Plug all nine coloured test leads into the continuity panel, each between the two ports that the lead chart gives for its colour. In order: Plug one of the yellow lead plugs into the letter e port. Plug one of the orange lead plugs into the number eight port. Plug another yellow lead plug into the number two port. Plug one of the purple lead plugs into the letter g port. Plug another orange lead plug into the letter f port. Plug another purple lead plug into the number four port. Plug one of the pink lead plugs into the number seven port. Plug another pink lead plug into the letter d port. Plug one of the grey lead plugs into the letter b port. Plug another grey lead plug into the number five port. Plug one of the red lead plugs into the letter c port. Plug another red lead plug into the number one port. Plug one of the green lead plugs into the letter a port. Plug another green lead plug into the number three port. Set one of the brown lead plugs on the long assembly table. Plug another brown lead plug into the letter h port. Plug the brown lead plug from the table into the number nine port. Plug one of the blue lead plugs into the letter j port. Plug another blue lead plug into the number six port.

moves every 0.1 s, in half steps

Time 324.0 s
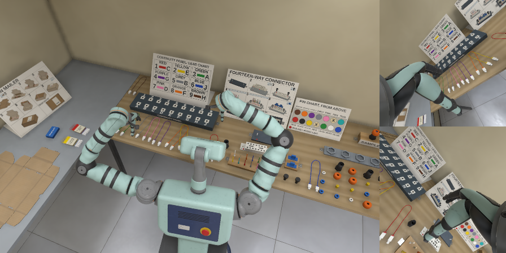C550 R530757486500600500522500598081t513490603i518589604m503590605e586741428 L421767476500600500478500402081t513510603i518411604m503410605e369772423

R502498496 L502496496
R502492496 L502492496
R501482494e497482492 L501482494e501488503
R502470492502500501500e497466483 L501470494502500501500e499474497
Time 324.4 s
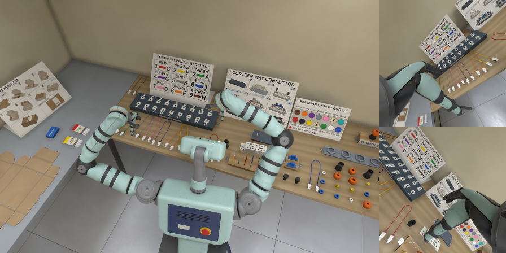C550 R530755486500600500521500598081t513490603i518589604m503590605e586739427 L421765476500600500478500402081t513510603i518411604m503410605e369771423

R501458489e496454480 L502460492e498460490
R502454492e492450483 L502454490e500452491
R502448496503500499500e489446482 L502446495e502446492
R501450498e488448483 L501446498503500499500e502448495
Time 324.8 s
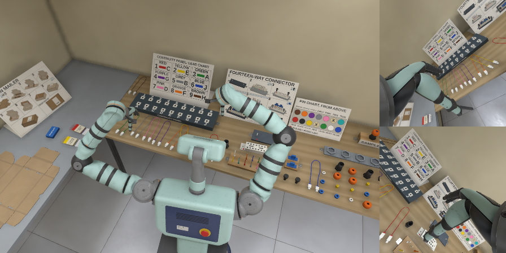C550 R530745484500600501521499598081t513490603i518589604m503590605e584727421 L421756475500600501478501402081t513510603i518411604m503410605e369760421

R503454499e491452487 L503454499e500452491
R503460499e492454488 L503458497e500448487
R502460496e492456488 L502458496e500448487
R502460496e493458490 L502460496e500450487
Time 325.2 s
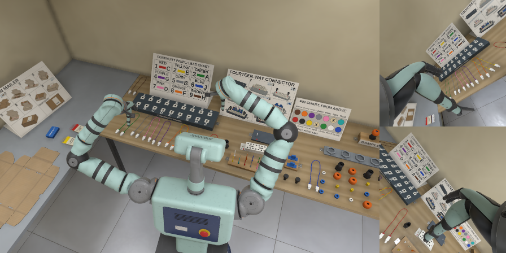C550 R530735484501600501522499598081t513490603i518589604m503590605e582716418 L421745475500600501478501402081t513510603i518411604m503410605e368749418

R503458499e493458492 L502458496500500500500e500448487
R503458499e492456490 L501456498e501446487
R501462498e492458490 L503458499e501448487
R502460496e491460491 L503458499e501448489
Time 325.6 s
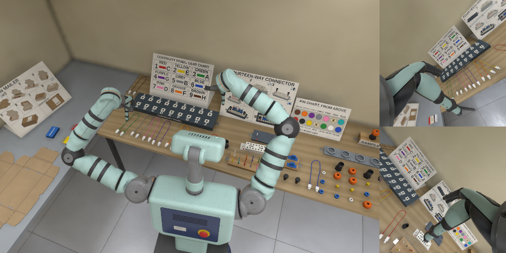C550 R530727484500600501521499598081t513490603i518589604m503590605e580706415 L421738475501600501478501402081t513510603i518411604m503410605e368738415

R503462497e493460492 L503460497e501450489
R503460499e491460491 L503460497e501450489
R503460499e490460493 L501458498e502450490
R503464499500500500500e492462494 L501462498500500500500e501450489
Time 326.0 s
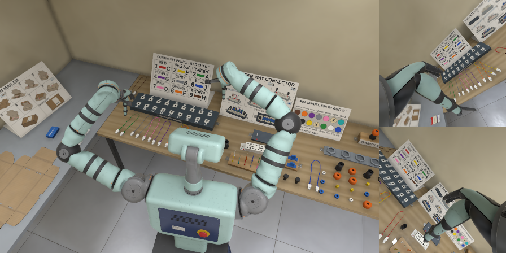C550 R530718485501600501521499598081t513490603i518589604m503590605e578696412 L421728475501600501478501402081t513510603i518411604m503410605e369727412

R503462499e492460494 L503462499e501448487
R503456499e490456493 L503456499e503444488
R503456499499500502500e490456493 L503454499500500500500e503442488
R503458499e490456493 L503456499e504440486
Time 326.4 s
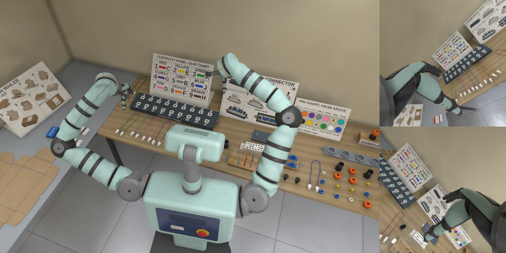C550 R530710485500600500522500598081t513490603i518589604m503590605e576686410 L421720476500600500478501402081t513510603i518411604m503410605e369714410

R504464502e492460494 L503460499e504444486
R502472501500500500500e493464497 L503470499e501450487
R503482499e496474498 L502482501e502464492
R503492499e498488499 L503490499499500502500e502480496
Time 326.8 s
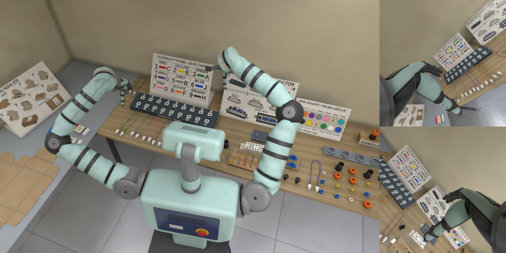C550 R530704485500600500522500598081t513490603i518589604m503590605e575678409 L421714476500600500478500402081t513510603i518411604m503410605e369704407

hold
L503494499
hold
hold
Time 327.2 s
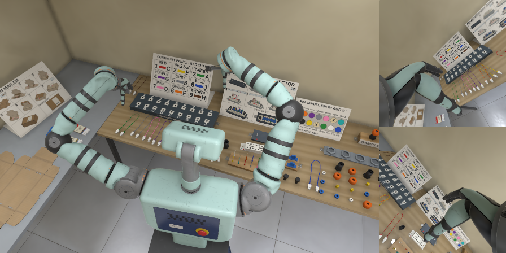C550 R530704486500600500522500598081t513490603i518589604m503590605e575678409 L421714477500600500478500402081t513510603i518411604m503410605e369703407

R502494495
Rm500497500
Ri498500500m500480498
Ri496500500m500457483
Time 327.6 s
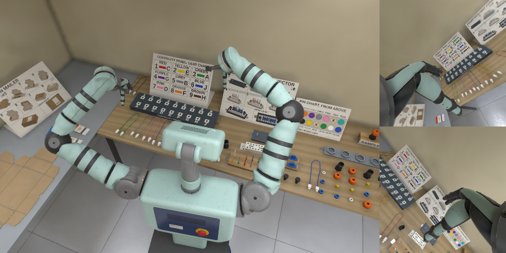C550 R531704486500600500522500598080t513490603i517589604m503576604e575678409 L421714476500600500478500402081t513510603i518411604m503410605e369703407

Ri496500500m502454463
Ri497500500m502472464 L502496496
Rm502490478
hold
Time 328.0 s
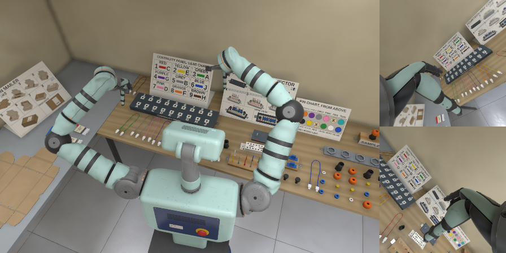C550 R531704486500600500522500598061t513490603i513589604m505537567e575678409 L421714477500600500478500402081t513510603i518411604m503410605e369703407

Rm500499495
hold
B501503499
B504508498
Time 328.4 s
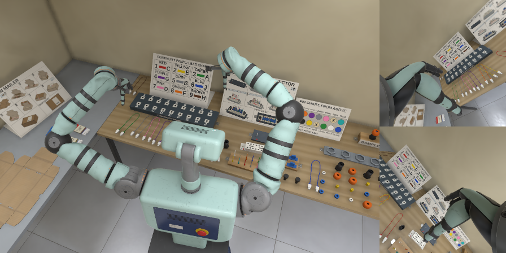C550 R531704486500600500522500598061t513489603i513589604m505537563e575678409 L421714477499600500478500402081t513510603i518411604m503410605e369703407

B509515497
B512522496
B515529495
B519535494
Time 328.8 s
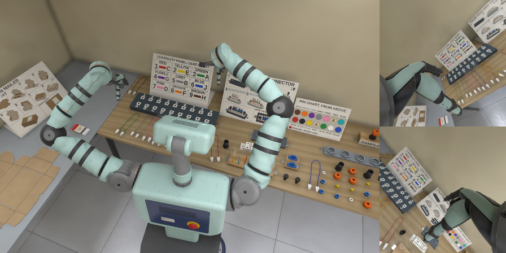C550 R523704494500600500523500597061t513489603i513589604m505537562e567678415 L414714486499600500477500403081t513510603i518411604m503410605e362703416

B522540492
B525544491
B527549491
B529553490
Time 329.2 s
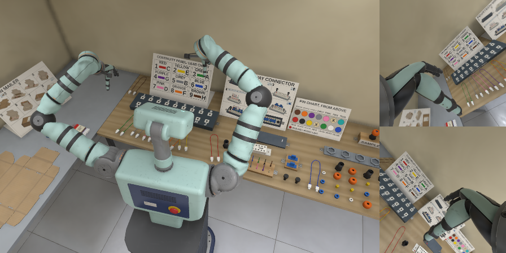C550 R509704508500600500526500597061t513489603i513589604m505537562e552678428 L399714504499600500474500403081t513510603i518411604m503410605e346703434

B531557489
B532559489
B533560488
B534560488
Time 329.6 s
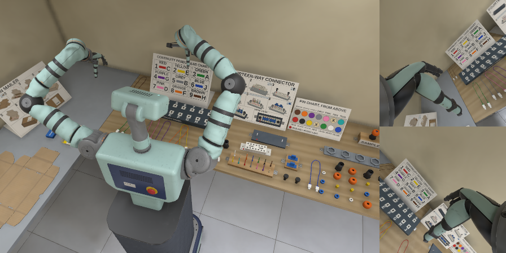C550 R491704528500600500529500596061t513489603i513589604m505537562e532678446 L381714527500600500471500404081t513510603i518411604m503410605e327703459

B534560489
B533560489
B532558488
B531556489
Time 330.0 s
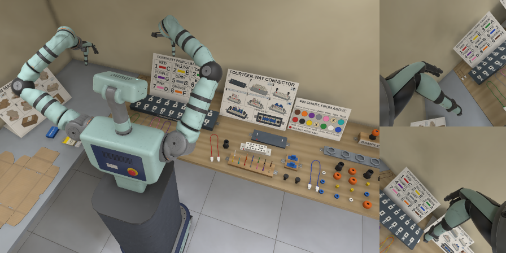C550 R475704548500600500533500595061t513489603i513589604m505537562e513678464 L365714551500600500467500406081t513510603i518411604m503410605e308703485

B529553490
B527549491
B524544492
B521539492
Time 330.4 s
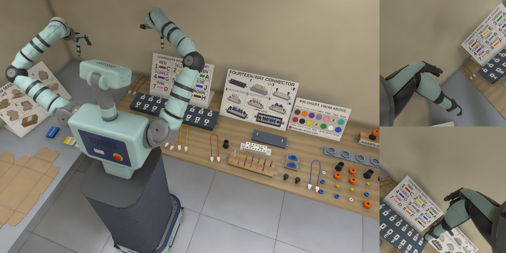C550 R461704565500600500535500594061t513489603i513589604m505537562e497678480 L352714571500600500465500406081t513510603i518411604m503410605e293703506

B518534493
B515527495
B512521496
B508515497
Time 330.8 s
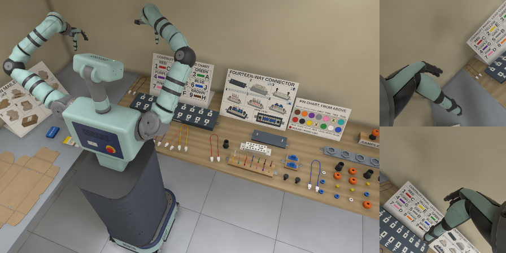C550 R455704573500600500537500593061t513489603i513589604m505537562e488678489 L346714581500600500463500407081t513510603i518411604m503410605e284703519

B504507499
hold
hold
hold
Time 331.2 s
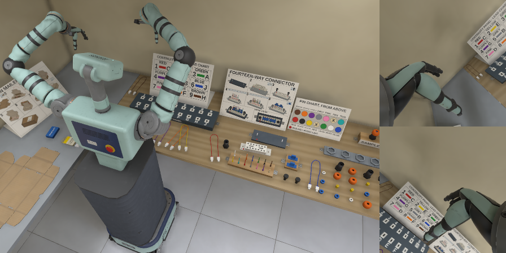C550 R455704573500600500537500593061t513489603i513589604m505537562e487678490 L346714581499600500463500407081t513510603i518411604m503410605e283703521

hold
hold
hold
hold
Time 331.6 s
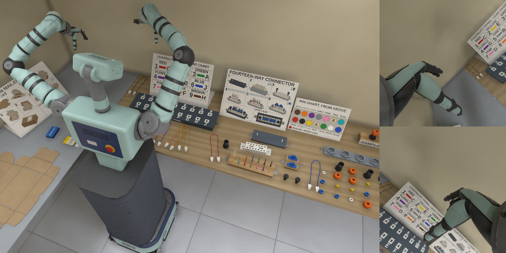C550 R454704574500600500537500593061t513489603i513589604m505537562e486678491 L345714582500600500463500407081t513510603i518411604m503410605e283703521

hold
hold
R500498496
R494504499498498504500
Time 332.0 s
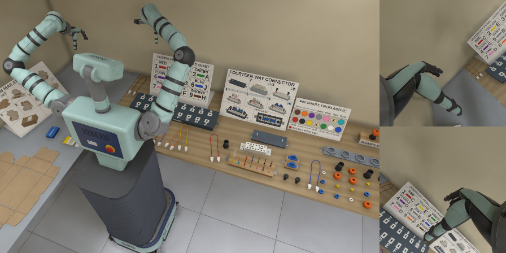C550 R454704574500600500536500593061t513489603i513589604m505537562e486678491 L345714582500600500463500407081t513510603i518411604m503410605e283703521

R484514501498494510500
R472526503496490518500e508514510
R462536502495488524500e512520512
R449544501496486533500e517528516
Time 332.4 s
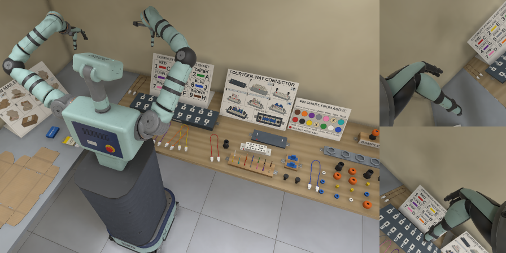C550 R448710575488599497530507595061t513489603i513589604m505537562e488681493 L345714582500600500463500407081t513510603i518411604m503410605e283703521

R435548497493484545500e519536520
R425546492490484555500e523542522
R415540488488486565500e527548523
R410528481484490574500e529556522
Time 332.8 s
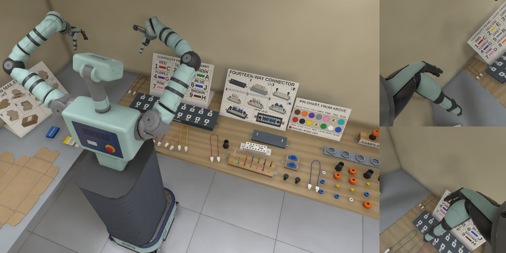C550 R427721573446583485510525596061t513489603i513589604m505537562e493689498 L345714582500600500463500407081t513510603i518411604m503410605e283703521

R410514476480496583500e532564521
R418496478475504592500e535574520
R435474483470512600500e535574514 L502496496
R459462494460520607500e534580511
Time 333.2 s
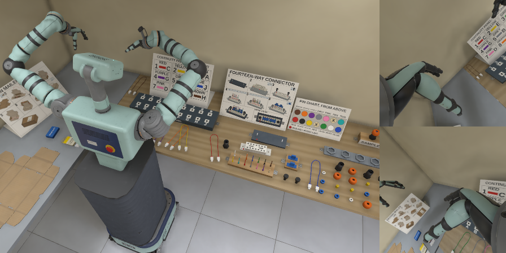C550 R409717570405524478490545589061t513489603i513589604m505537562e499703501 L345714582500600500463500407081t513510603i518411604m503410605e283703521

R487456509450530609500e537588506
R520460524441538609500e533596504
R553478542431544607500e532602497
R583510553421550605500
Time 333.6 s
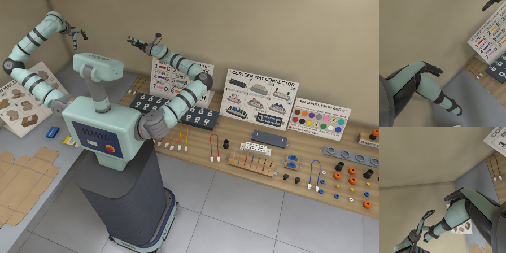C550 R415708579418445517469567567061t513489603i513589604m505537562e507722501 L345714582500600500463500407081t513510603i518411604m503410605e283703521

R604548556412554601500e529602480
R617594551403556592500e525600474
R620638535396558582500e522594466
R616672511392558574500e517582462
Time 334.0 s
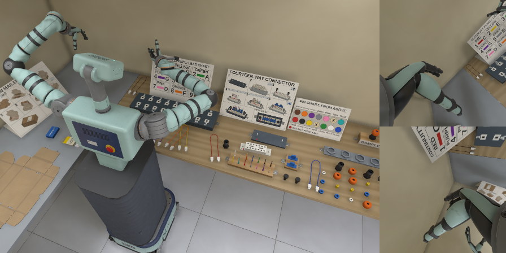C550 R443733591483450585441574531061t513489603i513589604m505537562e513743495 L345714582500600500463500407081t513510603i518411604m503410605e283703521

R606692485389554566500e516568461
R593702455386552558500e513556462
R579696428386552553500e510544463
R567678405388552548500e509534467
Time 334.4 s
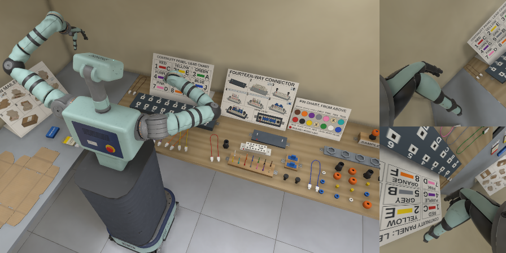C550 R464779580525534591417556502061t513489603i513589604m505537562e516756486 L345714582500600500463500407081t513510603i518411604m503410605e283703521

R553656384391548540500e508530468
R537628372397544537500e509522471
R526598367402540532500e508516473
R515572366408534528500e505516474
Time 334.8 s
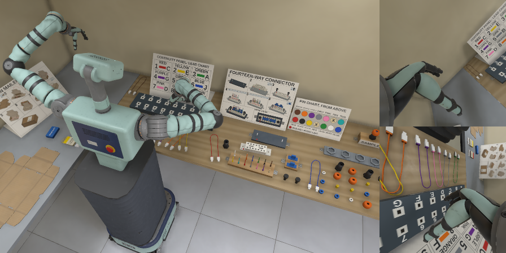C550 R471808550528590532405530498061t513489603i513589604m505537562e518762478 L345714582500600500463500407081t513510603i518411604m503410605e283703521

R507546374415528527500e505516476
R504526385423522524500e504514477
R503512398431516521500e503514479
R501500410439512518500e502512481
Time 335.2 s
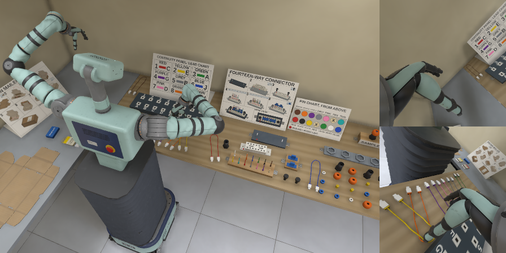C550 R471814526514597482401514501061t513489603i513589604m505537562e520765472 L345714582500600500463500407081t513510603i518411604m503410605e283703521

R502492424447510515500e501510483
R502488437456508515500e500508485
R502486448464506512500e501506489
R501488459472502509500e502504492
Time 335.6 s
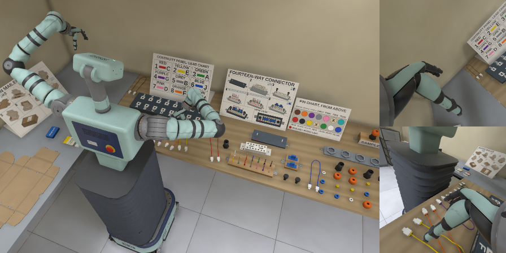C550 R471811510501585448400503504061t513489603i513589604m505537562e520767468 L345714582500600500463500407081t513510603i518411604m503410605e283703521

R502490472479502508500e500504496
R502492481484502506500e499504497
R501494489
hold
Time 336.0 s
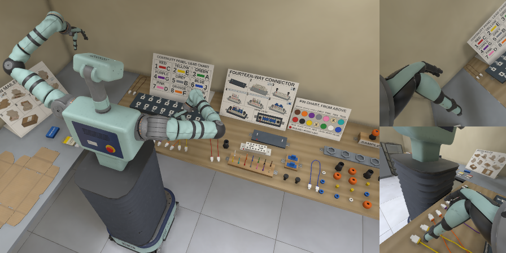C550 R471810506497580440400500504061t513489603i513589604m505537562e520767466 L345714582500600500463500407081t513510603i518411604m503410605e283703521

hold
R501498498
hold
hold
R499496497
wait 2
R501506498t500501500i500499500
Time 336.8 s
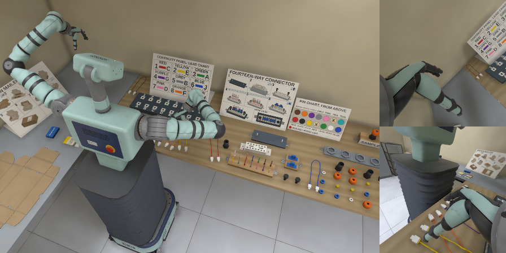C550 R471810506497580440400500504061t513489603i513589604m505537562e520767466 L345714582500600500463500407081t513510603i518411604m503410605e283703521

R502514496t500506501i500494501
R499516497t500511501i500489501
R499518497t500515501i500485501
R501518498t500513500i500486500
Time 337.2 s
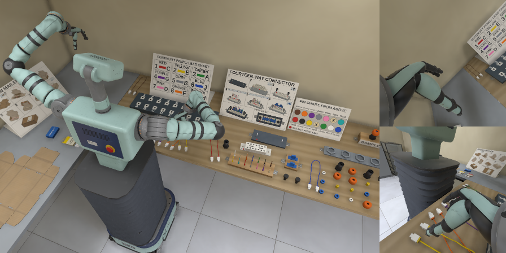C550 R471813506497580440400500504048t513498604i513580605m505537562e519769466 L345714582500600500463500407081t513510603i518411604m503410605e283703521

R501516498t500512500i500487500
R499516497t500513500i500488500
R499518497t500504500i500497500
R501518498t501515498i501486498m500500498
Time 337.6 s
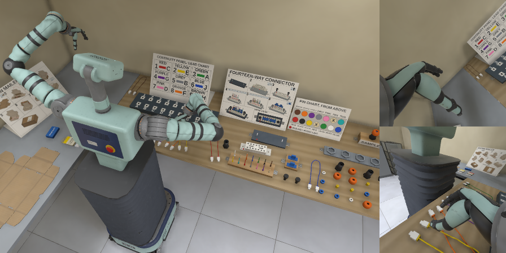C550 R471818506497580440400500504023t513514605i513563605m505537562e518772466 L345714582500600500463500407081t513510603i518411604m503410605e283703521

R501516498t500501500i500496500m500499500
R499516497t500503500m500500501
R499518497t500507499i500494499m500500501
R501516498t501520495i502481494m500500498
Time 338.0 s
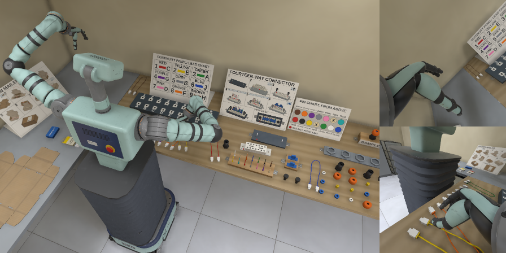C550 R471823506497580440400500505014t513520604i513557605m505537562e517774466 L345714582500600500463500407081t513510603i518411604m503410605e283703521

R501516498t500501500i500499500m501500500
R501518498t499493501i499509502m500500501
R498518499
R498516499
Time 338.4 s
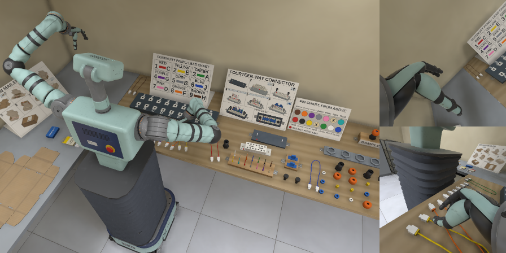C550 R471826506497580440400500504010t513523604i513555605m505536562e515777466 L345714582500600500463500407081t513510603i518411604m503410605e283703521

R501514498
R501508498
hold
R499498497
hold
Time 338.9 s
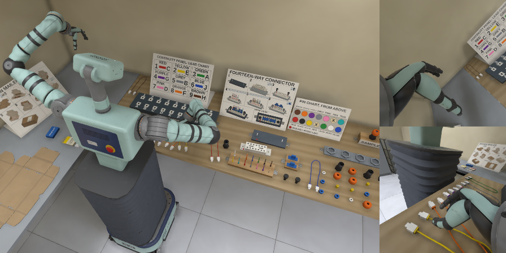C550 R471829506497580440400500504015t512520604i513559605m505537563e515778466 L345714582500600500463500407081t513510603i518411604m503410605e283703521

hold
R498510486488500501500
R496524474477500503500
R495528472475500502500
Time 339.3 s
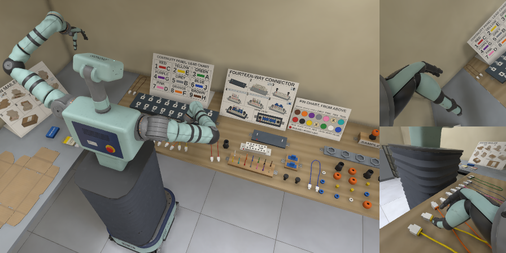C550 R471831504497576435400500504015t512520604i513559605m505537563e513779467 L345714582500600500463500407081t513510603i518411604m503410605e283703521

R495530472476500500500
R495528478480500500500
R499524484485500500500
R499522488
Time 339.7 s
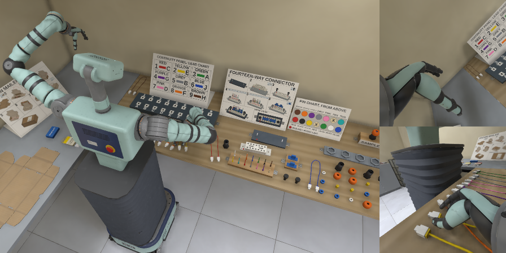C550 R470838498496563422400500505015t512520604i513559605m505537563e510782470 L345714582500600500463500407081t513510603i518411604m503410605e283703521

R499516493
R500508496500500500500
hold
Rt499500501
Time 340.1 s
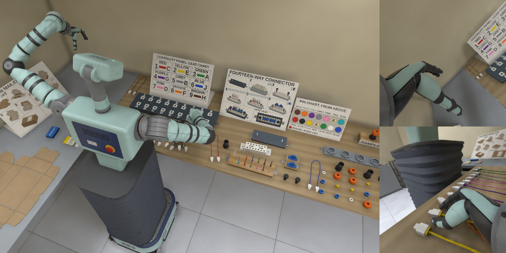C550 R470841498496562422400500505015t514519604i513558605m505537563e509783470 L345714582500600500463500407081t513510603i518411604m503410605e283703521

Rt499504500i499496500
hold
Rt498505500i499496500
Rt499504500i500495500
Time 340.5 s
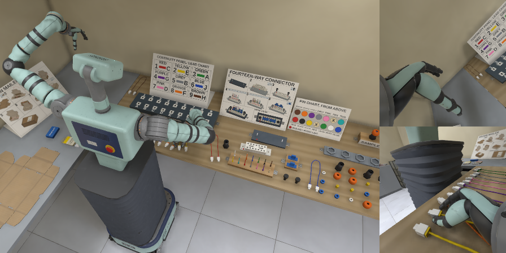C550 R470840498496562422400499505011t514523604i513557606m505537563e509783470 L345714582500600500463500407081t513510603i518411604m503410605e283703521

Rt499504500i500494500
Rt499504500i500493500
Rt499504500i500492499
Rt499504500i500491499
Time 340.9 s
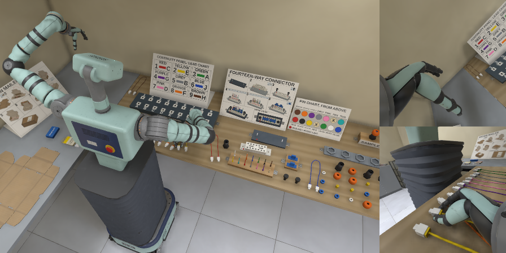C550 R470840498496562422400499505005t514527605i514553606m505537563e509783470 L345714582500600500463500407081t513510603i518411604m503410605e283703521

hold
Rt499504498i500492497m500500499
Rt499509497i501488496m500500497
Rt500513495i502485494
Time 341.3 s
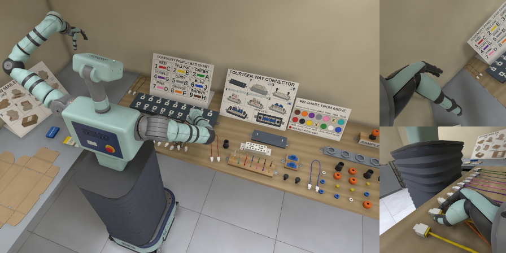C550 R470840498496562422400499505004t514527604i513551606m505537561e509783470 L345714582500600500463500407081t513510603i518411604m503410605e283703521

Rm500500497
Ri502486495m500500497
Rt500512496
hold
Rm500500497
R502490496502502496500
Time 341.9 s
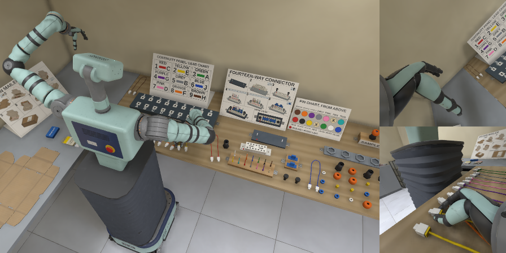C550 R470841498496562422400500505004t514527604i514551606m505537557e509783470 L345714582500600500463500407081t513510603i518411604m503410605e283703521

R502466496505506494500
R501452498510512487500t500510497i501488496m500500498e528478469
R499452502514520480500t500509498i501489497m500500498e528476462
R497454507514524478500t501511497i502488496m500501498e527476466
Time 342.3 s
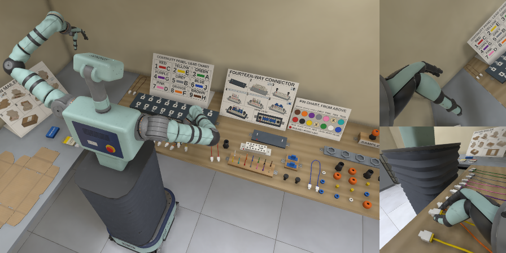C550 R470833498496568427402509514004t513527604i513550606m505537554e515778463 L345714582500600500463500407081t513510603i518411604m503410605e283703521

R494458513515524476500t501513496i502487496
R490462517515526476500
R489466524514526478500
R488472527514524478500
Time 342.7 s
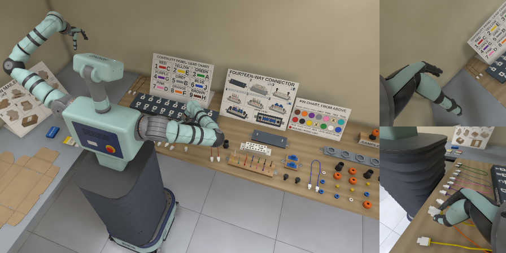C550 R468825503496577436409524535005t513527604i513550606m505538553e519773459 L345714582500600500463500407081t513510603i518411604m503410605e283703521

R487478529515524476500i502487495
R484480530515524476500t501510497i501491497
R483482532515524476500t501506498i501494498
R484486535515526476500t501507498m500500501
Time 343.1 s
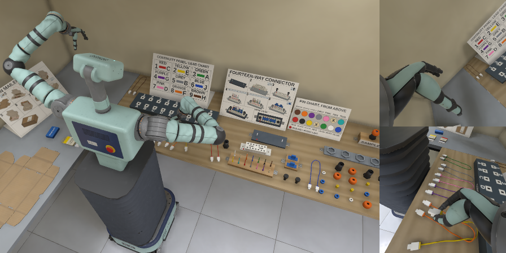C550 R465821509500583444421534551005t513527604i513550606m505538553e520771461 L345714582500600500463500407081t513510603i518411604m503410605e283703521

R484486535517526477500m500499502
R483486532517524477500
R483486532515524476500
R483486532515524476500
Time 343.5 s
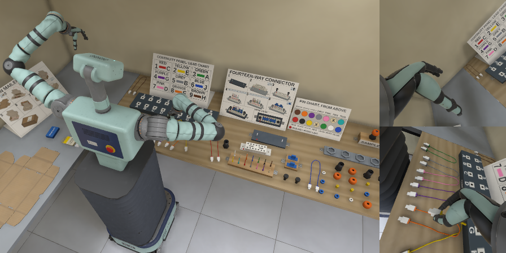C550 R461818519507589455443540572005t513526604i513551606m505537555e519770466 L345714582499600500463500407081t513510603i518411604m503410605e283703521

R484486535516524474500e485504537
R484488535516524474500m500500501
R486490535515524476500i501493498
R488492536517524477500
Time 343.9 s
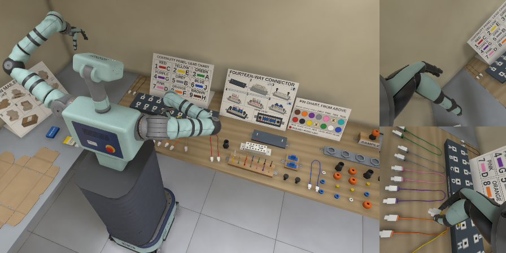C550 R458816527517592464465540585005t513526604i513551606m505537555e516770476 L345714582500600500463500407081t513510603i518411604m503410605e283703521

R490492535518524475500t501508498i501492498
R494494537516524474500t501510497i501491497m500501499
R494496537515524476500t501511497i502490497m500501498
R494498537515524476500t501509497i502491497
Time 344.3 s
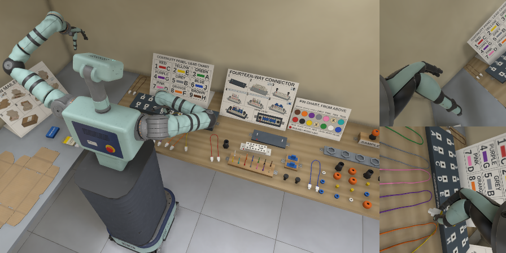C550 R457816536528591471489533594005t513527604i513550606m505538555e510769487 L345714582500600500463500407081t513510603i518411604m503410605e283703521

R498498539516524474500t501511497i502490497
R498500539516524474500i501489496m500500499
R499502537515524476500t501513496i501487495
R500502538517524477500
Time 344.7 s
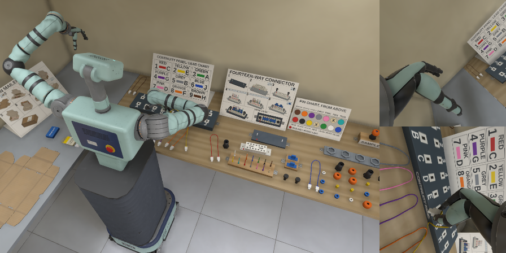C550 R457816546540588474513522597004t513527604i513550606m505538553e501769497 L345714582500600500463500407081t513510603i518411604m503410605e283703521

R500500538518522475500
R500502538516522474500
R500506538515524476500
R501512536514520480500
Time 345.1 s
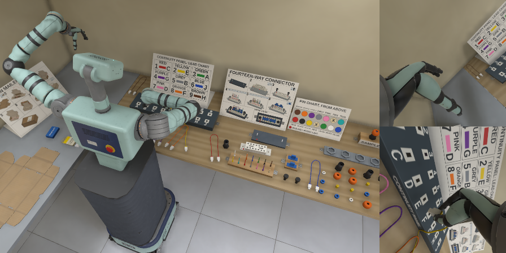C550 R457817554550583476531508595004t513527604i513550606m505538553e490770505 L345714582500600500463500407081t513510603i518411604m503410605e283703521

R501516536508512488500
R501522527504506495500
R501526512
R503520503
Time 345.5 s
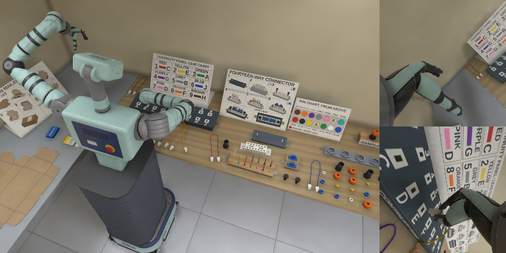C550 R457822561555580476540500592004t513527604i513550606m505538553e484771508 L345714582500600500463500407081t513510603i518411604m503410605e283703521

R503508499500498500500t501511497i502489497
Rt501507498i501493498
Ri501494498m500500501
Ri501494498
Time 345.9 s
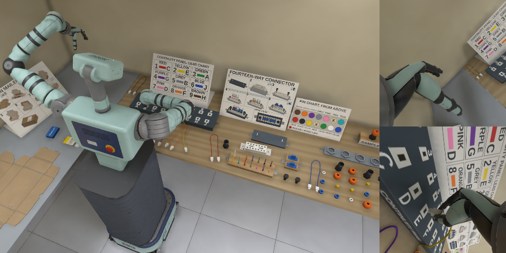C550 R457824562555580476539500592005t514527604i513551606m505538553e484772508 L345714582500600500463500407081t513510603i518411604m503410605e283703521

Rm500499502
hold
hold
R499500497498498490500
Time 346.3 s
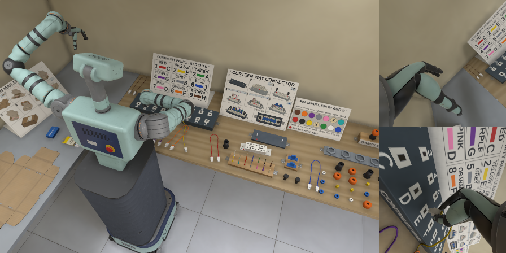C550 R457824562555580476539500592004t514527604i513551606m506537555e484772508 L345714582500600500463500407081t513510603i518411604m503410605e283703521

R497504497495496482500
R495504496494496480500
R495504496495496478500
R497506497495494478500
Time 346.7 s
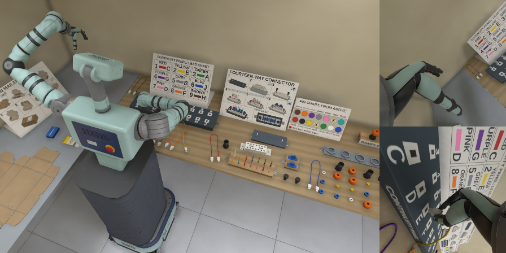C550 R457825562568569475536498593004t514527604i513551606m506537555e478774509 L345714582500600500463500407081t513510603i518411604m503410605e283703521

R497506497494494480500
R499506497497498488500
R501506498
R499506497
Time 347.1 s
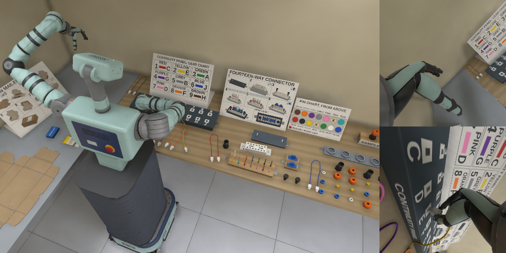C550 R457827562575561474534498594004t513527604i513551606m506537555e474775510 L345714582500600500463500407081t513510603i518411604m503410605e283703521

R500504496
R502502496
Rt501508498i501492498
Rt502509498i502490498m500501499
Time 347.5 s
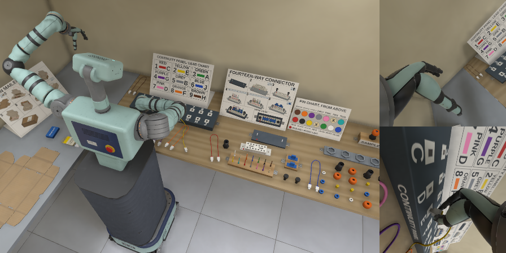C550 R456828561575561475534497594004t512527604i513551606m506537555e473775510 L345714582500600500463500407081t513510603i518411604m503410605e283703521

Rt502510497i502489497
Rt503511497i502487496m500501498
Rt503512496i502486495
Ri502486495
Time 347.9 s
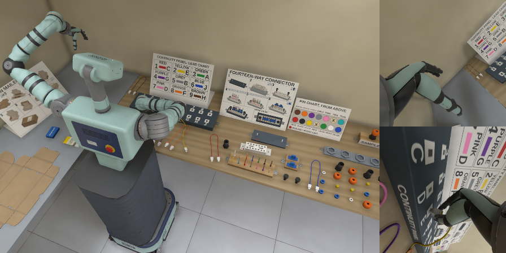C550 R456828561575562475534497594004t512528604i513551606m506538553e473775510 L345714582500600500463500407081t513510603i518411604m503410605e283703521

Rt503513496
R502500496t503516495i503483494
R500500496506500496500t504525489i505475488m500500501
R499500493511502490500t505531485i506469483
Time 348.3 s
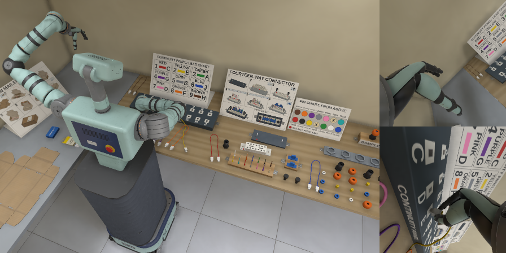C550 R456828561575561476534495594003t512528604i513551606m506538553e473776510 L345714582500600500463500407081t513510603i518411604m503410605e283703521

R499502493513502491500m500499500
R500502496511502496500m500500499
R501504494507502499500i506469483
R502506495505502498500
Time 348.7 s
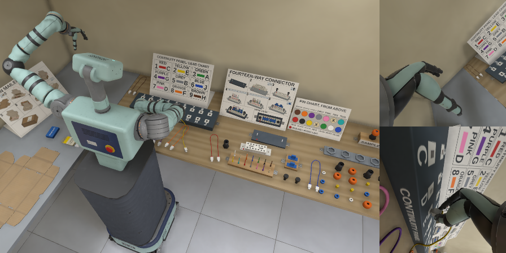C550 R456828561578559479535486593003t512529604i513551606m506538553e471778508 L345714582500600500463500407081t513510603i518411604m503410605e283703521

R502510495505502498500
R502512495504502500500
R502512495504500500500
R503514493t509530485
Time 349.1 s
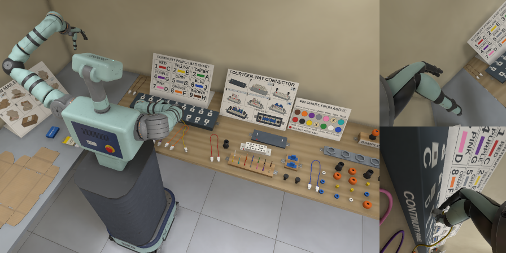C550 R456829561579558481535482592002t509529604i513551606m506538553e470779508 L345714582500600500463500407081t513510603i518411604m503410605e283703521

R505514494502502501500
R504512495
R503512493
R503512493
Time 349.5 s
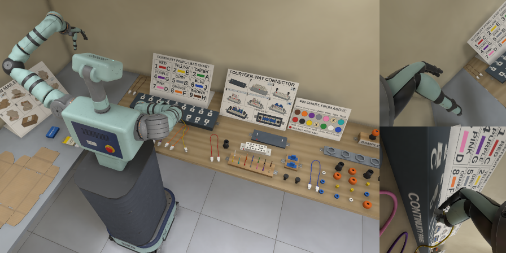C550 R456831561579558481536480591002t508531603i513552606m506538553e469780508 L345714582500600500463500407081t513510603i518411604m503410605e283703521

Rt512528486
Rt509527486i507466481
hold
hold
hold
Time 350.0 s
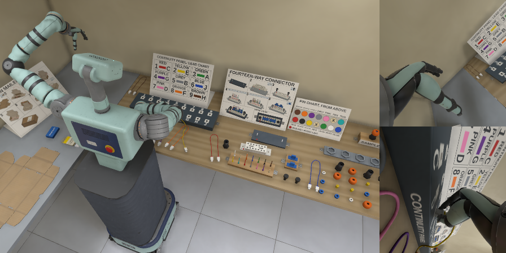C550 R456831561579558481536480591001t506531603i513552606m506538553e469780508 L345714582500600500463500407081t513510603i518411604m503410605e283703521

R504502495494498504500
R504498495489498506500
R503494497486498507500e508484510
R503492499487498505500
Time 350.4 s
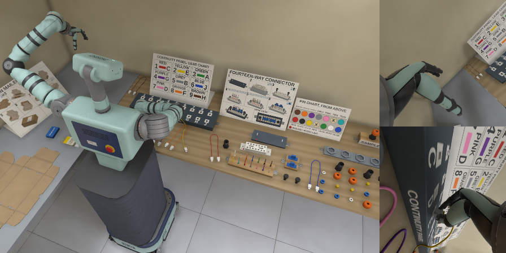C550 R456830561578559478535489593002t509530603i513551606m506538553e470778509 L345714582500600500463500407081t513510603i518411604m503410605e283703521

R501492498492498503500
Rt505522490i505473487
Rt503516494i503481492m500500499
Ri503480492
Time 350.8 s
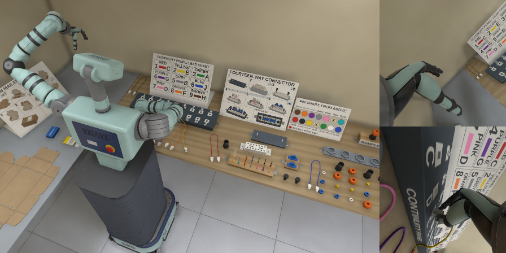C550 R456830561577559477534491593003t510529604i513551606m506538552e471777509 L345714582500600500463500407081t513510603i518411604m503410605e283703521

Rt503520492i504477490
Rt504523490i505474488
Rt504526488i505471486m500500501
Rt505528486i505469483
R500496496t505530485i506468482
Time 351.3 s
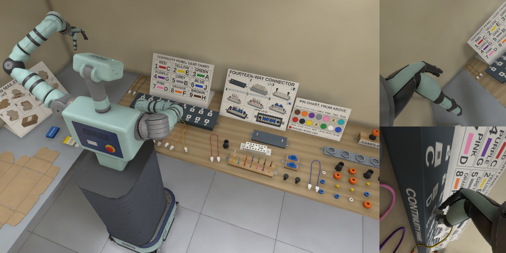C550 R456830561577559477534491593003t510529603i514551606m506538553e471777509 L345714582500600500463500407081t513510603i518411604m503410605e283703521

R500498496
R502502496t503523490i504475488
Rt501508497i501491497
Rt501499500i500501500
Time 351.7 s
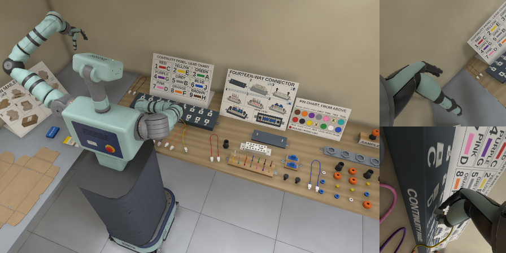C550 R456830561577559477534491593003t509529603i513552606m506538553e471777509 L345714582500600500463500407081t513510603i518411604m503410605e283703521

Rt501498500i500501500
Rt501498500i500501500
Rt501498500i500501499
Rt501494500i500505499m500500501
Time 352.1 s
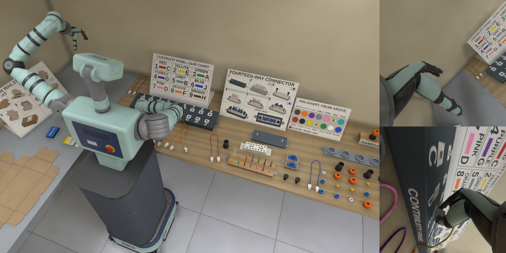C550 R456831561577559477534491593007t509527603i513554606m506538553e471777509 L345714582500600500463500407081t513510603i518411604m503410605e283703521

Rt502490501i500509499m500501503
Rt503493501i500507500m500500505
Ri500503500m500500505
R499496497m500499504
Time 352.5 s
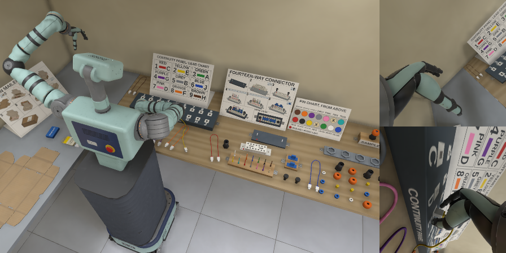C550 R456831561577559477534491593019t512518604i513562605m506538558e471777509 L345714582500600500463500407081t513510603i518411604m503410605e283703521

R488488501i500499500m500499504
R479480503m500499503
R472470505m500499502
R468458503
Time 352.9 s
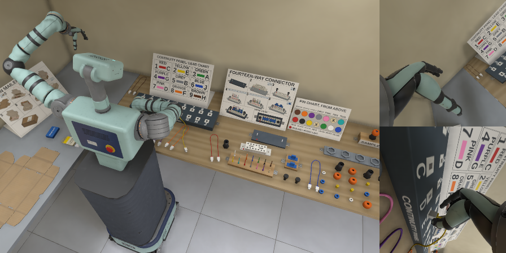C550 R451826562577559477535492593018t512518604i513561605m506537562e468777510 L345714582500600500463500407081t513510603i518411604m503410605e283703521

R467446500e486472520
R471436496e490414550
R483432490e494384557
R491434487e490384546
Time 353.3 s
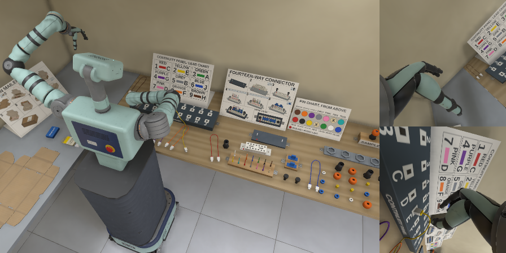C550 R446814562577559478534491594018t512518604i513561605m506536562e466762518 L345714582500600500463500407081t513510603i518411604m503410605e283703521

R497454488e490422526
hold
hold
hold
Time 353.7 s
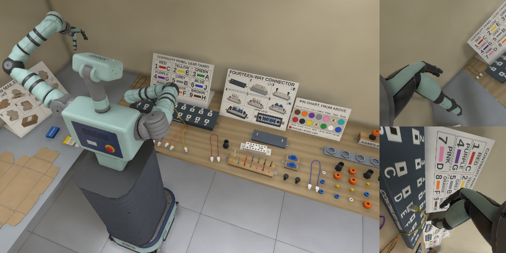C550 R445809561577559477534491594018t512518604i513561605m506536562e465752522 L345714582500600500463500407081t513510603i518411604m503410605e283703521

R506496483494492513500t500501500i499498500e533500495
R510496467489484524500t500504499i500496499e566500486
R513496462489482528500t500501500i500499500e574506479
R514496460489482530500
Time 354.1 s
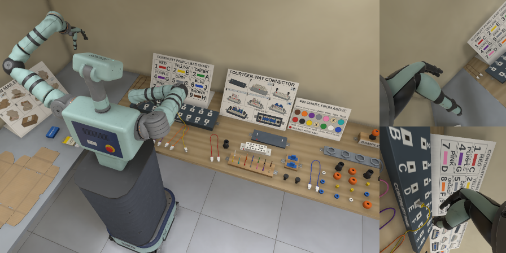C550 R446809555568571481523503597015t513520604i513559605m506536562e476752519 L345714582500600500463500407081t513510603i518411604m503410605e283703521

R512496459489482530500
R513496462489482528500
R512498464488482527500
R512498464488482527500
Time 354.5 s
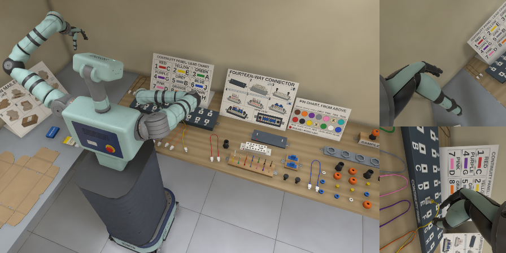C550 R448809547554583483507516599016t512519604i513559605m506536562e492758509 L345714582500600500463500407081t513510603i518411604m503410605e283703521

R512498464489482528500
R513498462489482528500
R515498463488482527500
R514498465488482527500
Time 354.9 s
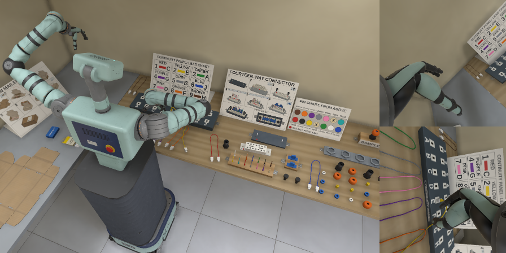C550 R451809539537591482488524596016t512519604i513559605m506536562e505762497 L345714582500600500463500407081t513510603i518411604m503410605e283703521

R511500466489482528500
R511500466489482530500
R514502465489482530500
R514506465489482528500
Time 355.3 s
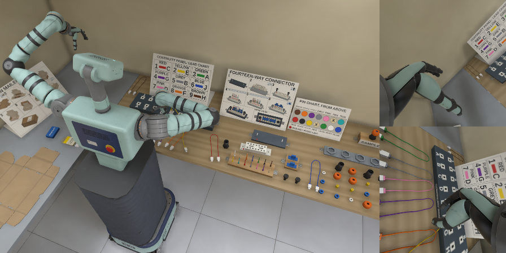C550 R452810532521596479471526592016t512519604i513559605m506536562e515763483 L345714582500600500463500407081t513510603i518411604m503410605e283703521

R513510466489482528500
R510512467489480530500
R510514467487480529500
R511516470488482527500
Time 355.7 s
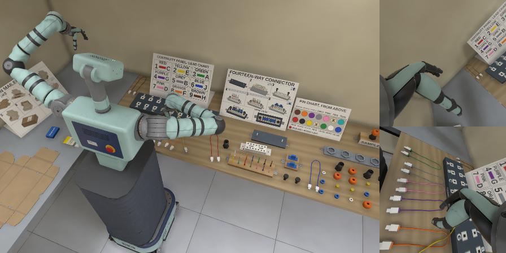C550 R454814524502596471450526583016t512519604i513559605m506536562e521764470 L345714582500600500463500407081t513510603i518411604m503410605e283703521

R511520472489482528500
R510522474489480528500
R509524476489480528500
R510524478489482530500
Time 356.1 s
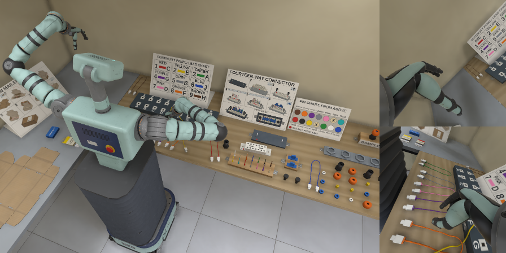C550 R456819519486592463434519572016t512519604i513559605m506536562e522766462 L345714582500600500463500407081t513510603i518411604m503410605e283703521

R509526480489482530500
R507528479489480528500
R507528479489480528500
R507528479489482528500
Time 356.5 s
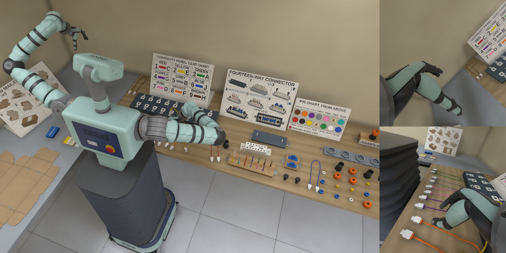C550 R457825514472583452421508560016t512519604i513559605m506536562e520771459 L345714582500600500463500407081t513510603i518411604m503410605e283703521

R506528478491484524500
R505526480493486521500
R504516486494490513500
hold
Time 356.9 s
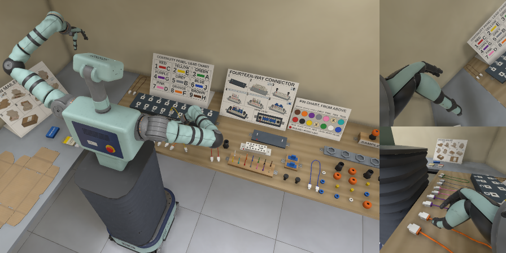C550 R458830511466576445415500553016t512519604i513559605m506536562e517776459 L345714582500600500463500407081t513510603i518411604m503410605e283703521

hold
hold
hold
R491510487491500505500
R482522476482500511500
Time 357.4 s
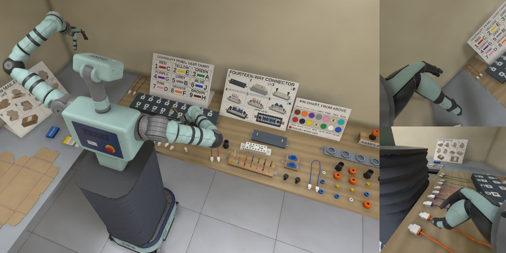C550 R457831510465574443415500553016t512519604i513559605m506536562e517777459 L345714582500600500463500407081t513510603i518411604m503410605e283703521

R482528476478500514500
R484528477479500512500
R485526480482500510500
R490524484488500508500
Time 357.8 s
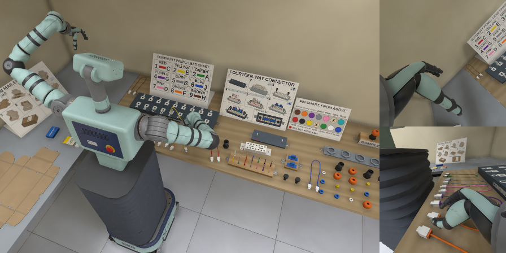C550 R453837505458560432415500553016t512519604i513559605m506536562e513782461 L345714582500600500463500407081t513510603i518411604m503410605e283703521

R493522490494500504500
R496516494
R500508496
hold
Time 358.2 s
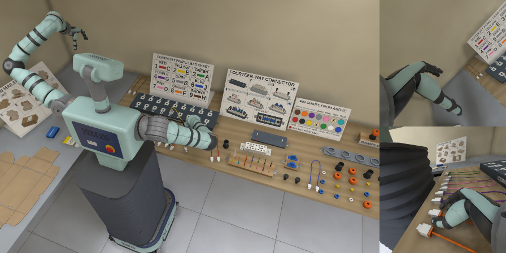C550 R452841504457557430415500553016t514519604i514559605m506536562e511784462 L345714582500600500463500407081t513510603i518411604m503410605e283703521

R500502496t499504500i499495500
hold
Rt499505500i499495500
Rt499504500i500494500
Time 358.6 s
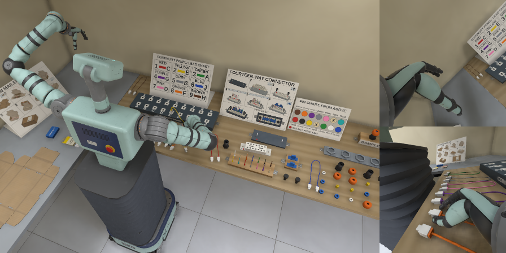C550 R452841504457557431415500553011t514523605i513557606m506536562e511785461 L345714582500600500463500407081t513510603i518411604m503410605e283703521

Rt499504500i500493500
Rt499504500i500492499
Rt499505500i500491499
Rt499505500i500491499
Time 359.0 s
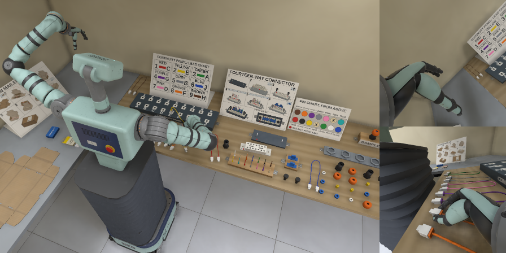C550 R452841504457557431415500553005t514526605i514552607m506536562e511785461 L345714582500600500463500407081t513510603i518411604m503410605e283703521

Rt499503499i500494498
Rt500508497i501490496m500500499
Rt500512495i502486494m500500497
Rt500513496
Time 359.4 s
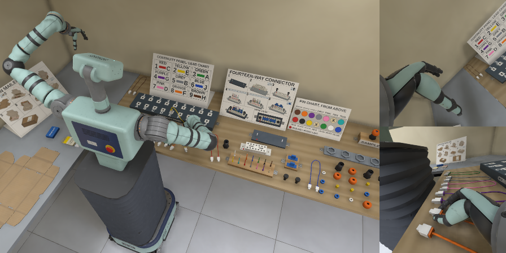C550 R452841504457557431415500553004t514527604i514551606m506536560e511785461 L345714582500600500463500407081t513510603i518411604m503410605e283703521

Ri501487495m500500497
Rm500500497
Rt499512496
hold
Ri502487496m500500497
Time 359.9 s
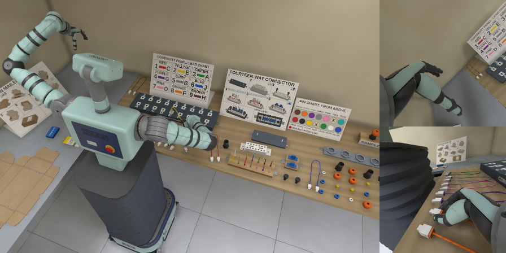C550 R452841503457557430415500553004t514527604i513550605m506536557e511785461 L345714582500600500463500407081t513510603i518411604m503410605e283703521

R503488497502502496500
R503462497502506490500
R501438498506510483500t501511497i502488496m500501498
R500430500509516476500i502487495
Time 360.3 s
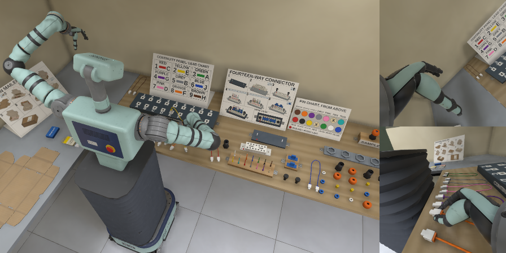C550 R452835504458561433417504556004t513527604i513551606m506537554e516779458 L345714582499600500463500407081t513510603i518411604m503410605e283703521

R500432509511520472500t502512496
R500434520509520471500
R503444532509520471500
R506456545511520472500
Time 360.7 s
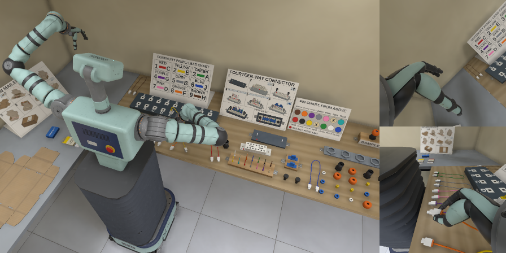C550 R453821507464574443428517568004t513527604i514550605m506538553e522767457 L345714582500600500463500407081t513510603i518411604m503410605e283703521

R505464553511520472500
R505472557509520471500t501511497i501489497e500480539
R506476560510520469500t501509497i501490497e495486544
R504478559511520470500i501491498
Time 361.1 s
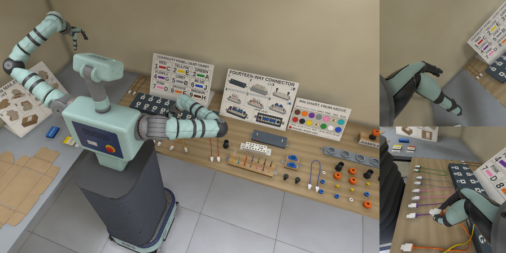C550 R454815520475585454445526579004t513527604i513551606m506538553e523762466 L345714582499600500463500407081t513510603i518411604m503410605e283703521

R508480559511520470500t501510497i502490496
R514480557511520470500t501511497i502488496
R522482552511520470500t501512496i502487495
R532486550510520469500
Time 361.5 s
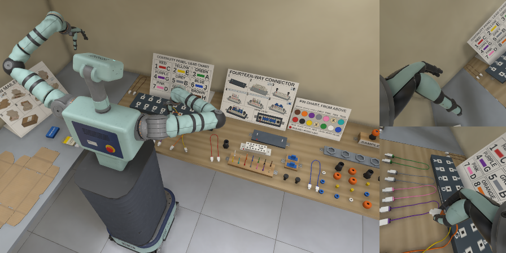C550 R458811535491593465467530589004t513527604i513551606m506538553e521757476 L345714582500600500463500407081t513510603i518411604m503410605e283703521

R543492541510520467500
R550496534512520468500
R556498528511520470500
R558500522510520469500
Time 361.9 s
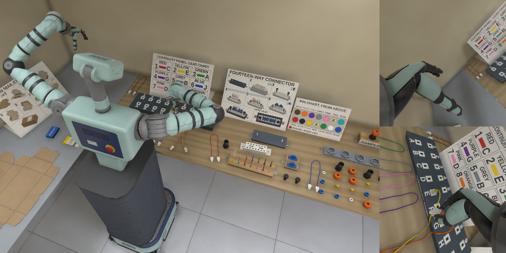C550 R470810544508596473489528595004t513527604i513550606m506538553e520754480 L345714582500600500463500407081t513510603i518411604m503410605e283703521

R559502520510520467500
R558502522510520467500
R558502522510520469500
R559502520510520469500
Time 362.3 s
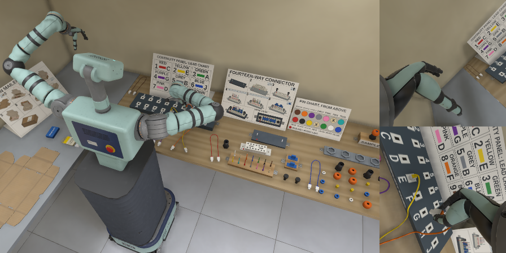C550 R483811550527594477510521597004t513527604i513550606m506538553e519753483 L345714582500600500463500407081t513510603i518411604m503410605e283703521

R559504520510520467500
R558504522510520467500
R559510520510520469500
R555520519510520469500
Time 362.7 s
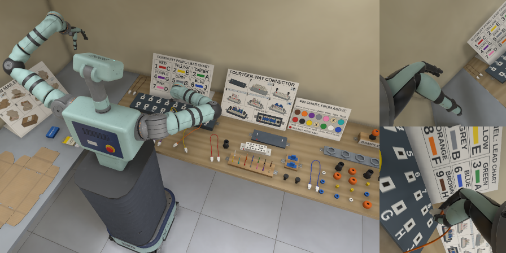C550 R497812556545587479529509595004t513527604i513550606m506538553e517754486 L345714582500600500463500407081t513510603i518411604m503410605e283703521

R544532515508516473500
R531540510506508483500
R517542501502504492500
R508536497
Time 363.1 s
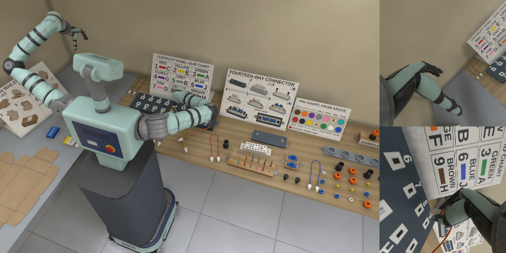C550 R504820559554581478538500593004t513527604i513550606m506538553e513760489 L345714582500600500463500407081t513510603i518411604m503410605e283703521

R502524496t501510497i502489496
Rt500507498i501493498
Rt500506499i501494499m500500501
R501498498m500500502
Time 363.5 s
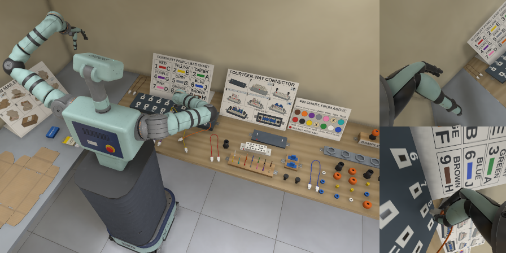C550 R504823559555581478538500593005t513527604i513551606m506538553e512762489 L345714582500600500463500407081t513510603i518411604m503410605e283703521

Ri501493498
hold
hold
hold
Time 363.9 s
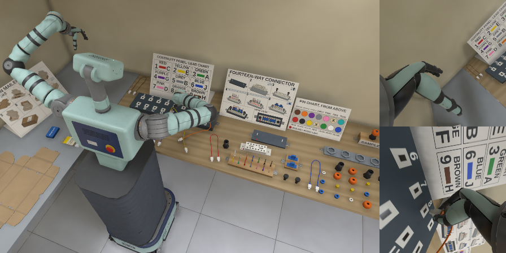C550 R505823559555581478538500593005t513526605i513551606m506538555e512762489 L345714582500600500463500407081t513510603i518411604m503410605e283703521

hold
R499506497
R497516497498498499500
R497514497
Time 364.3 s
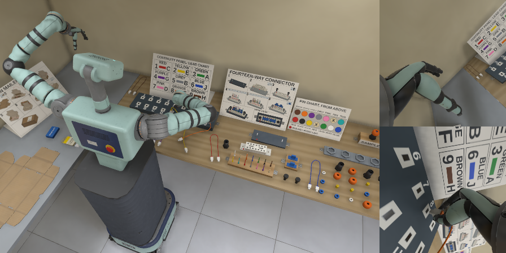C550 R504825559555581477538500593005t513526605i513551606m506538555e512763489 L345714582500600500463500407081t513510603i518411604m503410605e283703521

R499508497
R501506498
R501506498
hold
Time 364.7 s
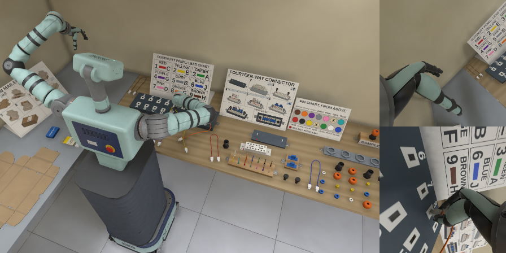C550 R504828559555580477537501593005t512527605i513551606m506538555e511764489 L345714582500600500463500407081t513510603i518411604m503410605e283703521

Rt502507498m500500501
Rt502509498i501492498
Rt502510497i501490497m500500499
Rt502511497i502489497
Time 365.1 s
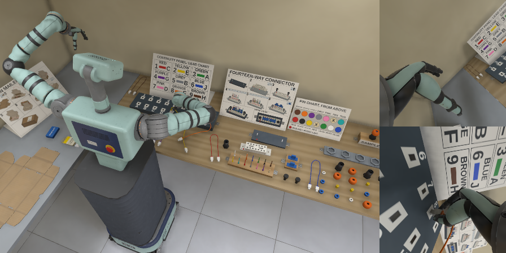C550 R504828559555580477537501593004t513527604i513551606m506537555e511764489 L345714582500600500463500407081t513510603i518411604m503410605e283703521

Rt502512496i502488496m500500498
Rt502513496i502487495
hold
Rt502512496
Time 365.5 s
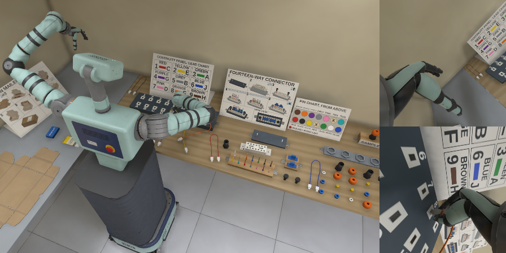C550 R504828559555580477537501593004t513527604i513551606m506538553e511764489 L345714582500600500463500407081t513510603i518411604m503410605e283703521

hold
hold
R500500496505502498500t503516494i503484494
R500500496511504496500t504525489i505475489
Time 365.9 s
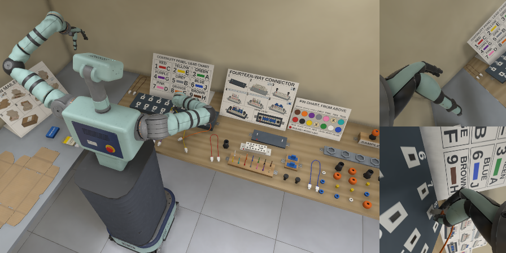C550 R504828559555580478537500593004t513527604i513550606m506537553e511765489 L345714582500600500463500407081t513510603i518411604m503410605e283703521

R498500495511504494500t505530485i506470484
R501502494509502495500t505530485
R500504496505500498500
R500508496505502498500
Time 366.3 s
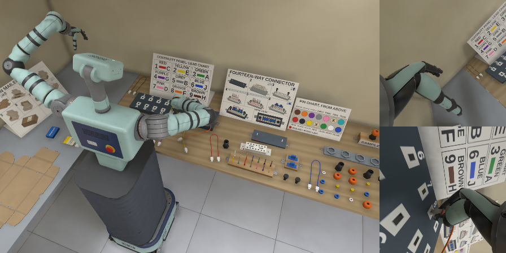C550 R504828558558580483539492592003t513529604i513550606m506537553e511766488 L345714582500600500463500407081t513510603i518411604m503410605e283703521

R502510496505502498500
R502512495505500498500
R502514495
R502516495503502499500
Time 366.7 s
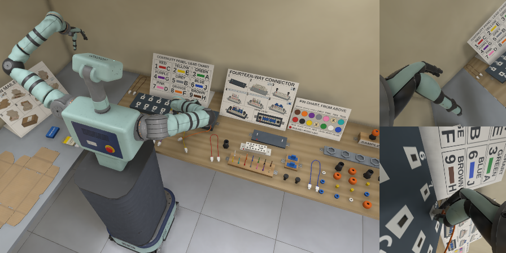C550 R504829558559579485539487591002t511529604i513551606m506537553e510768488 L345714582500600500463500407081t513510603i518411604m503410605e283703521

R502516495
R504516495502500501500
R502512495t508528486i507468483e499498502
R502514495
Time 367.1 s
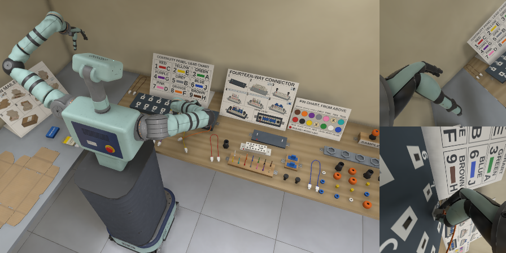C550 R504830558560579487540485591002t510530603i513552606m506537553e510768488 L345714582500600500463500407081t513510603i518411604m503410605e283703521

hold
Rt507527487i507467482
hold
hold
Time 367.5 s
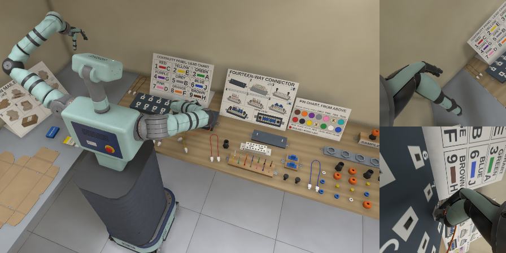C550 R504831558560579487540485591002t509530603i513551606m506537553e509768488 L345714582500600500463500407081t513510603i518411604m503410605e283703521

hold
R504506495494500504500
R503500497489498506500
R503496499486496507500
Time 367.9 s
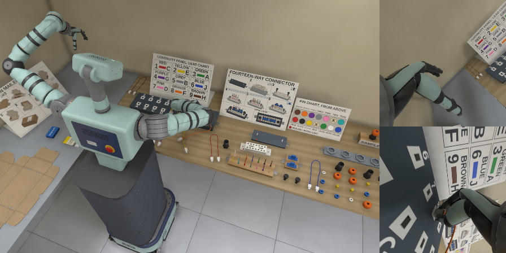C550 R504830558558580483539491592002t510530603i513551606m506537553e510767488 L345714582500600500463500407081t513510603i518411604m503410605e283703521

R501492498487496505500
R501494498492498503500
Rt504526488i506471485
Rt503524489i505474487
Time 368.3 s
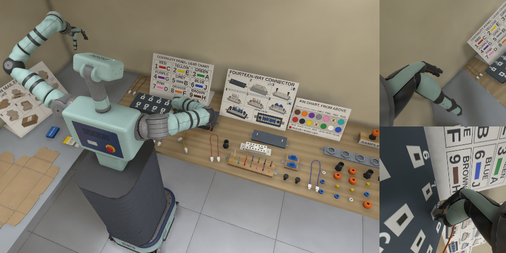C550 R504830558557580480538496592003t511529604i513551606m506537553e510766489 L345714582500600500463500407081t513510603i518411604m503410605e283703521

Rt502516494i503481492m500501499
R499496497
Rt502520492i504478490
Rt503523490i505475488
Rt503526488i505472486
Rt504529485i506469482
hold
R499498497t503523490i504475488
Rt501508498i502491498
Rt500499500i500501500
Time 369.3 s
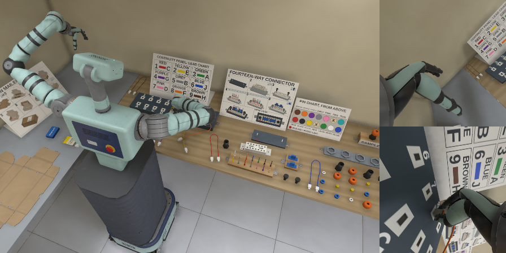C550 R504830558557580480538496592004t511528604i514552606m506538552e510766489 L345714582500600500463500407081t513510603i518411604m503410605e283703521

Rt500499500i500501500
Rt500498500i500501500
Rt500498500i500501500
Rt501494500i500505499m500499502
Rt501491500i500509498m500499505
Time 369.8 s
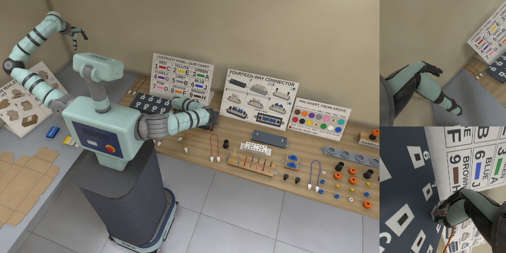C550 R504830558557580480538497592009t511525604i513555606m506538553e510766489 L345714582500600500463500407081t513510603i518411604m503410605e283703521

Rt501493500i499506499m500498506
Rm499499506
R499496497m499500505
R493486501
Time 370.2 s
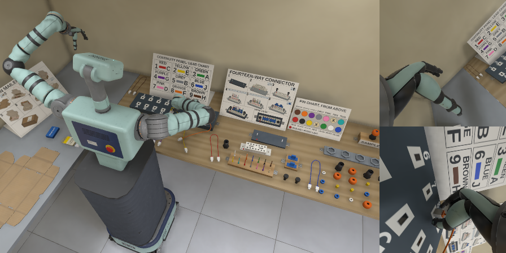C550 R503830558557580480538497592018t512518604i513561605m505536560e510766489 L345714582500600500463500407081t513510603i518411604m503410605e283703521

R486474502
R478464501m500500501
R473454496m500500501
R471442487e506482505
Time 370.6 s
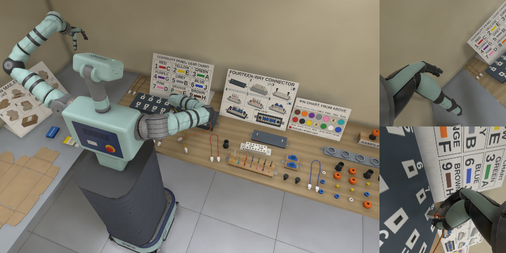C550 R499823559557580480538496592018t512518604i513561605m505536562e510764490 L345714582500600500463500407081t513510603i518411604m503410605e283703521

R472436474e511480501
R476438467e511484494
R482446463
R491468476
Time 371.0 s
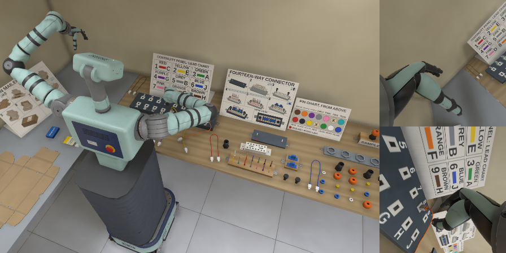C550 R493810553557580480538496593018t512518604i513561605m505537562e513760488 L345714582500600500463500407081t513510603i518411604m503410605e283703521

R498490490
hold
hold
hold
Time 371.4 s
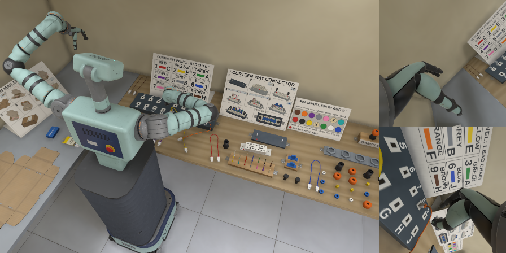C550 R493809552557580480538496592018t512518604i513561605m505537562e513760488 L345714582500600500463500407081t513510603i518411604m503410605e283703521

Li499500500m500506500
Li498500500m500528495
Li496500500m501547477
Li496500500m501542464
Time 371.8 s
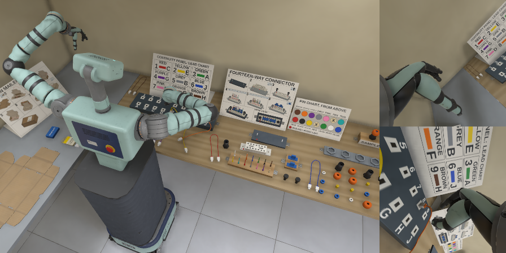C550 R493809552557580480538497592018t512518604i513561605m505537562e513760488 L345714582500600500463500407072t513510603i516411604m502441598e283703521

Lm503523467
hold
hold
Lm500500495
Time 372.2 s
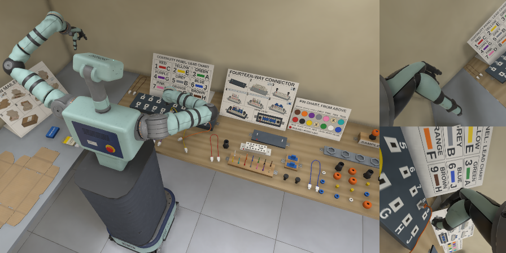C550 R493809552557580480538497592018t512518604i513561605m505537562e513760488 L345714582500600500463500407060t513510603i513412604m505463566e283703521

B500499500
B500492500
B500479500
B499464499
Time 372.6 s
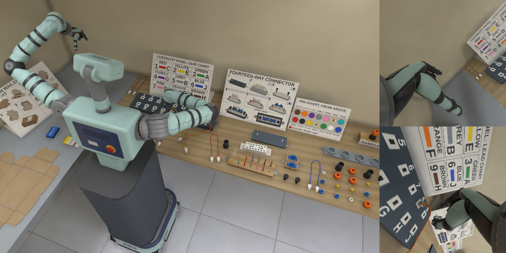C550 R494808551557579479538497592018t512518604i513561605m505537562e517760487 L346715582500600500463500407060t513511603i513412604m505463562e287703520

B499453499
B499446499
B499443499
B499446499
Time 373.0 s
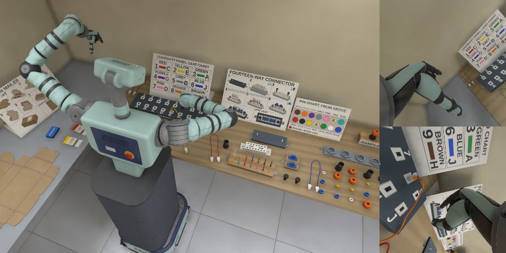C550 R520809540556580479539497592018t512518604i513561605m505537562e539760477 L372713571499600500463500407060t513511603i513412604m505463562e309703511

B500453499
B500464499
B499478500
hold
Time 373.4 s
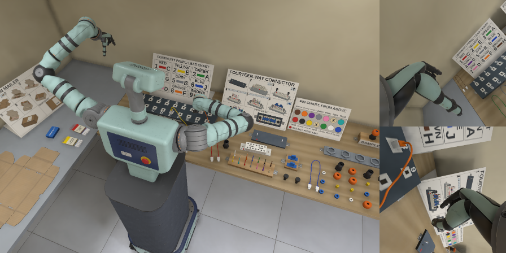C550 R535809534556580479539497592018t512518604i513561605m505537562e553760471 L388714565499600500463500407060t513511603i513412604m505463562e323703505

hold
hold
hold
hold
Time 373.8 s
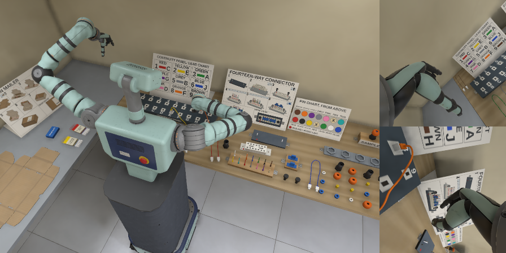C550 R533808535557580479539497592018t512518604i513561605m505537562e553760471 L385714566500600500463500407060t513511603i513412604m505463562e324703505

hold
hold
hold
hold
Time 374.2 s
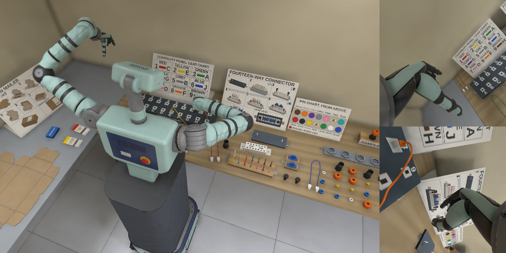C550 R534809534556580479539497592018t512518604i513561605m505537562e554760471 L387714565499600500463500407060t513511603i513412604m505463562e324703505

R510492487499484502500
R524490476498468505500
R529488469498464505500
R531488470498464505500
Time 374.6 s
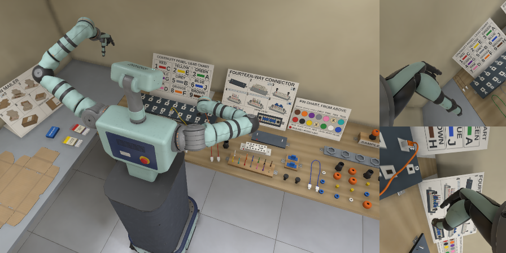C550 R537808532557581487524498597018t512518604i513561605m505537562e560755462 L386714566500600500463500407060t513511603i513412604m505463562e323703505

R530488472497462507500
R528488473497462507500
R528488473498464505500
R529488471498464505500
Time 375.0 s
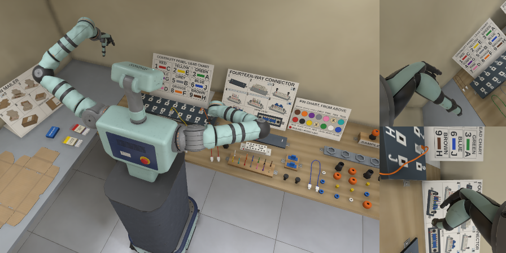C550 R544805525555583503492501600018t512518604i513561605m505537562e568745446 L386714565500600500463500407060t513511603i513412604m505463562e324703505

R529488471495464506500
R530488472495464506500
R530488474497462507500
R530488474497462507500
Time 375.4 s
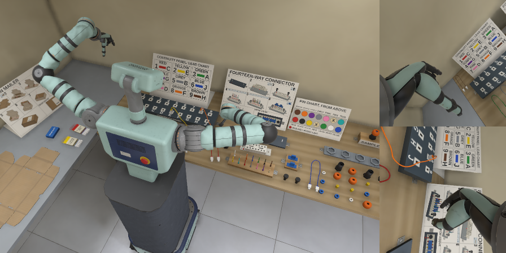C550 R550803520549586516463504593018t512518604i513561605m505537562e570734432 L386714565500600500463500407060t513511603i513412604m505463562e324703505

R530488472497464507500
R530488474497464507500
R529490476497466507500
R526490477497468507500
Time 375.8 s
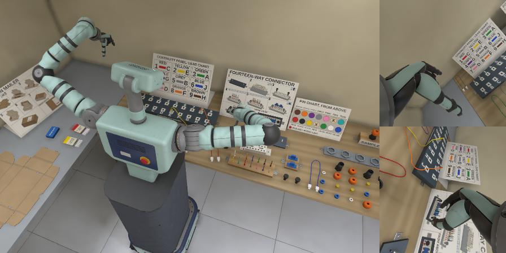C550 R556801515539588526439504579018t512518604i513561605m505537562e569725424 L386714565500600500463500407060t513511603i513412604m505463562e324703505

R525490479496470505500
R526490481497472503500
R525490479498470504500
R524488476498466505500
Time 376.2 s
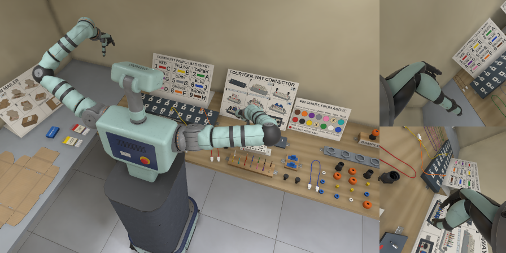C550 R562800510530590532423503564018t512518604i513561605m505537562e568722420 L386714565500600500463500407060t513511603i513412604m505463562e324703505

R526488477497462507500
R526486477497462507500
R525486479499466506500
R515492487500480504500
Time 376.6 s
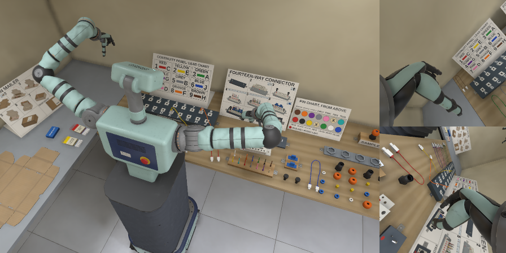C550 R567797505516592537408500540018t512518604i513561605m505537562e568724420 L386714565500600500463500407060t513511603i513412604m505463562e324703505

hold
hold
hold
hold
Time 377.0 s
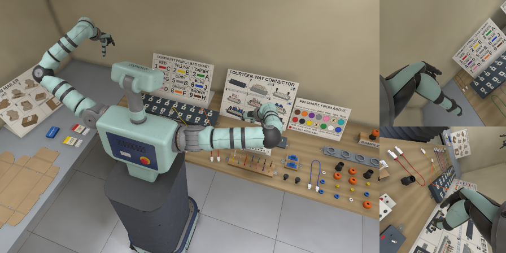C550 R568797505514592537407499538018t512518604i513561605m505537562e568724420 L386714565500600500463500407060t513511603i513412604m505463562e324703505

hold
L496500498
L488512503496494494500
L475532511491484487500
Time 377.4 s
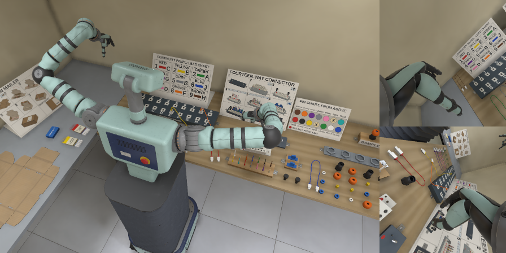C550 R568797505514592537407499538018t512518604i513561605m505537562e568724420 L385716566503600498466499406060t513511603i513412604m505463562e323704505

L461558517484476477500
L451586521477468469500
L451614521470462464500e464584492
L465640515463460457500e466606493
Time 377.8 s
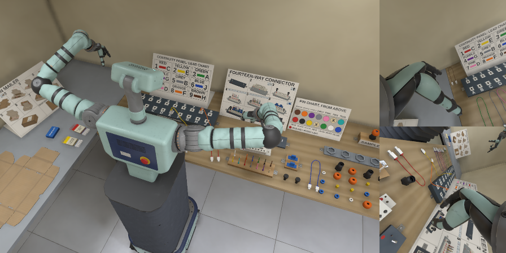C550 R568797505514592537407499538018t512518604i513561605m505537562e568724420 L377734570525596485486488402060t513511603i513412604m505463562e316718503

L489666504454458451500e473626492
L519686487449460448500e488640492
L563692467441464447500e504648495
L608686446438474448500e528656502
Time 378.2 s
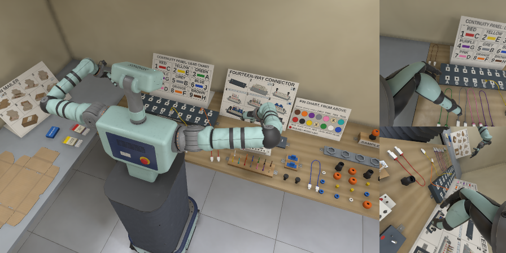C550 R568797505514592537407499538018t512518604i513561605m505537562e568724420 L386779565570560462502445416060t513511603i513412604m505463562e313748502

L647664429457504459500e553658509
L674638421495544472500
L701604412527574479500
L714570393544586481500
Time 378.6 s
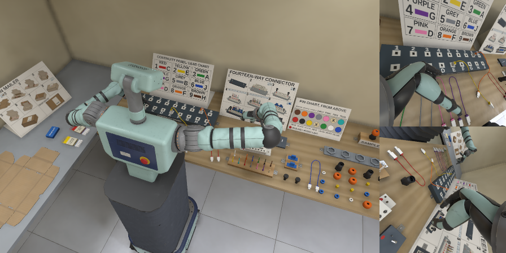C550 R568797505514592537407499538018t512518604i513561605m505537562e568724420 L421806549565545438467444424060t513511603i513412604m505463562e331782507

L710540376550588477500
L690514367553586476500e640558544
L658496366551578475500e629534539
L624488374548568478500e614522526
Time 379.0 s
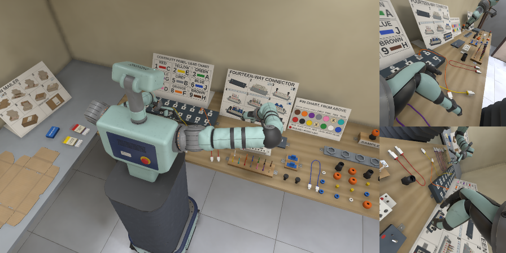C550 R568798505514592537407499538018t512518604i513561605m505537562e568724420 L466811516525565428413483454060t513511603i513412604m505463562e362796517

L590486394540556479500e595512517
L557486423530540483500e568504511
L531490452518524489500
L511494481509510495500
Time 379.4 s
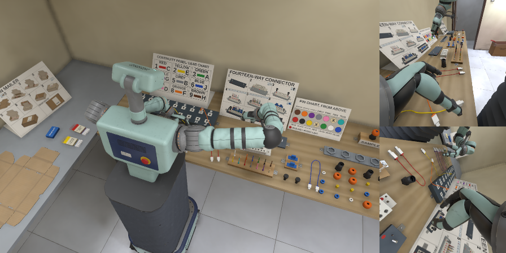C550 R568798505514592537407499538018t512518604i513561605m505537562e568724420 L478810501514576437403499477060t513511603i513412604m505463562e378798519

L499496497503502499500
hold
L497498501
hold
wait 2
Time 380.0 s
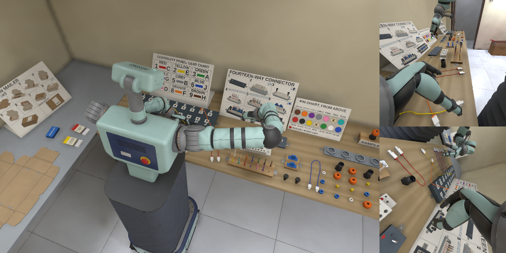C550 R568797505514592537407499538018t512518604i513561605m505537562e568724420 L478810501514576437403500478060t513511603i513412604m505463562e378798519

L494496499
hold
L496496498
hold
hold
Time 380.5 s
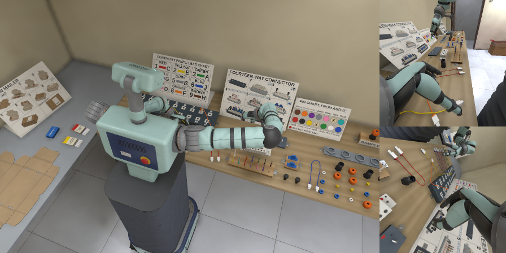C550 R568797505514592537407499538018t512518604i513561605m505537562e568724420 L478809501514576437403500478060t513511603i513412604m505463562e378798520

L498506499t500497501i500504501
L498516499t500491501i500510501
L498520499t500489501i500512500
L498520499t500488500i500509499
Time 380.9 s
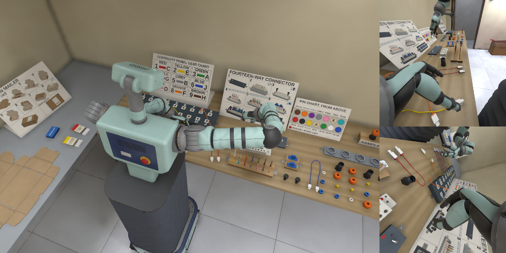C550 R568798505514592537407499538018t512518604i513561605m505537562e568724420 L478813501514576437403500478047t513503605i513423606m505463562e378799518

L498520499t500489500i500509500
L498520499t500488500i500512500
L496520498t500488500i500512500
L496520498t500490500i500505500
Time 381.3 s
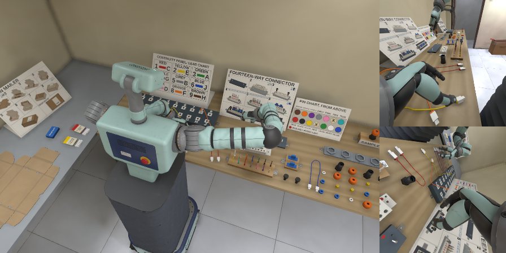C550 R568797505514592537407499538018t512518604i513561605m505537562e568724420 L478818501514576437403500478026t513489605i513436605m505463562e377800516

L498518499t500492500i500505500
L498518499t500494499i500510498m500500499
L498520499t500501500i500502500m500501500
L498520499t500497499i500503499
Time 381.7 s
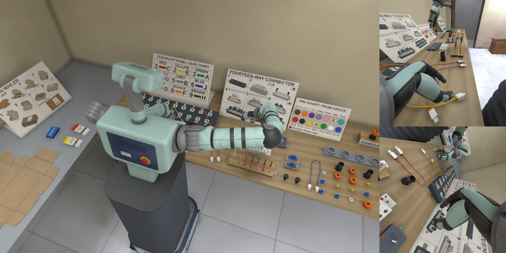C550 R568797505514592537407499538018t512518604i513561605m505537562e568724420 L478823501514576437403500478015t513481604i513444605m505463562e377801514

L496520498501500498500t501485496i502513496m500500499
L496518498t500499500i500498500m500500501
L498518499
L498518499m500500501
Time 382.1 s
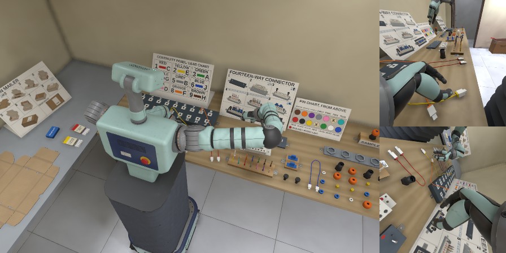C550 R568797505514592537407499538018t512518604i513561605m505537562e568724420 L478828501515576437403500478011t513477604i514444604m505464562e376803512

L498510499i499497501
hold
hold
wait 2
L501506487490500508500e514502498
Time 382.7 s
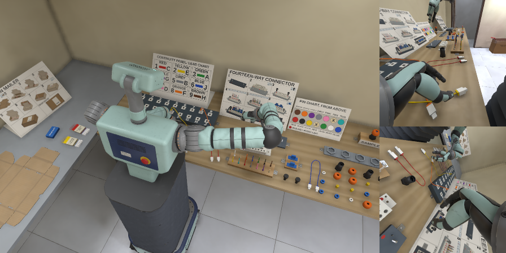C550 R568797505514592537407499538018t512518604i513561605m505537562e568724420 L478829501515576437403500478016t513480604i513441605m505464563e377803511

L505516476476500518500
L507520475473498521500
L506522477473498521500
L503524479474498519500
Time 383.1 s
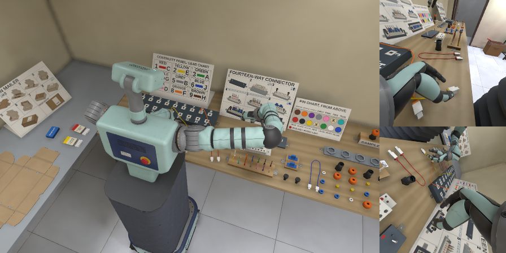C550 R568798505514592537407499538018t512518604i513561605m505537562e568724420 L479834496505564423404482479016t513480604i513441605m505464563e382803512

L502526481477498516500
L500524487487498509500
L499518493
L498510495500500500500
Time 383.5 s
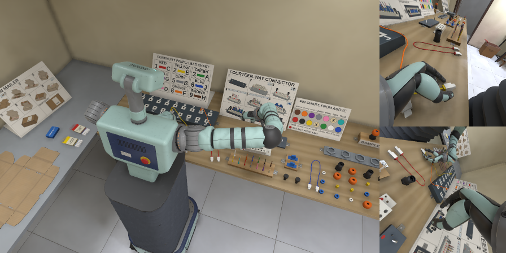C550 R568797505514592537407499538018t512518604i513561605m505537562e568724420 L480839492501555417406472480015t513480604i513441605m505464563e385804510

hold
hold
Lt500498500i499502500
Lt500496500i499504500
Lt500496500
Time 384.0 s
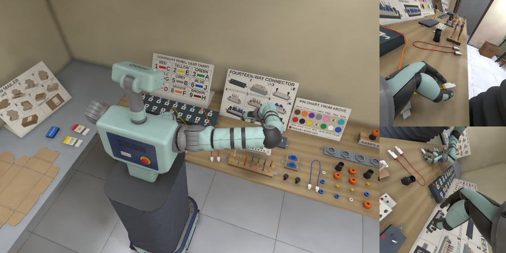C550 R568798505514592537407499538018t512518604i513561605m505537562e568724420 L480840492501555417406472480011t513478604i513445605m505464562e385804510

Lt500496500i500504500
Lt500496500i500504500
Li500504500
Li500502500
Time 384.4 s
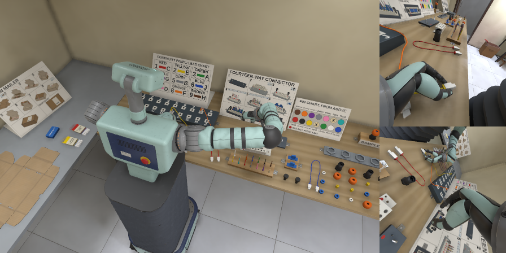C550 R568797505514592537407499538018t512518604i513561605m505537562e568724420 L480840492501555417406472480006t513475604i513449605m505464562e385804510

Lt500497499i500503499m500500499
Lt501492497i501507497m500500498
Lt501490497i501509497m500500497
Lt500495499i500504499
Lt500497499i500503499m500500497
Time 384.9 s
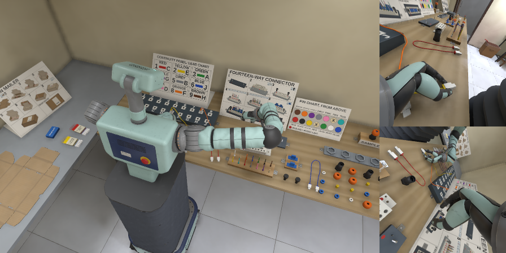C550 R568797505514592537407499538018t512518604i513561605m505537562e568724420 L480840492501555417406472480005t513474604i513450605m505464560e385804510

Lt500496499
Lm500500497
hold
L498492499
L498470499504500502500
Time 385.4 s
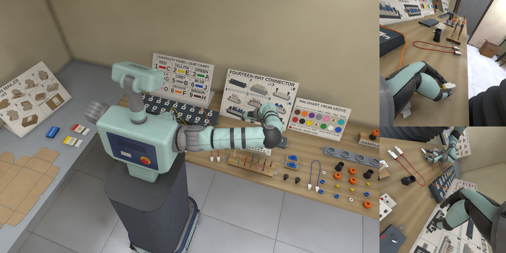C550 R568798505514592537407499538018t512518604i513561605m505537562e568724420 L480839492501555417406472480006t513475604i513449605m505463556e385804510

L499442502509498504500
L500420509516494507500t501495499i501505499m500499499e500476539
L502410521525492513500t501493499i501506499m500499498e511462553
L511418544527492517500t501492498i501507498
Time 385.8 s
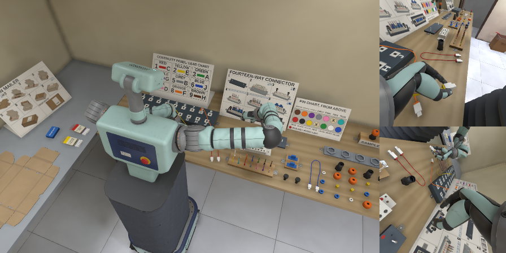C550 R568797505514592537407499538018t512518604i513561605m505537562e568724420 L480822496500568427410468471005t513474604i513449605m505463555e385798519

L517436569528492515500t500491498i501508497m500500498
L519452583528490515500t500493498i501507497
L518462592530490516500t500496499i500504499
L510468595530490516500m500500501e531444543
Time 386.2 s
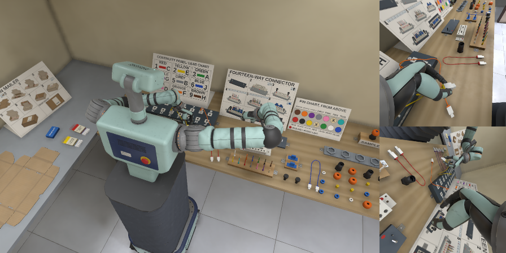C550 R568798505514592537407499538018t512518604i513561605m505537562e568724420 L485813516495582443417465457006t513474604i513449605m505463554e393784533

L497472593530490516500t501495499i501505499e522450534
L474480587532492517500t501493498i501507498
L452488581532492517500t501492498i501508497m500500499
L437494575530490516500t501491498i501509497
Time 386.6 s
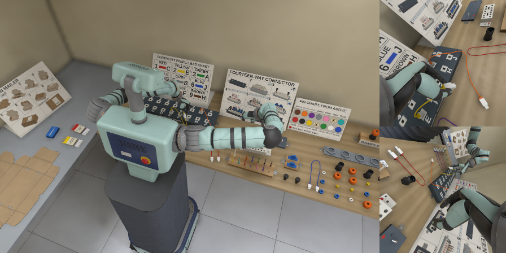C550 R568798505514592537407499538018t512518604i513561605m505537562e568724420 L478810537487592463425467443005t513474604i513450605m505463554e392774540

L428498571530490516500t501490497i502510497
L425500567530490516500t502489497
L426500565530490516500t502488496i502511496
L428500566531492519500m500499499e460486506
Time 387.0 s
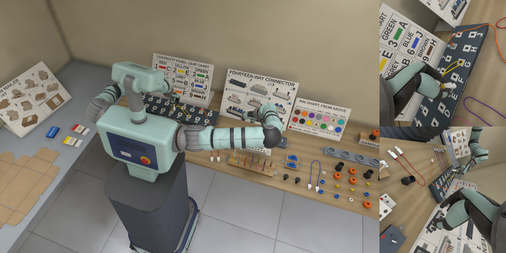C550 R568797505514592537407499538018t512518604i513561605m505537562e568724420 L461810553478596484433473430004t513473604i514450605m505463553e382768543

L427500568531492519500
L425502567529490518500
L425502567529490518500
L426502565530490516500
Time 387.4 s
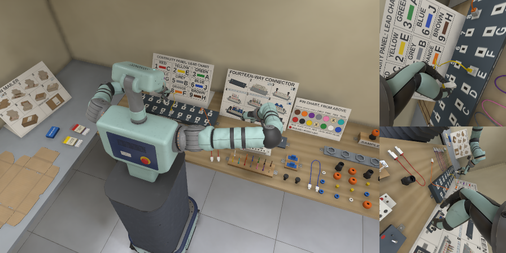C550 R568797505514592537407499538018t512518604i513561605m505537562e568724420 L445811569466594504442482421005t513473604i514450605m505462553e373766544

L425502567532490517500
L427504568531492519500
L429506564530492516500
L437514557526492514500
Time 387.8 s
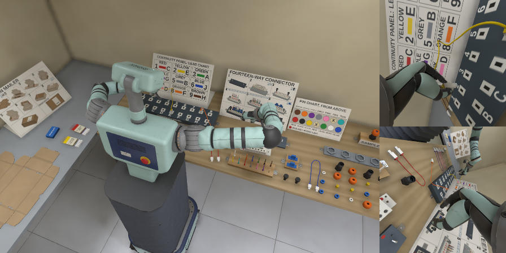C550 R568797505514592537407499538018t512518604i513561605m505537562e568724420 L429812585454586522449494414005t513473604i514450605m505462553e365764543

L448526547523492513500
L466534531516494507500
L482540516507498503500
L491536505
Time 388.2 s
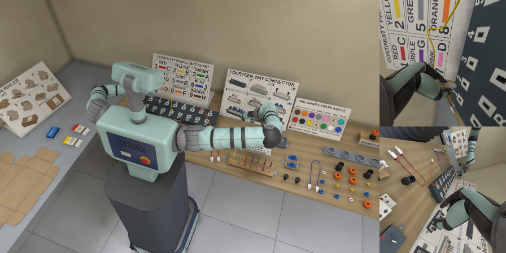C550 R568797505514592537407499538018t512518604i513561605m505537562e568724420 L422820591449581528452500412005t513473604i514450605m505462553e363767541

L496526498t500493498i501508497
L499514497t500496499i501505499m500501501
hold
L498498499i500505499m500501502
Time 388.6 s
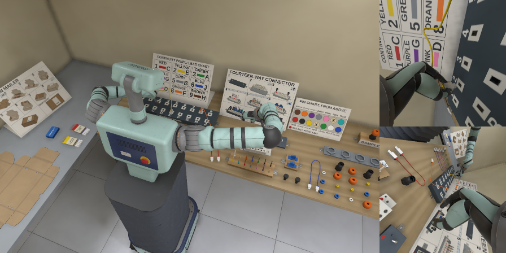C550 R568797505514592537407499538018t512518604i513561605m505537562e568724420 L423823591449581528452500412005t513474604i514449605m505463553e363769540

hold
hold
L498502499505492502500
L498508499509484504500
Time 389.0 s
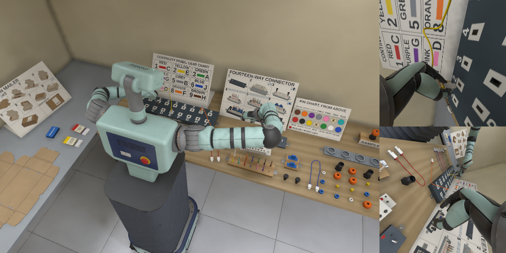C550 R568797505514592537407499538018t512518604i513561605m505537562e568724420 L422824591446580528456501410005t513474604i513449605m505463554e364770540

L498510499508480506500
L497508501508482506500e531516499
L498508499507488503500
L498506499
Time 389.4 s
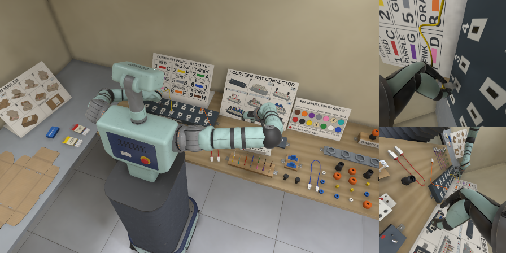C550 R568798505514592537407499538018t512518604i513561605m505537562e568724420 L422827591441577525466505406005t513474604i513449605m505463554e370774539

L498506499500500500500
L498506499
hold
Lt501494499i501507498
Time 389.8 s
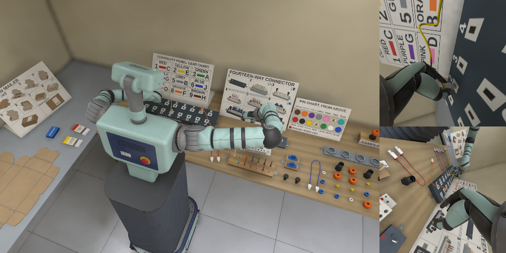C550 R568797505514592537407499538018t512518604i513561605m505537562e568724420 L422828591441577525466505406005t513474604i513449605m505463554e370774539

Lt501492498i502508497
Lt501491498i502509497m500499499
Lt501490497i501510497
Lt501488496i501511496
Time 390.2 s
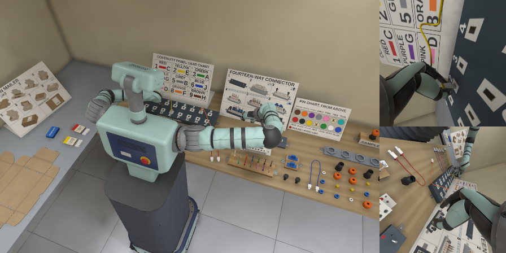C550 R568797505514592537407499538018t512518604i513561605m505537562e568724420 L422828591441577525466505406005t512473604i513450605m505462554e370774539

Li502512496m500500499
hold
hold
L496490498
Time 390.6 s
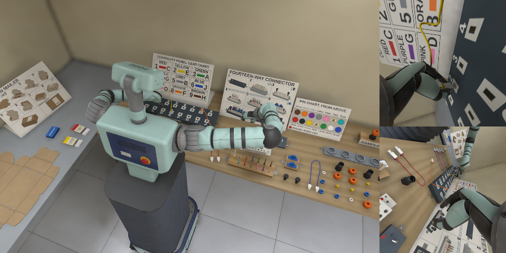C550 R568798505514592537407499538018t512518604i513561605m505537562e568724420 L422828591441577525466505406004t512473604i514450605m505462553e370774539

L496484498
L498486499t501492498i500508497
Lt501495499i500505498
Lm500500501
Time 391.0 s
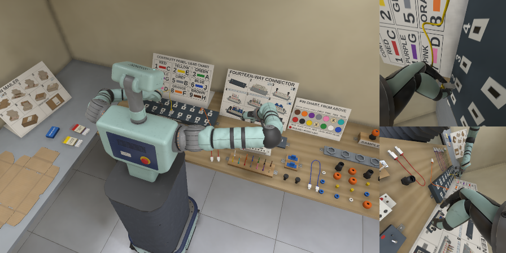C550 R568797505514592537407499538018t512518604i513561605m505537562e568724420 L422826591441577525466505406005t512474604i513449605m505462553e370774539

Lt501495499m500500502
hold
hold
L498500499498498490500
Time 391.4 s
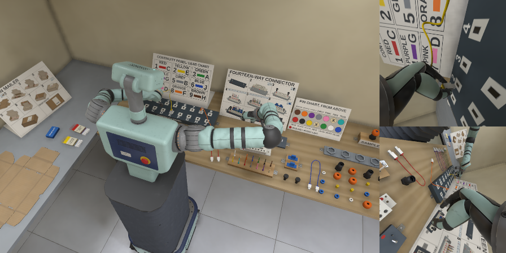C550 R568797505514592537407499538018t512518604i513561605m505537562e568724420 L422826591441577525466505406005t512474604i513449605m505462555e370774539

L496500498495498482500
L496500498495498487500
hold
L499498497501500498500
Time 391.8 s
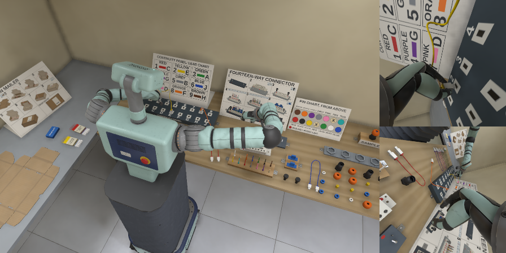C550 R568797505514592537407499538018t512518604i513561605m505537562e568724420 L422826591448582522468505406005t512474604i513449605m505462555e368773539

hold
hold
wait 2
L496498498501498498500
L496500498
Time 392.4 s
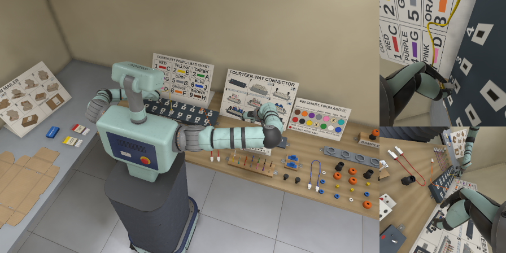C550 R568797505514592537407499538018t512518604i513561605m505537562e568724420 L422827591448582523468506405005t512474604i513449605m505462555e367774539

L498504499
L498506499
L498506499
hold
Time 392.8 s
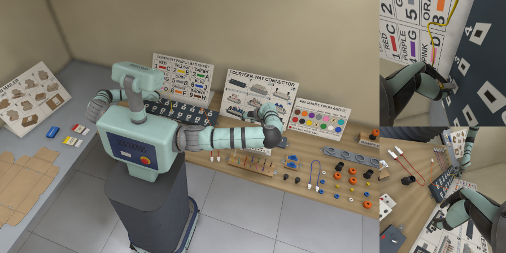C550 R568797505514592537407499538018t512518604i513561605m505537562e568724420 L423828591448583522468506405005t512474604i513449605m505462555e368774538

Lt502493498i501507498
Lt502492498i501508498
Lt502491498i502509498m500500499
Lt502490497i502511497
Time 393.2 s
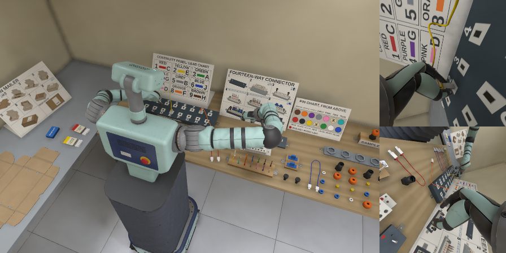C550 R568798505514592537407499538018t512518604i513561605m505537562e568724420 L423828591448583523468506405005t512473604i513449605m505462554e368774538

Lt502489497i502512496
Lt502488497i502513496m500500499
hold
Lt502485495i502516494
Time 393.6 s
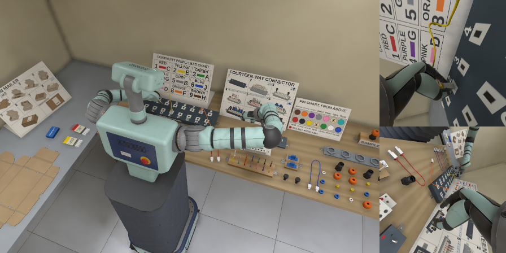C550 R568798505514592537407499538018t512518604i513561605m505537562e568724420 L423828591448583523468506405004t512473604i514450606m506462553e368774538

L493500497505500494500t504475490i504525488
L491500496511500490500t505470485i506531483
L494500495510500492500t505469485
L495502496509500495500
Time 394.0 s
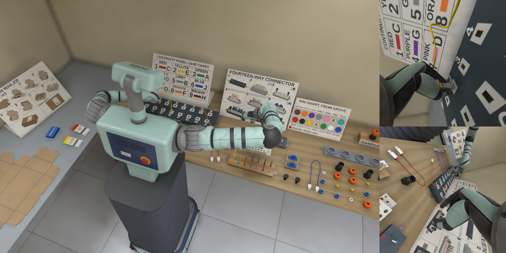C550 R568797505514592537407499538018t512518604i513561605m505537562e568724420 L422828591453584528469513406003t511472604i513450605m506462553e365775537

L495504498508498497500
L495508498505498498500e502500501
L495510498504500500500
L495512498505498498500
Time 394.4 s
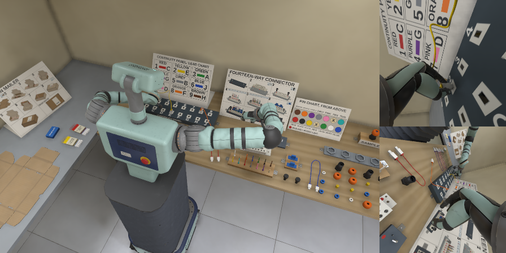C550 R568798505514592537407499538018t512518604i513561605m505537562e568724420 L422829590454583532469519407003t510471604i513450605m506462553e365775537

L494514499
L494516499501500498500
L493516497501500498500
L492518498t509472486
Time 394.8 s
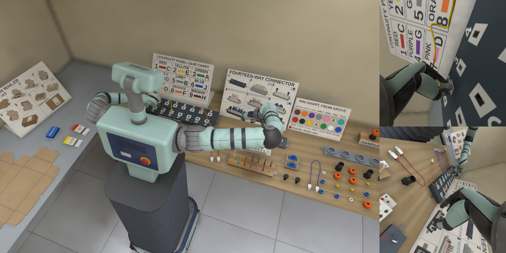C550 R568797505514592537407499538018t512518604i513561605m505537562e568724420 L422830590455583533470521407002t508470603i513449606m506462553e365776536

L492518498
L492518498
hold
hold
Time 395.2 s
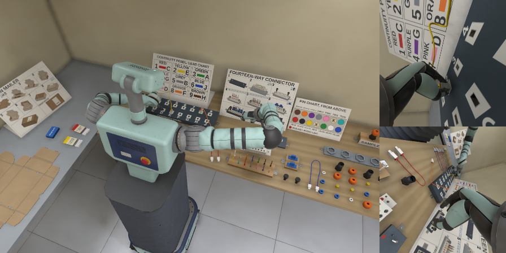C550 R568798505514592537407499538018t512518604i513561605m505537562e568724420 L422831590455583534470522407001t507469603i513449606m506462553e366777536

hold
hold
hold
L493504501495500502500
L493498501489502504500
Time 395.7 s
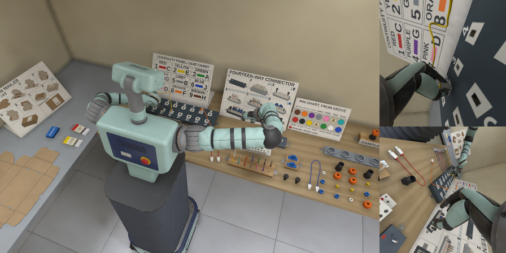C550 R568798505514592537407499538018t512518604i513561605m505537562e568724420 L422831590454583532470519407001t508470603i513449606m506462553e366777536

L496494500487504505500
L497492501487504505500t508473486
L497492501
L496492498497500501500t506474488i506529485
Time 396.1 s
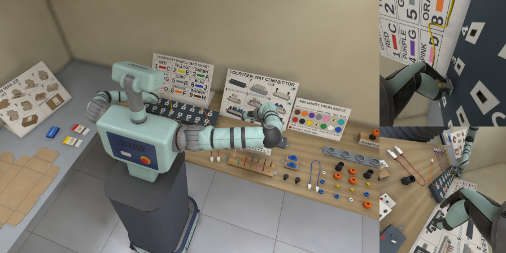C550 R568797505514592537407499538018t512518604i513561605m505537562e568724420 L422830591452584527467511406002t510471603i513449606m506462553e366775538

Lt506471486i507531483
Li506531483
hold
Lt505471486
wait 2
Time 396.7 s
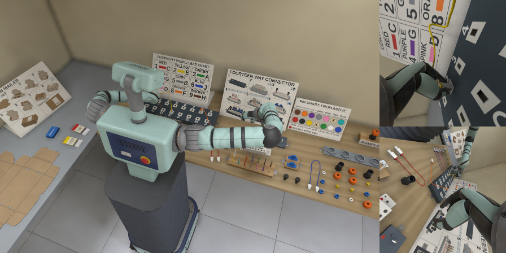C550 R568797505514592537407499538018t512518604i513561605m505537562e568724420 L422830591452584526468511406002t510471603i514449606m506462553e366775538

L499498497
L498500499t503477490i504525488
L496500498t501492497i501509497
Lt501501500i500499500
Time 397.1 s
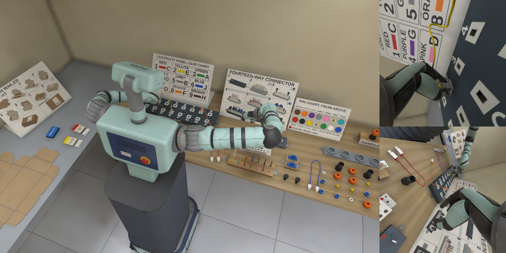C550 R568797505514592537407499538018t512518604i513561605m505537562e568724420 L422830591452584526468511406003t509471603i514449606m506462553e366775538

Lt501502500i500499500
Lt501502500i500499500
Lt501502500i500499500
Lt501505500i500495499m500500501
Lt502509501i500491499m500501505
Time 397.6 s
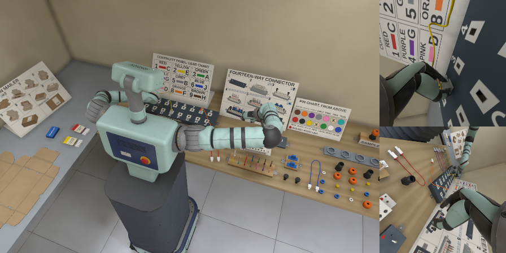C550 R568797505514592537407499538018t512518604i513561605m505537562e568724420 L422831591452584526468511406008t510475603i514445606m506462553e366775538

Lt502507501i499493499m500500505
Li499497500m500500505
L499496497t502503500m500500505
L505484494i500501500
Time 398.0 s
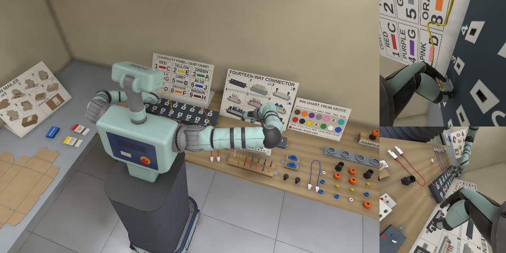C550 R568797505514592537407499538018t512518604i513561605m505537562e568724420 L422831591452584526468511406018t512481604i513439605m506463560e366775538

L512472488499500497500
L514460478498500495500m500500501
L512452468496498489500m500500501e488492501
L499452449495500482500e469492495
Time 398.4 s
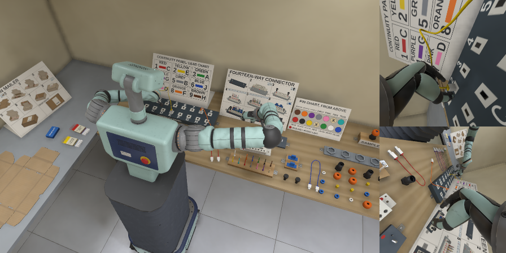C550 R568798505514592537407499538018t512518604i513561605m505537562e568724420 L425823586456586525469511406019t513482604i513439605m506463562e365774538

R496496498 L485456432493500477500e448494485
L474462422490500473500
L469468420490498473500
L469474424489498475500
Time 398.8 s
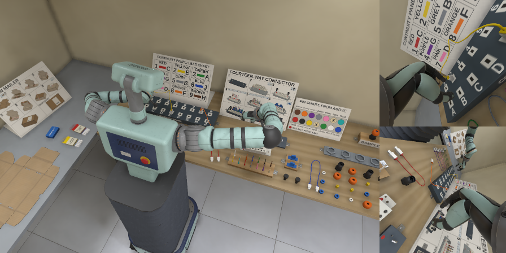C550 R568797505514592537407499538018t512518604i513561605m505537562e568724420 L422815569474595519470511405019t513482604i513439605m506463562e351773533

L473480435492500479500
L484488462495500487500
L494496489
hold
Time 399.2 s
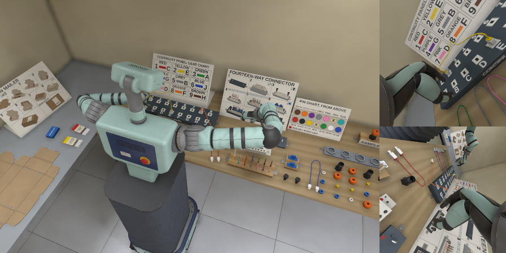C550 R568797505514592537407499538018t512518604i513561605m505537562e568724420 L419812561484597516471511405019t513482604i513439605m506463562e344772529

L498498499
hold
B500508500
B500522500
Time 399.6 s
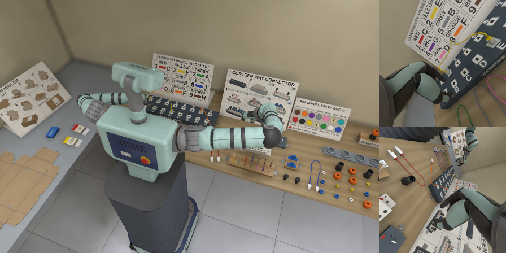C550 R568798505514592537407499538018t512518604i513561605m505537562e567724420 L418812561483597516472510405019t513482604i513439605m506463562e342772529

B501536500
B501546500
B501553500
B501556501
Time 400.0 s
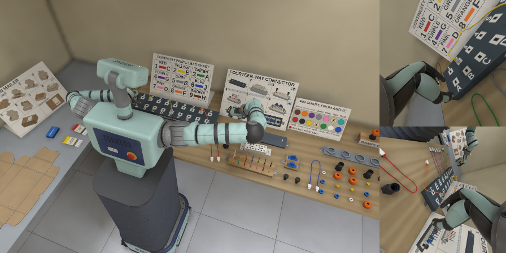C550 R551797512514592537407499538018t512518604i513561605m505537562e549724428 L402812567484597515472510405019t513482604i513439605m506463562e324771536

B501554501
B501547500
B500536500
B500523500
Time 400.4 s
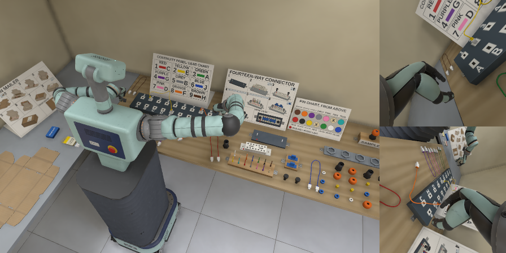C550 R530797521515592536407500538018t512518604i513561605m505537562e530724436 L381813576484598515472510405019t513482604i513439605m506463562e305772544

hold
hold
R472508494489500506500 L497490501501514503500 B500500500
R425510496476500509500t501503500i501497500 L478488510503530503500
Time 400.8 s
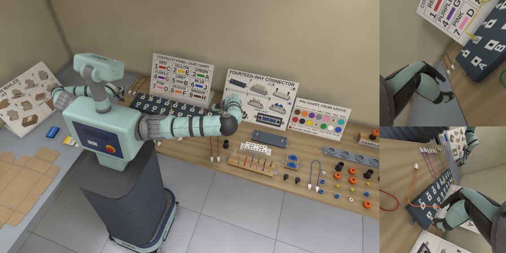C550 R525799522512593533407499538018t512518604i513561605m505537562e528724438 L378812578483597516468510406019t513482604i513439605m506463562e301770545

R396508501471500511500t502512498i502488498m500500499 L462488516503536503500
R388510499468500512500t501502500i500497500m500500501 L462488516503536503500
R392512497468500512500t501511497i501489497m500500499 L467488514503536503500
R397516495467500514500t500495501i499505501m500500501e505516557 L474486513503536503500
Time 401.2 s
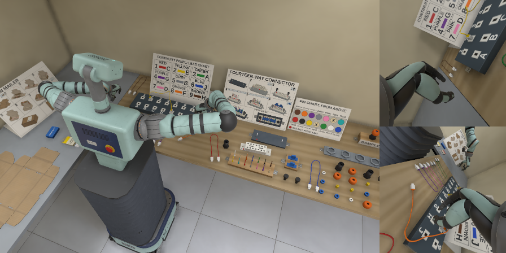C550 R501802521505599510407500538007t513525603i514554604m505536562e529726445 L370810582486596523443511419019t513482604i513439605m506463562e291757542

R399516495467498514500t499495501e502514563 L477484512503536503500
R396516496469500515500t499493502 L473486512503536503500
R393516497467500514500 L470488513503534503500
R393516497467500514500 L470486513503534503500
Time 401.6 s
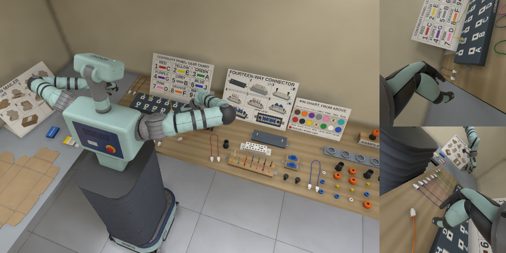C550 R478806520494599485407500537015t513520604i513559605m505536563e528731460 L365807585489595529422510438019t513482604i513439605m506463562e284744538

R396518496467500514500 L472486514503536503500
R399524495467500514500e474536585 L473486512503536503500
R405536496469500515500e469544583 L473486510503536503500
R409550496469500515500e462558577 L473486510503536503500
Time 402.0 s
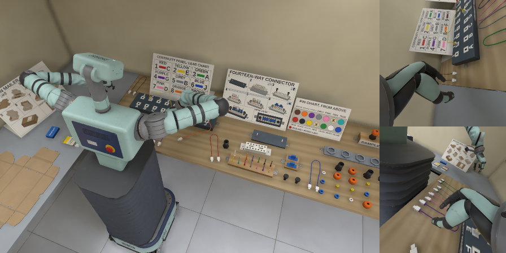C550 R455812518485591461407500537015t513520605i513559605m505536563e523739478 L359805588495594533408509462019t513483604i513439605m506463562e281733535

R422562497470500513500 L474488513503536503500
R435566497473500512500 L474486514503534503500
R451560497481502509500e462578526 L472486514505534504500
R464546497488502508500e469566510 L473486512505536504500
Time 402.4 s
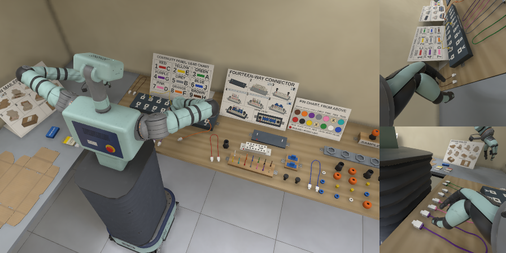C550 R440826518477579442407500537015t513520605i513559605m505536563e514756490 L353802592501593536401506487019t513483604i513439605m506463562e281725534

R480524495494500504500e482536505 L475484511505536504500
L475484511503536503500
L475486511503536503500
L476486513503536503500
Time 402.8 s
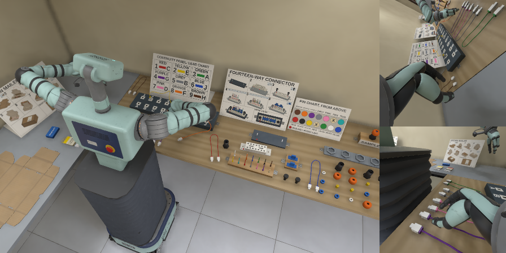C550 R437830518476576440407500537015t513520605i513559605m505536563e511760491 L348800594508592537401504511019t513483604i513439605m506463562e281727533

L476486513502536505500
L477486512505534504500
L487490505504520502500
hold
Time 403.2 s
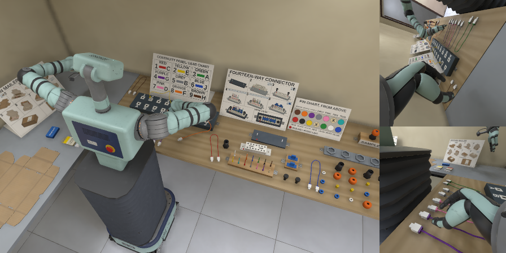C550 R437830518476576440407500537015t513520605i513559605m505536563e511760491 L343797598515592537407501537019t513483604i513439605m506463562e281729534

L499496497
hold
R500500496497500501500
R493510486489500504500e491526496
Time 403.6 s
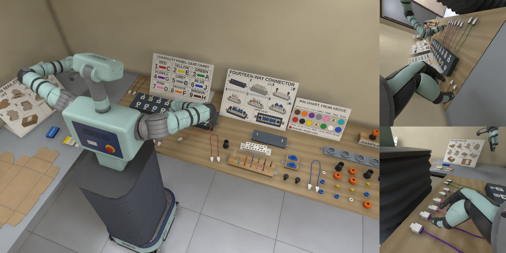C550 R437830517476576439407500537015t513520605i513559605m505536563e511761491 L343797598515592537407501537019t513483604i513439605m506463562e281729534

R487522476481500507500e483548490
R484528473478500510500e477556487
R484530473475500511500e475558488
R488530479481500509500e475552488
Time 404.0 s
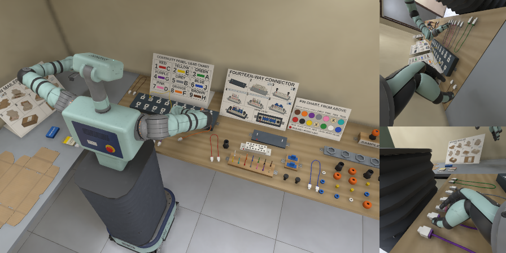C550 R433837511471561426407500537015t513520605i513559605m505536563e507772488 L343798598515592537407501537019t513483604i513439605m506463562e281729534

R491526485487500505500e477544487
R496520489e483532488
R498518490e489522491
R498510495500500500500 L502496496
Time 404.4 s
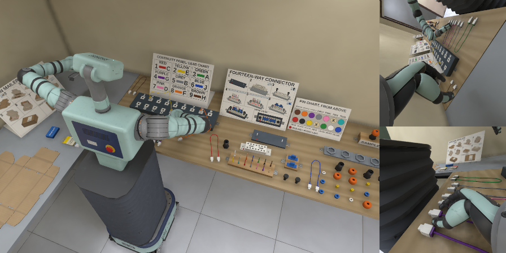C550 R432841510469557424407499537014t514520605i514557605m505536563e503779485 L343797598515592537407501537019t513483604i513439605m506463562e281729534

R500506496t500506500i498497500
Ri499497500
Rt498506500i499496500
Rt498506500i499496500
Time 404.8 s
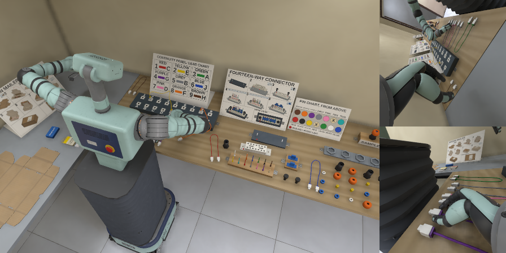C550 R431841510469557424407499537009t515524605i513555605m505536563e503780485 L342797598515592537407501537019t513483604i513439605m506463562e281729535

Rt498505500i499495500
Rt498506500i500495500
Rt498506499i500493499
Rt499503499i500496499
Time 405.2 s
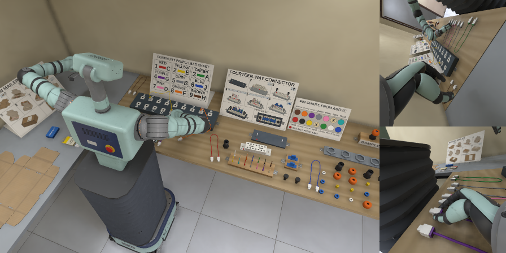C550 R431841510469557424407499537005t514528605i513554606m505536563e503780485 L343797598515592537407501537019t513483604i513439605m506463562e281729535

Rt499507498i500492498m500500499
Rt499511496i501487496m500500497
Rt500513495i502485495
Rm500500497
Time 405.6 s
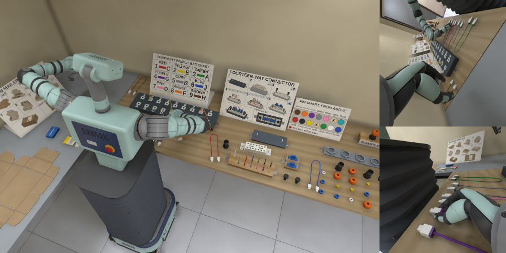C550 R431841510469557424407499537002t514530604i514554606m505537560e503780485 L343797598515592537407501537019t513483604i513439605m506463562e281729535

Ri502485495m500500497
Ri501485495
Rm500500497
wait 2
R502476495503504493500m500500498
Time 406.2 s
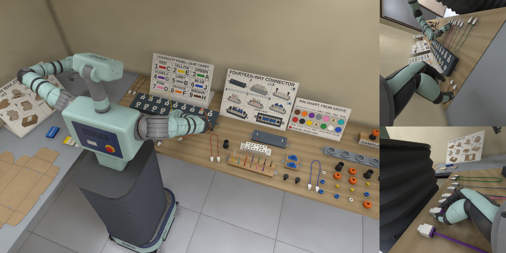C550 R431841510469557424407499537002t514530604i514554606m505537556e503780485 L343797598515592537407501537019t513483604i513439605m506463562e281729535

R502450495506508487500
R503436499508514482500
R501432503512520475500m500501498
R498434510512522473500
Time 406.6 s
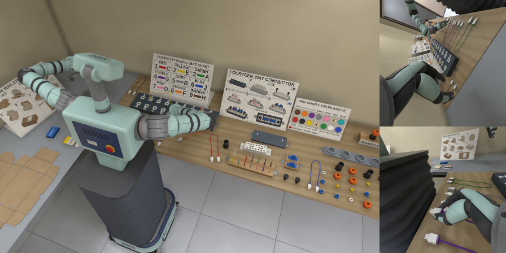C550 R432829510471566431412510547002t514530604i513553606m505537554e512768484 L343797598515592537407501537019t513483604i513439605m506463562e281729534

R497438521512522475500
R498448534510520474500
R497458545510520474500
R496468551512522475500
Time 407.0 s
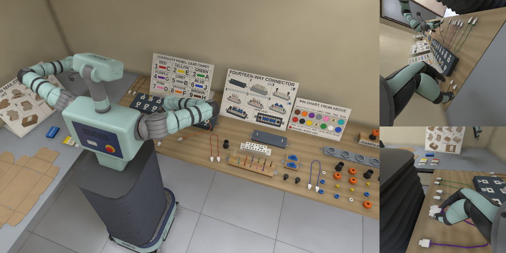C550 R431818518476577442425523562003t514530604i513553606m505538553e515753490 L343797598515592537407501537019t513483604i513439605m506463562e281729535

R497474556512522473500t500508498i501489497
R495478555512520473500t500507498i501490497
R495480555512520473500t501509498i502489497
R499480555513522471500t501511497i502488496
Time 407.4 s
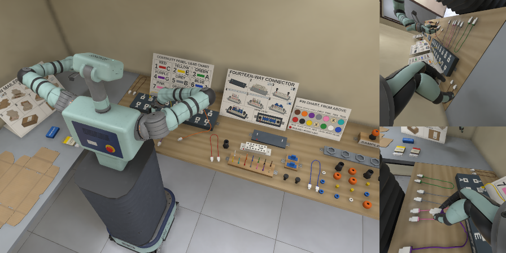C550 R430814530483586451439530573004t514529605i513553606m505538553e510741499 L343797598515592537407501537019t513483604i513439605m506463562e281729534

R506480555513522471500t501512496i502487496
R519482550512522473500t501513495i502486495
R534486542512522473500
R547490528513520471500t501513496
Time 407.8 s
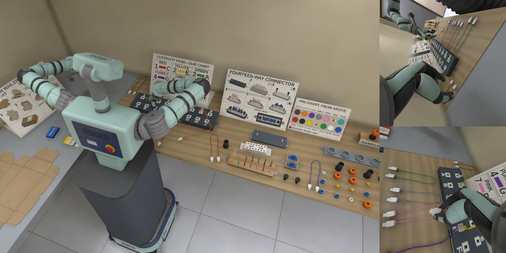C550 R435811543497592462463534586003t514529604i513552606m505538553e504732505 L343797598515592537407501537019t513483604i513439605m506463562e281729534

R556494517513520471500
R559498510513522471500
R560500503513522471500
R561500501512520473500e496478500
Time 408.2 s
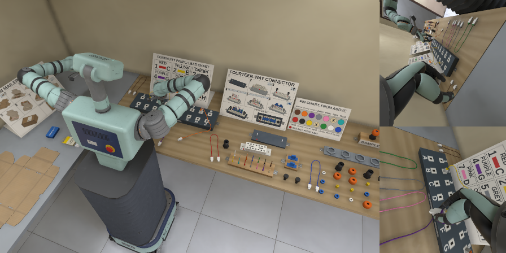C550 R446810547510595470482532593003t514529605i513552605m505538553e504726505 L343797598515592537407501537019t513483604i513439605m506463562e281729534

R561500501512520473500
R561502501511522470500
R561502501511522470500
R561502501511520470500
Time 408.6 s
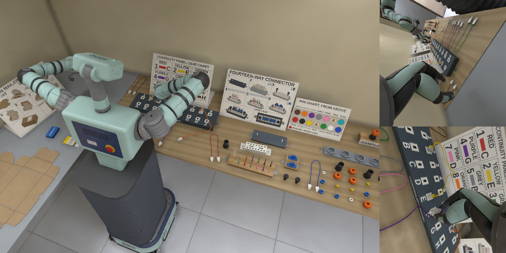C550 R460811548526594476504524597003t514529605i513552605m505538553e503723505 L343797598515592537407501537019t513483604i513439605m506463562e281729534

R561502501511520470500
R559504501511522470500
R559506501511522472500
R558516502511520472500
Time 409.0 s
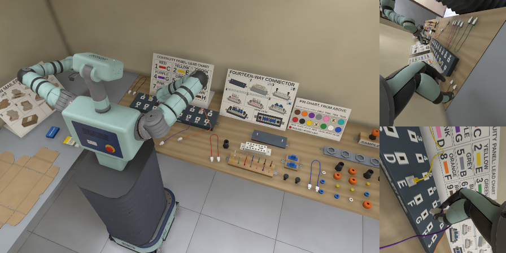C550 R474812549542588479524512596003t514529605i513552605m505538553e501723507 L343797598515592537407501537019t513483604i513439605m506463562e281729534

R552526502511520472500
R538534500507514479500
R523540497502506490500
R513538495502502496500t502512496i502489496
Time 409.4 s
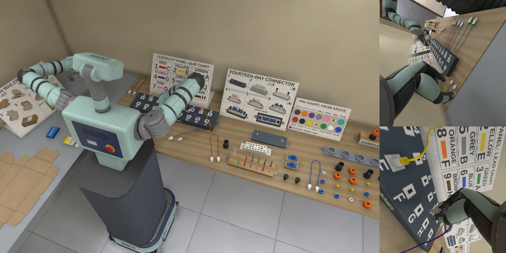C550 R485819550554581478537500593003t514529605i513552605m505538553e498730510 L343797598515592537407501537019t513483604i513439605m506463562e281729534

R504528495t502508498i501492498
R502514496t501507498i500494498m500500501
Rm500500502
Ri501493498
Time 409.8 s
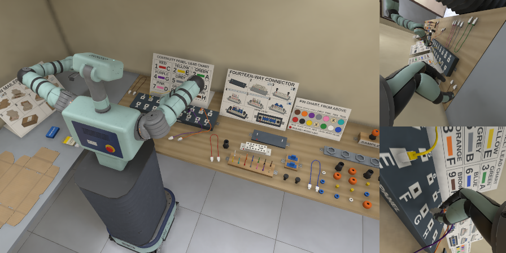C550 R485823550554581479537500593004t515529605i513553605m505538553e497733511 L343797598515592537407501537019t513483604i513439605m506463562e281729534

hold
hold
hold
hold
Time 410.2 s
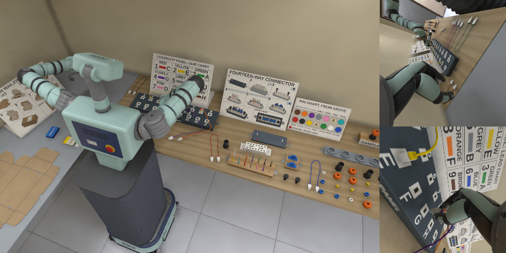C550 R485823550554581479537500593004t515529605i513553605m505538554e497733511 L343797598515592537407501537019t513483604i513439605m506463562e281729534

R497506497494498499500
R496514494487494500500
R495514496
R499508497
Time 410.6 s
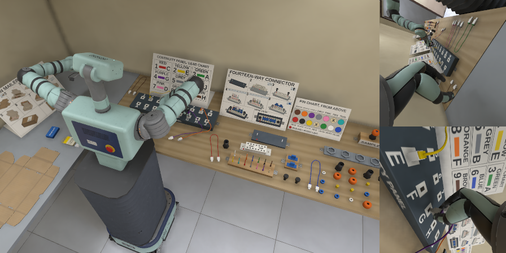C550 R484826550555580475535505594004t515529605i513553605m505538554e496735511 L343797598515592537407501537019t513483604i513439605m506463562e281729534

R501506498500500500500
R502506496
hold
Rt500508498i501491498
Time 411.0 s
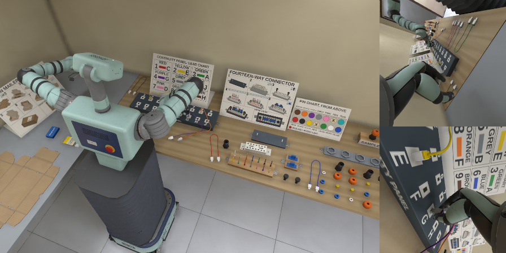C550 R484827550555580475535505594004t514529605i513553605m505538554e496736511 L343797598515592537407501537019t513483604i513439605m506463562e281729534

Rt500509497i502490497
Rt500510497i502489497m500500499
Rt501512496i502487496
Rt501513496i502486496
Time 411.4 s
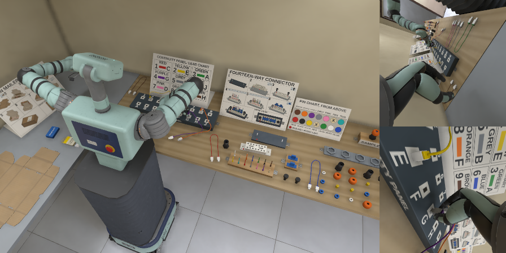C550 R484827550555580475534505594003t514529605i513553606m505538554e496736511 L343797598515592537407501537019t513483604i513439605m506463562e281729534

Rm500500499
hold
hold
Ri502486495
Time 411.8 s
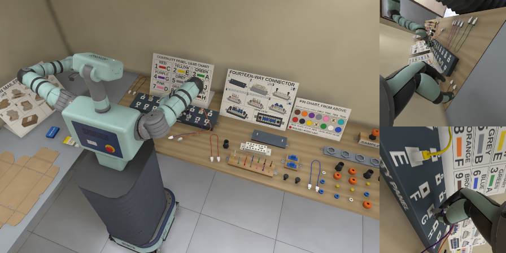C550 R484827550555580475534505594003t514530605i513553606m505538553e496736511 L343797598515592537407501537019t513483604i513439605m506463562e281729534

hold
Rt501515495i503484495
R502500496505502498500t502524490i504476490m500500501
R500500496511504496500t504531484i507469484
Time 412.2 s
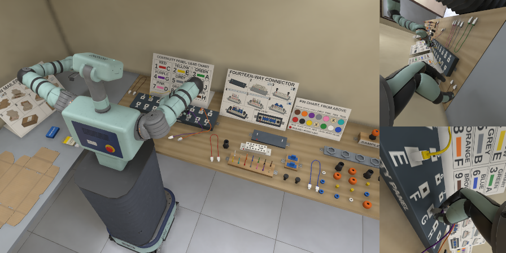C550 R484827550555580476535504594003t513530605i514552606m505538553e496736511 L343797598515592537407501537019t513483604i513439605m506463562e281729534

R499500493511504496500i505469483
R499502493510502498500t504531484i505468483m500500499e490504507
R501504494508502497500
R502506495
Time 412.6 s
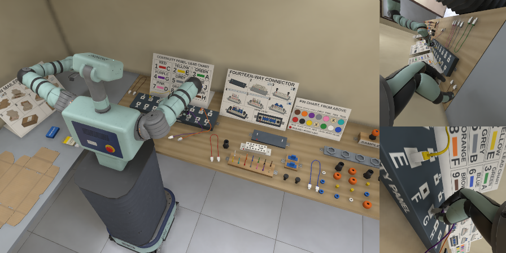C550 R484828549557580481537496593002t513531604i513552606m505538553e494737513 L343797598515592537407501537019t513483604i513439605m506463562e281729534

R502510495503502499500
R503512493505502498500
R503514493505500498500
R503514493503500499500
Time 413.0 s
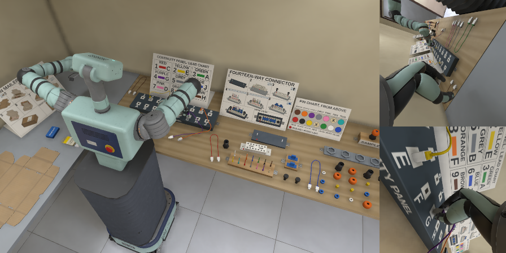C550 R484829549558580483538492592001t511531604i513553606m505538552e493739513 L342797598515592537407501537019t513483604i513439605m506463562e281729535

R503516493502502501500t507530484
R505516494
R503512493
R503514493
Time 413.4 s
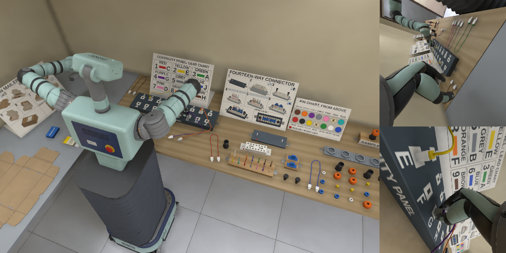C550 R484830549558580484538490592001t510532604i513553606m505538552e493740513 L343797598515592537407501537019t513483604i513439605m506463562e281729535

Rt510528485
Rt507529485
hold
hold
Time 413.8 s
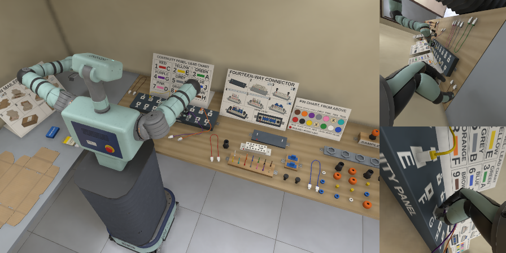C550 R484831549558580484538490592000t509533603i513554606m505538552e493741513 L342797598515592537407501537019t513483604i513439605m506463562e281729535

hold
hold
hold
hold
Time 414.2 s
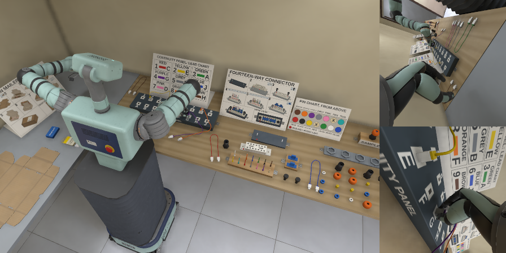C550 R484831549558580484538490592000t508533603i513554606m505538552e493741513 L342797598515592537407501537019t513482604i513439605m506463562e281729535

hold
R504506495494498504500
R503500497489498506500
R503496497487498505500
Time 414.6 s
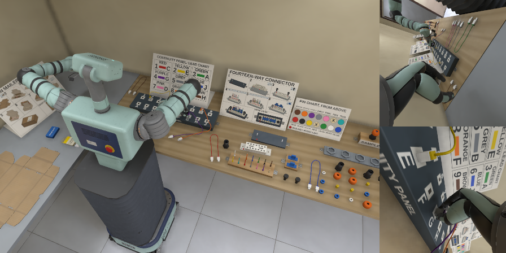C550 R484830549557580482538494592001t509532604i513554606m505538552e494739513 L343797598515592537407501537019t513483604i513439605m506463562e281729535

R503494499487496505500
hold
hold
R499496497t505527486i506470485
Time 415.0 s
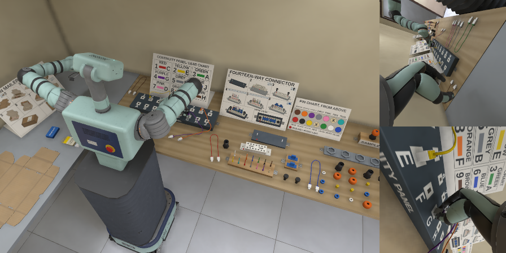C550 R484830549556580478536500593001t511532604i513553606m505538552e495738512 L343797598515592537407501537019t513483604i513439605m506463562e281729534

Rt505530484i506468483
hold
Rt505527486i506470485
Rt504523489i505474488
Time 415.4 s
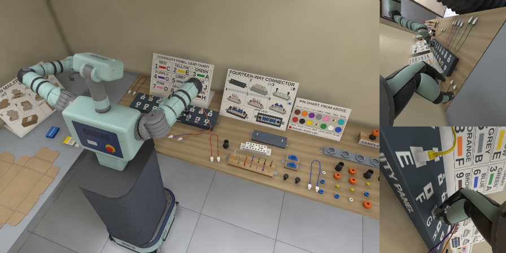C550 R484830549556580478536500593001t511532604i513553606m505537552e494738512 L343797598515592537407501537019t513483604i513439605m506463562e281729534

Rt504526487i505471486
Rt504529485i506469484
Rt505530484i506468483
hold
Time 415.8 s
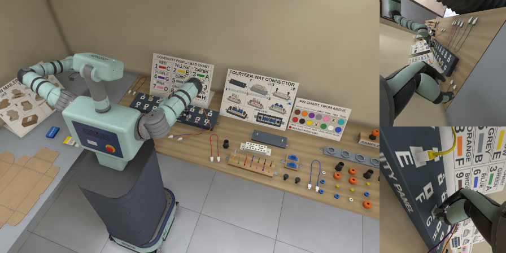C550 R484830549556580478536500593001t511531604i513553606m505537552e494738512 L343797598515592537407501537019t513483604i513439605m506463562e281729534

hold
R501498498
R501500498498500499500t503523489i504474489
Rt501508497i501491497
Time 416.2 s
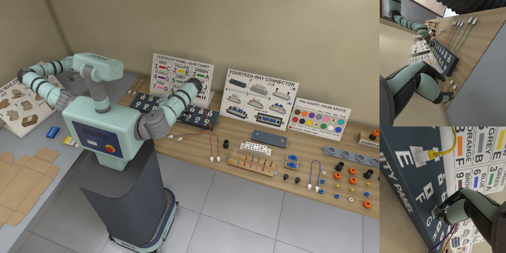C550 R484830550556580478536500593001t511531604i513553606m505537552e494738512 L343797598515592537407501537019t513483604i513439605m506463562e281729534

Rt500499500i500501500
Rt500499500
Rt500499500i500502500
Rt501498500i500502500
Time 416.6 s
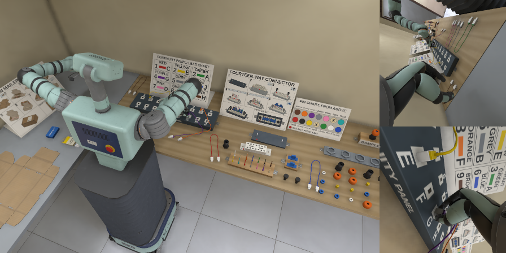C550 R484830550556580477536501593006t510529604i513556606m505537552e494738513 L343797598515592537407501537019t513483604i513439605m506463562e281729534

R502498496t501493500i500505500m500500502
Rt502489500i500507499m500499505
Ri500504499m500498506
Rt501495500i500501499m500499506
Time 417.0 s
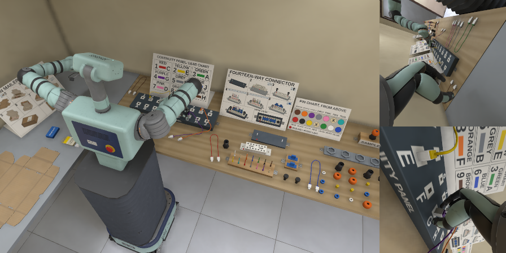C550 R484830549556580477536501593017t512519604i513562605m505536558e494738512 L343797598515592537407501537019t513483604i513439605m506463562e281729534

R499494497i500499500m500500505
R490482502
R480466504
R472446503
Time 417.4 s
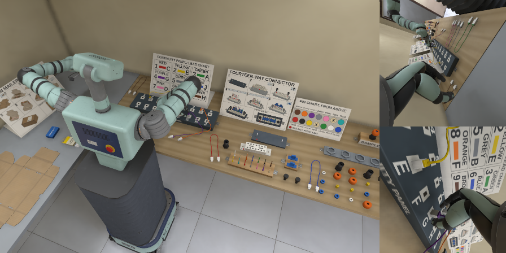C550 R481825550556580478536501593018t512518604i513561605m505536562e493736513 L343797598515592537407501537019t513483604i513439605m506463562e281729534

R470430499
R475420493
R483422484
R491452487
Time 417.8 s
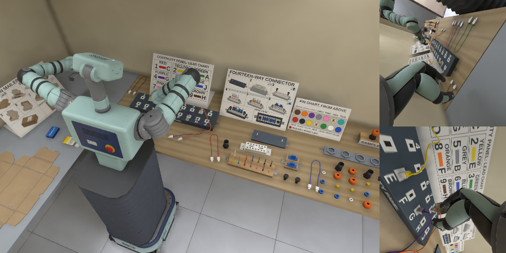C550 R476809549556580478536500593018t512518604i513561605m505536562e493723513 L343797598515592537407501537019t513483604i513439605m506463562e281729534

hold
R503496497
hold
R501498498
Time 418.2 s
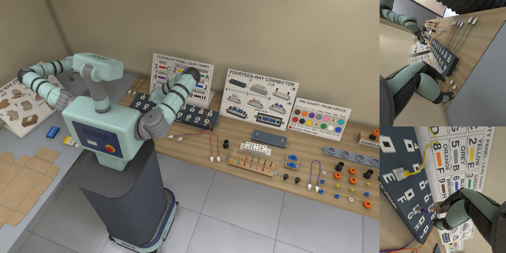C550 R476809549556580478536501593018t512518604i513561605m505536562e493722513 L343797598515592537407501537019t513483604i513439605m506463562e281729534

R499498497e522528490
Re542560480
Re548576471
Re540582470
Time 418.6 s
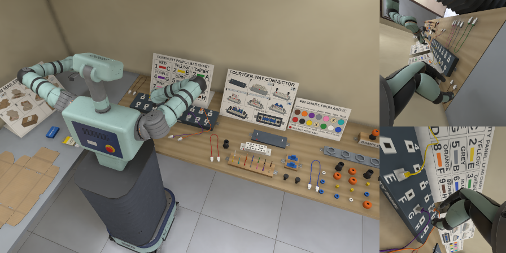C550 R475809549556580477536501593018t512518604i513561605m505536562e500733509 L343797598515592537407501537019t513483604i513439605m506463562e281729534

Re532582468
Re524586467
Re514568474
hold
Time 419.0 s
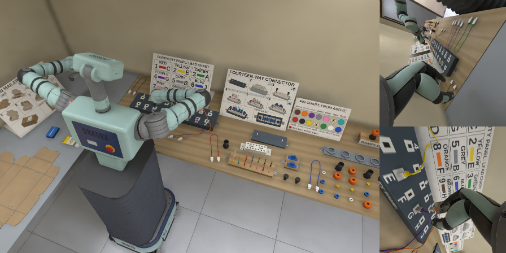C550 R476809549556580477536501593018t512518604i513561605m505536562e505749502 L343797598515592537407501537019t513483604i513439605m506463562e281729534

hold
hold
R506498483500494515500t501502500i500498500
R510498467499486530500t501505499i500495499
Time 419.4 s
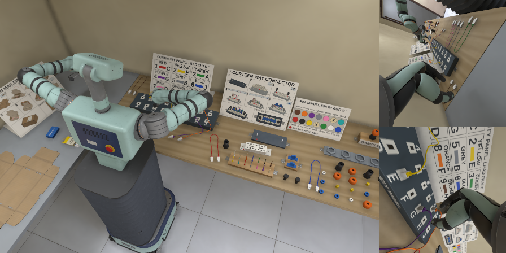C550 R476809547550584479533504594016t513519604i513560605m505536562e507750500 L342798598515592537407501537019t513483604i513439605m506463562e281729534

R513498462498484532500t500501500i499499500
R513498462498484532500t500506499i500494499
R510498463498482534500t500499501i500501501
R510500463498482534500
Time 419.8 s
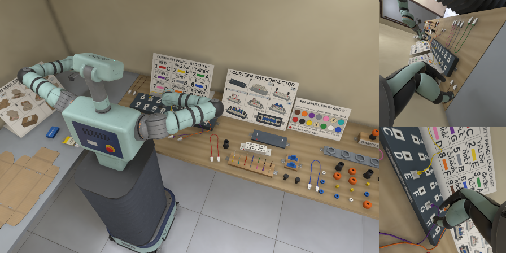C550 R478809539530594483518512598012t513522604i513557605m505536562e519748484 L343797598515592537407501537019t513483604i513439605m506463562e281729534

R512502464499484535500i500503500
R511504466499484535500
R511508466498484534500m500500501
R511510466498484534500
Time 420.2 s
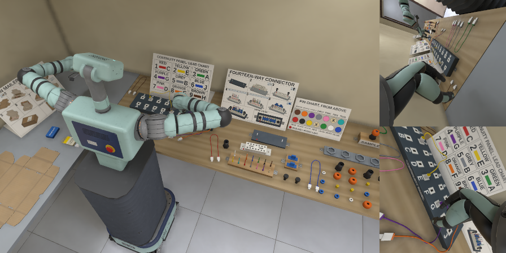C550 R479811532508598484502516599015t513520605i513559605m505536562e526745466 L343797598515592537407501537019t513483604i513439605m506463562e281729534

R510512469498482534500
R510516469498482534500
R511520472499484535500
R510522474499484537500
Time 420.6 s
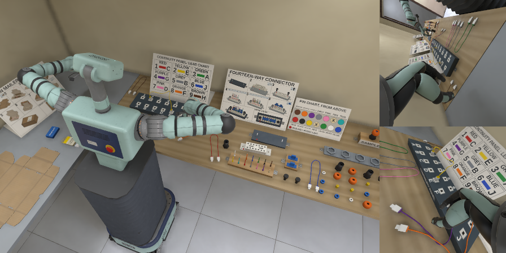C550 R480816525485597482484515598015t513520605i513559605m505536563e529742454 L343797598515592537407501537019t513483604i513439605m506463562e281729535

R509524476497484536500
R508526477498484534500
R508528482498484532500
R508530482498484532500
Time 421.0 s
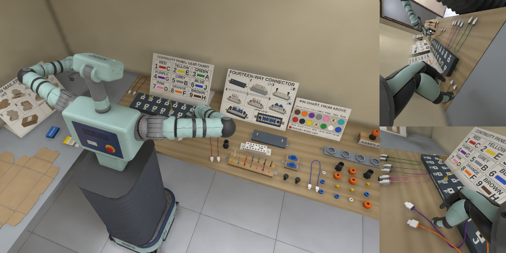C550 R482822521463590477469511594015t513520605i513559605m505536563e529743450 L343797598515592537407501537019t513483604i513439605m506463562e281729535

R506528483499484535500
R506528483500484533500
R506530481499484530500
R504528482499486526500
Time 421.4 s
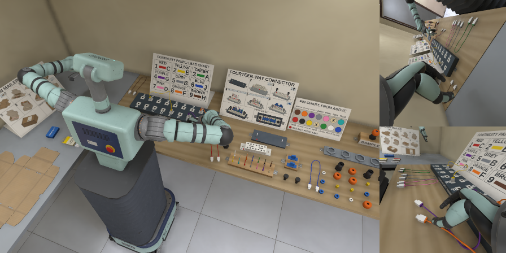C550 R482828517447580472457503590015t513520605i513559605m505536563e527756448 L343797598515592537407500537019t513483604i513439605m506463562e281729535

R501516489500492515500
hold
hold
R499498497
hold
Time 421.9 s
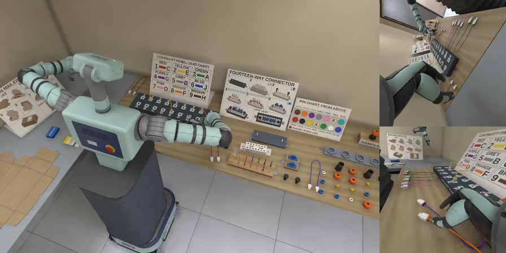C550 R482830516443576470454500589015t513520605i513559605m505536563e526760448 L343797598515592537407501537019t513483604i513439605m506463562e281729535

hold
R488508492495500511500e491526500
R475520487491500520500e484548501
R472528485489500524500e478556501
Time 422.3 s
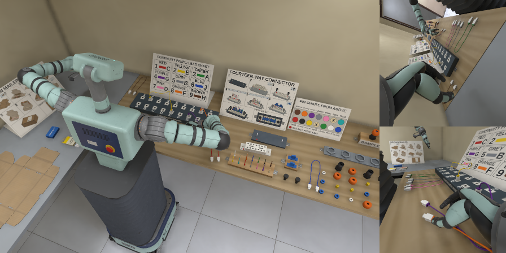C550 R479833514435569466454500589015t513520605i513559605m505536563e524765448 L343797598515592537407500537019t513483604i513439605m506463562e281729535

R474530486489498524500e474558504
R480526491490498517500e474552504
R485524493492500512500e476544500
R490520493e481532498
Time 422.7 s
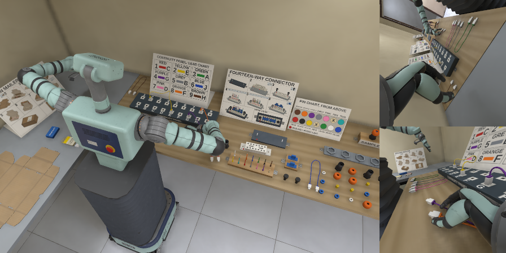C550 R474839513428557462453500588015t513520605i513559605m505536563e519776448 L343797598515592537407500537019t513483604i513439605m506463562e281729535

R494516495e487520499
R499508497e493510501
hold
R499500497500500500500t498500499
Rt498504499i499499500
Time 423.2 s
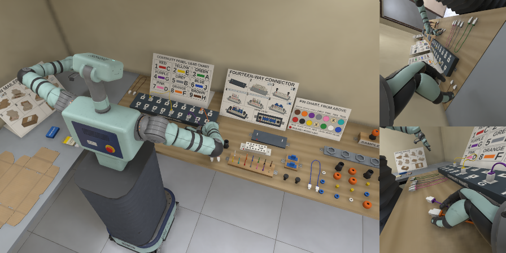C550 R474841512428557462453500588015t514520605i513559605m505536563e517779448 L343797598515592537407501537019t513483604i513439605m506463562e281729535

Rt498506500i499497501
Rt498504500i499497500
Rt499504500i500495500
Rt499505500i500494500
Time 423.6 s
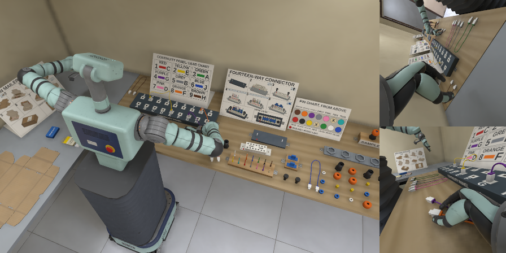C550 R474840512427557462453500588011t514523605i513558606m505536563e517779448 L343797598515592537407501537019t513483604i513439605m506463562e281729535

hold
Rt499505500i500494500
Rt499505500i500492500
Rt499501499i500495499
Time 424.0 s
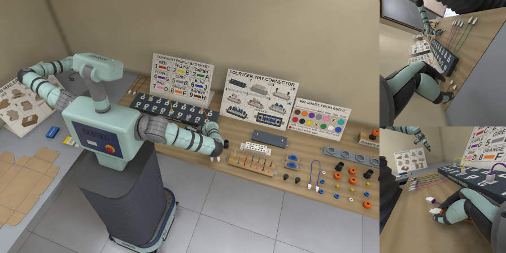C550 R474840513427557462453500589005t514528605i513554607m505536563e517779448 L343797598515592537407501537019t513483604i513439605m506463562e281729535

Rt500506498i501492497m500500499
Rt500511496i501488495m500500497
Rt500514495i501486495
Rm500500497
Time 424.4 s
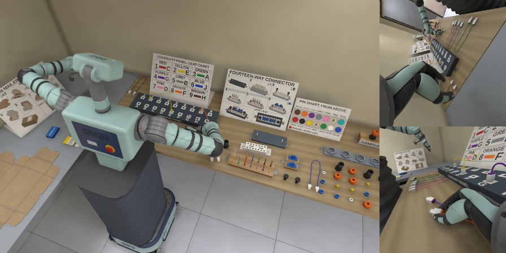C550 R474841512427557462453500588003t514528605i513552606m505536561e517779448 L343797598515592537407501537019t513483604i513439605m506463562e281729535

Ri502487496m500500497
hold
hold
R502478496499502493500t501512496m500500497e509488484
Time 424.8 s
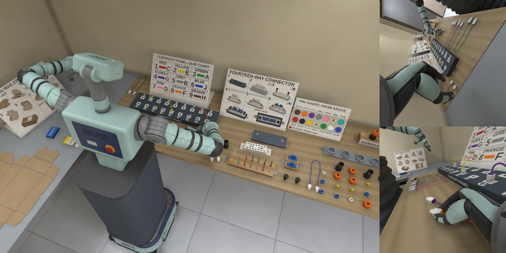C550 R474840512427557462453500588003t513529604i513552606m505536558e517779448 L343797598515592537407501537019t513483604i513439605m506463562e281729535

R500456496500506485500e517472468
R497448497502510477500t501511497i502487496e524456467
R497452497503512470500t501512496i503486495m500500498
R497454501502514468500i502486495
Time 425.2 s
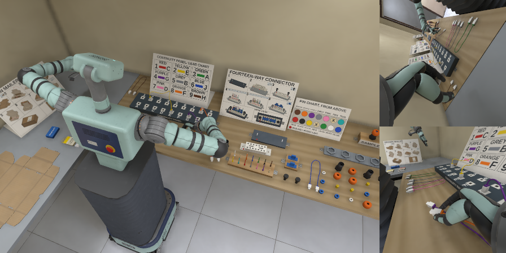C550 R474831512436569467460507591003t513528604i513552606m506536555e522770441 L343797598515592537407500537019t513483604i513439605m506463562e281729535

R498454505502514468500m500501498
R498458510502514468500i502487496
R495462515502514468500
R494464522502514468500
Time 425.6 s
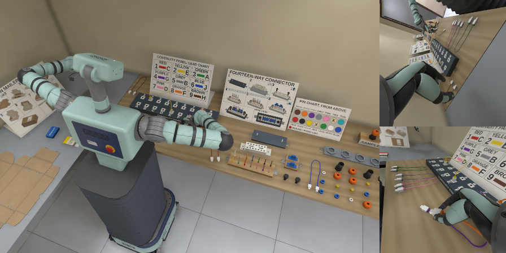C550 R474823515453584474473515595004t513528604i513552606m506537553e527756442 L343797598515592537407500537019t513483604i513439605m506463562e281729535

R495468526502514468500
R495476531502514468500
R495482535502514468500t501511497i501489496
R494484537502514466500t501510497i501490496
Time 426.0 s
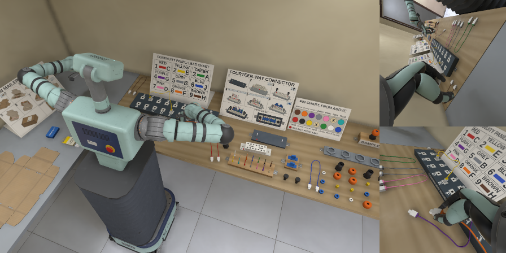C550 R473818522472594479488519597004t513528604i514552606m506537553e528753449 L343797598515592537407500537019t513483604i513439605m506463562e281729535

R494488537502514466500t501511496i501489496
R494490537502514466500t501513496i501488496
R494490537502516466500i502487496
R493490539502516466500
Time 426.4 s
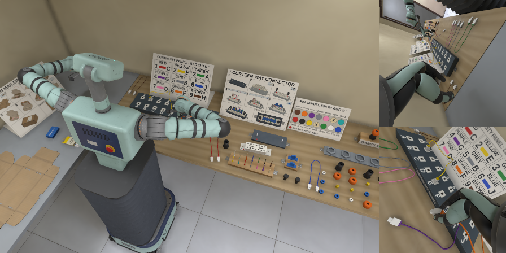C550 R473816530493598482501518598003t513529604i513552605m506537553e525758462 L343797598515592537407500537019t513483604i513439605m506463562e281729535

R493490539502514466500
R494492537500514467500
R492494536500514467500
R492492536501514465500
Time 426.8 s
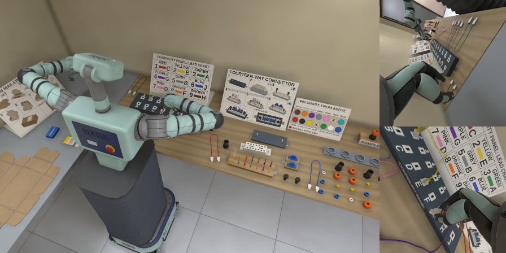C550 R472815540518597482519514597003t513529604i514552606m506537553e518761479 L343797598515592537407500537019t513483604i513439605m506463562e281729535

R494492537501514465500
R494496537501514465500
R494500537501514465500e447502568
R495508535501514465500e444502565
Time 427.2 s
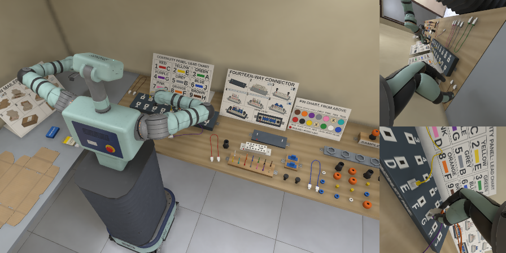C550 R471814548538590480531508595003t513529604i514552606m506537553e508762494 L343797598515592537407500537019t513483604i513439605m506463562e281729534

R494516532501512470500
R495526524500508480500
R500534515501504489500
R502534505
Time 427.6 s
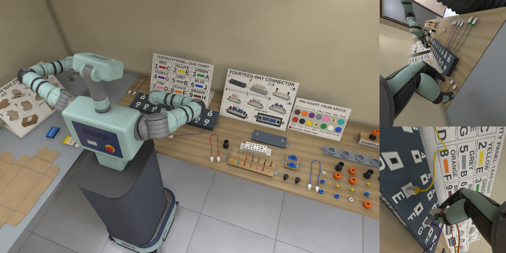C550 R471819556554581477539500592003t513529604i514552606m506537553e498766502 L343797598515592537407501537019t513483604i513439605m506463562e281729534

R501528498
R500514496t502511496i501489496
Rt502507498i501492498
Rt501506498i500494498m500500501
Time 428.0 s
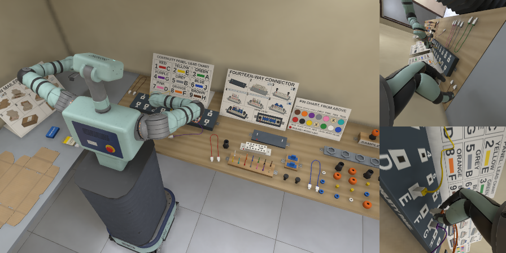C550 R471823556554581477539500592004t514528604i513552606m506537553e497767502 L343797598515592537407501537019t513483604i513439605m506463562e281729534

Rm500500502
Ri501493498
hold
hold
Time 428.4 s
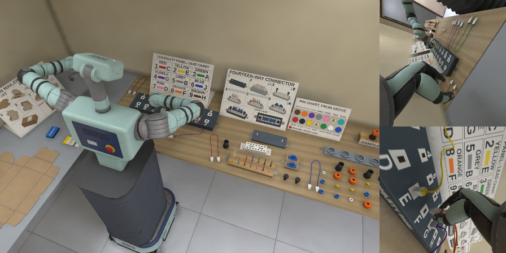C550 R471823556554581477539500592004t514528604i513553606m506537554e497767502 L343797598515592537407501537019t513483604i513439605m506463562e281729534

R500508496495494498500
R499518493492490494500
R499516493494494495500
R499510497
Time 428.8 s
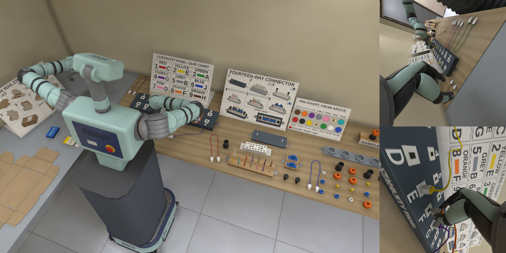C550 R471826555557578476535503594004t514528604i513553606m506537555e496769502 L343797598515592537407501537019t513483604i513439605m506463562e281729534

R501506498
R502504496
R502502496
Rt501507498i501492498
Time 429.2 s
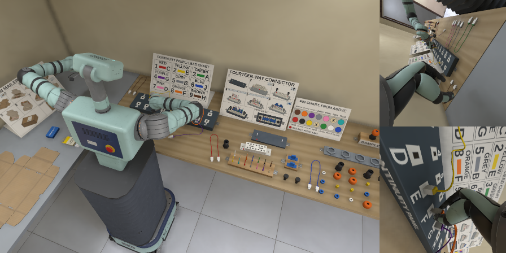C550 R471828555558578476535503594004t514528604i513553606m506537555e495769502 L343797598515592537407501537019t513483604i513439605m506463562e281729534

R501500498t501508498i501490498
Rt501510497i502489497m500500499
Rt501511497i502488496
Rt501512496i502487495
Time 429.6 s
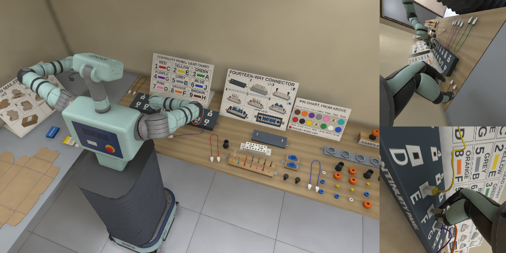C550 R471828556558578476535503594004t513528604i513552606m506537554e495769502 L343797598515592537407501537019t513483604i513439605m506463562e281729534

Rt502513496m500500499
hold
hold
R500500496505500498500t503521492i504480492
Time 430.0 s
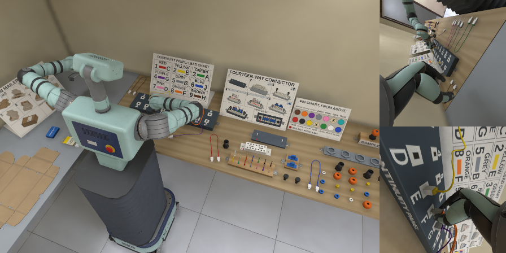C550 R471828555558578476535503594003t513528604i513552605m506537553e495769502 L343797598515592537407501537019t513483604i513439605m506463562e281729534

R499500493511502496500t504530485i506471485
R499500493511502494500t504530485i504469484
R499504493509502495500i502469483
R501504494505502498500
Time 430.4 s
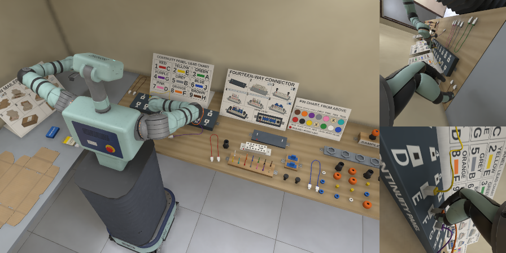C550 R470828555560578481536495593002t513530604i513552605m506537553e495771501 L343797598515592537407501537019t513483604i513439605m506463562e281729534

R502506495505502498500
R502510495505500498500
R502512495504500500500
R502514495504502500500
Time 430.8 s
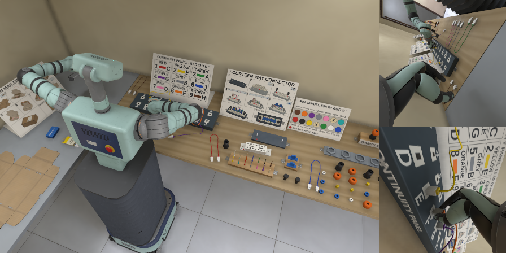C550 R470829555561577484536491593002t512530604i513552605m506537553e494772501 L342797598515592537407501537019t513483604i513439605m506463562e281729535

R503514493503502499500
R505516494t508529485e495500502
R504516495500500500500
R503512493
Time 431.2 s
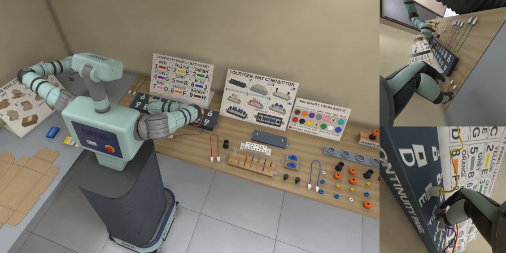C550 R470830555562577485537488592001t510531604i513552605m506537553e493773501 L342797598515592537407501537019t513483604i513439605m506463562e281729535

R503514493t506528485
hold
hold
hold
hold
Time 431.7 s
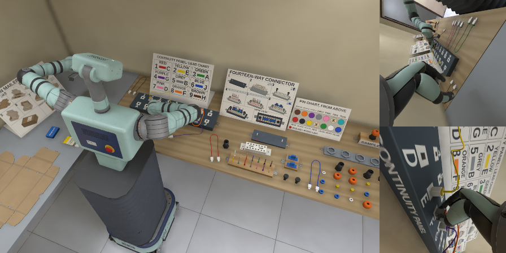C550 R470831555562577485537488592001t508532603i513553606m506537553e493773501 L342797598515592537407501537019t513483604i513439605m506463562e281729535

hold
R504504495494500504500
R503498497489498506500
R503494497486496507500
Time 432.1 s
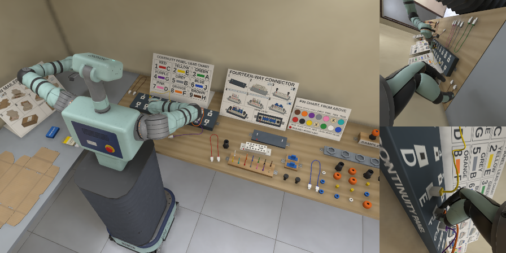C550 R470831555561577483536492593001t509532603i513553606m506537553e493772501 L343797598515592537407501537019t513483604i513439605m506463562e281729535

R503492499487498505500
R501494498492498503500
Rt504522490i505474488m500501499
Rt503515495i503481493
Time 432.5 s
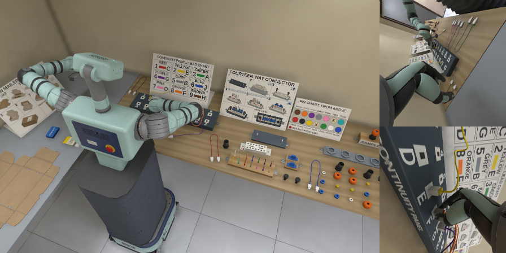C550 R470830555559578479535499594002t511531603i513553606m506538552e494771502 L343797598515592537407501537019t513483604i513439605m506463562e281729534

Rt502514495i503482493
Rt503518493i504479492
Rt503521491i504476490
Rt503520492i503477491
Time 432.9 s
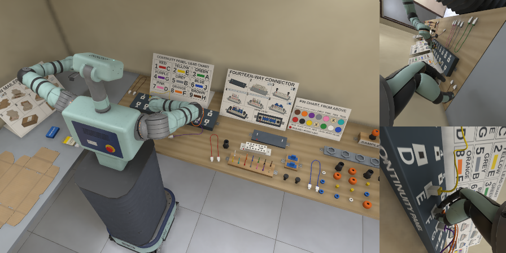C550 R470830555559578479535499594002t512531604i516553606m506538552e494770502 L343797598515592537407501537019t513483604i513439605m506463562e281729534

R499498497t502521491i500476489
Rt503525488i504472486
R501498498t503524489i505473488
R502502496t502515494i502482493
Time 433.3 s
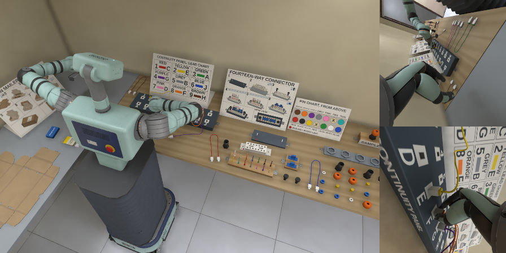C550 R470830555559578479535499594002t511530604i513552606m506538552e494770502 L343797598515592537407501537019t513483604i513439605m506463562e281729534

Rt501505498i501494498
Rt501500500i500501500
Rt500499500i500501500
Rt501498500i500501500
Rt500498500i500502500
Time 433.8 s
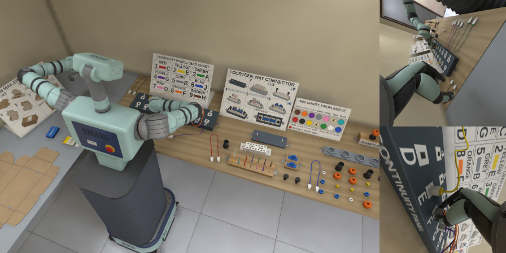C550 R470831555559578479535499594006t511528604i513555606m506538552e494771502 L343797598515592537407501537019t513483604i513439605m506463562e281729534

Rt501493500i501505500m500499502
Rt501491500i500507499m500499505
Ri499504499m500499507
Rm500499506
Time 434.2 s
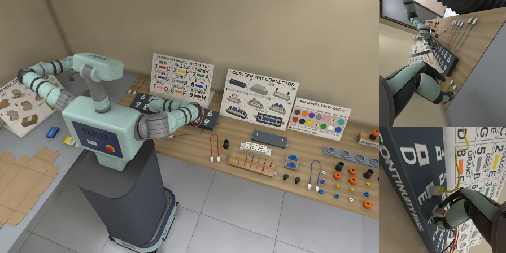C550 R470831555559578479535499594016t512520604i513561605m506537557e494771502 L343797598515592537407501537019t513482604i513439605m506463562e281729534

R498496499m500500505
R488484501
R478466505501502503500t501499501
R469450506504502511500m499500501
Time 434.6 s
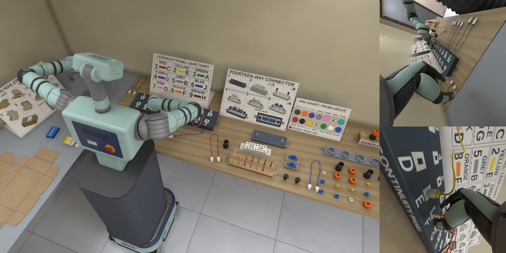C550 R468827556558578479536499593018t512518604i513561605m506537561e493770503 L343797598515592537407501537019t513483604i513439605m506463562e281729534

R463436505507500519500e506476511
R460424506510500527500m500500501e513468510
R457418502512500532500e515468505
R461418500512500532500
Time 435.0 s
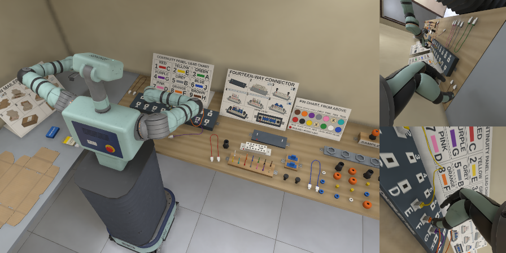C550 R458812558542589485536499593018t513518605i513561605m505537562e496764504 L343797598515592537407501537019t513483604i513439605m506463562e281729534

R466428498512500527500
R479456497508500517500
R495484498
hold
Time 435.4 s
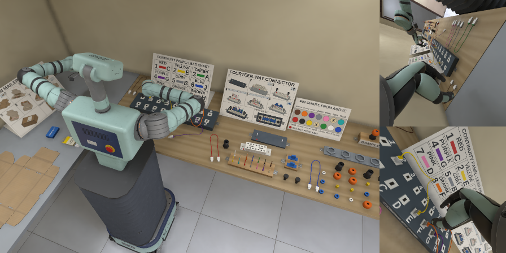C550 R453802558530595490535498594018t513518605i513561605m505537562e497761504 L343797598515592537407501537019t513483604i513439605m506463562e281729534

hold
R511504476500494513500t500502500i500498501
R521510455501488527500t500505499i500497500
R526510448501484531500t500512497i501490498m500500498
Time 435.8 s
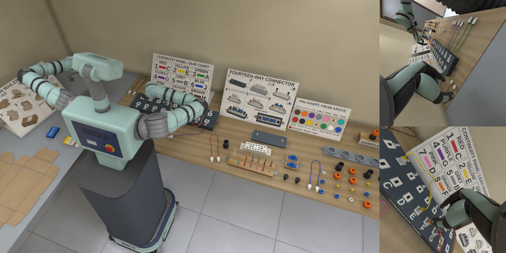C550 R454804553521597492531502595016t513520605i513560606m505537562e504763498 L342798598515592537407501537019t513483604i513439605m506463562e281729534

R526510448501484531500t499500500i500499500m499500500
R525512450501484531500t500496501
R524514452501484531500m500500501
R523516454501484531500
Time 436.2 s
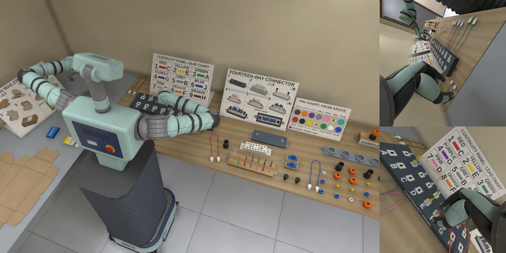C550 R458807544501600494519506598014t513521604i513558605m505537562e517765478 L343797598515592537407501537019t513483604i513439605m506463562e281729534

R522518453501482531500t500499500
R522522453501482531500
R523526455501484531500
R521530459501484531500
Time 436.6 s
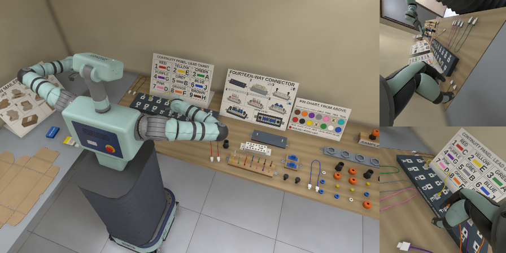C550 R463812533476597493503508600015t513520605i513559606m505537562e524763458 L343797598515592537407501537019t513483604i513439605m506463562e281729535

R519534463501484531500
R518536464501484531500
R516538465501484531500
R514540469501484531500
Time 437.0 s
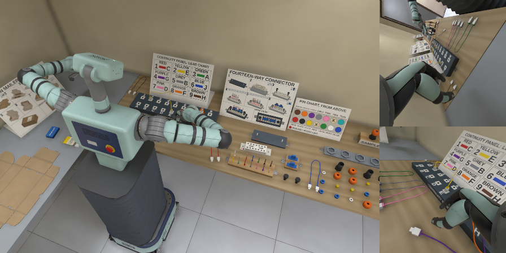C550 R466819526457590490490507599015t513520605i513559606m505537562e526760446 L343797598515592537407501537019t513483604i513439605m506463562e281729535

R517542473502484529500
R517540473503486528500
R513536475503488523500
R506520483
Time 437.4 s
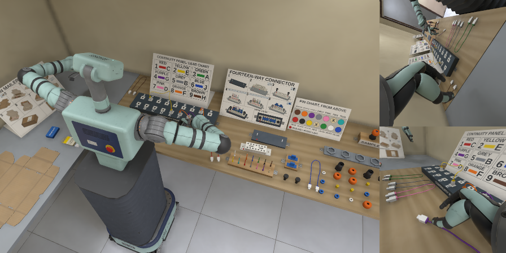C550 R469828520440579485478502598015t513520605i513559606m505537562e524765441 L343797598515592537407501537019t513483604i513439605m506463562e281729535

R499504493500498504500
hold
hold
R501496498
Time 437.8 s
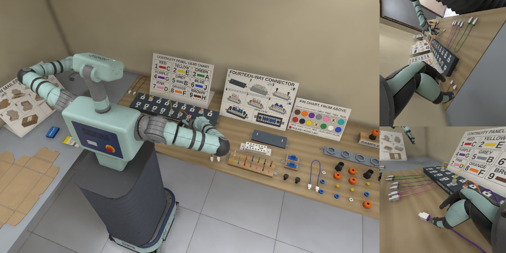C550 R469830518437576484476501597015t513520605i513559606m505537562e523766440 L343797598515592537407501537019t513483604i513439605m506463562e281729535

R501496498
hold
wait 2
R486508496499500511500
R474520495496498523500
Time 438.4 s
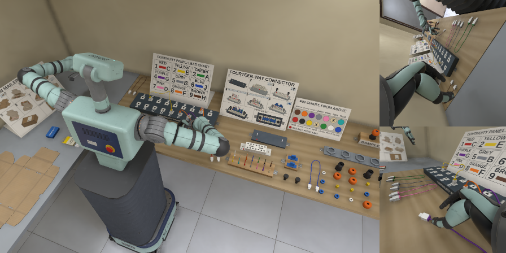C550 R468831518435574484476500597015t513520605i513559606m505537562e522768440 L343797598515592537407501537019t513483604i513439605m506463562e281729535

R470528493495498526500
R473528492495498524500
R479526493495500520500
R485524495496500514500
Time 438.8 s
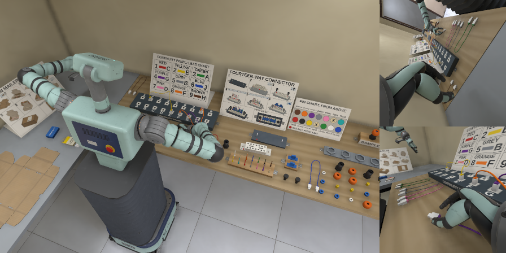C550 R462837517423560480475500597015t513520605i513559606m505537562e516779440 L343797598515592537407500537019t513483604i513439605m506463562e281729535

R490520498498500508500
R495516498
R497508497
hold
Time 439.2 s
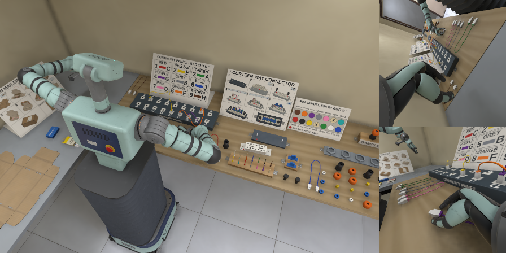C550 R460841517420557480475499597015t514520605i513559606m505537562e514783441 L343797598515592537407501537019t513483604i513439605m506463562e281729535

Rt499503500i500497500
Rt499505500i500495500
Rt499505500i500494500
Rt499505500i500494500
Rt499505500i500493500
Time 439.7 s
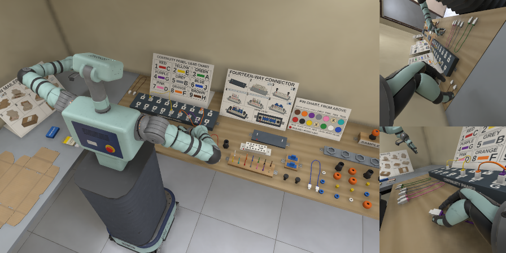C550 R460841517420557480475499597009t514524605i513554606m505537562e514783441 L343797598515592537407501537019t513483604i513439605m506463562e281729535

Rt499505500i500493500
Rt498505499i500492499
Rt499504499i500493498
Rt500509497i501489496m500500498
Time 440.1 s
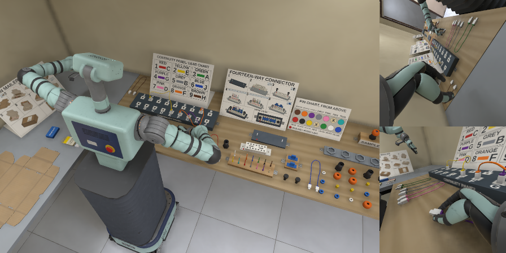C550 R460840517420557480475499597005t514526605i513551607m505537562e514783441 L343797598515592537407501537019t513483604i513439605m506463562e281729535

Rt500513495i502485494m500500497
Ri502486495
Rm500500497
hold
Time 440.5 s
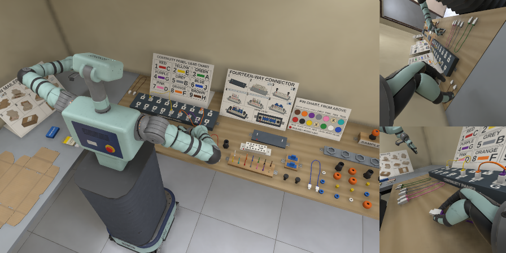C550 R460840517420557480475499597004t513527604i513550606m505537559e514783441 L343797598515592537407501537019t513483604i513439605m506463562e281729535

hold
R502474496500502491500m500500497
R500446496499504484500
R498434499498506475500t501511497i502488496
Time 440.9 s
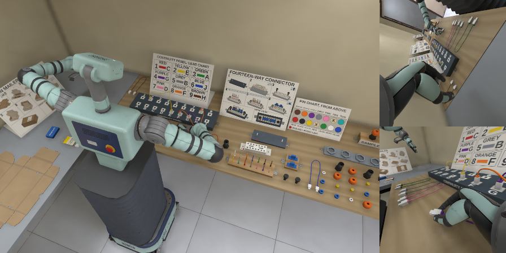C550 R460837517423561481476501597004t513527604i513550606m505537557e518777440 L343797598515592537407501537019t513483604i513439605m506463562e281729535

R494434504497508468500t501512496i502487495m500500498
R486434511496510465500m500500498
R478438519498510466500m500500498
R473448530498510466500m500501498
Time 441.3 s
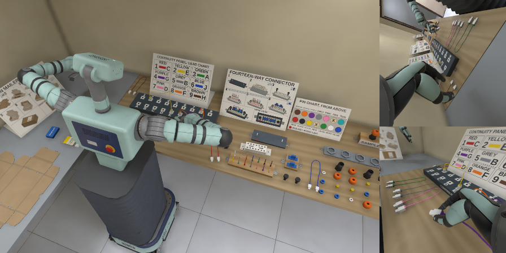C550 R458822519441579484485509598004t513526604i513550606m506537554e526757448 L343797598515592537407500537019t513483604i513439605m506463562e281729535

R468458540499512464500
R468468547500512462500
R466474550499512464500
R465480552499512464500
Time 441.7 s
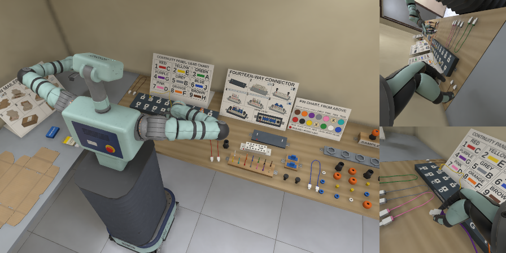C550 R452816528461591487495512599005t513526604i513550606m506538553e523762463 L343797598515592537407500537019t513483604i513439605m506463562e281729535

R466482555497512463500e460510611
R472484556497512463500e453498613
R478486558500512462500
R486488560500510462500
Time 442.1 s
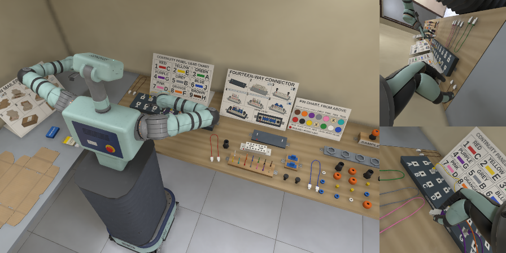C550 R446813543489599488509513599005t513526604i513550606m506538553e513763487 L343797598515592537407500537019t513482604i513439605m506463562e281729535

R492492560497510463500
R497496560497512463500
R501498560497512463500t502513497
R504500559497510463500
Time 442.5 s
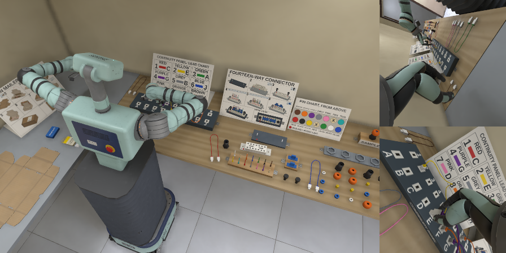C550 R445812556513598486520511597005t513526604i513550606m506538553e499759504 L343797598515592537407500537019t513482604i513439605m506463562e281729534

R506500560499510464500
R506502560499510464500
R504506559497510463500
R505514557499512464500
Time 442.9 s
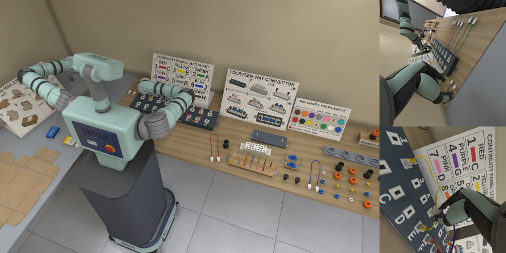C550 R447812571541589481531506595005t514526605i513550606m506538553e483757515 L343797598515592537407500537019t513483604i513439605m506463562e281729534

R505522553500510467500
R505532537499506478500
R504540520499502488500
R504540506500500496500
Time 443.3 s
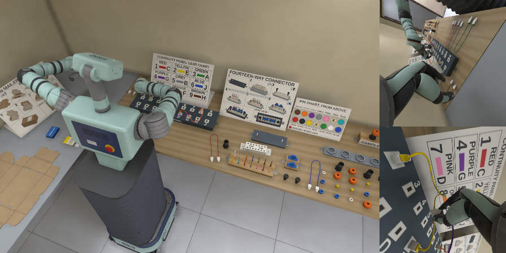C550 R448819581556580477537500593005t514526605i513550606m506538553e467760519 L342797598515592537407501537019t513483604i513439605m506463562e281729534

R503532499
R502518496t501511496i502490496
R502504496t501508498i501494498
Rt501507498i501495499m500499501
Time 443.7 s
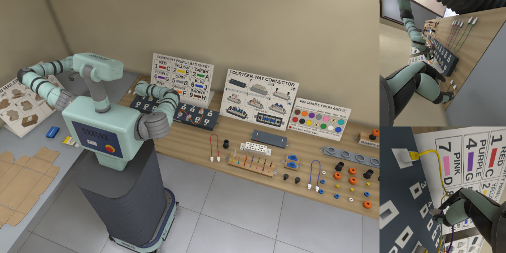C550 R449823581556580478537500593005t514526605i513550605m506538553e465762518 L343797598515592537407501537019t513483604i513439605m506463562e281729534

Rt500507498m500499502
hold
Rt500506498i501493498m500500502
hold
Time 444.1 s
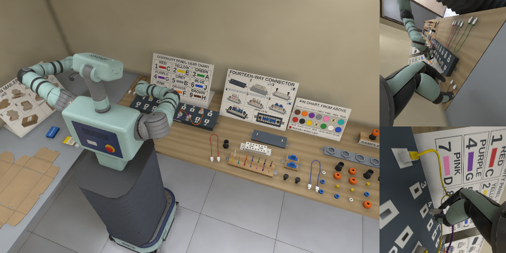C550 R449823581556580478537500593005t514527604i513551606m506537555e465762518 L343797598515592537407501537019t513483604i513439605m506463562e281729534

hold
hold
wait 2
R500496496
hold
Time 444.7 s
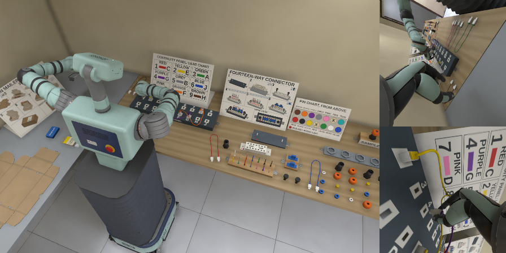C550 R449823581556580478537500593005t514526604i513551606m506537555e465762518 L343797598515592537407501537019t513483604i513439605m506463562e281729534

R502496496
hold
R502498496
R500508496500500496500
R500516496499500493500
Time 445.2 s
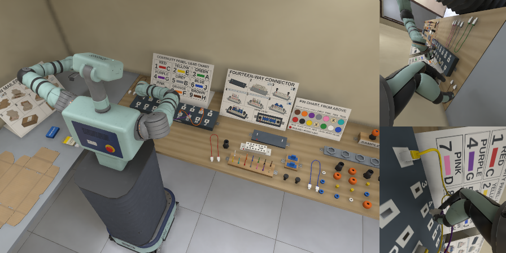C550 R449824581557579478537500593005t514526604i513551606m506537555e465763518 L343797598515592537407501537019t513483604i513439605m506463562e281729534

R499514497
R499510497
R502506496
R502504496500498500500
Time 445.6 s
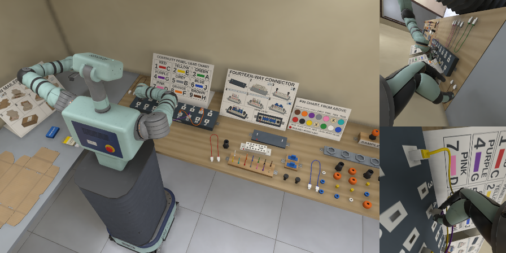C550 R448827581559578477537500593005t514526604i513551606m506537555e462764518 L343797598515592537407501537019t513483604i513439605m506463562e281729534

R502502496
R502500496500500500500i501492498
Rt500508498i501491497
Rt501509498i502490497m500500499
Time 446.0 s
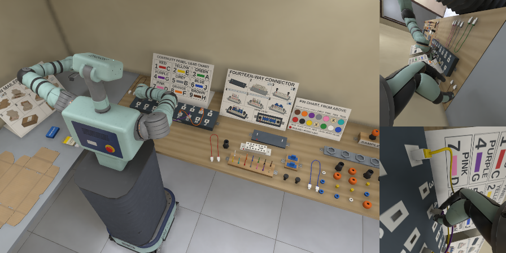C550 R448828581559578478536500593005t513527604i513551606m506537555e462765518 L343797598515592537407501537019t513483604i513439605m506463562e281729534

Rt501510497i502489496m500500498
Rt502512497i502488496
Rt502513496i502487495
hold
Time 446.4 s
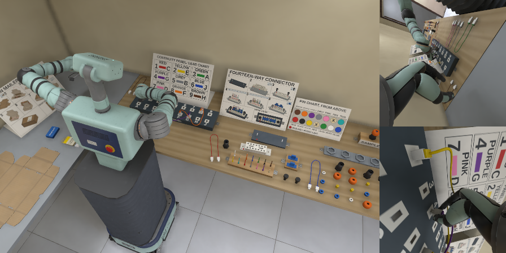C550 R448828581559578478536500593004t513527604i513550606m506537554e462765518 L343797598515592537407501537019t513483604i513439605m506463562e281729534

R502498496501500498500t502516495i503484494
R498498495506502492500t503525489i505475488
R496500494510504487500t504531485i505470483
R496500494509504489500
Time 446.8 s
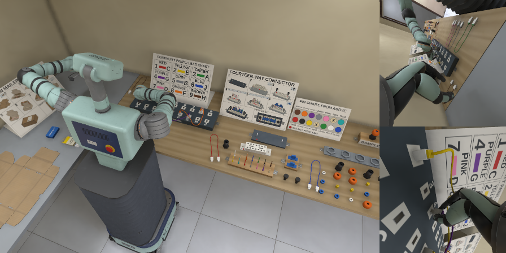C550 R448828581563575480537494593003t513528604i513550605m506537553e459766518 L343797598515592537407501537019t513483604i513439605m506463562e281729534

R501500494510502493500
R501504494508502497500
R502506495
R502508495504502500500
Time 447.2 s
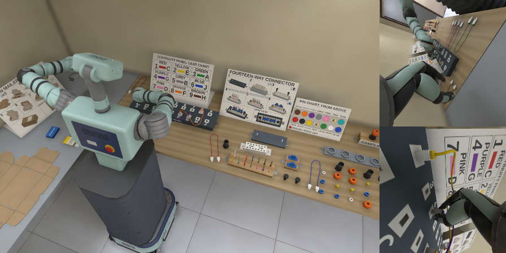C550 R448828580565574483538488592003t513528604i513550606m506537553e458767517 L343797598515592537407501537019t513483604i513439605m506463562e281729534

R502512495505502498500
R502514495505502498500
R502514495
R505514494502500501500
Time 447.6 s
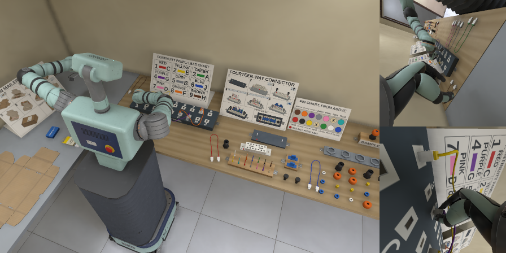C550 R447829580566573485539483591002t510529603i513551606m506537553e456768516 L342797597515592537407501537019t513483604i513439605m506463562e281729535

R505516494
R505516494t506528486i506468482m500501499
R504512495
hold
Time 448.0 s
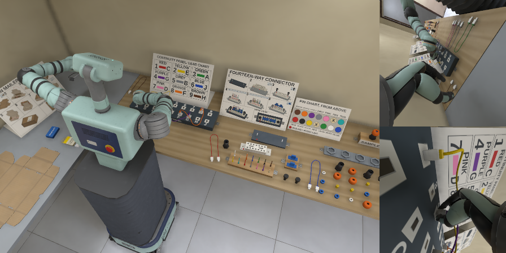C550 R448832580566573485539483591002t508530603i514551606m506538553e456769516 L343797598515592537407501537019t513483604i513439605m506463562e281729535

hold
hold
hold
hold
R503498497489498506500e499488506
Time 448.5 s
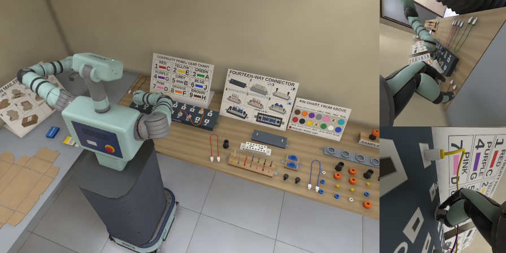C550 R448832580566573485539484591002t508530603i514551606m506538552e456769516 L343797598515592537407501537019t513483604i513439605m506463562e281729535

R504494500479496508500t509527487i506468482
R503494499484496506500
Rt507525489i505470485
R502496496t505519493i504477490
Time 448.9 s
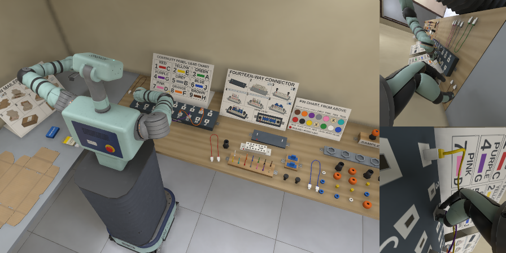C550 R448831581564574479537494593003t511529604i514551606m506538552e457767517 L343797598515592537407501537019t513483604i513439605m506463562e281729534

Rt504513496i502484494
Rt504515495i503482493
Rt504514495i503484494
hold
Rt503514495
Rt502512496i501486495
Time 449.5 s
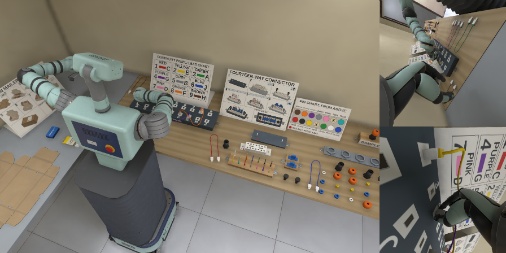C550 R448831581564574479537494593004t512528604i514551606m506538552e457767517 L343797598515592537407501537019t513483604i513439605m506463562e281729534

Rt502508498i501489497
Rt502506499i501491498
R502494496t502505499i501493498m500499501
R502490495t501504499i501494498m500499502
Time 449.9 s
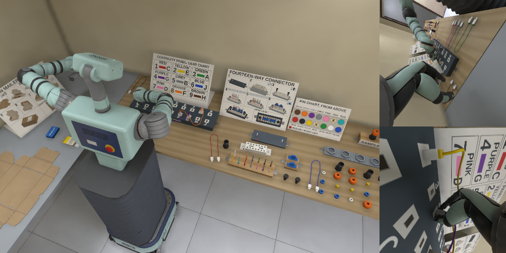C550 R448831581564574479537494593005t512527604i513551606m506538553e457767517 L343797598515592537407501537019t513483604i513439605m506463562e281729534

R504488495m500499503
R503486497m500500503
R502486496
R502488496t499505499m500500502
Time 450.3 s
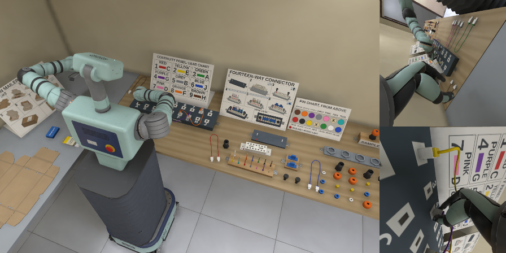C550 R448829580564574479537494593005t513526605i513551606m506537556e459766517 L343797598515592537407501537019t513483604i513439605m506463562e281729534

R502490496t499504499i501495499
hold
Rt499504499m500500501
Rt499503499i500496499
Rm500500502
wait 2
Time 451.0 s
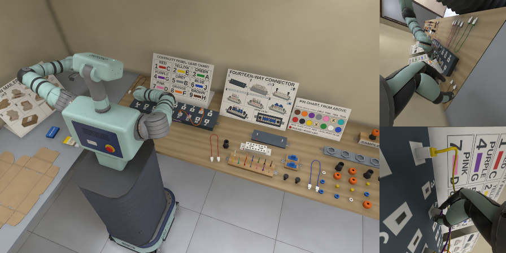C550 R449829581564574479537494593006t512526605i513551606m506537559e459766518 L343797598515592537407501537019t513483604i513439605m506463562e281729534

R499498497502502495500t499512497i501490497
R497500497504504491500t500522492i503480492m500500499
R498502495508504493500t503531485i506471484m500500497
R499504493509502495500t502524489i503475488
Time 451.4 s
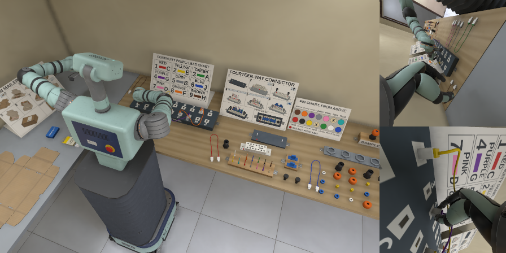C550 R448829581567571480539489591002t511529604i517551606m506537558e455767517 L343797598515592537407501537019t513482604i513439605m506463562e281729534

R499508493508500497500t503523490i501474487m500500497
R499508493507500499500t505525488i504470484
R500510491504502500500t507528486i506468482m500500498
R502512492503502499500m500500498
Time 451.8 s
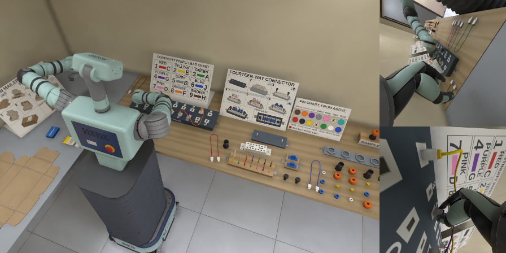C550 R448830580569571484539483591001t508530603i514551606m506537555e454768516 L343797598515592537407501537019t513483604i513439605m506463562e281729534

Rt508527487
Rm500501498
R503506493
hold
hold
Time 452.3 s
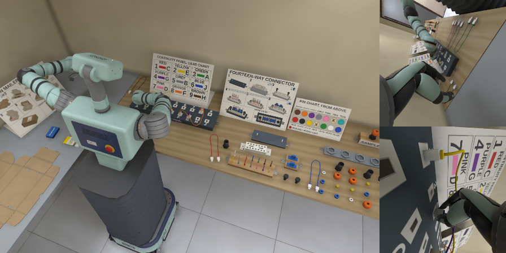C550 R448830580569570484539481590002t507531603i513551606m506538552e453769516 L343797598515592537407501537019t513483604i513439605m506463562e281729535

R502502495494498504500
R502498496490498507500
R502496496489498506500
R502494496489498506500
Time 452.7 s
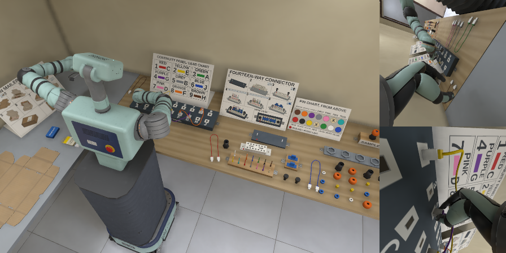C550 R448830580568571481538487591002t509530603i513551606m506538552e455768517 L343797598515592537407501537019t513483604i513439605m506463562e281729535

R501494498
Rt508528486
Rt507523490i505475488
R500496496t506524489i505474487
Rt506527487i506471485
Rt507529485i507469482
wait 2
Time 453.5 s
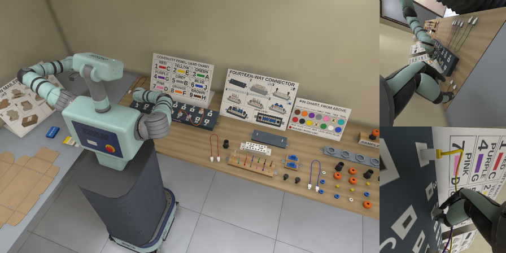C550 R448830581567572480538491592003t510529604i513550606m506538552e455767517 L343797598515592537407501537019t513483604i513439605m506463562e281729534

Ri507469483
R500498496498500499500t505523490i505476489
Rt502508498i502491498
R500498496t500499500i500501500
Rt500499500
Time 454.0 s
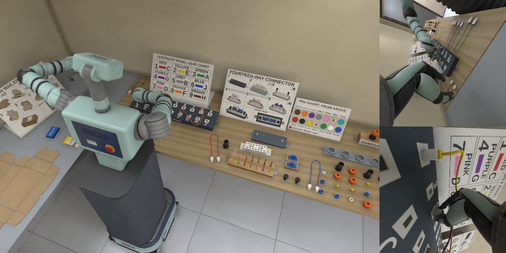C550 R448830580567571479538491592004t509528604i513552606m506538552e455767517 L343797598515592537407501537019t513483604i513439605m506463562e281729534

Rt500498500i499501499
Rt501498500i500501499
Rt501494500i500504499m500500501
Rt502491500i500508499m500497503
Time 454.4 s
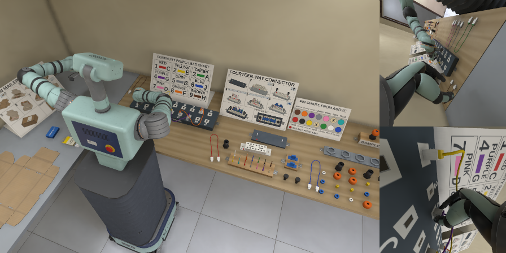C550 R448830580567571479538491592009t510525604i513555605m506538552e455767517 L343797598515592537407501537019t513483604i513439605m506463562e281729534

Rt502493500i500507500m500498506
Ri500503500m499499507
R499494497
R488482501m500501504
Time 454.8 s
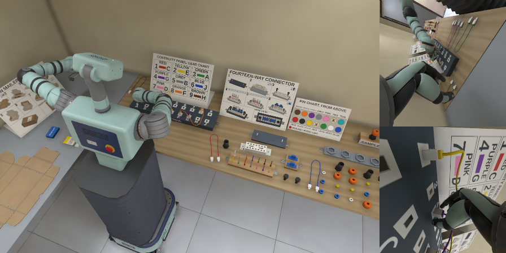C550 R448830580567571479538491592017t512518604i513561605m505536560e455767517 L343797598515592537407501537019t513483604i513439605m506463562e281729534

R477468503501500503500m500500502
R464452501504500511500m500500502
R454438499509500519500e516466514
R450424490512500527500e529462513
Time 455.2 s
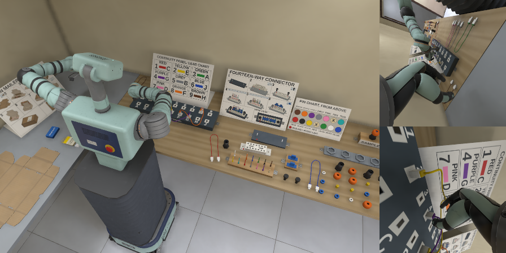C550 R439820582561577482539491592018t512518604i513561605m505536562e456762519 L343797598515592537407501537019t513483604i513439605m506463562e281729534

R449416481512500532500e537466510
R451416478512500532500
R457428478512502527500
R476456485506502516500
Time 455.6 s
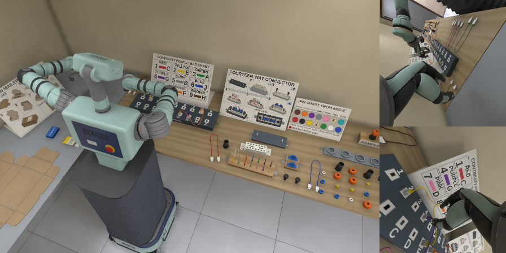C550 R429805579543589489540492591018t512518604i513561605m505536562e463756521 L343797598515592537407501537019t513483604i513439605m506463562e281729534

hold
hold
hold
R500500480496488509500t501501500i500498500
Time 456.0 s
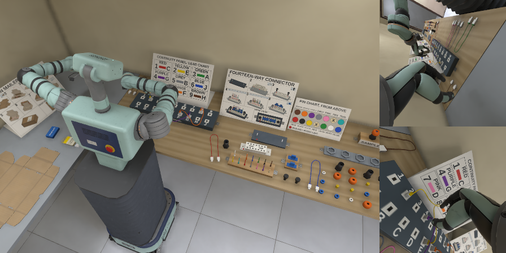C550 R427802578539591490541492591018t512518604i513561605m505536562e464756521 L343797598515592537407501537019t513483604i513439605m506463562e281729534

R497502463492476518500t501506499i500494499m500501500
R499502458490472522500t501501500i500499500
R499504458488472521500t501507499i501494499m500500499
R497506459488472521500t501515496i502485496m500500497
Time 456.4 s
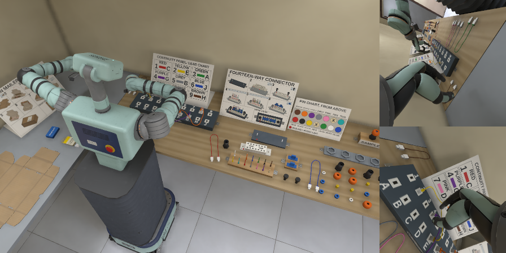C550 R426804571529595491525502597014t513521604i513558605m505537562e476758517 L343797598515592537407501537019t513483604i513439605m506463562e281729534

R497506459488470521500t500501500i500498500m500500501
R499504460488470521500t500493502i499507502
R499504460488472521500m500500502
R498506462488472521500
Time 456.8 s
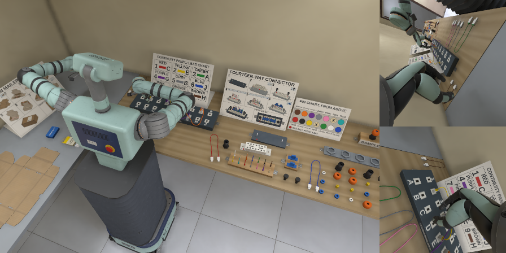C550 R424806561515598487498513599013t513522604i513557605m505537563e486762511 L343797598515592537407501537019t513483604i513439605m506463562e281729534

R498506462488472521500
R499506460488472521500
R499506460488472521500
R498508462488472521500
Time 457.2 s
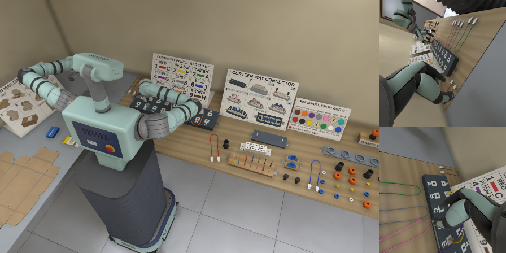C550 R423807552503598480474520595015t513520605i513559606m505537563e494767504 L343797598515592537407501537019t513483604i513439605m506463562e281729534

R496510461487472523500
R497510463488472521500
R497514463488472521500
R498516466490472522500
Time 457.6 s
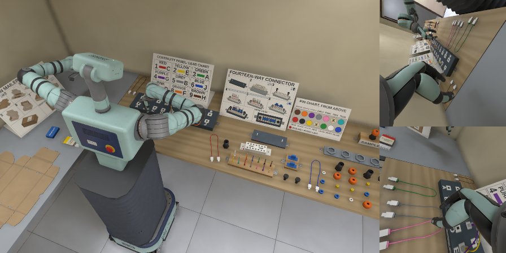C550 R422811544492595471451522584015t513519605i513559606m505537563e499772497 L343797598515592537407501537019t513483604i513439605m506463562e281729534

R497518468490472522500
R499522469488472521500
R499524469488470521500
R498526471488470521500
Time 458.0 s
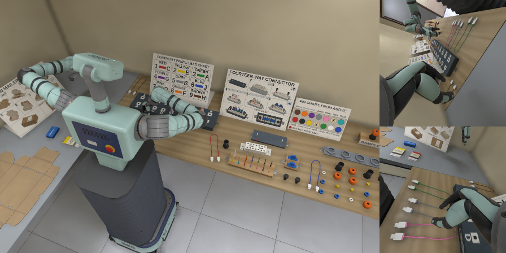C550 R421815538485591462433519572015t513519605i513559606m505537563e500777491 L343797598515592537407501537019t513483604i513439605m506463562e281729534

R496526474489472519500
R497528477489472519500
R498530475490472522500
R498530475490472522500
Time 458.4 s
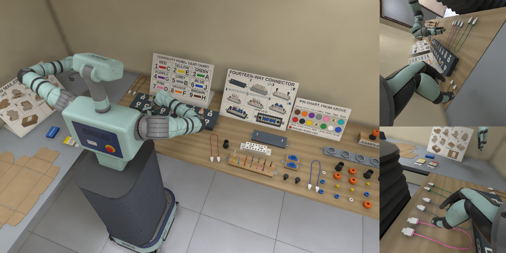C550 R420822532480584449415511551015t513519605i513559606m505537563e497783488 L343797598515592537407501537019t513483604i513439605m506463562e281729534

R497530477489472519500
R497532477490474517500
R497530477493478516500
R499516484496488509500
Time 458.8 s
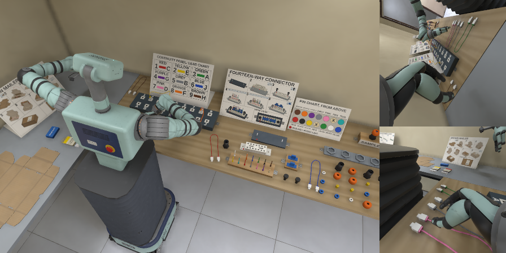C550 R419829527480577439405501533015t513519605i513559606m505537563e492788488 L343797598515592537407501537019t513483604i513439605m506463562e281729534

R501502494499496502500
R502498496
hold
hold
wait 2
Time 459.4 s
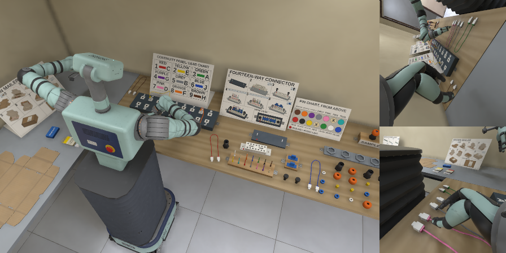C550 R419830526480576438405500531015t513519605i513559606m505537563e492788488 L343797598515592537407501537019t513483604i513439605m506463562e281729534

R495514482485500504500
R491530467472500509500
R489536466469500510500
R490536473472500509500
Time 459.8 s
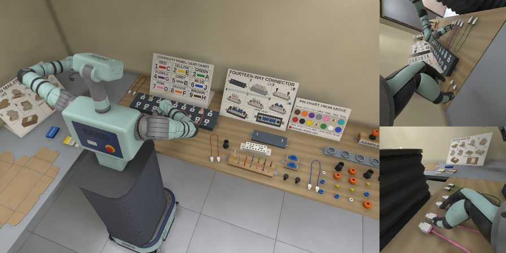C550 R417835521477566428405500531015t513519605i513559606m505537563e488791488 L343797598515592537407501537019t513483604i513439605m506463562e281729534

R494532480484500506500
R497524488
R501512494
Rt499500500
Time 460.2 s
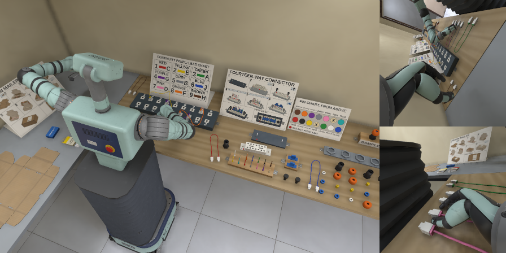C550 R416841518474557422405500531015t514520605i513558605m505537563e484794487 L343797598515592537407501537019t513483604i513439605m506463562e281729534

hold
Rt498505500i499495500
hold
Rt498506500i499494500
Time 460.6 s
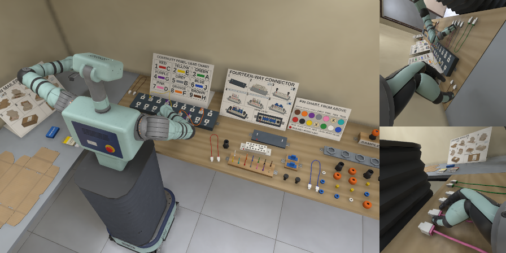C550 R416841518474557422405499531011t514523605i513557606m505537563e484794487 L343797598515592537407501537019t513483604i513439605m506463562e281729535

Rt499505500i500493500
Rt499505499i500492499
Rt499506500i500490499
Ri500490499
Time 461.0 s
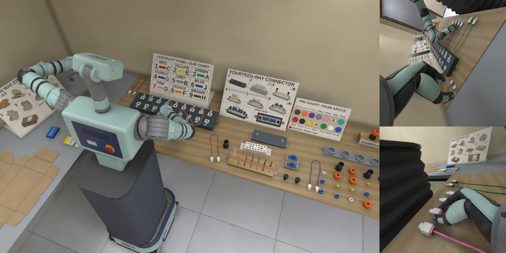C550 R416841518474557422405499531005t514527605i514553607m505537563e484794487 L343797598515592537407501537019t513483604i513439605m506463562e281729535

Rt499502499i500494498
Rt499506497i501490496m500500498
Rt500511495i502486494m500500497
Rt500512496i502486495
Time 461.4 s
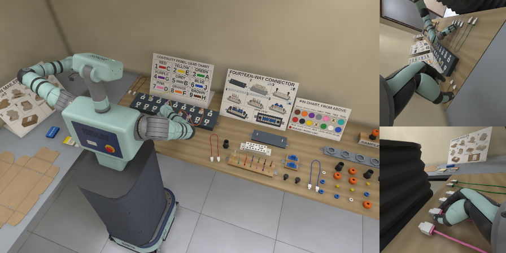C550 R416841518474557422405500531004t514527604i514551606m505537560e484794487 L343797598515592537407501537019t513483604i513439605m506463562e281729535

Rm500500497
hold
Rm500500497
hold
R502484496502502496500
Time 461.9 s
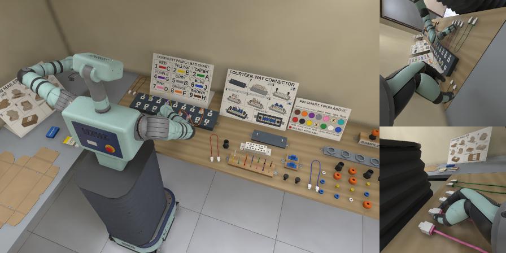C550 R416841518475557422405500531004t514528604i514551606m505537557e484794487 L343797598515592537407501537019t513483604i513439605m506463562e281729535

R502458496504506491500m500500498
R502434501507512485500
R500422504510518478500e547468497
R498424514512520475500t501512496m500500498
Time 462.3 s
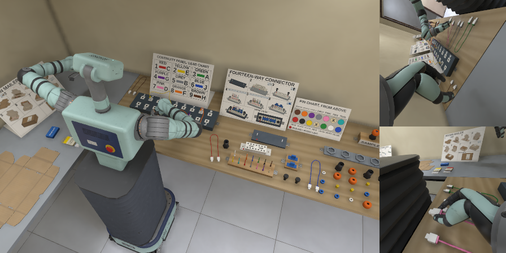C550 R416829519475564428409509540004t513528604i514551606m505537555e493789486 L343797598515592537407501537019t513483604i513439605m506463562e281729534

R496430529512522475500
R494442546512522473500
R492458560512522473500m500501499
R490468566512522475500t501510497i500489496
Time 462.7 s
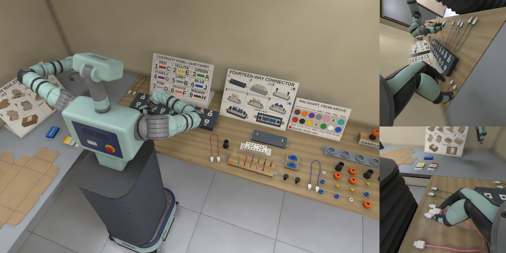C550 R415817529479576438420523556004t513528604i514551606m505537553e497778494 L343797598515592537407501537019t513483604i513439605m506463562e281729535

R491472568512522473500t501509498i500490497
R495474568515522472500t502510497i501489496
R502474569515522472500t502512496i502488496
R517480563514522474500i502487496
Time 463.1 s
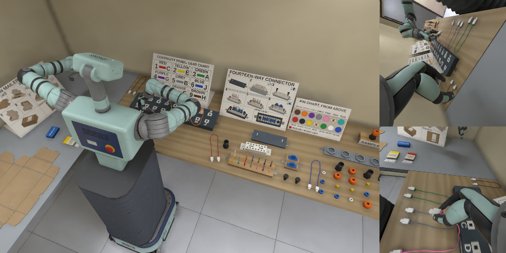C550 R414811548488586450439533572004t514528604i513551606m505538553e492767505 L343797598515592537407501537019t513483604i513439605m506463562e281729534

R540484551514524474500
R560490536515524472500
R570494521513522471500t500512496e524474496
R575498510513522471500t500511497i502488496
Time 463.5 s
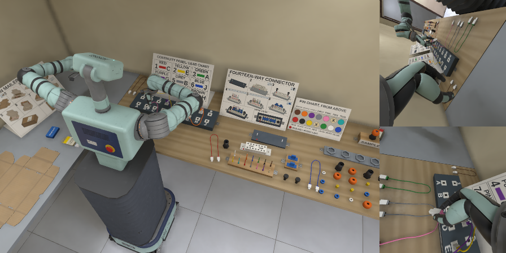C550 R428810555499592461461536585004t514528604i513551606m505538553e495759507 L343797598515592537407501537019t513483604i513439605m506463562e281729534

R575500508513522471500t500512496i502487495
R575498508513522471500
R574500507512522473500
R574500507512522473500i502487496
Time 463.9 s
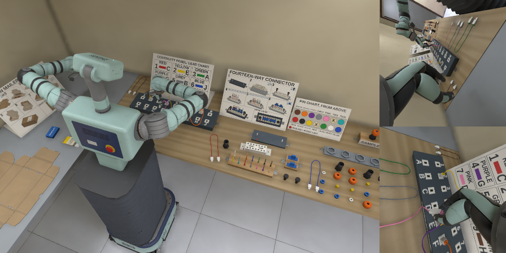C550 R443811558511594468481533592004t514528604i513551605m505538553e502754504 L343797598515592537407501537019t513483604i513439605m506463562e281729534

R575500508513522471500
R575500508513522471500
R574500507511522470500
R574500507511522470500
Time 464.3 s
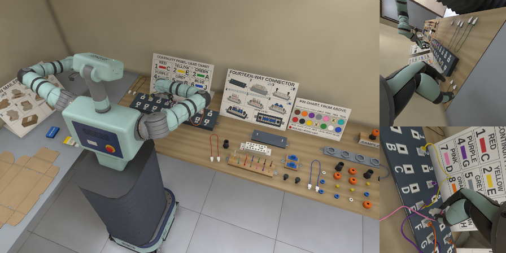C550 R462811560528592474507525597004t514528604i513551606m505538553e505750502 L343797598515592537407501537019t513483604i513439605m506463562e281729534

R574500507513520471500
R574500507513520471500
R575502508513522471500
R574508507512522473500
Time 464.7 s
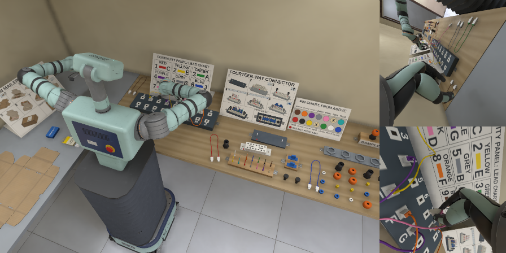C550 R479812563544587478527511596004t514528604i513551606m505538553e506749501 L343797598515592537407501537019t513483604i513439605m506463562e281729534

R569518507511522472500
R557530506509518476500
R537538501507510485500
R518540499503504493500
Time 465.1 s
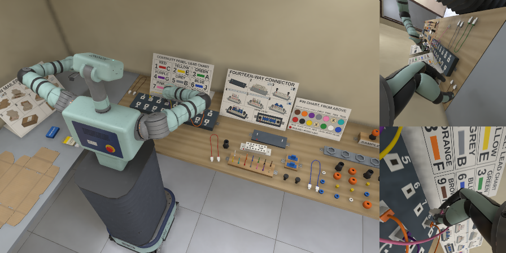C550 R490819564553581477539501592004t514528604i513551606m505538553e505753501 L343797598515592537407501537019t513483604i513439605m506463562e281729534

R508534497
R502522496t500508498i502490497
R499508497t499505499i501493498
Rm500500501
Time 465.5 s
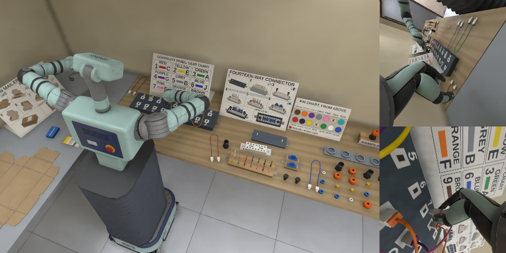C550 R491823564554581477539500592005t513527605i513551606m505538553e504757501 L343797598515592537407501537019t513483604i513439605m506463562e281729534

Rt500506498m500500502
Ri501494498
hold
hold
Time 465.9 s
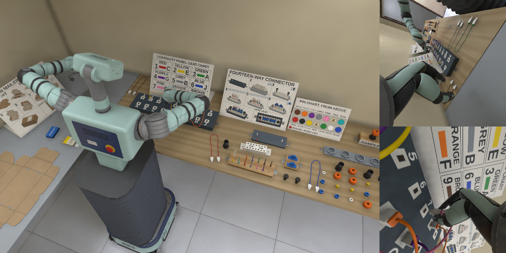C550 R491823564554581477539500592005t513527604i513552606m505538555e504757501 L343797598515592537407501537019t513483604i513439605m506463562e281729534

hold
hold
hold
R500506496503498503500
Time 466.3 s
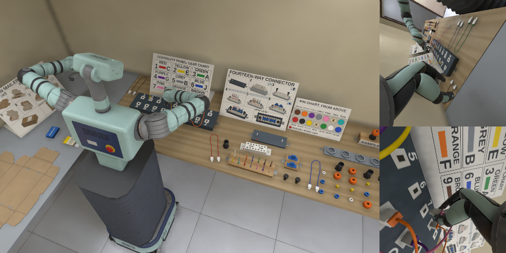C550 R491824564554581477539500592005t513527604i513552606m505538555e504757501 L343797598515592537407501537019t513483604i513439605m506463562e281729534

R496514494505498504500
R498514495
R500510496502500501500
R502506496
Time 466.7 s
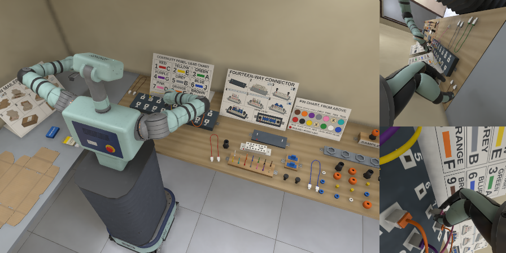C550 R490827564553582479538499592005t513527604i513552606m505538555e504759500 L343797598515592537407501537019t513483604i513439605m506463562e281729534

R501504498
R501502498
Ri501493498
R502500496t501508498i501491498
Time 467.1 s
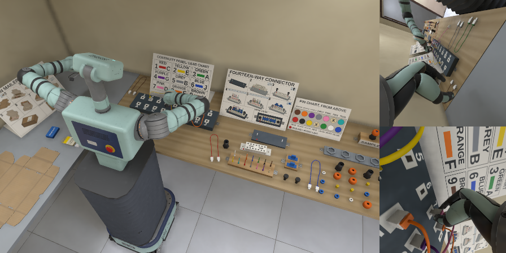C550 R490827564553582479538499592005t513527604i513552606m505538555e503759500 L343797598515592537407501537019t513483604i513439605m506463562e281729534

Rt501509497i501490497m500500499
Rt502510497i502489496
Rt502511497i502488496
Rt502512496i502487495m500500499
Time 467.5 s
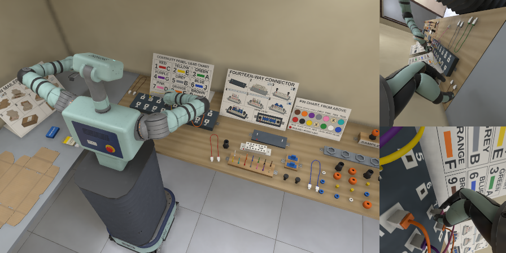C550 R490827564553582479538499592004t513528604i513551606m505538554e504759500 L343797598515592537407501537019t513483604i513439605m506463562e281729534

Ri502487496
Rt502515495i503484495
R502500496504500500500t503524490i505475489
R500500496510502498500t504529486i506469484
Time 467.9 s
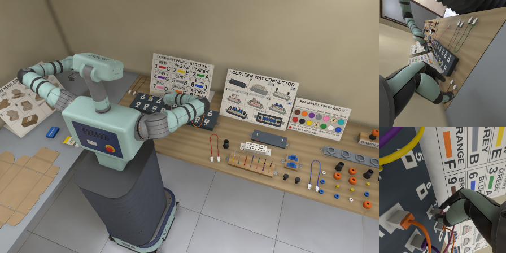C550 R490827564553583481538496592003t513528604i513551606m505538553e504759500 L343797598515592537407501537019t513483604i513439605m506463562e281729534

R501500494510502498500t504530485i506470483
R501502494508502497500i506470483
R501504494508502497500
R501508494505502498500
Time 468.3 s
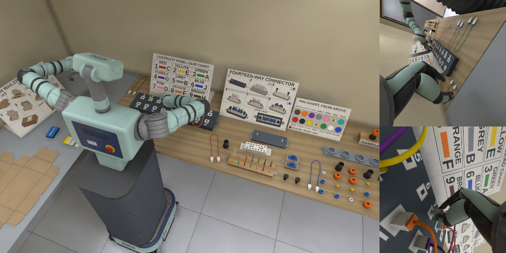C550 R490828564555583486540490591003t512529604i513551606m505538553e504761499 L343797598515592537407501537019t513483604i513439605m506463562e281729534

R502510495503502497500
R502512495505500498500
R502514495504500500500
R502516495503502499500
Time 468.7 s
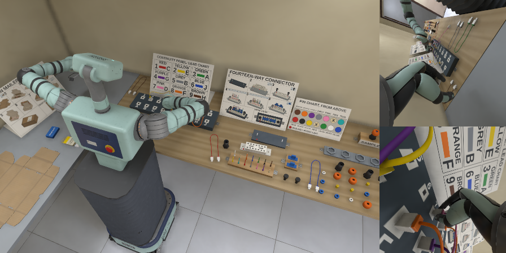C550 R490829564556582488540485591002t510530603i513551606m505538553e503762499 L342797598515592537407501537019t513483604i513439605m506463562e281729535

R503516493
R503516493t509528486
R504516495
R502512495
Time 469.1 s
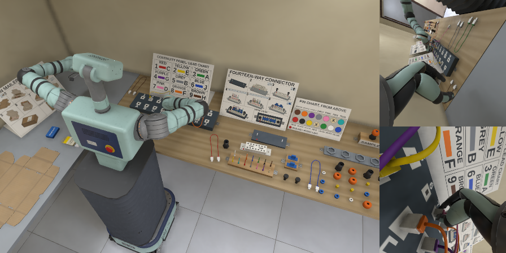C550 R490830564557582489540485590001t510531603i513552606m505538553e502764499 L342797598515592537407501537019t513483604i513439605m506463562e281729535

R503512493
R505512494499500502500
hold
hold
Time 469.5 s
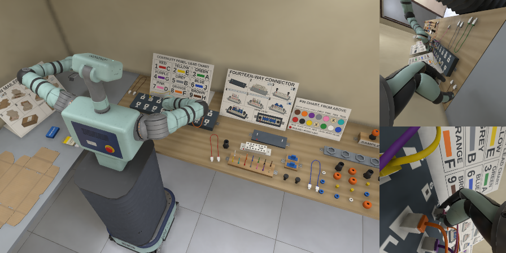C550 R490830563556582489540485590001t510531603i513552606m505538553e503764499 L342797598515592537407501537019t513483604i513439605m506463562e281729535

Rt510527487i506468483
hold
R502512495
hold
Rt507527487i507467482
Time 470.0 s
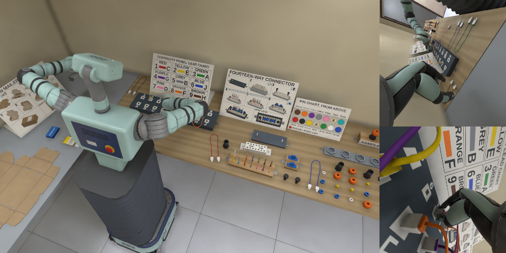C550 R490830564557582489540485590001t510531603i513552606m505538553e502764499 L342797598515592537407501537019t513482604i513439605m506463562e281729535

R504506495494498504500e500492504
R503498497489498506500
R503494497486498507500
R503490499489498506500
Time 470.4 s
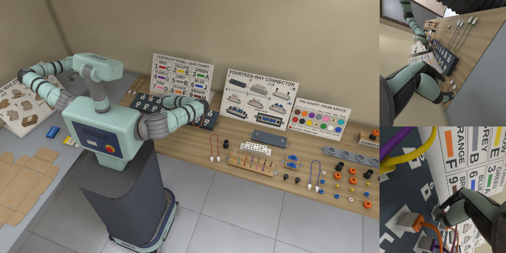C550 R490830564554583484539492592002t511530603i513551606m505538553e503761500 L343798598515592537407501537019t513483604i513439605m506463562e281729535

R502490496494498504500
Rt504529485i506469483
hold
hold
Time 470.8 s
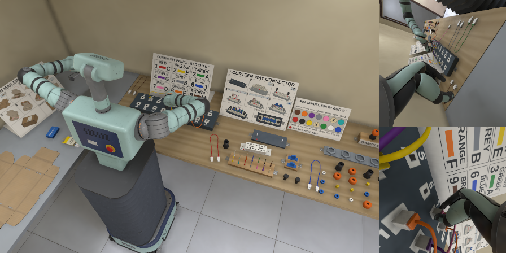C550 R490829564553583482538495592003t512529604i514551606m505538553e504760500 L343797598515592537407501537019t513483604i513439605m506463562e281729534

R499494497
hold
hold
R499496497
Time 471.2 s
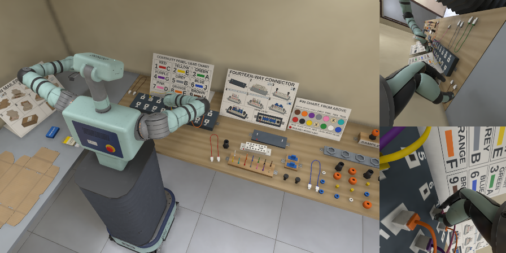C550 R490829564553583482538495592002t512529604i514551606m505538553e504760500 L343797598515592537407501537019t513483604i513439605m506463562e281729534

R500500496t502523490i504475488
Rt501508497i501491497
Rt500499500i500501500
Rt500498500i500501500
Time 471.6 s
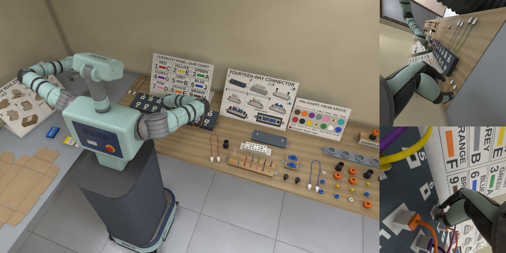C550 R490830564553583482538495592004t512528604i513553606m505538553e503760500 L343797598515592537407501537019t513483604i513439605m506463562e281729534

Ri500501500
Rt501498500i500501500
R501498498t501495500i500504499m500500501
Rt501491501i500508499m500499505
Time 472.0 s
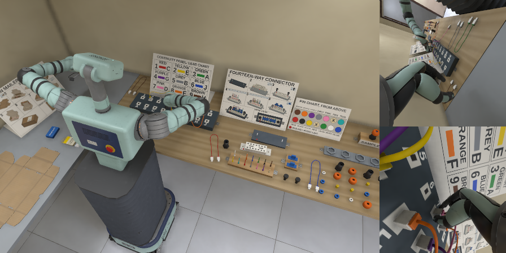C550 R490830564553583482538495592010t513524604i513556606m505538554e503760500 L343797598515592537407501537019t513483604i513439605m506463562e281729534

Ri499506499m500500505
Rm500500505
R501496498t500498500m500500505
R494486499i500499500
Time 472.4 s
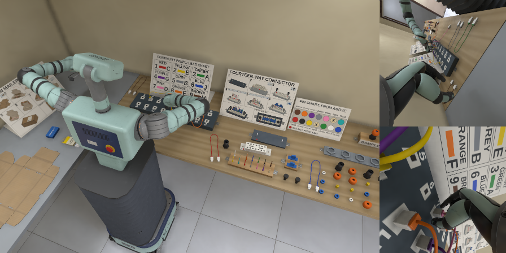C550 R490829564553583482538495592018t513518604i512561605m506537561e503760500 L343797598515592537407501537019t513483604i513439605m506463562e281729534

R486474502
R480462500
R476452495
R472442485m500500501e502474510
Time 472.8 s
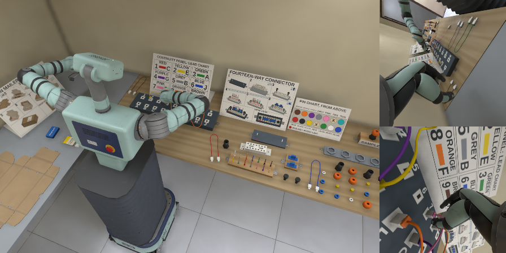C550 R485820564553583482538495592018t513518604i513560605m506537562e503758501 L343797598515592537407501537019t513483604i513439605m506463562e281729534

R473438472
R478440466
R484448464498502499500
R491470476
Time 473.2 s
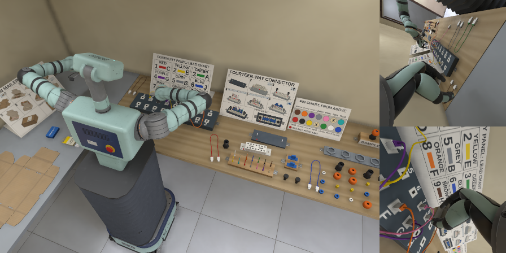C550 R480809557553583482538495592018t513518604i513560605m506537562e506752501 L343797598515592537407501537019t513483604i513439605m506463562e281729534

R498490490
hold
hold
hold
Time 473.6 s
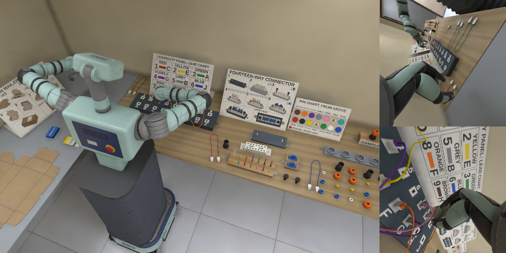C550 R480809557553583482539496592018t513518604i513560605m506537562e506752501 L343797598515592537407501537019t513483604i513439605m506463562e281729534

R489496486497490512500t500501500i500499500
R477496474494480523500t500506499i500495499m500500499
R474498470493476525500t500501500i500499500m499500500
R474498470493476525500t500506499i501494499m500500499
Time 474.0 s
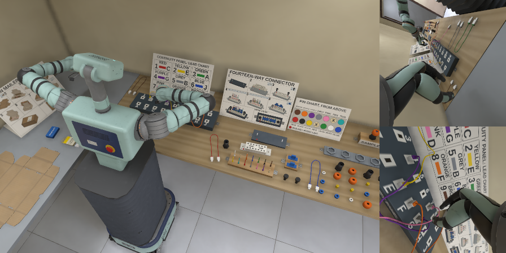C550 R474809552542589485525505597014t513521604i513558605m505537562e510751496 L343797598515592537407501537019t513483604i513439605m506463562e281729534

R473498472492478527500t500498501i500501501m500500501
R475498473492478527500
R475500473492476527500
R473500472492476527500t500499500
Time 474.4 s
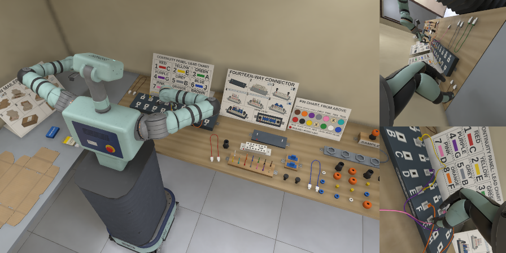C550 R468809547526595485505514599015t513520605i513559606m505537563e516750489 L343797598515592537407501537019t513483604i513439605m506463562e281729534

R473498472492476527500
R473498472492476527500
R473500472492478527500
R475502473492478527500
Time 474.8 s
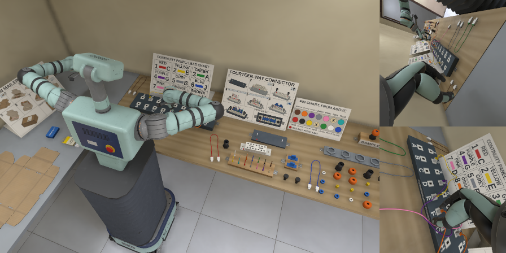C550 R462810541512598483487518597015t513520605i513559606m505537563e520751482 L343797598515592537407501537019t513483604i513439605m506463562e281729534

R475504473492476527500
R475506473493476525500
R474510475492476527500
R476514476492476527500
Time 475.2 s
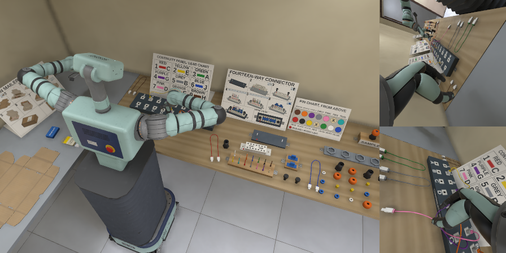C550 R455812535494597477463519591015t513520605i513559606m505537563e522753477 L343797598515592537407501537019t513483604i513439605m506463562e281729534

R478516477492478527500
R479518479490478526500
R481522480493476525500
R481526480493476525500
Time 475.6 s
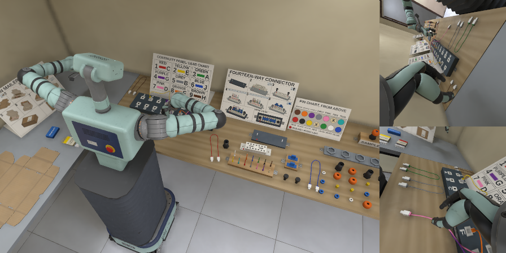C550 R449817531480593469444515581015t513520605i513559606m505537563e522757474 L343797598515592537407501537019t513483604i513439605m506463562e281729534

R481526483492478527500
R481528483492478527500
R483530484493476525500
R483530484493476525500
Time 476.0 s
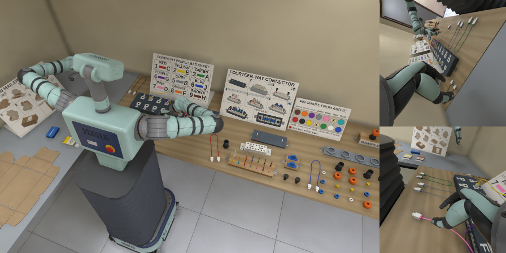C550 R445824527468585458428507569015t513520605i513559606m505537563e519765474 L343797598515592537407501537019t513483604i513439605m506463562e281729534

R481528483494480523500
R483526484495484520500
R490516489498490510500
hold
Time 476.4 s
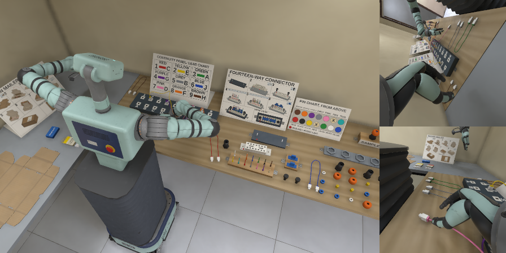C550 R442828525463580452421500561015t513520605i513559606m505537563e515773474 L343797598515592537407501537019t513483604i513439605m506463562e281729534

R501498498500500500500
hold
hold
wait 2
R494510489492502507500
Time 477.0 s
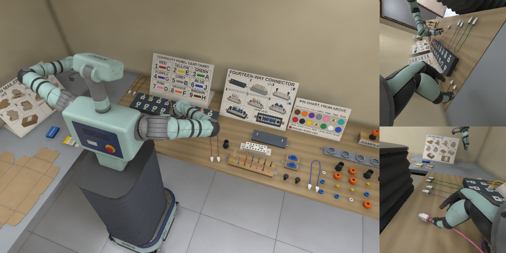C550 R442828525463580452421500561015t513520605i513559606m505537563e515773474 L343797598515592537407501537019t513483604i513439605m506463562e281729534

R486524478483504514500
R485530475479506517500
R486530478482506516500
R490528482485504513500
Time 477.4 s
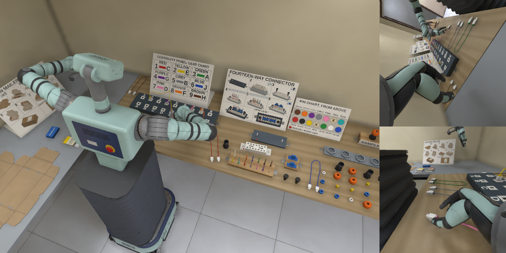C550 R438834520452567443423500564015t513520605i513559606m505537563e511780472 L343797598515592537407501537019t513483604i513439605m506463562e281729534

R492524488489504510500
R495520491
R499516493
R498508495
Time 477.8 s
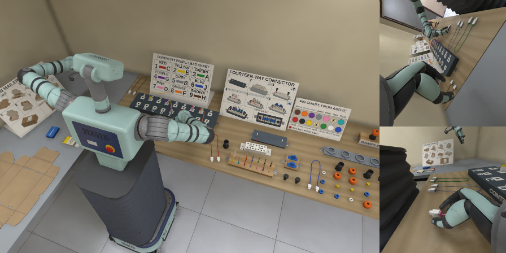C550 R437840518448562441424500566015t513520605i513559606m505537563e508784471 L343797598515592537407501537019t513483604i513439605m506463562e281729534

hold
hold
Rt500503500i500496500
Rt500506500i500494500
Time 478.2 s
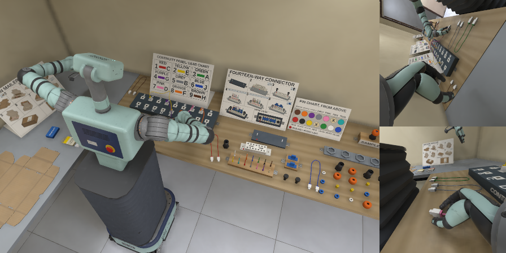C550 R437840518448562441425500566014t513520605i513558606m505537563e508784471 L343797598515592537407501537019t513483604i513439605m506463562e281729534

Ri500494500
Rt500505500i500494500
Rt500505500i501494500
Rt500505500i501493500
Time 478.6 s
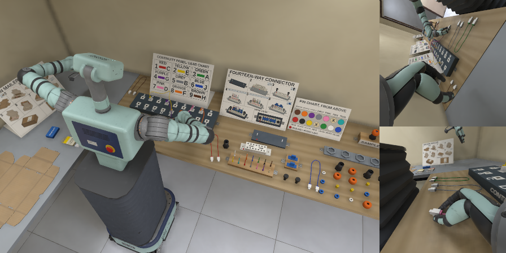C550 R437840518449562441425500566004t513527605i513550606m505537563e508784471 L343797598515592537407501537019t513482604i513439605m506463562e281729534

Rt500505500i501493500
Rt500504499i501495498m500500499
Rt500508497i501490496m500500498
Rt501513495i502487494m500500497
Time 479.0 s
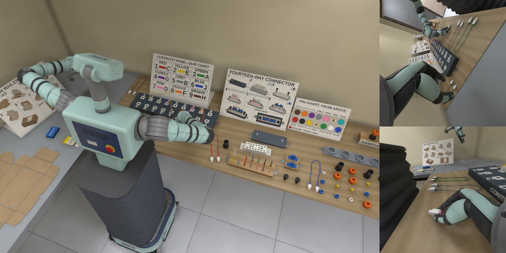C550 R437840518449562441425500566002t513527605i513548606m505537562e508784471 L343797598515592537407501537019t513483604i513439605m506463562e281729534

Rm500500497
Rt501514495i502487495m500500497
Rm500500497
hold
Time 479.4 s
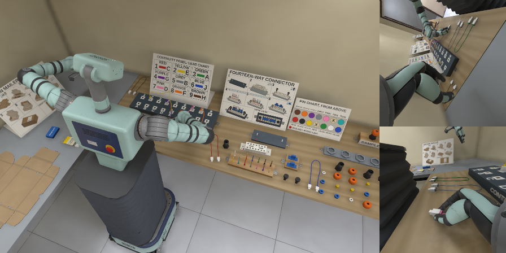C550 R437840518449562441425500566001t512528604i513548606m505537558e508784471 L343797598515592537407501537019t513483604i513439605m506463562e281729534

Rt502513496m500500497
R501494498
R501472498503498497500
R501450498510498492500m500500498e525464503
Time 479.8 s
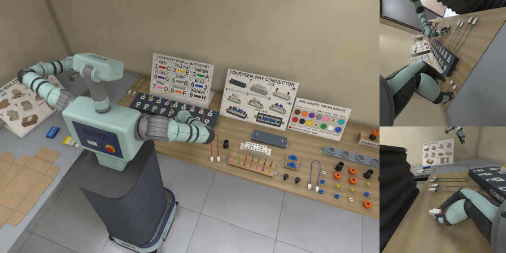C550 R437837518449563441424500565001t513528604i513548606m505537555e509783471 L343797598515592537407501537019t513483604i513439605m506463562e281729534

R501444498521496488500e530456501
R500444500527494484500
R500446504530494483500m500501498
R500448513530494483500
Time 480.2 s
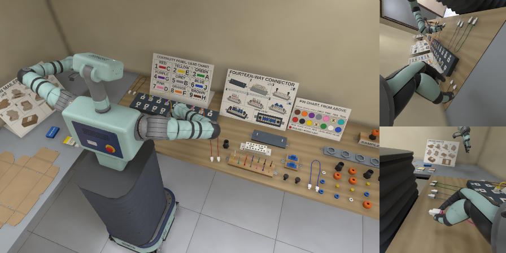C550 R437826519460579454422497562001t513528604i513548606m506537554e516773471 L343797598515592537407501537019t513483604i513439605m506463562e281729535

R502454525530494483500
R503462532530492483500
R505470537528492482500
R505478542528494482500
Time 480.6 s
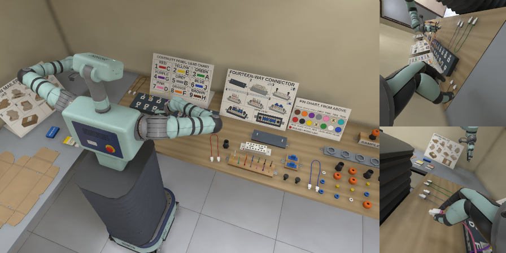C550 R438818527474592471418495557002t513528604i513548606m506538553e518766475 L343797598515592537407501537019t513483604i513439605m506463562e281729535

R504484544531494481500
R505488542532494482500
R507490543531494481500
R506488545531494481500
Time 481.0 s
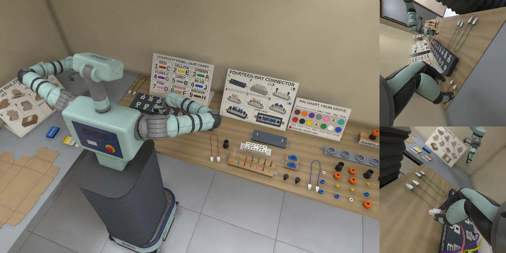C550 R440816538489599493414494551002t513528604i513548606m506538553e516764480 L343797598515592537407501537019t513483604i513439605m506463562e281729534

R506488545531494481500
R506490545531494481500
R505490542531494481500
R507490543531494481500
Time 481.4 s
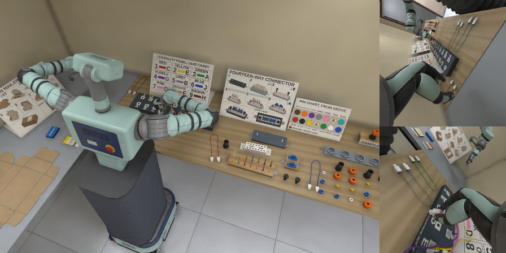C550 R441815548502599513412496546002t513528604i513548606m506538553e514764484 L343797598515592537407501537019t513483604i513439605m506463562e281729534

R506492545532494482500
R506496545532494482500
R508504541531494481500
R505514537528494482500
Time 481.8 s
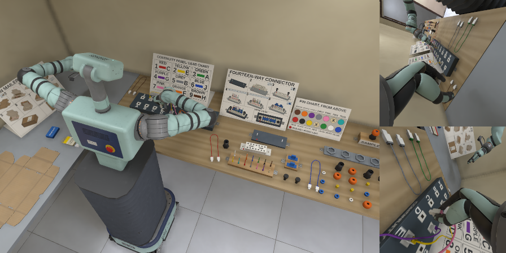C550 R443814561516591539409499541002t513528604i513548606m506538553e511767486 L343797598515592537407501537019t513483604i513439605m506463562e281729534

R505526528520496489500
R503534517511498496500
R502534505
R503526499
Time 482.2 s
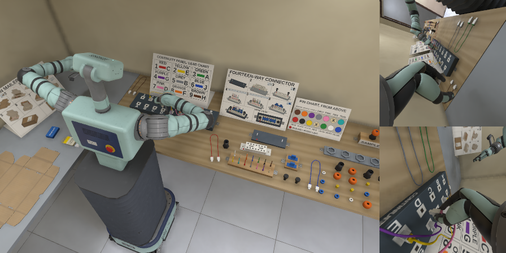C550 R444821566519586548408500538002t513528604i513548606m506538553e508773486 L343797598515592537407501537019t513483604i513439605m506463562e281729534

R501512498
hold
R502498496501500498500
R502498496
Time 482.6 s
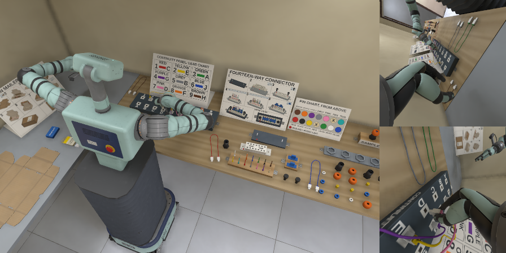C550 R444823566520585548408500538002t513528604i513548606m506538553e507774486 L343797598515592537407501537019t513483604i513439605m506463562e281729534

hold
hold
R500508496510504502500
R498518495517504501500
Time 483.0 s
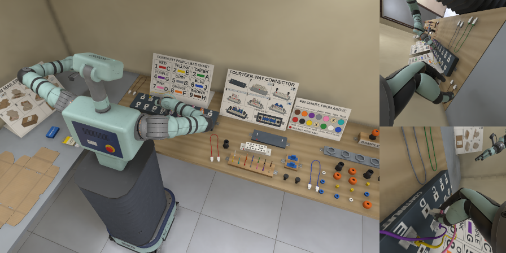C550 R443825566520583551408498540002t513528604i513548606m506538553e507776484 L343797598515592537407501537019t513483604i513439605m506463562e281729534

R498514495513502501500
R500510496
R501508498
R501506498
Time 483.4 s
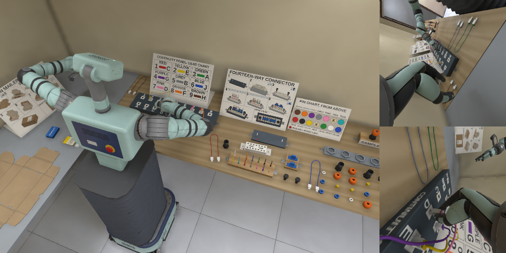C550 R443827566520581554408496540002t513528604i513548606m506538553e505780481 L343797598515592537407501537019t513483604i513439605m506463562e281729534

hold
hold
hold
hold
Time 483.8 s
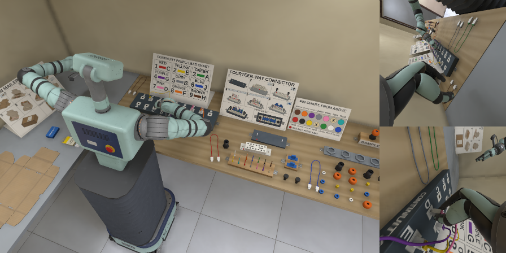C550 R443828566520581555408496540002t512528604i513548606m506538553e505780481 L343797598515592537407501537019t513483604i513439605m506463562e281729535

hold
R503500499500500504500t502520492i504479490m500500501
R505500498501502512500t504530486i507470483
R506500496502502514500t504531485i506469482
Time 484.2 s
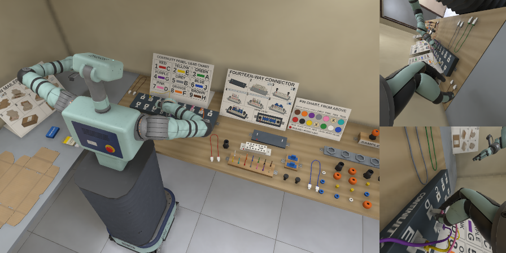C550 R443828566517582555409492541001t512529604i513547605m506538553e506781480 L343797598515592537407501537019t513483604i513439605m506463562e281729535

R506502496505502513500i507469482
R506504496505502509500t505530485m500500499
R505508498504500506500i507469481
R505510498502500505500
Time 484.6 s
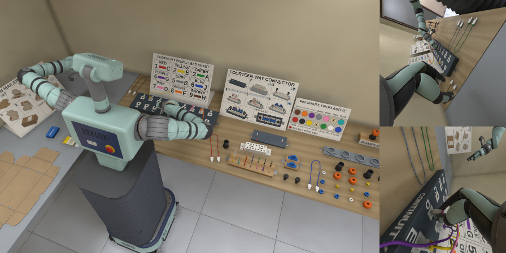C550 R444828566511581558410483541000t510530604i513547606m506538553e506782477 L343797598515592537407501537019t513483604i513439605m506463562e281729535

R506512496501502507500
R505514498501502507500
R507516499502502505500
R507516499
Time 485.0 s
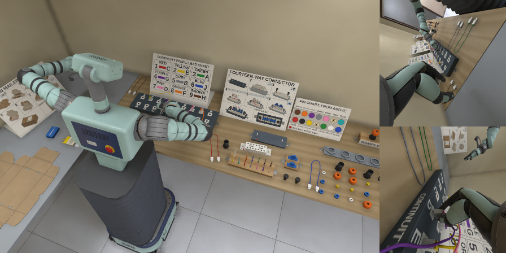C550 R444829565507580559412478542000t508531603i513548606m506538552e506783475 L342797597515592537407501537019t513483604i513439605m506463562e281729535

R505518498500500500500t509528486
R505518498
R506516501t509528486i507468481
R506510501
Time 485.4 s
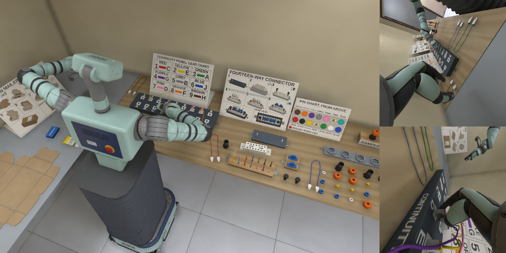C550 R444831565507580559412477541000t507532603i513548606m506538552e506784475 L342797598515592537407501537019t513483604i513439605m506463562e281729535

R507508499
hold
hold
hold
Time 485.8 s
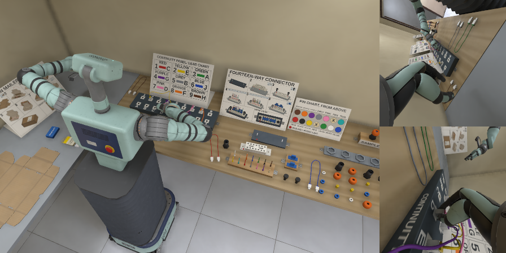C550 R444831565507580559412477541000t507532603i513548606m506538552e506784475 L342797598515592537407501537019t513483604i513439605m506463562e281729535

R504504500495500491500
R502498501492498483500
R500494500492496483500
R500492500492498483500
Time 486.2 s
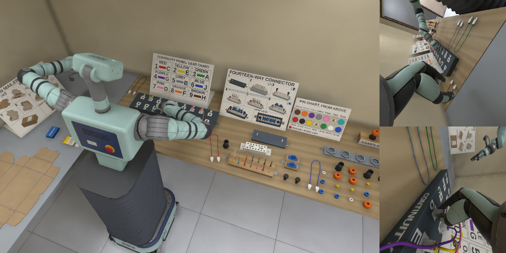C550 R443830566514582556409488541000t509531603i514548606m506538552e506782478 L343797598515592537407501537019t513483604i513439605m506463562e281729535

R500492500494498489500
hold
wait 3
R501498498
R501500498t504523490i504475488
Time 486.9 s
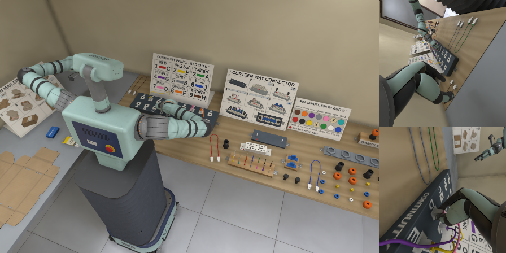C550 R443830566517582554409492540000t510531604i514548606m506538552e505781480 L343797598515592537407501537019t513483604i513439605m506463562e281729534

R502500496t501508497i501491497
Rt501500500i500501500
Rt501499500i500501500
Rt501498500i500501500
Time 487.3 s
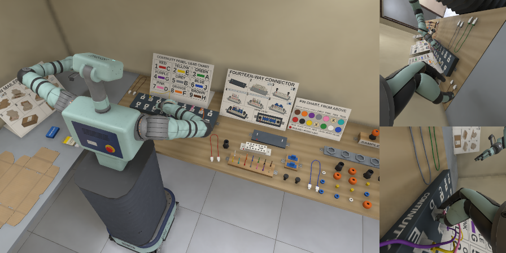C550 R443831566517582554409492540003t509529604i514550606m506538552e505781480 L343797598515592537407501537019t513483604i513439605m506463562e281729535

Rt501498500i500501500
R501498498t501495500i499505499m500500501
R501498498t502490500i499511498m500500502
Ri499510499m500499506
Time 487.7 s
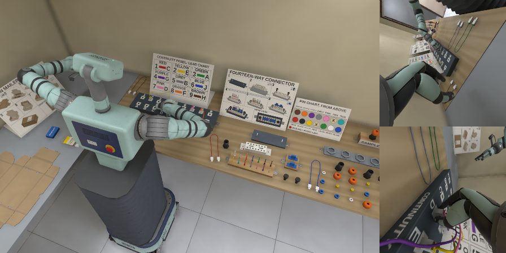C550 R444831566517582554409492540010t510524604i513555605m506538553e505781480 L343797598515592537407501537019t513483604i513439605m506463562e281729535

Rt502494501i500506500m500498507
Ri500501501m500499506
Rm500500504
R500494496i500499500
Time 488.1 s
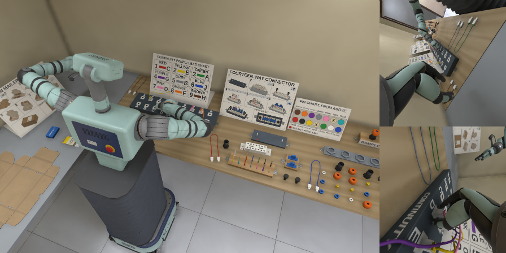C550 R443831566517582554409492540018t512518605i513561606m506536561e505781480 L343797598515592537407501537019t513483604i513439605m506463562e281729534

R499482488t502500500
R497466479t501500500
R492450470491500505500
R488436464481500509500
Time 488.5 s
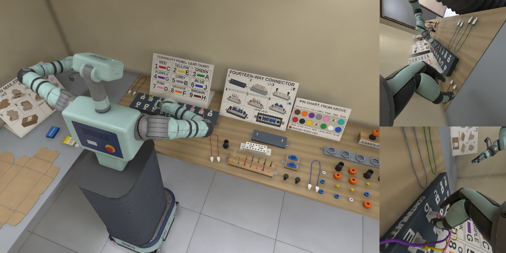C550 R442824562516584552409492540018t513518605i513561605m506537562e508779479 L343797598515592537407501537019t513483604i513439605m506463562e281729534

R485426460473500512500
R485418460467500514500
R486418463467500514500
R487426466470500513500
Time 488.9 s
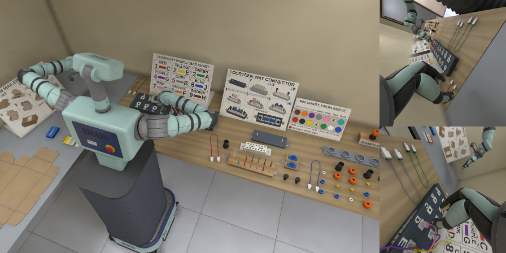C550 R439808553508594532410493542018t513518605i513561605m506537562e514765484 L343797598515592537407501537019t513483604i513439605m506463562e281729535

R493454477481500509500
hold
hold
hold
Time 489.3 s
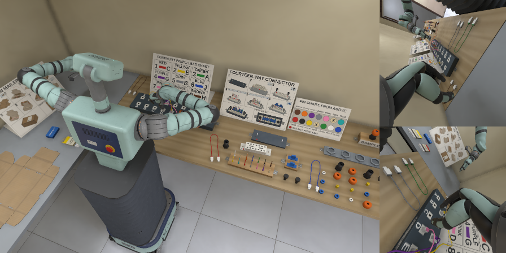C550 R437802550504597524410493543018t513518605i513561605m506537562e515760486 L343797598515592537407501537019t513483604i513439605m506463562e281729534

hold
hold
R500498500
hold
hold
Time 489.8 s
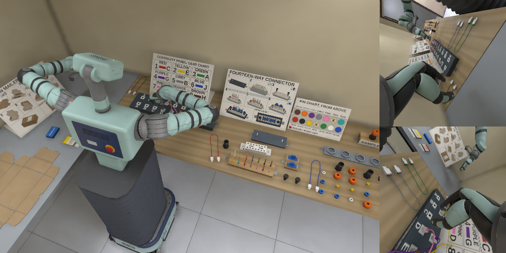C550 R437803550504597524410493543018t513518605i513561605m506537562e515760486 L343797598515592537407501537019t513483604i513439605m506463562e281729534

hold
R533496486503500499500 L527502475490502507500t500498500i500502500
R567494478503498497500 L554508450480504511500t500490499i501511498m500500499
R586492471503498497500 L569508435474504513500t500498500i500503500m499500500
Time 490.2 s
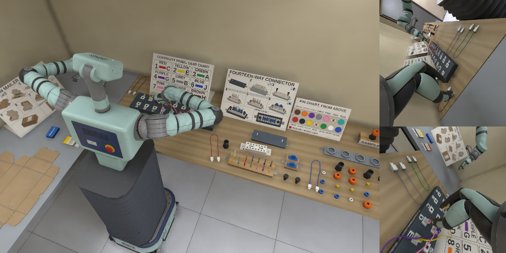C550 R447802547505596526410493542018t513518605i513561605m506537562e519758480 L350799591511596527408500538011t513478604i513445604m506463562e283730536

R593492470503498497500 L574508430474504514500t501489498i501510498m500500498
R595494471502498496500 L574512430472504514500t500503501i500495501m500500501e529514537
R592494472502498495500 L572514429470504513500i499495501m500500501
R592492472504498495500 L573512432472504514500
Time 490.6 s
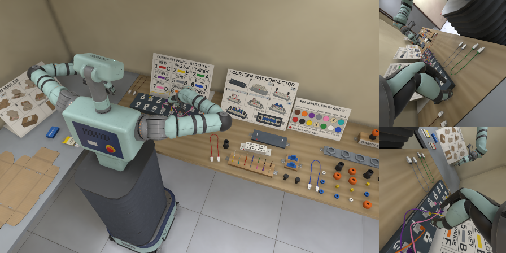C550 R468801541508595529409495541018t513518605i513561605m506537562e527749464 L366803574500600506409498542013t513478604i513442605m505463562e289733544

R593492470504498495500 L574512430472504514500
R593494470 L572512429470504513500i500499500
R594494473502498496500 L572512429472504514500t500501500
R594494473502498495500 L574512430472504514500e570528545
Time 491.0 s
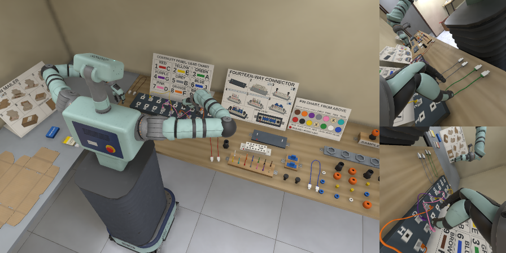C550 R489800535509595531408496539018t513518605i513561605m506537562e529742449 L382806559489598484411497545015t513480605i513441605m505463563e300740554

R593494470502498495500 L573514432472504514500e573526542
R593492470504498495500 L571518431472504514500
R592492472504498495500 L570526433473504512500
R592492472502498495500 L565538440473504512500
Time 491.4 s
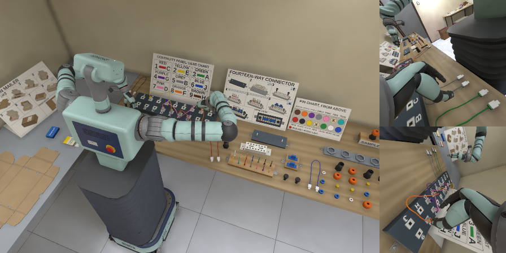C550 R510798529512593534407498538018t513518605i513561605m506537562e529737439 L398812543478591464413498549016t513480605i513441605m505463563e318747562

R589494473502498495500 L557554443473502512500
R582494474504498495500 L548562452473502512500
R568492476 L540566461475502511500
R537494486502500496500 L530558468483502508500
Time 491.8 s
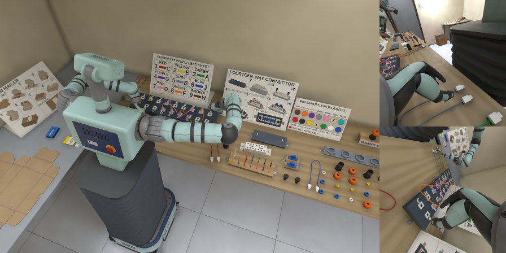C550 R527798524513592537407499537018t513518605i513561605m506537562e528735434 L408826533468579447414499551016t513480605i513441605m505463563e335762563

R509496495 L522544475489502504500
L510522487495500502500
L500504496
hold
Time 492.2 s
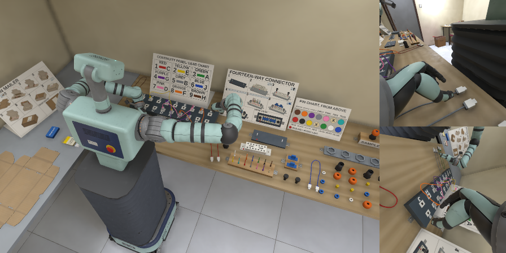C550 R528798524515592537407500537018t513518605i513561605m506537562e528735434 L411830530467576444414500551016t513480605i513441605m505463563e341767561

hold
L498498499
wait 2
R498496499
hold
L494504493495500502500
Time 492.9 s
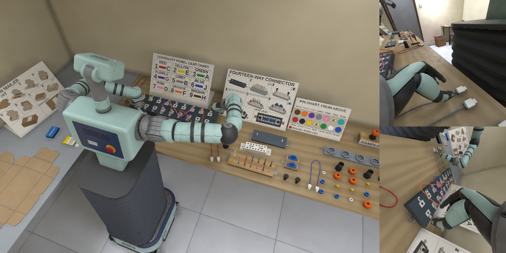C550 R528798524515592537407500537018t513518605i513561605m506537562e528735434 L411830530467576444414500551016t513480605i513441605m505463563e341767561

L488514483485500509500
L485524475479500512500
L484528473477500512500e512546475
L486528478480502511500e507550470
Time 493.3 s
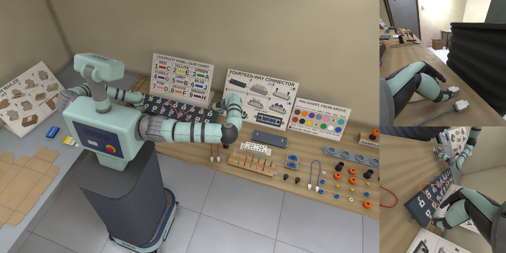C550 R528798524515592537407500537018t513518605i513561605m506537562e528735434 L408836525460563433414501551016t513480605i513441605m505463563e343774557

L488526483485502509500e509544471
L491522487491500505500e506534477
L495518491e504524482
L495512496e503516488
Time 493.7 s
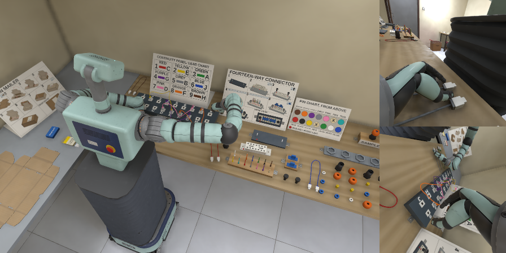C550 R528798524515592537407500537018t513518605i513561605m506537562e528735434 L406841523458557429414501551015t514480605i513441605m505463563e344782552

L496504498502500501500
hold
Lt498500500
Lt498495500i499505500
hold
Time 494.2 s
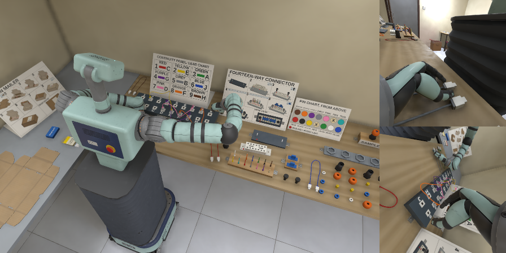C550 R528798524515592537407500537018t513518605i513561605m506537562e528735434 L406841523458557429414501551014t514479605i513442606m505463562e344783551

Lt498494500
Lt499495500i500507500
Lt499495500i500508500
Lt499494499i500509499
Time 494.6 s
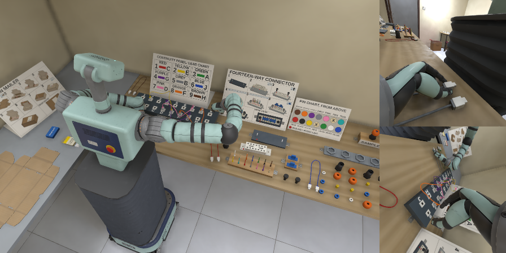C550 R528798524514592537407500537018t513518605i513561605m506537562e528735434 L407841523458557429414501551007t514474605i514445607m505463562e344783551

Lt499494500i500510499
Lt499499499i500508498
Lt499495498i500510497m500500499
Lt500490496i502515495m500500497
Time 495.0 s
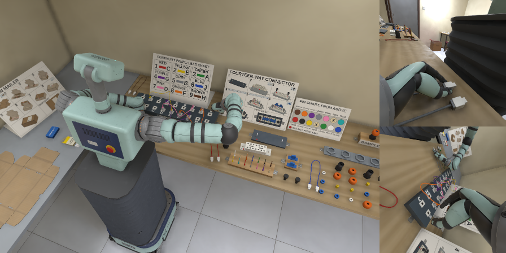C550 R528798524515592537407500537018t513518605i513561605m506537562e528735434 L407840522458557429414501551004t514473605i513448606m505463562e344783551

Lt500486495i502516494
Lm500500497
Lt500487496m500500497
hold
Lm500500497
hold
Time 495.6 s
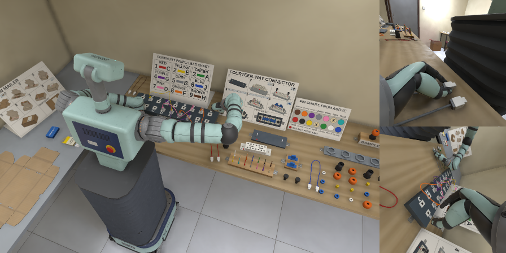C550 R528798524515592537407500537018t513518605i513561605m506537562e528735434 L406841522458557430414501551003t514472604i514449606m505463556e344783551

hold
L496478500505496502500m500500498
L496454500512492503500
L496444498519486506500
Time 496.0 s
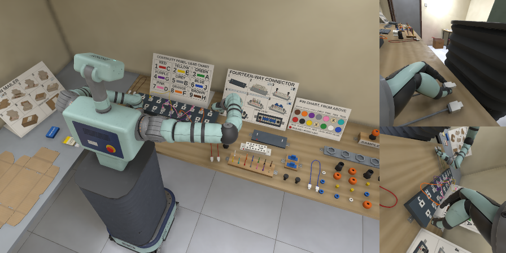C550 R528798524514592537407500537018t513518605i513561605m506537562e528735434 L406835523460561432412495547004t513472605i513449606m505463554e340779554

L499444497524480509500m500499498
L504444502525478507500
L507446503525478507500
L514452508526478510500
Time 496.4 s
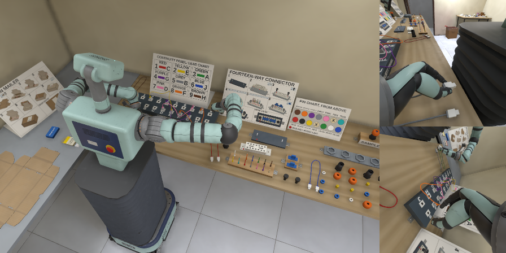C550 R528798524515592537407500537018t513518605i513561605m506537562e528735434 L408823524466572439406481529004t513472605i513449606m505462553e332768559

L522458514526478510500
L527464519526478510500
L530470520526478510500
L535476520527478508500t501489496i502512496
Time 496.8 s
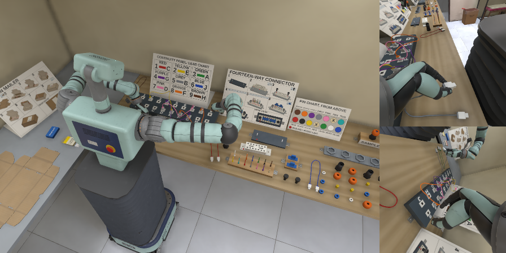C550 R528798524515592537407500537018t513518605i513561605m506537562e528735434 L415817528470581450405470508004t513472605i513449606m505462553e335756564

L536480523527478508500t500493498i501509498
L538482524527478508500i501508498m500500501
L538482524526478510500
L537482526528478511500t501491498i502510497
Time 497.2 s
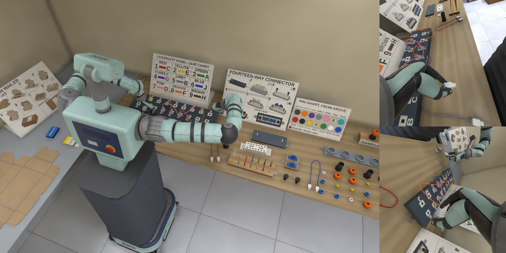C550 R528798524515592537407500537018t513518605i513561605m506537562e528735434 L424814534471588462408463485005t513473605i513449606m505462553e345747567

L535484525529478509500t501489497i502511496
L531484528529478509500t501488496i502512496
L527484532529478509500t502487496i502513496m500500499
L517488539529478509500t502486495i502514495
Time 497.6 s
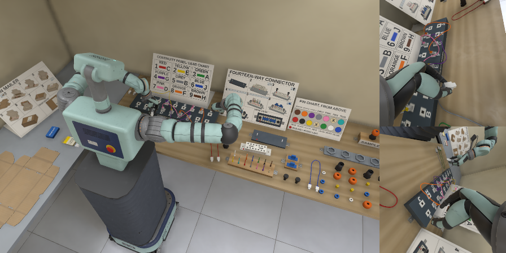C550 R528798524515592537407500537018t513518605i513561605m506537562e528735434 L431811542470592477416463462004t513472605i514449606m505462553e357738567

L507490543527478508500
L495494544527480508500t501487496
L486496544528478511500
L479498541528478511500
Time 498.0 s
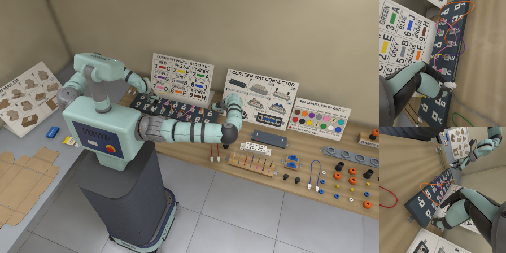C550 R528798524515592537407500537018t513518605i513561605m506537562e528735434 L430810553465593491427467441004t513472605i513449606m505462553e362732566

L475500539529480509500
L475500539529478509500
L475500539528478511500
L475502541528478511500
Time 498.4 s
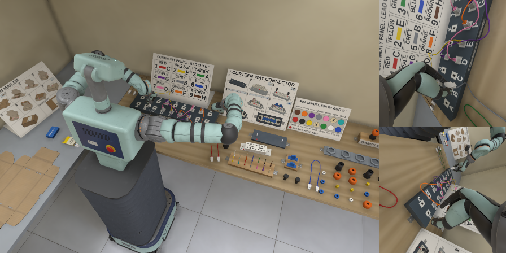C550 R528798524515592537407500537018t513518605i513561605m506537562e528735434 L425811562459591504440477423004t513472605i513449606m505462553e366728565

L475502541528478511500
L475504539528480511500
L474508537528478511500
L475516535528478511500
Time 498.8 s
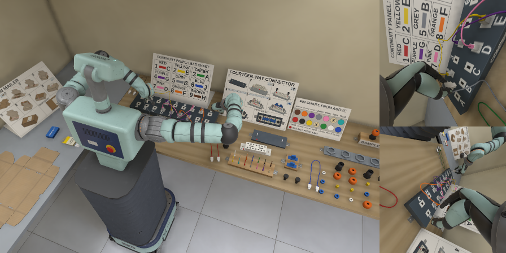C550 R528798524515592537407500537018t513518605i513561605m506537562e528735434 L419813572451586516456491411004t513472605i513449606m505462553e372727563

L481524533526480510500
L485532524519486506500
L489536515510494502500
L490534507
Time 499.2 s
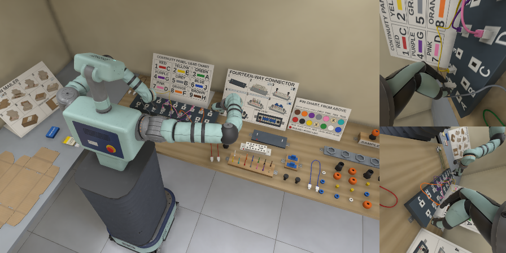C550 R528798524515592537407500537018t513518605i513561605m506537562e528735434 L417819577446581521464500407004t513472605i513449606m505462553e378733560

L493528501500500500500t501490497i501510497
L496514498t501493498i501506498m500500501
hold
Lt501492498i501507498m500501502
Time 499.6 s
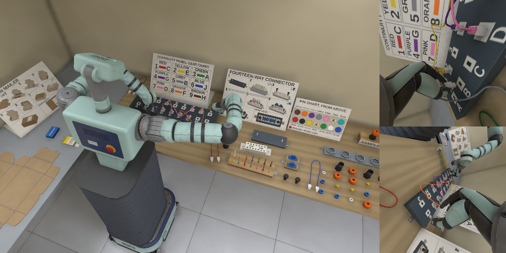C550 R528798524515592537407500537018t513518605i513561605m506537562e528735434 L416823577445581521464500407005t514472605i513448606m505462553e378736560

hold
hold
hold
hold
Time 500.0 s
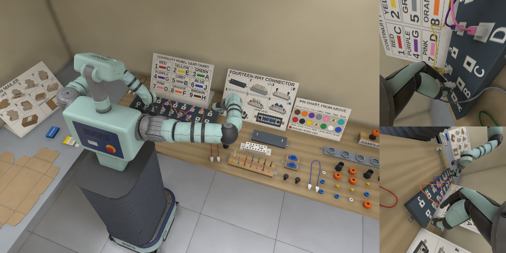C550 R528798524515592537407500537018t513518605i513561605m506537562e528735434 L416823577446581521464500407004t514472605i513448606m505463555e378736560

L499508497504500502500
L500516496505498504500
L499514497
L498508499502500501500
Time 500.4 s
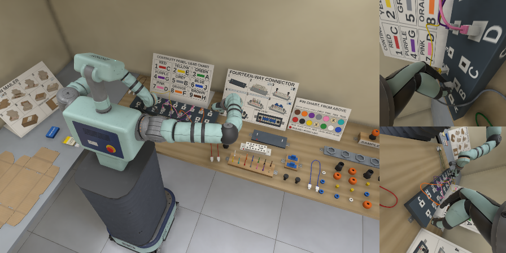C550 R528798524514592537407500537018t513518605i513561605m506537562e528735434 L417827577444580522465501406004t514472605i513448606m505463555e380739559

L498506499
L496506498
hold
Lt501492498i501510498
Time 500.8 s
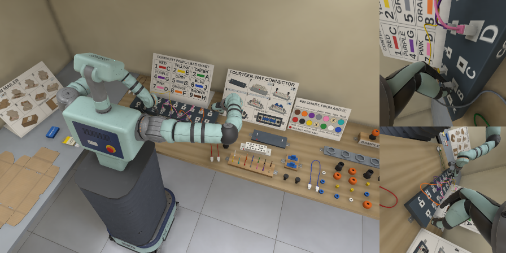C550 R528798524515592537407500537018t513518605i513561605m506537562e528735434 L417828577444580522465501406004t513472605i513448606m505463555e380740559

L497500501t501490497i502511497
Li502512496m500499499
Lt502488496i502513496
Lt502487495i502514495m500499499
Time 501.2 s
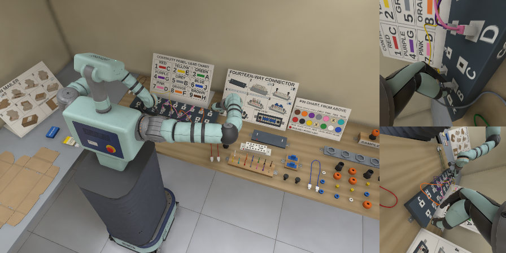C550 R528798524515592537407500537018t513518605i513561605m506537562e528735434 L417828577444580522465501406004t513472604i513448606m505462554e380741559

Lt502486495m500500499
Lt502487496
hold
hold
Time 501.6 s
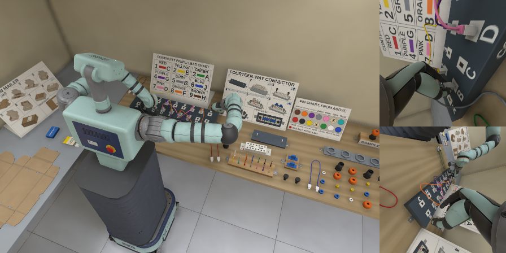C550 R528798524515592537407500537018t513518605i513561605m506537562e528735434 L417828577444580522465501406004t513472604i513449606m505462553e380741559

hold
L495498498504498495500
L495498496510498492500t503478491i504522491
L495500496510498492500t504469485i506531484
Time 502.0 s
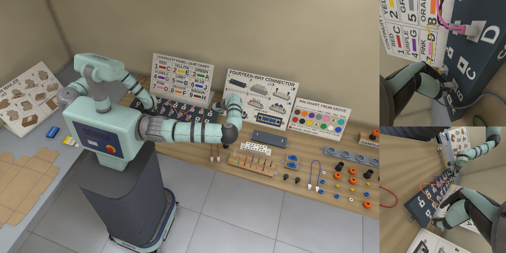C550 R528798524515592537407500537018t513518605i513561605m506537562e528735434 L417828577447581526466507406003t513471604i513449606m505462553e381740558

L495502496509498495500t505468484i507532483
L495504498507498499500t505469484
L495508498505498498500
L496510498503498497500
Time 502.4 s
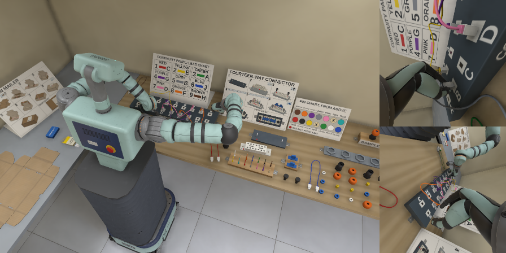C550 R528798523515592537407500537018t513518605i513561605m506537562e528735434 L417828576448580529467513406002t512470604i513448606m505462553e382741558

L495512498503498497500
L495512498505500498500
L495514498e496522498
L494514499501500498500e490528502
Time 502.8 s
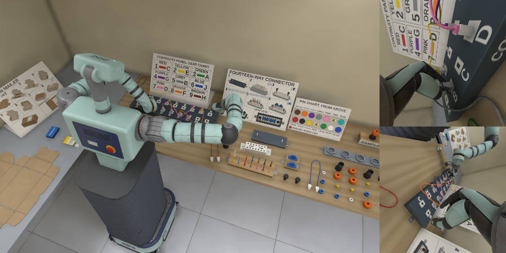C550 R528798523515592537407500537018t513518605i513561605m506537562e528735434 L417830576448580532467516407002t511469604i513448606m505462553e382744557

L494512499e490524502
L493512497e496518500
L492512498t509472485e498516499
hold
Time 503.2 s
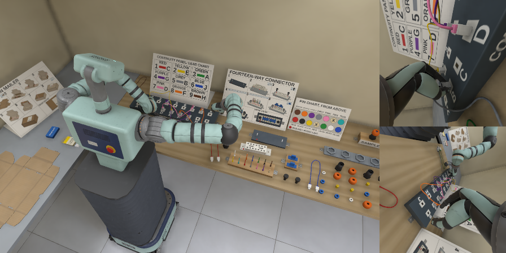C550 R528798523515592537407500537018t513518605i513561605m506537562e528735434 L417830576449580532467517407001t510468603i513447606m505462553e381746558

Lt507473486i508535481
hold
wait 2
L494504499493500501500
L495498502488502503500
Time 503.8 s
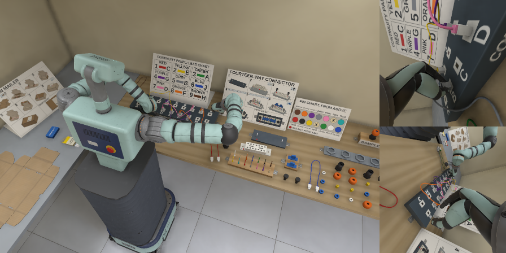C550 R528798523514592537407500537018t513518605i513561605m506537562e528735434 L417830576448580531467515407001t509468603i513447606m505462553e381746558

L497494503487502505500
L497492501487502505500
L498492499
Lt504474488i506531484
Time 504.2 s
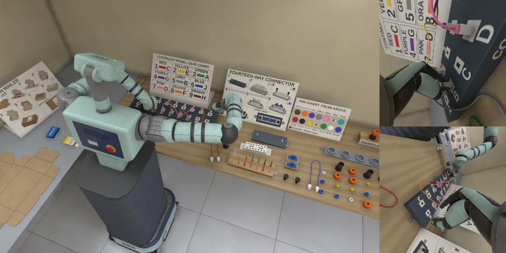C550 R528798524515592537407500537018t513518605i513561605m506537562e528735434 L417830577446581525466506406002t512470604i513448606m505462553e379744559

Lt504471486i507533482
Lt504471485
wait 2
L498498499
L496500498t503477490i505526488
Lt501492497i501509497
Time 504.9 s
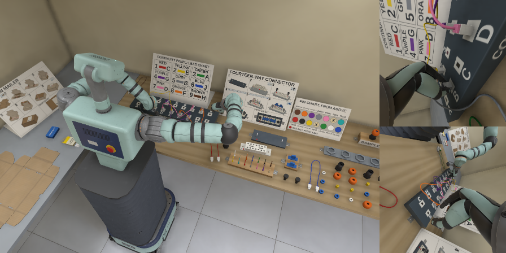C550 R528798524515592537407500537018t513518605i513561605m506537562e528735434 L417830577446581525466506406002t511470604i513448606m505462553e379744559

Lt500501500i500499500
Lt500501500i500499500
Lt500502500i500499500
Lt500502500i500499500
L498498499t501506500i500496499m500500501
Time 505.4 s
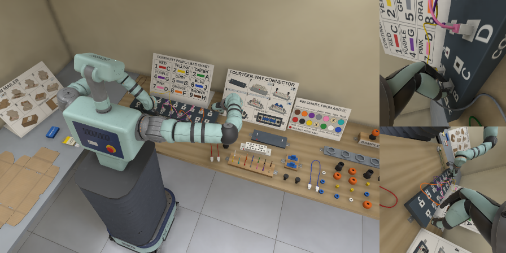C550 R528798524515592537407500537018t513518605i513561605m506537562e528735434 L417830577446581525466506406006t511473604i513445607m505462553e379745559

Lt501510500i500491498m500500503
Lt501508500i500494499m500500504
Li500497500m500500505
L499494497m500500505
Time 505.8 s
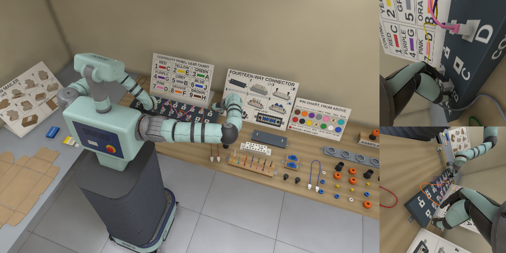C550 R528798524515592537407500537018t513518605i513561605m506537562e528735434 L417830577446581525466506406018t512481604i513438605m505462557e379745559

L507482494i500501500m500500504
L517466488t501500501m500501503
L521446483m500500501
L521430479m500500501
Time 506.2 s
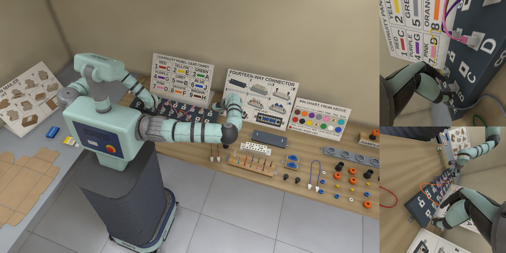C550 R528798524515592537407500537018t513518605i513561605m506537562e528735434 L420823574447581525466506406018t513482605i513439605m505463561e381740559

L512422475m500500501
L501424474
L497450483499500502500
hold
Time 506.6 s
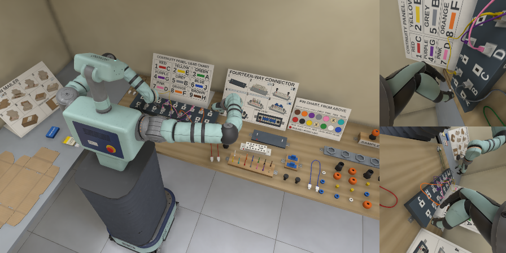C550 R528798524514592537407500537018t513518605i513561605m506537562e528735434 L422809570447581525465506406018t513482605i513439605m505463562e382728558

hold
hold
L489498491488512497500t500499500i500502500
L479496479478522494500t500495499i500504499
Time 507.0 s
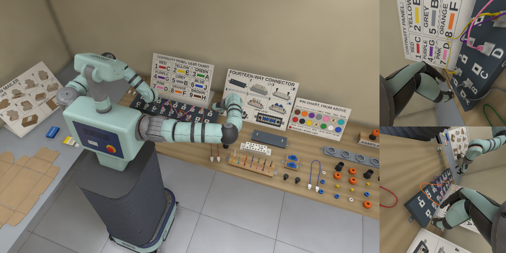C550 R528798524514592537407500537018t513518605i513561605m506537562e528735434 L422809569447581524464504407018t513482605i513439605m505463562e379728559

L474496475475526493500t500499500i500502500
L474498475473528492500
L475500478473526492500
L477500478475526493500
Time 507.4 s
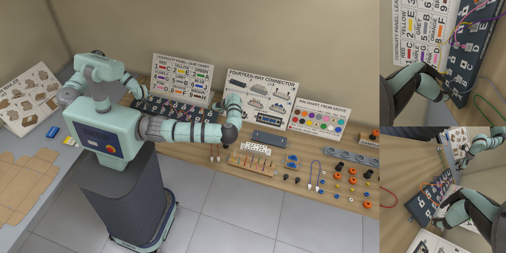C550 R528798524515592537407500537018t513518605i513561605m506537562e528735434 L416809564457589517444488418015t513480605i513441605m505463562e364728565

L478498477475526493500
L478498477475526493500
L475500478475526493500
L475500478473526492500
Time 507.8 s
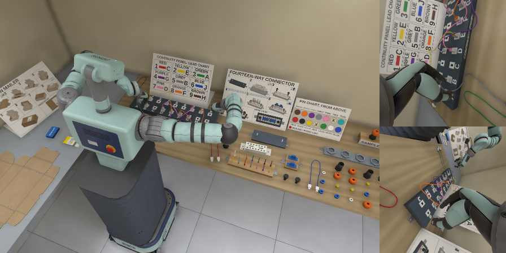C550 R528798524514592537407500537018t513518605i513561605m506537562e528735434 L412809558464593508427477435016t513480605i513441605m505463562e349730568

L477500478473526492500
L477502478475526493500
L478502477473528492500
L477504478473528492500
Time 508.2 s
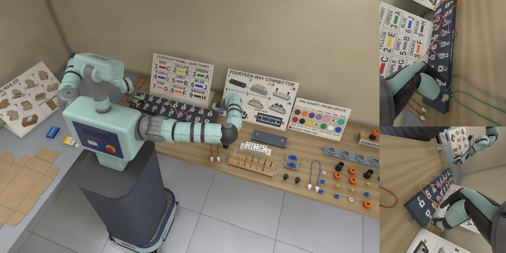C550 R528798524514592537407500537018t513518605i513561605m506537562e528735434 L408810553470595495414471457016t513480605i513441605m505463562e336732568

L479508479475526493500
L479510479475526493500
L479512479473526492500
L480512482473526492500
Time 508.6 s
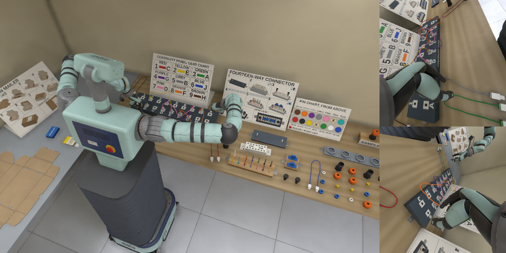C550 R528798524514592537407500537018t513518605i513561605m506537562e528735434 L404812549473595485407470479016t513480605i513441605m505463562e327735566

L480514482475526493500
L481518483475528493500
L483520484475528493500
L485520484474528495500
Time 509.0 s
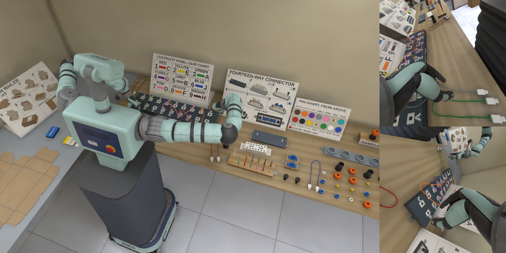C550 R528798524515592537407500537018t513518605i513561605m506537562e528735434 L400817544473591470404474508016t513480605i513441605m505463562e323740565

L485522484474528495500
L485522484475526493500
L486522487476526491500
L486524487475528493500
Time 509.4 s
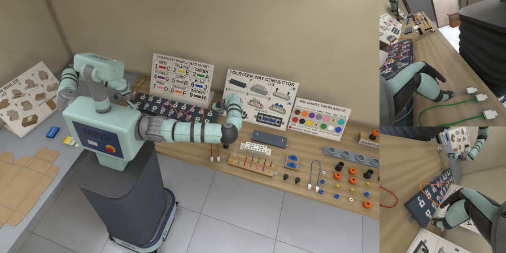C550 R528798524515592537407500537018t513518605i513561605m506537562e528735434 L397822541470586458407483532016t513480605i513441605m505463562e323750564

L487524485475528493500
L487524485475526493500
L487524485477524494500
L487524485483520494500
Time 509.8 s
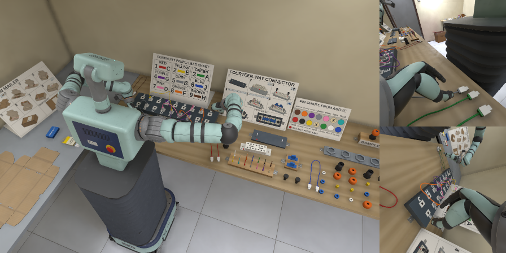C550 R528798524515592537407500537018t513518605i513561605m506537562e528735434 L395827538466579449414495550016t513480605i513441605m505463562e328760562

L490514489490512498500
hold
hold
L498498499
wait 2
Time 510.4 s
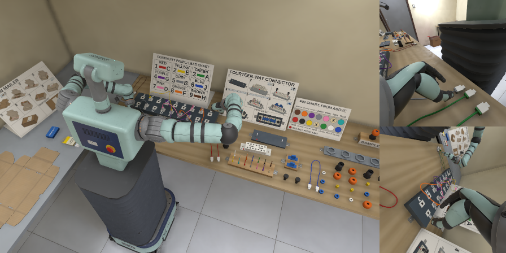C550 R528798524515592537407500537018t513518605i513561605m506537562e528735434 L393830536463576447418500557016t513480605i513441605m505463562e329763561

L490514482488500508500
L484530468475498517500
L483536470472498518500e521552479
L485536475477500516500e517556473
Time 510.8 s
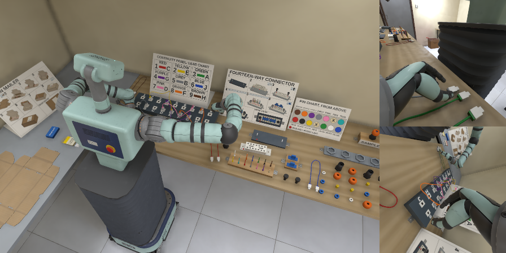C550 R528798524515592537407500537018t513518605i513561605m506537562e528735434 L391835531457563436417500556016t513480605i513441605m505463562e332770559

L490532482487500509500e513544477
L492526488e505528485
Le502514492
L496502498
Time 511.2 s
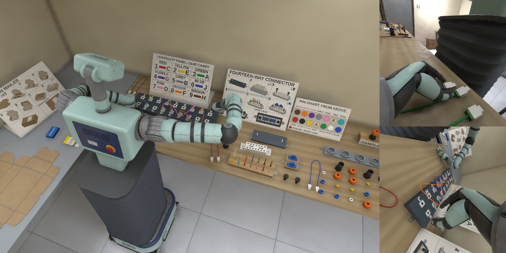C550 R528798524515592537407500537018t513518605i513561605m506537562e528735434 L389840528454557432417500556015t514480605i513441605m505463562e334777555

hold
Lt498497500i500503500
Lt498495500i500505500
Lt498494500
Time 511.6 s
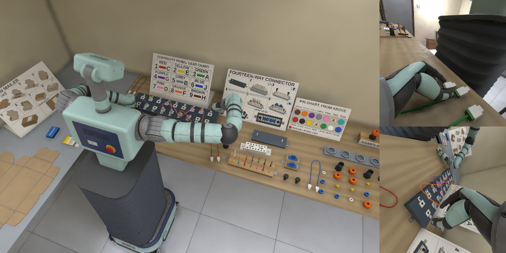C550 R528798524515592537407500537018t513518605i513561605m506537562e528735434 L389841528454557432417500556013t514478605i513442606m505463562e334777555

Lt499495500i500506500
Lt499494500i500506500
Lt499494500i500506500
Lt499494499i500507499
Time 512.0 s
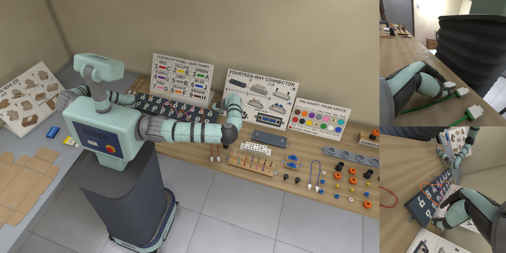C550 R528798524515592537407500537018t513518605i513561605m506537562e528735434 L389840528454557432417500556005t514473605i513446606m505463562e334777555

Lt499496498i500506498
Lt499492497i501510497m500500499
Lt500488496i502514495m500500497
Lt500487495i502514495
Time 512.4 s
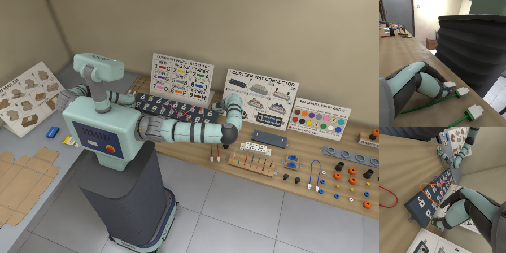C550 R528798524515592537407500537018t513518605i513561605m506537562e528735434 L389841528454557432417500556004t514472605i514448606m506463561e334777555

Lt500487496m500500497
Lm500500497
hold
hold
L498480499m500500497e490496502
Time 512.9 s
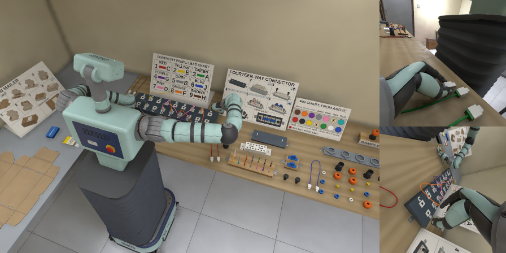C550 R528798524515592537407500537018t513518605i513561605m506537562e528735434 L389841528454557432417500556003t514471605i514448606m506463557e334777555

L498458499e479490503
L498440499t501488496i501512496e476478509
L498430499t501487496i501513496m500500498
L498430499m500499498
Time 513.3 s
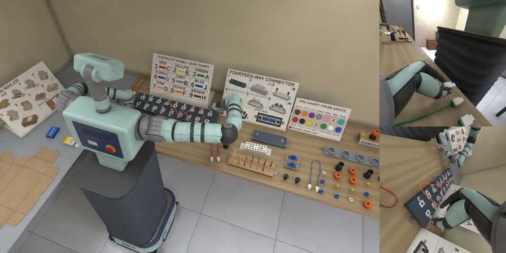C550 R528798524515592537407500537018t513518605i513561605m506537562e528735434 L389829528454558433417500556003t513472605i513448606m506463554e329772557

L498440499
L498464499
L498486499
Lt501489496i502512496
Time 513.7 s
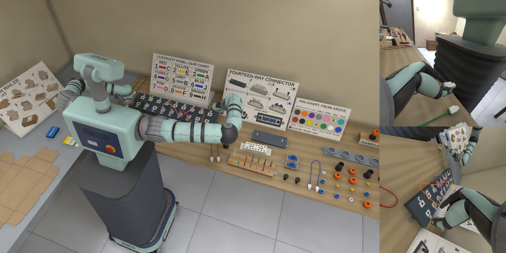C550 R528798524515592537407500537018t513518605i513561605m506537562e528735434 L389821528454558433417500556004t513472605i513448606m506462553e326768559

Lt500493498i501508498
Lt500494498i501507498m500500501 B500499500
Lm500501502 B500493500
B499481500
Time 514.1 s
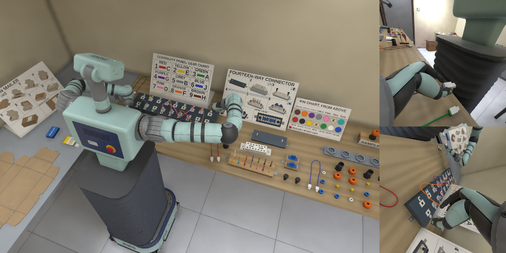C550 R529797523515592536407501537018t513518605i513561605m506537562e529735434 L391821528454558432417500556004t513472605i513448606m506463554e328768558

Lt501493498 B499467500
B499455501
B498447501
B498443500
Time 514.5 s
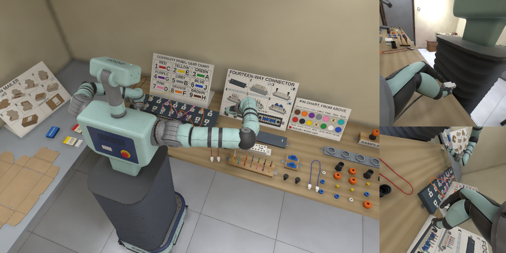C550 R549798515514592537407500537018t513518605i513561605m506537562e546735426 L411821519454557432417500556004t514472605i513448606m506463555e345768551

B499441500
B499443501
B498449501
B498458500
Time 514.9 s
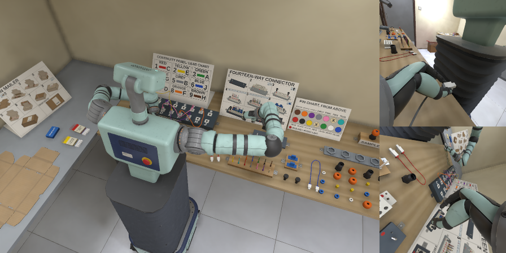C550 R572798505514592537407500536018t513518605i513561605m506537562e569735417 L433821510454557432417500556004t514472605i513448606m506463555e367768541

B499469500
B500482500
hold
hold
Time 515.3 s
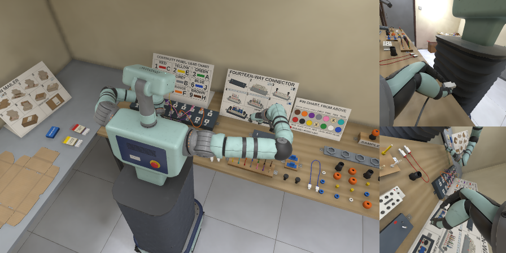C550 R578798503514592537407500536018t513518605i513561605m506537562e578735413 L439821507454557432417500556004t514472605i513448606m506463555e375768537

hold
hold
hold
hold
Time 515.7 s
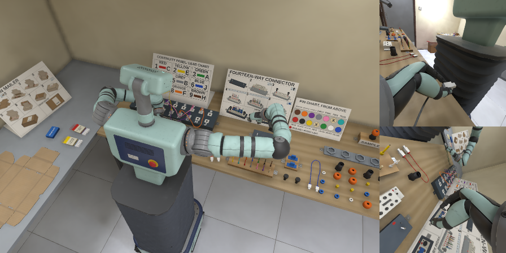C550 R577798503514592537407500536018t513518605i513561605m506537562e577735413 L438821507454557432417500556004t514472605i513448606m506463555e375768537

hold
hold
hold
L503494517512490503500
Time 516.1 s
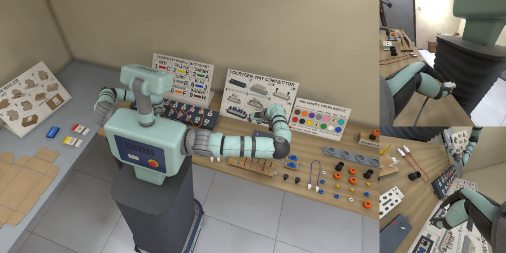C550 R577798503514592537407500536018t513518605i513561605m506537562e577735413 L438821508455558432416499555004t514472605i513448606m506463555e375768537

L511488534525480507500
L513486539529476509500
L513486539529476509500
L511488538529478509500
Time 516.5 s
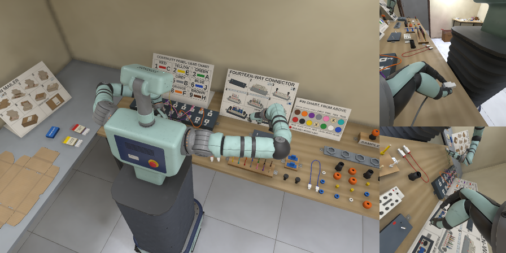C550 R577798503514592537407500536018t513518605i513561605m506537562e577735413 L442819516461568438409484539004t514472605i513448606m506463555e372761539

L511488538529478509500
L511486538527476508500
L511486538527476508500
L513488539529476509500
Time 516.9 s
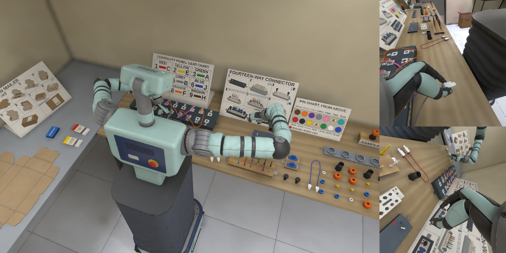C550 R577798503514592537407500536018t513518605i513561605m506537562e577735413 L445817526467579449406470515004t514472605i513448606m506463555e370754541

L513488539529476509500
L512488536529478509500t500493498m500500501
L512488536529478509500
L514488537529478509500t500492498i501508498
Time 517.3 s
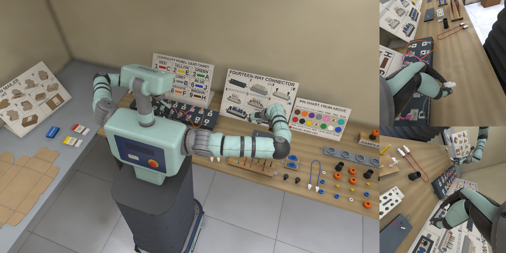C550 R577798503514592537407500536018t513518605i513561605m506537562e577735413 L449815535469587461408462491004t514472605i513448606m506463555e371747542

L514488537529476509500t500493498i501507498m500500499
L514488537530476507500t500492498i501508498
L513488539530478507500t500491498i501509497
L512488536529478509500t501490497i502511496m500499499
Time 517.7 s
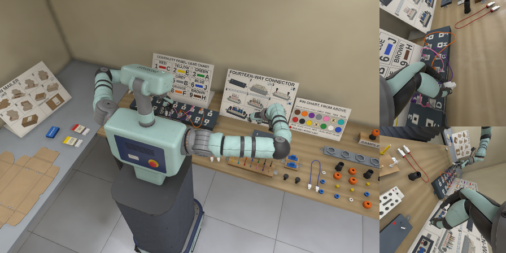C550 R577798503514592537407500536018t513518605i513561605m506537562e577735413 L452813545469592475414462466004t513472605i513448606m506463554e375742544

L512488536529478509500t501489496i502512496
L514488537529478509500t501487496i502512496m500499499
L514488537529476509500t501486496i502513496
L514490537531476510500
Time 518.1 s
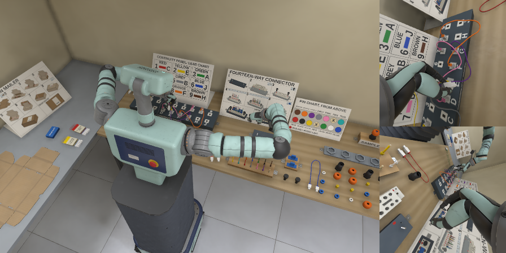C550 R577798503514592537407500536018t513518605i513561605m506537562e577735413 L456811554465593490425466443004t513472605i513448606m506462553e382738546

L514490537531478510500t501487496
L514488537529478509500
L514490537528476511500
L514492537528476511500
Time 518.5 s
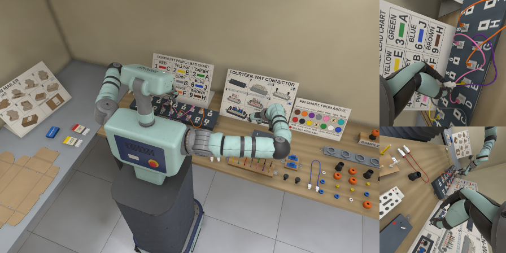C550 R577798503514592537407500536018t513518605i513561605m506537562e577735413 L459810563459591503440475424004t513472605i513448606m506462553e392736547

L514494537529478509500
L514502537529478509500
L512512536531478510500
L510524527531478510500
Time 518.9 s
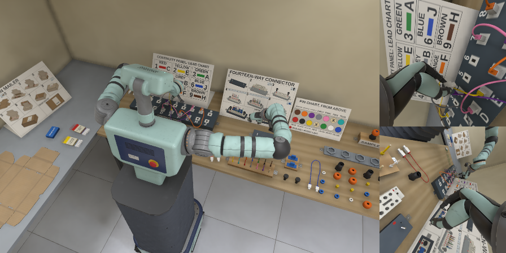C550 R577798503514592537407500536018t513518605i513561605m506537562e577735413 L462811571452587514453488412004t513472605i513448606m506462553e404737546

L507532519527478508500
L503540512519484506500
L499544506511492505500
L497538501e522528490
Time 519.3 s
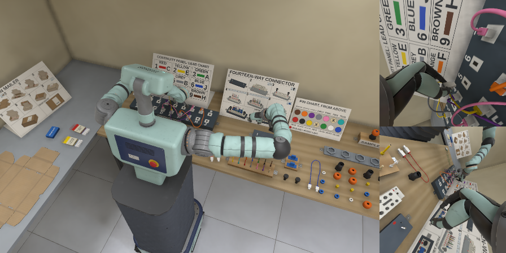C550 R577798503514592537407500536018t513518605i513561605m506537562e577735413 L464820575446581520465500406004t513472605i513448606m506462553e414745543

L496530498e514518493
L497516497t500489497i502512496m500500499
Lt500493498i501508497
Lt500494498i501507498m500501501
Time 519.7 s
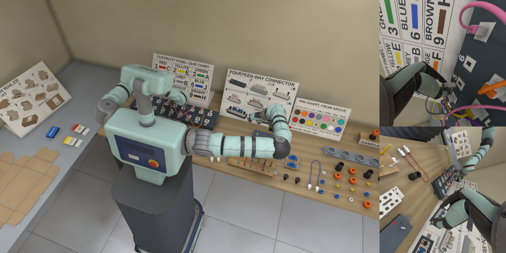C550 R577798503514592537407500536018t513518605i513561605m506537562e577735413 L464824575446581520465500406004t513472605i513448606m506462553e415747542

hold
Lm500501502
hold
hold
L501506498505498509500
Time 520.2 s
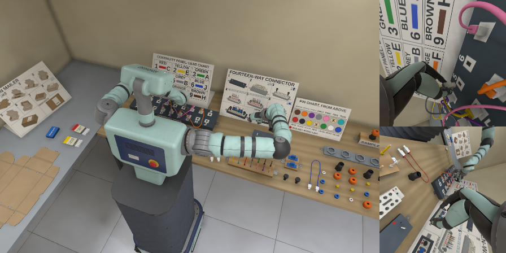C550 R577798503514592537407500536018t513518605i513561605m506537562e577735413 L464824575446581520465500406004t513472605i513448606m506463554e415747542

L502516496508498517500
L502514496506500511500
L499510497
L496506498
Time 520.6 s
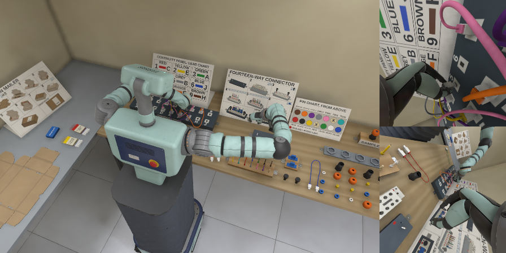C550 R577798503514592537407500536018t513518605i513561605m506537562e577735413 L464827574439576523465500406004t513472605i513448606m506463555e420751540

L496504500
L498502499
Lt501493498m500500501
Lt502492498i502509497
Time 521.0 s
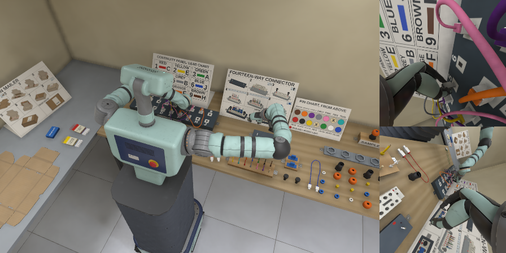C550 R577798503514592537407500536018t513518605i513561605m506537562e577735413 L464828574439576523465501406004t513472605i513448606m506463555e420751540

L496500498t502490498i502510497m500499499
Lt502489497i502511496
Lt502488496i501512496m500499498
Lt502487496i501513496
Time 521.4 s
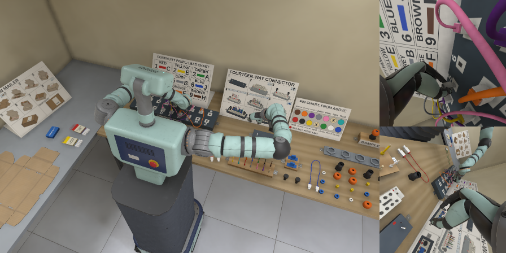C550 R577798503514592537407500536018t513518605i513561605m506537562e577735413 L464828574439576523465501406004t513472605i513449605m506462554e420751540

Li502513496
Lt503484494i503516494
L497498497506498496500t504474488i505525488m500500501
L496500494513498495500t505469485i506530484
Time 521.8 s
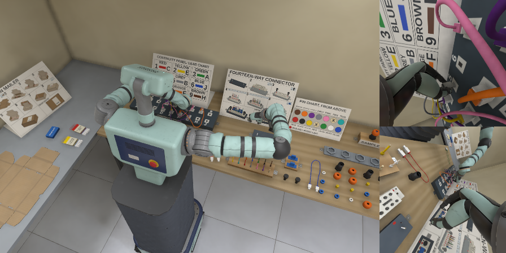C550 R577798503514592537407500536018t513518605i513561605m506537562e577735413 L464828574440576524466503406003t513471604i513449605m506462553e420752540

L496500494513498495500t505469484m499500500
L495502496511498496500
L495504498508498497500i506530483m500500499
L496506498505498498500
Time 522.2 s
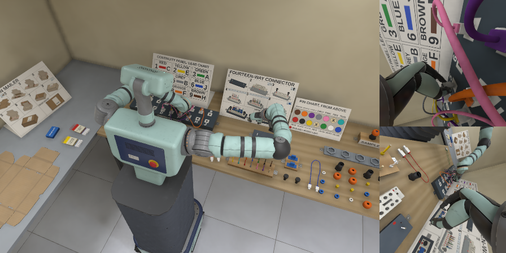C550 R577798503514592537407500536018t513518605i513561605m506537562e577735413 L464828574442575530467512406003t513470604i513449605m505462553e421753539

L496510498503498497500
L495512498503498497500
L495514498503498497500
L494514499503500499500
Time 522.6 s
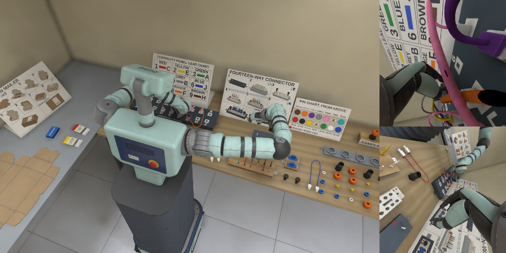C550 R577798503514592537407500536018t513518605i513561605m506537562e577735413 L464829574442575532469515406002t511470604i513448605m506462553e421754538

L494514499503500499500
L494514499t508471485
L493512497
L493512497
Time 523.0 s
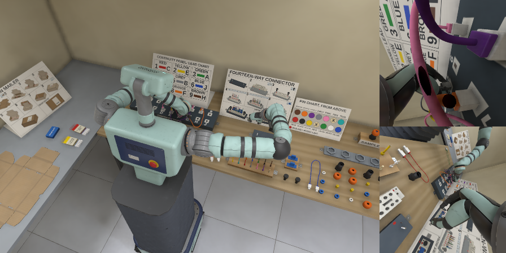C550 R577798503514592537407500536018t513518605i513561605m506537562e577735413 L464830574443575533469518407002t510469603i513448606m506462553e422756538

hold
L494512499t510473486
hold
Lt507472486
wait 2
L493504501493500501500
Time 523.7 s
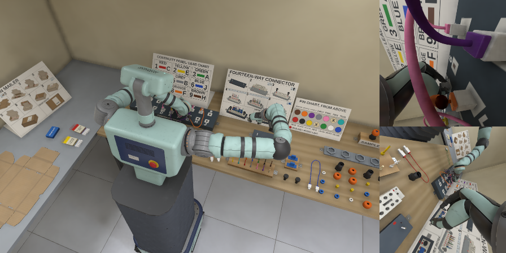C550 R577798503514592537407500536018t513518605i513561605m506537562e577735414 L464831574443575533469518407001t508468603i513447606m506462553e422756538

L495496502488502503500
L495492502485504504500
L497490501487504505500
L497490501
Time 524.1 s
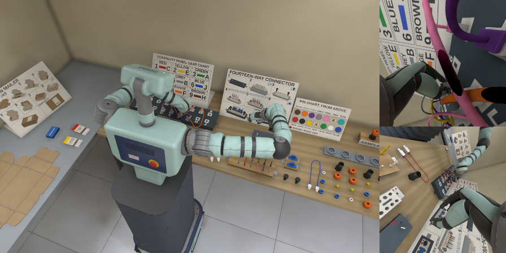C550 R577798503514592537407500536018t513518605i513561605m506537562e577735413 L464830574441576528467509406002t511469604i513448606m506462553e421754539

L498492499498500499500
hold
hold
L496494498500500500500
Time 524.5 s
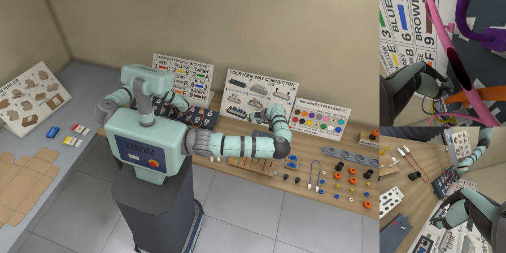C550 R577798503514592537407500536018t513518605i513561605m506537562e577735413 L464830574441576527466507406002t511470604i514448605m506462553e420754539

hold
L499494497
hold
hold
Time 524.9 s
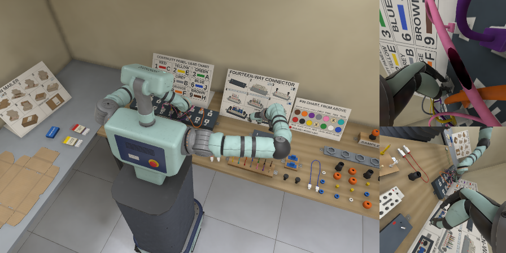C550 R577798503514592537407500536018t513518605i513561605m506537562e577735413 L464830574441576526466506406002t512470604i514448605m506462553e420754539

L498496499
L496500498t503477489i504524489
Lt501492497i501509497
Lt500501500i500499500
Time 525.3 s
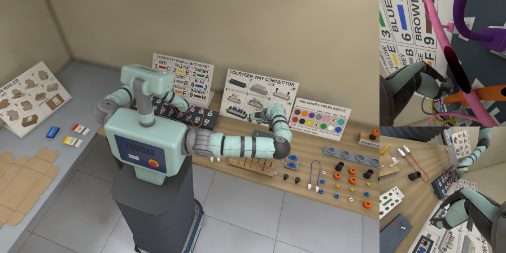C550 R577798503514592537407500536018t513518605i513561605m506537562e577735413 L464830574441576527466507406003t511470604i513447605m506462553e421754539

Lt501501500
Lt501501500i500499500
Lt501502500i501498500
L498498499t500507500i500495500m500500501
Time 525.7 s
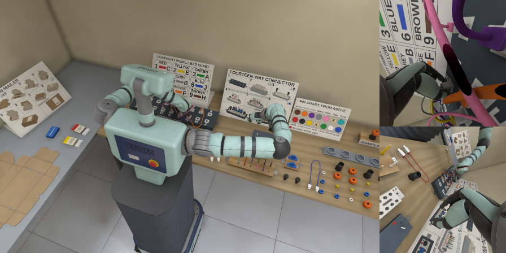C550 R577798503514592537407500536018t513518605i513561605m506537562e577735413 L464830574441576527466507406006t511472604i513445606m506462553e420754539

Lt501511500i500492499m500501505
Lt501508500i499495499m500502506
Li499498500m500501506
L499494497m500500505
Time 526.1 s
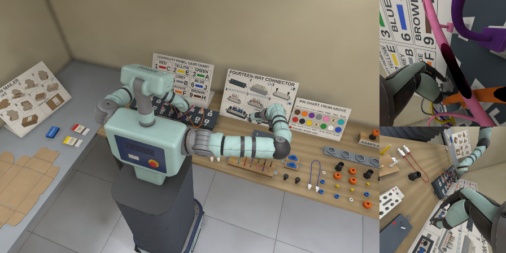C550 R577798503514592537407500536018t513518605i513561605m506537562e577735413 L464830574441576526466506406018t512482604i513438605m506464559e421754539

L508482493i500501500
L519468487i500501500
L527450479496500489500e511466505
L531436470491500481500
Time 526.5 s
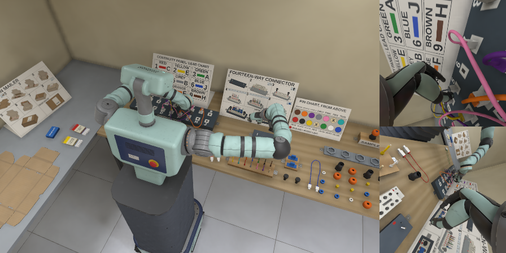C550 R577798503514592537407500536018t513518605i513561605m506537562e577735413 L469822570445580525467506406018t512482604i513439605m506463562e422749540

L529422460490498473500
L525416454488498468500
L520420452488500468500
L515430456489500471500
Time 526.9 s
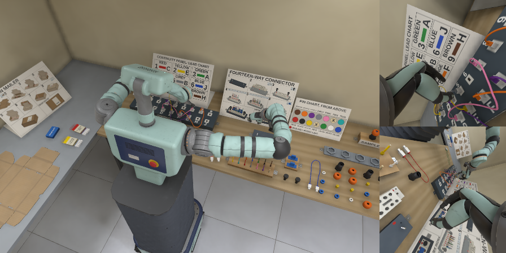C550 R577798503514592537407500536018t513518605i513561605m506537562e577735413 L476806560465592518468506405018t512482604i513439605m506463562e416737543

L508456473493498481500
hold
hold
L498496499
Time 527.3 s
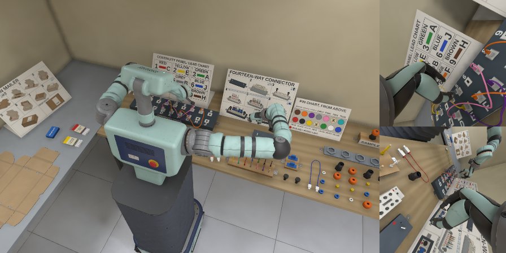C550 R577798503514592537407500536018t513518605i513561605m506537562e577735413 L477803558470594516469506405018t512482604i513439605m506463562e414734544

B500499500
B500491500
B501476500
B501462500
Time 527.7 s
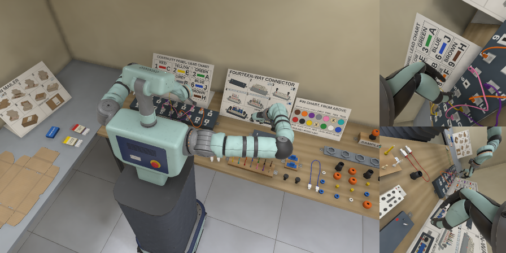C550 R581796501515592536407501536018t513518605i513561605m506537562e582735412 L481802556471594515469506405018t512482604i513439605m506463562e419734542

B501453500
B501451499
B501457499
B501469500
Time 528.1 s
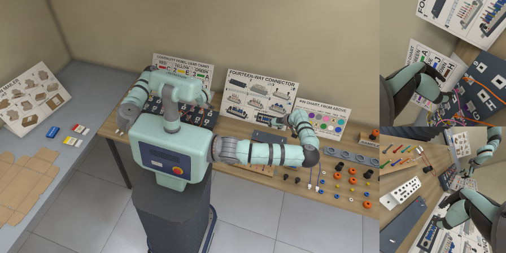C550 R605799493514592537407499537018t513518605i513561605m506537562e601735404 L504802548469594516469506405018t512482604i513439605m506463562e438734535

B500485500
hold
hold
hold
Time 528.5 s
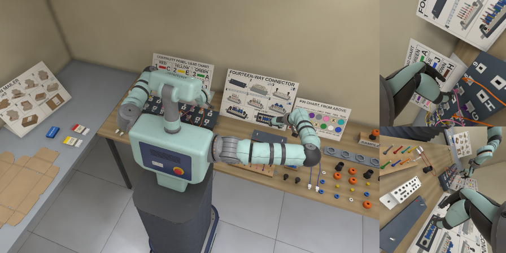C550 R603797493515592537407501536018t513518605i513561605m506537562e605734403 L503802548470594516469506405018t512482604i513439605m506463562e441734534

hold
hold
hold
hold
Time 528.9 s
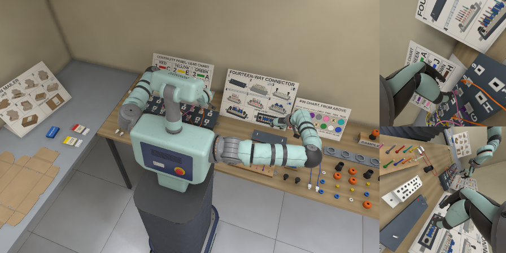C550 R605798492514592537407500537018t513518605i513561605m506537562e605735403 L505802548469594516469506405018t512482604i513439605m506463562e442734534

hold
hold
L506500472494512495500t500499501i500502500
L516504446486526492500t500498500i500504499
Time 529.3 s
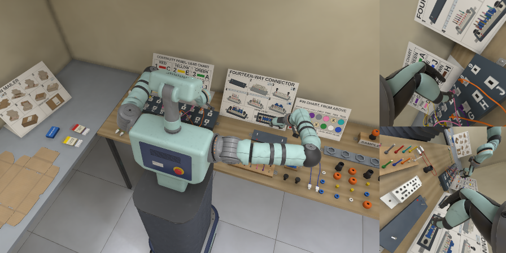C550 R604798493515592537407500537018t513518605i513561605m506537562e605735403 L506803544473595514463503407017t512482604i513440605m506463562e441734534

L518506438483530490500t501490499i501510498m500500499
L516506437483530490500t500499500i500499500m500500501
L515506439483530490500i500497501
L516506441481530489500
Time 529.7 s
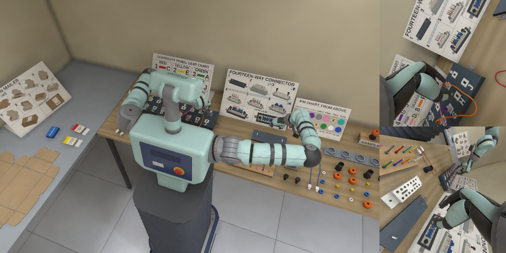C550 R604798493514592537407500537018t513518605i513561605m506537562e605735403 L510805530483598507442496419014t512479604i513442605m506463563e438738535

L516506441481530489500
L517506439483530490500
L518506438483530488500
L517506439483530488500
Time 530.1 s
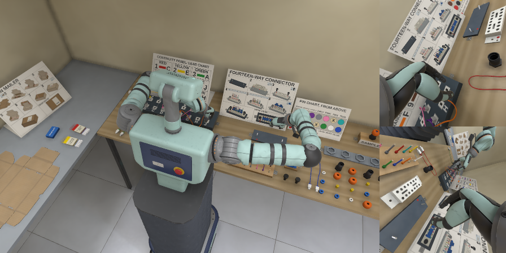C550 R604798493514592537407500537018t513518605i513561605m506537562e605735403 L515807517491600497424491435015t512480604i513441605m506463563e435743535

L517506439483530490500
L517508439481530489500
L516510441481530489500
L518512442483530490500
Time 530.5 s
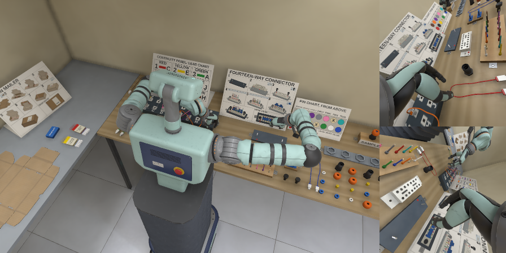C550 R604798493514592537407500537018t513518605i513561605m506537562e605735403 L519809503496599486411490456015t512480604i513441605m506463563e435749534

L517518444483530490500
L514524445483530490500
L514532449483528488500
L513538453482528487500
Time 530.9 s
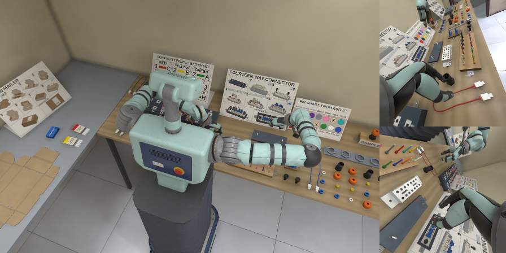C550 R604798493514592537407500537018t513518605i513561605m506537562e605735403 L523816491499596473403493478015t512480604i513441605m506463563e436757532

L511542457481530489500
L512546459483530490500
L510544463484526491500
L508538468488520492500
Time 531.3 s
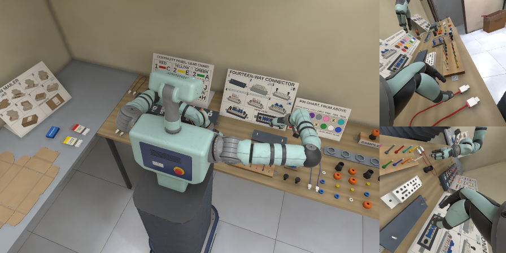C550 R604798493514592537407500537018t513518605i513561605m506537562e605735403 L526826482499592462400499500015t512480604i513441605m506463563e438765528

L504522482494510495500e514508493
hold
L496498498
hold
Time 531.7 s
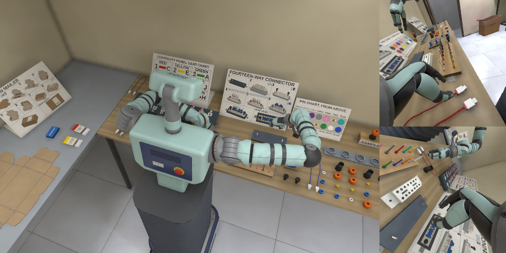C550 R604798493514592537407500537018t513518605i513561605m506537562e605735403 L527828481499592460400500503015t512480604i513441605m506463563e440766528

hold
L497518488484502501500
L497540479471502502500
L498546481469500501500
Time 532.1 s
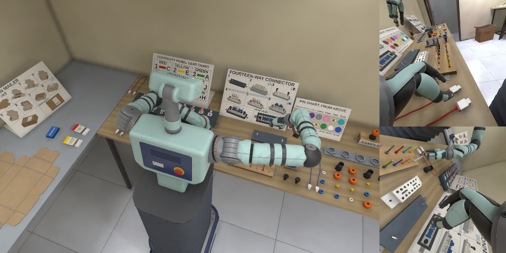C550 R604798493514592537407500537018t513518605i513561605m506537562e605735403 L527834477498585447400499504015t512480604i513441605m506463563e440769526

L498540486471500500500
L499532488483500499500
L497524492
L495512496
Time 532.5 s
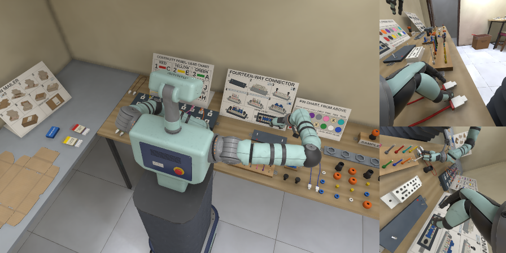C550 R604798493515592537407500537018t513518605i513561605m506537562e605735403 L527840475498579438400500503015t513480604i513441605m506463563e439779520

L496504498500500500500
hold
Lt499495500i499505500
hold
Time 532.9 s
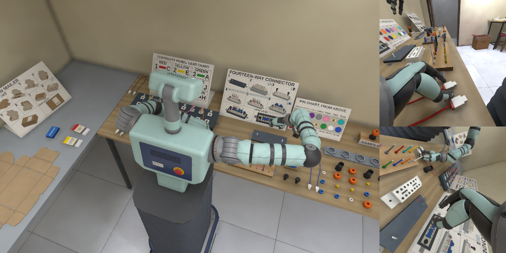C550 R604798493514592537407500537018t513518605i513561605m506537562e605735403 L527840475498578438400500503013t514479605i513442606m506463563e439779520

Li500506500
Lt499496500i500507500
Lt499496500i500508499
Lt499496500i500509499
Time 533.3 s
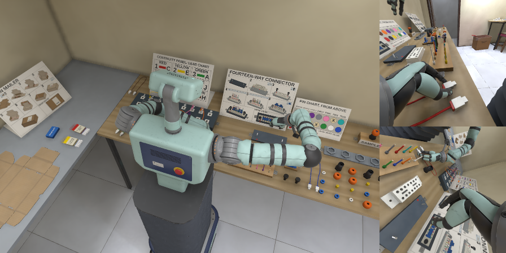C550 R604798493514592537407500537018t513518605i513561605m506537562e605735403 L527840475498578438400501503006t513474605i513446606m506463563e439779520

Lt499495500i500509499
Lt499498499i500504499
L495504498t500494498i501508497m500500498
Lt500489496i502513495m500500497
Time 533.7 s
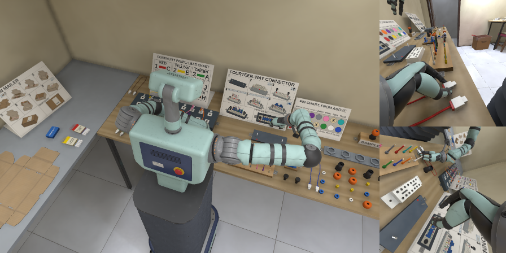C550 R604798493514592537407500537018t513518605i513561605m506537562e605735403 L527840475498578438400500503004t514473604i513448606m506463562e439779520

Lt500488496i502514495
Lt500488496m500500497
hold
Lm500500497
hold
L495502498499498502500t500491498i502511497m500500497
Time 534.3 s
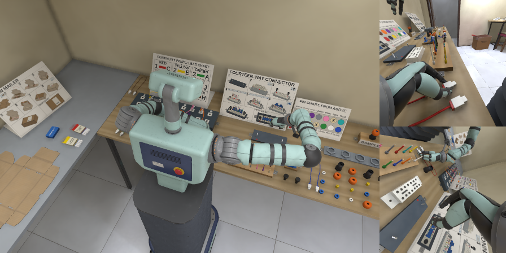C550 R604798493514592537407500537018t513518605i513561605m506537562e605735403 L527840475498578438400500503004t514472604i513449606m506463557e439779520

L492504494496492500500t500493498i501509497
L490504493491490500500t500494499i501507498m500500498
L491504491488488501500t499495499i500506498
L491504491485488500500t499496499
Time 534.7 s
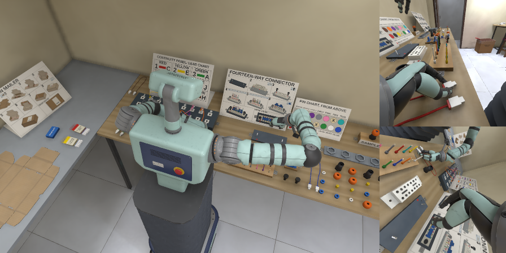C550 R604798493514592537407500537018t513518605i513561605m506537562e605735403 L526840474503574433400500496004t514473605i513448606m506463555e436781520

L491504491481488498500i500505499m500500501
L490506493478486499500t499497499m500500502
L490506493478486499500
L491506491477488498500m499500502
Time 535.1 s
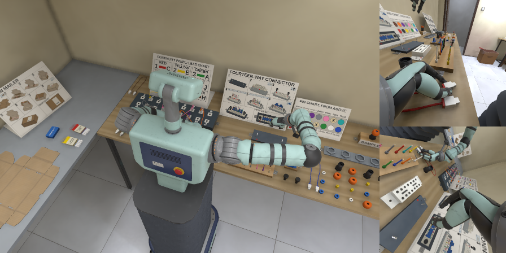C550 R604798493514592537407500537018t513518605i513561605m506537562e605735403 L525840473511563423401500485005t513473604i513448606m506463556e430788515

L491506491474488495500i501505499
L493506492480490495500m500500502
hold
L495502496497500501500
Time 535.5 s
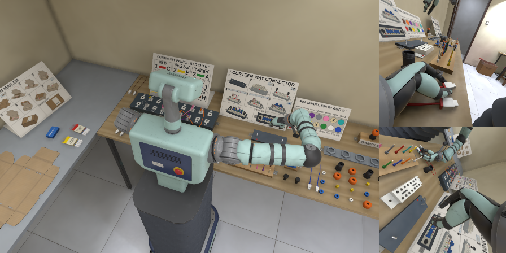C550 R604798493514592537407500537018t513518605i513561605m506537562e605735403 L525841472518551416402500479005t514473604i513448606m505463558e425795509

hold
Lt499498499
L497500497t499494498i500508497e499508488
Lt500489497i501512496m500500498e492528464
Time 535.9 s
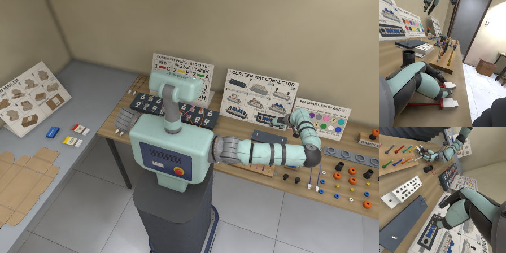C550 R604798493514592537407500537018t513518605i513561605m506537562e605735403 L525841472518550415402500479005t514473604i513449606m506463558e425796508

L497500497t500487496i502513495e488544440
Lm500500497e492548426
Le500546419
Lm500500498e509542412
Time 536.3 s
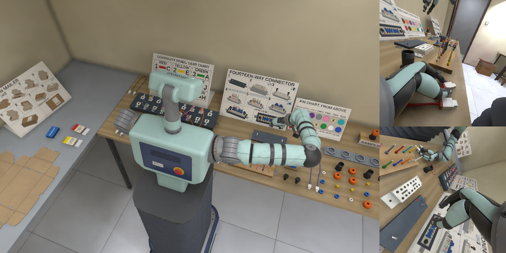C550 R604798493514592537407500537018t513518605i513561605m506537562e605735403 L525841472518550415402500479004t514472604i514449605m506463556e423805492

L498492499e512530422
L496468500505498502500m500499498
L491438500510494507500t500490497i501511497e483500503
L476418509516492514500t501491498i501510497e468494523
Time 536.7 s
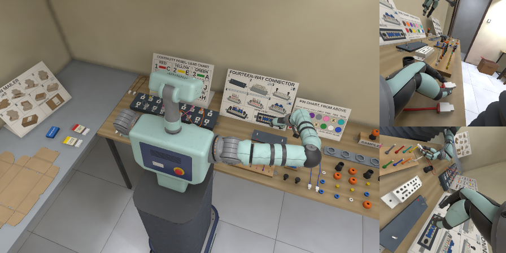C550 R604798493514592537407500537018t513518605i513561605m506537562e605735403 L524836472518553417402499478004t513472604i514449605m506463554e422809484

L457414518520488518500t501490497i501511496
L433430527522488519500t502488497i502512496
L414452533521488521500t502487496i502513496
L406474538523488522500i502512496e425474529
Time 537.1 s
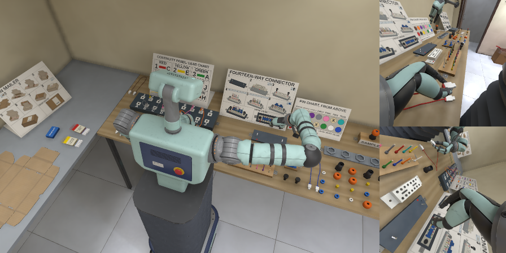C550 R604798493514592537407500537018t513518605i513561605m506537562e605735403 L510820478517569430407489466004t513473604i513449606m506462553e409805493

L400488540523488522500e423472520
L399492542523488522500e422468517
L399494542523488522500
L401494543523488522500
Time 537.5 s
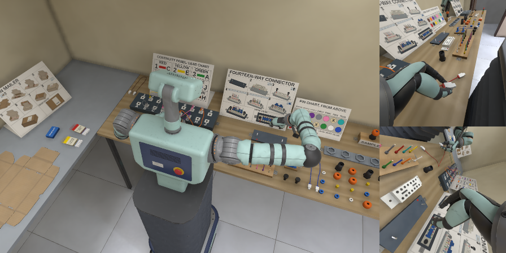C550 R604798493514592537407500537018t513518605i513561605m506537562e605735403 L488818488511583446413482454004t513472604i513449606m506462553e391798496

L402494541523488522500
L400496540525488522500e428452500
L407496539523488522500e434454494
L435496527515492516500e456466495
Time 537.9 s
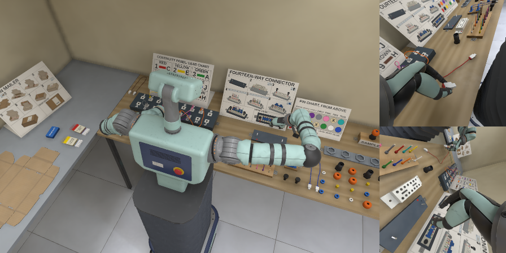C550 R604798493514592537407500537018t513518605i513561605m506537562e605735403 L467818498502593462421479442004t513472604i513449606m506462553e375788496

L460498515508496510500
L472498509506498507500t501489497i502511497
L475498511506498507500t500493498i501507498e485490493
L477498512506498505500t500495498i501506498m500500501e495516472
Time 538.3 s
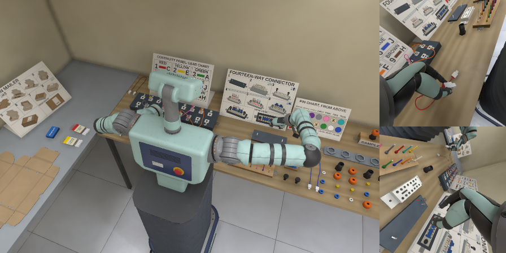C550 R604798493514592537407500537018t513518605i513561605m506537562e605735403 L461818501498594467424477439004t513472604i513449606m506462553e370784494

L479496508506498505500e515554439
L487492509509500504500t501493498i501507498e569614382
L479494512509496504500t501491498i501509498e622636338
L470498517508494506500t501490497i501510497e665610340
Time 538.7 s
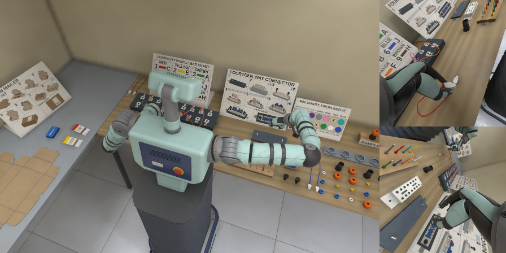C550 R604798493515592537407500537018t513518605i513561605m506537562e605735403 L456817504497596472426479436005t513473604i513449606m506462554e384804470

L469504510505496509500t501489497i502511496m500500499e703570360
L478506499500498509500t501488496i502513495e693528395
hold
Lt501487496
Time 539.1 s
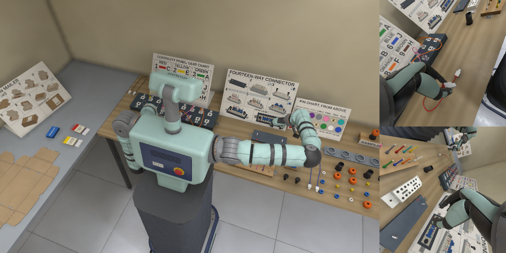C550 R605798493514592537407500537018t513518605i513561605m506537562e605735403 L452818505494596474428477434004t513473604i513449605m506462553e417813448

L496500500501500503500t501490497i502510497
Lt500494498i501507498
Li501506499m500500501
L501496498
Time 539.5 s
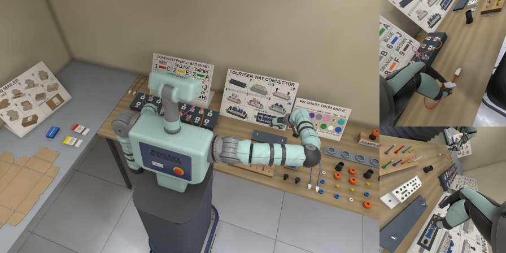C550 R604797493515592537407500537018t513518605i513561605m506537562e605735403 L451818505493596474428477434005t513473604i513449606m506462553e417813448

Li501506498m500501502
Lt501494499
hold
hold
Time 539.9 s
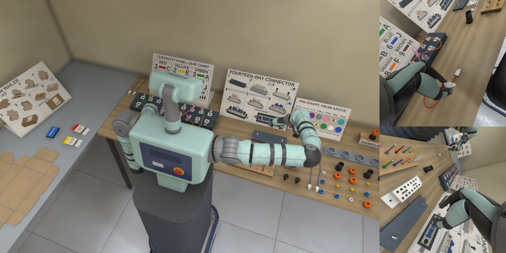C550 R604798493514592537407500537018t513518605i513561605m506537562e605735403 L452818505492596474428477434005t513473604i513449606m506463555e418813448

hold
L490498522507496503500e477502522
L483496547514492508500e447502548
L476494566518488513500e428496566
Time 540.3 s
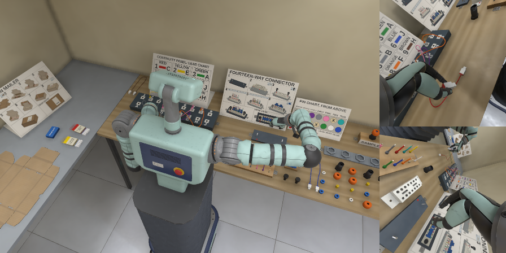C550 R604798492514592537407500537018t513518605i513561605m506537562e605735403 L450818511490597478431477431004t513473605i513449606m506463555e412814454

L471494577524486515500i501507498e423488573
L471496583526486516500t500492498i501508498e445486563
L472494586526484516500t500491497i501509497m500499499
L472494586527484517500t501490497i502511497m500499498
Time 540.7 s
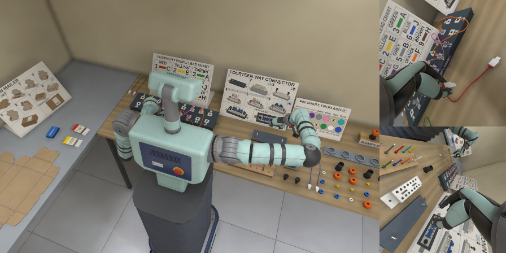C550 R604797493515592537407500537018t513518605i513561605m506537562e605735403 L444817530479598494442483420004t513473604i513449606m506463555e401811468

L471496583527486517500t501489496i502512496
L471494583527486517500t501487496i502513496
L471494588527484517500
L471496588527484517500t501488496
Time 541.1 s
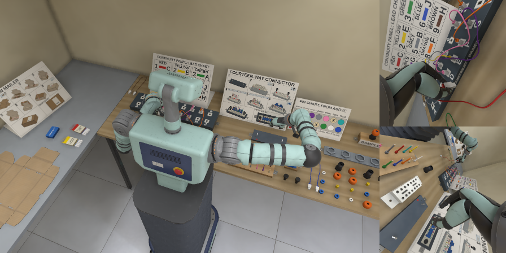C550 R604798493514592537407500537018t513518605i513561605m506537562e605735403 L437817550466594509454492412004t513472604i513449606m506462553e397808479

L471498583527486517500
L475502574526488516500
L478508563521490512500
L484516545513494506500
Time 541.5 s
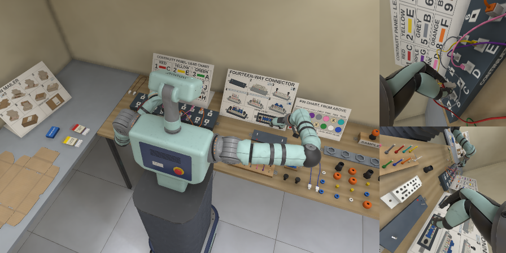C550 R604798493514592537407500537018t513518605i513561605m506537562e605735403 L432817567454586521463503407004t513472604i513449606m506462553e394804487

L489522530505498502500
L493524516
L496522505e488496501
L498512499t500492498i501509497m500500499
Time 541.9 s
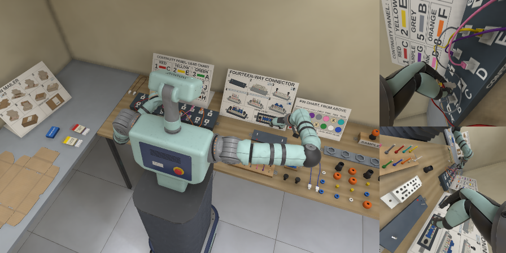C550 R604798493514592537407500537018t513518605i513561605m506537562e605735403 L430823572452585522464505407004t513472604i513449606m506462553e392802489

Lt500495499i501506498m499500500
Lm500500501
hold
Lm500501502
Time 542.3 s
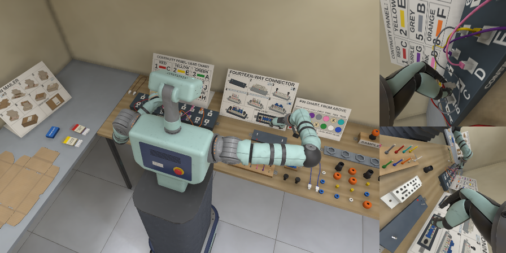C550 R604798493514592537407500537018t513518605i513561605m506537562e605735403 L430823572452585523464505407005t513473605i513449606m506462554e392802489

hold
hold
hold
hold
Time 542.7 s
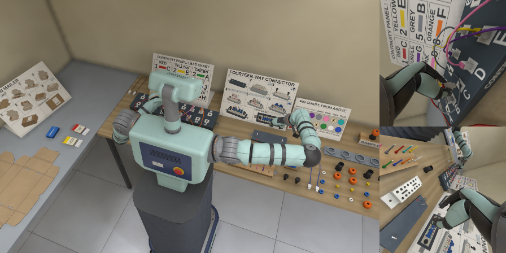C550 R604798493514592537407500537018t513518605i513561605m506537562e605735403 L430823572453585523464505407005t513473605i513449606m505463555e392802489

hold
hold
hold
hold
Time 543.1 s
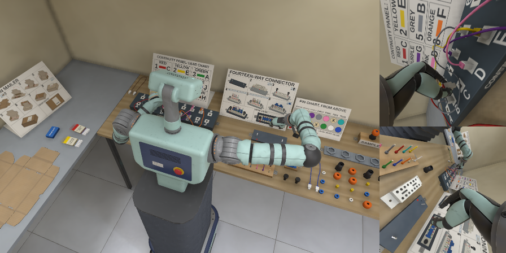C550 R604798493514592537407500537018t513518605i513561605m506537562e605735403 L430823572453585523464505407005t513473605i513449606m505463555e392802489

hold
hold
hold
hold
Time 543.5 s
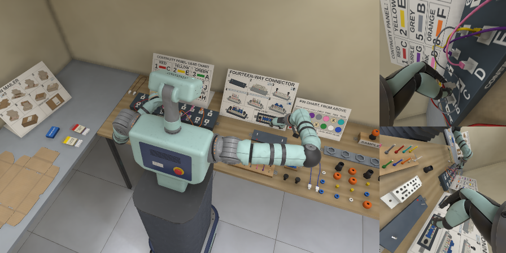C550 R604798493514592537407500537018t513518605i513561605m506537562e605735403 L430823572453585523464505407005t513473605i513449606m505463555e392802489

hold
hold
hold
hold
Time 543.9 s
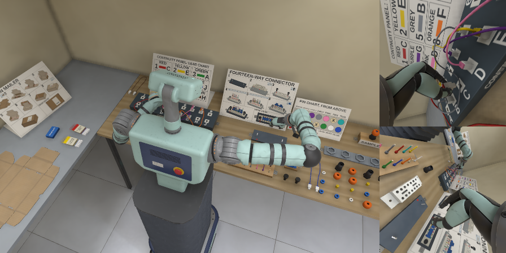C550 R604798493514592537407500537018t513518605i513561605m506537562e605735403 L430823572453585523464505407005t513473605i513449606m505463555e392802489

hold
hold
hold
L497502501501500507500
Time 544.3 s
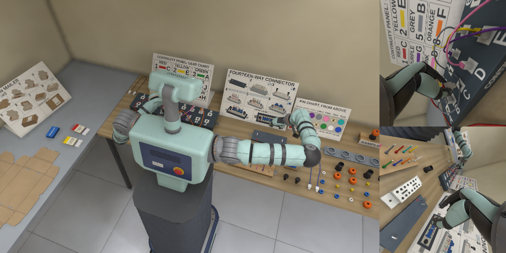C550 R604798493514592537407500537018t513518605i513561605m506537562e605735403 L430823572453585523464505407005t513473605i513449606m505463555e392802489

L498504505502502514500
L500506509502502514500
L498506508502502514500
L498506504
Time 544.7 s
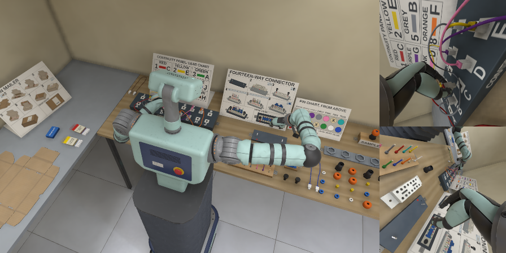C550 R604798493514592537407500537018t513518605i513561605m506537562e605735403 L430825574444579525463502407005t513473605i513449606m505463555e393802491

L497506501501500503500
L498506499
L499506497
L501502489
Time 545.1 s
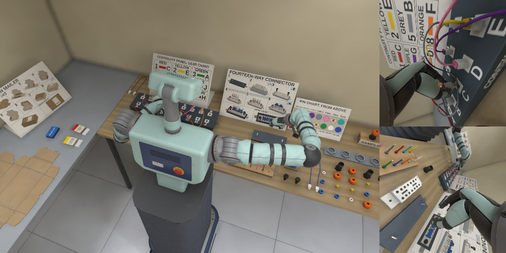C550 R604798493514592537407500537018t513518605i513561605m506537562e605735403 L430827574443578525463502407005t513473605i513449606m505463555e393802491

L505498480
L506498477t501493498i501505499
L505498476
L505498476
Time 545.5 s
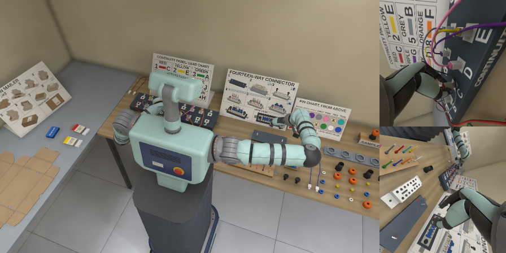C550 R604798493514592537407500537018t513518605i513561605m506537562e605735403 L431827569443578525462502407004t513473604i513448606m505463555e394803487

L504498477
L504498477
L505498480
L501498494
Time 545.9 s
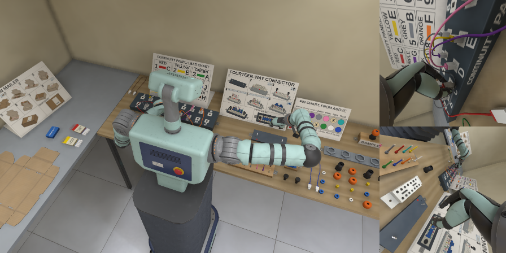C550 R604798493514592537407500537018t513518605i513561605m506537562e605735403 L433827565443578525462502407004t513472604i513448606m505463555e394805484

L495498506
L493498515
L493498515
L493496515
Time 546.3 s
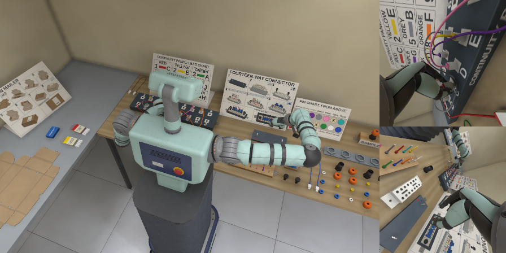C550 R604798493514592537407500537018t513518605i513561605m506537562e605735403 L432827567443578525463502407004t513472604i513448606m505463555e394804486

L493496515e494490517
L493498515
L492496512
L494490508i501507498
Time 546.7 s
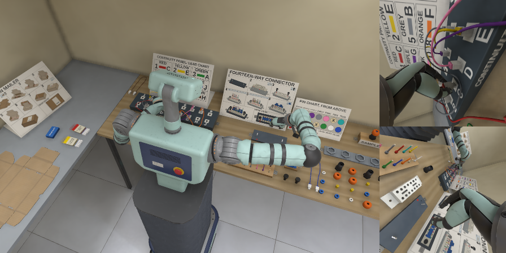C550 R604798493514592537407500537018t513518605i513561605m506537562e605735403 L431827570443578525463502407004t514472604i513448606m505463555e393803489

L498486505
L498486504
L497486501
hold
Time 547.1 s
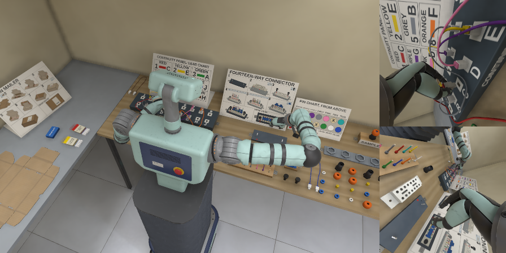C550 R604798493514592537407500537018t513518605i513561605m506537562e605735403 L431824572443578525463502407004t514472604i513448606m505463555e394802490

hold
hold
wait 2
L496504498503502499500
L496510498504504500500
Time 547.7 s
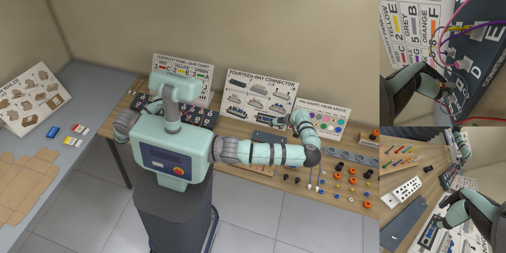C550 R604798493514592537407500537018t513518605i513561605m506537562e605735403 L431824572443578525462502407004t514472604i513448606m505463555e393802489

L496512498503502499500
L496510498
L498506499
L498504499
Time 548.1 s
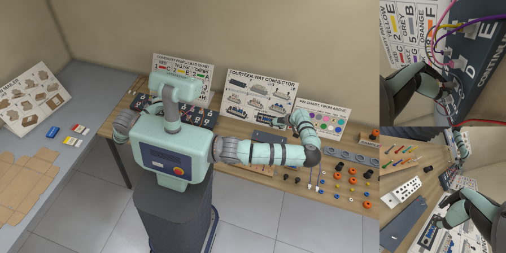C550 R604798493514592537407500537018t513518605i513561605m506537562e605735403 L430827572444578527461504408004t514472604i513448606m505463555e392802489

Li500507498
L498502499
Lt501492498i501509498
L498500499t502491497i502510497m500499499
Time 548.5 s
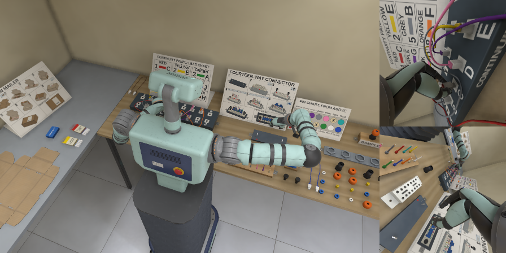C550 R604798493514592537407500537018t513518605i513561605m506537562e605735403 L430828571443578527461504408004t513472604i513448606m505463555e392802488

Lt502490497i502511496
Lt502489497i502512496m500499498
Lt502488496i502513496
hold
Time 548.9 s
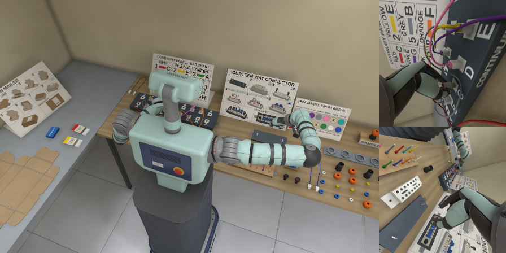C550 R604798493514592537407500537018t513518605i513561605m506537562e605735403 L431828571444578527461504408004t513472604i513449606m505462553e392802488

L496500498502500501500t502484494i502516494
L497500497506500501500t503476489i504525488m500500501
L498500495512500499500t504470485i506530484
L498500495512500499500m500501500
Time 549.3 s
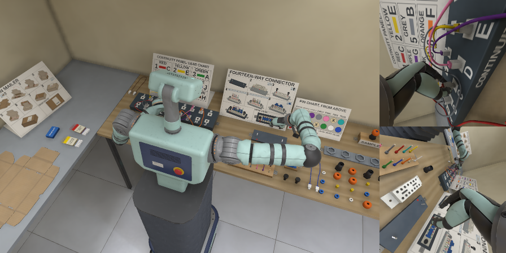C550 R604798493514592537407500537018t513518605i513561605m506537562e605735403 L430828571443576531461509408003t513471604i514449606m505462554e391802487

L497502497510498498500i506531483m500500499
L496504498508498497500
L496508498
L496510498503500497500
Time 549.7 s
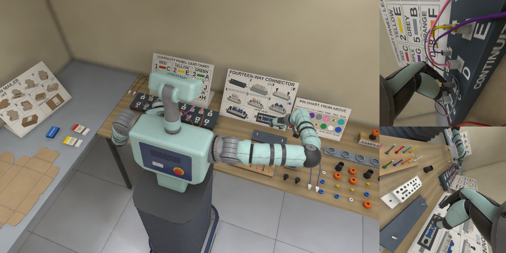C550 R604798492514592537407500537018t513518605i513561605m506537562e605735403 L430828571444575535462514408003t513471604i513449606m506462553e390803486

L496512498505498498500
L495514498503498497500
L495516498503500497500
L494516499
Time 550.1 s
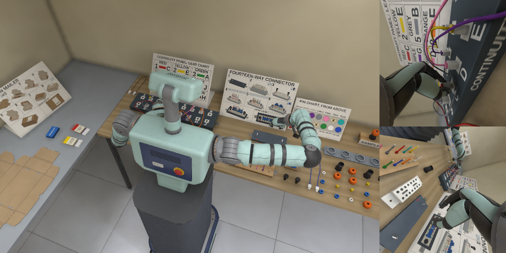C550 R604798492514592537407500537018t513518605i513561605m506537562e605735403 L431829570445575538463519409002t511470603i513449606m506462553e390803484

L494516499
L493518501t509472486
L493518501
Lt507473487
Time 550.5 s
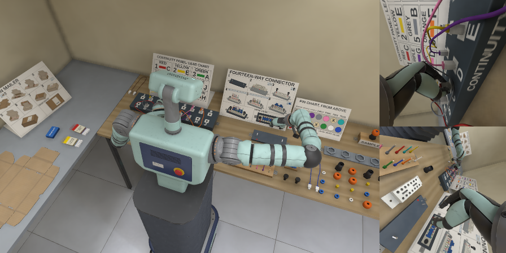C550 R604798492514592537407500537018t513518605i513561605m506537562e605735403 L431831571445575538463519409002t510469603i513448606m506462553e390803484

L494510499
hold
hold
Lt508472486i507533482
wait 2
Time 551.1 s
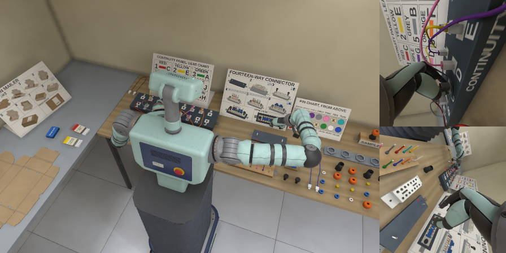C550 R604798493514592537407500537018t513518605i513561605m506537562e605735403 L431831571445575538463519409001t508469603i513448606m506462553e390803484

L494502499493500501500
L496498500488502503500
L497494501487504505500
L497492501489504506500
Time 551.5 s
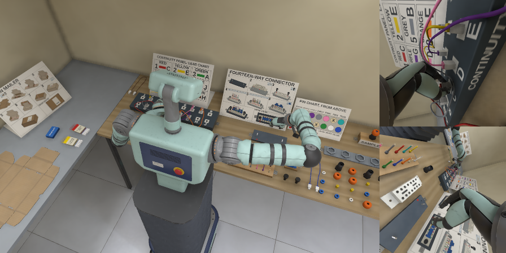C550 R604798493514592537407500537018t513518605i513561605m506537562e605735403 L431831571444576533462512408002t510469603i513448606m506462553e391803486

L498494499492502503500t506474488i506531484
L498494499497500501500t504478491i505527488
Lt505475489i506530486
Lt505472486i506532483
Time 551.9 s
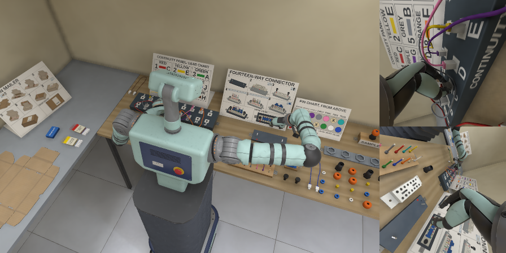C550 R604798493514592537407500537018t513518605i513561605m506537562e605735403 L431830571443576531461508408003t511471604i513449606m506462553e391803486

Lt505470485i507533482
hold
L499496497
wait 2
L499498497
L496502498
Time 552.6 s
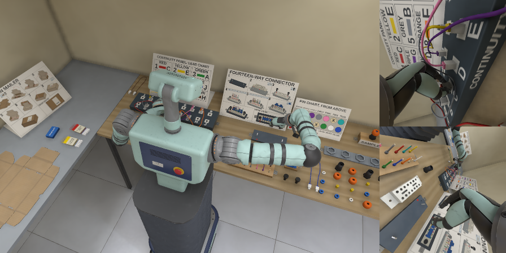C550 R604798493514592537407500537018t513518605i513561605m506537562e605735403 L431830571443576531461509408002t511471604i513449606m506462553e391803486

Lt504479491i505524489m500500502
Lt502497498i501506497m500501504
Lt502510500i500492499m500502507
Lt502512501i500491499m500501507
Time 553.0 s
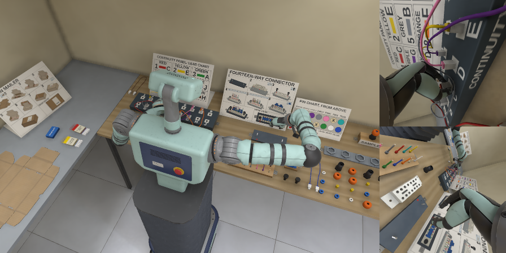C550 R604798493514592537407500537018t513518605i513561605m506537562e605735403 L431831571443576531461509408005t511473603i513447605m506463557e391803486

Lt502512501i500490500
Lt501506501i500495500
Lt501504500i500499500m500500502
L501496498i500501500
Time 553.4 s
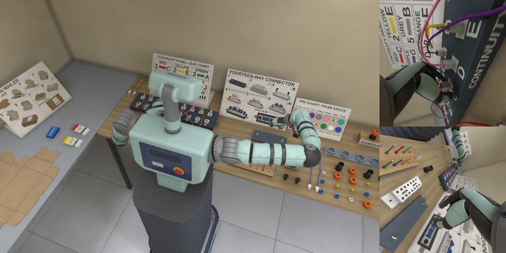C550 R604798493514592537407500537018t513518605i513561605m506537562e605735403 L430831571443576531461508408019t512483604i513438605m506464562e391803486

L507488494
L513476491t501499500e509502504
L517466486t501492499i501506499m500500499e513504506
L519456482t501486498i501512498m500500497e519506502
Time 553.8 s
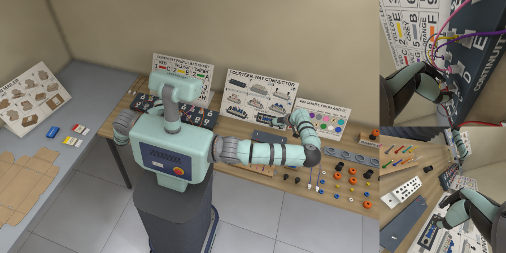C550 R604798493514592537407500537018t513518605i513561605m506537562e605735403 L434825569443576531461509408014t513479604i513442605m506464562e393803487

L517444481t501483496i502514496e524508500
L514434480t499505501i499495501m500500501e526508501
L505432480e523506502
L497440483e520504505
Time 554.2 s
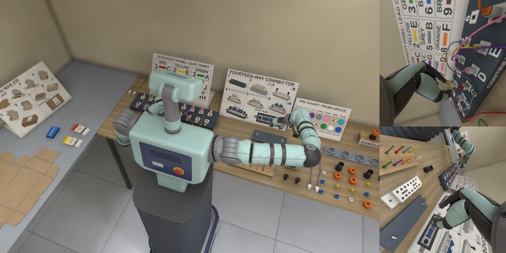C550 R604798493514592537407500537018t513518605i513561605m506537562e605735403 L437811564444576532461509409014t513479604i513442605m506464562e398805487

L495464491e514502504
Le507500503
L498496499
hold
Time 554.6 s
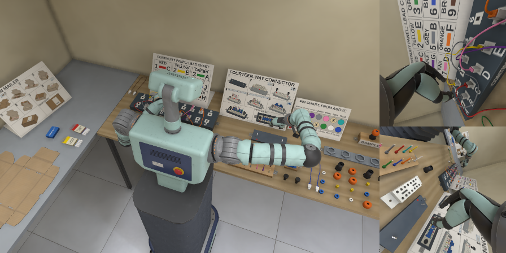C550 R604798493514592537407500537018t513518605i513561605m506537562e605735403 L437809564443576531461509408017t512482604i513440605m506464562e399805487

hold
B500509500
B501524500
B501538500
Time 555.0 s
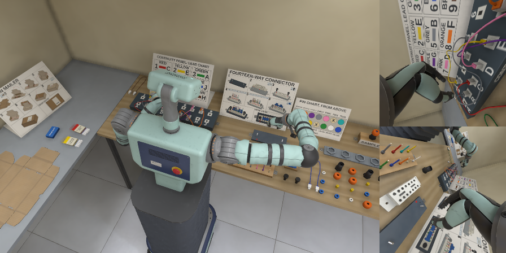C550 R599798495514592537407499537018t513518605i513561605m506537562e600735405 L432808566443576532461509408017t512482604i513440605m506464562e395805489

B501547501
B501549501
B501543501
B501531500
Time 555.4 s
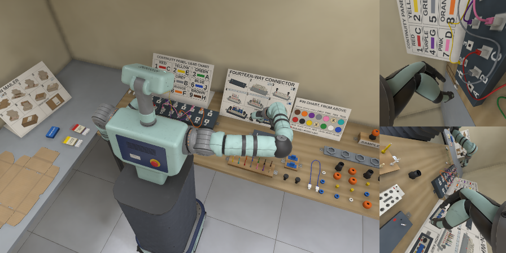C550 R579797504515592536407501536018t513518605i513561605m506537562e582735413 L411809574444577531461509408017t512482604i513440605m506464562e376805496

B501515500
hold
hold
hold
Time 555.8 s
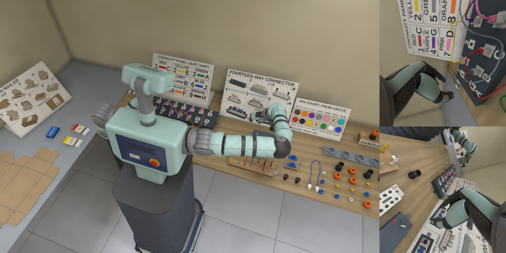C550 R579798504514592537407500536018t513518605i513561605m506537562e578735415 L411808575443576531461509408017t512482604i513440605m506464562e373806498

hold
hold
hold
hold
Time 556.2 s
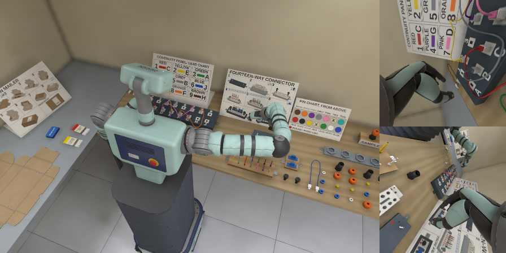C550 R577797505515592537407500536018t513518605i513561605m506537562e578735415 L409809575443576531461509408017t512482604i513440605m506464562e373805498

hold
L507496485492506490500t500497500i500502500
L510498474483512479500t501493499i501506499m500500499
L511498470480514476500t500499500i500501500m499500500
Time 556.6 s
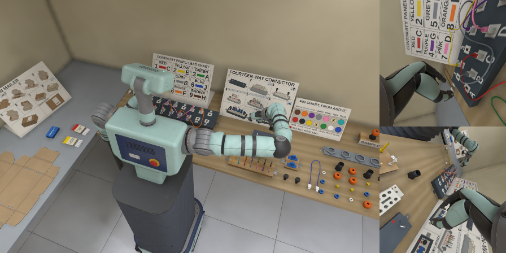C550 R578798504514592537407500536018t513518605i513561605m506537562e578735415 L412809571453584528456505410012t513478604i513443605m506464562e373806496

L511500470479514475500
L513502471479512475500
L515502472480512476500
L513506471480514476500
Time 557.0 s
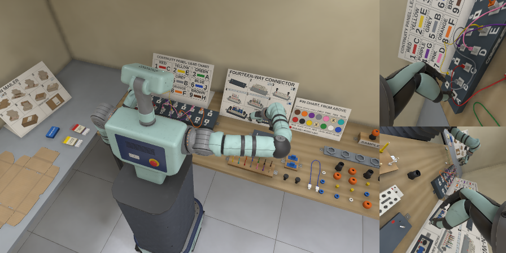C550 R578798504514592537407500536018t513518605i513561605m506537562e578735415 L416810566470594519449501414015t513480604i513442605m505464562e376809492

L510510474479514475500
L511514476479512475500
L511516476480512476500
L508520477480514477500
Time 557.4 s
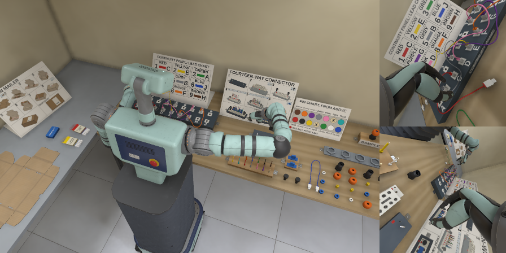C550 R578798504514592537407500536018t513518605i513561605m506537562e578735415 L420814559492600504439498421015t513480604i513441605m505464562e376810489

L507522479478514477500
L506524481479512475500
L506526483480512476500
L505528485480514476500
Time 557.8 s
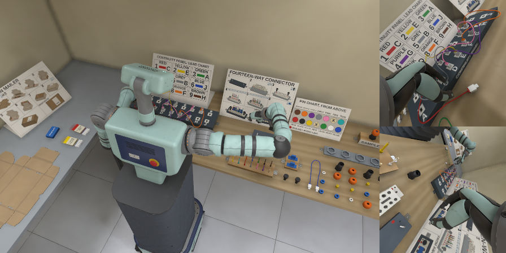C550 R578798504514592537407500536018t513518605i513561605m506537562e578735415 L422820554509599487431497428015t513480604i513441605m505464562e374810486

L504528486480514476500
L506530487482510476500
L504528486485508480500
L502516490492506490500
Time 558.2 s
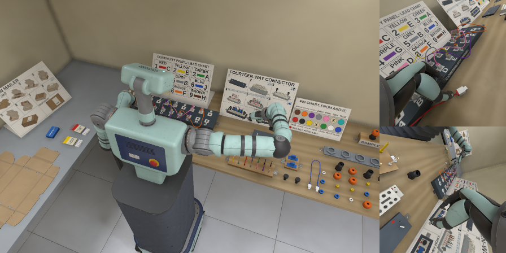C550 R577798504514592537407500536018t513518605i513561605m506537562e578735415 L424827551523594474425500434015t513480604i513441605m505464562e373810484

hold
hold
hold
hold
L502514495491500491500
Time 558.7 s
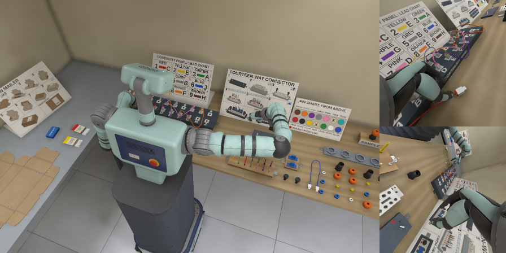C550 R578798504514592537407500536018t513518605i513561605m506537562e578735415 L424827551524593473425500434015t513480604i513441605m505464562e373810484

L507532490482502485500
L505538489479502484500
L504536491480502482500e515504500
L503532493484502486500
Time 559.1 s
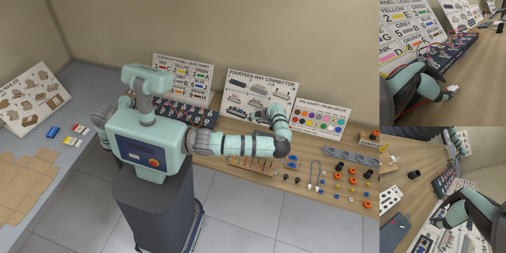C550 R577798504514592537407500536018t513518605i513561605m506537562e578735415 L426836549535584458424500436015t513480604i513441605m505464562e375811484

L502526495489500491500
L502522496
L500516496
L497508497
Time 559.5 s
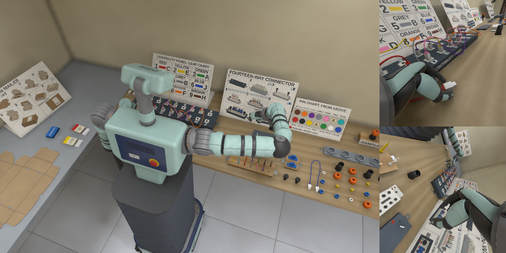C550 R578798504514592537407500536018t513518605i513561605m506537562e578735415 L427840548538581455424500435015t513480604i513441605m505464562e377811483

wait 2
Lt499498500i499502500
Lt499496500i499505500
Li500505500
Lt499496500i500506500
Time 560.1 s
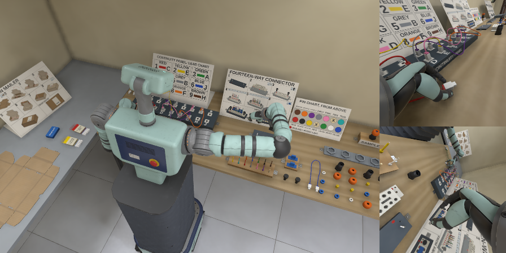C550 R578798504514592537407500536018t513518605i513561605m506537562e578735415 L427840548538581455424500435012t513478604i513442606m505464562e377811483

Lt500496500i501507500
Li500506500
Lt499495500i500507500
Lt499499500i500504499
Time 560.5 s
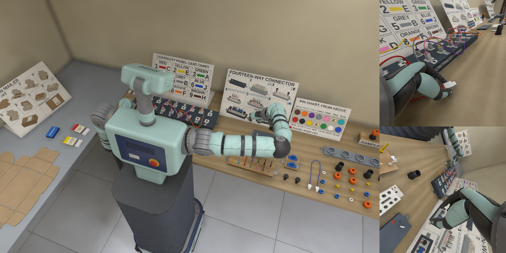C550 R578798504514592537407500536018t513518605i513561605m506537562e578735415 L427840548538581456424500435006t513474605i513448606m505464562e377811483

Lt500496498i501508497
Lt501491497i502512496m501500498
Lt501487496i502513495m501500497
hold
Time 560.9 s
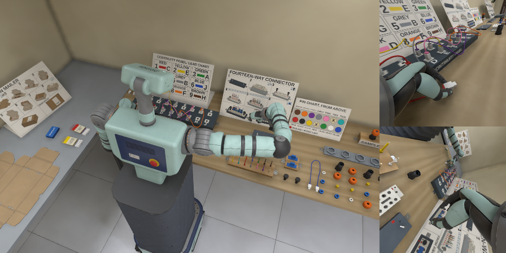C550 R578798504514592537407500536018t513518605i513561605m506537562e578735415 L427840548538581455424500435004t514474604i514450606m505464561e377811483

Lm500500497
hold
hold
L497502497496500498500t500491497i502510497m500500497
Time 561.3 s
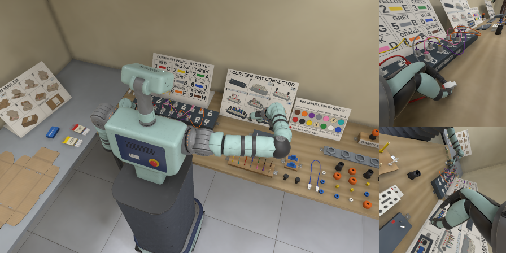C550 R578798504514592537407500536018t513518605i513561605m506537562e578735415 L427840548538581455424500435004t514474604i513450605m506464558e377811483

L496502494494500495500t500493498i501508498
L494502493491502491500t500494498i501506498
L493502492487502490500t499495499m500499498
L492504494483500488500t499496499i500505498m500499500
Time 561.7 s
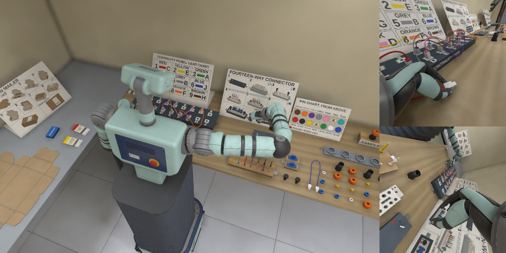C550 R578798504514592537407500536018t513518605i513561605m506537562e578735415 L427840547542575449423500436005t513474604i514450606m506463555e376811484

L494504495482500485500i500505499
L493504492481500485500m500500502
L493504492481500485500t500497500i501505499
L494504495480500482500m500501502
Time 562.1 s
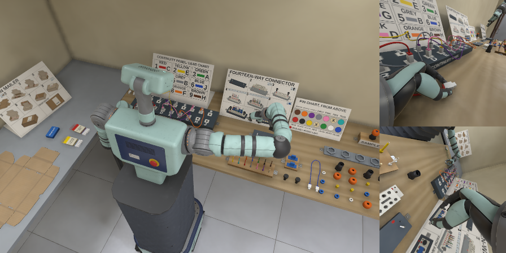C550 R578798504514592537407500536018t513518605i513561605m506537562e578735415 L426840545550562440423500436005t513474604i513449606m506463556e374810487

L494504495477500483500e505498513
L495502496485500489500t499497499i500504499e506498507
Lm500500501
hold
hold
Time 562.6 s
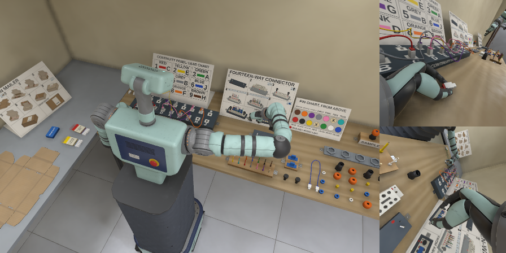C550 R578798504514592537407500536018t513518605i513561605m506537562e578735415 L425841545556550434423500436005t513474605i513449606m506464558e375809489

L499474497504498506500t500493498i501508498
L499448497509496513500t500489497i502512496m500500499
L499438497515494520500t501488497m500500498
L498438499519494526500t501487496i502513495m500500497e481498489
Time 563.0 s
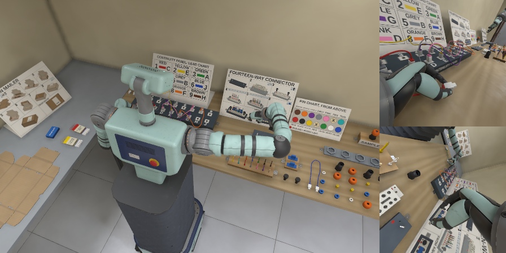C550 R577798504514592537407500536018t513518605i513561605m506537562e578735415 L425832545552560439426497433004t513474604i513450606m506463557e371809485

L498440505520492529500e485496500
L497444516520492529500m500500498e484490515
L496450527520492529500m500500498
L495458535521492527500
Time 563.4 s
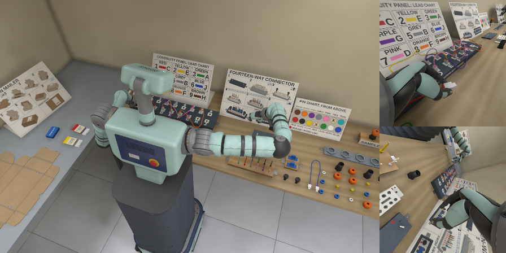C550 R578798504514592537407500536018t513518605i513561605m506537562e578735415 L425822548541577451430492429004t513474604i513451606m506463555e367807488

L492466541521492527500
L493472545520492529500t501492497i502508497m500499499
L494478548520490529500t501495499i501505499e510488542
L494482548522490530500t501494498m500499501e516490538
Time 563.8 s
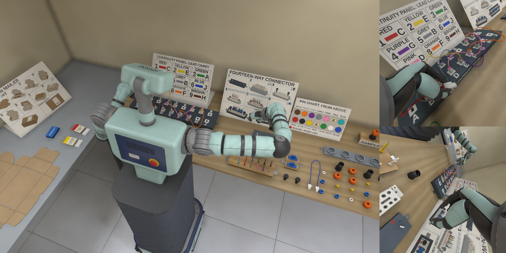C550 R577798504514592537407500536018t513518605i513561605m506537562e578735415 L423816559523592469439489422005t513474604i514450606m506463553e367804497

L493482549522492530500t501493498i501507498e513488539
L491482549522492530500t501491498i501509497e514486537
L492482547522492530500i501510496m500500499e515486535
L491484549522492530500t501489497i502511496e515486533
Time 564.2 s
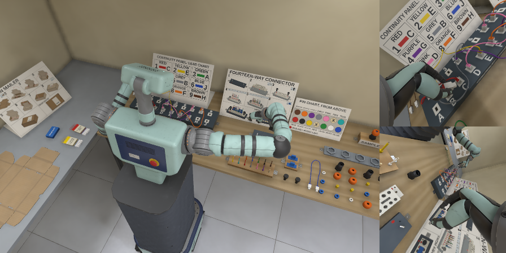C550 R578798504514592537407500536018t513518605i513561605m506537562e578735415 L421812571502599485447488416005t513474604i513450606m506462554e370801506

L487488547522492530500t501488496i502512496
L486490546522490530500t501487496
L481492546522490528500
L477496545522492530500
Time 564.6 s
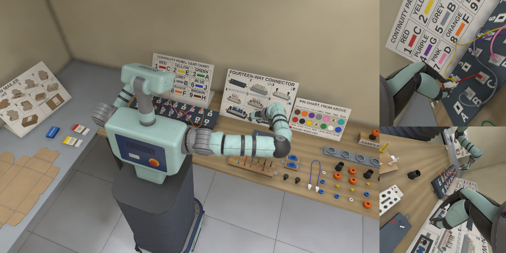C550 R578798504514592537407500536018t513518605i513561605m506537562e578735415 L417810583480598501455491411005t513473604i513450606m506462553e372797512

L474502543523492531500
L472508542523492531500
L473518536522492530500
L477528531521492527500
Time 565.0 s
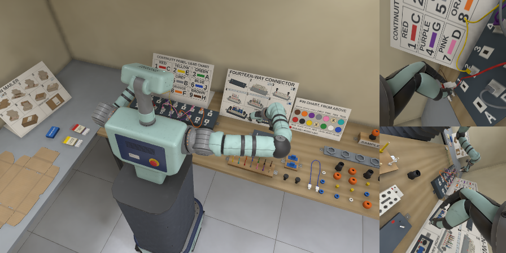C550 R578798504514592537407500536018t513518605i513561605m506537562e578735415 L412812592460591513462496408005t513473604i513450606m506462553e372795515

L481538522515494520500
L488544512507498510500
L493540506503500503500
L496528500
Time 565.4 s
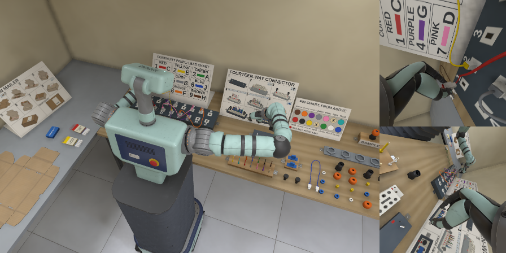C550 R578798504514592537407500536018t513518605i513561605m506537562e578735415 L408821597448583519465500406005t513473604i513450606m506462553e371795515

L496514498t501492498i501509497
Lt501495499i501506498
Lm500500501
Lm500500502
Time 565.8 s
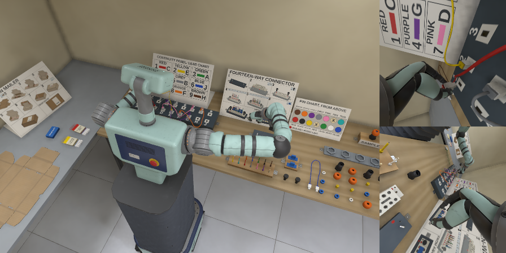C550 R577798504514592537407500536018t513518605i513561605m506537562e578735415 L408823597448583519465500406006t513474604i513450606m506462553e371795515

hold
hold
L501502498506500507500
L501506498509500513500
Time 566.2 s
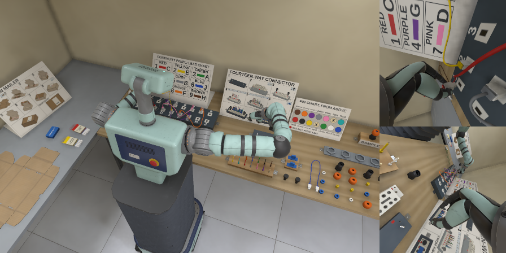C550 R577798504514592537407500536018t513518605i513561605m506537562e578735415 L408824597445581521465501406006t514474605i513450606m506462555e371795514

L502508496510502516500
L502508496511502518500
L501508498511500518500
L501508498510500516500
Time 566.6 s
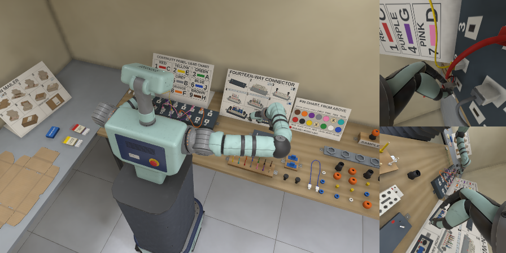C550 R578798504514592537407500536018t513518605i513561605m506537562e578735415 L408826597436572527464504407006t514475605i513450606m506462555e373796514

L501508498
L498508499501500503500
L498506499
L498506499
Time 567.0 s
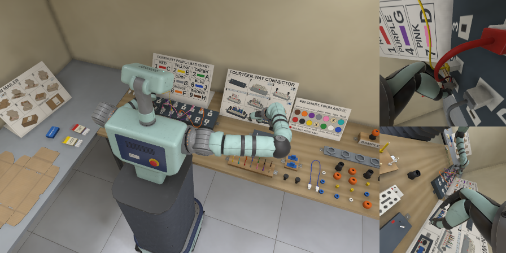C550 R578798504514592537407500536018t513518605i513561605m506537562e578735415 L409828597433568529464505407006t513475605i513450606m506462555e373797514

hold
Lt501492498
Lt502490498i501508498
Lt502489497i501509497m500500499
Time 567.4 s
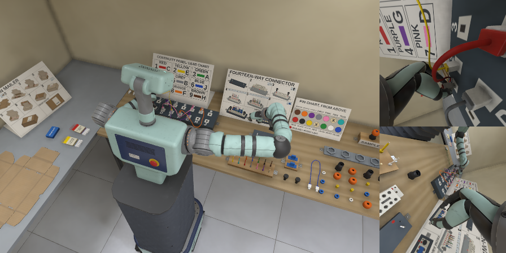C550 R578798504514592537407500536018t513518605i513561605m506537562e578735415 L409828597433568529464505407005t512474604i513450606m506462555e374797514

Lt502489497i501511497m500500498
Lt503488496i502512496
Lt503487496
hold
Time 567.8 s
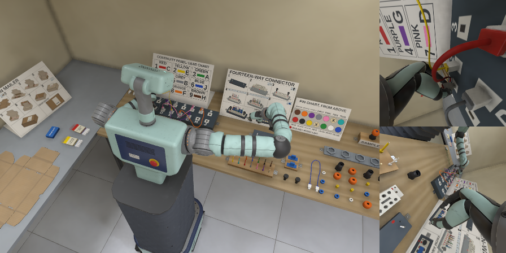C550 R578798504514592537407500536018t513518605i513561605m506537562e578735415 L409828597433568529464505407005t512473604i513450606m506462553e374797514

L496500498501500498500t503484495i503515494
L495500498506500492500t504475489i505524488m500500501
L493498497511498485500t505470485i506530484e481500494
L493500497512498488500t505470485m499500500
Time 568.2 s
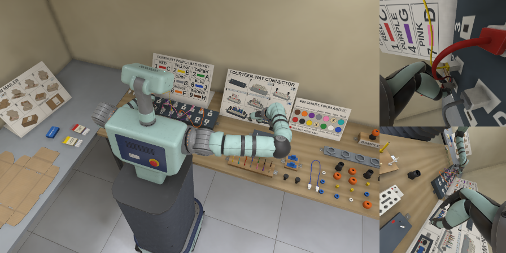C550 R578798504514592537407500536018t513518605i513561605m506537562e578735415 L408828597437571533465512407003t512472604i513451606m506462554e371797513

L495502496510498493500t505469485i506530484
L497504497506498496500t506470485m500500499
L496508498505498498500
L496510498
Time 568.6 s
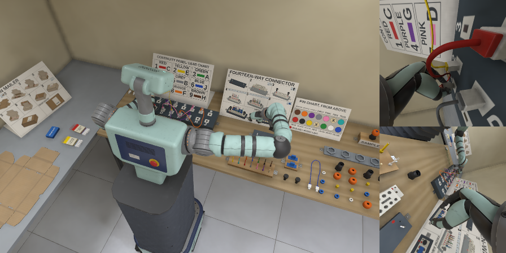C550 R578798504514592537407500536018t513518605i513561605m506537562e578735415 L408829596439570536467518407003t511471604i513450606m506462553e370797511

L495512498503500497500
L494514499505500498500i507532482
L494516499
L494516499501498498500
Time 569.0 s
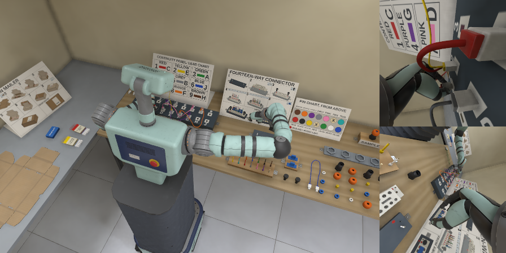C550 R578798504514592537407500536018t513518605i513561605m506537562e578735415 L408830596439570538467521408002t510471603i513449606m506462553e370798511

L494518499
L494514499t506471486i507533481
L495512498
hold
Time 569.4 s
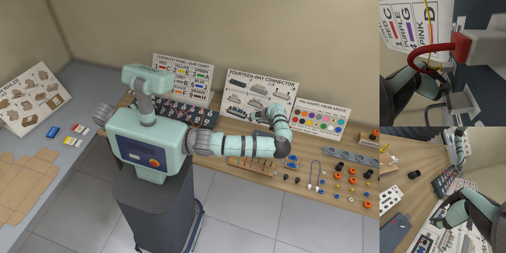C550 R578798504514592537407500536018t513518605i513561605m506537562e578735415 L409831596439570538468522408002t508470603i513449606m506462553e371798510

L492512498
hold
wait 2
L494504499493502501500
L496500500487504505500
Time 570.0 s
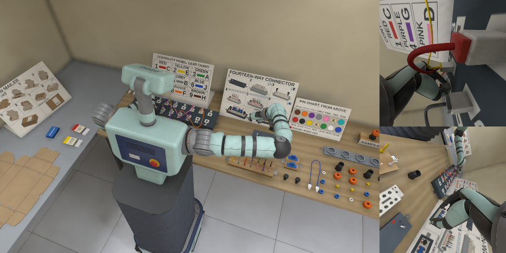C550 R578798504514592537407500536018t513518605i513561605m506537562e578735415 L409831596439570537468520408002t508470603i513449606m506462553e371798511

L497494501487504505500
L500492500488504503500
L500492500492502503500
Lt505477491i505528487
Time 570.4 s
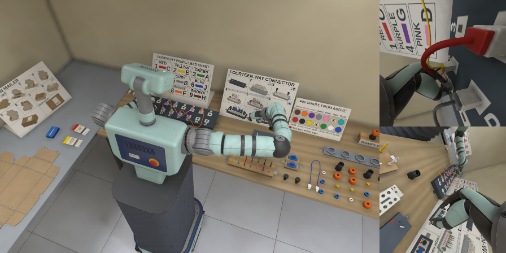C550 R577798505514592537407500536018t513518605i513561605m506537562e578735415 L408830596438571532465511407003t511471604i513450606m506462553e371797512

Lt505476490i505528486
Lt505472488i506531484
Lt505469485i506533481
hold
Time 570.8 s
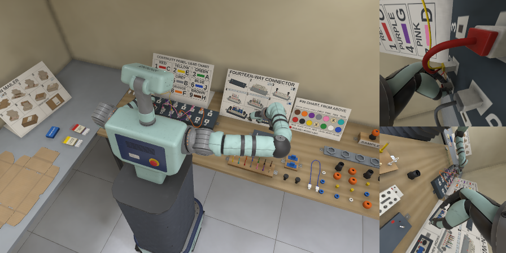C550 R577798505514592537407500536018t513518605i513561605m506537562e578735415 L409830596438571532465511407003t511472604i514450606m506462553e371797512

hold
L499498497
L499502497t504476490i504526488
Lt501492498i501509497
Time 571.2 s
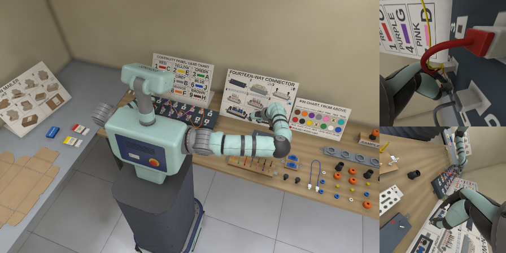C550 R577798504514592537407500536018t513518605i513561605m506537562e578735415 L409830596437571532465511407003t510472604i514450606m506462553e371797512

Lt501501500i500499500
L498500499t501502500
Lt501502500i500499500
Lt501502500i500499500
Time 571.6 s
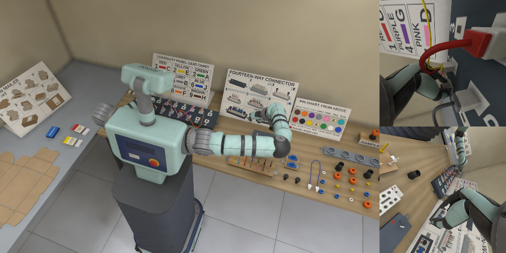C550 R578798504514592537407500536018t513518605i513561605m506537562e578735415 L409831596438571532465511407007t510474604i513447607m506462553e371797512

Lt501505500i500495499m500500501
Lt502510500i500491499m500500502
Lt501507500i499493499m500501506
Lt501503500m500500505
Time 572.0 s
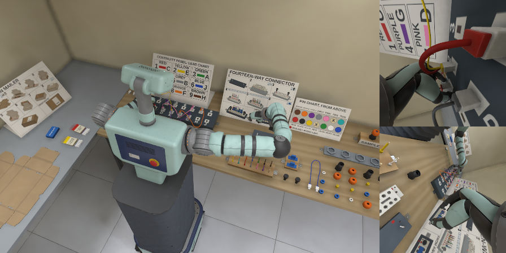C550 R578798504514592537407500536018t513518605i513561605m506537562e578735415 L409831596437571532465511407018t512482604i513440605m506463557e371797512

Lm500500505
Lm499500504
L498494499
L504482495
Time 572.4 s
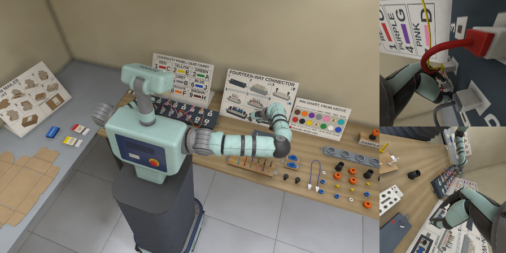C550 R578798504514592537407500536018t513518605i513561605m506537562e578735415 L409830596437571532465511407018t512482604i513439605m505463561e371797512

L510466492m500500501
L510446493499500497500
L503430493497498492500e500492509
L492420483496498489500
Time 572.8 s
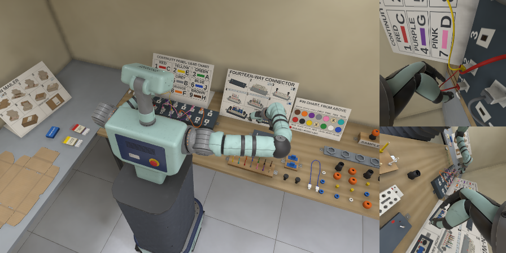C550 R578798504514592537407500536018t513518605i513561605m506537562e578735415 L411819595440573531465511407018t512482604i513439605m505463562e372797513

L484418468495500487500
L473442439495500487500
L463470417495498487500
L462484415495498487500e467522439
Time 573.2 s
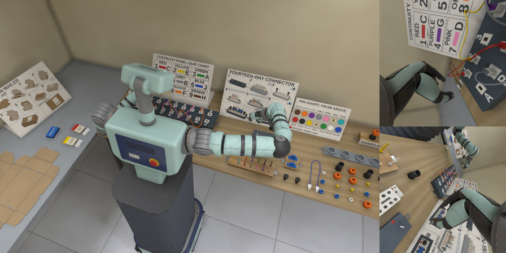C550 R578798504514592537407500536018t513518605i513561605m506537562e578735415 L406807583448580529466512407018t512482604i513439605m505463562e367800505

L466490425494498489500
L478496457
hold
L499500497
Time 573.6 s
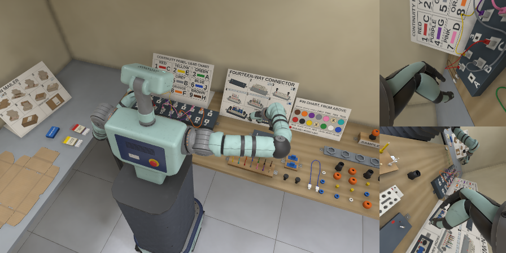C550 R577798504514592537407500536018t513518605i513561605m506537562e578735415 L402806572452584527467511406018t512482604i513439605m505463562e363802497

hold
B500501500
L496498498 B500508500
B500520500
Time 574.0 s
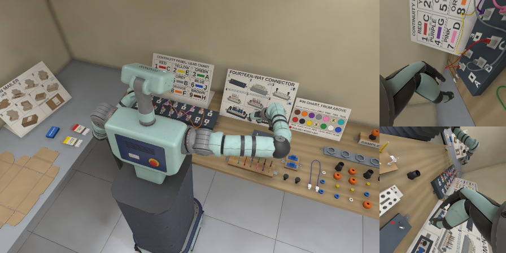C550 R576798505514592537407499536018t513518605i513561605m506537562e577735415 L401806573451583526468511406018t512482604i513439605m505463562e362803497

B499533500
B499545500
B499553501
B499558501
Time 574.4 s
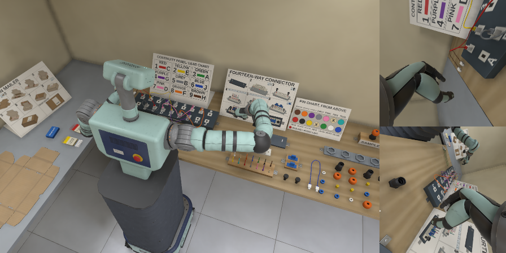C550 R555797513514592537407500536018t513518605i513561605m506537562e559735422 L379806581452584526468511406018t512482604i513439605m505463562e344802504

B499558500
B499555500
B499548500
B500537500
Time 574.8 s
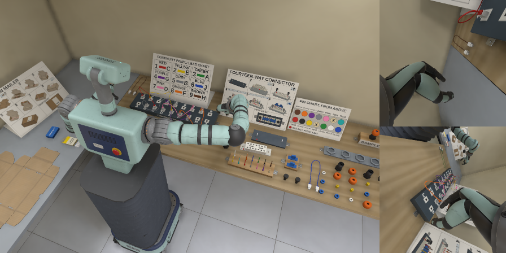C550 R535797520515592537407500536018t513518605i513561605m506537562e537735430 L359807588452584526468511406018t512482604i513439605m505463562e322803512

B500525500
B500511500
hold
hold
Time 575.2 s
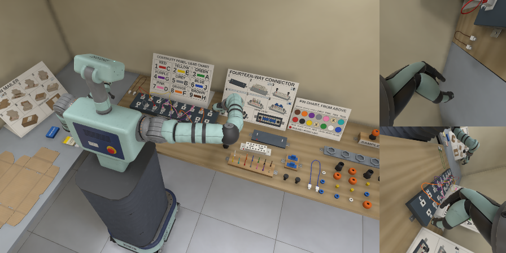C550 R530798522514592537407500536018t513518605i513561605m506537562e531735433 L354806590452584526468511406018t512482604i513439605m505463562e316803515

hold
hold
hold
hold
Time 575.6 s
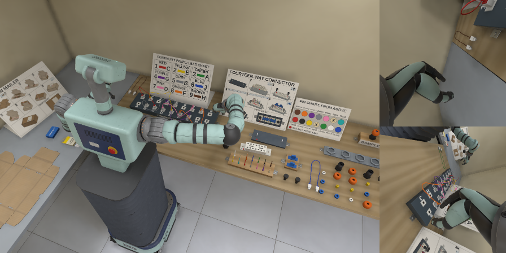C550 R530797523514592537407500536018t513518605i513561605m506537562e531735433 L354806590452584526468511406018t512482604i513439605m505463562e316803515

hold
hold
L508498482490512498500t500498500i500502500
L515500467479524493500t501491498i501509498m500500499
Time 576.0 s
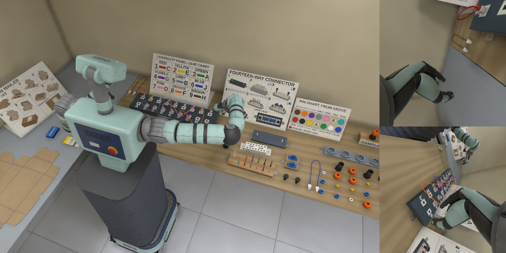C550 R530798522514592537407500536018t513518605i513561605m506537562e531735433 L356806588455586525462506408017t512481604i513440605m505463562e316803514

L517500464475526493500t501497500i501503500m500500501
L517500464473526492500t501491498i501509498m500500499
L518500464473526492500t500504501i500497501m500500501
L519498463475526493500i499496501
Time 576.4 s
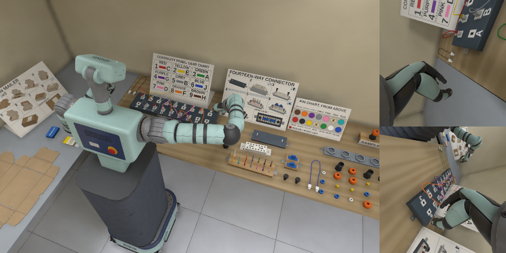C550 R530798522514592537407500536018t513518605i513561605m506537562e531735433 L360807579464592515444491418010t513476604i514444605m505463562e317804513

L518498464475526493500
L518500464474528490500e500496509
L518502464474528490500
L518502464473526492500
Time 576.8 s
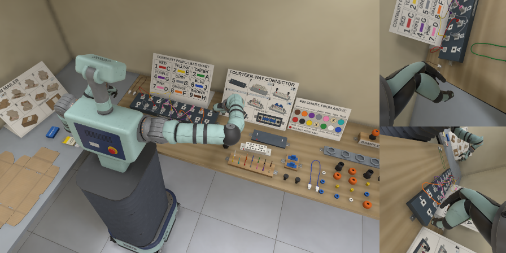C550 R530798522514592537407500536018t513518605i513561605m506537562e531735433 L365808571472596504427481434016t513480604i513441605m505463562e318804514

L518500464473526492500
L518500464473526492500
L518502464473526492500
L521502463473526492500
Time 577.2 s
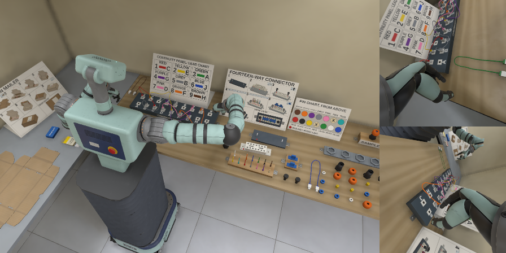C550 R530798522514592537407500536018t513518605i513561605m506537562e531735433 L370809563476597490414474455016t513480604i513441606m505463562e315801518

L521502463473526492500e494488519
L518502464473526492500e499490517
L518504466473526492500
L520508465475526493500
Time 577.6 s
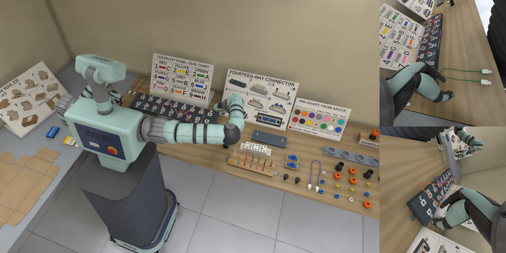C550 R530798522514592537407500536018t513518605i513561605m506537562e531735433 L375810554478594475406472479016t513480604i513441606m505463562e314798522

L519512467476526491500
L518516466474526490500
L517520468473526492500
L518522471475528493500e522508506
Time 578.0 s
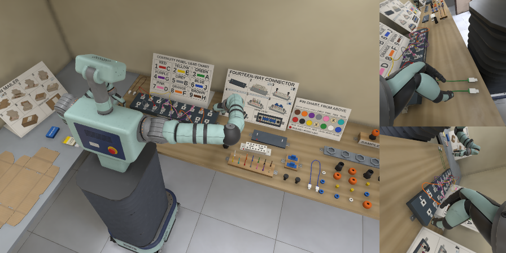C550 R530798522514592537407500536018t513518605i513561605m506537562e531735433 L380814547477589462403476504016t513480604i513441606m505463562e315798524

L517526473476528491500
L516528474475526493500
L513530477475526493500
L512532479476526491500e516498514
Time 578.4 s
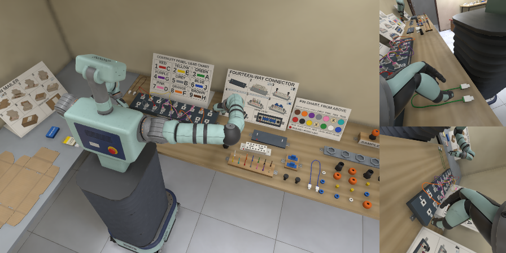C550 R530798522514592537407500536018t513518605i513561605m506537562e531735433 L383821541472582450405486529016t513480604i513441606m505463562e320799525

L512534479476526491500e519496515
L512534479475526493500e523496517
L513534477479524493500e523496517
L512532479483520494500
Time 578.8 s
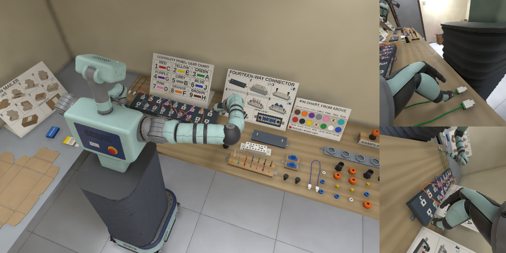C550 R530798522514592537407500536018t513518605i513561605m506537562e531735433 L386828537467574442411496546016t513480604i513441606m505463562e325798529

L506518487488510497500
L500504496
hold
L496498498503500499500
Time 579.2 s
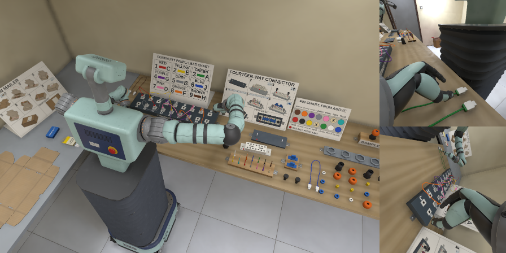C550 R530798522514592537407500536018t513518605i513561605m506537562e531735433 L387831535465572440414500551016t513480604i513441606m505463562e327799529

hold
hold
L492508490490500507500
L484518477479502512500
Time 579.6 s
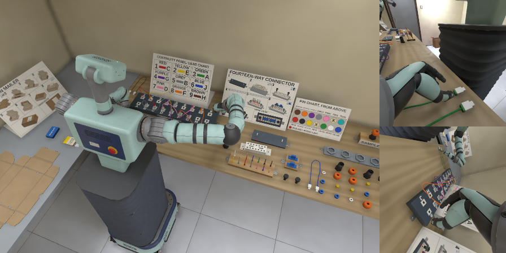C550 R530798522514592537407500536018t513518605i513561605m506537562e531735433 L386832534463570438414500551016t513480604i513441606m505463562e327799529

L479524473476502513500
L480526476479502512500
L485524480482502510500
L490522484488500508500e506498507
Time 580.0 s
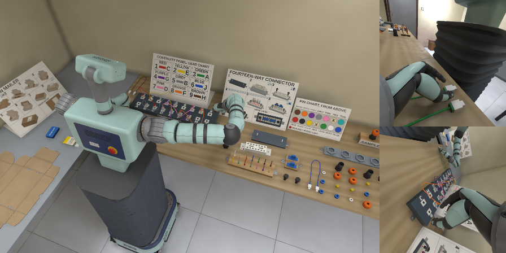C550 R530798522514592537407500536018t513518605i513561605m506537562e531735433 L382838528456553428415500552016t513480604i513441606m505463562e327799529

L493520490494500504500
L494516495
L495508496
hold
Lt499500500
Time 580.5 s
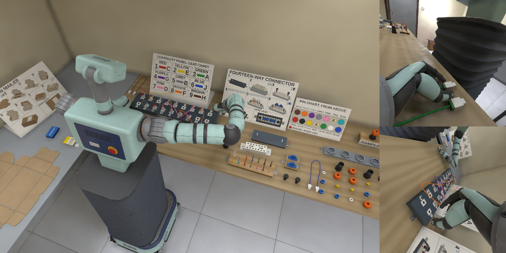C550 R530798522514592537407500536018t513518605i513561605m506537562e531735433 L381841527456552427415500552016t514481604i513441605m505463562e328799529

Lt499497500i500503500
Lt499495500i500505500
Lt499495500
Lt499495500i500506500
Lt499496500i500506500
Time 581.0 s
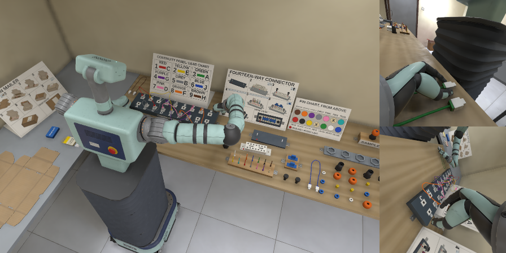C550 R530798522514592537407500536018t513518605i513561605m506537562e531735433 L381841527456552427415500552008t514475605i514446606m505463562e328799529

Lt499495500i500507500
Lt499495500i500508500
Lt499498500i500505499
Lt499494498i500508497m500500499
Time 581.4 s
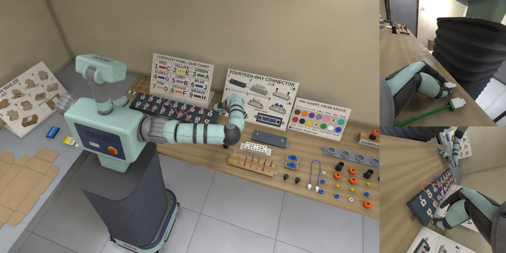C550 R530798522514592537407500536018t513518605i513561605m506537562e531735433 L382841527456552427415500552005t514474605i514448607m505463562e328799529

Lt500489496i502512495m500500497
Lt500487495i502514494
Li502513495m500500497
Lm500500497
hold
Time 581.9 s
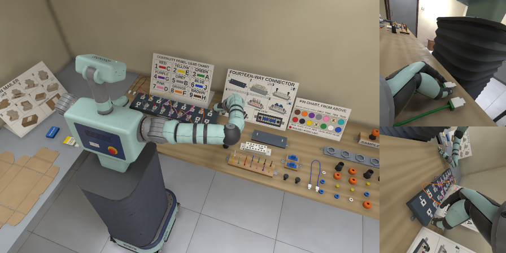C550 R530798522514592537407500536018t513518605i513561605m506537562e531735433 L381841527455552427415500552004t514473604i514450606m505463558e328799529

hold
L498476499505496502500m500500497
L498452499512492503500
L498444499519486506500t500489497i501512496
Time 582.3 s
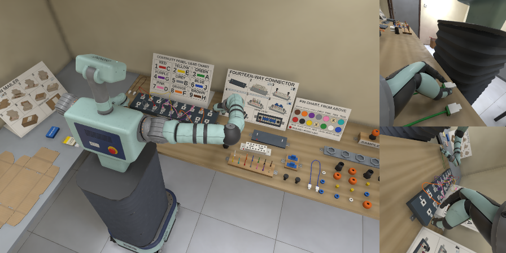C550 R530798523514592537407500536018t513518605i513561605m506537562e531735433 L382835527457556429413495548004t513473604i514450606m505463555e324798529

L498444499524480509500t501488496m500500498
L502446501527478508500e463490490
L507450503527478508500i502513495m500499498e474492495
L514452508526478510500e485490504
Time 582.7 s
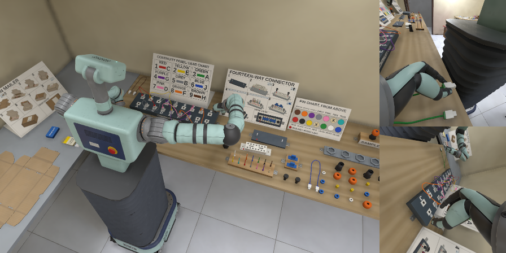C550 R530798522514592537407500536018t513518605i513561605m506537562e531735433 L383824528464568436407480530004t513473604i513450606m505462553e316795528

L520456514526480510500
L525464518526480510500
L531470519527478508500
L535476520529478509500t501489497i502510497
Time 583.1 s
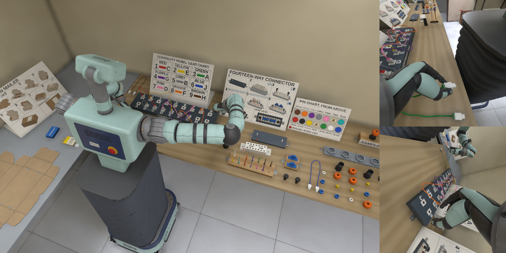C550 R530798522514592537407500536018t513518605i513561605m506537562e531735433 L390817533469578446406468509005t513473604i513450605m505462553e316792532

L536480523529478509500t501493498i501507498
L536482523529480509500t501494499i501505499m500500501e530496520
L537482521529480509500i501507498m500501502
L537482521529478509500i501506498
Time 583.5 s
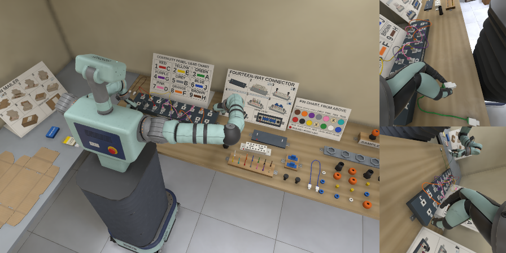C550 R530798522514592537407500536018t513518605i513561605m506537562e531735433 L399814538470586459409462486005t513474605i513449606m505463554e322791537

L536484523529478509500
L534486527529480509500m500500501
L531486529529480509500i501507498e538488524
L524486533530478507500t500492498i501508498e535488520
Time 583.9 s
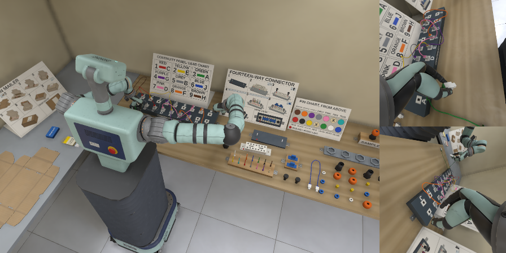C550 R530798522514592537407500536018t513518605i513561605m506537562e531735433 L406811546469591474416461463005t514474605i513449606m505463555e330787543

L517488539530478507500t500491497i501510497m500499499e529486522
L510492542529480509500t501489497i502511497e524486520
L504496544529480509500t501491497i502509497m500499498e519486515
L497496545529480509500t501490497i502511496e515488511
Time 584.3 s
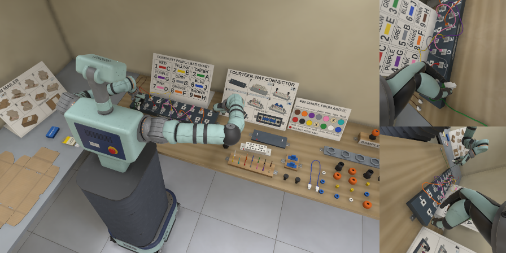C550 R530798522514592537407500536018t513518605i513561605m506537562e531735433 L409810556465593489426466442005t513473604i514449606m505462553e335784548

L491498544529480509500t501489497i501512496e510492507
L489500543529478509500t501487496i501513496
L487502543529478509500
L487502543529480509500
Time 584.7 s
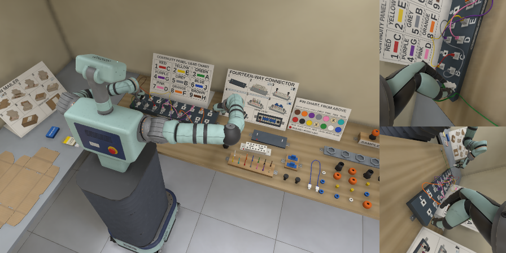C550 R530798522514592537407500536018t513518605i513561605m506537562e531735433 L407811567460591503440476424005t513473604i513450606m505462553e337782549

L488502545530480511500i502513495
L487504543530480511500
L488508541529480509500
L489514539529478509500
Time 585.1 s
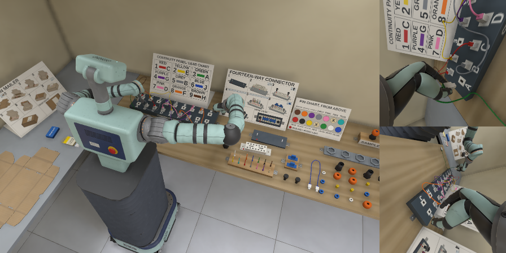C550 R530798522514592537407500536018t513518605i513561605m506537562e531735433 L404813577451586515455490411005t513473604i513450606m505462553e340782550

L490522537529480509500
L492532527519488506500
L494538517510494502500
L494536508
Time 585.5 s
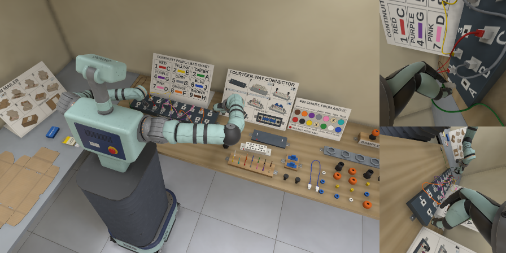C550 R530798522514592537407500536018t513518605i513561605m506537562e531735433 L403820583446581521463500407005t513473604i513450606m505462553e343783549

L496528500
L496514498t501489497i502510497
L498502499500500500500t501493498i501507498
Lt501494498i501506498m500501501
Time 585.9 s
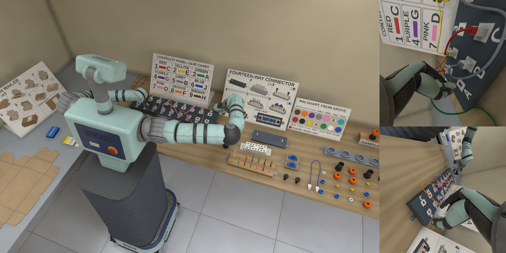C550 R530798522514592537407500536018t513518605i513561605m506537562e531735433 L403823583446581521463500407005t514473604i513449606m505462553e343783549

Lm500501502
Li501506498
hold
hold
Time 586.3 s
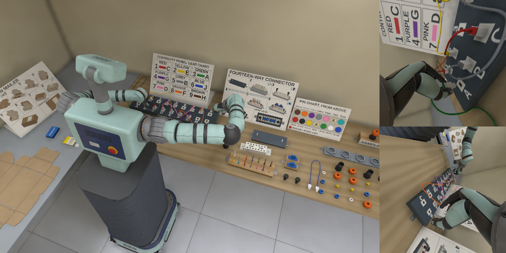C550 R530798522514592537407500536018t513518605i513561605m506537562e531735433 L403823583446581521463500407005t514474604i513449606m505463555e343783549

hold
hold
L496508498502500501500
L496518498
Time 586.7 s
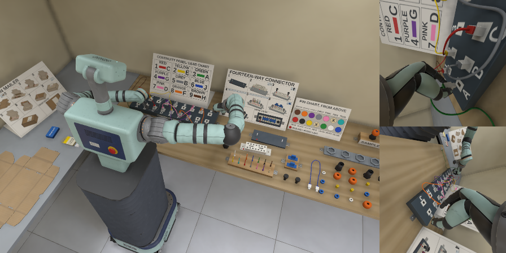C550 R530798522514592537407500536018t513518605i513561605m506537562e531735433 L403825583445581522463500407005t514474604i513449606m505463555e343784549

L496516498503500499500
L497510497
L496506498
L498504499
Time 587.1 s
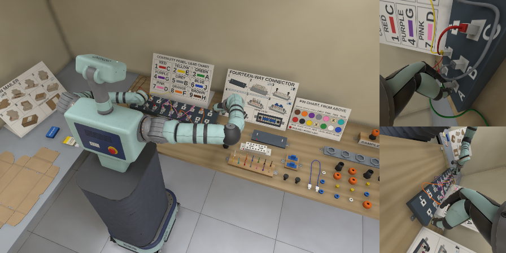C550 R530798522514592537407500536018t513518605i513561605m506537562e531735433 L402828583446581523463501407005t514473604i513449606m505463555e343784548

L498502499
Lt500493498i501508498
Lt500492498i501509497
Lt501491498i502510497m500500499
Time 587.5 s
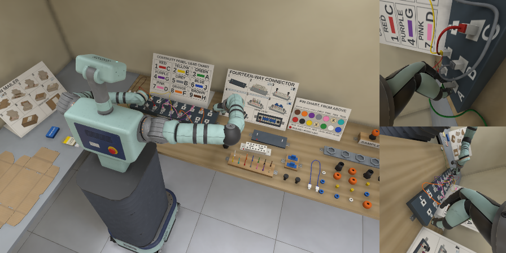C550 R530798522514592537407500536018t513518605i513561605m506537562e531735433 L403828583446581523463501407005t513473604i513449606m505463555e343784548

Lt502489497i502512496
Lt502488497i502512496m500499499
Lt502488496i502513495m500499499
hold
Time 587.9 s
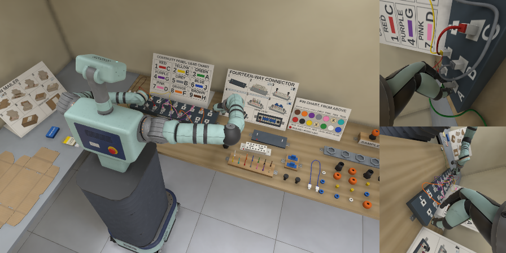C550 R530798522514592537407500536018t513518605i513561605m506537562e531735433 L403828583446581523463501407005t513473604i513450605m505462553e343784548

Li502513496
hold
hold
L497500497506498501500e506500501
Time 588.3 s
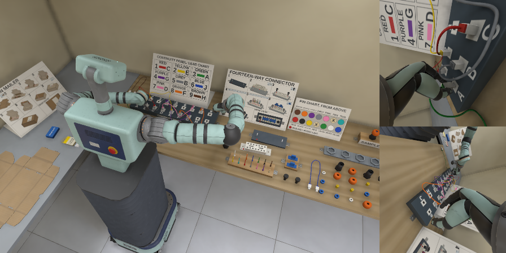C550 R530798522514592537407500536018t513518605i513561605m506537562e531735433 L403828583446581523463501407005t513473604i513449606m505462553e343784548

L498500495513496500500t503480492i504520491
L498500495512496497500t504471486i506530484
L496502494511498496500t504470485i506530483
L495504496
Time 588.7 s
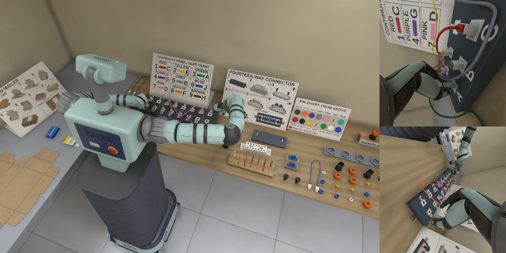C550 R530798522514592537407500536018t513518605i513561605m506537562e531735433 L402828582446579529466511407003t513472604i513450606m505462553e343786547

L496506498503498497500i506530483
L496510498505498498500
L495512496505500498500
L495514496503500497500
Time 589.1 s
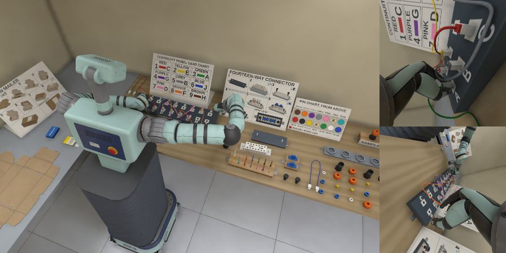C550 R530798522514592537407500536018t513518605i513561605m506537562e531735433 L403829582447579532466515407003t511471603i513449606m505462553e343786546

L495514498
L494514499501498498500t507472487
L494514499
L495512498500500500500
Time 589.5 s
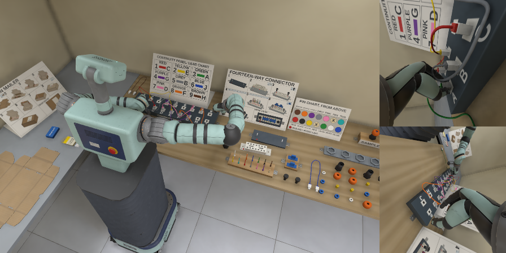C550 R530798522514592537407500536018t513518605i513561605m506537562e531735433 L403831582448579533467517407002t510470603i513449606m505462553e344787546

L495512498
hold
L494512499t510474487
hold
Lt507473487i507532482
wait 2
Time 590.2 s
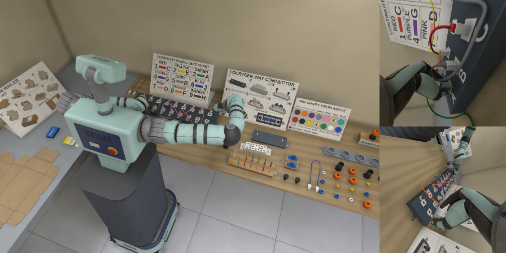C550 R530798522514592537407500536018t513518605i513561605m506537562e531735433 L403831582448578533467517407002t509469603i513448606m505462553e344787546

L494504499493502501500
L496498500488502503500
L496494500487502505500
L497490501487502505500
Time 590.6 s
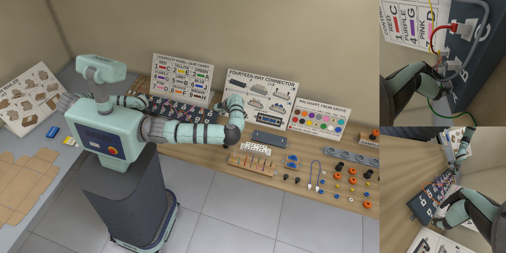C550 R530798522514592537407500536018t513518605i513561605m506537562e531735433 L403830582446579529466511407002t510470603i513448606m505462553e344786546

L498490499492502503500
Le501490507
hold
Lt503471485i506531483
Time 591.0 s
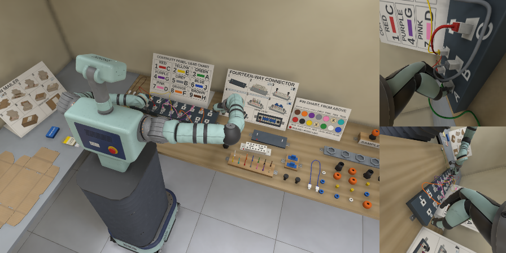C550 R530798523514592537407500536018t513518605i513561605m506537562e531735433 L402830582445580526465506407003t513471604i513449605m505462553e344785547

hold
hold
L499498497
L499500497t502478490i504525489
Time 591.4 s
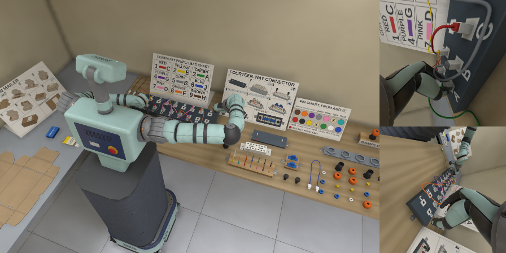C550 R530798523514592537407500536018t513518605i513561605m506537562e531735433 L402830582445579526465506407003t512471604i514449606m505462553e344785547

L497500497t501492498i501509498
Lt501501500i501500500
Lt501502500i500500499
Lt501502500i500499499
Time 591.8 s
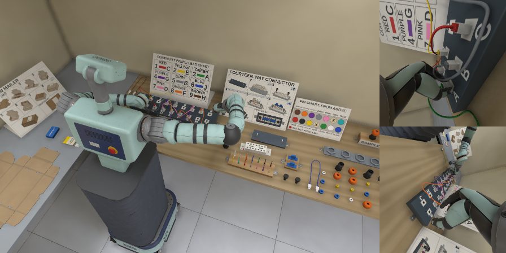C550 R530798522514592537407500536018t513518605i513561605m506537562e531735433 L402830582445579526465506407006t512472604i514446606m505462553e344785547

Lt501502500i500499499
Lt500506500i500496500m500500501
Lt500509501i500492500m500501504
Li499494500m500502506
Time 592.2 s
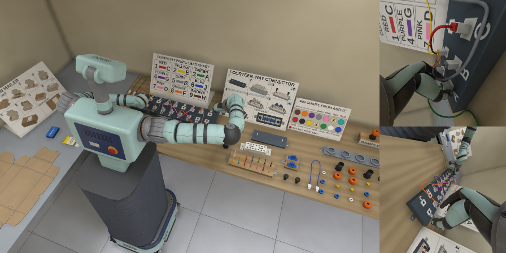C550 R530798522514592537407500536018t513518605i513561605m506537562e531735433 L402830582445579526465506407013t512478604i513442606m505462554e344785547

Li499497500m500501506
Lm500500505
Li500501500
L501494498
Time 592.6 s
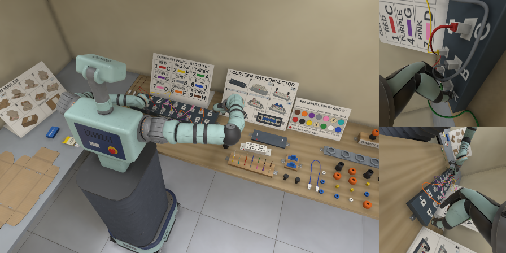C550 R530798522514592537407500536018t513518605i513561605m506537562e531735433 L402830582445579526465506407018t512482605i512439606m505463561e344785547

L509482495m500500501
L517464488
L522446481
L522430477
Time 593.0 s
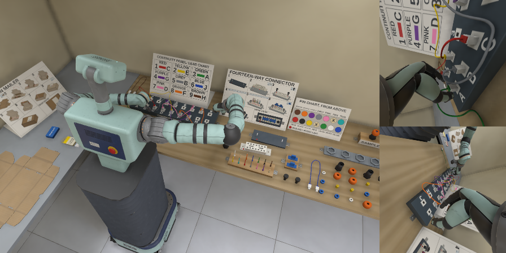C550 R530798522514592537407500536018t513518605i513561605m506537562e531735433 L406823580445580526465506407018t512482605i513439606m505463562e347787546

L510420474e523522480
L501422474e524532467
L497452483
hold
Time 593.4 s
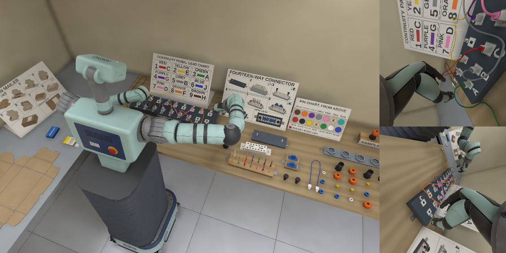C550 R530798522514592537407500536018t513518605i513561605m506537562e531735433 L408809575446580526464506407018t512482605i513439606m505463562e351792540

L496496498
hold
L496498498498502499500t500499500i500502500
L489496491490512498500t500498500
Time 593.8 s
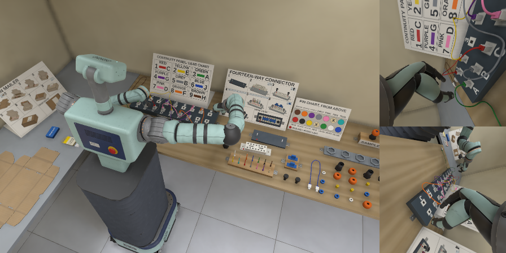C550 R530798522514592537407500536018t513518605i513561605m506537562e531735433 L408809575446580526464506407018t512482605i513440606m505463562e351793540

L480494482482522496500i500501500
L477494478478526494500t500499500
L477494478477526492500
L477494478477526494500
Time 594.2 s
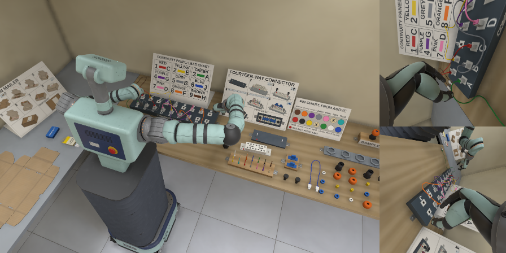C550 R530798522514592537407500536018t513518605i513561605m506537562e531735433 L404808571454586523447494415016t513481605i513441606m505463562e340789544

L478494477477526494500
L478496477477526494500
L479494479475528493500e448476507
L479494479475528493500e450478504
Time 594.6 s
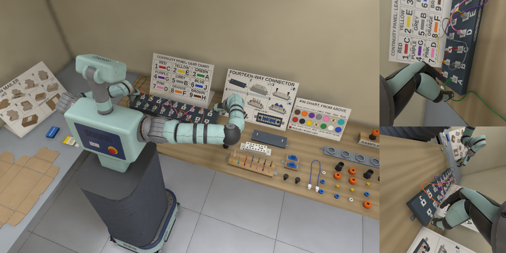C550 R530798522514592537407500536018t513518605i513561605m506537562e531735433 L400808566462591516430483431016t513481605i513441606m505463562e329785545

L477494478477526492500
L477496478477526492500
L479496479477526494500
L479496479477526494500
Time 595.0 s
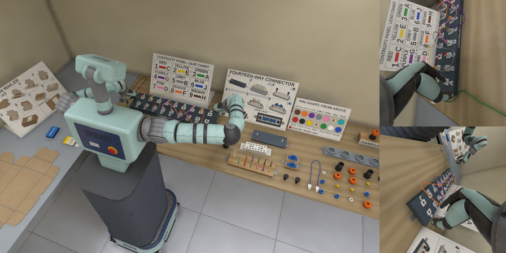C550 R530798522514592537407500536018t513518605i513561605m506537562e531735433 L396807561469595507417477450016t513481605i513441606m505463562e319782544

L479496479477526494500
L479496479477528494500
L479498479477528494500
L479500479477526494500
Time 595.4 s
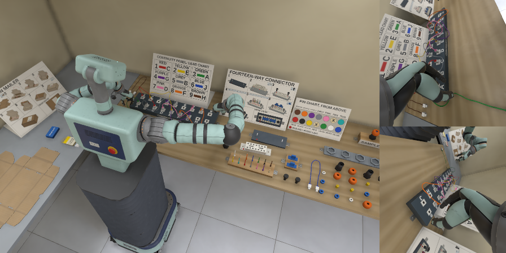C550 R530798522514592537407500536018t513518605i513561605m506537562e531735433 L392807556474597496407474474016t513481605i513441606m505463562e312780541

L479500479477526492500
L481500480477526492500e484504486
L481502480477526494500e490504489
L481504480478526494500e492502494
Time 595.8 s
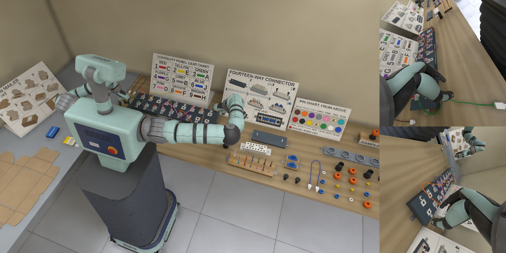C550 R530798522514592537407500536018t513518605i513561605m506537562e531735433 L388808551478596484403477498016t513481605i513441606m505463562e308780538

L481504480478526494500e494502495
L481506480477528494500
L481506480477528494500
L481508480478526494500
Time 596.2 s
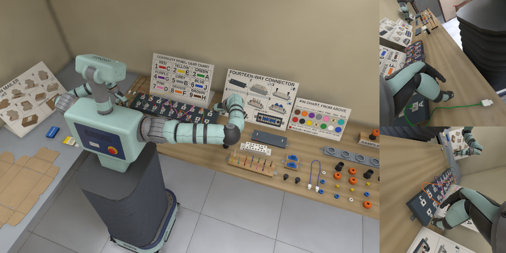C550 R530798522514592537407500536018t513518605i513561605m506537562e531735433 L384809546478593472404484522016t513481605i513441606m505463562e306780537

L482510481478526494500
L482510481477528494500
L482510481477528494500
L483512479481524494500
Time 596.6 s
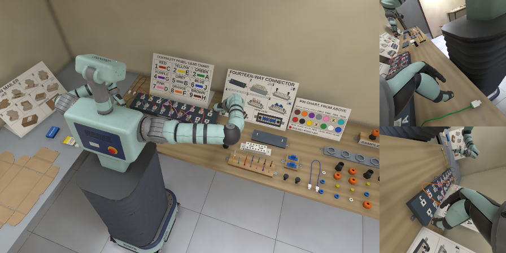C550 R530798522514592537407500536018t513518605i513561605m506537562e531735433 L380812543476589462409493541016t513481605i513441606m505463562e307780538

L483512479485520495500
L489506486490512498500
hold
hold
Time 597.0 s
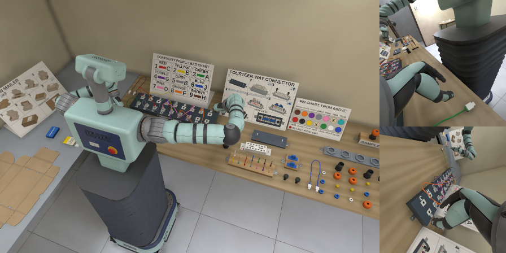C550 R530798522514592537407500536018t513518605i513561605m506537562e531735433 L378814539473586456415500552016t513481605i513441606m505463562e307781538

L498498499
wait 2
L488522503494498504500
L478546510488496508500
L474554513485496509500e510518492
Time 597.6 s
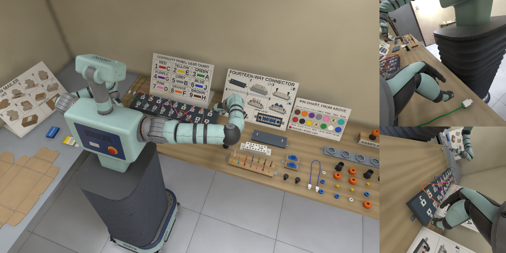C550 R530798522514592537407500536018t513518605i513561605m506537562e531735433 L375819540472583452414500551016t513481605i513441606m505463562e308782537

L477552512487496509500e514518493
L480544511490496507500e511514494
L483534508494498504500
L488518501
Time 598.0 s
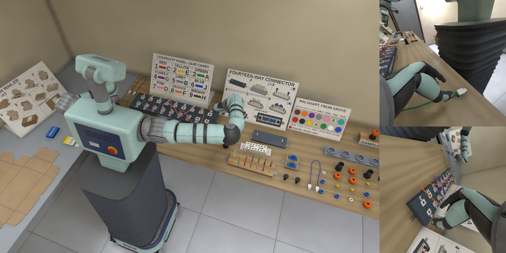C550 R530798522514592537407500536018t513518605i513561605m506537562e531735433 L371829543469576444413500548016t513481605i513441606m505463562e310785535

hold
hold
L500498500500500500500
hold
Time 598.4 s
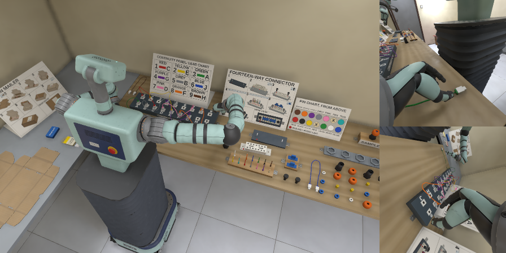C550 R530798522514592537407500536018t513518605i513561605m506537562e531735433 L371830543469576444413500549016t513481605i513441606m505463562e310786535

hold
hold
L490512484488500508500
L483528470474502514500
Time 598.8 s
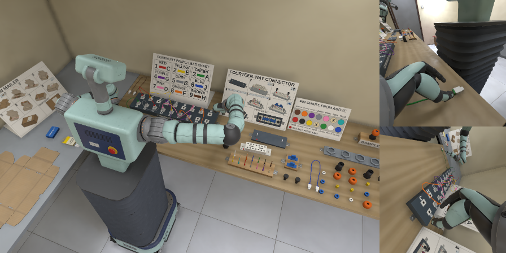C550 R530798522514592537407500536018t513518605i513561605m506537562e531735433 L370831541467573441413500549016t513481605i513441606m505463562e310786535

L483536470471502515500
L487536476475500515500
L490530482485500509500
L494522489
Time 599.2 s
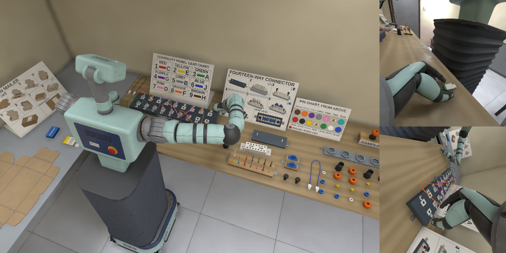C550 R530798523514592537407500536018t513518605i513561605m506537562e531735433 L367840535460557429413500549016t513481605i513441606m505463562e315788536

L496512494
hold
hold
Lt499497500i500504500
Lt499495500i500506500
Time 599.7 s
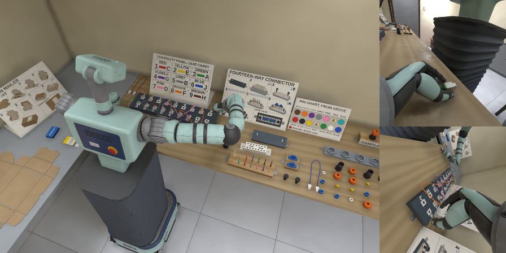C550 R530798522514592537407500536018t513518605i513561605m506537562e531735433 L367840535460557429413500549016t514480605i513441606m505463562e315789535

Lt499494500
Lt499495500i500507500
Lt499495500i500507500
Lt499495499i500507499
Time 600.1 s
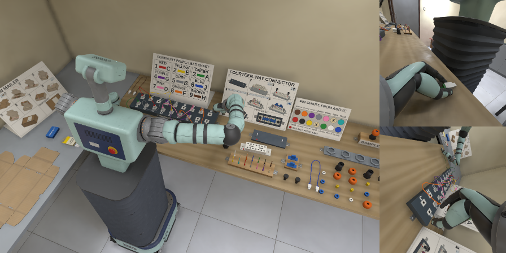C550 R530798522514592537407500536018t513518605i513561605m506537562e531735433 L367840535460557429413500549006t514474605i513447607m505463562e315789535

Lt499494499i501509499
Li500508498
Lt500491497i501512496m500500498
Lt500487495i502515494m500500497
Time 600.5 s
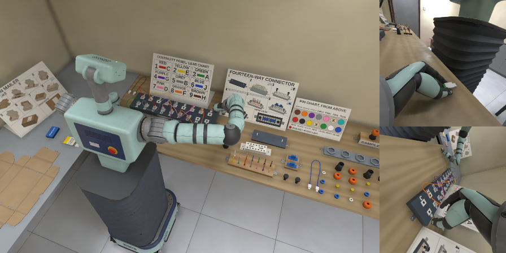C550 R530798522514592537407500536018t513518605i513561605m506537562e531735433 L367840535460557429413500549004t514474605i513450606m505463561e315789535

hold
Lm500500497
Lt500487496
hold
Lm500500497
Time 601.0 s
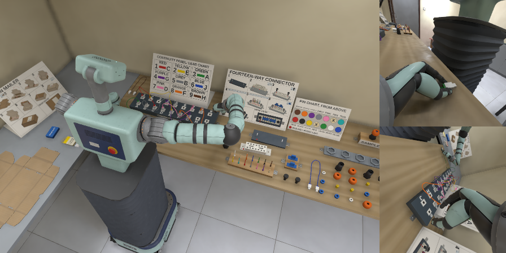C550 R530798522514592537407500536018t513518605i513561605m506537562e531735433 L367841535460557429413500549004t514473604i513450606m506463557e315789535

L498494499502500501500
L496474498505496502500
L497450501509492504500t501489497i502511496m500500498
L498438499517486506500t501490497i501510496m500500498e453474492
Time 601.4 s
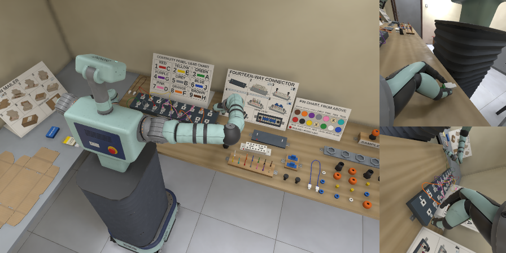C550 R530798523514592537407500536018t513518605i513561605m506537562e531735433 L367833535461561431411495545004t513474604i514450606m506463554e311786535

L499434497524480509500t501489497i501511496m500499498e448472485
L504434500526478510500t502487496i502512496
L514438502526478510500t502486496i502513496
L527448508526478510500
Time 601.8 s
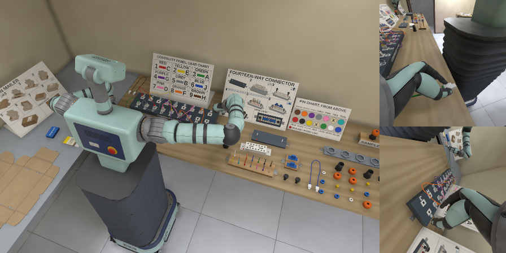C550 R530797522514592537407500536018t513518605i513561605m506537562e531735433 L370820536467572439406480527005t513473604i513450606m506462553e301779533

L538456513524478509500i502513495
L546466514525478507500t501487496
L550476516527478508500t501489497i502512496
L554482516526478510500t501488496i502513495e529506522
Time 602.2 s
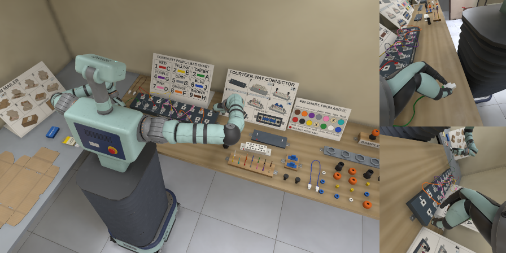C550 R530798522514592537407500536018t513518605i513561605m506537562e531735433 L379815540470580448405471509005t513473605i513450606m506462553e303777537

L554484516526478510500t501487496
L554486516529478509500
L554486516529478509500
L555486519527478508500
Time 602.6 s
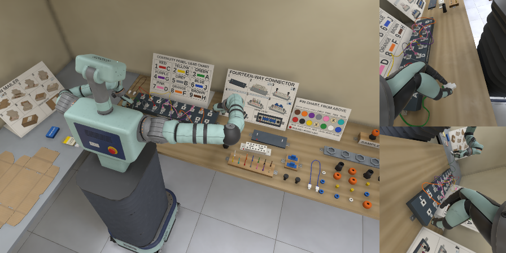C550 R530798522514592537407500536018t513518605i513561605m506537562e531735433 L393812545471588463409463483005t513473605i513450605m506462553e312777544

L554486520527478508500
L552488521529480509500e559496529
L551490523529480509500e563496526
L548490529527478508500e563492526
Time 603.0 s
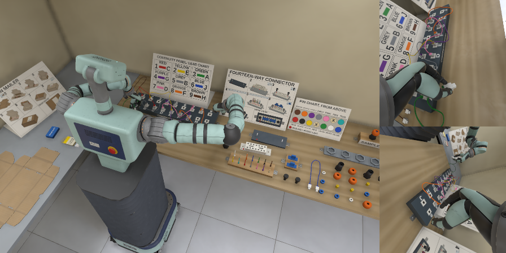C550 R530798522514592537407500536018t513518605i513561605m506537562e531735433 L406810551470592477416463460005t513473605i513450605m506462553e325775551

L546492534527478508500e564488525
L542494537528478511500e563486520
L539496540528478511500
L538498542529480509500
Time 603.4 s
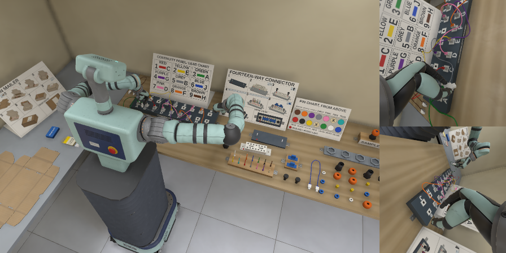C550 R530798522514592537407500536018t513518605i513561605m506537562e531735433 L415809560465593491428467439005t513473605i513450605m506462553e339772556

L537498543529480509500
L536498545529478509500
L535498544528478511500
L535498544528480511500
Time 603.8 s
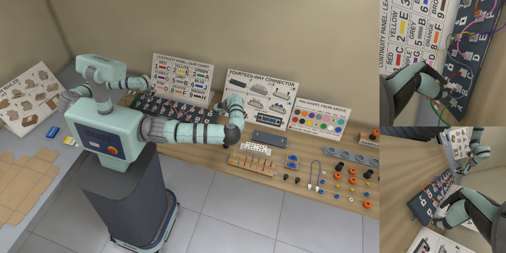C550 R530798522514592537407500536018t513518605i513561605m506537562e531735433 L423809570459591503440475424005t513473605i513450605m506462553e353769557

L535500544529480509500
L536504543529478509500
L536508543528478511500
L533522539528480511500
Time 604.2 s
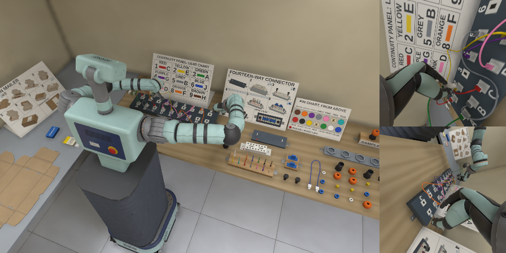C550 R530798522514592537407500536018t513518605i513561605m506537562e531735433 L432810580450586514456489411005t513473605i513450605m506462553e368767555

L525534531526482510500
L515542520517488506500
L504542511508494502500
L498538504
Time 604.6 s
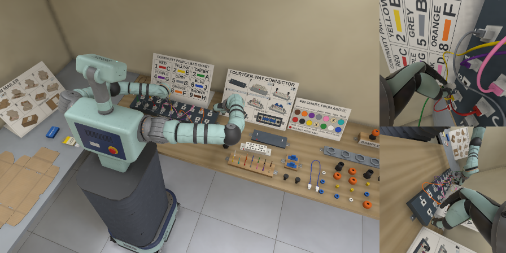C550 R530798522514592537407500536018t513518605i513561605m506537562e531735433 L436820586444581520466499406005t513473605i513450605m506462553e379768550

L496528500
L496514498t502489497i502511497
Lt501492498i501507498
Lt501493498i501506498m500500501
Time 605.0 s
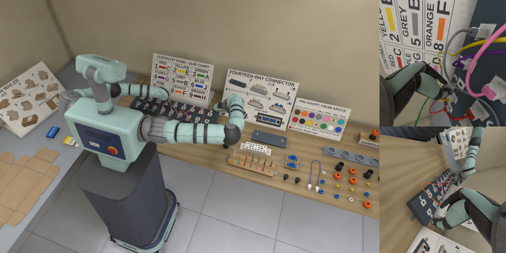C550 R530798522514592537407500536018t513518605i513561605m506537562e531735433 L436823586445581520465499406005t514474605i513450606m506462553e379770548

L496498498
Lm500501502
hold
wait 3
L495496498
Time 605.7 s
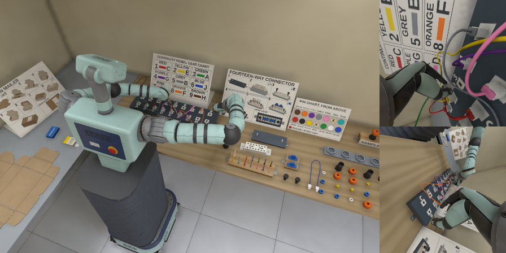C550 R530798522514592537407500536018t513518605i513561605m506537562e531735433 L436823586445581520465499406005t514473605i513449606m506463555e379770549

hold
hold
hold
L499502497506502507500
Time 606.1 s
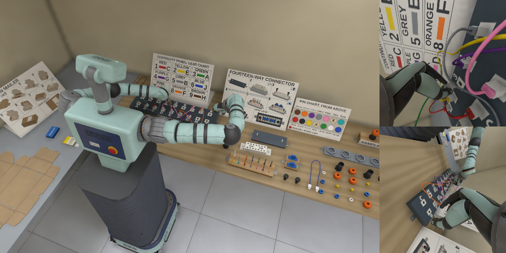C550 R530798522514592537407500536018t513518605i513561605m506537562e531735433 L436823586444580520465500406005t514473605i513449606m506463555e379770549

L501506498509504515500
L501508498508504517500
L502506496508504517500
L501506498510504518500
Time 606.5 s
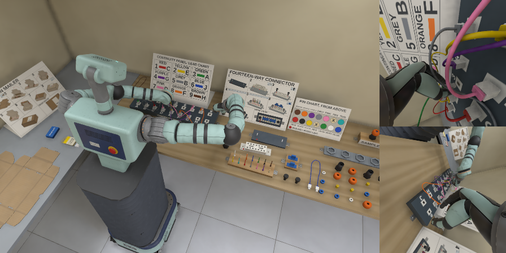C550 R530798522514592537407500536018t513518605i513561605m506537562e531735433 L436825586434570527462501407005t514473605i513449606m506463555e384770545

L501508498508502517500
L499508497505502509500t499494498i501508498
L496506498
L496506498
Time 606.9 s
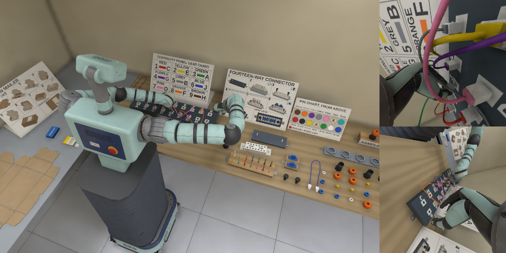C550 R530798522514592537407500536018t513518605i513561605m506537562e531735433 L436828586431566530461501408005t513474604i513450606m506463555e388771541

L496504498
L496502498
Lt501492498i501509497
Lt502491498i502510497
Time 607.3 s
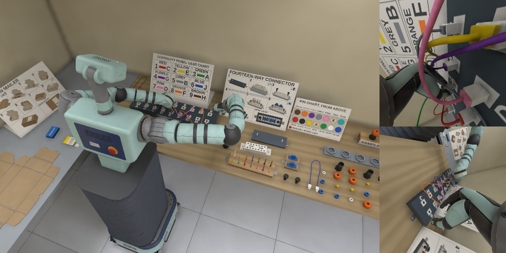C550 R530798522514592537407500536018t513518605i513561605m506537562e531735433 L437828586431566530461501408005t512474604i513450606m506463555e388771541

Lt502490497i502511496m500499499
Lt502489497i502512496m500499498
Lt502487496i502513495
hold
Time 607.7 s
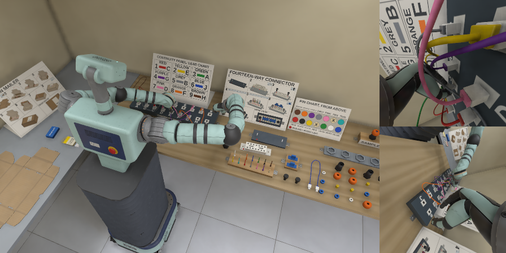C550 R530798522514592537407500536018t513518605i513561605m506537562e531735433 L437828586431566530461501408005t512474604i513450605m506462553e388771541

Li502513495
hold
hold
hold
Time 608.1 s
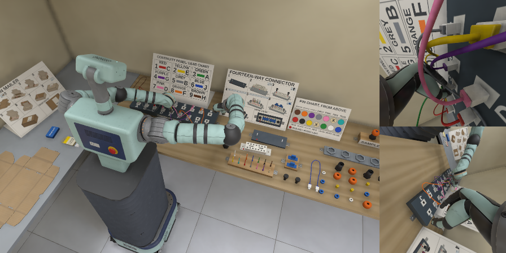C550 R530798522514592537407500536018t513518605i513561605m506537562e531735433 L437828586431566530461501408005t512474604i513451605m506462553e388771541

hold
L496498498
L496490498
L498484499
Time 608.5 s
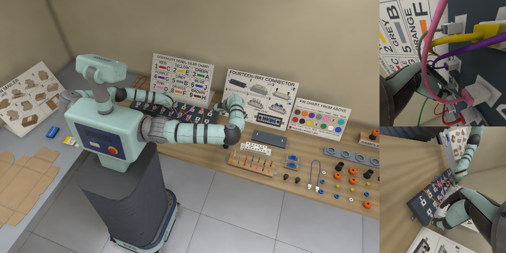C550 R530798522514592537407500536018t513518605i513561605m506537562e531735433 L437827586431566530461501408005t512474604i513451605m506462553e388771541

L498486499t502489497i502511496
Lt501492498i501508498
Lt501494499i501506499m500500501
Li501507498
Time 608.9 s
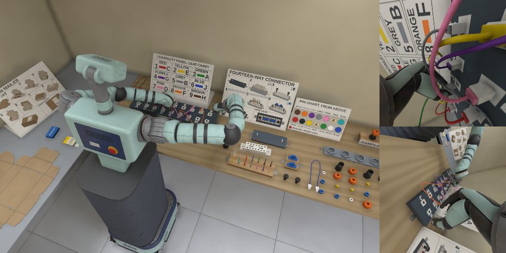C550 R530798522514592537407500536018t513518605i513561605m506537562e531735433 L437826586431566530461501408006t512474604i513450606m506462553e388771542

Lm500501502
Lt501493498
hold
hold
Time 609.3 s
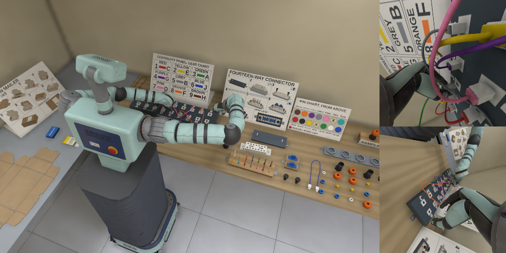C550 R530798522514592537407500536018t513518605i513561605m506537562e531735433 L437826586431566530461501408005t512475605i513450606m506463555e388771542

L498498499502498496500
L497500501501498494500
L496500500500498496500
L496498498
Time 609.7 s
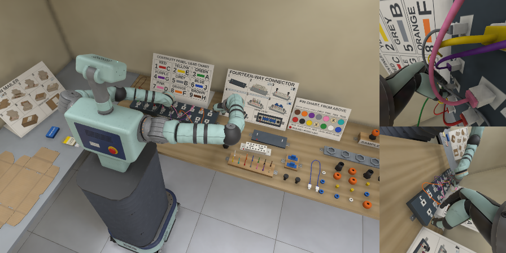C550 R530798522514592537407500536018t513518605i513561605m506537562e531735433 L437827586432568529463503407005t513474604i513450606m506463555e388771542

hold
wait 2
L496496498499500497500
L498496499497498497500
L498500499
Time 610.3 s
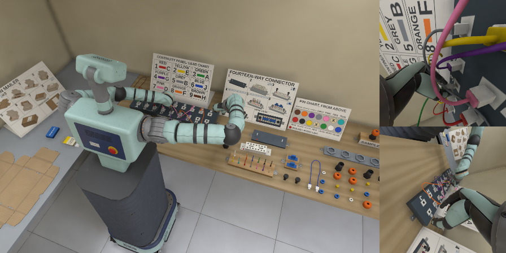C550 R530798522514592537407500536018t513518605i513561605m506537562e531735433 L437827586433569528463502407005t513474604i513450606m506463555e387771542

L496504498
L496506498
L496506498
Lt501492499i501508498
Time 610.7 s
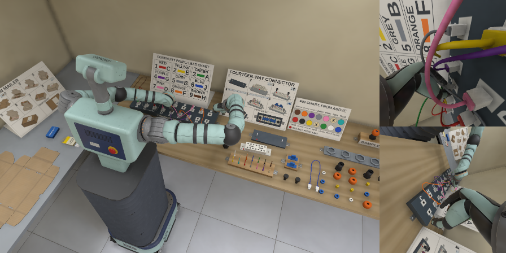C550 R530798522514592537407500536018t513518605i513561605m506537562e531735433 L437828586433569528463502407005t512475604i513450606m506463555e388771541

Lt502491498i502509497
Lt501492498i501508498
Lt502490497i502509497
Lt502489497i502510497m500499499
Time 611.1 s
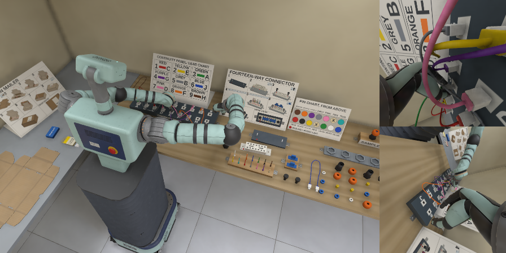C550 R530798522514592537407500536018t513518605i513561605m506537562e531735433 L437829586433569528463502407005t511474605i513450606m506463555e388772541

Lt502488497i502512496m500499498
Lt502487496i501513495
Lt503486496i502514495
hold
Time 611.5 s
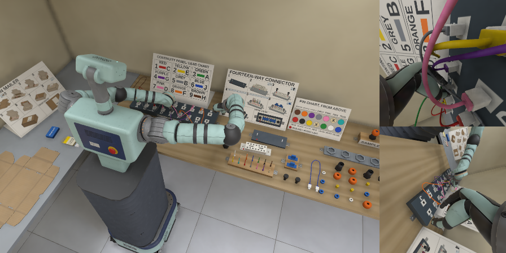C550 R530798522514592537407500536018t513518605i513561605m506537562e531735433 L437829586433569528463502407005t511474604i513451606m506462553e388772541

hold
L496494498
L496484498
L498484499t502487496i502513495
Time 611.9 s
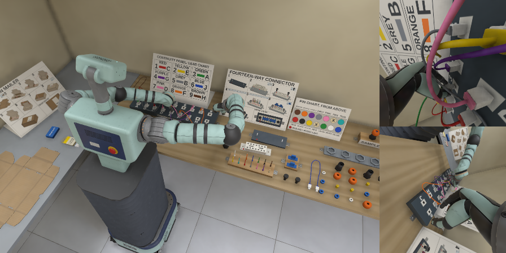C550 R530798522514592537407500536018t513518605i513561605m506537562e531735433 L437827586433569528463502407005t512474605i514451606m506462553e387771542

Lt501491498i501509497
Lt501493499i500507498
Lm500500501
L496496498t501492498
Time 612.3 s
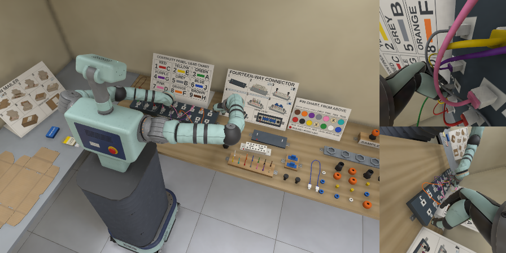C550 R530798522514592537407500536018t513518605i513561605m506537562e531735433 L437827586433569528463502407006t512474605i513450606m506462553e387771542

Li501508498m500501502
hold
hold
L498498495
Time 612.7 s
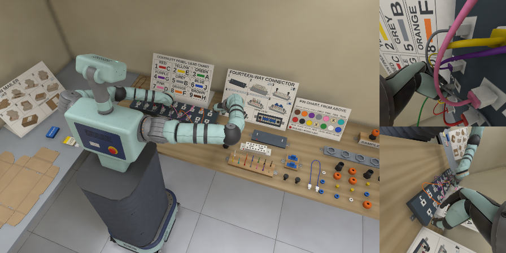C550 R530798522514592537407500536018t513518605i513561605m506537562e531735433 L437827586433569528463502407005t512474605i513450606m506463555e387771542

L499500493
L498502495
hold
L498500499
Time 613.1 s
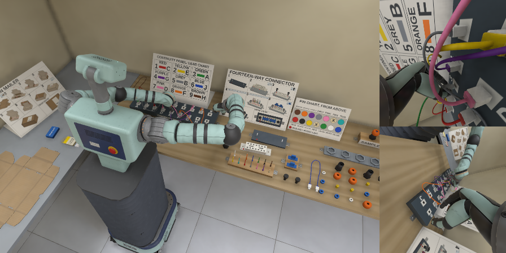C550 R530798522514592537407500536018t513518605i513561605m506537562e531735433 L437827585433569528463502407005t512474605i513450606m506463555e388772542

L498502499
L496502498
L497502497
L496502498
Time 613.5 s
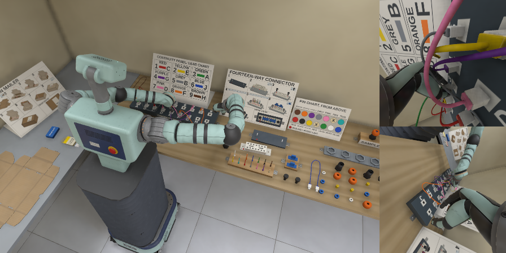C550 R530798522514592537407500536018t513518605i513561605m506537562e531735433 L437828585433569528463502407005t512474605i513450606m506463555e388772541

L496500498
Lt502490498i502510497
Lt502489497i502511496m500499499
Lt502488497i502513496
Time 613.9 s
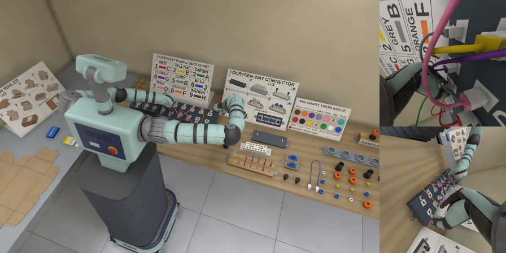C550 R530798522514592537407500536018t513518605i513561605m506537562e531735433 L437829585433569528463502407005t512474605i514450606m506463555e388772541

Lt502487496i502514495m500499498
Lt502486496i502515495
Lt502485495i502516494
Lt502482494i503519493
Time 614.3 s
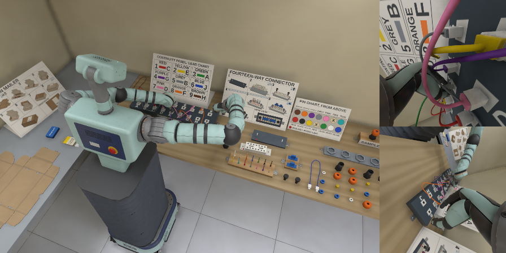C550 R530798522514592537407500536018t513518605i513561605m506537562e531735433 L437829585433569528463502407005t512473605i513450606m506462553e388772541

L494496499498498490500t504473488i506527486m500501501e489494515
L491494500496498480500t505467484i507533481
L491496500500498485500m499500500
L492500498505498494500
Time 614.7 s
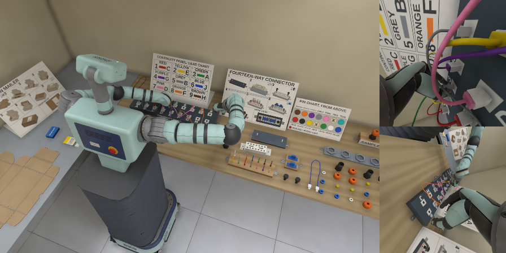C550 R530798523514592537407500536018t513518605i513561605m506537562e531735433 L437829586440575527465505407003t511472605i513451606m505462554e384772545

L495502498506498496500
L497506497
L495508496504500500500
L493510497505498498500
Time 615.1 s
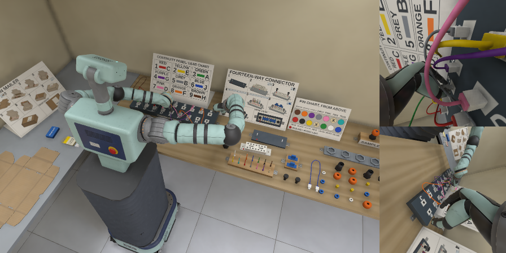C550 R530798522514592537407500536018t513518605i513561605m506537562e531735433 L437829585441575530466510407003t509472604i513450606m505462553e384772544

L493512497503498497500
L493514497503500499500
L492514498503500499500
L492516498
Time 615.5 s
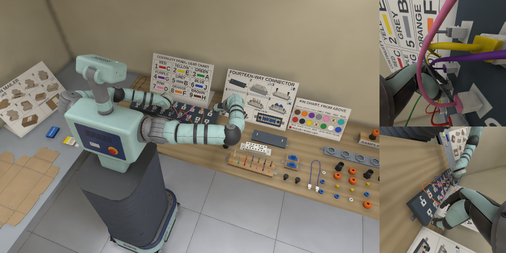C550 R530798522514592537407500536018t513518605i513561605m506537562e531735433 L437830585442575532466513407001t506470603i513449606m505462553e385773543

L491516500
L491516500
hold
hold
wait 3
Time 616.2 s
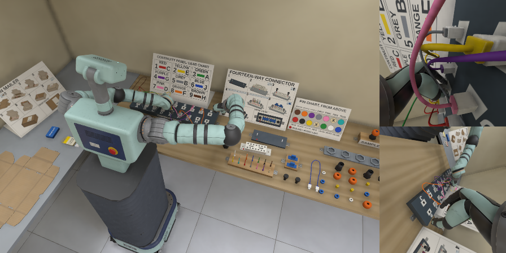C550 R530798522514592537407500536018t513518605i513561605m506537562e531735433 L437831585441575532467513407001t504469603i513450606m505462553e385774542

L491506500493502501500
L493502501488502503500
L495498502487502505500
L496494500487504505500
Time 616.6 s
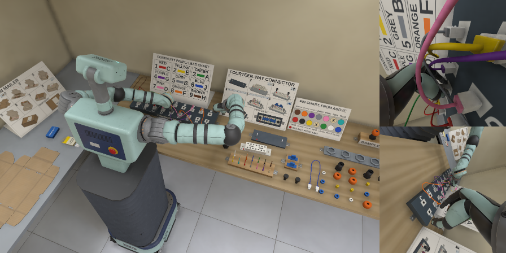C550 R530798522514592537407500536018t513518605i513561605m506537562e531735433 L437831585440575528466508406001t505470603i513450606m505462553e385773543

hold
L496498498
L496498498497500501500
hold
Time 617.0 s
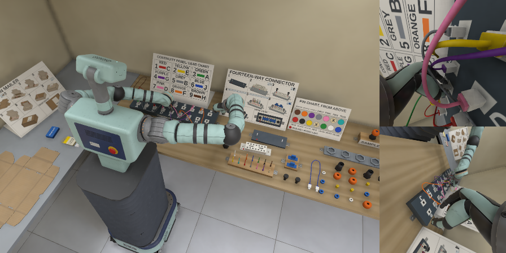C550 R530798522514592537407500536018t513518605i513561605m506537562e531735433 L437831585439575525464502407002t507470603i514450606m505462553e385772544

L496498498500500500500
hold
hold
L496490498t509474489i506530485m501500499
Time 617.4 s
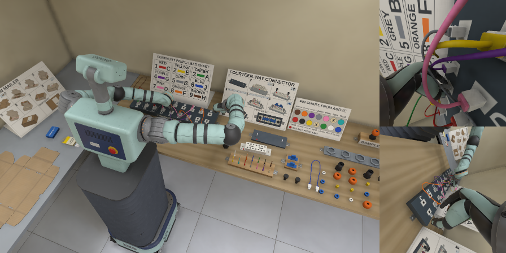C550 R530798522514592537407500536018t513518605i513561605m506537562e531735433 L437830585439575525464502407002t507470603i514450606m505462553e385772544

L496480498t508478491i504527487
L496476498t508480493i504524490
L496476498t507486496i502517494
L496476498t507491498i501511496
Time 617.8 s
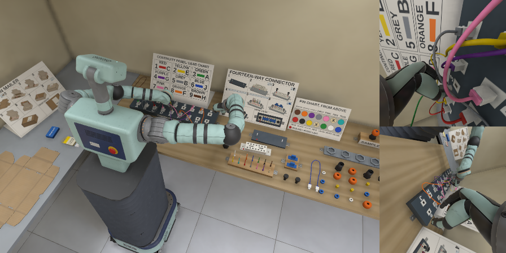C550 R530798522514592537407500536018t513518605i513561605m506537562e531735433 L437826585439575525464502407004t507473604i513450606m506462552e383771545

L498476499t507491498
L498476499t505491498i502510497m500500501e502486505
L497474497498500499500
L493466492493506497500m500500502
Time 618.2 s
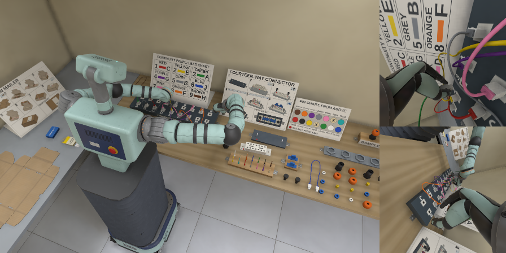C550 R530798522514592537407500536018t513518605i513561605m506537562e531735433 L437822585440576525464502407005t510474605i514450606m506462553e382769547

L486462487487510494500t502490498
L479468479480514491500
L473480472475518487500t502488497i501512496
L471490467474520486500t502487496i501513496m500500499
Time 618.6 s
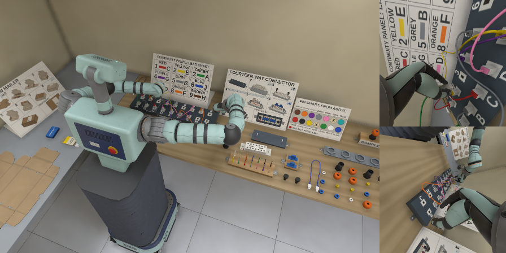C550 R530798522514592537407500536018t513518605i513561605m506537562e531735433 L433816580450584519452491413005t509474605i513450606m506462554e371769553

L472498465473520488500t502486496i502514495
L472504465473520488500t503485496i503515495
L471504467473520488500t503484495i503516494
L471504467473520488500m500500499e441502508
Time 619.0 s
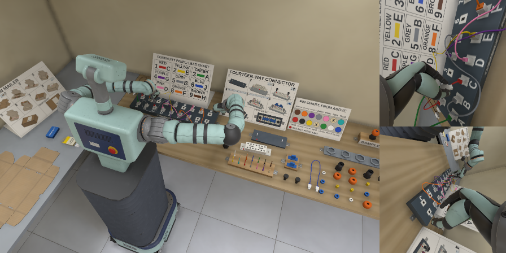C550 R530798522514592537407500536018t513518605i513561605m506537562e531735433 L428817572460591509437480425004t508473605i514451606m506462554e357770556

L471506467472520485500
L473506468472520485500
L473506468471520487500
L471506467473520488500
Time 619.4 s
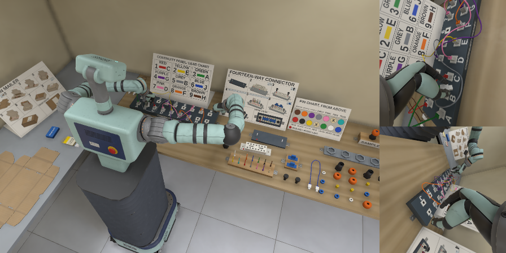C550 R530798522514592537407500536018t513518605i513561605m506537562e531735433 L422819565471595494424473441004t507473605i514451606m506462553e344772556

L471506467474520486500
L473506468472520485500
L473508468471520487500
L473508468473522488500
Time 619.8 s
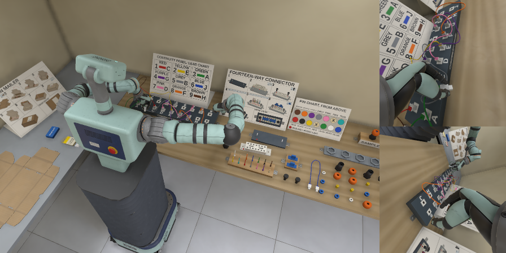C550 R530798522514592537407500536018t513518605i513561605m506537562e531735433 L417821557478595479413471460004t507473604i514451606m506462553e333774554

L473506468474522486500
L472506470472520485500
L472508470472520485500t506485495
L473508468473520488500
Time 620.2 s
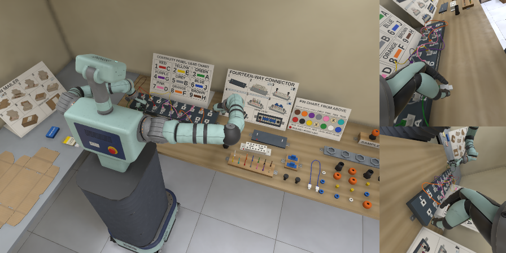C550 R530798522514592537407500536018t513518605i513561605m506537562e531735433 L411822550484591462405475480004t507473604i514451606m506462553e324777550

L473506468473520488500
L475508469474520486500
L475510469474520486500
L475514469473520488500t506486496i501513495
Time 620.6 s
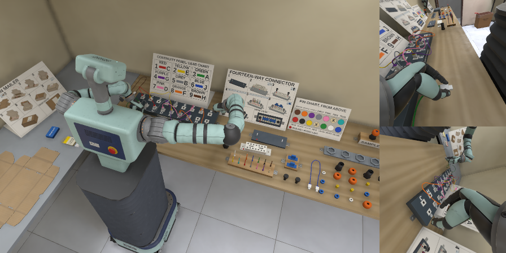C550 R530798522514592537407500536018t513518605i513561605m506537562e531735433 L407824543486585449402482497004t508473604i514451606m506462553e320780546

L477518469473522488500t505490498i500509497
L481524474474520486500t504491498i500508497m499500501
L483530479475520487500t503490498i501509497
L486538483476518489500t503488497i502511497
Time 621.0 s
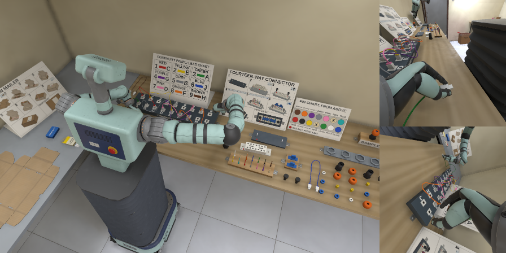C550 R530798522514592537407500536018t513518605i513561605m506537562e531735433 L402831537485573433402496518005t510474605i513450606m505462554e321785542

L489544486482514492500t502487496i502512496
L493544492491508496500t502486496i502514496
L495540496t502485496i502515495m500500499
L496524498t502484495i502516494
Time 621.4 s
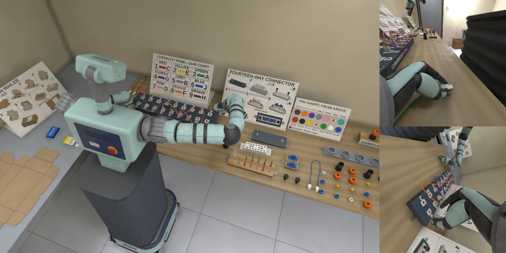C550 R530798522514592537407500536018t513518605i513561605m506537562e531735433 L401840535483568429403500523004t511473605i513450607m505462553e326790539

Li503516494
Lt500484495
hold
Lt499488497i501512496
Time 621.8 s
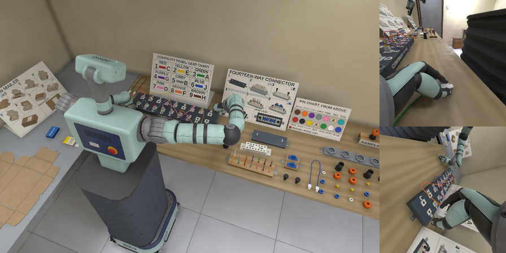C550 R530798522514592537407500536018t513518605i513561605m506537562e531735433 L401840535483569429403500523004t512473605i515450607m505462553e326790539

Lt499496499i500504499
Lt499501500i499500500
Lt499502500i499499500
Lt499502500i499499500
Lt498503500i499499499
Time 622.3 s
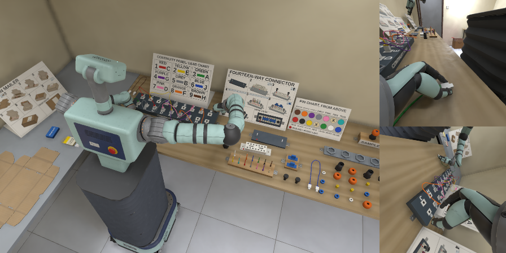C550 R530798522514592537407500536018t513518605i513561605m506537562e531735433 L401840535483569429403500523006t513474605i514448607m505462553e326790539

Lt498507500i499494499m500500501
Lt498513500i499489498m500500502
Lt498514499i499488498m500501506
Lt498512499i499491498m500500505
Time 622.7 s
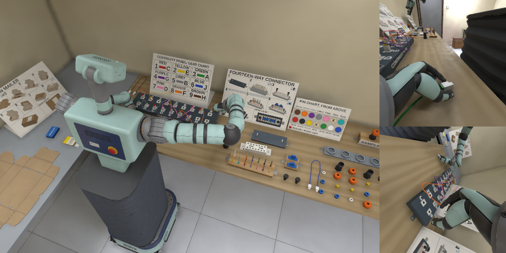C550 R530798522514592537407500536018t513518605i513561605m506537562e531735433 L401840535483569429403500523019t514482605i513439605m505463555e326790539

Lt498509499m500500505
Lt498501500m500500505
Lt499497500i500501501
Lt500490500i501506501m500501501
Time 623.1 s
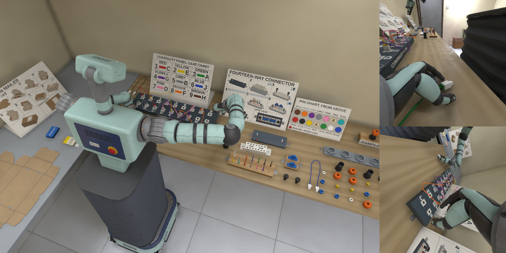C550 R530798522514592537407500536018t513518605i513561605m506537562e531735433 L401840535483569429403500523026t513487604i513435604m505463562e326790539

Lt500486499i501511500m500500497
Lt500487498i501511498m500500497
L498498499t500489498i501510498m500500497
Lt499496500i500504500m500500497
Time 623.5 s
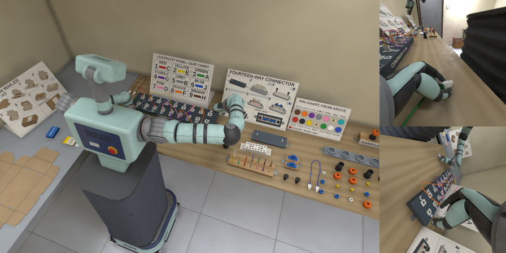C550 R530798522514592537407500536018t513518605i513561605m506537562e531735433 L401841535483569429403500523006t514473603i514446603m505463559e326790539

L498494499t499506502i499494502
L499480506t499507502i499494502
L502462514t499504501i499497501m500500501
L503442521t500505500i499498500m500500502
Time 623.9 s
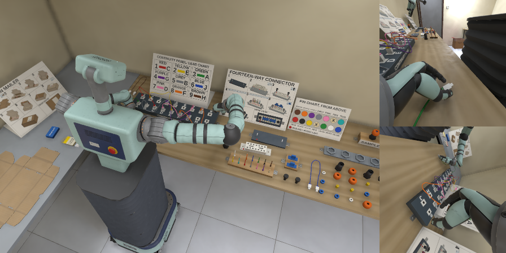C550 R530798522514592537407500536018t513518605i513561605m506537562e531735433 L401838536483569430403499523012t513477604i513442605m505463557e325788541

L505428527t500505500i499497500
L504420530m500500502
L505424528m500500502
L503452517m500500502
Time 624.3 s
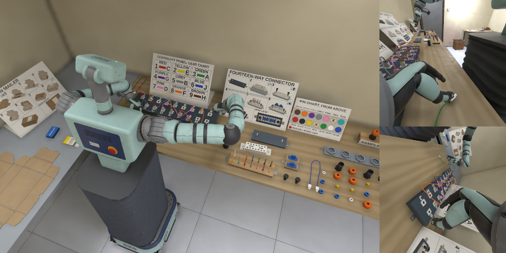C550 R530798522514592537407500536018t513518605i513561605m506537562e531735433 L403820543483569430403499523018t513482604i512439605m505463559e325780547

Lm500500502
Lm500500502
Lm500500502
hold
hold
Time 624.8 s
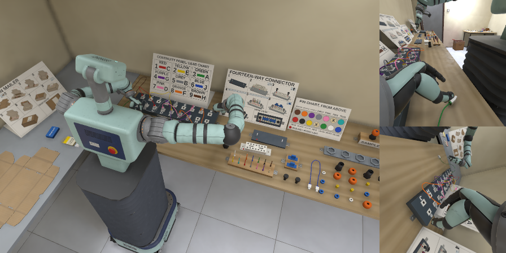C550 R530798522514592537407500536018t513518605i513561605m506537562e531735433 L403818544483569430403500523018t513482604i512439605m505464562e325779548

L493510501505486498500t500498500i500502500
L489524506510472498500t501494499i501506499m500500499e464524468
L488530508510468498500t500499500i500502500m500499500
L489530506510468498500t500495499i501506499m500500499
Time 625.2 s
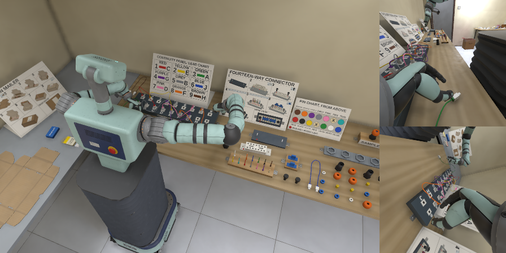C550 R530798522514592537407500536018t513518605i513561605m506537562e531735433 L402823545496573432400500506013t513479604i513443605m505464562e319783543

L489530506509470500500t500502501i500498501m500500501
L489528506509476500500
L492516503505486498500
Lt500501500
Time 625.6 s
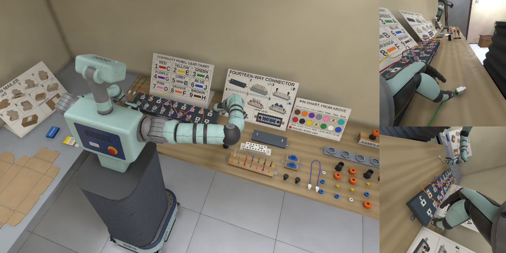C550 R530798522514592537407500536018t513518605i513561605m506537562e531735433 L401829547507576436401500489015t513480605i513441606m505464562e313786537

hold
hold
hold
L502510486489500499500
L504522473477500498500
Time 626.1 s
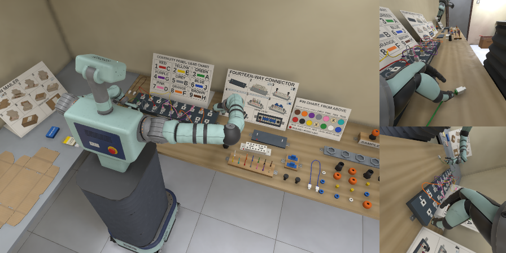C550 R530798522514592537407500536018t513518605i513561605m506537562e531735433 L401830547508576435401501488016t513481605i513441606m505464563e313787536

L503528470473500496500
L501528474475500497500
L501526478479500497500
L501524483486500498500
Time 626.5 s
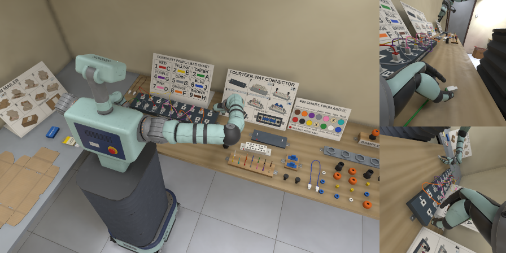C550 R530798522514592537407500536018t513518605i513561605m506537562e531735433 L402836540509561422401500488016t513481605i513441606m505464563e317792533

L501520489
L499516493
L497508497499498502500
hold
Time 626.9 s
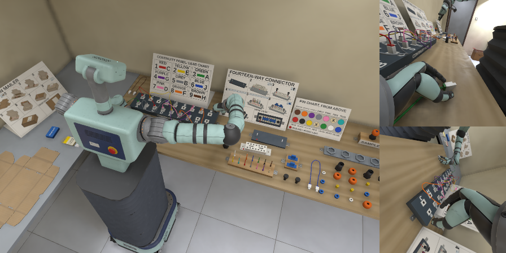C550 R530798522514592537407500536018t513518605i513561605m506537562e531735433 L402840538510557419401500488016t513481605i513441606m505464563e319794532

hold
Lt500497500i500505499
Lt500495500i500507499
hold
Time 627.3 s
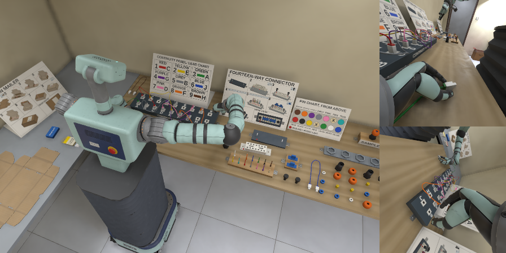C550 R530798522514592537407500536018t513518605i513561605m506537562e531735433 L402841538510557419401499487010t513477605i513446605m505464563e319794532

Lt499495500i500504500
Lt499496500i500503500
Lt499496500i500504500
Lt499495500i500504500
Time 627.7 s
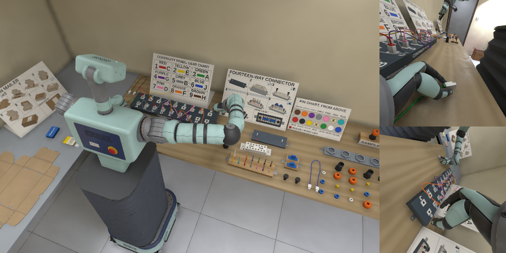C550 R530798522514592537407500536018t513518605i513561605m506537562e531735433 L402840538510557419401499487004t513473605i513450605m505464563e319794532

Lt499495500i500504500
Lt499498499i500501499
Lt500494498i501506498m500500499
Lt500491497i501508497m500500497
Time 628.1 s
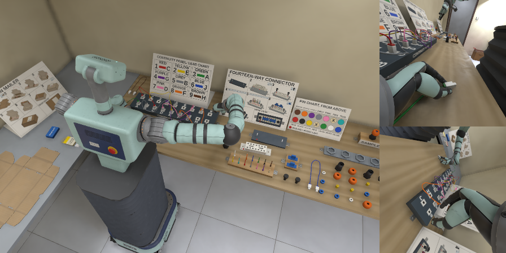C550 R530798522514592537407500536018t513518605i513561605m506537562e531735433 L402840538510557419401499487002t513472605i513451605m505463562e319794532

Lt500495498i501505498
Lt500494499i501505499m500500497
Lm500500497
hold
hold
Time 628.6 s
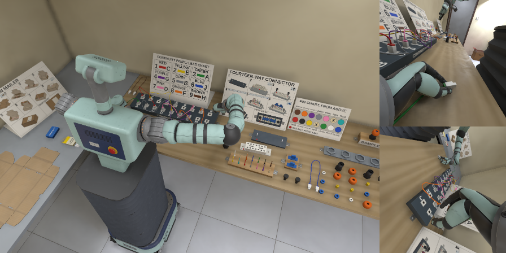C550 R530798522514592537407500536018t513518605i513561605m506537562e531735433 L402840538510557419401499487002t514471605i514451606m505463558e319794532

Lt500495498m500500498
L498494499503502499500
L498472499507502499500
L499448497512502497500
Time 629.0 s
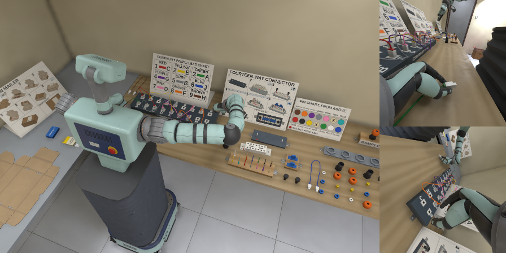C550 R530798522514592537407500536018t513518605i513561605m506537562e531735433 L402837538509560421401500489002t513472604i514451606m505463556e317793532

L499438497522506495500t500494498i501506498
L499436497530508496500t500493498i501507497m500500499
L504438502535508496500t500492498i501508497m500499498
L508442510535510496500t501490497i501509497
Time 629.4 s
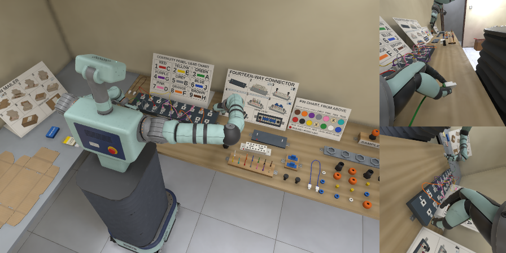C550 R530798522514592537407500536018t513518605i513561605m506537562e531735433 L403824539507578437400505495002t513472604i514451605m505463555e311787535

L515448520533510495500t501489497i501510497m500499498
L521456527534508493500t501488496i502511496
L526466534535508496500t501492497i501508497
L529476537535508496500t501495498i501505498
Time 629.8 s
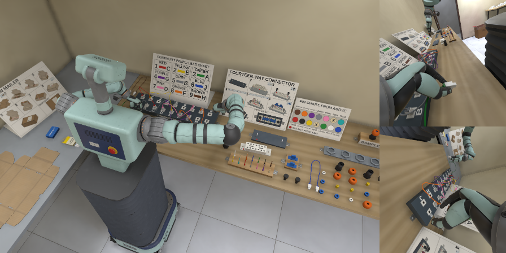C550 R530798522514592537407500536018t513518605i513561605m506537562e531735433 L408816547506591460400509504002t513471604i513451605m505462553e314782541

L530484540534508493500t501495499m500501501
L530488540536508494500t501493498i501506498
L529490542537508497500t500492498i501507498
L529490542535508496500t500491497i501508497m500500499
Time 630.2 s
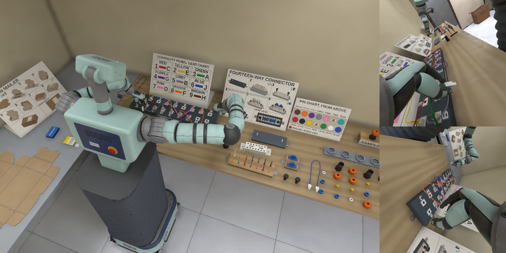C550 R530798522514592537407500536018t513518605i513561605m506537562e531735433 L416814557508599485401510513002t513471604i513451605m505463554e320781545

L530490540536508494500t501490497i502509497
L530488540536508494500t501489496i502511496e532508506
L529490542537508497500t501488496
L529490542537508495500
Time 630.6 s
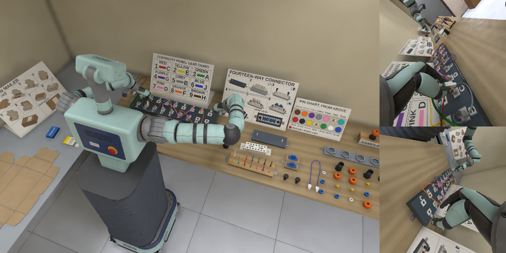C550 R530798522514592537407500536018t513518605i513561605m506537562e531735433 L423813568511599511403508522001t513471604i514451605m506463553e327781547

L530490540536508494500
L529492542536508494500
L529494542537508495500
L527500541537508495500
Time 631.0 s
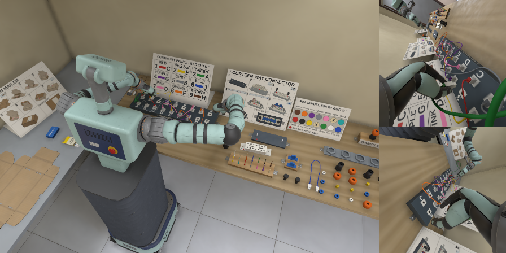C550 R530798522514592537407500536018t513518605i513561605m506537562e531735433 L430811577515593533405505529001t513471604i514451605m506463553e333782548

L525514536536508494500
L522528530533508495500
L513538519523506497500
L505540509512502499500
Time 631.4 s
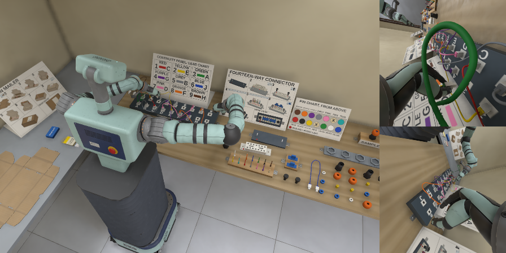C550 R530798522514592537407500536018t513518605i513561605m506537562e531735433 L435818585520582553407500536001t513471604i514451605m506463553e337786546

L500536504
L498526499t501493498i501508498
L496514498t501496499i500505499
Lt500495499m500500501
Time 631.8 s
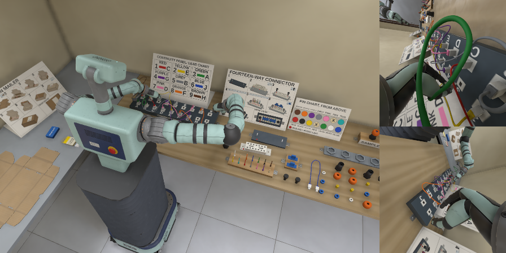C550 R530798522514592537407500536018t513518605i513561605m506537562e531735433 L435824585521582554407500536002t514471604i513451606m506463553e338788544

hold
Li501506498m500500502
hold
hold
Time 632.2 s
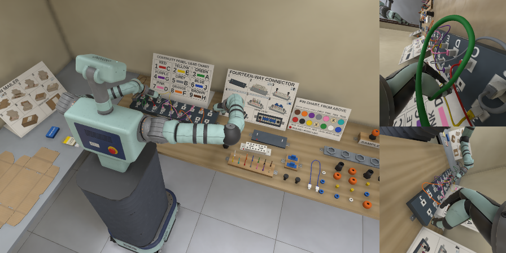C550 R530798522514592537407500536018t513518605i513561605m506537562e531735433 L435824585521582554407500536002t513472605i513451605m506463555e338788544

L496506498500500496500
L494514499501500494500
L496512500501500494500
L498508499
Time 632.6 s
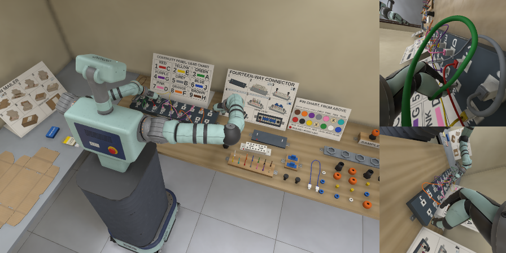C550 R530798522514592537407500536018t513518605i513561605m506537562e531735433 L435826585524581554407503536002t513472605i513451605m506463555e337790543

L499506497
L499506497
hold
Lt501493498i501506498
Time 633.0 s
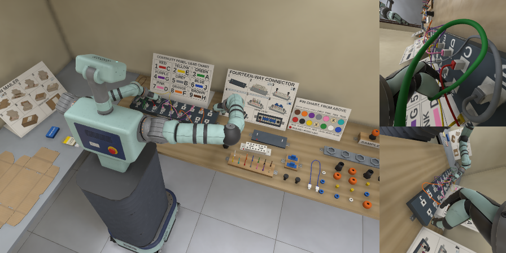C550 R530798522514592537407500536018t513518605i513561605m506537562e531735433 L435828585524581554407504536002t512471605i513451605m506463555e337790542

Lt501492498i501508498
Lt501490497i501509497m500500499
Lt501489497i502510497m500500498
Lt501488496i502512496
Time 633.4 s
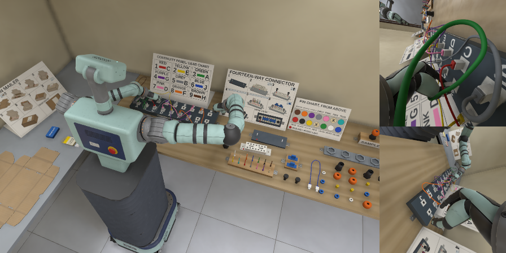C550 R530798522514592537407500536018t513518605i513561605m506537562e531735433 L435828585524581554407504536001t512471604i513451606m506463554e337790542

Lt501487496i502513495
Lt502487496
L496498500t502484494i503516493
L493498501497500492500t504475489i505525488
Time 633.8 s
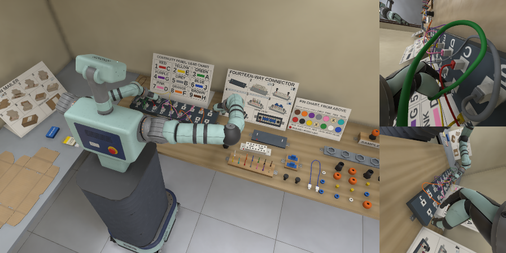C550 R530798522514592537407500536018t513518605i513561605m506537562e531735433 L435828585524581554407504536001t512470604i513452605m506463553e337790542

L493498501494498484500t504469484i506529483
L493500501492498483500i506530483
L493502501493498486500
L495504502496498489500
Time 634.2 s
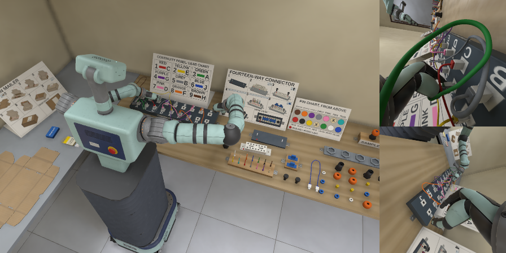C550 R530798522514592537407500536018t513518605i513561605m506537562e531735433 L434828585532580550407516534000t511469604i514451605m506463553e334791541

L495506502498498495500
L495508502498498495500e501510489
L495512502497498492500
L493514501496498494500
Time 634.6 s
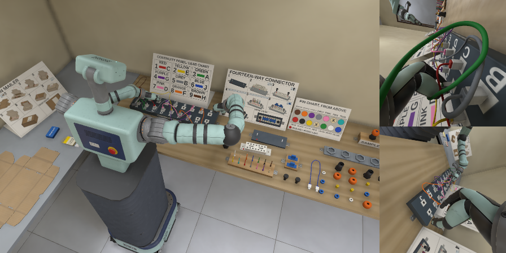C550 R530798522514592537407500536018t513518605i513561605m506537562e531735433 L434829586536579549408522532000t510468603i513451606m506463553e334793539

L495514502497500497500
L495516502499500497500
L495516502
L495516502
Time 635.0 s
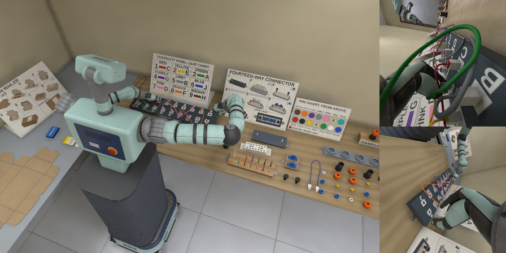C550 R530798522514592537407500536018t513518605i513561605m506537562e531735433 L434830585538579549409525532000t507466602i513449606m506463553e334793538

L497516503i507533481m500499499
hold
L494514504
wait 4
L493512506
hold
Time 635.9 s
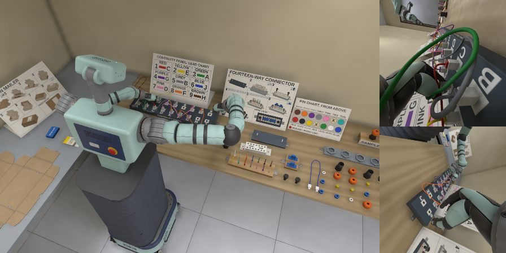C550 R530798522514592537407500536018t513518605i513561605m506537562e531735433 L434830585538578549409525532000t506464601i513448606m506462552e334793538

L494514504
L493514501
L492514498
L492514498
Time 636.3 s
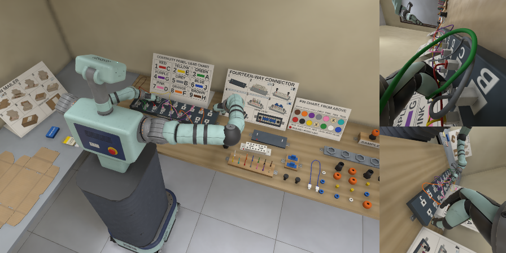C550 R530798522514592537407500536018t513518605i513561605m506537562e531735433 L434831585539578549409525532000t505464601i513448606m506462552e333794538

hold
hold
L496510505
hold
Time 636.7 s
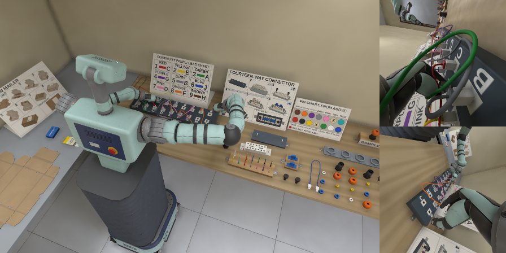C550 R530798522514592537407500536018t513518605i513561605m506537562e531735433 L434832585538579549409525532000t505463601i513448606m506462552e333794538

hold
hold
hold
hold
L497502503503502508500
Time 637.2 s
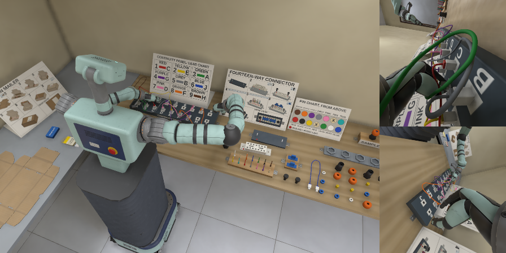C550 R530798522514592537407500536018t513518605i513561605m506537562e531735433 L434831585538579549408524532000t505464601i513448606m506462552e333794538

L499498502506502516500
L500494500506502520500
L500492500507502519500
L500492500506502511500
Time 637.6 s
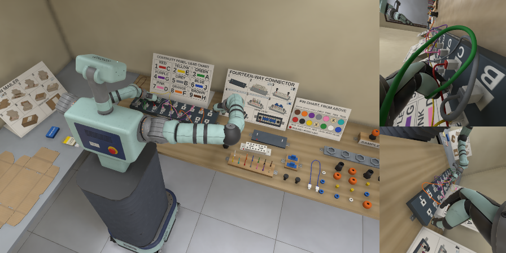C550 R530798523514592537407500536018t513518605i513561605m506537562e531735433 L434831585529581552407511535000t508465602i513448606m506462552e335792540

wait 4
L496498498
L496500498t508474487
Lt507483492i505525488m500501502
L498500499t505501500i501506497m500501503
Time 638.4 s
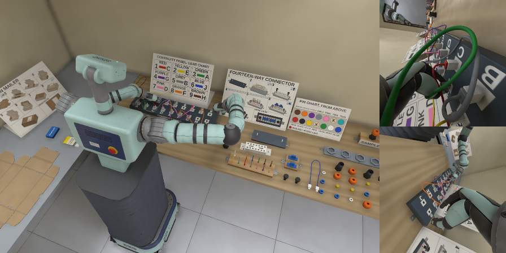C550 R530798522514592537407500536018t513518605i513561605m506537562e531735433 L434831585528581552407510535000t508466603i513449606m506462553e336792540

Lt505514502i500492499m500501508
Lt505515502i500490500m500501505
L496498498t503515501i500489500
Li500495500m500500502
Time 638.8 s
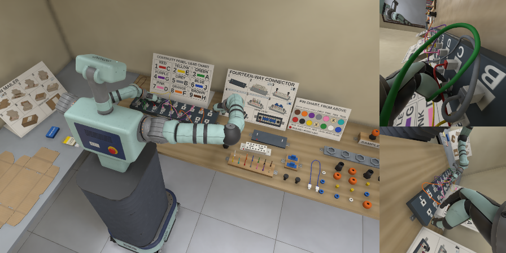C550 R530798522514592537407500536018t513518605i513561605m506537562e531735433 L434831585528581552407510535012t511477604i513442605m506463559e336792540

Li500499500m500500503
L496498498t503505500
L492484490
L488468479497500501500
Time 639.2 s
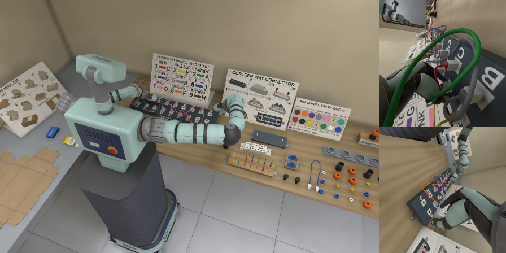C550 R530798522514592537407500536018t513518605i513561605m506537562e531735433 L433830584528581552407509535021t514485604i513439605m506464562e335792540

L483448470489500504500t501500500
L480434462480500506500t500498501
L480422458472500509500t499497501
L481414456466500511500
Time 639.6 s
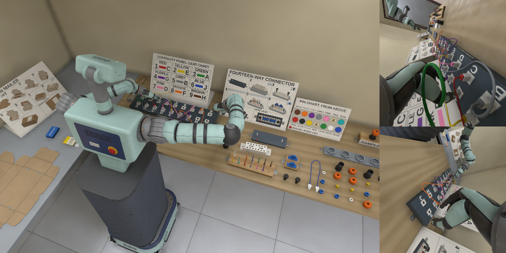C550 R530798522514592537407500536018t513518605i513561605m506537562e531735433 L430819577525587543406510534021t514485605i513439605m506464562e330787544

L482418457466500513500t499498500
L485428460471500511500
L489454475481502507500
hold
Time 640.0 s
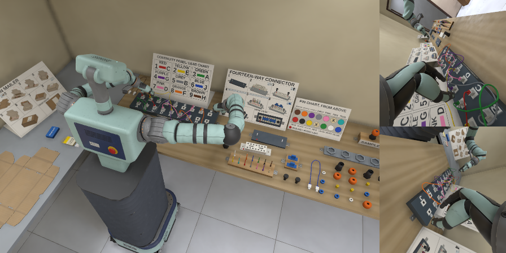C550 R530798522514592537407500536018t513518605i513561605m506537562e531735433 L426803568517596523405509531019t513482605i513439605m506464562e328777551

hold
hold
L474502519505500498500t500496499i500503499e483508490
L448508542512500497500t500492498i500507498m500500499
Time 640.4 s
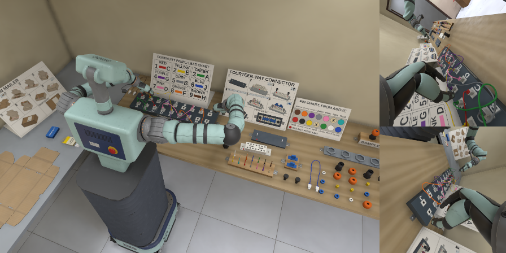C550 R530798522514592537407500536018t513518605i513561605m506537562e531735433 L424803570517596523406509532017t513481605i513440605m506464562e327777551

L434510553517502497500t500497500i500502500m499500500
L428512557519502498500t500494499i501505500m500500499
L427514559519502498500t500504501i500498501m500500501
L426514561519502498500t499504500
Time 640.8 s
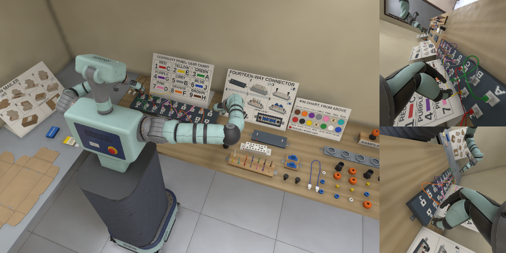C550 R530798522514592537407500536018t513518605i513561605m506537562e531735433 L409806583520591536406507534010t513476604i514444605m505464561e315777546

L426512561520500496500
L429514560520500496500e470508475
L430524558519502498500e479514475
L433534555519502498500
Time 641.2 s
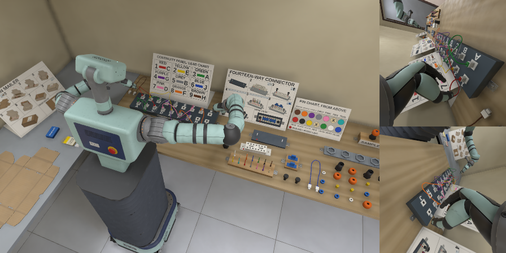C550 R530798522514592537407500536018t513518605i513561605m506537562e531735433 L394810597523585548407505537015t512480604i513442605m505464562e307778540

L436542552519502498500
L443548547520500496500
L456556533519500498500
L470562522513500500500
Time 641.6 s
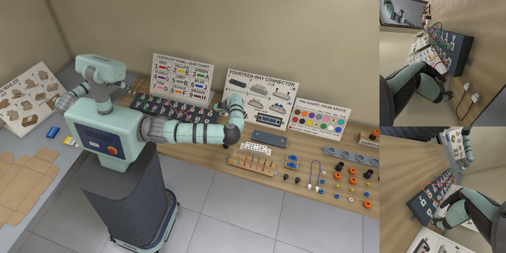C550 R530798522514592537407500536018t513518605i513561605m506537562e531735433 L382821608526577558408502538015t512481604i513442605m505464562e307783535

L476554518509500500500
L480540515509500500500
L488522508
hold
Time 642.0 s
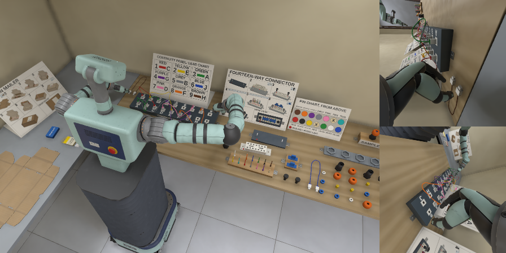C550 R530798523514592537407500536018t513518605i513561605m506537562e531735433 L378831611527573563408501539015t512481604i513442605m505464562e309788533

hold
hold
hold
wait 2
L500496500
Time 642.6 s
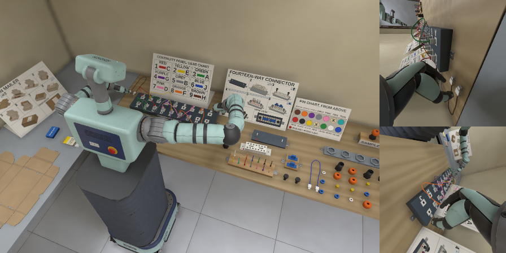C550 R530798522514592537407500536018t513518605i513561605m506537562e531735433 L378831611526573563408500538015t512481604i513442605m505464562e309788533

hold
hold
hold
L505508513
L512518527
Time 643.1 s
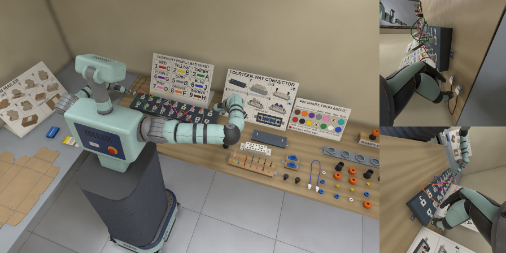C550 R530797522514592537407500536018t513518605i513561605m506537562e531735433 L378832613526573563408500538015t512481604i513442605m505464562e311788534

L514522533
L513524530
L510522522
L505520513
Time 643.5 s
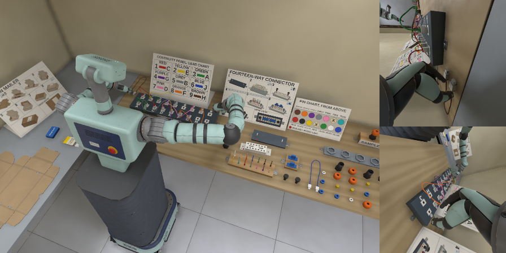C550 R530798523514592537407500536018t513518605i513561605m506537562e531735433 L381837620527573562408501539015t512481604i513442605m505464562e320789538

L501518507
L501516503
L500508500
Li500498500
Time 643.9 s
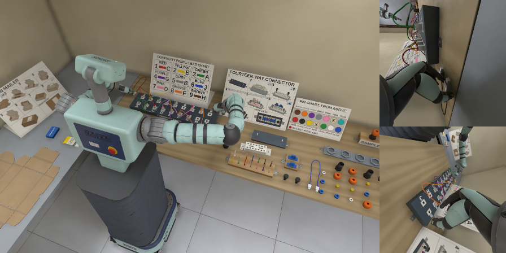C550 R530797522514592537407500536018t513518605i513561605m506537562e531735433 L382840621527573563408501539015t512481604i513443605m505464562e324789539

hold
Lt501498501i500501501
Lt501496501i500503501
Lt501495500
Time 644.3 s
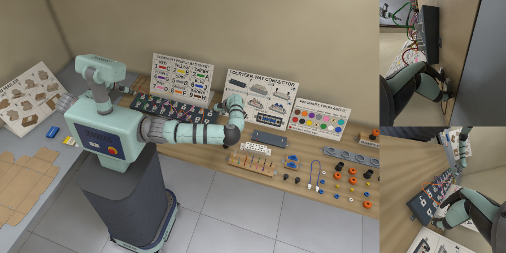C550 R530798522514592537407500536018t513518605i513561605m506537562e531735433 L382840621527573563408500538013t511479605i512444606m505464562e324789539

Lt501493500i500506500
Lt501494500i501507500
Lt501494500i501508500
Lt501494499i501509499
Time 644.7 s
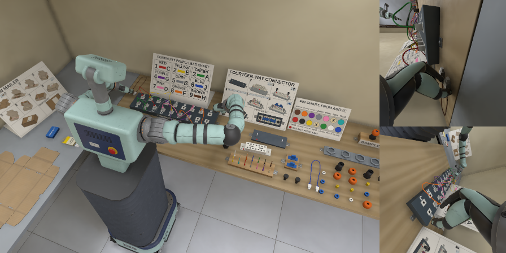C550 R530798522514592537407500536018t513518605i513561605m506537562e531735433 L382840621527573563408501539005t512473605i512447607m505464562e324789539

Li501509499
Lt501495498i502510497
Lt501491497i502514495m500500498
Lt501487496i503518493m500500497
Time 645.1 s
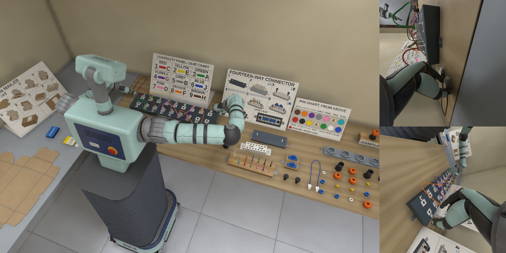C550 R530798522514592537407500536018t513518605i513561605m506537562e531735433 L383840621527573563408501539004t512472604i513448607m505463561e324789539

Li503517494
Lm500500497
hold
Lm500500497
L496500500
L496478500
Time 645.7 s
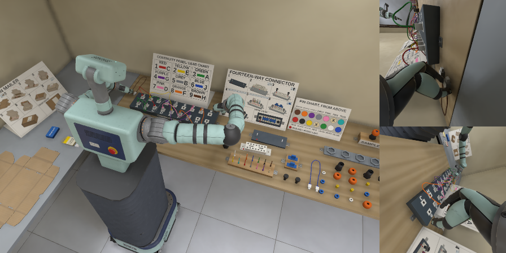C550 R530798522514592537407500536018t513518605i513561605m506537562e531735433 L382840621527573563408501538003t512472604i513448606m506463557e324789539

L496448500m500500497
L496420498t501491497i502512496
L497404497t501490497i502513496
L499396497t501488496i502514495m500499498
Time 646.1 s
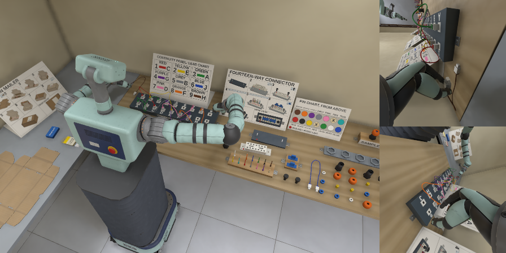C550 R530798523514592537407500536018t513518605i513561605m506537562e531735433 L382825621526573563408500538004t512473605i513449606m506463554e316785540

L498394499t502486496i502515495
L500394500
L500394500
L498394499
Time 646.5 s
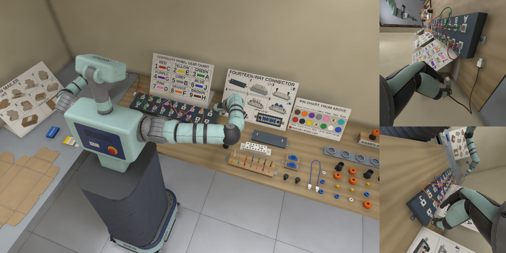C550 R530798522514592537407500536018t513518605i513561605m506537562e531735433 L382802621526573563407500538004t512473605i513450606m506462553e310775544

L498396499
L498396499
L498396499t501488496i502513495
L498402499t501492498i501509497
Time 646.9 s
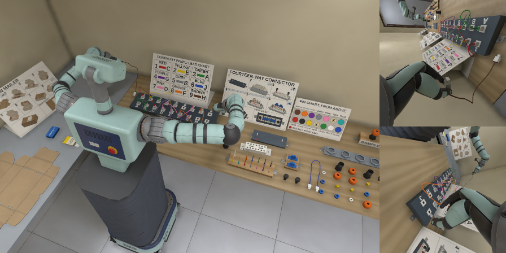C550 R530798522514592537407500536018t513518605i513561605m506537562e531735433 L382779621526573563408500538004t512473605i513450606m506462553e307763549

L498418499t501493498i501508498m500500501
L499452497m500500502
L499482497
hold
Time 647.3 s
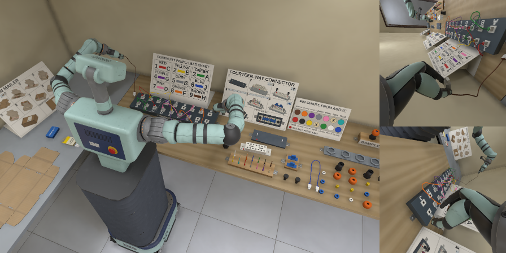C550 R530798522514592537407500536018t513518605i513561605m506537562e531735433 L382768621526573563408500538005t512473605i513449606m506462554e307757551

hold
hold
hold
hold
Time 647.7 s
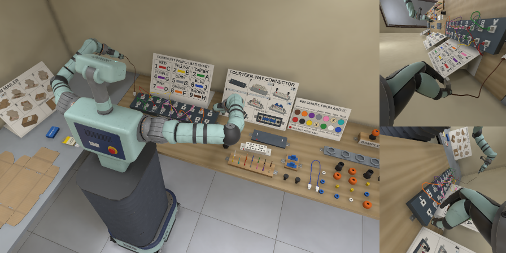C550 R530798522514592537407500536018t513518605i513561605m506537562e531735433 L382768621526573563408500538005t512473605i513449606m506462554e307757551

L497500497
hold
hold
hold
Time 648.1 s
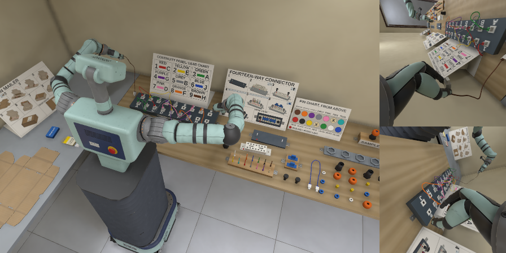C550 R530798522514592537407500536018t513518605i513561605m506537562e531735433 L382768621526573563408500538005t512473605i513449606m506462554e307757551

L498496499
R499488497e500504500 L499488497e500490500
R499476497e498504495 L499474497e501478498
R497464497e498500495 L497462497e506468496
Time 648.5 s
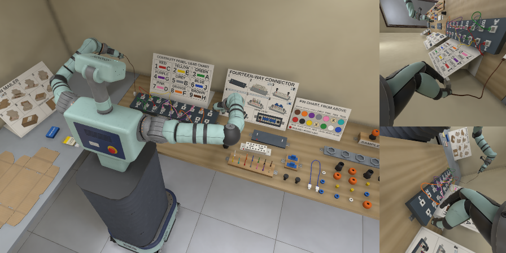C550 R530795523514592537407500536018t513518605i513561605m506537562e531735432 L382765621526573563408500538005t512473605i513449606m506462554e307755551

R497454497e496492494 L497454497e507460494
R499444497e495486496 L497446497503498499500e508454497
R498448499e496484498 L499450497e508456497
R498454499e496482500 L498454499500500500500e510456498
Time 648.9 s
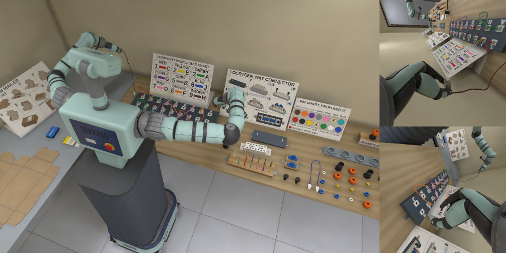C550 R530785522514592537407500536018t513518605i513561605m506537562e530731431 L382755620526572564407500538005t512473605i513449606m506462554e308745550

R500458500e496480500 L498458499e510458498
R498456499e496478500 L500456500e508456497
R498454499e496476500 L499454497e507456499
R499456497e496476500 L497456497e507458499
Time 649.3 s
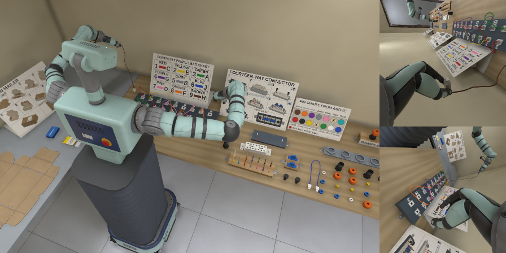C550 R530774523514592537407500536018t513518605i513561605m506537562e529726430 L382744621526573563407500538005t512473605i513449606m506462554e309735549

R499458497e496476500 L498458499e507458499
R498460499e497476503 L498460499e507460499
R498460499e497476503 L498460499e507462499
R498458499e497476503 L498460499e507460499
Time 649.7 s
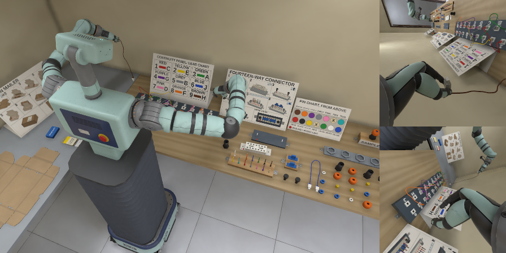C550 R530766522514592537407500536018t513518605i513561605m506537562e528720431 L382736621526573563407500538005t512473605i513449606m506462554e310726548

R498462499e495478502 L499464497e505462498
R499474497e494486504 L499474497e505470498
R499486497e495500502 L499486497e504486500
Le504498502
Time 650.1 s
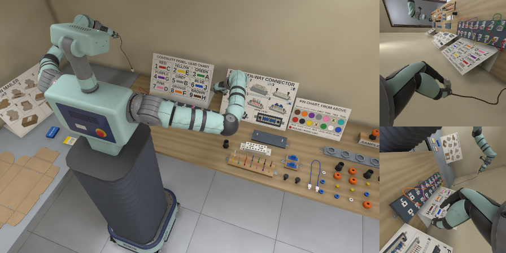C550 R530760522514592537407500536018t513518605i513561605m506537562e527717431 L382730621526573563407500538005t512473605i513449606m506462554e310719548

hold
L498494499500500500500
hold
hold
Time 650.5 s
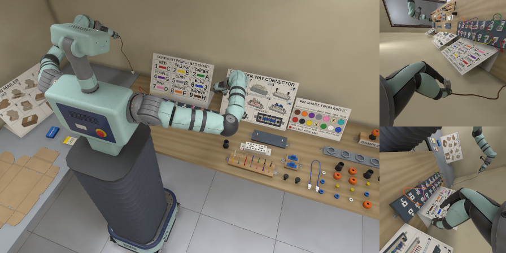C550 R530760523514592537407500536018t513518605i513561605m506537562e527717431 L382731621526573563407500538005t512473605i513449606m506462554e310720548

R497496497
hold
hold
hold
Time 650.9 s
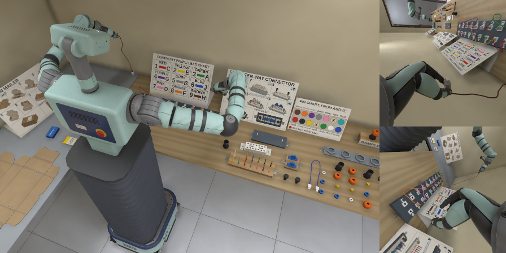C550 R530760522514592537407500536018t513518605i513561605m506537562e527717431 L382730621526573563407500538005t512473605i513449606m506462554e310720548

hold
hold
hold
hold
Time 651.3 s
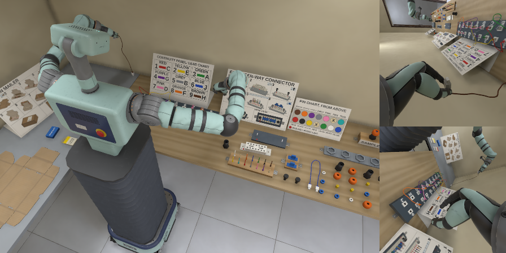C550 R530760522514592537407500536018t513518605i513561605m506537562e527717431 L382730621526573563407500538005t512473605i513449606m506462554e310720548

hold
hold
hold
hold
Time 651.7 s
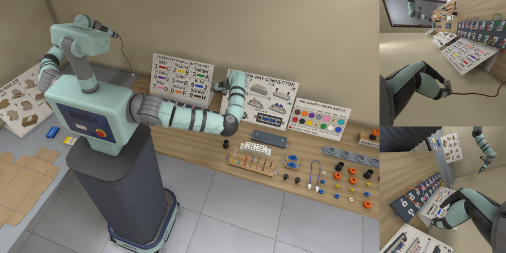C550 R530760522514592537407500536018t513518605i513561605m506537562e527717431 L382730621526573563407500538005t512473605i513449606m506462554e310720548

hold
hold
hold
hold
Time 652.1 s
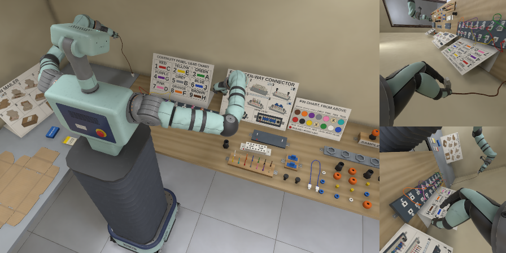C550 R530760522514592537407500536018t513518605i513561605m506537562e527717431 L382730621526573563407500538005t512473605i513449606m506462554e310720548

hold
hold
hold
hold
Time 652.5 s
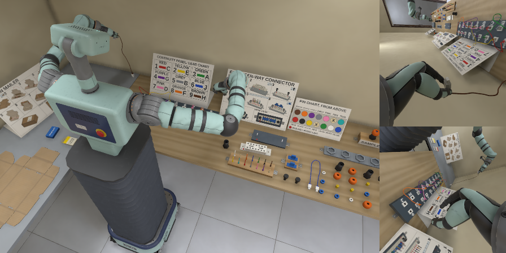C550 R530760522514592537407500536018t513518605i513561605m506537562e527717431 L382730621526573563407500538005t512473605i513449606m506462554e310720548

hold
hold
hold
hold
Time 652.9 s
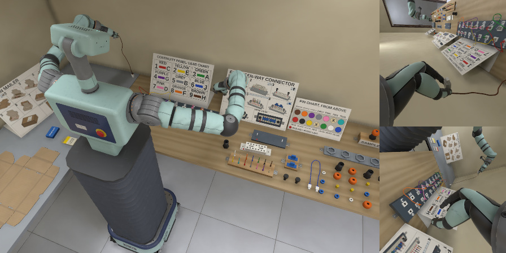C550 R530760522514592537407500536018t513518605i513561605m506537562e527717431 L382730621526573563407500538005t512473605i513449606m506462554e310720548

hold
hold
hold
hold
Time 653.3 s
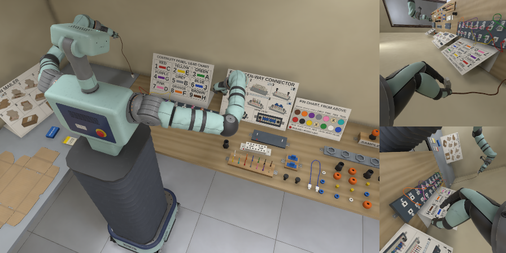C550 R530760522514592537407500536018t513518605i513561605m506537562e527717431 L382730621526573563407500538005t512473605i513449606m506462554e310720548

hold
hold
hold
hold
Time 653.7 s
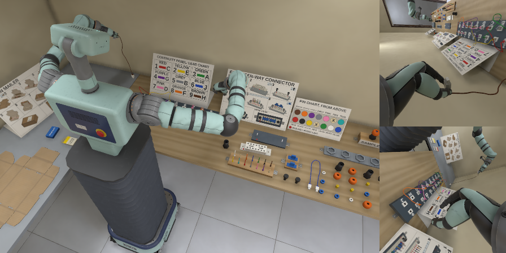C550 R530760522514592537407500536018t513518605i513561605m506537562e527717431 L382730621526573563407500538005t512473605i513449606m506462554e310720548

hold
hold
hold
hold
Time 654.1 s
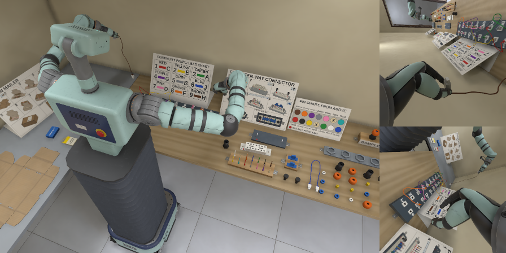C550 R530760522514592537407500536018t513518605i513561605m506537562e527717431 L382730621526573563407500538005t512473605i513449606m506462554e310720548

hold
hold
hold
hold
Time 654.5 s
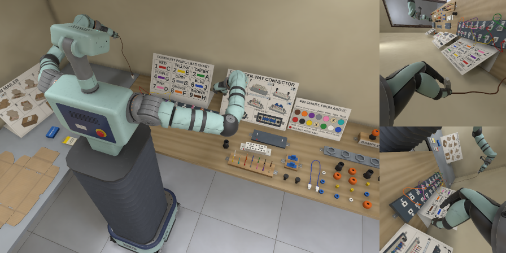C550 R530760522514592537407500536018t513518605i513561605m506537562e527717431 L382730621526573563407500538005t512473605i513449606m506462554e310720548

hold
hold
hold
hold
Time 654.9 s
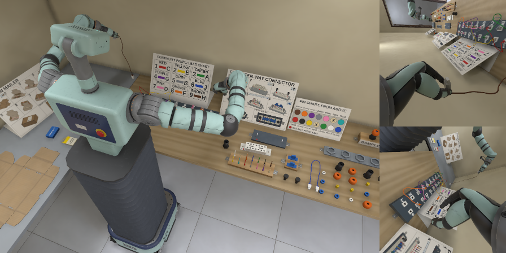C550 R530760522514592537407500536018t513518605i513561605m506537562e527717431 L382730621526573563407500538005t512473605i513449606m506462554e310720548

hold
hold
hold
L492498488
L485498475
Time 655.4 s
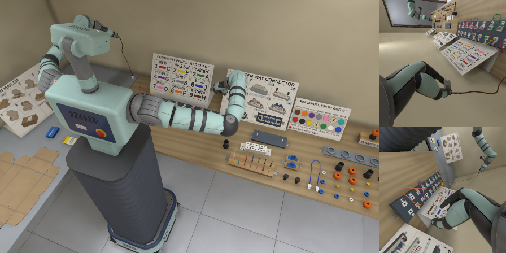C550 R530760522514592537407500536018t513518605i513561605m506537562e527717431 L382730620526573563407500538005t512473605i513449606m506462554e309720547

L478496466
L471496458
L466498449t502491498m500501501
L463498441i502510497m500501500
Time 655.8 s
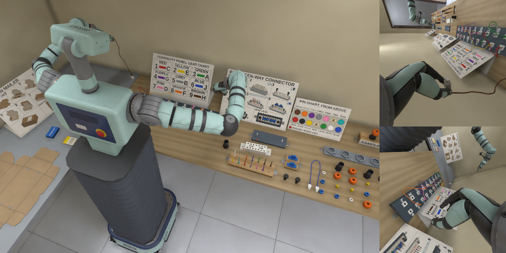C550 R530760522514592537407500536018t513518605i513561605m506537562e527717431 L376730611526573564407500538005t513473605i513449606m506462555e300720541

L461498436497500501500t502489497i502511496m500500499
L461498436t501488496i502512495
L460498438t501486495i502513495
L460498438t501485495i502514495m500500499
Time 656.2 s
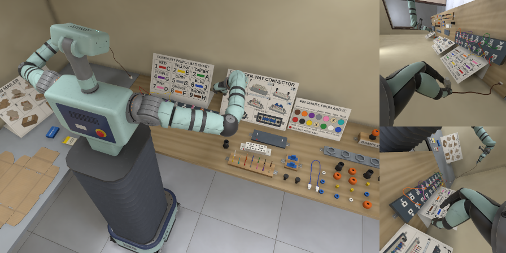C550 R530760522514592537407500536018t513518605i513561605m506537562e527717431 L367730597525573563407500537004t513473605i513450606m506462554e288718531

L460498438t501486496
L461498436
L461498436
L460498438e465500438
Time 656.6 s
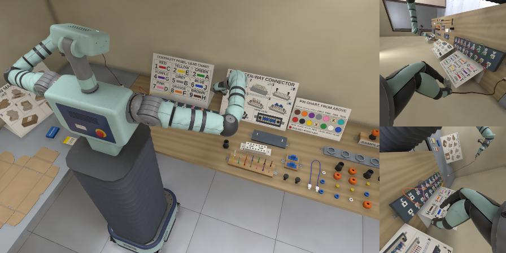C550 R530760522514592537407500536018t513518605i513561605m506537562e527717431 L359730583526573563407500537004t513473605i513449606m506463553e277715517

L460498438e470508436
L461498436
L460498438
L460498438
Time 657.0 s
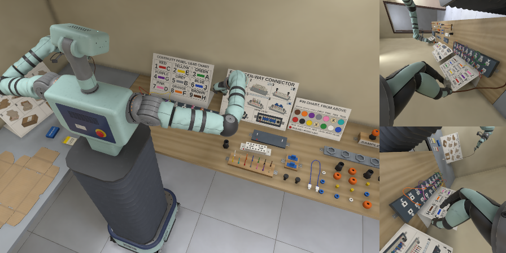C550 R530760522514592537407500536018t513518605i513561605m506537562e527717431 L352730571526573563407500537004t513473605i513449606m506463553e271718502

L463498441500498500500
L467498447
L472498456
L476498465
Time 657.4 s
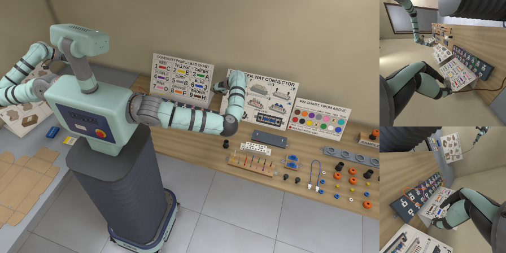C550 R530760522514592537407500536018t513518605i513561605m506537562e527717431 L343730558525573564407500537004t513473605i513449606m506463553e269722488

L483498475
L488498483
L492498490t501490497i502511497
Lt500493498i501508498
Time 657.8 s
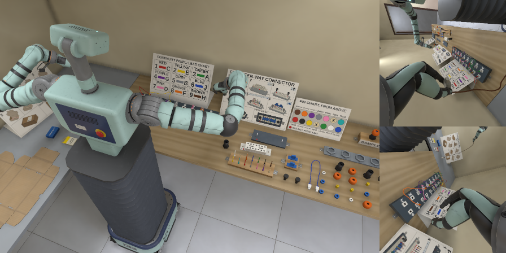C550 R530760522514592537407500536018t513518605i513561605m506537562e527717431 L341730554525573564407500537004t513473605i513449606m506463553e269723483

L498498499499500502500m500500501
hold
Lm500500502
L500498500
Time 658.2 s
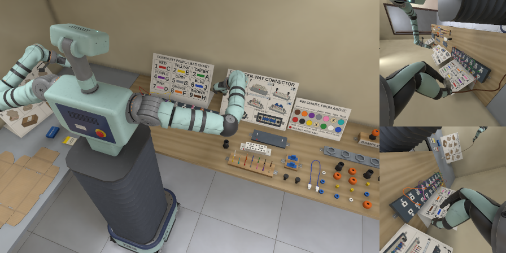C550 R530760522514592537407500536018t513518605i513561605m506537562e527717431 L340730554525573563407500537005t513473605i513449606m506463554e269723483

B500499500
B499493500
B498486500
B498479500
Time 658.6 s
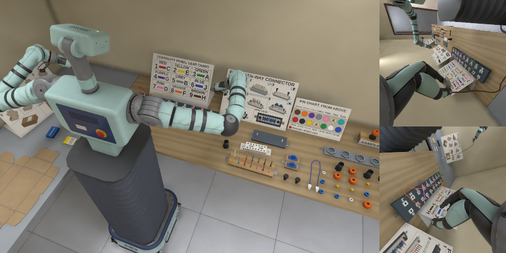C550 R531760521515592537407501536018t513518605i513561605m506537562e529717429 L342731553525574563407500537005t513473605i513449606m506463555e272723482

B497471500
B496464500
B495458500
B495453501
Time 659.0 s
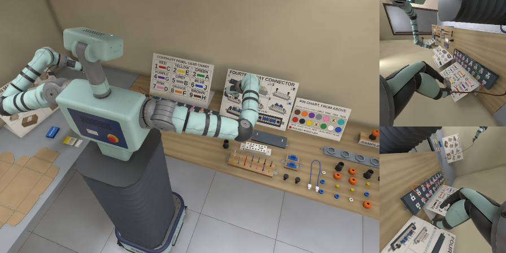C550 R546760514514592537407500536018t513518605i513561605m506537562e543717422 L357730545525574563407500537005t513473605i513449606m506463555e285722475

B494447501
B493443500
B493439500
B493435500
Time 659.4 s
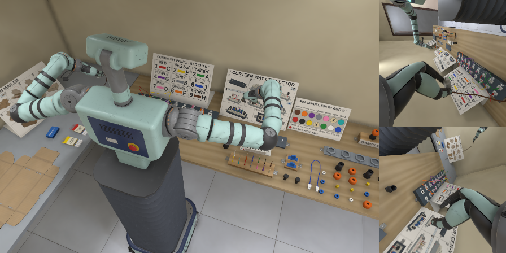C550 R568760502515592537407500536018t513518605i513561605m506537562e566717411 L378731534525574563407500537005t513473605i513449606m506463555e308723462

B492433500
B492432501
B492431501
B492430500
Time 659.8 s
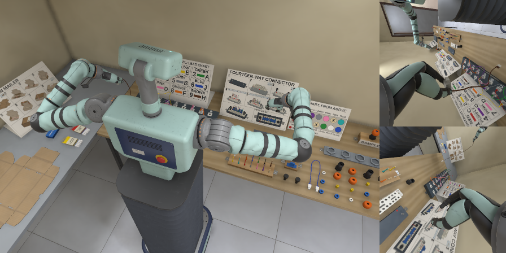C550 R596760488514592537407500536018t513518605i513561605m506537562e593717397 L406730519524573563407500536005t513473605i513449606m506463555e335723448

B492431500
B493432501
B493435501
B493439500
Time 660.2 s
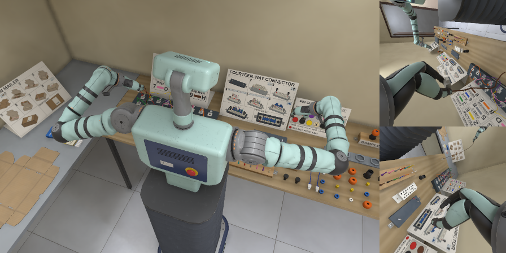C550 R623760474514592537407500536018t513518605i513561605m506537562e620717383 L433730504524573563407499536005t513473605i513449606m506463555e362723434

B493443500
B494446500
B495451500
B495458500
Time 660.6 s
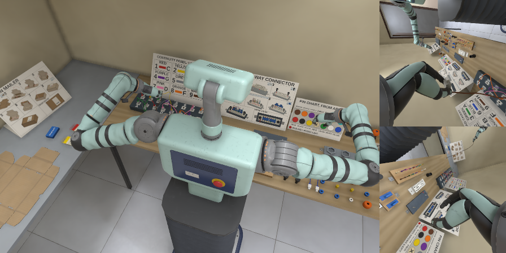C550 R644760462514592537407500536018t513518605i513561605m506537562e641717372 L455730493524573563407499536005t513473605i513449606m506463555e383723422

B496464500
B497471500
B497477501
B498484501
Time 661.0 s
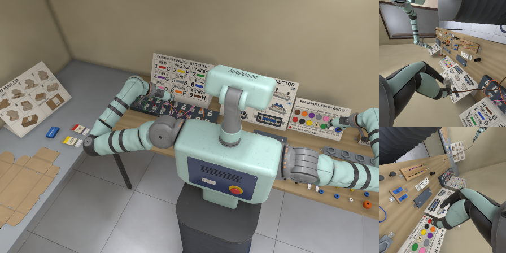C550 R656760457514592537407500536018t513518605i513561605m506537562e653717365 L466730487524573563407499536005t513473605i513449606m506463555e395723416

B499492500
hold
hold
hold
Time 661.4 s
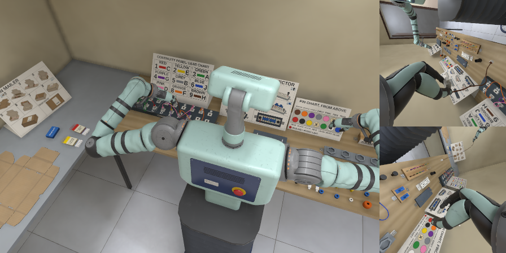C550 R658760455514592537407500536018t513518605i513561605m506537562e655717364 L468730486524573563407500536005t513473605i513449606m506463555e397723415

hold
hold
hold
hold
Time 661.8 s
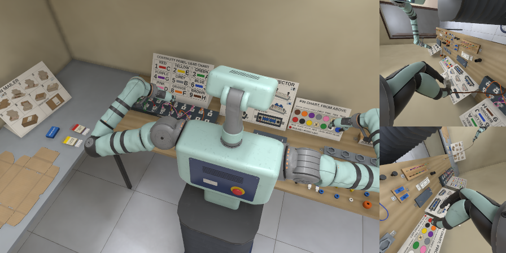C550 R658760456514592537407500536018t513518605i513561605m506537562e655717364 L468730486524573563407500536005t513473605i513449606m506463555e397723415

R500500500 L498502499
R498510499e497520501 L497512501e500514500
R498524499e497538501 L497524501e499526502
R498536499e499550502 L498536499e499538502
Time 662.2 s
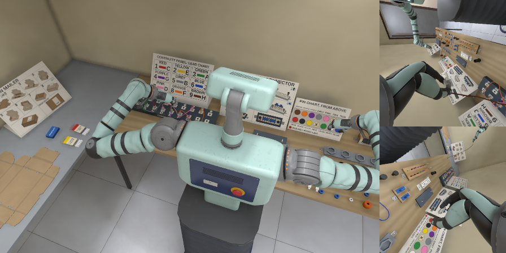C550 R658763456514592537407500536018t513518605i513561605m506537562e655722364 L468734486524574563407500536005t513473605i513449606m506463555e397726415

R500546500e499554502 L501544498e500546500
R500554500e497558501 L503552499e503552499
R500546500e499552502 L500546500e503548499
R500540500e500546500 L500540500t499492498e502544501
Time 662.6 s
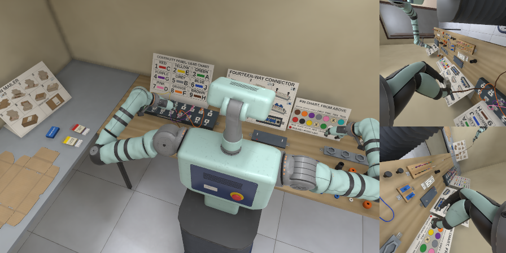C550 R658775456514592537407500536018t513518605i513561605m506537562e655734365 L468745486524573563407500536005t513473605i513449606m506463555e398737414

R498538499e502544501 L498538499e502542501
R498536499e502544501 L498536499e502542501
R501538498e502544501 L501540498e502542501
R501540498e502544501 L501542498e502544501
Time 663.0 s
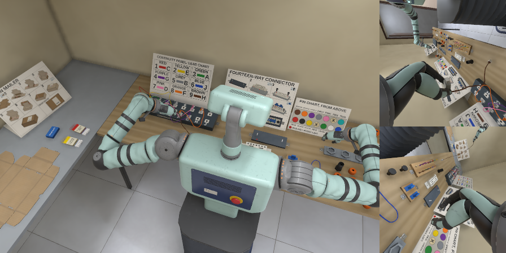C550 R658785456514592537407500536018t513518605i513561605m506537562e655744365 L468755486524574563407500536005t511473605i513449606m506463555e398746414

R498540499e502544501 L498538499e504544502
R498538499e502542501 L498536499e504542502
R501536498e502542501 L498538499e504542500
R499532497e502540501 L499534497e504540500
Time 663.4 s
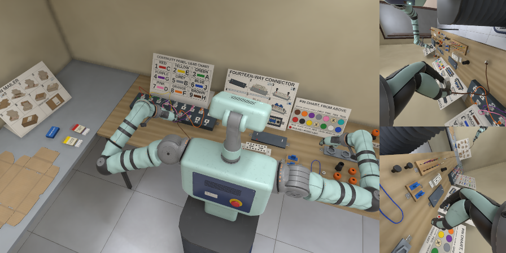C550 R658794456514592537407500536018t513518605i513561605m506537562e655754364 L468764486524574563407500536005t511473605i513449606m506463555e399756414

R498522499e504532500 L499524497e501534503
R498510499e504522500 L499512497t502492498i501508498e501522503
hold
R499496497
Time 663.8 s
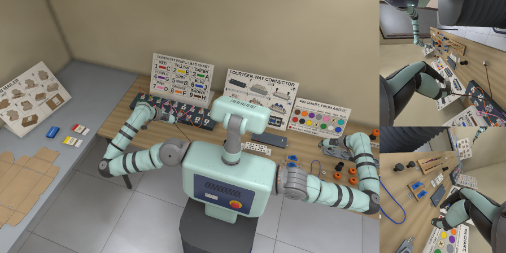C550 R658797456514592537407500536018t513518605i513561605m506537562e656759364 L468768486524574563407500536005t512473605i513449606m506463555e399761414

hold
hold
hold
hold
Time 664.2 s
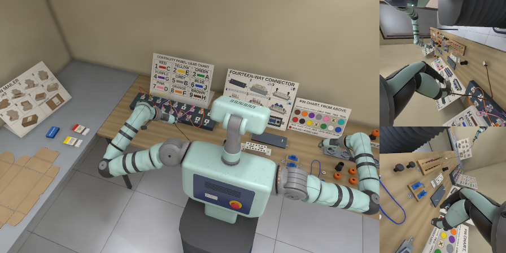C550 R658797456514592537407500536018t513518605i513561605m506537562e656759364 L468768486524573563407500536005t512473605i513449606m506463555e399761414

L500516520
L502534545
L502546563t501491497
L503554572t502490497i502510497
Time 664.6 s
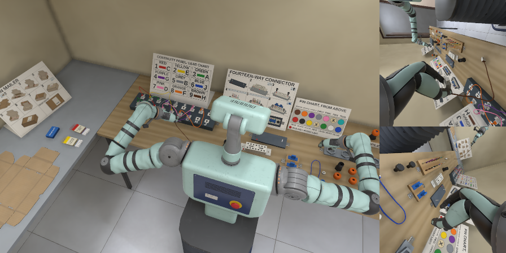C550 R658797456514592537407500536018t513518605i513561605m506537562e656759364 L469775495525574563407500536005t512473605i513449606m506463555e400764421

L504560577t502489497i502511497m500500499
L504562579t502488496i502513496m500500498
L499566574t501487496i502514495
L493572567502500501500t501486495
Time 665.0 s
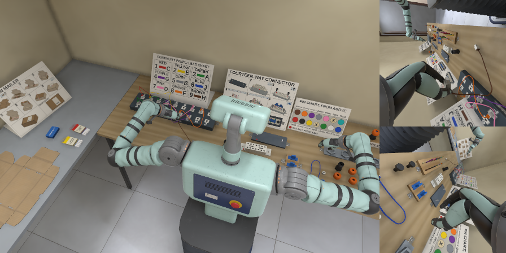C550 R658797456514592537407500536018t513518605i513561605m506537562e656759364 L470789512525574563407500537004t512472605i513449606m506463554e405770433

L484578550i502515495
L473586530i502514495
L462590502
L454590481
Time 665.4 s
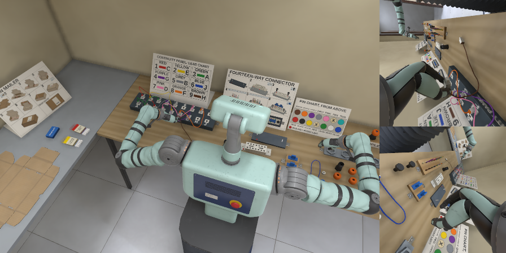C550 R658797456514592537407500536018t513518605i513561605m506537562e656759364 L464808520525573563407500537004t512472604i513449606m506463553e411780434

L453586468
L453582463500500500500
L460576468
L470570475
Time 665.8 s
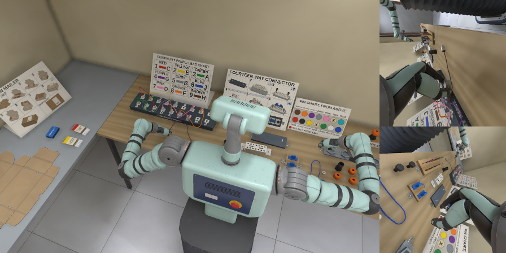C550 R658797456514592537407500536018t513518605i513561605m506537562e656759364 L455825514526573563407501537004t512472604i513449606m506463553e414787425

L480558482
L488544488
L494534495t502488497i502512496
L497526497t502492498i502509498
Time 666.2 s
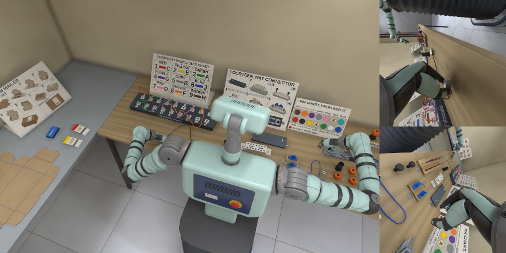C550 R658797456514592537407500536018t513518605i513561605m506537562e656759364 L451839510526573563407500537004t512472604i513449606m506463553e418791423

L499514497t501493498i501507498
Lt501492498m500500501
Lt501491497i501509497
Lt502489497i502510497
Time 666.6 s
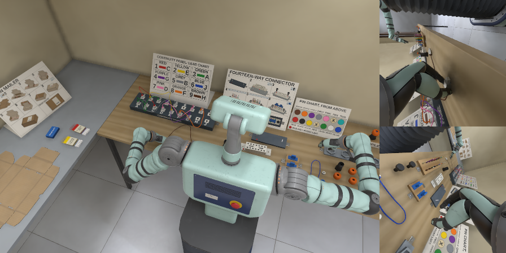C550 R658798456514592537407500536018t513518605i513561605m506537562e656759364 L451840510525573563407500537005t513473605i513449606m506463554e418792423

Lt502488496i502511496m500500499
hold
Lt501495499i501505499m500500499
Lt500501500i500500501m500500501
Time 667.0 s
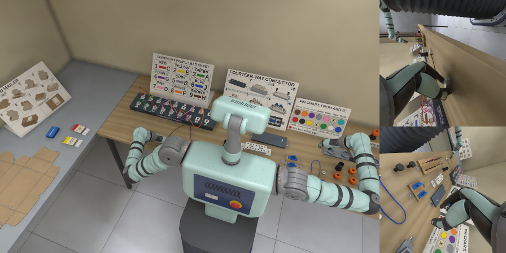C550 R658798456514592537407500536018t513518605i513561605m506537562e656759364 L451840510525573563407500537004t513473604i513449606m506463553e418792423

Lt500502500i500499500
Lt500501500i500498500
Lt500501500i500497500
Lt500503500i499495500
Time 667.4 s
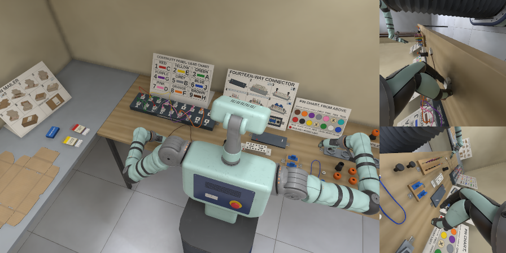C550 R658798456514592537407500536018t513518605i513561605m506537562e656759364 L451840510525573563407500537008t512476605i513449606m506463554e418792423

Lt500509499i499487499m500501503
Lt501510500i500486499m500501504
Lt501509500i500488499m499500504
Lt502507500i501493499m499500505
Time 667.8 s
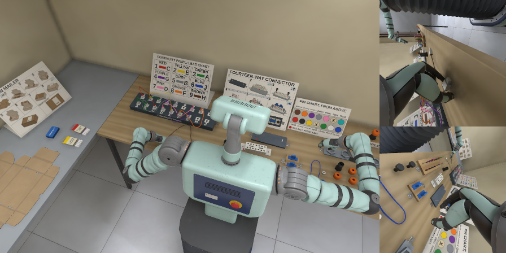C550 R658798456514592537407500536018t513518605i513561605m506537562e656759364 L451840510525573563407500537021t512484604i512437605m506463558e418792423

L500482500t502502500i501495500
L500460500t501497500i500499501m500500503
L498440499t500490499i500507500m500500501
L499426497t500499500i500500501
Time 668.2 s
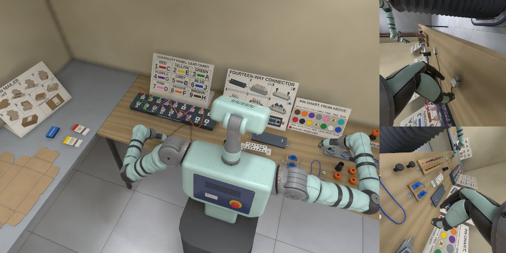C550 R658798456514592537407500536018t513518605i513561605m506537562e656759364 L451833510525573563407500537021t513483604i513435605m505463562e415788422

L499420497t500499500i500504500
L500426500t500499500
L500452500t500501500i500501500
L498480499t500500501i500501500
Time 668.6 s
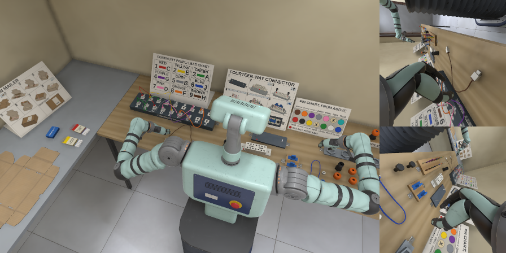C550 R658798456514592537407500536018t513518605i513561605m506537562e656759364 L451819510525573563407500537018t513481604i513438605m505464562e410781422

Lt500495499i500506499m500500499
Lt500501500i500501500m500500501
L501498498t500499500i500500501m500500501
L511496496489496499500t500499500i500501500
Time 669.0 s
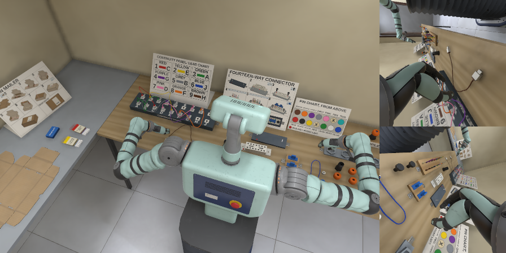C550 R658798456514592537407500536018t513518605i513561605m506537562e656759364 L451818510525573563407500537017t513481604i513439605m505464562e410781422

L525494494475490502500t500501500i500501500
L533494495468488503500t500501500i500502500
L536494494464488501500t500501500
L534494493465486499500
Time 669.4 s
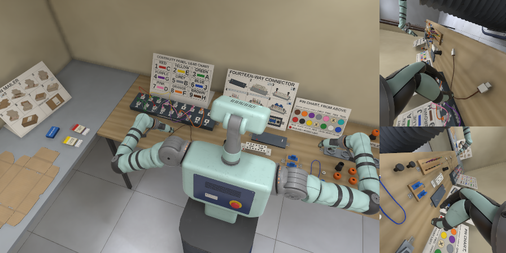C550 R658798456514592537407500536018t513518605i513561605m506537562e656759364 L458818509519586547404506528016t513481604i513440606m505464563e407776429

L533496495465486499500
L533496495464488501500
L534496493464488501500
L534496493465486499500
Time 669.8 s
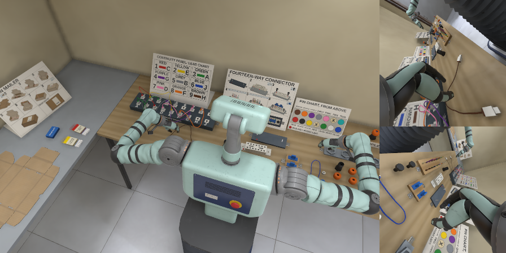C550 R658797456514592537407500536018t513518605i513561605m506537562e656759364 L465818507514596523402511515016t513481604i513441606m505464563e406770438

L533498495467486500500
L533500495467488500500
L531502494465488499500
L530506496464488501500
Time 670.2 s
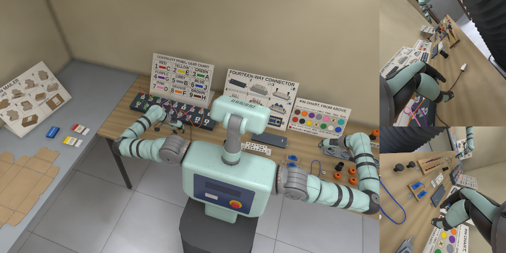C550 R658797456514592537407500536018t513518605i513561605m506537562e656759364 L473819506513599498401513501016t513481604i513441606m505464563e409768448

L530508496464486501500
L531510494467486500500
L531510494467488500500
L528512495467486500500
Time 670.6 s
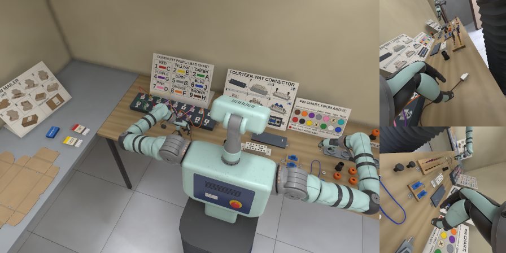C550 R658797456514592537407500536018t513518605i513561605m506537562e656759364 L480822504513595472401510488016t513481604i513441606m505464563e414769456

L528516495467486500500
L528518497466488502500
L526520496466488502500
L526520496469486501500
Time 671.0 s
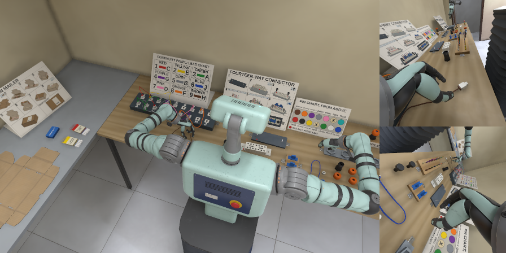C550 R658797456514592537407500536018t513518605i513561605m506537562e656759364 L486826503516585449403504476016t513481604i513441606m505464563e420773462

L527522495471488500500
L518514495482492501500
L506504496
L501498498500500500500
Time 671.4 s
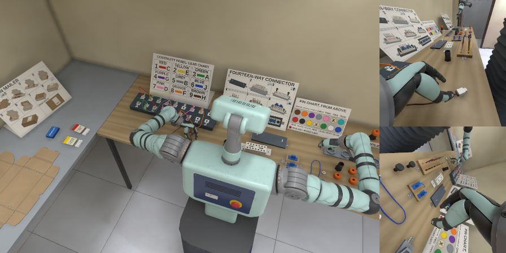C550 R658798456514592537407500536018t513518605i513561605m506537562e656759364 L490830502519577439405500470016t513481604i513441606m505464563e424775464

hold
L499498497
hold
hold
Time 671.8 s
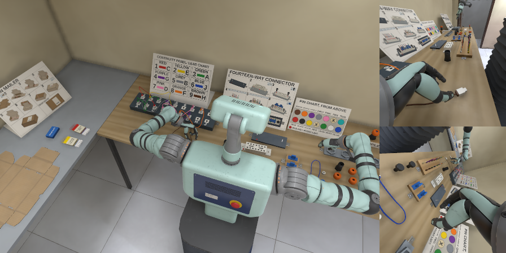C550 R658798456514592537407500536018t513518605i513561605m506537562e656759364 L490830502519577439405500470016t513481604i513441606m505464563e424776464

L496498498
L495500498498502499500
L496500498
hold
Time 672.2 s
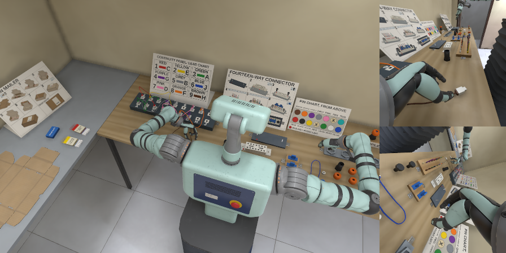C550 R658797456514592537407500536018t513518605i513561605m506537562e656759364 L490830502519576438404500471016t513481604i513441606m505464563e425776464

hold
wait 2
L504514482487502494500
L509530467472502489500
L509536467469500490500
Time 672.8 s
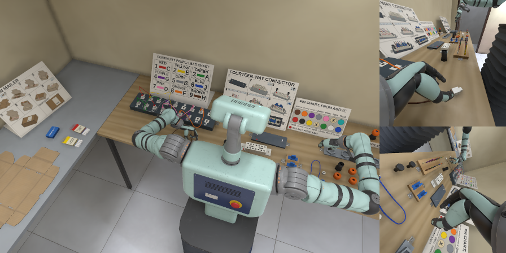C550 R658797456514592537407500536018t513518605i513561605m506537562e656759364 L491833498521568430404501472016t513481604i513441606m505464563e427779464

L506536472473500492500
L504530482485500495500
L502522490
L501512494500500500500
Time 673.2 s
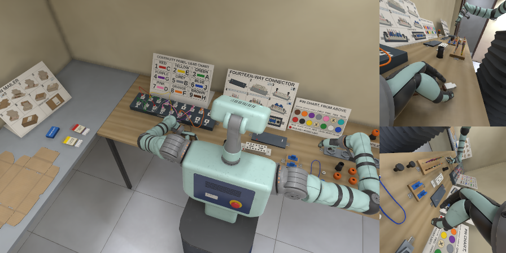C550 R658798456514592537407500536018t513518605i513561605m506537562e656759364 L492840494524558422404501471016t513481604i513441606m505464563e432784464

hold
hold
Lt499498500i500504499
Lt499496500i500506499
hold
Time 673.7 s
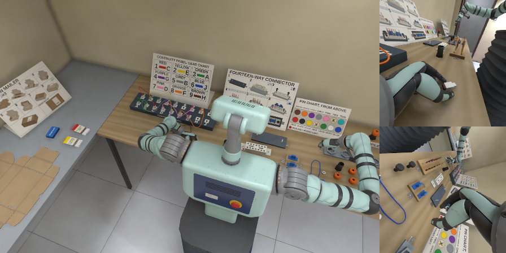C550 R658798456514592537407500536018t513518605i513561605m506537562e656759364 L492841493524558422404501471013t514479604i513445605m505464563e433784464

Lt498496500i499504500
Lt498496500
Li500503500
Lt499496500i500504500
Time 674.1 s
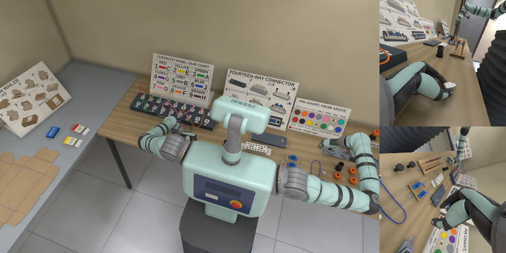C550 R658798456514592537407500536018t513518605i513561605m506537562e656759364 L492841493524558422404501471008t514476605i513447605m505464563e433784464

Lt499495500i500505500
Li500505500
Lt499497499i500503499
Lt499493497i501507497m500500498
Lt500488496i502512495m500500497
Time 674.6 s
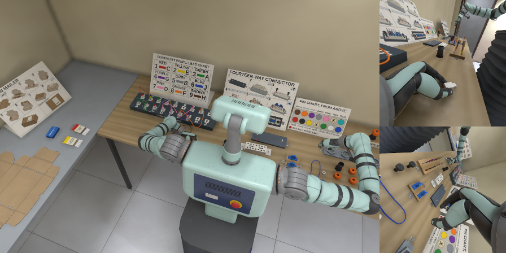C550 R658798456514592537407500536018t513518605i513561605m506537562e656759364 L493841494524558422404501471005t514474605i513449605m505463562e433784464

hold
Lm500500497
hold
Lm500500497
hold
L498496499
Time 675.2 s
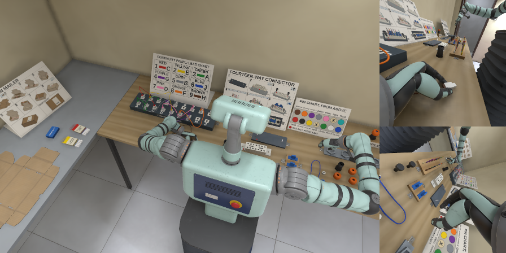C550 R658798456514592537407500536018t513518605i513561605m506537562e656759364 L492841493524558422404501471004t514474604i513450605m505463557e433784464

L498476499505498504500m500500497
L498454499509494509500t500490497i501509497
L499446497515490516500t500491498i501508498
L500446496521488521500t500490497i501509497m500499498
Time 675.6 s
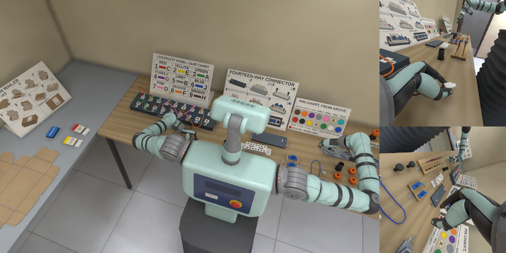C550 R658797456514592537407500536018t513518605i513561605m506537562e656759364 L492833494522565427406496467005t514474604i513450605m505463554e425779462

L500448500526486521500t501489497i502511497
L501452507524486520500i502511496
L504454515523486522500
L505458522525486522500
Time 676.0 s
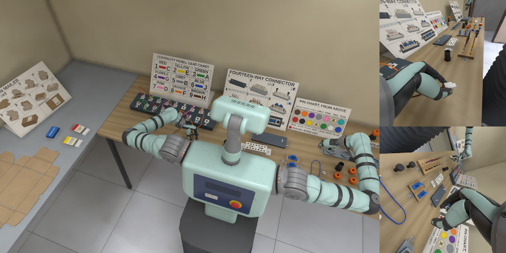C550 R658797456514592537407500536018t513518605i513561605m506537562e656759364 L493823496516581443411487456005t513473604i513450605m505462553e416767461

L505466528523486522500t501488496
L505474533523484522500t501490497i501509497
L507480538526484521500t501494498i501505498
L509484539526486521500t501495499m500500501
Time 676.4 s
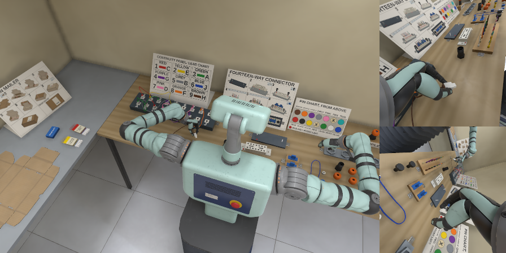C550 R658797456514592537407500536018t513518605i513561605m506537562e656759364 L494819503509591459419482445005t514473604i513450605m505462553e415760464

L507488538525486522500t500495499
L507490538524486524500t500493498i501507498
L508490541525486522500t500492498i500508498
L508490541525486522500t501490497i501509497m500500499
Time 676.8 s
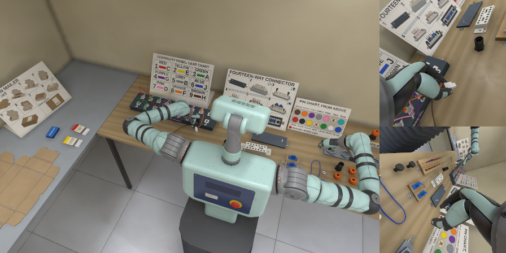C550 R658797456514592537407500536018t513518605i513561605m506537562e656759364 L495816514494598479430481431005t514474604i513449605m505462554e419758469

L509490539525486522500t501489497i501510497
L509490539527486523500t501488496i502511496
L509490539527486523500
L509492539525486522500
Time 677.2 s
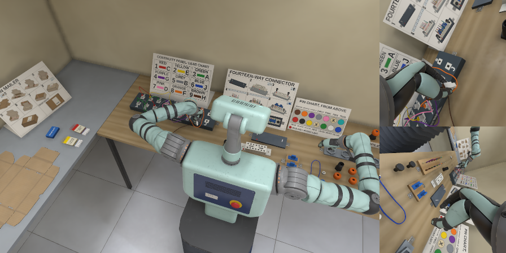C550 R658797456514592537407500536018t513518605i513561605m506537562e656759364 L497815523480598494440483422005t514473604i513449605m505462553e426761475

L509492539525486522500
L508492541526486525500
L508496541526484525500
L509500539524484524500
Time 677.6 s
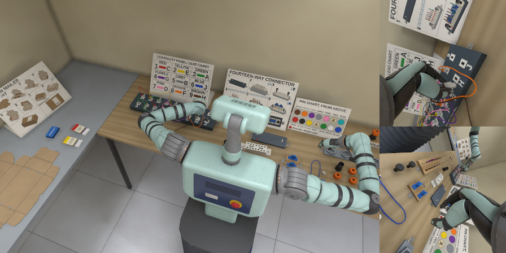C550 R658798456514592537407500536018t513518605i513561605m506537562e656759364 L499813534461591511454491412004t514473604i513450605m505462553e436765481

L509508539524486524500
L508516536523488522500
L504528526517492516500
L501536516507496508500
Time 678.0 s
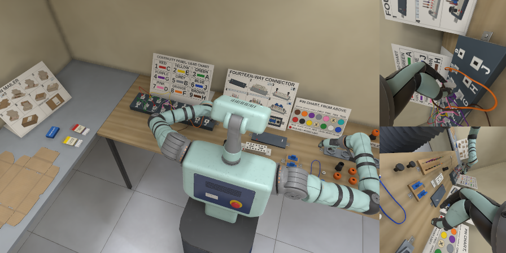C550 R658798456514592537407500536018t513518605i513561605m506537562e656759364 L500817543446582521463499407004t514473604i513450605m505462553e447770483

L498536508
L497528501
L497514497t501491497i501509497
Lt501495499i501506499
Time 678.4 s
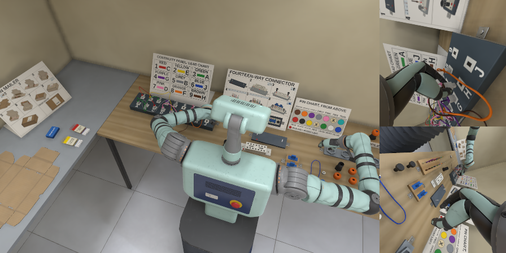C550 R658798456514592537407500536018t513518605i513561605m506537562e656759364 L500823544445581521464499407005t514473604i513449605m505462553e449773483

L498498499502500501500t501496499i501505499m500500501
L498498499m500500502
hold
Lt500495499i500505498
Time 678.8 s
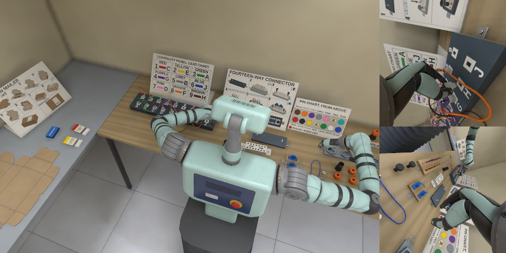C550 R658798456514592537407500536018t513518605i513561605m506537562e656759364 L500823544445581521464500407005t515474604i513449606m505462554e449773483

hold
hold
L497508497504504502500
L497516497505508504500
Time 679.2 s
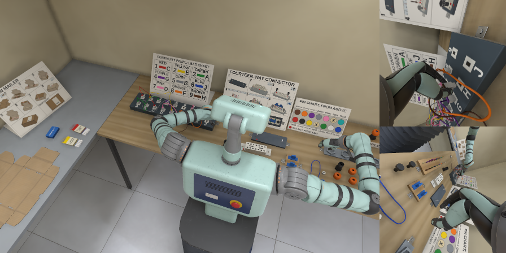C550 R658798456514592537407500536018t513518605i513561605m506537562e656759364 L500824544445580522463500407006t514474604i513449605m505462555e449773482

L499514497
L498510499502500501500
L498508499t499495499m500501501
L498506499
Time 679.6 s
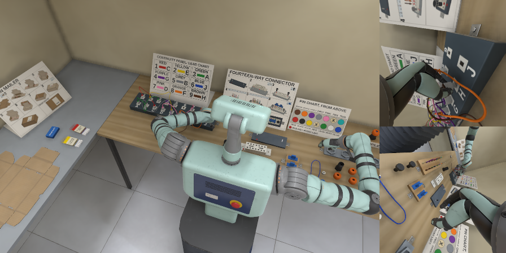C550 R658798456514592537407500536018t513518605i513561605m506537562e656759364 L500827544444579525461501408005t514474605i513449605m505463555e449775482

hold
hold
Lt500493498i501507498
Lt500492498i501508498m500499499
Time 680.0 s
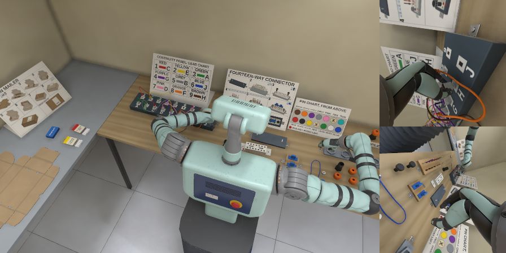C550 R658798456514592537407500536018t513518605i513561605m506537562e656759364 L500828544444579525461501408005t513474605i513449605m505463556e449775482

Lt501491497i502509497m500499498
Lt501490497i502510497
Lt501489496i502512496
Lt501488496m500500499
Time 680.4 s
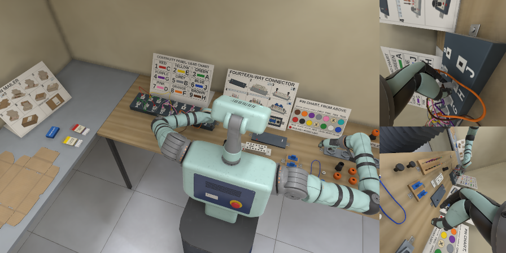C550 R658798456514592537407500536018t513518605i513561605m506537562e656759364 L500828544444579525461501408005t513473604i514449605m505462554e449775482

L496500498t501485495i502515494
L497500497504500500500t502480493i503520492
L497498497510498498500t503476490i505524489
L498500495511498496500t504474488i504527486
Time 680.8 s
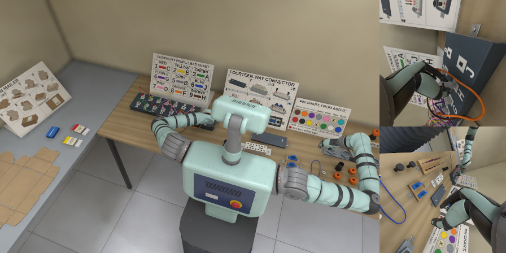C550 R658798456514592537407500536018t513518605i513561605m506537562e656759364 L500827544444578528461505408003t512471604i517449606m505462553e449775481

L496504494510498498500t504472486i502530483
L495504496507498499500
L496506498505498498500t505471486
L496510498503500497500i506531484
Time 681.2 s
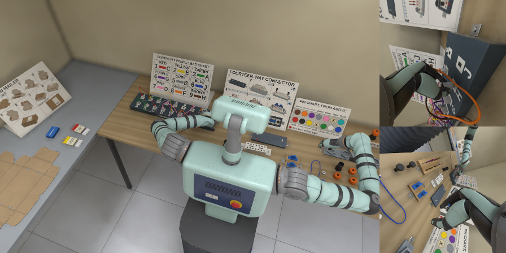C550 R658798455514592537407500536018t513518605i513561605m506537562e656759364 L500828543445577532463511408002t511471604i514449605m505462553e449777480

L495512498503500497500
L492514498503498497500
L494516499503498499500
L494516499t506471486i507533483
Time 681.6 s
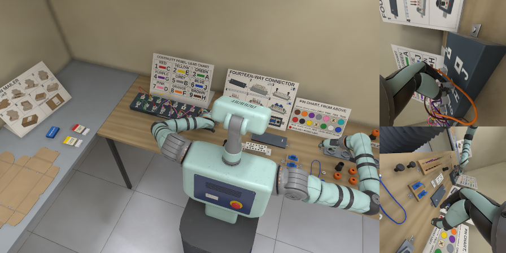C550 R658798455514592537407500536018t513518605i513561605m506537562e656759364 L500829543446577534464515408002t509470603i513448606m505462553e449778479

L492516498501500498500
L491516500
L491516500
hold
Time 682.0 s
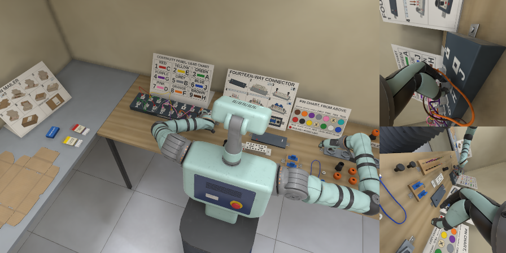C550 R658798455514592537407500536018t513518605i513561605m506537562e656759364 L500830543446577535464516408001t507468603i513447606m505462553e449779479

Li508535481
hold
hold
hold
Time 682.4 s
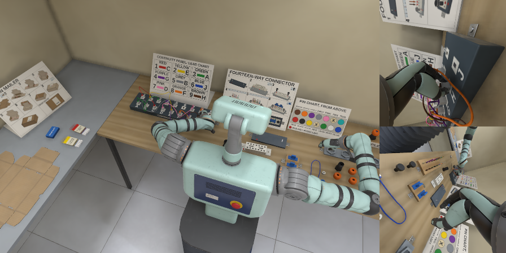C550 R658798455514592537407500536018t513518605i513561605m506537562e656759364 L500831543446577535464516408001t507468603i513447606m505462553e449779479

L493504501492502503500
L496498500487502505500
L497494501487502505500
L497490501487502505500
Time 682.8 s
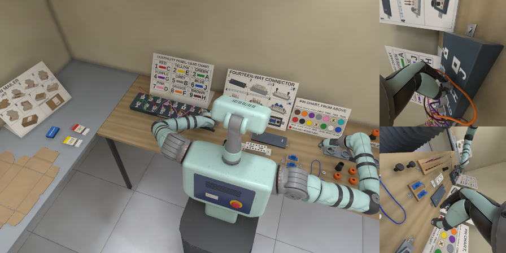C550 R658798456514592537407500536018t513518605i513561605m506537562e656759364 L500830543445578530462509408001t509469603i513448606m505462553e449778480

L498492499492502503500
Lt506473488i507532484
Lt506470485i507534481
hold
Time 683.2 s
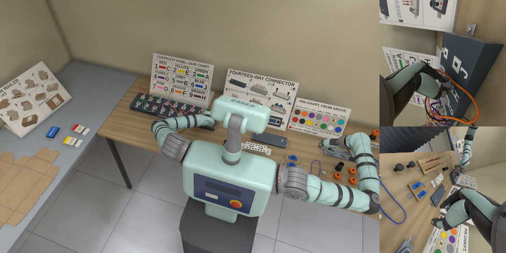C550 R658798456514592537407500536018t513518605i513561605m506537562e656759364 L500830543444578528461505408002t511470604i513448606m505462553e449777481

hold
L498498499
L498500499i507534482
L497500497t504479490i504525488m500500502
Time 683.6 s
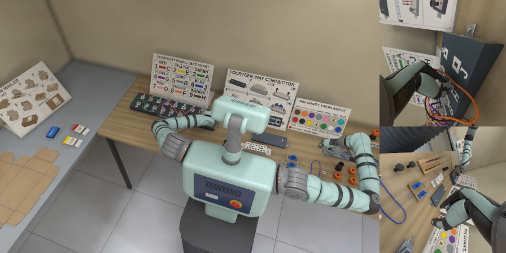C550 R658797456514592537407500536018t513518605i513561605m506537562e656759364 L500830543444578528461505408002t511470604i513448606m505462553e450777481

Lt503497498i501506497m500500504
Lt502510500i499493499m500502507
Lt502512501i499491499m500501507
Lt501512501i499490500
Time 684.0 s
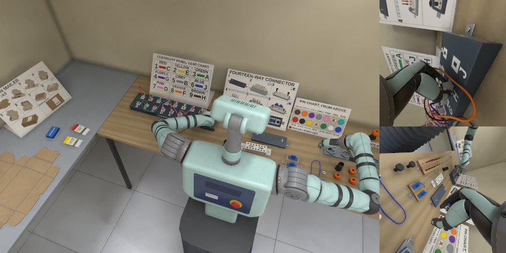C550 R658798456514592537407500536018t513518605i513561605m506537562e656759364 L500830543444578528461505408014t513479604i513441605m506464561e449777480

L498498499t501506501i500495500
Lt500501500i500499500m500500501
L501494498i500501500
L510482493
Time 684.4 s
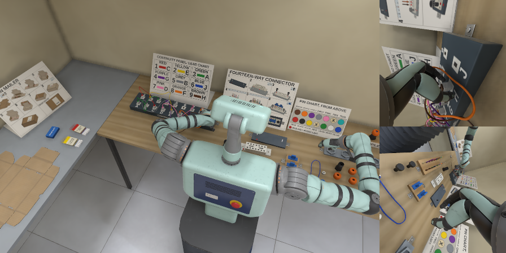C550 R658798456514592537407500536018t513518605i513561605m506537562e656759364 L501830543444578528461505408019t513483605i513439605m506464562e450777481

L518466489e509494509
L524446482e508490510
L522430475e507492508
L512418475e500490504
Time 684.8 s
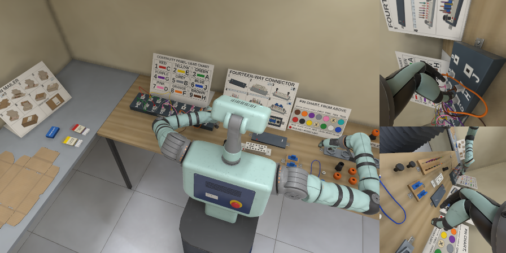C550 R658798456514592537407500536018t513518605i513561605m506537562e656759364 L506819539444578528461505408018t513482604i513439605m506464562e450776482

L502420477e496490505
L498450486e498494504
Le503498503
L498496499
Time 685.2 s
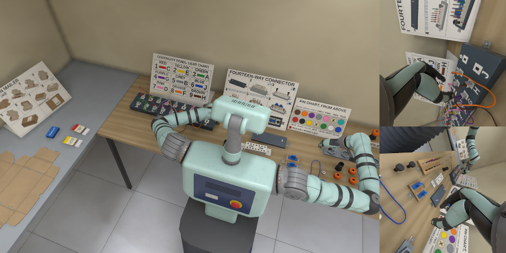C550 R658798456514592537407500536018t513518605i513561605m506537562e656759364 L506809536444578528461505408018t513482604i513439605m506464562e449774483

hold
hold
B501505500
B503515500
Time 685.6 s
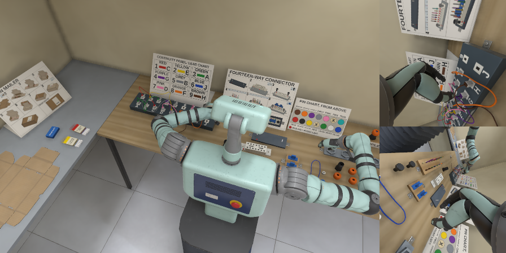C550 R658798456514592537407500536018t513518605i513561605m506537562e655759364 L506808536444578528461505408018t513482604i513439605m506464562e449774483

B505526500
B507535499
B508544499
L493500501500500500500 B510551500
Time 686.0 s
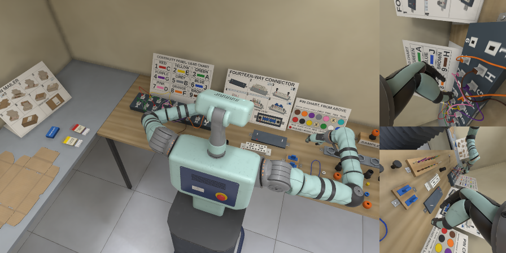C550 R642798466514592537407500536018t513518605i513561605m506537562e642759372 L490809547444578528461505408018t513482604i513439605m506464562e435774491

B511557499
B512561499
B512563499
L498498499 B512564499
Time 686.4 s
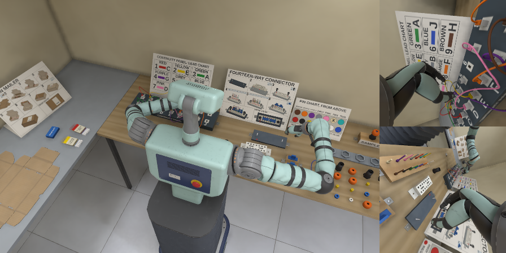C550 R618798480514592537407500536018t513518605i513561605m506537562e619759386 L467809561444578528461505408018t513482604i513439605m506464562e413774506

B512563499
B512559500
B510554500
B509547499
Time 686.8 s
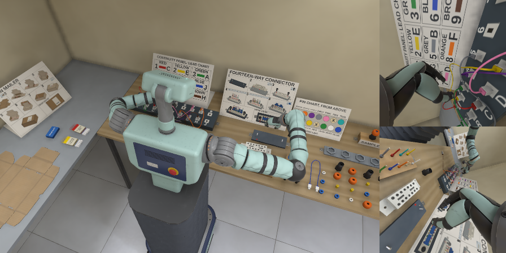C550 R596797494515592537407500536018t513518605i513561605m506537562e596759400 L444809576444578528461505408018t513482604i513439605m506464562e391774520

B508540499
B506530500
B504520500
B502510500
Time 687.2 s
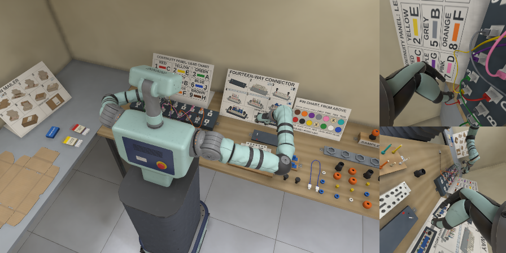C550 R586797500515592537407501536018t513518605i513561605m506537562e584759408 L435809582444578528461505408018t513482604i513439605m506464562e379774528

hold
hold
hold
hold
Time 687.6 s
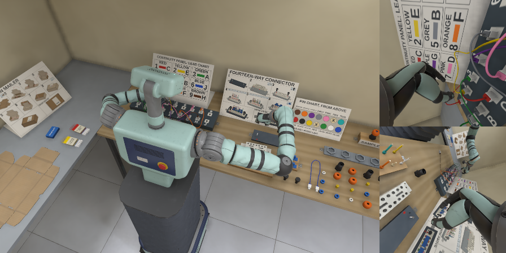C550 R587798500514592537407500536018t513518605i513561605m506537562e584759408 L435808582444578528461505408018t513482604i513439605m506464562e378774528

hold
hold
hold
hold
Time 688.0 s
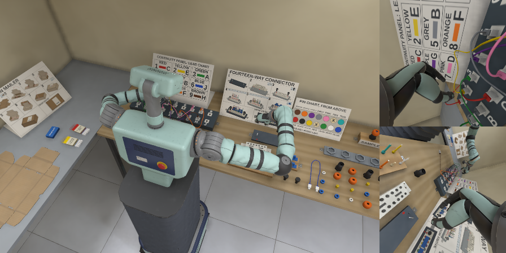C550 R586798500514592537407500536018t513518605i513561605m506537562e584759408 L435809582444578528461505408018t513482604i513439605m506464562e378774528

L503496479490512498500t500499500i500501500
L506498463479524497500t500497500i500503500
L505498460477528496500t500490498i501510498m500500499
L505496460477528496500t500497499i500504499m500499500
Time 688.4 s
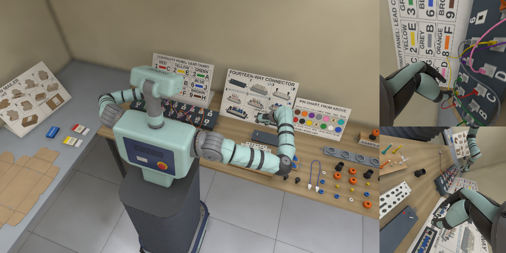C550 R586798500514592537407500536018t513518605i513561605m506537562e584759408 L437809575450582527445494417010t513477604i513445604m506464561e374772528

L506496459476528495500t500502500i500498500m500500501
L506498459476528495500
L505498460476528495500t500503501
L508498459476528495500
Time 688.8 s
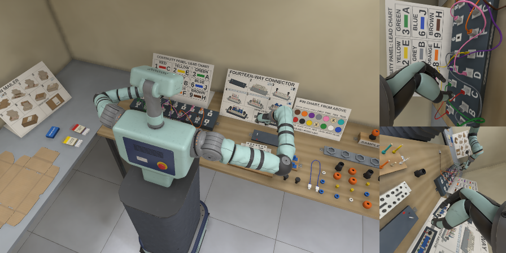C550 R586798500514592537407500536018t513518605i513561605m506537562e584759408 L439809566458588521428482433015t513480604i513441605m506464563e368768527

L508496459476528495500
L506498459476528495500
L506498459477526496500
L507498461477526496500
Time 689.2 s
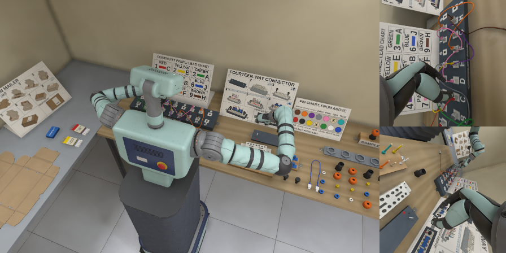C550 R586798500514592537407500536018t513518605i513561605m506537562e584759408 L441809557463592515417475450015t513480604i513441605m506464563e365766526

L507496461476528495500
L508496459476528495500
L508498459476528495500
L507498461475528497500
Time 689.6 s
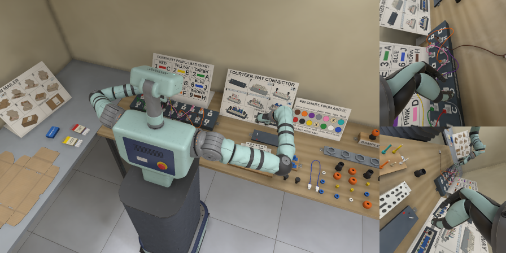C550 R586798500514592537407500536018t513518605i513561605m506537562e584759408 L443810547468595504407470477015t513480605i513441605m506464563e364764526

L507498461475528497500
L508500459476528495500
L509502460477528496500
L509502460477528496500
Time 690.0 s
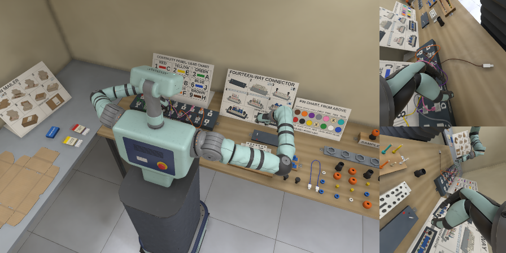C550 R586798500514592537407500536018t513518605i513561605m506537562e584759408 L445810538470595494405470504015t513480605i513441605m506464563e365765527

L507506461476526495500
L506510463476526495500
L508512464477528496500
L508516464477528496500
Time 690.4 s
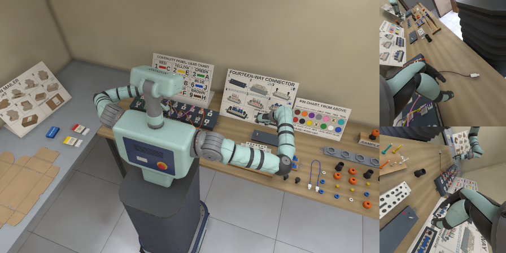C550 R586798500514592537407500536018t513518605i513561605m506537562e584759408 L447813530471594483407476529015t513480605i513441605m506464563e368767527

L507520466477528496500
L505522469477528496500
L505524469477526496500
L506526472477526496500
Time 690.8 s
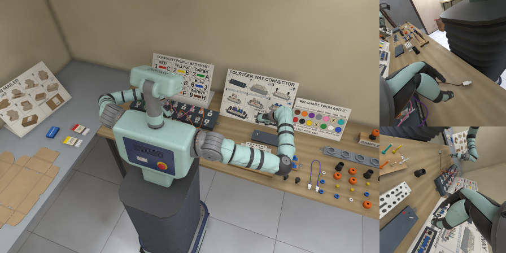C550 R586798500514592537407500536018t513518605i513561605m506537562e584759408 L449819523469591473415486551015t513480605i513441605m506464563e374772528

L505528474477528496500
L505530474477528496500
L506530472479524497500
L505528474484520497500
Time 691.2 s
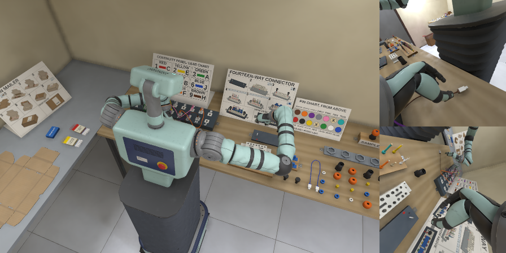C550 R586798500514592537407500536018t513518605i513561605m506537562e584759408 L450826517465587465427498568015t513480605i513441605m506464563e382778527

L501516483492512498500
hold
L498498499500500500500
hold
hold
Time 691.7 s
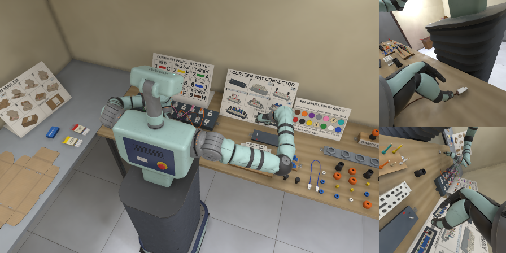C550 R586798500514592537407500536018t513518605i513561605m506537562e584759408 L451827515464586464429500571015t513480605i513441605m506464563e384779527

L490510493489502504500
L480526486477502507500
L478532486473502510500
L479532488473504510500
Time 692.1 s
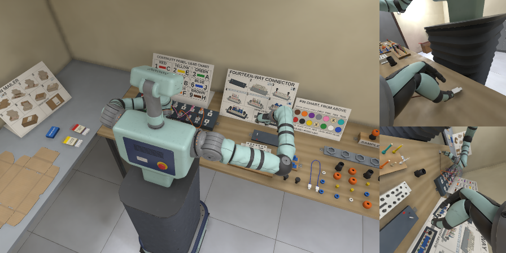C550 R586798500514592537407500536018t513518605i513561605m506537562e584759408 L448832513459578453430506571015t513480605i513441605m506464563e386781526

L485530489479502508500
L489528491484502506500
L492524494
L494518495
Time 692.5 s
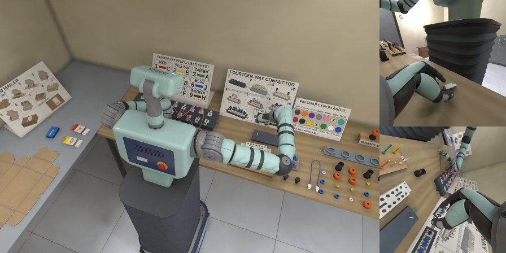C550 R586798500514592537407500536018t513518605i513561605m506537562e584759408 L445838511454569444431513571015t513480605i513441605m506464563e391785525

L495508498500500500500
hold
hold
Lt499497500i500501500
Lt499495500i500503500
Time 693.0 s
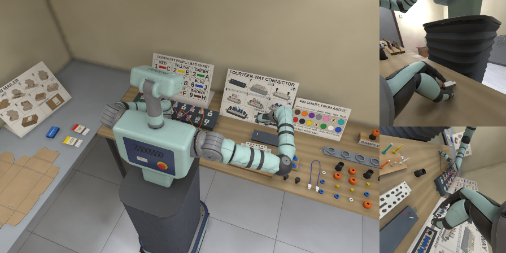C550 R586798500514592537407500536018t513518605i513561605m506537562e584759408 L445840511454569444431512571013t514479605i513442605m506464563e391785524

Lt499495500
Lt499495500i500503500
Lt499496500i500503500
Lt499496500i500503500
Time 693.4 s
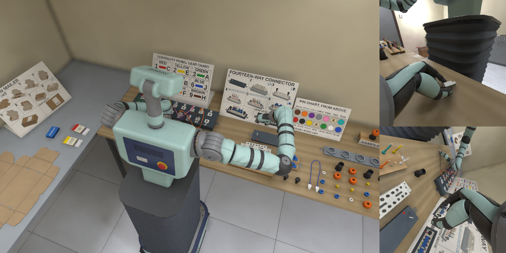C550 R586798500514592537407500536018t513518605i513561605m506537562e584759408 L445840511454569444431512571006t513473605i513445605m506464563e391785524

Lt499496500i500503500
Lt499496500i500504500
Lt499495500
Lt500498500i500501500
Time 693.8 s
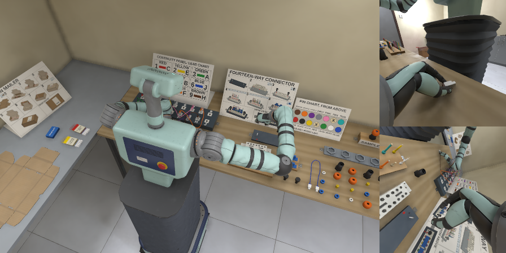C550 R586798500514592537407500536018t513518605i513561605m506537562e584759408 L445840511454569444431512571001t513470605i513448605m506464563e391785524

Lt500495498i500504499m500500499
Lt500491496i501509497m500500497
Lt500492497i501508497
Lt500497499i501505499m500500497
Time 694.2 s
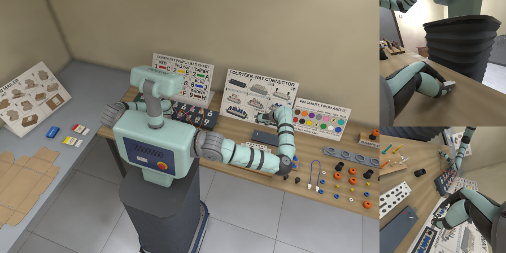C550 R586798500514592537407500536018t513518605i513561605m506537562e584759408 L445840511454569444431512571000t513468604i513448605m506464560e391785524

Li501504499m500500497
hold
Lt501496499m500500497
L498498499500498500500i500503499
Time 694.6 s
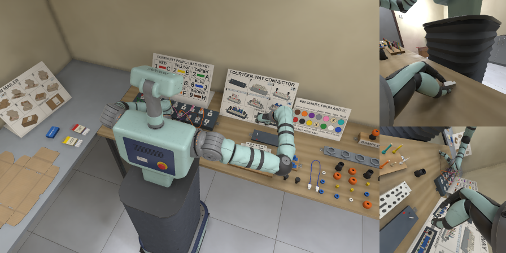C550 R586798500514592537407500536018t513518605i513561605m506537562e584759408 L445840511454569444431512571001t513469604i513448605m506464557e391785524

L497498501499488502500t500497499
L495498502497480503500t500497499m500499500
L495498502494476504500
L495500502493476506500m500500501e480510486
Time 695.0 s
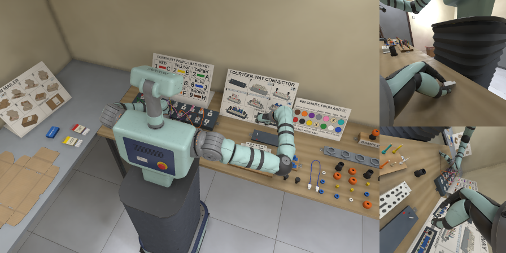C550 R586798500514592537407500536018t513518605i513561605m506537562e584759408 L445840511462566435421512559001t513469604i513448605m506463556e387786523

L495500502490476507500
L495500502489476506500i500503499
L493500501489476506500t500498499i500502499
L493500501488476508500m500500501
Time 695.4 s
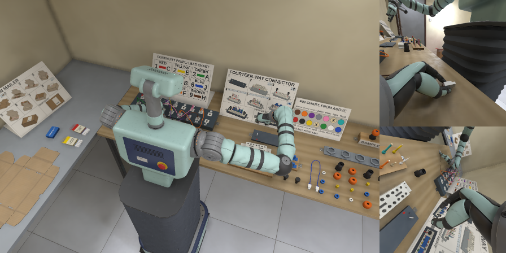C550 R586798500514592537407500536018t513518605i513561605m506537562e584759408 L444840511470559425412512545001t513469604i513448605m506463557e383787520

L493500501486476507500
L495500502485478504500
L496500500490486502500
Lt500499500m500500501
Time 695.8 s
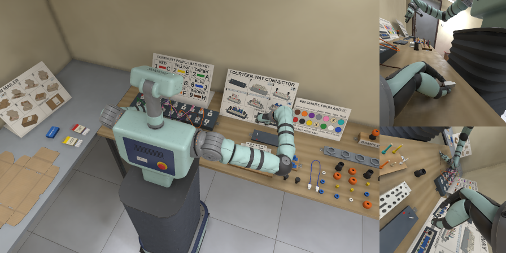C550 R586798500514592537407500536018t513518605i513561605m506537562e584759408 L444840512480550416405512529001t513469604i513447605m506463558e380789518

hold
hold
L498468499507500499500t501496499i501504499
L498438499515500496500m500500499
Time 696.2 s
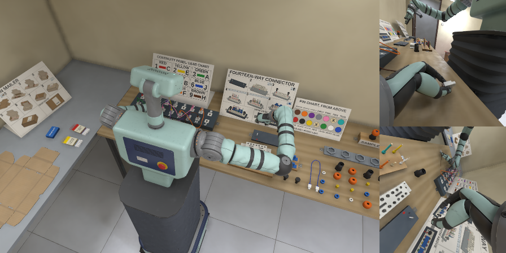C550 R586798500514592537407500536018t513518605i513561605m506537562e584759408 L444836512481554418405512530001t513469604i513448605m506463558e378787518

L503424497523498493500t501495499i501505499m500500498
L512420497531498490500t501494498i501506498
L530428501535498490500t501493498i501507498m500500498
L550442505535498490500t501491497i501508497m500500498
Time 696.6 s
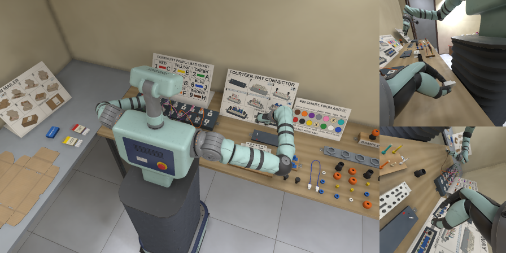C550 R586797500514592537407500536018t513518605i513561605m506537562e584759408 L449821513486574434406510532000t513469604i514448605m506463556e369780520

L565460508535498492500t500493498i500507498m500500498
L571474508535498490500t500496499i500504499m500499498
L573478509535498490500t500495498i501505499
L573480509535498490500t501493498i501506498
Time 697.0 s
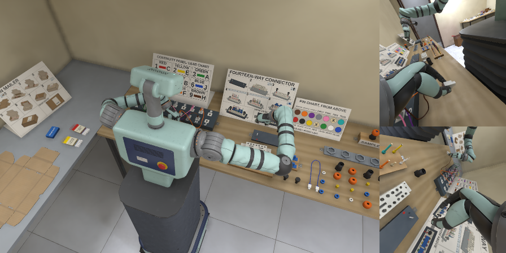C550 R586798500514592537407500536018t513518605i513561605m506537562e584759408 L466816516492590456406508533001t513469604i513448605m506462554e377779525

L574484507536498488500t501492498i501508498
L573484509536498488500t501491497i501509497
L570484515538498489500t501490497i502510497m500500499
L570486521538496489500t501490496
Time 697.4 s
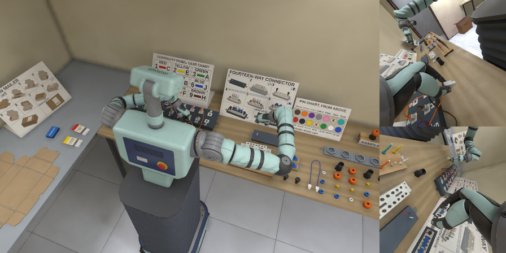C550 R586798500514592537407500536018t513518605i513561605m506537562e584759408 L483813519500599483406506534000t513468604i513449605m506462553e388779528

L566490528537496491500e556508503
L561494535537498491500
L557496544538498489500i501511497
L553498548538498489500
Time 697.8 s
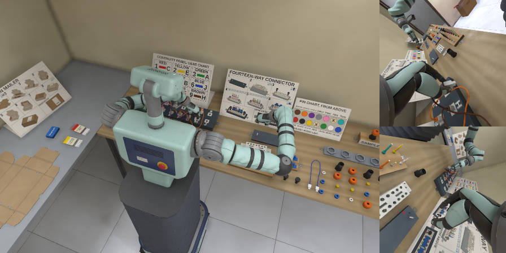C550 R586798500514592537407500536018t513518605i513561605m506537562e584759408 L497812529508599511406504534000t513468604i513449605m506462553e400780529

L549498551538498489500
L548500553537498491500
L550500554539498491500
L550504554540498490500
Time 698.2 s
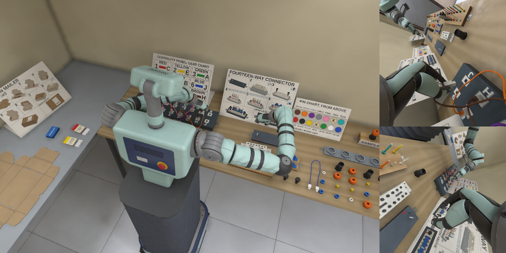C550 R586798500514592537407500536018t513518605i513561605m506537562e584759408 L510812542515591538406501533000t513468604i513449605m506462553e409781528

L547514550538498489500
L541524545535498490500
L527534532525498494500
L516540518514498498500
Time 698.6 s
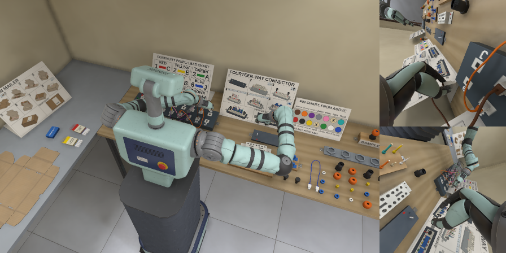C550 R586798500514592537407500536018t513518605i513561605m506537562e584759408 L518817551519580556405500532000t513468604i513449605m506462553e416783525

L505538509
L497532501
L496518498t500492498i501509497
Lt500496499i501505498
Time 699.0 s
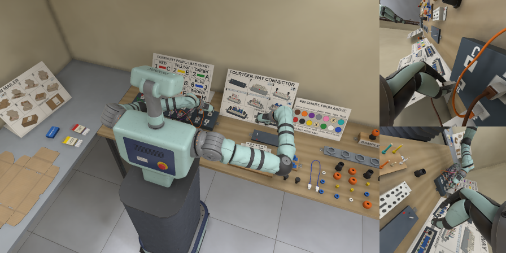C550 R586798500514592537407500536018t513518605i513561605m506537562e584759408 L519823552519579558405499532001t513469604i513449605m506462553e417785523

Lt500497499i501504498m499500501
Lt500496499i501504499m499500502
hold
hold
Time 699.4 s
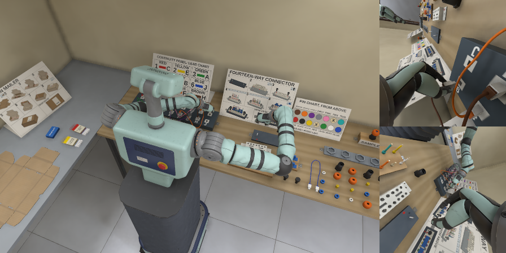C550 R586798500514592537407500536018t513518605i513561605m506537562e584759408 L519823552519579558405499532001t513469604i513448605m505463554e417785523

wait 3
L496496498
hold
hold
L496500500504504495500
L494504499510510492500
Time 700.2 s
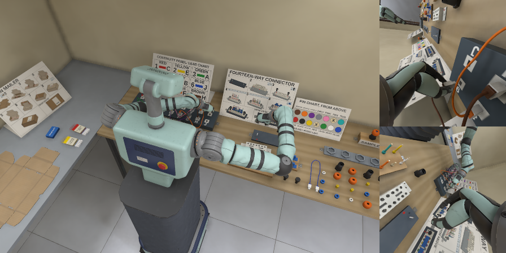C550 R586798500514592537407500536018t513518605i513561605m506537562e584759408 L519824552521578559406500533001t513469604i513448605m505463554e416786523

L493506497510512492500
L493506497510510492500
L493506497511510490500
L495506498510510492500
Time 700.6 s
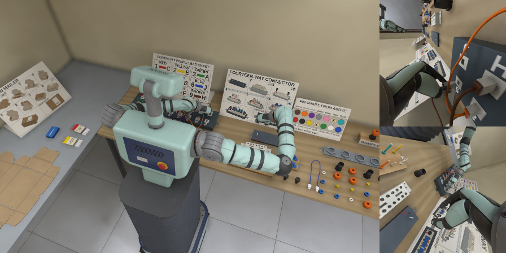C550 R586798500514592537407500536018t513518605i513561605m506537562e584759408 L518825552531571563409503541001t513469604i513448605m505463554e412788522

L496506498506506496500
L496506500t500494499m500500501
L496506498
L498506499
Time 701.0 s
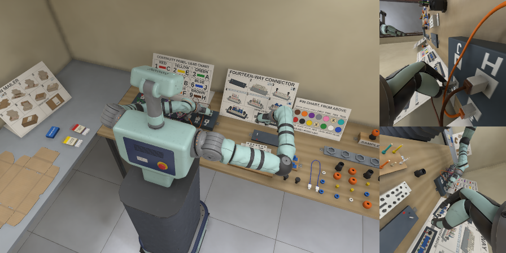C550 R586798500514592537407500536018t513518605i513561605m506537562e584759408 L518827552534569564410503544001t513469605i513448605m505463555e411788522

L498502499
Lt501493498i501506498
Lt501492497i501508498
Lt501491497i501509498m500500499
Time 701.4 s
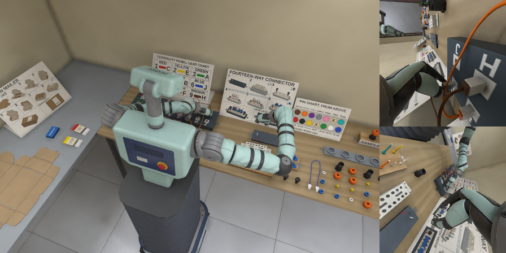C550 R586798500514592537407500536018t513518605i513561605m506537562e584759408 L518828552534569564410503544000t512468605i513448605m505463555e412788522

Lt501490497i501510497m500500498
Lt502489496i502512496
Lt502488496i502513496
hold
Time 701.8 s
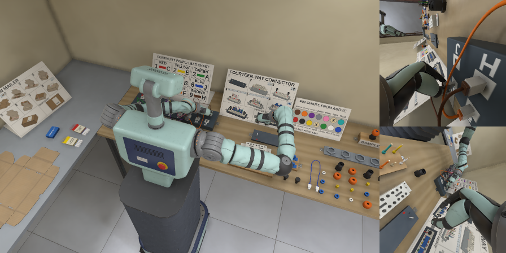C550 R586798500514592537407500536018t513518605i513561605m506537562e584759408 L518828552534569564410503544000t512468604i514448605m505463553e412788522

Lt502485494i502516494
L497498501495498496500t503476488i504525488
L497498503489498491500t504470484i506530484
L495498502490498489500t504473486i505528486
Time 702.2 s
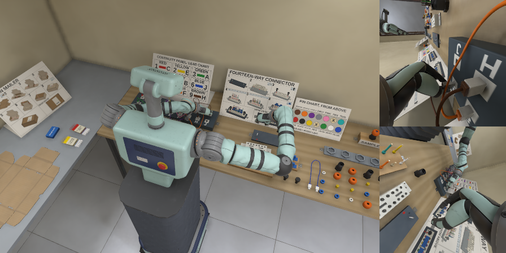C550 R586798500514592537407500536018t513518605i513561605m506537562e584759408 L518828552535571561410508543000t512467604i514449605m505463553e411788522

L493500501492498488500t505471484i506530484
L495504502495498491500
L496506500496498494500
L496508500496498494500
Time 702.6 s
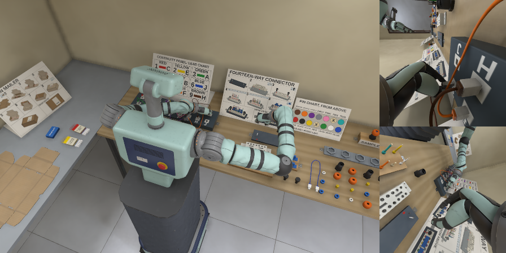C550 R586797500514592537407500536018t513518605i513561605m506537562e584759408 L517828552539571559410516541000t512466604i513449605m505463553e409789521

L495510502498500495500
L497512503498500495500
L497516503498498495500
L497516501
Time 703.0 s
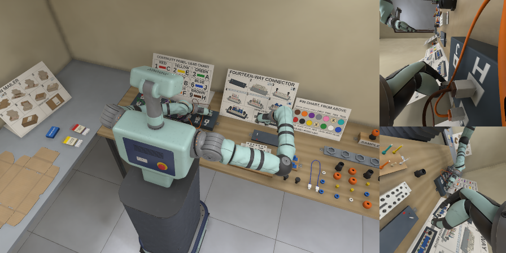C550 R586797500514592537407500536018t513518605i513561605m506537562e584759408 L517829553543569558411522539000t510465603i513448605m505463553e409790520

L496516500498500499500
L497518503
L496516505
hold
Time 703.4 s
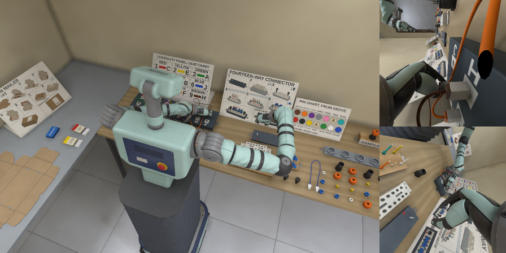C550 R586797500514592537407500536018t513518605i513561605m506537562e584759408 L517830552544569557411524539000t507462602i513446606m505463553e409790520

hold
L497512503
hold
hold
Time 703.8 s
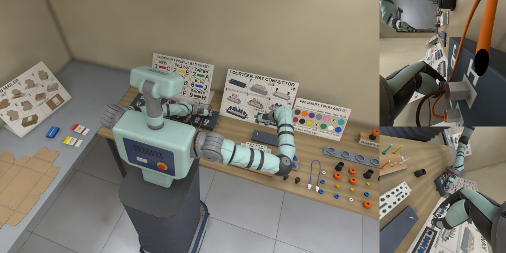C550 R586797500514592537407500536018t513518605i513561605m506537562e584759409 L517831552544569557411524539000t506462601i512445606m505463553e409790520

L494512504
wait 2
L494512504
L493514501
L493514497
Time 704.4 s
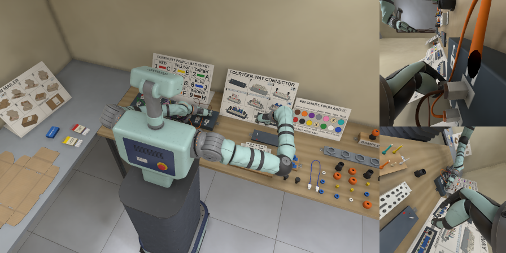C550 R586797500514592537407500536018t513518605i513561605m506537562e584759409 L517831552544569557411524539000t506461601i512445606m505463553e408790520

Lt510477488i507534483
L493512501
hold
L496512505
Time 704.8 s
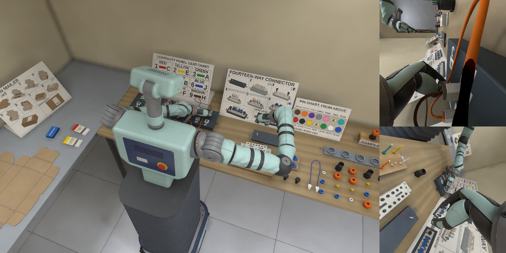C550 R586797500514592537407500536018t513518605i513561605m506537562e584759408 L517831552544569557411524539000t505459601i512444606m505463553e408791520

hold
hold
hold
hold
hold
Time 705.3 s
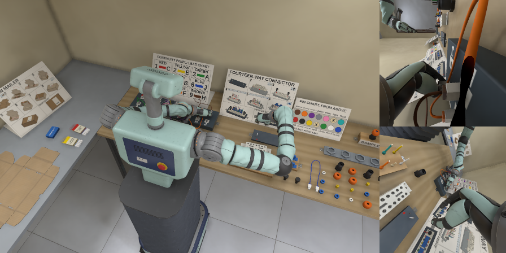C550 R586797500514592537407500536018t513518605i513561605m506537562e584759409 L517831552544569557411524539000t505459601i512444606m505463553e408791520

L497504503504502511500
L499498502507502519500
L500494500508502521500
L501490498509502519500
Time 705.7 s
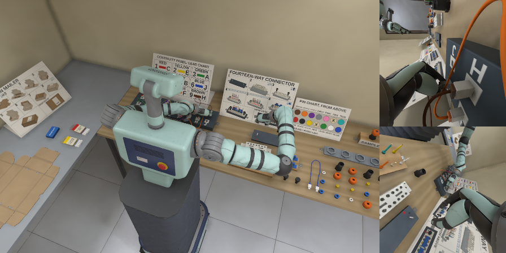C550 R586798500514592537407500536018t513518605i513561605m506537562e584759408 L517830552538571560410513541000t506461601i513444606m505463553e410790521

L499492497506502511500
L496494498
hold
hold
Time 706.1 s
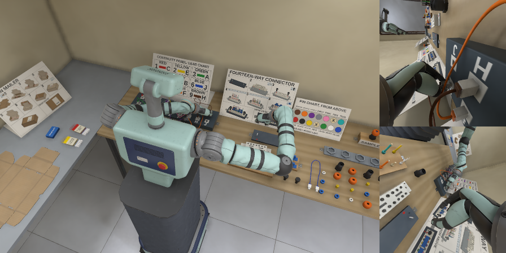C550 R586798500514592537407500536018t513518605i513561605m506537562e584759408 L517830552535571561410508542000t508462602i513445606m505463553e411789521

hold
L494500499495500487500
L491502500491500476500
L490504502490498478500
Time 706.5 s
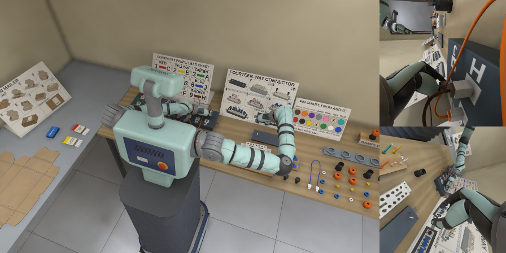C550 R586797500514592537407500536018t513518605i513561605m506537562e584759408 L517830552542569558411520541000t507462602i513445606m505463553e408790521

L492508503492498483500
L495512502495498487500
L495516502495498491500
L494518504496498494500
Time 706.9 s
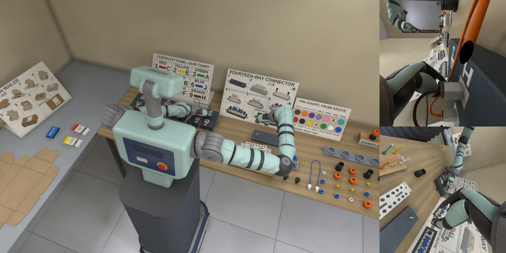C550 R586797500514592537407500536018t513518605i513561605m506537562e584759408 L516831552548568556413529539000t505460601i513445606m505463553e407791520

L494520504
L494520504500500500500
hold
Li507536482
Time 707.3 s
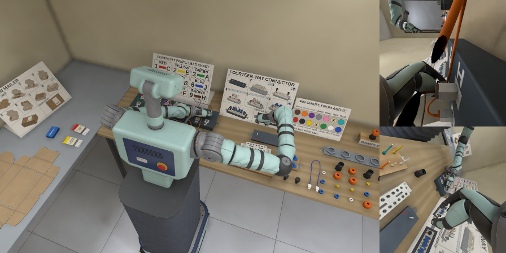C550 R586797500514592537407500536018t513518605i513561605m506537562e584759409 L516832552550566556414532539000t503458600i512444606m505463553e407791519

hold
hold
hold
L498506504502500510500
L499500502504502515500
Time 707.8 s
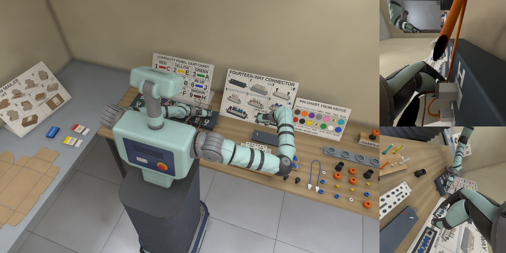C550 R586797500514592537407500536018t513518605i513561605m506537562e584759409 L516832552548567557413530539000t503458600i513444607m505462553e407791519

L500496500505504518500
L500492500508502517500e511496501
L498494499504502511500e509502495
hold
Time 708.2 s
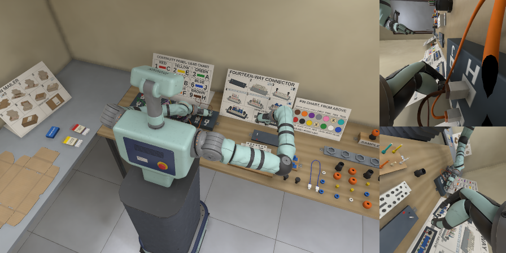C550 R587798500514592537407500536018t513518605i513561605m506537562e584759408 L517831552542569558411520541000t505459601i513444607m505462553e408791519

hold
L496498498502500501500
hold
hold
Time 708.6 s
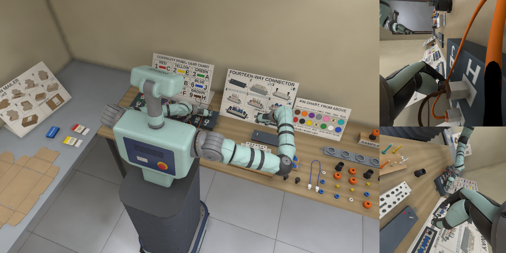C550 R586798500514592537407500536018t513518605i513561605m506537562e584759408 L517831552542569559411519541000t505459601i513444607m505462553e408791519

L494500499497500488500
L491504500495498473500
L489508499494498475500
L491510500494498484500
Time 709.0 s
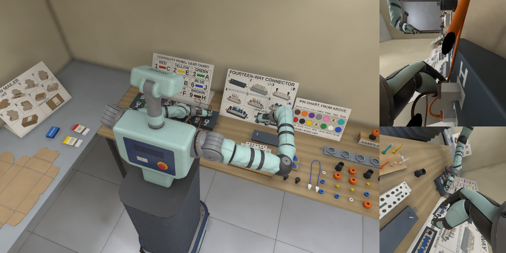C550 R586797500514592537407500536018t513518605i513561605m506537562e584759408 L516831552551565557414533540000t504458600i513444607m505463553e406793518

L493514501494498489500
L492518503495498491500
L494520504496500494500
L494522504497500497500
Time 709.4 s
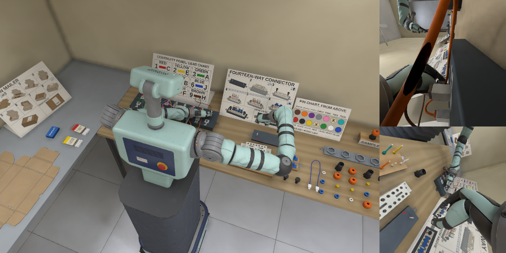C550 R586797500514592537407500536018t513518605i513561605m506537562e584759408 L516832551555562556417541537000t502457599i513444607m505462553e406792518

L493520506
hold
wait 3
L495516506
L496516509
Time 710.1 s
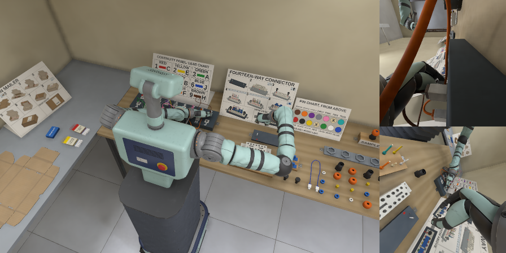C550 R586797499514592537407500536018t513518605i513561605m506537562e584759409 L516833551556561555417543537000t501455598i513444607m505462553e406792518

hold
L495518506
L494518504
L493518501
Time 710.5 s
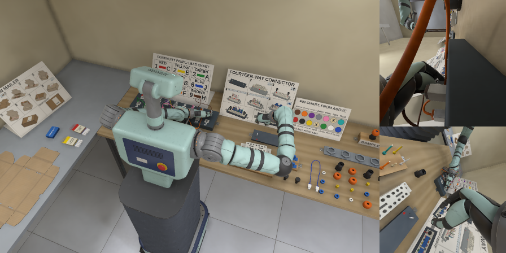C550 R586797499514592537407500536018t513518605i513561605m506537562e584759409 L516833551556561555417543537000t501455598i513444607m505462553e406792518

L493518501
hold
L494518504
L495516506
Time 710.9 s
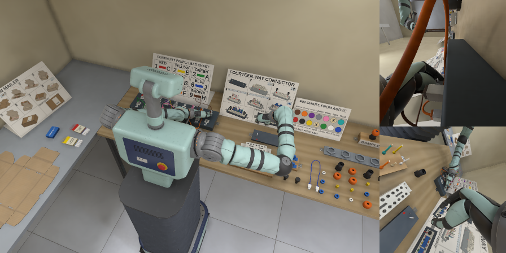C550 R586797500514592537407500536018t513518605i513561605m506537562e584759409 L516833551556561555417543537000t501455598i513444606m505462553e406792518

hold
hold
hold
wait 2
L498510504502500514500
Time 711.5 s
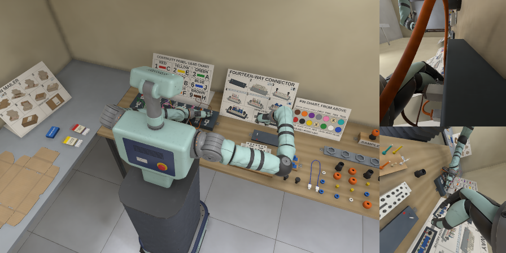C550 R586797499514592537407500536018t513518605i513561605m506537562e584759409 L516833551556562556417542537000t501455598i513444606m505462553e406792518

L501504503506500525500
L504500502510502527500
L504496500510502527500
L504494500509500528500
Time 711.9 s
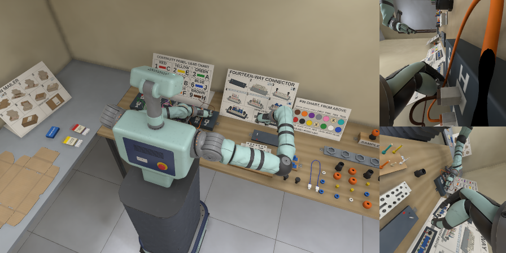C550 R587798500514592537407500536018t513518605i513561605m506537562e584759409 L518832551544567560411523540000t500456598i514448606m505462553e408794516

L503492499510500527500
L501488498510500527500
L502482496509500524500t517485494i502512493m501500500
L502482496507500514500t508495498i499494505
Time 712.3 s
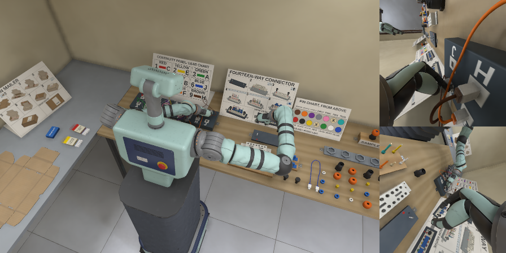C550 R586797500514592537407500536018t513518605i513561605m506537562e584759408 L518830551531570565409503541000t508450597i518475593m505461553e413793516

L502482496t507492497i499495504m500501500
L499480497t504513508i496482511m500503510
L496476498t504515508i497484511
L496474498t504512506i497487508
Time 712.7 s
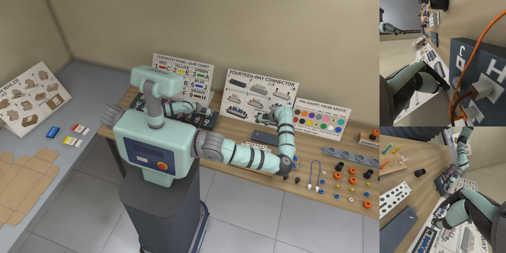C550 R586797500514592537407500536018t513518605i513561605m506537562e584759408 L518826551530570565409502540000t508456602i516467601m506463560e413792517

L498472499t505501500i499496502m500501503
L498472499t506490495i501506496m500501499
L498480499t505498499i500499500m500500497
Lt504504502i499493503
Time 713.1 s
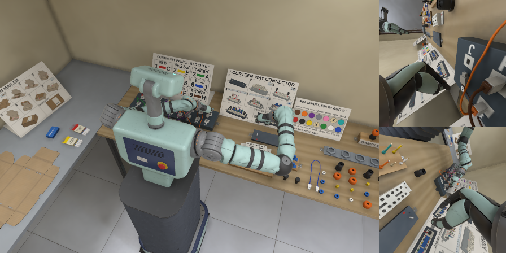C550 R586797500514592537407500536018t513518605i513561605m506537562e584759408 L518821551530570565409502540000t507456601i516468601m506463559e413791518

Lt504504503i499492503m500500497
L498496499i500493503
hold
hold
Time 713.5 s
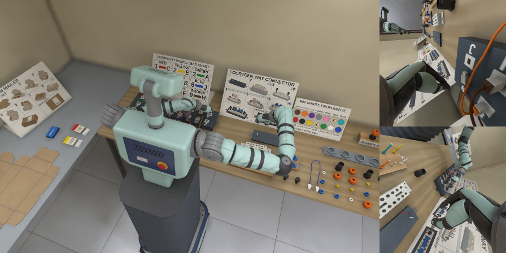C550 R586798500514592537407500536018t513518605i513561605m506537562e584759408 L518821551530570565409502540000t507457602i516465602m505462558e413791518

L496498498t504502501m500501499
Li501496502
hold
L496498500t503502501i501496502 B500499500
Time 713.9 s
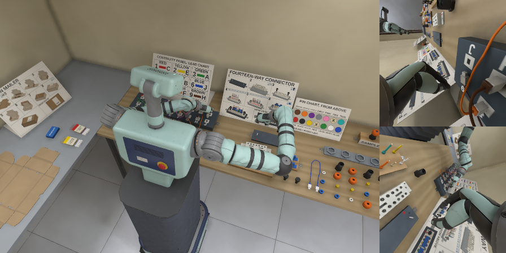C550 R586798500514592537407500536018t513518605i513561605m506537562e584759408 L518821551530570565409502541000t508458602i517464602m505462558e413791518

L493498501 B500497500
L488496501 B500495500
L486496502 B500494500
L485498504 B500492500
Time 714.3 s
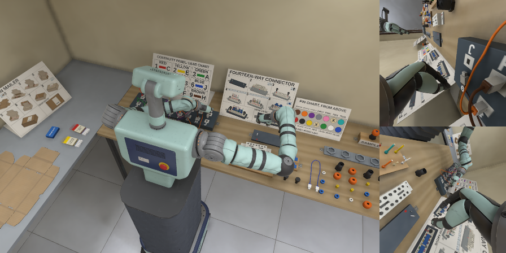C550 R589798499514592537407500536018t513518605i513561605m506537562e585759407 L518821551530570565409502541000t508458602i517464603m505463557e413791518

L481498507 B500491500
L480496506 B500489500
L475496506i501497501 B500488500
L474498508t502501500 B500487500
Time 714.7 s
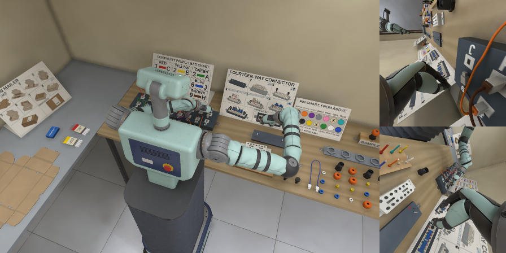C550 R593798497514592537407500536018t513518605i513561605m506537562e590759406 L518821551531570565409502541000t508458602i517464603m505463557e413791517

L472498509 B500486500
L470498508 B501485500
L469498510 B501485500
L470498513 B500484500
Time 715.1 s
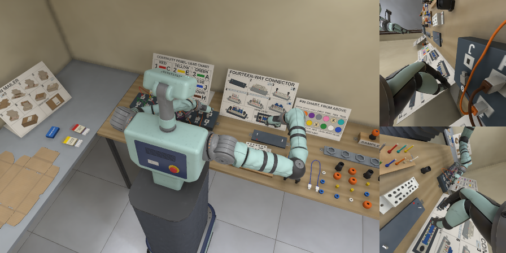C550 R600798495514592537407500536018t513518605i513561605m506537562e596759404 L518821551530570565409502540000t508458602i518463603m505463557e413790516

L469496510 B500484500
L468496507 B500484500
L469498510 B500484500
L469498510t501502501 B500485500
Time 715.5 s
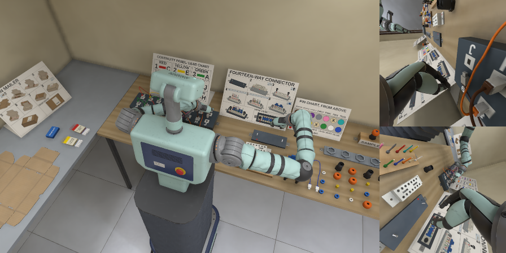C550 R606798492514592537407500536018t513518605i513561605m506537562e603759401 L518821551530570565409502541000t508458602i518463603m505463557e414788515

L472498509 B500486500
L472498509 B500486500
L474496508 B500487500
L477496507 B500488500
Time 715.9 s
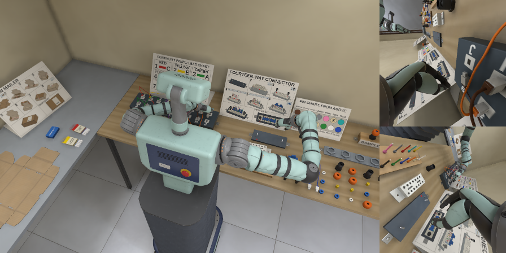C550 R612798490514592537407500536018t513518605i513561605m506537562e608759399 L518821551530570565409502541000t508458602i518463603m505463557e414787513

L478498505 B500489500
L480498506 B500491500
L484498506 B500492500
L488496503 B501494500
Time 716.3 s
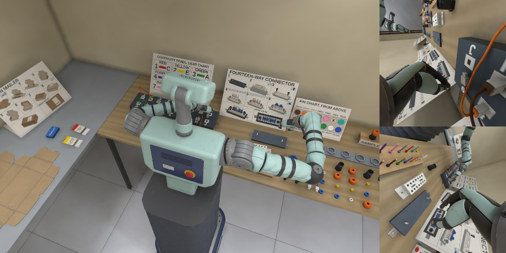C550 R615798489514592537407500536018t513518605i513561605m506537562e612759397 L519821551530570565409502541000t508458602i518463603m505463557e415785512

L490496502 B501496500
L492498503 B500497500
hold
L497496497
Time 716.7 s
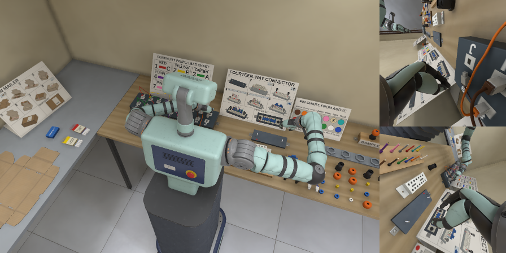C550 R617798489514592537407500536018t513518605i513561605m506537562e614759397 L519821551530570565409502541000t508458602i518463603m505463557e415785512

hold
hold
hold
L499494502487498505500t501503501i501497502m500500501
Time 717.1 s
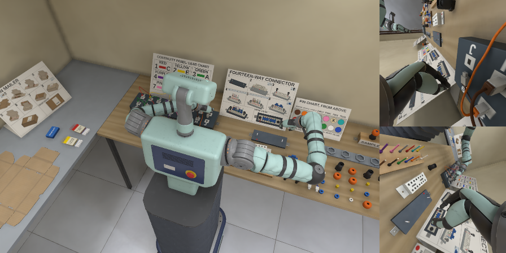C550 R616798489514592537407500536018t513518605i513561605m506537562e614759397 L519821551530570565409502540000t508458602i518463603m505463557e415785512

L498492505472496509500t501511502i500490503m500500502
L497492507469494510500t501519502i499483502m500499503
L497492507469494510500t501519501i498480501m500500504
L497492507466494511500t501513500i498486499
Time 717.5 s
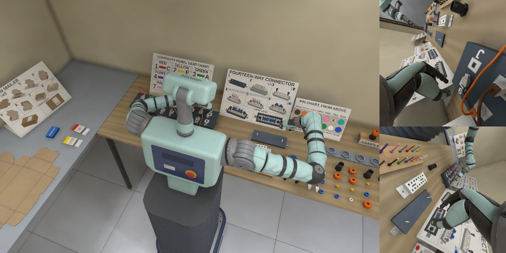C550 R616798489514592537407500536018t513518605i513561605m506537562e614759397 L518820552521586546407504535010t509476604i517444606m505463561e419778518

L497492507466494511500t502507500i499493499m500501502
L497492507466494511500i499499499
L497492507469494510500i499500500
L497494507469496510500t501500500i498500500
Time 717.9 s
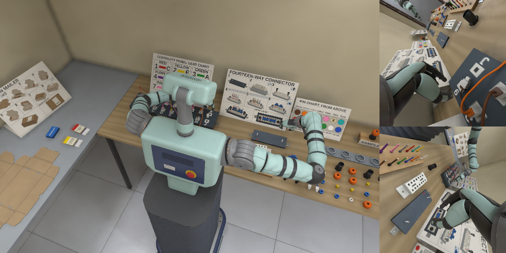C550 R616798489514592537407500536018t513518605i513561605m506537562e614759397 L518820553512596524405504530016t511481604i515441605m505463562e424772522

L497494507467496509500i498500500
L497492507467494509500t501500500
L497494507468494512500i499500500
L498494508468494512500t501500500i499500500
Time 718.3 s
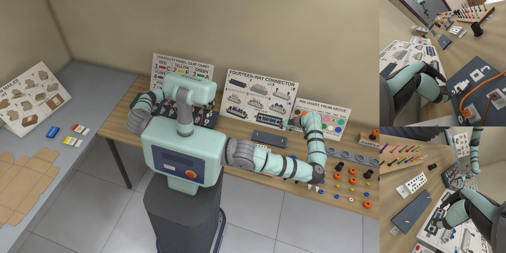C550 R616798489514592537407500536018t513518605i513561605m506537562e614759397 L517819554504600502403504526016t512481604i514441605m505463562e432768525

L498494508469494510500
L497494507469494510500
L497496507469494510500
L497496507469494510500
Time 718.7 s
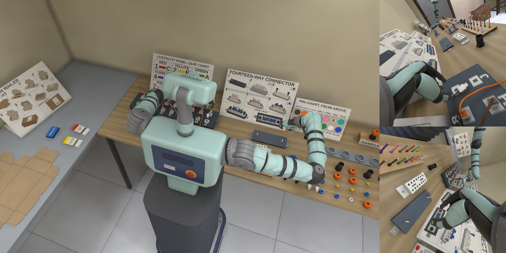C550 R616798489514592537407500536018t513518605i513561605m506537562e614759397 L517819556496596474402502520016t512481604i513441605m505463562e442765525

L498496505471494511500
L497496503482498505500
L496496498495500502500
hold
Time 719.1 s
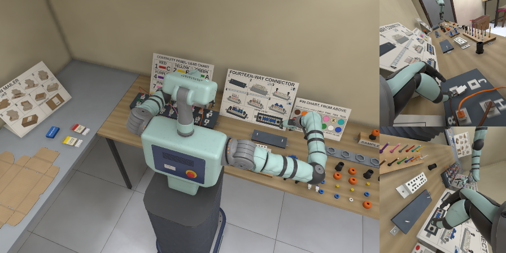C550 R617798489514592537407500536018t513518605i513561605m506537562e614759397 L517819556493593463402500518016t512481604i513441605m505463562e453763524

hold
hold
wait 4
L497496497
hold
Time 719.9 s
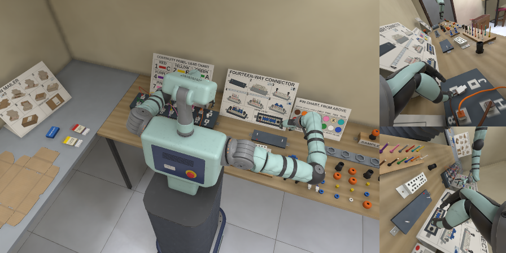C550 R616798489514592537407500536018t513518605i513561605m506537562e614759397 L517818556493593463402500518016t512481604i513441605m505463562e452762524

hold
L494518484500498496500
L490538473499498493500
L489542475500498491500
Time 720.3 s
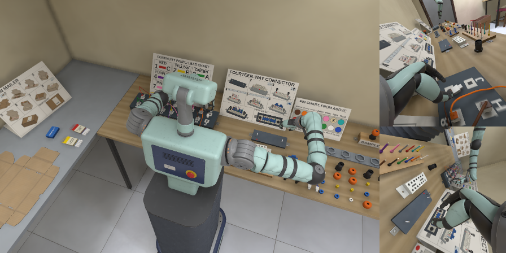C550 R616798489514592537407500536018t513518605i513561605m506537562e614759397 L516824553496593463402503517016t512481604i513441605m505463562e449767523

L491538481
L495530487500500496500
L497524492
L498512495
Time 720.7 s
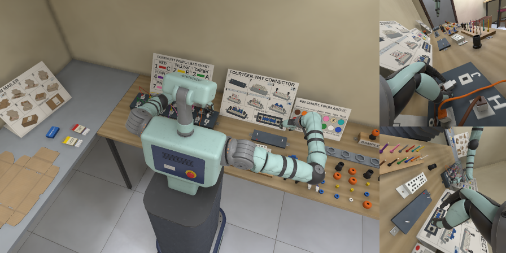C550 R616798489514592537407500536018t513518605i513561605m506537562e614759397 L516831551499593463402506517016t513480604i513441605m505463562e448771521

Lt500500501
Lt500496501i500505500
hold
Lt500495500i500505500
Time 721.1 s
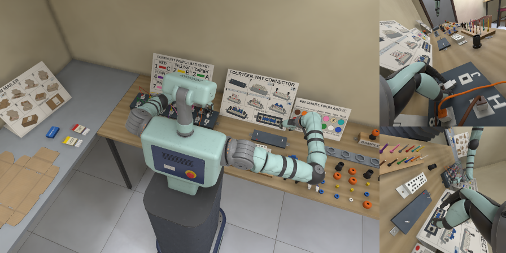C550 R616798489514592537407500536018t513518605i513561605m506537562e614759397 L516830551499593463402506517012t513479605i513445605m505464562e448771521

Lt500494500i500506500
Lt500493500i500505500
Lt500493499i501506500
Lt500492499i501506500
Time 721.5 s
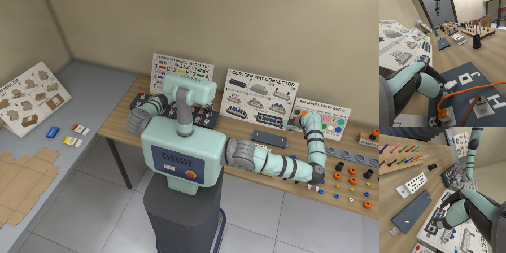C550 R616798489514592537407500536018t513518605i513561605m506537562e614759397 L516830551499593463402505517007t514477605i513450606m505463562e448771521

Lt499495498i500502499
Lt500490497i501507497m500500499
Lt500484496i502512496m500500497
Lt500482495i502514495
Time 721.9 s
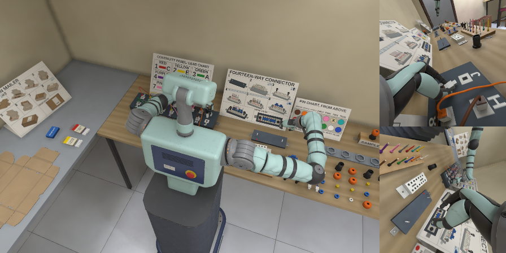C550 R616798489514592537407500536018t513518605i513561605m506537562e614759397 L516831551499593463402506517005t514475605i514451606m505463560e448771521

Lm500500497
L497502497500500500500m500500497
hold
hold
L499474497m500500497
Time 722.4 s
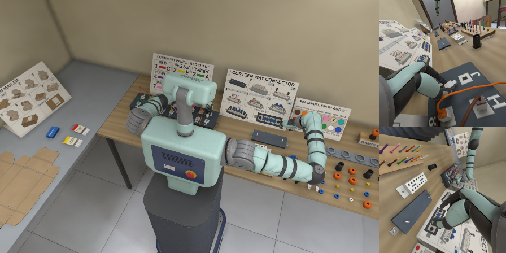C550 R616798488514592537407500536018t513518605i513561605m506537562e614759397 L516831551499593463402505517004t514474605i513451606m506463557e448771521

L499444497
L495416496500494500500t500485496i502513496e451470521
L492402490500488500500t501484495i503514495m500500498e440462525
L486402472498488499500m500499498
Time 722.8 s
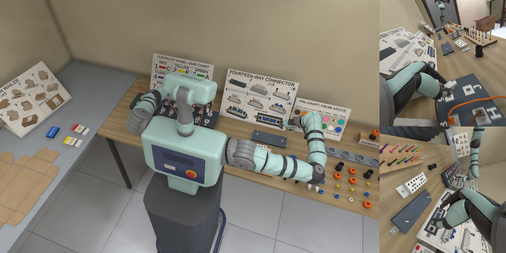C550 R617798489514592537407500536018t513518605i513561605m506537562e614759397 L516815550500593464401505512004t513473605i513450606m506463554e437765526

L479414451497488501500
L470444427497488501500
L463474408497488501500
L459496402497488501500
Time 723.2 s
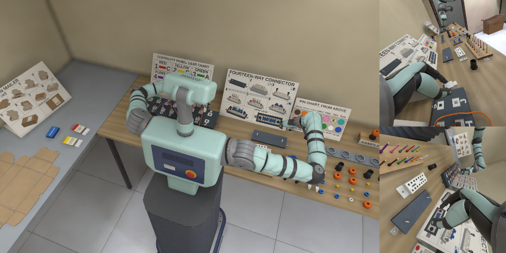C550 R616798489514592537407500536018t513518605i513561605m506537562e614759397 L511803538502593464400504504004t512473605i515450606m506462553e418761526

L460510400497488501500
L460516400497488501500
L462520401497488501500t504485495
L464534406497488503500
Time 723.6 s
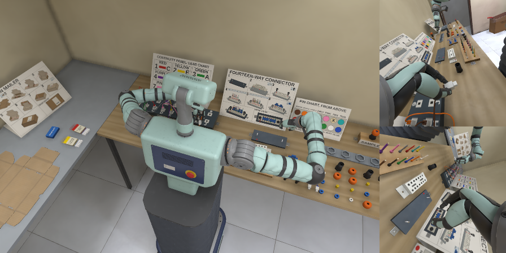C550 R616798489514592537407500536018t513518605i513561605m506537562e614759397 L501806513505593464400503493004t512473605i515450606m506462553e403763521

L466548416497488503500
L472568432499488502500
L480582451499488502500
L487584470499488502500t503486496i500514495
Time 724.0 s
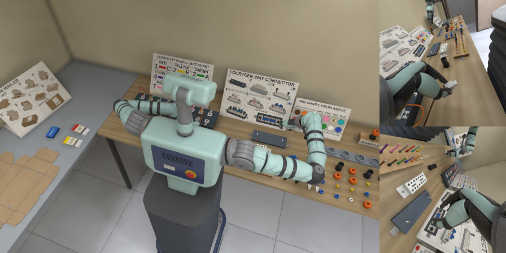C550 R616798489514592537407500536018t513518605i513561605m506537562e614759397 L496821498507593464401501483004t513473605i515450606m506462553e397772513

L493578486500490500500t503485495i500515494
L497566497500494500500
L498550499i503514495
L498538499
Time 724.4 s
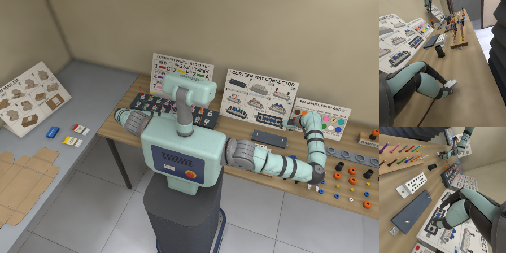C550 R616798489514592537407500536018t513518605i513561605m506537562e614759397 L495836497508593463402500478004t515473605i513450606m506462553e397780507

L498528499t501487496i502512496
L498512499t501488497
Lt500492498i500508497
Lt500490497i501509497m500500501
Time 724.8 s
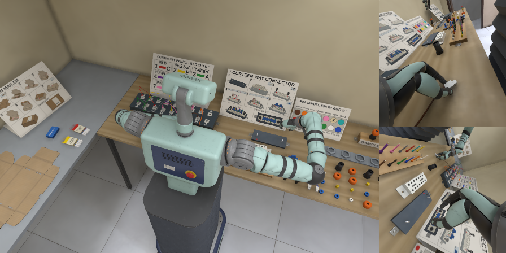C550 R616797488514592537407500536018t513518605i513561605m506537562e614759397 L495840497508593464402500478005t514474605i513450606m506462553e398782506

Lt500488497i501510497
Li502511496
Lt500486496i502512496m500500499
Lt500485495i502513495
Lt500484495i502514495
Lt500486496i502512496
L496502498498500499500t500488497i502510497
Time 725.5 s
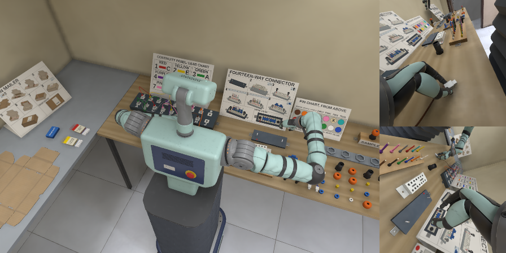C550 R616798489514592537407500536018t513518605i513561605m506537562e614759397 L495840497508593464402500478005t514474605i513451606m506462553e398782506

L497502497494500499500t499490497i501509497
L498502495492500498500t500491498i501508498m500500501
L498502495488500497500t500492498i501507498m500500502
L499504493484500497500t501493498m500501503
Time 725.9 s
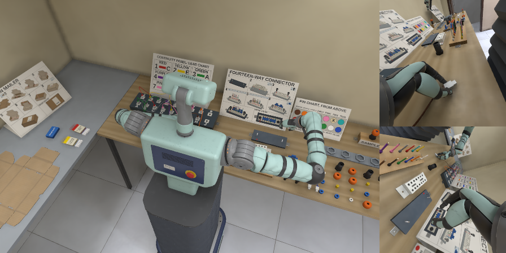C550 R616798489514592537407500536018t513518605i513561605m506537562e614759397 L495840496510590458402500478005t513473605i513450606m506462553e398781507

L499504493484500497500i501507498
L498504495482500496500t500494498m500500502
L498504495480500495500i501506498m500500502
L498504495478500494500t500494499
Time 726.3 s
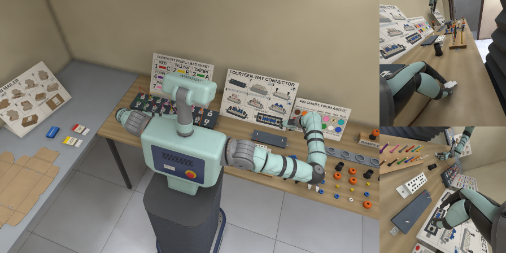C550 R616798489514592537407500536018t513518605i513561605m506537562e614759397 L495840495512583446402500478005t513474605i513450606m506463556e398781507

L498504495478500494500m500500502
L498504495476500495500
L499504493474500495500
L501504494474500495500
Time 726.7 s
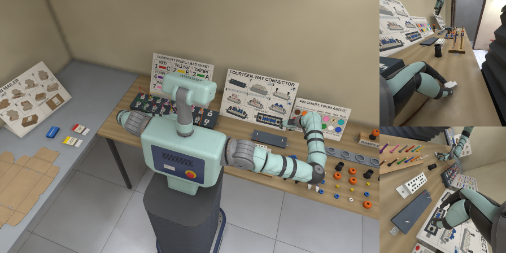C550 R616798489514592537407500536018t513518605i513561605m506537562e614759397 L496840494515573433402500478005t514474605i513450606m506463558e400784505

L500504496474500495500i501505499
L498504495473500492500t499494498
L498504495470500493500
L498504495470500493500
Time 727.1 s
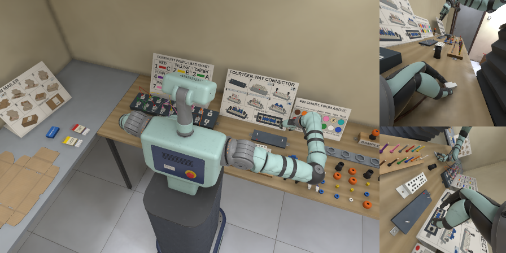C550 R616798489514592537407500536018t513518605i513561605m506537562e614759397 L496841493518554418402500478005t514474605i514450606m506463558e402789502

L500502496473500492500
L500500496483500494500
hold
L498498499
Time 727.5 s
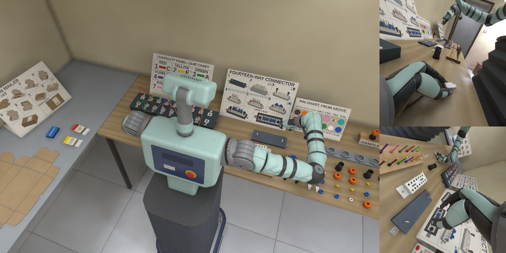C550 R616798489514592537407500536018t513518605i513561605m506537562e614759397 L496841493520542412402501478005t514474605i514449606m506463558e405792500

L498498499500500500500
hold
hold
L499472497505496504500t499493499i500508498
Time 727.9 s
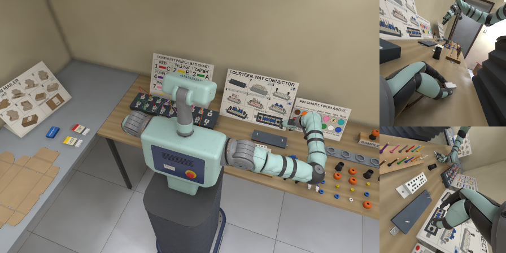C550 R616798489514592537407500536018t513518605i513561605m506537562e614759397 L496840492520543412403500477005t513474605i513449606m506463558e405792500

L499446497511494509500t499492498i501509497m500500499
L496440498519490515500t500491498i501510497m500500498
L497440501524486520500t501489497m500500497
L501442507526484521500t502488497i502511497
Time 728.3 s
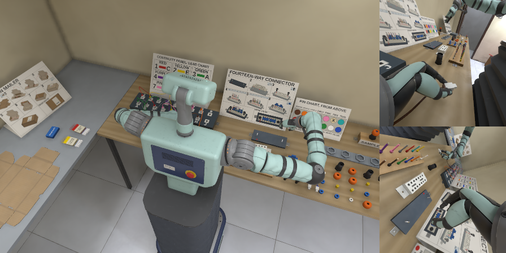C550 R616797489514592537407500536018t513518605i513561605m506537562e614759397 L496828493521559422406491468005t512474605i513450606m506463556e397780507

L506444516526484521500t501487496i502513495m500500498
L511452525526484521500t502486496i503514495m500500498
L514460533526486521500t502485495i503515494
L517472541526486521500m500499498
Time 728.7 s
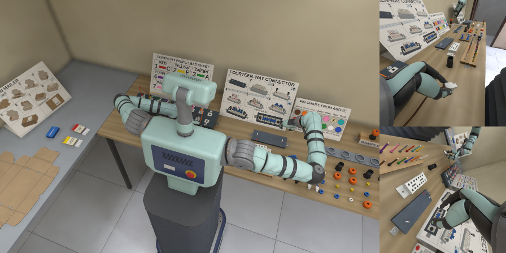C550 R616798489514592537407500536018t513518605i513561605m506537562e614759397 L499820499519574436411485456004t512473605i514450606m506463554e398764518

L518480543526484521500t502487496i501513495
L519486546528482521500t502488497i501512496
L519488546528482521500t502487496
L519488546528484521500t502485495i502514495
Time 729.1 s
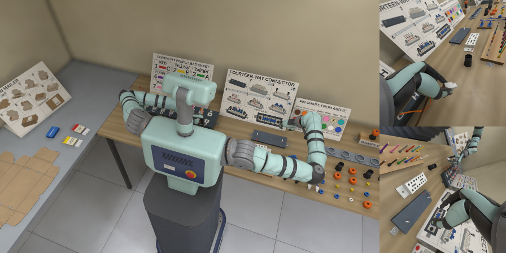C550 R616798489514592537407500536018t513518605i513561605m506537562e614759397 L503817511512590457422482441005t513473605i514450606m506462553e405760522

L520490547527484523500i502515494
L520490547527484523500
L519490546529484522500i502515495
L519492546529484522500
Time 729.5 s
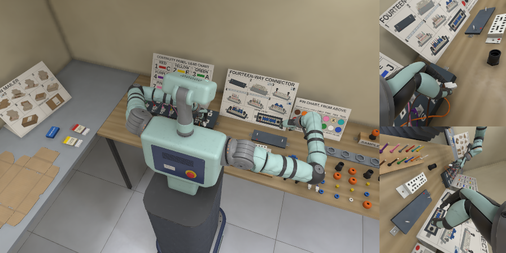C550 R616798489514592537407500536018t513518605i513561605m506537562e614759397 L508815523500598478433484428005t513473605i514450606m506462553e417757527

L519492546528484521500
L519492544527484523500
L519492544527484523500
L519492546528484521500
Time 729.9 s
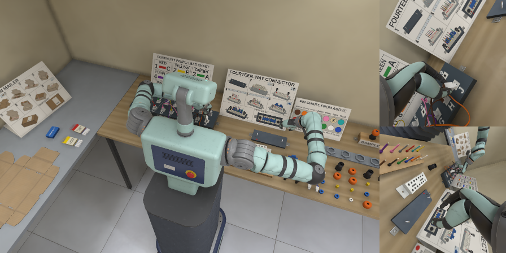C550 R616798489514592537407500536018t513518605i513561605m506537562e614759397 L512814534485599497445489417005t513473605i514450606m506462553e431754530

L519494546527484523500
L519494546529484524500
L519496544529484524500
L519506544528484521500
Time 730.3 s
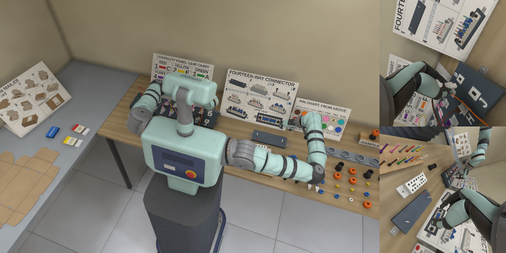C550 R616798489514592537407500536018t513518605i513561605m506537562e614759397 L517813545467593515457499410005t513473605i514450606m506462553e447752529

L517516541526484521500e573508480
L512528532518490515500
L506538520509494509500
L500536509
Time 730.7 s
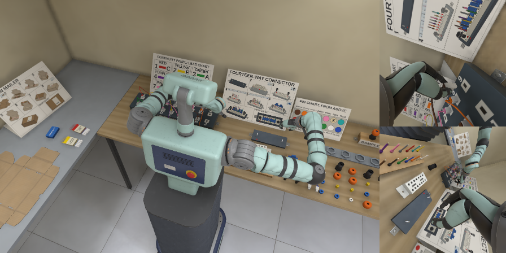C550 R617798489514592537407500536018t513518605i513561605m506537562e614759397 L520820552457588523464506407005t513473605i514450606m506462553e458755525

L496530500
L496518498t502487496i501513495
Lt502491498i501510497
Lt502492498i501508497m500501501
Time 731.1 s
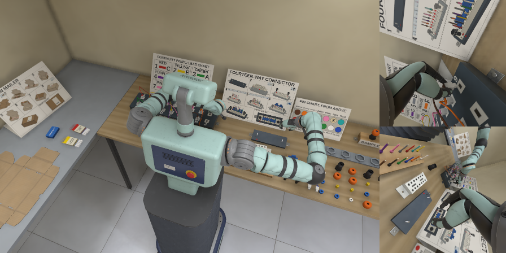C550 R616798489514592537407500536018t513518605i513561605m506537562e614759397 L519823553457588523463506407005t513473605i513450606m506462553e459758524

Lm500501502
hold
Lt500492498
hold
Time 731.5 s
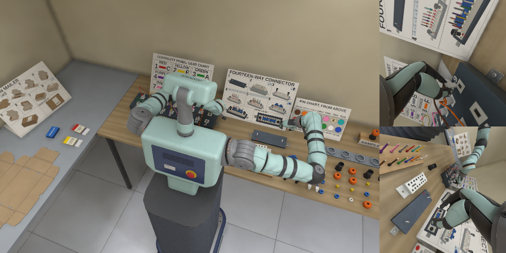C550 R616798489514592537407500536018t513518605i513561605m506537562e614759397 L519823552457588523463506407005t514474605i513450606m506463554e459758524

hold
L499502497501500512500
L501506498503500521500
L503508497504498526500
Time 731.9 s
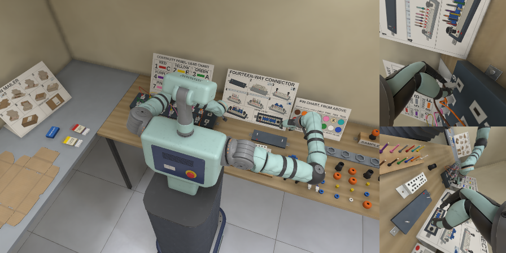C550 R616798489514592537407500536018t513518605i513561605m506537562e614759397 L520825552448582524463503407005t514474605i513450606m506463554e463759522

L503508497503498523500
L501508498502500514500t500491498i502509498m500500501
L496506498i501508498
L496506498
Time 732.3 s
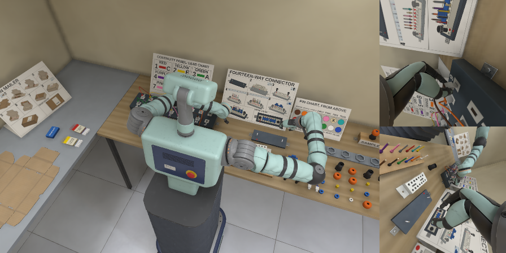C550 R617798489514592537407500536018t513518605i513561605m506537562e614759397 L520826552440577524463501407005t514474605i513450606m506463555e469761518

L496506498
Lt500492498
Lt500491497i502510497
Lt500489497i502512496m500500499
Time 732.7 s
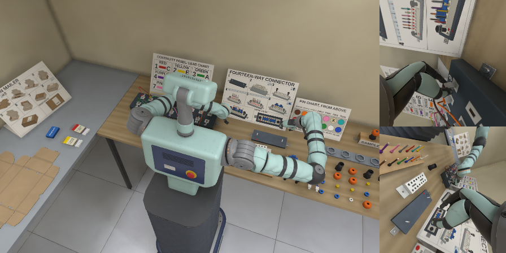C550 R616798489514592537407500536018t513518605i513561605m506537562e614759397 L520827552441577524463501407005t513473605i513450606m506463555e469762517

Lt501488497i502513496
Lt501487496i502514495m500499498
Lt501486496i502515495
Li503515494
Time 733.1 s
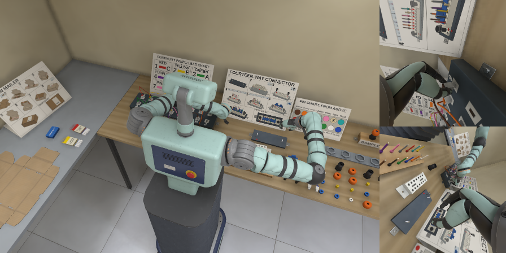C550 R616798489514592537407500536018t513518605i513561605m506537562e614759397 L520827552441577524463501407005t513473605i513450606m506462553e469762517

hold
Lt502482494i504519493
L497498497508500502500t503473488i505527487
L496500494515498500500t504468484i502533481
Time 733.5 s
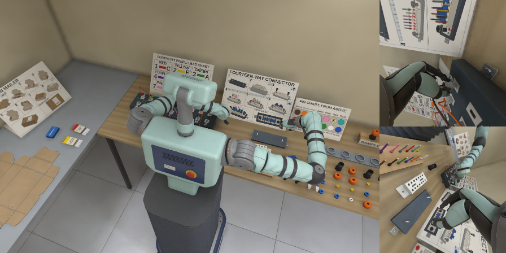C550 R616798489514592537407500536018t513518605i513561605m506537562e614759397 L520827552440575527464505407002t511470604i518449606m506462553e469762517

L497502492513498500500i499534480
L496502494510498498500t509470485
L495502496508498497500t510476490i504527487m500500499
L495506496505500498500t510482494i502519492
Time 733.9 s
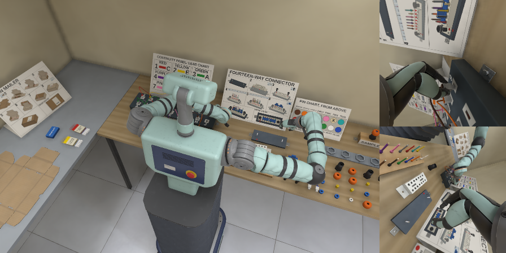C550 R616798489514592537407500536018t513518605i513561605m506537562e614759397 L520828552441574532465512407003t508471604i514450606m506462553e470764515

L495506498t511481493i503520491
Lt511478491i502524489
Lt511476490i502527486
Lt512473487i505530484
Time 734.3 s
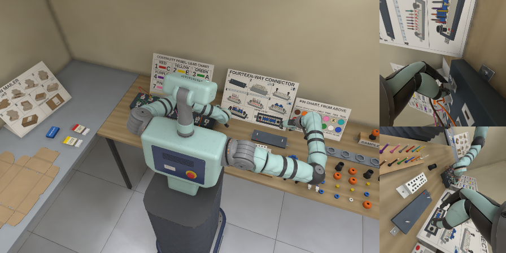C550 R616798488514592537407500536018t513518605i513561605m506537562e614759397 L520828551441574533465513407003t508471604i514450606m506462552e470764515

Lt513470485i506532482
Lt513469484
hold
Lt514469484
L496502498t513471486i506529484
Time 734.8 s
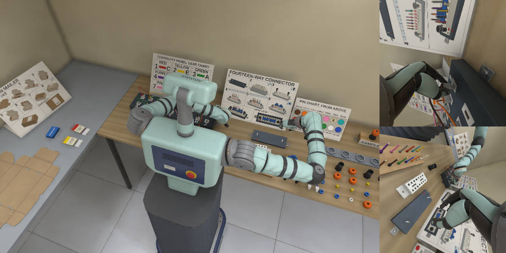C550 R616798488514592537407500536018t513518605i513561605m506537562e614759397 L520828551441574533465513407002t508471604i513450606m506462552e470764515

L496494498t514475489i505526488
L496484498t513478491i504522490e502488505
L496486498t511480493i504520492
Lt502484495i503516494
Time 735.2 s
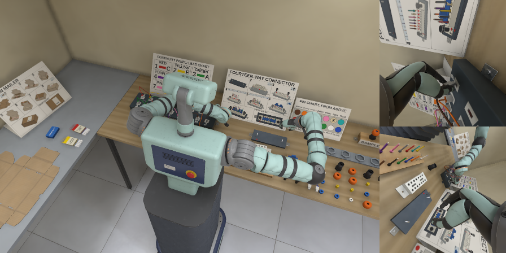C550 R616798489514592537407500536018t513518605i513561605m506537562e614759397 L520827551441574533465513407003t522471604i513450606m506462552e470762516

L498494499t493492498i502511497
Lt490494498i501509497
Lm500500501
Li502510497m499501502
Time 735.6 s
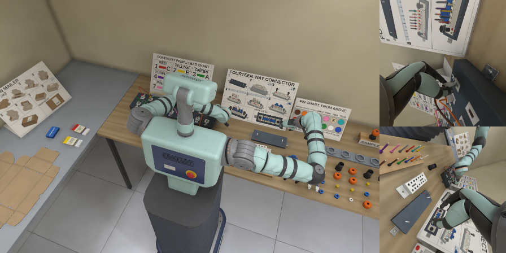C550 R616798489514592537407500536018t513518605i513561605m506537562e614759397 L520826551441574533465513407005t515473605i513450606m506462552e470762516

Lt499492498
hold
Li501509497m500500501
L498496499495500502500
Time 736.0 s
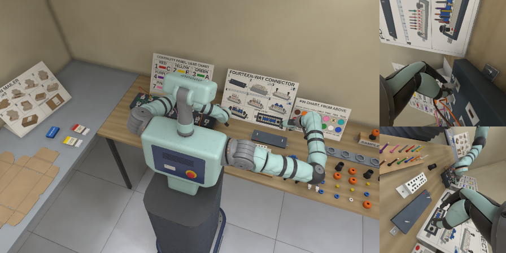C550 R616798489514592537407500536018t513518605i513561605m506537562e614759397 L520826552441574533465513407005t513474605i514450606m505463554e470762516

L497496501485504504500
L498496504478506505500
L498498504475506506500
L498498504482506505500
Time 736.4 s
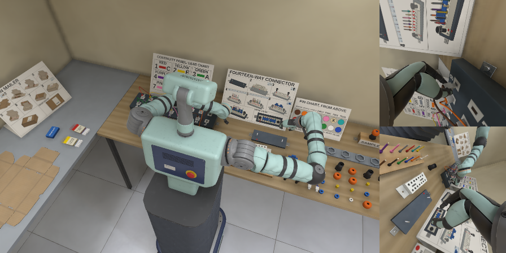C550 R616798489514592537407500536018t513518605i513561605m506537562e614759397 L520826552439575525462500408005t513474605i513450606m505463555e469760518

L497496501
L498496499498500499500
hold
L496496498
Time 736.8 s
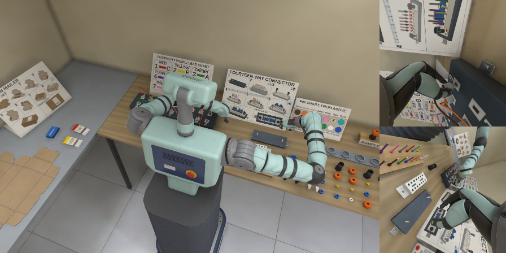C550 R616798489514592537407500536018t513518605i513561605m506537562e614759397 L520826552438576522460494408005t513474605i513450606m505463555e469760518

hold
hold
hold
hold
L496496500498498490500
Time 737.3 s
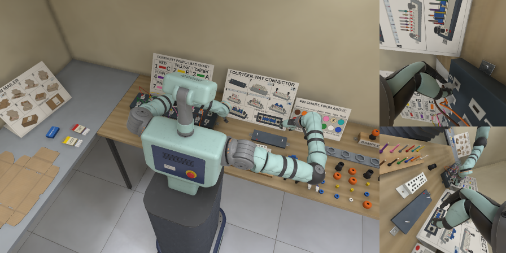C550 R616798489514592537407500536018t513518605i513561605m506537562e614759397 L520826552439576521460494408005t513474605i513450606m505463555e469760518

L495496502497496483500
L495500502
L496504500
L499506497498500499500
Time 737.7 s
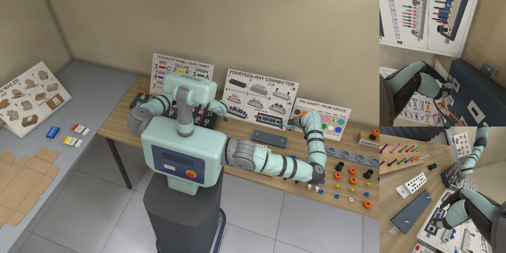C550 R616798489514592537407500536018t513518605i513561605m506537562e614759397 L520827553444580519461495408005t513474605i513450606m505463555e466760520

L499506497
hold
Lt502489497
Lt502488497i502510497
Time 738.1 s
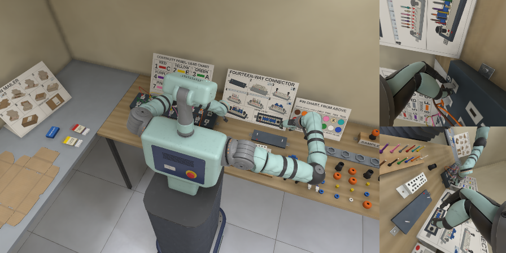C550 R616798489514592537407500536018t513518605i513561605m506537562e614759397 L520828553444581519461495408005t513474605i513450606m505463555e466760519

Lt502487496i502511496m500500499
Lt502486496i502513496
Lt502485495i502514495m500499498
Lt502484495
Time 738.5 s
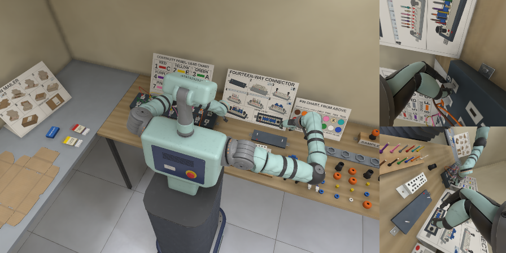C550 R616798489514592537407500536018t513518605i513561605m506537562e614759397 L520828553444581519461495408005t513473605i513450606m505462553e466760519

hold
L496498500
L496492498
L496484498
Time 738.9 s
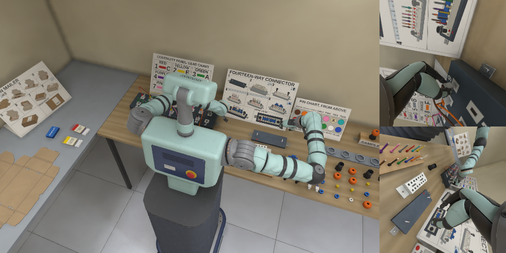C550 R616798489514592537407500536018t513518605i513561605m506537562e614759397 L520827553444581519461495408005t513473605i513450606m505462553e466760519

L498486499t502486496i502512496
Lt502491497i501509497
Lt502492498i501508498m500501501
Lm500501502
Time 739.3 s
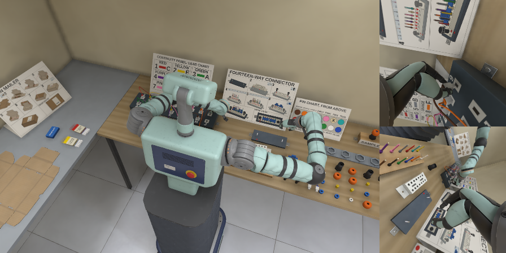C550 R616798489514592537407500536018t513518605i513561605m506537562e614759397 L520826553444581519461495408005t514474605i513450606m505462553e466760520

Lt501491498
hold
hold
L497496497502498495500
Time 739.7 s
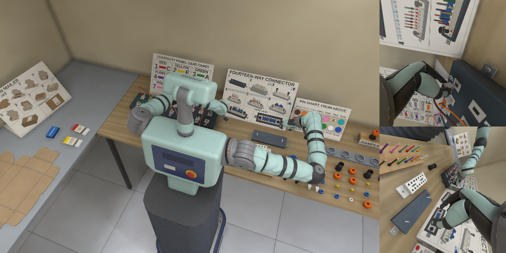C550 R616798489514592537407500536018t513518605i513561605m506537562e614759397 L520826553444581519462495408005t514473605i513449606m505463555e466760520

L495498496502498490500
L496502498
L498504499
L498506499501500498500
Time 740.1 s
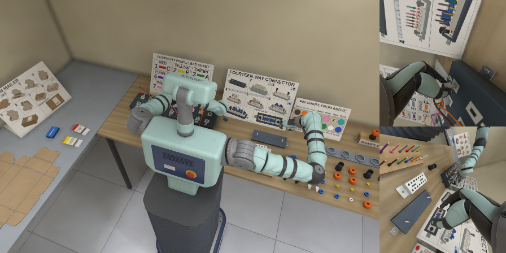C550 R616798489514592537407500536018t513518605i513561605m506537562e614759397 L520827552447583519462497408005t514473605i513449606m505463555e465760520

L496506498
L496502498
Lt501491498i502510497
Lt501489497i502512496
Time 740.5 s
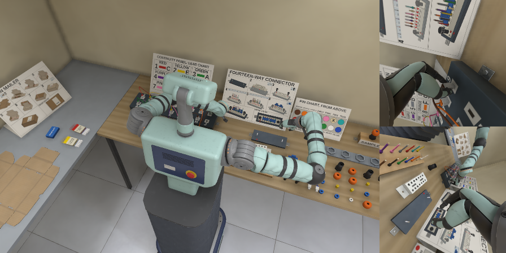C550 R616798489514592537407500536018t513518605i513561605m506537562e614759397 L520828552448583520462498408005t513473605i513450606m505463555e465761520

Lt501488497i502513496m500500499
Lt501487496i502514495
Lt501485495i502515494m500499499
Li503515494
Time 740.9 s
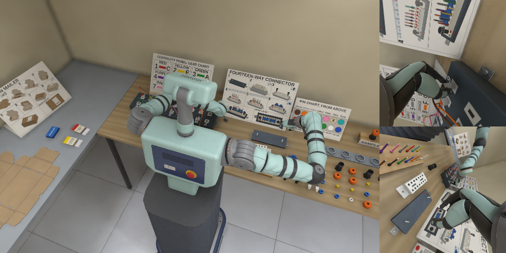C550 R616798489514592537407500536018t513518605i513561605m506537562e614759397 L520828552448583520462498408004t513473605i513450606m505463554e465761520

Lm500500499
Lt502482494i503518493
L495498498502498495500t504473488i505527487m500501500
L493498497505498489500t505467484i507532482
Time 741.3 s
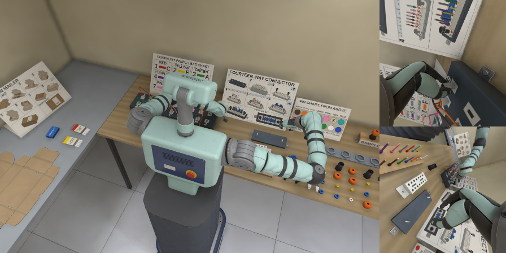C550 R616798489514592537407500536018t513518605i513561605m506537562e614759397 L520828552449584520463499407004t512473605i513450606m505463553e464761520

L495498498507498490500
L495500496507498494500m500499500e503498499
L495504498508498497500i507532482
L496506498
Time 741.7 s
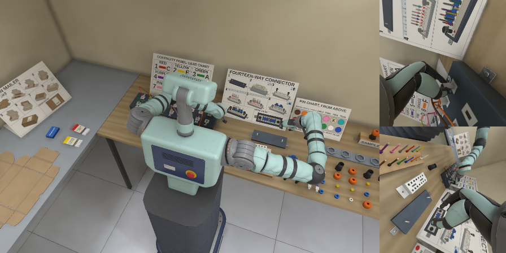C550 R616798488514592537407500536018t513518605i513561605m506537562e614759397 L520828552453585524464507407003t512472605i513450606m505462553e463761521

L497508497503500497500
L495512498505500498500
L495512498504498500500
L495514498503498499500
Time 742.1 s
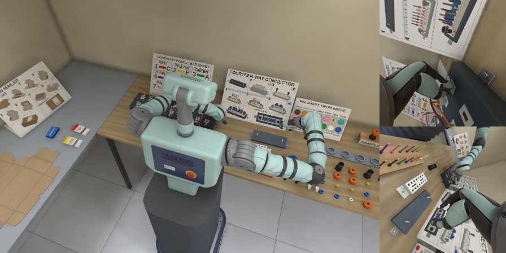C550 R616797488514592537407500536018t513518605i513561605m506537562e614759397 L520829552454584527465511407003t510471604i513450606m505462553e464762520

L495516498
L494516499
L492518498
L492518498498500499500
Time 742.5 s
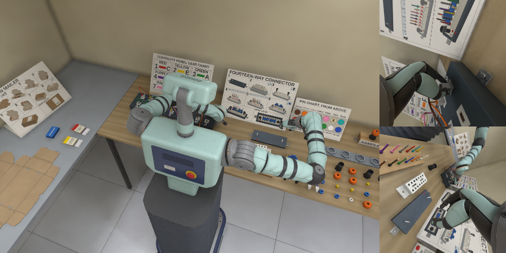C550 R616798488514592537407500536018t513518605i513561605m506537562e614759397 L520830552454584528465512407002t509471604i513449606m505462553e464763520

hold
hold
hold
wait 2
L494502499495502502500
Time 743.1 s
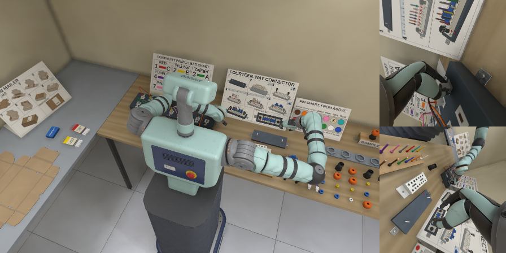C550 R616798488514592537407500536018t513518605i513561605m506537562e614759397 L520831552454585528465512407002t508470604i513449606m505462553e464763519

L496498500488502503500
L496494500487502505500
L497490501487504505500
hold
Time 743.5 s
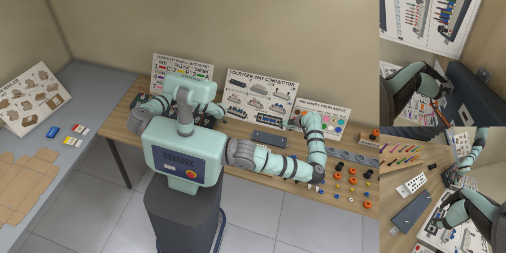C550 R616798489514592537407500536018t513518605i513561605m506537562e614759397 L520830552452585521463502407003t511471604i513450606m505462553e463761520

Lt505468484
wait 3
L497496497
L497498497t503475489i505526488
L496500498t501491497i502509497
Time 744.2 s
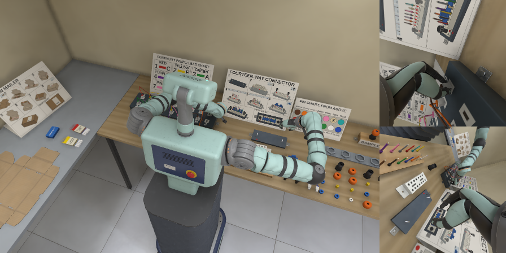C550 R616798489514592537407500536018t513518605i513561605m506537562e614758397 L520830552452585521462501407003t511471604i513450606m505462553e463761520

L496498498t500501500i500499500
Lt501501500
Lt500502500i499499500
Lt501502500i500499500
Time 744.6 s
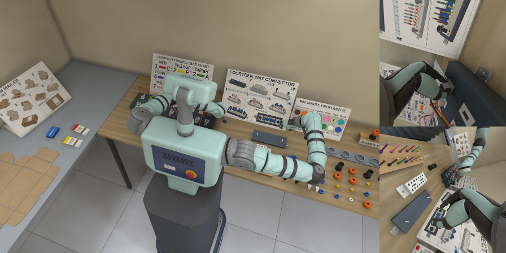C550 R616798489514592537407500536018t513518605i513561605m506537562e614759397 L520830552452585520462501407007t511474605i513447606m505462553e463761520

Lt501505500i500496499m500500501
Lt502509500i500491499m500500502
Lt501507500i499493499m500501503
Lt501504500i500496500m500501507
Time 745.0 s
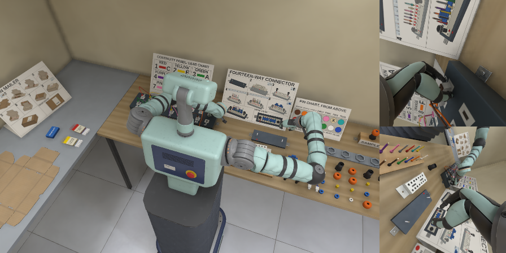C550 R616798489514592537407500536018t513518605i513561605m506537562e614759397 L520831552452585520462501407018t512482605i513439605m505463556e463761520

hold
Lm500500505
L499494497
L507482494
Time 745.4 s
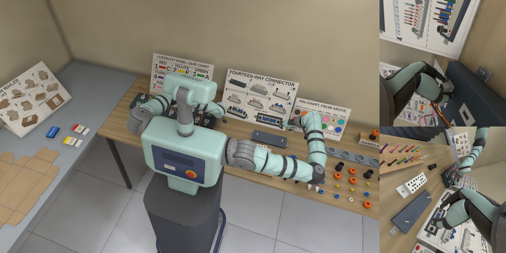C550 R616798489514592537407500536018t513518605i513561605m506537562e614759397 L520830552452585520462501407019t512482605i513439606m505463562e463761520

L516464490
L522446481496500489500
L523434473491500481500e492464518
L524424462488498473500
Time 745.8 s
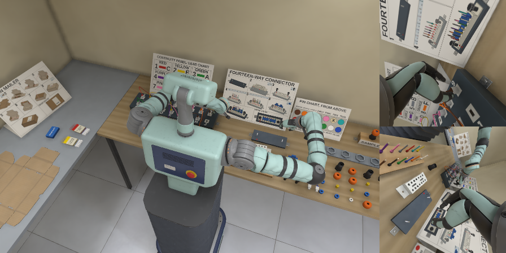C550 R617798489514592537407500536018t513518605i513561605m506537562e614759397 L526818547461591517462501407019t512482605i513439606m505463562e463756523

L523416454488498468500
L518420451488500468500
L514432454486500472500
L509458471492500483500
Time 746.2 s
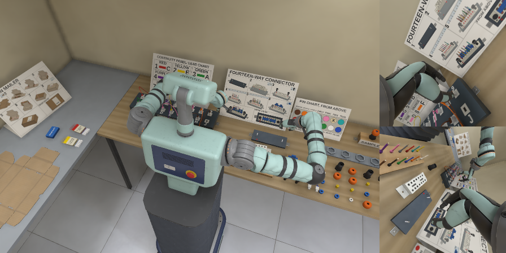C550 R616797489514592537407500536018t513518605i513561605m506537562e614759397 L531803537482598509463501407019t512482605i513439606m505463562e457749527

hold
hold
hold
L496496498
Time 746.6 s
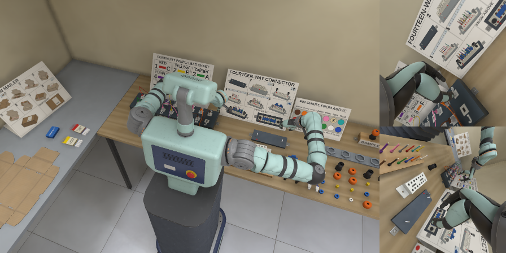C550 R617798489514592537407500536018t513518605i513561605m506537562e614759397 L531802537483598508463501407019t512482605i513439606m505463562e457748527

hold
B500497500
B500490500
B500480500
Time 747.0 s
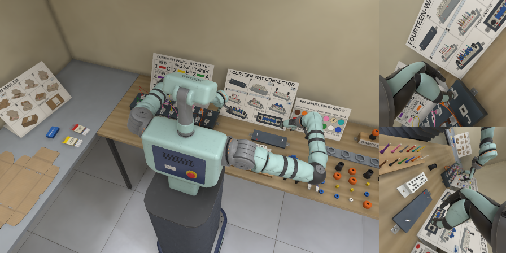C550 R618797488515592537407501536018t513518605i513561605m506537562e616759396 L533802536483598508463501407019t512482605i513439606m505463562e459748526

B500469500
B500459501
B500451501
B500444501
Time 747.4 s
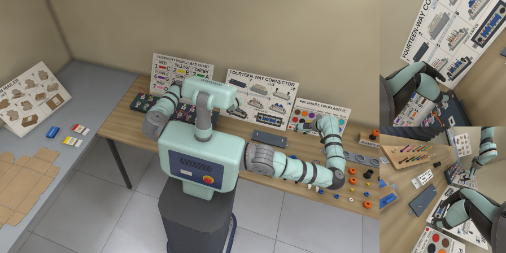C550 R634797482514592537407500536018t513518605i513561605m506537562e632759390 L549802530483598508463501407019t512482605i513439606m505463562e475748520

B500439501
B500437501
B500436500
B500436500
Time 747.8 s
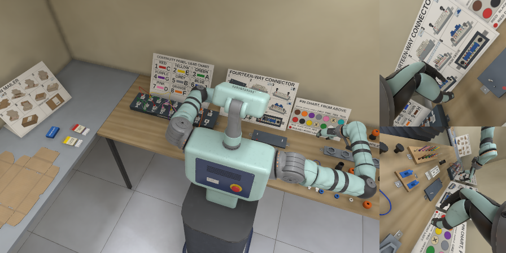C550 R664798471514592537407500536018t513518605i513561605m506537562e658759380 L578802518483598508463501407019t512482605i513439606m505463562e501748510

B500439501
B500444501
B500449501
B500457501
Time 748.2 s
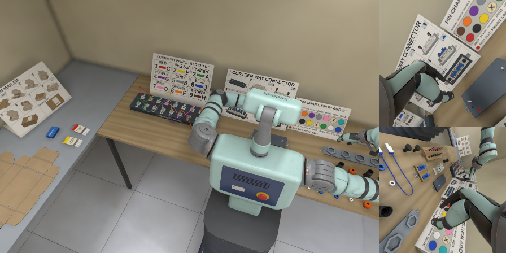C550 R686798462514592537407500536018t513518605i513561605m506537562e682759371 L601802510482598508464501407019t512482605i513439606m505463562e523748501

B500467500
B500477500
B500488500
hold
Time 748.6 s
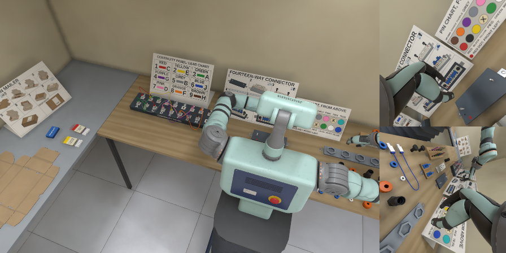C550 R694798459514592537407500536018t513518605i513561605m506537562e692758368 L609802507482598508464501407019t512482605i513439606m505463562e533748497

hold
hold
hold
hold
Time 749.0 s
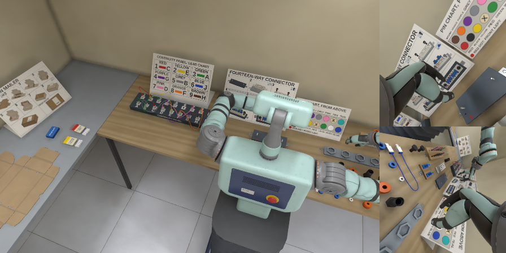C550 R693797460514592537407500536018t513518605i513561605m506537562e692759368 L607802507483598508464501407019t512482605i513439606m505463562e534748497

hold
hold
hold
R468504488487500505500t500502500i500499500 L462496507502516501500
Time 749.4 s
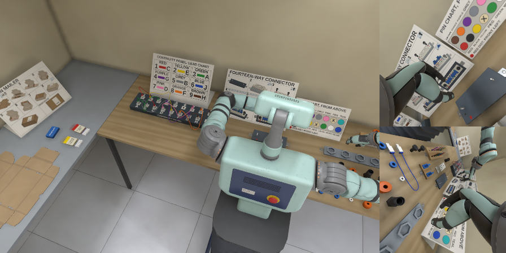C550 R693798459513593536407500536018t513518605i513561605m506537562e692759368 L607802507483598509462501408019t512482605i513439606m505463562e534748497

R445514475473500512500 L430494514504530502500
R435516470466500511500t500501500 L416492516504534502500
R435516470466500511500i500499500 L413494517505536502500
R436518471467500514500 L413494517505538502500
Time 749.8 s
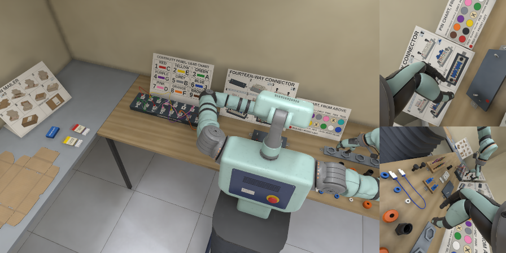C550 R679803452505599512407500536016t513519605i513560605m506537562e693755369 L589801511485597517438504422019t512482605i513439606m505463562e511748501

R436520471467500515500 L415494518503536503500
R437522469465500515500 L415494518503536503500
R439522470466500513500 L413494517505536502500e390472476
R440526473467500514500 L413494517505536502500e398466469
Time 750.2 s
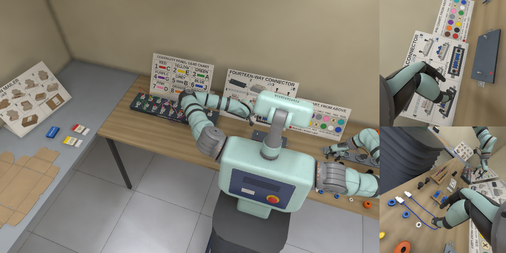C550 R665808445494599485407500536016t513519605i513559605m506537562e693755373 L570800516489596525418505442019t512482605i513439606m505463562e486743497

R441534475467500514500 L413494517503536503500e401460461
R445542475467500514500 L413494517504536502500
R451548478468500512500 L415496518504536502500
R456552480468500512500 L415496518503538503500
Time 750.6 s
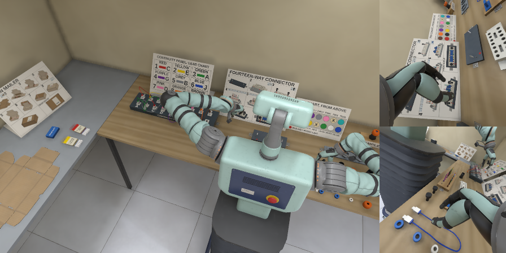C550 R654817440486592464407500536016t513519605i513559605m506537562e692762379 L554800519494595530407505465019t512482605i513439606m505463562e466735487

R460554482468500512500 L415496518503538503500
R465548484473500510500 L419494518504534502500
R471538487481500507500 L424494518504532502500
R483524490489502504500 L424494518503530503500
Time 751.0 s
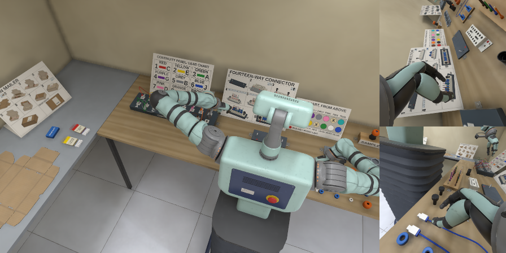C550 R646829436478581445407500536016t513519605i513559605m506537562e688771385 L534799524501594535400504495019t512482605i513439606m505463562e456724477

R494508495 L425494519503530503500
L425494519504534502500
L420494516504536502500
L417494517505536502500
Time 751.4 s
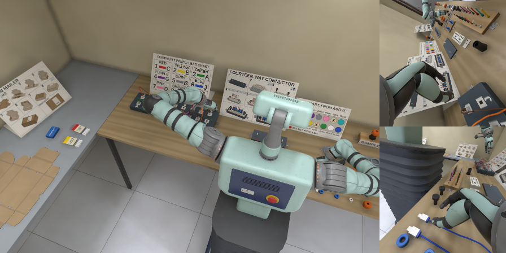C550 R645829435478580445407500537016t513519605i513559605m506537562e688771386 L516798528509593536402501520019t512482605i513439606m505463562e450724470

L419494518505536502500
L439494514504530502500
L471496506
L494498499
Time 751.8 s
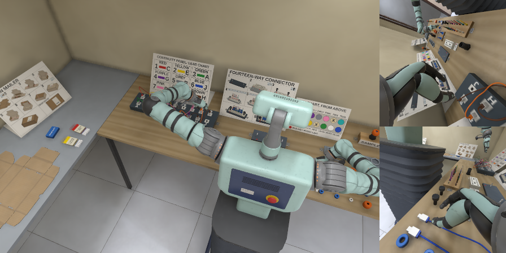C550 R645829436478580445407500537016t513519605i513559605m506537562e688771386 L506798531514592536407500536019t512482605i513439606m505463562e448725468

hold
hold
hold
hold
L503498499500502500500
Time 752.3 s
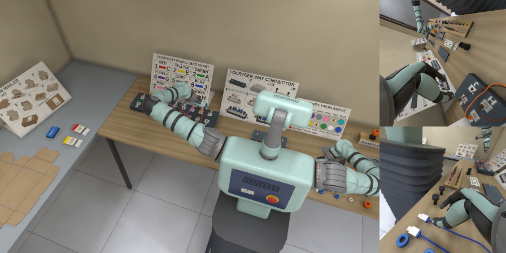C550 R645829435478580445407500537016t513519605i513559605m506537562e688771386 L506798531514592536407500536019t512482605i513439606m505463562e448725468

hold
hold
hold
R498510486489500504500
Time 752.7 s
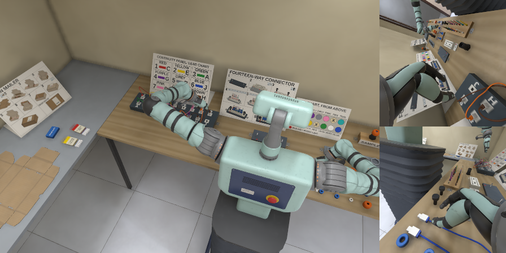C550 R645830435478580444407500537016t513519605i513559605m506537562e688771386 L507798531514592536407500536019t512482605i513439606m505463562e448725469

R494524475479500508500
R492530474475500511500
R492530474475502511500
R494528480481502507500
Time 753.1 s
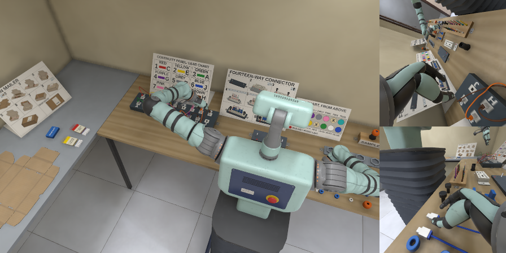C550 R643835430472567432407500538016t513519605i513559605m506537562e685776388 L507798531514592536407500536019t512482605i513439606m505463562e448725469

R496526485487500505500
R496522489
R499516493498500499500
hold
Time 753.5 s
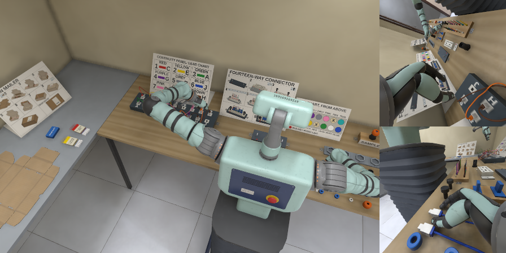C550 R643840428470562427408500538016t514519605i513559605m506537562e683779390 L506798531514592536407500536019t512482605i513439606m505463562e448725469

hold
R500502496t499506500i500495500
hold
Ri499495500
Rt498506500i499494500 L502496496
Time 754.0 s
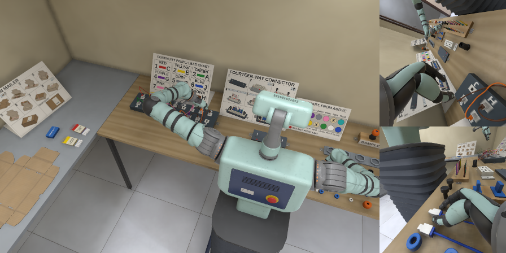C550 R643840428470562427408500538011t514523605i514557606m506537562e683779390 L506798531514592536407500536019t512482605i513439606m505463562e448725469

Rt498505500i499493500
Rt499506499i500492499
Rt499506499i500490499
Rt499502499i500493498
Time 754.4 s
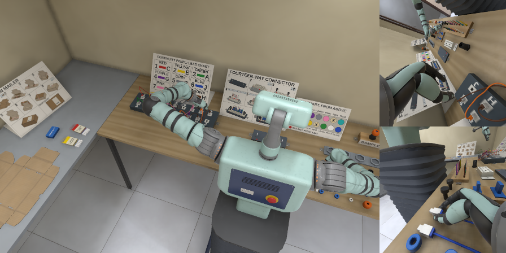C550 R642840428470562428408500538004t514528605i513554607m506537562e683779390 L506798531514592536407500536019t512482605i513439606m505463562e448725469

Rt500506498i501490497
Rt501511496i502485495m500500497
Rt501514495i502484494
Rt500513496
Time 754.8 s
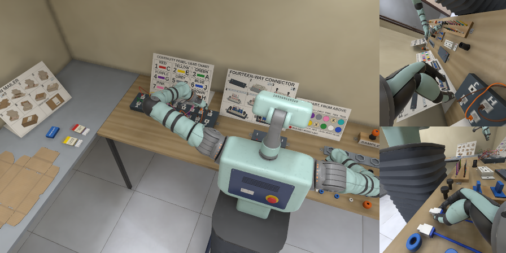C550 R642840428470562427408500538003t514529604i514553606m506537560e683779390 L506798531514592536407500536019t512482605i513439606m505463562e448725469

Rm500500497
hold
hold
R503478497m500500497
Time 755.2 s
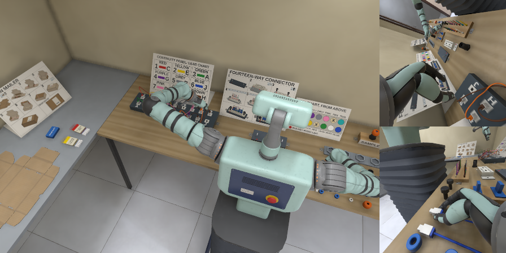C550 R642840428470562427408500538003t514529604i513552606m506537557e683779390 L506798531514592536407500536019t512482605i513439606m505463562e448725469

R505450498503500499500
R505426504513500495500t501512496i502487496
R507414510524500491500t501513496i502485496m500500498
R511412518529500489500m500501498
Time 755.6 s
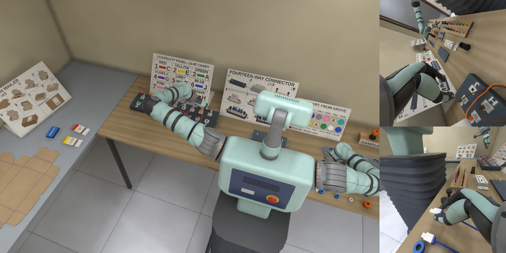C550 R644826429473570434407500538003t513529605i513552606m506537554e689770385 L507798531514592536407500536019t512482605i513439606m505463562e448725469

R516414527529500489500
R514412526531500490500
R511410518532500488500
R506408507532500488500
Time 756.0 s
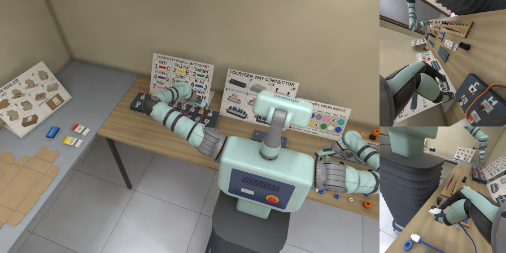C550 R647808435481586453407500538004t513528605i513552606m506538553e693757380 L507798531514592536407500536019t512482605i513439606m505463562e448725469

R501406498531500490500
R500406496531500490500
R498408495532500488500
R498408495532500488500
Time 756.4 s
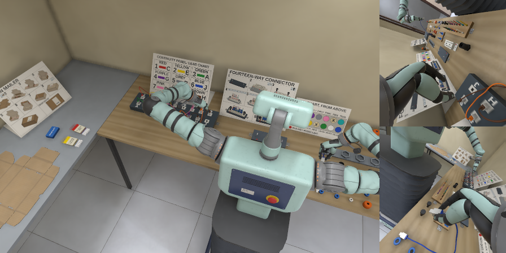C550 R647788436490597476407500538004t513528605i513552606m506538553e695740371 L507798531514592536407500536019t512482605i513439606m505463562e448725469

R500408496531500490500e489416456
R501412494530500492500e481416456
R499424493526498492500e482446457
R498454495516498494500e490484478
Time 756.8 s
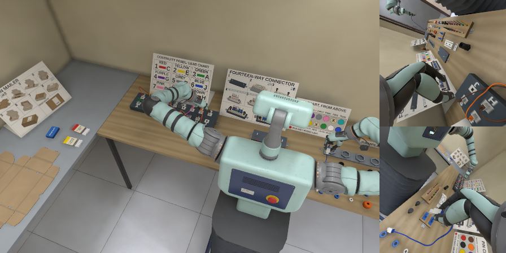C550 R647771436497600496407499538004t513528605i513552606m506538553e692723361 L507798531514592536407500537019t512482605i513439606m505463562e448725469

Re498500495
Rt501511496i502488495
R501498498t501508498i501491497
Rt501507498i501493498m500500501
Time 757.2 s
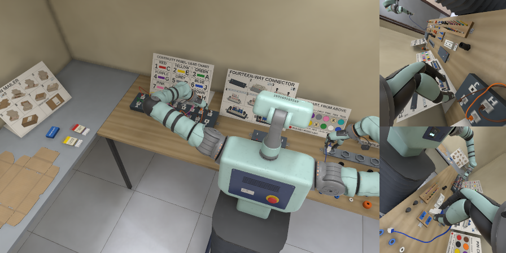C550 R647768436499600500407499537004t513528605i513551606m506538553e691723360 L507798531514592536407500536019t512482605i513439606m505463562e448725469

R500492496m500499502 L499492497
R500484496t501508498e501498498 L499482497e495500496
R500472496e503488499 L499470497e493496492
R500458496e503474499 L499458497e493486492
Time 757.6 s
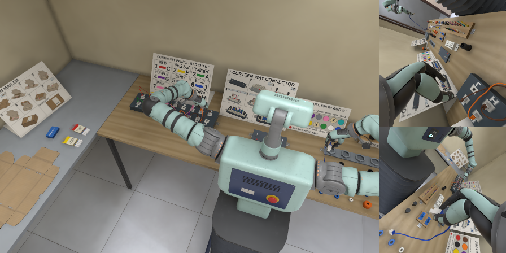C550 R647764436499600500407499537004t513528605i513552606m506537554e692722360 L507794531514592536407500537019t512482605i513439606m505463562e448724468

R500450496e501464498 L499450497e493478492
R500450496502500501500e501464498 L499450497e494480493
R499452497e500468500 L501454498e496480494
R501460498e502472501 L501460498e498480495
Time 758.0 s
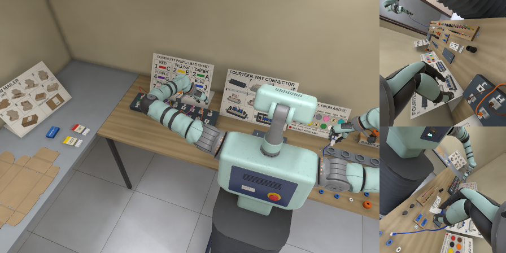C550 R647755436498600501407498537004t513528605i513552606m506537554e692714360 L506784531514592536407500537019t512482605i513439606m505463562e446719466

R501460498e502470501 L500460500e498480495
R501456498e501466503 L500456500e498476495
R499456497e501466503 L499456497e498476495
R499456497e501466503 L500456496e498476495
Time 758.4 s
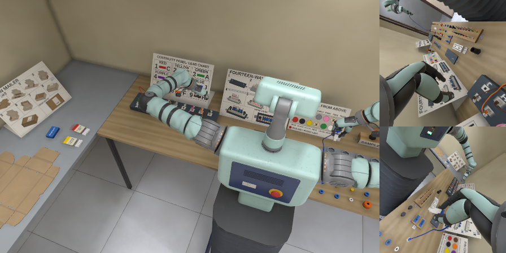C550 R647744436498600501407498537004t513528605i513552606m506537554e692707360 L507774531514592536407500537019t512482605i513439606m505463562e446714465

R499456497e501464503 L501456498e500476496
R501456498e501464503 L501456498e500478496
R501454498e501462503 L499456497e498480495
R501458498e501462503 L501460498e500484496
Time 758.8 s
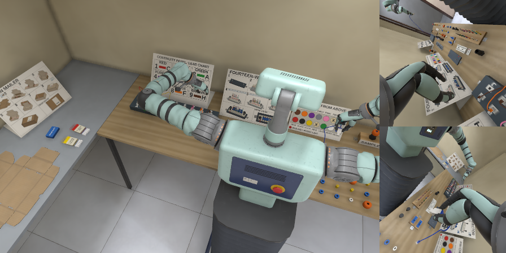C550 R647734436498600501407498537004t513528605i513552606m506537554e692699361 L507765531514592536407500537019t512482605i513439606m505463562e446709464

R499468497e501466503 L500468500e502488496
R499480497e501478503 L499480497e500498496
Le500510496
hold
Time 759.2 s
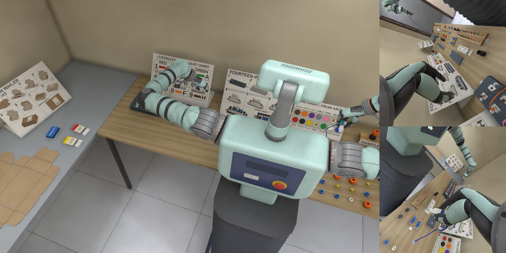C550 R647730436498600501407498537004t513528605i513552606m506537554e692694361 L507761531514592536407500536019t512482605i513439606m505463562e446709463

L500494500
hold
R499496497498500499500
hold
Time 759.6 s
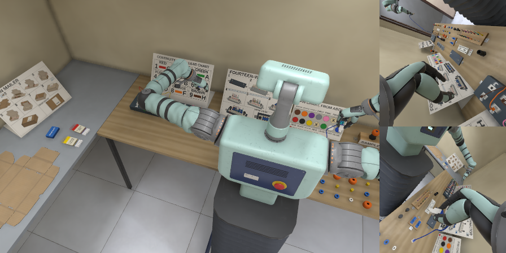C550 R647730436499600501407498537004t513528605i513552606m506537554e692694361 L507761531514592536407500536019t512482605i513439606m505463562e446709463

hold
hold
hold
hold
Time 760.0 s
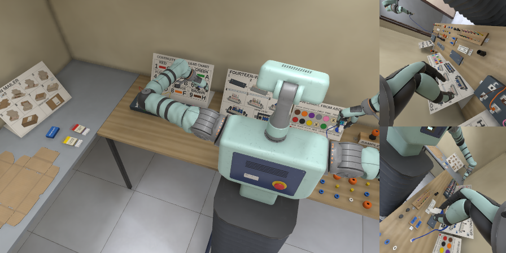C550 R647730436499600500407499537004t513528605i513552606m506537554e692694361 L507760531514592536407500536019t512482605i513439606m505463562e446709463

R501496498
hold
hold
hold
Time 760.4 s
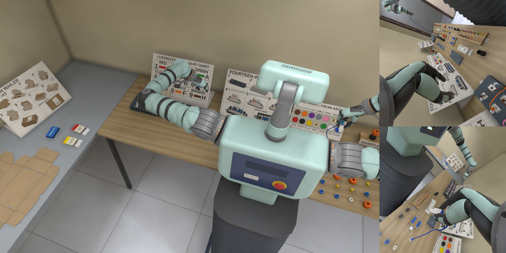C550 R647730436499600500407499537004t513528605i513552606m506537554e692694361 L507760531514592536407500536019t512482605i513439606m505463562e446709463

hold
hold
hold
hold
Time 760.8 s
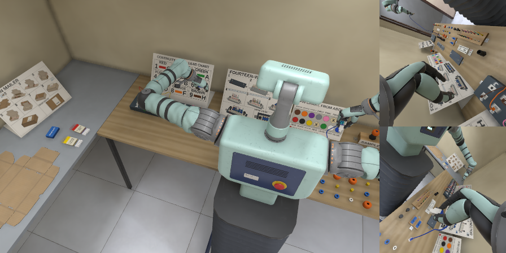C550 R647730436499600500407499537004t513528605i513552606m506537554e692694361 L507760531514592536407500536019t512482605i513439606m505463562e446709463

hold
hold
hold
hold
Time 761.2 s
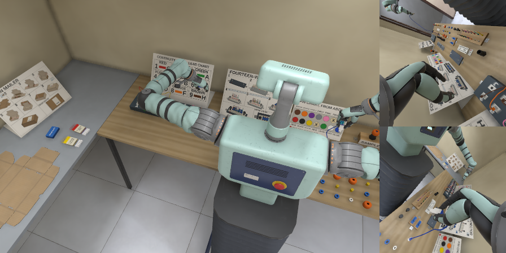C550 R647730436499600500407499537004t513528605i513552606m506537554e692694361 L507760531514592536407500536019t512482605i513439606m505463562e446709463

hold
hold
hold
hold
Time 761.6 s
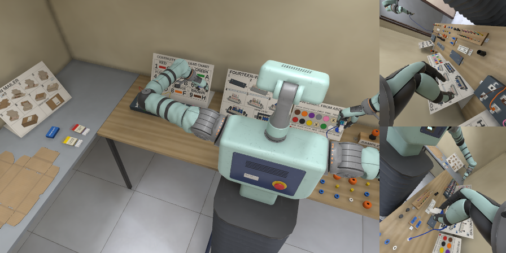C550 R647730436499600500407499537004t513528605i513552606m506537554e692694361 L507760531514592536407500536019t512482605i513439606m505463562e446709463

hold
hold
hold
hold
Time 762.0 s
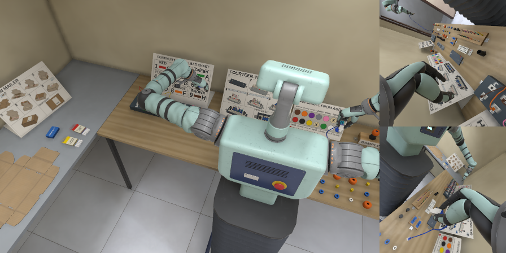C550 R647730436499600500407499537004t513528605i513552606m506537554e692694361 L507760531514592536407500536019t512482605i513439606m505463562e446709463

hold
hold
hold
hold
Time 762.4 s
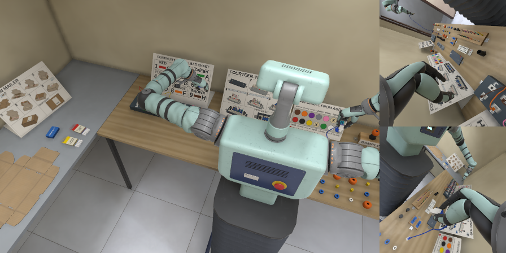C550 R647730436499600500407499537004t513528605i513552606m506537554e692694361 L507760531514592536407500536019t512482605i513439606m505463562e446709463

hold
hold
hold
hold
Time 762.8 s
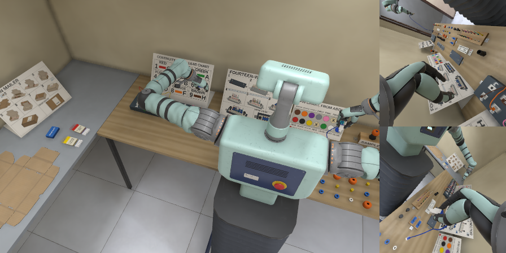C550 R647730436499600500407499537004t513528605i513552606m506537554e692694361 L507760531514592536407500536019t512482605i513439606m505463562e446709463

hold
hold
hold
hold
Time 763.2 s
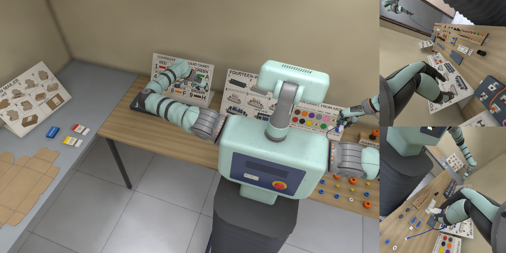C550 R647730436499600500407499537004t513528605i513552606m506537554e692694361 L507760531514592536407500536019t512482605i513439606m505463562e446709463

hold
hold
hold
hold
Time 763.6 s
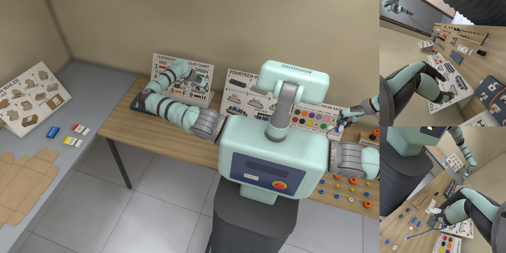C550 R647730436499600500407499537004t513528605i513552606m506537554e692694361 L507760531514592536407500536019t512482605i513439606m505463562e446709463

hold
R487496500
R473496507t499507498m500500501
R463496514 L499496497
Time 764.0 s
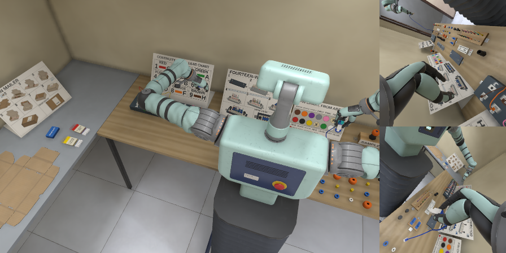C550 R645730437499600500407499537004t513528605i513552606m506537554e693695364 L507760531514592536407500536019t512482605i513439606m505463562e446709463

R452496518
R441498524
R433498527t501509497i502490497
R428496528t501510497i502489497m500501499
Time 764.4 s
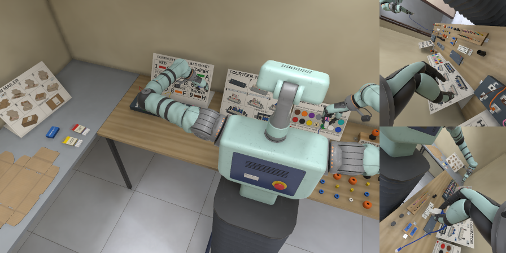C550 R632730443499600500407499537004t512528605i513552606m506537555e694701377 L507760531514592536407500536019t512482605i513439606m505463562e446709463

R428496528t502511496i502488496
R428496527t502512496i502487496m500501498
R429496525t502513496i502486495
R428496527t501514496i502486495
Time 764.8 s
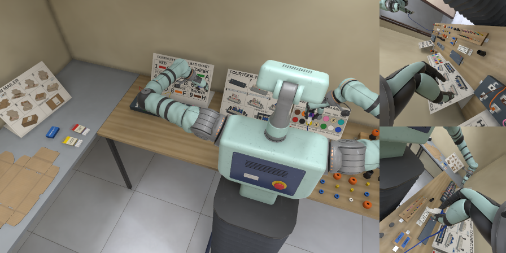C550 R616730449499600499407500537004t513528604i513552606m506538553e691705396 L506760531514592536407500536019t512482605i513439606m505463562e446709463

R428498527
R433498527
R438496525
R450496519e469512554
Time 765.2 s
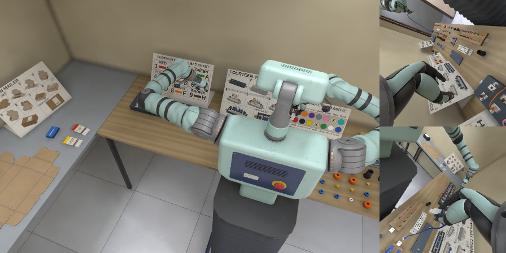C550 R601730456500600500407500537004t513528605i513551606m506538553e684706414 L506760531514592536407500536019t512482605i513439606m505463562e446709463

R461498513
R472498509t502512496i502488496
R480498506t502508498i501492498
R490496502t502507498i501493498m500500501
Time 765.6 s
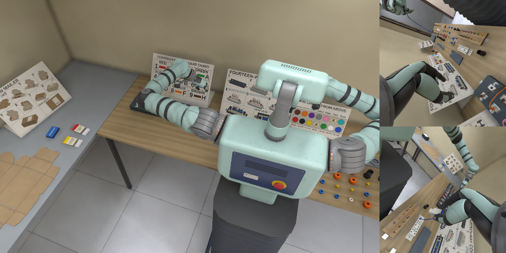C550 R594730459499600500407499537004t513528605i513552606m506538553e679707421 L506760531514592536407500536019t512482605i513439606m505463562e446709463

Rt501508498m500499501
Rm500499502
R502498496
hold
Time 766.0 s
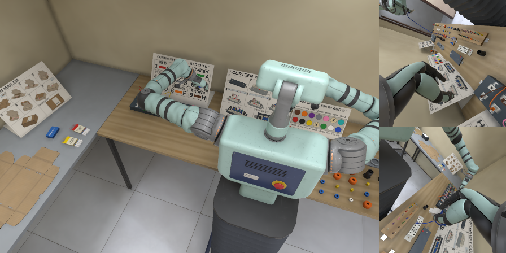C550 R593730459499600500407499537004t513528605i513552606m506537555e679707421 L506760531514592536407500536019t512482605i513439606m505463562e446709463

hold
hold
hold
hold
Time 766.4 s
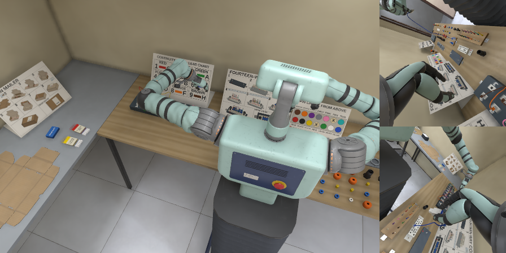C550 R593730459499600500407499537004t513528605i513552606m506537555e678707421 L506760531514592536407500536019t512482605i513439606m505463562e446709463

hold
B500503500
B499510500
R499496497 B498517500
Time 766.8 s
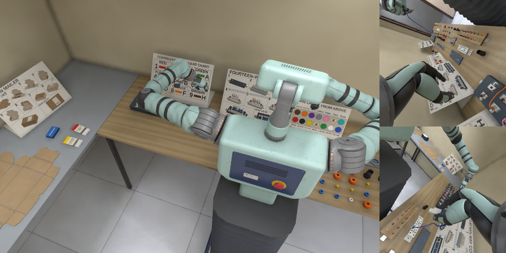C550 R592730459498600500407498537004t513528605i513552606m506537555e677707422 L506760531514592536407500536019t512482605i513439606m505463562e444709464

B497523499
B496530499
R489498499 B495537499
B495542499
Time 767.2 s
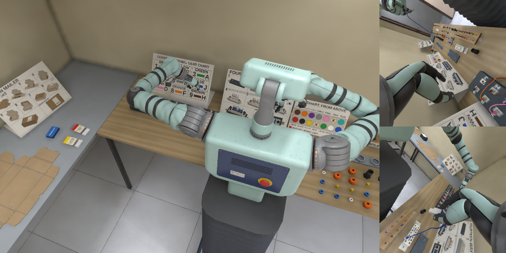C550 R582730462499600500407499537004t513528605i513552606m506537555e664707425 L495760534514592536407500537019t512482605i513439606m505463562e431709467

B495547499
B494552499
B493557499
B492561499
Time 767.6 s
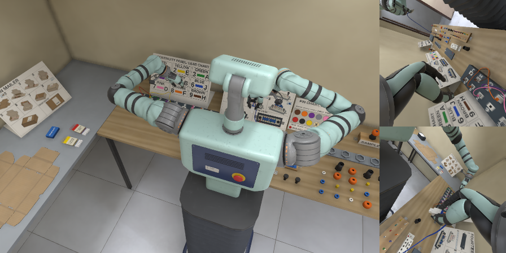C550 R557730468499600500407499537004t513528605i513552606m506537555e642707430 L471760541514592536407500537019t512482605i513439606m505463562e409709473

B492563499
B492565499
B492568499
B492569499
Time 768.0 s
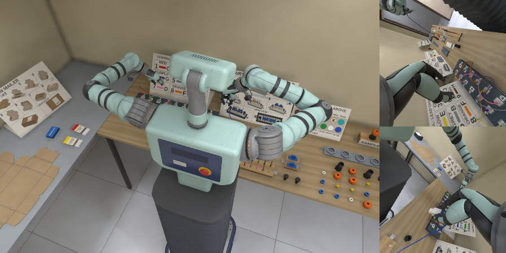C550 R528730475499600500407499538004t513528605i513552606m506537555e613707437 L442760548514592536407500537019t512482605i513439606m505463562e381709481

B492568499
B492568498
Rt502508497i500493498 B492567498
B492565499
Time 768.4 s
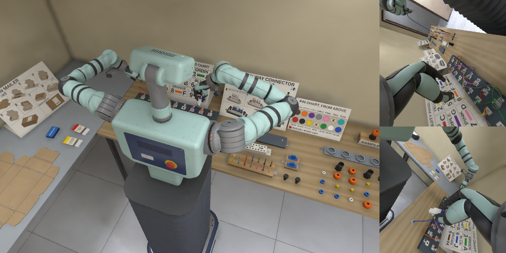C550 R499730483499600500408499538004t513528605i513552606m506537555e584707444 L413760557515592536407500538019t512482605i513439606m505463562e352709489

B492563499
B493560499
B494556499
B494551499
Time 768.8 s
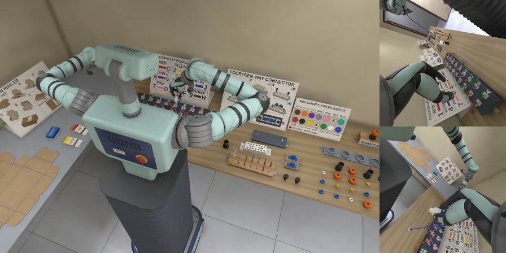C550 R472730490499600500408499538004t515528604i513552606m506537555e558707451 L387760564515592536408500538019t512482605i513439606m505463562e326709497

B494546499
B495541499
B496534499
Rt499507498 B497528500
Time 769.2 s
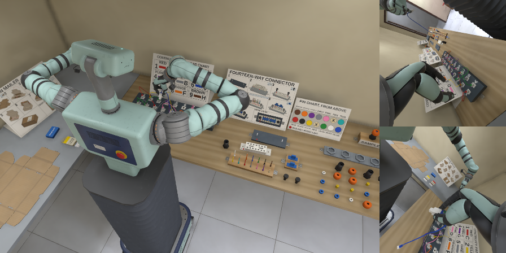C550 R455730495499600500408499539004t515528604i513552606m506537555e540707455 L369760569515592536408500538019t512482605i513439606m505463562e308708502

B497522500
B498515499
B499508499
hold
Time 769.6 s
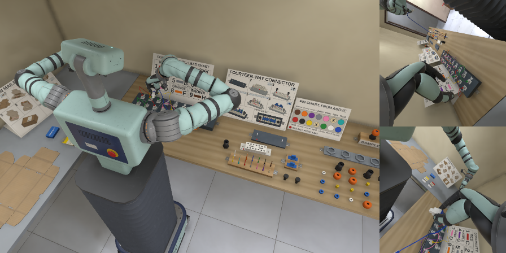C550 R448730497499600500408499539004t514528604i513552606m506537555e533707456 L362760571515592536408500538019t512482605i513439606m505463562e301709504

hold
hold
hold
hold
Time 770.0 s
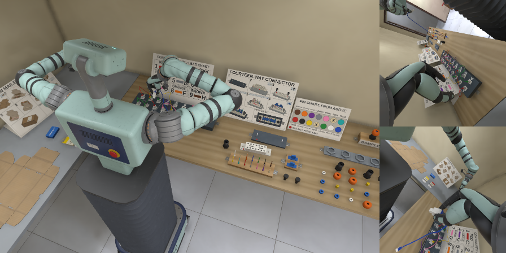C550 R449730497499600500408499539004t514528604i513552606m506537555e533707457 L364760571515592536408500539019t512482605i513439606m505463562e301709504

hold
R499498497 L499498497
R502506496e503496497 L502504496e502518501
R504518495e508496497 L504516495e503538499
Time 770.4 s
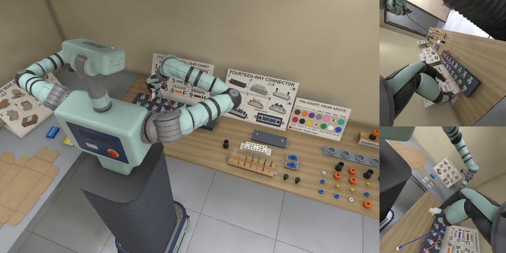C550 R448730497499600500408499539004t514528604i513552606m506537555e533707457 L363761571515592536408500539019t512482605i513439606m505463562e301710504

R504530495e507508499 L503528497e503554499
R501540498e506520501 L501540498e503562499
R500546500e504526502 L501546498e503562499
R501544498e504528502 L501544498e502556501
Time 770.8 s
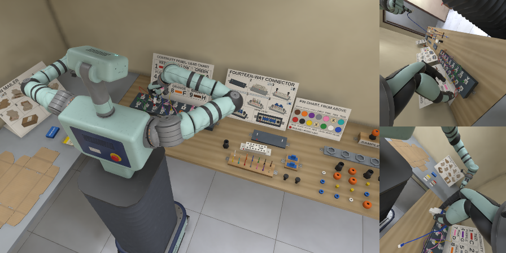C550 R448739497499600500408499539004t514528604i513552606m506537555e534711457 L363769571515592536408500538019t512482605i513439606m505463562e302723503

R502540496e505530502 L501540498e502554501
R502538496e505530504 L502536496e502552501
R502536496e504530506 L502534496e501548503
R502536496e504532506 L502536496e501546503
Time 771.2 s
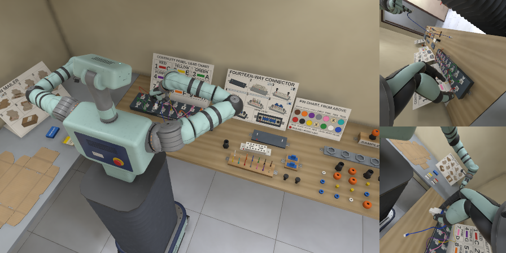C550 R448750497499600500408499539004t514528604i513552606m506537555e536718457 L363780571515592536408500539019t512482605i513439606m505463562e302734503

R501538498e504534506 L501540498e501548503
R501538498e504532506 L501538498e501548503
R502536496e504532506 L501534498e501546503
R502534496e504532506 L500534496e501544503
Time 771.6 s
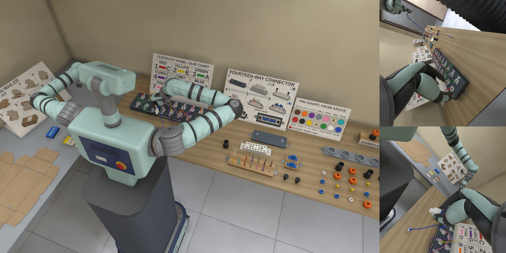C550 R448758497499600500408499539004t514528604i513552606m506537555e536725459 L363789571515592536408500539019t512482605i513439606m505463562e302745503

R502532496e503528508 L500530496e501542503
R500532496e505526509 L502530496e501542503
R500528496e505522509 L502526496e500540504
R502516496e504514506 L501514498e498532504
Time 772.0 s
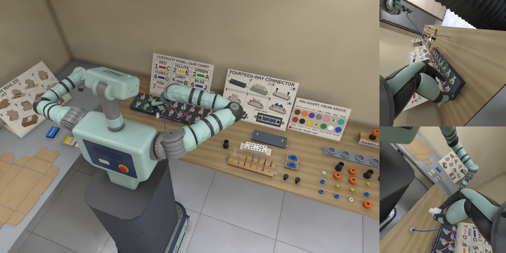C550 R448767497499600500408499539004t514528604i513552606m506537555e537731460 L363797571515592536408500539019t512482605i513439606m505463562e301754503

Re501502503 Le501518503
L502496496
R500496496
hold
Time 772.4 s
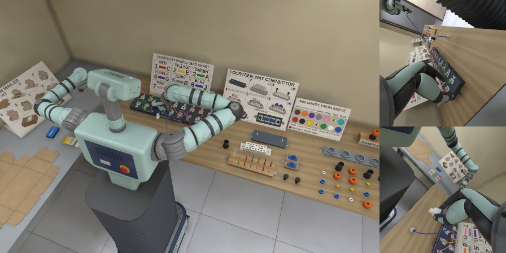C550 R448767497499600500408499539004t514528604i513552606m506537555e538730461 L363797571515592536408500538019t512482605i513439606m505463562e301756503

hold
hold
R501528498502512495500 L501498498
R503556499505524489500
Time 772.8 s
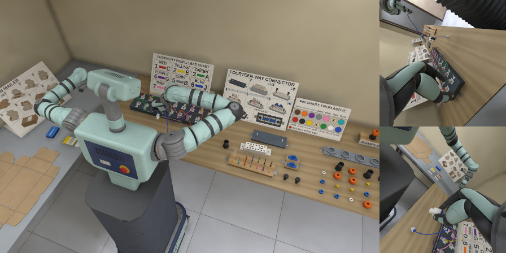C550 R448770497501600501409500542004t514528604i513552606m506537555e537731461 L363798571515592536408500538019t512482605i513439606m505463562e301756503

R512564503506530487500t499508498i501491498
R520564509507532485500t499509497i502490497
R534558518507534484500t500510497i502488496m500500499
R545548527509534484500t501511497i502487496m500501498
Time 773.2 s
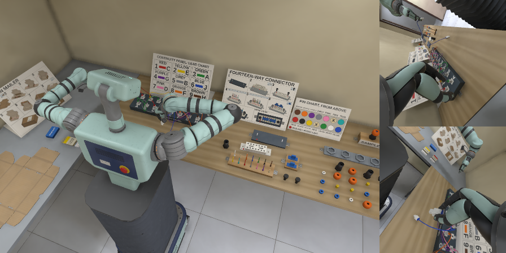C550 R453784500512599504423507563003t512528604i513552606m506537555e537736462 L363798571515592536408500538019t512482605i513439606m505463562e301756503

R553536533509534484500t502513496i502487496
R559526536507534484500t501515495i502486495
R560522536507534484500t502514495
R560522538507534484500
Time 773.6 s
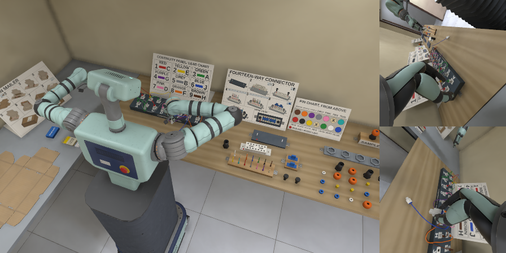C550 R466792508525597504443511581004t512528604i513551606m506538553e537738461 L363798571515592536408500538019t512482605i513439606m505463562e301756503

R560520538507534484500
R561520539507534484500
R561520539507534484500
R560520538507534484500
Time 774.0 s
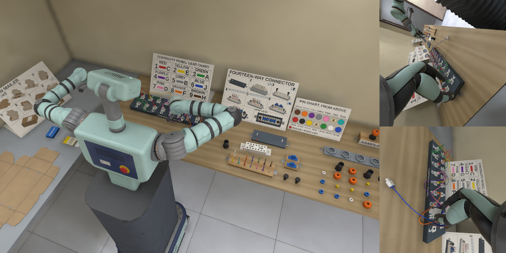C550 R479797517536593501467512594004t513528604i513552606m506538553e537740462 L363798571515592536408500538019t512482605i513439606m505463562e301756503

R561520539507534484500
R562520537507534484500
R561520539507534484500
R561520539507534484500
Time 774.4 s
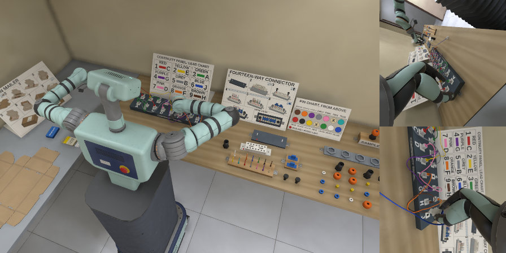C550 R493802526547588494494510599004t513528604i513552606m506538553e535743465 L363798571515592536408500538019t512482605i513439606m505463562e301756503

R560522538506534483500
R560524538507534484500
R556532537508532482500
R551542532507532484500
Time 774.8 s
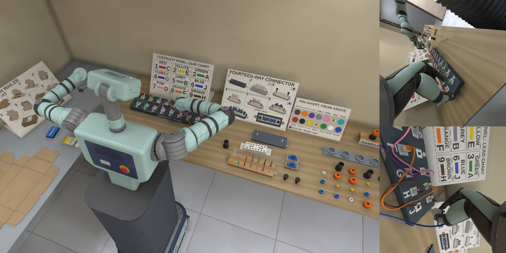C550 R504807534554583487517505598004t513528604i513552606m506538553e530747470 L363798571515592536408500538019t512482605i513439606m505463562e301756503

R539552525507528485500
R526558514505522489500
R515556507503514493500
R506544501
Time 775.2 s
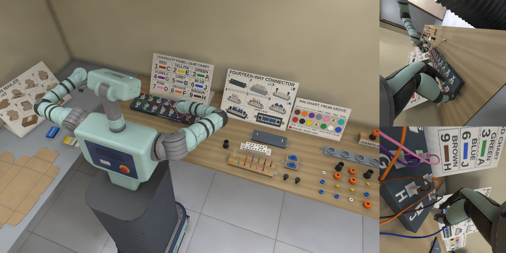C550 R512820539558578478537499593004t513528604i513552606m506538553e523757474 L363798571515592536408500538019t512482605i513439606m505463562e301756503

R502524496
R502506496t502512496i502488496m500500499
Rt501507498i502491497
Rt500506499i501492498m500500501
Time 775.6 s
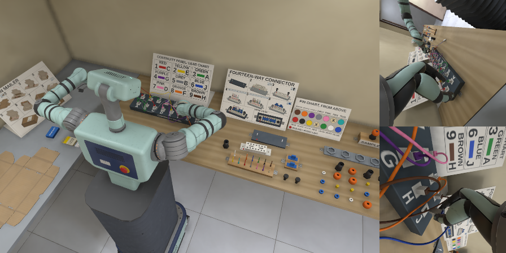C550 R512824539559578478537498593004t513528604i513552606m506538553e522759474 L363798571515592536408500538019t512482605i513439606m505463562e301756503

hold
Rm500499502
hold
hold
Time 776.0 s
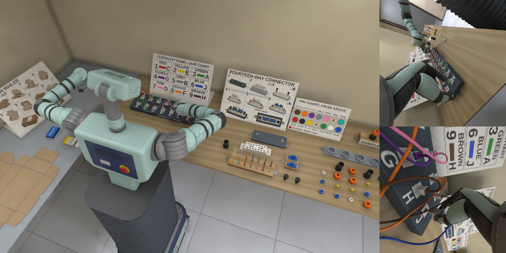C550 R512824539559578478537498593004t512527605i513551606m506537554e522759474 L363798571515592536408500538019t512482605i513439606m505463562e301756503

R501506498498500495500
R500514500495500491500
R497512501496500494500
R498508499
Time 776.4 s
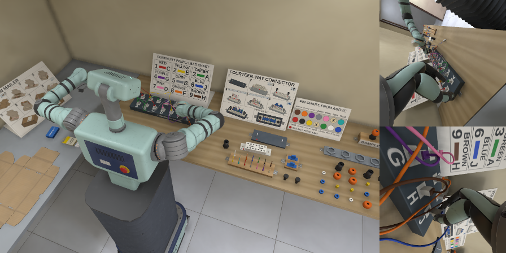C550 R512826539562575476537499593004t512527605i513551606m506537555e519760475 L363798571515592536408500538019t512482605i513439606m505463562e301756503

R499508497
R502506496
hold
Rt502509497i502490497
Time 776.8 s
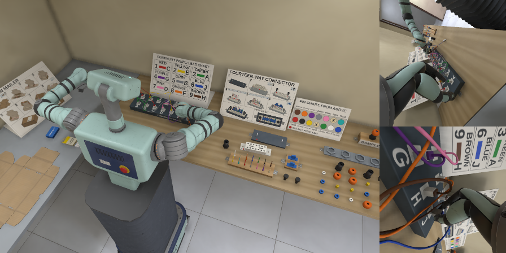C550 R512828539562575476537499593004t512527605i513552606m506537555e519761475 L363798571515592536408500538019t512482605i513439606m505463562e301756503

Rt502510497i502489497
Rt502511496i502488496m499501499
Rt502512496i502486495
Rt502513496i502485495
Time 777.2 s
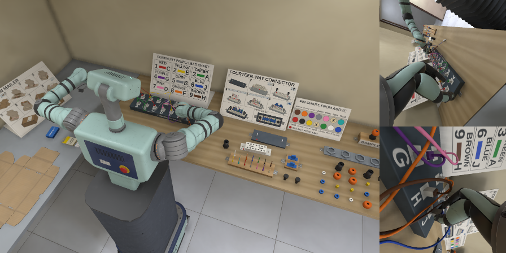C550 R512828539562575476537499593004t512528604i513551606m505538554e519761475 L363798571515592536408500538019t512482605i513439606m505463562e301756503

Rt502514496m500500499
hold
R502500496503500499500t502517494i503482493
R500500496507500494500t503526488i505473487e497500503
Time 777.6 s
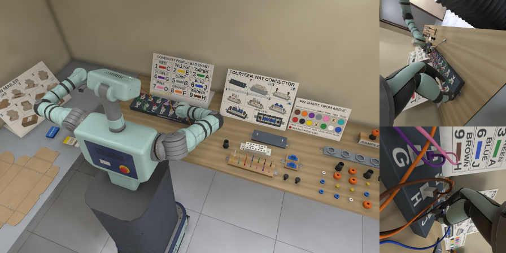C550 R512828539562575477537498593004t512528605i513551606m505538553e519762475 L363798571515592536408500538019t512482605i513439606m505463562e301756503

R497500492512500492500t505532484i507468482
R499500493514500493500
R501502494511502496500
R501506494508502497500i507468482
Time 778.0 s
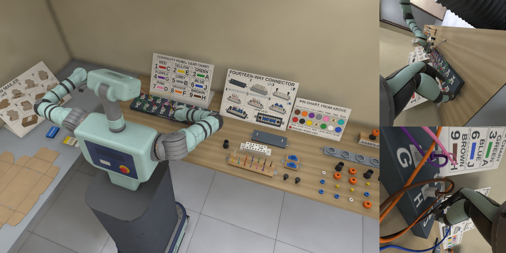C550 R512828539566573483537488592002t511529604i513551606m505538553e519763475 L363798571515592536408500539019t512482605i513439606m505463562e301756503

R501508494505502498500
R502508495
R502506496
hold
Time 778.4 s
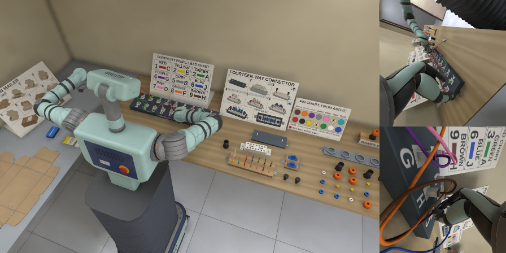C550 R511829539567573484538485591002t510529604i513551606m505538553e518764475 L363798571515592536408500538019t512482605i513439606m505463562e301756503

hold
hold
R502506495502500501500
R502508495503500499500
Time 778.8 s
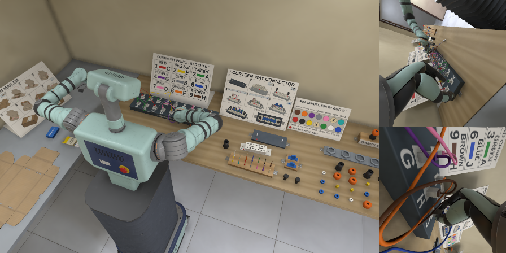C550 R511829539567573485538485591002t510529604i513551606m505538553e518764475 L363798571515592536408500538019t512482605i513439606m505463562e301756503

R503512493503502499500
R503514493503502499500
R502516495
R503516493
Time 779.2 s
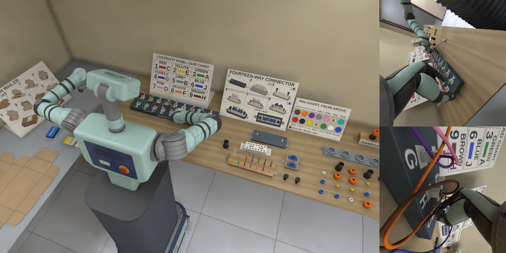C550 R511829539568572486538481591002t508530604i513552606m505538553e517766475 L363798570515592536408500538019t512482605i513439606m505463562e301756503

R505516494
R505518494499500502500
hold
hold
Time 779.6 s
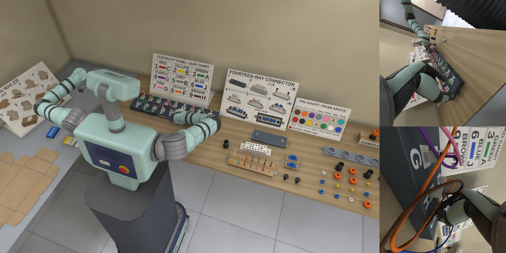C550 R511831539568572486538481591001t506532603i513552606m505538553e517766474 L363798571515592536408500538019t512482605i513439606m505463562e301756503

hold
hold
hold
hold
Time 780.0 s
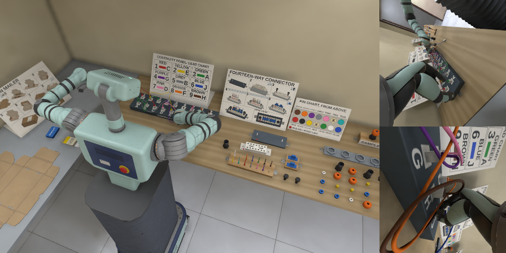C550 R511831539568572486538481591001t506532603i513552606m505538553e517766474 L363798571515592536408500538019t512482605i513439606m505463562e301756503

hold
hold
hold
hold
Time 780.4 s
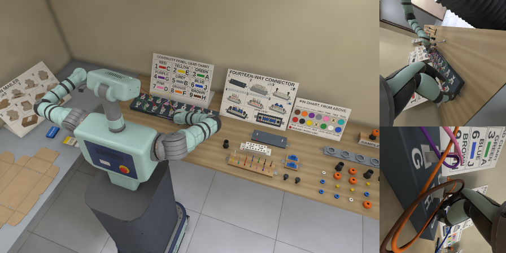C550 R511831539568572486538481591001t506532603i513552606m505538553e517766474 L363798571515592536408500538019t512482605i513439606m505463562e301756503

hold
hold
hold
hold
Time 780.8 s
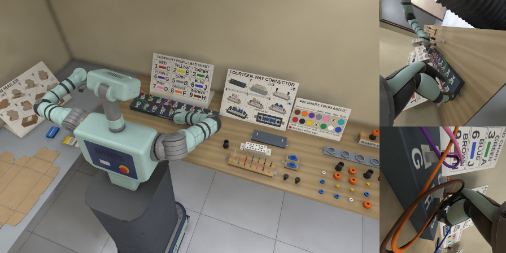C550 R511831539568572486538481591001t506532603i513552606m505538553e517766474 L363798571515592536408500538019t512482605i513439606m505463562e301756503

hold
hold
hold
hold
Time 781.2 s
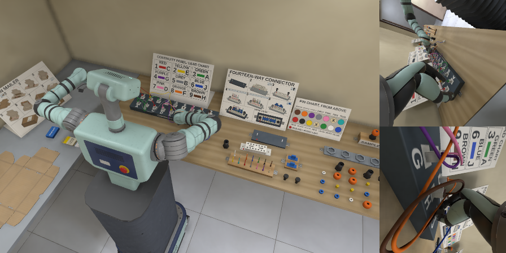C550 R511831539568572486538481591001t506532603i513552606m505538553e517766474 L363798571515592536408500538019t512482605i513439606m505463562e301756503

hold
hold
hold
hold
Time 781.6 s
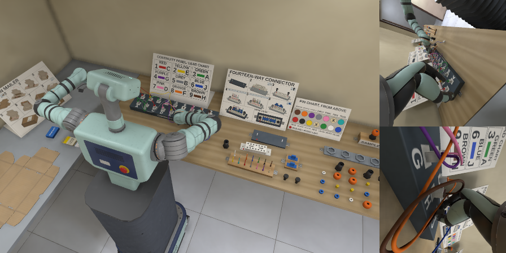C550 R511831539568572486538481591001t506532603i513552606m505538553e517766474 L363798571515592536408500538019t512482605i513439606m505463562e301756503

hold
hold
hold
hold
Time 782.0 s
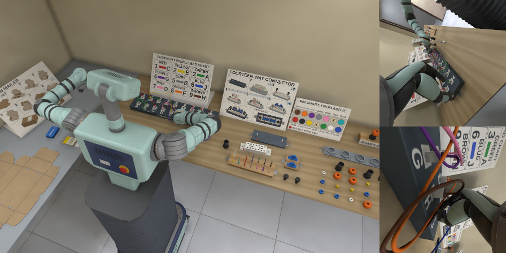C550 R511831539568572486538481591001t506532603i513552606m505538553e517766474 L363798571515592536408500538019t512482605i513439606m505463562e301756503

hold
hold
hold
hold
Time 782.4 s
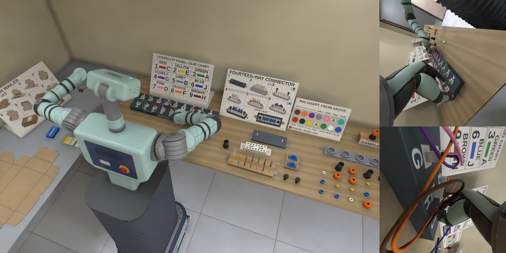C550 R511831539568572486538481591001t506532603i513552606m505538553e517766474 L363798571515592536408500538019t512482605i513439606m505463562e301756503

hold
hold
hold
hold
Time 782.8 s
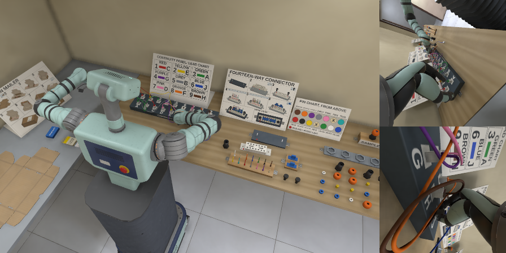C550 R511831539568572486538481591001t506532603i513552606m505538553e517766474 L363798571515592536408500538019t512482605i513439606m505463562e301756503

hold
hold
hold
hold
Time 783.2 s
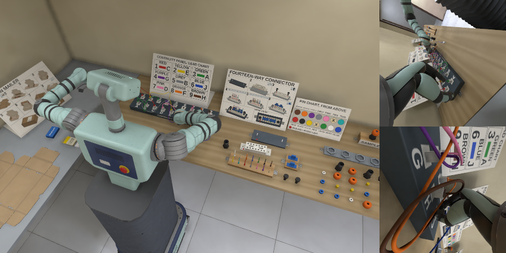C550 R511831539568572486538481591001t506532603i513552606m505538553e517766474 L363798571515592536408500538019t512482605i513439606m505463562e301756503

R502502495494500504500
R503498497489498506500
R503496497488496508500
R503492499489498506500
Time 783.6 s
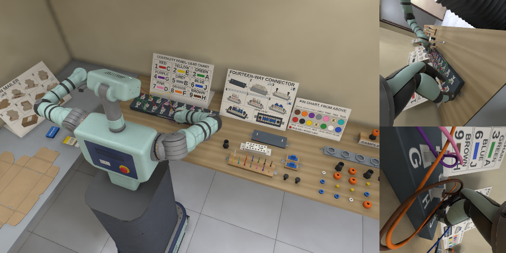C550 R512831539566573483537488592001t508531603i513552606m505538553e518765475 L363798571515592536408500539019t512482605i513439606m505463562e301756503

R501494498492498503500
Rt507527487i506469484
Rt506525489i505472487
Rt505518494i503479492m500500499
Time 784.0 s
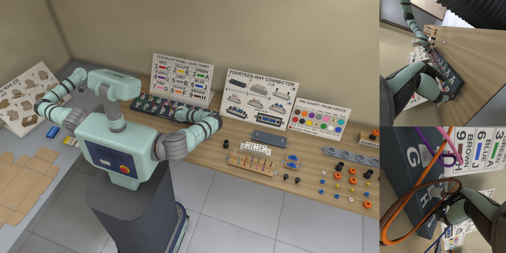C550 R512830539565573481536492593002t509530604i514552606m505538553e518764475 L363798571515592536408500539019t512482605i513439606m505463562e301756503

Rt505514495i503482493
Rt505517494i501480492
Rt504520492i498477490
Rt504523490i497474488
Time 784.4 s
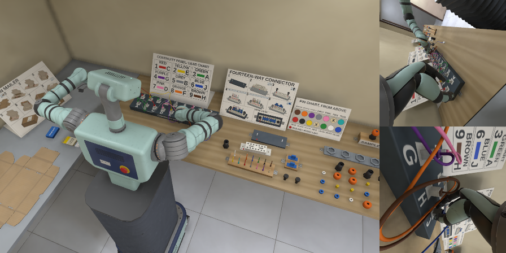C550 R512830539566573481536491593002t512530604i521551606m505538552e518764475 L363798571515592536408500539019t512482605i513439606m505463562e301756503

Rt504526488i497472486
Rt506528486i502469483
R502498496t508531484i504466481
R502500496t508528487i505469484
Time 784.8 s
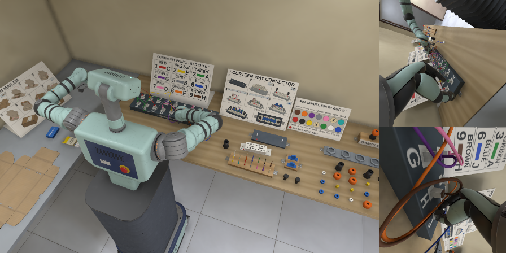C550 R512831539565573481536492593002t508530604i514551606m505538552e518764475 L363798571515592536408500538019t512482605i513439606m505463562e301756503

R502502496500502500500t507525489i504472486m500500501
Rt506511496i502486494m500498503
Rt505494500i499503499m500499505
Rt505488500i499509499m500499506
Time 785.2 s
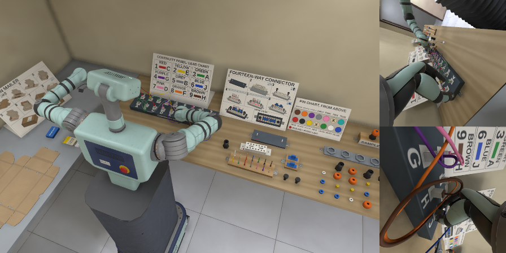C550 R512831539565573481537492593005t510527604i514553605m505536556e517764475 L363798571515592536408500538019t512482605i513439606m505463562e301756503

Rt505488500i499510499
Ri499508500
Rt502494501i499503500m500501504
Rt502495501i500500501
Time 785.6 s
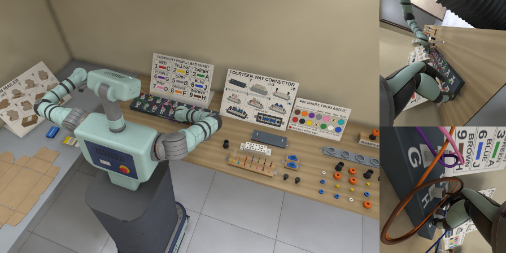C550 R512831539565573480537492593018t512518604i512562605m505536561e517764475 L363798571515592536408500539019t512482605i513439606m505463562e301756503

R496492498i500499500
R488484501m500500501e494490508
R481472502t501500500
R475462502t499502500
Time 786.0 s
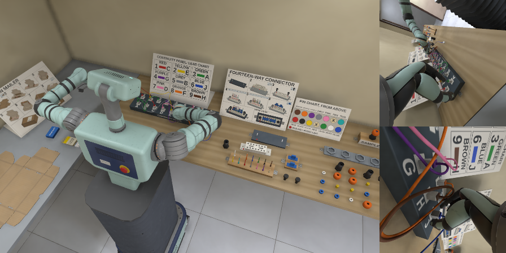C550 R508827539565573480537492593021t514515605i513561605m505537562e517763476 L363798571515592536408500538019t512482605i513439606m505463562e301756503

R471448500t499503500
R475434497
R483430490e510470507
R490434484
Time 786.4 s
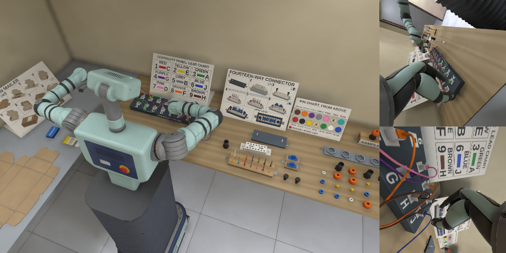C550 R503813539565573481537492593018t513518605i513561605m505537562e518758477 L363798571515592536408500539019t512482605i513439606m505463562e301756503

R495450487
hold
hold
R501498498
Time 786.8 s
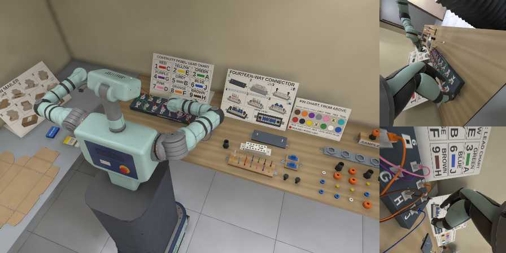C550 R503809538565573481537492593018t513518605i513561605m505537562e520755477 L363798571515592536408500538019t512482605i513439606m505463562e301756503

hold
hold
B501501500
B505508500
B512520501
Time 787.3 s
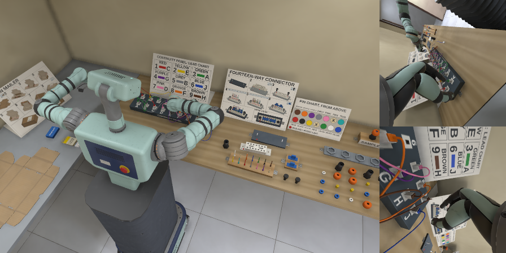C550 R502809538565574481537492593018t513518605i513561605m505537562e518755479 L363797571515592536408500538019t512482605i513439606m505463562e300756505

B520532501
R490498508 B525539501
B527543502
B526540502
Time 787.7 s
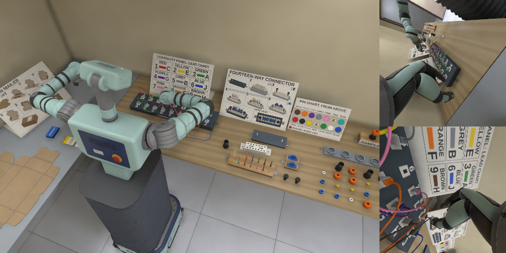C550 R490809556565573481536492593018t513518605i513561605m505537562e507755495 L350798588515592535407500538019t512482605i513439606m505463562e289756520

B521532501
B513520500
hold
hold
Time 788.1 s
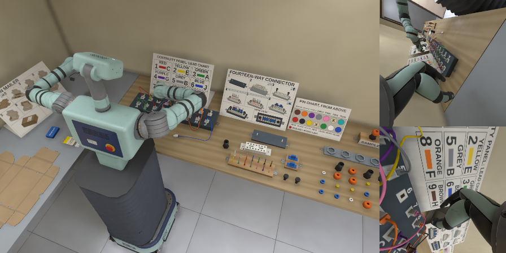C550 R483809565565573481536492593018t513518605i513561605m505537562e501755504 L343798598515592535408500538019t512482605i513439606m505463562e281755529

hold
hold
hold
hold
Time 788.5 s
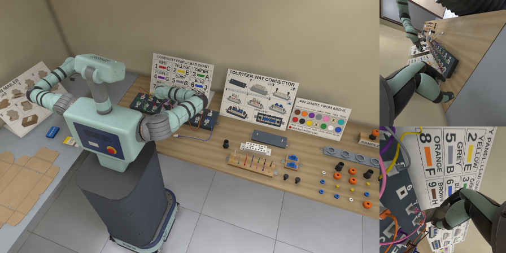C550 R484809564565573481536492593018t513518605i513561605m505537562e501755504 L344797596515592536407500538019t512482605i513439606m505463562e282756529

hold
hold
hold
hold
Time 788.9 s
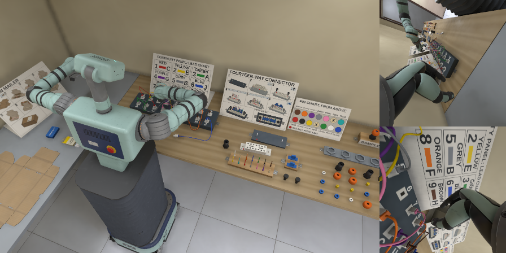C550 R484809564565573481536492593018t513518605i513561605m505537562e501755504 L344798596515592536407500538019t512482605i513439606m505463562e282756529

R498498479502498514500
R497496459506494529500t501506499i501494499m500500499
R497496448507492534500t500501500i500498500m499500500
R499496449506494536500t500506499i500494499m500500499
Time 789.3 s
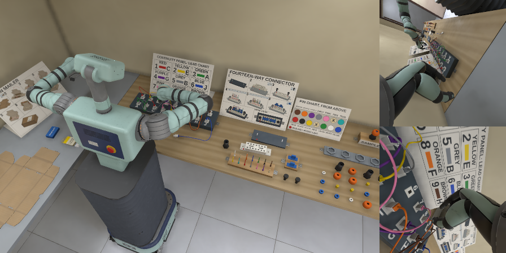C550 R482809557552584486534495594014t513521604i513558605m505537562e509754497 L344798597515592536407500538019t512482605i513439606m505463562e282756529

R499498449506494536500t499499501i499501501m500500501
R498498451507494534500t500498500
R498498451507494534500m500500501
R498498451506494536500i500501500
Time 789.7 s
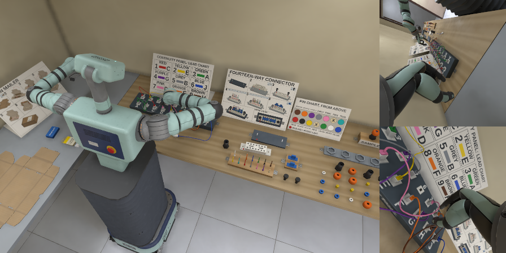C550 R481809547529595493530498595015t513520604i512559606m505536563e520752483 L344798596515592536407500538019t512482605i513439606m505463562e282756529

R498500451506494536500
R498502451508494536500
R498506451508494536500
R499512453506494536500
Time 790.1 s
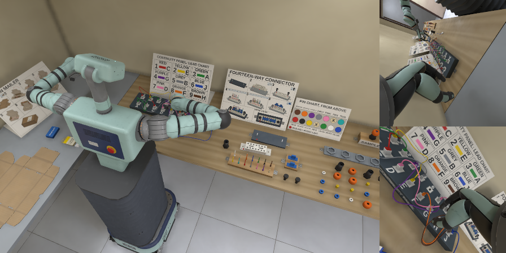C550 R480811537503600498526501597016t513519604i513559606m505536563e527750466 L344798596515592536407500538019t512482605i513439606m505463562e282756529

R500516456506492536500e517484429
R499520458507492534500e514484432
R499526460508494535500e508492435
R500528462508494536500
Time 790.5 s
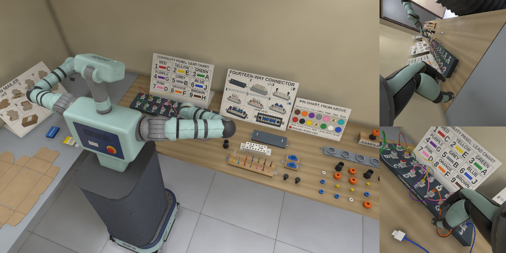C550 R478816528477597503520502598016t513519604i513559606m505536563e530748450 L344798596515592536407500538019t512482605i513439606m505463562e282756529

R501532465506492536500
R502536468506494536500
R501536470508494536500
R501536470507494534500
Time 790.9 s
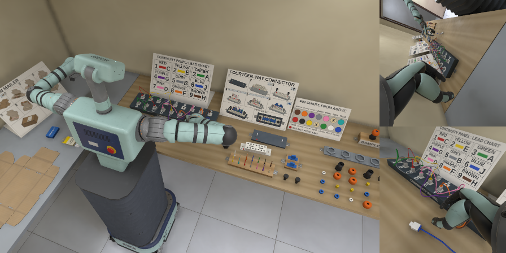C550 R477823521451587506514502599016t513519604i513559606m505536563e530748441 L344798596515592536407500538019t512482605i513439606m505463562e282756529

R501538470506494529500
R497534472505496527500
R497518483503498517500
R499504493
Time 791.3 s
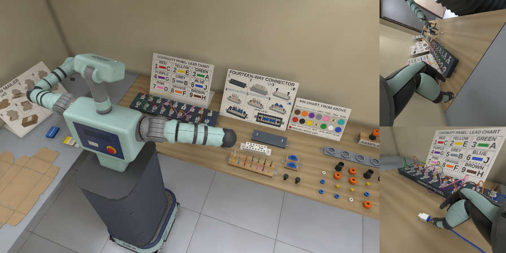C550 R477830516436576507511500599016t513519604i513559606m505536563e529751440 L344798596515592536407500538019t512482605i513439606m505463562e282756529

hold
hold
hold
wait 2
R497498501
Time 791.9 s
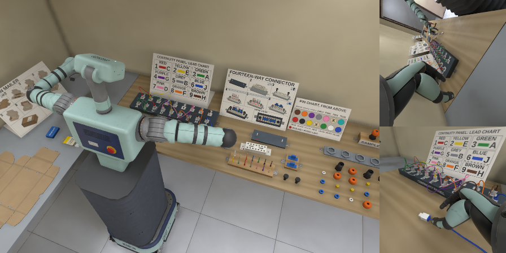C550 R477830516436576507511500599016t513519604i513559606m505536563e529751440 L344798596515592536407500538019t512482605i513439606m505463562e282756529

hold
hold
hold
R485512500502498514500
R468530503504498530500
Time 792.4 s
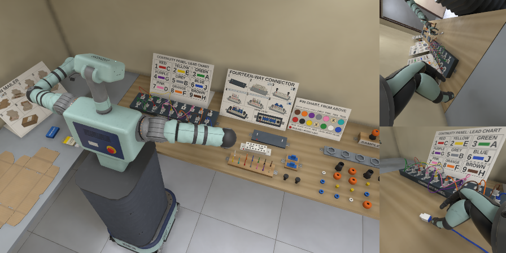C550 R475831516432573507510500599016t513519604i513559606m505536563e529752442 L344798596515592536407500538019t512482605i513439606m505463562e282756529

R465536504503498532500
R472536503503498528500
R482530501502498519500
R490522498
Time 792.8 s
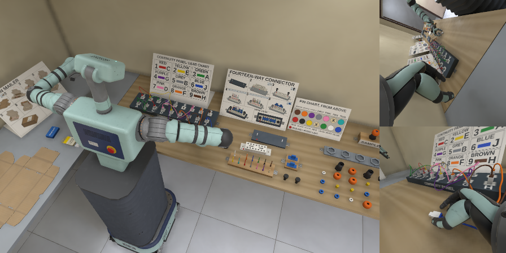C550 R468839518418557507508500600016t513519604i513559606m505536563e527761449 L344798597515592536407500538019t512482605i513439606m505463562e282756529

R495512498
hold
hold
Rt499502500i500497500
Rt499504500i500495500
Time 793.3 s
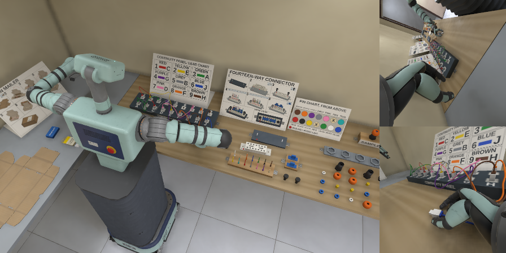C550 R468841518418557507508499600016t513519604i513559605m505536563e526763449 L344798596515592536407500538019t512482605i513439606m505463562e282756529

Ri500495500
Rt499504500i500494499
Rt499504500i500494499
Ri500494500
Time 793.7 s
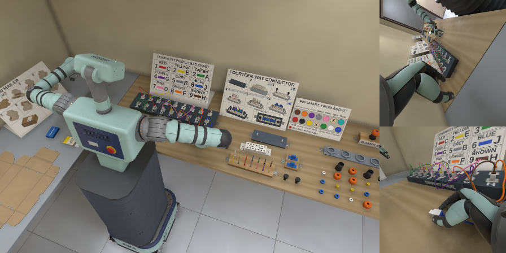C550 R468841518418557507508500600009t514523604i513553605m505536563e526763449 L344798596515592536407500538019t512482605i513439606m505463562e282756529

Rt499504500
Rt499504500i500495500
Rt499503499i500497499
Rt500507498i501493497m500500498
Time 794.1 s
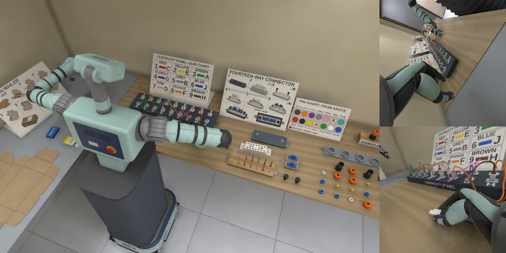C550 R468841518418557507508500600006t514525605i513551606m505536563e526763449 L344798596515592536407500538019t512482605i513439606m505463562e282756529

Rt500512496i502488495m500500497
hold
Rt500512496m500500497
hold
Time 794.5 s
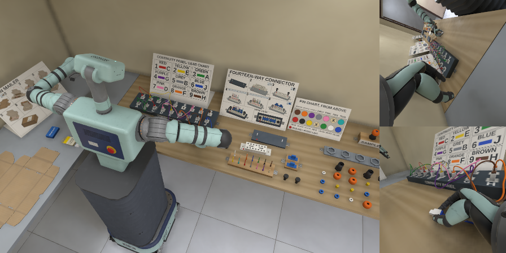C550 R468841517418557507508500600004t514526604i514549605m505537559e526763449 L344798596515592536407500538019t512482605i513439606m505463562e282756529

Rm500500497
hold
hold
R501474498499502493500m500500497
R499448497496502485500
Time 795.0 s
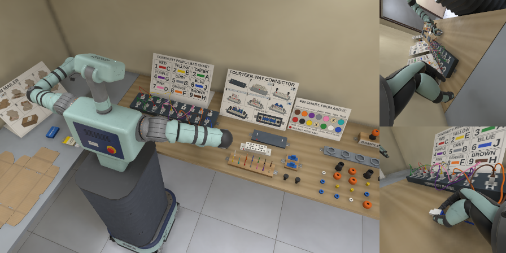C550 R468837518421560507509500600004t514526604i514549605m505537555e527762448 L344798597515592536407500538019t512482605i513439606m505463562e282756529

R496436498493504477500t500510497i501490497
R496436500492504470500t500512497i501489496m500501498
R496436500493504466500
R498438505494504464500i502488496
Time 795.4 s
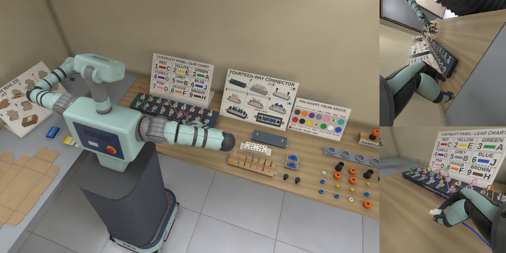C550 R468824518437578506513503599005t513526604i513550605m505538553e528755439 L344798596515592536407500538019t512482605i513439606m505463562e282756529

R500442515492504464500
R503448528492506465500e508480536
R504458539492506465500e505490557
R503468547492504465500
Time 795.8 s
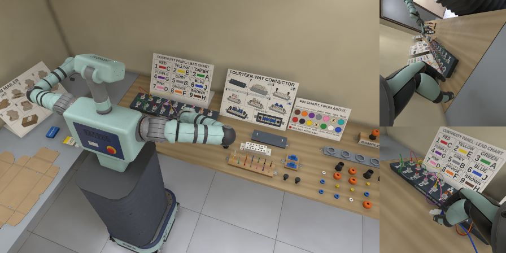C550 R469815524457590503518505598005t513526604i513550605m505538553e529752445 L344798596515592536407500538019t512482605i513439606m505463562e282756529

R505476551492504464500
R506482553491504463500
R506486555491506463500
R506488555492506464500
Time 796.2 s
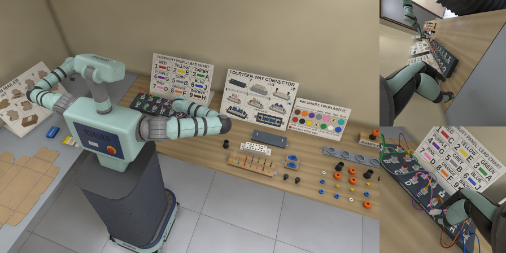C550 R471811538487599497524507597005t513526604i513550605m505538553e527755464 L344798596515592536407500538019t512482605i513439606m505463562e282756529

R506490555492504464500
R506490555492504464500
R506490555492506464500
R506490555492506464500t502512497
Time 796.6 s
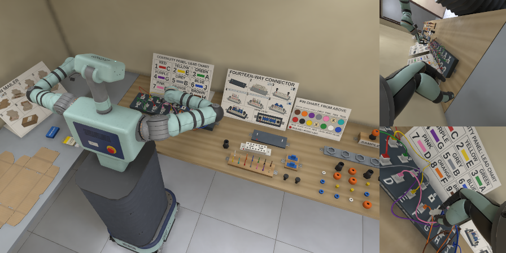C550 R473810549510599491529506596005t513526604i513550605m505538553e519755482 L344798597515592536407500538019t512482605i513439606m505463562e282756529

R506492555492506464500
R506494553492506464500
R508500554492504464500
R506510553492504465500
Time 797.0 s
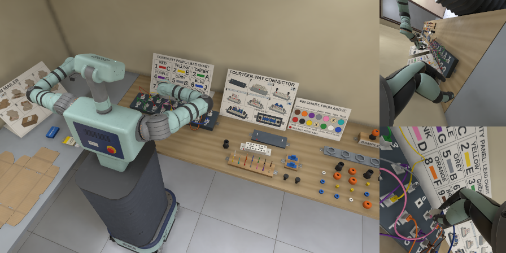C550 R475809563539590483534503594005t514526605i513550605m505538553e508754498 L344798597515592536407500538019t512482605i513439606m505463562e282756529

R504526544492506465500
R505542533493504466500
R504546520496502476500e450522528
R502546505499500488500e468520512
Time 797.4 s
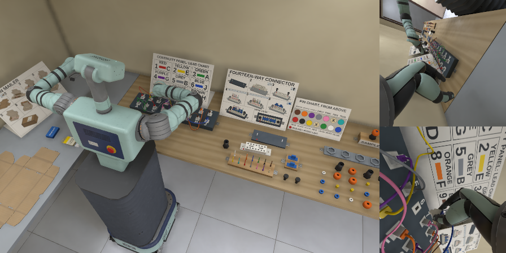C550 R476818570556579477538501593005t514526605i513550605m505538553e495758507 L344798597515592536407500538019t512482605i513439606m505463562e282756529

R503538499
R502528496
R502516496t501510497i502490497
Rt500506498i501494498
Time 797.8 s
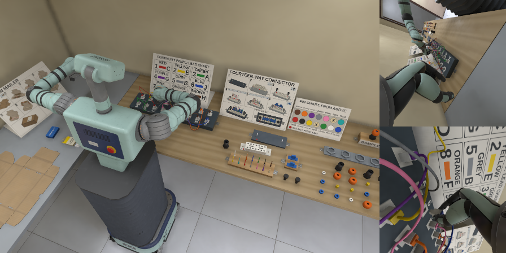C550 R477823570557579477537500593005t514526605i513550606m505538553e492762507 L344798596515592536407500538019t512482605i513439606m505463562e282756529

Rt500505498i501495498m500500501
hold
Rm500499502
hold
hold
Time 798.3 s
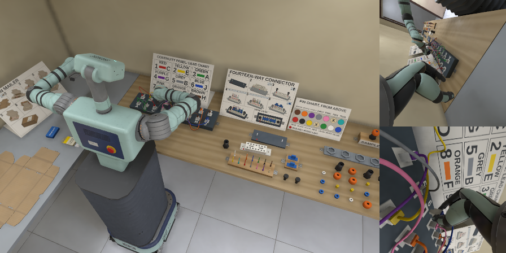C550 R477823570557579477537500593005t514526604i514550605m505537554e492762507 L344798597515592536407500538019t512482605i513439606m505463562e282756529

hold
R499502497501502498500
R499508497499502497500
R499510497499502497500
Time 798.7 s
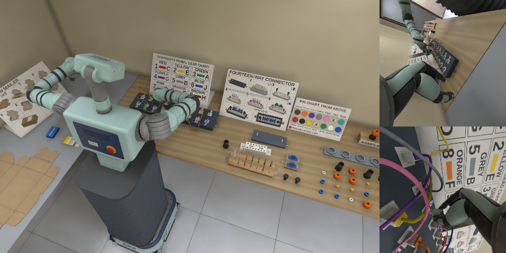C550 R476825570558578476538500592005t514526604i514550605m505537555e491763508 L344798597515592536407500538019t512482605i513439606m505463562e282756529

R499510497499502497500
R501508498
R501508498
R502506496
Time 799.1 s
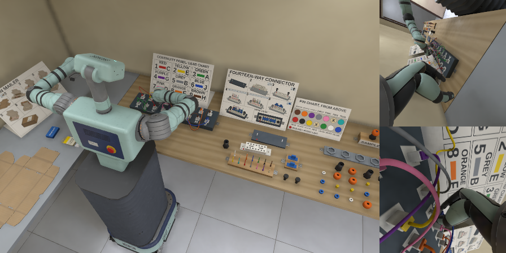C550 R476827570558577475539500592005t514526604i514550605m505537555e489764508 L344798597515592536407500538019t512482605i513439606m505463562e282756529

R502504496
hold
hold
R501500498t501507498i501493498
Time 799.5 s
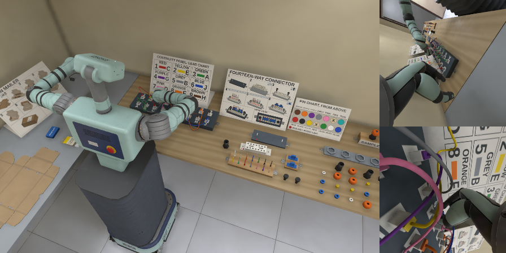C550 R476828570558577476539500592005t514526604i513550605m505537555e489764508 L344798596515592536407500538019t512482605i513439606m505463562e282756529

Rt501508498i501491498m500501499
Rt501509498i501490497
Rt502510497i502489496m500501498
Rt502512497i502488496
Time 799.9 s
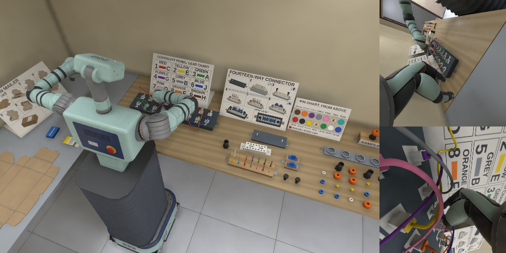C550 R476828570558578476539500592005t514526604i513550605m505538553e489764508 L344798596515592536407500538019t512482605i513439606m505463562e282756529

hold
Rt502515495i502486494
R501500494504500500500t503524490i505477489m500500501
R501500494512500499500t504530486i506472485
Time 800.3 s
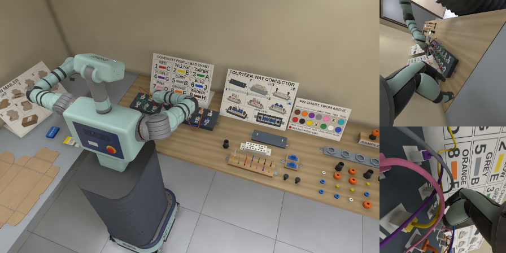C550 R476828570558578478539498592004t514527604i513549605m505538553e489765508 L344798597515592536407500538019t512482605i513439606m505463562e282756529

R501500494512502499500
R501500494510502498500i506471484m500500499
R502504495508502497500
R502508495
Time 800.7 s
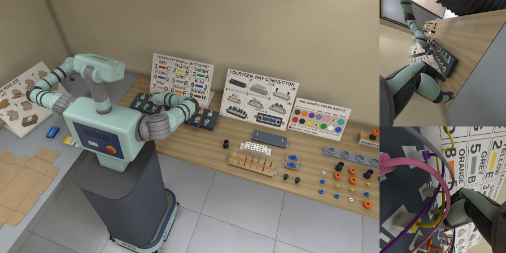C550 R476828569560578482540491591004t513527604i513549605m505538553e490766507 L344798596515592536407500538019t512482605i513439606m505463562e282756529

R502510495503502497500
R502512495505502498500
R502514495504500500500
R505516494503500499500
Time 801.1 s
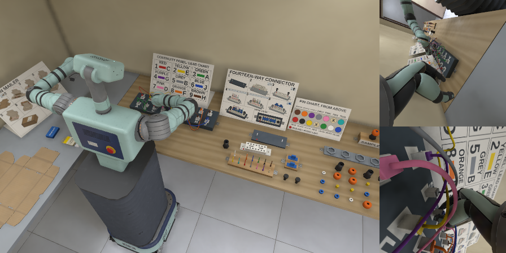C550 R476829569561578485540487591003t512528604i513550605m506538553e489767507 L343798596515592536407500538019t512482605i513439606m505463562e282756529

R505516494
R505516494t505529486
R505518494
R505518494
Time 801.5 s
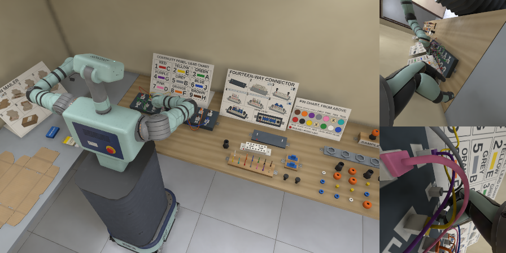C550 R476831569561577485540486591003t510529603i513550605m506538553e488768506 L344798596515592536407500538019t512482605i513439606m505463562e282756529

R502510495502500501500
hold
hold
hold
hold
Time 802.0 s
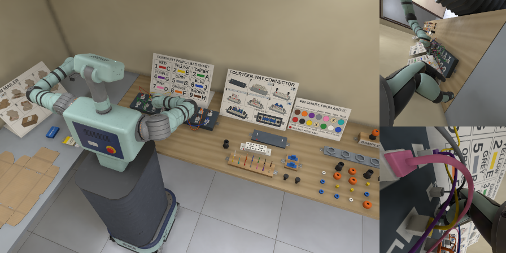C550 R476832569561578486540485590002t509529603i513551606m506538553e488769506 L344798596515592536407500538019t512482605i513439606m505463562e282756529

R503498497489498506500
R503494499478496510500e502478510
R501494498
R501496498495498502500t506524489i506472485
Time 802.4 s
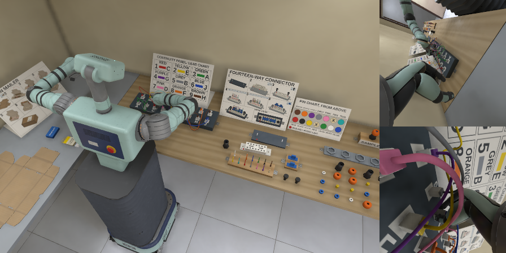C550 R476831569559578479539495592003t511529603i513551606m506538553e489766507 L344798597515592536407500538019t512482605i513439606m505463562e282756529

R500496496t506526488i506471484
R500496496t506525489i506472485
Rt505526488i506470484
Rt505528487i507469483
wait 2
Rt504522491i505475488
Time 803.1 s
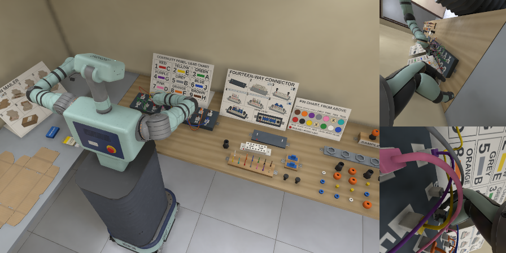C550 R476831569559578479538496592003t511529604i513550605m506538553e489766507 L344798597515592536407500538019t512482605i513439606m505463562e282756529

Rt503515495i504481493
R502494496t502511497i502485495
R500494496t501508498i499489496
R499496497499500502500t499506498i495491496
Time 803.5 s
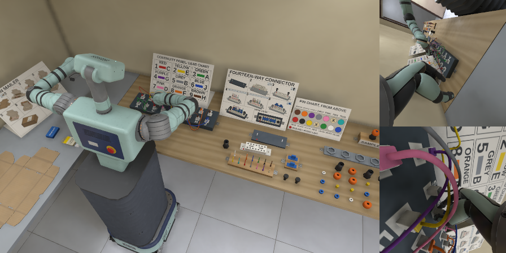C550 R476830569559578479538496592004t513527604i515551606m505538553e489766507 L344798596515592536407500538019t512482605i513439606m505463562e282756529

R501488498t500504498i500492497
R502486496t500504499i500494498m500500501
R502486496t499504499i500495499m500499502
Rt499503499i500496499m500499503
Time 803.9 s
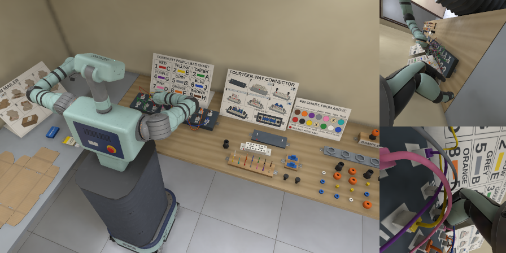C550 R476829569558578479539496592006t513526604i513551606m506538553e490765507 L344798597515592536407500538019t512482605i513439606m505463562e282756529

R502494496m500499503
Ri500496499m500500503
Rt499502500m500500503
hold
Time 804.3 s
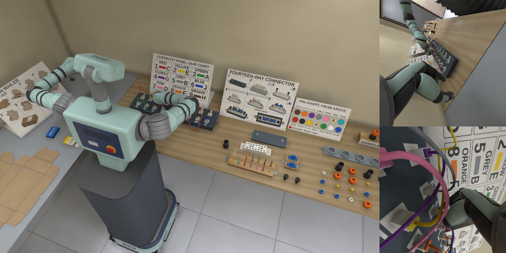C550 R477829569558578479539496592006t512525604i513551606m506537558e490765507 L344798597515592536407500538019t512482605i513439606m505463562e282756529

hold
R502498496500502500500t499508498i501493498m500500501
R502498496502502501500t499515495i502486495m500500499
R500502496505502498500t500520493i503480492m500500498
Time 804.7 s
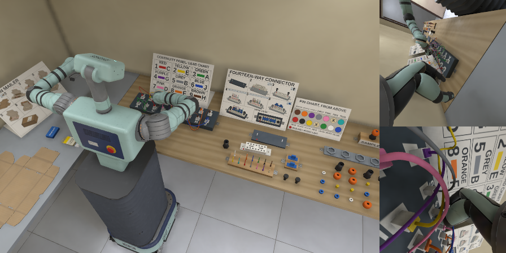C550 R477829569558579479540495592004t511527604i513550606m506537558e490765507 L344798597515592536407500538019t512482605i513439606m505463562e282756529

R500506496508502497500t500514495i503485494m500500497
R501508494508502497500t501514495i500483493
R502510492505502498500t503517494i496480491m500500498
R503512493505500498500t504519493i500476489m500500498
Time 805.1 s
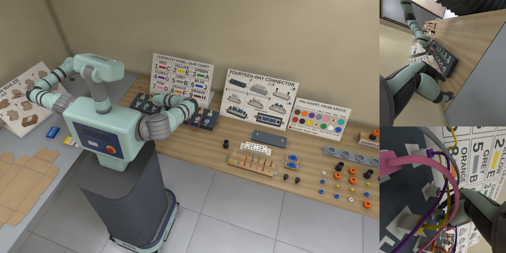C550 R476830569560578482541489591002t508529603i514551606m506537555e489767507 L343798597515592536407500538019t512482605i513439606m505463562e282756529

R503512493t506522491i503473487
R503510493t508525489i505471485m500501498
Rt509527487i506469482
hold
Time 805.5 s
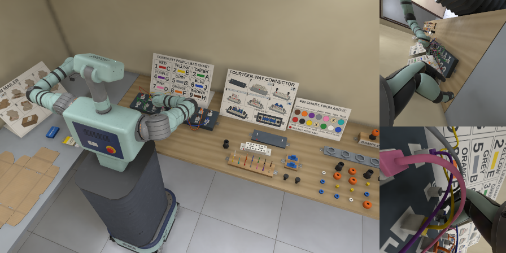C550 R476831569560578484540488591002t507530603i514551606m506538553e489767507 L344798596515592536407500538019t512482605i513439606m505463562e282756529

hold
Ri506469483
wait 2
R504502495495500502500t510526487
R504498495491500505500
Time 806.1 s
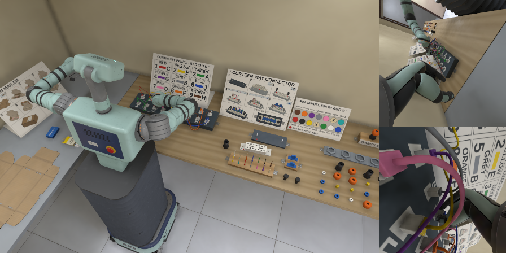C550 R476831569560578482540490591002t508529603i513551606m506538553e489767507 L344798597515592536407500538019t512482605i513439606m505463562e282756529

R503496497489498506500
R503494499489498506500
R502494496
hold
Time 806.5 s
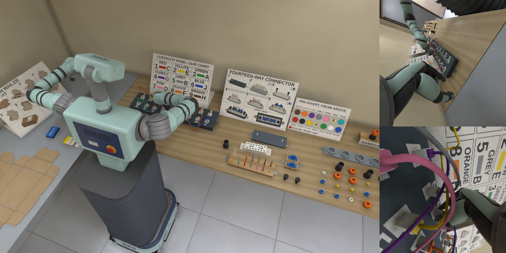C550 R476830569558579478540497592003t510528603i513550605m506538553e489766507 L344798597515592536407500538019t512482605i513439606m505463562e282756529

hold
hold
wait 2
R502498496t506522491i504476489
Rt502508498i501491497
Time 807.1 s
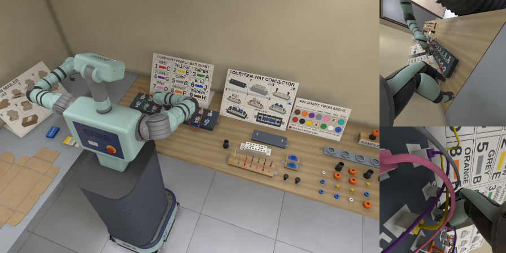C550 R476830569558579478540497592003t510528603i514550606m506538553e489766507 L344798597515592536407500538019t512482605i513439606m505463562e282756529

Rt500499500i500501500
Rt500499500i499501500
Rt500498500i499501500
Ri500501500
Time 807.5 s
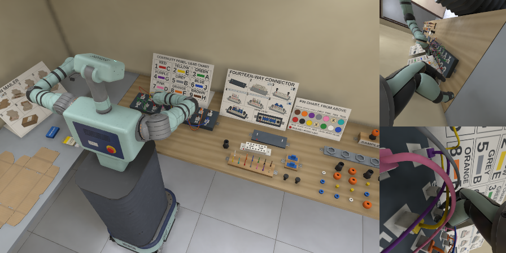C550 R476830569558579478540497592007t510526604i513553606m506538553e489766507 L344798597515592536407500538019t512482605i513439606m505463562e282756529

Rt501495500i500505499m500500501
Rt502492500i500509499m500500502
Ri500507500m500499506
Rm500500505
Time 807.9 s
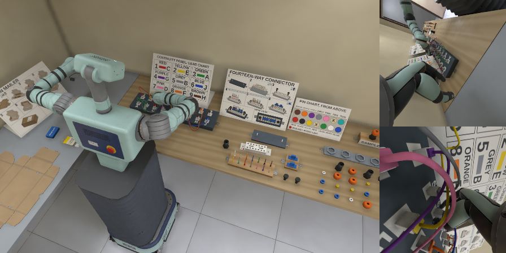C550 R476830569558579478540497592017t511519604i513561605m506537557e489766507 L344798597515592536407500538019t512482605i513439606m505463562e282756529

R498494499t501499501m500500505
R488482501m500500504
R479466503i500499500
R468450503504500511500m500499502e501476512
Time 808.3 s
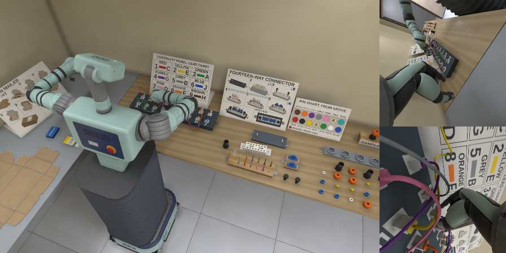C550 R473825570557580478540497592018t512518605i513561606m506537561e489765508 L344798597515592536407500538019t512482605i513439606m505463562e282756529

R461436500509500519500
R453422492512500527500
R448416483512500532500
R451420478512500532500
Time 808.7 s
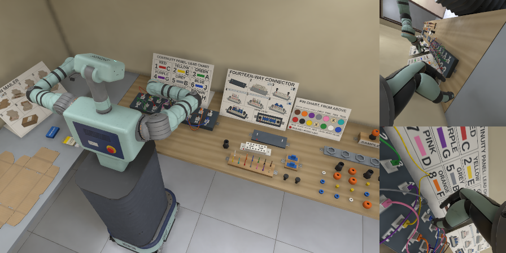C550 R461809569538591486540497592017t512518605i513560606m506536562e494758508 L344798597515592536407500538019t512482605i513439606m505463562e282756529

R459430479512500527500
R475458487506502516500
R493486492
R499496497499500502500
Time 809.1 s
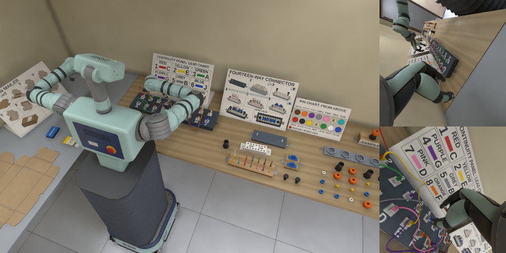C550 R456802567529595490541497591017t512518605i513560606m506536562e496755507 L344798596515592536407500538019t512482605i513439606m505463562e282756529

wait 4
R502496496
hold
R502498496
hold
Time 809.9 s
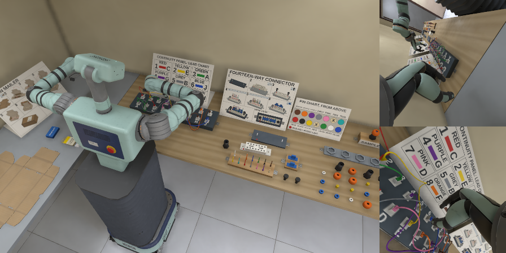C550 R456802567529595490540498591017t512518605i513560606m506536562e497755507 L344798597515592536407500538019t512482605i513439606m505463562e282756529

hold
hold
R525520507494498489500t501501500i500499500
R548544515488498477500
R552558517488498473500
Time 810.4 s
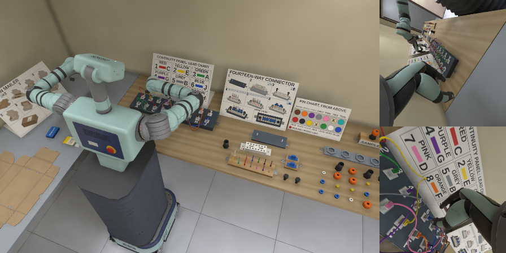C550 R462807568537592486539499592016t513519605i513560606m506536562e496757507 L344798596515592536407500538019t512482605i513439606m505463562e282756529

R547564517488496473500
R538558513490496478500e476516509
R528544506492496483500
R514522502
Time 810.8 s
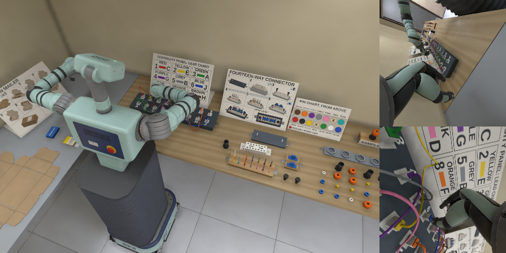C550 R471820572552583479537500593016t513519605i513560606m506536562e491761509 L344798597515592536407500538019t512482605i513439606m505463562e282756529

R505506498
hold
hold
hold
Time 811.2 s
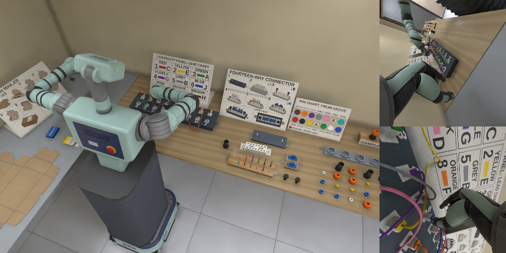C550 R471821572553582479537500593016t513519605i513560606m506536562e491761509 L344798596515592536407500538019t512482605i513439606m505463562e282756529

R504506495
R510514493
R515516491
R515516491501502498500
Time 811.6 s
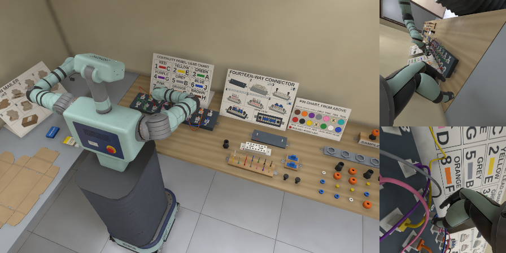C550 R474825571553582479537500593016t513519605i513560606m506536562e491763508 L344798597515592536407500538019t512482605i513439606m505463562e282756529

R512518492
R512518492500500500500
R512516492
R512516492
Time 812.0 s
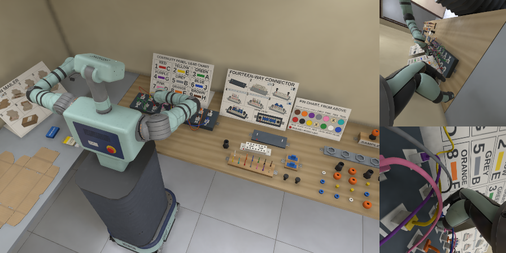C550 R476829570553582479537500593016t513519605i513560606m506536562e492765506 L344798597515592536407500538019t512482605i513439606m505463562e282756529

R509508495
hold
hold
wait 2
R501494498
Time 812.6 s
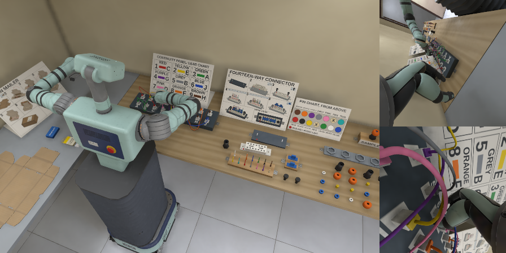C550 R477830569553582479537500593016t513519605i513560606m506536562e492765506 L344798597515592536407500538019t512482605i513439606m505463562e282756529

R499492497
R499494497
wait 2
Rt500506500i500494500
hold
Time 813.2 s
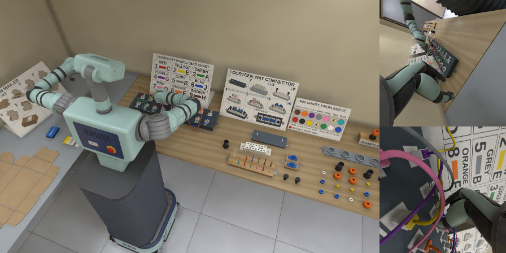C550 R476829570553582479537500593014t513520605i513558606m506536562e492765506 L344798597515592536407500538019t512482605i513439606m505463562e282756529

Rt500506500i500494500
Rt500505500i500494500
Rt499505500i500494500
Rt499500500i500495500
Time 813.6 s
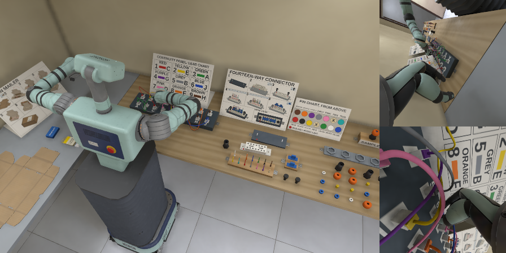C550 R476829570553582479537500593005t513526605i513552606m506536562e492765506 L344798597515592536407500538019t512482605i513439606m505463562e282756529

Rt500505498i501494498
Rt501510497i502490496m500500498
Rt501514495i502487494m500500497
hold
Rt501514496i502487496m500500497
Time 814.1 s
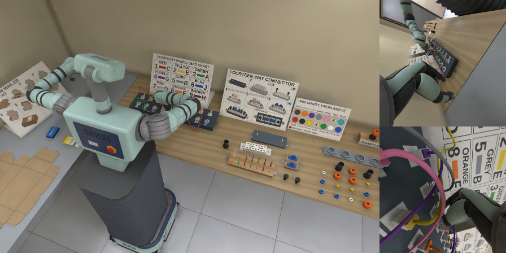C550 R476830569553582479537500593004t513527604i513550605m506536559e492765506 L344798597515592536407500538019t512482605i513439606m505463562e282756529

Rt501513496
Rm500500497
hold
hold
Rm500500497
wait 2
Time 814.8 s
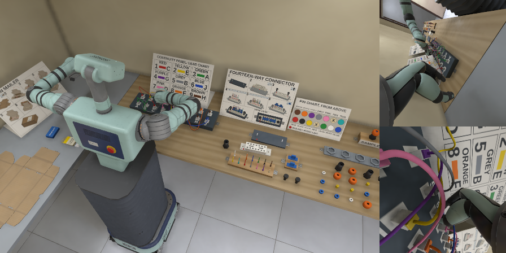C550 R476830570553582479537500593004t513527604i513550606m506536554e492765506 L344798597515592536407500538019t512482605i513439606m505463562e282756529

R499498497501500498500t502521492i504479491m500501499
R499500497502500495500t504530486i506470484
R498502495507502494500t504531485i506470483
R498506495509502495500t504531485i506470483
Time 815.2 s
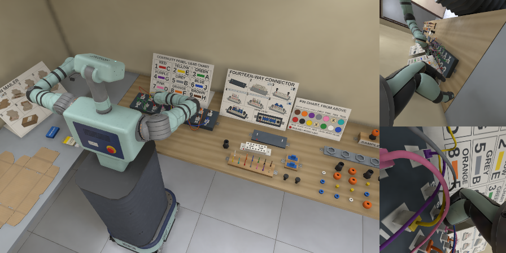C550 R476830569556581481538496593003t512528604i513550606m506537553e491766506 L344798596515592536407500538019t512482605i513439606m505463562e282756529

R498508495508502497500
R499510493507502499500
R501512494505502498500
R501514494504500500500
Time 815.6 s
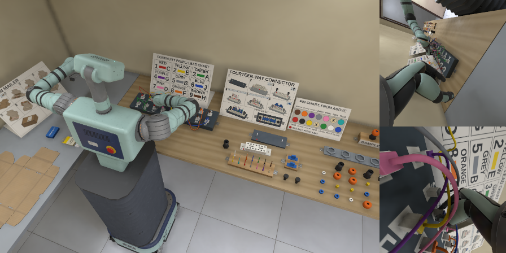C550 R476831569558580484539490592002t510529604i513551606m506537553e490768506 L344798596515592536407500538019t512482605i513439606m505463562e282756529

R502514495502500501500
Rt510529486i507468482
hold
hold
Rt508529486
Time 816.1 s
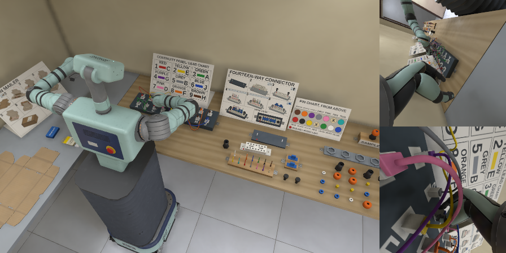C550 R476831569558580485539488591002t508530603i513551606m506537553e490768506 L344798596515592536407500538019t512482605i513439606m505463562e282756529

hold
hold
R504504495494498504500
R503498497489498506500
R503494499489498506500
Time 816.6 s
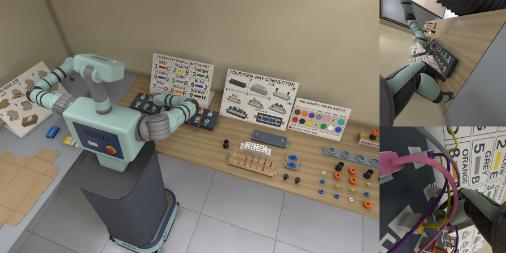C550 R476831570557580483538493592002t509529604i513551606m506537553e491767506 L344798597515592536407500538019t512482605i513439606m505463562e282756529

R503490499489498504500
R501490498494498504500
hold
hold
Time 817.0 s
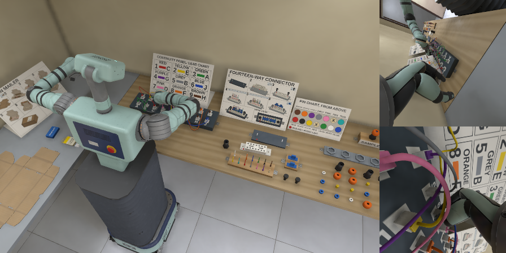C550 R476830570555581479537498593003t511529604i513550606m506537553e491766506 L344798597515592536407500538019t512482605i513439606m505463562e282756529

Rt504531485
hold
hold
hold
hold
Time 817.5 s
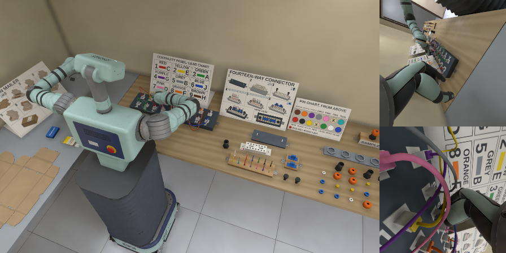C550 R476830570555581479537498593003t511529604i513550606m506537553e491766506 L344798597515592536407500538019t512482605i513439606m505463562e282756529

R499490497
hold
hold
hold
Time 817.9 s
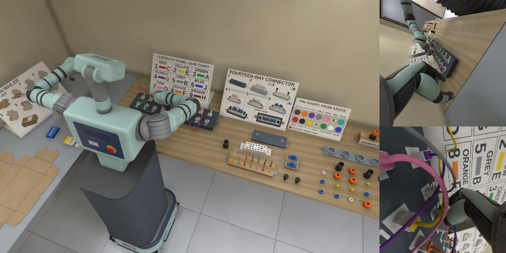C550 R476830570555581479537498593003t511529604i513550606m506537553e491766506 L344798597515592536407500538019t512482605i513439606m505463562e282756529

R499496497
R499498497t503524490i505475489
Rt501508497i502491497
Rt501499500i500501500
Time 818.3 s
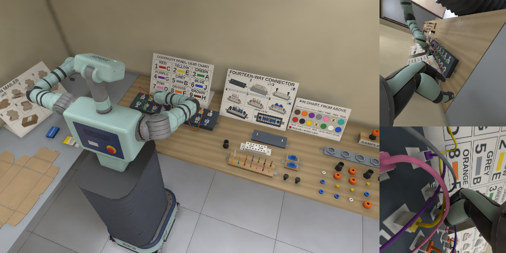C550 R476830570555581479537498593003t510528604i513551606m506537553e491766506 L344798596515592536407500538019t512482605i513439606m505463562e282756529

Rt501499500
Rt501498500i500501500
Rt500498500i499501500
Rt501495500i500505499m500500501
Rt501492500i499509499m500499504
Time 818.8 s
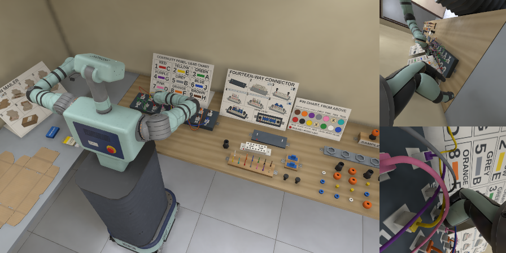C550 R476830570555581479537498593009t511524604i513554606m506537553e491766506 L344798597515592536407500538019t512482605i513439606m505463562e282756529

Rt502493500i500507499m500499503
Ri500503500m499499506
Rm499500505
Rm500500505
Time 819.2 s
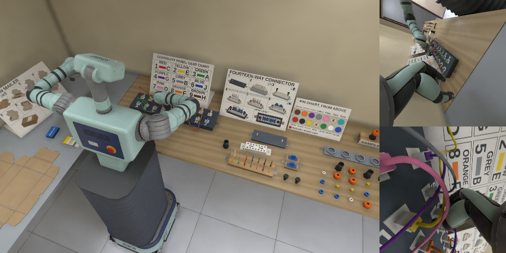C550 R476830570555581479537498593018t512518604i513561605m505536560e491766506 L344798597515592536407500538019t512482605i513439606m505463562e282756529

R499496497m500500502
R491482500m500500501e493488510
R479466503
R468448503504500511500
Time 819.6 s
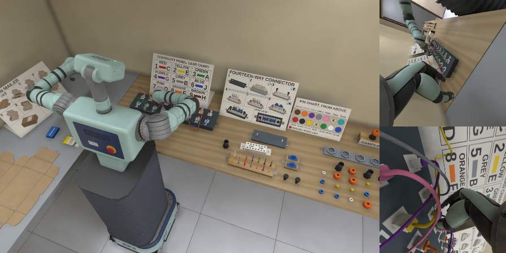C550 R473826570555581480537498593018t512518604i513561605m505536562e490764508 L344798597515592536407500538019t512482605i513439606m505463562e282756529

R461434500509500519500
R456422491510500527500
R451418482512500532500
R451420478512502532500e524470496
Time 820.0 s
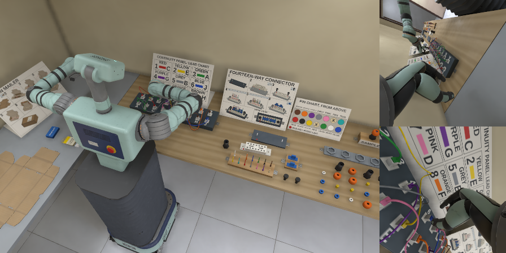C550 R462811569538591487537498593018t512518604i513561605m505536562e495759507 L344798597515592536407500538019t512482605i513439606m505463562e282756529

R458430476511502529500e519472498
R476458485505500518500
R494486495
hold
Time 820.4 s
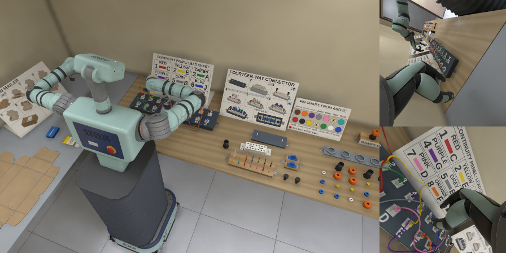C550 R456802567525596491538499593018t512518604i513561605m505536562e498755506 L344798596515592536407500538019t512482605i513439606m505463562e282756529

hold
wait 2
R502498496
R503500497
hold
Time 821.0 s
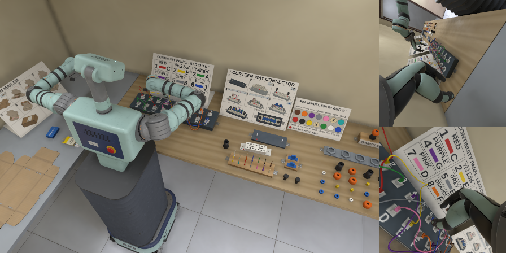C550 R456802567525596491538499593018t512518604i513561605m505536562e498755506 L344798596515592536407500538019t512482605i513439606m505463562e282756529

hold
hold
R523520506495500487500t500502500i500498500
R546546514490500473500t501509499i501491498m500501499
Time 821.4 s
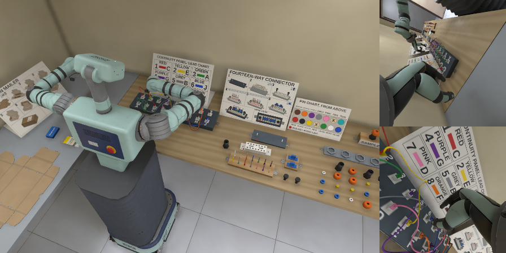C550 R460806568532594488538499593017t513519604i513560605m505536562e498755506 L344798596515592536407500538019t512482605i513439606m505463562e282756529

R552558517488500468500t500502500i500497500m500501501
R547562517488500468500t501509498i501491498m500500499
R538558513490498473500t500497501i500504501m500500501
R527546508493498481500
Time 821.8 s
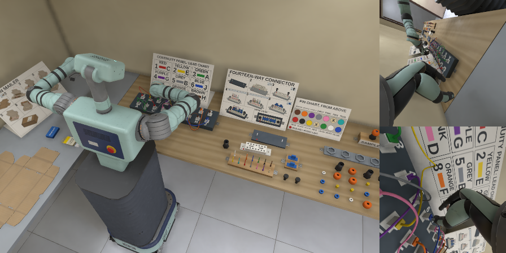C550 R470819571551584480537500593010t513523604i513555605m505536562e492761508 L344798597515592536407500538019t512482605i513439606m505463562e282756529

R514526502496500489500i499506501
hold
hold
hold
hold
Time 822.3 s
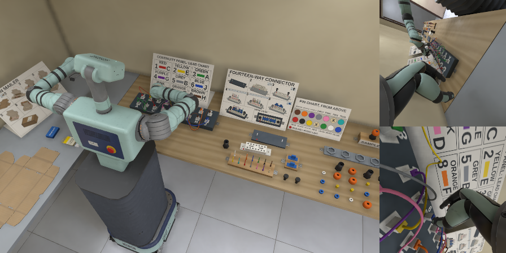C550 R471821572554582479537500593016t513520605i513559605m505537562e490762509 L344798596515592536407500538019t512482605i513439606m505463562e282756529

R507508494
R515518491
R517520492502498501500
R517520492
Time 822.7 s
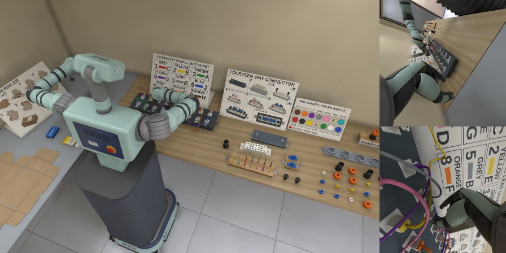C550 R473825571554582479537499593016t513520605i513559605m505537562e491764507 L344798597515592536407500538019t512482605i513439606m505463562e282756529

R518520490
R516518490
R510510493
hold
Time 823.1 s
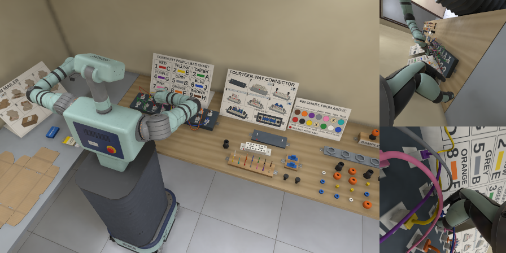C550 R476829570554582480536499593016t513520605i513559605m505537562e493765505 L344798597515592536407500538019t512482605i513439606m505463562e282756529

hold
hold
hold
R499498497499500502500
R498498499
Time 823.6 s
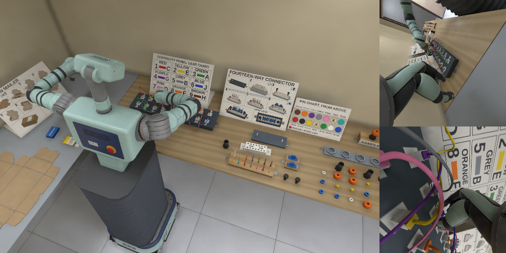C550 R476829570553582479536500593016t513520605i513559605m505537562e493765506 L344798597515592536407500538019t512482605i513439606m505463562e282756529

hold
R499496497498502499500
hold
R501498498500500500500
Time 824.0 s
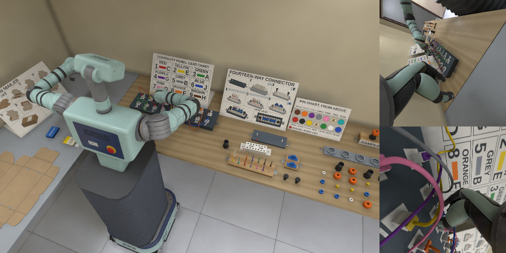C550 R476829570553582478537501593016t513520605i513559605m505537562e492766506 L344798597515592536407500538019t512482605i513439606m505463562e282756529

hold
hold
Rt500505500i500497500
Rt500507500i500495500
Ri500495500
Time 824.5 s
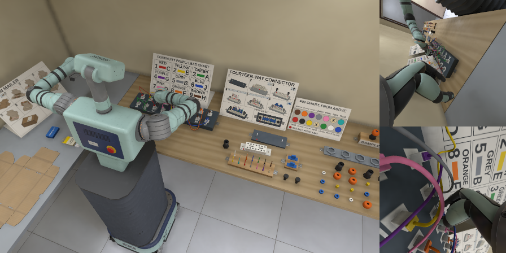C550 R476829570553582478537501593011t513523605i513557605m505537562e492766506 L344798597515592536407500538019t512482605i513439606m505463562e282756529

Rt500506500i500495500
Rt500505500i501495500
Rt500500499i501494500
Rt500503499i500498499
Rt500508498i500494498m500500499
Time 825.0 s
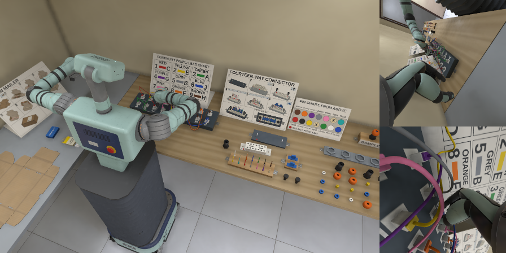C550 R476829570553582478537501593006t513526605i513552606m505537562e492766506 L344798596515592536407500538019t512482605i513439606m505463562e282756529

Rt501513496i501490496m500500497
Rt501515495i502488496
Rm500500497
Rm500500497
Rt501513496
Rm500500497
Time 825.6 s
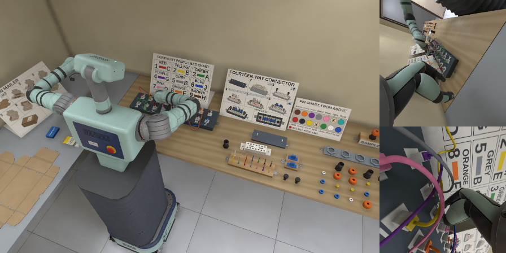C550 R476829570553582478537501593004t513528605i513551605m505537557e492766506 L344798597515592536407500538019t512482605i513439606m505463562e282756529

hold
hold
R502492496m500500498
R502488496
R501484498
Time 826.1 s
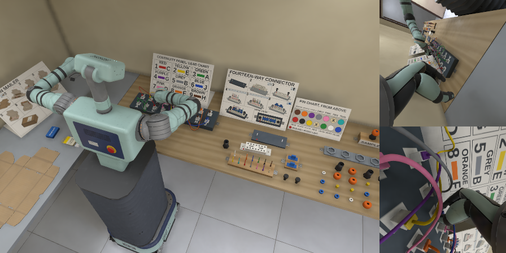C550 R476829570553582478537501593004t514528605i513552605m505537554e492765506 L344798597515592536407500538019t512482605i513439606m505463562e282756529

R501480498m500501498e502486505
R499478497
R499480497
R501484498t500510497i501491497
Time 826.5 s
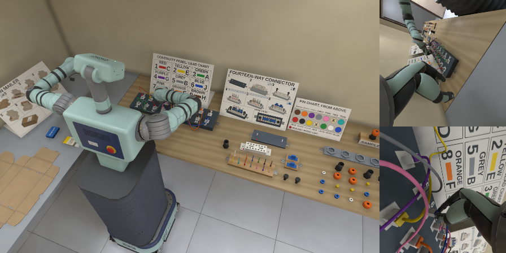C550 R476825570553582479537500593000t513534603i514546604m505538552e493763506 L344798596515592536407500538019t512482605i513439606m505463562e282756529

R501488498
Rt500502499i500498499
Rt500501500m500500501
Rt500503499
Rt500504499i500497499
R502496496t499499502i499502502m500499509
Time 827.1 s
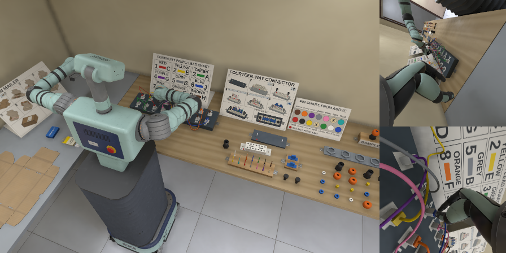C550 R476824570553582478537501593000t513536603i514545603m506538553e493762506 L344798597515592536407500538019t512482605i513439606m505463562e282756529

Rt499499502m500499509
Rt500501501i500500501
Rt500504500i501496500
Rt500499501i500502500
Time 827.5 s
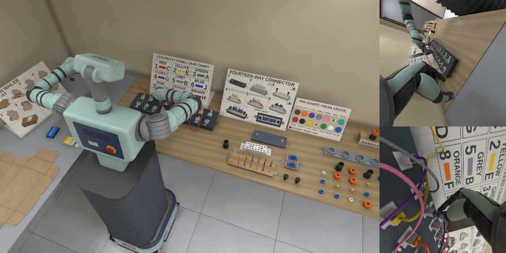C550 R476824570553582478537501593000t513536605i514547605m506537562e494762506 L344798597515592536407500538019t512482605i513439606m505463562e282756529

Rt500486500i499508500
Rt500479499i499513500
Rt500482498i499510500
Rt500493499
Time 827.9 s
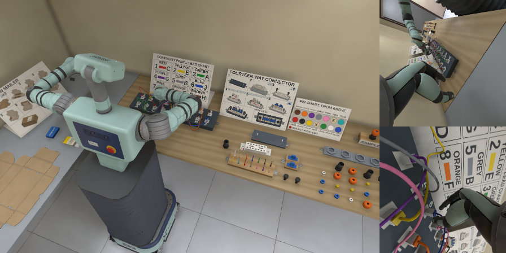C550 R476824570553582478537501593015t513519604i513557605m506537562e494762506 L344798597515592536407500538019t512482605i513439606m505463562e282756529

Rt499500500
R499498497t500502501
R496500498
R493502501502500501500
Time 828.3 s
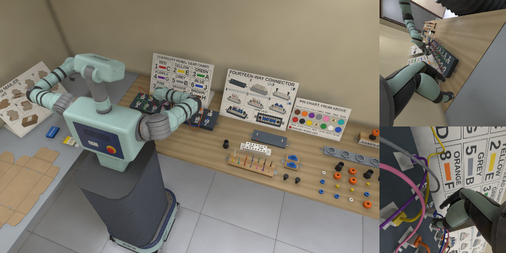C550 R476824570553582478537501593016t512519605i513559605m506537562e493763507 L344798597515592536407500538019t512482605i513439606m505463562e282756529

R491504500
R491504500
hold
hold
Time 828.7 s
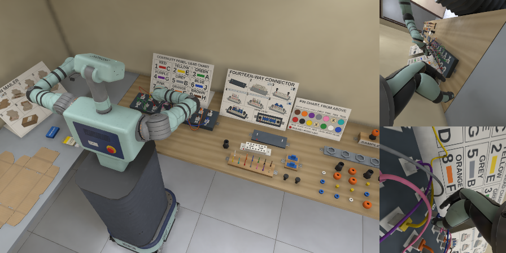C550 R474825571553582479537500593016t513519605i513559605m506537562e491763507 L344798597515592536407500538019t512482605i513439606m505463562e282756529

hold
hold
R501498498
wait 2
R507504494501500498500
R512512492
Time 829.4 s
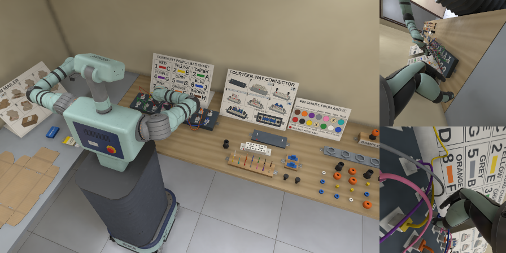C550 R474826570553582479537500593016t513519605i513559605m506537562e492764507 L344798597515592536407500538019t512482605i513439606m505463562e282756529

R512516492
R511514494
R508508497
hold
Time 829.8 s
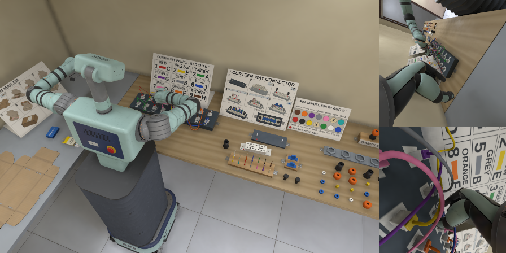C550 R476830570554582479537500593016t513519605i513559605m506537562e492765506 L344798597515592536407500538019t512482605i513439606m505463562e282756529

hold
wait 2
R502496496t500506500i500495500
hold
Rt500506500i500495500
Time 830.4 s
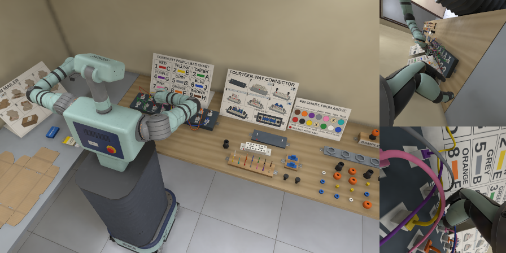C550 R476830570554582479537500593011t513523605i513555605m506537562e492765506 L344798597515592536407500538019t512482605i513439606m505463562e282756529

Rt500506500i500495500
Rt500505500i500495500
Rt500501500i501494500
Rt500505499i500496499
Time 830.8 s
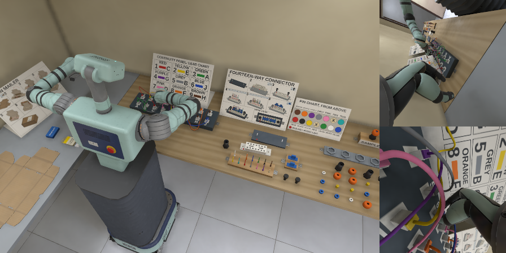C550 R476829570554582479537500593006t513526605i513551606m506537562e492765506 L344798597515592536407500538019t512482605i513439606m505463562e282756529

Rt501509497i502492497m500500499
Rt501514495i502489495m500500497
Rt501514495i502488495
Rm500500497
Ri502489496m500500497
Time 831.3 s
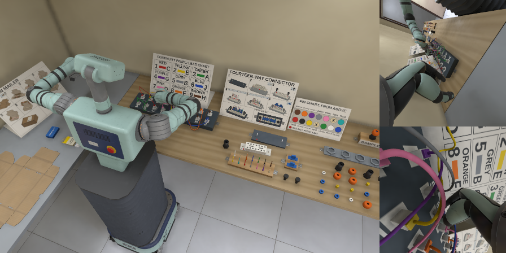C550 R476830570553582479537500593004t513527604i513551605m506537559e492765506 L344798596515592536407500538019t512482605i513439606m505463562e282756529

hold
Rm500500497
hold
hold
R499498497501500494500t502520492i503481492m500500498
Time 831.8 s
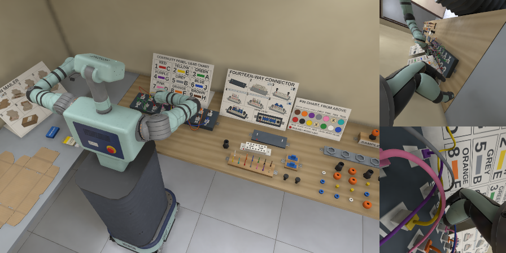C550 R476830570554582479537500593004t513528604i513551605m506537555e492765506 L344798597515592536407500538019t512482605i513439606m505463562e282756529

R496498498501500489500t504530486i505472486
R498496499497498492500t504531485i506471485
R500494500494498499500m500501499
R500492500495498502500
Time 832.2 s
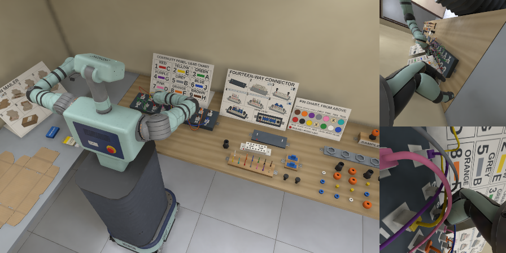C550 R476830570558579477536500593003t513528604i513550605m506538554e490766507 L344798597515592536407500538019t512482605i513439606m505463562e282756529

R500488500495498502500
R500486500495498502500
R500484500497500503500
R499488497
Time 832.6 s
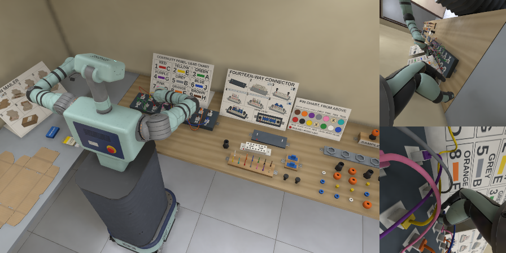C550 R476828570556579475535504593003t513528604i513550605m506538553e491764507 L344798596515592536407500538019t512482605i513439606m505463562e282756529

R501492498
R501494498
R502496496
hold
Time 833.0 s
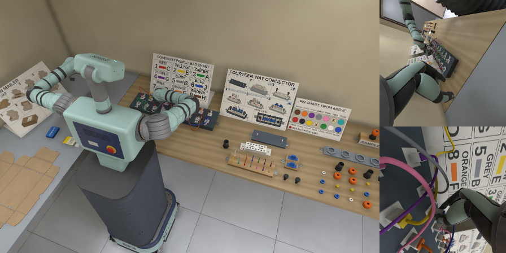C550 R476827570556579475535505593003t513528604i513550605m506538553e491764507 L344798597515592536407500538019t512482605i513439606m505463562e282756529

hold
hold
R500492496505500498500
R500486496509502495500
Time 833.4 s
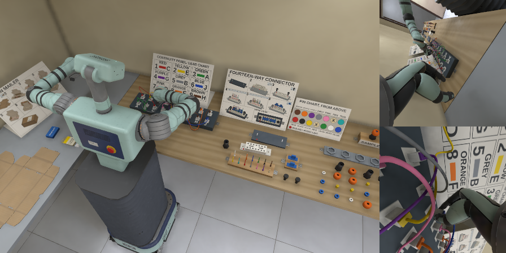C550 R476826570557579477536502593003t513528604i513550605m506538553e491764507 L344798597515592536407500538019t512482605i513439606m505463562e282756529

R500484496508502497500
R500488496508502497500
R500492496
hold
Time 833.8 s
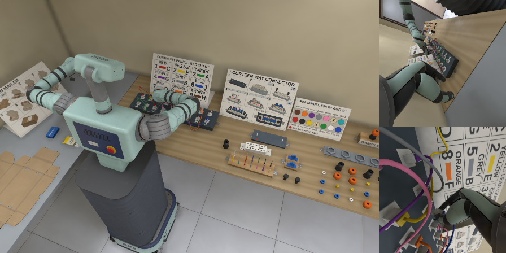C550 R476824570558579479537497593003t513528604i513550605m506538553e492764507 L344798597515592536407500538019t512482605i513439606m505463562e282756529

hold
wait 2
R503508499e493498506
R503516497501502498500
R502514496
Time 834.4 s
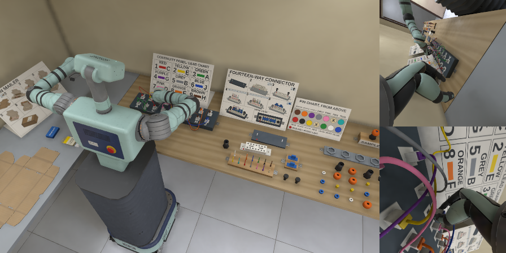C550 R476826570559578479538497593003t513528604i513550605m506538553e491764507 L344798597515592536407500538019t512482605i513439606m505463562e282756529

R501510498
R501506498
R501504498
hold
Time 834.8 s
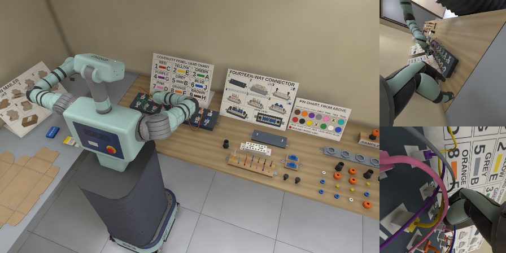C550 R476829570559578479538497593003t512528604i513550605m506538553e490766507 L344798596515592536407500538019t512482605i513439606m505463562e282756529

R502500496
hold
hold
Rt506530485
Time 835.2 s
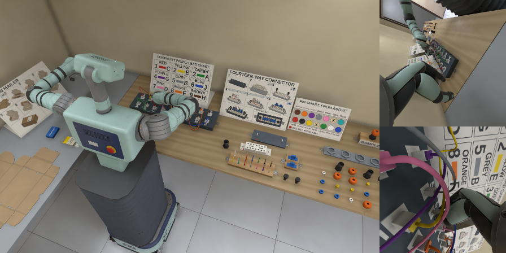C550 R476829570559578479538497593003t512528604i513550605m506538553e490766507 L344798597515592536407500538019t512482605i513439606m505463562e282756529

hold
hold
R502500496505502502500
R502498495512502503500
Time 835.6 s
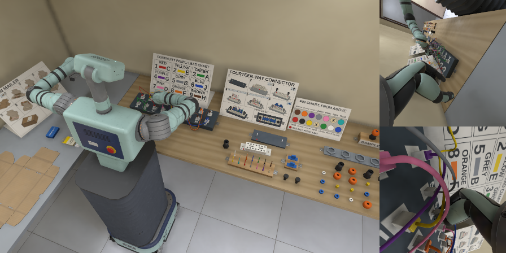C550 R476829570558579480538495592003t512528604i513550605m506538553e490766507 L344798596515592536407500538019t512482605i513439606m505463562e282756529

R502500495513502501500
R500502496510502498500
R500504496508502497500
R502508496505502498500
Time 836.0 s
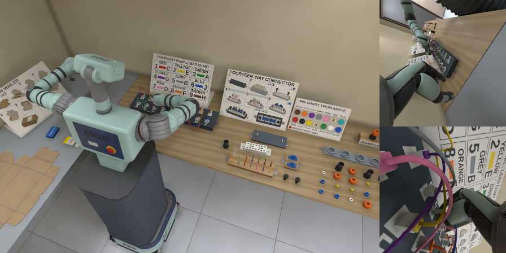C550 R476829569559580485539488591003t512528604i513550605m506538553e491767506 L344798596515592536407500538019t512482605i513439606m505463562e282756529

R502510496504502500500
R502512496504502500500
R502514496505500498500
R502514495t508530485
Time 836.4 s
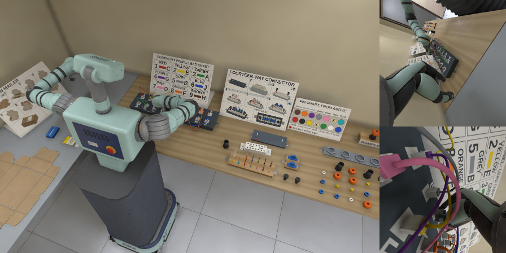C550 R476830569560579488540483590003t510529604i513551605m506538553e490769506 L344798596515592536407500538019t512482605i513439606m505463562e282756529

R502516495
R504518495500502500500
R504518495t507529486i506471484
R504518495
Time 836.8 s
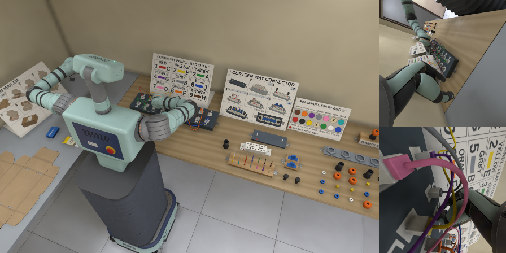C550 R475831569561579488540482590002t508530603i513551605m506538553e489770506 L343798596515592536407500538019t512482605i513439606m505463562e282756529

hold
hold
hold
hold
hold
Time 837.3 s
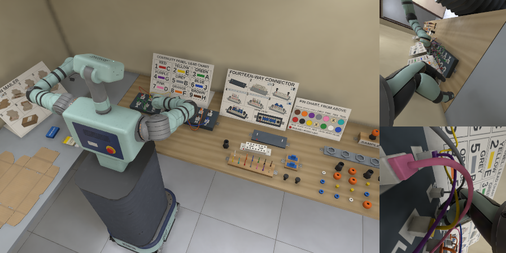C550 R475832569561579488540482590002t506530603i513551605m506538553e489770506 L344798596515592536407500538019t512482605i513439606m505463562e282756529

R503506497494498504500
R503502497488496508500
R503498499488496508500
R503496499489498506500
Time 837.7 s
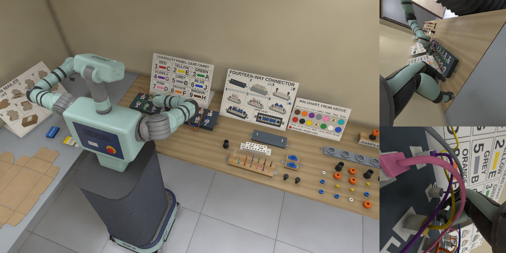C550 R476831570558580485539489591002t508530603i513551605m506538553e490768506 L344798596515592536407500538019t512482605i513439606m505463562e282756529

R503496499492498503500
R501498498
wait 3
Rt505523490i504477489m500500499
R501498498t504516494i503483493
R501494498t504512496i502487495
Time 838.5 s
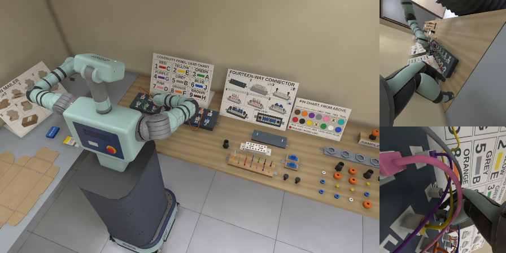C550 R476831570558580482539493592003t509529604i514551605m506538552e490768506 L344798596515592536407500538019t512482605i513439606m505463562e282756529

R503492499t503509498i501490497
R503490499t502507498i500492497
R501488498t501506498i500494498m500500501e502490505
R502486496t501506499i501496499m500499502e502488505
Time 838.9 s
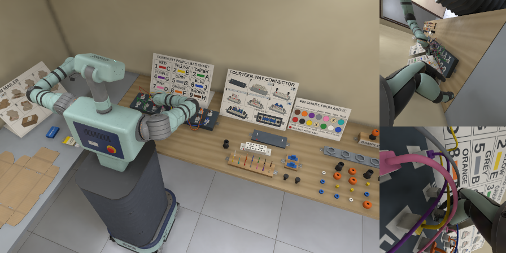C550 R476830570557580482538493592005t510527604i513551605m506538552e490767506 L344798597515592536407500538019t512482605i513439606m505463562e282756529

R502486496t501505499i501496499m500499503
Ri500497499m500499503
Rt501504499m500500503
Ri500497499
Rm500500502
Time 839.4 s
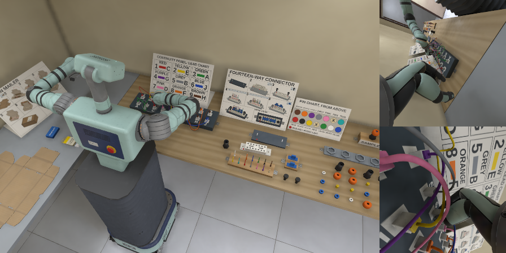C550 R476829570557580482538493592005t511527605i513552605m506537556e491766506 L344798597515592536407500538019t512482605i513439606m505463562e282756529

hold
Rt500503499m499500502
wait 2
R500496496503502499500t499512496i501491497
R498496495508502497500t501523491i503480492m500500499
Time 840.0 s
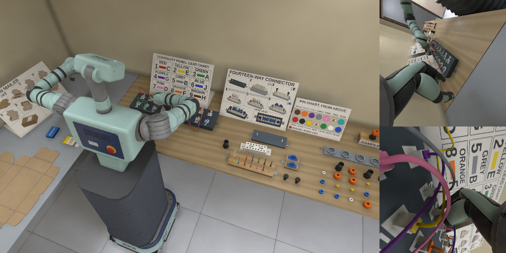C550 R476829570558580482539492592005t511527604i513552605m505537559e491766506 L344798597515592536407500538019t512482605i513439606m505463562e282756529

R498496495509502495500t503533484i506470484m500500497
R500498496506502496500t504533483i506469483
R500500496505502498500m500500497
R501504494508502497500
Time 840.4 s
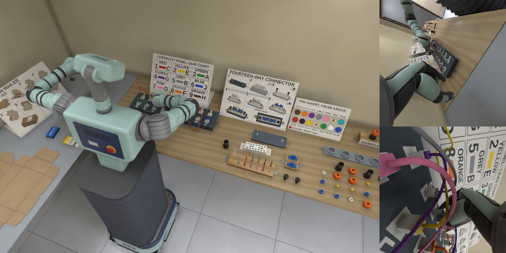C550 R476829569559579486540486591002t509530604i514551605m505537556e490767506 L344798597515592536407500538019t512482605i513439606m505463562e282756529

R501508494508500497500i506469482m500500498
R501510494506500496500t506530484i506468482m500501498
R503512493505502498500
R505514494
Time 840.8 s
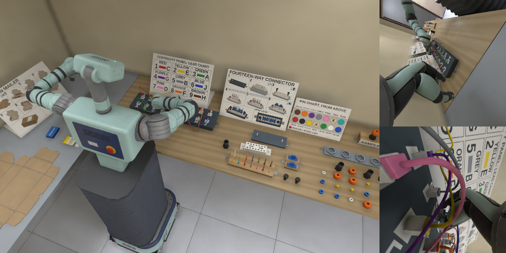C550 R476830569562578490540479589001t506532602i513552605m505538553e489769505 L343798596515592536407500538019t512482605i513439606m505463562e282756529

R502512495
R500512496
Rt509527486
R505510494
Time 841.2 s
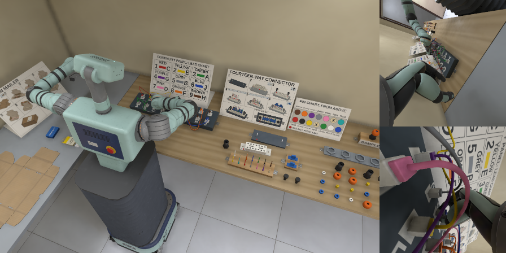C550 R475831569562578490541479589000t504533602i513552606m505538553e488770506 L344798596515592536407500538019t512482605i513439606m505463562e282756529

hold
hold
R505508494499500502500
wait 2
R503508493500500500500
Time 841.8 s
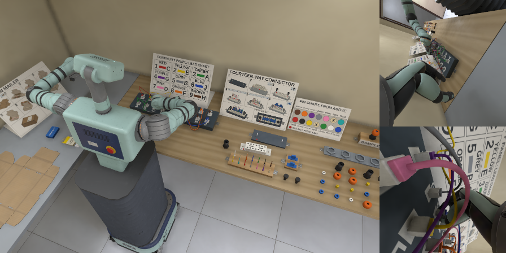C550 R475831569562578491541478589000t504533602i513552606m505538553e489770505 L344798596515592536407500538019t512482605i513439606m505463562e282756529

R502508490t511526487
R503510488502500501500
R501510487504500502500
R501508487502500501500
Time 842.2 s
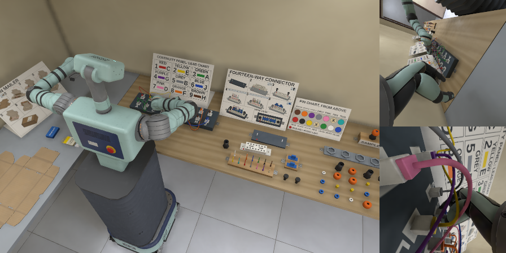C550 R475831569562578492541476588000t505533602i513553606m505538553e489771505 L344798597515592536407500538019t512482605i513439606m505463562e282756529

R502506490
hold
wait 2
R500506491
R499506493
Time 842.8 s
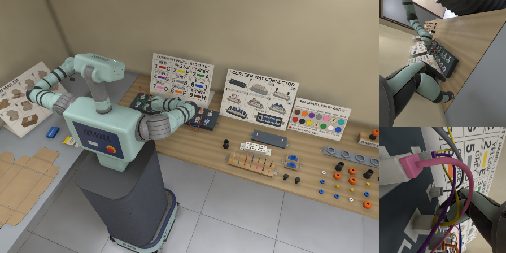C550 R475831569563578493541475588000t505533602i513553606m505538553e489771505 L344798597515592536407500538019t512482605i513439606m505463562e282756529

Rt511525488i507466481
hold
hold
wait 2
R501504494495500502500
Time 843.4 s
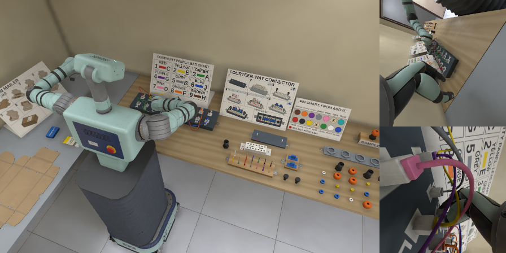C550 R475831569563578493541475588000t505534602i513554606m505538553e489771505 L344798597515592536407500538019t512482605i513439606m505463562e282756529

R502500495492498503500
R503498497491498505500
R503498499491498505500
R504496500491498505500
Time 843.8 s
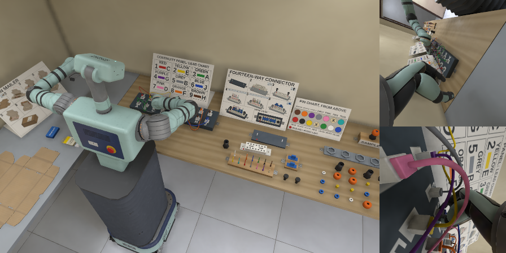C550 R475831569561578490540481590001t506532603i513553606m505538553e489770505 L344798596515592536407500538019t512482605i513439606m505463562e282756529

R504496500491500505500t511527486i507466480
hold
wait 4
Rt505516494i503482493
Rt499500500i500499500
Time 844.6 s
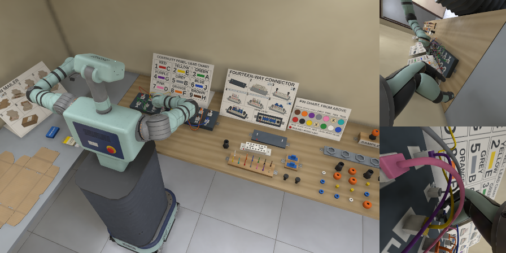C550 R476831569560579486540485590002t507530603i515551605m505538553e489769506 L344798596515592536407500538019t512482605i513439606m505463562e282756529

Rt500499500i499501500
Rt500498500i498501500
Rt500498500i499501500
Rt501498500i500502500
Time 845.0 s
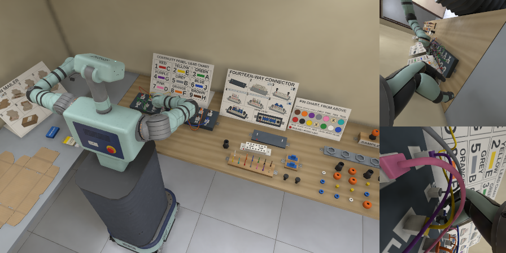C550 R476831569560579486540485590006t507527604i514554606m505538553e489769506 L344798597515592536407500538019t512482605i513439606m505463562e282756529

Rt503490500i499509499m500499503
Rt504488500i499511499m500499506
R501496498t504490501i499507500m500499506
Rm500500505
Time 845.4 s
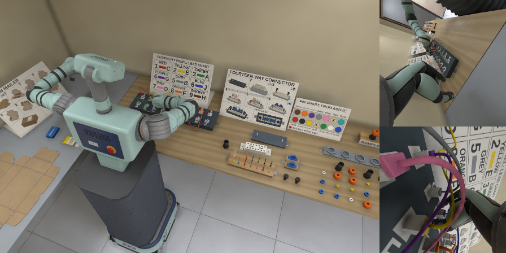C550 R476831569560579486540485590020t510517604i513563605m505537558e489769506 L344798596515592536407500538019t512482605i513439606m505463562e282756529

Rt503497501m500500504
hold
Rt504497501
hold
Rt505497501
Rt505497500
Rt505496500
Rt506496500
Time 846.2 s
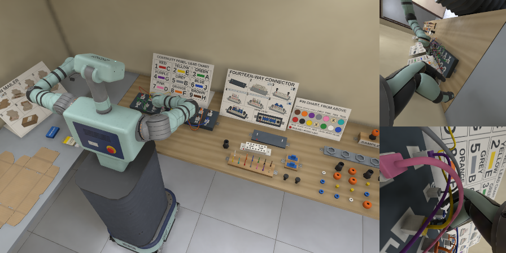C550 R476830569560579486540485590021t511516604i513564606m505537562e490769506 L344798596515592536407500538019t512482605i513439606m505463562e282756529

hold
hold
Re498512495
Rt506496501e497540479
Re492562465
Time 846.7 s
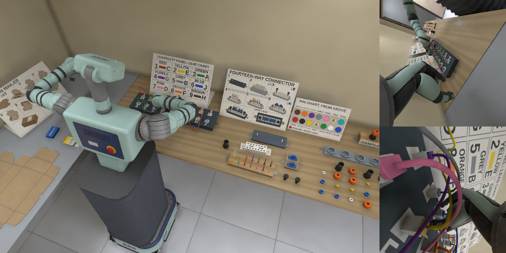C550 R476830570560579486540486590023t512515605i513564606m505537562e489772504 L344798597515592536407500538019t512482605i513439606m505463562e282756529

Rt506497500e483566459
Re476562461
Re473558463
R499498497e469550471
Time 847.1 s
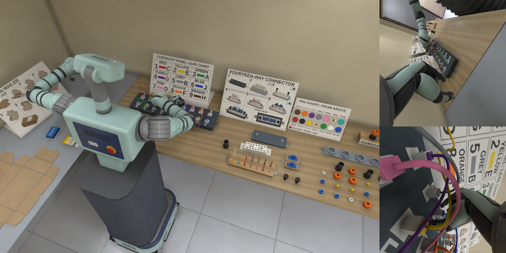C550 R475830569559579486540486590023t513514604i513564606m505537562e485786495 L344798596515592536407500538019t512482605i513439606m505463562e282756529

R489484499e475528487
R477466503t504499501
R463446503502500501500t498501501
R454432499503500503500t496502500e474498513
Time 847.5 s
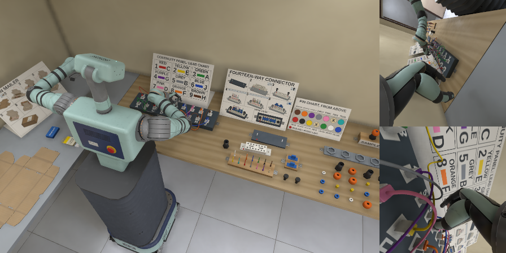C550 R470823570559580486540486590025t517512605i513564606m505537562e480789495 L344798597515592536407500538019t512482605i513439606m505463562e282756529

R449420486506500507500t496502500e476500509
R451414469504500511500
R455418449504500511500
R466428430506500511500
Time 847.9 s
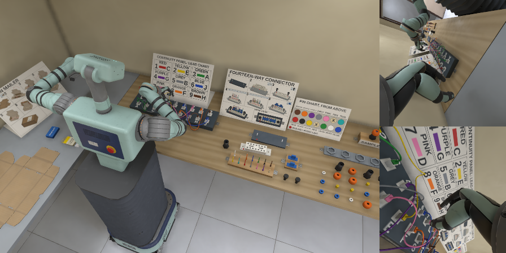C550 R458804562551585491541485590023t513514605i513564606m505537562e473793493 L344798597515592536407500538019t512482605i513439606m505463562e282756529

R477446410506500511500
R485462399504502511500
R490470392504502511500
R492474393504502511500
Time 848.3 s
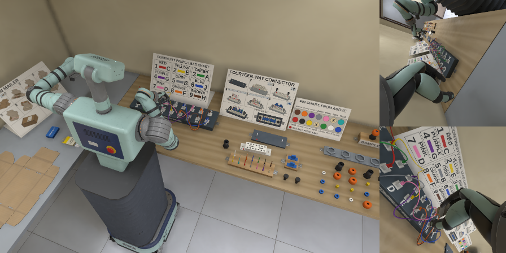C550 R454796541543590495542485590023t513514605i513564606m505537562e461805478 L344798596515592536407500538019t512482605i513439606m505463562e282756529

R492476397502504510500
R492478406501502507500
R494482422501502507500
R495488443502502505500
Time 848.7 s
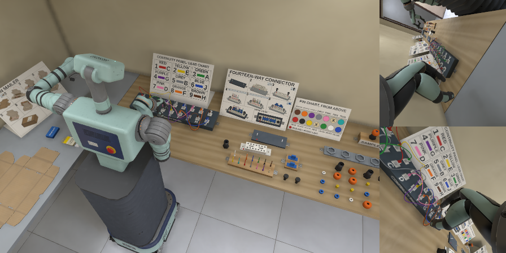C550 R452792522536593498543485589023t513514605i513564606m505537562e450811464 L344798596515592536407500538019t512482605i513439606m505463562e282756529

R498494471
hold
hold
hold
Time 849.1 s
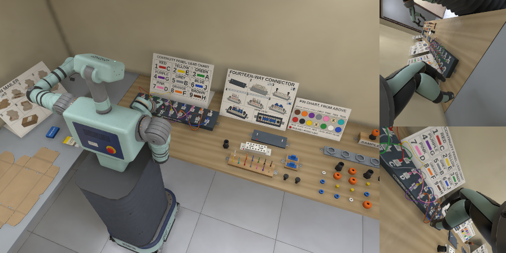C550 R452791520536593497544485589023t513514605i513564606m505537562e448811461 L344798597515592536407500538019t512482605i513439606m505463562e282756529

R500498496
hold
hold
R501498498499500502500
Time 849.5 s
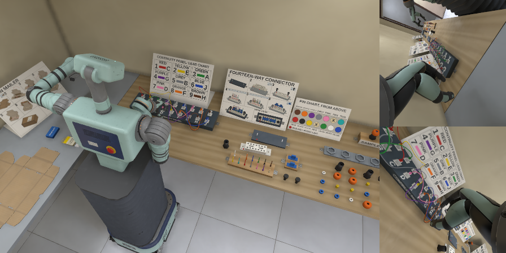C550 R452791520536593497544486589023t513514605i513564606m505537562e447811461 L344798596515592536407500538019t512482605i513439606m505463562e282756529

hold
hold
hold
hold
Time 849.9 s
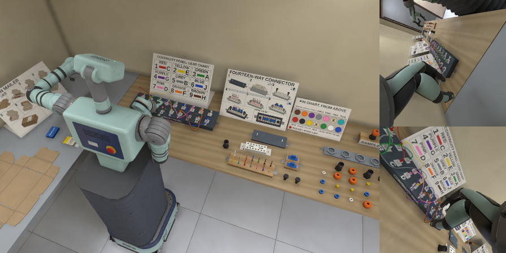C550 R452791520536593497544486589023t513514605i513564606m505537562e447811461 L344798597515592536407500538019t512482605i513439606m505463562e282756529

hold
hold
hold
hold
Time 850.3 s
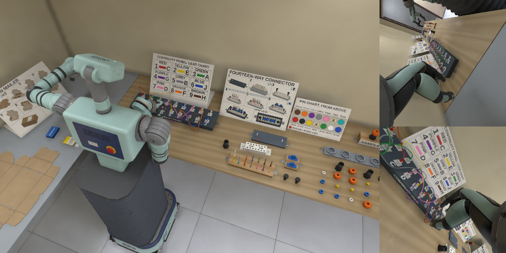C550 R452791520536593497544486589023t513514605i513564606m505537562e447811461 L344798596515592536407500538019t512482605i513439606m505463562e282756529

done
